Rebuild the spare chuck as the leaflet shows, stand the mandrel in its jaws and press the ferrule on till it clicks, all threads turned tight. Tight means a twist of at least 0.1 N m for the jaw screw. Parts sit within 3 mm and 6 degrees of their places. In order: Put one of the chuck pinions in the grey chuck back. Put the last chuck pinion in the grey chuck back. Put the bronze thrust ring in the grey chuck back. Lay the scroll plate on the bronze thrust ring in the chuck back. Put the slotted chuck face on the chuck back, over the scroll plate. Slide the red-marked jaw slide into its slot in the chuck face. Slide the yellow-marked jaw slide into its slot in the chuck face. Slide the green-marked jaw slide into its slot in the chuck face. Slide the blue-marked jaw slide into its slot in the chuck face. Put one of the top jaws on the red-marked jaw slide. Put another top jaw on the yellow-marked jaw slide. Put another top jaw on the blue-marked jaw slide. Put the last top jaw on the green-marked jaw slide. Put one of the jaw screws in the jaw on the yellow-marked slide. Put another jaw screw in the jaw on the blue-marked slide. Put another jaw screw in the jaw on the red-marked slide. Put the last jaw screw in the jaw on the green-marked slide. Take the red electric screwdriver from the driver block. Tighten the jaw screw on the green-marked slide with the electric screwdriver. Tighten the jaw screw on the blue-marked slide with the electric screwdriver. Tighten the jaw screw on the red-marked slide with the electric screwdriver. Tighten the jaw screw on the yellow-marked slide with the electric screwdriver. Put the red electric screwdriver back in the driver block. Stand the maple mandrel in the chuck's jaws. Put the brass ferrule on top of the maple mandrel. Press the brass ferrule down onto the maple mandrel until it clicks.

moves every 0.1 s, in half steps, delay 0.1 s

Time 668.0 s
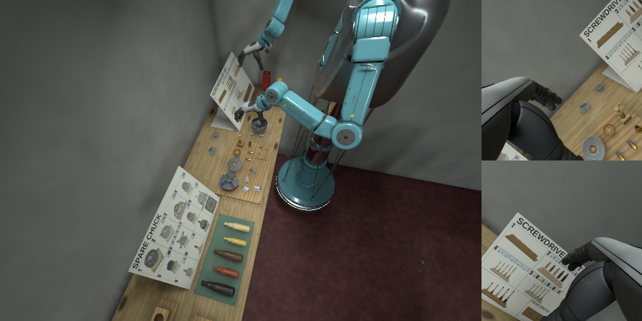C556 R505673511500600500407500536096t515488623i521606624m504606625e564591557 L502683424500600500593500464096t515512623i521394624m504394625e581646372

hold
R500504500 L500504500
R500512500e502514501 L500512500e498510499
R500522500e501526503 L500522500e499522497
R500534500e501538503 L500534500e499536497
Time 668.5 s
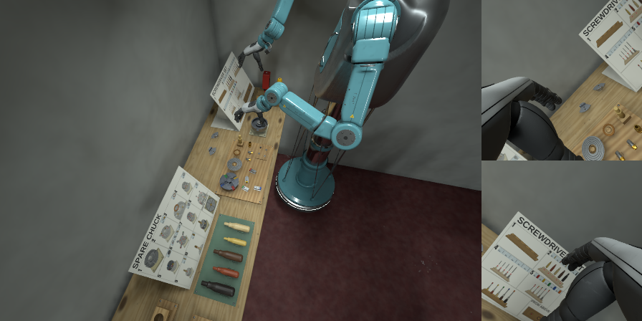C556 R505675511500600500407500536096t515488623i521606624m504606625e564592557 L502685424500600500593500464096t515512623i521394624m504394625e582647372

R500542500e501546503 L500542500e498542499
R500552500e500554500 L500552500e501544498
R500554500e500554500 L500554500e503544499
R500550500e500550500 L500550500e502544501
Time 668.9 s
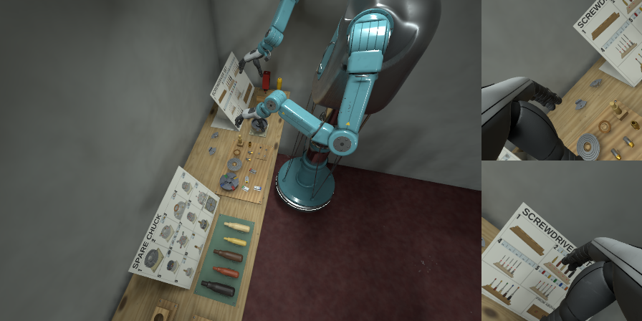C556 R505684511500600500407500536096t515488623i521606624m504606625e564601557 L502694424500600500593500464096t515512623i521394624m504394625e581655372

R500544500e499546502 L500544500e500542500
R500542500e499544502 L500542500e498540499
R500542500e499544502 L500540500e498540499
R500542500e499544502 L500542500e500542500
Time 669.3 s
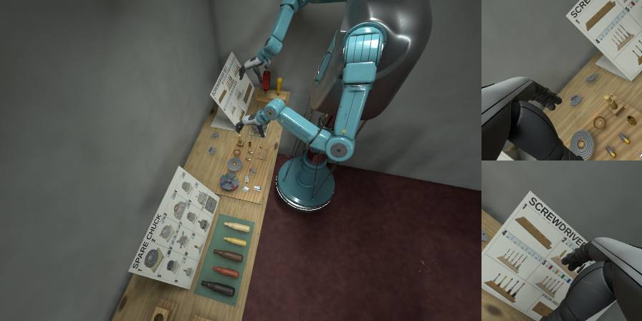C556 R505695511500600500407500536096t515488623i521606624m504606625e564614557 L502705424500600500593500464096t515512623i521394624m504394625e582666371

R500540500e498544503 L500540500e498542499
R500542500e498544503 L500542500e498542499
R500544500e498544503 L500544500e498542499
R500544500e498546503 L500544500e500542500
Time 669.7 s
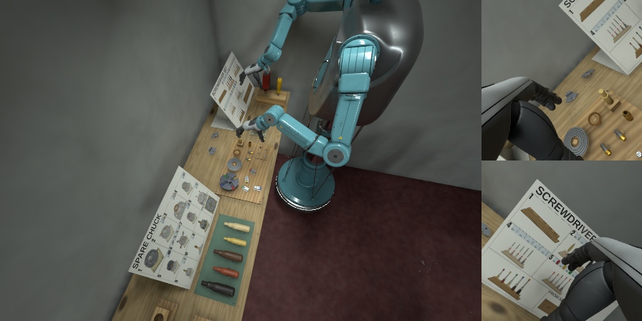C556 R505703511500600500407500536096t515488623i521606624m504606625e563621558 L502712424500600500593500464096t515512623i521394624m504394625e581673371

R500542500e498544503 L500542500e498542499
R500544500e498546503 L500542500e498542499
R500544500e498546503 L500544500e498542499
R500544500e498546503 L500544500e500542500
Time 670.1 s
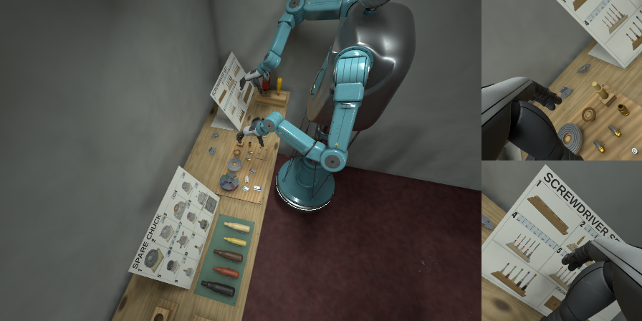C556 R505713511500600500407500536096t515488623i521606624m504606625e563633558 L502723424500600500593500464096t515512623i521394624m504394625e581684371

R500540500e497544505 L500540500e498542499
R500538500e497542505 L500538500e498542499
R500532500e496540507 L500534500e497540498
R500522500e497530505 L500524500e495532497
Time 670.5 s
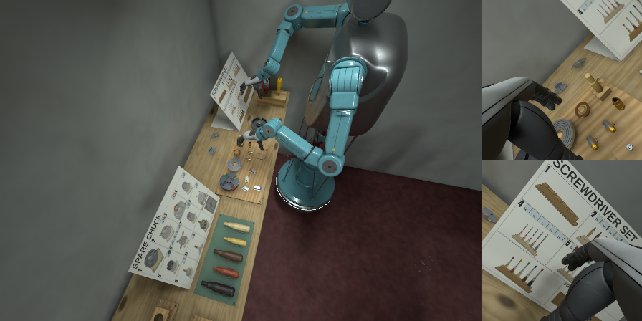C556 R505720511500600500407500536096t515488623i521606624m504606625e562640559 L502730424500600500593500464096t515512623i521394624m504394625e581690371

R500510500e498516503 Le497516498
hold
hold
hold
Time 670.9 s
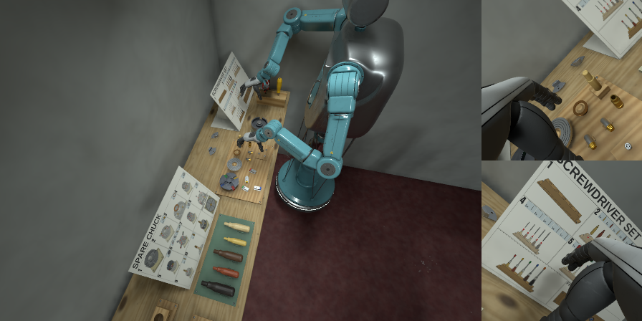C556 R505722511500600500407500536096t515488623i521606624m504606625e562643560 L502732424500600500593500464096t515512623i521394624m504394625e581694370

hold
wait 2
Ri499500500m500490500
Ri497500500m500466493
Ri495500500m501445471
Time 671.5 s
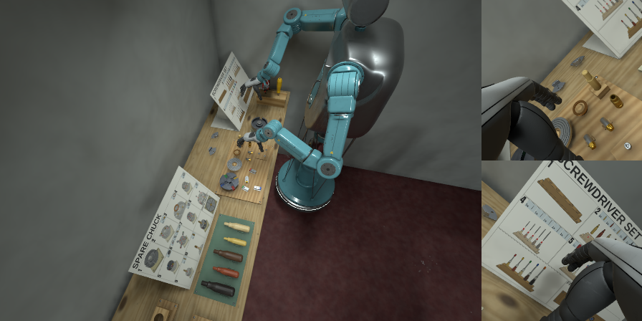C556 R505722511500600500407500536096t515488623i520606624m504593625e562644560 L502732424500600500593500464096t515512623i521394624m504394625e581694370

Ri495500500m502450457
Rm502472461
hold
Rm500497491
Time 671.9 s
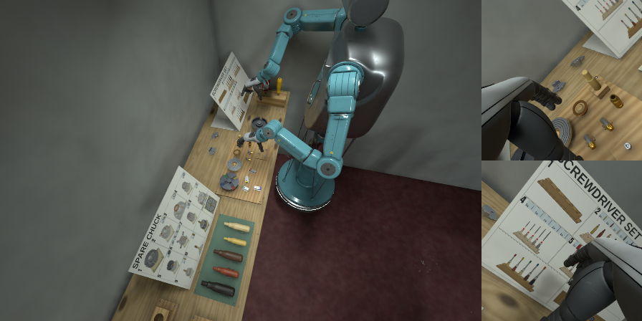C556 R505722511500600500407500536072t515488623i515605624m506544582e562644560 L502732424500600500593500464096t515512623i521394624m504394625e581694370

Rm500500494
Rm500500496
B500502501
B499509504
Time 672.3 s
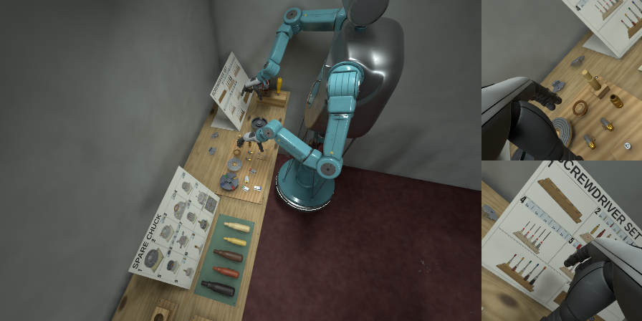C556 R505722511500600500407500536072t515488623i515605624m506543574e562644560 L502732424500600500593500464096t515512623i521394624m504394625e581694370

B498518508
B497528512
B496536516
B495543520
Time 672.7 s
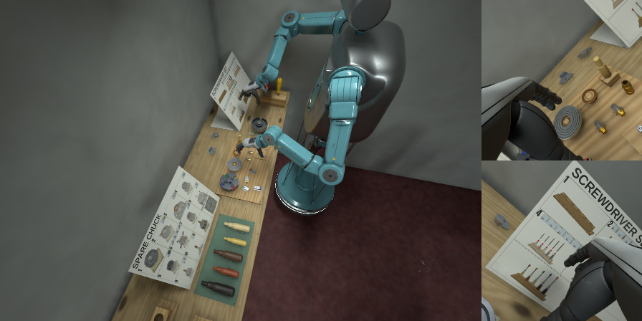C556 R501722499500600500406500533072t515488623i515605624m506543574e558644552 L501732412500600500594500467096t515512623i521394624m504394625e581694363

B494550523
B493556525
B492561527
B491564530
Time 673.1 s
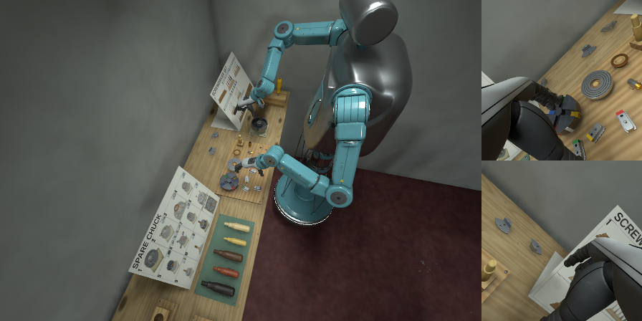C556 R493722469500600500404500526072t515488623i515605624m506543574e547644527 L499732382500600500596500473096t515512623i521394624m504394625e583694340

B491567531
B491568531
B491568531
B491567531
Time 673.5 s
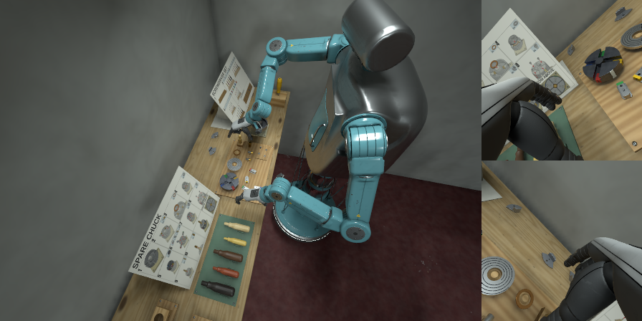C556 R487722428500600500402500517072t515488623i515605624m506543574e535644492 L501732342500600500598500483096t515512623i521394624m504394625e588694309

B491565530
B492562528
B493557525
B494551523
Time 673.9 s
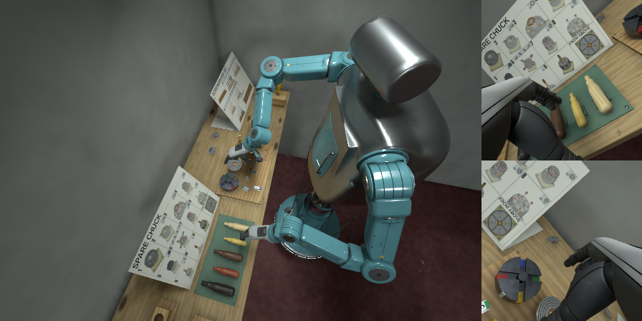C556 R484722389500600500400500508072t515488623i515605624m506543574e526644456 L506732305500600500600500491096t515512623i521394624m504394625e596694279

B495544521
B495537517
B496529513
B498521509
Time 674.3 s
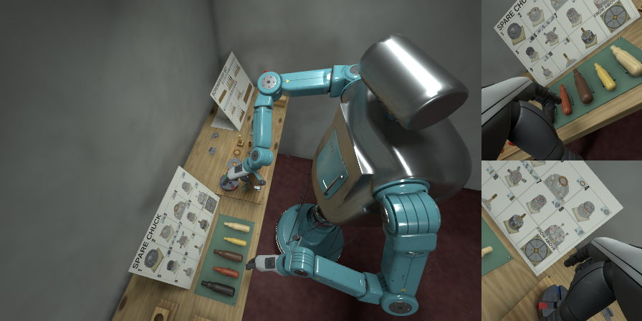C556 R485722362500600501400500502072t515488623i515605624m506543574e521644428 L511732279500600500600500498096t515512623i521394624m504394625e604694256

B499512506
hold
hold
hold
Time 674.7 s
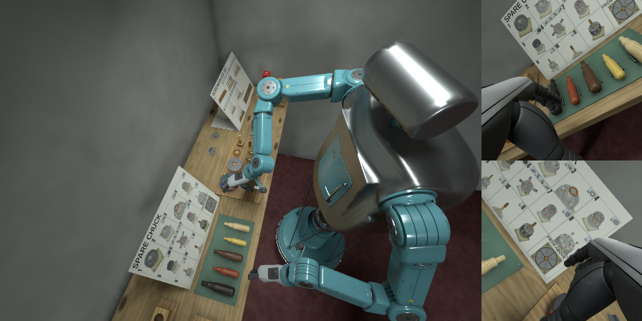C556 R485722358500600500400500501072t515488623i515605624m506543574e521644424 L512732275500600500600500499096t515512623i521394624m504394625e605694253

hold
hold
hold
R500494500
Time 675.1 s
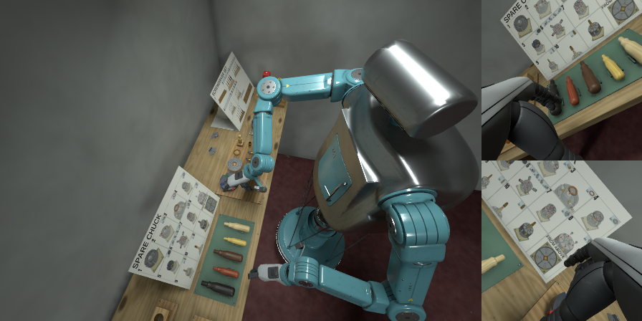C556 R485722358500600500400500501072t515488623i515605624m506543574e521644424 L512732275500600500600500499096t515512623i521394624m504394625e605694253

R500488500
R500488500
R500492500
hold
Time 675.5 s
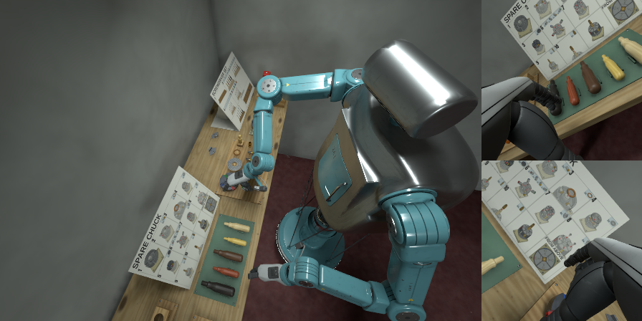C556 R485720358500600500400500501072t515488623i515605624m506543574e521643424 L512732275500600500600500499096t515512623i521394624m504394625e605694253

hold
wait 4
R505500496497502498500
R511502490491506492500
R518502481484510488500
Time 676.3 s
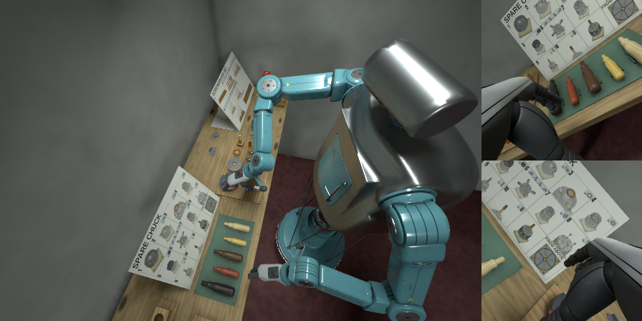C556 R485720357501600499400501502072t515488623i515605624m506543574e521642424 L512732275500600500600500499096t515512623i521394624m504394625e605694253

R525502473478514482500e502506504
R534500467470518475500e502508504
R539496458464522471500e503510507
R544490449458528466500e504512509
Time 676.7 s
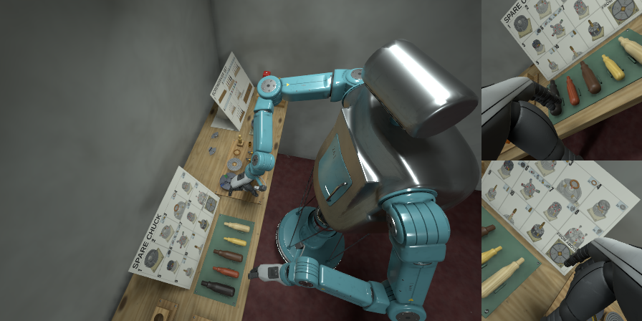C556 R493720349516596476403520513072t515488623i515605624m506543574e521645426 L512732275500600500600500499096t515512623i521394624m504394625e605694253

R548480442455534459500e506514510
R549470436450538454500e507518511
R550456432446542447500e508520514
R547440428442546440500e509520517
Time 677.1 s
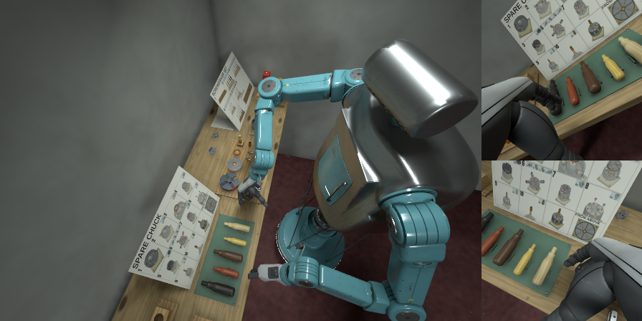C556 R502715337531577444417551524072t515488623i515605624m506543574e522647427 L512732275500600500600500499096t515512623i521394624m504394625e605694253

R542424429439550434500e510522518
R532408435437554426500e512522519
R520392442438556417500e514524520
R505376452437558409500e516526521
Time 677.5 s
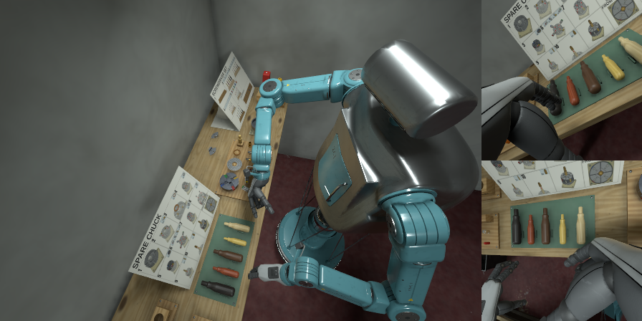C556 R511692319526520405471595512072t515488623i515605624m506543574e525652431 L512732275500600500600500499096t515512623i521394624m504394625e605694253

R490366466435556401500e517528522
R474360485433554393500e519528523
R457356505433552386500e521528524
R442358524433548379500e523530523
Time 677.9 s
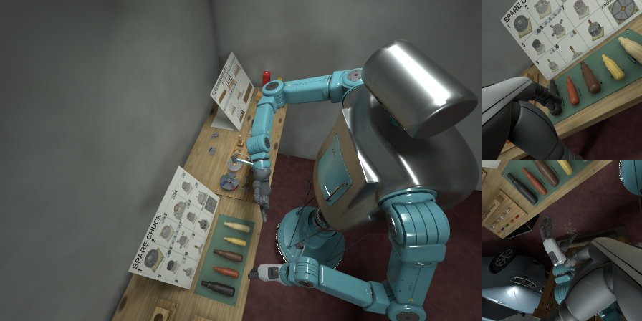C556 R504661315480471407540585465072t515488623i515605624m506543574e528657436 L512732275500600500600500499096t515512623i521394624m504394625e605694253

R428368543429542372500e524532521
R419382559423536363500e524532519
R413410565420532357500e522532513
R417448553422528361500e516530500
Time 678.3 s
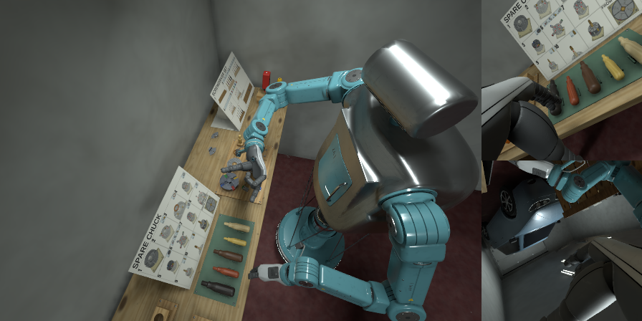C556 R486637327426477437566494425072t515488623i515605624m506543574e533662440 L512732275500600500600500499096t515512623i521394624m504394625e605694253

R433492530429524372500e508528486
R452532502440524390500e500524472
R474556477450524408500e493518461
R492570463460524423500e489512452
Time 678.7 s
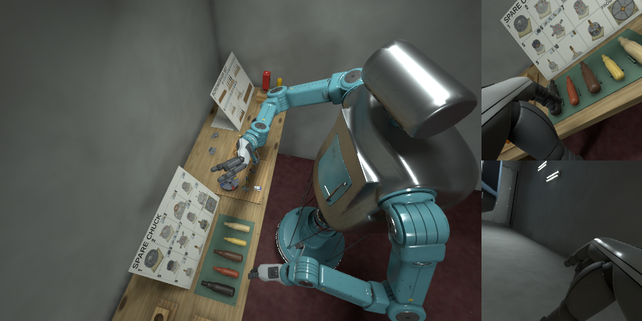C556 R474640331414516451523428435072t515488623i515605624m506543574e533666438 L512732275500600500600500499096t515512623i521394624m504394625e605695253

R507576457467524434500e486504450
R515574463471526443500e483498450
R516568477472530449500e480490451
R508560495476536451500e479480457
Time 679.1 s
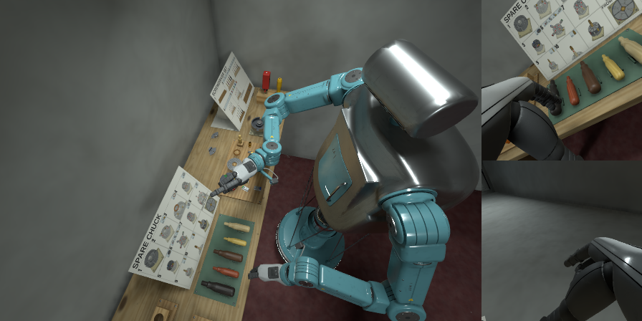C556 R476657323421544458475414455072t515488623i515605624m506543574e531667428 L512732275500600500600500499096t515512623i521394624m504394625e605694253

R490552520480542451500e477468465
R473540545487546448500e474456477
R467526559496544449500e474448489
R469512563503538453500e478444498
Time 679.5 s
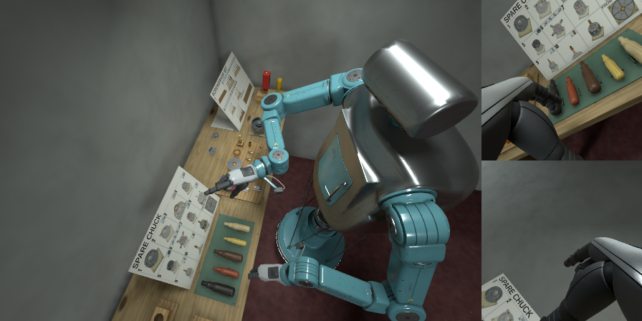C556 R473668331433570476432429482072t515488623i515605624m506543574e525658421 L512732275500600500600500499096t515512623i521394624m504394625e605695253

R478500561507530457500e483446506
R488494556507524460500e486450508
R498490550507518460500e488452512
R507486544506514462500e491454511
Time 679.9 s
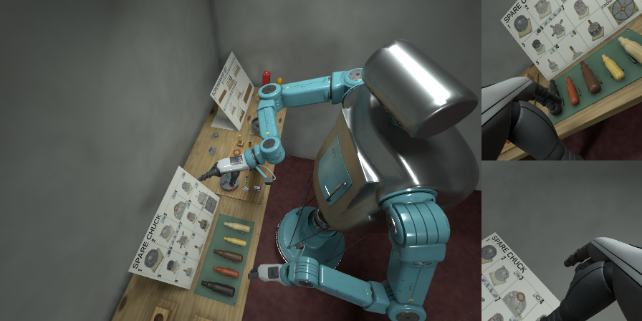C556 R470668344453588490412453494072t515488623i515605624m506543574e522648423 L512732275500600500600500499096t515512623i521394624m504394625e605694253

R513484538505512464500e492456509
R517482534505510468500e494458510
R522480529506508471500e495464509
R524480526505504473500e498466508
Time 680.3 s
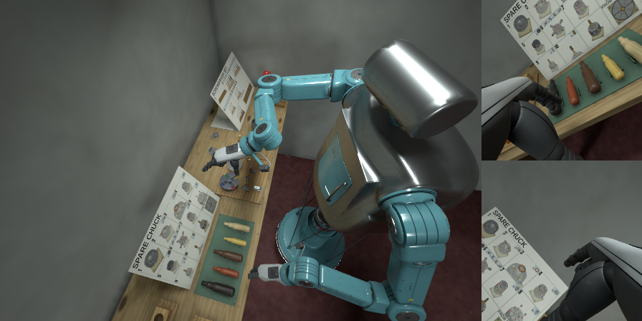C556 R475665351474597496403474500072t515488623i515605624m506543574e520639425 L512732275500600500600500499096t515512623i521394624m504394625e605694253

R524480521504504474500e499472506
R525480520504502477500e499472506
R523482516502502480500e499474509
R521484515503500483500
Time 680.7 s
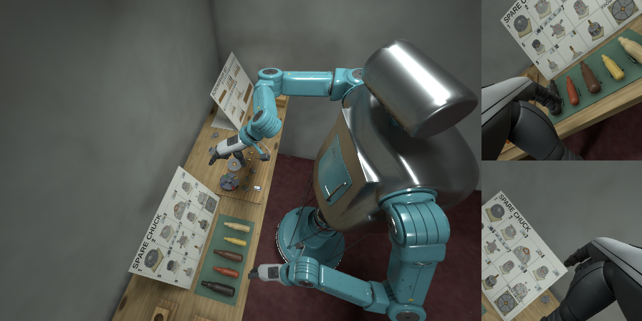C556 R481661355491600498400491501072t515488623i515605624m506543574e520634427 L512732275500600500600500499096t515512623i521394624m504394625e605695253

R519486511504500486500
R516490507502500489500
R511492504501500491500
R507494504
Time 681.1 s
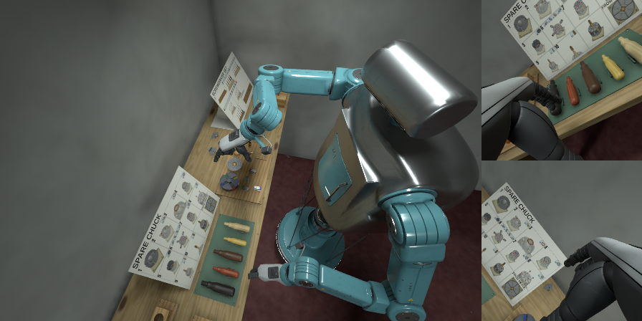C556 R484659357499600500400499501072t515488623i515605624m506543574e520632427 L512732275500600500600500499096t515512623i521394624m504394625e605695253

hold
hold
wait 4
R506530522500518500500t500502501i500492502e504484516
R510562546500538500500t500508502i500486502e508480533
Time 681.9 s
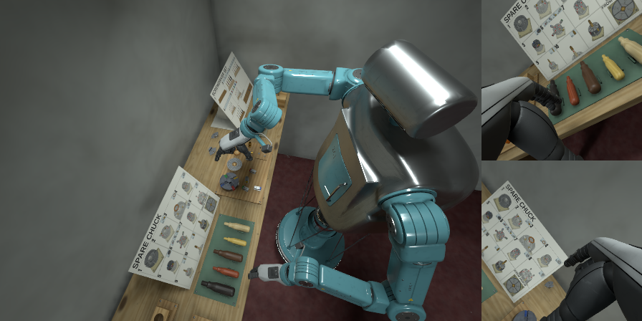C556 R485658358500600500400500501072t515488623i515605624m506543574e520631427 L512732275500600500600500499096t515512623i521394624m504394625e605695253

R515586565500552500500t500512501i500484501e509486531
R517598573500560500500t500513501i500488500e509492528
R519606578501564498500t500510500i500490500e507498523
R519608581501566498500i500488500e505504515
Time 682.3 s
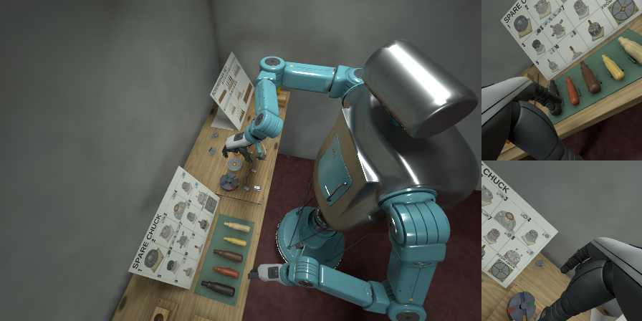C556 R488678372500600500408500539049t515501626i515587625m506543574e522629435 L512732275500600500600500499096t515512623i521394624m504394625e605694253

R519608581500566500500t500503498i500488500e505520515
R518606580500564500500t500507499i500489500e507544516
R519606578500564500500t500511500i500489500e510562518
R520604577502564501500t500512500i500495500e515568518
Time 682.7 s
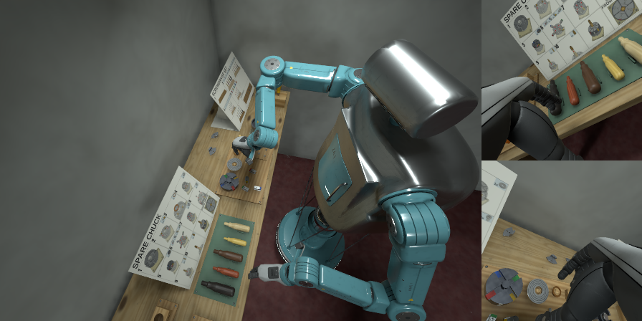C556 R492700388500600500436500577036t515508624i515574626m506543574e524637438 L512732275500600500600500499096t515512623i521394624m504394625e605695253

R520604577502562501500t500511500i500495500e519568518
R520604577500562500500t500510500e522564518
R519606578500564500500i500499500e525562517
R519606578500564500500t500509498i501488497m500500499e525560513
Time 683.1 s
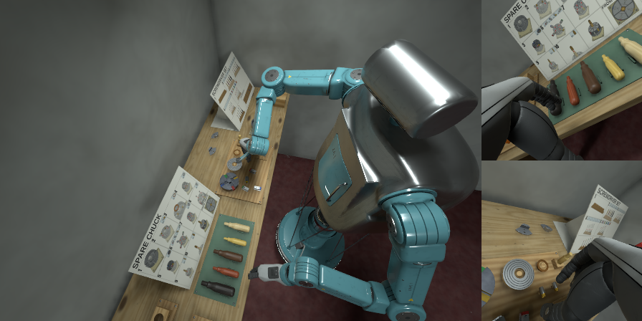C556 R496719403500600500471500596021t515520624i515568626m506543574e527647441 L512732275500600500600500499096t515512623i521394624m504394625e605694253

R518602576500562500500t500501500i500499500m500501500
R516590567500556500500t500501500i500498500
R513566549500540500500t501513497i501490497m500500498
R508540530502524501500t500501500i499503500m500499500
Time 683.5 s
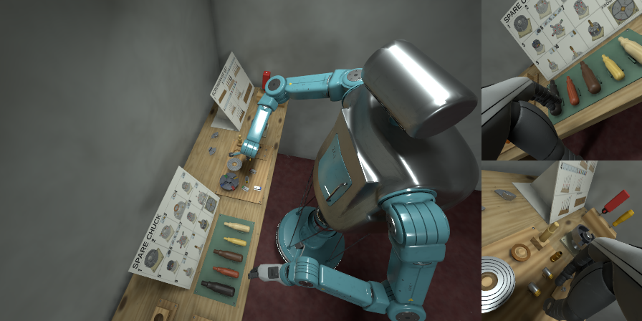C556 R499740418500600500515500599014t515525624i516564625m506544574e533659444 L512732275500600500600500499096t515512623i521394624m504394625e605694253

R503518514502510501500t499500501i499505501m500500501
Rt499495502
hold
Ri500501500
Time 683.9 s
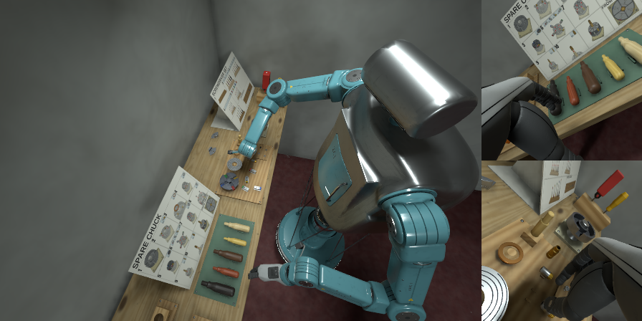C556 R500746422500600501526499597013t515527624i515566625m506544574e534662444 L512732275500600500600500499096t515512623i521394624m504394625e605694253

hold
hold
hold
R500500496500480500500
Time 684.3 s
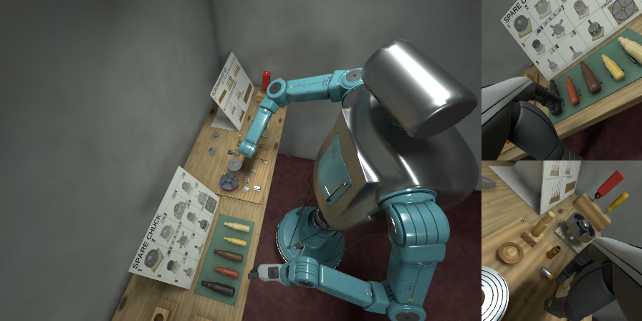C556 R500746422500600501526499597013t515527625i515566625m506544575e534662444 L512732275500600500600500499096t515512623i521394624m504394625e605694253

R498500492500456500500
R497500489500440500500
R497500489500432500500
R498500487498428499500
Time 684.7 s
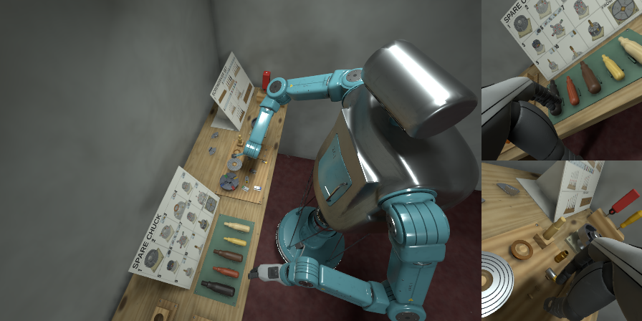C556 R500746421500600501500499600013t515527625i515566625m506544575e535661446 L512732275500600500600500499096t515512623i521394624m504394625e605694253

R498500487500426500500
R497500486499426502500e506478525
R497500486499428502500e507472527
R497500486498428499500e509472528
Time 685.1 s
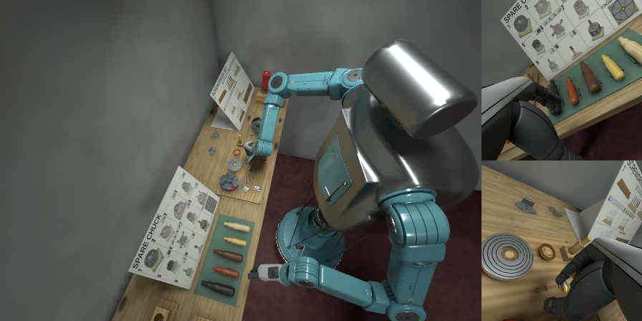C556 R499746418500600501449499586013t515527625i515566625m506544575e536657451 L512732275500600500600500499096t515512623i521394624m504394625e605694253

R498500487500426500500e512474530
R498500487500426500500e522484537
R498500487498428499500e529486541
R497500489498428499500e535492539
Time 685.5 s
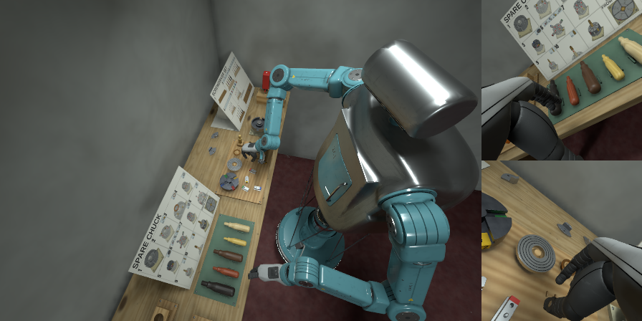C556 R499746415500600501412499548013t515527625i515566625m506544575e539652457 L512732275500600500600500499096t515512623i521394624m504394625e605694253

R495500488499428502500e532490536
R498500487499428502500e530492532
R497500489498428499500e522490525
R495500488498426499500e510482515
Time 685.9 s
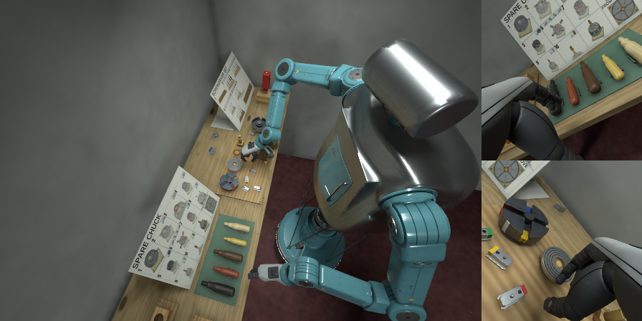C556 R499746412500600500400500491013t515527625i515566625m506544575e546649465 L512732275500600500600500499096t515512623i521394624m504394625e605694253

R494500487499426502500e490470501
R495500488500428500500
R497498486498428499500
R497498486498432499500
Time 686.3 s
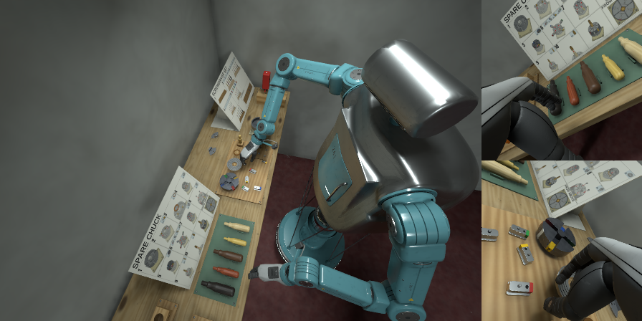C556 R498746410499600500419500442013t515527625i515566625m506544575e543643464 L512732275500600500600500499096t515512623i521394624m504394625e605694253

R497500489500438500500
R498500492500454500500
R499500495499470497500
R502500497499486497500
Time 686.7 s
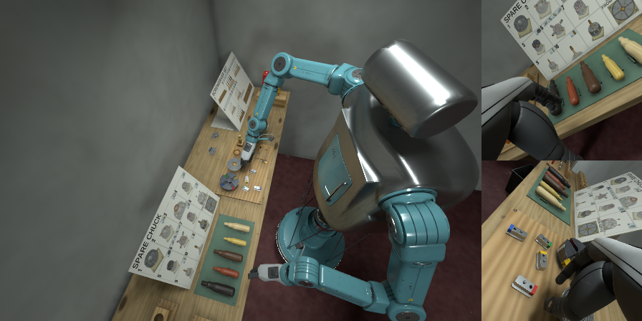C556 R497746408499600500446499416013t515527625i515566625m506544575e539641461 L512732275500600500600500499096t515512623i521394624m504394625e605694253

R498500499500496500500
R500500500
R500500500
hold
R506508494t500503499i500498499
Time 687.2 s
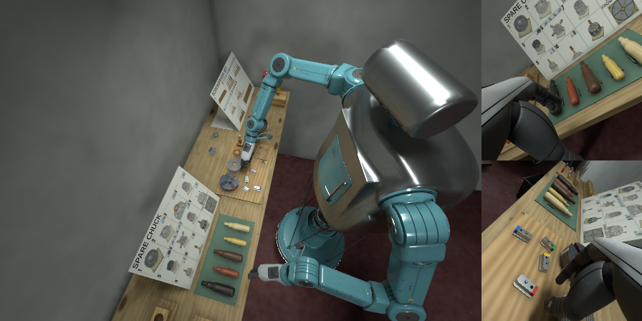C556 R497746407500600500451500413013t515527625i515566625m506544575e537640459 L512732275500600500600500499096t515512623i521394624m504394625e605694253

R515522483t501510498i501491498m500499498
R522534478t500503500i500498500m500499500
R521540480t501510498i501491498m500500498
R515540486500498500500t499497501i499503501m500500501
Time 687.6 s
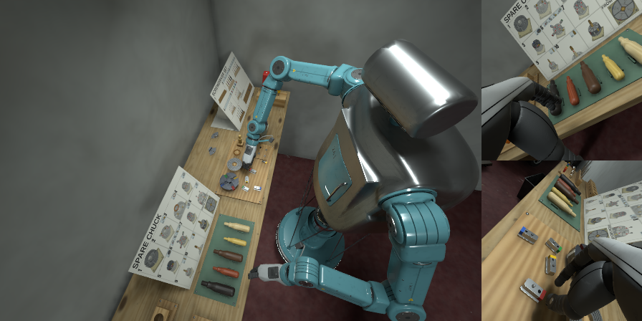C556 R500750405500600500451500413004t516533623i516561624m506543574e538644459 L512732275500600500600500499096t515512623i521394624m504394625e605694253

R507534492
R504524498m500500501
R503528502t500494502
Rt501494502
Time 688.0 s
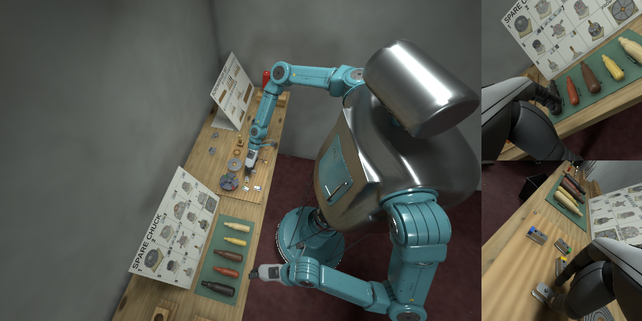C556 R501754402499600500452500412005t514534623i515563625m506543574e538649457 L513732275500600500600500499096t515512623i521394624m504394625e605694253

Rt501493502
Rt501492502
Rt501492503
Rt501492503
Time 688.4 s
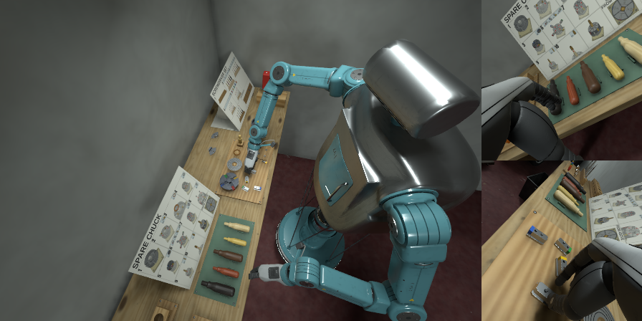C556 R501754402500600500452500412006t515533623i515563625m506544574e537648457 L513732275500600500600500499096t515512623i521394624m504394625e605694253

R505526503t501488503i500503500
R505516503t501487503
R506500506t501486503
R511478513t501485503
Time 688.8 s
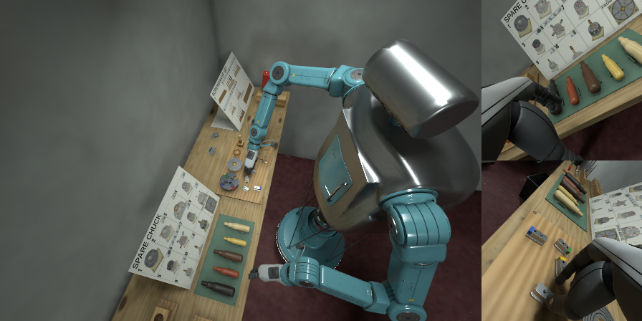C556 R502754403500600501452501412014t516526625i515566625m506544574e537648457 L512732275500600500600500499096t515512623i521394624m504394625e605695253

R515456523497498501500t500495500
R529452545500494500500t499505499
R540464561500492500500t499508498
R544490568498492499500
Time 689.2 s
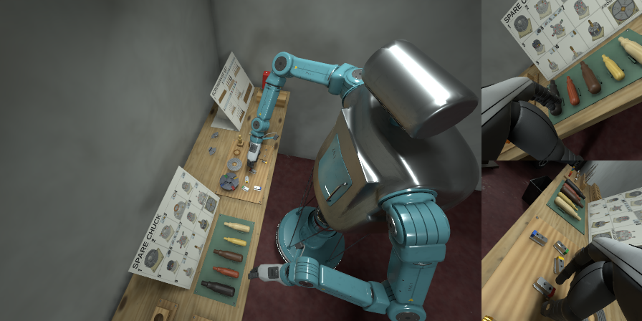C556 R507746411500600500455500411016t515524625i515566625m506544574e543639465 L512732275500600500600500499096t515512623i521394624m504394625e605694253

R539512563498494499500
R529520545501496498500t500501500
R515516523
R505510508500498500500
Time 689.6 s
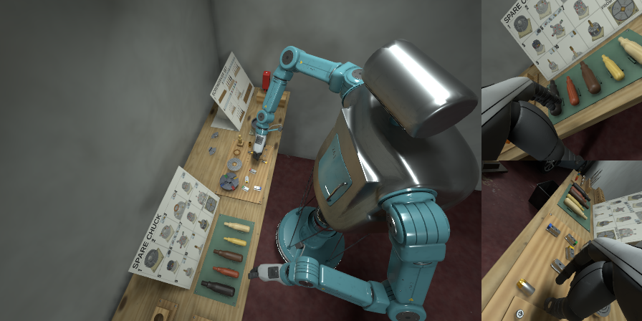C556 R513748420500600500458500409013t515527624i515566625m506544574e550641470 L512732275500600500600500499096t515512623i521394624m504394625e605694253

R501504503
hold
hold
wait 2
Re507508504
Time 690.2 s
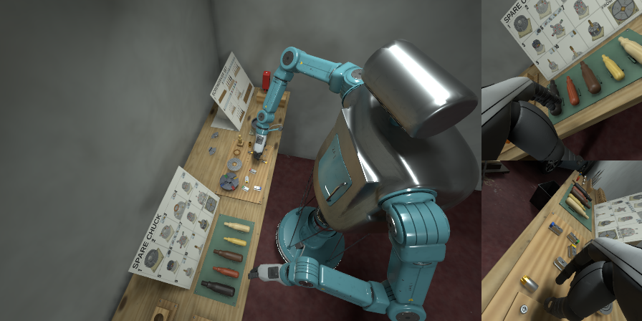C556 R513749421500600500458500409013t515527624i515566625m506544574e550641471 L512732275500600500600500499096t515512623i521394624m504394625e605694253

Re512510507
Re515514506
hold
Re515514506
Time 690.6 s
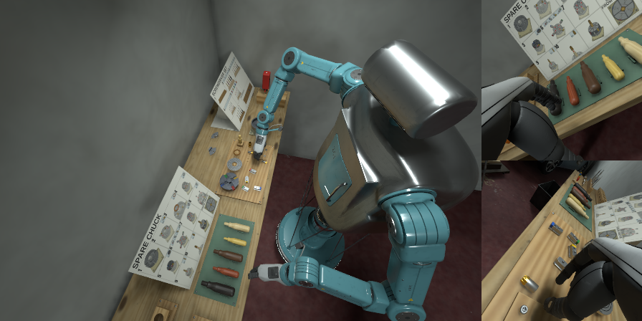C556 R513749421500600500458500409013t515527624i515566625m506544574e552643472 L512732275500600500600500499096t515512623i521394624m504394625e605694253

hold
Re518514508
Re518514508
Re521520508
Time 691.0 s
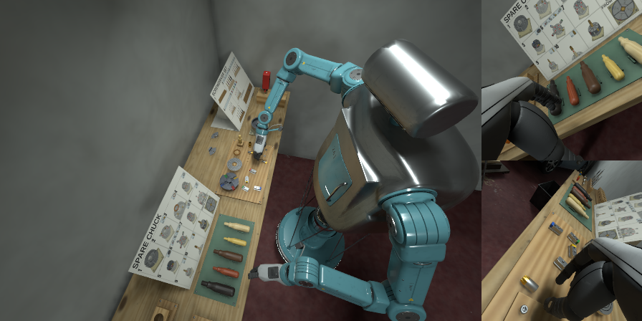C556 R513749421500600500458500409013t515527624i515566625m506544574e556646473 L512732275500600500600500499096t515512623i521394624m504394625e605694253

Re524522507
Re524522507
Re522522506
Re523522504
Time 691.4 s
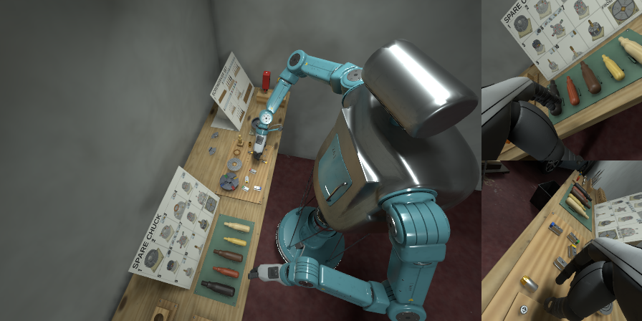C556 R513749421500600500458500409013t515527624i515566625m506544574e561650475 L512732275500600500600500499096t515512623i521394624m504394625e605695253

Re526524504
R500500500e524524503
Re525528501
Re526528499
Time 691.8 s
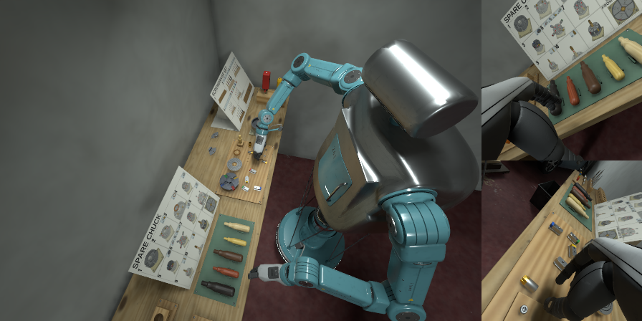C556 R513749421500600500458500409013t515527624i515566625m506544574e566655476 L512732275500600500600500499096t515512623i521394624m504394625e605694253

Re526528499
Re524528498
Re525530496
Re526530495
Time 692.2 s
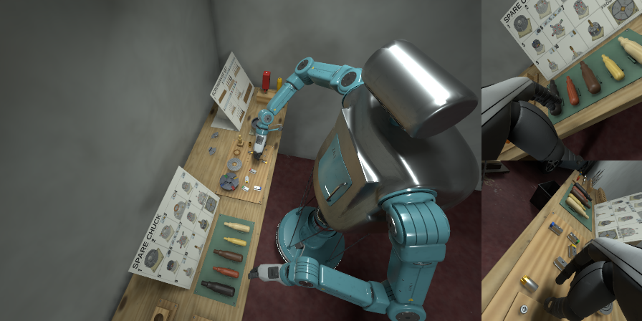C556 R513749421500600500458500409013t515527624i515566625m506544574e571661475 L512732275500600500600500499096t515512623i521394624m504394625e605695253

Re526532492
Re528534489
Re527536486
R503502499504500498500t500503500i500498500e523532485
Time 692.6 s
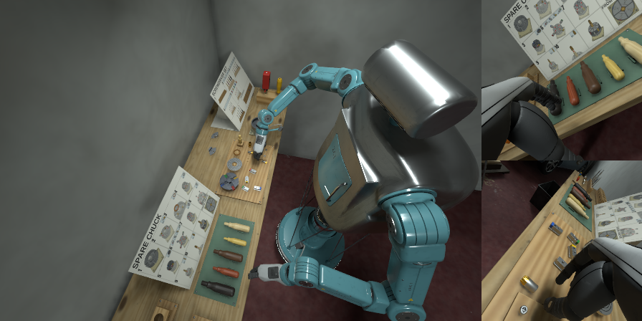C556 R513749421500600500458500409013t515527624i515566625m506544574e575666474 L512732275500600500600500499096t515512623i521394624m504394625e605694253

R510508492510500494500t501506499i501495499m500500499e507522488
R516514484520500491500t500501500i499500500m499500500
R518520481522502490500t500505499i500496499m500500499
R515522483521502492500t501513496i502488496m500500498
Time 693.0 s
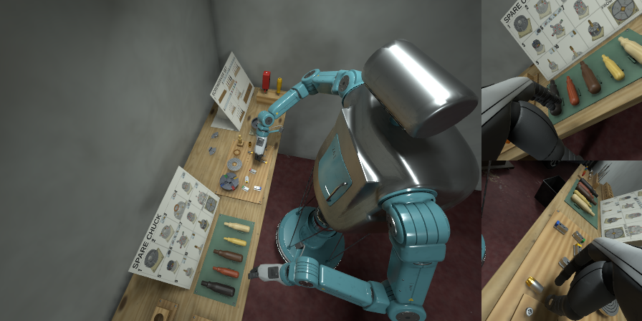C556 R516750420504600507459508409008t516530624i516563625m506543574e577671471 L512732275500600500600500499096t515512623i521394624m504394625e605694253

R511528490t500499500i500501500m500500501
R505528496505500499500t500504499i500496499m500500499
R503520499t499492502i498507502m500500501
R500510500i499504502m500500501
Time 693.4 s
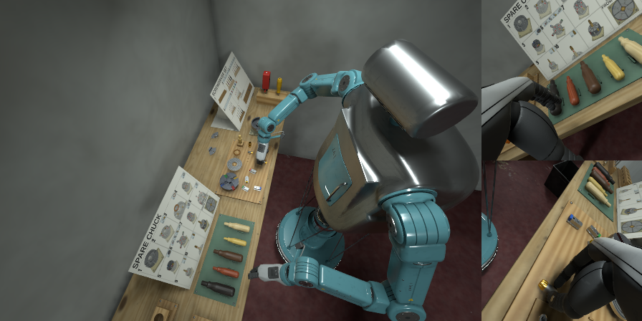C556 R518756418508598517458518411002t516534623i516560624m506543574e576675468 L512732275500600500600500499096t515512623i521394624m504394625e605694253

Ri499505502
Rt499495502i499506502
hold
Rt499495502i499508502
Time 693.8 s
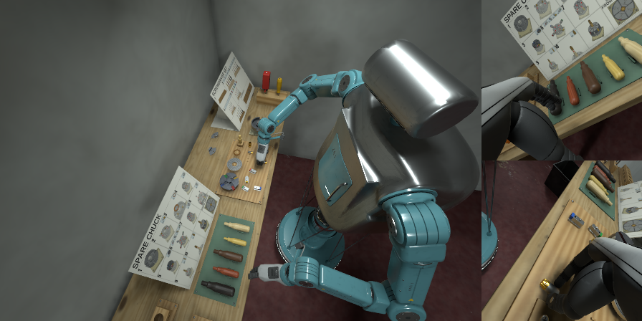C556 R518756417508598517458518411004t515532624i516560625m506543574e576675468 L512732275500600500600500499096t515512623i521394624m504394625e605694253

R501504503501500498500t499498501i499505502
Rt500504500i500498501
R502504504t500505500i500497500
R502504504t500506500i501495500
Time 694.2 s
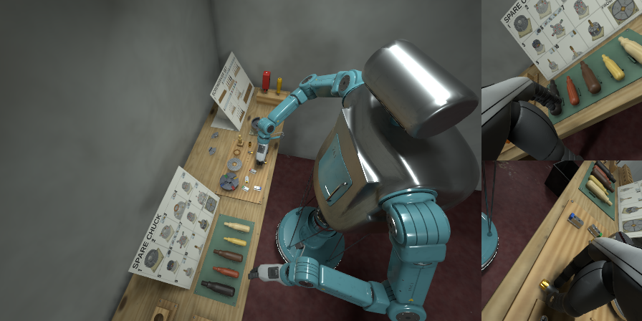C556 R518756417508598517458519411003t515534625i516560626m506543575e575675468 L512732275500600500600500499096t515512623i521394624m504394625e605694253

Rt500501499i500498499
Rt500504498i501494498m500500499
Rt500509497i501491497m500500497
R502498501t501512497i502489497
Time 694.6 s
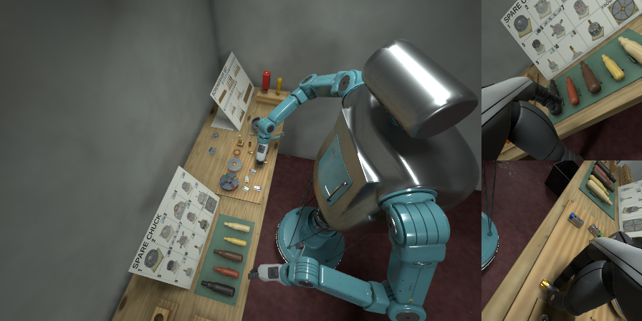C556 R518756418508598517458519411001t515535624i516558625m506544574e576675468 L512732275500600500600500499096t515512623i521394624m504394625e605694253

R502488501t501511497m500500497
R500476500m500500497
R500464500m500500497
R500464500t501508497i501493497m500500497
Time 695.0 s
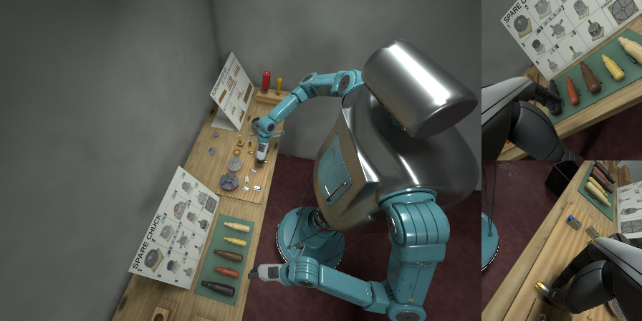C556 R518752418508598517458519411000t516541623i517552624m506544570e576673469 L512732275500600500600500499096t515512623i521394624m504394625e605694253

R498472499m500500497
R500484500t499498502i499502502m500500505
Rt499500502i499501502
Rt500501501i500499501m500500506
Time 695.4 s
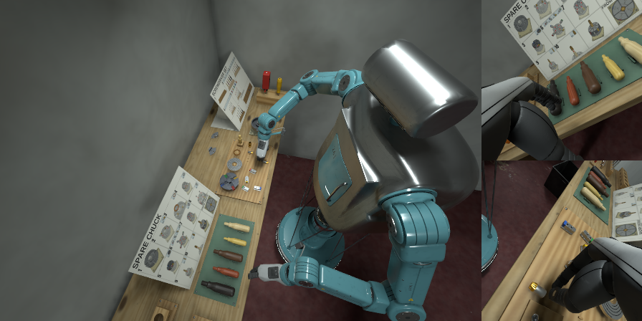C556 R518748418508598517458519411000t515540624i516554625m506543570e576671471 L512732275500600500600500499096t515512623i521394624m504394625e605694253

hold
R503502499500498500500t500501499
R507506497500496500500t500496500i499504500
R511510497500492500500t500490500i499510500
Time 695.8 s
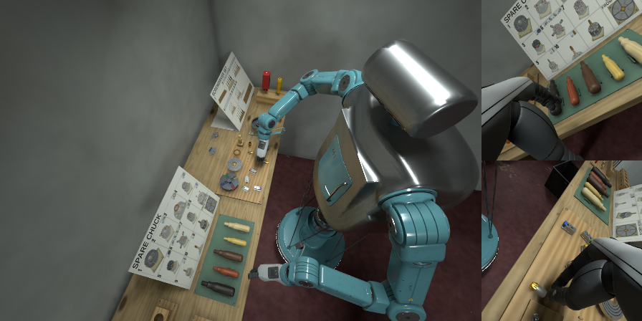C556 R518748418508598517459519411000t515540624i517553626m506544574e576671471 L512732275500600500600500499096t515512623i521394624m504394625e605694253

R512514495500492500500t500488500i499512500
R511516497500492500500
R508520498499494502500
R505522499500496500500
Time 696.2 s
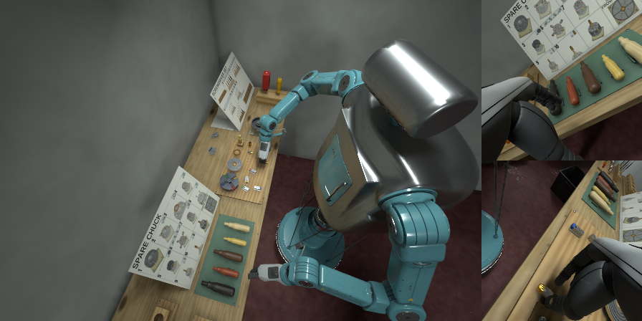C556 R521752417507598517464519409011t515528624i516565626m506544574e577672470 L512732275500600500600500499096t515512623i521394624m504394625e605694253

R503524499500498500500
R500520500
hold
hold
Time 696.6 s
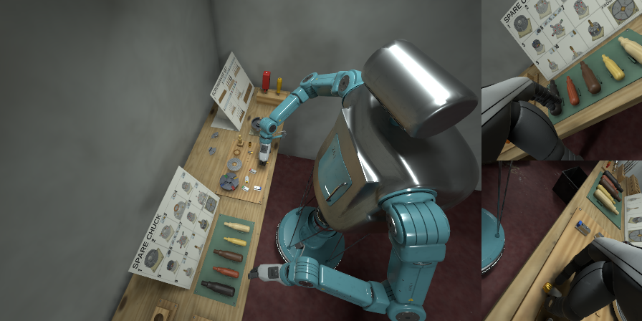C556 R521756417507598517465519408011t515528624i516565626m506544574e577674469 L512732275500600500600500499096t515512623i521394624m504394625e605694253

hold
R500502500
R500504500497500501500
R501504498493500503500
R499504497485500505500
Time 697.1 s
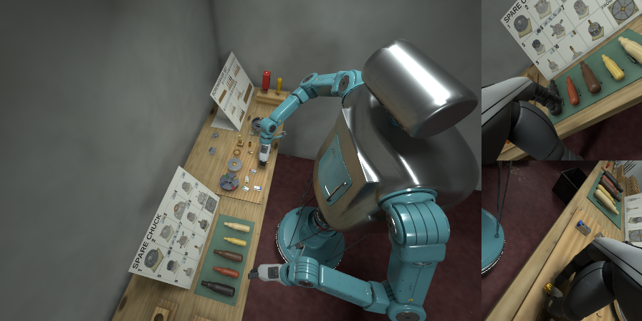C556 R521756416506599515465516408011t515528624i516565626m506544574e577674469 L512732275500600500600500499096t515512623i521394624m504394625e605694253

R499504497480500507500
R499504497479500508500i499502500
R500500500500500500500
Rt500503500i500501500
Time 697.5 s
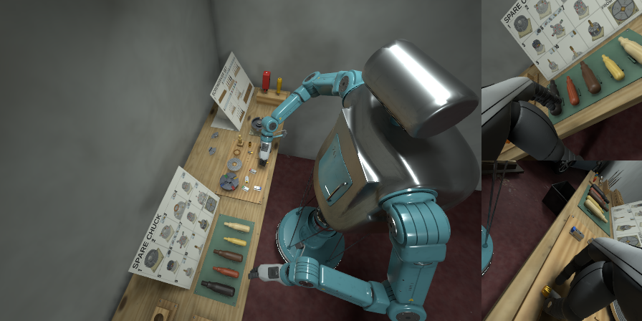C556 R521756416503600506465507407013t515527624i515566626m506544574e579674470 L512732275500600500600500499096t515512623i521394624m504394625e605694253

R498502499
Rt500501500
R500502500500500500500
hold
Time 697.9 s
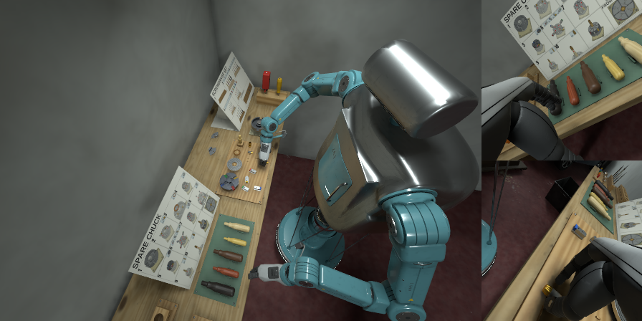C556 R521756416504600509465509407012t515527625i516566626m506544574e578674470 L512732275500600500600500499096t515512623i521394624m504394625e605694253

hold
R500498500
R500496500
R502494501497508501500
R506496501496520502500
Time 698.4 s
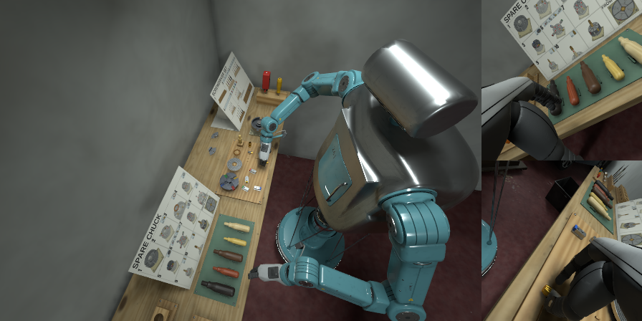C556 R521755416504600509464509407012t515528625i516566626m506544574e578674470 L512732275500600500600500499096t515512623i521394624m504394625e605694253

R511498504492528505500
R513500505486530508500
R507502504489522507500
R503508502
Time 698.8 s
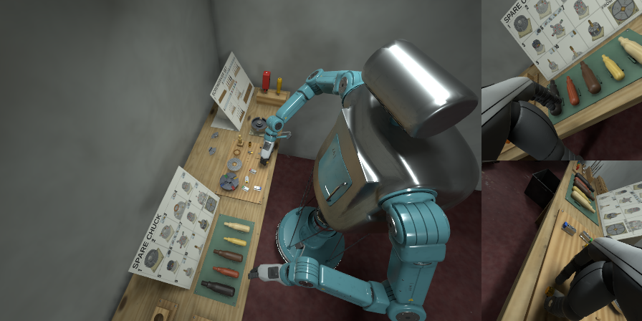C556 R523755416501600501447501415012t515528625i516566626m506544574e584672472 L512732275500600500600500499096t515512623i521394624m504394625e605694253

R500510500
R500510500
hold
R500502500
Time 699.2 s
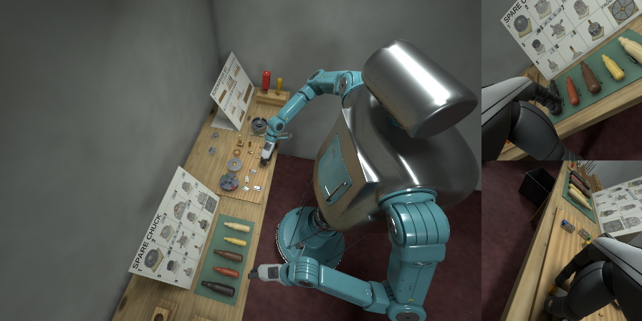C556 R523757416500600500445500416012t515528625i516566626m506544574e585672472 L512732275500600500600500499096t515512623i521394624m504394625e605694253

hold
Ri499500500
hold
Rt500504500i500496500
Rt500505500i500495500
R500502500500500500500t500505500i501494500
Rt500505500i501493500
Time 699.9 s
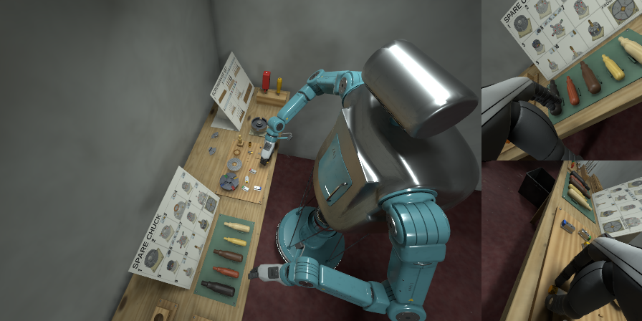C556 R523757416500600500445500416007t515531625i515563626m506544574e585672472 L512732275500600500600500499096t515512623i521394624m504394625e605694253

Rt500505500i501493500
Rt500505500i501493500
Rt500503499i501494498m500500499
Rt500504498i501494497m500500497
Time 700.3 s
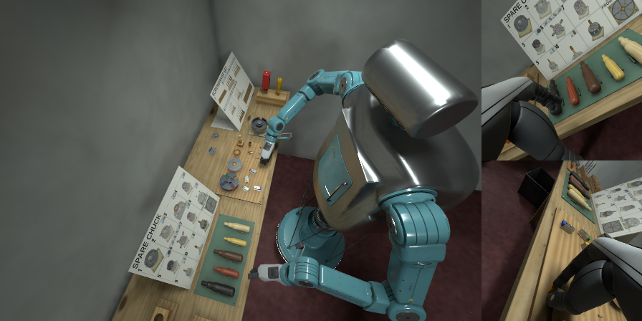C556 R523756416500600500445500416002t515534625i516559627m506544574e585672472 L512732275500600500600500499096t515512623i521394624m504394625e605694253

hold
Ri500496498m500500497
Rm500500497
hold
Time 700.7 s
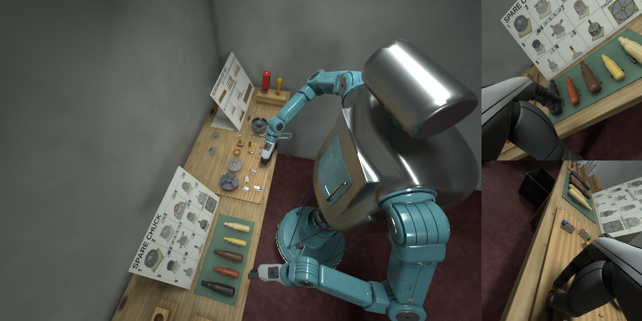C556 R523757416500600500445500416003t515534624i516559625m506544571e585672472 L512732275500600500600500499096t515512623i521394624m504394625e605694253

hold
R499502495
R496502491
R495502485
R490502485
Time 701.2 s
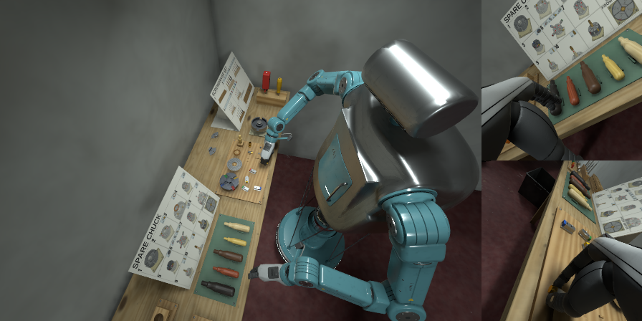C556 R523757416500600500445500416003t515533624i516558625m506544569e585673471 L512732275500600500600500499096t515512623i521394624m504394625e605694253

R489502484
R486502485
R487502487
R487502490
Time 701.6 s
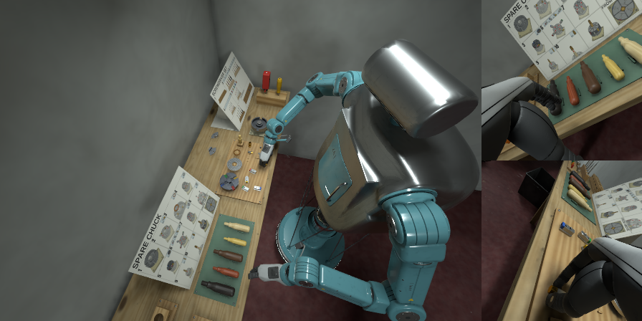C556 R520757412500600500445501416003t515533624i516558625m506544569e583676469 L512732275500600500600500499096t515512623i521394624m504394625e605694253

hold
hold
hold
R498500499t500503499i500498500m500500499
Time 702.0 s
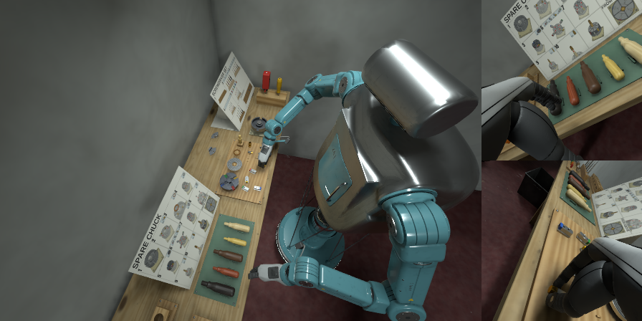C556 R519757411500600500445500416003t515533624i516558625m506544569e583676469 L512732275500600500600500499096t515512623i521394624m504394625e605694253

Rt500501500i500499500m500500499
Rt500499500i500501500m500500501
R497500501499498502500t500499500i500502500m500500501
R493500503499488502500t500498500i500503500
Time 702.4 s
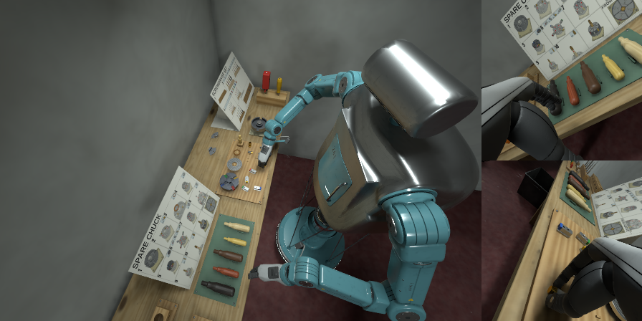C556 R519757411500600500446500416005t515531625i516559625m506544570e583676469 L512732275500600500600500499096t515512623i521394624m504394625e605694253

R487500506500478500500t500497500i500503500
R482502508500472500500t500496500i500503500
R484504504500474500500t500498500i499503500
R491506504500484500500
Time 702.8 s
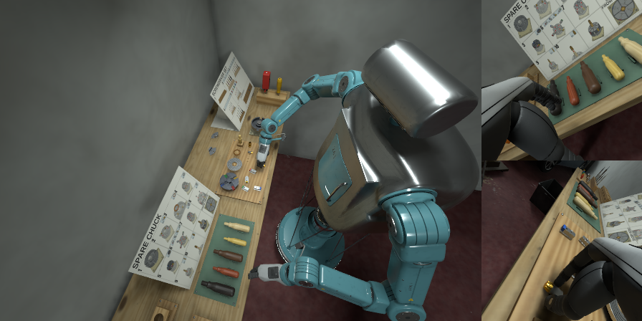C556 R516757413500600500461500408009t516529624i516562625m506544570e578676468 L512732275500600500600500499096t515512623i521394624m504394625e605694253

R496506502
R498508503500498500500t498500500
Rt497500500i500502500
R499508502
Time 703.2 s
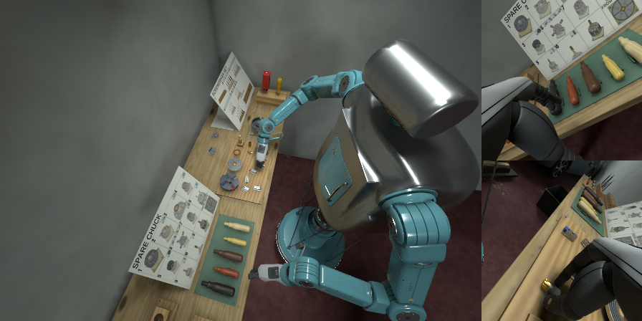C556 R516757413500600500464500407009t518529624i516563625m507544570e577676467 L512732275500600500600500499096t515512623i521394624m504394625e605694253

Rt496499500
Rt495499500
R500506500
R499504502t494499500
R499502502i499502500
hold
R500502500i499501500
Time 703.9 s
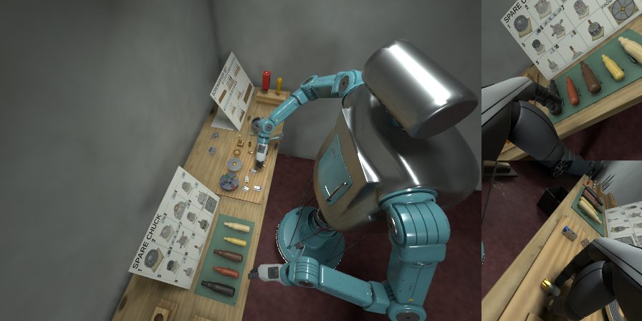C556 R516757413500600500464500407009t514529624i515564625m507544570e577676467 L512732275500600500600500499096t515512623i521394624m504394625e605694253

Ri500499500
Rt501503500m500500504
Rt503506499i501496499m500500502
Rt503510498i501492498m500500498
Rt502510498i501492498m500500497
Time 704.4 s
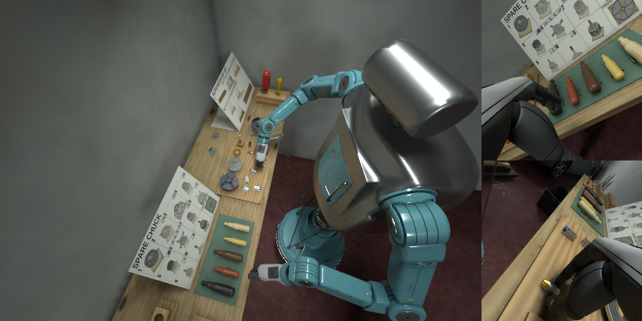C556 R516757413500600500464500407004t515534624i516561624m507544571e577676467 L512732275500600500600500499096t515512623i521394624m504394625e605694253

Rt501507498i501494498m500500497
Rt501507498i501494498m500500497
Rm500500497
R500500500m500500497
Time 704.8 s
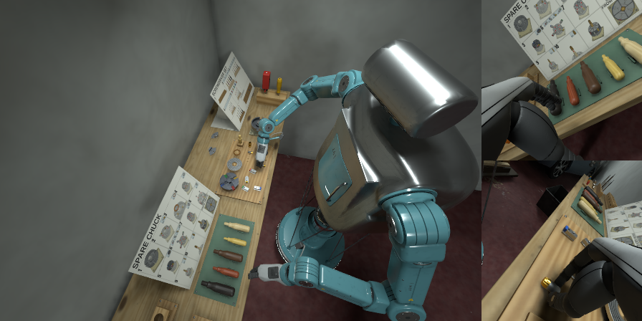C556 R516757413500600500464500407001t515535623i516560624m507544567e577676467 L512732275500600500600500499096t515512623i521394624m504394625e605694253

R500490500m500500497
R500474500500502500500m500500497
R501444503500508500500
R502416504500518500500m500501498
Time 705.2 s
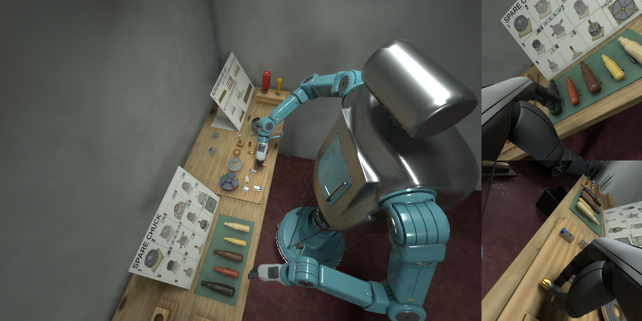C556 R516751413500600500462500408001t515535623i516560624m507544564e578673470 L512732275500600500600500499096t515512623i521394624m504394625e605694253

R507392511500528500500
R514378520500536500500
R516398521498534499500
R514434520498524499500
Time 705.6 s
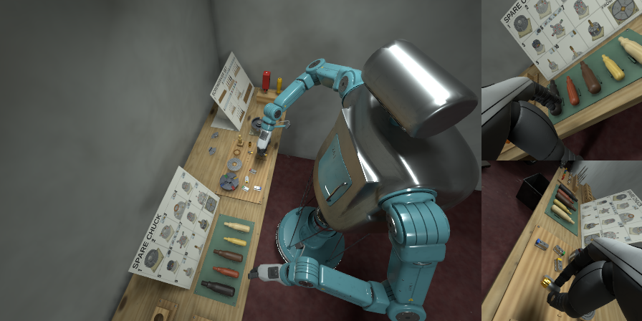C556 R518729416499600500442500418002t515535623i516560624m507545563e584658480 L512732275500600500600500499096t515512623i521394624m504394625e605694253

R512460519498516499500
R510466518500514500500
R510466518500512500500e524476510
R510466515498512499500e538504502
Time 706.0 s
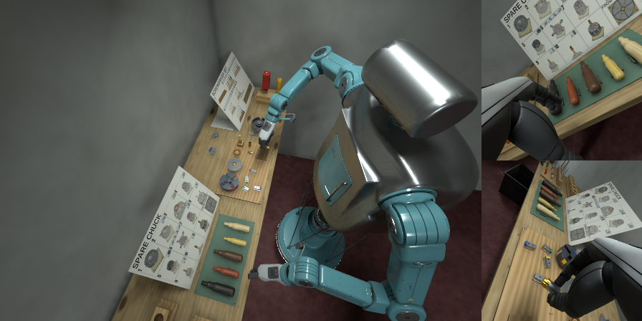C556 R520721420499600500434500425002t515535623i516560624m507545563e586651482 L512732275500600500600500499096t515512623i521394624m504394625e605694253

R513468522499514497500e553520497
R516466535501518498500e563516496
R519464546502520501500e571512493
R520464549500520500500e574524486
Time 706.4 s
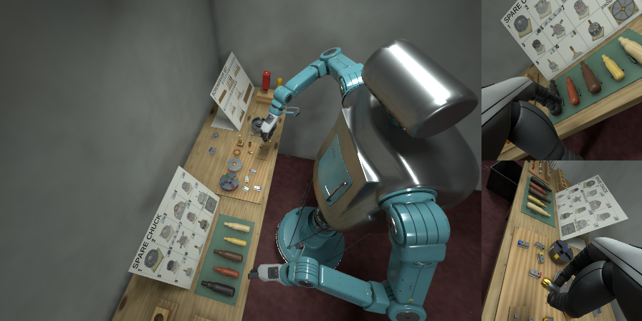C556 R524713427500600500425500434002t515535623i516560624m507545563e600653482 L512732275500600500600500499096t515512623i521394624m504394625e605694253

R519466558500524500500e577534476
R521468587500532500500e585536467
R522474615503540499500e585546455
R516488630503542499500e563544456
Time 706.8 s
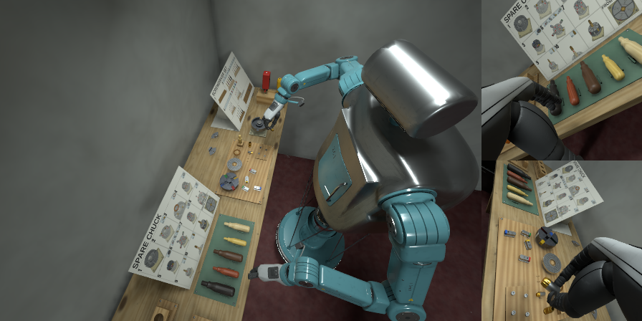C556 R528707444500600499412500452002t515535623i516560624m507545563e617661475 L512732275500600500600500499096t515512623i521394624m504394625e605694253

R503502632501544498500e536530470
R489520633501544498500e510516487
R476534630500544500500e489512498
R469552619502544501500e476514502
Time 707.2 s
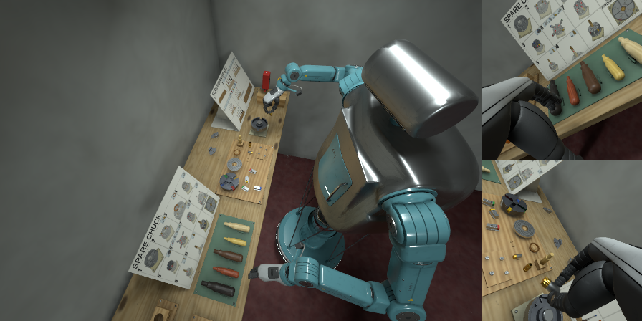C556 R527710471500600499402500481002t515535623i516560624m507545563e621665471 L512732275500600500600500499096t515512623i521394624m504394625e605694253

R467568606502544501500e467526497
R467588590502544501500e458566473
R472604571502544501500e449602442
R479608543502538501500e447610420
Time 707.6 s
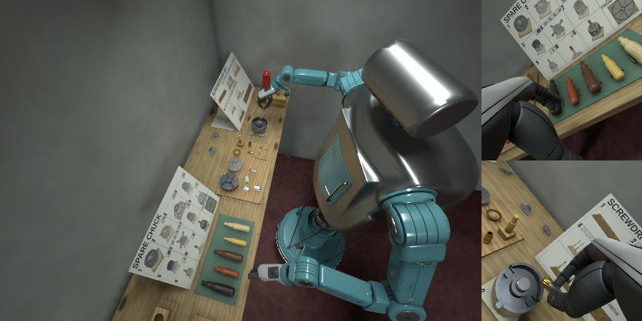C556 R521727490500600499401500512002t515535623i516560624m507545563e613677466 L512732276500600500600500499096t515512623i521394624m504394625e605695253

R483594520503528499500e450592419
R490566506503516499500e464560439
R494538499e478532463
R497516498502502501500
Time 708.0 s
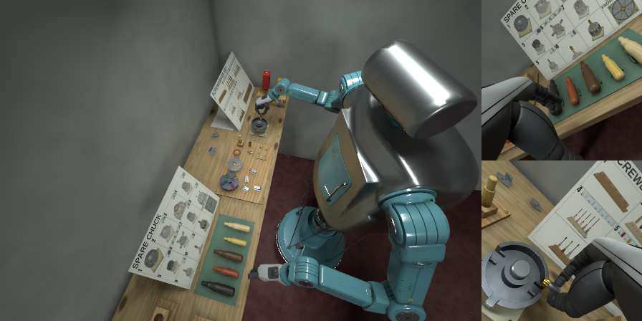C556 R520741493501600499403501526002t515535623i516560624m507545563e606689455 L512732275500600500600500499096t515512623i521394624m504394625e605695253

R497506498
hold
hold
hold
R500502500
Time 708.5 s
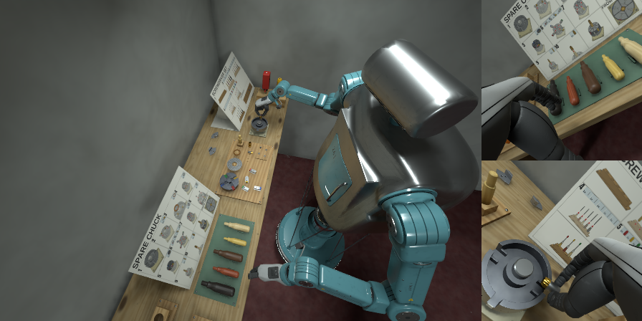C556 R519742493500600500404500526002t515535623i516560624m507545563e605691453 L512732275500600500600500499096t515512623i521394624m504394625e605694253

R501506503e496508491
R501510503e492512486
R502510501e491512483
R500510500
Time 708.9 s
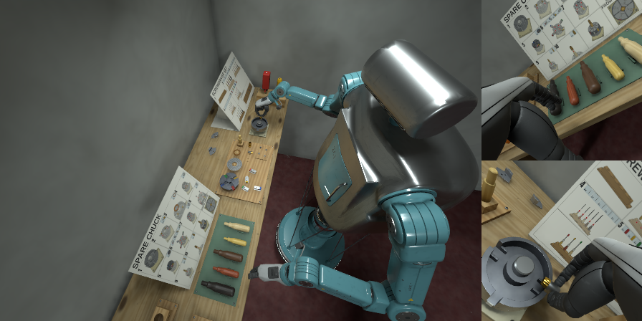C556 R520744493500600500403500526002t515535623i516560624m507545563e604693451 L512732275500600500600500499096t515512623i521394624m504394625e605694253

R500512500
R500512500
R498512499
R498510499
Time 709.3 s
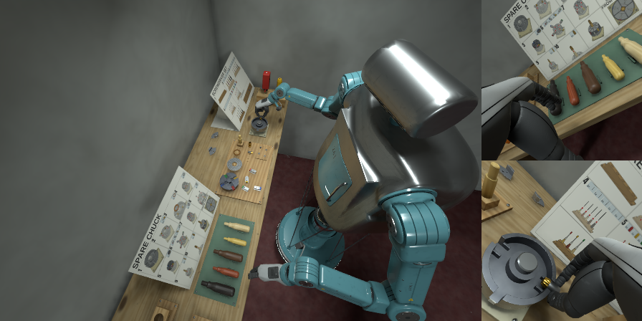C556 R520746493500600500403500526002t515535623i516559624m507545563e603693450 L512732275500600500600500499096t515512623i521394624m504394625e605694253

R500510500
hold
hold
hold
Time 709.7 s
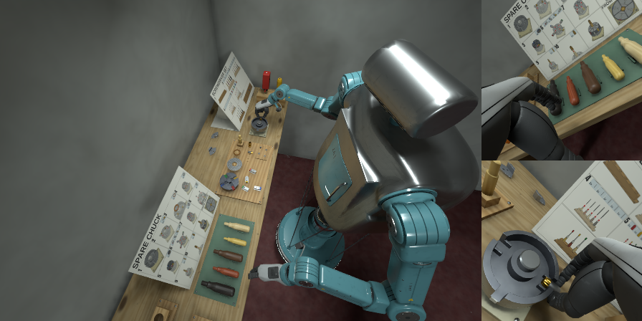C556 R520748493500600500403500526002t515535623i516559624m507545563e603693450 L512732275500600500600500499096t515512623i521394624m504394625e605694253

Rt500503499i500497499
R500502500t500499500i500501500
hold
Rt500499500i500502500
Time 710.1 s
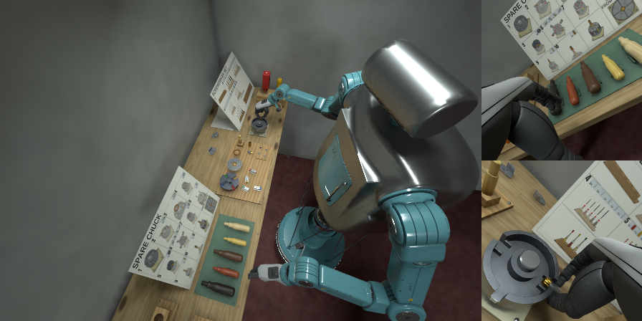C556 R520748493500600500404500526004t514534623i516561624m507545563e603693450 L512732275500600500600500499096t515512623i521394624m504394625e605694253

R501500505i500501500
R505498515
R511498516
R522498511t501497500m500499503
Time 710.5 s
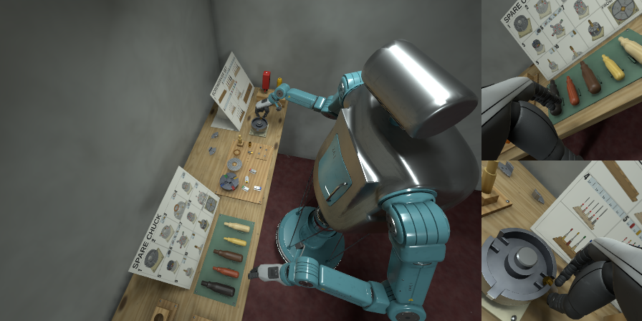C556 R520748495500600500403500526005t514534623i516562624m507545563e602693450 L512732275500600500600500499096t515512623i521394624m504394625e605694253

R522500502t501496501i500502501m500499504
R515500490t500496501m500499508
R505500484t500497501i499502501
R501500482i499502500
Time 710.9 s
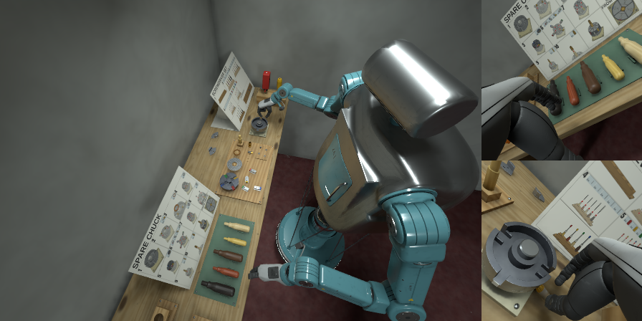C556 R524748494500600500403500526009t515530624i516564625m507543570e606693449 L512732275500600500600500499096t515512623i521394624m504394625e605694253

R498500485m499500502
Rt500499500i500501500m499500502
R498500496m500500502
Rm500500502
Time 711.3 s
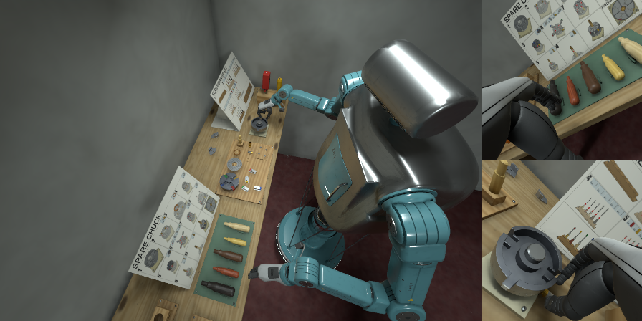C556 R524748492500600500404500526011t515529624i515565625m506543572e606694448 L512732275500600500600500499096t515512623i521394624m504394625e605694253

Rm500500502
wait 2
R503500511
R503500523
R501502533502498501500
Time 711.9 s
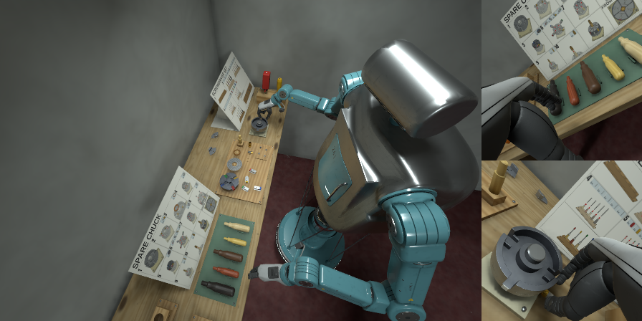C556 R524748493500600500404500526011t515528624i515566625m506543574e606694449 L512732275500600500600500499096t515512623i521394624m504394625e605694253

R498502538
R495504539500496500500
R492502537500496500500
R494502529
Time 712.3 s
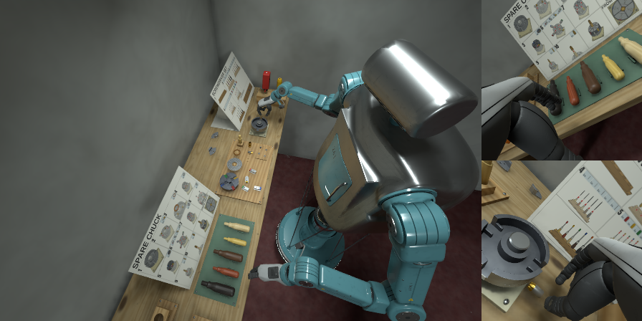C556 R523748500500600500403500524011t515528624i515566625m506543574e603691453 L512732275500600500600500499096t515512623i521394624m504394625e605694253

R495502520500498500500
hold
hold
R500500500
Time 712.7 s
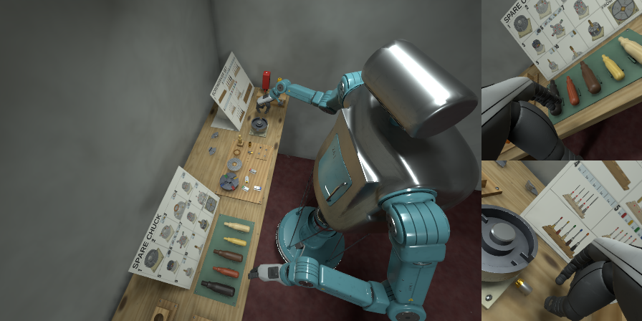C556 R522748505500600500403500523011t515528624i515566625m506543574e600690456 L512732275500600500600500499096t515512623i521394624m504394625e605694253

hold
hold
R498518485500504500500t500502500i500499500
R494538471500508500500t501506499i501495499m500500499
R495550469500508500500t500502500i500499500m500500501
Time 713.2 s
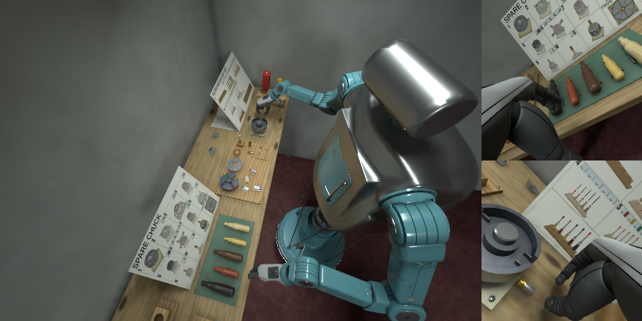C556 R522752502500600500403500525009t515530624i516564625m506543574e600692453 L512732275500600500600500499096t515512623i521394624m504394625e605694253

R495546481500506500500t500505499i500496499m500500499
R499534490t500497501i499501501m500500501
R499518497t500497500
R500508500
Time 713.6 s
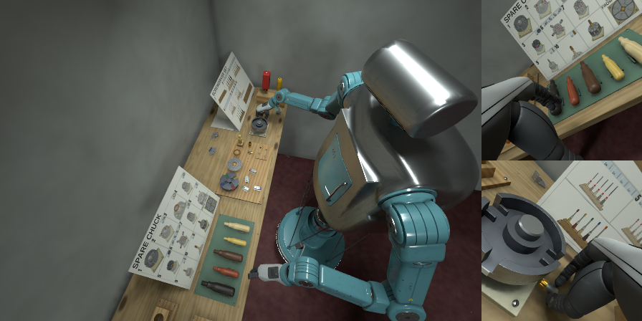C556 R521759499500600500404500528007t515531624i515563625m506543574e598694450 L512732275500600500600500499096t515512623i521394624m504394625e605694253

Ri500501500
Ri500502500
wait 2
Rt500504500i500497500
hold
Ri500496500
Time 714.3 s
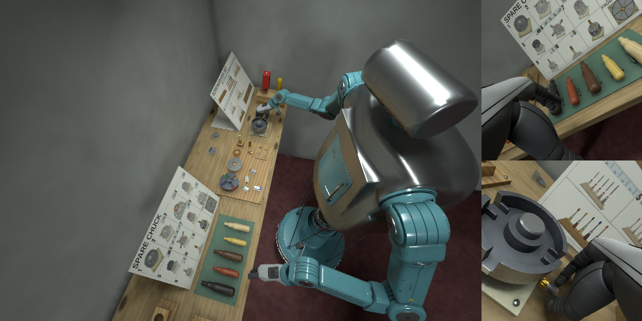C556 R521759499500600500404500528007t515531624i515563625m506543575e598694450 L512732275500600500600500499096t515512623i521394624m504394625e605694253

Rt500504500i501495500
hold
Rt500503500i501495500
Rt500502500i500496499m500500499
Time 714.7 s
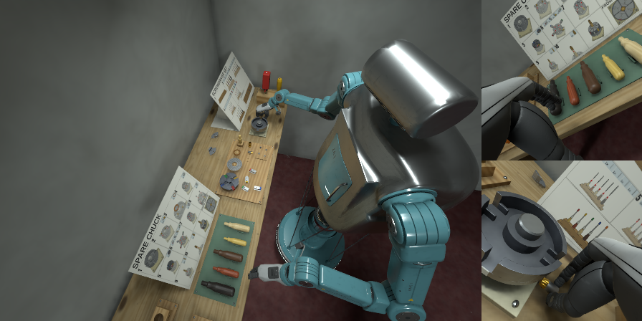C556 R521759499500600500404499528003t515534624i516560626m506543575e598694450 L512732275500600500600500499096t515512623i521394624m504394625e605694253

Rt500505498i501493497m500500497
Rt501509497i502489496
Rt501510497i502491497m500500497
Rt501510497i501491497m500500497
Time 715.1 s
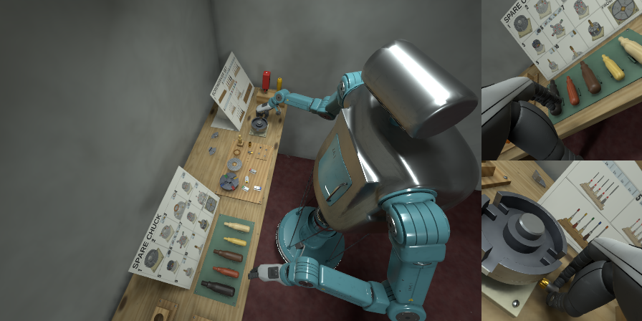C556 R521759499500600500404500528002t515534624i516558625m506543572e598694450 L512732275500600500600500499096t515512623i521394624m504394625e605694253

Rm500500497
R501494498m500500497
R502480501
R500452500m500500497
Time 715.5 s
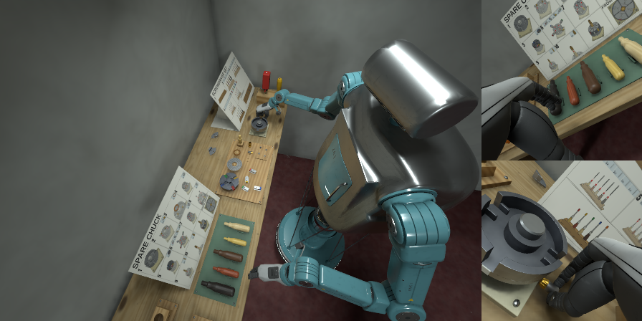C556 R521759499500600500404500528001t515534624i516558625m506544569e598694450 L512732275500600500600500499096t515512623i521394624m504394625e605694253

R498420499
R497404493
R495404485500498500500t501510497m500500497
R493438477
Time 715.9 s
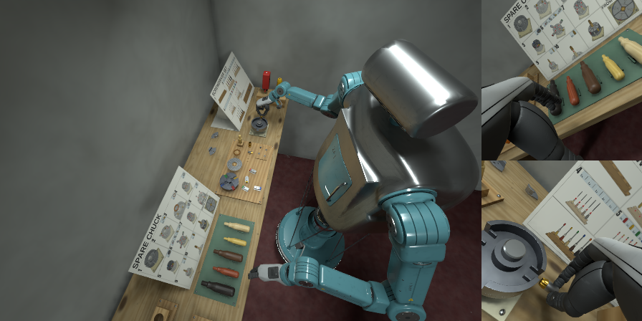C556 R521742498500600500404500528001t515534624i516558625m507544566e603692452 L512732275500600500600500499096t515512623i521394624m504394625e605694253

R492488474
R492524479m500501498
R494530490e498504496
R499522497
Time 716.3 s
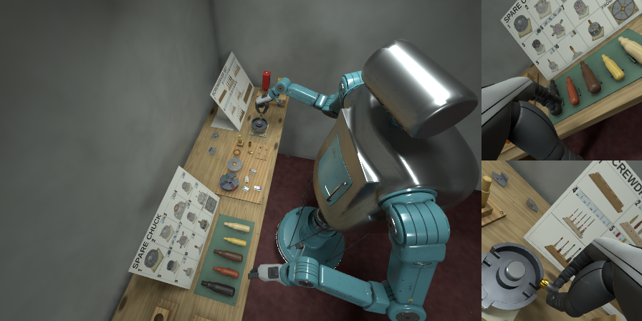C556 R519739494500600500404500527002t515534624i516558625m507544564e603693451 L512732275500600500600500499096t515512623i521394624m504394625e605694253

R500510500500498500500
hold
hold
hold
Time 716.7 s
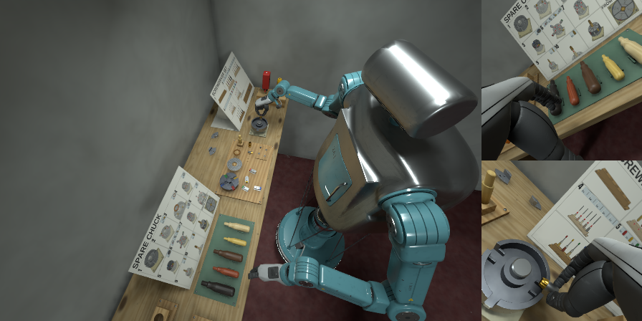C556 R519742494500600500404500526002t515534624i516558625m507545563e603693451 L512732275500600500600500499096t515512623i521394624m504394625e605694253

R502502501
R501504498
R501508498
R501510498
R500510500
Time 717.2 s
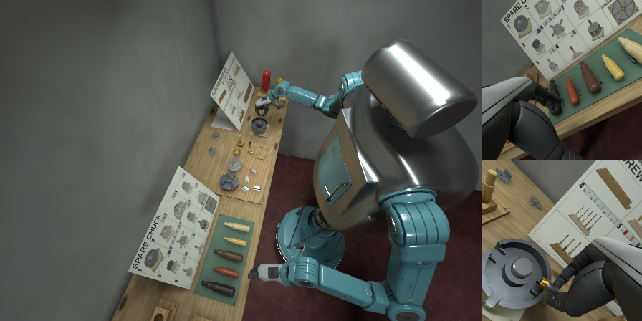C556 R519743493500600500404500526002t515534624i516558625m507545563e603693451 L512732275500600500600500499096t515512623i521394624m504394625e605694253

R500510500
R500510500
R500510500
R500510500
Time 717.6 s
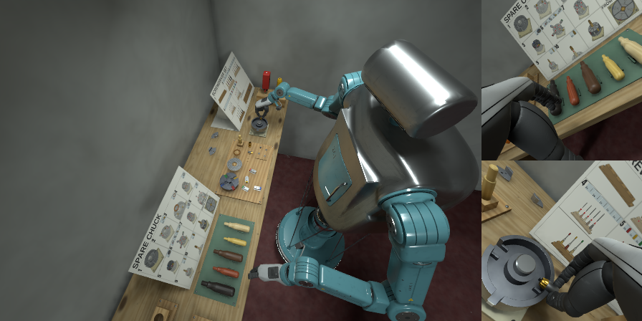C556 R519745493500600500404500526002t515534624i516558625m507545563e603693450 L512732275500600500600500499096t515512623i521394624m504394625e605694253

R500510500
R498508499
R498508499
R500506500
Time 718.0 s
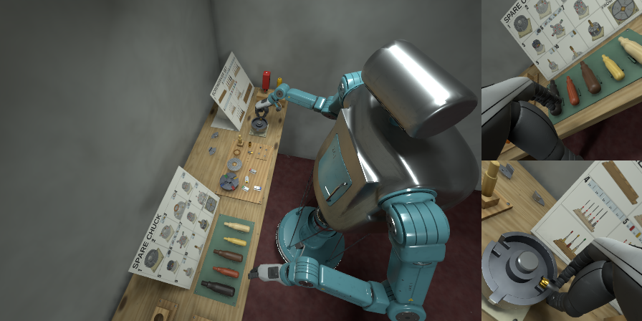C556 R519747493500600500404500526002t515534624i516558625m507545563e603693450 L512732275500600500600500499096t515512623i521394624m504394625e605694253

hold
hold
Rt501505499i501496499
Rt500499500i500499500
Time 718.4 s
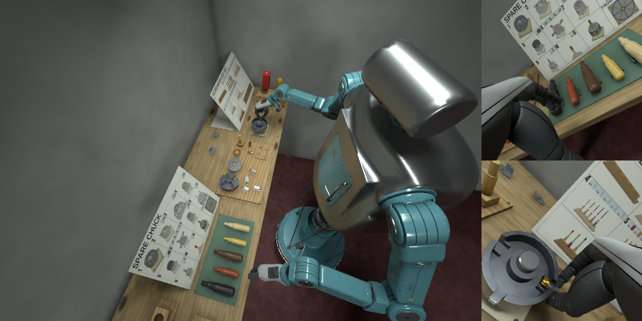C556 R519748493500600500404500526002t515534624i516558625m507545563e602693450 L512732275500600500600500499096t515512623i521394624m504394625e605694253

Ri500501500
Rt500498500i500502500
Rt500498500i500502500
Rt500497500i499503500
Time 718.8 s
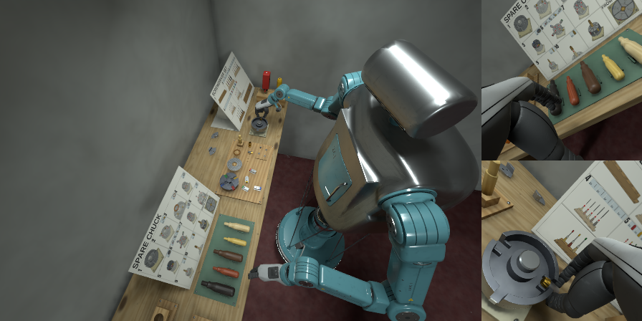C556 R519748493500600500404500526005t515532624i516560625m507545563e602693450 L512732275500600500600500499096t515512623i521394624m504394625e605694253

Rt500496500i499505500m500499504
hold
Ri500504500m500499508
Rt500499500
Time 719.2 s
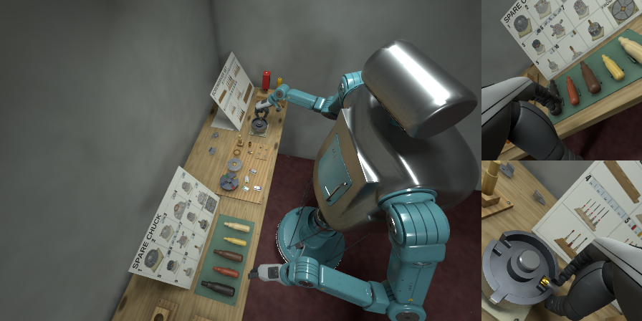C556 R519748493500600500404500526010t515529624i515564625m507544565e602694450 L512732275500600500600500499096t515512623i521394624m504394625e605694253

Rt500499500
Rm500500502
Rm500500502
hold
R502500504m499500502
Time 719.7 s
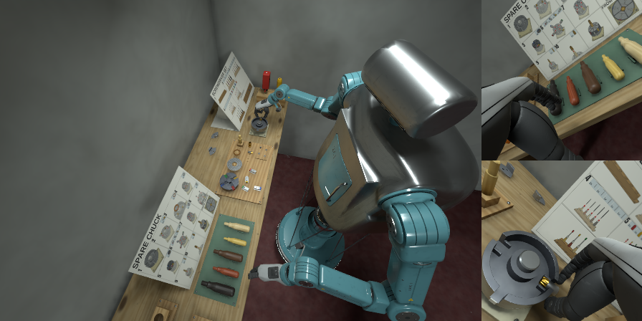C556 R519748493500600500404500526012t515528624i515567625m507543572e602694450 L512732275500600500600500499096t515512623i521394624m504394625e605694253

R508500514m499500502
R516500516
R523498512
R525498501
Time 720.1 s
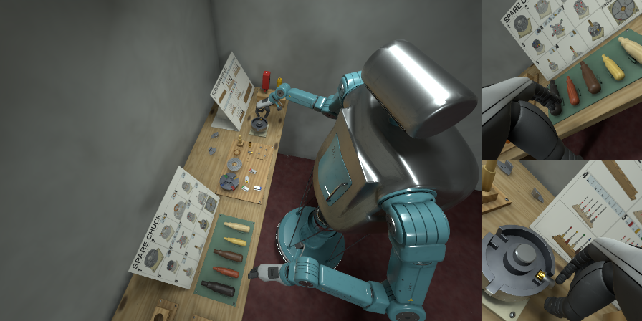C556 R521748496500600500404500526012t515528624i515567625m506543574e603693451 L512732275500600500600500499096t515512623i521394624m504394625e605694253

R520500491
R509502485
R501502482
R498500485
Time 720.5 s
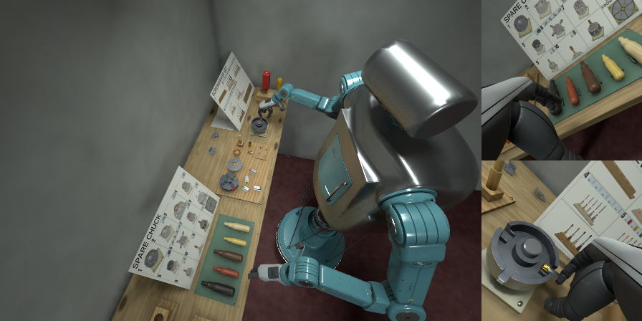C556 R525748494500600500404500526012t515528624i515567625m506543574e607693449 L512732275500600500600500499096t515512623i521394624m504394625e605694253

R496500491
R498500496
hold
hold
R502484504t500503499i500497499
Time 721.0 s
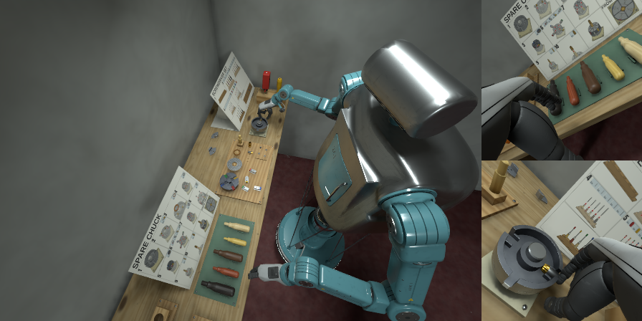C556 R524748492500600500404500526012t515528624i515567625m506543574e607694448 L512732275500600500600500499096t515512623i521394624m504394625e605694253

R504464509t501507499i501493499m500500498
R503436511t501510498i501490498m500500497
R501414510i501492498m500500497e502488515
R500404504t500495501i499505501m500500502e494494510
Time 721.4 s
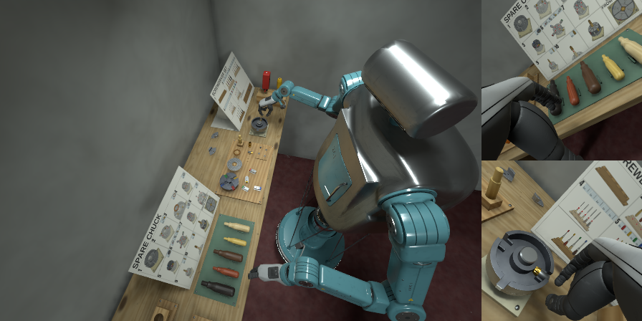C556 R525738494500600500404500526001t516535623i516559624m506543572e608692451 L512732275500600500600500499096t515512623i521394624m504394625e605694253

R499408502t499492502m500500502
R500432500m500500502
R500456500m500501501e490498506
R500480500e489504498
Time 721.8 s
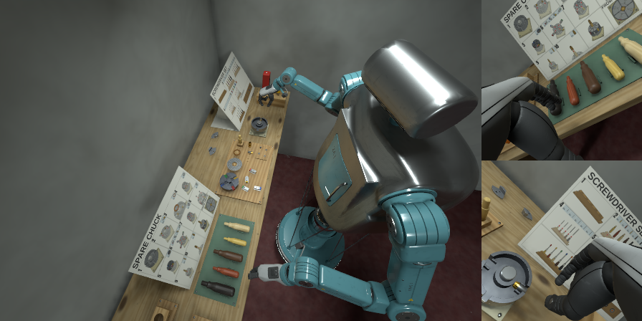C556 R525722494500600500404500526010t515529624i515565625m506543573e607691453 L512732275500600500600500499096t515512623i521394624m504394625e605694253

Rm500500501
hold
hold
R498500499
R492498493499498502500
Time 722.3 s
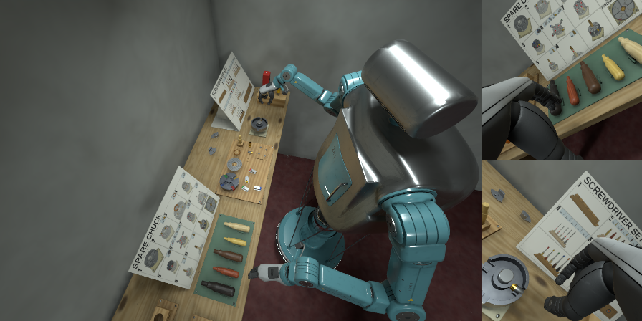C556 R525720494500600500404500526011t515528625i515566625m506543575e606691453 L512732275500600500600500499096t515512623i521394624m504394625e605694253

R478496482498494508500e497500501
R462492470496488514500e496498502
R447486457495484520500e492498505
R434480442492480525500e491498504
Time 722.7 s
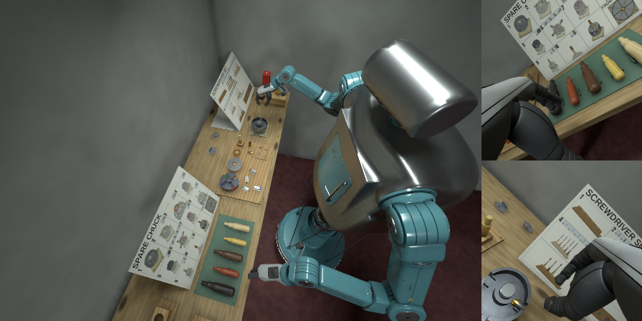C556 R519719490493600498402494521011t515528625i515566625m506543575e605691453 L512732275500600500600500499096t515512623i521394624m504394625e605694253

R423476426489478531500e488498505
R418468412484476535500e485498505
R417460397479474539500e483498506
R418450384473474542500e483498506
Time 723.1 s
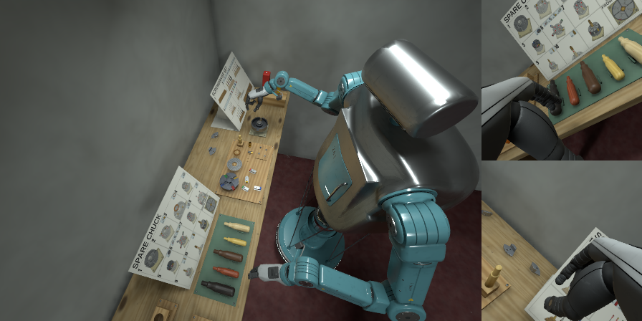C556 R502713473473595486404474506011t515528625i515566625m506543575e603690454 L512732275500600500600500499096t515512623i521394624m504394625e605694253

R423444375467476543500e482496508
R430438370461478542500e482496508
R442436370453482540500e480496507
R452434376446488536500e480496507
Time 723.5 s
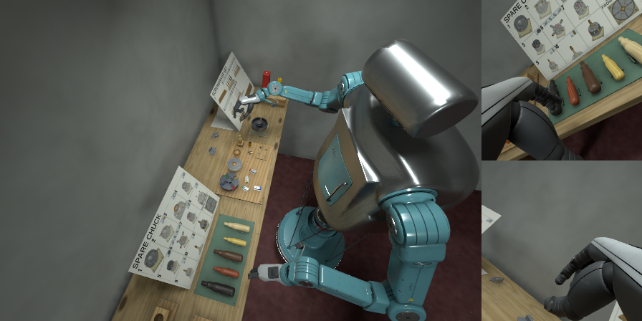C556 R486700446452577459415447501011t515528625i515566625m506543575e599690456 L512732275500600500600500499096t515512623i521394624m504394625e605694253

R461442389441496528500e480496507
R468452404439502517500e479496508
R475472420436510506500e480496507
R479498437437516493500e480494507
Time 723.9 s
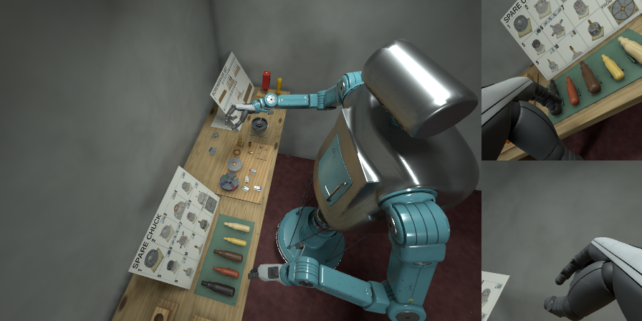C556 R477688423442545433425439524011t515528625i515566625m506543575e595688458 L512732275500600500600500499096t515512623i521394624m504394625e605694253

R483530450441522479500e481494505
R487558462444528465500e478494506
R493586473451532453500e477492507
R501608479460534442500e469488509
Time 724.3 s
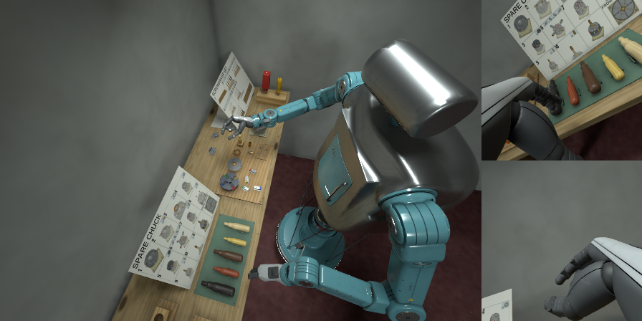C556 R474695413435527429424470558011t515528625i515566625m506543575e590687460 L512732275500600500600500499096t515512623i521394624m504394625e605694253

R506616485466536436500e457486509
R509610489473536433500e446482510
R509592493482536433500e431478506
R507570500488534435500e424474503
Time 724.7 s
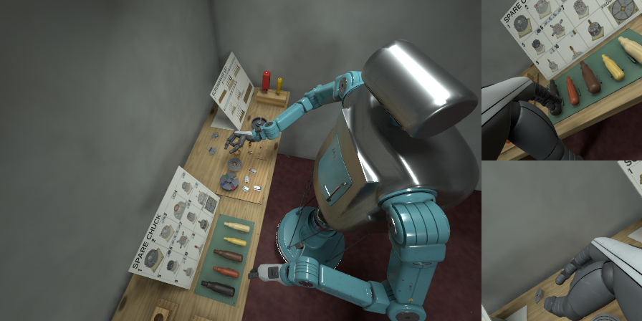C556 R475720410434544439443523579011t515528625i515566625m506543575e579683461 L512732275500600500600500499096t515512623i521394624m504394625e605694253

R510552503495532439500e421468500
R514536508501530443500e422464498
R521524515508528447500e427460498
R530516520512526449500e434458498
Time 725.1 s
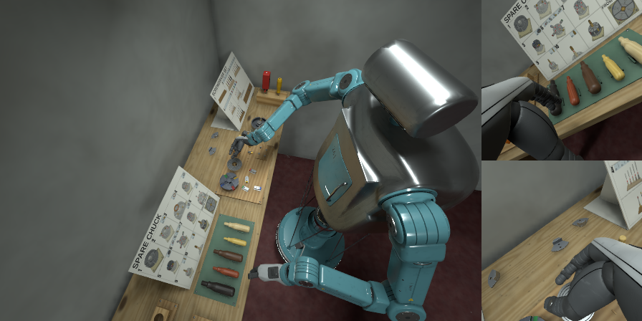C556 R479730412445569453475540588011t515528625i515566625m506543575e563676461 L512732275500600500600500499096t515512623i521394624m504394625e605694253

R538504527515524451500e441456498
R542496532519522453500e447454499
R544488535521520457500e452454499
R545480538522518459500e459456499
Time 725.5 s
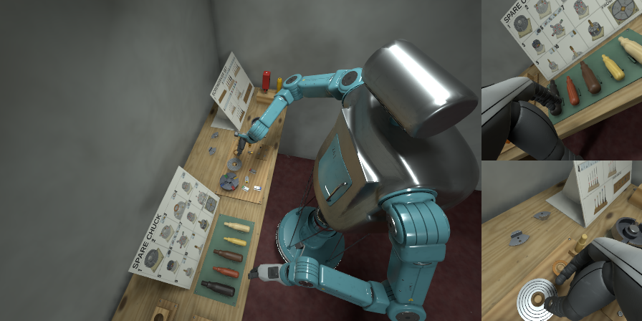C556 R488731419464589471503532595011t515528625i515566625m506543575e552667461 L512732275500600500600500499096t515512623i521394624m504394625e605694253

R542472539522516462500e464458497
R540468538520514466500e469460498
R536468533520512470500e473464498
R531468530518512474500e479468497
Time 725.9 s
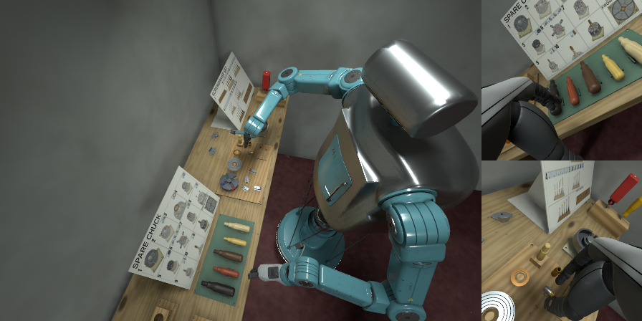C556 R497726427483598486517517597011t515528625i515566625m506543575e547660461 L512732275500600500600500499096t515512623i521394624m504394625e605694253

R527470525516510477500e483474497
R523474520513508482500e487478499
R517480515510504487500e489484498
R510484511507504492500e494488499
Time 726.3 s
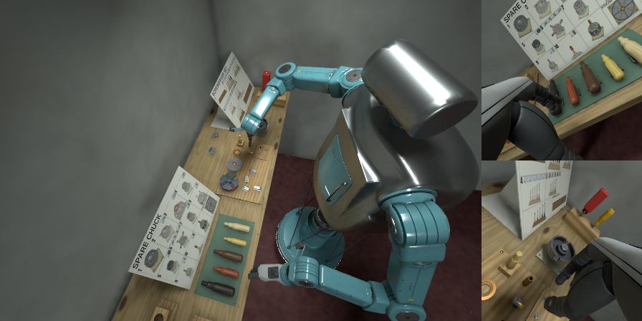C556 R503720433497600498525503597011t515528625i515566625m506543575e544655461 L512732275500600500600500499096t515512623i521394624m504394625e605694253

R504492505503502495500
hold
R500500500
hold
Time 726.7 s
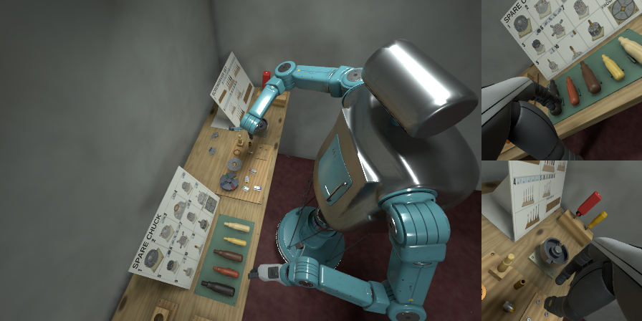C556 R504718434500600500526500596011t515528625i515566625m506543575e543653461 L512732275500600500600500499096t515512623i521394624m504394625e605694253

hold
R500542500t500499500i499501500
R498584499
R500612500i500501500
R500612500
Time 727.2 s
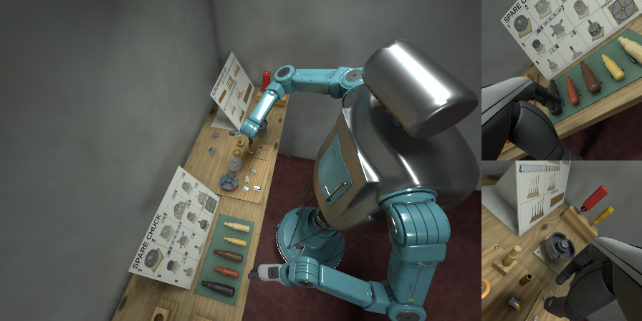C556 R504730434500600500526500596012t515527625i515566625m506543575e543657459 L512732275500600500600500499096t515512623i521394624m504394625e605694253

R502588501502500501500e497534473
R500556500
R498524499
R500508500
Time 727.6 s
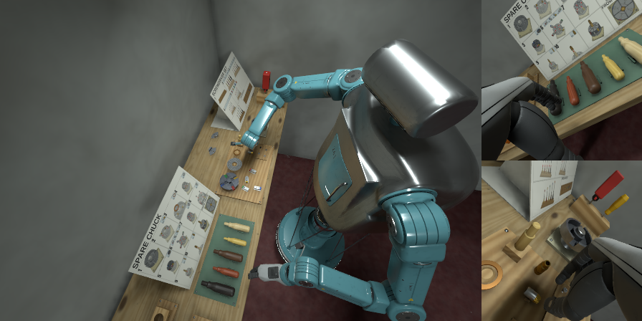C556 R504746434500600501526499596013t515527625i515566625m506543575e543665453 L512732275500600500600500499096t515512623i521394624m504394625e605694253

hold
hold
hold
R505514487t501503500i500498500
R512530477t501507499i501495499m500500498
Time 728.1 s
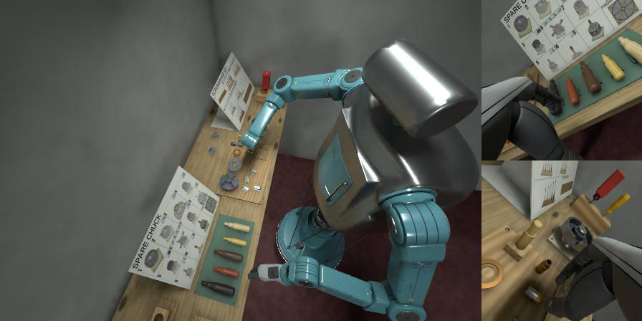C556 R504746434500600501526499596013t515527625i515566625m506543575e543666452 L512732275500600500600500499096t515512623i521394624m504394625e605694253

R514532473t500502500i500499500m500500499
R511528478497500501500t500505499i500496499
R504530489t500498500i499501500m500500501
R502532497500500500500
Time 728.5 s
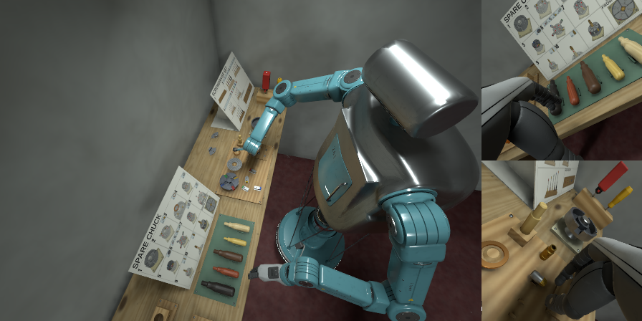C556 R506753429500600499526501596006t515532624i516563625m506543573e543670449 L512732275500600500600500499096t515512623i521394624m504394625e605694253

R496522500
R489508503
R486500503
R486500503
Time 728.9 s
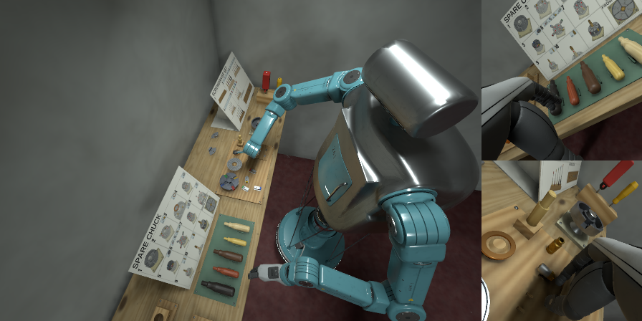C556 R505756429500600500526500596009t515530624i515564625m506543574e542671447 L512732275500600500600500499096t515512623i521394624m504394625e605694253

R492500502
R497498501
R500496500
R502492501
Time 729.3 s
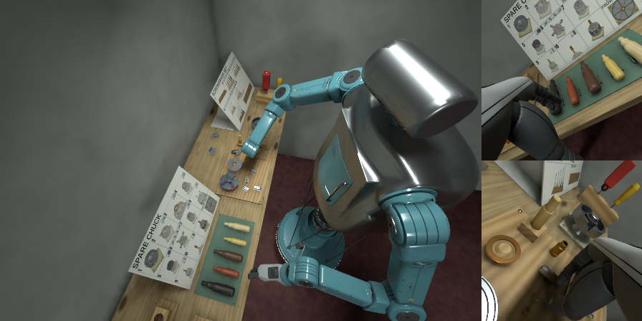C556 R503756429500600500526500596009t515530624i515564625m506543574e542671446 L512732275500600500600500499096t515512623i521394624m504394625e605694253

R502484501
R498478503
R481484517
R467498529
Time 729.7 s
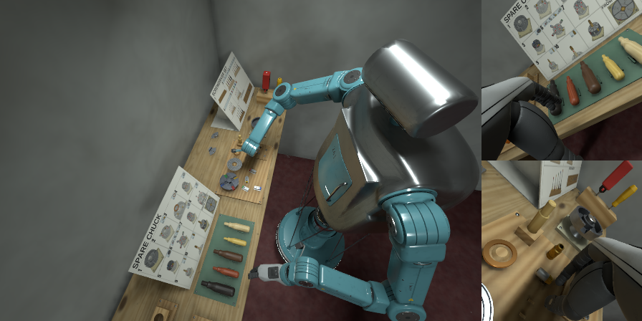C556 R503753430500600500526500596009t515530624i515564625m506543574e542669448 L512732275500600500600500499096t515512623i521394624m504394625e605694253

R467514529
R476524521
R488522512
R497514505e495500492
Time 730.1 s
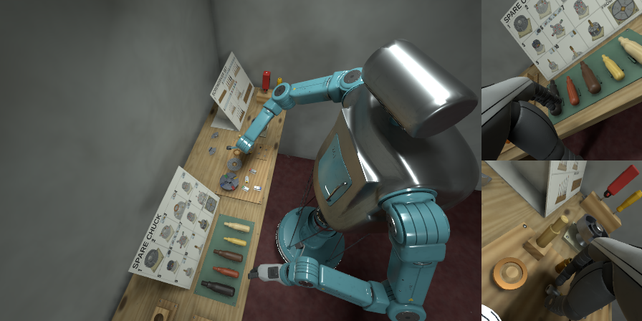C556 R497755435500600500526500596009t515530624i515564625m506543574e541670446 L512732275500600500600500499096t515512623i521394624m504394625e605694253

R500506500
hold
Rt500503500i500499500
Rt501507499i501495499m500500498
Rt501510497i502491497m500500497
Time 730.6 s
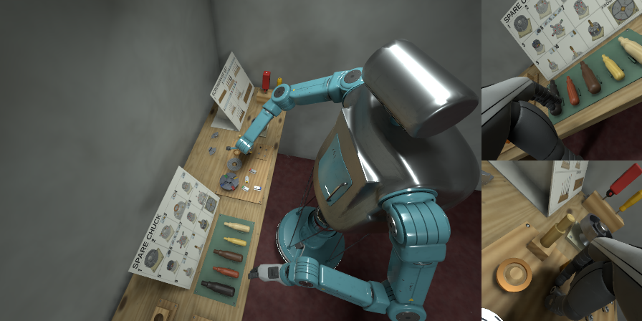C556 R497757436500600500526500596008t515531624i515564625m506543574e540670445 L512732275500600500600500499096t515512623i521394624m504394625e605694253

Rt500509497i501491497m500500497
Rm500500497
Ri500494499m500500497
Rt501506499m500500497
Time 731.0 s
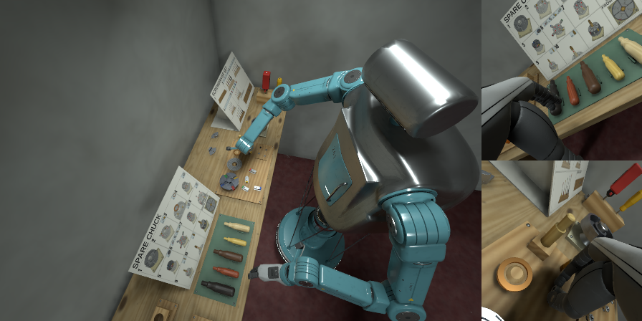C556 R497757436500600500526500596001t515535623i516560624m506543570e540670445 L512732275500600500600500499096t515512623i521394624m504394625e605694253

R500494500m500500497
R500484500500498500500t501507498m500500497
R500464500500490500500
R501442503500476500500t501508498i501493498m500500497
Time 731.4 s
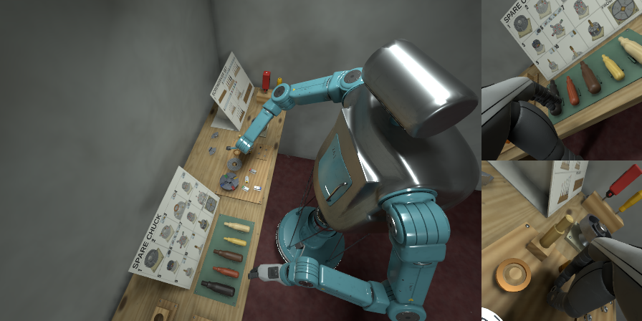C556 R497756436500600500526500597001t516535623i516560624m506544567e540669446 L512732275500600500600500499096t515512623i521394624m504394625e605694253

R502428508500460500500
R506422513500446500500
R511424525498436499500i501492498m500501498
R517430538498430499500e550432583
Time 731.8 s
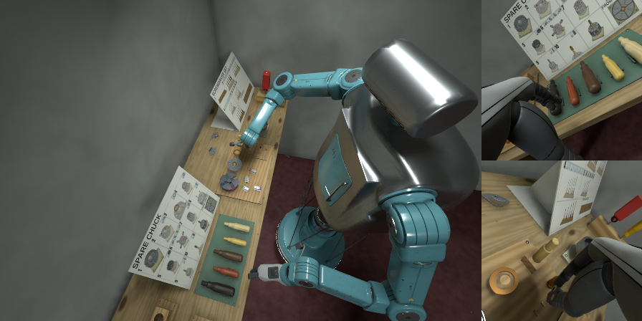C556 R498740437499600500494500600001t516536624i516560625m506544564e546658461 L512732275500600500600500499096t515512623i521394624m504394625e605694253

R525444552500428500500
R531462561501428498500
R534482569500430500500
R535498574500428500500
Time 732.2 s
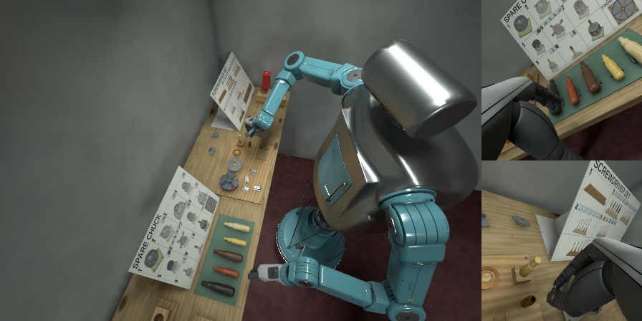C556 R502730447500600500450500587001t516536624i516560625m507545563e557648474 L512732275500600500600500499096t515512623i521394624m504394625e605695253

R533516573500428500500
R531534565500430500500
R525546552500438500500
R516554535500450500500
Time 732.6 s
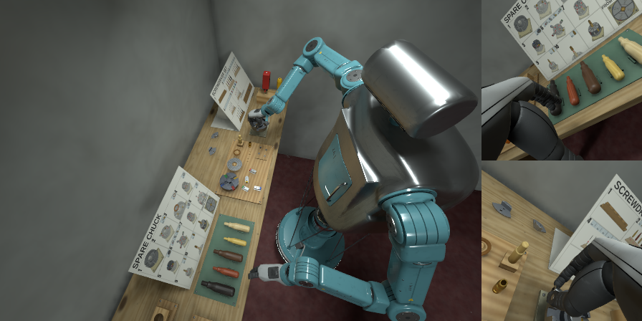C556 R509732461500600500414500551001t516536624i516560625m507545563e578640483 L512732275500600500600500499096t515512623i521394624m504394625e605695253

R509548520498466499500
R505532508498482499500
R501516503
hold
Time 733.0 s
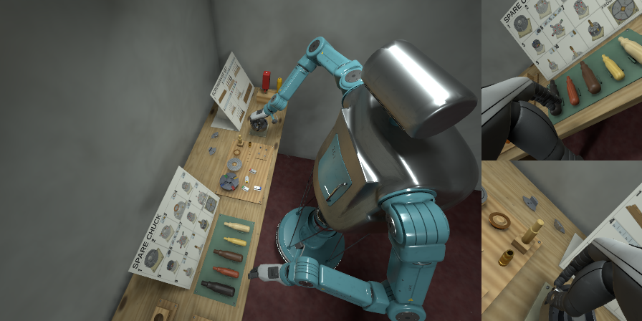C556 R512742466501600500403501526001t516536624i516560625m507545563e580641484 L512732275500600500600500499096t515512623i521394624m504394625e605695253

hold
Rt500508498i501491497
hold
hold
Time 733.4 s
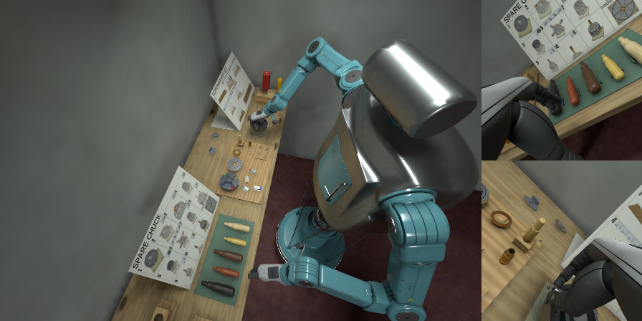C556 R512742466501600500403501526001t516536624i516559625m507545563e580642484 L512732275500600500600500499096t515512623i521394624m504394625e605695253

R503504499
R504508500499500502500
R504510500
R503510499
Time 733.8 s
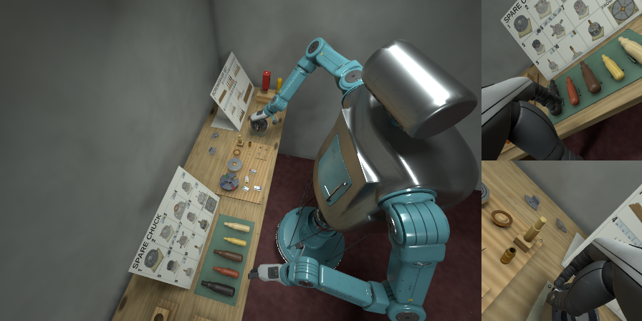C556 R512743466500600499403500526001t515536624i516559625m507545563e580642483 L512732275500600500600500499096t515512623i521394624m504394625e605695253

R500510500
R500512500502502501500
R500512500
R500512500500500500500
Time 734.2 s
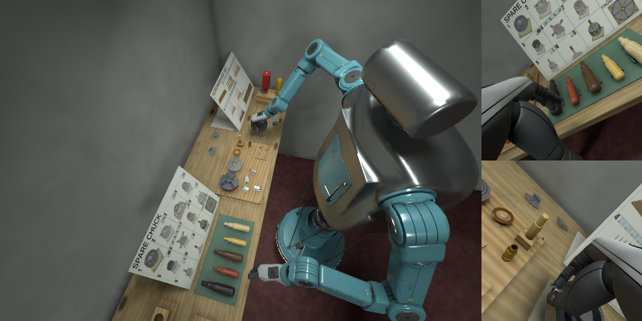C556 R512746466499600500404499527001t515536624i516559625m507545563e579644483 L512732275500600500600500499096t515512623i521394624m504394625e605695253

R500510500
R500508500
hold
hold
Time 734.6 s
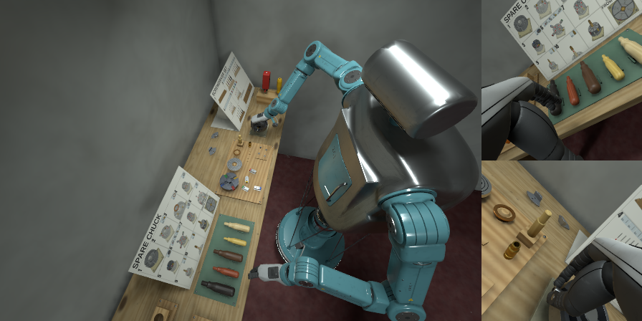C556 R512747466500600500404500526001t515536624i516559625m507545563e578644483 L512732275500600500600500499096t515512623i521394624m504394625e605695253

Rt501507498i501493498
Rt500502499i500498499
Rt500499500i500501500
Rt500499500i500501500
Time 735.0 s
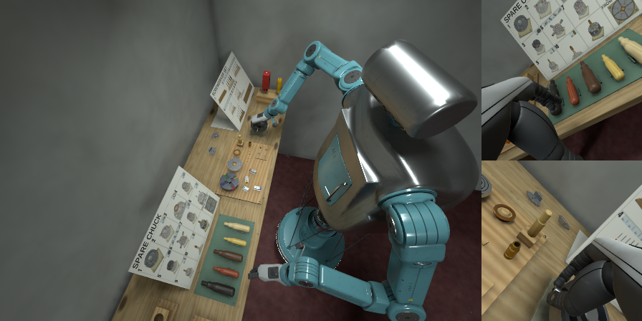C556 R512747466500600500404500526002t515535624i516559625m507545563e578644483 L512732275500600500600500499096t515512623i521394624m504394625e605695253

Rt500498500i500502500
R500502500t500498500i500502500
Rt500496500i500504500
Rt500495500m500500502
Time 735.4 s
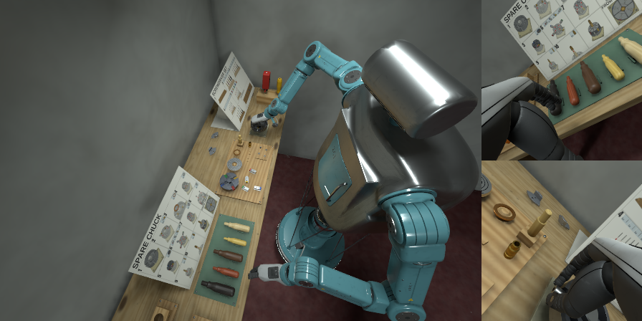C556 R512748466500600500404500526005t515533624i516562625m507545563e578645483 L512732275500600500600500499096t515512623i521394624m504394625e605695253

Rm500499505
Ri499502500m500500506
Rm500500504
Rt500499500m500498504
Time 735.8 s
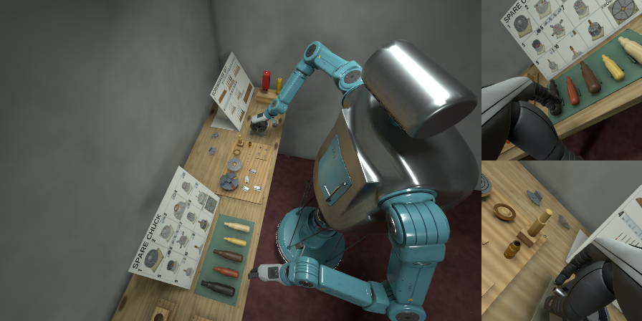C556 R512748466500600500404500526012t515528624i515566625m507544568e578645483 L512732275500600500600500499096t515512623i521394624m504394625e605695253

Rm500498504
R499500490m500499504e488498497
R498500480e486500496
R506500478
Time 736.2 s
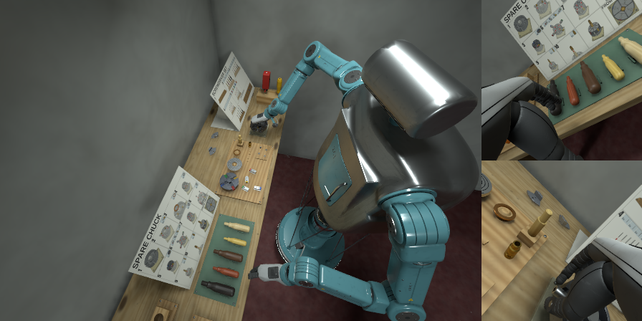C556 R512748465500600500404500526012t515528624i515567625m507542572e577644483 L512732275500600500600500499096t515512623i521394624m504394625e605694253

R517500482m500501501
R522498494m500501501
R519500504
R513502513m499501501
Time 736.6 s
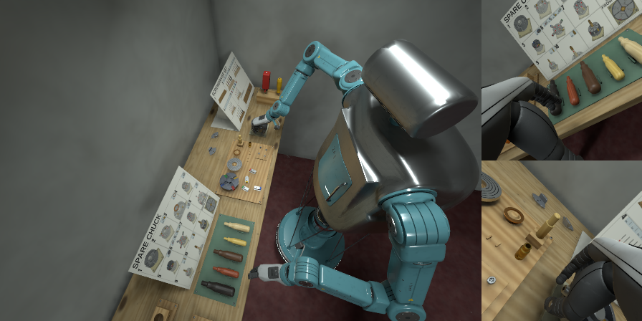C556 R515748462500600500404500526012t515528624i515567625m507543573e578644483 L512732275500600500600500499096t515512623i521394624m504394625e605694253

R507502516
R503500514
hold
R501500503
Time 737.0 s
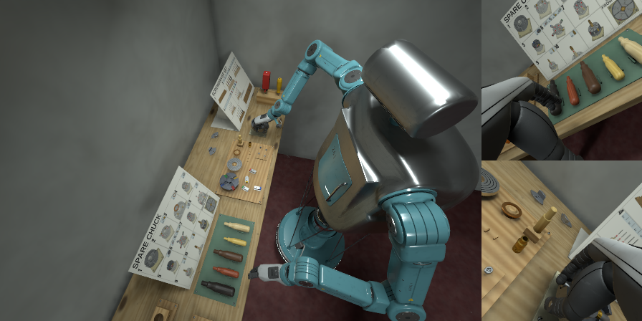C556 R517748465500600500404500526012t515528624i515567625m506544574e579643483 L512732275500600500600500499096t515512623i521394624m504394625e605694253

hold
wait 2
R499490495
R498480492t501504499i501496499m500500499
R497470489t501508498i501492498m500500497
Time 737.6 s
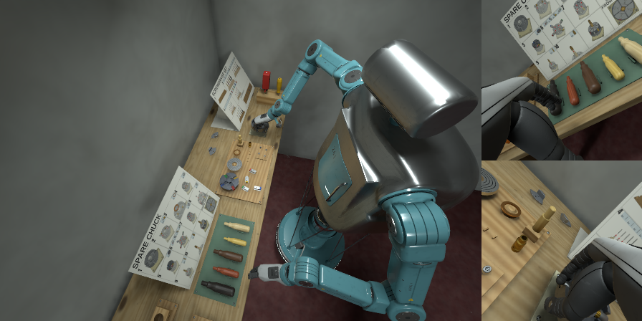C556 R517747465500600500404500526012t515528624i515567625m506544574e580643483 L512732275500600500600500499096t515512623i521394624m504394625e605694253

R498468492t501509498i501491498
R499474495t500497501i500504501m500500502
R498484499t500499501i500502501m500500502
R498492499t499494502i499505502m500500502
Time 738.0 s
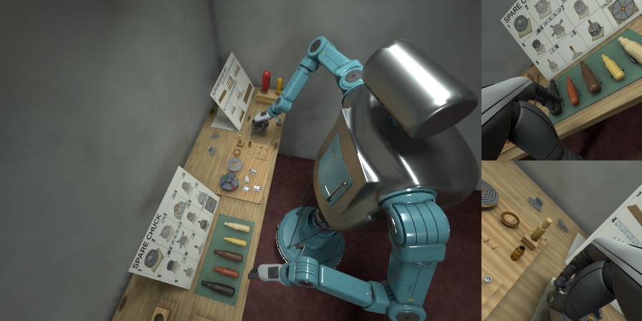C556 R516741463500600500404500526002t516534623i516560624m506543572e582640484 L512732275500600500600500499096t515512623i521394624m504394625e605694253

Rm500500501
R500500500
hold
hold
Rt500498500i500502500m500500501
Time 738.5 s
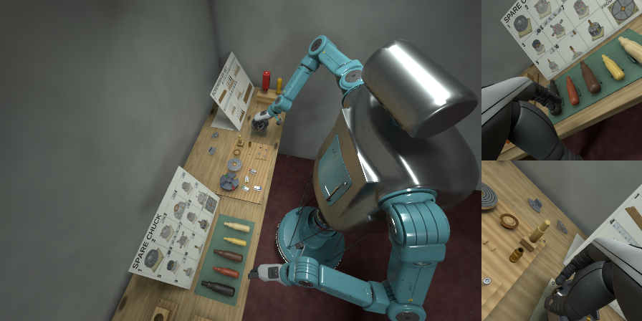C556 R516740463500600500404500526011t515529625i515565626m506543574e583640484 L512732275500600500600500499096t515512623i521394624m504394625e605694253

Rt500490501i500510501m500500510
Rt500480502i503525502m499514535
Rt500468500i504528501m498537547
Rt500469498i505527498m500559538
Rt500478497i506517497m502550517
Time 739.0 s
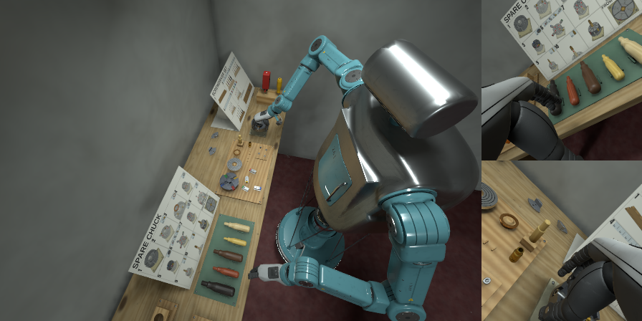C556 R516740463500600500404500526046t515510626i517588628m505554608e583640484 L512732275500600500600500499096t515512623i521394624m504394625e605694253

Ri505510497m502529503
Rm501511500
hold
Rm500502500
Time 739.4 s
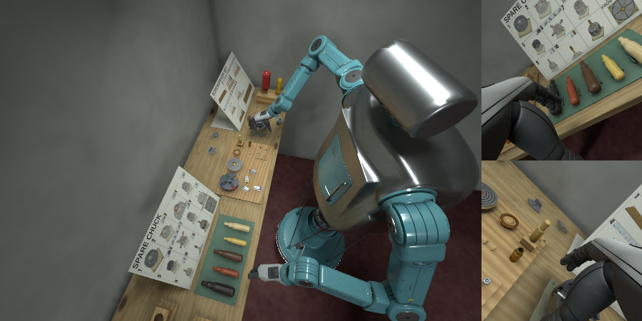C556 R516740463500600500404500526096t515489623i523602625m506604626e583640484 L512732275500600500600500499096t515512623i521394624m504394625e605694253

hold
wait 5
R477480496500508500500t500510501i500497499m500494499
R452460490500518500500t500515501i500492499m500489499
R425454481500524500500t500515501i500491500m500489500
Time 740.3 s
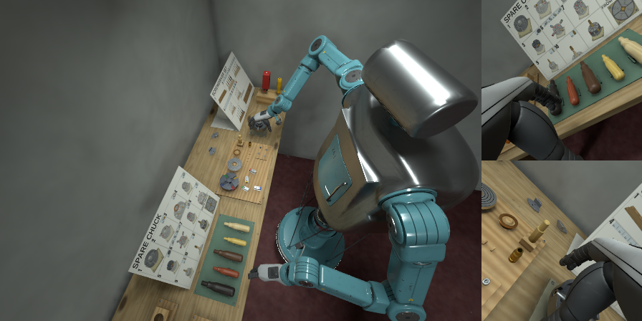C556 R513738462499600500405499530093t515493624i523599626m506603625e581640484 L512732275500600500600500499096t515512623i521394624m504394625e605694253

R409462474500528500500t500512500i500490500m500488500
R398476460500530500500t500506500i500489500m500488500e407522468
R400490445501532498500t500506500i500496500m500490500e394526456
R423510431501532498500i500496500m500495500e397532446
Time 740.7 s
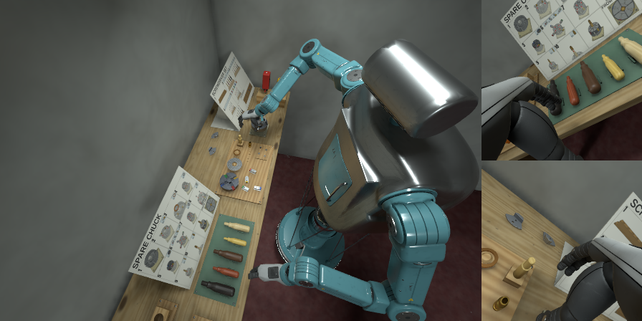C556 R497731457500600500411500546067t515507624i523588626m506590625e569642481 L512732275500600500600500499096t515512623i521394624m504394625e605694253

R450530424500530500500t500503500i500499500m500500501
R477550433502526501500t500506500i500496500m500499500
R494562448502524501500t500499500i501500500m500499500
R502554469500518500500t500504500i500498500m500496499
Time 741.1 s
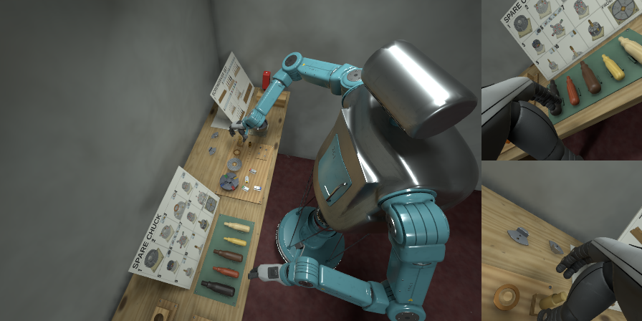C556 R485738442500600500425500566057t515512624i523583626m506585626e549653466 L512732275500600500600500499096t515512623i521394624m504394625e605695253

R504536486499510502500t500498500i501500500m500499500
R502518497i500499500
hold
hold
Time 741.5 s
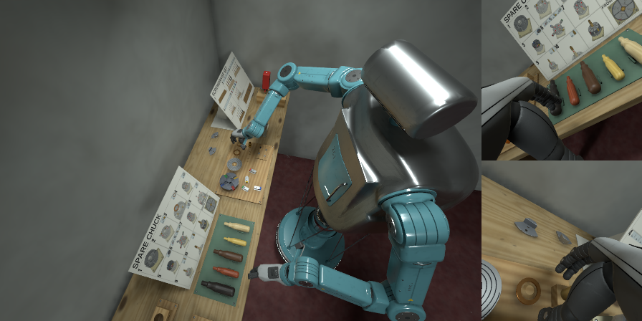C556 R485745439500600500430500571056t515512624i524583626m506583625e548657464 L512732275500600500600500499096t515512623i521394624m504394625e605695253

hold
R490518489501500498500t500502500m500499500
R480538479t500506500i500497500m500497500
R480550479t500501500i500499500m500499500
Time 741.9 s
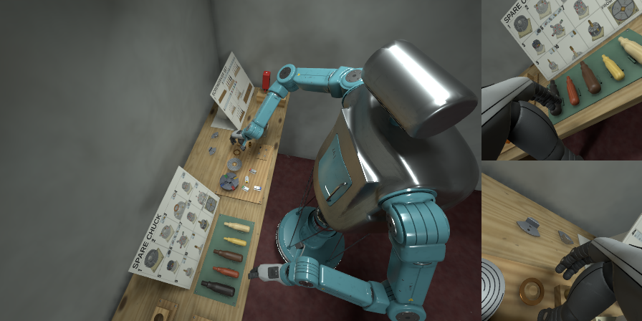C556 R484748437500600500429500571056t515512624i524583626m506583625e547658462 L512732275500600500600500499096t515512623i521394624m504394625e605695253

R488546486t500505500i500497500m500497500e484524465
R494532494t500499500i500499500m500499500
R499516497
R500508500
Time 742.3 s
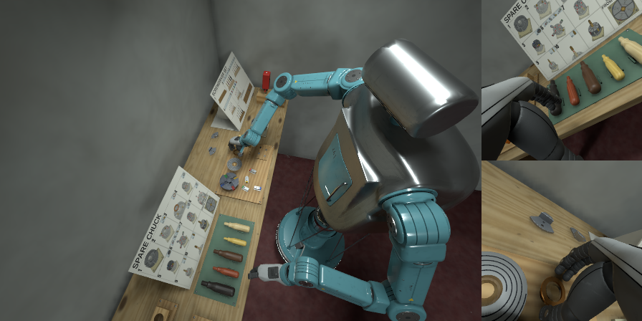C556 R482756435501600500429500571050t515515624i524580626m506581625e543663455 L512732275500600500600500499096t515512623i521394624m504394625e605694253

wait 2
R500498500
hold
Rt500505500i500495500m500495500
R500500500
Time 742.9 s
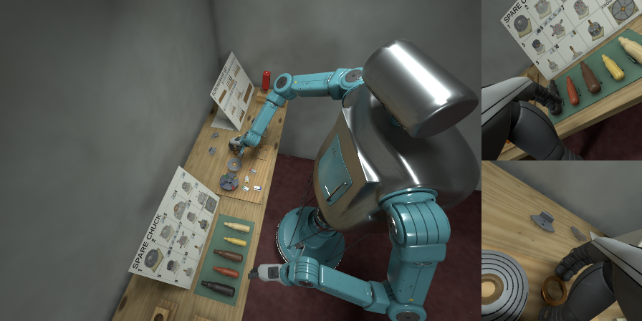C556 R482756435500600500429500571052t515514624i524580626m506580625e543663455 L512732275500600500600500499096t515512623i521394624m504394625e605694253

Ri500495500m500495500
Rt500504500i500494500m500495500
Rt500504500i500494500m500495500
Rt500504500i500494500m500495500
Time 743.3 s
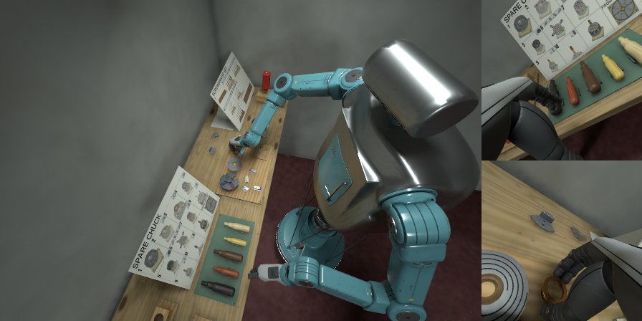C556 R482756435500600500429500571038t515519625i524573626m506573625e543663455 L512732275500600500600500499096t515512623i521394624m504394625e605694253

Rt500499500i500499500m500495500
Rt500502499i500497499m500499499
Rt501508499i499495499m500498499
Rt501515497i499494498m500496498
R500492500t501516497i499493498m500495498
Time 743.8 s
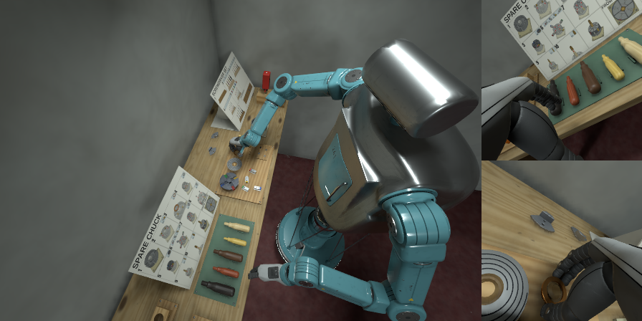C556 R482756435500600500429500571037t515519624i524571625m506571625e543663455 L512732275500600500600500499096t515512623i521394624m504394625e605694253

R500478500m500494498
R501454503t501513498i499492499
R504430505500502500500
R512410514e515448546
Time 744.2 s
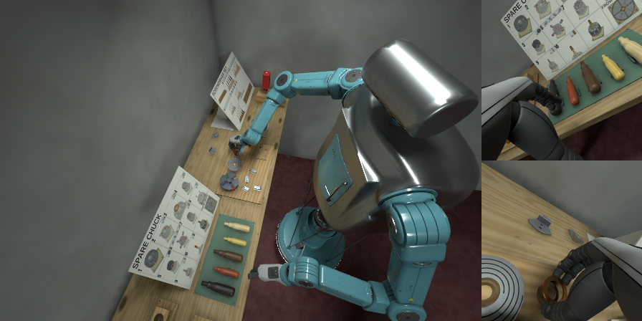C556 R482751435500600500429500571035t515521624i524571625m506570625e544661457 L512732275500600500600500499096t515512623i521394624m504394625e605694253

R521400527e527440556
R535404546e547440563
R550418565
R563442582
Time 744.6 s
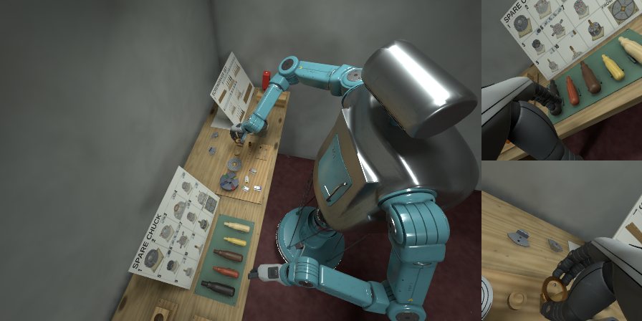C556 R486732440500600500430500571035t515520624i524571626m506570625e550650468 L512732275500600500600500499096t515512623i521394624m504394625e605694253

R570466593
R575488600
R576506599500500500500
R572524594
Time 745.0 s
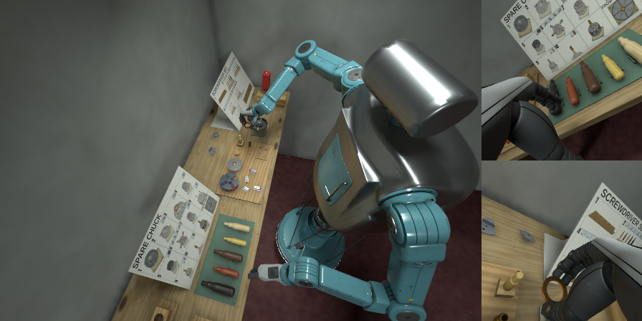C556 R500724459500600500430500571035t515520624i524571626m506570625e569641481 L512732275500600500600500499096t515512623i521394624m504394625e605694253

R566544585
R552560568
R535566546
R519556527
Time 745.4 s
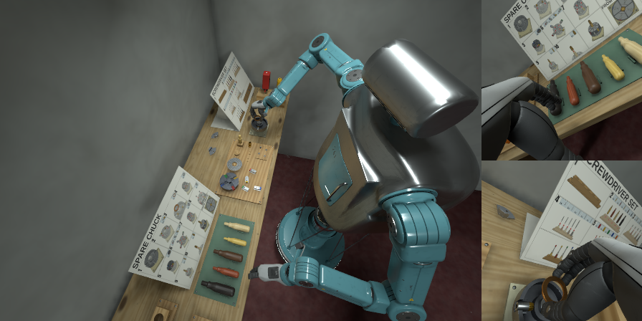C556 R515733477500600500430500571035t515520624i524571626m506570625e582639484 L512732275500600500600500499096t515512623i521394624m504394625e605694253

R507538511
R502518501
R500506500
hold
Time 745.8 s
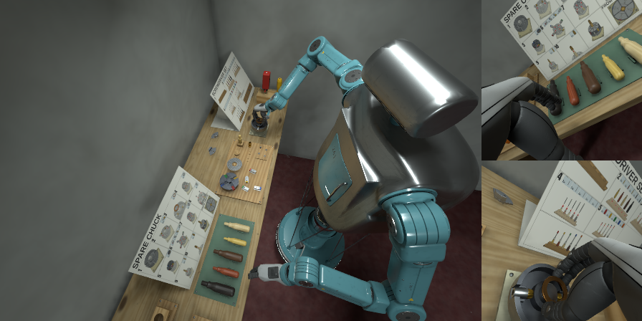C556 R516740480500600500430500571035t515520624i524571626m506570625e581641484 L512732275500600500600500499096t515512623i521394624m504394625e605694253

hold
hold
R500502500
R500504500
R498508499
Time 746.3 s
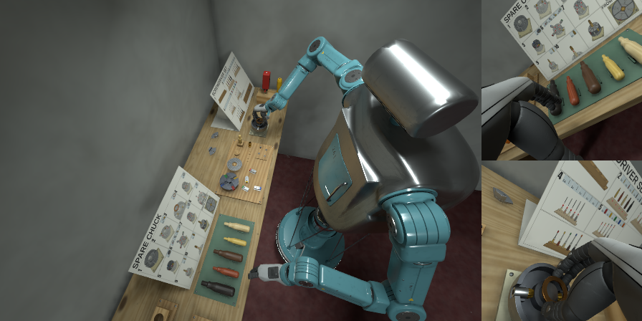C556 R516741480500600500430500571035t515520624i524571626m506570625e581641484 L512732275500600500600500499096t515512623i521394624m504394625e605694253

R497510501
R497510501
R500510500
R500510500
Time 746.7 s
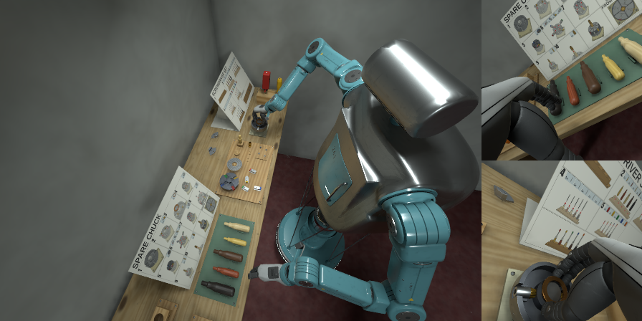C556 R516743480500600500430500571035t515520624i524571626m506570625e579642483 L512732275500600500600500499096t515512623i521394624m504394625e605694253

R500510500
R500510500
R500510500
R500510500
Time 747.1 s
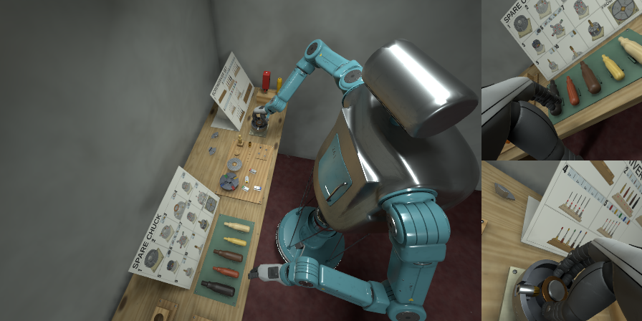C556 R516745480500600500430500571035t515520624i524571626m506570625e578643483 L512732275500600500600500499096t515512623i521394624m504394625e605694253

R500508500
hold
R500500500t501514497m500496499
hold
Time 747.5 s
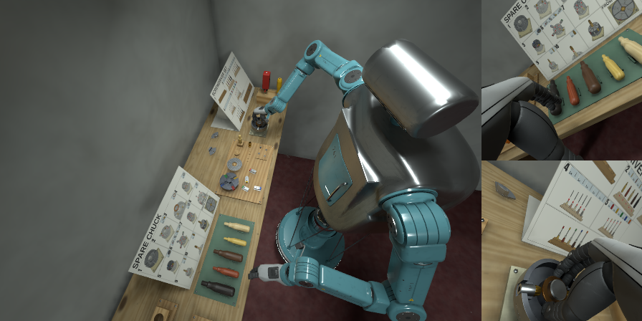C556 R516746480500600500430500571035t515520624i524570626m506570625e578644483 L512732275500600500600500499096t515512623i521394624m504394625e605694253

hold
hold
hold
hold
Rt501509499i499494499m500496500
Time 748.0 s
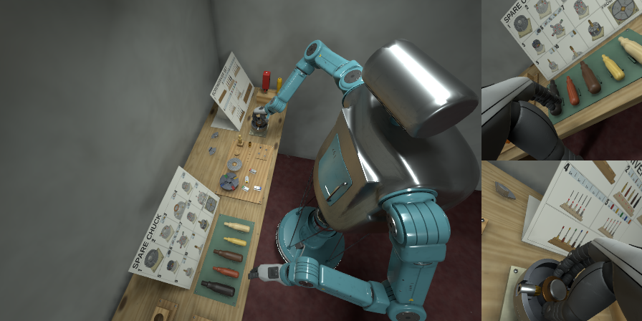C556 R516745480500600500430500571035t515521624i524571626m506571625e578644483 L512732275500600500600500499096t515512623i521394624m504394625e605694253

Rt500503500i500498500m500499500
Rt500499500i500501500m500501500
Rt500499500i500501500
Rt500498500i500502500m500502500
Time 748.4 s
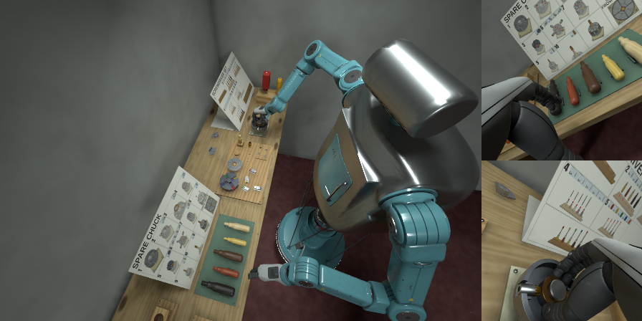C556 R516745480500600500430500571038t515519624i524572626m506572625e578644483 L512732275500600500600500499096t515512623i521394624m504394625e605694253

Rt500498500i500503500m500503500
Rt500495500i500507500m500506500
Rt500497500
Ri499503499m500505500
Rt501500500
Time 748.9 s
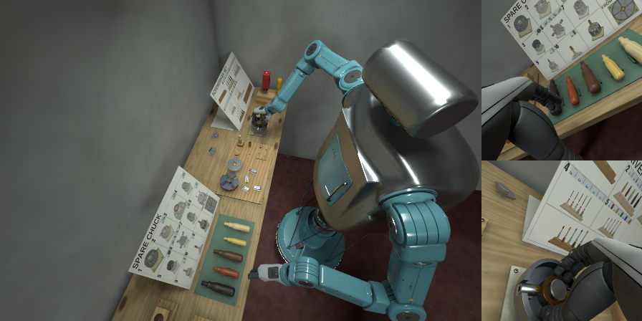C556 R516746480500600500430500571047t514515624i524579626m506576625e578644483 L512732275500600500600500499096t515512623i521394624m504394625e605694253

R501496503m500504501
R501480503m500505501
R500466500
R499464497m500501500
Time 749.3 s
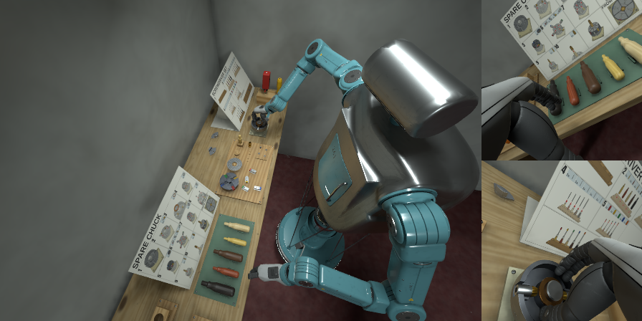C556 R516743480500600500430500571049t515515624i524578625m506580626e579643483 L512732275500600500600500499096t515512623i521394624m504394625e605694253

R501472498m500498500
R500486500
hold
hold
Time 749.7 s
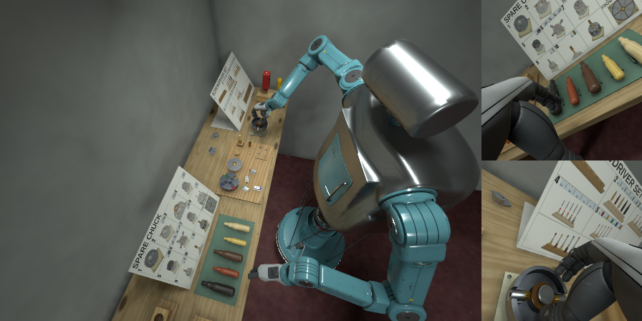C556 R516738480500600500430500571048t515515624i524578625m506578626e582640484 L512732275500600500600500499096t515512623i521394624m504394625e605694253

hold
Rt500497500i499505501m500494497
Rt500488501i497514502m499481487
Rt500479500i495521500m499469469
Rt500477498i494520498m500472456
Rt500484498i494514497m501485464
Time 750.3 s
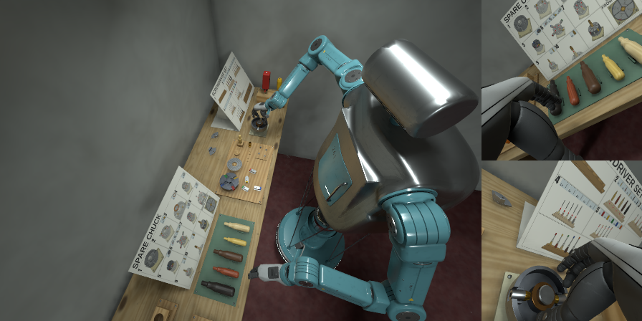C556 R516738480500600500430500571056t515504625i521592627m505559612e582640484 L512732275500600500600500499096t515512623i521394624m504394625e605694253

Rt500491498
Rm500500493
hold
R497496493t500501500i500499500
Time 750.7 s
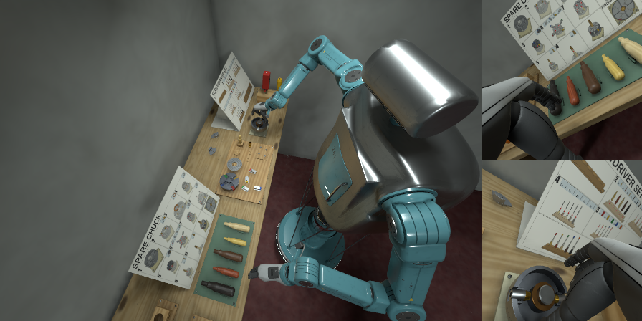C556 R516738480500600500430500571072t515488623i515606624m506544576e582640484 L512732275500600500600500499096t515512623i521394624m504394625e605694253

R484478472
R470462445
R454460417
R444470399
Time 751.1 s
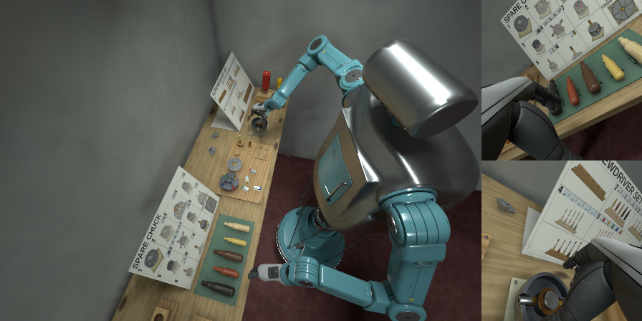C556 R513734474500600500430500571068t515489623i515601625m506544575e580640484 L512732275500600500600500499096t515512623i521394624m504394625e605694253

R439482387
R438492384e408534459
R438500384e402534446
R437506386e405538437
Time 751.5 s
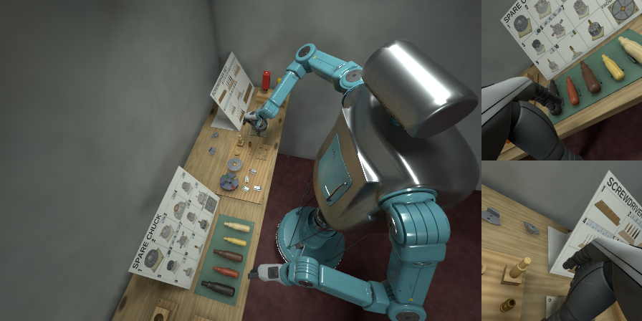C556 R499730449500600500430500571068t515489623i515600625m506544575e560648475 L512732275500600500600500499096t515512623i521394624m504394625e605694253

R437518386e409542425
R442532391e418544419
R451548406500498500500e434544419
R462560426
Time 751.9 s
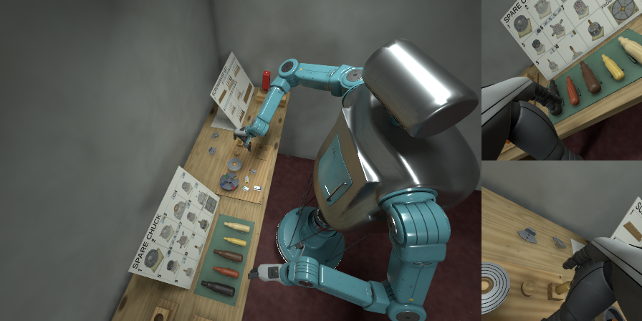C556 R487735426500600500430500571068t515489623i515600625m506544575e543657459 L512732275500600500600500499096t515512623i521394624m504394625e605694253

R477552456
R489538479
R497518493
R499506497
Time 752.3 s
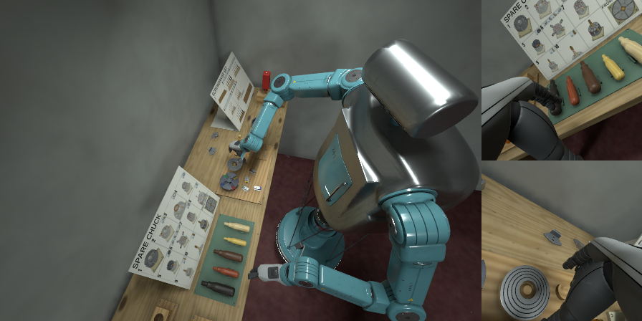C556 R482744417500600500430500571068t515489623i515601625m506544575e540662451 L512732275500600500600500499096t515512623i521394624m504394625e605694253

hold
R500500500
hold
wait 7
R488518488t500502501i500502500
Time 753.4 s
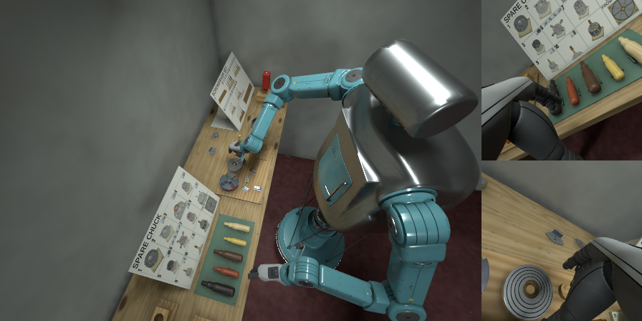C556 R482744417500600500429500571068t515489623i515601625m506544575e540663451 L512732275500600500600500499096t515512623i521394624m504394625e605694253

R477536480
R480546479
R488542488
R496530495
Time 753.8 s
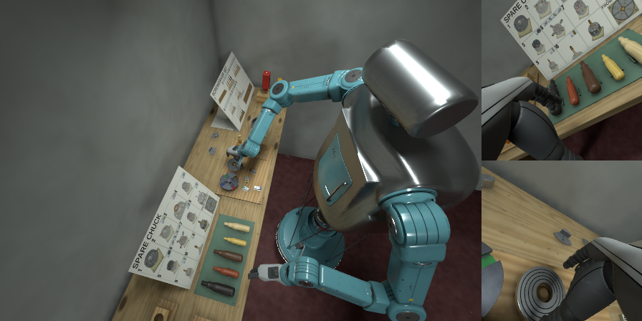C556 R479752414501600500429500571067t515491624i515602625m506544575e538667444 L512732275500600500600500499096t515512623i521394624m504394625e605694253

R498516499
R500506500
R500502500
hold
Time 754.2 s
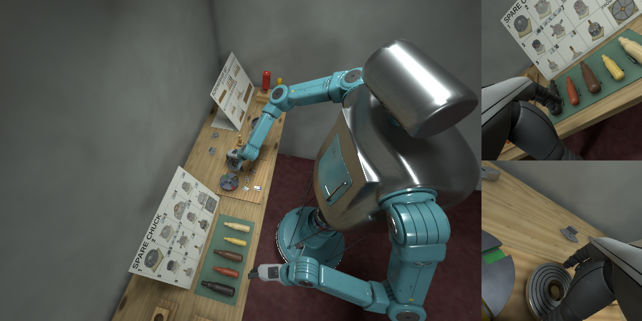C556 R478755414500600500429500571067t515491624i515602625m506544575e538669443 L512732275500600500600500499096t515512623i521394624m504394625e605694253

hold
Rt500503501i500495501
Rt500505501i500493501
Rt500505500i500493500
Ri500496500
Rt500502500i500496500
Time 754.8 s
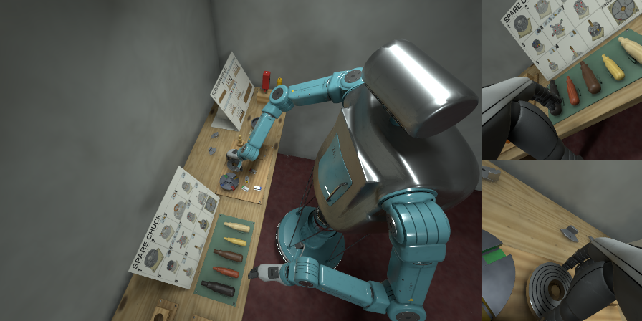C556 R479755414500600500429500571058t515496625i515595625m506544575e538669443 L512732275500600500600500499096t515512623i521394624m504394625e605694253

Rt500504500i500501500
Rt500505500
Rt500501500
Rt500505501i500492501m500500499
Rt500512501i500484501m501500497
R500498500t500518501i501479500
R500484500m500500497
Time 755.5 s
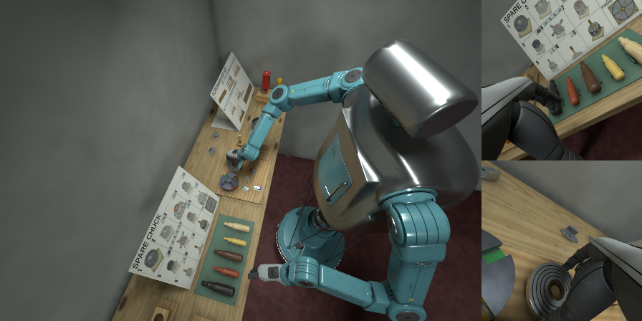C556 R478755414500600500429500571054t515500625i515593626m506544573e538669443 L512732275500600500600500499096t515512623i521394624m504394625e605694253

R501464503t500519500i501481500m500500497e494476518
R505432512m500500497
R515412525m500500497
R530410551m500500497
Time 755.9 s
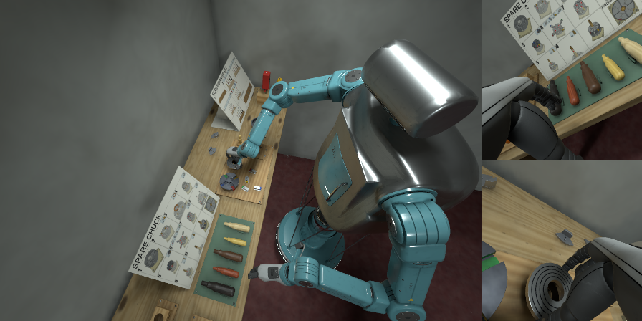C556 R479748414500600500429500571053t515500625i515592625m506544570e538664447 L512732275500600500600500499096t515512623i521394624m504394625e605694253

R541420576
R552442596t501519501m500500497e561448590
R559462607e574450586
R566480616m500500497e587456580
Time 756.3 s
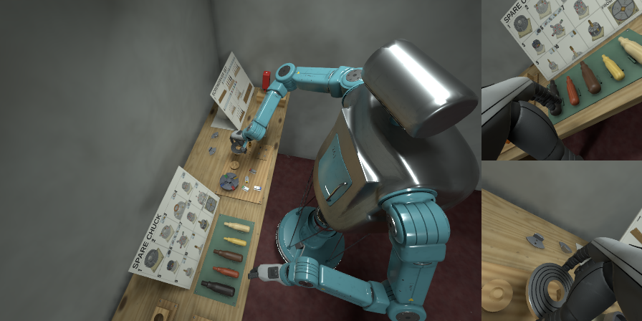C556 R488731431500600500429500571053t515500625i515592625m506544566e551652468 L512732275500600500600500499096t515512623i521394624m504394625e605694253

R569492618e595460571
R568500617e596464557
R566504616498502499500m500501499e594460546
R563510614
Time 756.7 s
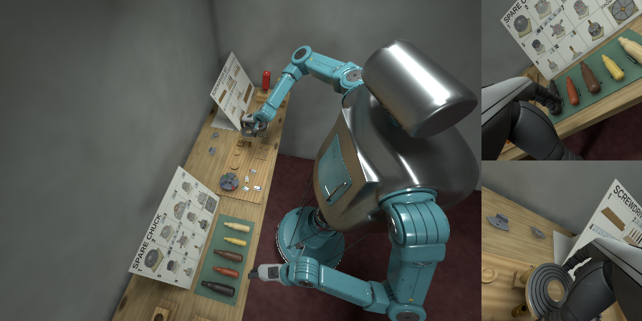C556 R502730456500600500429500571053t515500625i515592625m506544563e571643481 L512732275500600500600500499096t515512623i521394624m504394625e605694253

R561520608
R554532590
R539540567
R521534538
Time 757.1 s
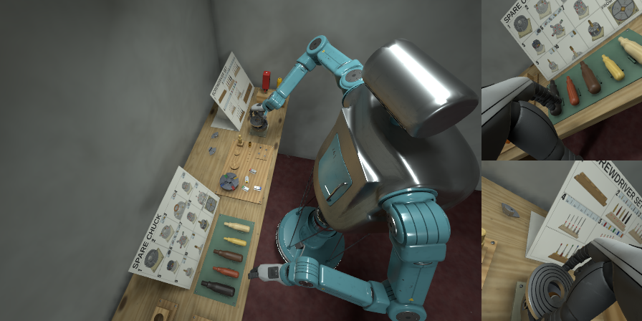C556 R513734475500600499430501571054t515500625i515592625m506545563e581640484 L512732275500600500600500499096t515512623i521394624m504394625e605694253

R508522514
R502508501
hold
R500498500
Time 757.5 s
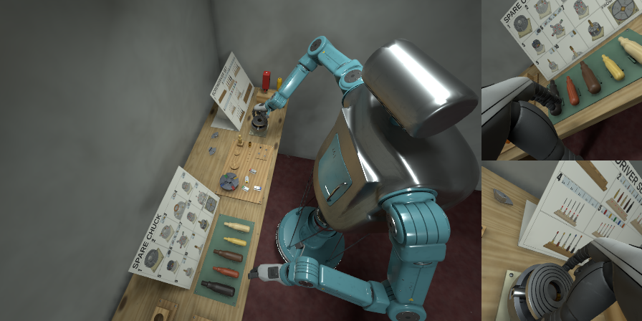C556 R516739480500600499430501571054t515500625i515592625m506545563e582640484 L512732275500600500600500499096t515512623i521394624m504394625e605694253

hold
hold
R500500500
R499504502
R499508502499500502500
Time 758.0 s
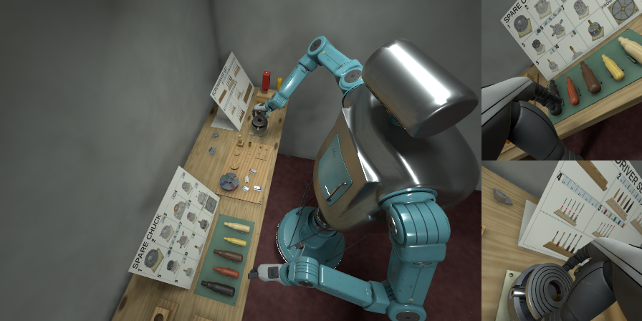C556 R516740480500600499430501571054t515500625i515592625m506545563e582640484 L512732275500600500600500499096t515512623i521394624m504394625e605694253

R499508502
R500508500
R500508500
R498510499
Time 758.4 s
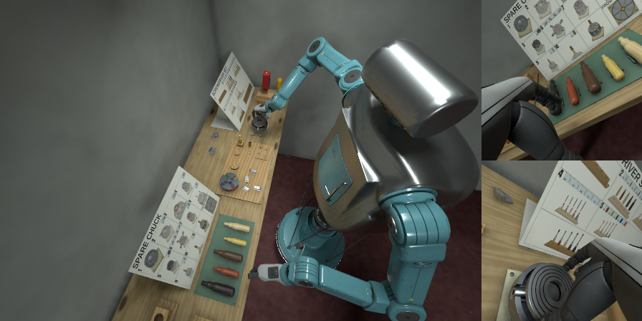C556 R516742480500600499430501571054t515500625i515592625m506545563e581641484 L512732275500600500600500499096t515512623i521394624m504394625e605694253

R498508499
R500508500
R502508501
hold
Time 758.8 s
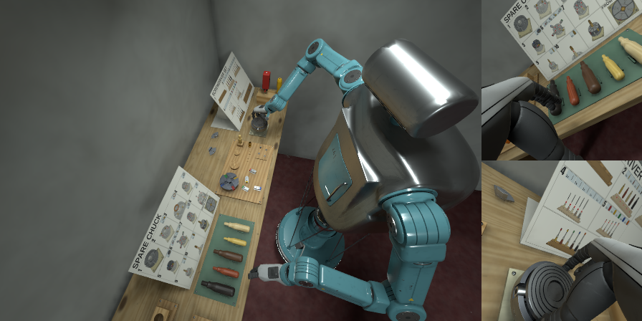C556 R516744480499600499430500571054t515500625i515592625m506545563e580643483 L512732275500600500600500499096t515512623i521394624m504394625e605694253

R500498500
hold
hold
hold
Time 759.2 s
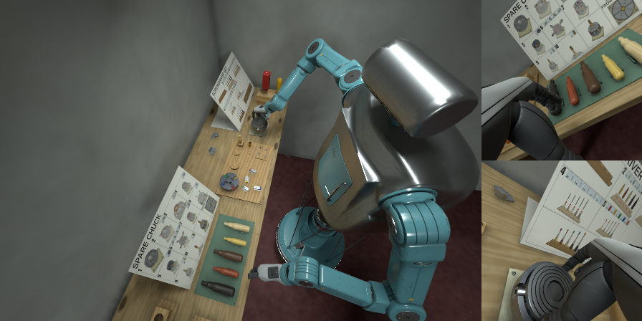C556 R516743480500600499430500571054t515500625i515592625m506545563e580643483 L512732275500600500600500499096t515512623i521394624m504394625e605694253

hold
hold
R502502501t500511501i501490501
Rt500501500i500499500
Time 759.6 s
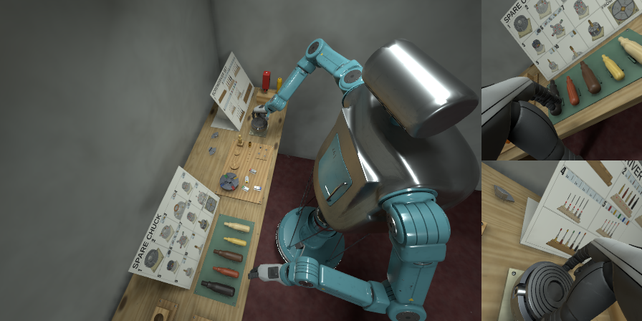C556 R516743480500600499430500571054t515500625i515592625m506545563e580643483 L512732275500600500600500499096t515512623i521394624m504394625e605694253

Rt500499500i500501500
R500500500t500498500i500501500
Rt500498500i500502500
Rt500498500i500502500
Rt500497500i500503500
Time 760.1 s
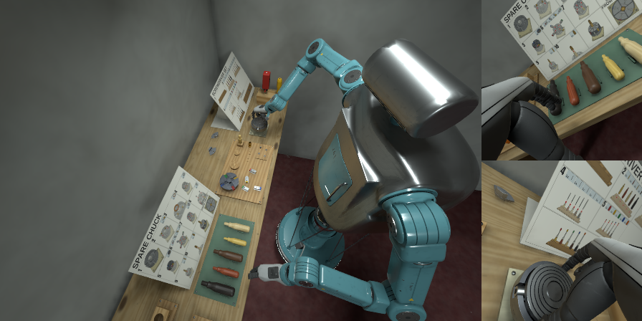C556 R516743480500600499430500571057t515497625i515594625m506545563e580643483 L512732275500600500600500499096t515512623i521394624m504394625e605694253

Rt500497500i500503500
Ri500503500
Rt500499500
R500492500
R499470497i500499500
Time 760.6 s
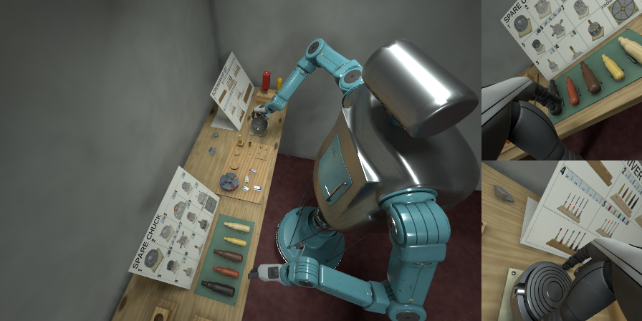C556 R516743480500600499430501571063t515493625i515599625m506545563e580642483 L512732275500600500600500499096t515512623i521394624m504394625e605694253

R495448485502502501500t500501500i500501500m500499503
R485432463502504501500t500502500i500501500m500499507
R472434437500506500500t500501500m500498507
R461448409498506499500m500499507
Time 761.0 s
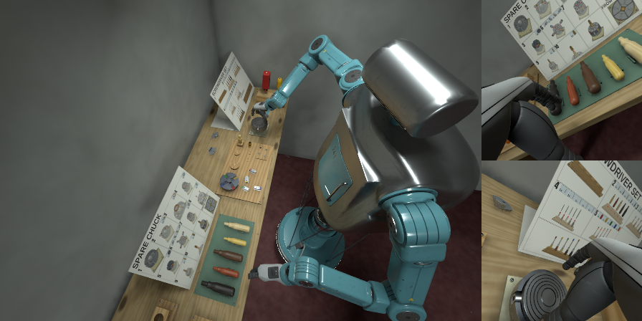C556 R514734477499600500431499572062t515494625i515599625m506544566e582639484 L512732275500600500600500499096t515512623i521394624m504394625e605694253

R454464389501508498500m500500505
R449476382501510498500
R447486378500510500500e398536456
R446494375500508500500
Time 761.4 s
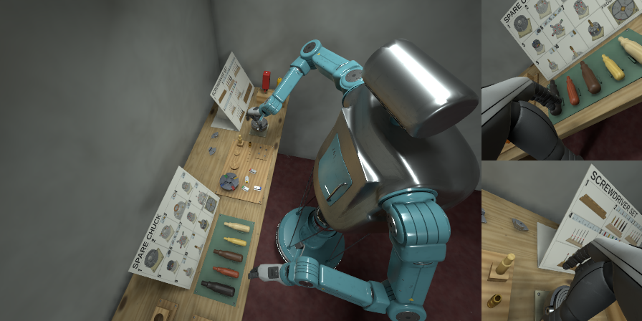C556 R505725456499600500435500576062t515495625i515599625m506543573e571644481 L512732275500600500600500499096t515512623i521394624m504394625e605694253

R447498373501508498500m500500501
R449500374501508498500
R450504377500508500500
R449508379500510500500e415534396
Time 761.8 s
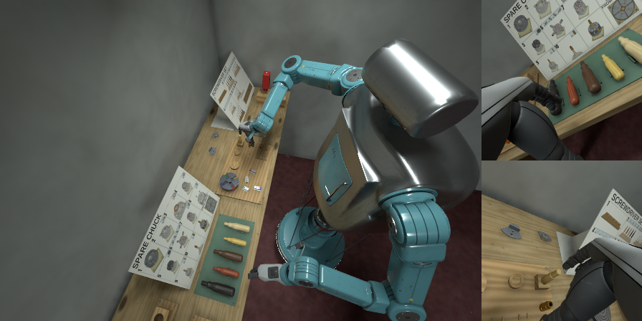C556 R495724429500600500440500580062t515495625i515599625m506543574e549653466 L512732275500600500600500499096t515512623i521394624m504394625e605694253

R450516380500510500500e425530391
R449522382500508500500e437530383
R454536389500508500500e454532382
R461550405499508502500e471534385
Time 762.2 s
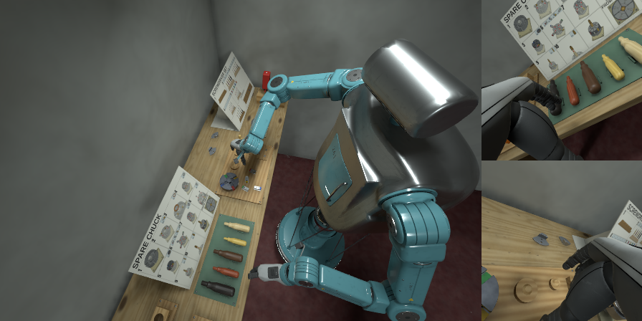C556 R484728404500600500446500584062t515495625i515599625m506543574e533660444 L512732275500600500600500499096t515512623i521394624m504394625e605694253

R471556427499506502500e486530406
R483548458
R492532482501502503500
R496514495
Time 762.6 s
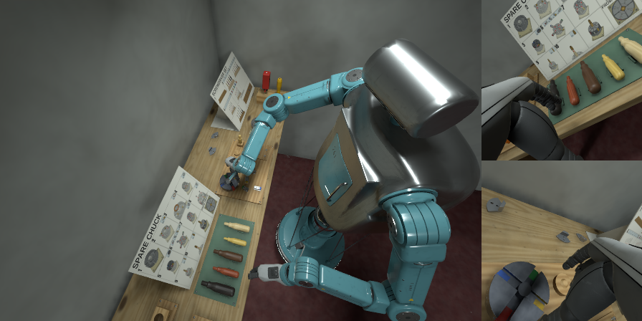C556 R478738389501600500450500587062t515495625i515599625m506543574e529666424 L512732275500600500600500499096t515512623i521394624m504394625e605694253

hold
hold
R497504501t500501500i500497500
R494506499t500507500i500492500
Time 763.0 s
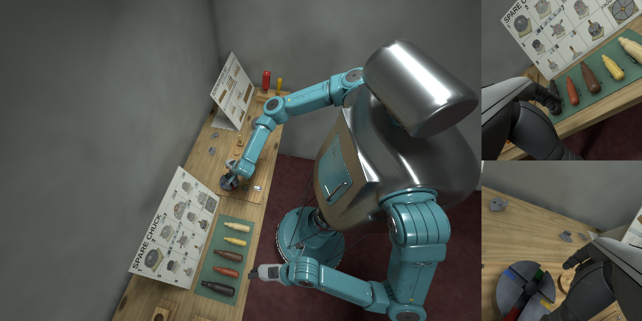C556 R477740388499600501451499587061t515495625i515599625m506543574e529667422 L512732275500600500600500499096t515512623i521394624m504394625e605694253

R493508496t500511500i500488500
R493508496t500510500i500489500
R493508496498498499500t500510500i500488500
R491508495t500510500i500488500
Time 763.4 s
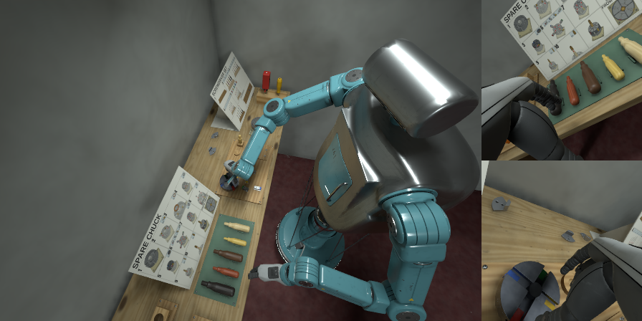C556 R475741387500600500450500587043t515506625i515585626m506543574e529667420 L512732275500600500600500499096t515512623i521394624m504394625e605694253

R491508495t500510500i500488500
R490508497t500509500i500489500
R490508497t500509500i500494500
R491510495t500509500i500496500
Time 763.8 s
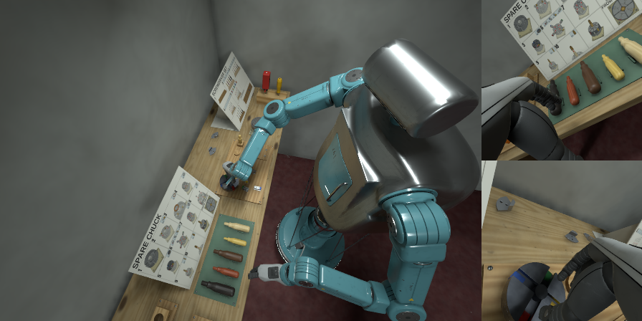C556 R474743387500600500450500586026t515516625i515572626m506543574e529668418 L512732275500600500600500499096t515512623i521394624m504394625e605694253

R493512496t500502499i500494499m500500499
R493516496t500501500i500498500m499500500
R495524497t500502500i500498500m500501500
R498530499t501509499i501494499m500500499
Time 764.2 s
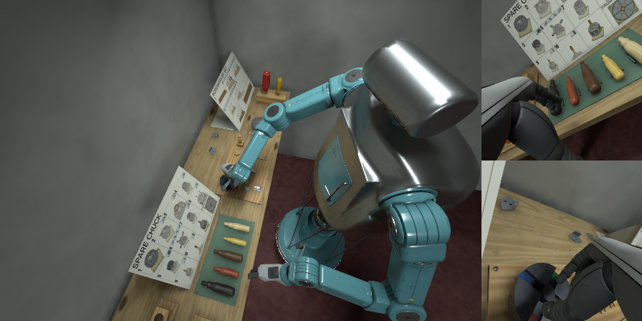C556 R472747385500600500450500586019t515522625i515568625m506543574e530669414 L512732275500600500600500499096t515512623i521394624m504394625e605694253

R500524500t500503500i500501500m500500501
R500514500m500500501
Rt499497500m500500501
hold
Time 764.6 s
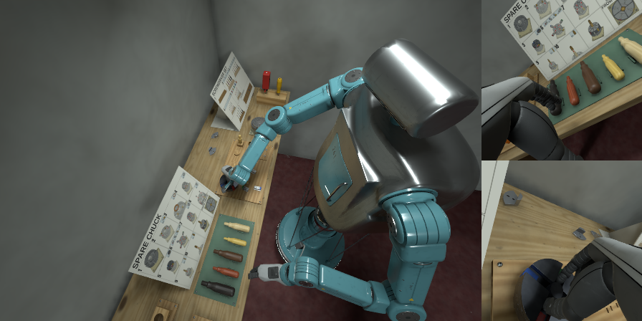C556 R472750386500600500450500586016t515525624i515569625m506544575e531671412 L512732275500600500600500499096t515512623i521394624m504394625e605694253

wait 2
Rt500499500
Rt500504500i500495500
hold
Rt500504500i500495500
Rt500504500i500495500
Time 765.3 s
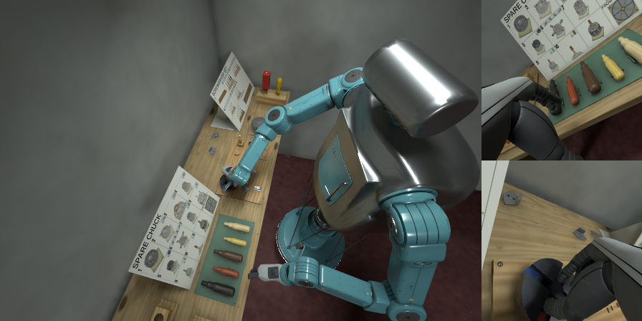C556 R472750385500600500450500586013t515527624i515566626m506543575e531671412 L512732275500600500600500499096t515512623i521394624m504394625e605694253

Rt499504500i500495500
Ri500499500
Rt500506498i501492497m500500499
Rt502521493i504478491m500500497
Rt504533486i507467484
Rt504536483i507465481m500500497
R500490500m500500497
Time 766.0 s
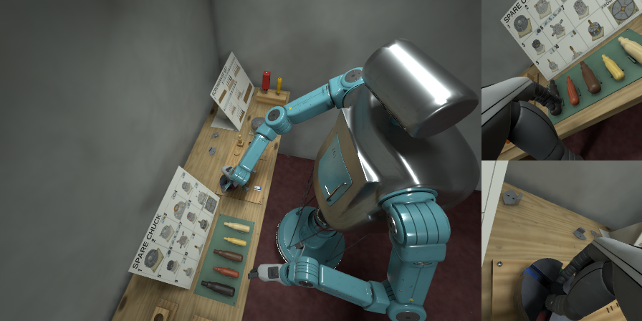C556 R472750386500600500450500586007t516530624i515561625m506544572e531671412 L512732275500600500600500499096t515512623i521394624m504394625e605694253

R500476500m500500497
R502452508m500500497
R508428521m500500497e486466559
R519414546e490460587
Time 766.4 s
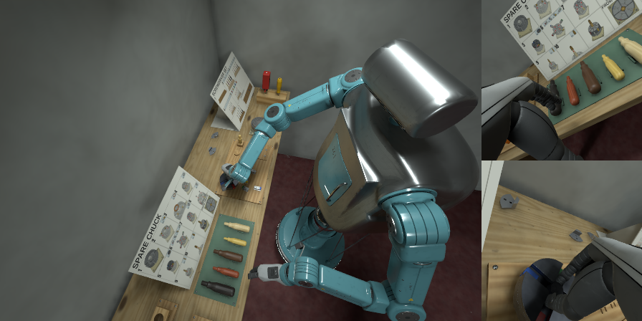C556 R473745387500600500450500586006t516531624i516561625m506544569e530669415 L512732275500600500600500499096t515512623i521394624m504394625e605694253

R533418573m500500497e503462609
R544436598e521468622
R550456611m500500497e536472619
R553472618e548474615
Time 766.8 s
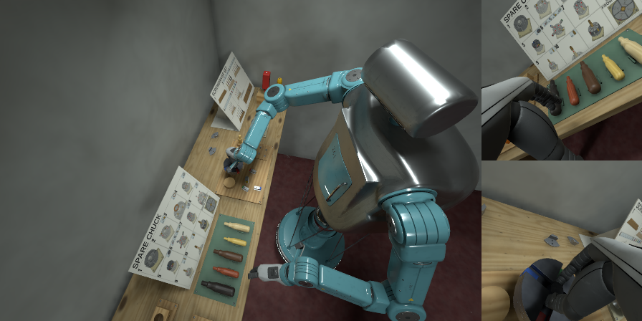C556 R480731403500600500450500586006t516531624i516561625m507544565e531662436 L512732275500600500600500499096t515512623i521394624m504394625e605694253

R553482618e558472606
R553488618m500501498e566472597
R553492618e571466591
R556494617e577466583
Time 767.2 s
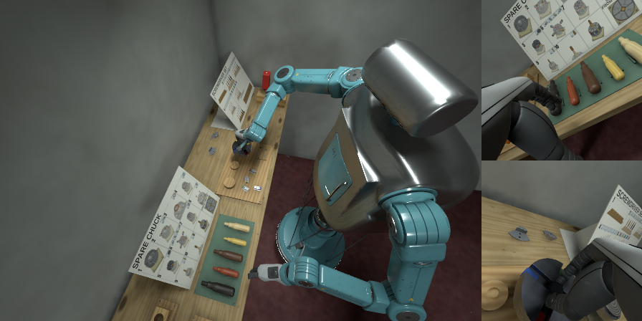C556 R491728427500600500450500586007t516531624i516561625m507545563e543657459 L512732275500600500600500499096t515512623i521394624m504394625e605694253

R554494616e580464573
R554496616e583464563
R554500616e586462556
R555500619e586460547
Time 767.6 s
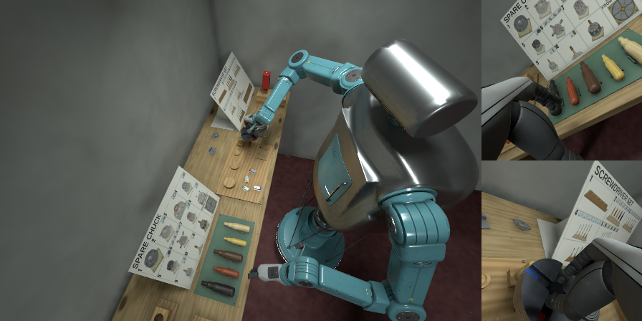C556 R504729454500600500450500586007t516531624i516561625m507545562e565648477 L512732275500600500600500499096t515512623i521394624m504394625e605694253

R555504619e582460537
R549508606e568464526
R542516583
R526516555
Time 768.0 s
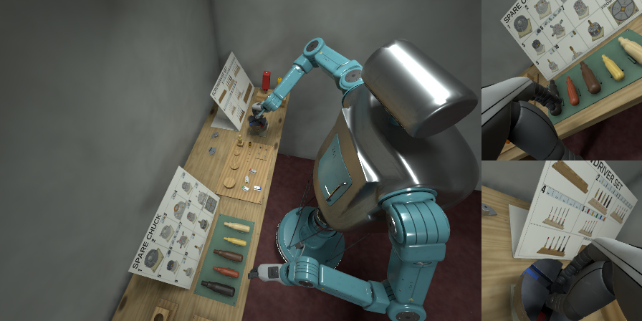C556 R514732476500600499450501586007t516531624i516561625m507545562e579641483 L512732276500600500600500499096t515512623i521394624m504394625e605694253

R513514529
R504508509
hold
hold
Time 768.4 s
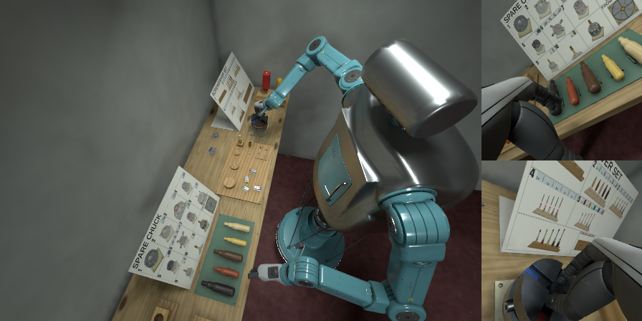C556 R516735480500600499450501586007t516531624i516561625m507545562e580641484 L512732276500600500600500499096t515512623i521394624m504394625e605694253

hold
hold
hold
R499494497
hold
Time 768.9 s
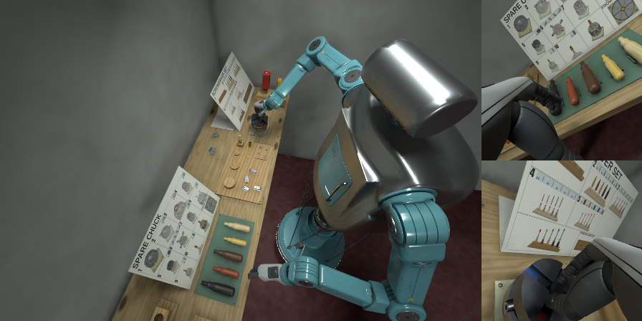C556 R516735480500600500450500586007t516531624i516561625m507545562e580641484 L512732276500600500600500499096t515512623i521394624m504394625e605694253

hold
hold
hold
R503500499
R503504499
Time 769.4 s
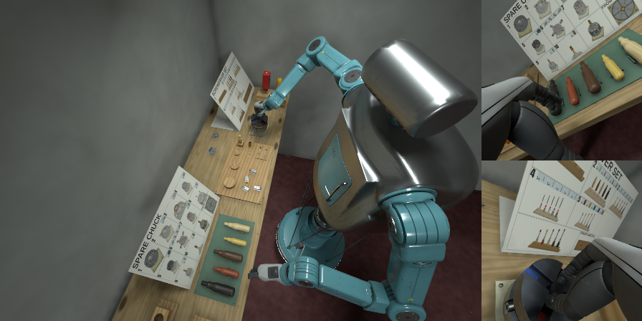C556 R516735480500600500450500586007t516531624i516561625m507545562e580641484 L512732276500600500600500499096t515512623i521394624m504394625e605694253

R503506499
R500504500501502503500
R500504500
R500506500500500500500
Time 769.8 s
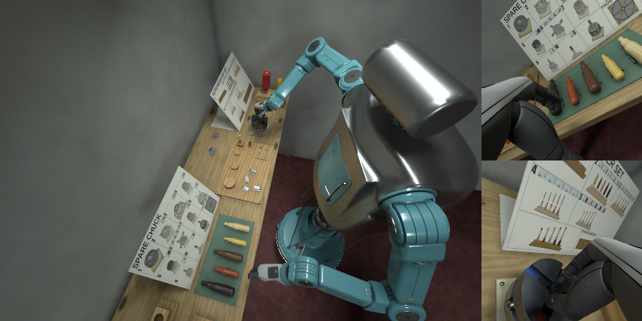C556 R516737480499600500450500587007t516531624i516561625m507545562e579642483 L512732276500600500600500499096t515512623i521394624m504394625e605694253

R501506498
R501504498
R500502500
R500500500
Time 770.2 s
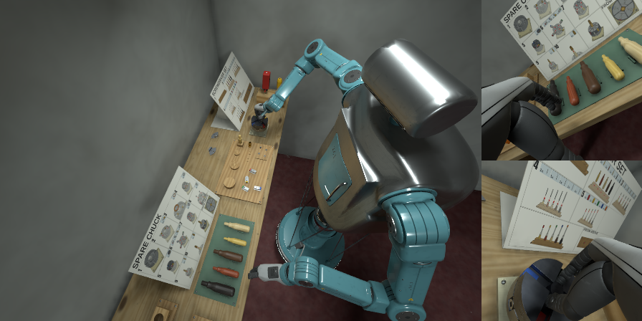C556 R516739480500600500450500587007t516531624i516561625m507545562e578643483 L512732276500600500600500499096t515512623i521394624m504394625e605694253

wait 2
R501500498t502519493i503481493
Rt500499500i500499500
R501500498i500501500
Rt500499500i500501500
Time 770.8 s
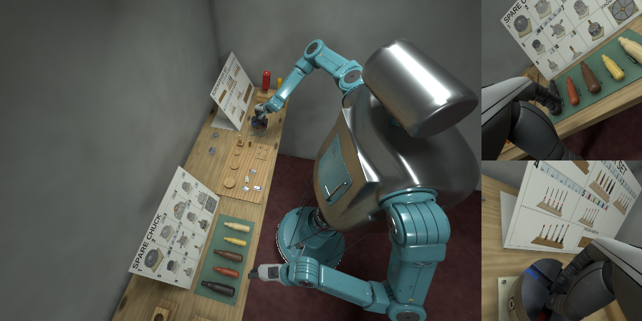C556 R516740480499600500450500587009t515530624i515562625m507545562e578643483 L512732275500600500600500499096t515512623i521394624m504394625e605694253

Rt500499500i500501500
Rt500498500i500502500
Rt500494500i500505500m500499504
Rt500494500i500506499
Rt500495500i500503500m500499509
Rm500499507
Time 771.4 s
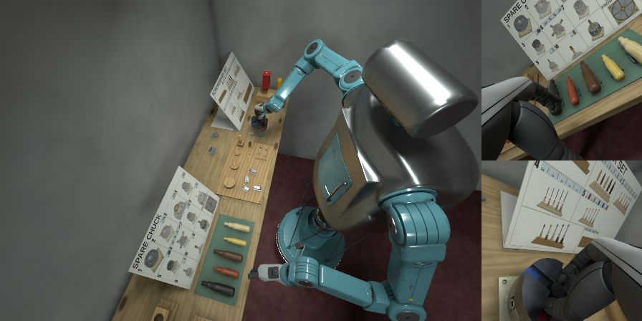C556 R516740480499600500450500587016t515525624i515568625m507544565e578643483 L512732275500600500600500499096t515512623i521394624m504394625e605694253

R500490500m500500506
R500472500t500499501
R500462500m500500502
R500466500t500502500
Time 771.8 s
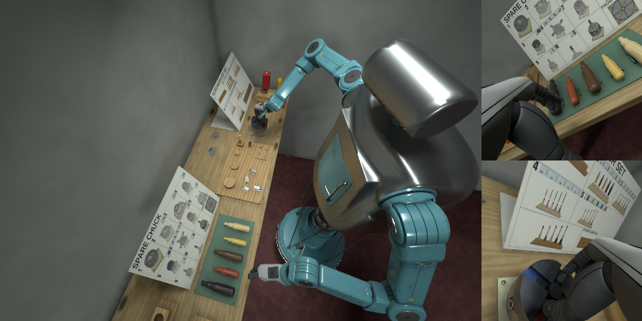C556 R516736480499600500450500587019t515522624i515569626m507543573e580641484 L512732275500600500600500499096t515512623i521394624m504394625e605694253

R502478501
R500490500
hold
hold
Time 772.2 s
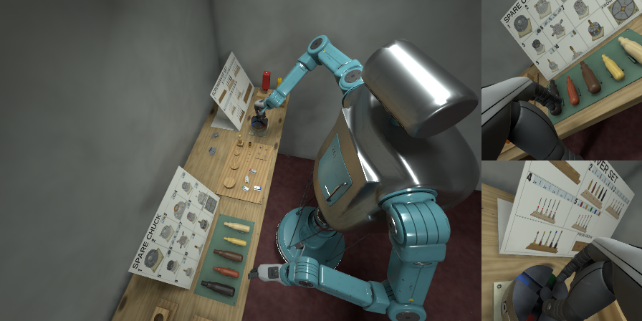C556 R516732480499600500450500587017t515524624i515569625m507543574e581640484 L512732275500600500600500499096t515512623i521394624m504394625e605694253

hold
hold
R499502502
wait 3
Rt500499500i500502500m499501501
Rt499492502i500511502m499501510
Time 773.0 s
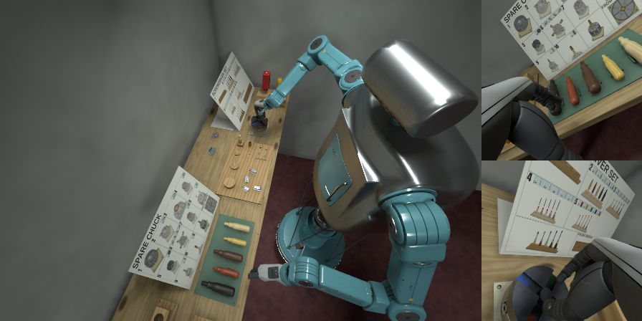C556 R516732480499600500450500587017t515524624i515569626m506543574e581640484 L512732275500600500600500499096t515512623i521394624m504394625e605694253

Rt499479502i500524501m498513534
Rt500469499i504529499m498543548
Rt501472497i504524497m498558539
Ri505515497m500544519
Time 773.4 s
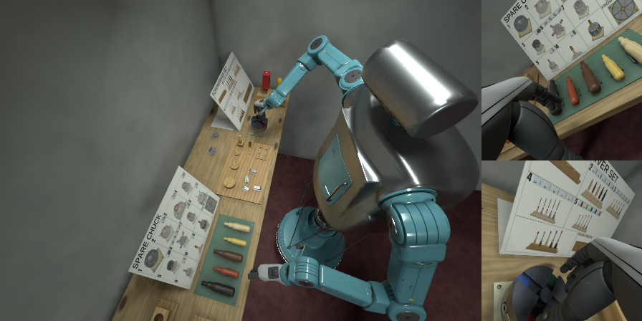C556 R516732480499600500450500587078t515496625i518599626m504579623e581640484 L512732275500600500600500499096t515512623i521394624m504394625e605694253

Rm500524502
Rm500512499
hold
Rm500504500
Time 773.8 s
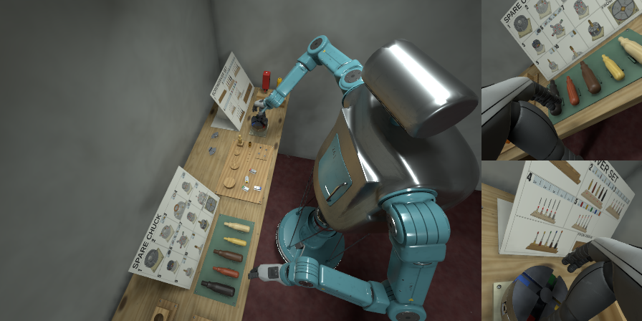C556 R516732480499600500450500587096t516488623i521606624m504605625e581640484 L512732275500600500600500499096t515512623i521394624m504394625e605694253

R500494500
R500488500
R500486500
R500490500
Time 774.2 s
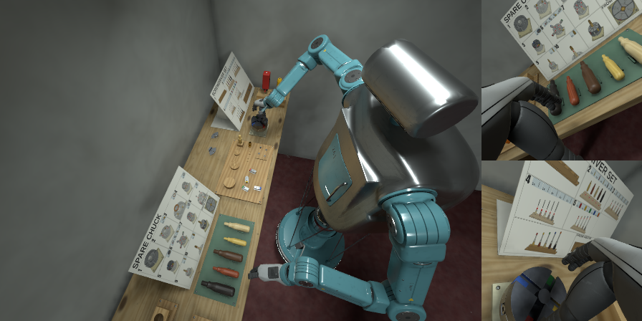C556 R516731480499600500450500587096t516488623i521606624m504606625e582639484 L512732275500600500600500499096t515512623i521394624m504394625e605694253

hold
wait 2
B500501500
B501509501
B503522501
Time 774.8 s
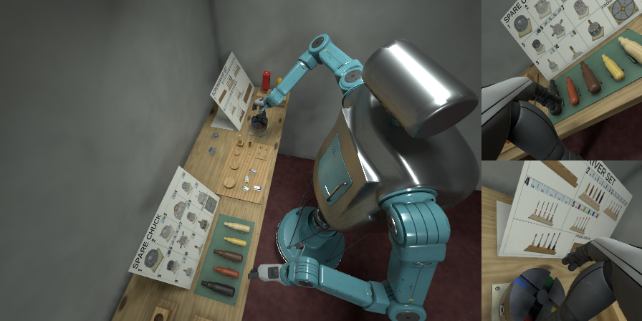C556 R516730480499600500450500587096t516488623i521606624m504606625e582639483 L512732275500600500600500499096t515512623i521394624m504394625e605694252

B504531502
B503528502
B501515501
hold
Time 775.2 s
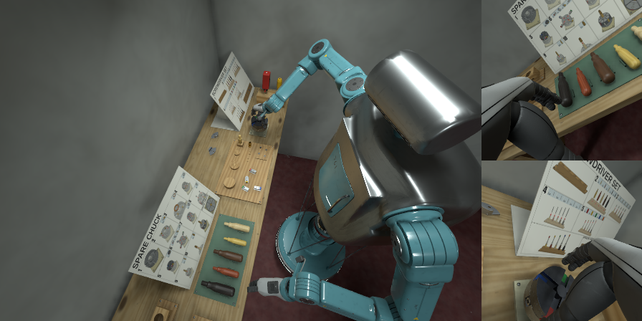C556 R513729466500600500450500586096t516488623i521606624m504606625e580639472 L511733262500600500600500499096t515512623i521394624m504394625e604694241

hold
hold
hold
hold
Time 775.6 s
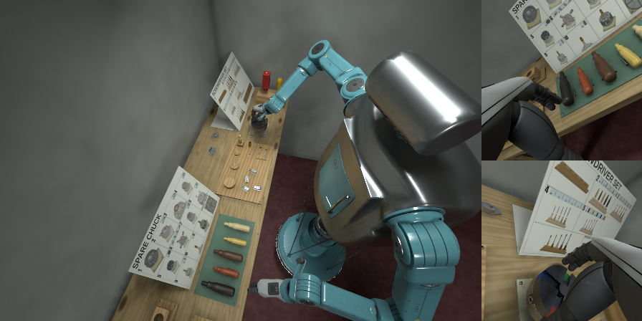C556 R514730468499600500450500586096t516488623i521606624m504606625e580639473 L511732263500600500600500499096t515512623i521394624m504394625e604694241

hold
hold
hold
hold
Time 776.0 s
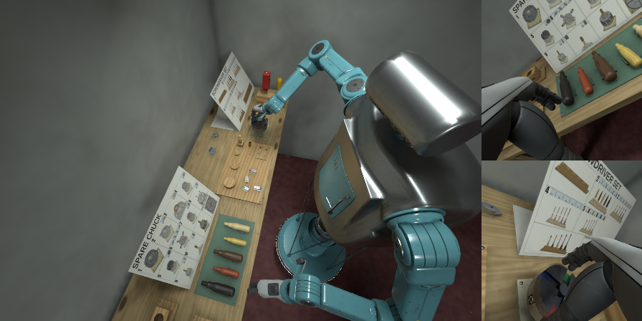C556 R514730468499600500450500586096t516488623i521606624m504606625e580639473 L511732264500600500600500499096t515512623i521394624m504394625e604694241

R496508463500516500500t500509501i500491501m500495500
R492518423500534500500t500515501i500485501m500489500
R485526389500548500500t500515501i500485501m500488500
R485528372501556498500t499513500i500488500m500488500
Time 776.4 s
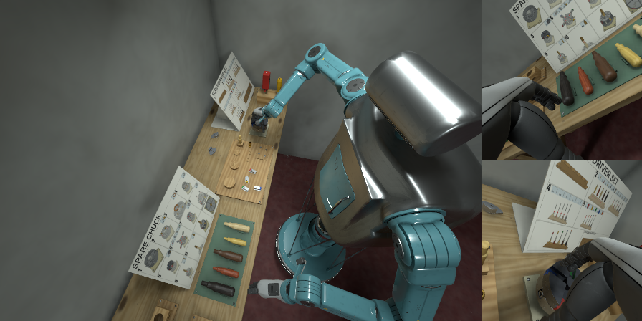C556 R513732461499600500460500592088t516496624i521597625m504601625e574643471 L511732263500600500600500499096t515512623i521394624m504394625e604694241

R485530368501558498500t499513500i500487500m500488500e392574427
R487530369501558498500t500514500i500488500m500488500e399570415
R484528370500558500500t500513500i500488500m500488500e412568406
R486528371498558499500t500510500i500489500m500488500e429568397
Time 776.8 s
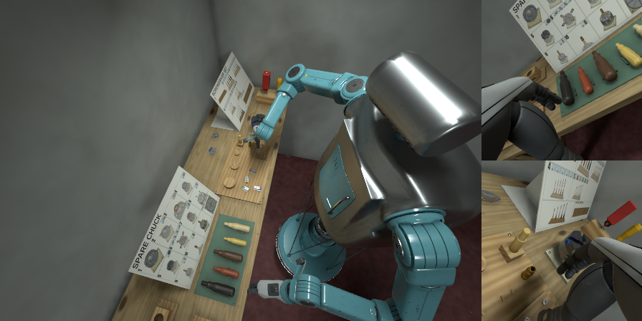C556 R510738431500600500505500600052t515515624i521579625m504584625e549661452 L511732263500600500600500499096t515512623i521394624m504394625e604694241

R486526375498556499500t500507500i500495500m500488500e441560393
R487526385500550500500t500502500i500496500m500495500e457556396
R490520415500536500500t500502500m500495500e482554417
R496512449500522500500t501507499i500493499m500498499e504546446
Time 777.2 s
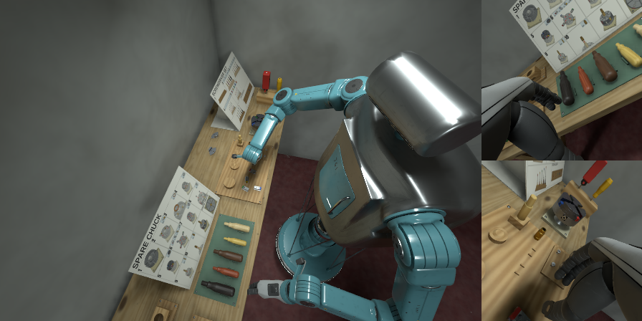C556 R507743408500600500539500592035t515522624i521572625m504572625e541671435 L511732263500600500600500499096t515512623i521394624m504394625e604694241

R499506478500512500500t500501500i500499500m500498500e508526475
Rt500507498i500496499m500497499
Rt500498500i500503500m500499500
hold
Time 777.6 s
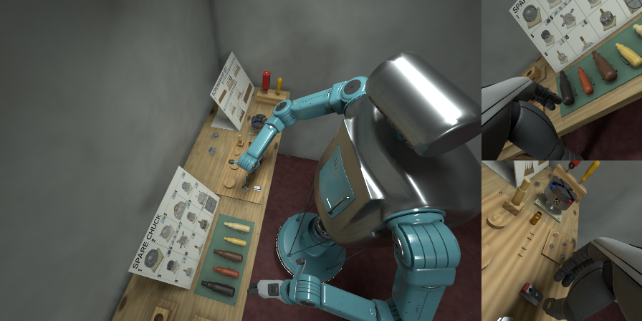C556 R506745401500600500549500587028t515526624i521568625m504570625e541677428 L511732263500600500600500499096t515512623i521394624m504394625e604694241

Rt500496501
R492510505500498500500t500499500
R479530511500496500500t500509498i500494499m500498499
R476544513t500502500i500499500m500499500
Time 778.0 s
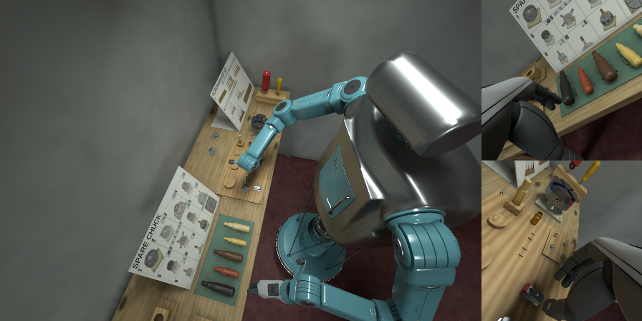C556 R506746402500600500548500588030t515524624i521570625m504569625e541677428 L511732263500600500600500499096t515512623i521394624m504394625e604694241

R480548509499498502500t500503500i500499500
R490540506499498502500t501514496i500492498m500495499
R496524502t500499500i500501500m500501500
R499510502t501510498i500494499m500497500
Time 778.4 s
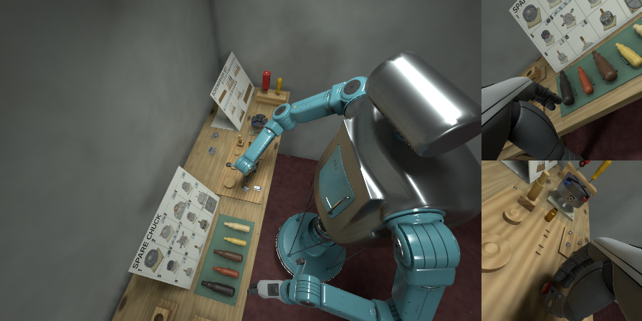C556 R502755404500600500547500588021t515531623i521566624m504567625e540679423 L511732263500600500600500499096t515512623i521394624m504394625e604694241

Rt499491503i500504502m500501501
Ri500502501
hold
hold
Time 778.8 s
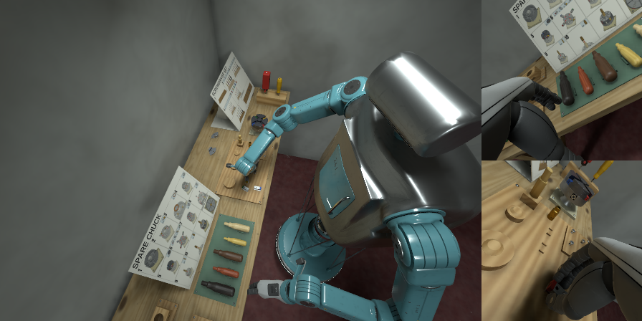C556 R502756404500600500547500589021t515530624i521566625m504566625e540679423 L511732263500600500600500499096t515512623i521394624m504394625e604694241

Rt500506500i500496500m500496500
hold
Ri500496500m500496500
Rt500505500i500496500m500496500
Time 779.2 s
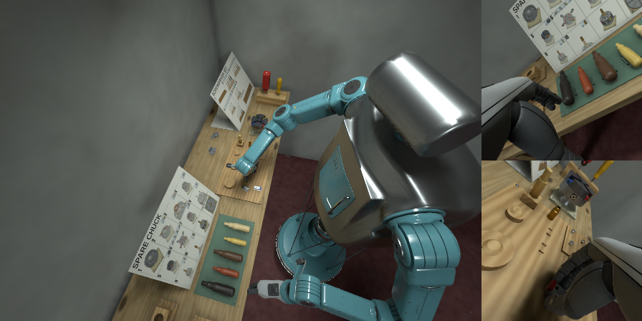C556 R502756404500600500547500589017t515531625i521564625m504564625e540679423 L511732263500600500600500499096t515512623i521394624m504394625e604694241

Rt500505500i500496500m500496500
Rt500505500i500495500m500495500
Rt501504498i500498499m500499499
Rt501511495i500494497m500498498
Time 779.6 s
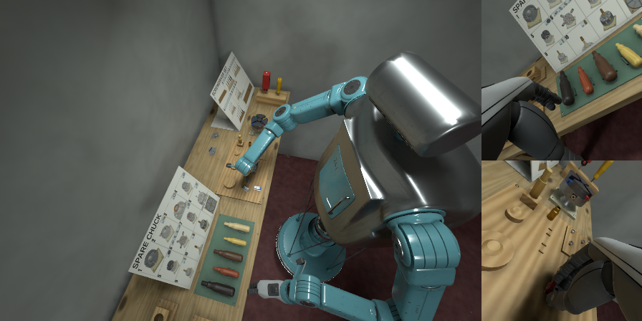C556 R502756404500600500547500589011t515535625i521561626m504560626e540679423 L511732263500600500600500499096t515512623i521394624m504394625e604694241

Rt502519493i500490496m500496498
Rt502519493i499488496m500494498
R500492500
R500476500m501493497
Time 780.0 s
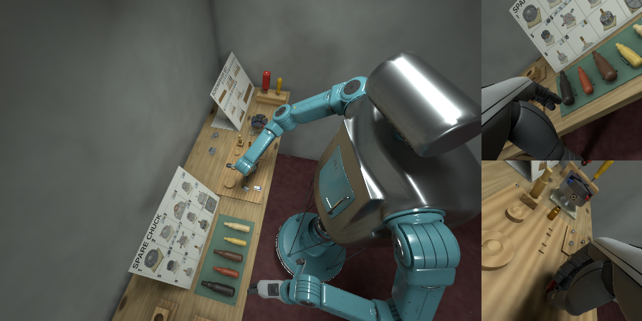C556 R502756404500600500547500589009t515537624i521561625m504561625e540679423 L511732263500600500600500499096t515512623i521394624m504394625e604694241

R500456500
R500436500
R498436499
R500450500e493480516
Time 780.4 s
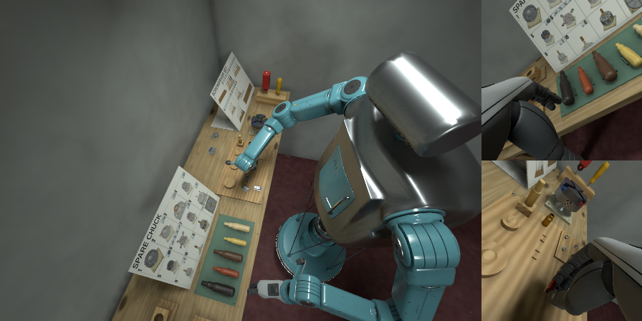C556 R502746404499600500547501589009t515537624i520561625m505561625e540676428 L511732263500600500600500499096t515512623i521394624m504394625e604694241

R500470500
hold
hold
hold
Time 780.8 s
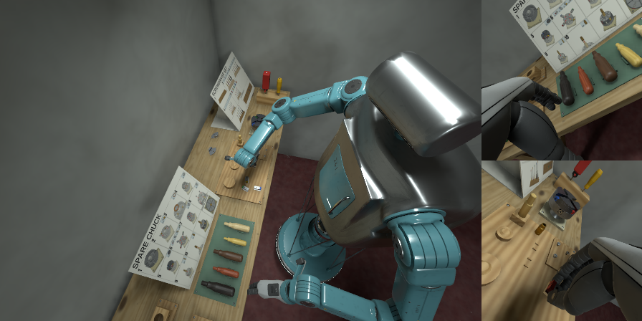C556 R502740404500600500547500589009t515537624i520561625m505561625e539674429 L511732263500600500600500499096t515512623i521394624m504394625e604694241

B500496500
B501486500
B502472500
B502458500
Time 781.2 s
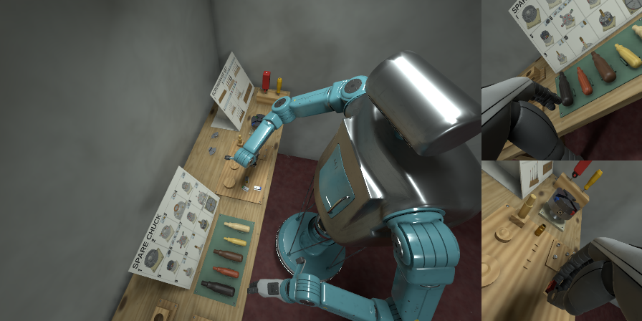C556 R502740406500600500547500589009t515537624i520561625m505561625e539674431 L511732265500600500600500499096t515512623i521394624m504394625e604694244

B502448500
B503443500
B503442500
B503446500
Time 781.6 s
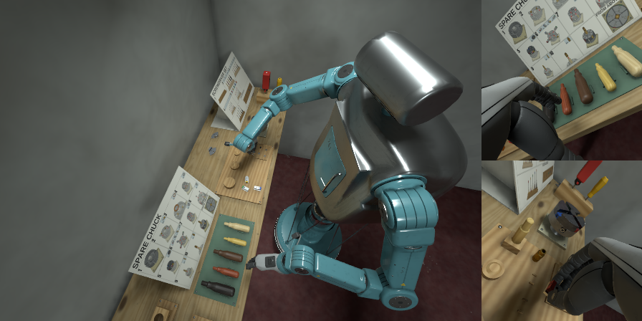C556 R501740428500600500547500588009t515537624i520561625m505561625e538674452 L510732287500600500600500499096t515512623i521394624m504394625e603694265

B502453500
Rt501516494 B502464500
B501478500
B500492500
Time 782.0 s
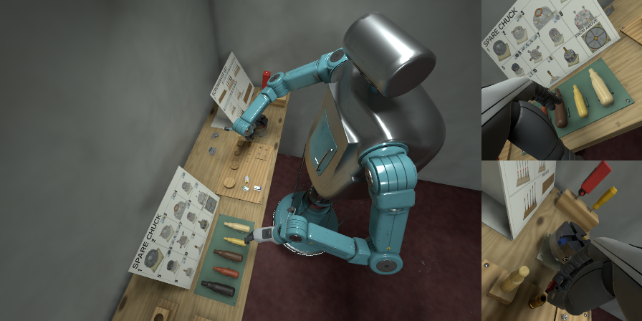C556 R500741449500600499547501588009t515537624i520561625m505561625e537674474 L509732308500600500600500499096t515512623i521394624m504394625e602694286

hold
hold
hold
hold
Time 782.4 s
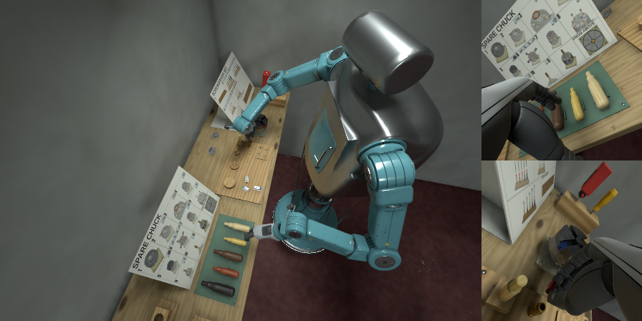C556 R500740450500600500547500589009t515537624i520561625m505561625e537674475 L509732309500600500600500499096t515512623i521394624m504394625e602694288

hold
hold
R500498500500496500500
R502490501500480500500
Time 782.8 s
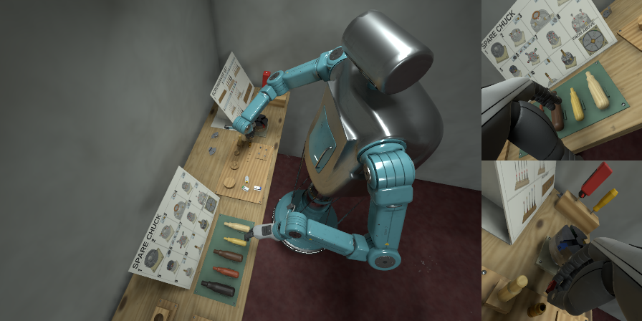C556 R500740451500600500547500588009t515537624i520561625m505561625e537674475 L509732310500600500600500499096t515512623i521394624m504394625e602694288

R503480502500458500500
R505472503503440499500
R510468503503432499500
R515470506501430498500e510466550
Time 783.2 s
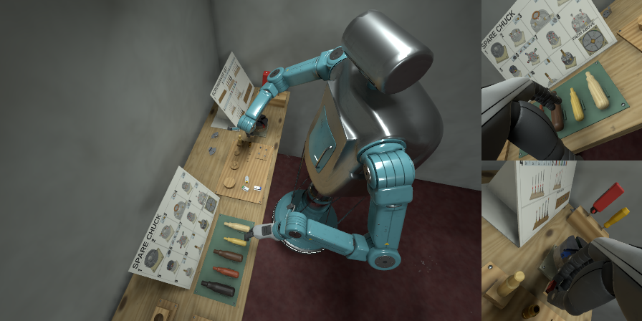C556 R500737451500600500522500598009t515537624i520561625m505561625e538672480 L509732310500600500600500499096t515512623i521394624m504394625e602694288

R518474508500430500500e515464553
R524480510500430500500e523464555
R528484512500428500500e529464557
R530486513502428501500e535462558
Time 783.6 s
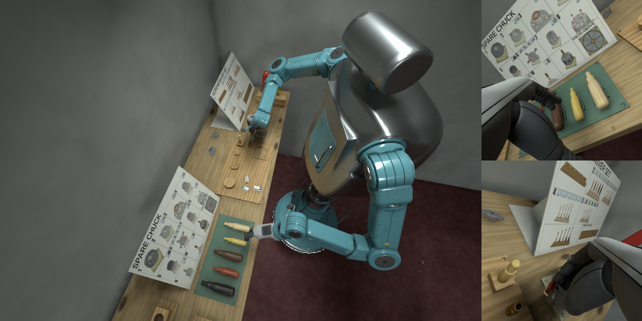C556 R504731453499600501471499596009t515537624i520561625m505561625e541665491 L509732310500600500600500499096t515512623i521394624m504394625e602694288

R531490514502428501500
R531494514500428500500
R533498515500426500500
R533500515500426500500
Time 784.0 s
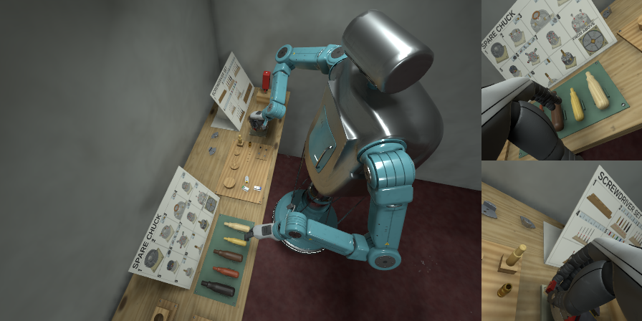C556 R511729455498600501427498568009t515537624i520560625m505561625e550657503 L509732310500600500600500499096t515512623i521394624m504394625e602694288

R532502517502428501500i500488496m500492496
R532502517500428500500
R532504517499428502500
R533504515499426502500
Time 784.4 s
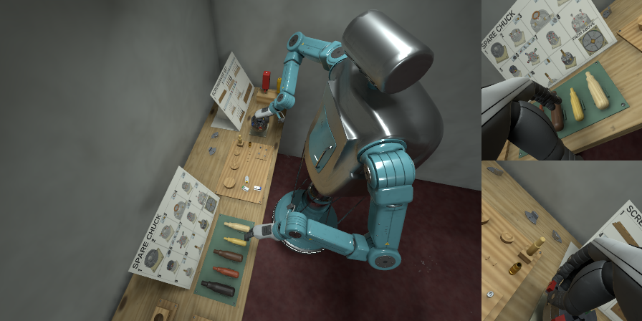C556 R517730458497600501402497521009t515537624i521560625m504560625e565648514 L509732310500600500600500499096t515512623i521394624m504394625e602694288

R532508517499428502500
R526514515498432499500
R521518512498440499500
R514526508499454502500
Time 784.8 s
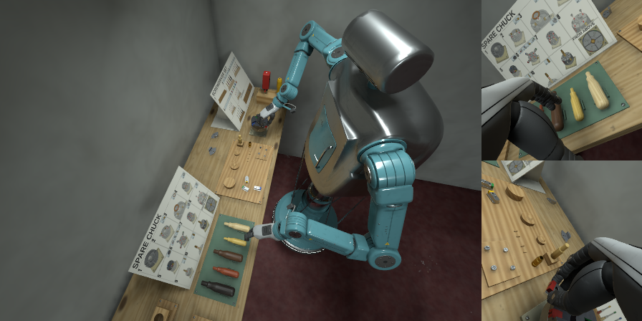C556 R524731461496600499405496470009t515536624i521560625m504560625e579640519 L509732310500600500600500499096t515512623i521394624m504394625e602694288

R508534507499470502500
R503530502
R502520501
R500510500500500500500
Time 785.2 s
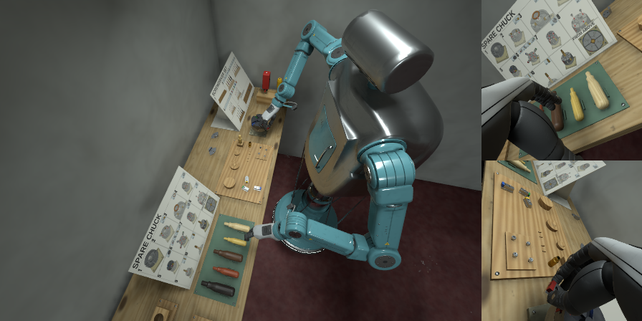C556 R526737462496600498415495448009t515536624i521560625m504560625e579641519 L509732310500600500600500499096t515512623i521394624m504394625e602694288

hold
hold
hold
R499498502
R497498505
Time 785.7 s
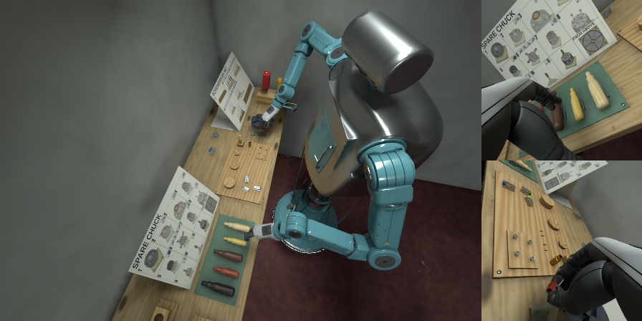C556 R526738462496600498415495448009t515536624i521560625m504560625e579641519 L509732310500600500600500499096t515512623i521394624m504394625e602694288

R496500507499502497500
R497500505
R498500503500500500500
R498500503
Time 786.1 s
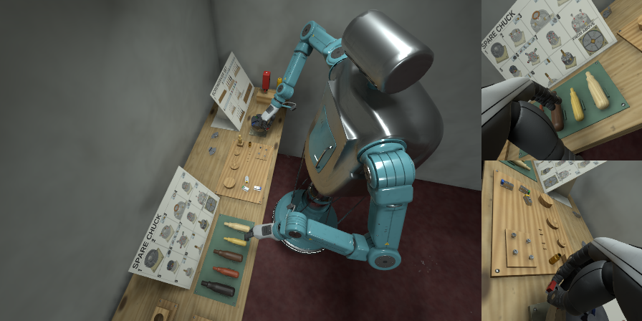C556 R526738463497600497414496448009t515536624i521560625m504560625e579641519 L509732310500600500600500499096t515512623i521394624m504394625e602694288

R498502503
R497502505
hold
R498502503
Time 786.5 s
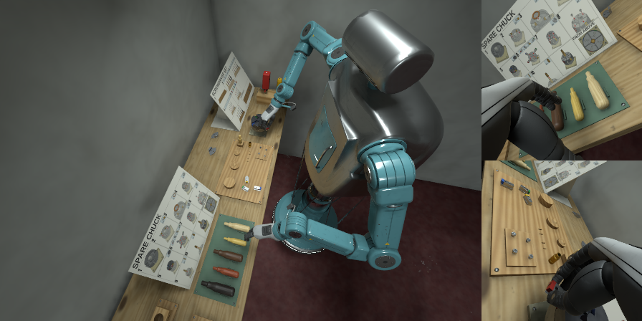C556 R525739464497600497415496448009t515536624i521560625m504560625e579641519 L509732310500600500600500499096t515512623i521394624m504394625e602694288

hold
R498504503
hold
R499502502
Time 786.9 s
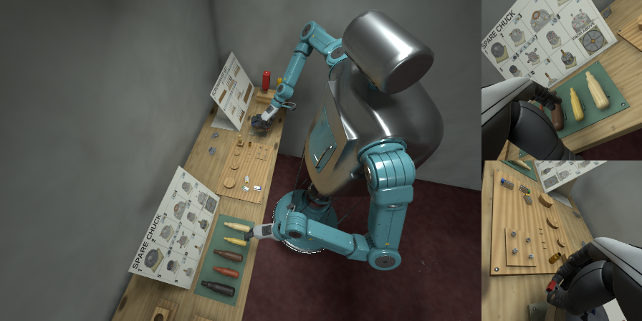C556 R525739464497600498415496448009t515536624i521560625m504560625e579641519 L509732310500600500600500499096t515512623i521394624m504394625e602694288

R500502500
hold
R499500502
R498500503
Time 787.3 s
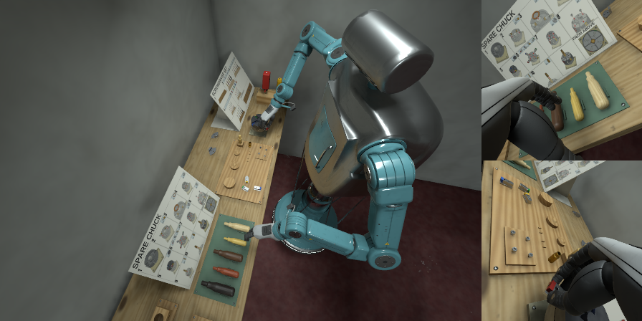C556 R525739464497600498415496448009t515536624i521560625m504560625e578641519 L509732310500600500600500499096t515512623i521394624m504394625e602694288

hold
hold
hold
R499498502
R498498503
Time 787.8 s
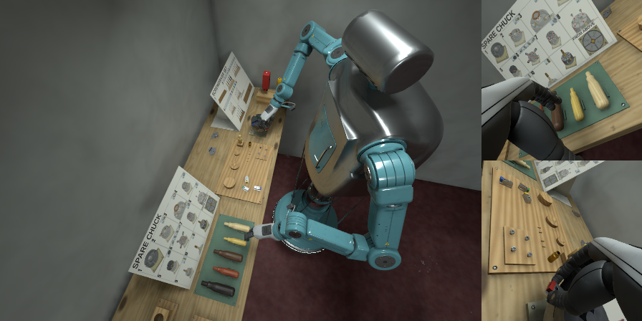C556 R525739465497600498415496448009t515536624i521560625m504560625e579641519 L509732310500600500600500499096t515512623i521394624m504394625e602694288

R497498505
R497498505
hold
R499500502
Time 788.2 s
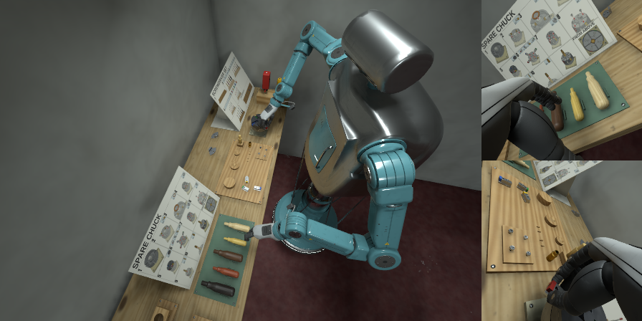C556 R524739466497600498415496448009t515536624i521560625m504560625e579640519 L509732310500600500600500499096t515512623i521394624m504394625e602694288

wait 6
R501500498
hold
hold
hold
Rt500508497i500494498m500496498
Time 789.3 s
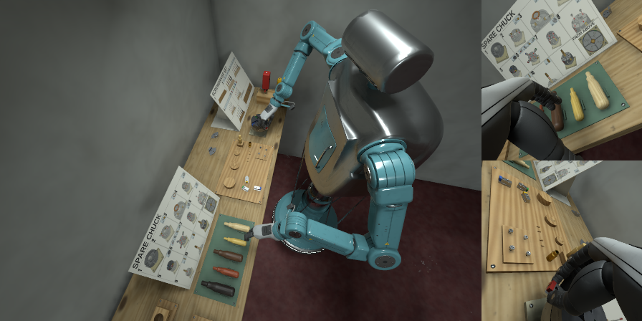C556 R524739466497600498415496448009t515536624i521560625m504560625e579641519 L509732310500600500600500499096t515512623i521394624m504394625e602694288

Rt500499500i500499500m500499500
Ri500501500m500501500
Rt500499500i500502500m500502500
Rt500499500i500503500m500503500
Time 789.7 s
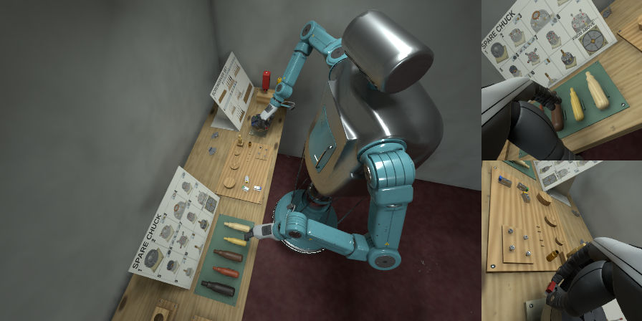C556 R524739466497600498415496448012t515534624i521561625m504561625e579641519 L509732310500600500600500499096t515512623i521394624m504394625e602694288

Rt500498500i500503500m500503500
Rt500491500i500508500m500508500
Ri500506500m500506500
hold
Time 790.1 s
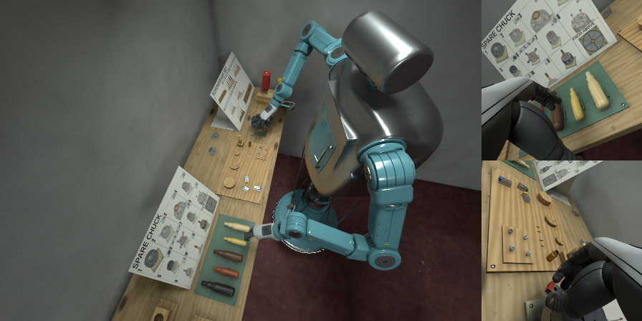C556 R524739466497600498415496448023t515529624i521567625m504567625e579641519 L509732310500600500600500499096t515512623i521394624m504394625e602694288

hold
hold
hold
R502500492501502498500
R508500482502504497500
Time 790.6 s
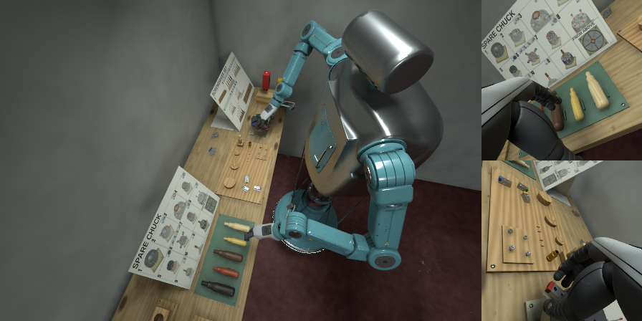C556 R524739466497600498414496448029t515525624i521569625m504569625e579641519 L509732310500600500600500499096t515512623i521394624m504394625e602694288

R506500471503504495500
R496502467502504497500
R482502475501502498500
R477502488
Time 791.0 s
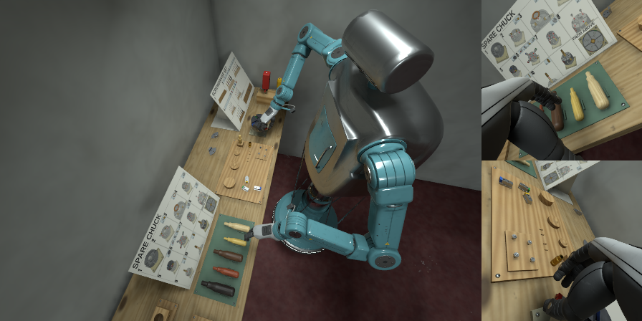C556 R524739460499600499413499451029t515525624i521569625m504569625e576642518 L509732310500600500600500499096t515512623i521394624m504394625e602694288

R476502502
R480502514
R485502521
R488502523
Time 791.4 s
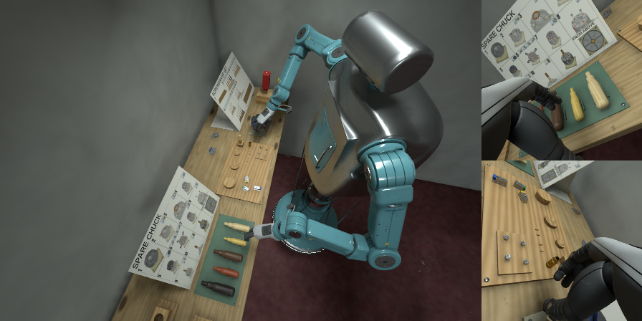C556 R520740461500600500413500451029t515525624i521569625m504569625e573643517 L509732310500600500600500499096t515512623i521394624m504394625e602694288

R489500522
R491500515
R493500512
R496500507
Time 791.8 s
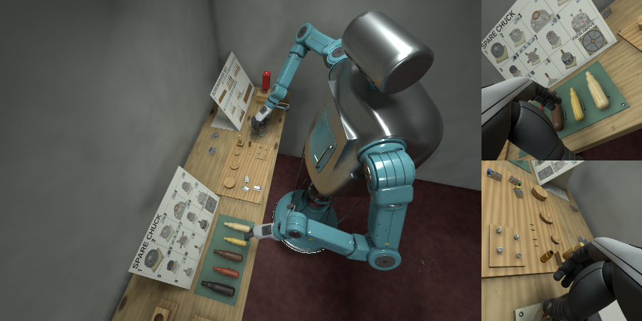C556 R518740465500600500413499451029t515525624i521569625m504569625e573642518 L509732310500600500600500499096t515512623i521394624m504394625e602694288

hold
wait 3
R501500503t499499500
hold
hold
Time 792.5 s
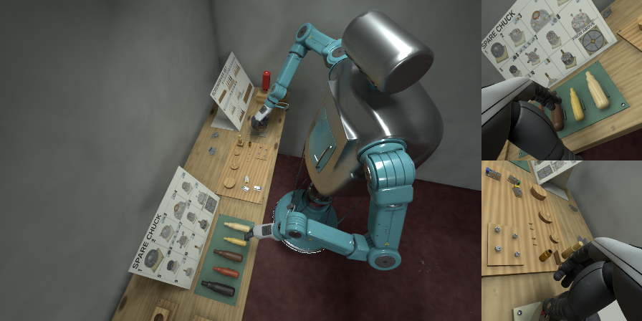C556 R518740465500600499413499451029t516525624i521569625m504569625e573642518 L509732310500600500600500499096t515512623i521394624m504394625e602694288

R499502502t498499500
hold
hold
R503486495t497499500
R506468485500502500500t497498500
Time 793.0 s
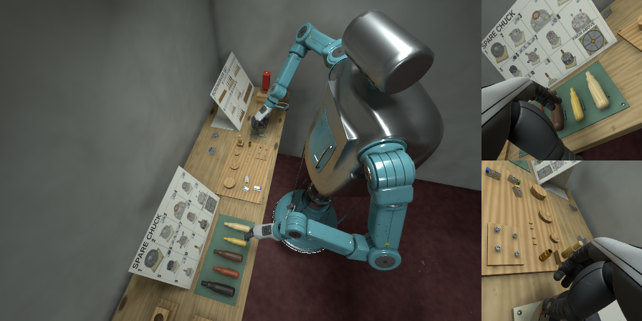C556 R518739465500600500413500451030t516525624i521569625m504569625e574642518 L509732310500600500600500499096t515512623i521394624m504394625e602694288

R500446465500506500500
R490434446500512500500t500499500
R477438421500516500500t501501500
R468454402501520498500e420520474
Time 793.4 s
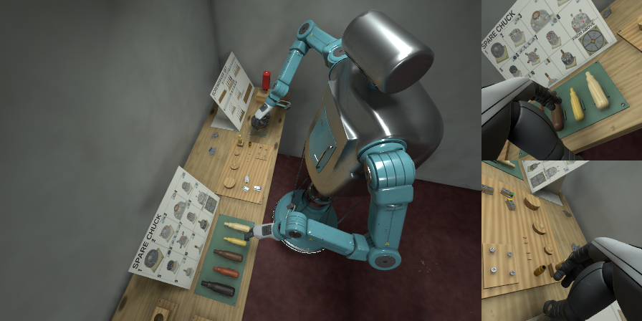C556 R517728457499600500410499457031t514523624i521569625m504569625e574640518 L509732310500600500600500499096t515512623i521394624m504394625e602694288

R461472389501520498500t501501500e390534454
R458484382500522500500e383546435
R458494379500522500500e382550416
R459500378500522500500e388550399
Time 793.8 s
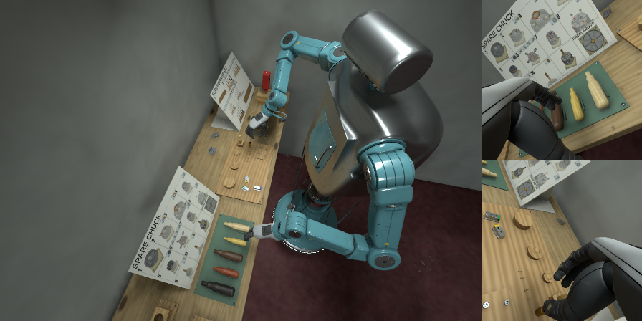C556 R507723431501600500404501473030t515524624i521569625m504569625e548649505 L509732310500600500600500499096t515512623i521394624m504394625e602694288

R458510379500522500500e401552388
R460522383499522502500e420554380
R464540392501522503500e441554379
R467556403502522501500
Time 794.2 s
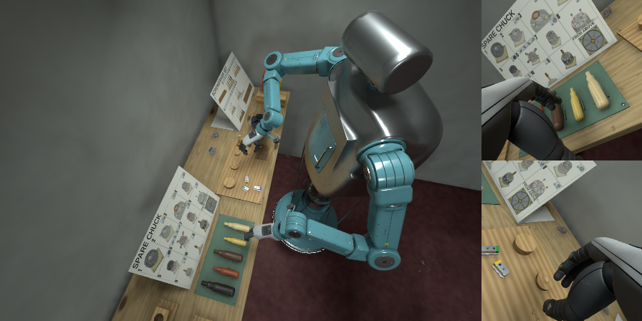C556 R499728407500600500401500489030t515524624i521569625m504569625e531660481 L509732310500600500600500499096t515512623i521394624m504394625e602694288

R475574425500520500500
R483584446499518502500
R490568471499514502500
R495544488499508502500e505522473
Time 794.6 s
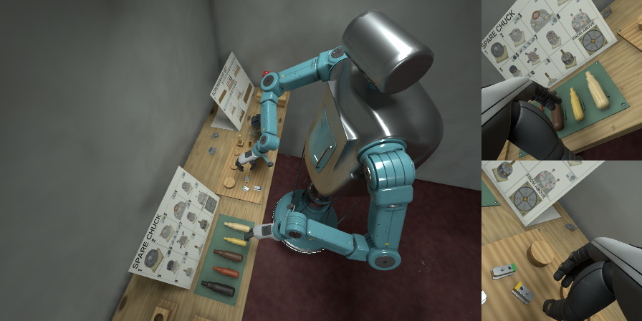C556 R495741395501600501400501501030t515524624i521569625m504569625e529669466 L509732310500600500600500499096t515512623i521394624m504394625e602694288

R498522499
hold
hold
hold
R500520484t500502500i500499500
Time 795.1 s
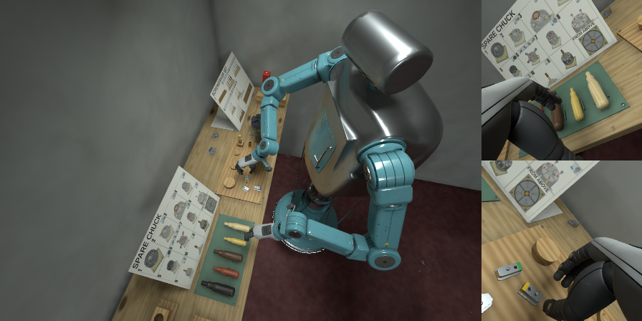C556 R495745394500600500400500503030t515524624i521569625m504569625e530672462 L509732310500600500600500499096t515512623i521394624m504394625e602694288

R501538470500498500500t501508499i500495499m500498500
R501548470t500502500i500499500m500500501
R502546480500498500500t501508498i500495499m500497499
R501532491t500498500i500501500m500499500
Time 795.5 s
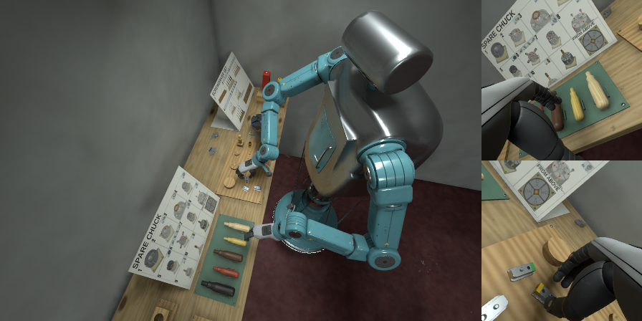C556 R495751390500600500400500503023t515529624i521566625m504568625e531675456 L509732310500600500600500499096t515512623i521394624m504394625e602694288

R499516497t500504499i500498499m500498499
Rt499496501i500502501m500500501
hold
hold
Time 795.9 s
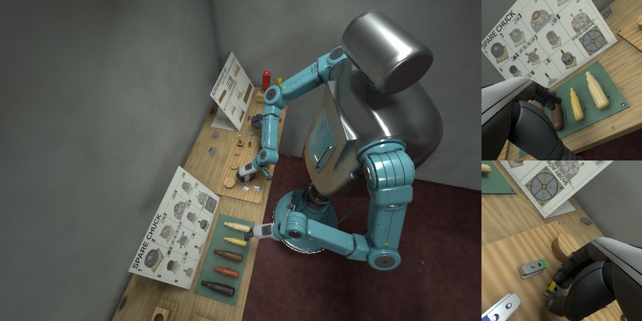C556 R495756389500600500400500502021t515530623i521565625m504567625e533678454 L509732310500600500600500499096t515512623i521394624m504394625e602694288

hold
Rt500502501i500497500m500497500
Rt500504501i500494500m500494500
Rt500505500
Rt500506500i500494500m500494500
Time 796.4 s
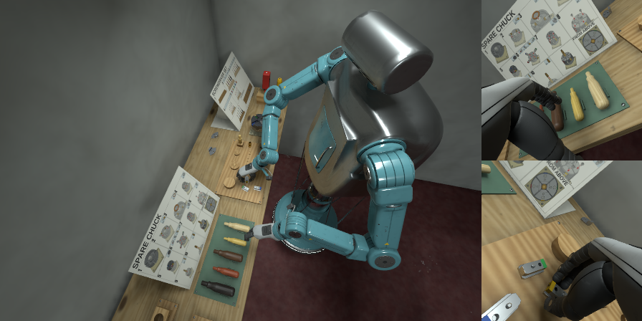C556 R495756389500600500400500502019t515530625i521563626m504563626e533678454 L509732310500600500600500499096t515512623i521394624m504394625e602694288

Rt500506500i500494500m500494500
Rt500505500i500494500m500494500
Rt500504499i500497499m500498499
Rt501512496i499493497m500497498
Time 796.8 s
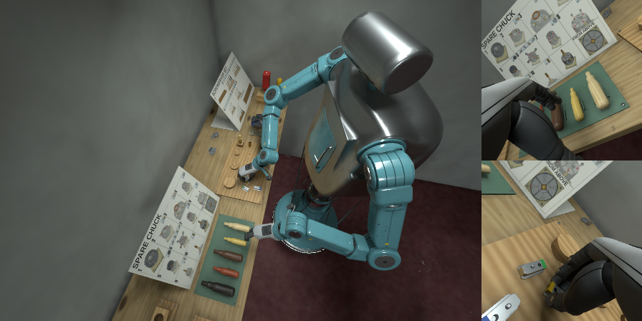C556 R495756389500600500400500502011t515533625i521559626m504559626e533678454 L509732310500600500600500499096t515512623i521394624m504394625e602694288

Rt502520492i499489495m500495496
Rt502521492i499488495m500494497
R500498500t502521492i499486495m500492497
R500482500500498500500t502520493
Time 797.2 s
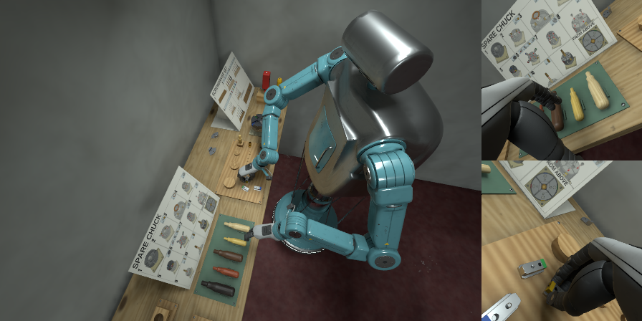C556 R495756389500600500400500502009t515535624i521558625m504559625e533678454 L509732310500600500600500499096t515512623i521394624m504394625e602694288

R501458503500492500500e484476519
R503428507500480500500e475454541
R505402515499466502500e472436563
R511390532499452502500e477422589
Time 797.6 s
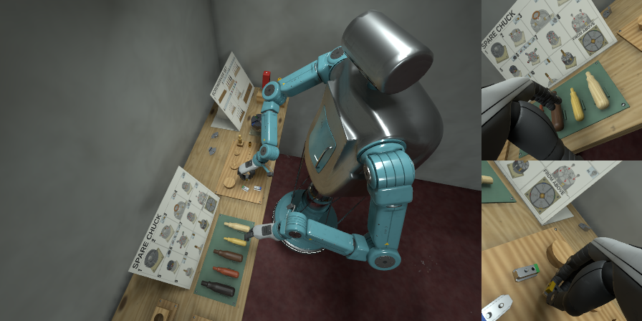C556 R495745389500600500400500492008t515535624i521558626m503558626e529669462 L509732310500600500600500499096t515512623i521394624m504394625e602694288

R519390551500444500500e491410606
R527400572500440500500e512406621
R533414589500440500500e536404628
R538436604500440500500e559406628
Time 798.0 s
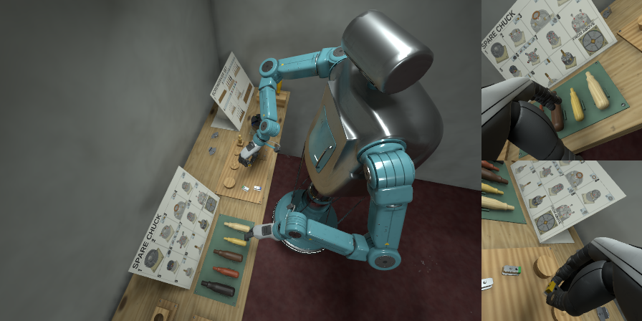C556 R499726399498600500409498459008t515535624i521558626m503558626e528655479 L509732310500600500600500499096t515512623i521394624m504394625e602694288

R542450613501440498500
R544468614499442497500
R543478612498444499500
R535488590498456499500e562424548
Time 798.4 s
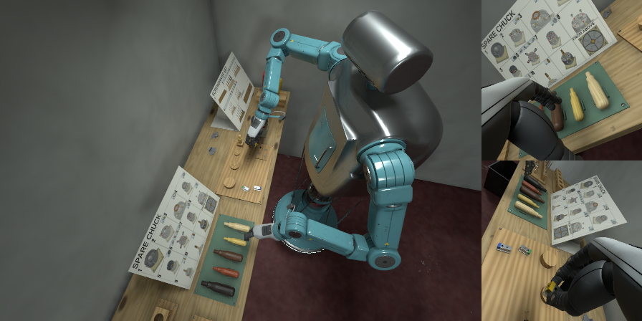C556 R509715424499600499438499422008t515535624i521558626m503558626e548633508 L509732310500600500600500499096t515512623i521394624m504394625e602694288

R524494565498468499500
R518498552500474500500
R513500552500478500500e525470513 Le501500498
R515500553500478500500e544504524
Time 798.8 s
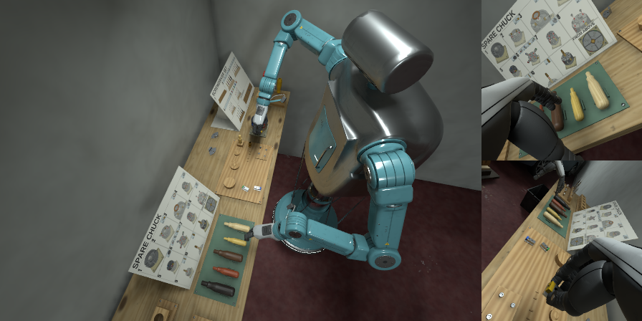C556 R514713437499600498456497410008t515535624i521558626m503558626e553624511 L509732310500600500600500499096t515512623i521394624m504394625e602694288

R521504563501470498500e568536534
R528504575500462500500e578546533
R533506585500458500500t501520493e576544524
R537510599500452500500e560526517
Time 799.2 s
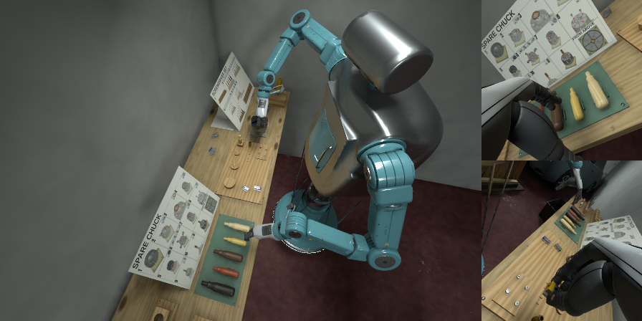C556 R518714450499600498475497403008t515535624i521558626m503558626e566629517 L509732310500600500600500499096t515512623i521394624m504394625e602694288

R542520613500444500500e543514509
R542530618498440499500
R541542615498440499500
R537560599500442500500
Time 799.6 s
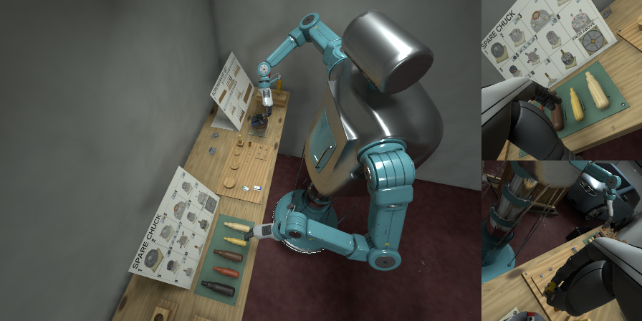C556 R528719475500600496518496402009t514535624i521558626m503558626e575633519 L509732310500600500600500499096t515512623i521394624m504394625e602694288

R529576580503446499500
R518578552503460499500
R509570528503474499500
R504550509503486499500
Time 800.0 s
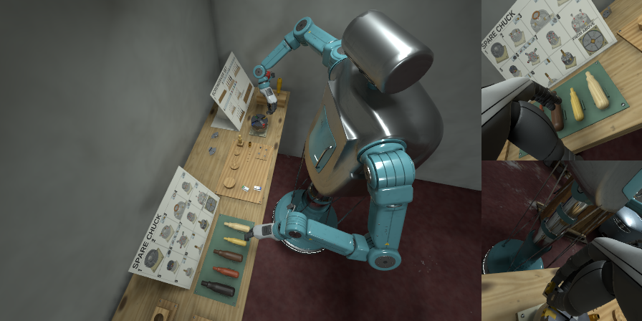C556 R533733489502600495548495413009t514535624i521558626m503558626e566638516 L509732310500600500600500499096t515512623i521394624m504394625e602694288

R501528503
R500512500
R500504500
hold
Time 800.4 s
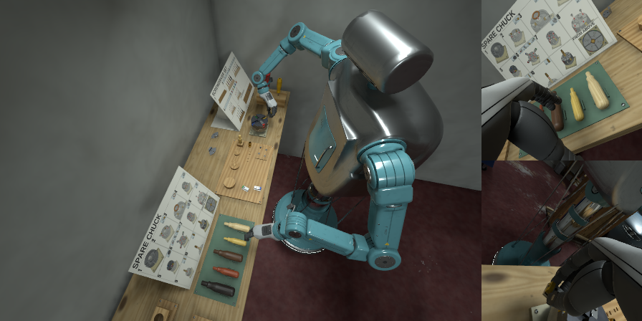C556 R533739490502600496552495415009t514535624i521558626m503558626e563640515 L509732310500600500600500499096t515512623i521394624m504394625e602694288

hold
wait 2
R498498499
R496498495
hold
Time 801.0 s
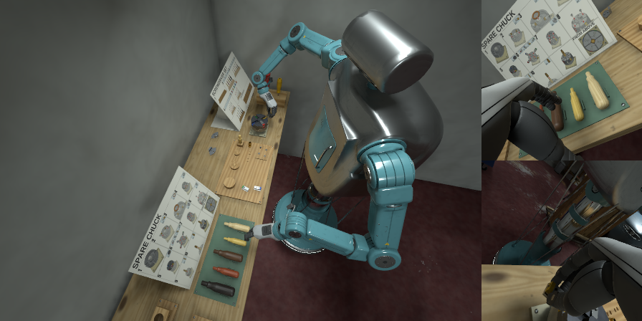C556 R533738490502600496552496415009t514535624i521558626m503558626e563640515 L509732310500600500600500499096t515512623i521394624m504394625e602694288

R495500497
hold
R497502498
hold
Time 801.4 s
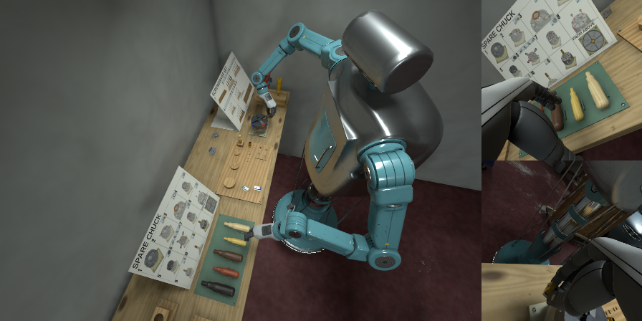C556 R532738489502600496552496415009t514535624i521558626m503558626e563640515 L509732310500600500600500499096t515512623i521394624m504394625e602694288

R497502498
hold
R497502498
hold
R497502498
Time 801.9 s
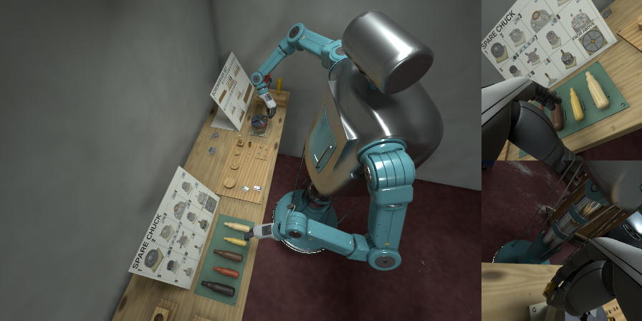C556 R532739489502600496552496415009t515535624i521558626m503558626e562641514 L509732310500600500600500499096t515512623i521394624m504394625e602694288

hold
R498502499
R497502498
R497502498
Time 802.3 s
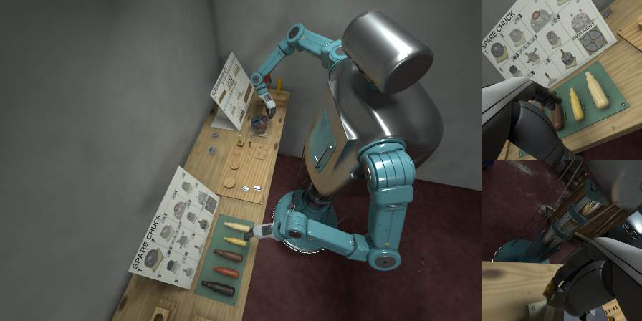C556 R531739489502600496552496415009t515534624i521558626m503558626e562641514 L509732310500600500600500499096t515512623i521394624m504394625e602694288

hold
R498500499
hold
hold
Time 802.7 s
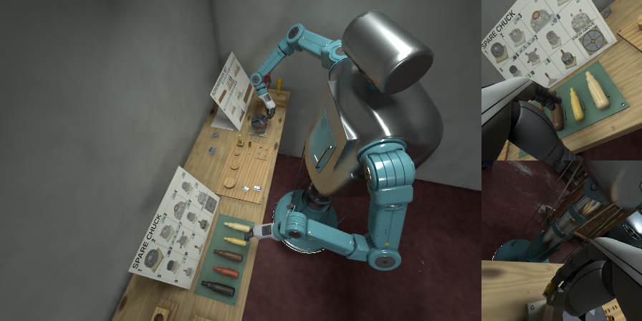C556 R531739488502600496552496415009t515534624i521558626m503558626e561641514 L509732310500600500600500499096t515512623i521394624m504394625e602694288

hold
hold
R498500499
R497498498500498500500
R495498497e504508500
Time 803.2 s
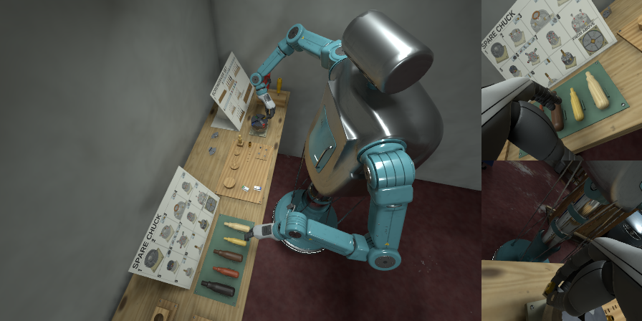C556 R531739488502600496552496415009t515534624i521558626m503558626e561641514 L509732310500600500600500499096t515512623i521394624m504394625e602694288

hold
hold
hold
hold
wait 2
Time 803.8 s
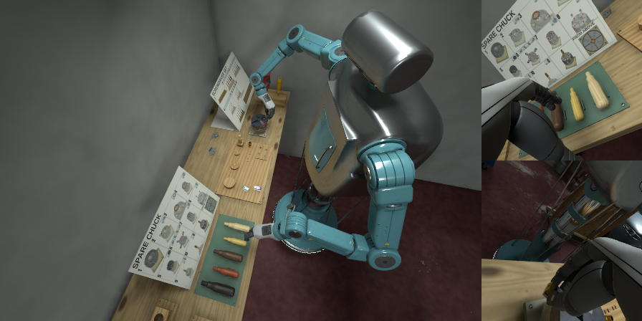C556 R530739488502600496552496415009t515534624i521558626m503558626e562642514 L509732310500600500600500499096t515512623i521394624m504394625e602694288

R499500497
hold
Rt500520493m501492496
hold
hold
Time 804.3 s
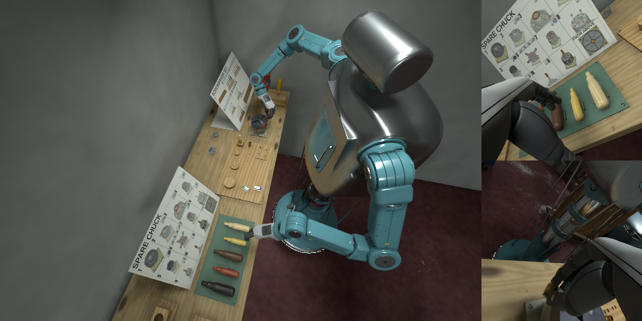C556 R530739488502600496552496415009t515534625i521558626m503558626e562642514 L509732310500600500600500499096t515512623i521394624m504394625e602694288

Rt500511496i500493497m500496498
Rt500501500i500499500m500499500
Rt500499500i500501500m500501500
Rt500499500i500502500m500502500
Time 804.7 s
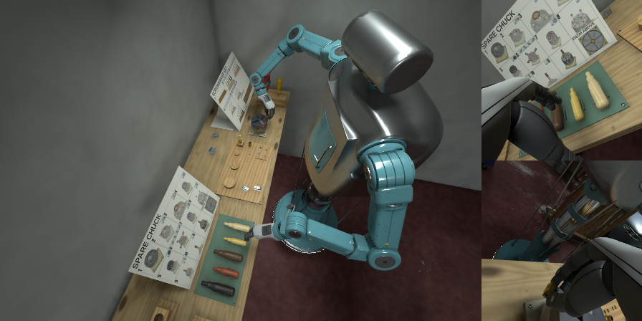C556 R530739488502600496552496415011t514532625i521558626m504558626e562642514 L509732310500600500600500499096t515512623i521394624m504394625e602694288

Rt500499500i500502500m500503500
Rt500498500i500503500m500503500
Rt500493499i500508500m500509500
Rt501492499i500509499m500511499
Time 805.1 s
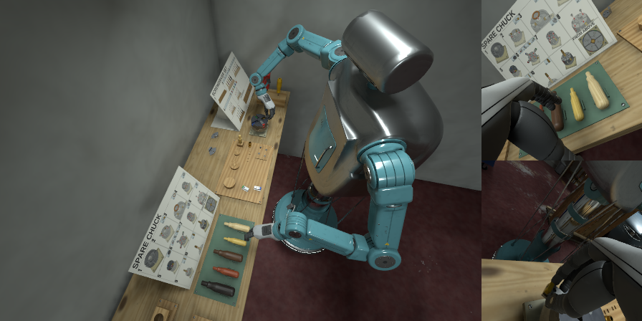C556 R530739487502600496553496415016t514530625i521561626m504561626e562642514 L509732310500600500600500499096t515512623i521394624m504394625e602694288

Rt501495500i500507500m500508500
Rm500503500
hold
hold
R505500503502502501500
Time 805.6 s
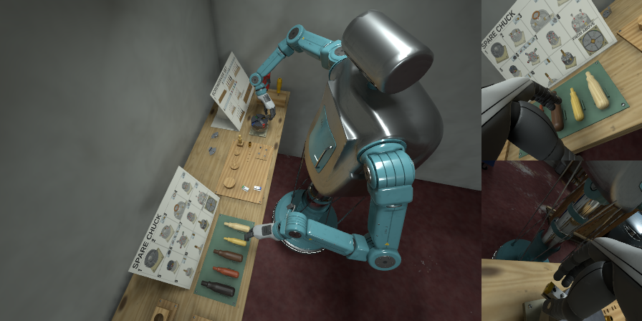C556 R530739487502600496553496415031t515524625i521569626m504570625e562642514 L509732310500600500600500499096t515512623i521394624m504394625e602694288

R517500510503504502500
R529500510505506503500
R532502501
R526502488503502502500
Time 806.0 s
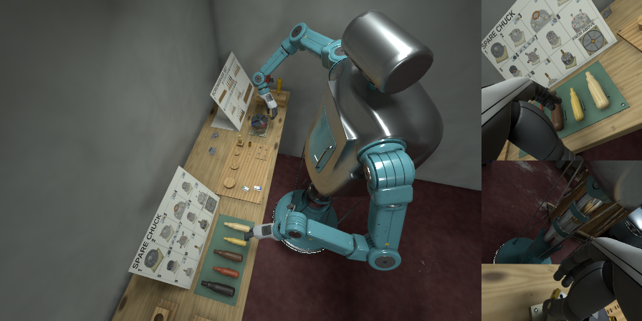C556 R534739489500600499550499413030t515524625i521569626m504570625e565641516 L509732310500600500600500499096t515512623i521394624m504394625e602694288

R513504478
R498504476
R487502478
R479502485
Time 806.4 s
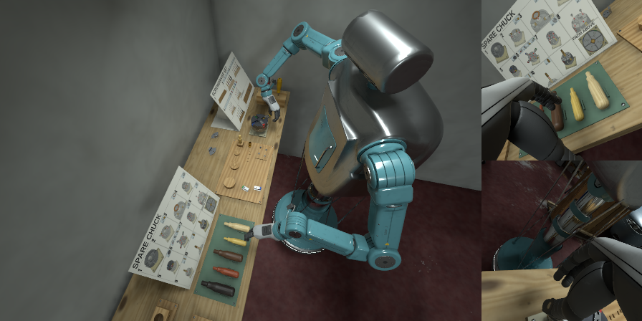C556 R536740485500600500550500413030t515524625i521569626m504570625e567640516 L509732310500600500600500499096t515512623i521394624m504394625e602694288

R477500488
R479500488
R483500490
R488500493
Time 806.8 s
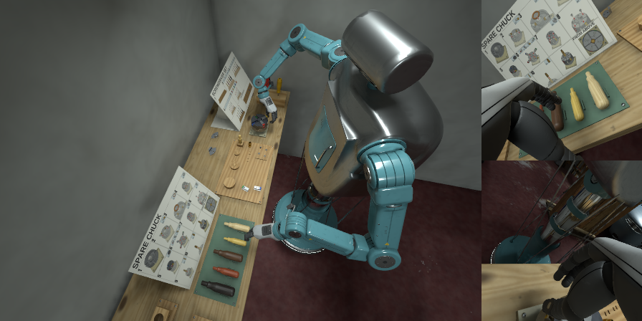C556 R531740482500600500550500413030t515524625i521569626m504570625e564641515 L509732310500600500600500499096t515512623i521394624m504394625e602694288

R493500496
R497500498
Rt499500499
hold
Rt498500499
hold
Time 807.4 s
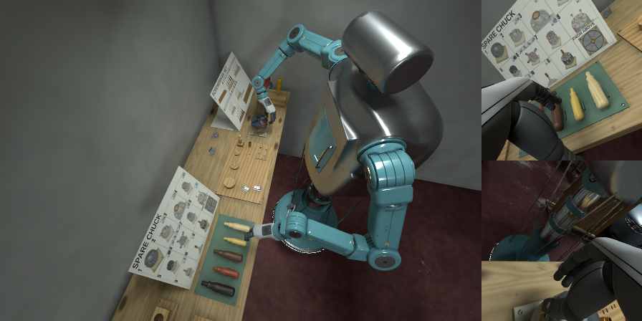C556 R530740481500600500550500413030t517524624i521569626m504570625e562642514 L509732310500600500600500499096t515512623i521394624m504394625e602694288

R500498500t497500500
R504482505
R509462508
R512434507
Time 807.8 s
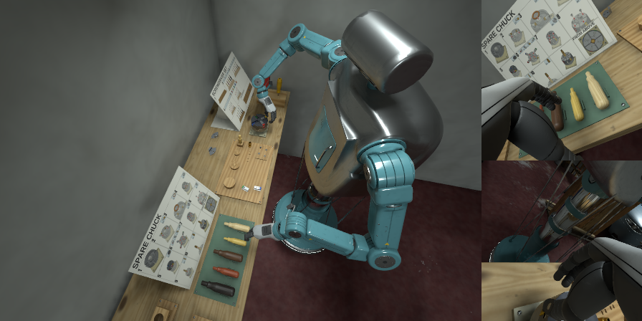C556 R531737482500600500549500413030t515524624i521569626m504570625e563641515 L509732310500600500600500499096t515512623i521394624m504394625e602694288

R510416506t500500501
R505422503t501500500
R502446501
R500472500t501500500
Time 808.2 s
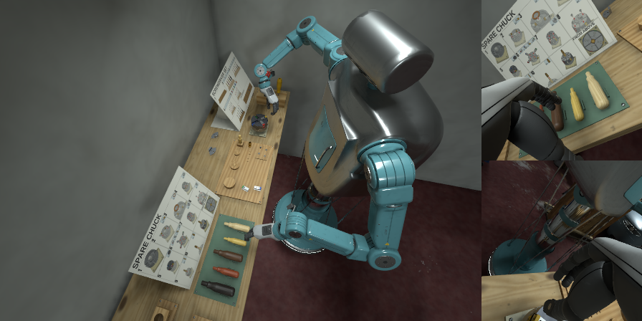C556 R532721483499600500550500413030t514525624i521569626m504570625e574635519 L509732310500600500600500499096t515512623i521394624m504394625e602694288

hold
R500498500
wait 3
R492502498503500499500
R480502495507500500500
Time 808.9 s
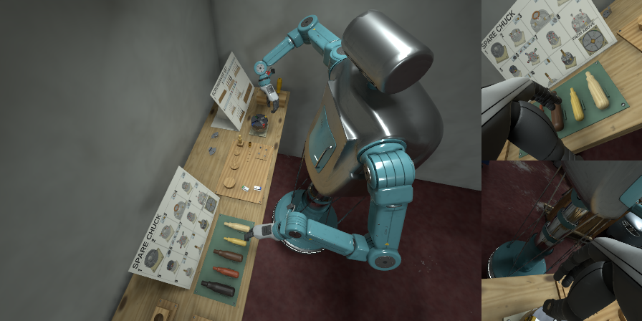C556 R532720483500600500550500413030t515524624i521569626m504570625e574635519 L509732310500600500600500499096t515512623i521394624m504394625e602694288

R463504487511498502500
R448504478515496502500
R434506466517496503500
R421506449518498506500e426520468
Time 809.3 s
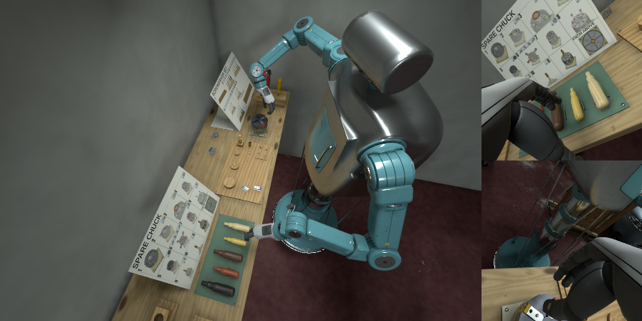C556 R524721480499600509551508414030t515524624i521569626m504570625e563636515 L509732310500600500600500499096t515512623i521394624m504394625e602694288

R412508429518500508500e421532457
R411510407517502510500e418542447
R410510386512504512500e418544438
R416508364505510515500e423556426
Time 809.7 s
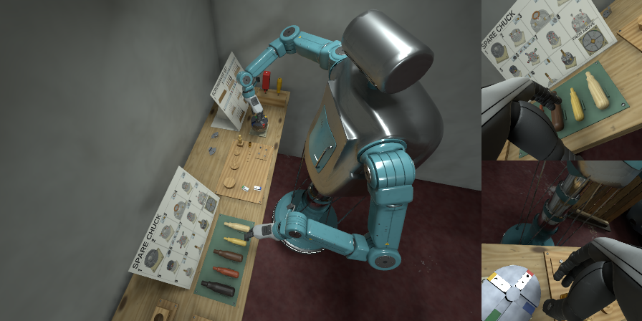C556 R508722467495598520551520416030t515524624i521569626m504570625e550642508 L509732310500600500600500499096t515512623i521394624m504394625e602694288

R424504346501514514500e432560418
R437500335495518513500e443562412
R451496329488522509500e453564407
R466492331484526504500e466564405
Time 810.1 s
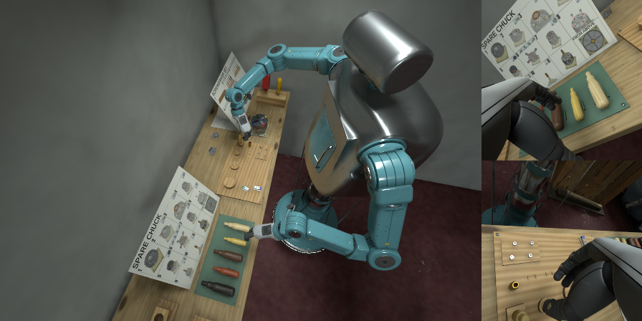C556 R491723436488597522541525412030t515524624i521569626m504570625e535653491 L509732310500600500600500499096t515512623i521394624m504394625e602694288

R478488338481528500500e476560407
R488486351480530498500e488556411
R496482370480528495500e496548421
R502482392482526492500e501540431
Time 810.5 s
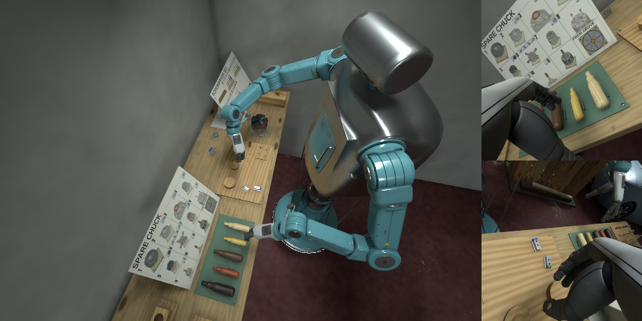C556 R486721399493599511520512403030t515524624i521569626m504570625e529668467 L509732310500600500600500499096t515512623i521394624m504394625e602694288

R503484413484522493500e504532442
R504488435488516493500e505524456
R502492457493510496500e506516471
R502496478497506498500
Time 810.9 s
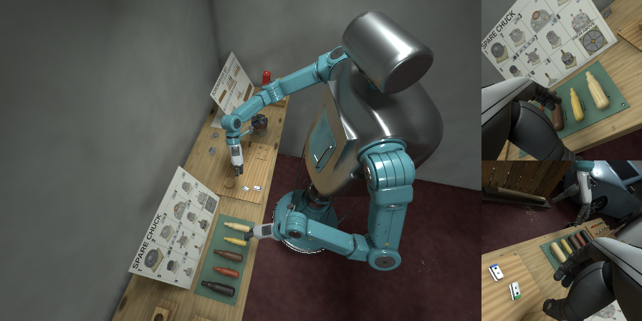C556 R487718383499600502507502400030t515524624i521569626m504570625e530673458 L509732310500600500600500499096t515512623i521394624m504394625e602694288

hold
hold
hold
R500542500500520500500
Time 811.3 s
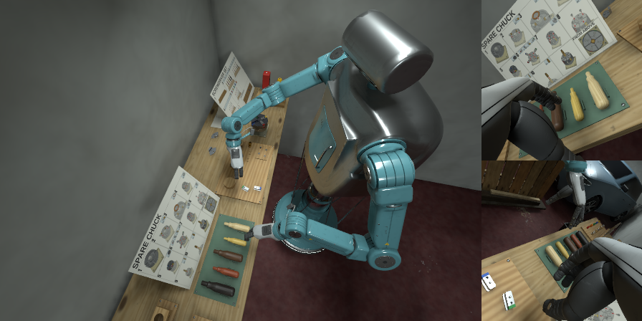C556 R487717380500600500504500400030t515524624i521569626m504570625e530674456 L509732310500600500600500499096t515512623i521394624m504394625e602694288

R500584500500540500500
R502612504500554500500
R501614503499558502500
R502590501499546502500
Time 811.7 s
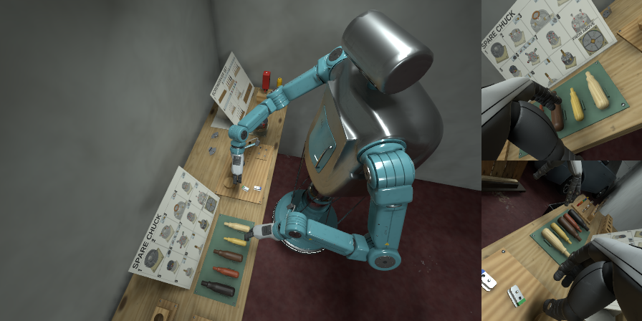C556 R487737380501600500470500404030t515524624i521569626m504570625e539683457 L509732310500600500600500499096t515512623i521394624m504394625e602694288

R500556500499528502500
R500528500499514502500
R500510500
hold
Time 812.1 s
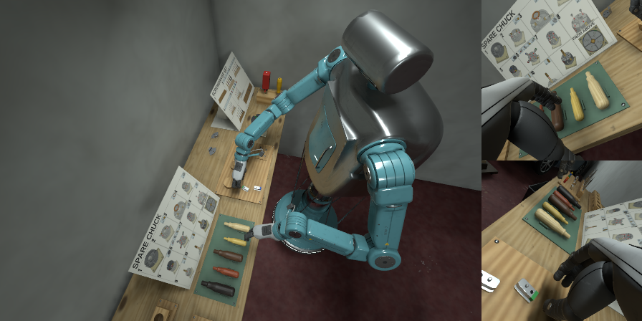C556 R487745380500600499458500409030t515524624i521569626m504570625e542687456 L509732310500600500600500499096t515512623i521394624m504394625e602694288

hold
hold
R515520495500508500500t500502500i500498500
R527540490502516501500t501507499i500495499m500498500
R528550489502516501500t500502500i500498500
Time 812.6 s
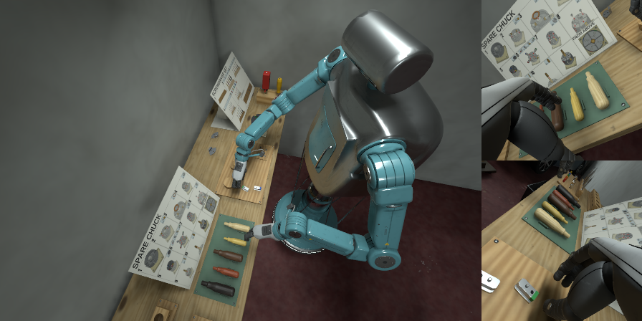C556 R489747379500600500455500411029t515525624i521568626m504570625e545689455 L509732310500600500600500499096t515512623i521394624m504394625e602694288

R518546492500512500500t500504499i500496499
R509534496t500498500i500501500m500498500
R504518498
R501506498
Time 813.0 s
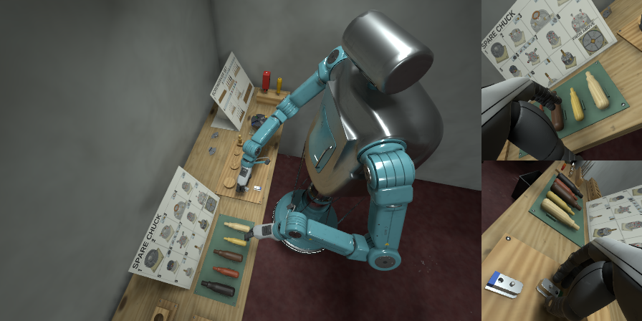C556 R492755378500600500448500414023t515528624i521566625m504567625e549692453 L509732310500600500600500499096t515512623i521394624m504394625e602694288

hold
hold
R499500502t500502500i500498500m500497500
Rt500504500i500496500m500495500
Ri500496500m500495500
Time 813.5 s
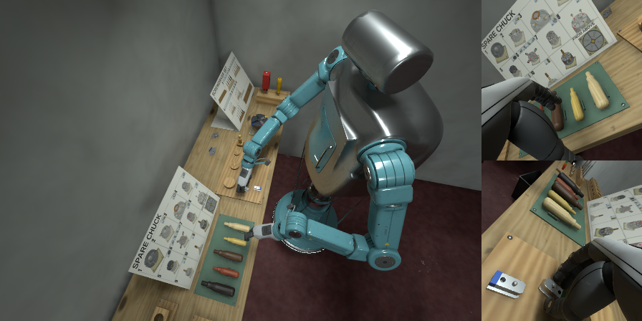C556 R492756378500600500449500414024t515527624i521566625m504566625e549692453 L509732310500600500600500499096t515512623i521394624m504394625e602694288

R500500500t500504500i500496500m500495500
Rt500503500i500496500m500495500
Rt500503500i500496500m500495500
Rt500503500i500495500m500495500
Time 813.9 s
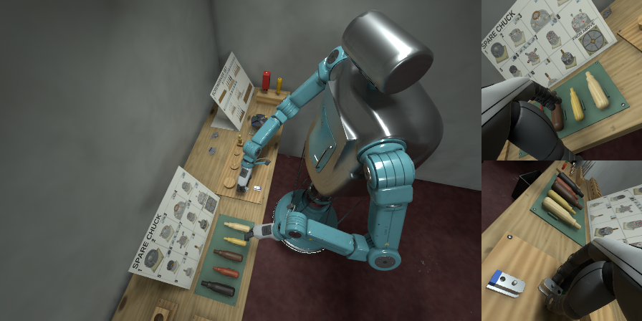C556 R492756378500600500449500414014t516532624i521561625m504560625e549692453 L509732310500600500600500499096t515512623i521394624m504394625e602694288

Rt500499500i500495500m500500499
Rt500501500i500499500m500499499
Rt500508497i500496498m500497498
Rt501517495i499492496m501494498
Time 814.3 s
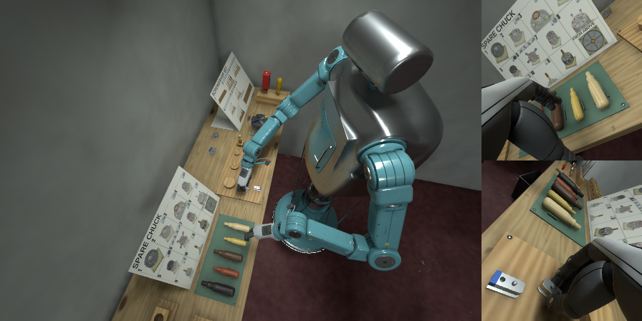C556 R492756378500600500449500414012t515531624i521558626m504558625e549692453 L509732310500600500600500499096t515512623i521394624m504394625e602694288

Rt502521493i499489495m501493497
R500498500t502519494
R500482500
R499460502500502500500m500492497
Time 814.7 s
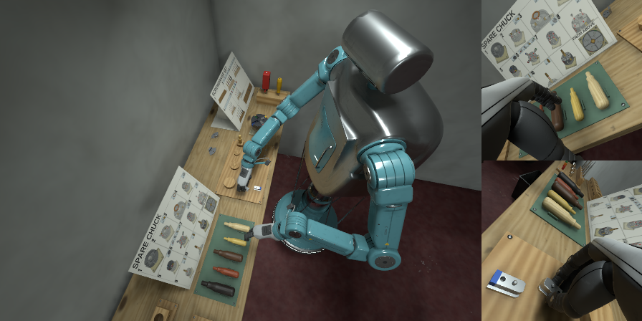C556 R492756378500600500449500414009t516534624i521558625m504557625e549692453 L509732310500600500600500499096t515512623i521394624m504394625e602694288

R497426510500504500500
R495402520500508500500
R492392537500510500500
R487394557500512500500
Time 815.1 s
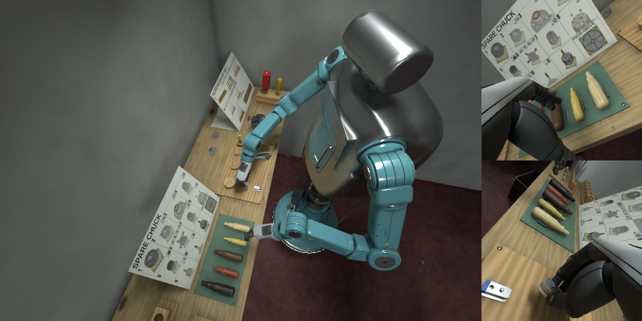C556 R492742380499600500446499416009t516534624i521558625m504557625e548691458 L509732310500600500600500499096t515512623i521394624m504394625e602694288

R483406576500512500500
R483420592500512500500
R485436607500512500500
R485450619498512499500
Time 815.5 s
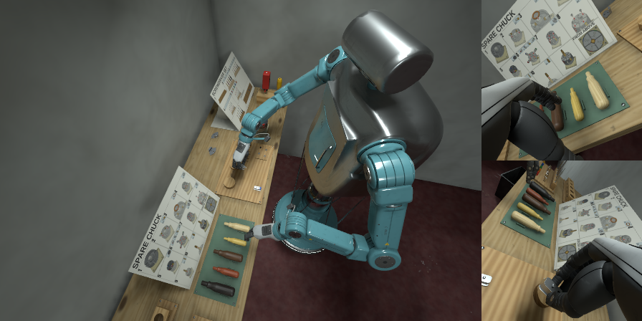C556 R489723395499600500439499421009t516534624i521558625m504557625e547686471 L509732310500600500600500499096t515512623i521394624m504394625e602694288

R488464626498512499500
R493474629500512500500
R500482630500512500500
R506490631500512500500
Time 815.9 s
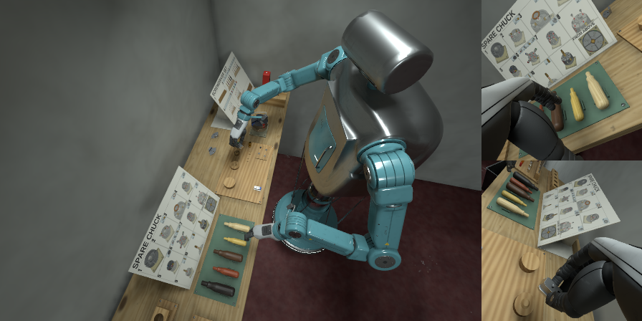C556 R486714424498600499431498427009t516534624i521558625m504557625e556677493 L509732310500600500600500499096t515512623i521394624m504394625e602694288

R513496631500512500500
R518500630500512500500
R524504628500512500500
R528510628500512500500
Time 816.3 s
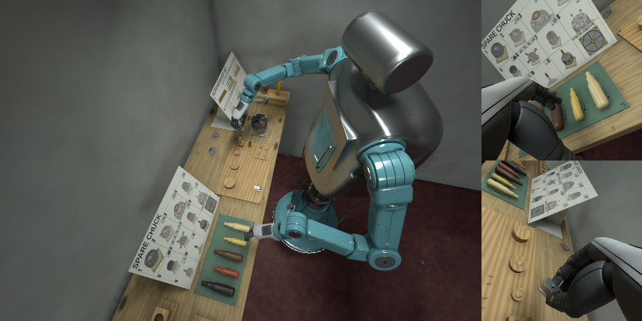C556 R489713451498600498425497434009t516534624i521558625m504557625e570666508 L509732310500600500600500499096t515512623i521394624m504394625e602694288

R535516625500512500500
R540520621500512500500e559412546
R544530614500512500500
R546540606500512500500
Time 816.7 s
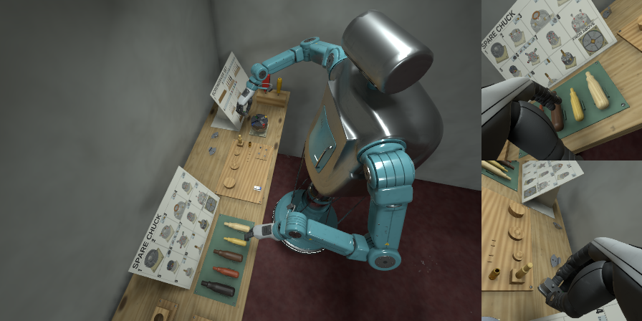C556 R496716474497600498420497439009t516534624i521558625m504557625e580653516 L509732310500600500600500499096t515512623i521394624m504394625e602694288

R543558593500512500500
R537570575502510501500
R527574549500508500500
R515566525t501517494i500490497m501492496
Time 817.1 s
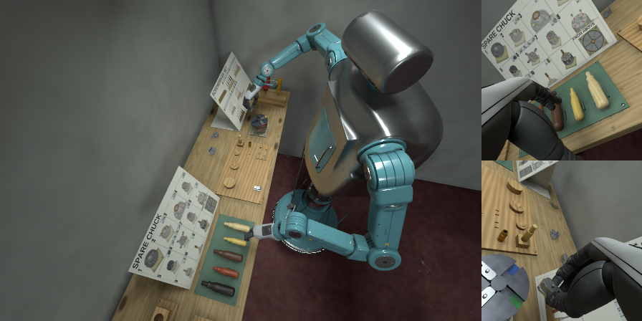C556 R505729495497600498415496447009t516534624i521558625m504557625e586646519 L509732310500600500600500499096t515512623i521394624m504394625e602694288

R507546509500502500500
R502526501
R500510500
hold
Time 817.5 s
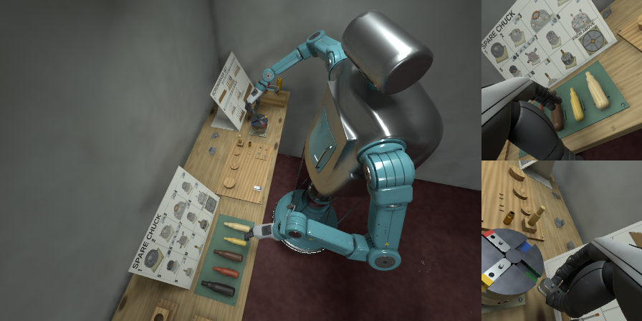C556 R507737496496600498415496448009t516534624i522558625m505557625e587652517 L509732310500600500600500499096t515512623i521394624m504394625e602694288

hold
hold
R499500497
R500502496
R500502496
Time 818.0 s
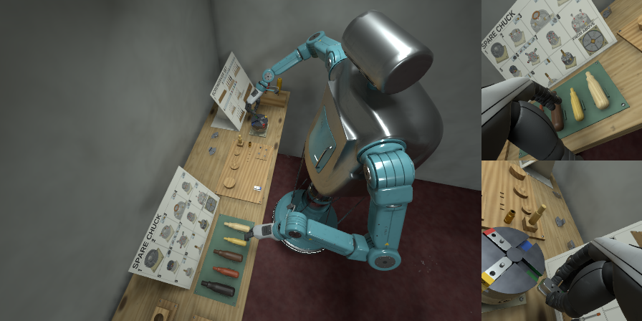C556 R507738496497600498415496448009t516534624i522558625m505557625e587652517 L509732310500600500600500499096t515512623i521394624m504394625e602694288

R500500496
hold
R501500498m500491495
hold
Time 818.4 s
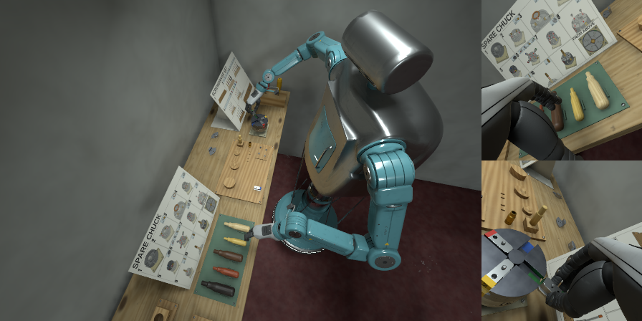C556 R507738495496600498415496448009t516534624i522558625m505557625e587652517 L509732310500600500600500499096t515512623i521394624m504394625e602694288

R501502498
hold
R501502498
R501502498
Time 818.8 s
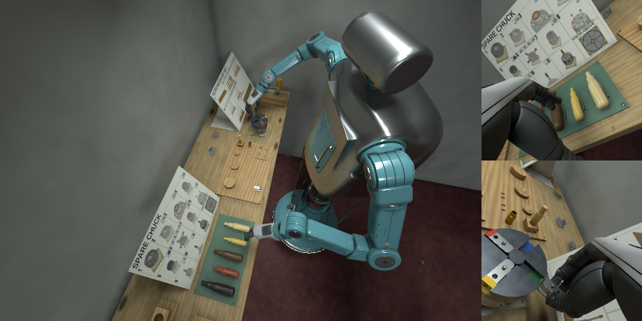C556 R507738495496600498415496448009t516534624i522557625m504557625e587652517 L509732310500600500600500499096t515512623i521394624m504394625e602694288

hold
R501502498
R501502498
R501502498
R501502498
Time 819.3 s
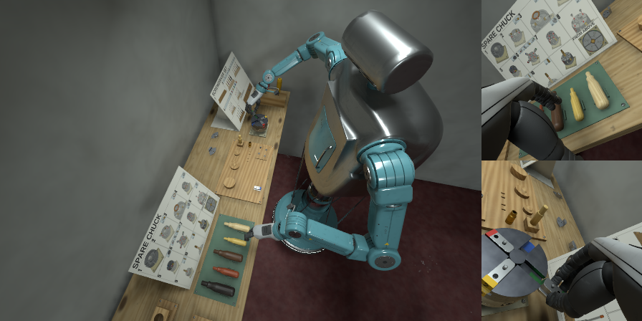C556 R507739495496600498415496448009t515534624i522557625m504557625e587653517 L509732310500600500600500499096t515512623i521394624m504394625e602694288

hold
hold
R499498502
hold
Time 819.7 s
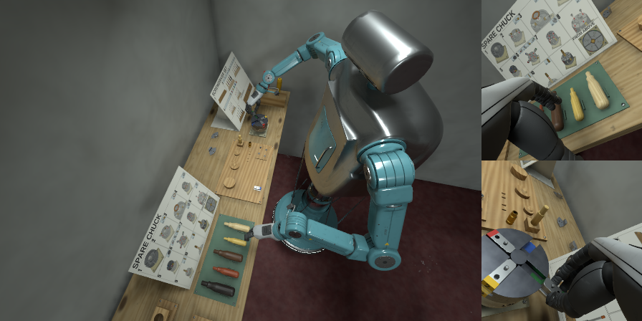C556 R507739495497600498415496448009t516534624i522557625m504557625e587653517 L509732310500600500600500499096t515512623i521394624m504394625e602694288

hold
hold
hold
R502498497t502517494
R503498495
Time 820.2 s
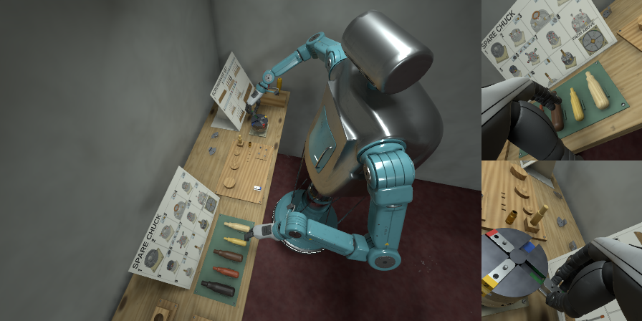C556 R507739495496600498415496448009t516534624i522558625m504557625e587653517 L509732310500600500600500499096t515512623i521394624m504394625e602694288

R504500493
R505500491497498501500
R504498493
R503498495
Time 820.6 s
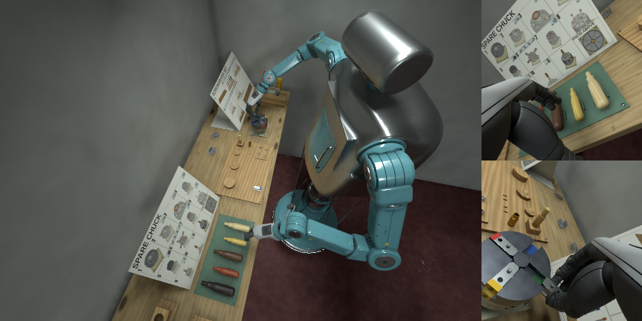C556 R508739493496600497415495447009t516534624i522558625m504557625e588652517 L509732310500600500600500499096t515512623i521394624m504394625e602694288

hold
hold
hold
Rt501509497i499495498m500495498
Rt499500500i500499500m500500501
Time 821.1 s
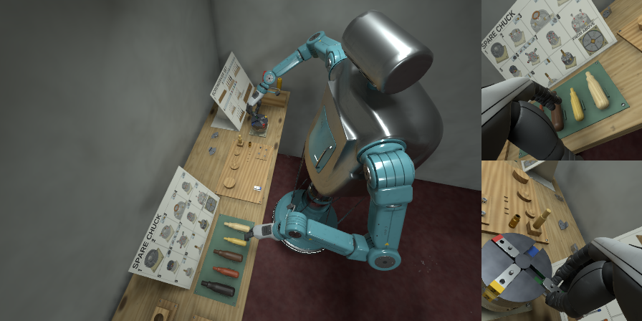C556 R508739493496600497415495447009t516534624i522558625m504557625e588652517 L509732310500600500600500499096t515512623i521394624m504394625e602694288

Rt500499500i500501500m500501500
Rt500499500i500502500m500502500
Rt500499500i500502500m500503500
Rt500498500i500503500m500503500
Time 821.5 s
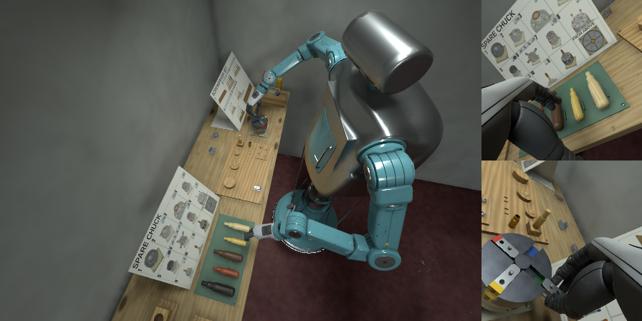C556 R508739493496600497415495447013t516531624i522560626m504559625e588652517 L509732310500600500600500499096t515512623i521394624m504394625e602694288

Rt500492500i500509500m500510500
hold
Rt499495500
hold
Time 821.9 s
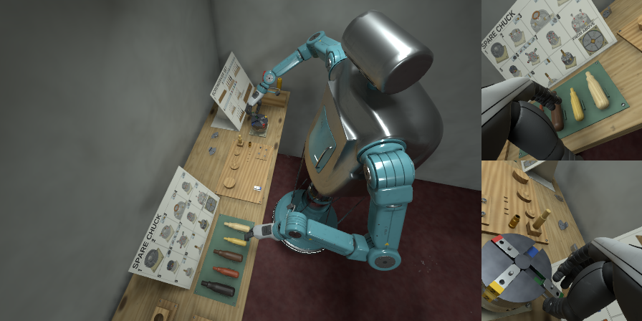C556 R508739493496600497415495447028t516525624i522568626m504568625e588652517 L509732310500600500600500499096t515512623i521394624m504394625e602694288

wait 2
R496502507501502498500
R489502519505504496500
R481502524505504496500
R474502520503504495500
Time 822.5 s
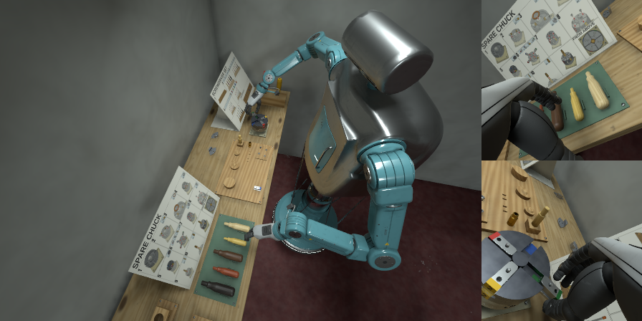C556 R507739495498600498414497449030t515524624i522569626m504569625e587653517 L509732310500600500600500499096t515512623i521394624m504394625e602694288

R474502505502504497500
R476502490
R486504480
R501504475
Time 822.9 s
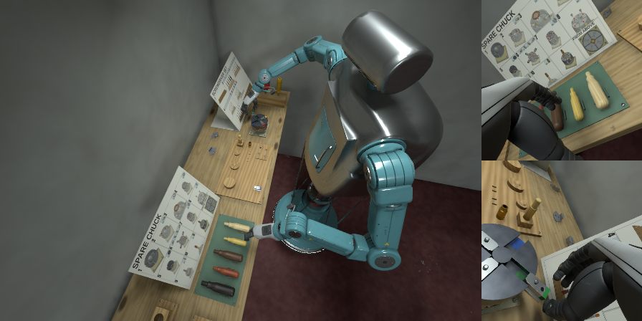C556 R501739496500600500413500451030t515524624i522569626m504569626e584657515 L509732310500600500600500499096t515512623i521394624m504394625e602694288

R508502475
R513500475
R512500479
R509500485
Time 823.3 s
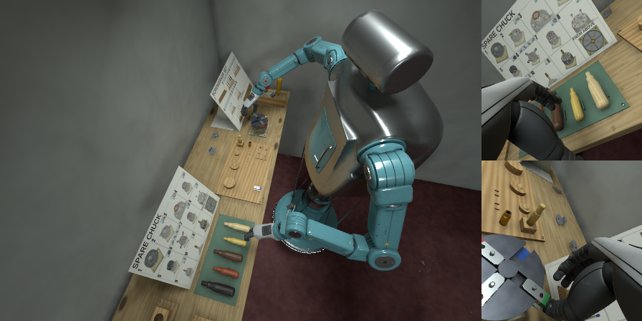C556 R503740491500600500413500451030t515524624i522569626m504569626e584656516 L509732310500600500600500499096t515512623i521394624m504394625e602694288

R507500488
R504500493
R502500497
hold
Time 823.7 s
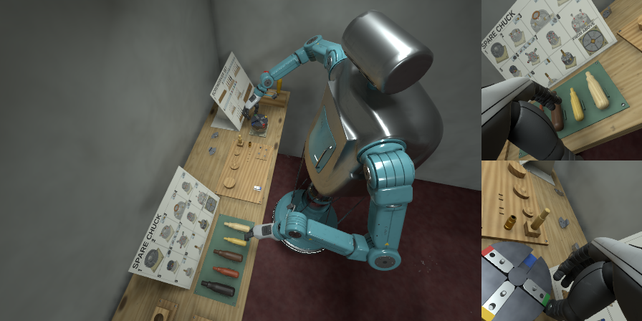C556 R504740489500600500413500451030t513524624i522569626m504569626e585656516 L509732310500600500600500499096t515512623i521394624m504394625e602694288

R501500498t502500500
hold
Rt503500500
R500498500
R497482505
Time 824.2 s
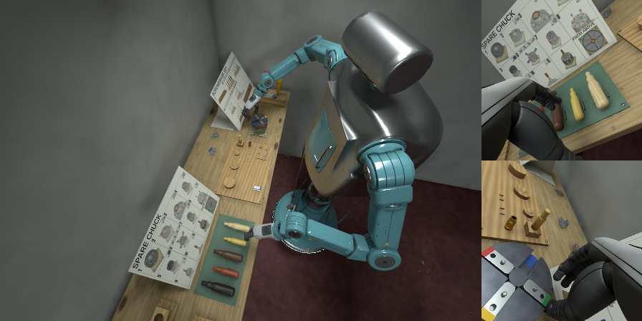C556 R504740489500600500413500450029t514525624i522569626m504569626e585656516 L509732310500600500600500499096t515512623i521394624m504394625e602694288

R493462508500498500500t504500501
R485436494500494500500
R480420472500490500500t499500500
R472422437500486500500
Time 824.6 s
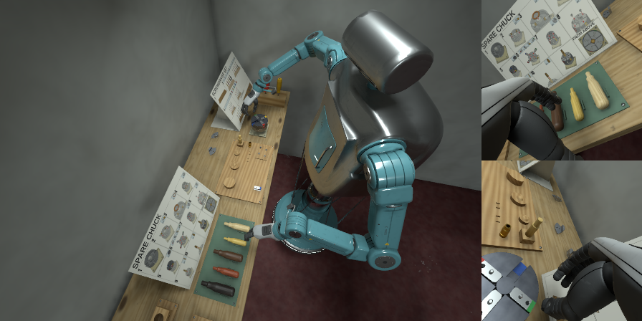C556 R502730488500600500415500448029t517524625i522569626m504569625e584651517 L509732310500600500600500499096t515512623i521394624m504394625e602694288

R466434405500482500500
R464452384500480500500
R468466378500480500500
R475478374500480500500
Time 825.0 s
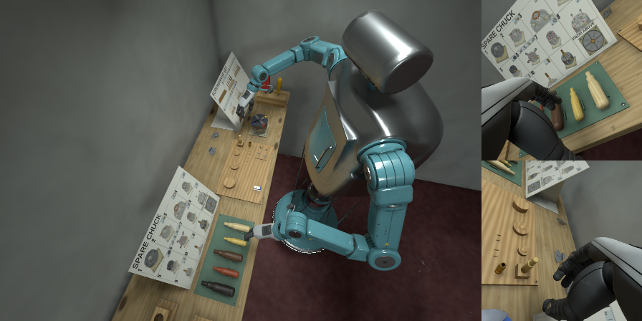C556 R496718468500600501422500437030t515524624i522569626m504569625e579655515 L509732310500600500600500499096t515512623i521394624m504394625e602694288

R483486371500480500500
R490492368498480499500
R497496368498480499500
R504502368500480500500
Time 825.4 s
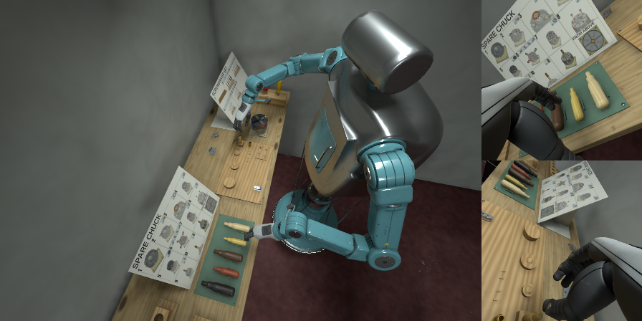C556 R492715438501600500433501426030t515524624i522569626m504569625e563672501 L509732310500600500600500499096t515512623i521394624m504394625e602694288

R510506369499480502500
R517512370499480502500
R522520373500480500500
R527530376498480499500
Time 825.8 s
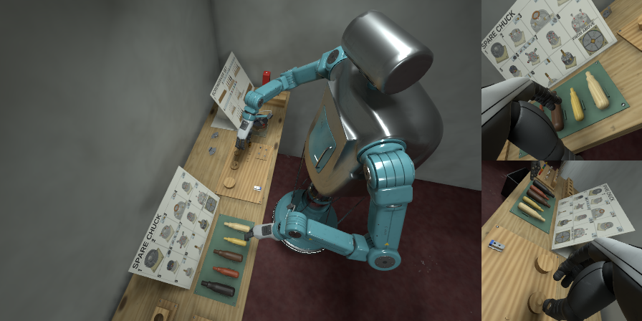C556 R495718411500600501445501417030t515524624i522569626m504569626e552681486 L509732310500600500600500499096t515512623i521394624m504394625e602694288

R531540381498480499500
R533558389500480500500
R532574398499480502500
R528588421499480502500
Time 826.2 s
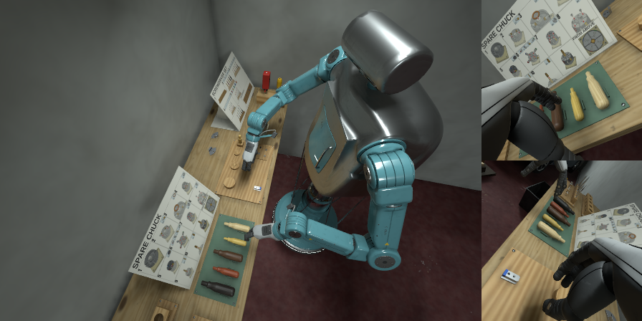C556 R502729387501600501457501410030t515524624i522569626m504569625e549688469 L509732310500600500600500499096t515512623i521394624m504394625e602694288

R520590447499482502500
R512572472498488499500
R505548487498494499500
R502522497
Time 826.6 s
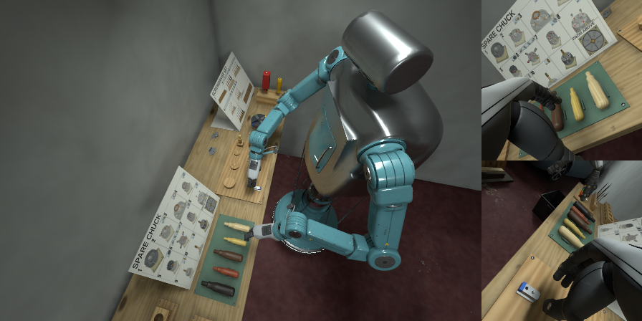C556 R505744379501600500466500406030t515524624i522569626m504569625e550691462 L509732310500600500600500499096t515512623i521394624m504394625e602694288

R500508500499498502500
hold
hold
hold
R516518493500494500500t500502500i499498500m500499500
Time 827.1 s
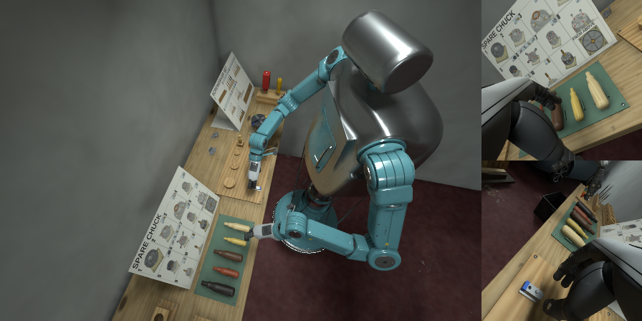C556 R505745379500600500467500406030t515524624i522569626m504569625e551692462 L509732310500600500600500499096t515512623i521394624m504394625e602694288

R529538487500488500500t500508499i499494499m500497499
R529548487500488500500t500502500i500498500m500499500
R518546492500490500500t500508498i500494499m500496499
R509532496t500498500i500502500m500499500
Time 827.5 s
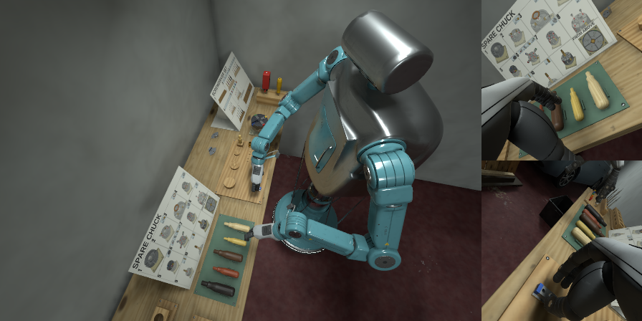C556 R509751377500600500473500404022t515529624i521565625m504567625e552693460 L509732310500600500600500499096t515512623i521394624m504394625e602694288

R503518499
hold
Rt500498501
Rm500501500
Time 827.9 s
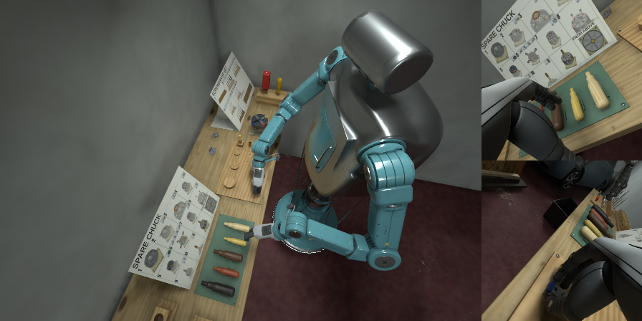C556 R510756377500600500475500403025t515527624i521567625m504566625e553694459 L509732310500600500600500499096t515512623i521394624m504394625e602694288

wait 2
Rt500506500i500496500m500496500
hold
Ri500496500m500496500
Rt500505500i500496500m500496500
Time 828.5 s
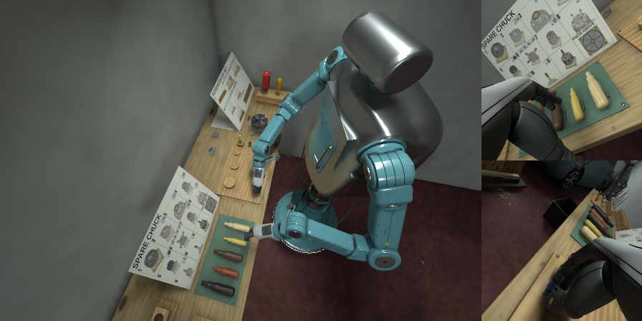C556 R510756377500600500475500403017t515532625i521564625m504563625e553694459 L509732310500600500600500499096t515512623i521394624m504394625e602694288

Rt500505500i500496500m500496500
Rt500505500i500496500m500496500
Rt500501499i501500500m499500500
Rt501508497i500496498m500498499
Rt501516494i499491497m500496498
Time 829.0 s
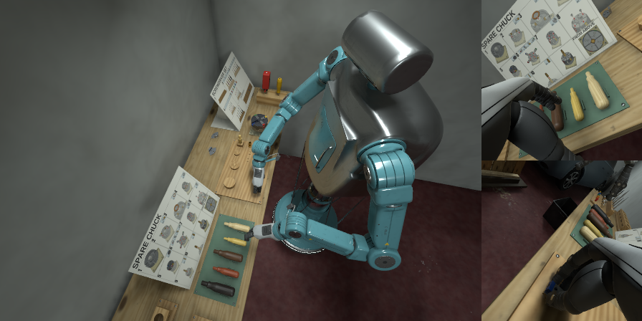C556 R510756377500600500475500403012t515534625i521561626m504561625e553694459 L509732310500600500600500499096t515512623i521394624m504394625e602694288

Rt502520493i499488496m501494497
R500490500500502500500
R502474501500506500500m500493497
R500450507500516500500i499488495m500493497
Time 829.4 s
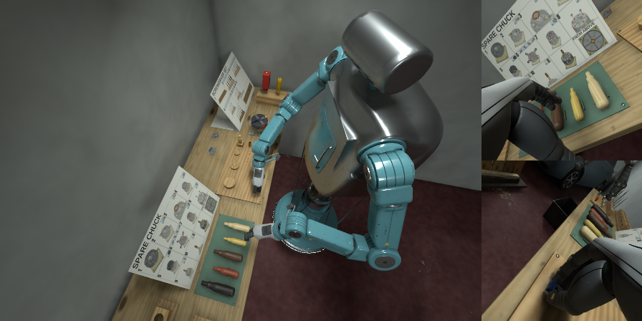C556 R510754377500600500474500403009t515537624i521560625m504561625e553694460 L509732310500600500600500499096t515512623i521394624m504394625e602694288

R498428515500532500500
R494418534500548500500
R492420556500562500500
R491430578499570502500
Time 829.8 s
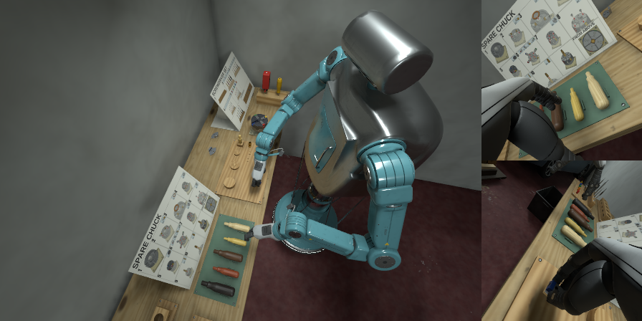C556 R510742380500600500455500411009t515537624i520560625m504560625e556694464 L509732310500600500600500499096t515512623i521394624m504394625e602694288

R489446593501574503500
R487462604502574501500
R486476606500572500500
R487486608499572502500
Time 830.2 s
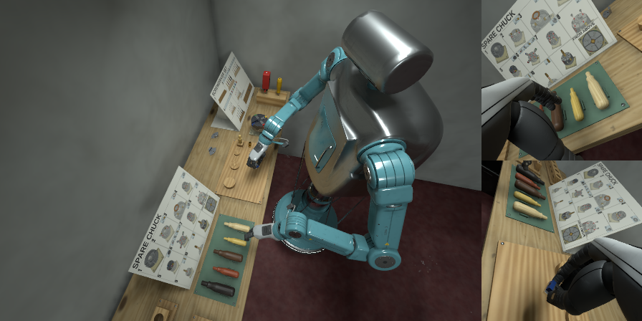C556 R507729402499600499413499450009t515537624i520560625m504560625e571697474 L509732310500600500600500499096t515512623i521394624m504394625e602694288

R487494611502572501500
R486498613502572501500
R485500615502574501500
R485502615503574502500e527502502
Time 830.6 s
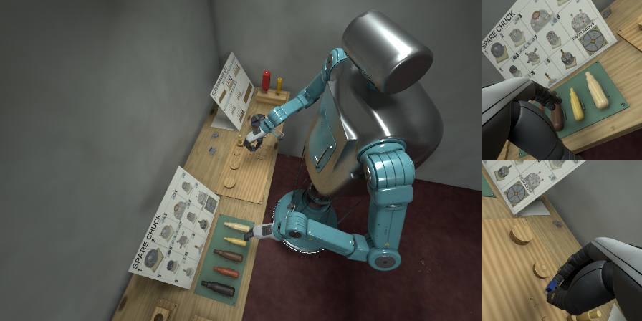C556 R504728425497600499400497500009t515537624i520560625m504560625e580698477 L509732310500600500600500499096t515512623i521394624m504394625e602694288

R486506610503572502500e517502499
R486508610503570499500t501517493i500488496
R487510611503572499500
R487514608502572501500
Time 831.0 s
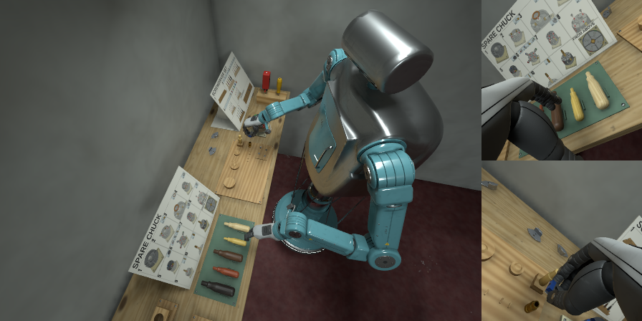C556 R502728445497600501410497544009t515537624i520560625m504560625e583698476 L509732310500600500600500499096t515512623i521394624m504394625e602694288

R488522602502568501500
R490530583503556499500
R493538554503538499500
R495536527503520499500e494502494
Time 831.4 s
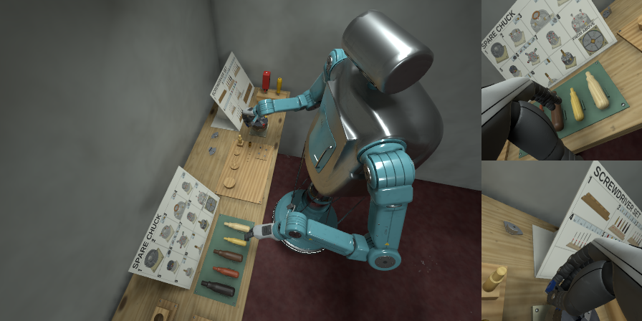C556 R499732466497600503440496580009t515537624i521560625m504560625e582699473 L509732310500600500600500499096t515512623i521394624m504394625e602694288

R498526511500508500500
R498516503500502500500
hold
hold
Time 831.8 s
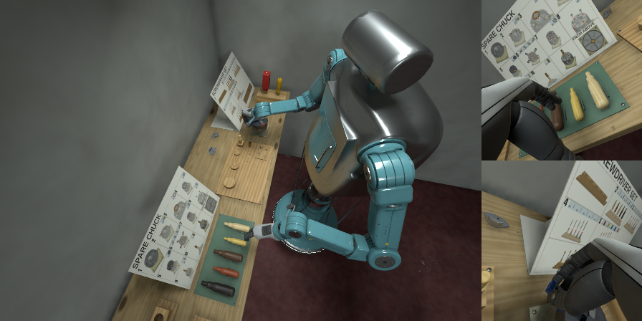C556 R499738470498600504448495586009t515537624i521560625m504560625e581700472 L509732310500600500600500499096t515512623i521394624m504394625e602694288

hold
R503500499
R504502500500502500500
R506502501
hold
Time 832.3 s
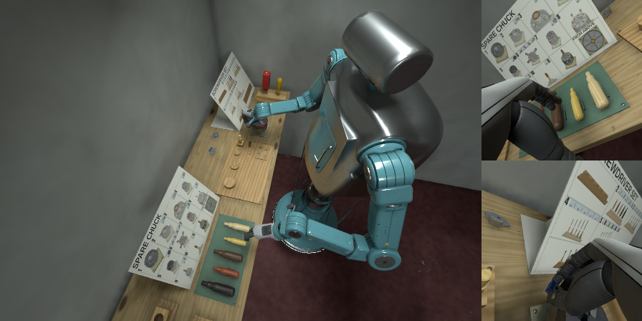C556 R499738470498600504449495586009t515537624i521560625m504560625e582700471 L509732310500600500600500499096t515512623i521394624m504394625e602694288

R503502502
hold
R502502501
R502500501
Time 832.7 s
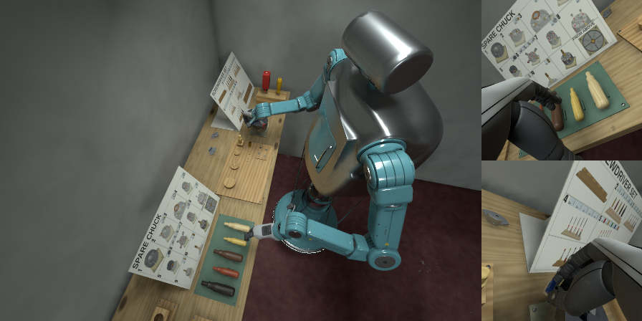C556 R500738470498600504449495586009t515537624i521560625m504560625e583700472 L509732310500600500600500499096t515512623i521394624m504394625e602694288

R503502502t500516494m501492497
hold
R502502501
R502502501
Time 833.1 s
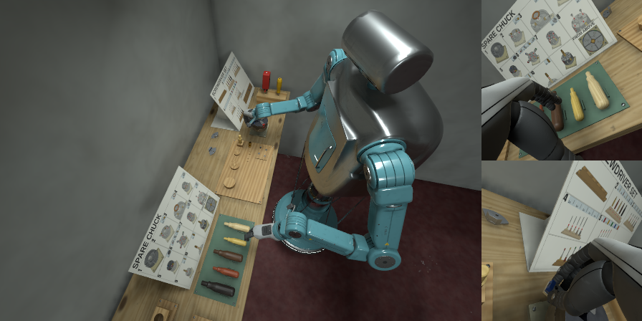C556 R500739470498600504449495586009t515536624i521560625m505560625e583700472 L509732310500600500600500499096t515512623i521394624m504394625e602694288

hold
R502502501
hold
hold
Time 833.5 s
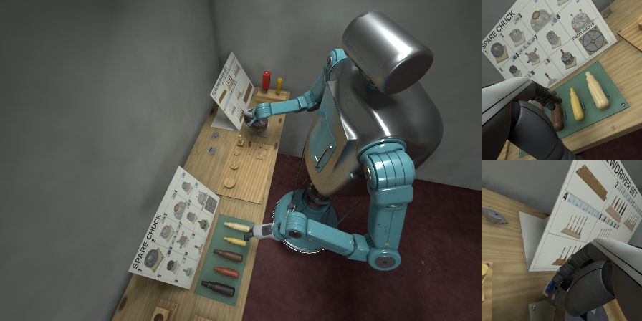C556 R500739471498600504449495586009t515536624i521560625m505560625e583700472 L509732310500600500600500499096t515512623i521394624m504394625e602694288

R502500501
hold
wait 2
R502498501
R503498502
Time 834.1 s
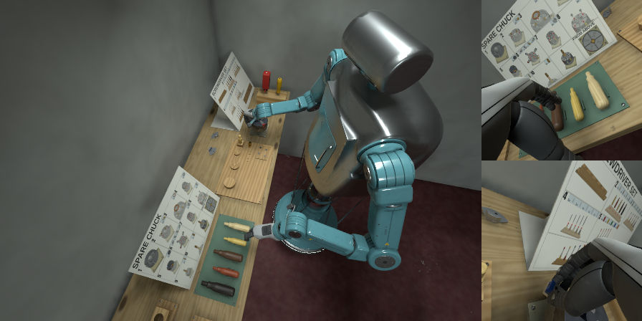C556 R501739471498600504449495586009t515536624i521560625m505560625e584700472 L509732310500600500600500499096t515512623i521394624m504394625e602694288

R507498504
R507498504
R505500503498502499500
R502500501
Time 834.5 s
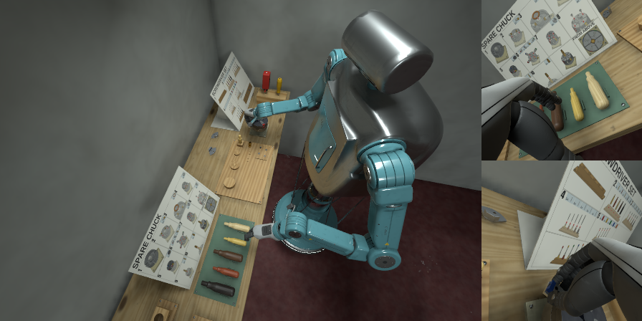C556 R502739471498600504449495586009t515536624i521560625m505560625e585700473 L509732310500600500600500499096t515512623i521394624m504394625e602694288

Rt502517494m500492496
hold
hold
Rt501509497i500494498m500496498
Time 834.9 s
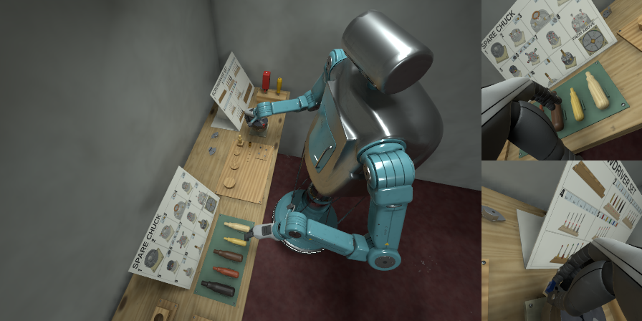C556 R502739471498600503450496586009t515536624i521560625m505560625e585700472 L509732310500600500600500499096t515512623i521394624m504394625e602694288

Rt499500500i500500501m500500501
Rt500499500i500501500m500501500
Rt500499500i500502500m500502500
Rt500498499i500502499m500502499
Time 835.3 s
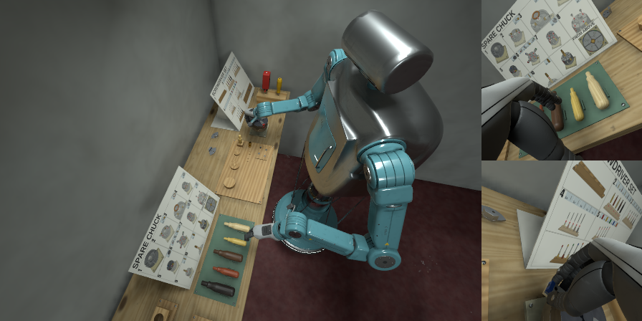C556 R502739471498600503450496586012t515534624i521561626m505561626e585700472 L509732310500600500600500499096t515512623i521394624m504394625e602694288

Rt500498500i500503500m500503500
Rt500491500i500508500m500508500
Ri500506500m500507500
Ri500504500m500504500
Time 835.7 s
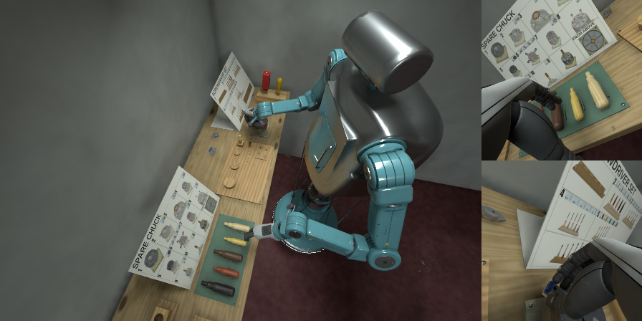C556 R502739471498600503450496586023t515529624i521567625m505567625e585700472 L509732310500600500600500499096t515512623i521394624m504394625e602694288

hold
R492500498
R479502492497500498500
R471502494495500497500
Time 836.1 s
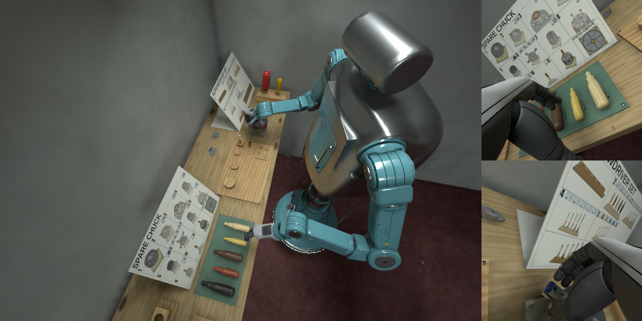C556 R502739471498600503450496586029t515525624i521569625m505569625e584700472 L509732310500600500600500499096t515512623i521394624m504394625e602694288

R467502504495502497500
R475502515
R487502522
R502502524
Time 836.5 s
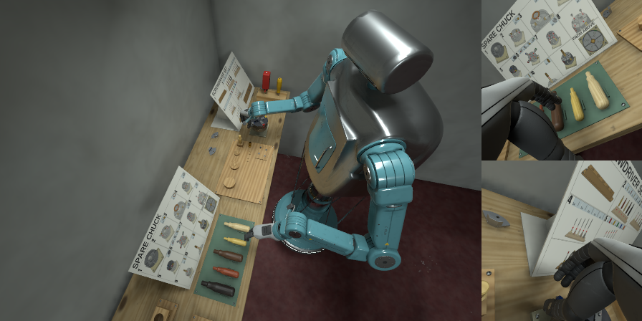C556 R495739472500600500451500587029t515525624i521569625m505569625e578699471 L509732310500600500600500499096t515512623i521394624m504394625e602694288

R516502521
R523502516
R523502512
R520502510
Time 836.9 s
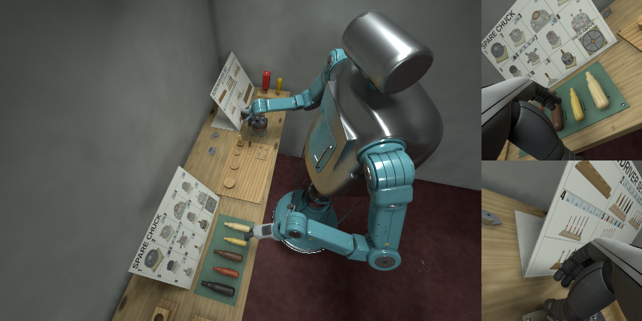C556 R498740476500600500450500587029t515525624i521569625m505569625e582699474 L509732310500600500600500499096t515512623i521394624m504394625e602694288

R515500509
R509500508
R507500504
hold
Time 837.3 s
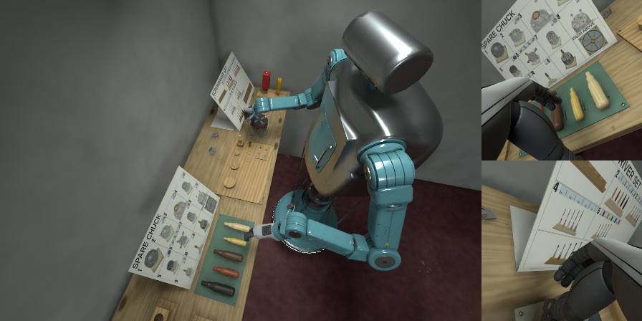C556 R501740478500600500450500587029t516525624i521569625m505569625e585699475 L509732310500600500600500499096t515512623i521394624m504394625e602694288

R502500501500500500500t499499500
R502500501
Rt498498501
hold
R500498500t497498501
R497492498
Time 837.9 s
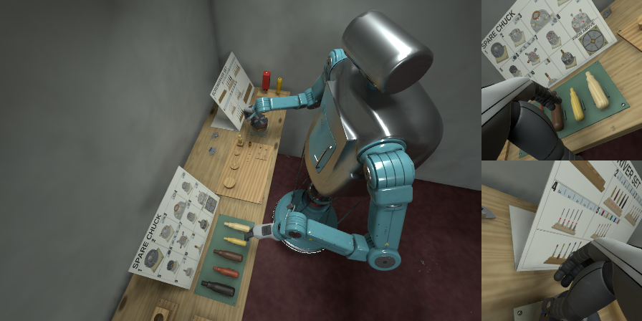C556 R501740478500600500451500587029t517525625i521569625m505569625e585699475 L509732310500600500600500499096t515512623i521394624m504394625e602694288

R491482495t497498500
R490474494
R491474495t499500499e485496505
R493478496t501501499e489496507
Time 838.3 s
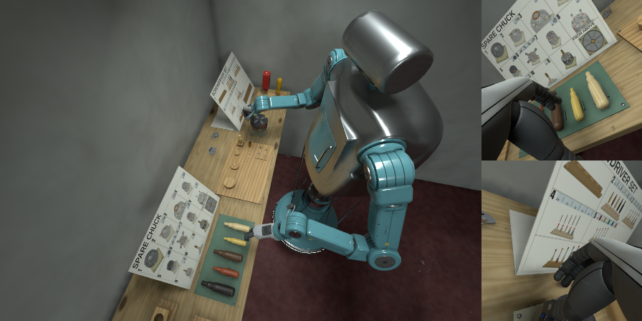C556 R500736477500600500450500587031t514523625i521569625m505569625e583699475 L509732310500600500600500499096t515512623i521394624m504394625e602694288

R497484498t501501500
hold
R500496500
hold
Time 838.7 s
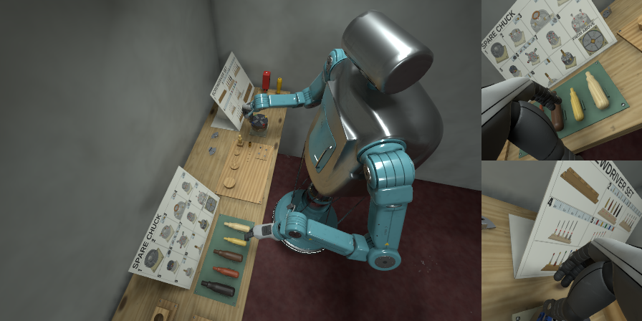C556 R499733477500600500450500587030t515524625i521569625m505569625e581698476 L509732310500600500600500499096t515512623i521394624m504394625e602694288

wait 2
Rt500499500i500502501
Rt500492501i499511502m500491494
Rt500479502i497524502m500478478
Rt500469499i495529499m501477463
Rt501472497i496525496m503486461
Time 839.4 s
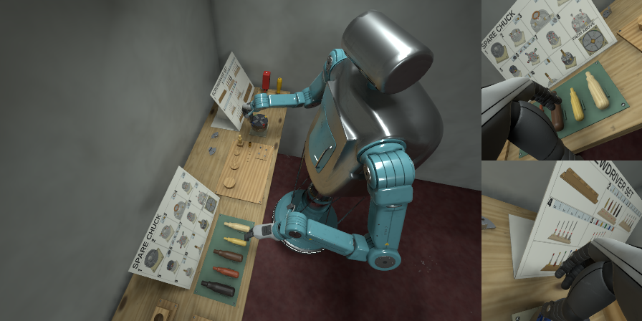C556 R499733477500600500450500587044t514511627i519586628m503553611e581698476 L509732310500600500600500499096t515512623i521394624m504394625e602694288

Ri497514496m502496474
Rm500498489
Rt500497499m500499494
Rm500499496
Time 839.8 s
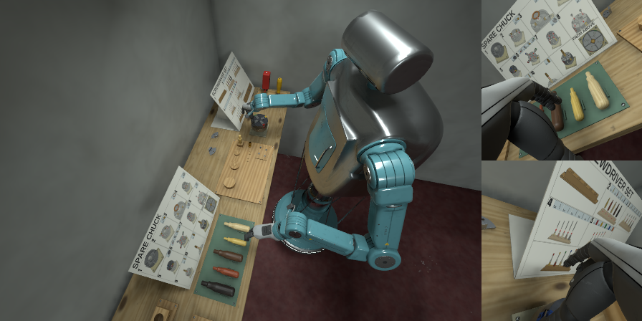C556 R499733477500600500450500587071t515489623i515605624m506544578e581698476 L509732310500600500600500499096t515512623i521394624m504394625e602694288

R500496500
R500468500
R500438500
R500436500
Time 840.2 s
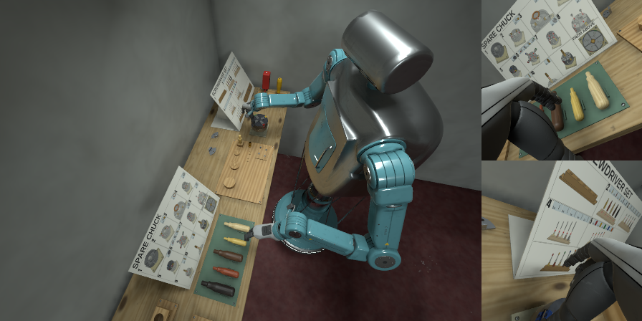C556 R499729477500600500450500587071t515488623i515605624m506543575e580698476 L509732310500600500600500499096t515512623i521394624m504394625e602694288

R500456500
R500478500
hold
hold
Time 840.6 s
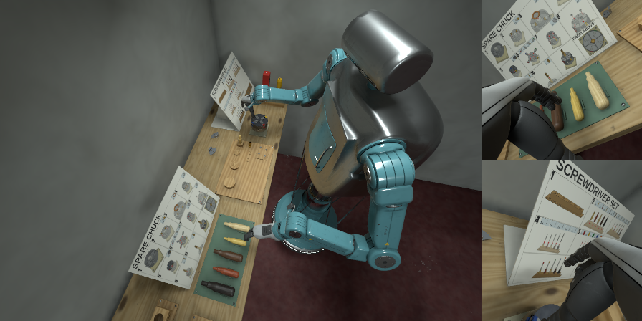C556 R499721477500600500450500587071t515488623i515605624m506543575e578697477 L509732310500600500600500499096t515512623i521394624m504394625e602694288

hold
R500500500
B505494500
B514482500
B522471501
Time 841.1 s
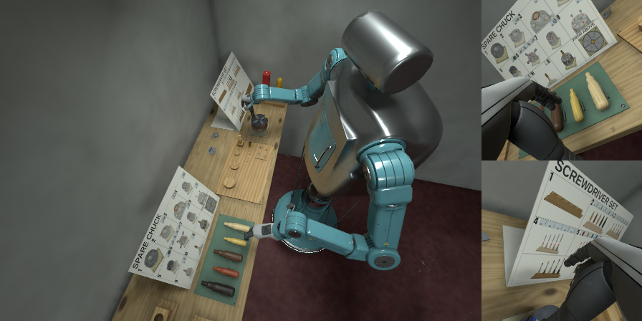C556 R499720478500600501450499587071t515488623i515605624m506543575e577697478 L508732311500600500600500499096t515512623i521394624m504394625e601694288

B524467501
B520472501
B512484500
hold
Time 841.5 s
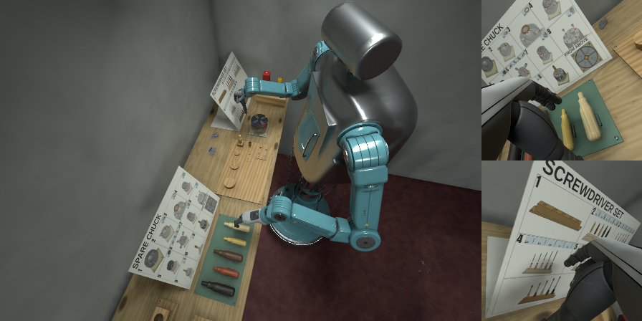C556 R488721492500600500450500587071t515488623i515605624m506543575e566697492 L498732325500600499600500499096t515512623i521394624m504394625e591694303

hold
hold
hold
hold
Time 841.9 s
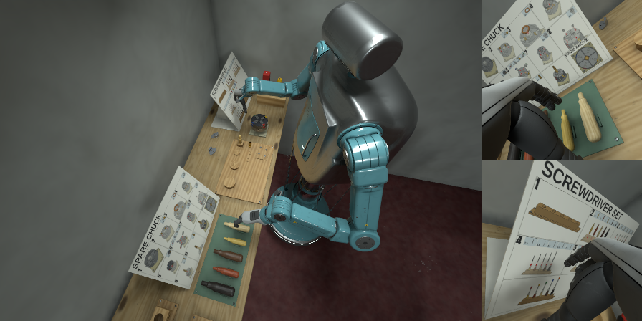C556 R489720491500600500450500587071t515488623i515605624m506543575e567697491 L499732324500600500600500499096t515512623i521394624m504394625e591694302

hold
hold
hold
hold
hold
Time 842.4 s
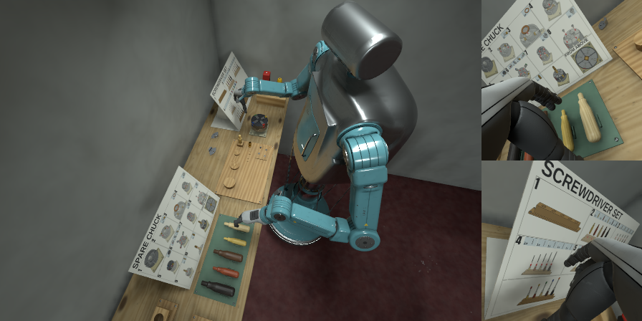C556 R488721491500600500450500587071t515488623i515605624m506543575e567697491 L499732324500600500600500499096t515512623i521394624m504394625e591694302

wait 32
R503464507501492498500t500504501i500496501
R507426516501484498500t500512502i500487502
R514402531502478497500t500517501i500483501
R523400548503476495500i500486501
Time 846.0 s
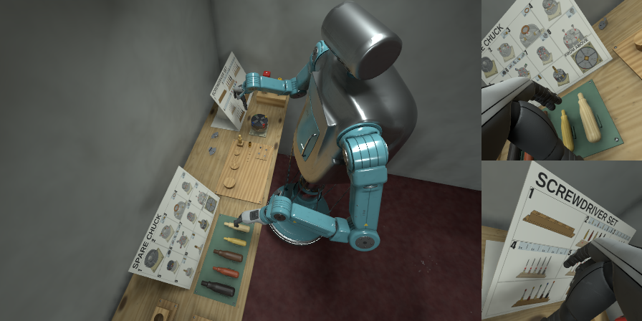C556 R489713493500600501446500584065t515492624i515600625m506543575e565695494 L499732324500600500600500499096t515512623i521394624m504394625e591694302

R534410572503474495500t500511500i500488500
R542426590502474497500t500511500i500488500
R549444601502472497500t500508500i500496500
R552460608505472496500i500495500
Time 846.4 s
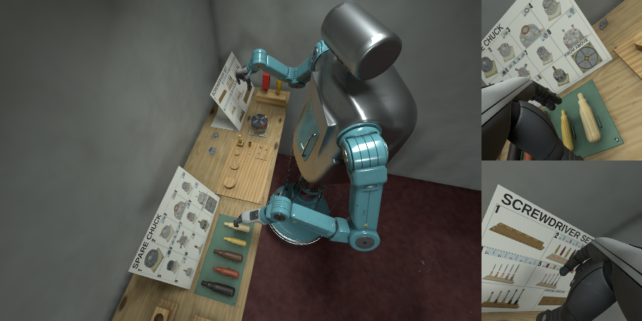C556 R497693509503600503429500571036t515511624i515580625m506543575e572686509 L499732324500600500600500499096t515512623i521394624m504394625e592694302

R553476611505474496500t500503500
R554490613504476498500t500503500
R555504614504474498500t500502500i500497500m500500499
R555516614507474497500t501508499i501491499m500500497
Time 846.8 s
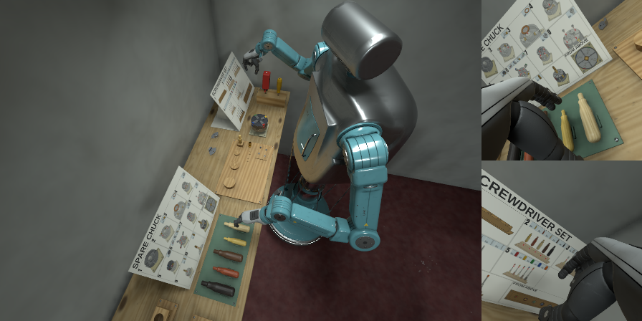C556 R507689529505600506418500558031t515514624i515578626m506543575e583683513 L499732324500600500600500499096t515512623i521394624m504394625e592694302

R553532611507474497500t500501500i500498500m500500499
R549548601505474499500i500503500m500500501
R544568591505474499500
R539586579505474499500
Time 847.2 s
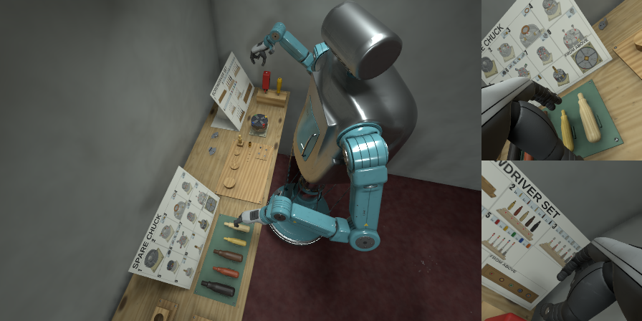C556 R518695552505599510409500541026t515518624i516574625m506543573e594682512 L499732324500600500600500499096t515512623i521394624m504394625e592694302

R530604562507474497500
R524616547508474498500
R515616530507474500500
R509606517504478500500
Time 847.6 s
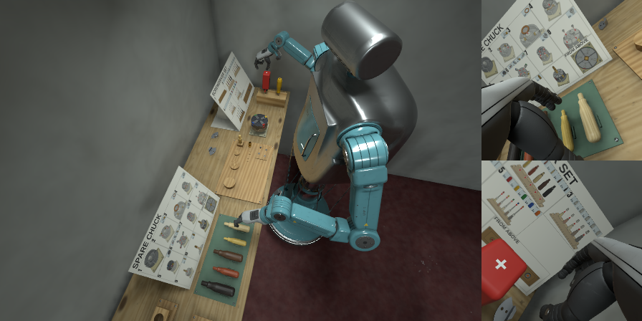C556 R524716566504599514403500523029t515517624i516578625m506543575e598682510 L499732324500600500600500499096t515512623i521394624m504394625e592694302

R503578507504484500500
R502548501503490499500
R501524498
hold
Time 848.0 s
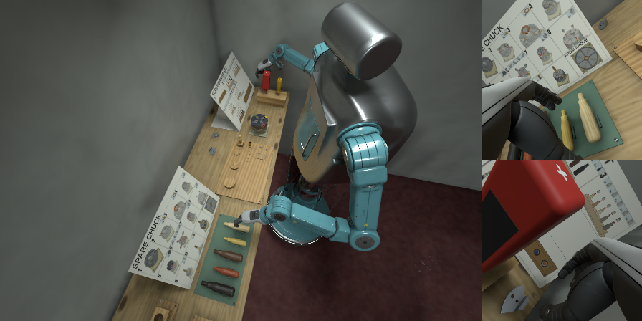C556 R526733569502599517401500510029t515517624i516578625m506543575e597685509 L499732324500600500600500499096t515512623i521394624m504394625e591694302

hold
hold
R499508506495504497500
R499516513491508495500
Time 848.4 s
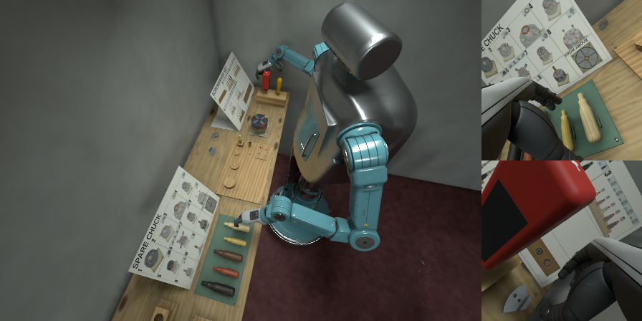C556 R526734569502599517401500510029t515517624i516578625m506543575e597685508 L499732324500600500600500499096t515512623i521394624m504394625e591694302

R499522518489512491500
R500528516491512492500
R499534509493508496500
R501540503
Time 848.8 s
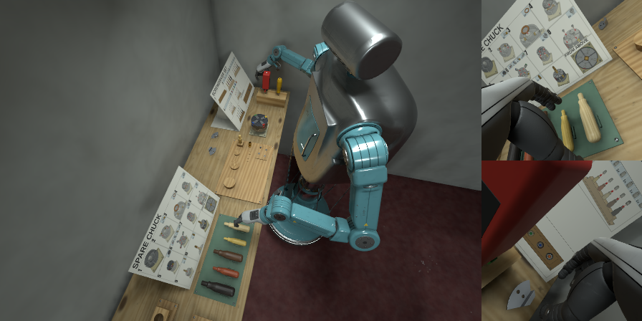C556 R526738571508599510402506517029t515517624i516578625m506543575e592683511 L499732324500600500600500499096t515512623i521394624m504394625e591694302

R500544500
R500546500
R500544500
R500542500
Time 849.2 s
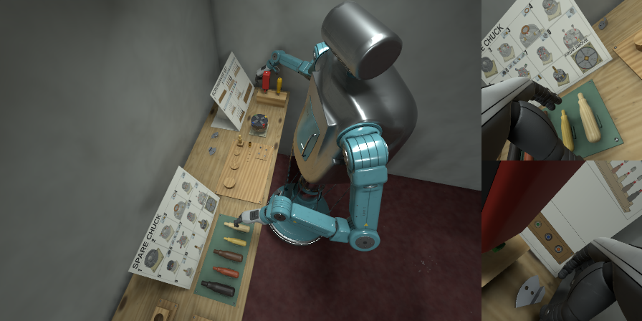C556 R526748572508599508402507518029t515517624i516578625m506543575e587685511 L499732324500600500600500499096t515512623i521394624m504394625e591694302

R500538500
R500534500
R500524500
R500514500
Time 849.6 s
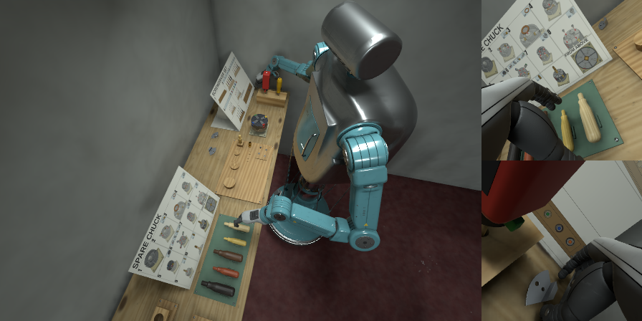C556 R526755572508599508402507518029t515517624i516578625m506543575e584686510 L499732324500600500600500499096t515512623i521394624m504394625e591694302

hold
hold
hold
R498502499t500505500i500495500
hold
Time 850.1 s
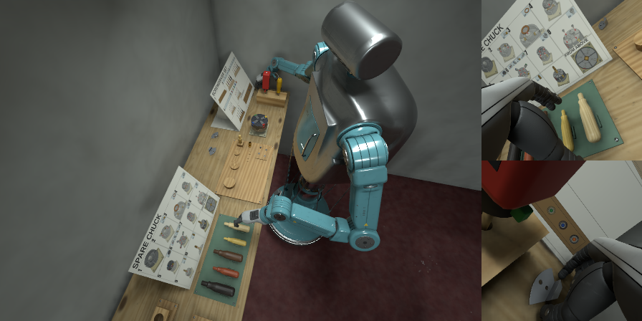C556 R526757572508599508402507518029t515517624i516577625m506543575e583686510 L499732324500600500600500499096t515512623i521394624m504394625e591694302

Rt500505500
Rt500504500i500495500
Rt500504500
R501498498t500504500i500495500
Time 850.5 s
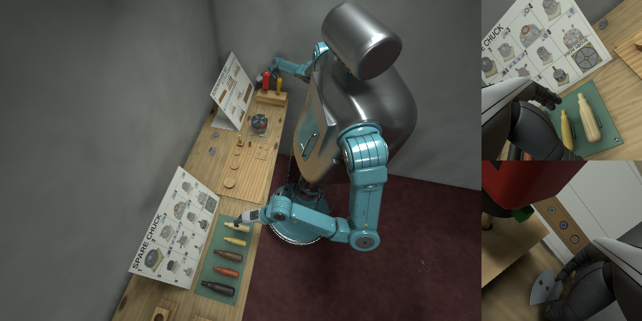C556 R526757572508599508402507518020t515522624i516571625m506543575e583686510 L499732324500600500600500499096t515512623i521394624m504394625e591694302

R501490498t500501500i500495500
R500480500t500502499i500498499
R500466500t500506499i500494499m500500498
R500458500t501512498i501490498m500500497
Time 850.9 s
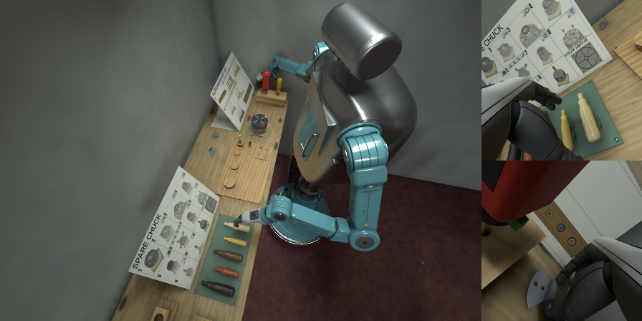C556 R526754572508599508402507518016t515525624i516567625m506543575e585686510 L499732324500600500600500499096t515512623i521394624m504394625e591694302

R500462500t501513497i501488497m500500497
R500472500t499500501i499500501m500500501
R500486500t499499502i499501502
hold
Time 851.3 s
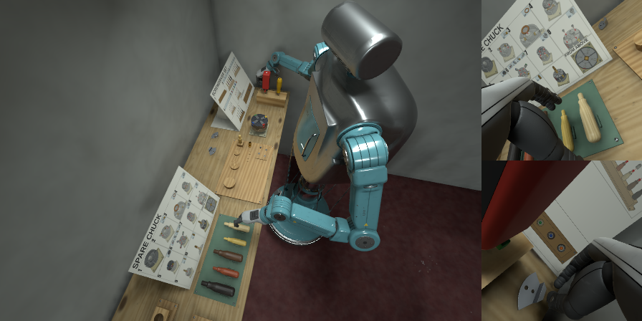C556 R526747571508599509402507519006t515532624i515561625m507543573e589685511 L499732324500600500600500499096t515512623i521394624m504394625e591694302

Rt500503500i501496500
Rt500506500i501494500
hold
Rt500504500i500495500
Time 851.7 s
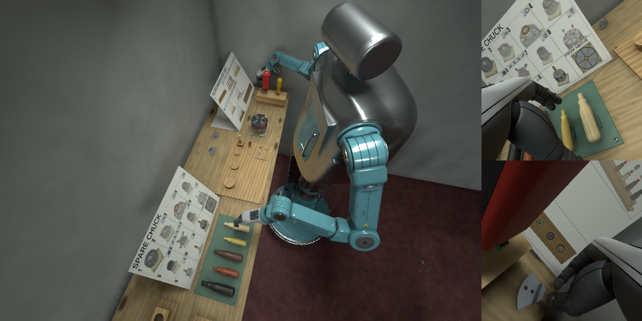C556 R526747571508599508402507518000t515535624i516557626m507543574e588685511 L499732324500600500600500499096t515512623i521394624m504394625e591694302

Rt500505500i501495500
Rt499496500i499505500
R500502500502496501500t500490500i499512500
R500506500503494502500t500484500i499518499
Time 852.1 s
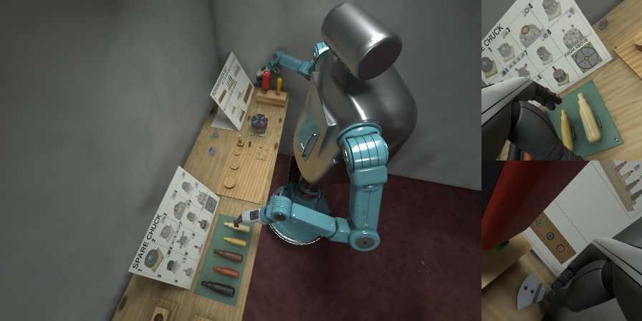C556 R526747572508599509402506517001t515535625i516558626m507543574e588685511 L499732324500600500600500499096t515512623i521394624m504394625e591694302

R501508498503492502500t500483500i499518500
R501506498503492502500
R501506498503492502500
R501506498503492502500
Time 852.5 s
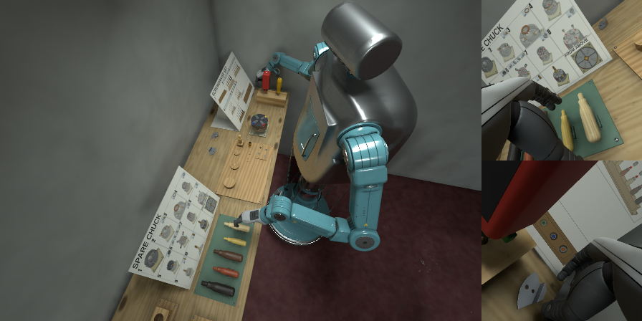C556 R526749571506599512401504512025t515519625i515575626m507544574e589685510 L499732324500600500600500499096t515512623i521394624m504394625e591694302

R501508498503492502500
R499508497503492502500
R499506497501492503500
R499506497501492503500
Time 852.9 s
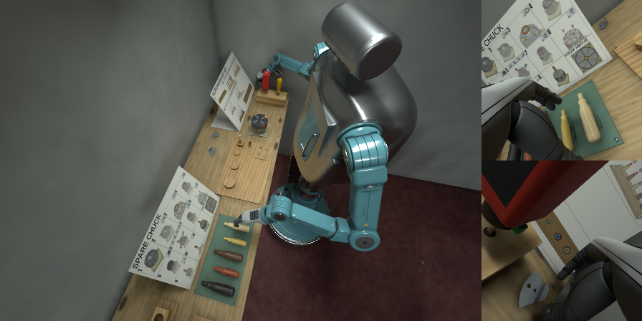C556 R526750571504599514400503506027t515518625i515576626m507544574e589685510 L499732324500600500600500499096t515512623i521394624m504394625e591694302

R501506498503492502500
R501506498503492502500
R501506498503492502500
R499508497503494502500
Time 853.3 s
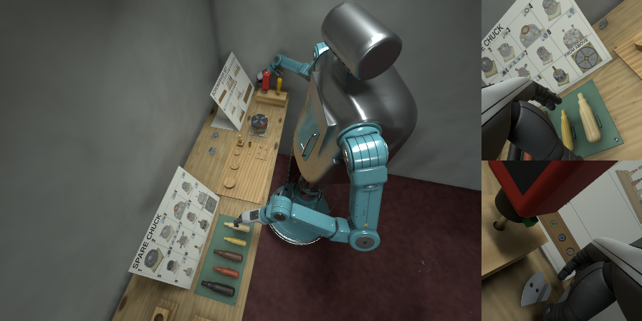C556 R526751571501599516400501500027t515518625i515576626m507544574e588686510 L499732324500600500600500499096t515512623i521394624m504394625e591694302

R501514498502496501500
R500520500502498501500
R500522500
R501524498
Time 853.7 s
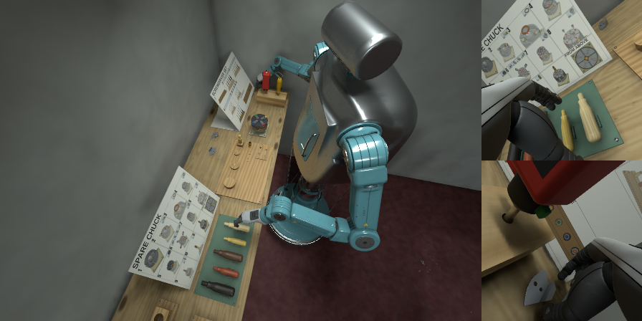C556 R526754571500598518400500499027t515518625i515576626m507544574e587686509 L499732324500600500600500499096t515512623i521394624m504394625e591694302

R500516500
R500510500
hold
hold
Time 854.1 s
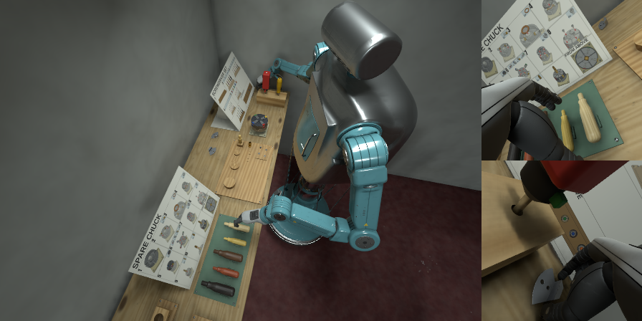C556 R526758570500598518400500499027t515518625i515576626m507544574e586687509 L499732324500600500600500499096t515512623i521394624m504394625e591694302

hold
Rt500505500i500494500
Rt500506500i500493500
Rt500506500i500493500
Rt500505500i500493500
Rt500501500i500498500
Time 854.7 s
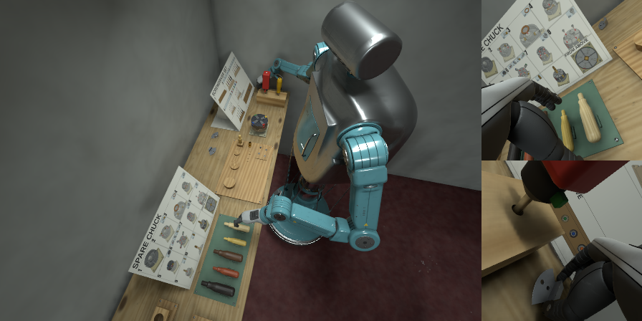C556 R526758570500598518400500499019t515523625i515570626m507544574e586687509 L499732324500600500600500499096t515512623i521394624m504394625e591694302

Rt501503499i501494498
Rt501508498i502491497m500500498
Rt501511497i502488497m500500497
Ri501490498m500500497
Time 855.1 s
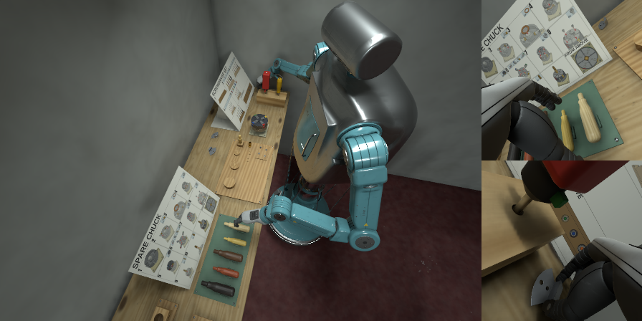C556 R526758570500598518400500499010t516528623i516562624m507544572e586687509 L499732324500600500600500499096t515512623i521394624m504394625e591694302

Rt500504499i500496499m500500497
Rm500500497
Rt499497501i499502501m500500497
Rm500500497
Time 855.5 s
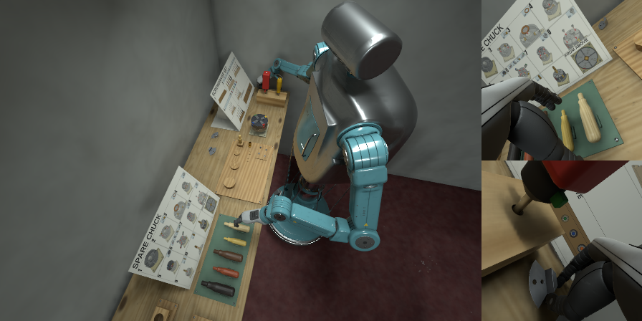C556 R526758570500598518400500499004t516532623i516559623m507544568e586687509 L499732324500600500600500499096t515512623i521394624m504394625e591694302

Rt500499501i500501501
Rt500503500i500498500
Rt500501501i500501501m499500507
Rt500503501i500499501
Ri500498501
Rt500504500i500496500
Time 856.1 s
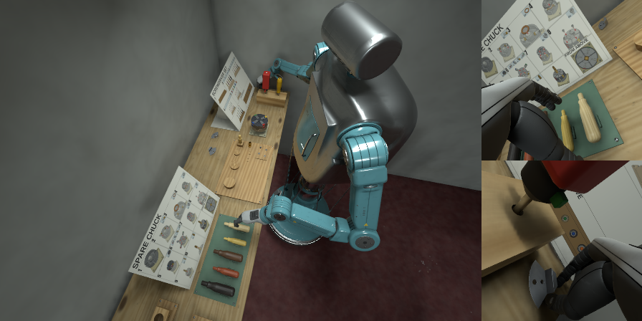C556 R526758570500598518400500499005t515532624i516560625m506543572e586687509 L499732324500600500600500499096t515512623i521394624m504394625e591694302

Rt500505500i500495500
Rt500502500
R500486500t500494500i499508500
R500466500
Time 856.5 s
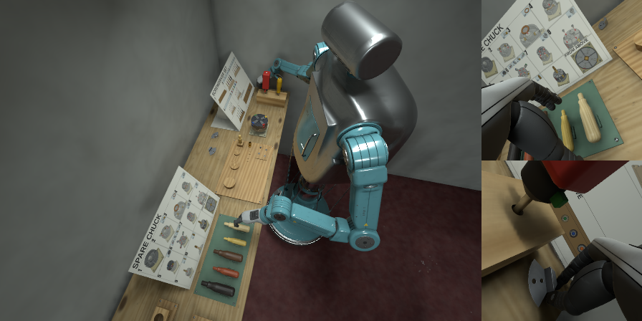C556 R526757570500598518400500499000t515536624i516556626m506544574e586687509 L499732324500600500600500499096t515512623i521394624m504394625e591694302

R500448500i499508500
R500440500t500498500
R500440500497502501500
R501446498496504502500
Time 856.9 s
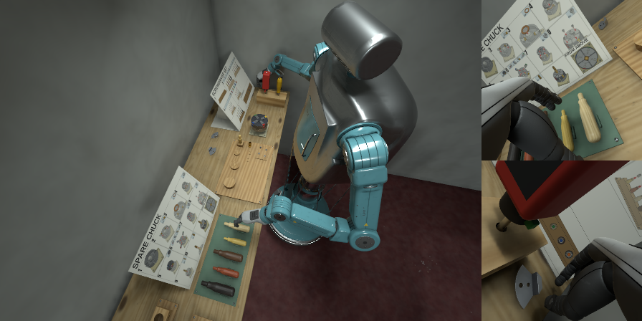C556 R526748570500598518400500499009t515529624i515564625m506544574e591685510 L499732324500600500600500499096t515512623i521394624m504394625e591694302

R499460497492512505500
R499476495483522509500
R497488493478528513500
R498490492476532513500
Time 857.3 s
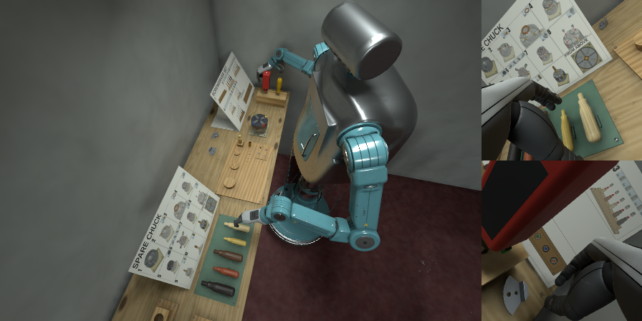C556 R526739570498599512400497507009t515529624i515564625m506544574e594684510 L499732324500600500600500499096t515512623i521394624m504394625e591694302

R498492492476532513500
R500492493476532513500
R500496496477532515500
R501502498478532513500
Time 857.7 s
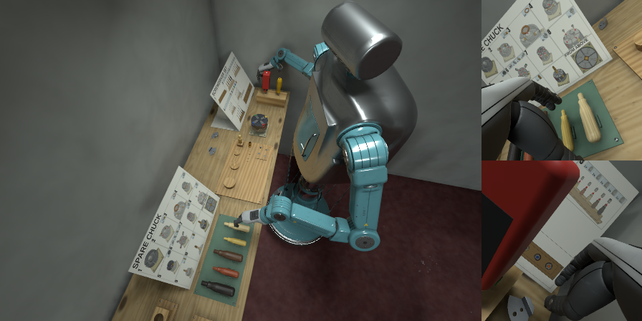C556 R525737567488599494406490534009t515529624i515564625m506544574e595687506 L499732324500600500600500499096t515512623i521394624m504394625e591694302

R502508501478532513500
R502512504477530512500
R501512505478530513500
R503514507477532515500
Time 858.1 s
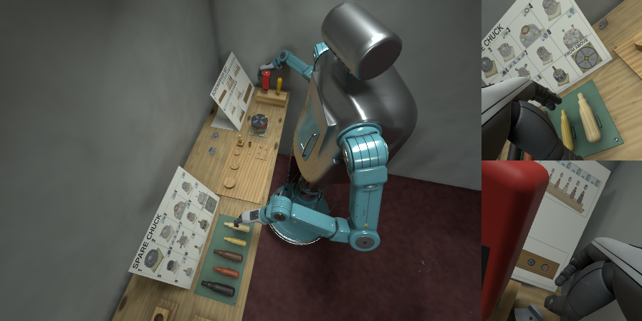C556 R525739567476595482418490556009t515529624i515564625m506544574e593690503 L499732324500600500600500499096t515512623i521394624m504394625e591694302

R504516505478532513500
R502518504479528511500
R502528504485520510500
R502542501492512505500
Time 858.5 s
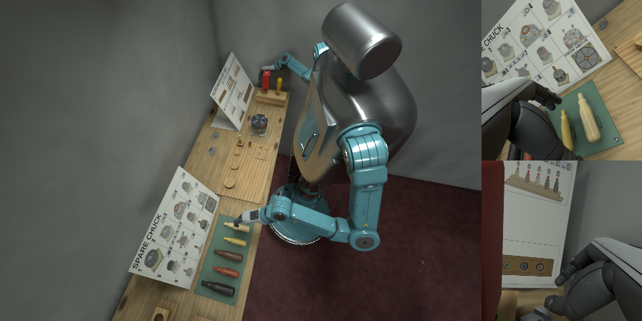C556 R525741568464590475431492572009t515529624i515564625m506544574e592692501 L499732324500600500600500499096t515512623i521394624m504394625e591694302

R500550500
R500550500
R500544500
R500538500
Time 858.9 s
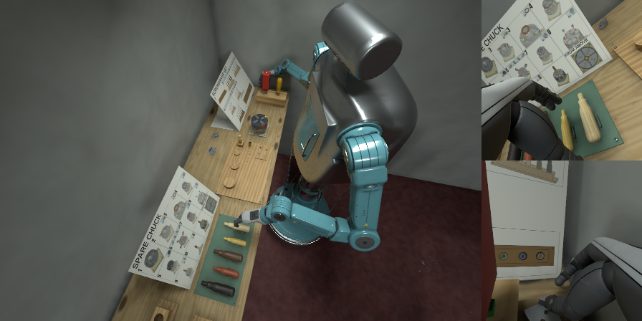C556 R525751568461588474435493576009t515529624i515564625m506544574e588693500 L499732324500600500600500499096t515512623i521394624m504394625e591694302

R500526500500500500500
R500516500
R500508500
hold
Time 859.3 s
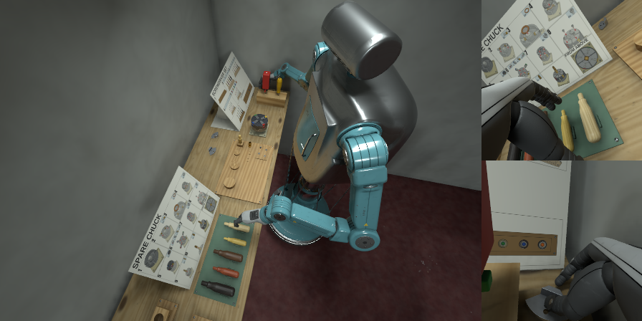C556 R525757568461588474435493575009t515529624i515564625m506544574e585692501 L499732324500600500600500499096t515512623i521394624m504394625e591694302

hold
Rt500501500i500499500
Rt500505500i501495500
hold
Rt500505500i501495500
Rt500504500i500495500
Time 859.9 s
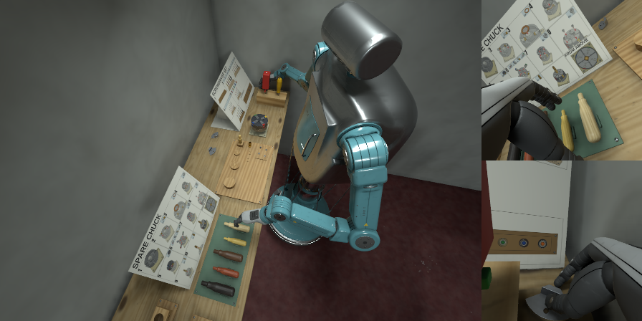C556 R525757568461588474435493575003t515533624i516559626m506544574e585692501 L499732324500600500600500499096t515512623i521394624m504394625e591694302

Rt500504500i500495500
Rt499504500i500494500
Rt500502499i501497499
Rt500506498i501493497m500500498
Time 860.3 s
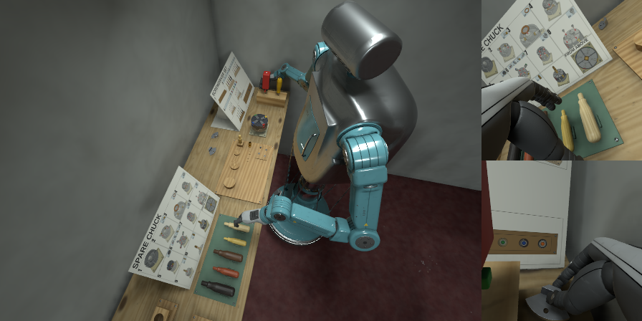C556 R525757568461588474435493575000t515536625i516556626m506544574e585692501 L499732324500600500600500499096t515512623i521394624m504394625e591694302

Ri502492496m501500497
Rt501511497i501492497
R500496500m500500497
R500488500t501510498m500500497
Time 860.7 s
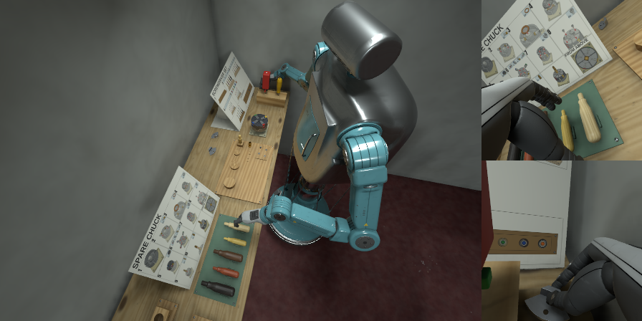C556 R525757568461588474435493575000t515535625i517554626m506544571e585692501 L499732324500600500600500499096t515512623i521394624m504394625e591694302

R500478500m500500497
R500470500
R499466502m500500497
R501466503
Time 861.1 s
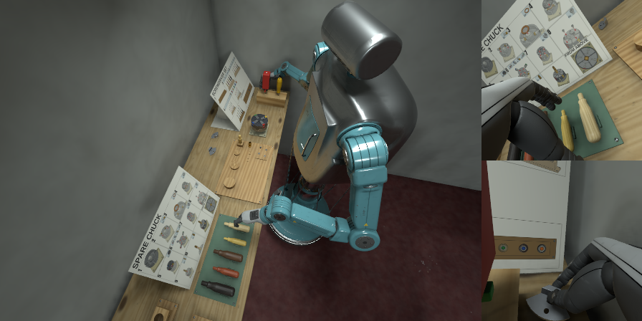C556 R525753568461588474435493576000t515537625i516555626m506544568e587693501 L499732324500600500600500499096t515512623i521394624m504394625e591694302

R501472503
R500480500m500501498
hold
R500496500
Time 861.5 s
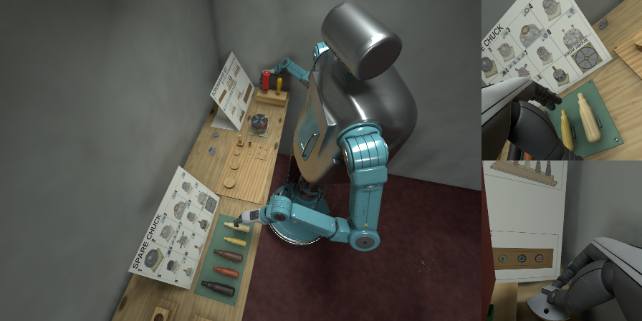C556 R525747568461588474435493576000t515537625i516555626m506545565e590692500 L499732324500600500600500499096t515512623i521394624m504394625e591694302

hold
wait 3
R499500502
hold
hold
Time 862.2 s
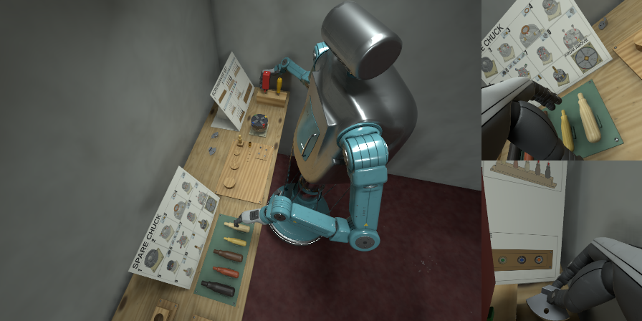C556 R525747568461588474435493576000t515537625i516555626m506545564e590692500 L499732324500600500600500499096t515512623i521394624m504394625e591694302

hold
R500476500
R500448500
R498424499501500498500
R496408495502500497500
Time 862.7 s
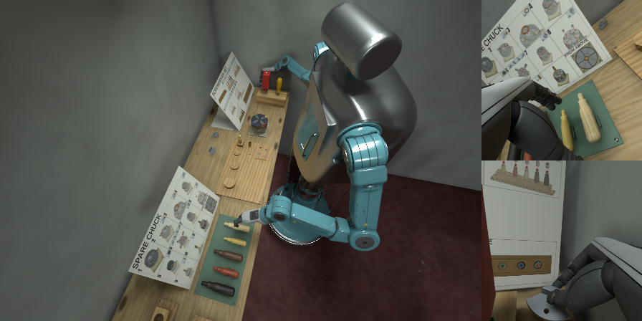C556 R525742568461588474435493576000t515537625i516555626m506545564e592692500 L499732324500600500600500499096t515512623i521394624m504394625e591694302

R487392487504500493500e520492505
R475382476506500490500
R460386458507500488500
R447398441507498488500
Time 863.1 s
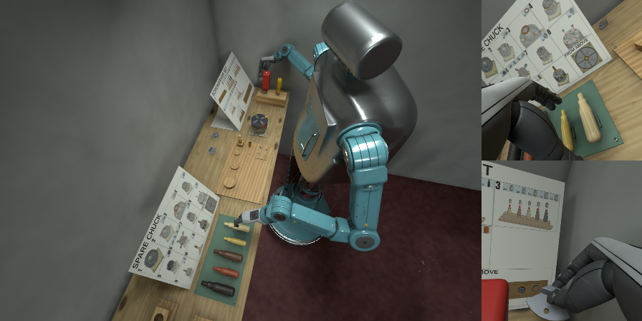C556 R521718565466592478435494576000t515537625i516555626m506545564e596690502 L499732324500600500600500499096t515512623i521394624m504394625e591694302

R436416427506498490500
R430432414506500490500
R426450401507500488500
R428462390507500488500
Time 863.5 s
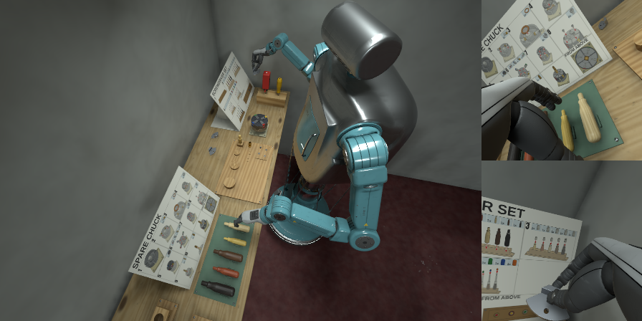C556 R510703551473595482434495575000t515537625i516555626m506545564e593689504 L499732324500600500600500499096t515512623i521394624m504394625e591694302

R434476384507500488500
R440488381506500490500
R450498377506498490500
R458502375507498488500
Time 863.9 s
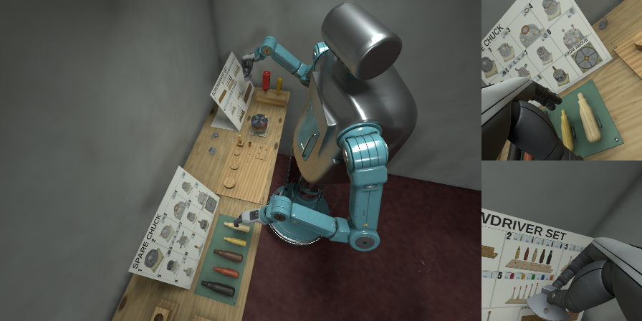C556 R496697528481598488434496575000t515537625i516555626m506545564e583690505 L499732324500600500600500499096t515512623i521394624m504394625e591694302

R466508373507500488500
R474516371505500487500
R484526370504498489500
R490536376506498490500
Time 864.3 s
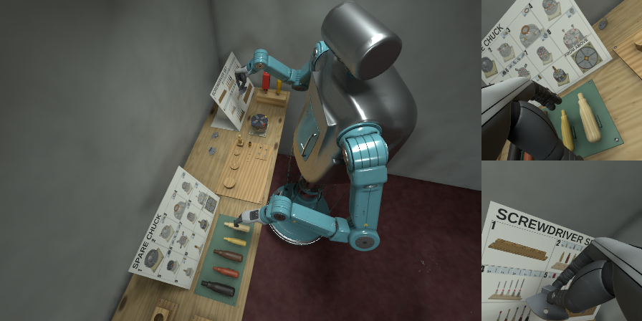C556 R489700498491599494434498575000t515537625i516555626m506545564e567693499 L499732324500600500600500499096t515512623i521394624m504394625e591694302

R496552389507498488500
R501564408507500488500
R502556441502500492500
R501540470500498496500
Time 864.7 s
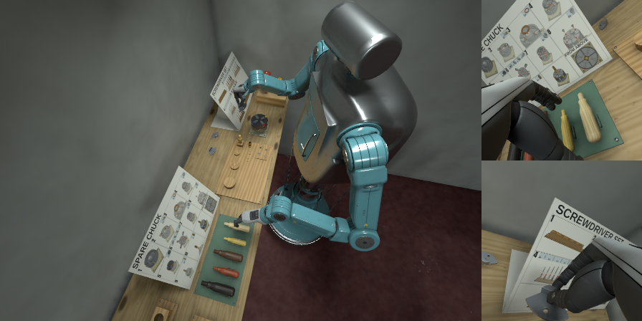C556 R489711477499600500434499575000t515536625i516555626m506545564e563698488 L499732324500600500600500499096t515512623i521394624m504394625e591694302

R502522489
hold
hold
hold
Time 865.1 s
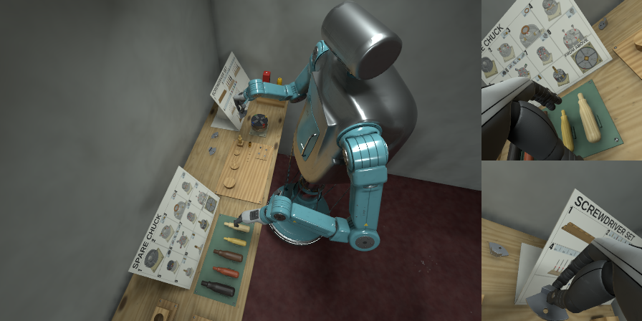C556 R489715475500600500433500574000t515536625i516555626m506545564e564698487 L499732324500600500600500499096t515512623i521394624m504394625e591694302

Rt502509497 B499504500
B496516500
B491531500
B488543500
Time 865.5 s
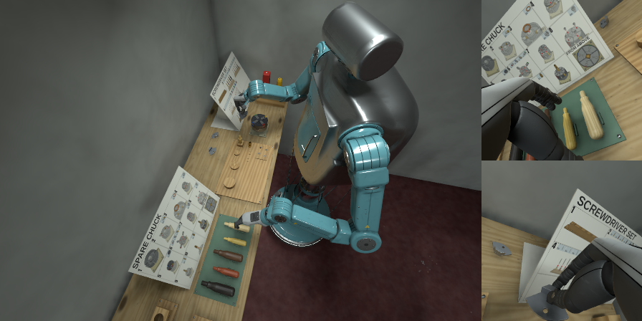C556 R490715471500600499433501574000t515537625i516555626m506545564e565698485 L499732321500600499600500499096t515512623i521394624m504394625e592694299

R502496492503502499500 B487547500
B488544500
R498500503500500500500 B491533499
B495517499
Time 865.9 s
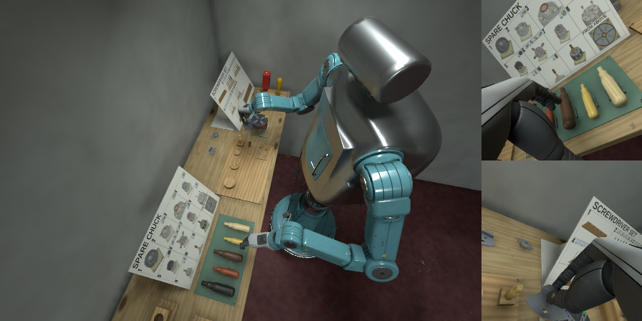C556 R495715450500600500434500575000t515537625i516555626m506545564e570698465 L505732300500600500600500499096t515512623i521394624m504394625e597694280

hold
hold
hold
hold
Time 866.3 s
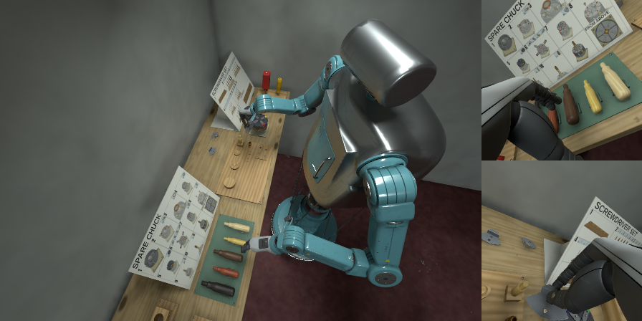C556 R496715449500600500433500575000t515537625i516555626m506545564e571698461 L506732299500600500600500499096t515512623i521394624m504394625e598694276

hold
hold
hold
hold
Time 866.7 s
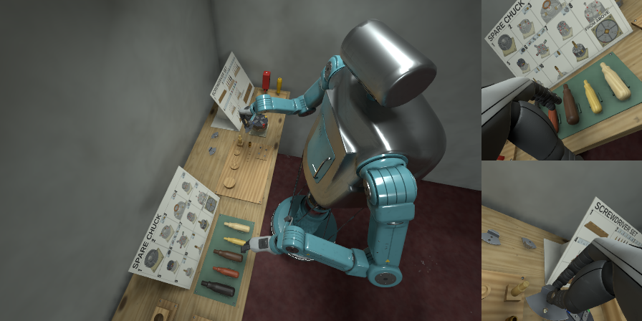C556 R496715449500600500433500575000t515537625i516555626m506545564e571698461 L506732299500600500600500499096t515512623i521394624m504394625e598694276

R503500502499502502500
R521508527489506510500
R543518553480512518500
R561526573471518525500
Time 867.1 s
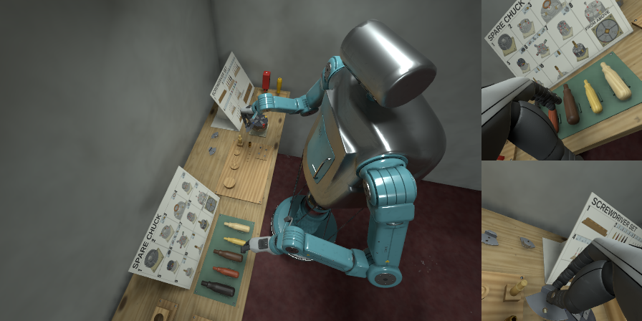C556 R499716452495600495436501576000t516537625i516555626m506545564e575698462 L505732298500600500600500499096t515512623i521394624m504394625e598694276

R569528583468520530500
R572530587468522534500
R569532583470522535500
R559532570476518528500
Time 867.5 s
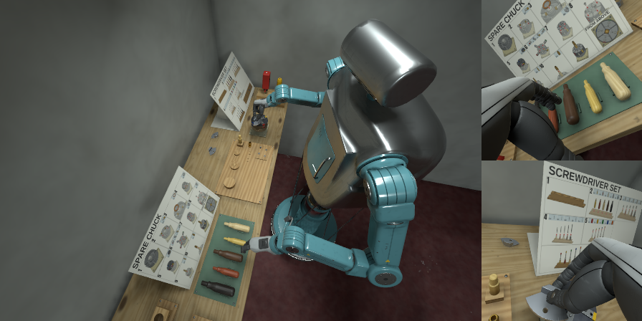C556 R513723470469591473448507585000t516537625i516555626m506545564e613693465 L506732298500600500600500499096t515512623i521394624m504394625e598694276

R543530553485514521500
R522522529493508512500
R509514512497504505500
R503508502
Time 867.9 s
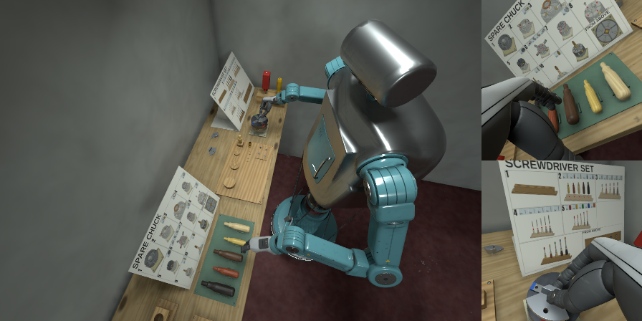C556 R519727477458585469453509588000t515537625i516555626m506545564e624689462 L506732298500600500600500499096t515512623i521394624m504394625e598694276

hold
R498500499
hold
hold
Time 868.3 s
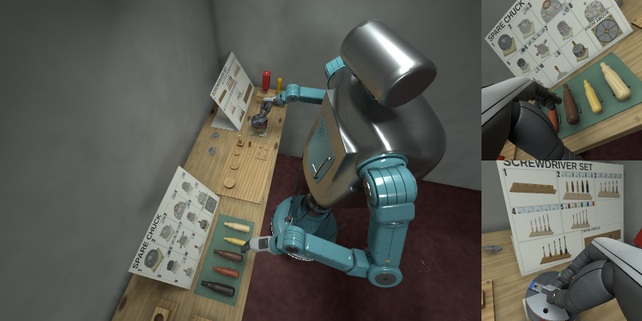C556 R519728477458585469453509588000t515537625i516555626m506545564e624689461 L506732298500600500600500499096t515512623i521394624m504394625e598694276

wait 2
R500504500502498501500
R500508500503496502500
R502510501504496500500
R500510500
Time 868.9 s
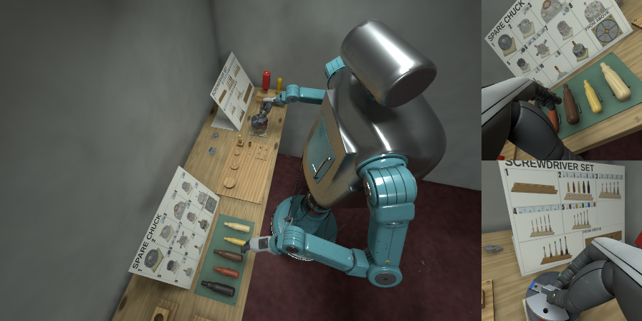C556 R519728477458585469452508587000t515537625i516555626m506545564e624689461 L506732298500600500600500499096t515512623i521394624m504394625e598694276

R500510500
R500510500
R499510502
R499510502e500498504
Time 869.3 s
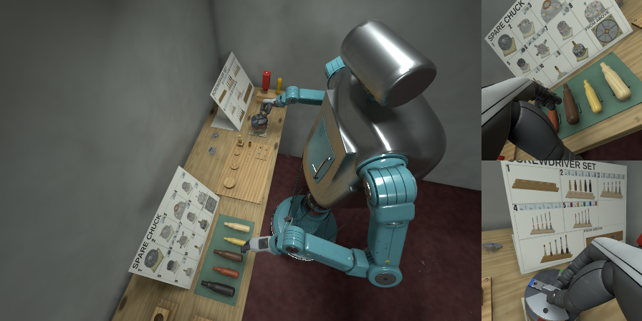C556 R519731478458586470451507587000t515537625i516555626m506545564e624690460 L506732298500600500600500499096t515512623i521394624m504394625e598694276

R499510502
R499510502
R499510502
R500510500
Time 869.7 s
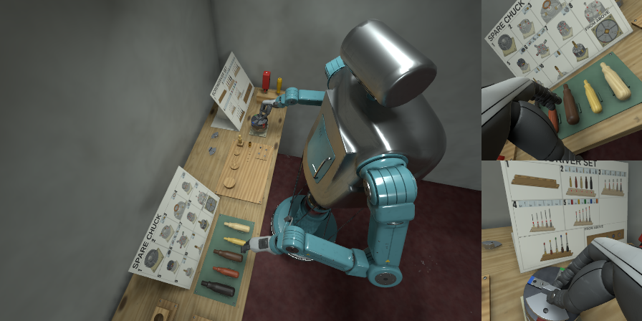C556 R519733478458586470451506587000t515537625i516555626m506545564e624689461 L506732298500600500600500499096t515512623i521394624m504394625e598694276

R500510500
R500508500
hold
R500500500
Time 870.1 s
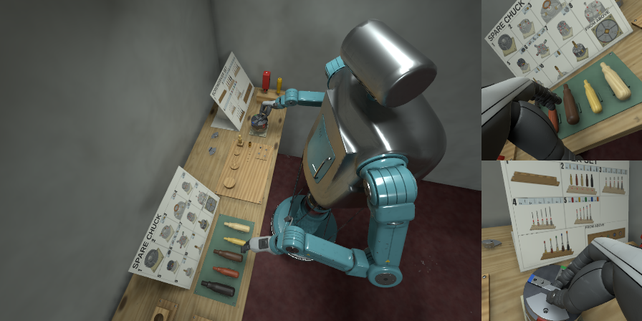C556 R518734478458585470451506587000t516536625i516555626m506545564e624690460 L506732298500600500600500499096t515512623i521394624m504394625e598694276

hold
hold
hold
hold
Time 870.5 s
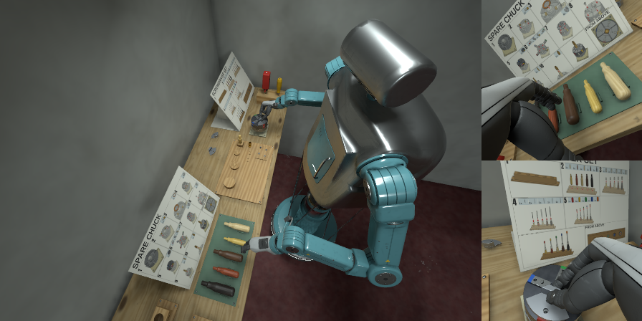C556 R518734478458586470451506587000t516536625i516555626m506545564e624690460 L506732298500600500600500499096t515512623i521394624m504394625e598694276

hold
Rt501508498i501493498
R502500501t500503499i500497499
Rt500499500i500501500
Rt500499500
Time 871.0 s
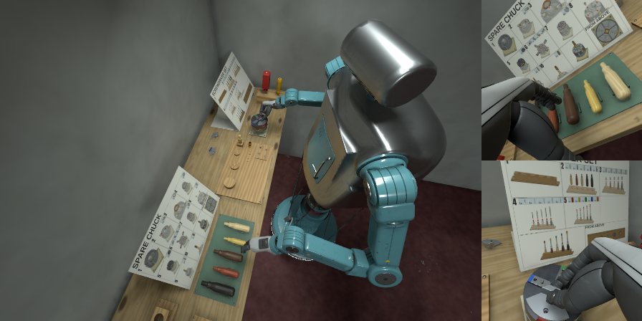C556 R519734478458586470451506587000t516536625i516555626m506545564e624690460 L506732298500600500600500499096t515512623i521394624m504394625e598694276

Rt500499500i500502500
Rt500498500i500502500
Rt500496500i499505500m500500501
Rt500496499i499505499m500499505
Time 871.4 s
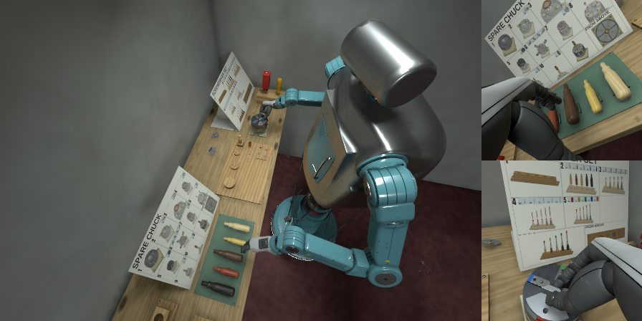C556 R519734478458586470451507587003t515533625i516557626m506545564e624690460 L506732298500600500600500499096t515512623i521394624m504394625e598694276

Rt500499499m500500504
Rm500499506
Ri500501500m500499505
hold
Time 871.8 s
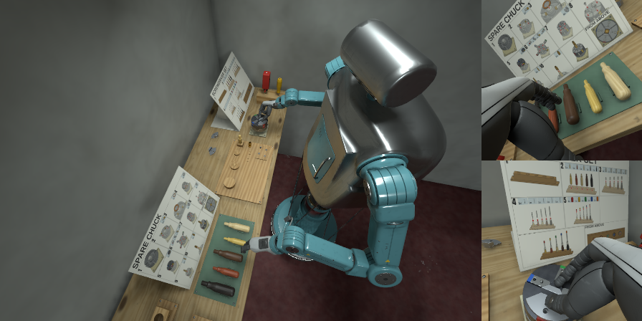C556 R519734478458586470451507587006t515531624i515562625m507544570e624690460 L506732298500600500600500499096t515512623i521394624m504394625e598694276

Rm500500502
R498486499m500500502
R497470498500498500500
R477456491501494498500
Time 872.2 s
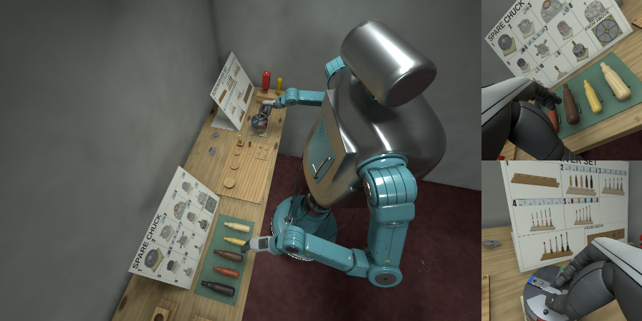C556 R518732478458586470451506587006t515532624i516562625m507543574e624690461 L506732298500600500600500499096t515512623i521394624m504394625e598694276

R453450481505490496500
R419456468506484494500
R395468458508480491500
R380482455511478490500
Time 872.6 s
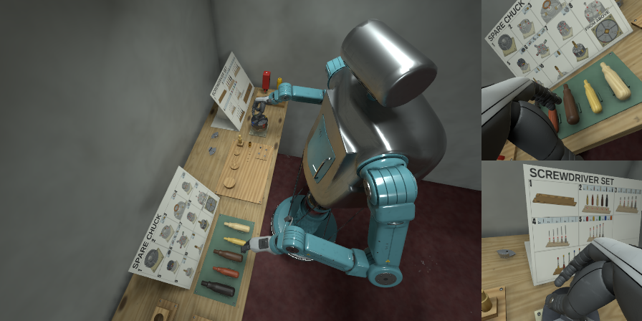C556 R507724473463588469443506582006t515532624i516562625m507543574e614692466 L506732298500600500600500499096t515512623i521394624m504394625e598694276

R377488453510478492500
R375494449510476492500
R371498447511476493500
R373508448513476494500
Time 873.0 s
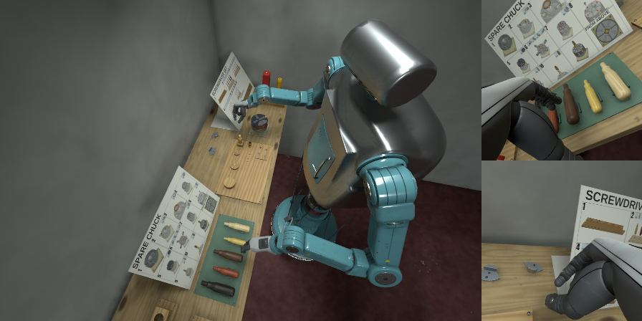C556 R481722463475592471431504572006t515532624i516562625m507543574e585696470 L506732298500600500600500499096t515512623i521394624m504394625e598694276

R376520450512476495500
R388542454510478494500
R400562457510478494500
R421582465511478497500
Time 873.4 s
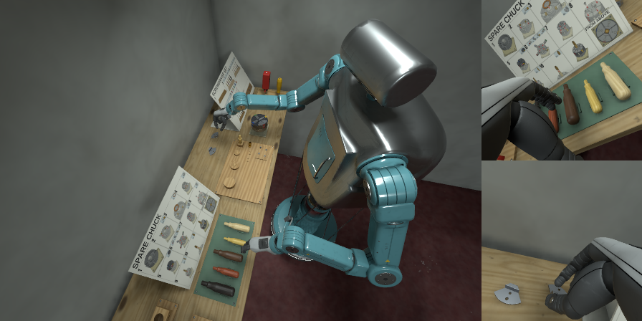C556 R457728453484596476420502560006t515532624i516562625m507543574e558693464 L506732298500600500600500499096t515512623i521394624m504394625e598694276

R444594474513478498500
R468584483510484499500
R485558491504490500500
R496532495
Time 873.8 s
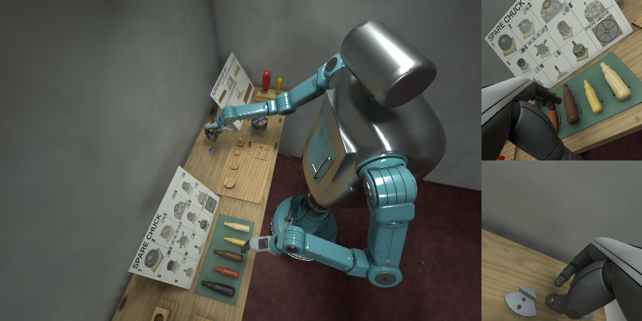C556 R446745449490598482412500548006t515532624i516562625m507543574e544689455 L506732298500600500600500499096t515512623i521394624m504394625e598694276

R502514497500498500500
hold
hold
hold
R488518486499502502500t500498500i500502500
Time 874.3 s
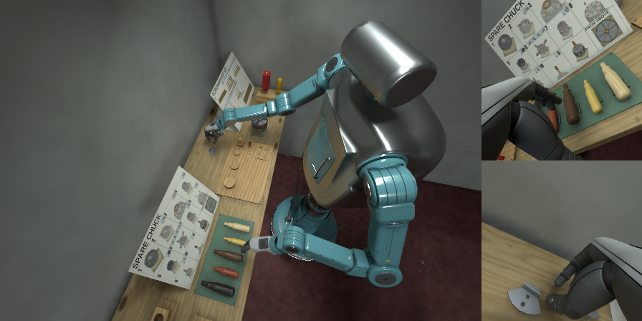C556 R446747449490598482412500548006t515532624i516562625m507543574e544689454 L506732298500600500600500499096t515512623i521394624m504394625e598694276

R479534473
R477544472500502500500
R485544482502502501500
R493532491
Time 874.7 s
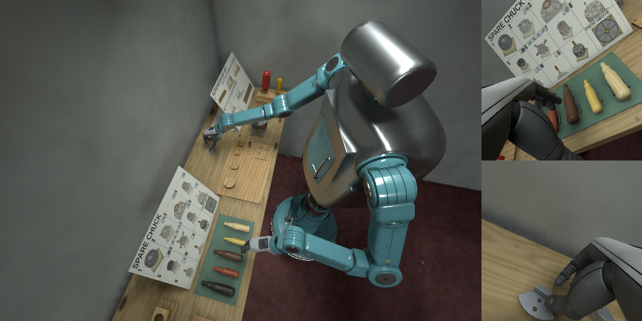C556 R443753445490598481413500549008t515530624i516563625m507543575e539687449 L506732298500600500600500499096t515512623i521394624m504394625e598694276

R499516497
R498504499
hold
hold
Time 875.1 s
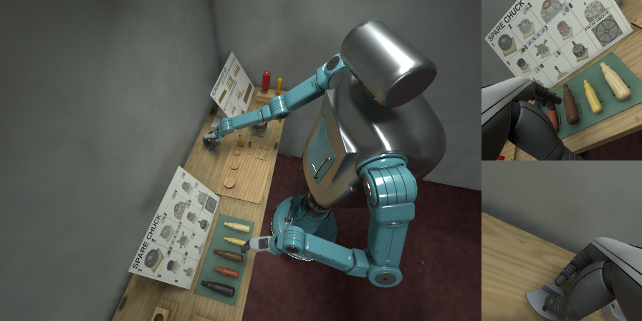C556 R442757444489598482413499549009t515530624i516564625m507543575e537685445 L506732298500600500600500499096t515512623i521394624m504394625e598694276

hold
Rt500502500i500498500
Rt500504500i500496500
Rt500504500i500496500
Rt500504500i500495500
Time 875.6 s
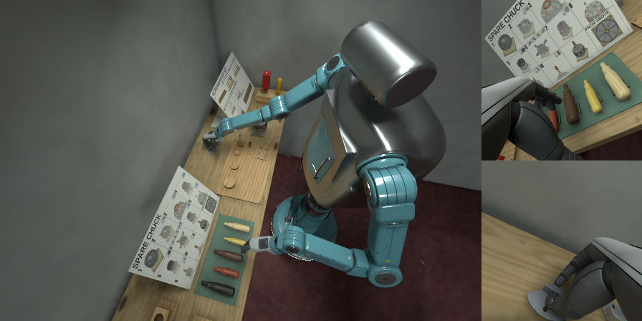C556 R442757443489598482413499549005t515532624i516561625m507543575e537685445 L506732298500600500600500499096t515512623i521394624m504394625e598694276

Rt500504500i501495500
Ri501495500
Rt500504500i501495500
Rt500501499i500498499
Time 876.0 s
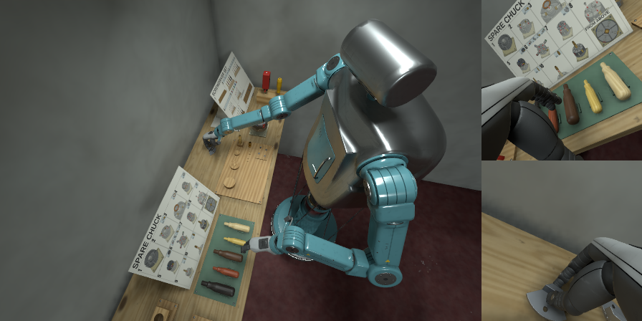C556 R442757444489598482413499549000t515535624i516557626m507543575e537685445 L506732298500600500600500499096t515512623i521394624m504394625e598694276

Rt500505498i500494497m500500497
Ri501494497
R500496500t500507498i501494498m500500497
R500478500m500500497
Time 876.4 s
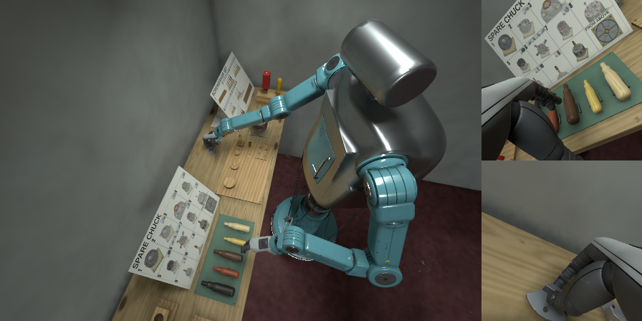C556 R442757444489598482413499549000t515536624i516555625m507544572e537685445 L506732298500600500600500499096t515512623i521394624m504394625e598694276

R501456503500496500500m500500497
R504422505498488499500m500500497e524506547
R510394506499478497500m500500497e523500563
R520376510499472497500e524494570
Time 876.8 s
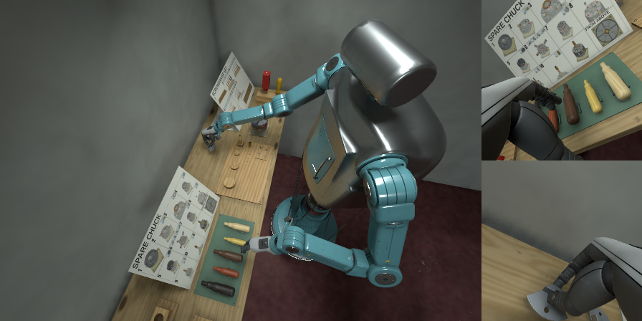C556 R443742444491598481409499542000t515536624i516555625m507544568e541686454 L506732298500600500600500499096t515512623i521394624m504394625e598694276

R531376514499468497500t502506498m500500497e524488573
R548382524499466497500e531482581
R567392535499466497500
R587410545499466497500
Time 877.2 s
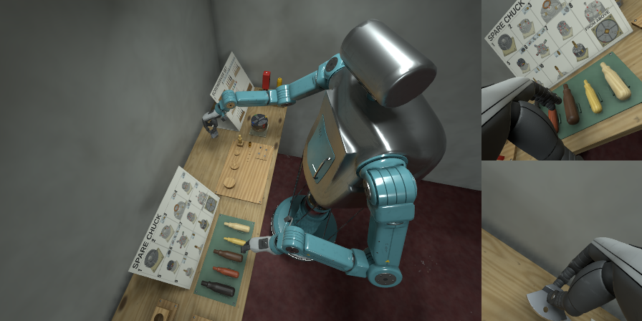C556 R453718449496598480402500521000t516536624i516555625m507544566e548684470 L506732298500600500600500499096t515512623i521394624m504394625e598694276

R602430551498466496500t501506499m500501499
R612454557498466496500
R619472562498464496500
R623490564499464497500
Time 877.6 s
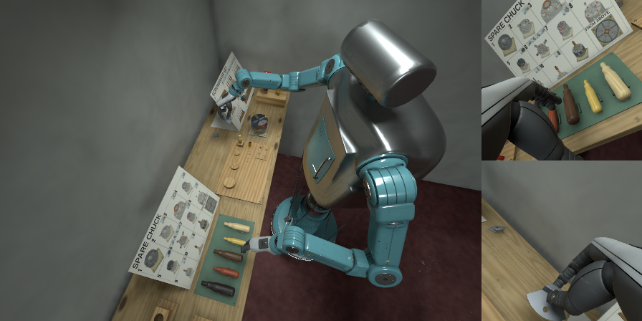C556 R472708459501598479400501500000t516536624i516555625m507545565e561680484 L506732298500600500600500499096t515512623i521394624m504394625e598694276

R623500564499466497500
R622512561499466497500e613458541
R619524559499466497500e605474518
R611540556499466497500
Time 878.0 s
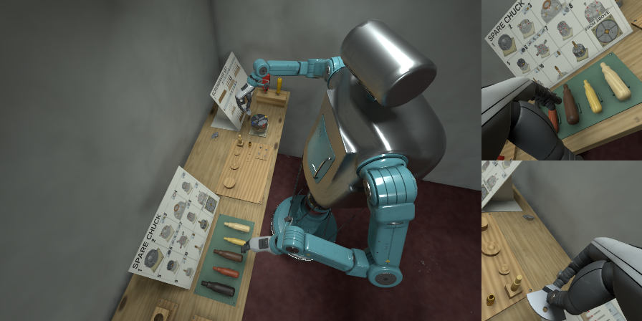C556 R501710473508598481404502472000t516536624i516555625m507545565e590670497 L506732298500600500600500499096t515512623i521394624m504394625e599694276

R599554552500468496500
R576570540500472496500
R551576528501478498500
R527560514501486498500
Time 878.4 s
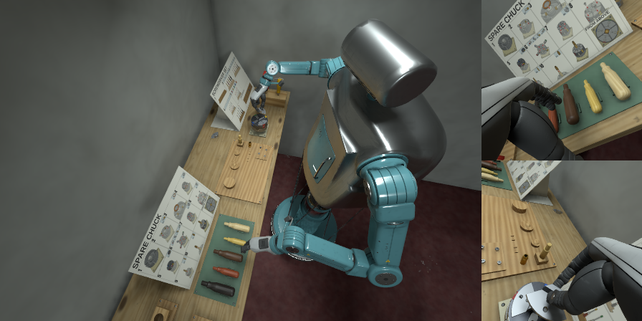C556 R517723481513598483412504453000t516536624i516555625m507545565e602671495 L506732298500600500600500499096t515512623i521394624m504394625e599694276

R512534507
R503514502
hold
hold
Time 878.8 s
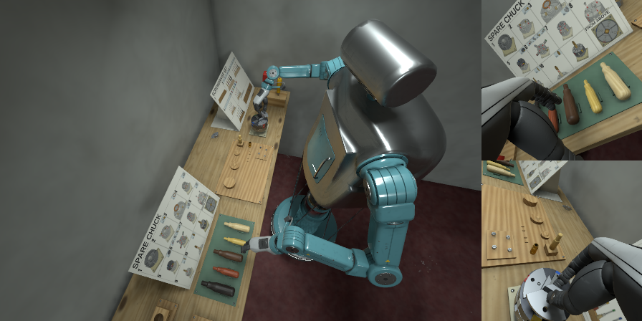C556 R519728482514598484413504451000t516536624i516555625m507545565e602672494 L506732298500600500600500499096t515512623i521394624m504394625e598694276

hold
R497502501499500497500
R496504502498500492500
R495506504499500490500
R496510502
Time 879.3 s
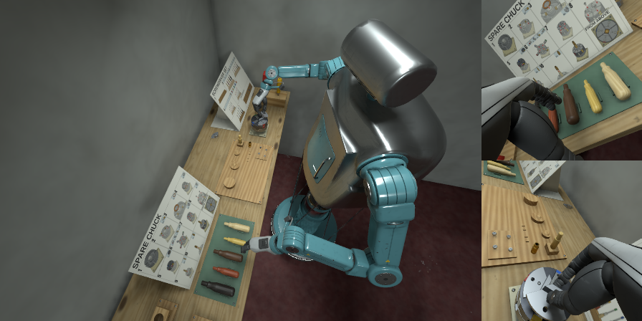C556 R519729482518597483413508451000t516536624i516555625m507545565e599672495 L506732298500600500600500499096t515512623i521394624m504394625e598694276

R497510501
R500510500
R500510500
R500512500
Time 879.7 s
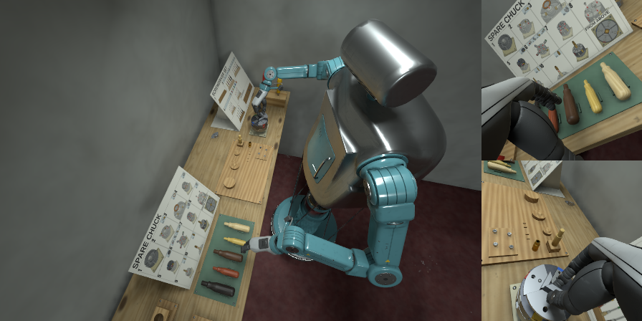C556 R518731482519597483413509451000t516536624i516555625m507545565e598672495 L506732298500600500600500499096t515512623i521394624m504394625e598694276

R498510499
R499510497
R498510499
R500510500
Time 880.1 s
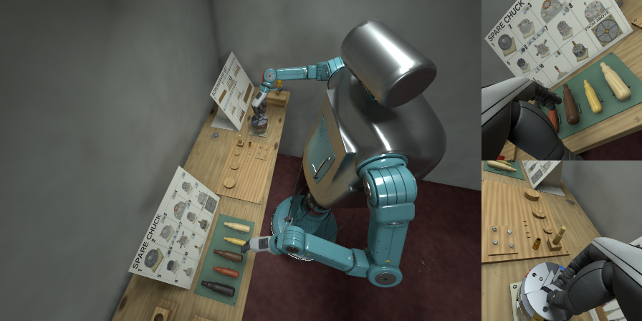C556 R518733482519597483413509451000t516536624i516555625m507545565e598673494 L506732298500600500600500499096t515512623i521394624m504394625e598694276

R500510500
R501508498
R500506500
hold
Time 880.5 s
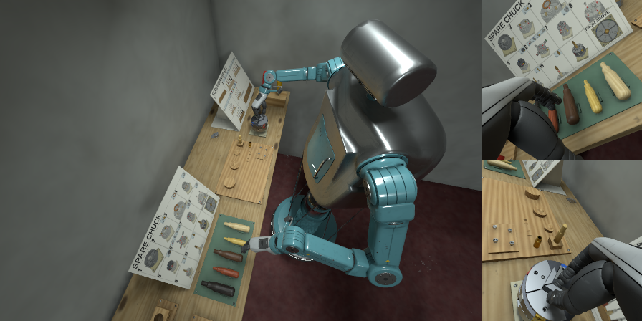C556 R518735482519597483413508451000t516536624i516555625m507545565e598674494 L506732298500600500600500499096t515512623i521394624m504394625e598694276

hold
R500502500498500499500t500505498i500496499
Rt500502500i500499500
R500502500500500500500t500499500i500501500
Rt500499500i500501500
Rt500498500i500502500
R500500500t500497500i500502500
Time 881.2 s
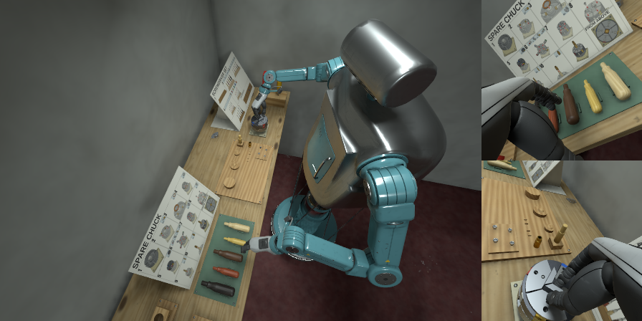C556 R518735482519597483413508451002t515534624i516557625m507545565e597674494 L506732298500600500600500499096t515512623i521394624m504394625e598694276

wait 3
Ri499501500m500500501
R500498500t500501500i499502500m500500502
R500490500
R500480500m500498505
R500472500i500501500m500499504
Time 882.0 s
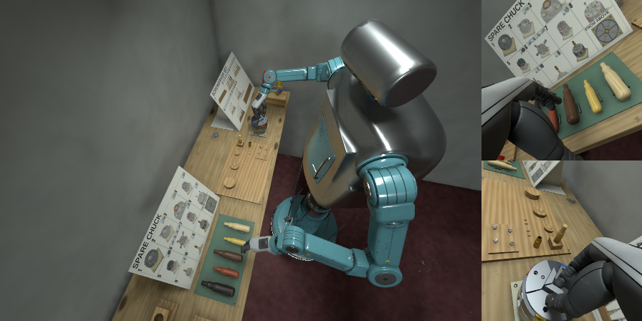C556 R518734482519597483413508451005t515532625i516560625m507545566e598674494 L506732298500600500600500499096t515512623i521394624m504394625e598694276

R500470500
R500474500m499500502
R500482500m499500502
Rm500500502
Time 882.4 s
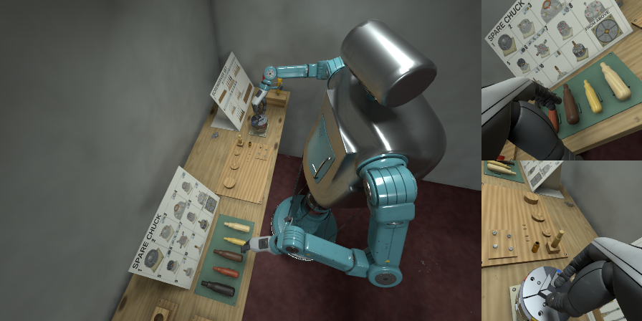C556 R518729482519597483413508451004t515533625i516561625m507543570e598672495 L506732298500600500600500499096t515512623i521394624m504394625e598694276

Rm500500502
Rm500500502
Rm500500502
hold
Rt500499500i500503500m500500501
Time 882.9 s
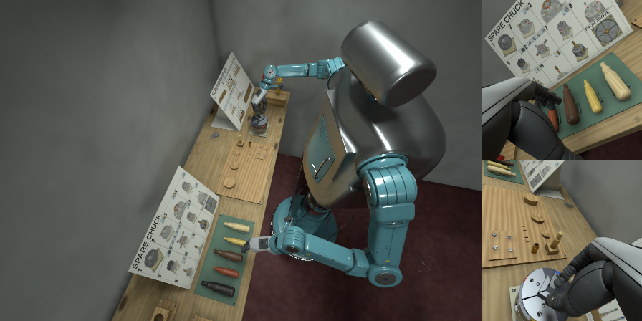C556 R518728482519597483413508451004t515533625i516561625m506543574e598671495 L506732298500600500600500499096t515512623i521394624m504394625e598694276

Rt499489502i500514503m499501512
Rt499474502i501528502m498512532
Rt500462500i505535500m498542547
Rt501465497i505530497m500555539
Ri506519496m502550518
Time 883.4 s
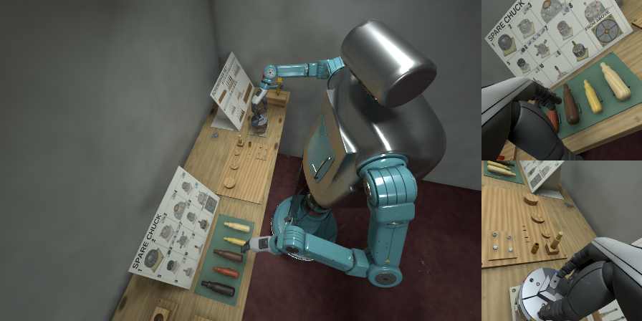C556 R518728482519597483413508451046t515510627i517587628m505554607e598671495 L506732298500600500600500499096t515512623i521394624m504394625e598694276

Ri505508497m502528502
Rm501512499
hold
R500498500
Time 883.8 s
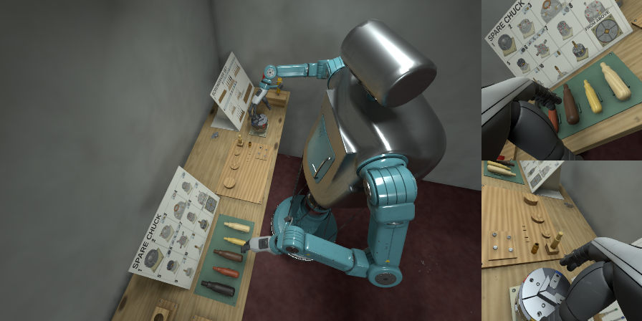C556 R518728482519597483413508451096t516488623i524601626m506605625e598671495 L506732298500600500600500499096t515512623i521394624m504394625e598694276

R500494500
R500488500
R500488500
R500490500
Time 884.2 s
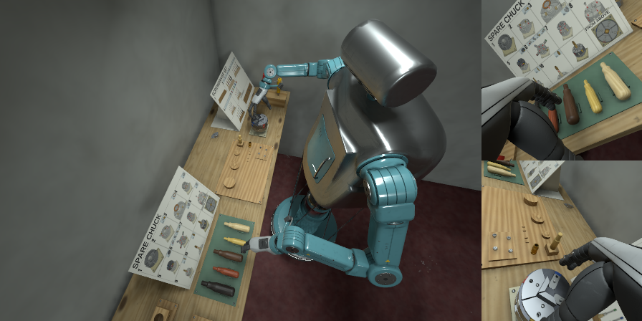C556 R518726482519597483413508451096t516488623i524601626m506606625e599671496 L506732298500600500600500499096t515512623i521394624m504394625e598694276

hold
hold
hold
hold
B500500502
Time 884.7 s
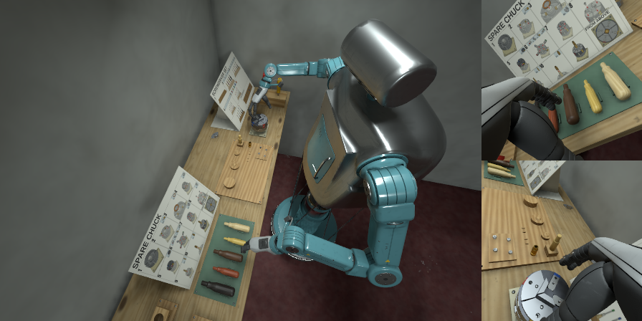C556 R518725482519597483413508451096t516488623i524601626m506606625e599670496 L506732298500600500600500499096t515512623i521394624m504394625e598694276

B502500510
B505501523
B508502538
B511503550
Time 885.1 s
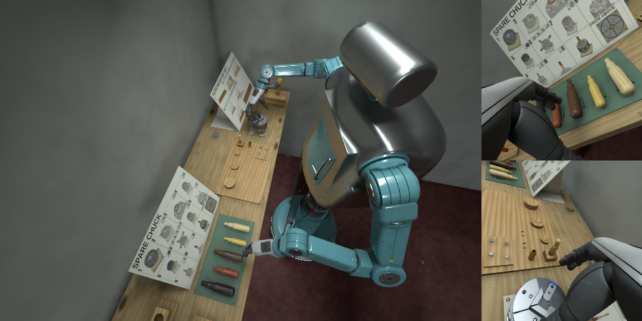C556 R509725476520597484417508445096t516488623i524601626m506606625e589670496 L509732292500600500600500506096t515512623i521394624m504394625e603694276

B513503560
B515503567
B516504571
B515504572
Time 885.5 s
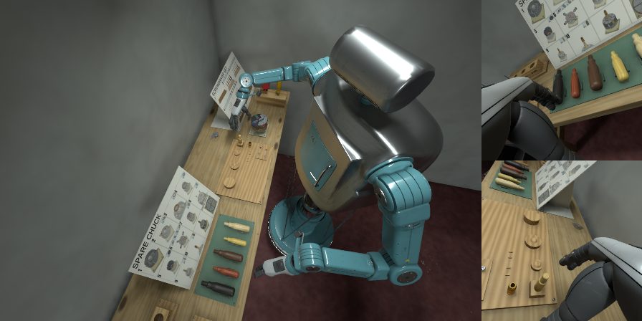C556 R488725459523597488427508432096t516488623i524601626m506606625e567670492 L519732277500600500597500523096t515512623i521394624m504394625e612694277

B514504570
B513503564
B512503555
B510502544
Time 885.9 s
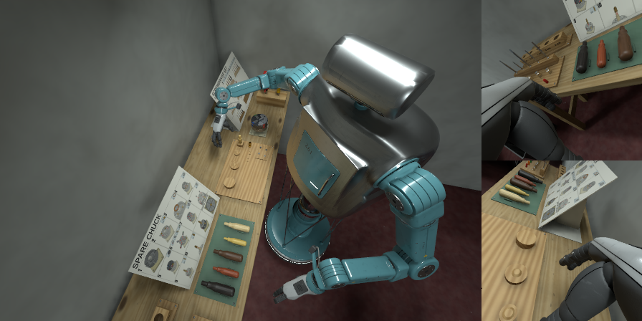C556 R466725433525597493443509419096t516488623i524601626m506606625e536670482 L534732262500600500591500542096t515512623i521394624m504394625e626694281

B507501531
B503501516
hold
hold
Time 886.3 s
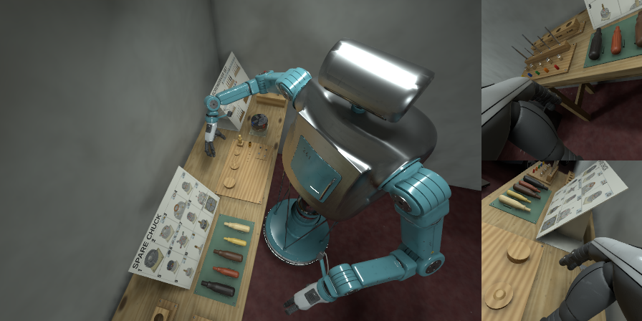C556 R459725422525597495449509414096t516488623i524601626m506606625e522670474 L540732256500600500587500549096t515512623i521394624m504394625e632694284

hold
hold
hold
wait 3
R473512486501500505500t500507501i500500499m500497500
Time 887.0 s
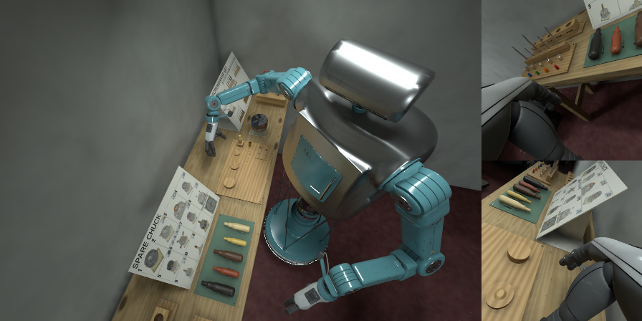C556 R460725422525597495449508414096t516488623i524601626m506606625e523670474 L540732257500600500587500549096t515512623i521394624m504394625e632694284

R445524472502502508500t500513501i500495500m500491500
R425532462503502511500t499516501i500492499m500488500
R418536458503504514500t499513500m500488500
R413538455502504515500t500513500i500497498m500488500
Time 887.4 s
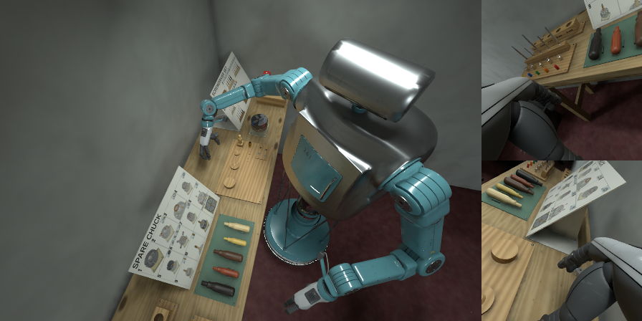C556 R450729417520598496448507415082t516500624i524595628m506598625e515673469 L540732257500600500587500549096t515512623i521394624m504394625e632694284

R411540454502504515500t500514500i500495499m500488500
R410542451502502515500t500514500i500489500m500488500
R410542451504502516500t500512500i500488500m500488500
R414538456504504516500t500509500i500488500m500488500
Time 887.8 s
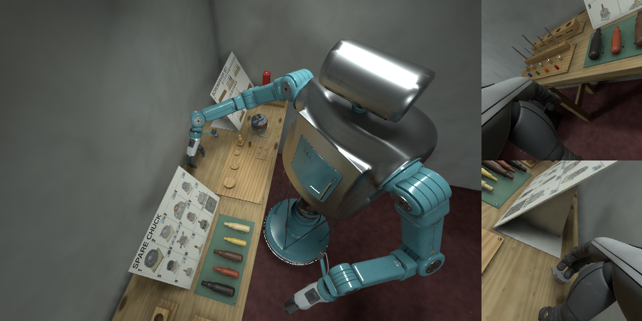C556 R429739407510600498446503416050t515518624i524584625m506582625e500680450 L540732257500600500587500549096t515512623i521394624m504394625e632694284

R424534460503504514500t500507500i500488500m500488500
R444526469503502511500t500501500i500488500m500495500
R463518480t500502500i500495500m500495500
R482510492501500505500t500499500m500499500
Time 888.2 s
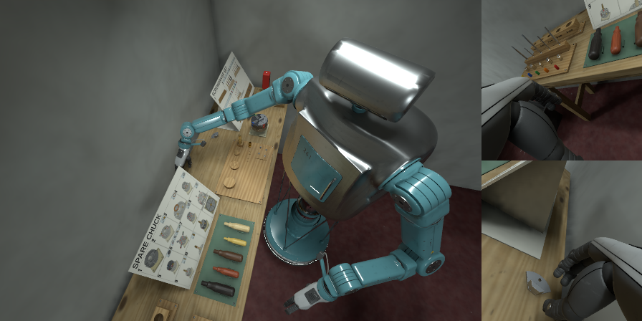C556 R415745400502600499444501417031t515525624i524572626m506570625e493680439 L540732257500600500587500549096t515512623i521394624m504394625e632694284

Rt500504499i500499499m500497499
Rt500501500i500497500m500499500
Rt500502500i500498500m500499500
Rt501505499i500497500m500498500
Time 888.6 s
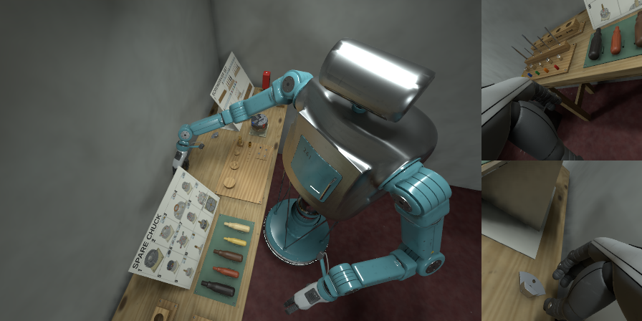C556 R413746399500600500444500417027t515526624i524569625m506568625e491680436 L540732257500600500587500549096t515512623i521394624m504394625e632694284

Rt500499500i501500500m501500500
Rt500499500i501500500
R499500502i500501500m500501500
hold
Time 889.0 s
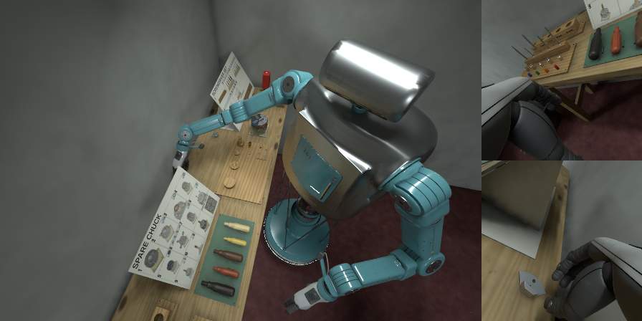C556 R413746399500600500444500417025t515527624i524567625m507567625e491680436 L540732257500600500587500549096t515512623i521394624m504394625e632694284

hold
hold
R515520490500502500500
R527540481t500504500i500498500m500498500
R527550481501502498500t500501500
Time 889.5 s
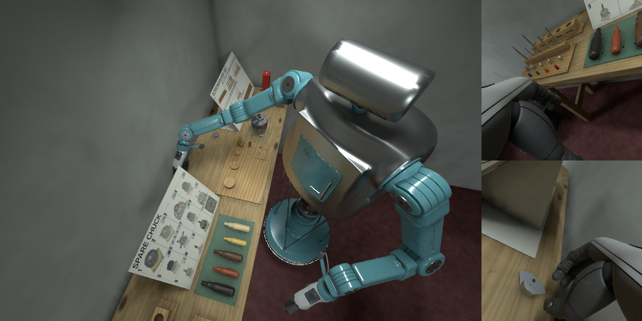C556 R414747398500600500444500417026t515526624i524568625m506567625e492681436 L540732257500600500587500549096t515512623i521394624m504394625e632694284

R516546489t500501500i500499500m500499500
R508534495t500505499i500497499m500497499
R501518498t500501500i500499500m501500500
Rt500504500i500498500m500498500
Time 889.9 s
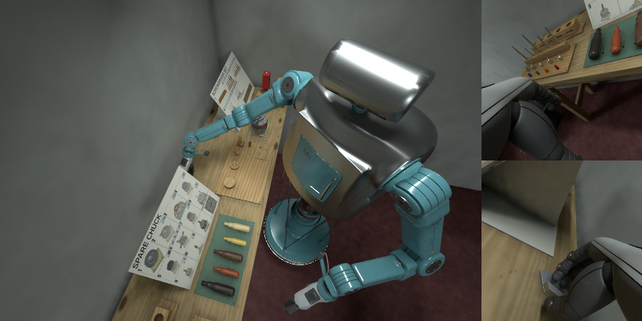C556 R418757396500600500443500418020t515530624i524565625m506565625e494684432 L540732257500600500587500549096t515512623i521394624m504394625e632694284

R500502500t500504499i500498500m500498500
Rt500499500i500499500m500499500
hold
hold
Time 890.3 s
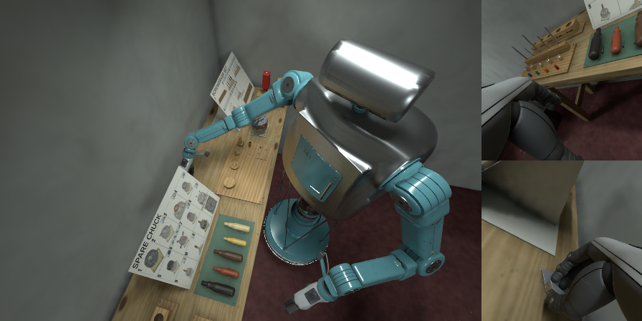C556 R418757396500600500443500418015t515533623i524563625m506563625e494684432 L540732257500600500587500549096t515512623i521394624m504394625e632694284

Rt500502501i500496501m500496501
hold
Rt500504500i500495500m500495500
Rt500505500i500493500m500494500
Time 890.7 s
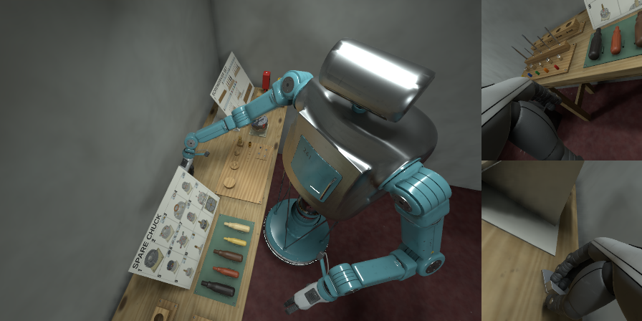C556 R418757396500600500443500418014t515532624i524561626m507561626e494684432 L540732257500600500587500549096t515512623i521394624m504394625e632694284

Rt500505500i500493500m500494500
Ri500493500m500495500
Rt500501499i499497499m500499499
Rt501509497i499495498m499496498
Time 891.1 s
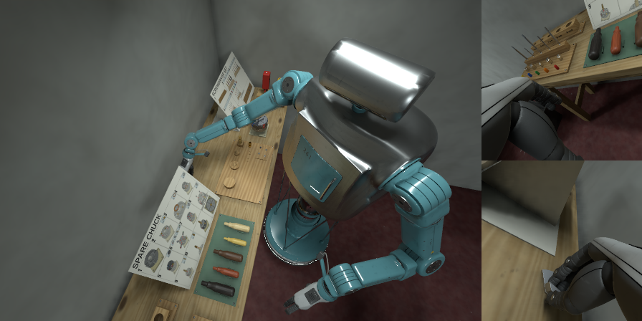C556 R418757396500600500443500418006t515534625i525555627m507555626e494684432 L540732257500600500587500549096t515512623i521394624m504394625e632694284

Rt502517494i498493496m499493496
Rt502521492i498491496m499491495
R500490500
R500472500i497490496m499491495
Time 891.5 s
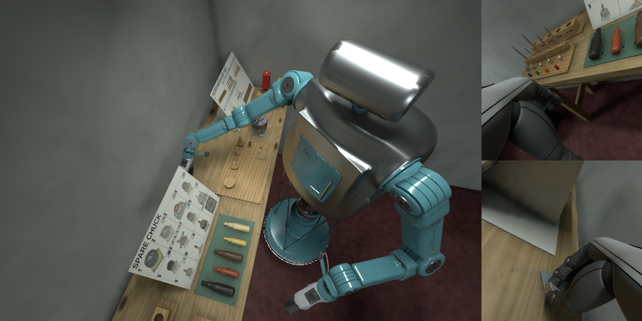C556 R418757396500600500443500418003t515537624i524554626m506555625e494684433 L540732257500600500587500549096t515512623i521394624m504394625e632694284

R499442502
R500410500
R500388500
R500376500
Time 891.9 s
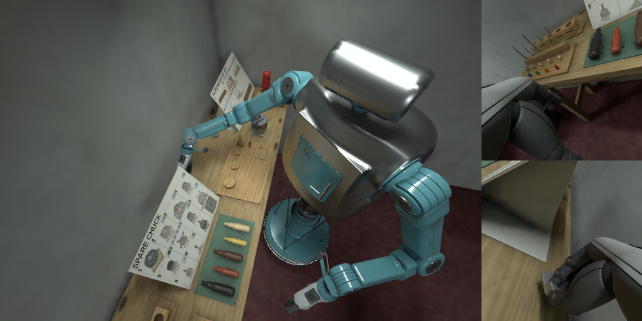C556 R418743396500600501443500418003t515537624i523555626m506555625e495681441 L540732257500600500587500549096t515512623i521394624m504394625e632694284

R500372500
R500370500
R500370500
R500370500
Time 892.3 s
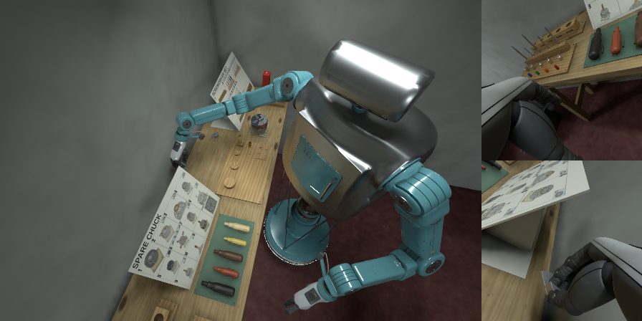C556 R418717396500600501443500418003t515537624i523555626m506555625e493674449 L540732257500600500587500549096t515512623i521394624m504394625e632694284

R500372500
R500378500
R500400500
R500432500
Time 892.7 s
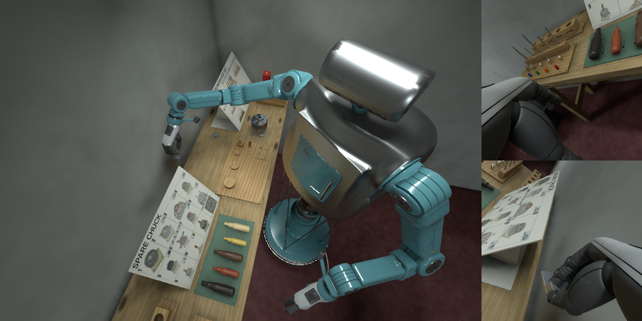C556 R418694396500600500443500418003t515537624i523555626m506555625e488667451 L540732257500600500587500549096t515512623i521394624m504394625e632694284

R498464499
hold
R500498500
hold
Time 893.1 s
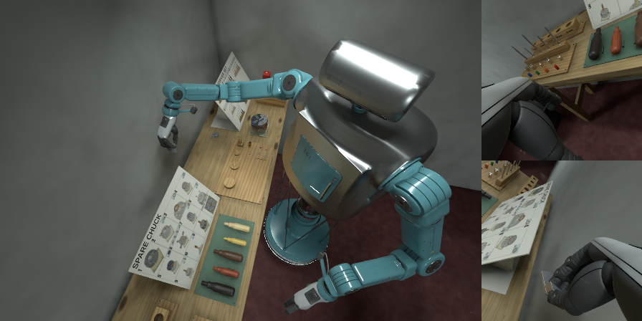C556 R418684396500600500443500418003t515537624i523555626m506555625e486663450 L540732257500600500587500549096t515512623i521394624m504394625e632694284

hold
B500500499
B498500492
B496499479
B493499465
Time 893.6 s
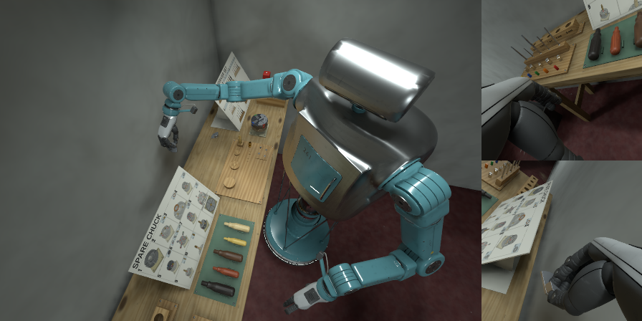C556 R419684399500600500441501419003t515537624i523555626m506555625e489663453 L539732258500600500588500548096t515512623i521394624m504394625e630694283

B490498452
B488498441
B487498433
B486498429
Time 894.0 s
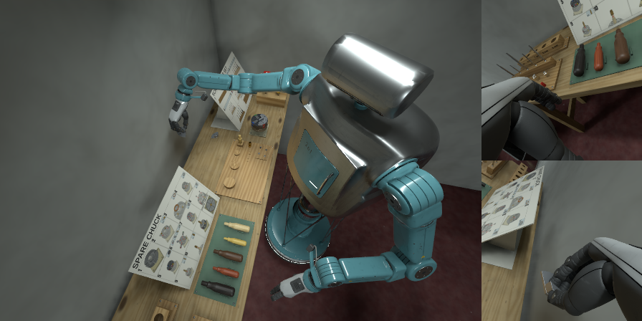C556 R429684427500600500430500429003t515537624i523555626m506555625e509663471 L526732268500600500594500533096t515512623i521394624m504394625e619694278

B485498428
B486498431
B487498436
B489499444
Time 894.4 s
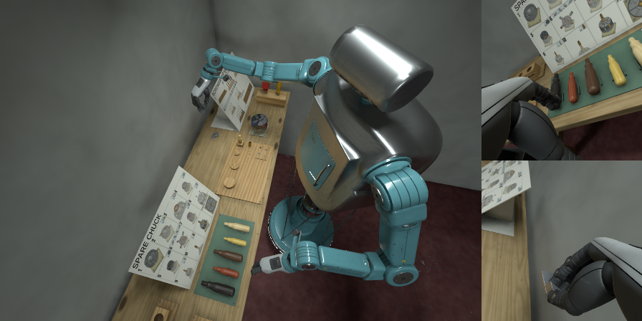C556 R448684458500600500417500444003t515537624i523555626m506555625e531663484 L513732284500600500599500515096t515512623i521394624m504394625e608694276

B491499455
B494499469
B497499484
hold
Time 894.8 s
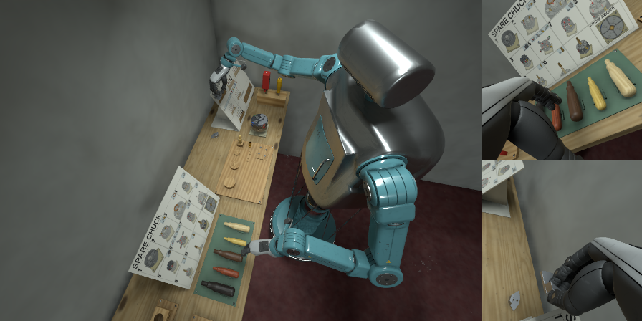C556 R467684479500600500410500456003t515537624i523555626m506555625e553663493 L505732297500600500600500500096t515512623i521394624m504394625e598694276

hold
hold
hold
hold
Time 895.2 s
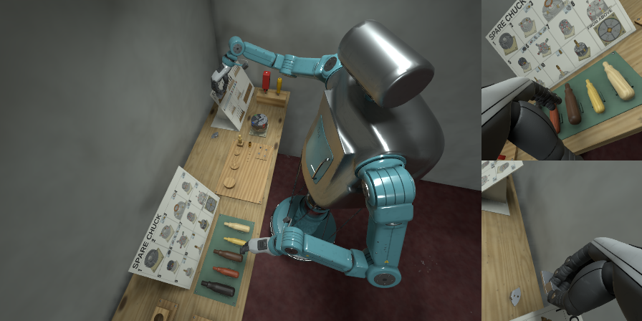C556 R466684479500600500410500457003t515537624i523555626m506555625e552663493 L505732297500600500600500500096t515512623i521394624m504394625e598694276

R531526500t501518493i498489496m500491496
R564554498499498502500
R589578499499496502500
R599586501498496503500
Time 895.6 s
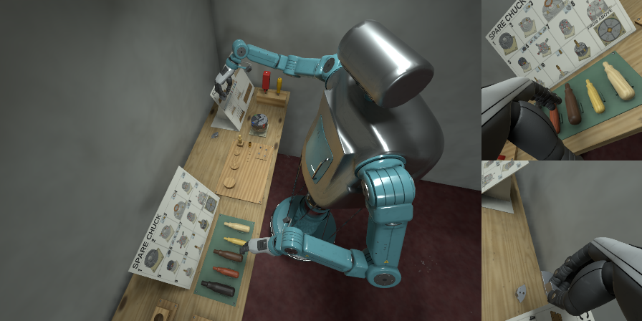C556 R473690478500600500410500456003t514537624i523554626m506555625e560666495 L505732297500600500600500500096t515512623i521394624m504394625e598694276

R605590500499494502500e623532501
R607588496499494502500e619538484
R609582497
R603576498500496500500
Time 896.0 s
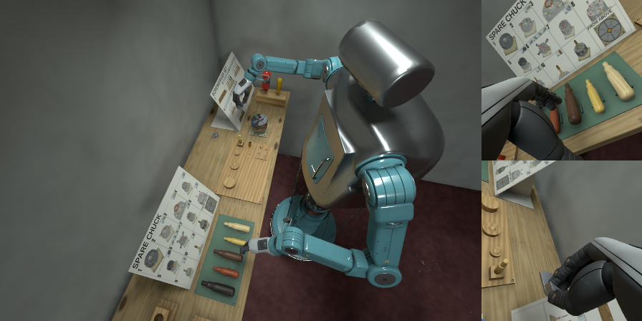C556 R494707478497600499412497453003t514537624i524554626m506556626e585672495 L505732297500600500600500500096t515512623i521394624m504394625e598694276

R583576501500496500500
R558574500
R531556500498498499500
R512534500
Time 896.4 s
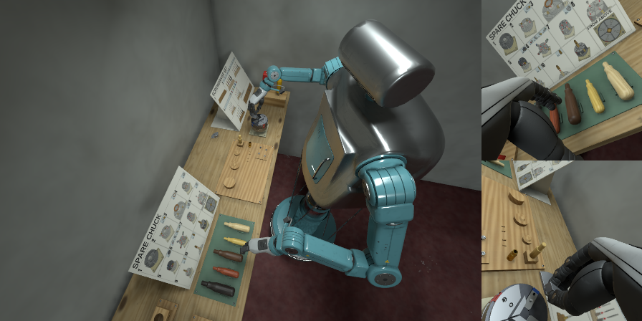C556 R511723478496600499413496451003t514537624i524554626m506556626e603677489 L505732297500600500600500500096t515512623i521394624m504394625e598694276

hold
R500504500
hold
hold
hold
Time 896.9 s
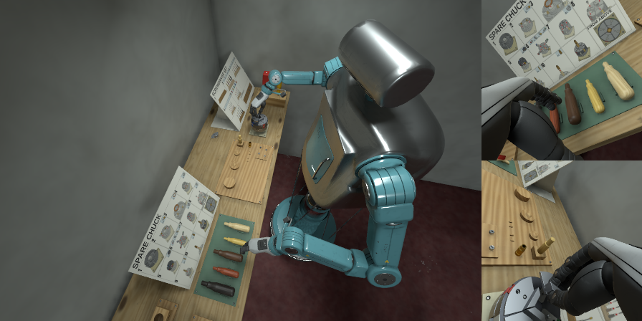C556 R513728478497600498413496451003t514537624i524554626m506556626e605678487 L505732297500600500600500500096t515512623i521394624m504394625e598694276

hold
hold
R498498499
hold
R498500499
Rt503518494m499490495
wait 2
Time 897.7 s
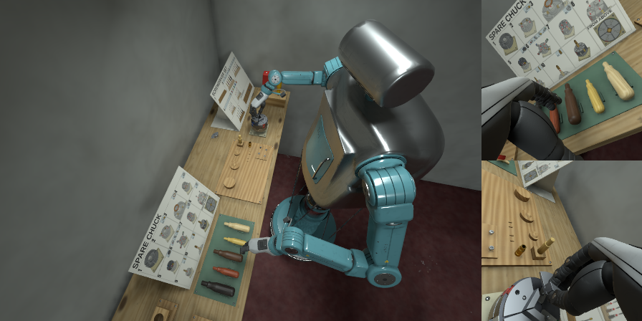C556 R512728478497600498413496451003t514537624i524554626m506556626e604678488 L505732297500600500600500500096t515512623i521394624m504394625e598694276

R500500500499504502500
R499504497496510502500
R499508497493512503500
R501510498
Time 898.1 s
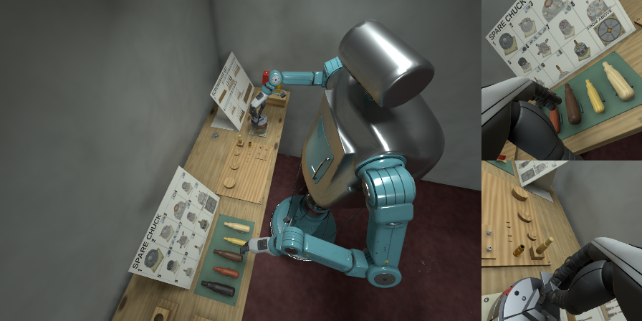C556 R512728478496600497412495453003t515537624i524554626m506555626e605679487 L505732297500600500600500500096t515512623i521394624m504394625e598694276

R502510501
R500512500
R500510500
R500510500
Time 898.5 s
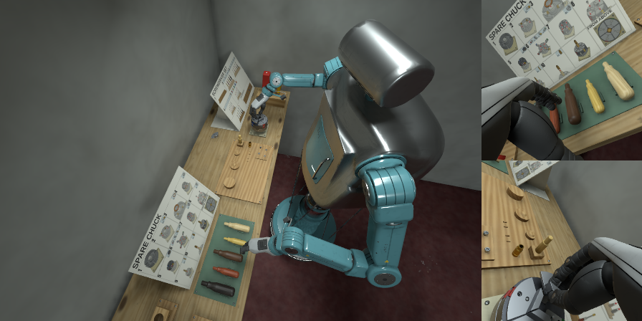C556 R512731478495600495410493456003t515537624i524554626m506555626e606681485 L505732297500600500600500500096t515512623i521394624m504394625e598694276

R502510501
R502510501
R502510501
R500510500
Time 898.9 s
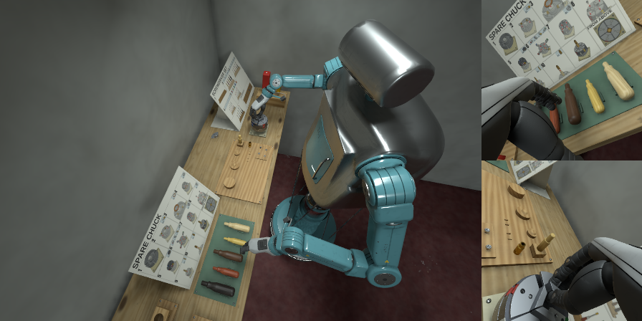C556 R512733478495600495410493456003t515537624i524554626m506555626e606681484 L505732297500600500600500500096t515512623i521394624m504394625e598694276

R500508500
R500508500
R500506500
hold
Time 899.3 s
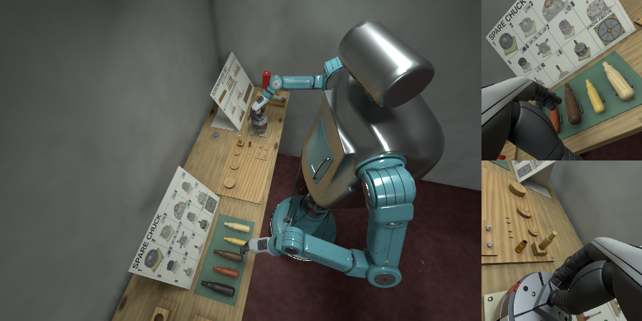C556 R513734478495600495410493456003t515537624i524554626m506555625e606682484 L505732297500600500600500500096t515512623i521394624m504394625e598694276

hold
Rt501509497i499494498m500495498
Rt500501500i500500501m500499500
Rt500499500i500501500m500501500
Rt500499500i500502500m500502500
Rt500498500i500502499m500502500
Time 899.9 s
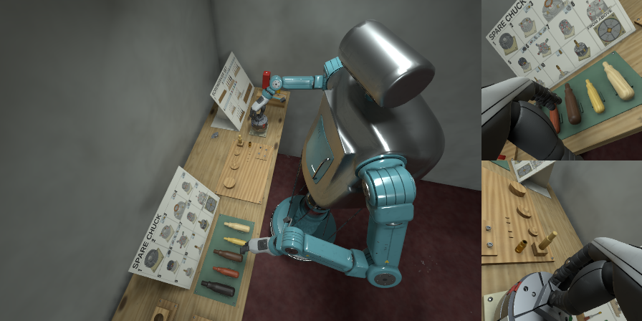C556 R512735478495600495410493456006t514535625i524556627m506557626e606682484 L505732297500600500600500500096t515512623i521394624m504394625e598694276

Rt500498500i500503500m500503500
Rt500496500i499504500m500504500
Rt500497500
hold
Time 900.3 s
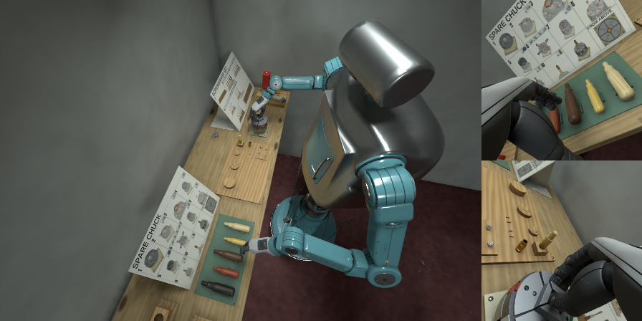C556 R513735478495600495410493456012t514533624i523559626m506560626e606682484 L505732297500600500600500500096t515512623i521394624m504394625e598694276

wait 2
Rt501499500
R500490500
R500472500
R491448495
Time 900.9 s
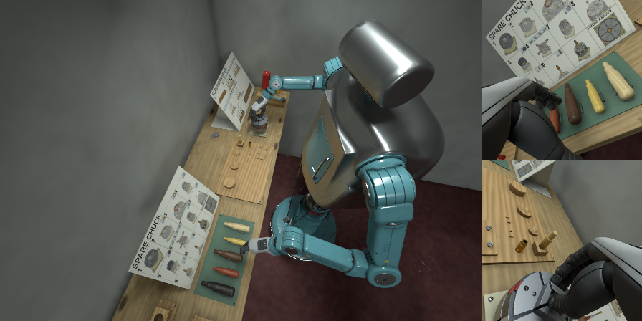C556 R512733478495600495410493456015t515531624i523561626m506561626e606681485 L505732297500600500600500500096t515512623i521394624m504394625e598694276

R475426483t500501500i501502500
R447426476500504500500i501501499
R413444470501508498500e415504517
R386468472501520498500e390518502
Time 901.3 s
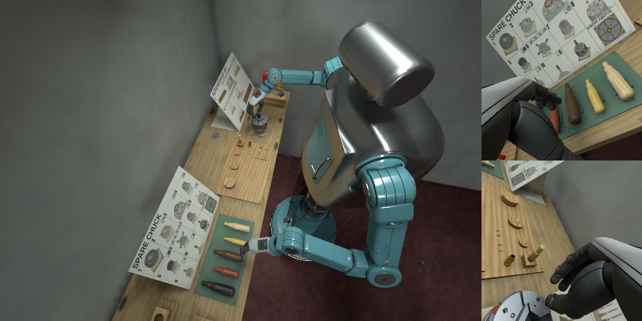C556 R507721475495600495410493457015t515532624i524562626m506561626e601679488 L505732297500600500600500500096t515512623i521394624m504394625e598694276

R371490482501540498500m501500499e382532479
R369512490501558498500e382544451
R369530494502570497500
R375548498502578497500
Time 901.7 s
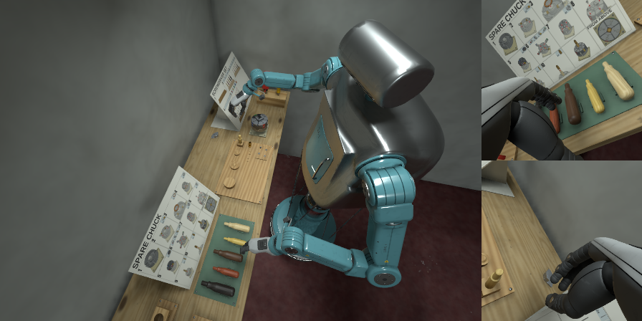C556 R482718471496600497402496482014t515532624i524562625m506561625e577685485 L505732297500600500600500500096t515512623i521394624m504394625e598694276

R386568500504580498500
R407588500504576498500
R430602500502572497500
R457596498501560498500
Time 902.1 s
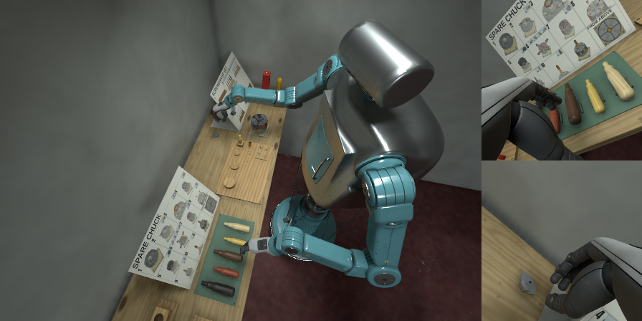C556 R457734472500600500409500542014t515532624i524562625m507561625e550691460 L505732297500600500600500500096t515512623i521394624m504394625e598694276

R480572495503542499500
R495544497502524501500
R501522498
R503508499500502500500
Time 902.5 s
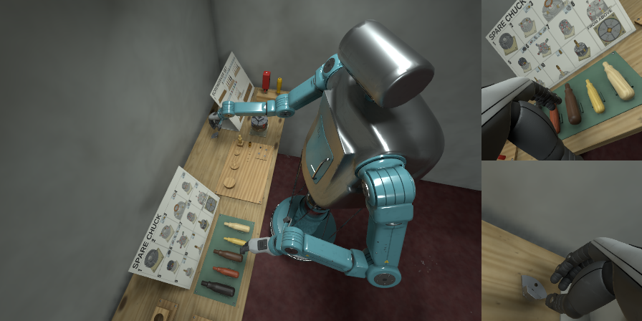C556 R452746471500600500424500564014t515532624i524562625m507561625e544690453 L505732297500600500600500500096t515512623i521394624m504394625e598694276

hold
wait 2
R500502500
R496512495t500497500i500503500m500503500
R489530487
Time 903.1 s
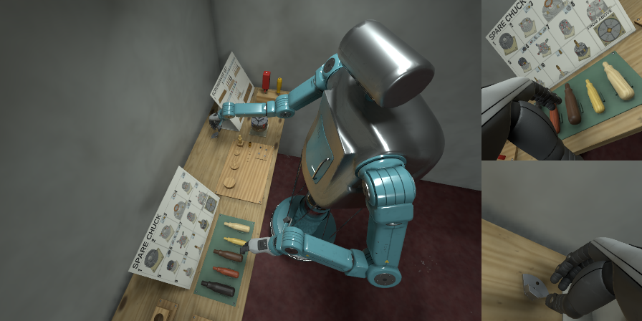C556 R452746471500600500424500565014t515532624i524562625m507561625e544690453 L505732297500600500600500500096t515512623i521394624m504394625e598694276

R489544484500498500500i500502500
R491548488
R497538493
R498522499
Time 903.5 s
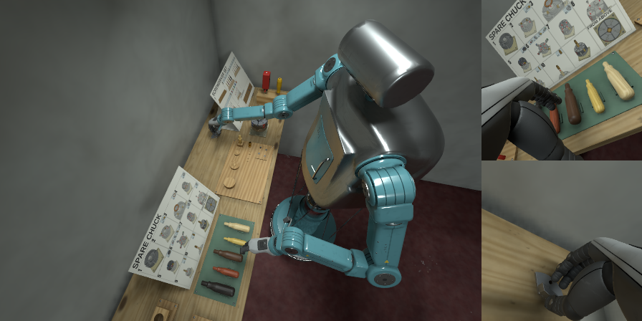C556 R450755469500600500423500564020t515529624i524564625m507564625e540688449 L505732297500600500600500500096t515512623i521394624m504394625e598694276

R500510500
hold
hold
hold
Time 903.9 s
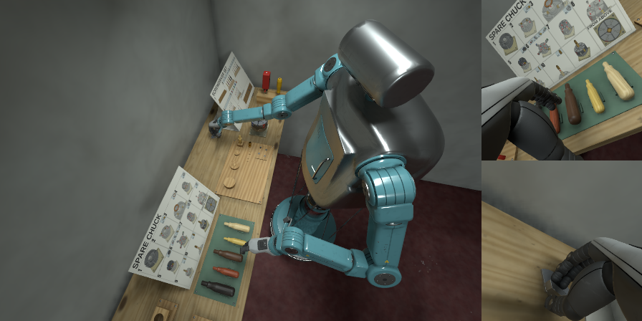C556 R450757468500600500423500564020t515529624i524564625m507564625e539688449 L505732297500600500600500500096t515512623i521394624m504394625e598694276

Rt500505500i500495500m500496500
hold
Rt500505500i500495500m500496500
Rt500504500i500495500m500495500
Rt500504500i500495500
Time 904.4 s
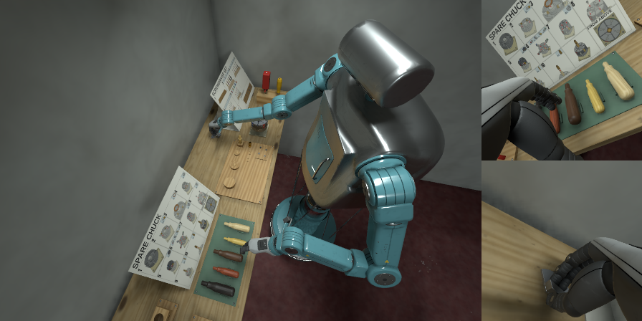C556 R450757468500600500423500564010t515534624i524559625m507560625e539688449 L505732297500600500600500500096t515512623i521394624m504394625e598694276

Rt500504500i500495500m500495500
Rt500499500i500499500m500495500
Rt500503499i499497499m499499499
Rt501512496i498494498m499497498
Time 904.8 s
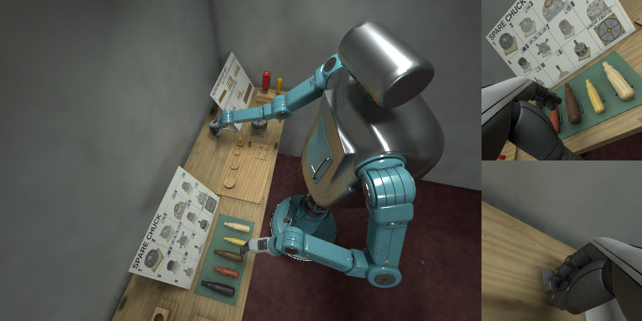C556 R450757469500600500423500564006t515535625i524556626m507556626e539688449 L505732297500600500600500500096t515512623i521394624m504394625e598694276

Rt502520493i498491497m499495497
R500490500t502521492i498490496m499492496
R500468500
R500438500500502500500m500491496
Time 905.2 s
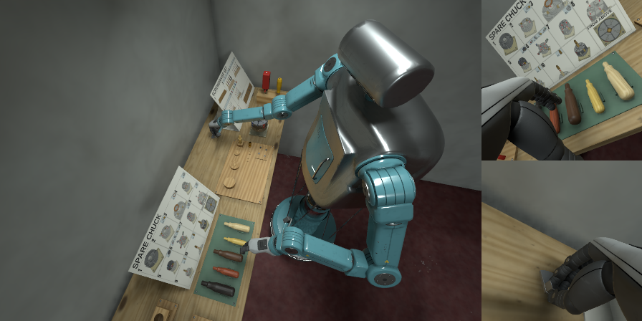C556 R450756468500600500423500564003t515538624i524555626m506556625e540688449 L505732297500600500600500500096t515512623i521394624m504394625e598694276

R502404501500504500500
R502380501500506500500
R503366502500508500500
R506362501500508500500
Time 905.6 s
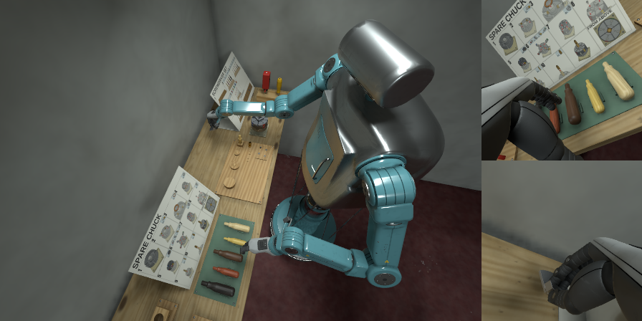C556 R451735468500600500425500566003t514538624i524555626m507557625e543690451 L505732297500600500600500500096t515512623i521394624m504394625e598694276

R508360502500506500500
R512360503500506500500e474474517
R516358505501508498500
R520360505501508498500
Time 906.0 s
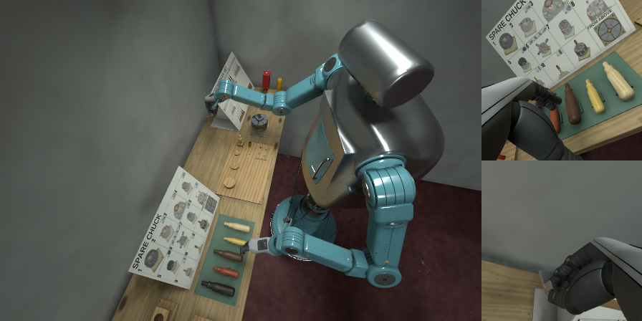C556 R453707469499600500428499570003t514538624i524555626m507557625e540687454 L505732297500600500600500500096t515512623i521394624m504394625e598694276

R525362508500508500500
R530376508500508500500
R530398508501506498500
R528416507503504499500e472472493
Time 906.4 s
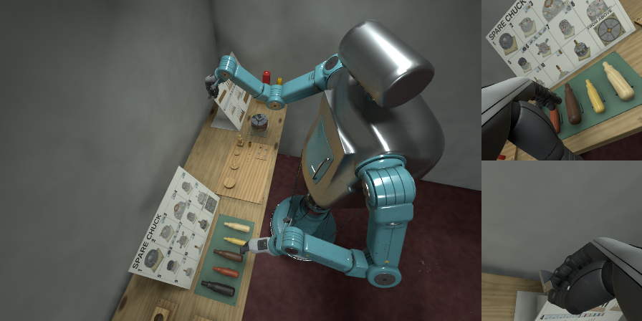C556 R458680470498600501432498574003t514538624i524555626m507557625e533679456 L505732297500600500600500500096t515512623i521394624m504394625e598694276

R532416509502504501500t503518493m498490495e458482422
R553410513500506500500e447474359
R580414515501508498500e449458351
R606438521501508498500e468458386
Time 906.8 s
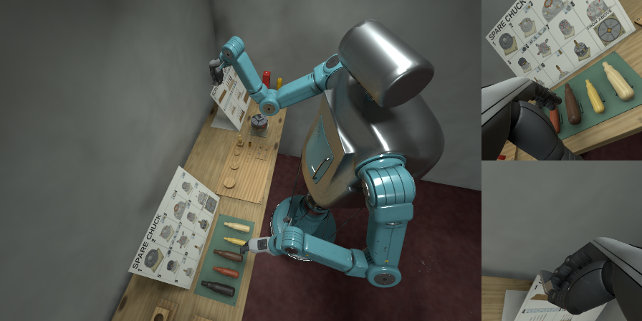C556 R470660473497600501435497576003t515538624i524555626m505556625e522672435 L505732297500600500600500500096t515512623i521394624m504394625e598694276

R621470528502508497500e486476422
R622510530502508497500e507506453
R615546526502508497500e529538475
R601578523502508497500e556572496
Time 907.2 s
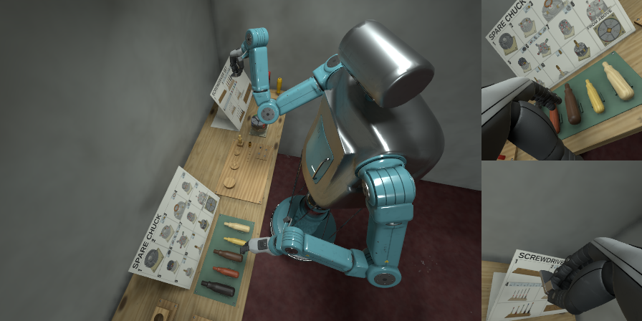C556 R494660479497600502440497580003t515538624i524555626m505556625e523672424 L505732297500600500600500500096t515512623i521394624m504394625e598694276

R586600521501508498500e586600512
R568618519501510498500e616614520
R552626515501508498500e642610519
R537632508501508498500e660594516
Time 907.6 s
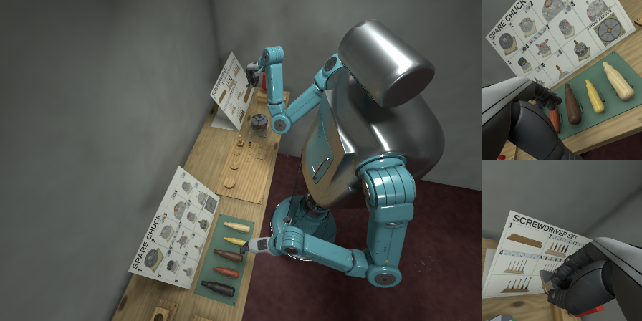C556 R509684482498600503444497583003t515538624i524555626m505556625e546694427 L505732298500600500600500500096t515512623i521394624m504394625e598694276

R527634505500508500500e669572517
R519636504500508500500e666548522
R512634503501506503500e650526529
R506624501501506503500e625510537
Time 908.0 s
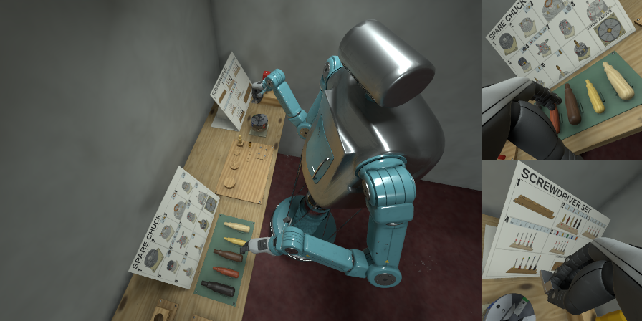C556 R513708483499600503448497586003t515538624i524555626m505556625e572704430 L505732297500600500600500500096t515512623i521394624m504394625e598694276

R504604500e592500541
R502568501500502500500e555496533
R500536500e527498521
R498514499e511500509
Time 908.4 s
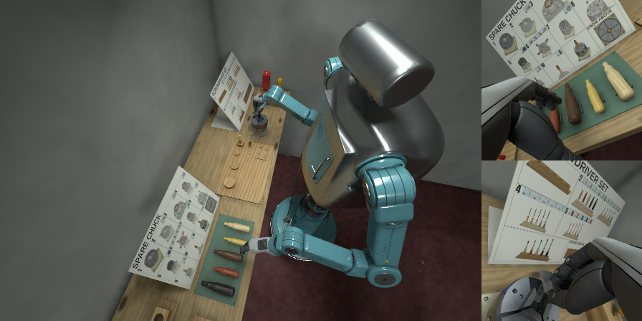C556 R514727483499600503451496587003t515538624i524555626m505556625e591705437 L505732297500600500600500500096t515512623i521394624m504394625e598694276

Re503500502
hold
hold
hold
R498502499503506502500e505500503
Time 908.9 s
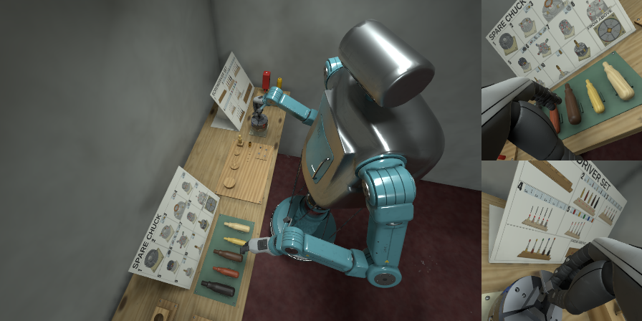C556 R514728483498600503451496587003t515538624i524555626m505556625e593704438 L505732297500600500600500500096t515512623i521394624m504394625e598694276

R498504499509512505500e510498506
R498508499509512505500e512498512
R500510500e511498516
R500510500i497489496m500490495e510498518
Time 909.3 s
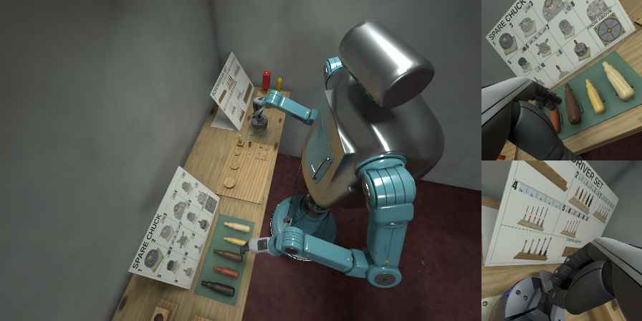C556 R514729483496600508456491590003t515538624i524555626m505556625e594704439 L505732297500600500600500500096t515512623i521394624m504394625e598694276

R500510500e509496517
R501510498e509496517
R501510498e509496517
R501510498e508496518
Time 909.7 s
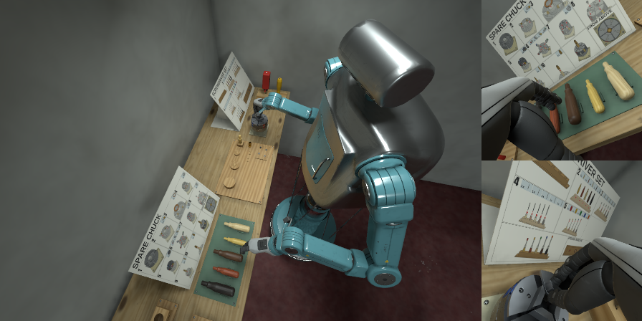C556 R514732483496600508457491590003t515538624i523555626m506556625e596704443 L505732297500600500600500500096t515512623i521394624m504394625e598694276

R501510498e508496518
R501510498e508496518
R500510500e506496517
R500510500e506496517
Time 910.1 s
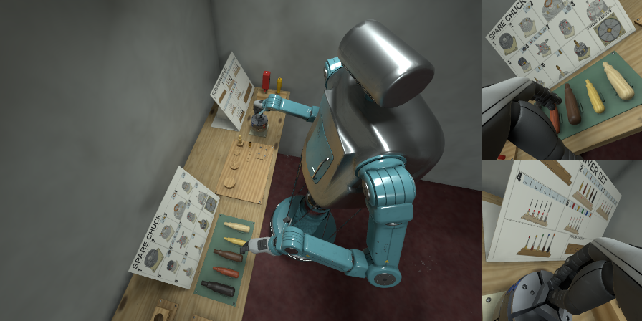C556 R514734483496600508457491590003t515538624i523555626m506556625e598703448 L505732297500600500600500500096t515512623i521394624m504394625e598694276

R500508500e505494519
R500506500e503496514
Re501498505
hold
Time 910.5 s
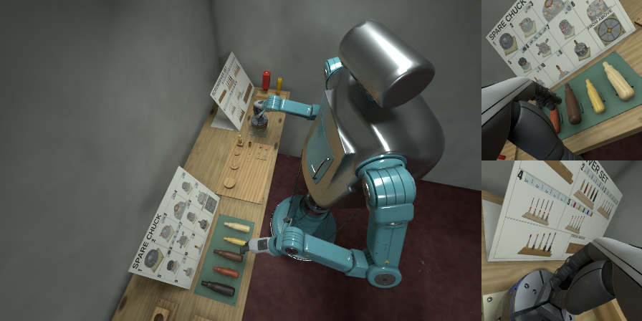C556 R514735483496600508457491590003t515537624i523555626m506556625e599702450 L505732297500600500600500500096t515512623i521394624m504394625e598694276

R500500500
hold
Rt502518493
hold
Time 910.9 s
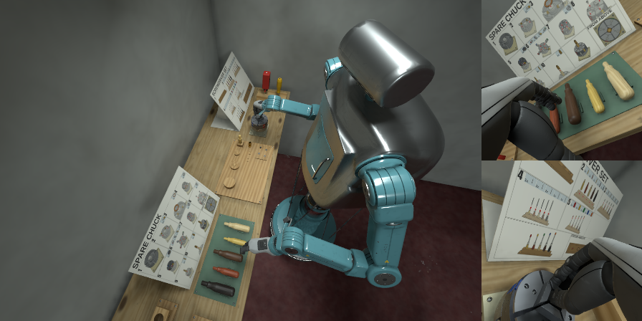C556 R514735483496600508457491590003t514537624i523555626m506556625e599702450 L505732297500600500600500500096t515512623i521394624m504394625e598694276

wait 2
Rt501510497i499494498m500495498
Rt500501500i500499500m500499500
Rt500499500i500501500m500501500
Rt500499500i500501500m500502500
Rt500498499i500502499m500502499
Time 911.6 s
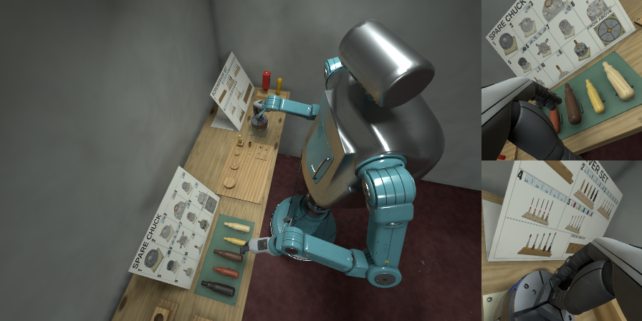C556 R514735483496600508457491590006t514536624i523556626m506557625e599702450 L505732297500600500600500500096t515512623i521394624m504394625e598694276

Rt500498500i500502500m500502500
Rt500498500i499503500m500502500
Ri499502500m500501500
Ri500501500
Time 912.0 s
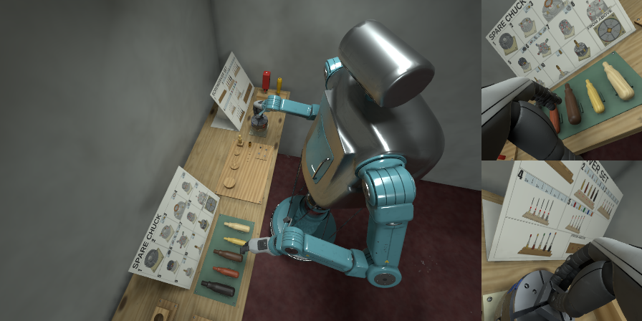C556 R514735483496600508457491590010t514534624i522559626m506560625e599702450 L505732297500600500600500500096t515512623i521394624m504394625e598694276

Rt501498500
R500496500
R501486498
R500476500t500499500
R500470500t500501500i500501500
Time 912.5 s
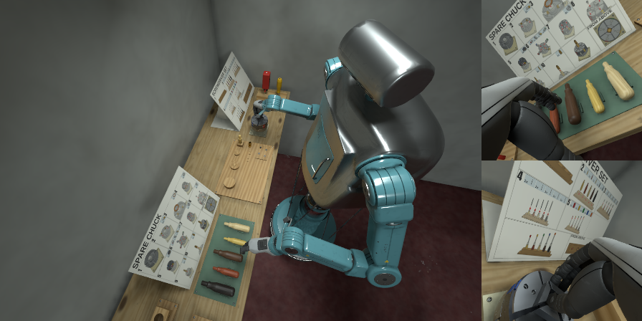C556 R514733483496600508457491590012t515532624i523560626m506559625e598702451 L505732297500600500600500500096t515512623i521394624m504394625e598694276

R500470500
R500478500m500501500
R500486500i501500499
hold
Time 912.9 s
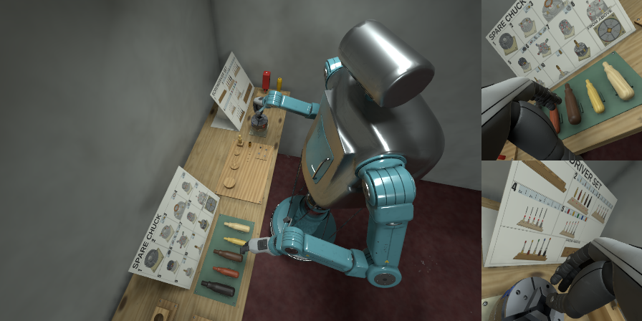C556 R514728483496600508456491590012t515533624i523560626m506560625e597702451 L505732297500600500600500500096t515512623i521394624m504394625e598694276

Ri501500500
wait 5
R502502501
hold
R500500500
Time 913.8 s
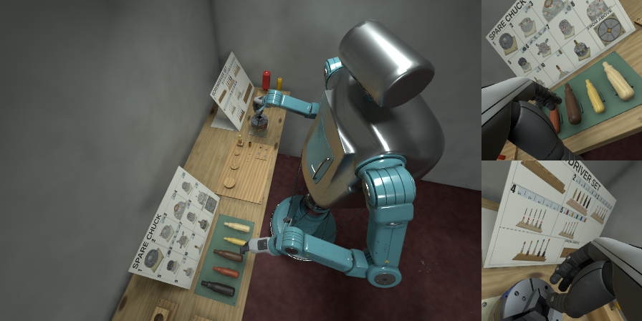C556 R514727483496600508457491590012t515533624i524560626m506560625e597702451 L505732297500600500600500500096t515512623i521394624m504394625e598694276

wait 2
Rt500499500i500502500
Rt500491502i500512502m500493494
Rt500475503i499528503m499483478
Rt500463501i496537500m499483461
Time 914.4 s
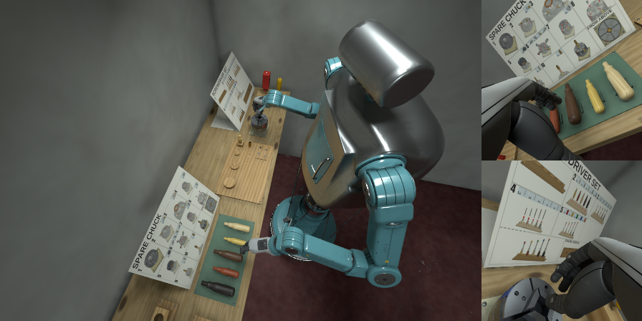C556 R514727483496600508457491590023t515524626i524573628m506552617e597702451 L505732297500600500600500500096t515512623i521394624m504394625e598694276

Rt500464497i492532496m500490461
Rt500476496i492519495m501500473
Rm501502487
hold
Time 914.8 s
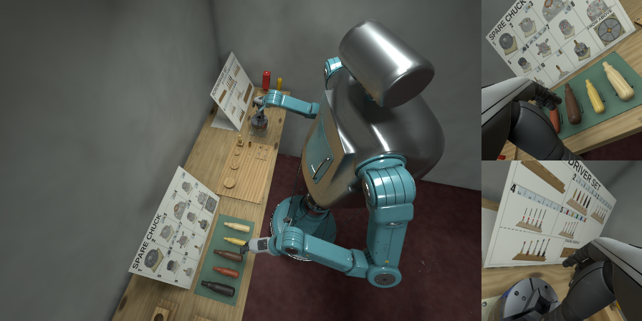C556 R514727483496600508457491590068t515490624i516604624m506543578e597702451 L505732297500600500600500500096t515512623i521394624m504394625e598694276

hold
R500494500
R500488500
R500488500
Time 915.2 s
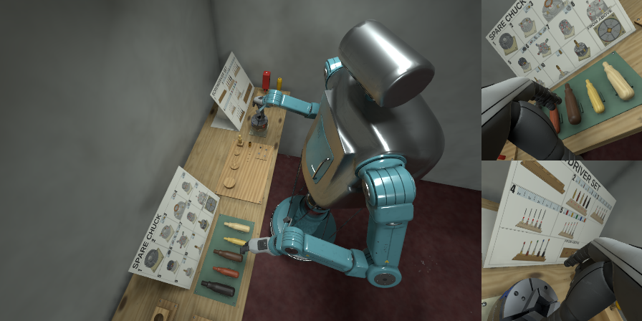C556 R514727483496600508457491590072t515488623i515606624m506544575e597702451 L505732297500600500600500500096t515512623i521394624m504394625e598694276

R500490500
hold
hold
hold
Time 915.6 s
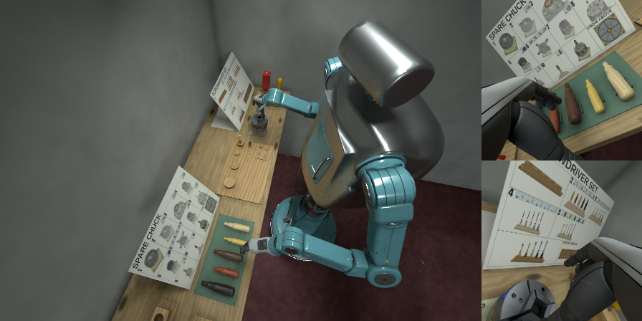C556 R514725483496600508457491590072t515488623i515606624m506544575e596702452 L505732297500600500600500500096t515512623i521394624m504394625e598694276

B496498500
B484494499
B469489498
B460485497
B459485497
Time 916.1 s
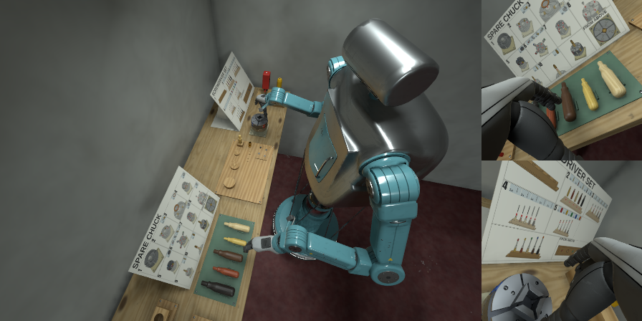C556 R523725486496600508457491590072t515488623i515606624m506544575e608702456 L513732301500600500600500500096t515512623i521394624m504394625e608694280

B468488498
B483494499
hold
hold
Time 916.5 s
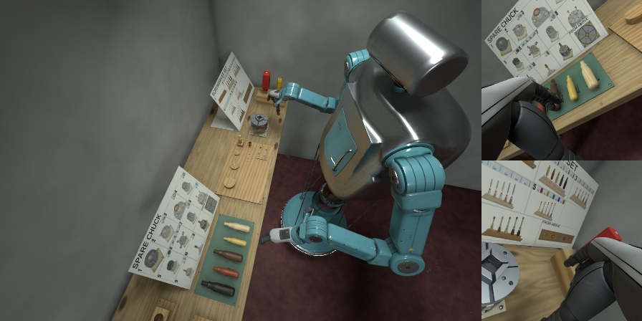C556 R536725491496600508457491590072t515488623i515606624m506544575e618702459 L525732306500600500600500499096t515512623i521394624m504394625e617694283

hold
hold
hold
hold
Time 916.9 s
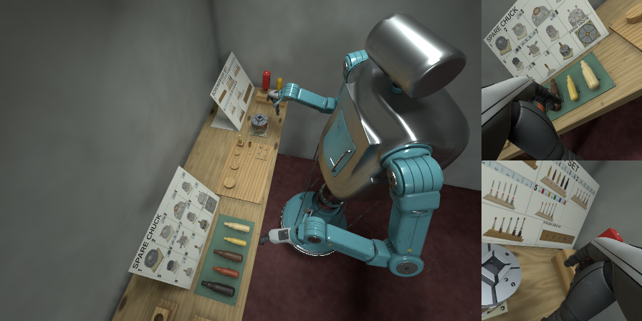C556 R535725491496600508457491590072t515488623i515606624m506544575e617702459 L524732306500600500600500499096t515512623i521394624m504394625e617694283

hold
R496510467498502499500t500508501i500497501e496504491
R491520432498506499500t500514502i500491502e492504486
R485524403497508498500t500515500i500489502e481506484
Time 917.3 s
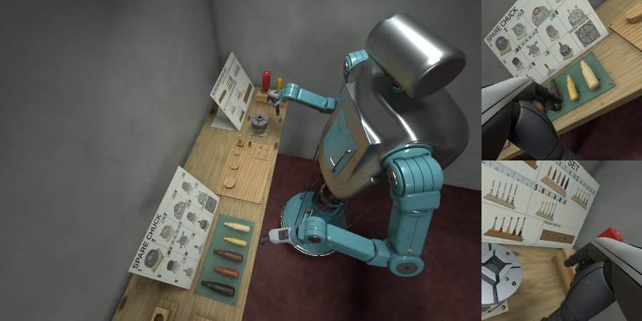C556 R535726489496600508458491590070t515489623i515605624m506544575e617702458 L524732306500600500600500499096t515512623i521394624m504394625e617694283

R484520390497508498500t500512495i500488500e471508478
R485512384497508498500t500511488i500489494e464512455
R483504383496508500500t501511484i500490490e462512435
R484506381494508499500t501509487i501489483e462510424
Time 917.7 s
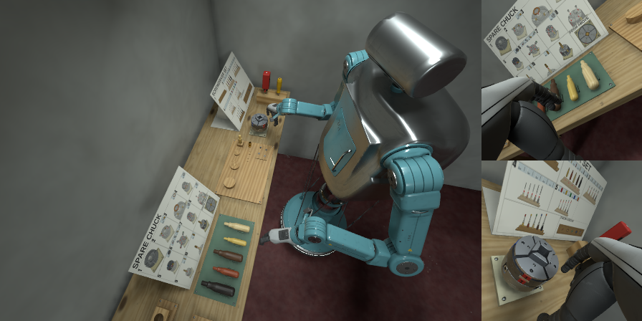C556 R531730464498600506464494593041t515510617i515587623m506544575e610704449 L524732306500600500600500499096t515512623i521394624m504394625e617694283

R483512383495508497500t501511492i501490487e464504423
R483528388495508497500t501511497i501490492e466500440
R486544399496508500500t501506499i501490498e466498468
R490562419496508500500t501506500i501495500e472498488
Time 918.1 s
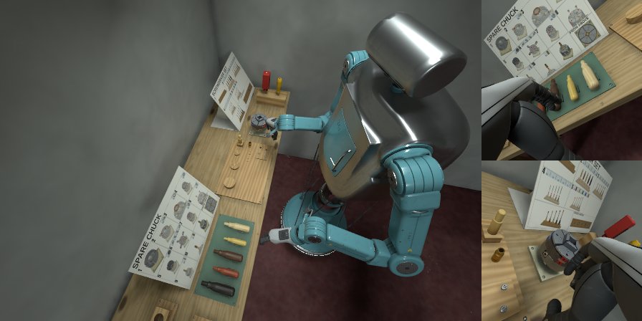C556 R528732442499600503469497595024t517521607i516575608m506544575e604705438 L524732306500600500600500499096t515512623i521394624m504394625e617694283

R493572442496508500500t500505500i500495500e476498497
R496562467496506500500t499497500i500499500e483500506
R498542487t500499498i501494498m500500498e490500508
R499520497t500500499i500498500m500500499
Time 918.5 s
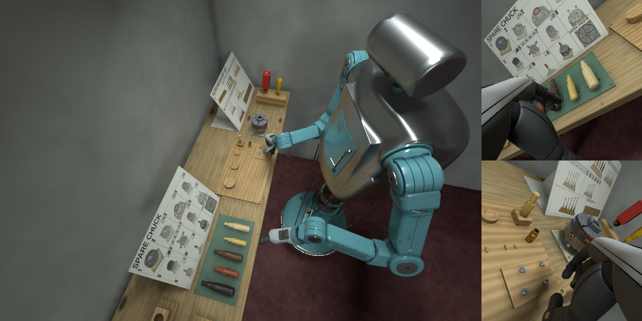C556 R527746429500600501474499597015t517526607i517568608m506544574e599705437 L524732306500600500600500499096t515512623i521394624m504394625e617694283

R501506498498500499500t501503500m500500501
Rt500501501i500500501m500500501
R500500500t500503499i501495498m500500499
Rt500501500i500499500m500500501
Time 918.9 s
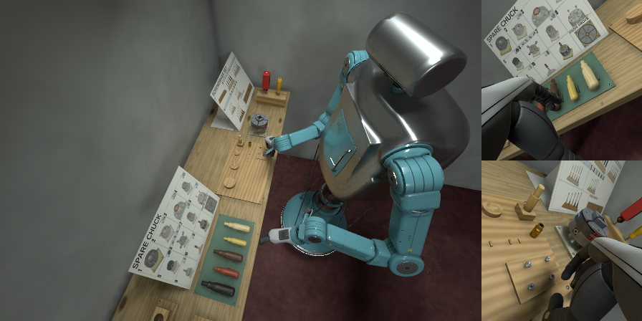C556 R527748429500600500474500597014t517526606i517566608m506543574e599705437 L524732306500600500600500499096t515512623i521394624m504394625e617694283

Rt500503499i500498499m500500499
R497502501t501501501i500500501m500500501
R484518495t500501500i500499500
R473534491t501503499i501496499m500500499
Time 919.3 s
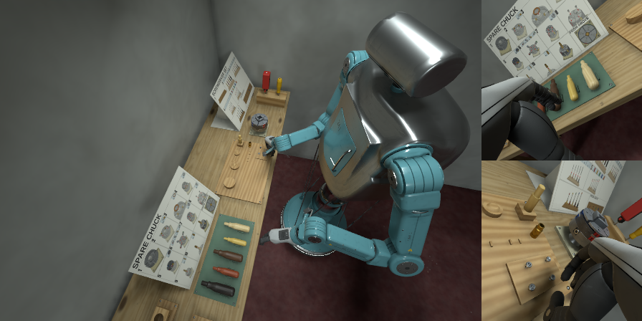C556 R526750428500600500474500597010t518529606i518564607m506543574e598704437 L524732306500600500600500499096t515512623i521394624m504394625e617694283

R475544492t500501500i500499500m500500501
R481542496t500505499i500496499m500500499e477498503
R490530497t500500501i500501501m500500501e483498513
R496516500i500501501e489498514
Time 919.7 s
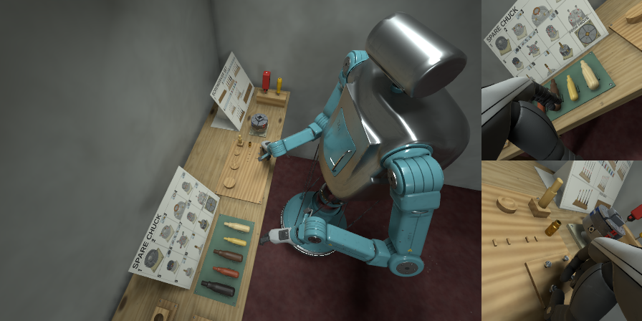C556 R521758427500600500474500597005t518532606i518561607m506543573e593704436 L524732306500600500600500499096t515512623i521394624m504394625e617694283

Re497500510
hold
R500500500
hold
hold
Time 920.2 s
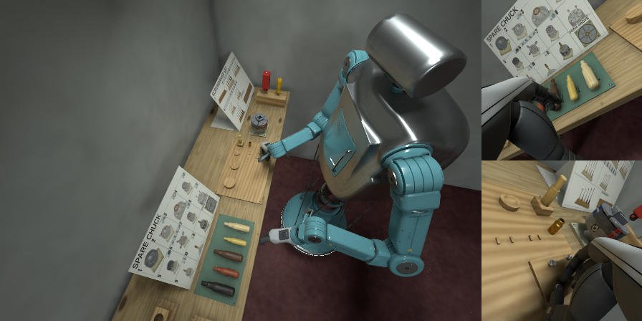C556 R521759427500600500474500597007t518531606i518563608m506543574e592704437 L524732306500600500600500499096t515512623i521394624m504394625e617694283

Rt500505500i500495500
hold
Ri501495500
Ri501495500
Rt500501500i501495500
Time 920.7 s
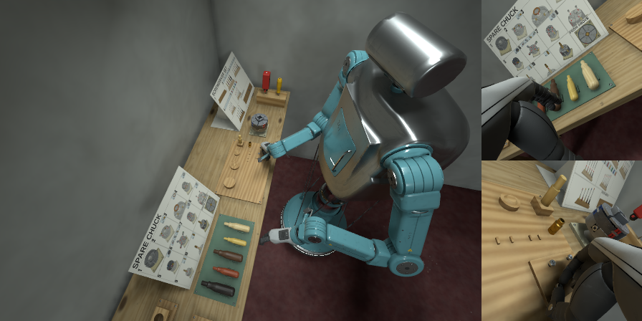C556 R521759427500600500474500597001t518535606i519558608m506543574e592704437 L524732306500600500600500499096t515512623i521394624m504394625e617694283

Rt500497499i500499499
Rt500500498i500499498m500500498
Ri500500499m500500497
R500498500t500502500i500498500m500500497
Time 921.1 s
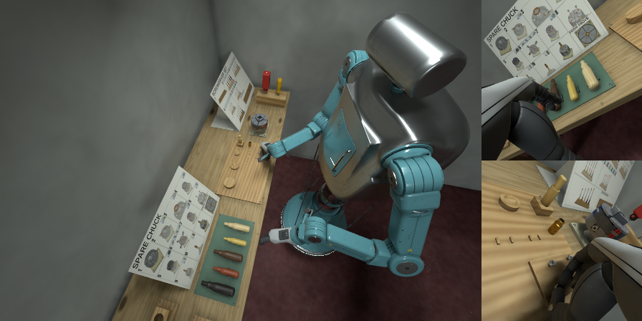C556 R521759427500600500474500597001t518534605i519556607m506543573e592704437 L524732306500600500600500499096t515512623i521394624m504394625e617694283

R500492500i500498500m500500497
R500480500m500500497
R499466502t500502499i500498499
R500444504499498502500t500503499
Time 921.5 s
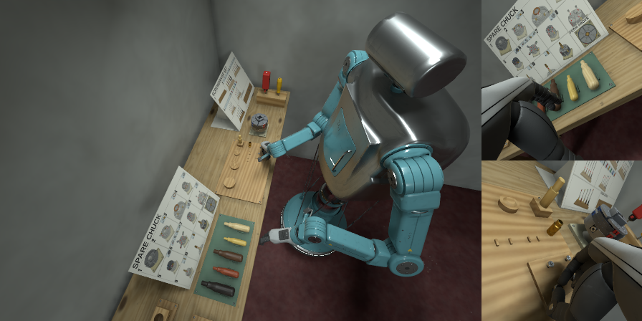C556 R521757427500600500474500597000t518534606i519555608m506543570e592704437 L524732306500600500600500499096t515512623i521394624m504394625e617694283

R501420510499496502500
R503404523499494502500
R504396540499492502500
R505404561499490502500
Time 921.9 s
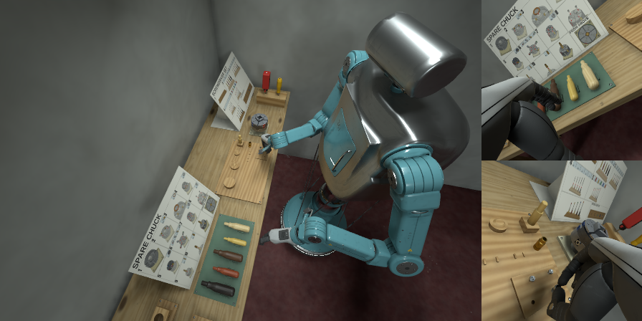C556 R521738430498600499471500596000t517534606i519555608m506543569e593704442 L524732306500600500600500499096t515512623i521394624m504394625e617694283

R506422585501490503500e511498553
R508446605501490503500
R507466618498490503500e535496563
R507486625498490503500e546494555
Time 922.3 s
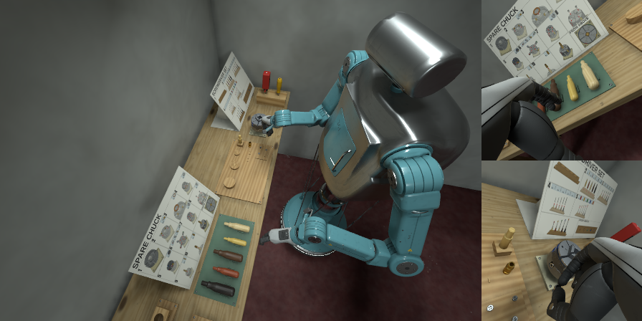C556 R523725446496600498465500594000t517535606i519555608m506543569e595704451 L524732306500600500600500499096t515512623i521394624m504394625e617694283

R509502626500490504500
R507518621501490503500
R508532612501490503500
R505544589500492504500
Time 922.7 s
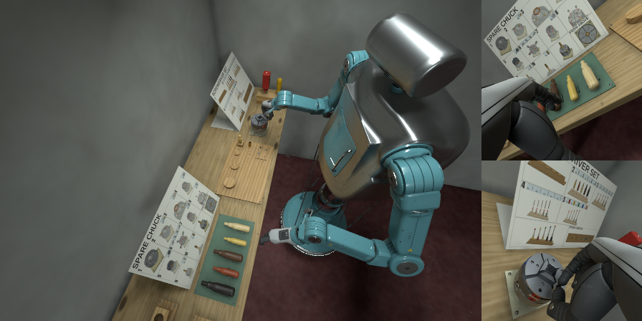C556 R524725474495600497457501590000t517535606i519555608m506543569e608700466 L524732306500600500600500499096t515512623i521394624m504394625e617694283

R504550560
R503544534499498502500
R502530513
R501514503
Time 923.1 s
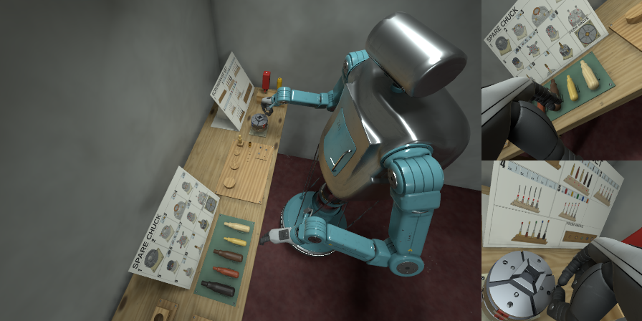C556 R525734485493600495454501589000t517535606i519555608m506543569e612699469 L524732306500600500600500499096t515512623i521394624m504394625e617694283

R501506498502500501500
hold
hold
hold
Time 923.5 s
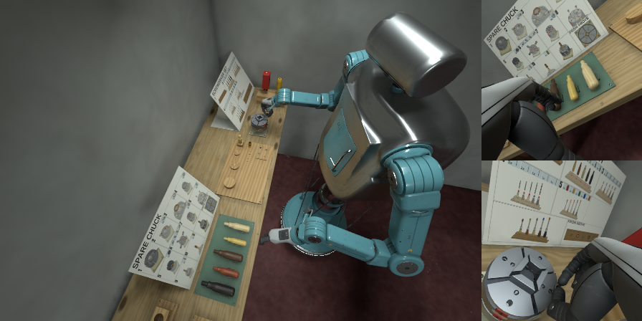C556 R525736486493600496454500589000t517535606i519555608m506543569e613699469 L524732306500600500600500499096t515512623i521394624m504394625e617694283

R498500499
R497500498
R497502498
R498506499
R500508500
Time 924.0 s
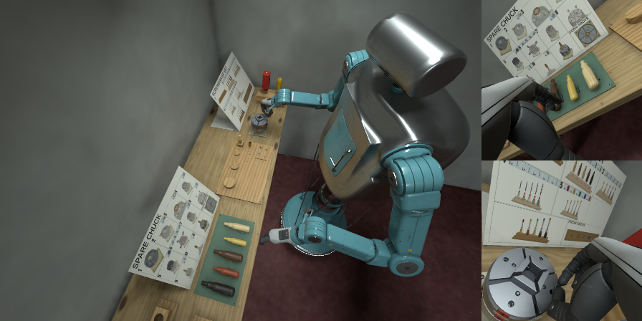C556 R525736486493600496454500589000t517535606i519555608m506543569e612699469 L524732306500600500600500499096t515512623i521394624m504394625e617694283

R500508500
R500508500
R500508500
R500506500
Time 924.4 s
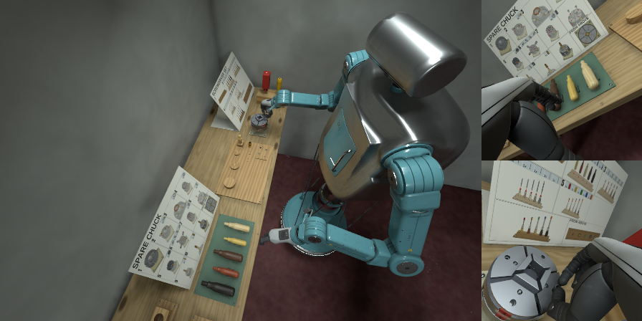C556 R525738486493600496454500589000t517535606i519555608m506543569e613699468 L524732306500600500600500499096t515512623i521394624m504394625e617694283

hold
hold
R500504500
hold
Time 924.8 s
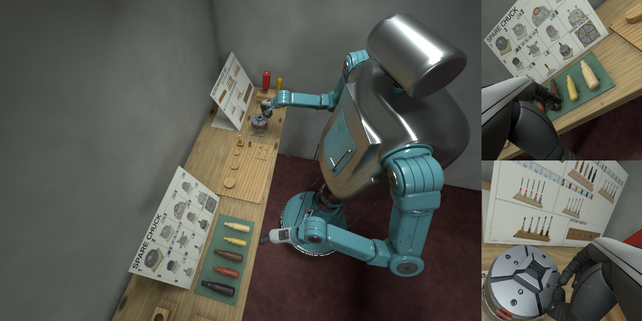C556 R524738486492600496454500589000t517535606i519555608m506543569e613699468 L524732306500600500600500499096t515512623i521394624m504394625e617694283

hold
R499504497
R501504498
R503506499
hold
R503506502
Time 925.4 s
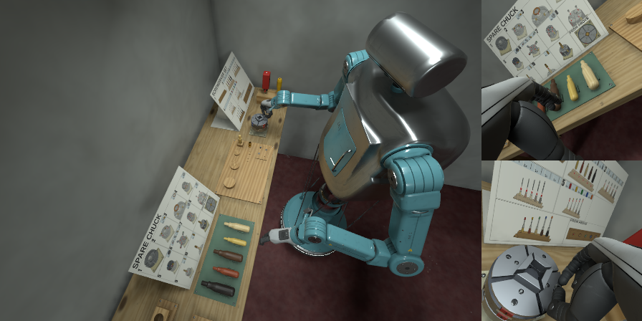C556 R524738485492600496454500589000t517535606i519555607m506543569e613699468 L524732306500600500600500499096t515512623i521394624m504394625e617694283

hold
R501506503
hold
R500506500
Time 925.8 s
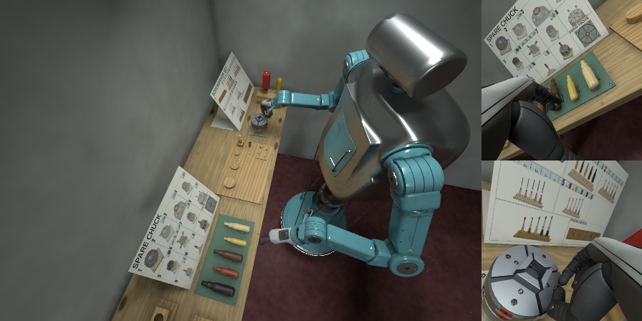C556 R524738486492600496454500589000t517535606i519555607m506543569e613699468 L524732305500600500600500499096t515512623i521394624m504394625e617694283

hold
hold
R500500500500500500500
hold
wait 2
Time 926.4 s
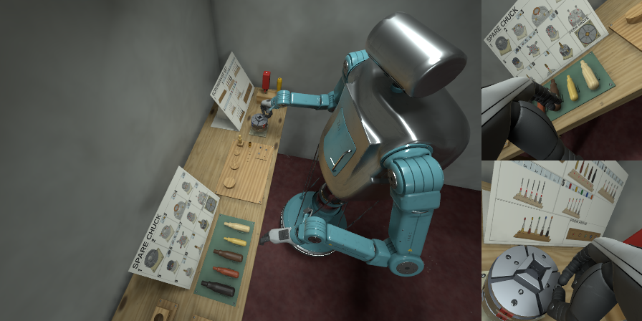C556 R524738486492600496454500589000t517535606i519555608m506543569e613699468 L524732306500600500600500499096t515512623i521394624m504394625e617694283

Ri500498500
Rt500501500i500499500
Rt500499500i500501500
hold
Rt500498500i500503500
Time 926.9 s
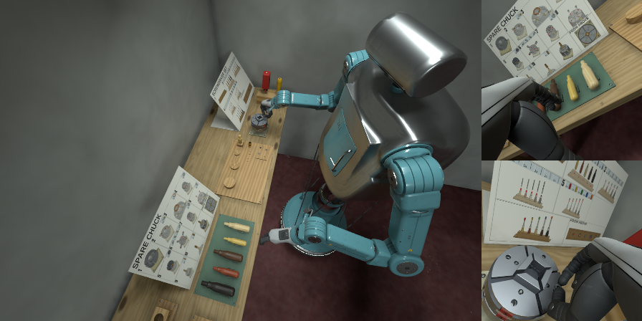C556 R524738486492600496454500589000t517534606i519555608m506543569e613699468 L524732306500600500600500499096t515512623i521394624m504394625e617694283

Rt500497500i500503500
Rt500495501i499506500m500500501
Rt500498500i499505500m500500502
Ri499504500m500499503
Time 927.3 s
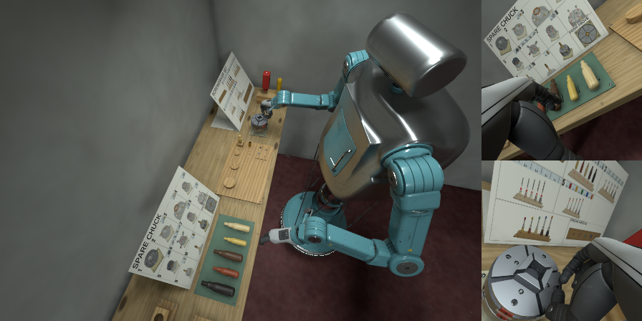C556 R524738486492600496454500589006t517531607i518560608m506543569e613699468 L524732306500600500600500499096t515512623i521394624m504394625e617694283

Rm500499503
Rm500500502
R500492500m500501502
R500484496
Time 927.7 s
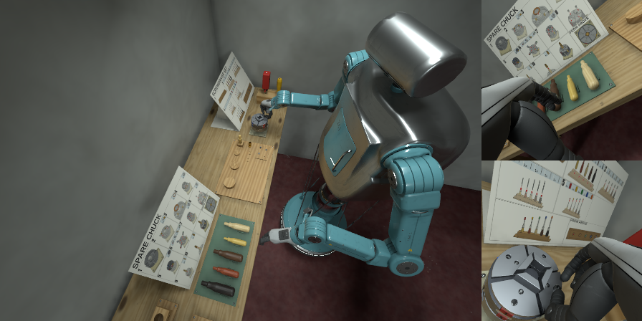C556 R524738486492600496454500589007t517531606i518563608m506543572e613699468 L524732306500600500600500499096t515512623i521394624m504394625e617694283

R503472479501502498500m500501502
R506466455501504498500
R507472425500508496500
R510484401500512496500
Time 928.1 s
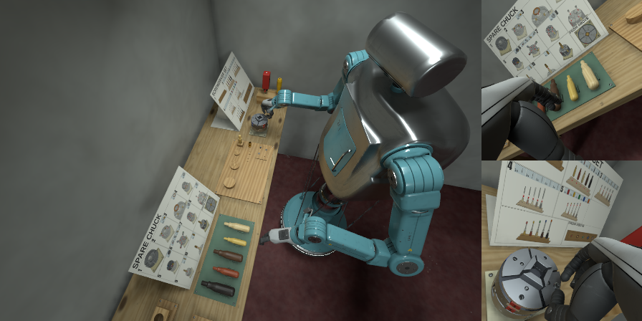C556 R526732477494600497457500590007t517531606i518563608m506544574e611701464 L524732306500600500600500499096t515512623i521394624m504394625e617694283

R512496386503514495500e476518435
R513504380503514495500
R512522386501512494500
R509542398501512494500
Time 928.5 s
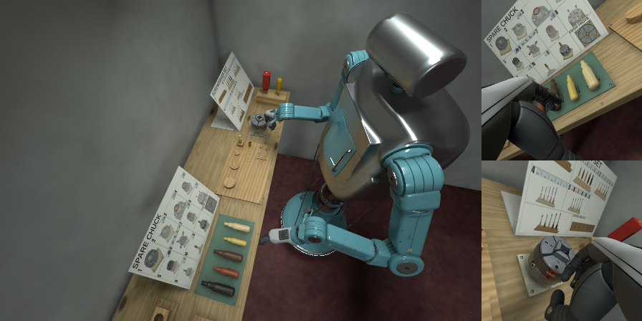C556 R528732456496600499465500594007t517531606i518563608m506544574e607704453 L524732306500600500600500499096t515512623i521394624m504394625e617694283

R508562421501512494500
R506574443500512496500e498500460
R504566465499508497500
R502546485
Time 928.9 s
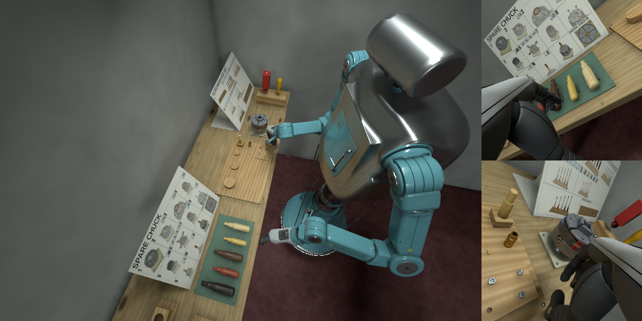C556 R530746440500600500474500596007t517531606i518563608m506544574e606705439 L524732306500600500600500499096t515512623i521394624m504394625e617694283

R502522497500502500500
hold
R500502500
hold
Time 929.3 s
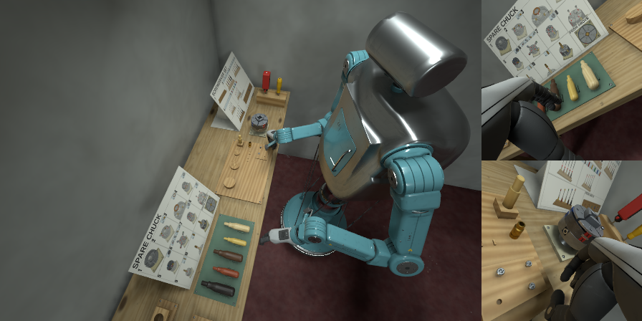C556 R530749440500600500474500597007t517531606i518563608m506544574e606705438 L524732306500600500600500499096t515512623i521394624m504394625e617694283

R500500500
R494506499
R480522495
R470536492
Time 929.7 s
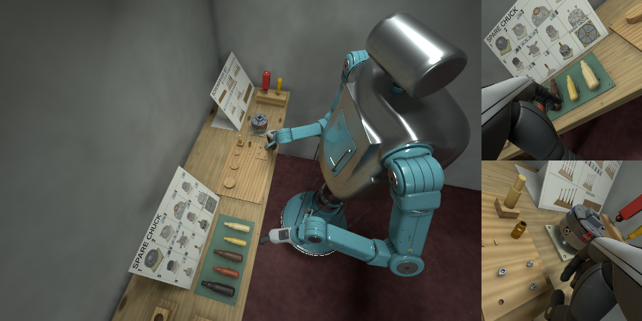C556 R528751439500600500474500597007t517531606i518563608m506544574e604705438 L524732306500600500600500499096t515512623i521394624m504394625e617694283

R475542492
R484538495
R494524499
R497510501
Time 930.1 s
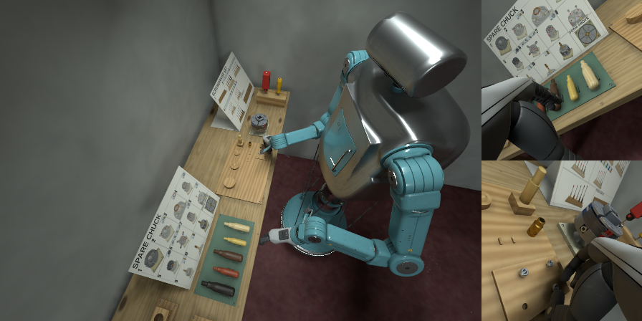C556 R524758438500600500474500597007t517531606i518563608m506544574e601705436 L524732306500600500600500499096t515512623i521394624m504394625e617694283

R500504500
hold
R500500500
hold
Rt500501500i500498500
Rt500505500i500495500
hold
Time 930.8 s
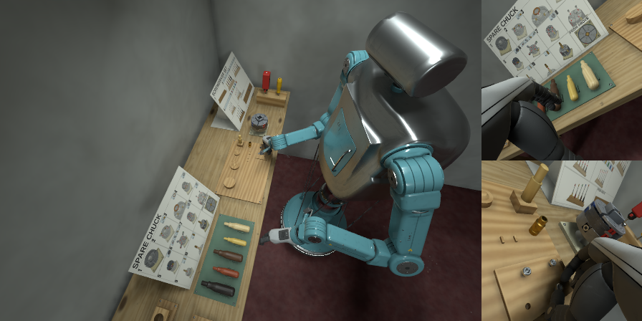C556 R524759438500600500474500597007t517531606i518563608m506544574e601705436 L524732306500600500600500499096t515512623i521394624m504394625e617694283

Ri500495500
Ri500495500
Rt500501500i500495500
Rt500498499i500499499m500500499
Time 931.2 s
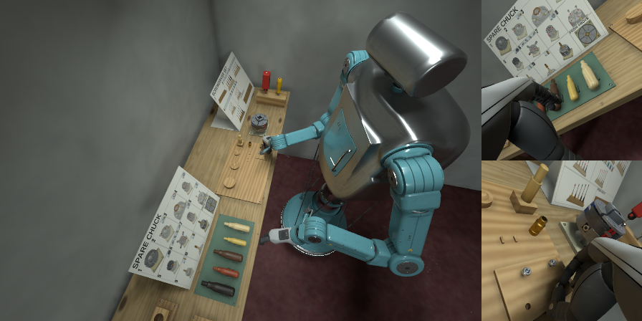C556 R524759438500600500474500597000t517535606i518558608m506544574e601705436 L524732306500600500600500499096t515512623i521394624m504394625e617694283

Rt500499499m500500497
Rt501502499i501498499
R500496500m500500497
R500488500i500497499m500500497
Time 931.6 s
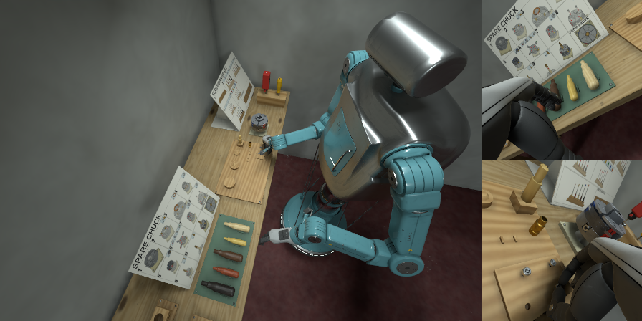C556 R524759438500600500474500597001t517534606i519556608m507544572e601705436 L524732306500600500600500499096t515512623i521394624m504394625e617694283

R500472500t500502499m500500497
R499456502500498500500
R498430508499494502500e500502516
R495404516498490503500
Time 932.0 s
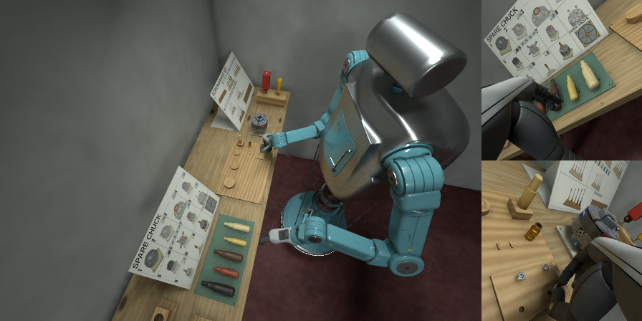C556 R524753438500600500474500596000t518535606i519555608m507544569e601705436 L524732306500600500600500499096t515512623i521394624m504394625e617694283

R486394536498486503500
R476400556498482503500
R463426582498482503500
R455454603498482503500e474490575
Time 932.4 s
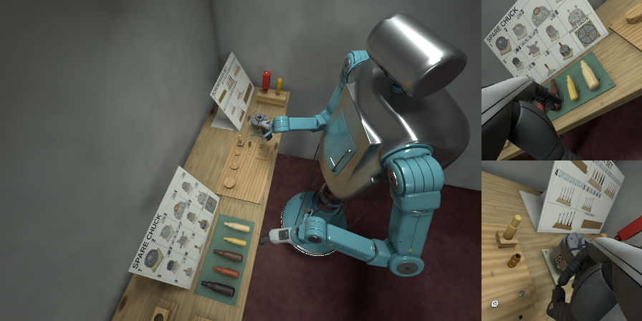C556 R521733445497600498465501594000t518535606i519555608m507544569e599705443 L524732306500600500600500499096t515512623i521394624m504394625e617694283

R450484615500482504500
R451508613500482504500
R462528591498486503500
R473540565498490503500
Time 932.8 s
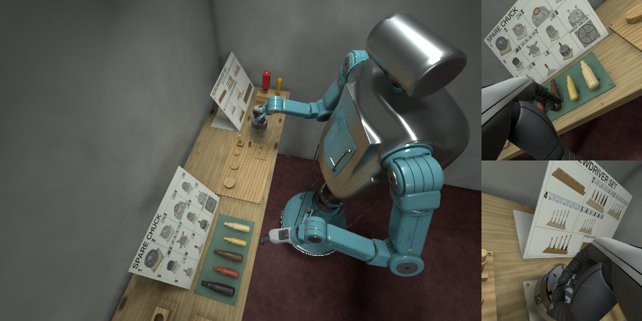C556 R511728467495600497452501588000t518535606i519555608m507544569e595702458 L524732306500600500600500499096t515512623i521394624m504394625e617694283

R486538536500494504500
R495526513
R501514503
R500506500500500500500
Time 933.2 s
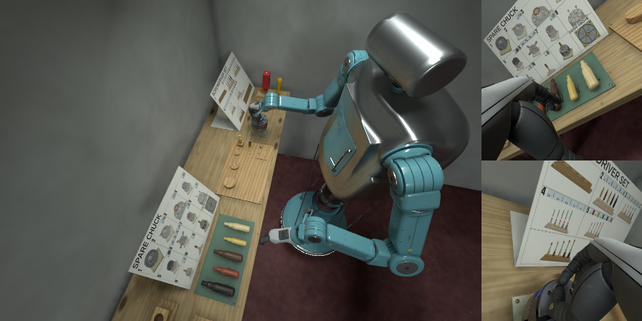C556 R508735476493600496448500585000t518535606i519555608m507544569e596701463 L524732306500600500600500499096t515512623i521394624m504394625e617694283

hold
hold
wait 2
R499502497
R498504499
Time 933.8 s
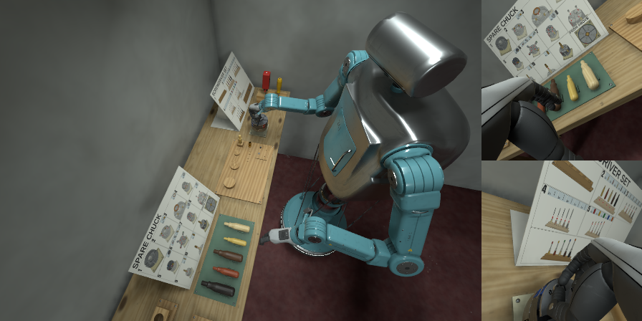C556 R508736476493600496448500585000t518535606i519555608m507544569e596701463 L524732306500600500600500499096t515512623i521394624m504394625e617694283

R500506500
R500506500
R500508500
R500510500
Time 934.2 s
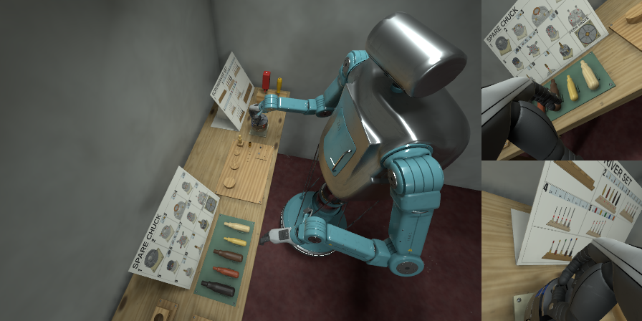C556 R507737476494600496448500585000t518535606i519555608m507544569e596701462 L524732306500600500600500499096t515512623i521394624m504394625e617694283

R500508500
R500506500
hold
hold
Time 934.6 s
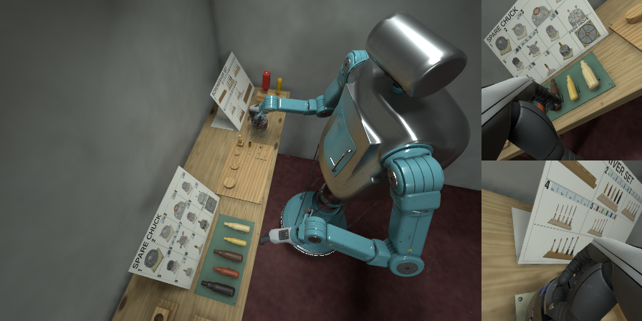C556 R508738476493600496448500585000t518535606i519555607m507544569e596701462 L524732306500600500600500499096t515512623i521394624m504394625e617694283

hold
Rt500501500i500499500
Rt500499500i500501500
hold
Rt500498500i500502500
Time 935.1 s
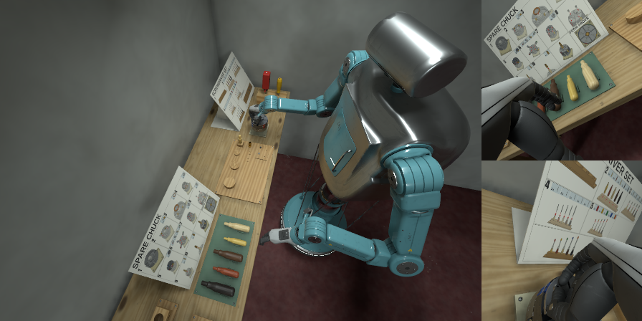C556 R507738476493600496448500585001t518534606i519555607m507544569e596701462 L524732306500600500600500499096t515512623i521394624m504394625e617694283

R500500500t500497500i500503500
Rt500496500i499504500
Rt500498500i499506500m500500502
hold
Rm500500502
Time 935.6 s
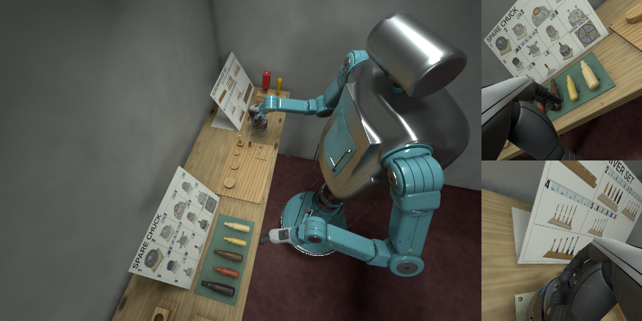C556 R508738476494600496448500585007t517530606i518561607m507544569e596701462 L524732306500600500600500499096t515512623i521394624m504394625e617694283

Rm500500502
R501492498m500500502
R500478496m500500502
R504466477500496500500m500500502
R512460449501492498500m500500502e500502493
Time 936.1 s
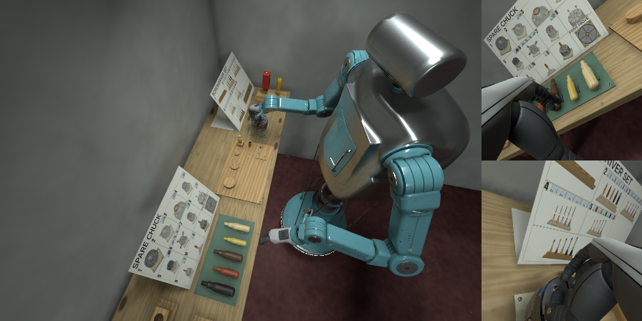C556 R508735475493600496448500585008t518530606i518563608m507544572e596701462 L524732306500600500600500499096t515512623i521394624m504394625e617694283

R521470414502488497500e503506479
R526484390503486495500e508510463
R528506379503484495500e508510463
R528526382503484495500e506506478
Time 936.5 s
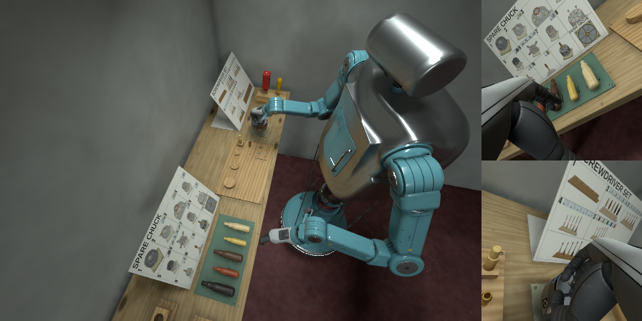C556 R511730460495600497442500581008t518530606i518563608m507544574e597703458 L524732306500600500600500499096t515512623i521394624m504394625e617694283

R524554400503484495500e510504483
R517578424503484495500e508502495
R511578451502486497500e502498508
R506558478501490498500e501498510
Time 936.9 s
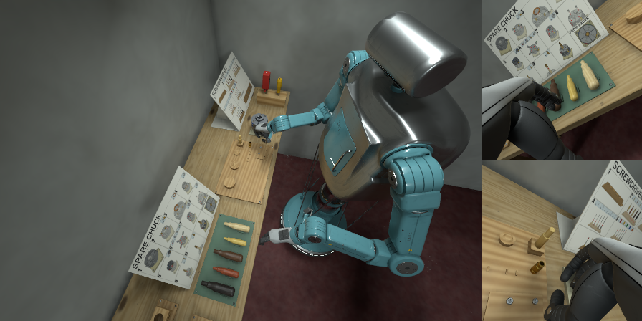C556 R516740439499600499433500574008t518530606i518563608m507544574e599704454 L524732306500600500600500499096t515512623i521394624m504394625e617694283

R501532494e502500504
hold
R500502500
hold
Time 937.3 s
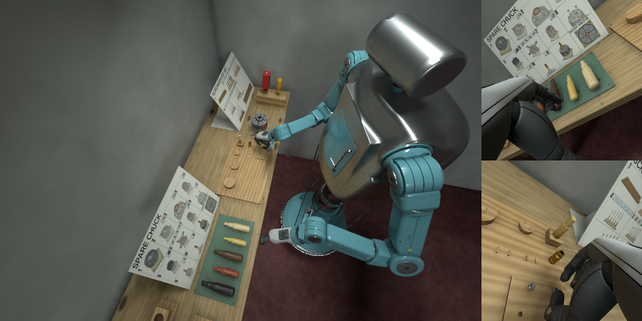C556 R517748436500600500429500571008t518530606i518563608m507544574e599703455 L524732306500600500600500499096t515512623i521394624m504394625e617694283

hold
R490518489
R479536481e473498491
R477544480e466496498
R485542486e475496499
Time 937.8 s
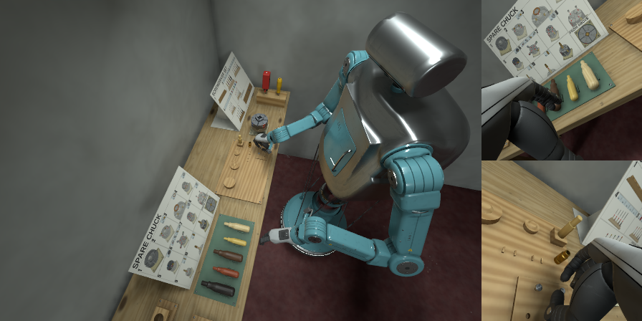C556 R515752434500600500429500571008t518530606i518563608m507544574e597703454 L524732306500600500600500499096t515512623i521394624m504394625e617694283

R492532493
R498516496
R500506500
hold
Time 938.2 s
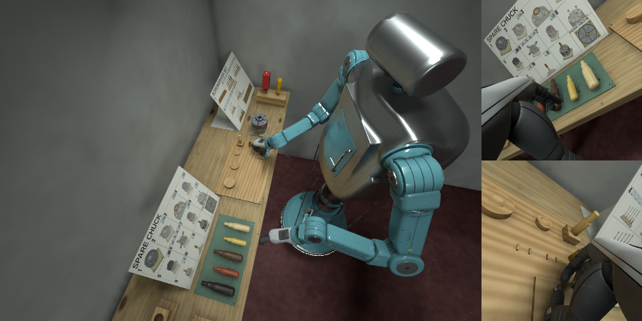C556 R513759432500600500429500571008t518530606i518563608m507544574e593703453 L524732306500600500600500499096t515512623i521394624m504394625e617694283

hold
hold
Rt500503500i500497500
Rt500505500i500495500
hold
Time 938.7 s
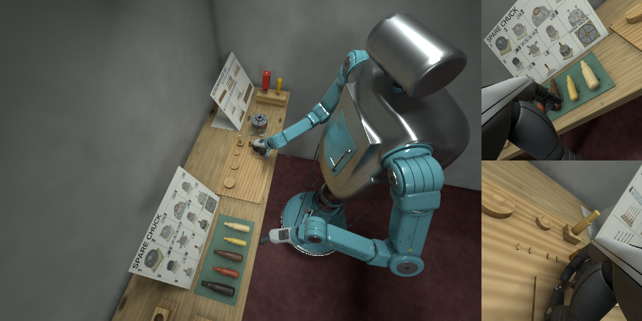C556 R513759432500600500429500571007t518531606i518562608m507544574e593703453 L524732306500600500600500499096t515512623i521394624m504394625e617694283

Ri501495500
Rt500502500i501495500
Ri501495500
Rt500498499i500499499
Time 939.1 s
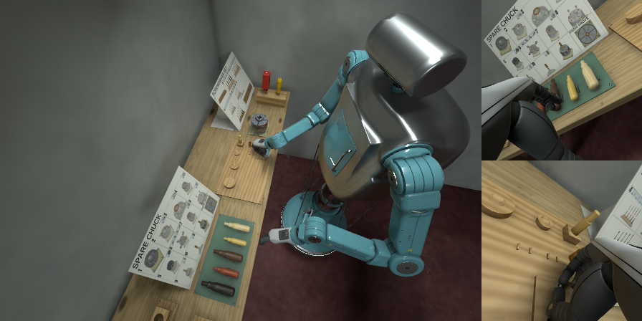C556 R513759432500600500429500571000t518535606i519557608m507544574e593703453 L524732306500600500600500499096t515512623i521394624m504394625e617694283

Rt500500499m500500498
R501500498m500500497
R501494498t500503500i500498500m500500497
R500486500m500500497
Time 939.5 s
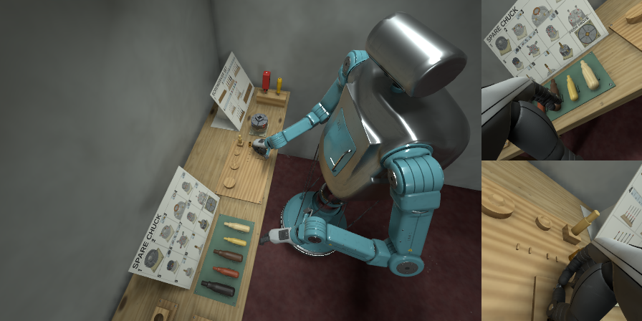C556 R513759432500600500429500571000t517534606i519556607m507544572e593703453 L524732306500600500600500499096t515512623i521394624m504394625e617694283

R499470502500496500500m500500497
R501450503500492500500i500497499
R501422510499480502500
R502402520496466502500
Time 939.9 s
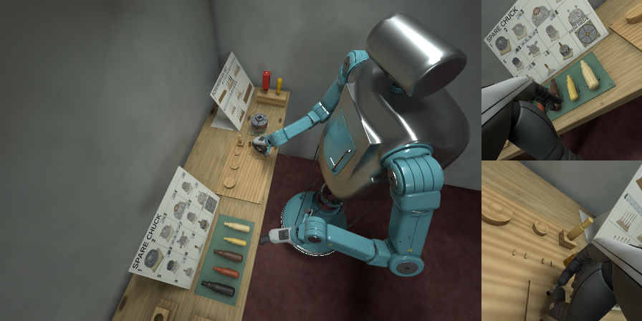C556 R513751432500600500426500568000t517535607i519555608m507544569e594702457 L524732306500600500600500499096t515512623i521394624m504394625e617694283

R508396542496456502500e509472594
R511404564496452502500e516456619
R515430588496450500500
R518460606496450500500
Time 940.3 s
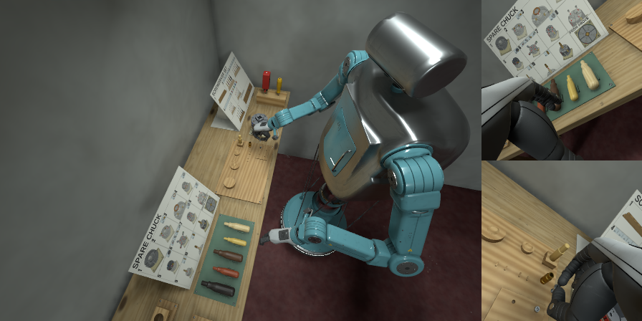C556 R515730442498600497409500542000t517535607i519555608m507544568e598694480 L524732306500600500600500499096t515512623i521394624m504394625e617694283

R521490617495450501500
R519510616495452501500
R516528595496460500500
R510536566497472501500
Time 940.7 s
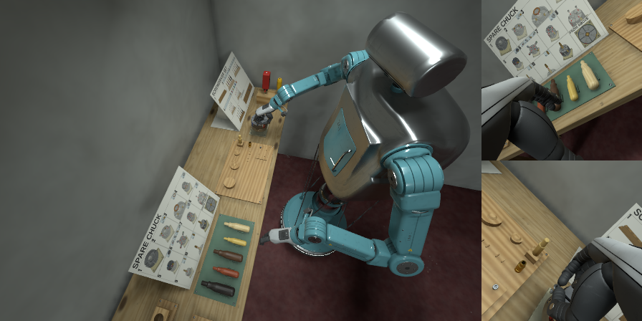C556 R519729466500600494400500508000t517535607i519555608m507544568e608673503 L524732306500600500600500499096t515512623i521394624m504394625e617694283

R505534535497484501500
R503522514
R501512503
hold
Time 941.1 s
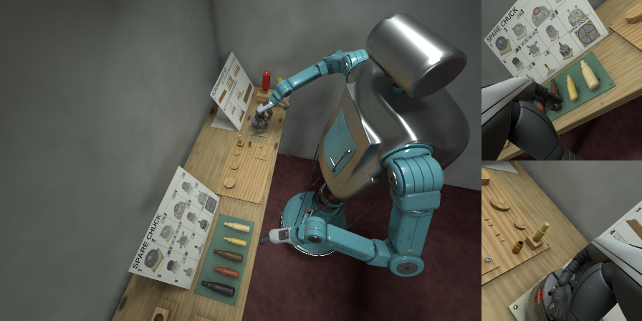C556 R520735472500600492400500497000t517535607i519555608m507544568e609669505 L524732306500600500600500499096t515512623i521394624m504394625e617694283

hold
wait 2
R501502503
hold
R499504502
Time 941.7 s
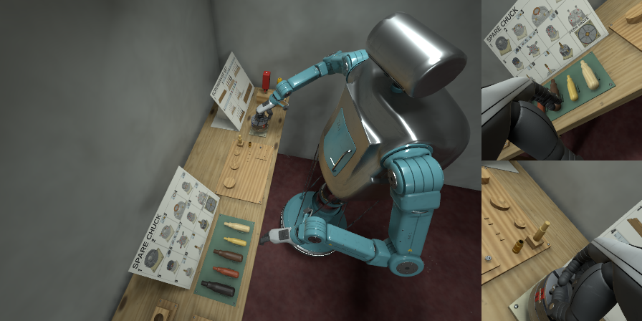C556 R520736472500600492400500497000t517535607i519555608m507544568e609669505 L524732306500600500600500499096t515512623i521394624m504394625e617694283

R500508500
R500510500
R500508500
R500506500
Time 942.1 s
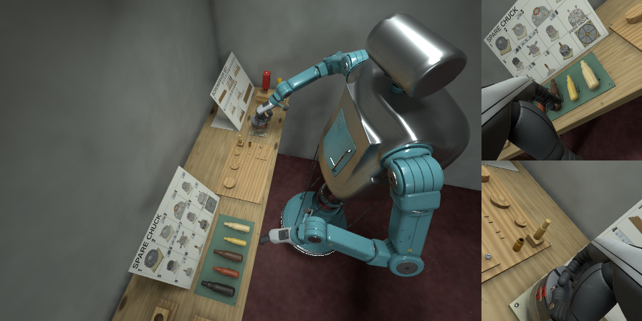C556 R520737472500600492400500497000t517535607i519555608m507544568e609670504 L524732306500600500600500499096t515512623i521394624m504394625e617694283

R500506500
hold
R500500500
hold
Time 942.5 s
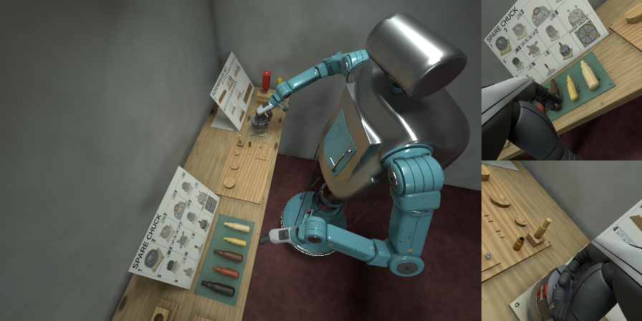C556 R520738472500600492400500497000t517535607i519555608m507544568e609671504 L524732306500600500600500499096t515512623i521394624m504394625e617694283

hold
hold
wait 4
R497500501
R498500499
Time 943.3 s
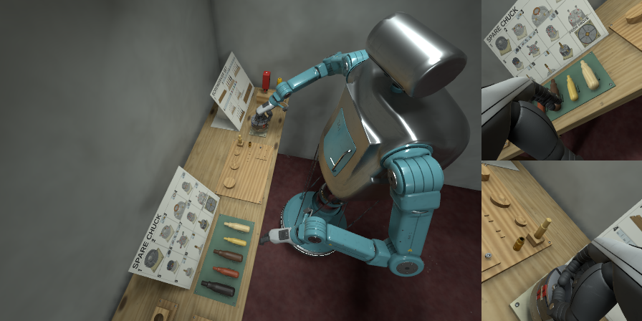C556 R520738472500600492400500497000t517535607i519555608m507544568e609670504 L524732306500600500600500499096t515512623i521394624m504394625e617694283

hold
R503500499
R503502499
R503502499
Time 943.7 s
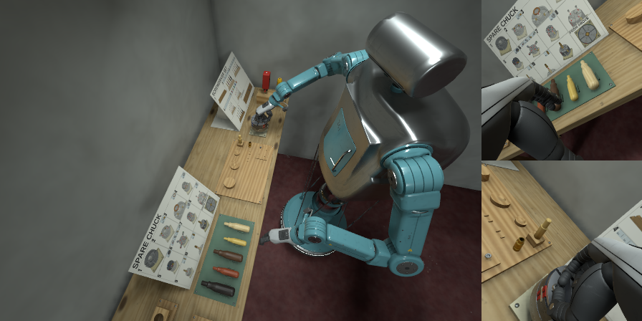C556 R520738472500600492400500497000t517535607i519555608m507544568e609671504 L524732306500600500600500499096t515512623i521394624m504394625e617694283

R502502501
R501500503
R500500504
R499500502
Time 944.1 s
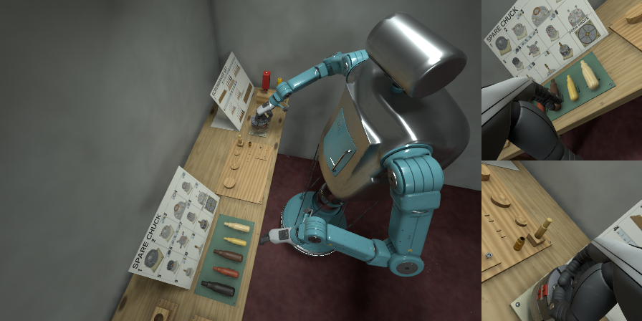C556 R520738472500600492400500497000t517535607i519555608m507544568e609670504 L524732306500600500600500499096t515512623i521394624m504394625e617694283

hold
hold
Ri500499499
Rt500501500i500499500
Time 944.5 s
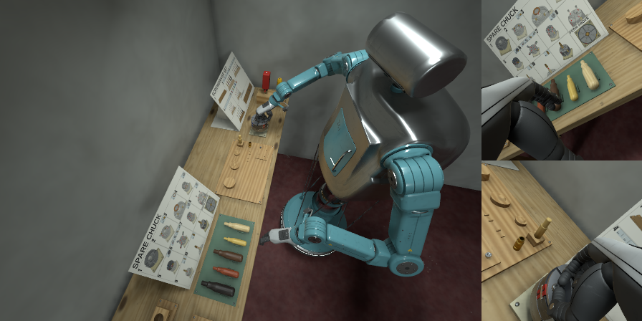C556 R520738472500600492400500497000t517535607i519555608m507544568e609670504 L524732306500600500600500499096t515512623i521394624m504394625e617694283

Rt500499500i500501500
Rt500498500i500502500
Rt500497500i500503500
Rt500495501i499507500m500500502
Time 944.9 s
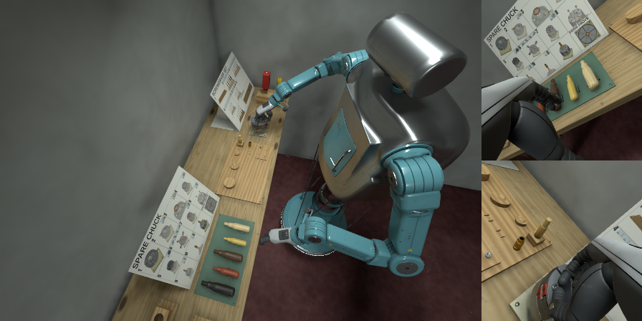C556 R520738472500600492400500497000t517534607i519555608m507544568e609670504 L524732306500600500600500499096t515512623i521394624m504394625e617694283

Rt500496500i499507500
Rt500499500m500500504
Rm500500504
hold
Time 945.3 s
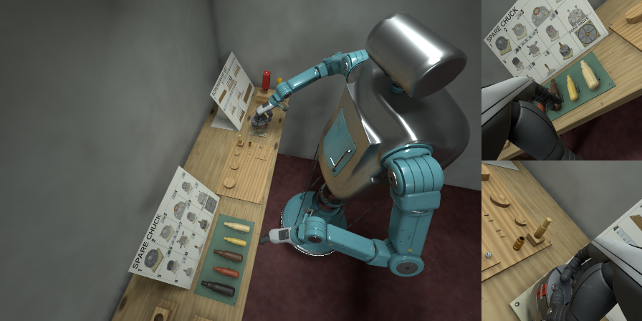C556 R520738473500600492400500497008t517530607i518562608m507544571e609670504 L524732306500600500600500499096t515512623i521394624m504394625e617694283

R500500496
R507500484
R516502472
R518512469
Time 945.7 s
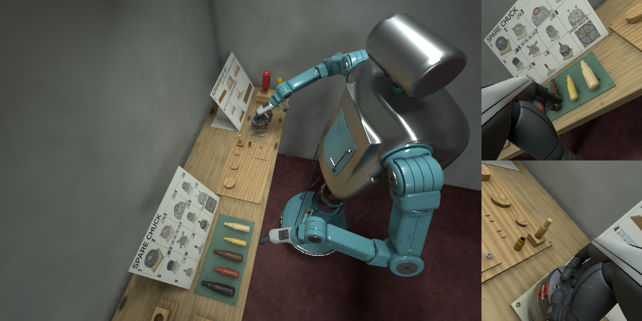C556 R521738470500600492400500497007t517531607i518563608m507544574e610672503 L524732306500600500600500499096t515512623i521394624m504394625e617694283

R514520476
R506518490
R500512500
R497506505
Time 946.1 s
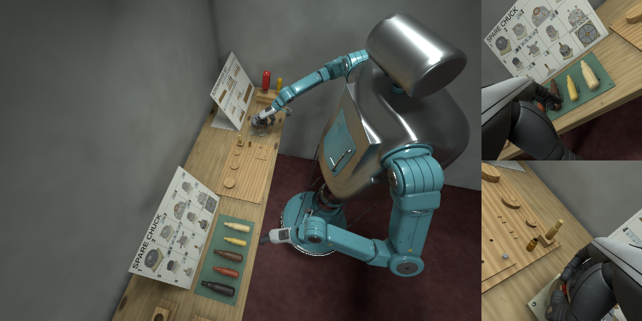C556 R524741467500600492400500497007t517531607i518563608m507544574e612675501 L524732306500600500600500499096t515512623i521394624m504394625e617694283

hold
R498502503
hold
Rm499500501
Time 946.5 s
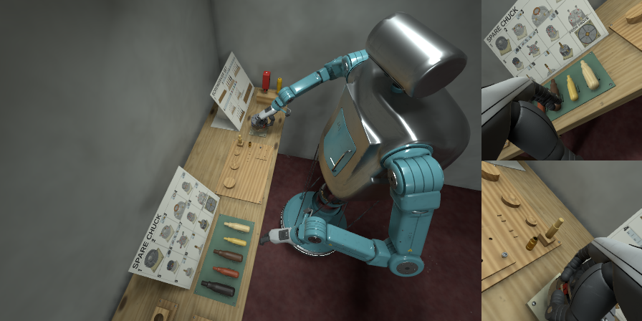C556 R523741467500600492400500497007t517531607i518563608m507544574e611675501 L524732306500600500600500499096t515512623i521394624m504394625e617694283

hold
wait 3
R500486500
R502472497
R497468486500496500500
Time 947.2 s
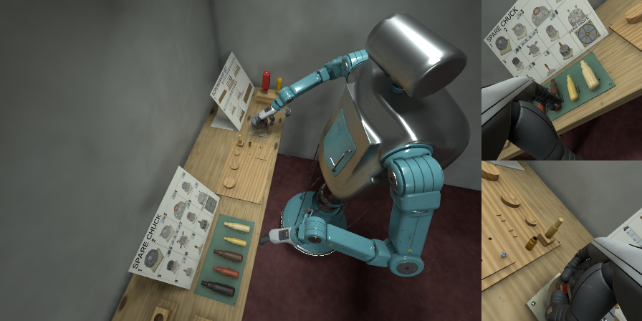C556 R523741467500600492400500497007t517531607i518563608m506543574e611674501 L524732306500600500600500499096t515512623i521394624m504394625e617694283

R490478473503492499500
R479504457504484500500
R470532440506480501500
R465550433508478502500
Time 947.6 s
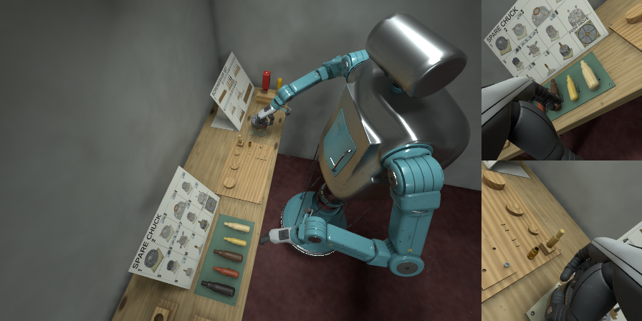C556 R521737462501600494400500491007t517531607i518563608m506543574e608675501 L524732306500600500600500499096t515512623i521394624m504394625e617694283

R467554434509478501500
R476542451506482501500
R485524470503488502500
R495510485
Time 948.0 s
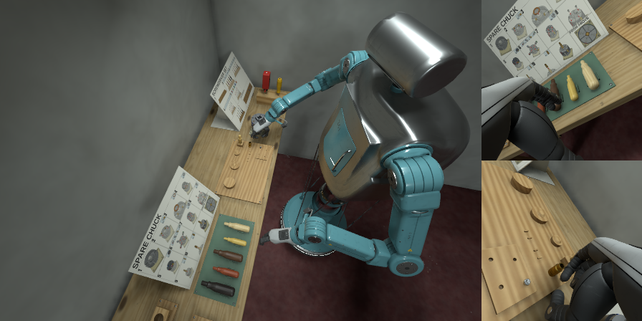C556 R514747449500600500403500476007t517531607i518563608m506543574e599686491 L524732306500600500600500499096t515512623i521394624m504394625e617694283

R499502495
hold
hold
R505520487
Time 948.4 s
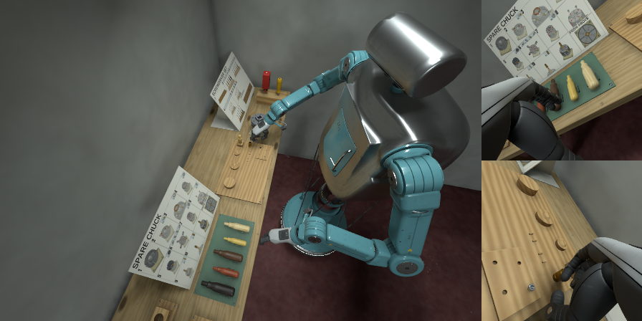C556 R514748448500600500403500474007t517531607i518563608m506543574e599686490 L524732306500600500600500499096t515512623i521394624m504394625e617694283

R509540473
R510548471498500499500
R506542482
R502530492
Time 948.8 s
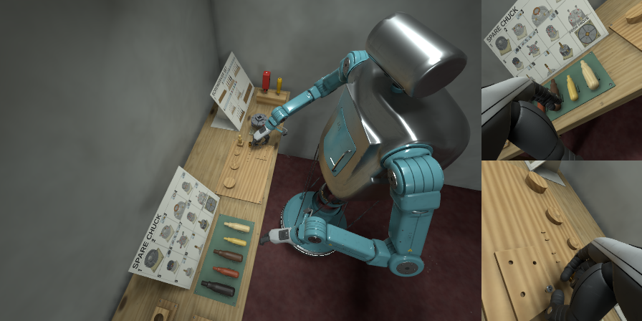C556 R515756443500600499403500474007t517531607i518563608m506543574e600690486 L524732306500600500600500499096t515512623i521394624m504394625e617694283

R502516497
hold
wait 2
Rt500505500i500495500
hold
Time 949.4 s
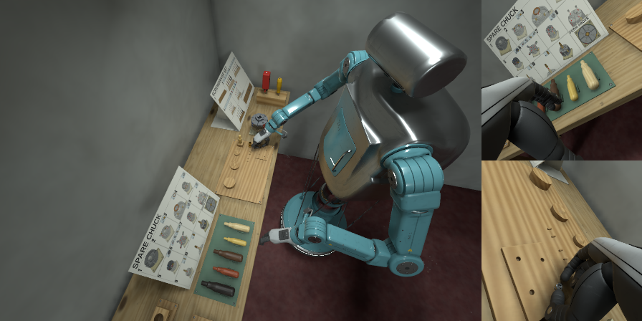C556 R516759443500600499403500474007t517531607i518563608m506543574e600691484 L524732306500600500600500499096t515512623i521394624m504394625e617694283

Ri500495500
Ri501494500
hold
Rt500497499i500499499
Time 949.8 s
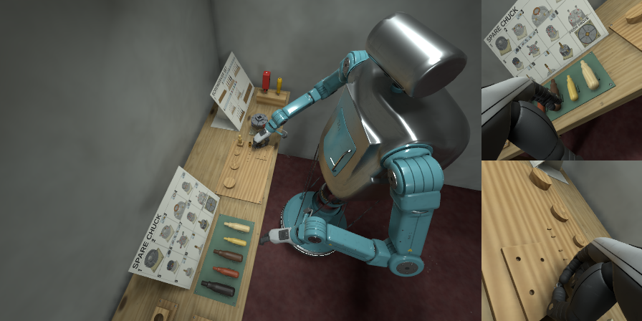C556 R516759443500600499403500474000t517536607i518558608m506543574e600691484 L524732306500600500600500499096t515512623i521394624m504394625e617694283

Rt501500498i500499498m500500498
Rm500500497
R500498500i500498499
R498492499m500500497
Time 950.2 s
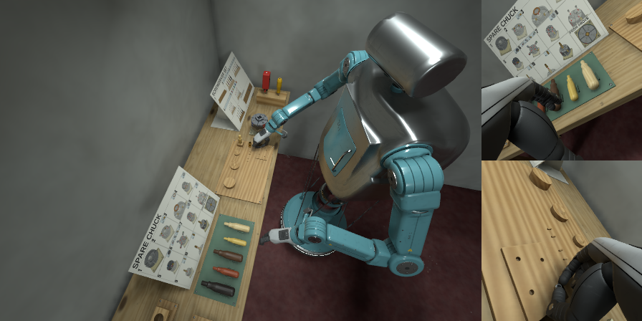C556 R516759443500600499403500474000t518535606i519556607m506544573e600691484 L524732306500600500600500499096t515512623i521394624m504394625e617694283

R500478500t500501500i500498500m500500497
R499462502
R500436504498496499500m500500498
R498404508498494499500t500502499i500498499
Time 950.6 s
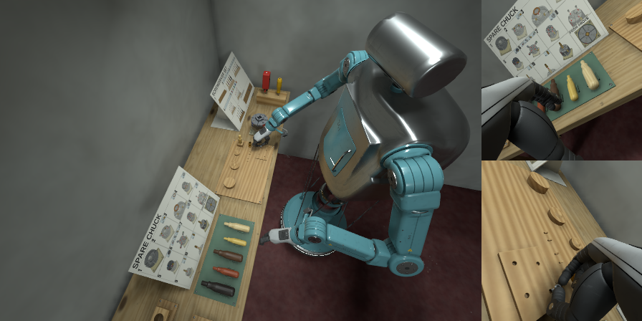C556 R516754443500600500403500474000t518535606i519555608m506544569e600690486 L524732306500600500600500499096t515512623i521394624m504394625e617694283

R497384521498492499500
R495382536497490498500
R493394559497488498500
R490414583497488498500
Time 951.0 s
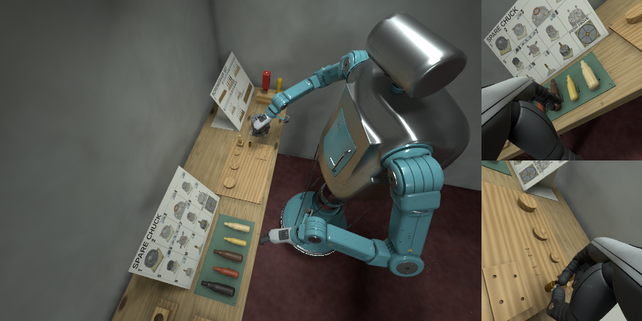C556 R515733447501600498405500469000t518535606i519555608m506544568e598680497 L524732306500600500600500499096t515512623i521394624m504394625e617694283

R489444605495488497500
R485474619495488497500
R483504623497490498500
R483534618496490500500
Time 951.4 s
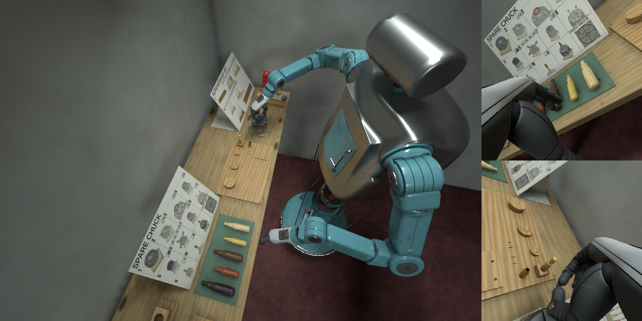C556 R513720467502600496408501461000t518535606i519555608m506544568e598660509 L524732306500600500600500499096t515512623i521394624m504394625e617694283

R489556596496490500500
R493568563498492499500
R498560531
R500540512500498500500
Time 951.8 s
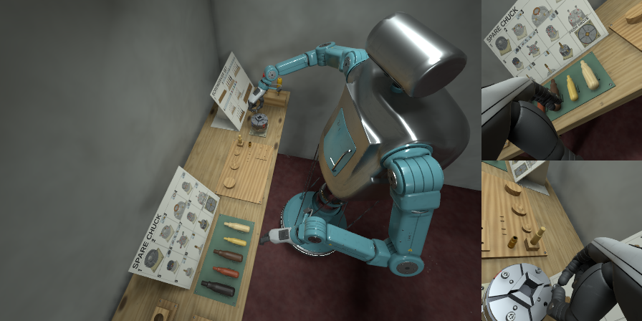C556 R510730487503600493411500455000t518535606i519555608m506544568e597661509 L524732306500600500600500499096t515512623i521394624m504394625e617694283

R501520503
hold
hold
hold
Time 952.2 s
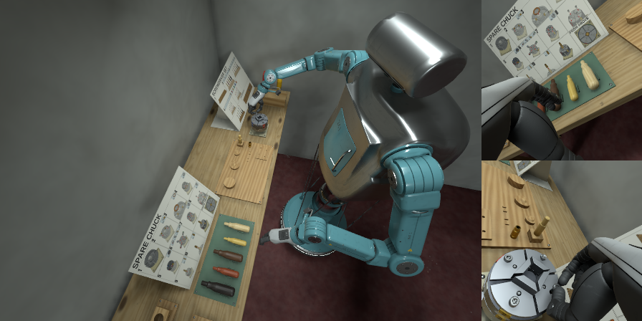C556 R510735489503600493411500454000t518535606i519555608m506544568e596665507 L524732306500600500600500499096t515512623i521394624m504394625e617694283

R498500499
hold
R498502499
R498506499
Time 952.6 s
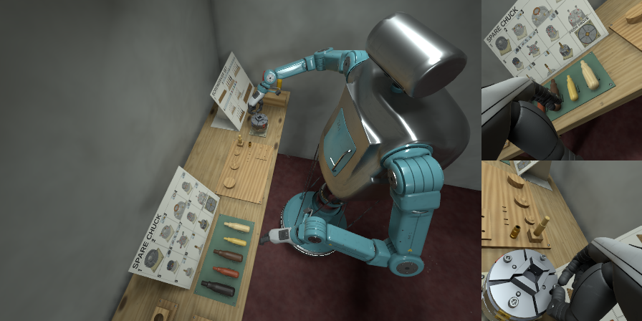C556 R510736489504600493411500454000t518535606i519555608m506544568e596665507 L524732306500600500600500499096t515512623i521394624m504394625e617694283

R498508499
R500510500
R500508500
R500508500
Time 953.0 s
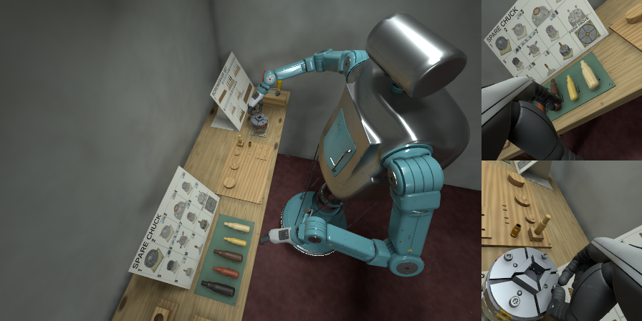C556 R510737488504600493411500454000t518535606i519555608m506544568e596666506 L524732306500600500600500499096t515512623i521394624m504394625e617694283

R499506502
hold
hold
hold
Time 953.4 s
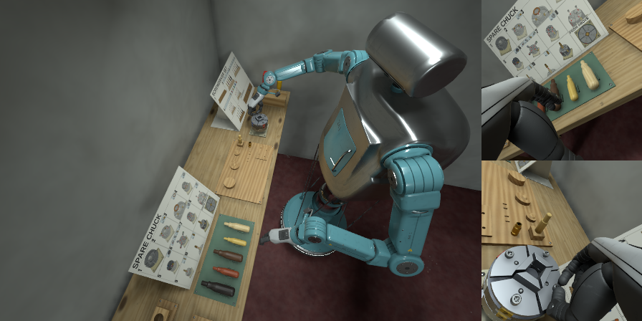C556 R510738489504600493411500454000t518535606i519555608m506544568e596667506 L524732306500600500600500499096t515512623i521394624m504394625e617694283

Rt500501500i500499500
Rt500501500i500499500
Rt500499500i500501500
Rt500498500i500502500
Rt500497500i500503500
Rt500495500i499507500m500500501
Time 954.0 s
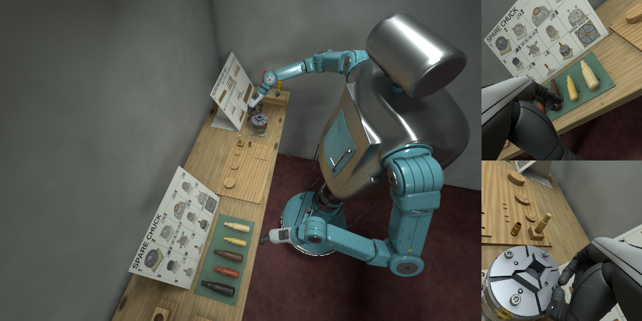C556 R510738489503600493411500454002t518533606i519556608m506544568e596667506 L524732306500600500600500499096t515512623i521394624m504394625e617694283

Rt500498500m500500502
Ri499505500m500500505
Rm500499503
Rm500500502
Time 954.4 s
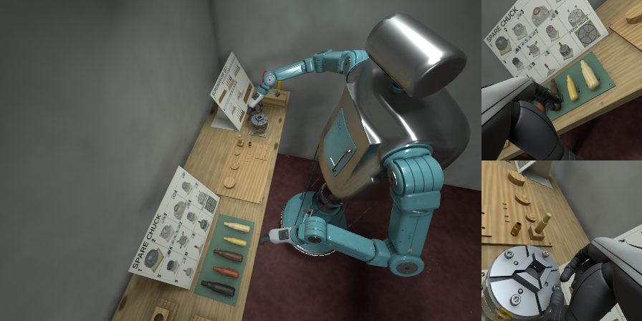C556 R510738489504600493411500454008t518530606i518563608m506543572e596667506 L524732306500600500600500499096t515512623i521394624m504394625e617694283

R500496500m500500502
R501486498
R500476500
R500472500
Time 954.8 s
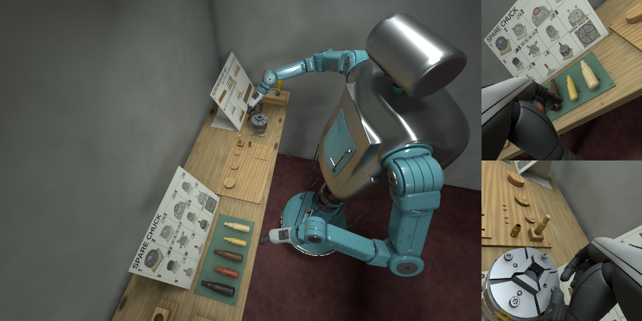C556 R510736488503600493411500454008t518531606i518563608m506543574e596666506 L524732306500600500600500499096t515512623i521394624m504394625e617694283

R500474500
R500480500
R500488500
hold
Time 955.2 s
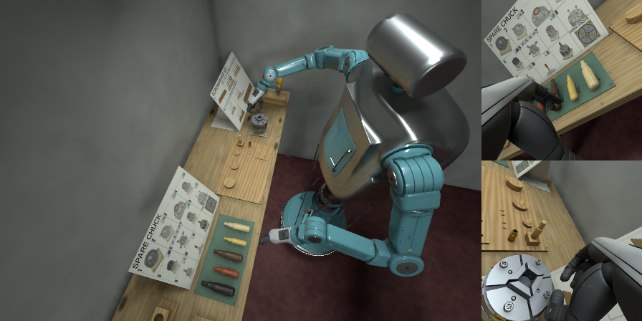C556 R510731488503600493411500454008t518531606i518563608m506543574e597663508 L524732306500600500600500499096t515512623i521394624m504394625e617694283

hold
hold
R500496500 L500496500
R500486500e502494497 L500486500e500486500
R500470500e504482493 L500470500e500470500
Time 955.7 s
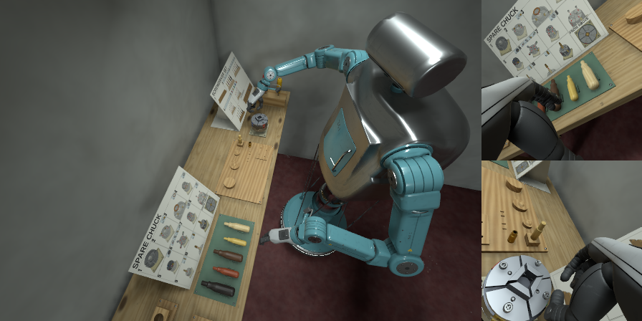C556 R510730488504600493411500454008t518531606i518563608m506543574e597662508 L524731306500600500600500499096t515512623i521394624m504394625e617693283

R500456500e504470493 L500456500e500458500
R502448501e503462495 L500448500e499456497
R499446502e504460498 L500446500e498454496
R500452500e502462497 L500452500e499456497
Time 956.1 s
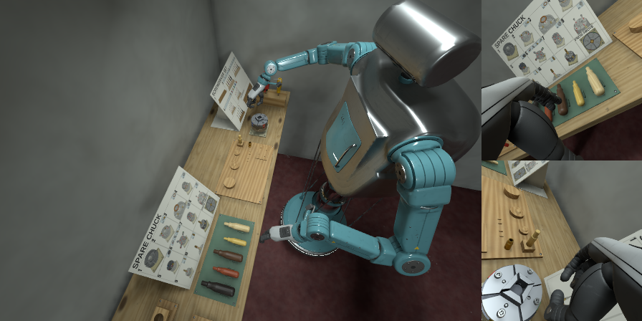C556 R510721489503600493411500454008t518531606i518563608m506543574e597657507 L524722306500600500600500499096t515512623i521394624m504394625e617687283

R500458500e500464496 L500458500e500458500
R500458500e500464496 L500458500e500458500
R500456500e500464496 L500458500e500458500
R500456500e500464496 L500458500e500458500
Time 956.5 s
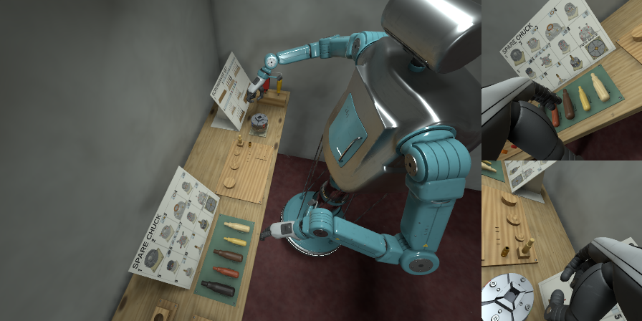C556 R510710489504600493411500454008t518531606i518563608m506543574e598647506 L524711306500600500600500499096t515512623i521394624m504394625e616675283

R500460500e500466496 L500460500e502458501
R500460500e500466493 L500460500e500458500
R500464500e500468493 L500462500e502456501
R500472500e499472490 L500472500e503458502
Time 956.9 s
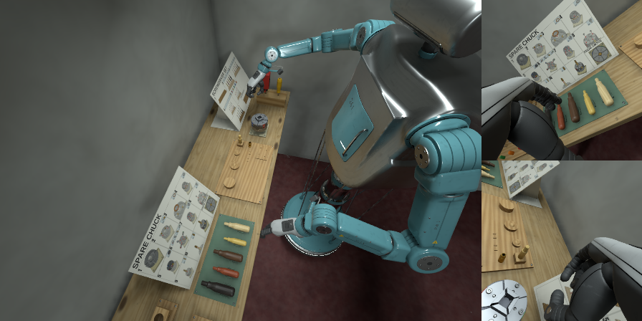C556 R510702489504600493411500454008t518531606i518563608m506543574e598640505 L524703306500600500600500499096t515512623i521394624m504394625e616666283

R500486500e497486493 L500486500
Re499498497
hold
L500498500
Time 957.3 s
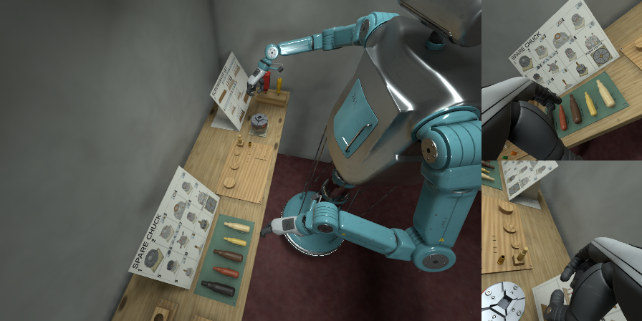C556 R510700489504600493411500454008t518531606i518563608m506543574e598638504 L524701306500600500600500499096t515512623i521394624m504394625e617663283

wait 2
Rt500500501i500500501
Rt500496506i499507509m500501508
Rt500482516i498521516m499508528
Rt498466517i504535515m498535546
Rt500466511i506533507m499556542
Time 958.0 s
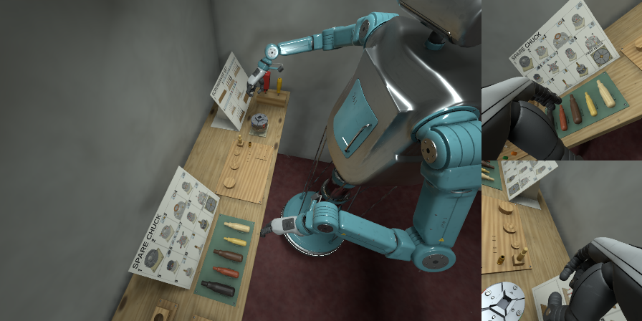C556 R510700489504600493411500454017t518525613i516572618m506543584e598638504 L524701306500600500600500499096t515512623i521394624m504394625e617663283

Rt499475502i505517501m501553523
Rt498487498i504508499m502533505
Rm502514499
hold
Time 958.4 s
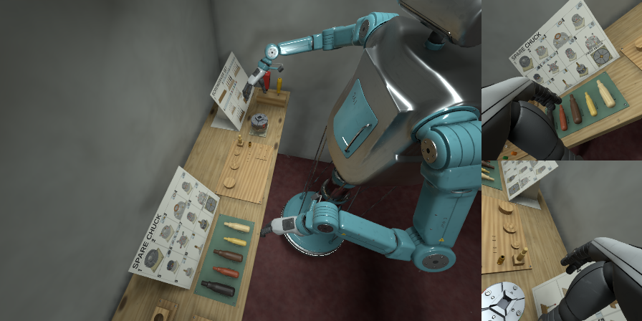C556 R510700489504600493411500454096t517490624i522604625m506601626e598638504 L524701306500600500600500499096t515512623i521394624m504394625e617663283

R505498512500504500500t500505501i501494501m500495500
R513496540502514501500t500511501i500489500m500488500
R524494570503528499500t500515501i500489500m500488500
R534492592504538500500t500512500m500489500
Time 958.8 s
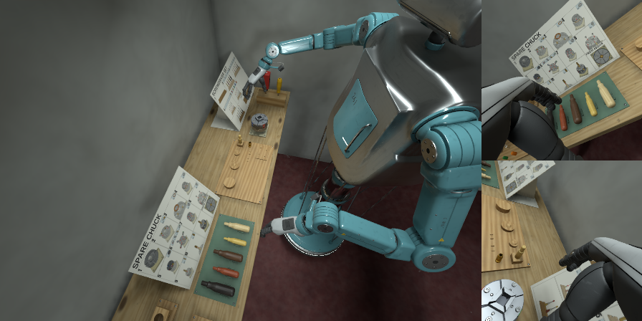C556 R511700492503600493409500458091t515493624i524598627m506600625e600637505 L524701305500600500600500499096t515512623i521394624m504394625e617663283

R538492604504542500500t500505500m500495500
R540492610504544500500t500502500m500499500
R539492611506544501500t500506500i500496500m500498500
R537490610506544501500t500502500
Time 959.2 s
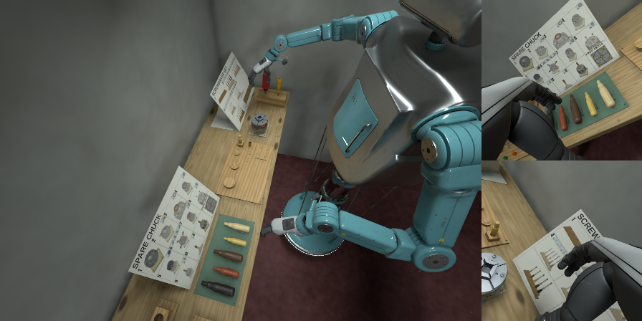C556 R518698513501600495401501486073t515504624i524592625m506590625e609629510 L524701306500600500600500499096t515512623i521394624m504394625e617663283

R536492608505542499500t500504500i500498500m500497500
R534492599505540499500t500498500i500499500m500499500
R529494585505534499500
R521496559503522499500
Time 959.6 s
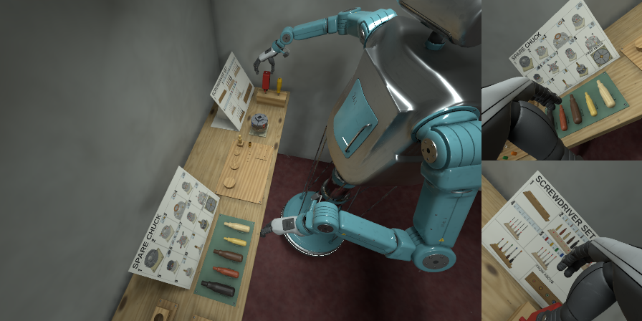C556 R527696537500600499402500520067t515507624i524588625m506588625e614623512 L524701306500600500600500499096t515512623i521394624m504394625e617663283

R512498535503512499500
R505498515503506499500
hold
hold
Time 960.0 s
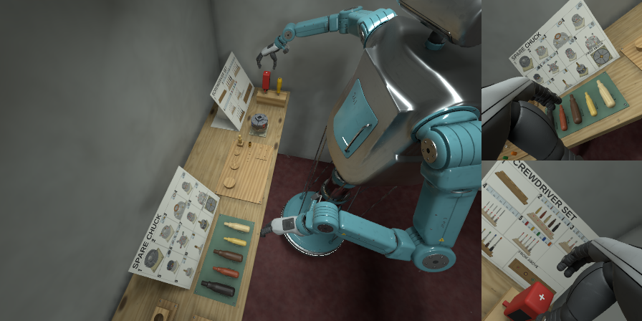C556 R529696544500600500404500528068t515505624i523588625m506588625e614623512 L524701306500600500600500499096t515512623i521394624m504394625e617663283

hold
R501524498t500501500
R501546498t500505500i500498500m500498500
R501556498t500502500
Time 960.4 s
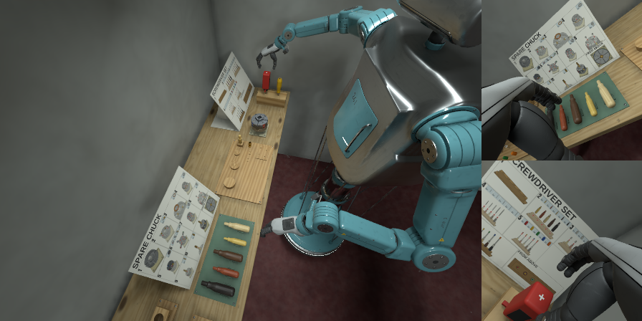C556 R529697544500600501404500528068t515505624i523588625m506588625e614624512 L524701306500600500600500499096t515512623i521394624m504394625e617663283

R500552500t500503500i500498500
R500550500t500504500i500497500m500497500
R500550500t499500500i500499500m500499500
R500548500t500499500
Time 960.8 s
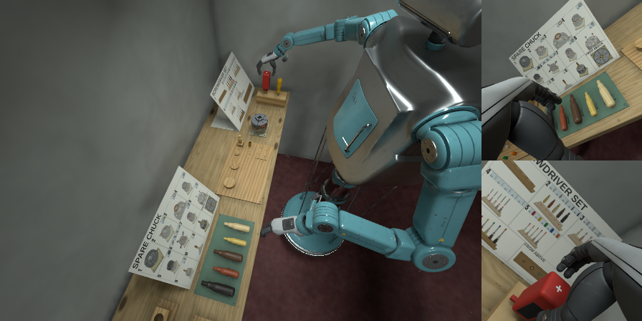C556 R529710544501600500404500528060t515510624i523585625m506585625e610634507 L524701306500600500600500499096t515512623i521394624m504394625e617663283

R500542500
R500528500t500499500
R500514500
hold
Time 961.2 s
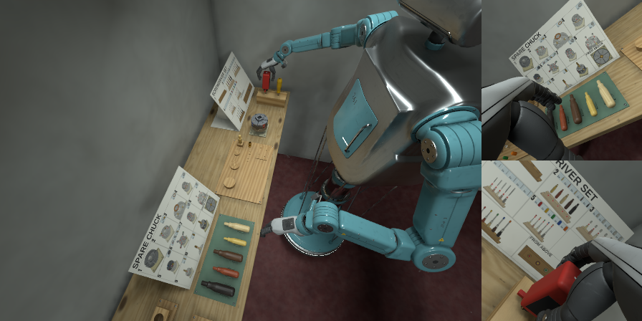C556 R529717544501600500404500528062t515509624i523585625m506585625e608638505 L524701306500600500600500499096t515512623i521394624m504394625e617663283

hold
hold
Rt500505500i500495500m500495500
hold
Rt500505500i500495500m500495500
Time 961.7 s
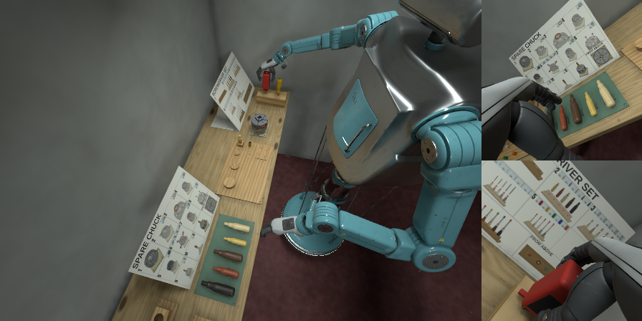C556 R529717544500600501404500528058t515510624i523583625m506583625e608638505 L524701306500600500600500499096t515512623i521394624m504394625e617663283

Rt500504500i500495500m500495500
Rt500504500i500495500m500495500
Rt500504500i500495500m500495500
Rt500504500i500495500m500495500
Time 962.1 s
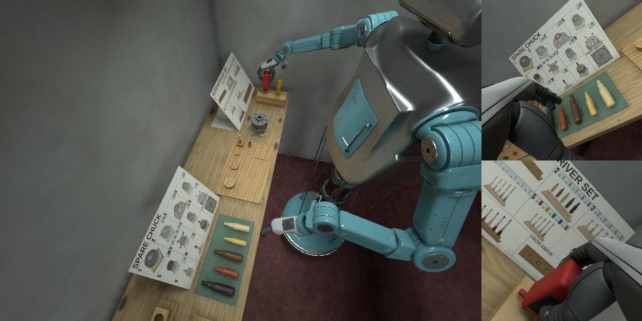C556 R529717544500600501404500528046t515516624i523577625m506577625e608638505 L524701306500600500600500499096t515512623i521394624m504394625e617663283

Rt500504500i500495500m500495500
Rt500504500i500495500m500495500
Rt500499500i500498500m500498500
Rt501515497i500493499m500493498
Rt502532491i499486496m499486495
Rt504544483i498480494m499480492
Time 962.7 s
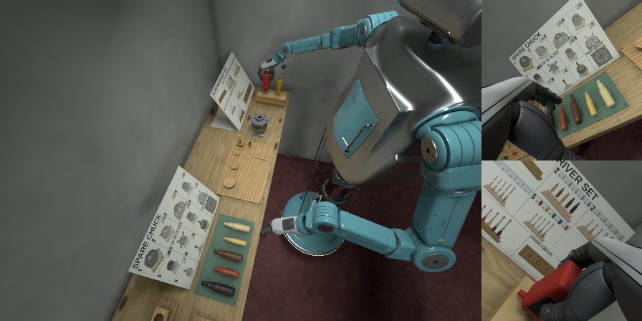C556 R529717544500600501404500528038t515519624i524572625m506572625e608638505 L524701306500600500600500499096t515512623i521394624m504394625e617663283

Rt504541484i498480494
R500488500t505542483i497477493m499478491
R502470501
R499438502
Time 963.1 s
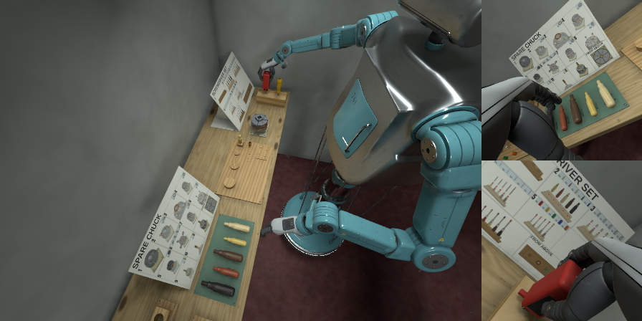C556 R529716544500600500404500528035t515521624i524571625m506571625e608638505 L524701306500600500600500499096t515512623i521394624m504394625e617663283

R501410498
R496396484
R487400460
R476420427
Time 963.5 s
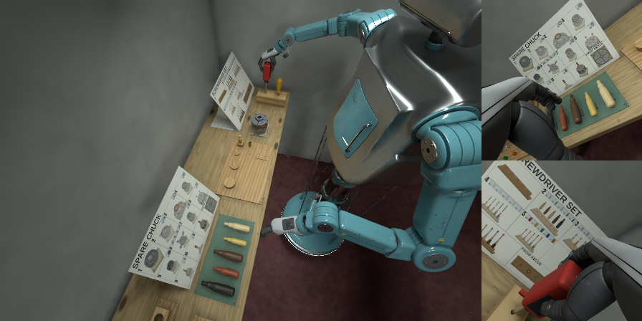C556 R529698542500600501404500528035t516521624i523571625m505571625e614626511 L524701306500600500600500499096t515512623i521394624m504394625e617663283

R466448396
R460472376
R457486370
R457492370t503542483
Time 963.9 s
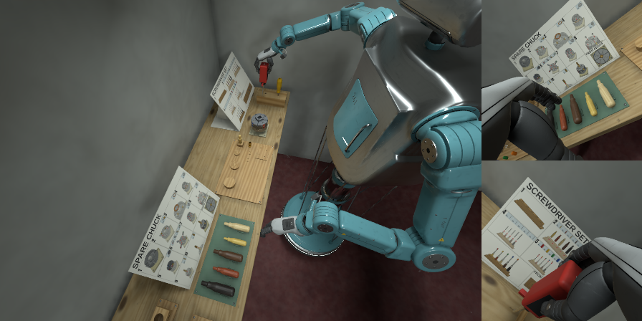C556 R522689520501600501404500528035t516521624i523571625m505571625e615620513 L524701306500600500600500499096t515512623i521394624m504394625e617663283

R458494371
R461496382
R469502400
R478506431
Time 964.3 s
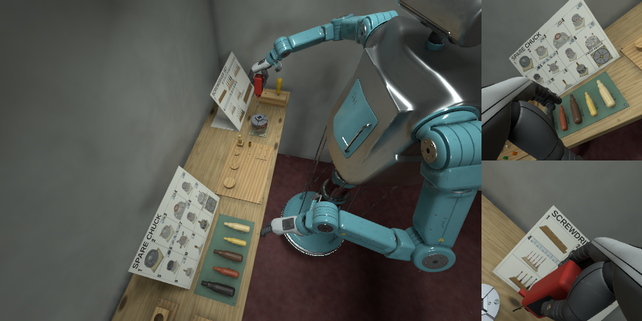C556 R513688494501600501404500528035t516521624i523571625m505571625e607629510 L524701306500600500600500499096t515512623i521394624m504394625e617663283

R488510465
R497508489
R501504498
hold
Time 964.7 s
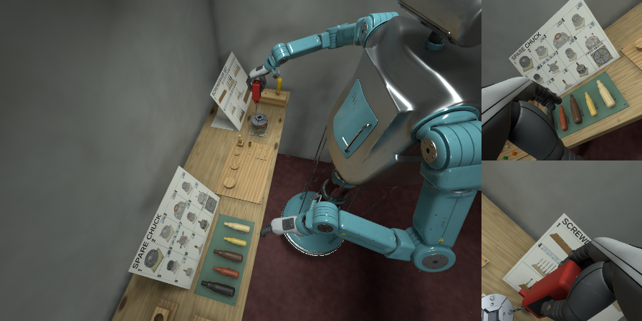C556 R511690488500600501404500528035t516521624i523571625m505571625e603637506 L524701306500600500600500499096t515512623i521394624m504394625e617663283

hold
R500502500
R499506497t502542483
R500510496
R500510496
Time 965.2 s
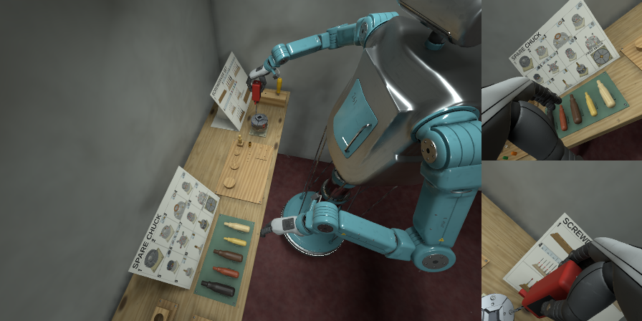C556 R511691487500600500404500528035t515521624i523571625m505571625e603637505 L524701306500600500600500499096t515512623i521394624m504394625e617663283

R501510498
R501510498
R501512498
hold
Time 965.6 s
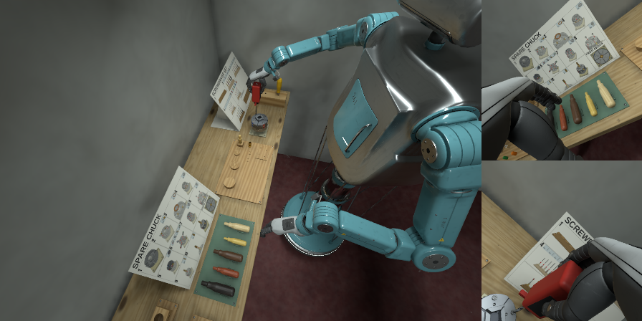C556 R511693487500600501404500528035t514521624i523571625m505571625e604638504 L524701306500600500600500499096t515512623i521394624m504394625e617663283

R502512501
hold
hold
R503512502
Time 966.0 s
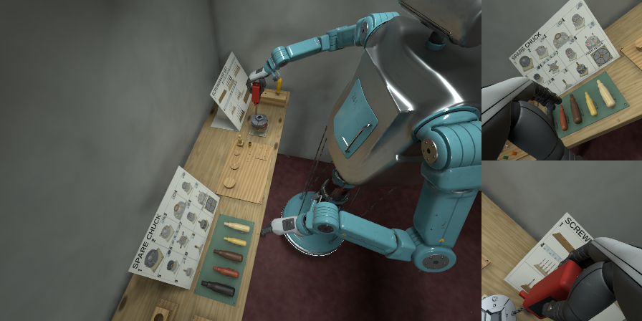C556 R511693487500600500404500528035t514521624i523571625m505571625e603639504 L524701305500600500600500499096t515512623i521394624m504394625e617663283

R503512502500502500500
hold
hold
hold
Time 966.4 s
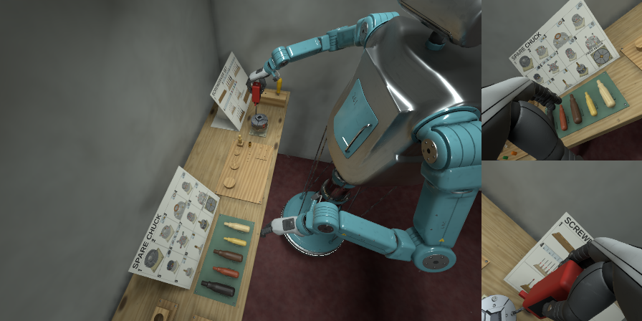C556 R511693487499600501404499528035t514521624i523571625m505571625e604639504 L524701305500600500600500499096t515512623i521394624m504394625e617663283

R502510501
hold
hold
hold
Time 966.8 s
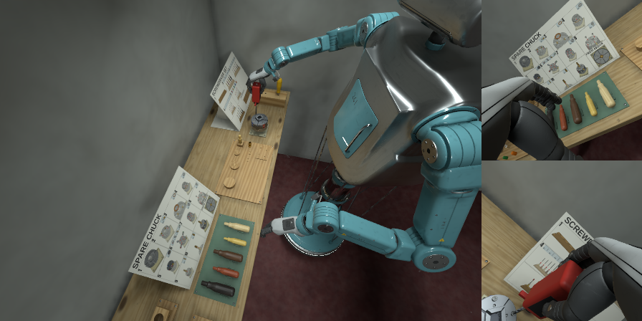C556 R511693487499600500404499528035t514521624i523571625m505571625e604639504 L524701305500600500600500499096t515512623i521394624m504394625e617663283

R502512501
hold
hold
R503510502 L499500502
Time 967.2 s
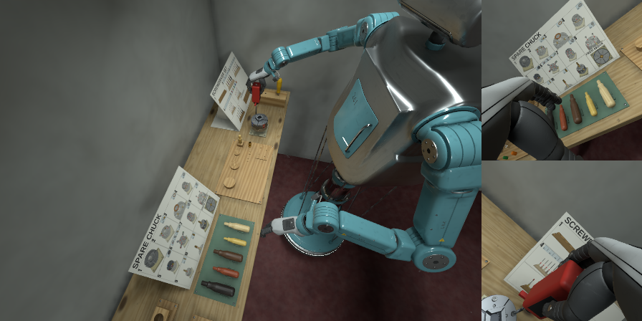C556 R511693487499600501404499528035t514521624i523571625m505571625e603639504 L524701305500600500600500499096t515512623i521394624m504394625e617663283

R503510502499502497500
hold
hold
R503512499t505542483
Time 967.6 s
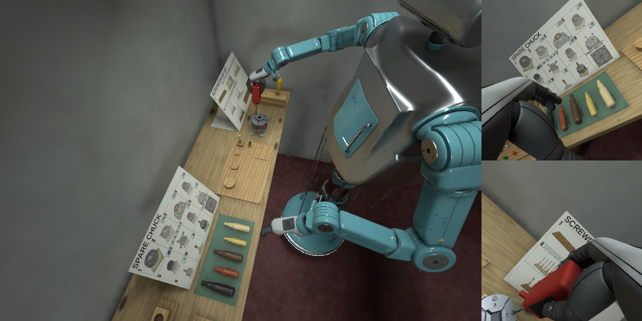C556 R511693487500600500404500529035t514521624i523571625m505571625e603639504 L524701306500600500600500499096t515512623i521394624m504394625e617663283

hold
hold
hold
hold
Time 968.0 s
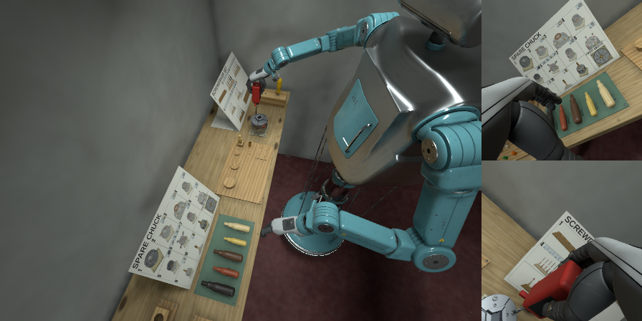C556 R511694487500600500404500529035t514521624i523571625m505571625e603639504 L524701306500600500600500499096t515512623i521394624m504394625e617663283

hold
hold
R502512501
hold
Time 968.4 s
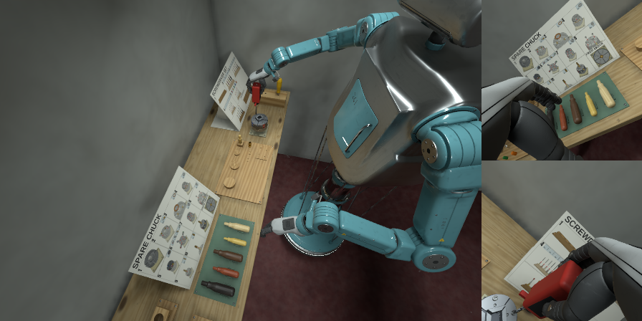C556 R511694487500600500404500529035t514521624i523571625m505571625e603639504 L524701306500600500600500499096t515512623i521394624m504394625e617663283

hold
hold
R503512502500502500500
hold
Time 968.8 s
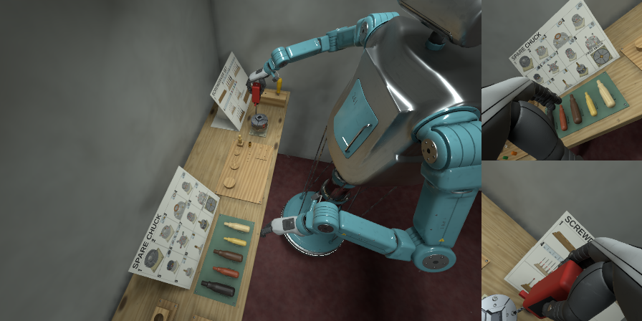C556 R511694487500600500404500529035t514521624i523571625m505571625e603640504 L524701306500600500600500499096t515512623i521394624m504394625e617663283

hold
hold
Rt506542483
hold
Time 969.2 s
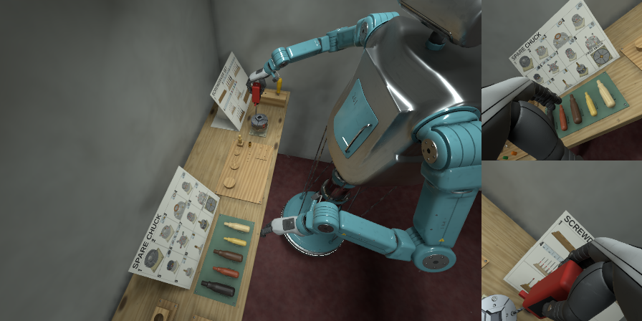C556 R511694487499600500405499530035t514521624i523571625m505571625e604640504 L524701306500600500600500499096t515512623i521394624m504394625e617663283

hold
hold
hold
R502510501
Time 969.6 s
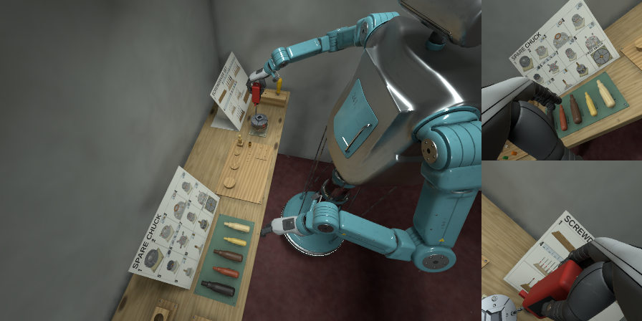C556 R511694487499600500405499530035t515521624i523571625m505571625e604640504 L524701306500600500600500499096t515512623i521394624m504394625e617663283

hold
hold
hold
hold
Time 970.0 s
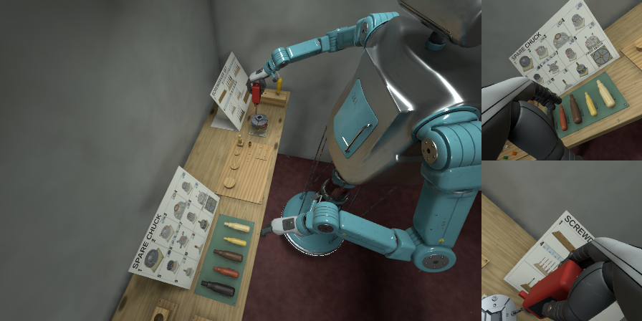C556 R511694487499600500404499529035t514521624i523571625m505571625e604640504 L524701306500600500600500499096t515512623i521394624m504394625e617663283

R503512499
R500498500500500500500
Rt513542483m500476491
hold
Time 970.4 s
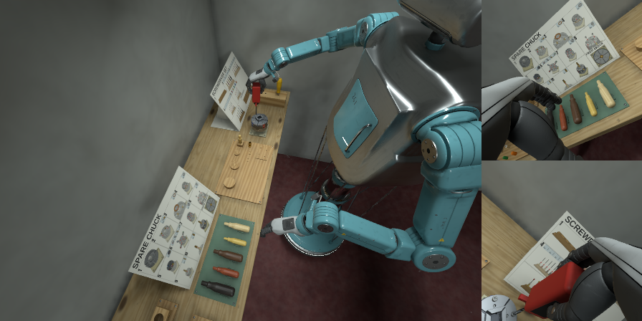C556 R511694487499600500404499529035t506522623i523569625m506573625e603640504 L524701306500600500600500499096t515512623i521394624m504394625e617663283

Rt518542483
hold
R500500500
hold
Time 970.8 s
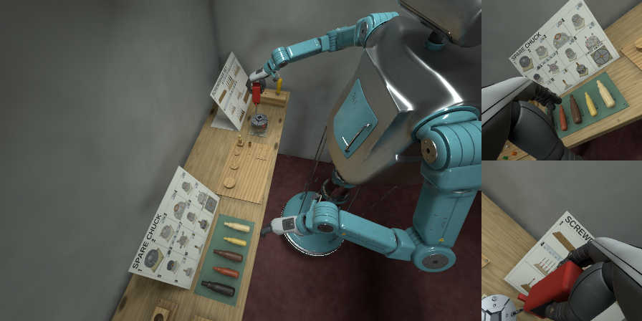C556 R511694487500600500404499528035t510521624i524570625m508573625e604639504 L524701306500600500600500499096t515512623i521394624m504394625e617663283

R500500500500496500500
R499496502500484500500t515543482
R501496503499474502500
R501494503499468502500
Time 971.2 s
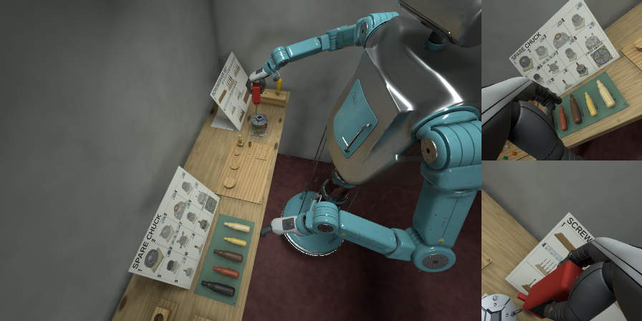C556 R511694487500600500402500520035t513521624i524570625m508572625e604636506 L524701306500600500600500499096t515512623i521394624m504394625e617663283

R499492502500470500500
R497492501500476500500
R497492501499480502500i497477492m498480492
R500492500501480503500
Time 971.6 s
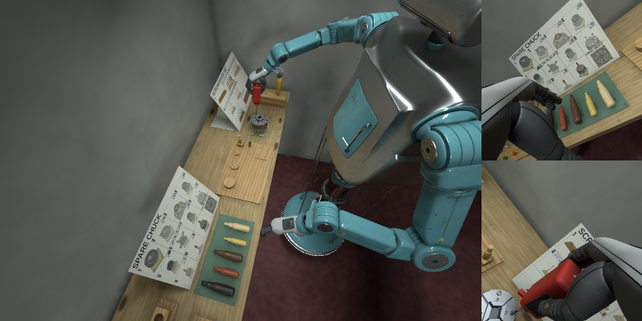C556 R511694487500600500400500502035t520520625i523571626m507570625e603632508 L524701306500600500600500499096t515512623i521394624m504394625e617663283

R500492500501484503500
R498492499499492502500t501543482m499482492
hold
Rt497543482
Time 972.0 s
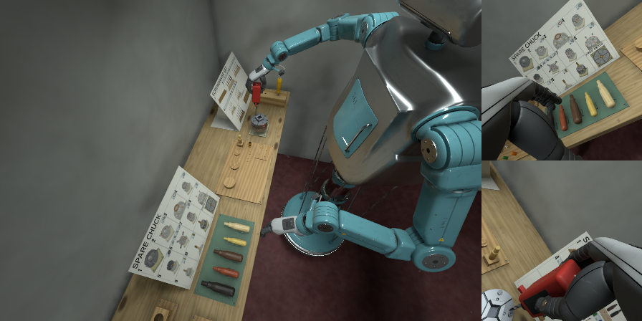C556 R511693487499600500400499491034t525520624i522571625m506568625e603629510 L524701306500600500600500499096t515512623i521394624m504394625e617663283

hold
R500498500500502500500
R496490491500510500500t497543482
R489482479499522497500
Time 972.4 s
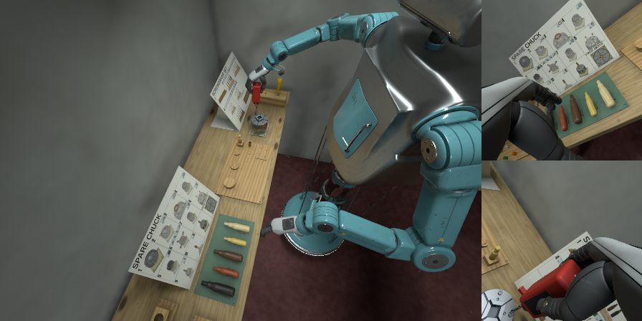C556 R511693487499600500400499492034t522520624i522571625m505569625e603630509 L524701306500600500600500499096t515512623i521394624m504394625e617663283

R482484459498538496500t497543483
R482490445498548496500
R487496448499542497500
R495498462500528500500
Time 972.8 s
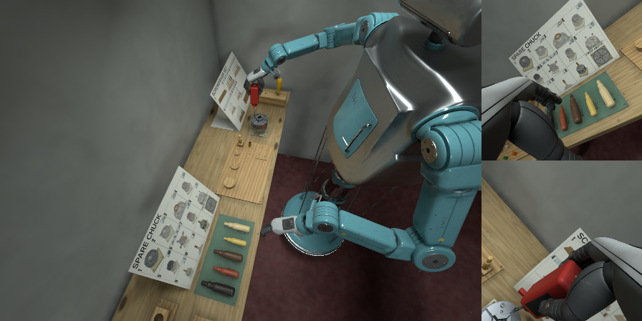C556 R508691480501600498401501515035t518521624i522571625m505570625e599638504 L524701306500600500600500499096t515512623i521394624m504394625e617663283

R501500479500514500500t500543483
hold
hold
hold
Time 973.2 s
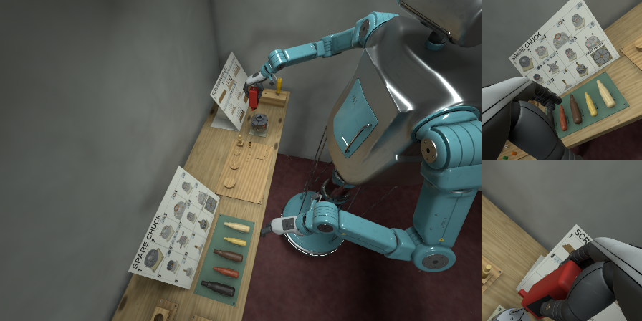C556 R507691475501600498404502529035t515520624i522571625m505570625e597644500 L524701306500600500600500499096t515512623i521394624m504394625e617663283

hold
R498504499
R498508499
R497510498
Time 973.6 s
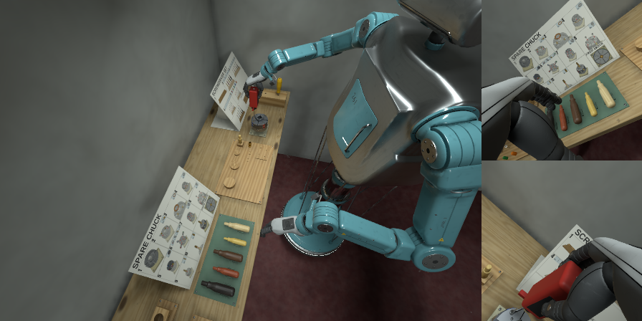C556 R507691475501600498404502528035t515520624i522571625m506571625e597644499 L524701306500600500600500499096t515512623i521394624m504394625e617663283

R498510499
R498510499
R500510500500502500500
R502512501
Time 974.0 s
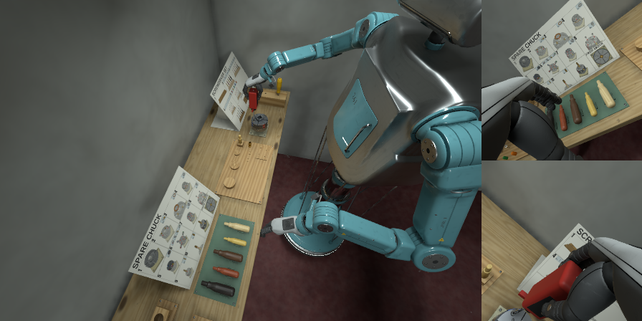C556 R506693475501600498404502528035t514520624i522571625m506571625e596645499 L524701306500600500600500499096t515512623i521394624m504394625e617663283

hold
hold
R503510499
hold
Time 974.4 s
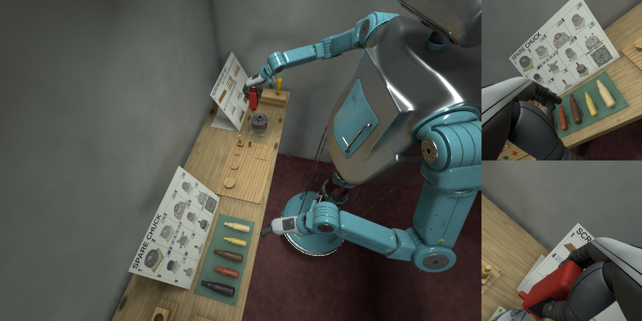C556 R506693475501600498404501529035t513521624i522570625m506571625e596645499 L524701306500600500600500499096t515512623i521394624m504394625e617663283

hold
hold
hold
R502510501
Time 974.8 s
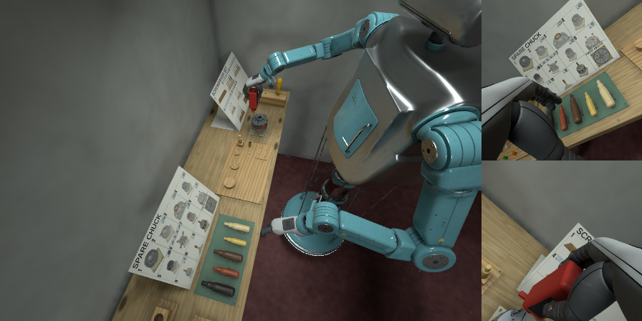C556 R506693475501600498404501529035t513521624i522570625m506571625e596645498 L524701306500600500600500499096t515512623i521394624m504394625e617663283

hold
R503510499
hold
R503512499
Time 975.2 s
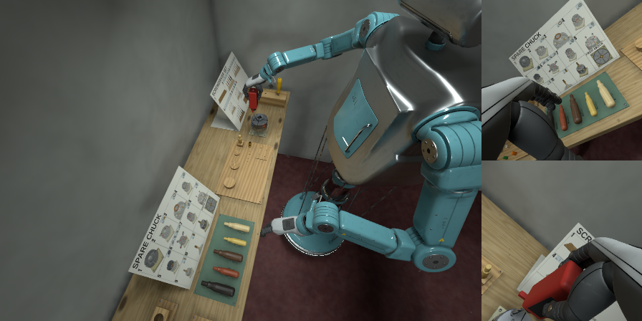C556 R506693475501600498404501529035t513521624i522570625m506571625e596645498 L524701306500600500600500499096t515512623i521394624m504394625e617663283

hold
hold
hold
Rt506543483i499478493m500479491
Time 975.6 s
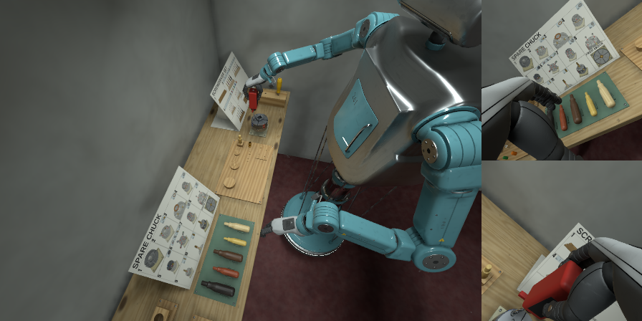C556 R506693475501600498404501529035t513521624i522570625m506571625e596645498 L524701306500600500600500499096t515512623i521394624m504394625e617663283

hold
hold
hold
R502510501500502500500
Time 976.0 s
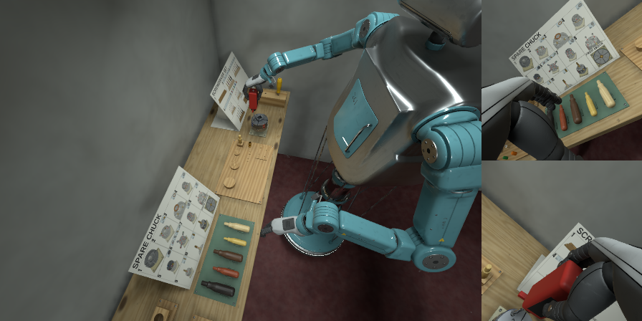C556 R506693475501600498404501529035t513521624i524570625m507571625e596646498 L524701306500600500600500499096t515512623i521394624m504394625e617663283

hold
R503512499
Rt507543483
hold
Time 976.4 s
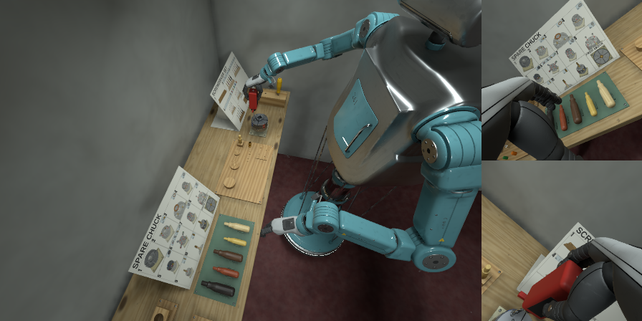C556 R506694475500600498405501530035t513521624i524570625m507571625e597646498 L524701306500600500600500499096t515512623i521394624m504394625e617663283

hold
hold
hold
Rt507543482
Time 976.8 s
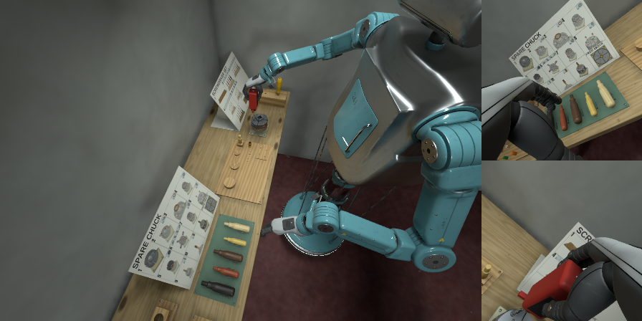C556 R506694475501600498405501530035t514521624i524570625m507571625e597646498 L524701306500600500600500499096t515512623i521394624m504394625e617663283

hold
hold
R502510501499502497500
hold
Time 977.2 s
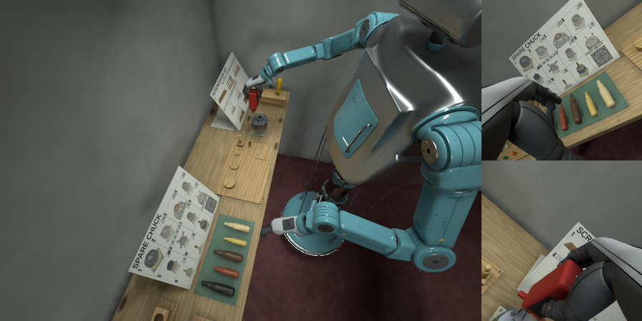C556 R506694475501600498405501530035t515521624i524570625m507571625e596646498 L524701306500600500600500499096t515512623i521394624m504394625e617663283

hold
R503512499500500500500
hold
hold
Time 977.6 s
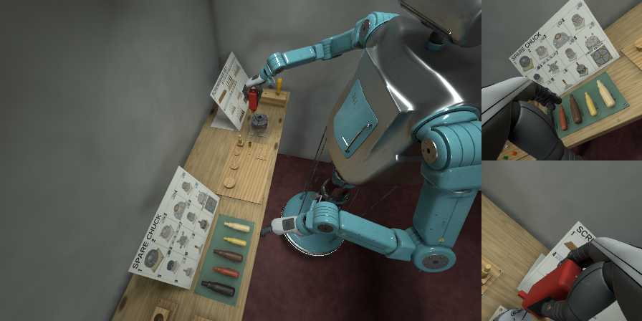C556 R506694475501600498405502531035t515520624i524570625m507571625e596646498 L524701306500600500600500499096t515512623i521394624m504394625e617663283

R502510501
hold
R502510501t508543483
hold
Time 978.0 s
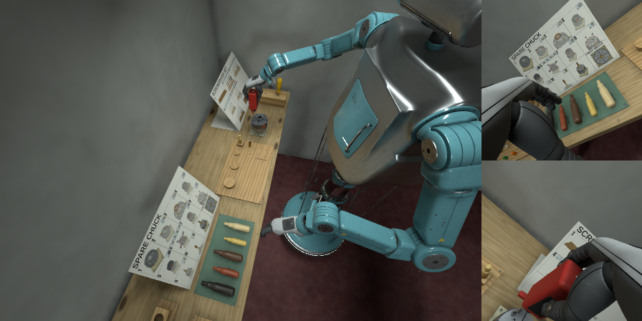C556 R506694475501600498405502530035t514521624i524570625m507571625e596646498 L524701306500600500600500499096t515512623i521394624m504394625e617663283

hold
hold
R503512499
hold
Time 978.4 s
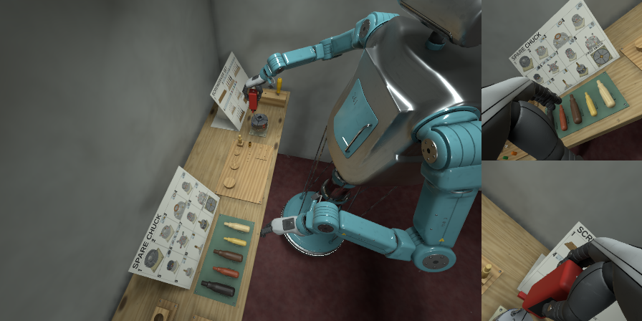C556 R506694475501600498405501530035t512521624i525570625m508572625e596646498 L524701306500600500600500499096t515512623i521394624m504394625e617663283

R499498502500500500500t514543483m497477491
R499498502t518543482m497476490
hold
Rt523544481
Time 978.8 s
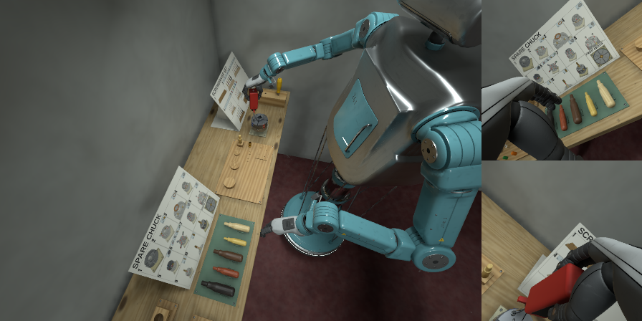C556 R506694475501600498404501528034t504521623i525567625m508573625e597646498 L524701306500600500600500499096t515512623i521394624m504394625e617663283

hold
hold
Rt516544481i496478492m498477491
R498500499500496500500
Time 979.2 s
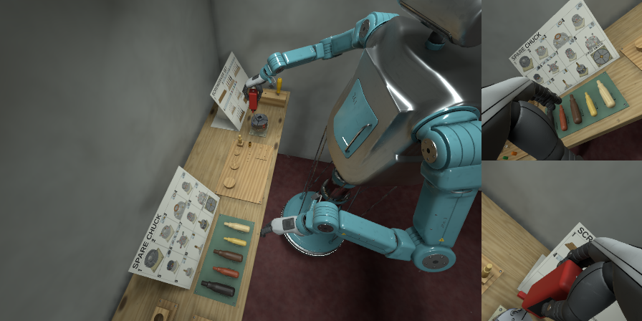C556 R506694475501600498404502528035t516521624i525570625m507571625e597646498 L524701306500600500600500499096t515512623i521394624m504394625e617663283

R498498499500480500500t508543482m498479492
R500496500500468500500
R501494503500462500500
R499492502499464502500t502544482m500483493
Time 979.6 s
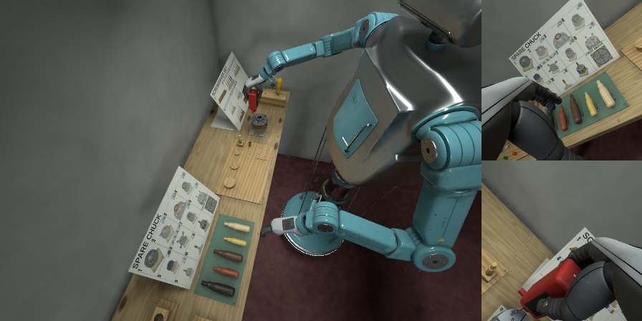C556 R506694475502600499401502512034t524520624i523571625m505568625e597641502 L524701306500600500600500499096t515512623i521394624m504394625e617663283

R499492502499470502500
R500492500500476500500t497544482
R500496500500480500500t496543482
R499498502500480500500
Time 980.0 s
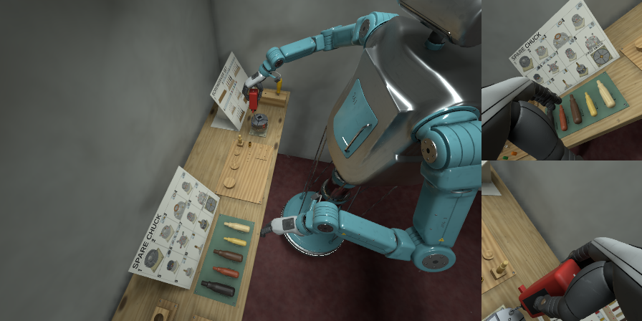C556 R506693475502600499400501491034t526520624i522571625m505567625e597637505 L524701306500600500600500499096t515512623i521394624m504394625e617663283

R501500503498480499500t495543482
R500496500498484499500
R500496500500490500500
Rt497543482
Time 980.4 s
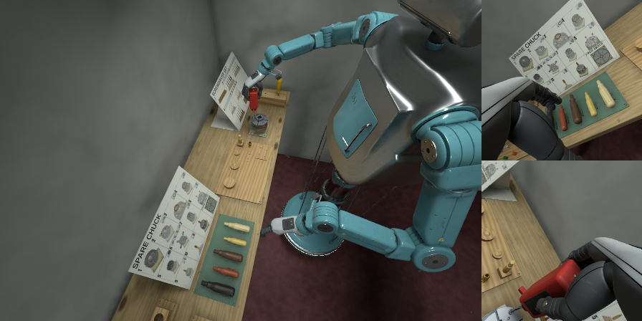C556 R506693476502600499402502479034t522520624i522571625m505568625e596635506 L524701306500600500600500499096t515512623i521394624m504394625e617663283

hold
hold
R506492494500510500500t499543483m501481492
R513484489500520500500
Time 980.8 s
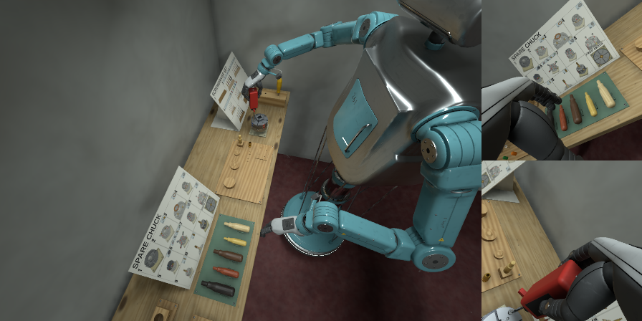C556 R506693476502600499402502478035t518521624i523571625m505570625e596635506 L524701306500600500600500499096t515512623i521394624m504394625e617663283

R526482480500534500500
R539486477500548500500
R548492482499552502500
R552498491499548502500i498478493
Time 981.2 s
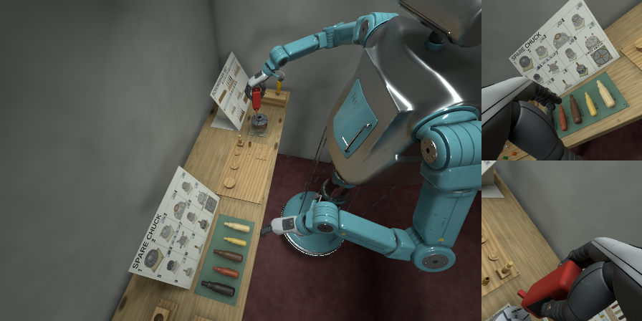C556 R511690472502600499400502500035t515520624i523570625m507571625e600636505 L524701306500600500600500499096t515512623i521394624m504394625e617663283

R542502499500536500500
R528502500500524500500
R513500501500512500500
hold
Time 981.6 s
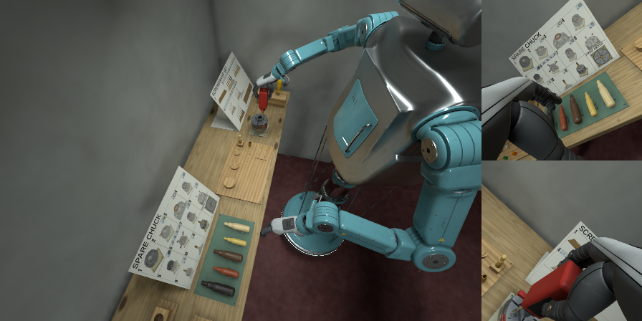C556 R520690471500600498404501528035t514520624i524570625m507571625e607640504 L524701306500600500600500499096t515512623i521394624m504394625e617663283

hold
hold
R502502501
R503506502
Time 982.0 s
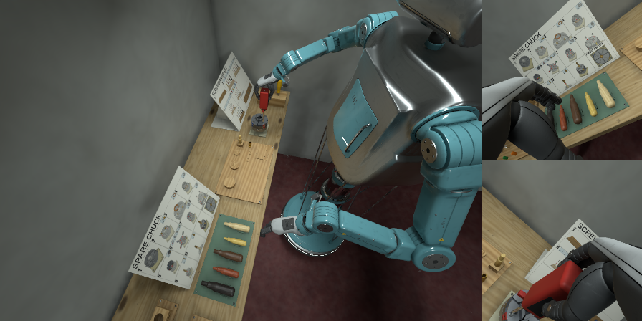C556 R520690471500600498404501529035t514521624i524570625m507571625e607640504 L524701306500600500600500499096t515512623i521394624m504394625e617663283

R502510504
R501512503
R502512501
R501510498t505543483m499479491
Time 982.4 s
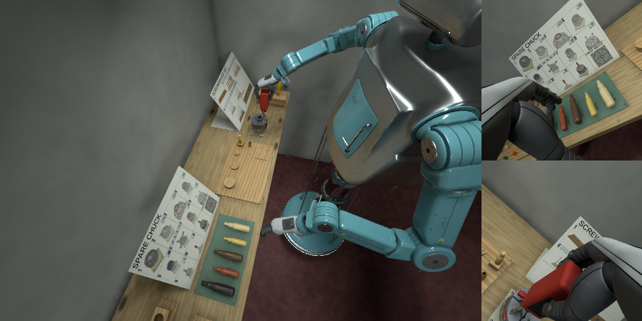C556 R520693472500600498404500529035t514521624i524570625m507571625e607640504 L524701306500600500600500499096t515512623i521394624m504394625e617663283

R503510499
hold
R502510501
hold
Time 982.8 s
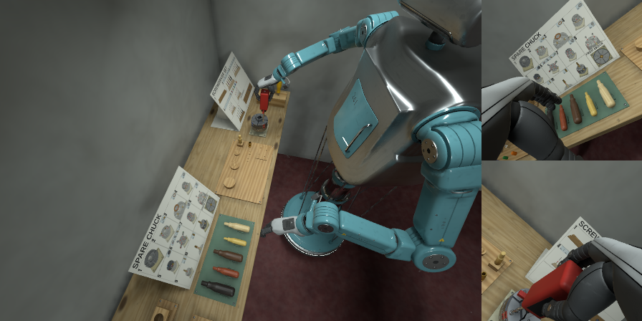C556 R520693472500600498404500529035t514521624i524570625m508571625e607640503 L524701306500600500600500499096t515512623i521394624m504394625e617663283

hold
R503510499t506543482
hold
hold
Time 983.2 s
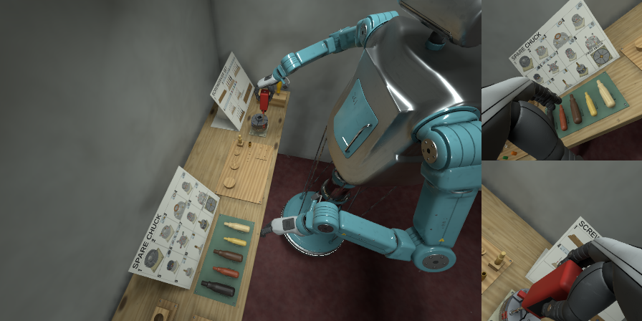C556 R520693472500600498404500529035t514521624i524570625m508571625e607640503 L524701306500600500600500499096t515512623i521394624m504394625e617663283

R503510499
R503510499499502497500
hold
Rt507543482
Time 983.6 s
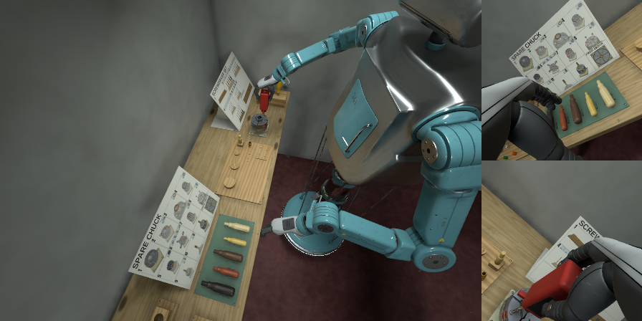C556 R520693472500600498404501529035t514521624i524570625m508571625e607641503 L524701306500600500600500499096t515512623i521394624m504394625e617663283

R503512499
hold
R503510499
hold
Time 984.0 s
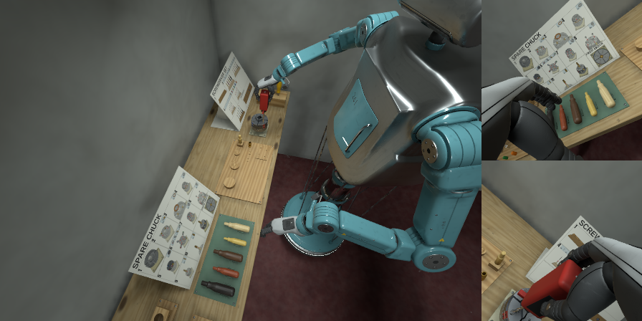C556 R520693472500600498404501529035t516520624i524570625m508571625e607641503 L524701306500600500600500499096t515512623i521394624m504394625e617663283

hold
hold
hold
R502510501500502500500
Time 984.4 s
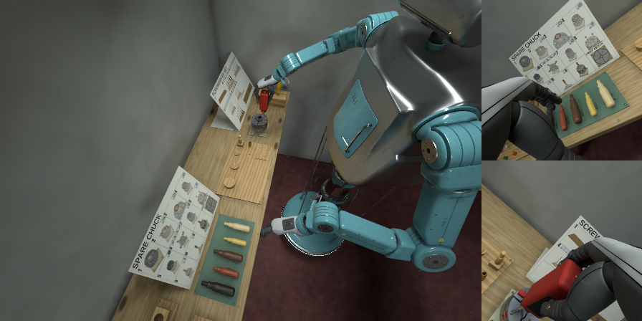C556 R520693472500600498404501529035t516520624i524570625m508571625e607641503 L524701306500600500600500499096t515512623i521394624m504394625e617663283

hold
R503512499
hold
R503510499
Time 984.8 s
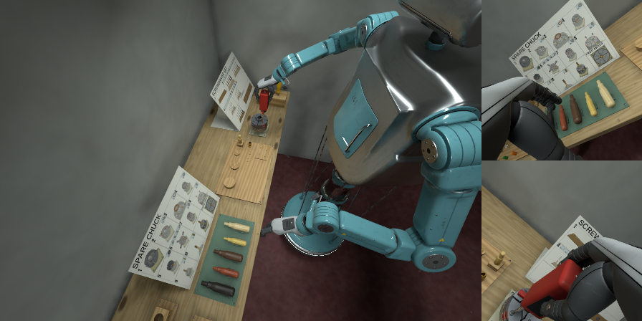C556 R520694472499600498405500530035t516520624i524570625m508571625e607641503 L524701306500600500600500499096t515512623i521394624m504394625e617663283

hold
hold
hold
R503510502
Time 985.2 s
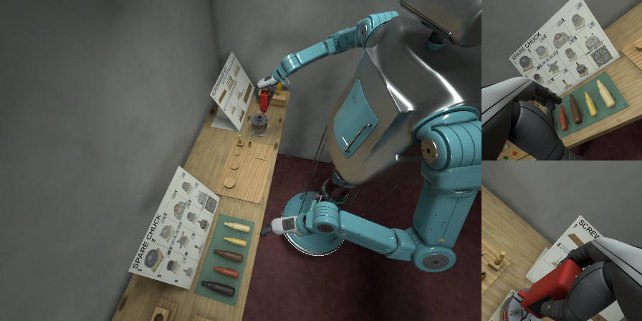C556 R520694472500600498405500530035t516520624i524570625m508571625e607641503 L524701306500600500600500499096t515512623i521394624m504394625e617663283

hold
R502510501
hold
R503510499
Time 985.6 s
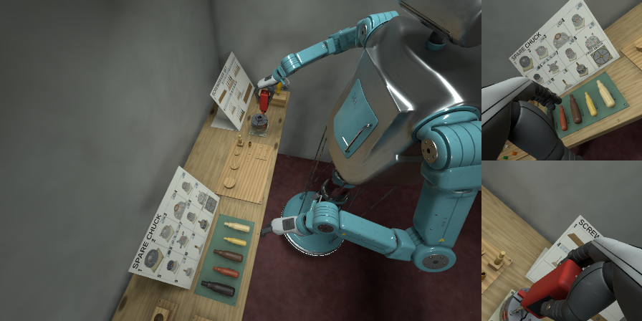C556 R520694472500600498405500530035t516520624i524570625m508571625e607641503 L524701306500600500600500499096t515512623i521394624m504394625e617663283

hold
hold
R502512501
hold
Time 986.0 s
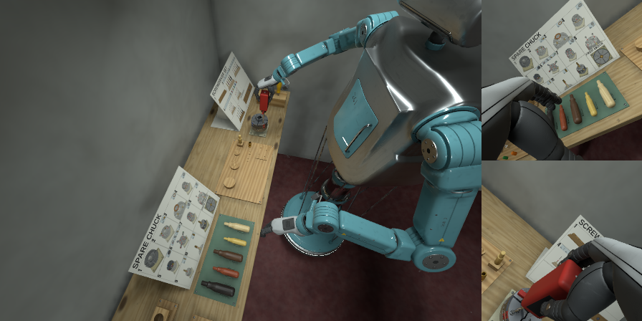C556 R520694472499600498405500530035t516520624i524570625m508571625e608641503 L524701306500600500600500499096t515512623i521394624m504394625e617663283

hold
R503510499499502497500
hold
hold
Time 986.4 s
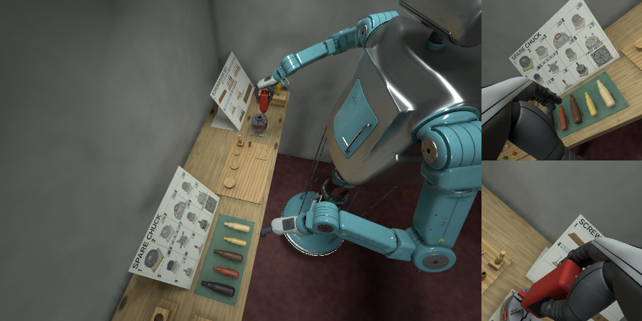C556 R520694472500600498405501531035t516520624i524570625m508571625e607642503 L524701306500600500600500499096t515512623i521394624m504394625e617663283

R503510502
hold
hold
R499498502500500500500
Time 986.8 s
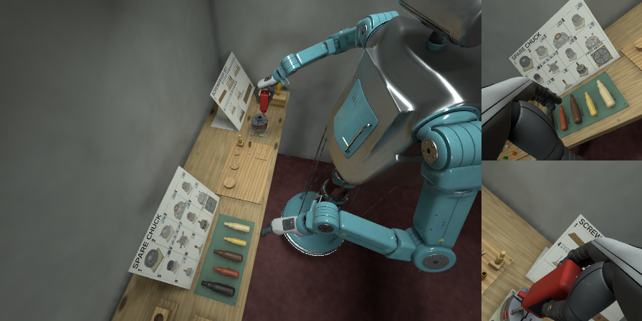C556 R520694472500600498405501530035t514521624i525570625m508572625e607641503 L524701306500600500600500499096t515512623i521394624m504394625e617663283

Rt510543482m497477491
hold
Rt516543482
hold
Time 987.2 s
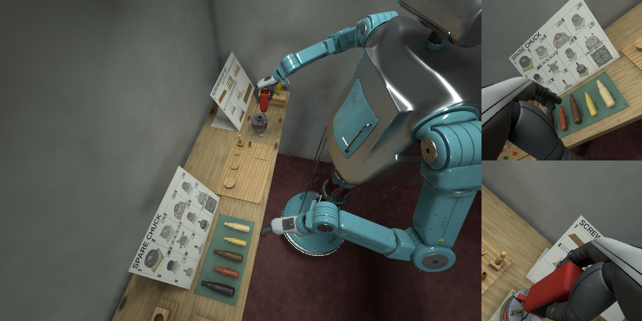C556 R520694472500600498404500529035t510521624i525569625m508573625e608641503 L524701306500600500600500499096t515512623i521394624m504394625e617663283

R500500500
hold
R501500498500498500500
R500496500500486500500
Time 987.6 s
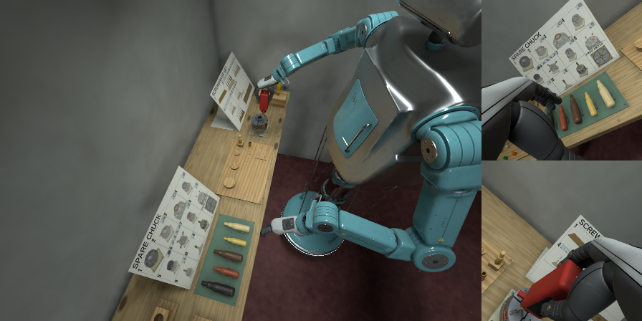C556 R520694472500600498404501529035t516520624i524570625m507571625e608641503 L524701306500600500600500499096t515512623i521394624m504394625e617663283

R500494500500476500500
R499492502500476500500
R500490500500480500500m499480492
R500492500500480500500
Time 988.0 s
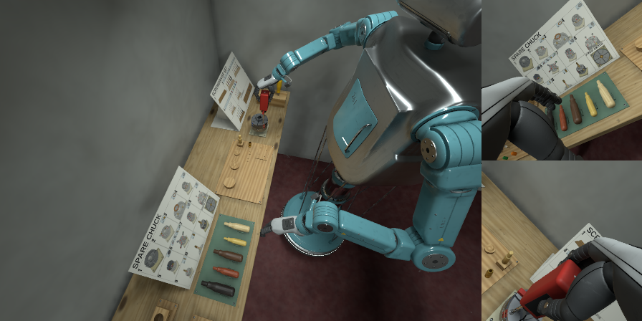C556 R520694472501600498401501514035t521520625i524570625m506569625e608637506 L524701306500600500600500499096t515512623i521394624m504394625e617663283

R500494500500482500500
R502498501498490499500t500544482m499482493
hold
hold
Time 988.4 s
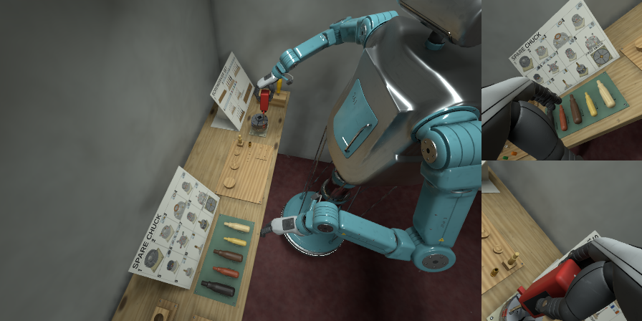C556 R520693472501600497400501504035t523520624i523571625m506569625e607632508 L524701306500600500600500499096t515512623i521394624m504394625e617663283

R507488509502506501500t499544482m499482492
R514480520502514501500
R520482537502524501500t498544482
R519490551503532499500
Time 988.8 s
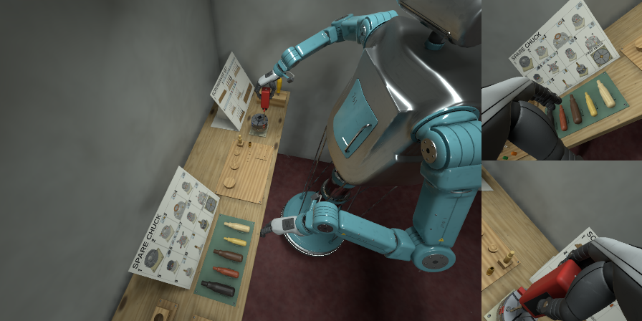C556 R522691475500600498401500511035t522520624i523571625m506569625e609630509 L524701306500600500600500499096t515512623i521394624m504394625e617663283

R511496548503528499500
R502500536502518501500t499543482
R499500521
hold
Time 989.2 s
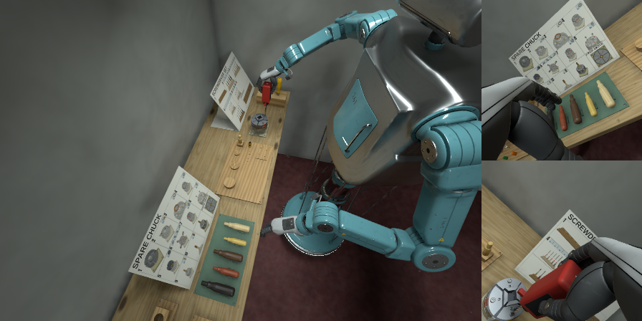C556 R524690484500600499404500528035t518520624i523571625m506570625e612628510 L524701306500600500600500499096t515512623i521394624m504394625e617663283

R500498500501500498500
hold
hold
hold
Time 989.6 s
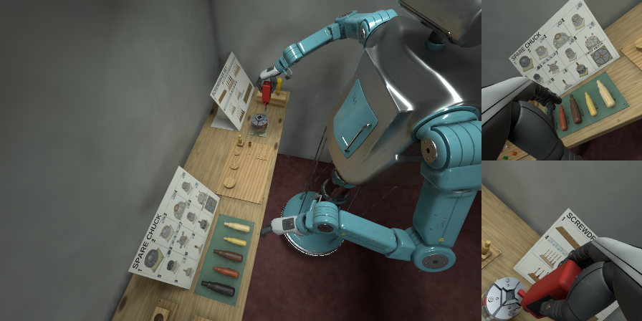C556 R524690484500600499404500528035t517520624i523571625m506571625e612628510 L524701306500600500600500499096t515512623i521394624m504394625e617663283

R500502500
R501506503
R501510503
R499510502
R500510500
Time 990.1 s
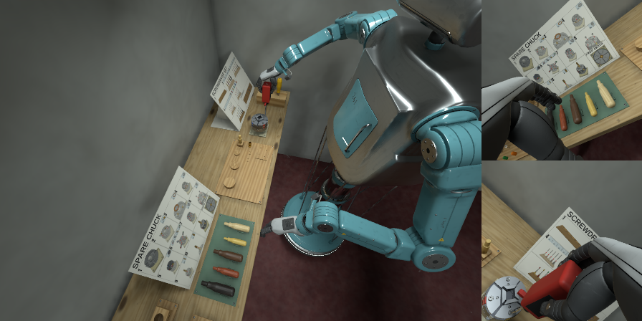C556 R524692485500600499404501528035t517520624i523571625m506571625e612629510 L524701306500600500600500499096t515512623i521394624m504394625e617663283

R500510500500502500500t501543483
R502510501500502500500
R502510501
hold
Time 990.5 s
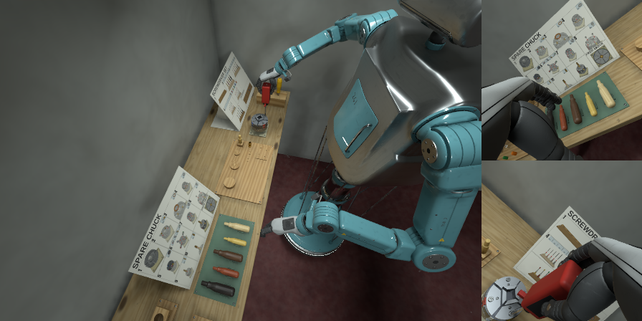C556 R524693485500600500404500528035t515521624i524571625m506571625e612630509 L524701306500600500600500499096t515512623i521394624m504394625e617663283

R504512500m500478491
hold
R504510500
Rt507542483
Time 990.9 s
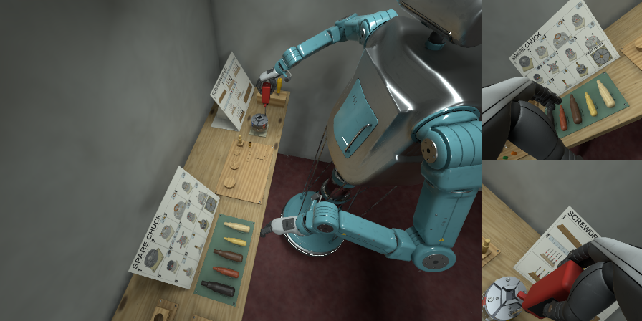C556 R524693485499600500404500528035t512521624i524570625m508572626e612630509 L524701306500600500600500499096t515512623i521394624m504394625e617663283

hold
hold
R503512499
hold
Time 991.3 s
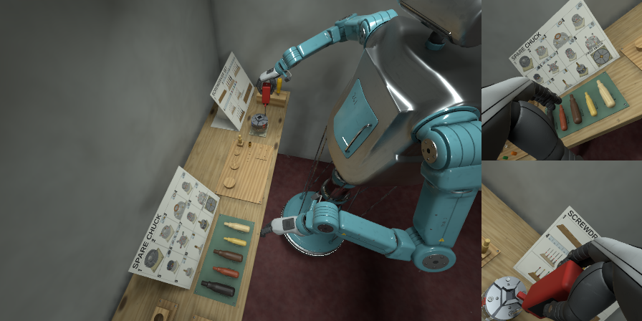C556 R524693485499600500404500528035t512521624i524570625m508572626e612630509 L524701306500600500600500499096t515512623i521394624m504394625e617663283

Rt508542483
R503510502
hold
hold
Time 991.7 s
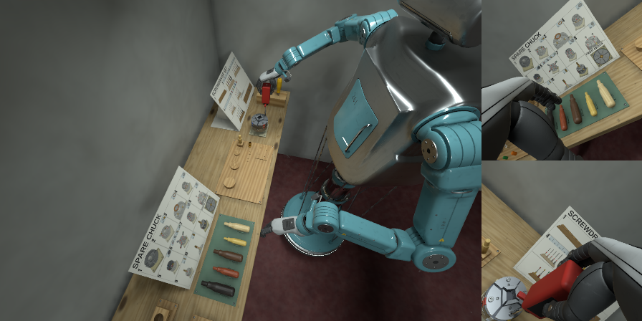C556 R524693485500600500404500528035t513521624i524570625m508572625e612630509 L524701306500600500600500499096t515512623i521394624m504394625e617663283

R504512500t508543483
R504512500500502500500
hold
R502510501
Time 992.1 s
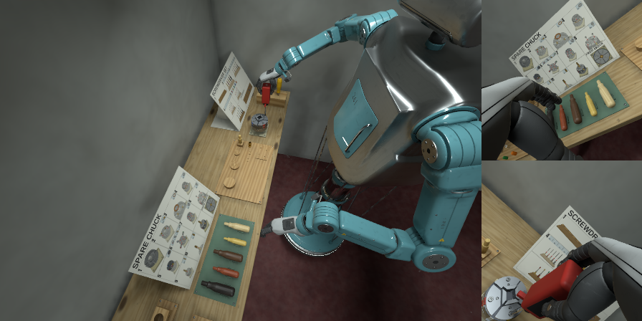C556 R524694485499600500404499529035t515521624i524570625m508571625e613630509 L524701306500600500600500499096t515512623i521394624m504394625e617663283

R502510501
hold
hold
hold
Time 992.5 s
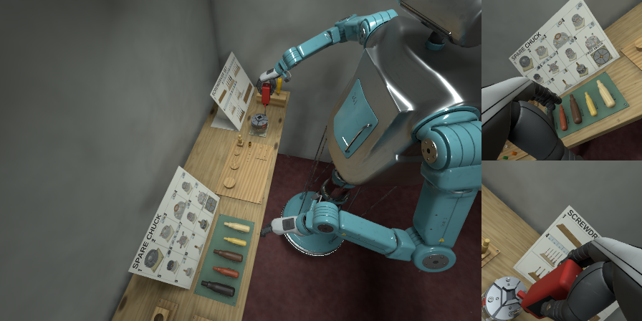C556 R524694485499600499404500529035t516520624i524570625m508571625e613631509 L524701306500600500600500499096t515512623i521394624m504394625e617663283

R503512502
hold
R502510501501502498500
hold
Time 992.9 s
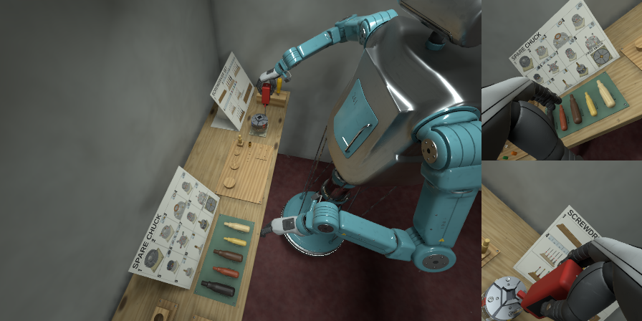C556 R524694485499600499404499529035t516520624i524570625m508571625e613631509 L524701306500600500600500499096t515512623i521394624m504394625e617663283

hold
R504510500
hold
hold
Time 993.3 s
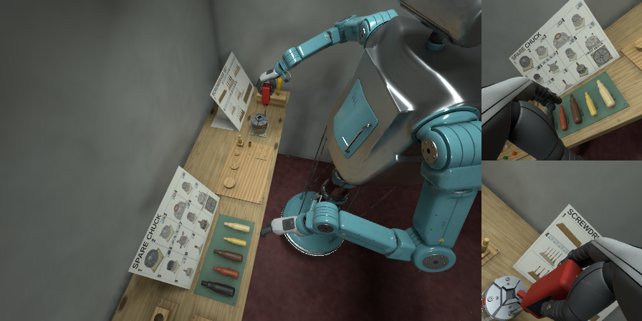C556 R524694485500600500404500530035t516520624i524570625m508571625e612631509 L524701306500600500600500499096t515512623i521394624m504394625e617663283

R502510501
hold
hold
R503512499
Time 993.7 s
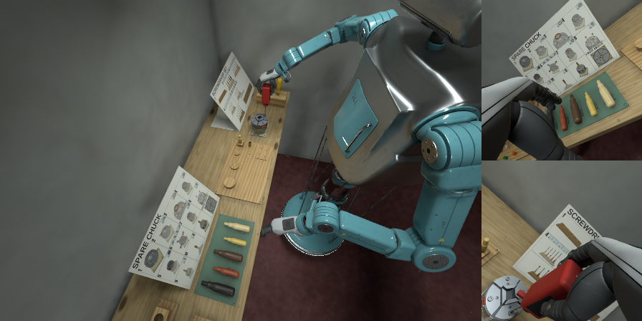C556 R524694485500600500404500530035t516520624i524570625m508571625e612631509 L524701306500600500600500499096t515512623i521394624m504394625e617663283

hold
hold
R502510501
R502510501498502499500t508543482
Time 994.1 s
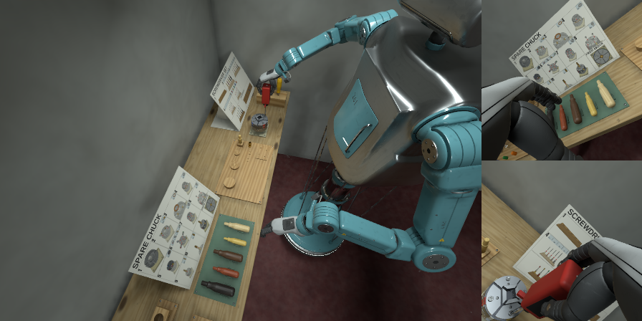C556 R524694485500600500404500529035t515521624i524570625m508571625e612631509 L524701305500600500600500499096t515512623i521394624m504394625e617663283

R499498502500500500500
hold
Rt510543482m497477490
R500500500
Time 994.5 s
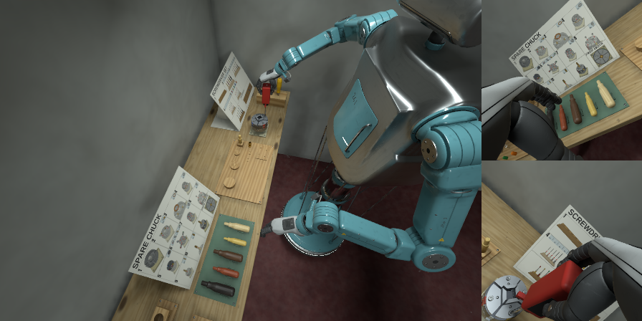C556 R524694485500600500404500528035t512521624i525570625m508572626e612631509 L524701306500600500600500499096t515512623i521394624m504394625e617663283

hold
Rt513543482
hold
R500498500500496500500
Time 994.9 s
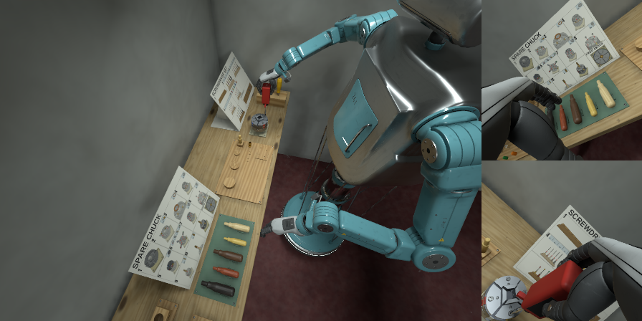C556 R524694485500600500404500529035t515520624i524570625m507571625e612631509 L524701306500600500600500499096t515512623i521394624m504394625e617663283

R500496500500482500500
R499494502500472500500
R499492502499474502500
R499492502501478503500t504544482m499480492
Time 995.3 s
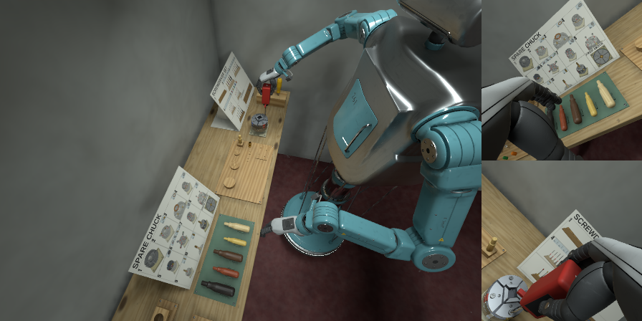C556 R524694485500600500401500515035t521520624i524571625m506569625e612624512 L524701306500600500600500499096t515512623i521394624m504394625e617663283

R500492500502480501500
R500494500500480500500
R500498500500480500500t500544482m500482492
R499500502500484500500
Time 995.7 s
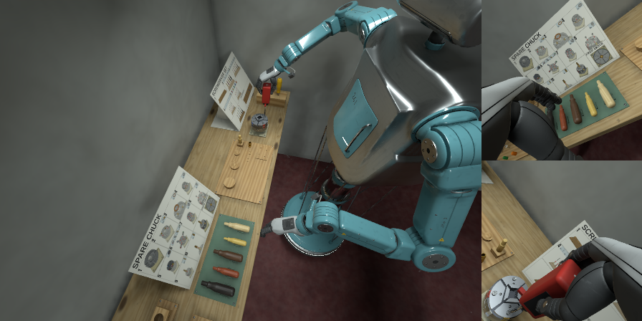C556 R524693485500600500400500500035t522520624i523571625m506568625e610618514 L524701306500600500600500499096t515512623i521394624m504394625e617663283

Rt499544482
hold
R500496500500498500500
Rt499544482
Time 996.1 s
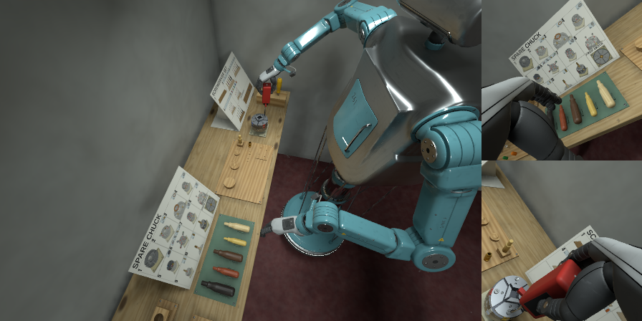C556 R524693485500600500400500494035t521520625i523571625m506569625e609616514 L524701306500600500600500499096t515512623i521394624m504394625e617663283

R500498500
R500498500
R501488510500502500500t500543483
R503474523500504500500e499456509
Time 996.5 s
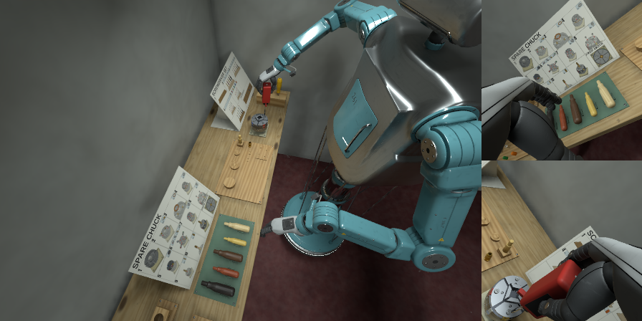C556 R524693486500600500400500494035t519520624i524571625m507570625e609614515 L524701306500600500600500499096t515512623i521394624m504394625e617663283

R504470540498506499500e513470505
R506476560498510499500e532494501
R508482584500514500500e543516495
R508484607502516501500t501543482e546532490
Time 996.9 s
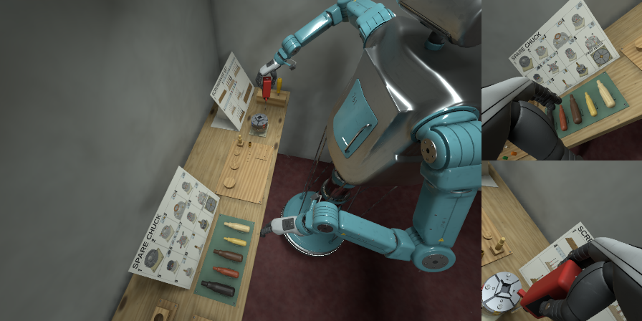C556 R524688494500600499400500498035t518520624i524570625m507570625e612611515 L524701306500600500600500499096t515512623i521394624m504394625e617663283

R511490623502518501500
R512496625500518500500e521524492
R510504624500518500500e506520494
R509516622502518501500e488508500
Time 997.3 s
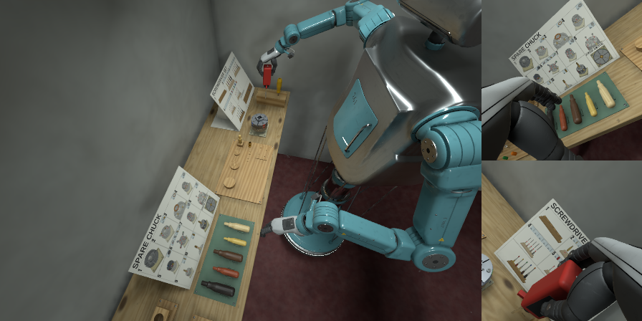C556 R527687521500600499401500512035t515520624i524570625m507571625e619617513 L524701306500600500600500499096t515512623i521394624m504394625e617663283

R511528611503518499500
R509538587503516499500
R504540556502512501500
R503534527
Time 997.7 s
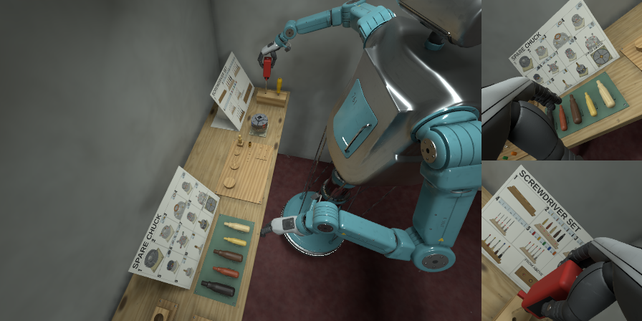C556 R529694541500600499403500524035t515520624i524570625m507571625e614618514 L524701306500600500600500499096t515512623i521394624m504394625e617663283

R499520509
R500508500
hold
hold
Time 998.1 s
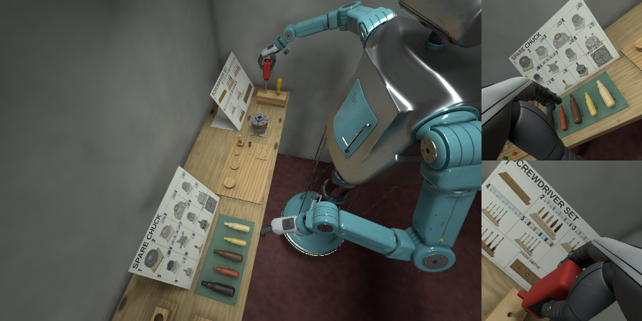C556 R529697544499600500403499525035t515520624i524570625m507571625e613620513 L524701306500600500600500499096t515512623i521394624m504394625e617663283

hold
R501506503
R500516504
R501528503
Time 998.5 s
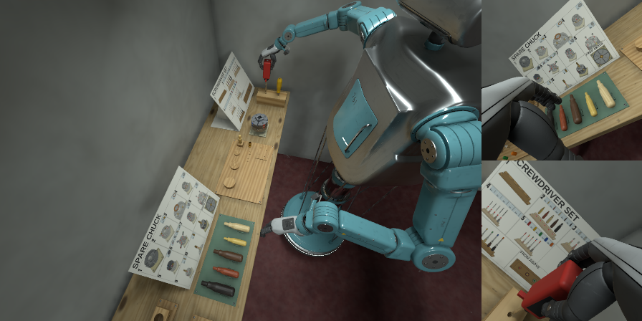C556 R529698544499600500403499525035t515520624i524570625m507571625e613620513 L524701306500600500600500499096t515512623i521394624m504394625e617663283

R501536503
R502550501
R500560500
R499558497
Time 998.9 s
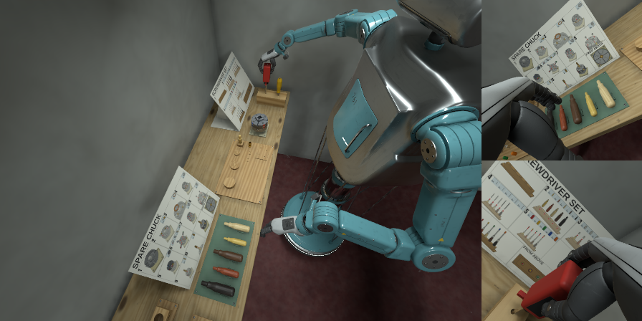C556 R529708544499600500403499525035t515520624i524570625m507571625e610631509 L524701306500600500600500499096t515512623i521394624m504394625e617663283

R498548499t505543483m499478491
R500530500500500500500
R500516500
hold
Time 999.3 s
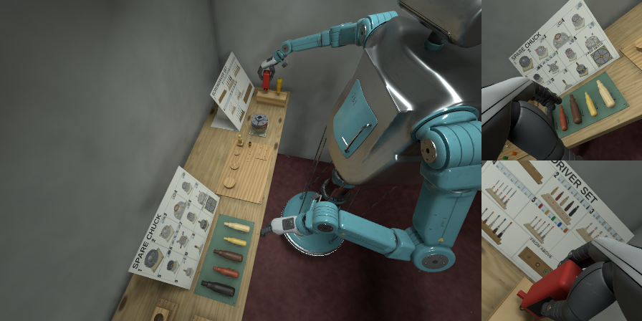C556 R529717544499600499403499525035t515520624i524570625m507571625e607637506 L524701306500600500600500499096t515512623i521394624m504394625e617663283

hold
hold
R500500500t502523494i499489497m499489496
Rt500501500i500499500m500499500
Rt500499500i500501500m500501500
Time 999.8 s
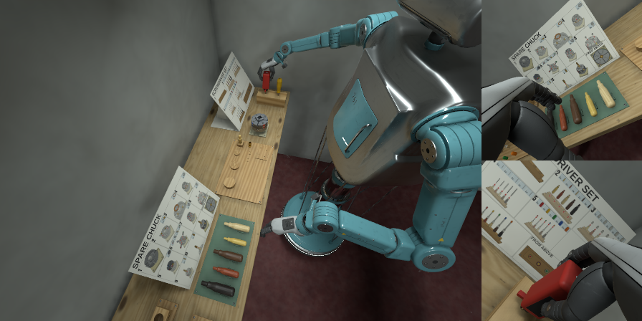C556 R529717544499600500403499525036t515520624i524571625m507571625e607637506 L524701306500600500600500499096t515512623i521394624m504394625e617663283

Rt500499500i500502500m500502500
Rt500499500i500502500m500502500
Rt500499500i500503500m500502500
Rt500493499i500508500m500508500
Rt500495500m499507500
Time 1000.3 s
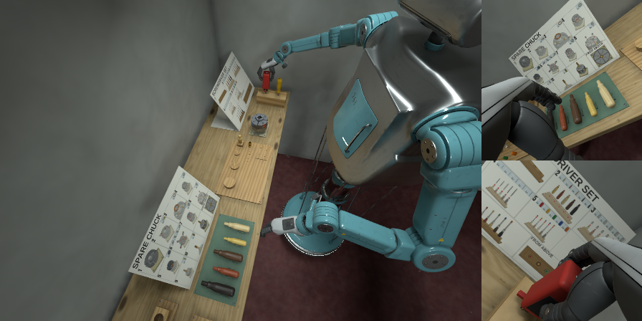C556 R529717544499600500403499525043t515517625i524574625m508574626e607637506 L524701306500600500600500499096t515512623i521394624m504394625e617663283

Rt500497500i499504500m499504500
Rt500501500
hold
hold
R500488500t500501500
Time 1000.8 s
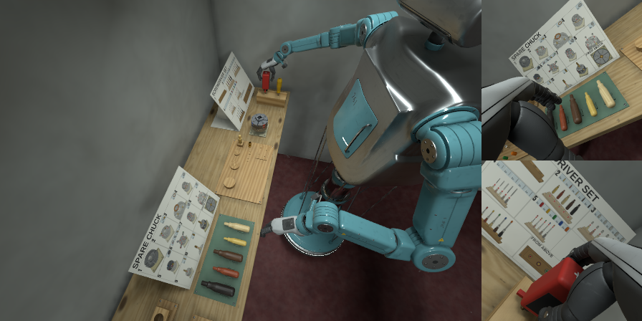C556 R529717544499600500403499525052t515513624i523580625m507580626e607637506 L524701306500600500600500499096t515512623i521394624m504394625e617663283

R502466501
R500438500
R498414492
R486406473e514398539
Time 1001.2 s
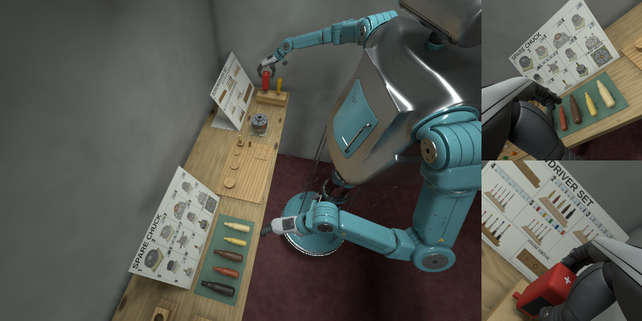C556 R529711544499600500403499525051t515514624i523580625m507580626e610632509 L524701306500600500600500499096t515512623i521394624m504394625e617663283

R473414444e502400532
R459434415498500499500e492430518
R452454393
R447468385
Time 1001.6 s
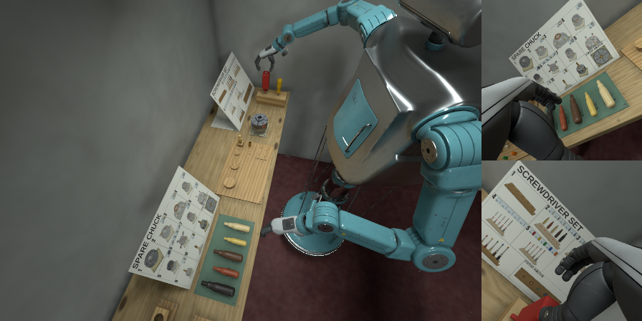C556 R523692531500600500403500525051t515514624i523580625m507580626e610612515 L524701306500600500600500499096t515512623i521394624m504394625e617663283

R447480385
R446486384
R443494380
R443500380500502500500
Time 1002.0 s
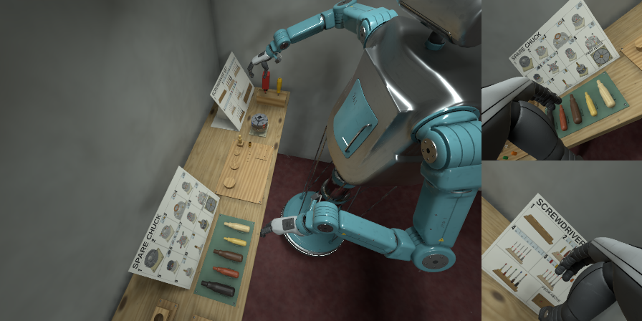C556 R513688510500600500403500525051t515514624i523580625m507580626e606620513 L524701306500600500600500499096t515512623i521394624m504394625e617663283

R443506380
R443516380
R444534383
R449552390
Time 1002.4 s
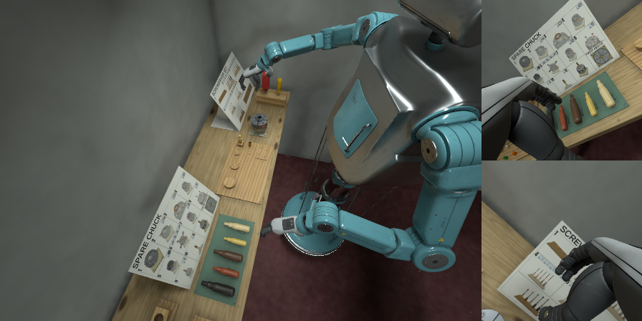C556 R501690485500600500404500526051t515514624i523580625m507580626e595639503 L524701306500600500600500499096t515512623i521394624m504394625e617663283

R456572402
R463588418
R472604434
R479616453500500500500
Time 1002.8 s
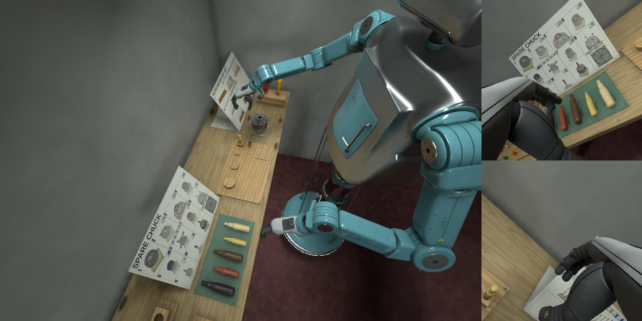C556 R491706462500600500403500526051t515514624i523580625m507580626e582655482 L524701306500600500600500499096t515512623i521394624m504394625e617663283

R486622469
R491608483
R499578495
R502544501
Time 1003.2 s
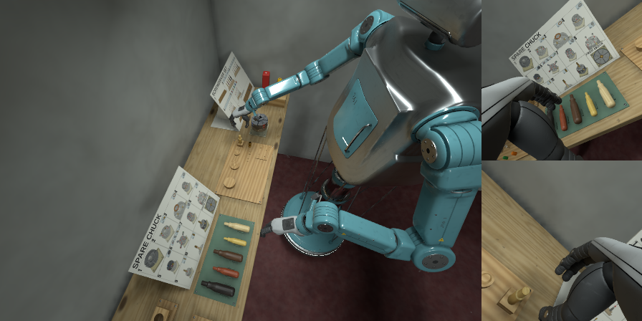C556 R488729456501600500403501526051t515514624i523580625m507580626e578661471 L524701306500600500600500499096t515512623i521394624m504394625e617663283

R503518502
hold
hold
hold
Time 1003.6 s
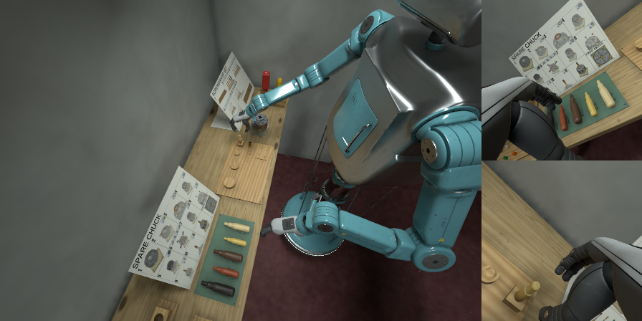C556 R488732456500600500403500526051t515514624i523580625m507580626e578661470 L524701306500600500600500499096t515512623i521394624m504394625e617663283

hold
R495518488t500502500i500498500m500497500
R492536474t500505500i500495500m500494500
R491546472
R492546479t500505500i500495500m500494500
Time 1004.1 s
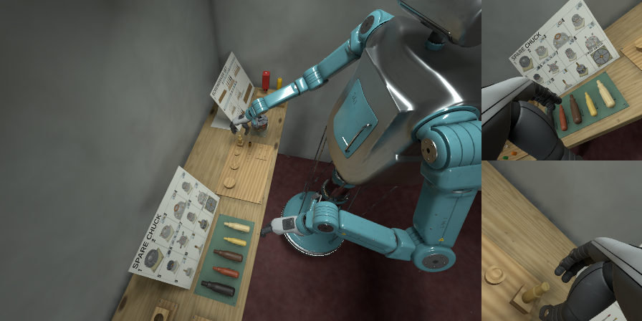C556 R487738452500600500403500526043t515518624i523576626m507575626e575662464 L524701306500600500600500499096t515512623i521394624m504394625e617663283

R497544489t500504500i500496500
R499536497t499500500i500499500m500499500
R500524500t500507499i500496499m500496498
R500512500t500501500i500499500m500500499
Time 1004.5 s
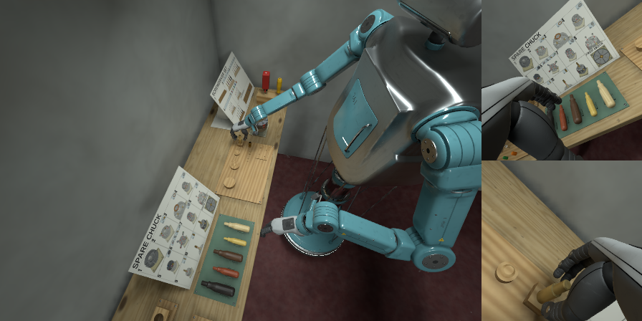C556 R486746451500600500403500526036t515521624i523572625m507571625e572662458 L524701306500600500600500499096t515512623i521394624m504394625e617663283

Rt501506499i500497499m500497499
R500500500t500499501i500500501m500501501
Rm500501501
hold
Rt500499500
Rt500507500i500493500m500495500
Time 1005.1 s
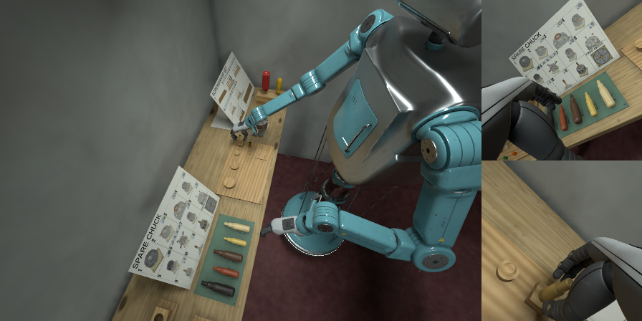C556 R486747451500600500403500526034t515522625i523571626m507571625e572662458 L524701306500600500600500499096t515512623i521394624m504394625e617663283

hold
Ri500493500m500495500
Rt500506500i500493500m500495500
Rt500505500i500493500m500495500
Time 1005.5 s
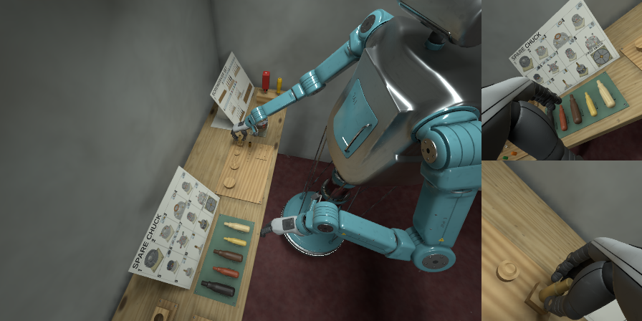C556 R486747451500600500403500526021t515529625i523564626m507566625e572662458 L524701306500600500600500499096t515512623i521394624m504394625e617663283

Rt500505500i500493500m500495500
Rt500501500i500497499m500495500
Rm500495500
Rt500501499m500494500
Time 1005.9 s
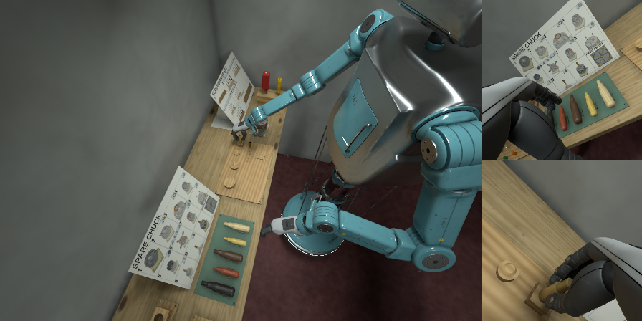C556 R486746451500600500403500526014t515530625i524559626m507559626e572662458 L524701306500600500600500499096t515512623i521394624m504394625e617663283

Rt501507498i500496499m500499499
Rt501513496i499493498m500497498
Rt501516496i499492498m499496497
R500494500
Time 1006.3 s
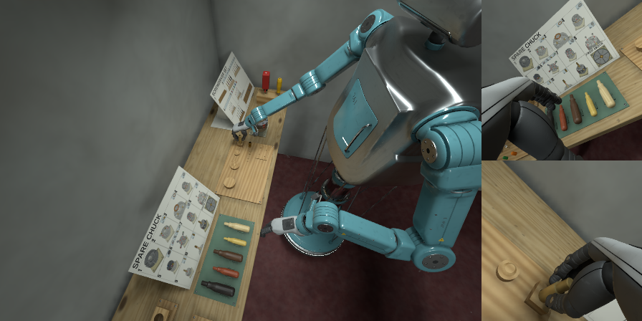C556 R486747451500600500403500526011t515532625i524558626m507559625e572662458 L524701306500600500600500499096t515512623i521394624m504394625e617663283

R500482500t502514496
R500464500i498491497
R502444501m500495498e519498539
R504422505e523494551
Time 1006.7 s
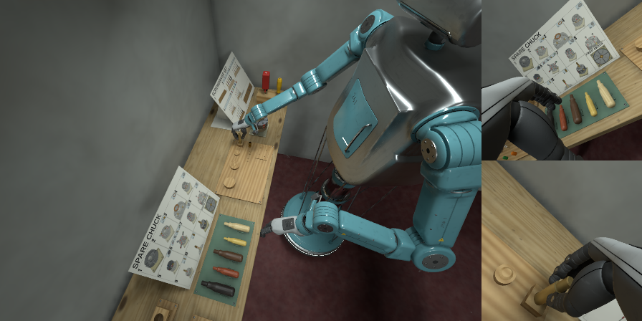C556 R486739451500600500404500526010t514533625i525559626m506559625e575662463 L524701306500600500600500499096t515512623i521394624m504394625e617663283

R508402510t503514495i497490496m500494497e526490558
R521396519t503516495i497489496m500493497e534486564
R539398537t503517495e542480574
R558416555e556474582
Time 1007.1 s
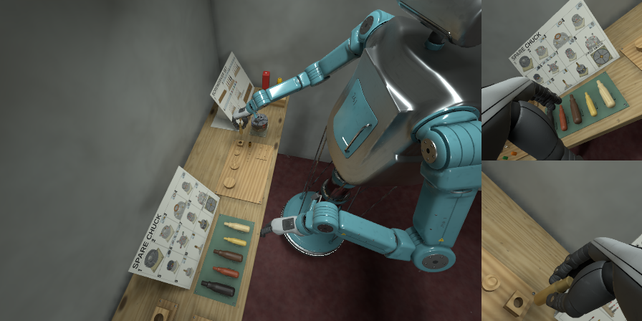C556 R491719455500600500404500526010t514533624i524558626m506558625e582659476 L524701306500600500600500499096t515512623i521394624m504394625e617663283

R574442572e570466586
R584474582e579462582
R586500586500502500500e582456574
R576522575
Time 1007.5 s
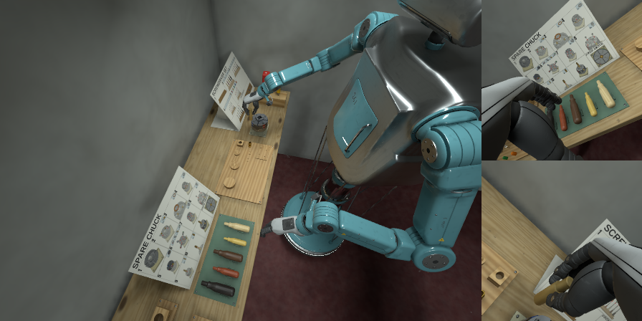C556 R505711469500600500404500526010t514533625i524558626m506558625e593654489 L524701306500600500600500499096t515512623i521394624m504394625e617663283

R559534558
R536536538
R517528519501500498500
R505516508
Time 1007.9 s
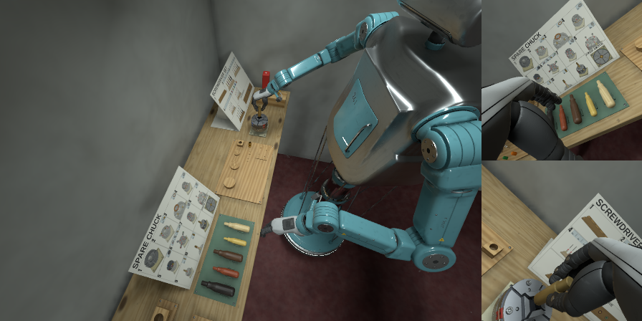C556 R516718479500600500404500527010t514533625i524558626m506558625e605648497 L524701306500600500600500499096t515512623i521394624m504394625e617663283

R500506500
hold
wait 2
R500502500499500502500
R502506501497500505500
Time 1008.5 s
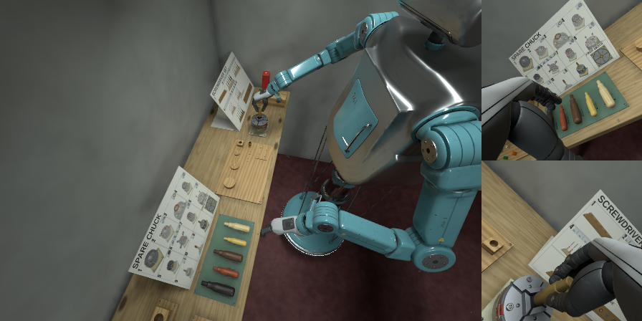C556 R516719480500600500404500527010t514533625i524558626m506558625e606649497 L524701306500600500600500499096t515512623i521394624m504394625e617663283

R503510502497500505500
R502510501498500503500
R500510500
R500512500499500502500
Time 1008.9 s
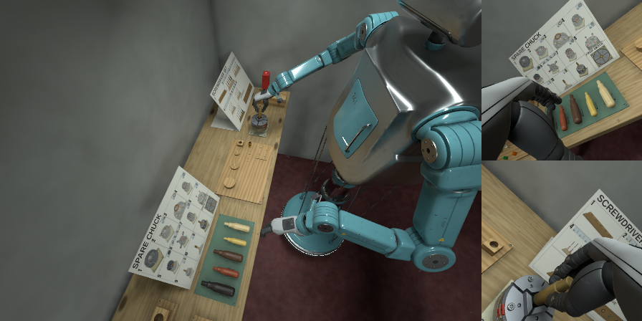C556 R516721480497600499404497527010t514533625i524558626m506558625e607649496 L524701306500600500600500499096t515512623i521394624m504394625e617663283

R500512500
R500510500
R500510500
R500512500
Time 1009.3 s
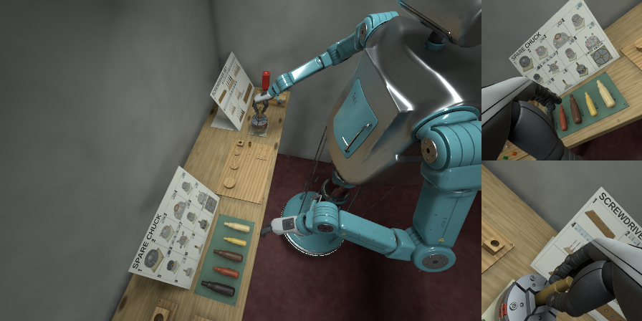C556 R516723480496600498404497527010t514533625i524558626m506558625e607650496 L524701306500600500600500499096t515512623i521394624m504394625e617663283

R500512500
R500510500
R500508500
R500508500t504517494i497488495
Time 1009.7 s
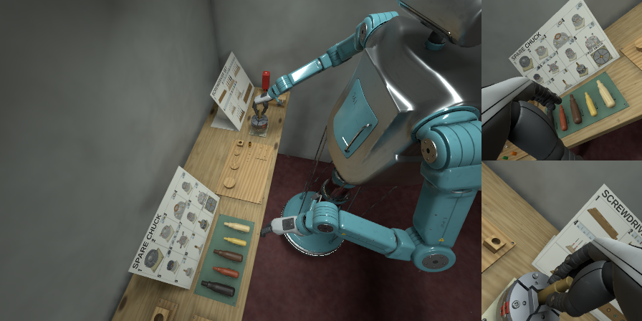C556 R516725480496600498404497527010t514533625i524558626m506558625e607651494 L524701306500600500600500499096t515512623i521394624m504394625e617663283

R500506500
R500504500
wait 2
Rt502509498i499494498m500497499
Rt500501500i500500501m500500501
Rt500499500i500501500m500501500
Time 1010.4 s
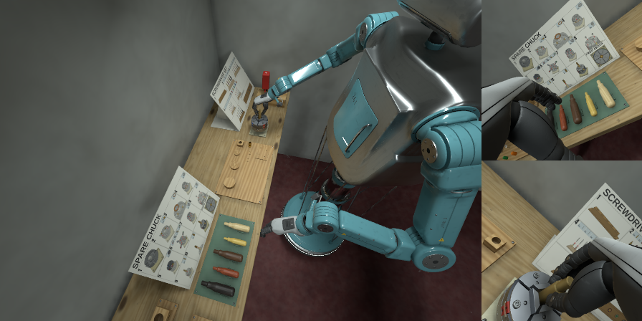C556 R516726480496600498404497527012t515532625i525559627m506559626e607652494 L524701306500600500600500499096t515512623i521394624m504394625e617663283

Rt500499500i500502500m500502500
Rt500498499i500502499m500502499
Rt500498500i500503500m500503500
Rt501492500i499509500m500509500
Ri499509500m500510500
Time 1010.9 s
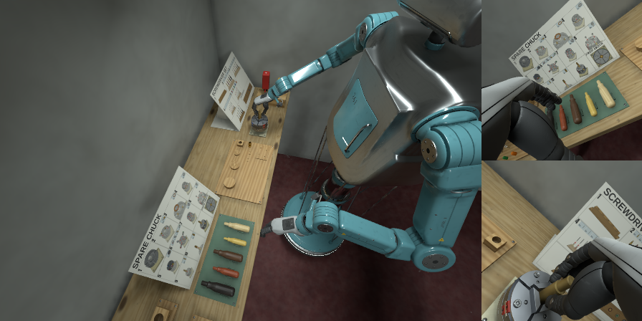C556 R516726480496600498404497527016t514530624i525562626m506561625e607652494 L524701306500600500600500499096t515512623i521394624m504394625e617663283

Rm500507500
Rm500503500
hold
hold
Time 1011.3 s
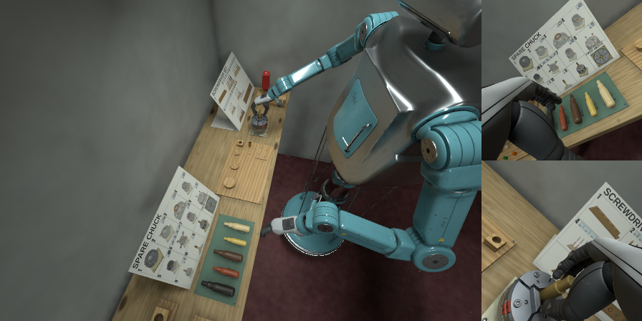C556 R516726480496600498404497527032t515523625i524570626m506570625e607652494 L524701306500600500600500499096t515512623i521394624m504394625e617663283

R500488500
R500466500
R497440493
R489418479
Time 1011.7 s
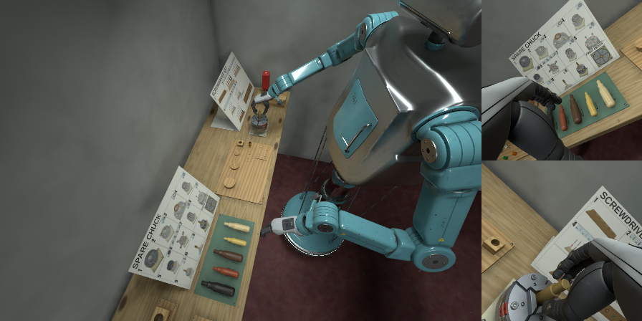C556 R516722480496600498404497527032t515523625i524571626m506570625e607651495 L524701306500600500600500499096t515512623i521394624m504394625e617663283

R477418456501500498500
R463436429
R455478411502500497500
R453524407
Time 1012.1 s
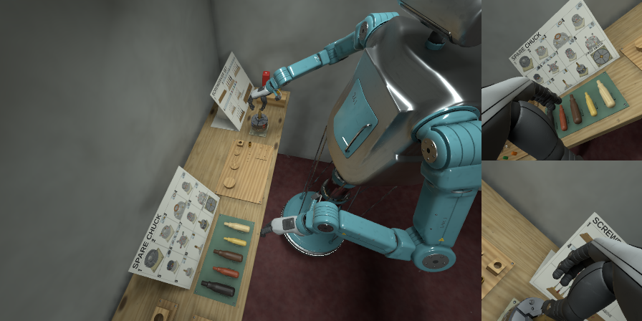C556 R509708466497600499404498527032t515523625i524571626m506570625e600652493 L524701306500600500600500499096t515512623i521394624m504394625e617663283

R459568420e451550426
R473600444499498497500
R484618467
R492624482501500498500
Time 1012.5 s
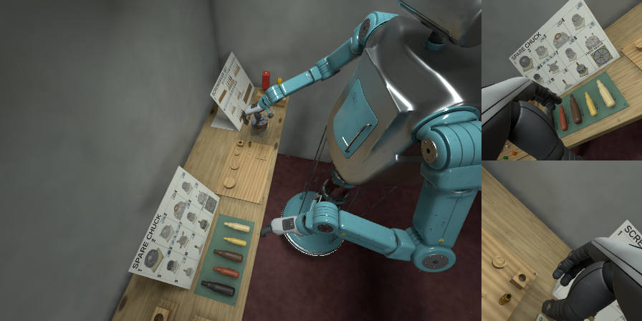C556 R503726454500600499404500526032t515523625i524571626m506570625e592662478 L524701306500600500600500499096t515512623i521394624m504394625e617663283

R497606489
R500572496
R502538501500500500500
R501516503
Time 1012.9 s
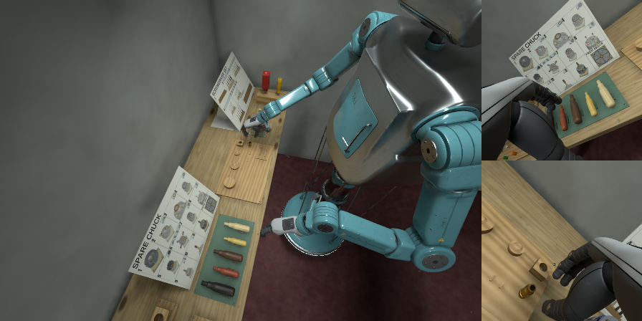C556 R502741452500600500404500526032t515523625i524571626m506570625e589665470 L524701306500600500600500499096t515512623i521394624m504394625e617663283

hold
hold
hold
R498514487
R494530475
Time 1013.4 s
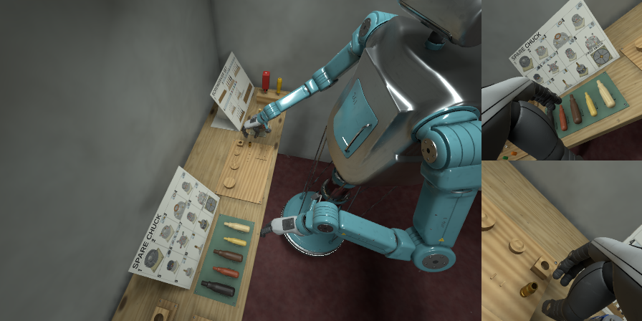C556 R502743452500600500404500526032t515523625i524571626m506570625e589665469 L524701306500600500600500499096t515512623i521394624m504394625e617663283

R491540472502500501500
R493542480
R497538489
R500530496
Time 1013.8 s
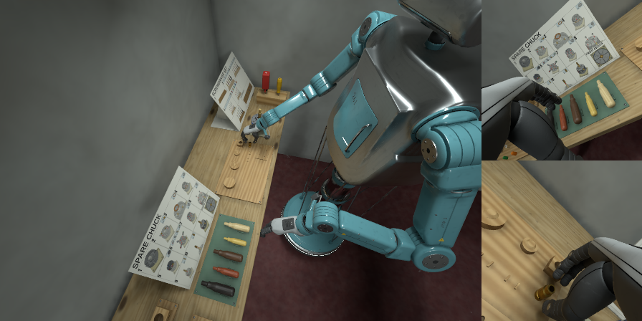C556 R501751447500600501404500526032t515523625i524571626m506570625e585667461 L524701306500600500600500499096t515512623i521394624m504394625e617663283

R500518500
R498510499
hold
hold
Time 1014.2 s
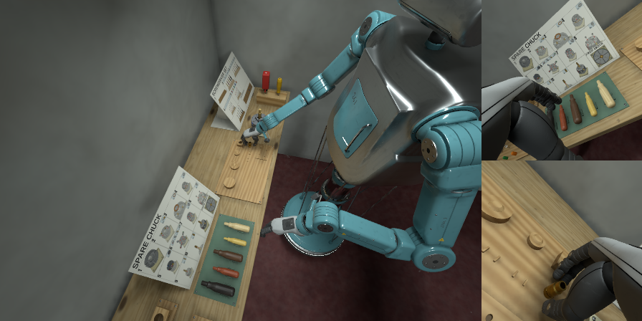C556 R501754447500600501404500526032t515523625i524571626m506570625e583667459 L524701306500600500600500499096t515512623i521394624m504394625e617663283

R502500501
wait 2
Rt500507500i500493500m500495500
hold
Ri500493500m500495500
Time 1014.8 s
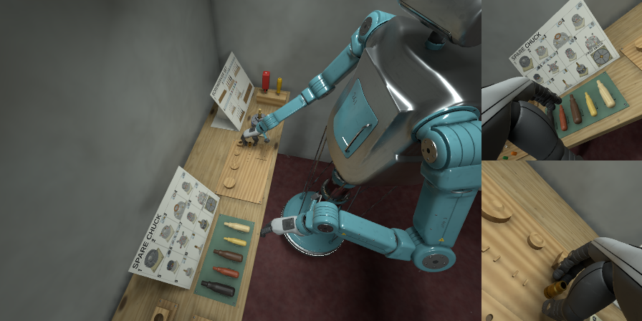C556 R501754447500600501404500526030t515524625i524569626m506569625e583667459 L524701306500600500600500499096t515512623i521394624m504394625e617663283

Rt500505500i500493500m500495500
Rt500505500i500493500m500495500
Rt500505500i500493499m500495500
Rt500505500i500494499m500495500
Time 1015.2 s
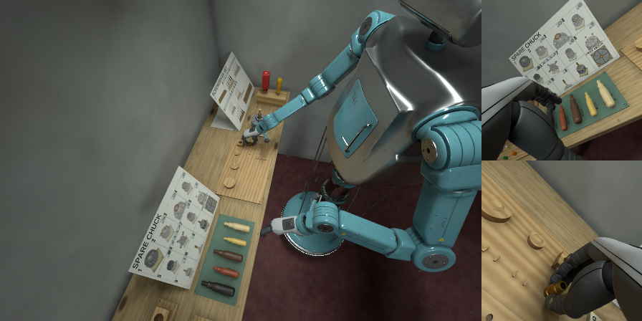C556 R501754447500600501404500526014t515532625i524559626m506562625e583667459 L524701306500600500600500499096t515512623i521394624m504394625e617663283

Rt500500499i500498499m500495500
Rt500500499m500495500
Rt500507498i499496499m500499499
Rt501514497i499493498m500497498
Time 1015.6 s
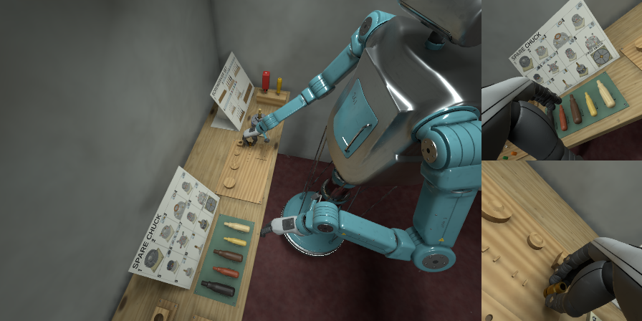C556 R501754447500600501404500526012t515531625i524558626m506558626e583667459 L524701306500600500600500499096t515512623i521394624m504394625e617663283

Rt501515496i498492498m500497497
R500490500m499495497
R500472500i498492497
R499444502e520494540
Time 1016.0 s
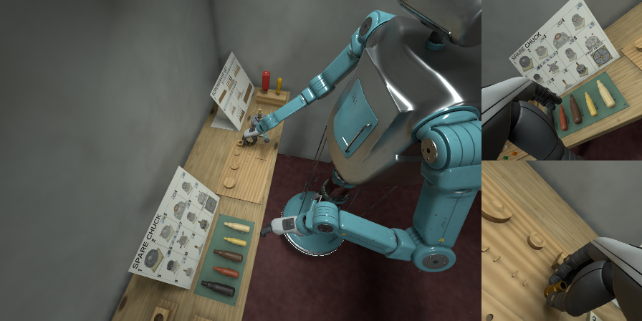C556 R501754447500600501404500526009t515534624i524558626m507559625e584667459 L524701306500600500600500499096t515512623i521394624m504394625e617663283

R501414503m500495498e524490554
R502390504i498491497e524484561
R505374508t503514496m500494498
R509368517498500499500t503516495i498490496
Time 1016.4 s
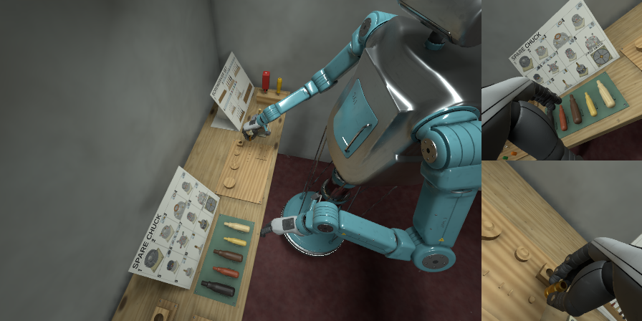C556 R501737447500600501404499526008t514535624i524558626m506558625e589665469 L524701306500600500600500499096t515512623i521394624m504394625e617663283

R511370528i497489496m500493497
R520386544
R530408567
R540440589
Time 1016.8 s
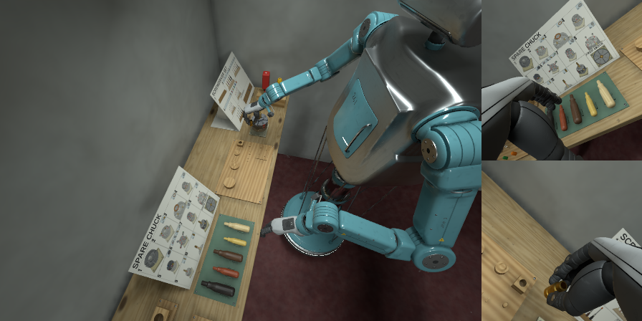C556 R504711453500600500404500526008t514535624i524558626m506558625e593660482 L524701306500600500600500499096t515512623i521394624m504394625e617663283

R548476607e556436582
R546508602e555440568
R535530581t503512496i499491497m500496498
R523536551t503513496i498490497m500495498
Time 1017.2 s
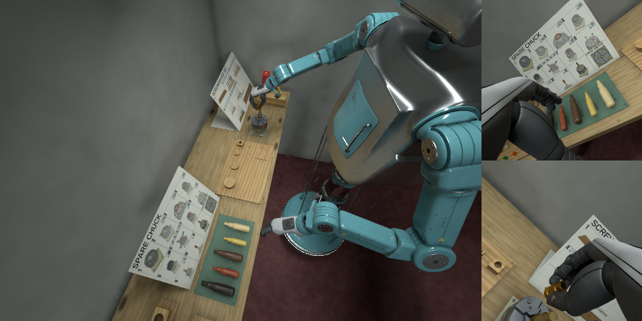C556 R513705473500600500404500526008t514535624i524558626m506558625e603648497 L524701306500600500600500499096t515512623i521394624m504394625e617663283

R511528525t503515495i498490496
R504516509t503513496i498490497
Rt503512497i498491497m500496498
hold
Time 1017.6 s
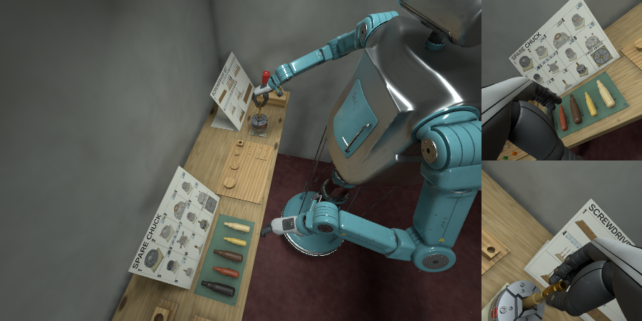C556 R516711480500600500404500527008t515534624i525558626m506558625e607646499 L524701306500600500600500499096t515512623i521394624m504394625e617663283

hold
R498502499499500502500t502512496
R498506499496500502500
R500508500496500502500
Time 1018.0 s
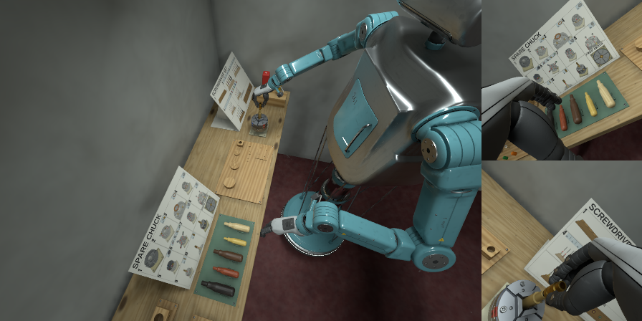C556 R516711480500600500404500526009t515534625i525558626m507558625e607646499 L524701306500600500600500499096t515512623i521394624m504394625e617663283

R500510500496500502500
R500510500
R501510498
R501512498
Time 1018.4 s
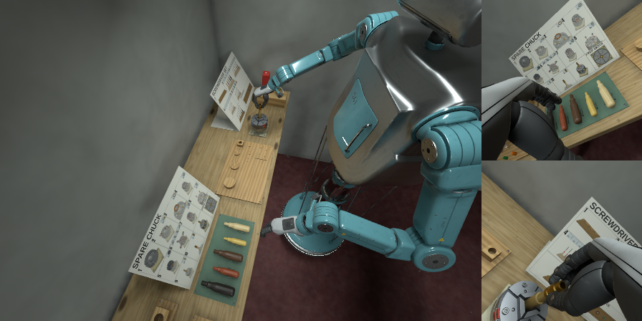C556 R516713480498600497404499527009t515534625i525558626m507558625e608647499 L524701306500600500600500499096t515512623i521394624m504394625e617663283

R500512500
R499510502
R500510500
R500510500
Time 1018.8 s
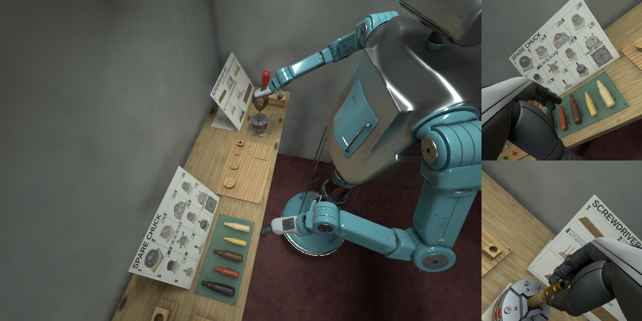C556 R516715480498600497404499526009t515534625i525558626m507558625e608648498 L524701306500600500600500499096t515512623i521394624m504394625e617663283

R500510500
R500510500
R500512500
R500510500
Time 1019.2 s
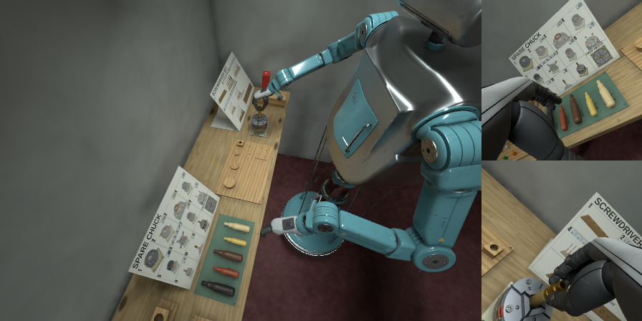C556 R516718480498600497404499526009t515534625i525558626m507558625e607649497 L524701306500600500600500499096t515512623i521394624m504394625e617663283

R500508500
hold
R502504501t503513496i497490496
Rt503514496m499495498
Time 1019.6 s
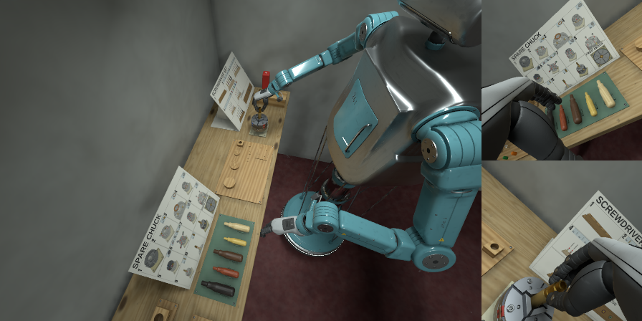C556 R516719480498600497404499526009t515534625i525558626m507558625e607649496 L524701306500600500600500499096t515512623i521394624m504394625e617663283

Rt503516495i497489496
Rt503517495
R500504500t503513496i498491497m500496498
Rt501504499i500497499m500499500
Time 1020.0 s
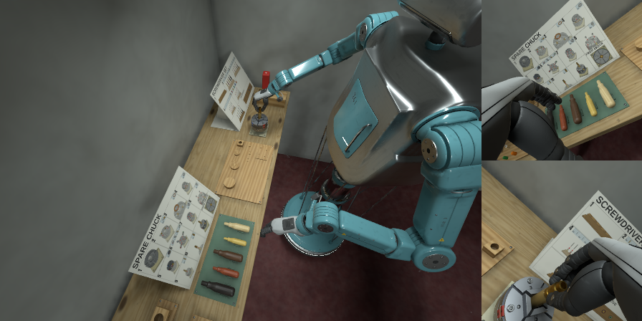C556 R516719480498600497404499526008t515535625i524558626m506558625e607649496 L524701306500600500600500499096t515512623i521394624m504394625e617663283

Rt500499500i500501500m500501500
R502504501t500498500m500502500
Rt500498500i499502500m500502500
Rt500498500i500502500m500503500
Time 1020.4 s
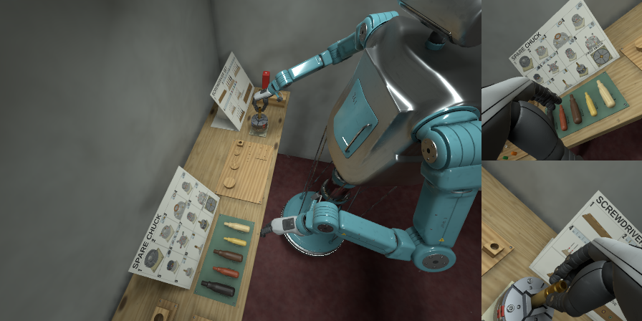C556 R516719480498600497404499526012t515532625i524559626m506559625e607649496 L524701306500600500600500499096t515512623i521394624m504394625e617663283

Rt500495499i500507499m500506500
Rt500493499i500509499m500508500
Rt500495500i500507500
Ri500503500
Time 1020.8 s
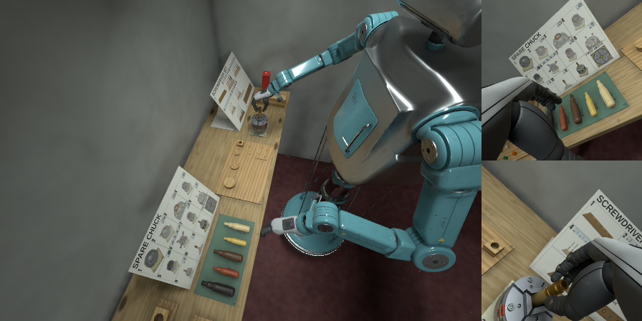C556 R516719480498600497404499527022t515528624i524565625m506565625e607650496 L524701306500600500600500499096t515512623i521394624m504394625e617663283

R500496500
R500480500
R498462499501500503500
R497456498506500517500
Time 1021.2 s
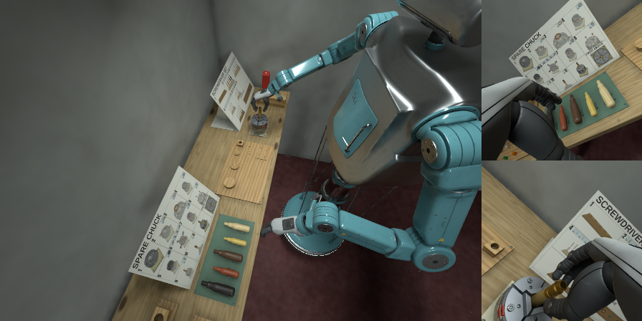C556 R516718480498600497404499526028t515525625i524568625m506568625e608649497 L524701306500600500600500499096t515512623i521394624m504394625e617663283

R493460496511500532500
R491470492516500547500
R489480491518502555500
R494490494516502544500
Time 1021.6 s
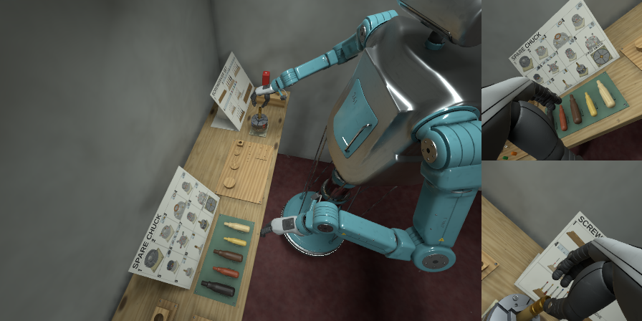C556 R514709479478597504406477526028t515525625i524568625m506568625e615651494 L524701306500600500600500499096t515512623i521394624m504394625e617663283

R498494496512500530500
R497498498507500516500
hold
hold
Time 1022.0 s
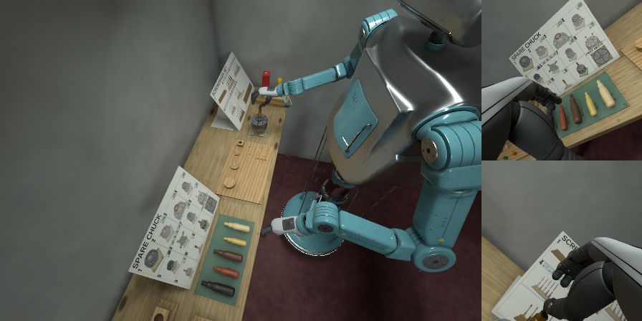C556 R512707478455589512414454523028t515525625i524568625m506568625e624660482 L524701306500600500600500499096t515512623i521394624m504394625e617663283

hold
Rt501500500i500501500m501500500
Rt515506500i501511501m501505502
Rt539524492i502536497m501523505
Rt550543477i502556486m500555498
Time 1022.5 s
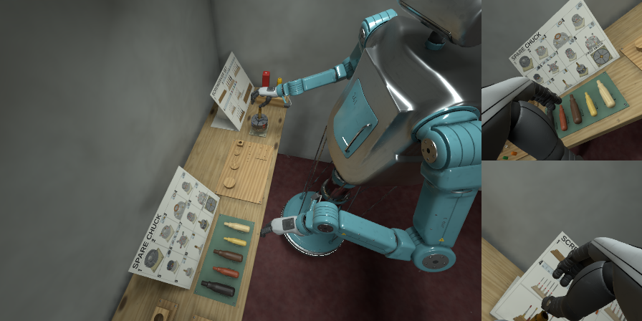C556 R512707478455589512415454523032t531531624i525581626m507575628e624660482 L524701306500600500600500499096t515512623i521394624m504394625e617663283

Rt537557461i502560473m498570483
Rt504560455i500538478m497560472
Rt487542467i500516487m498533477
Rt488519485i500507493
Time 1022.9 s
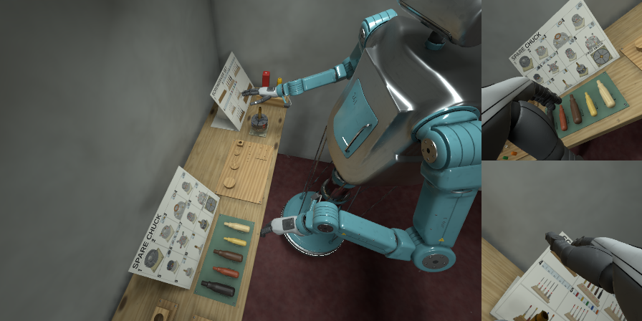C556 R512707478455589512415454523030t564599576i526639602m505649606e624660482 L524701306500600500600500499096t515512623i521394624m504394625e617663283

Rt492504500i500505495m500504496
R499506502t497501501
R493530503
R485556505499500502500
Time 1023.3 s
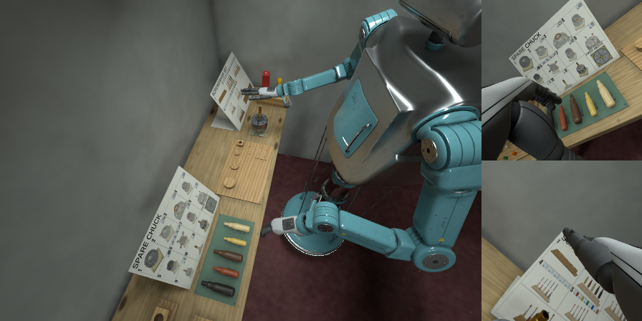C556 R512708479455589513415453523030t556604575i526644597m505654602e624660481 L524701306500600500600500499096t515512623i521394624m504394625e617663283

R478574506t500500499e471532455
R478582506t501500500e464534446
R482578503t500499500e466532440
R489566503t500500501e471528439
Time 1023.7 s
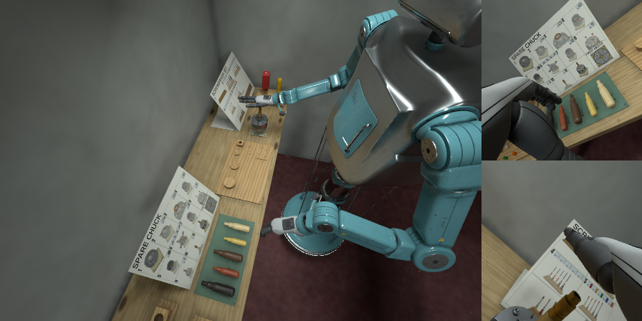C556 R507726480455588512415453523030t556604574i526644597m505654602e617668469 L524701306500600500600500499096t515512623i521394624m504394625e617663283

R495548501e479520450
R500534500e485514463
R500522500e489508472
R500518500e490506478
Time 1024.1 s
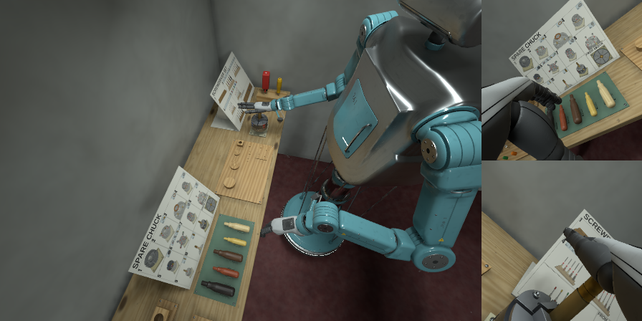C556 R506733480454588512415453523030t556604575i526644597m505654602e614671462 L524701306500600500600500499096t515512623i521394624m504394625e617663283

R500516500e491506480
R502520501e490506478
R503522499500500500500e491506476
R504524500
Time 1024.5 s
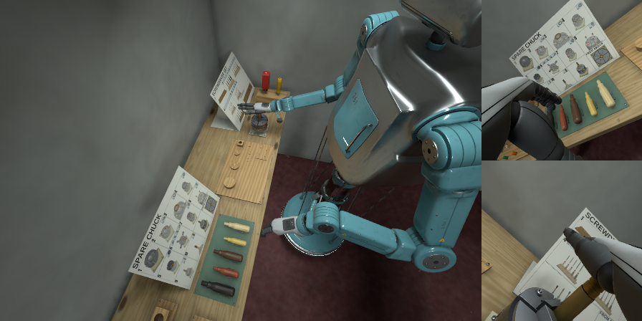C556 R506734480454588512415453523030t556604575i526644597m505654602e612671460 L524701305500600500600500499096t515512623i521394624m504394625e617663283

R504522500
hold
hold
hold
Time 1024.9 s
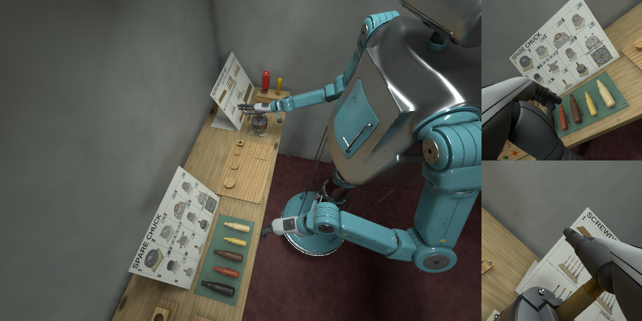C556 R506735480455589512414454523030t556604575i526644597m505654602e612671462 L525701305500600500600500499096t515512623i521394624m504394625e617663283

R502514504
R502506504
R500494504
R497480505
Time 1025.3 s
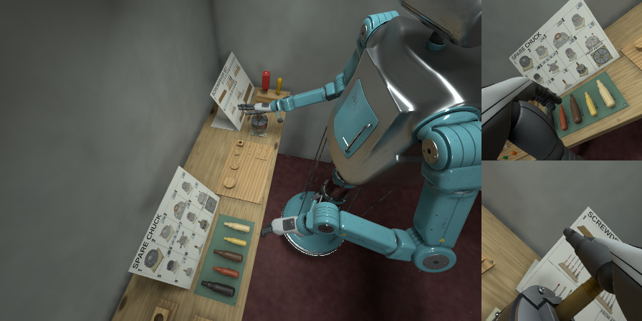C556 R507735480456589512414455523030t556604575i526644597m505654602e612670463 L524701306500600500600500499096t515512623i521394624m504394625e617663283

R496454502
R499430502
R500410500501500503500
R503400499500500500500e520454584
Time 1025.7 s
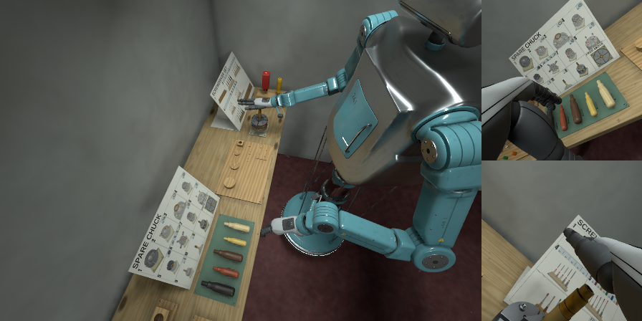C556 R506721480454588512415453523030t556604575i526644597m505654602e617666473 L524701306500600500600500499096t515512623i521394624m504394625e617663283

R515396495498500492500
R532400489494500483500
R557414483491498469500
R578430479487498455500
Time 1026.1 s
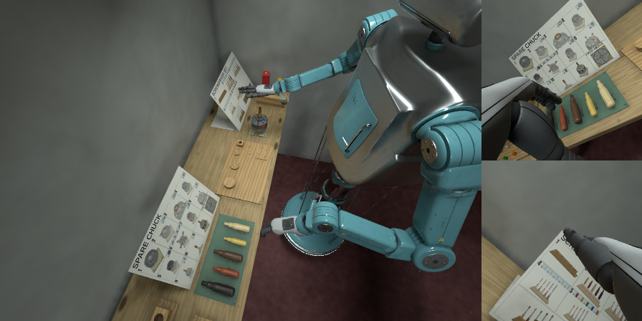C556 R511703479462592510412460525030t556604575i526644597m505654602e620656488 L524701306500600500600500499096t515512623i521394624m504394625e617663283

R584444476487498451500e487402585
R579454477488498453500
R559468484491500464500
R538480490494500475500
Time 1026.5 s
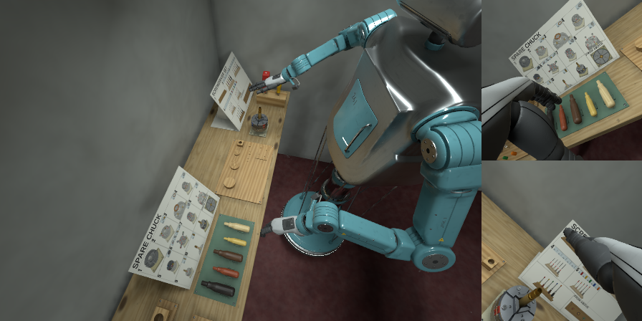C556 R530691474494600501404494526030t556604575i526644597m505653602e618635506 L524701306500600500600500499096t515512623i521394624m504394625e617663283

R518492497
R504496500
hold
hold
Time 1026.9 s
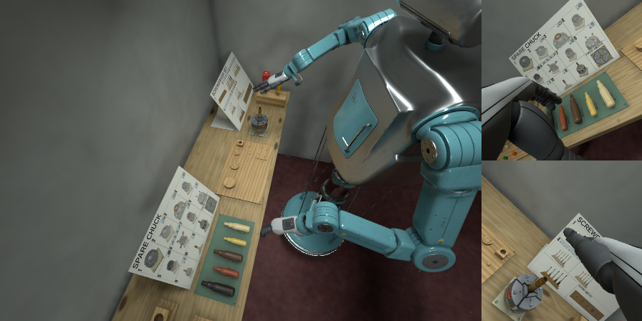C556 R532690473500600500403500526030t556604575i526644597m505653602e617633508 L524701306500600500600500499096t515512623i521394624m504394625e617663283

hold
hold
hold
hold
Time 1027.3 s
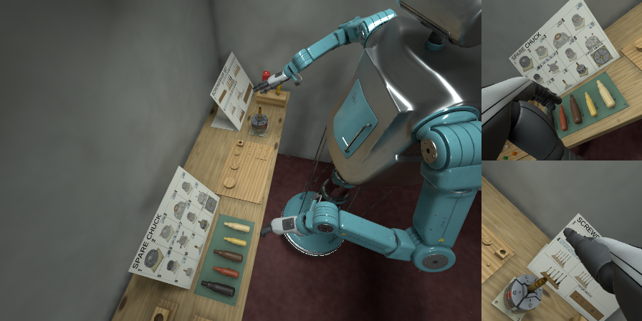C556 R532690473500600500403500526030t556604575i526644597m505653602e617633508 L524701306500600500600500499096t515512623i521394624m504394625e617663283

hold
hold
hold
hold
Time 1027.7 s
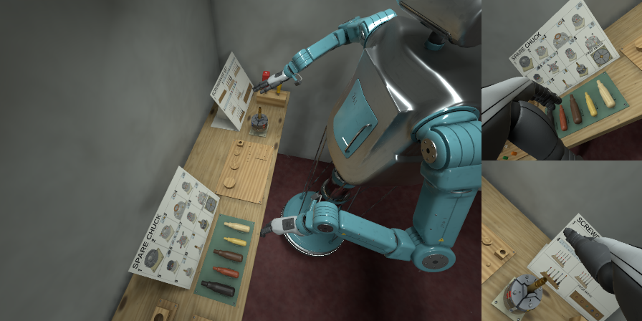C556 R532690473500600500403500526030t556604575i526644597m505653602e617633508 L524701306500600500600500499096t515512623i521394624m504394625e617663283

done
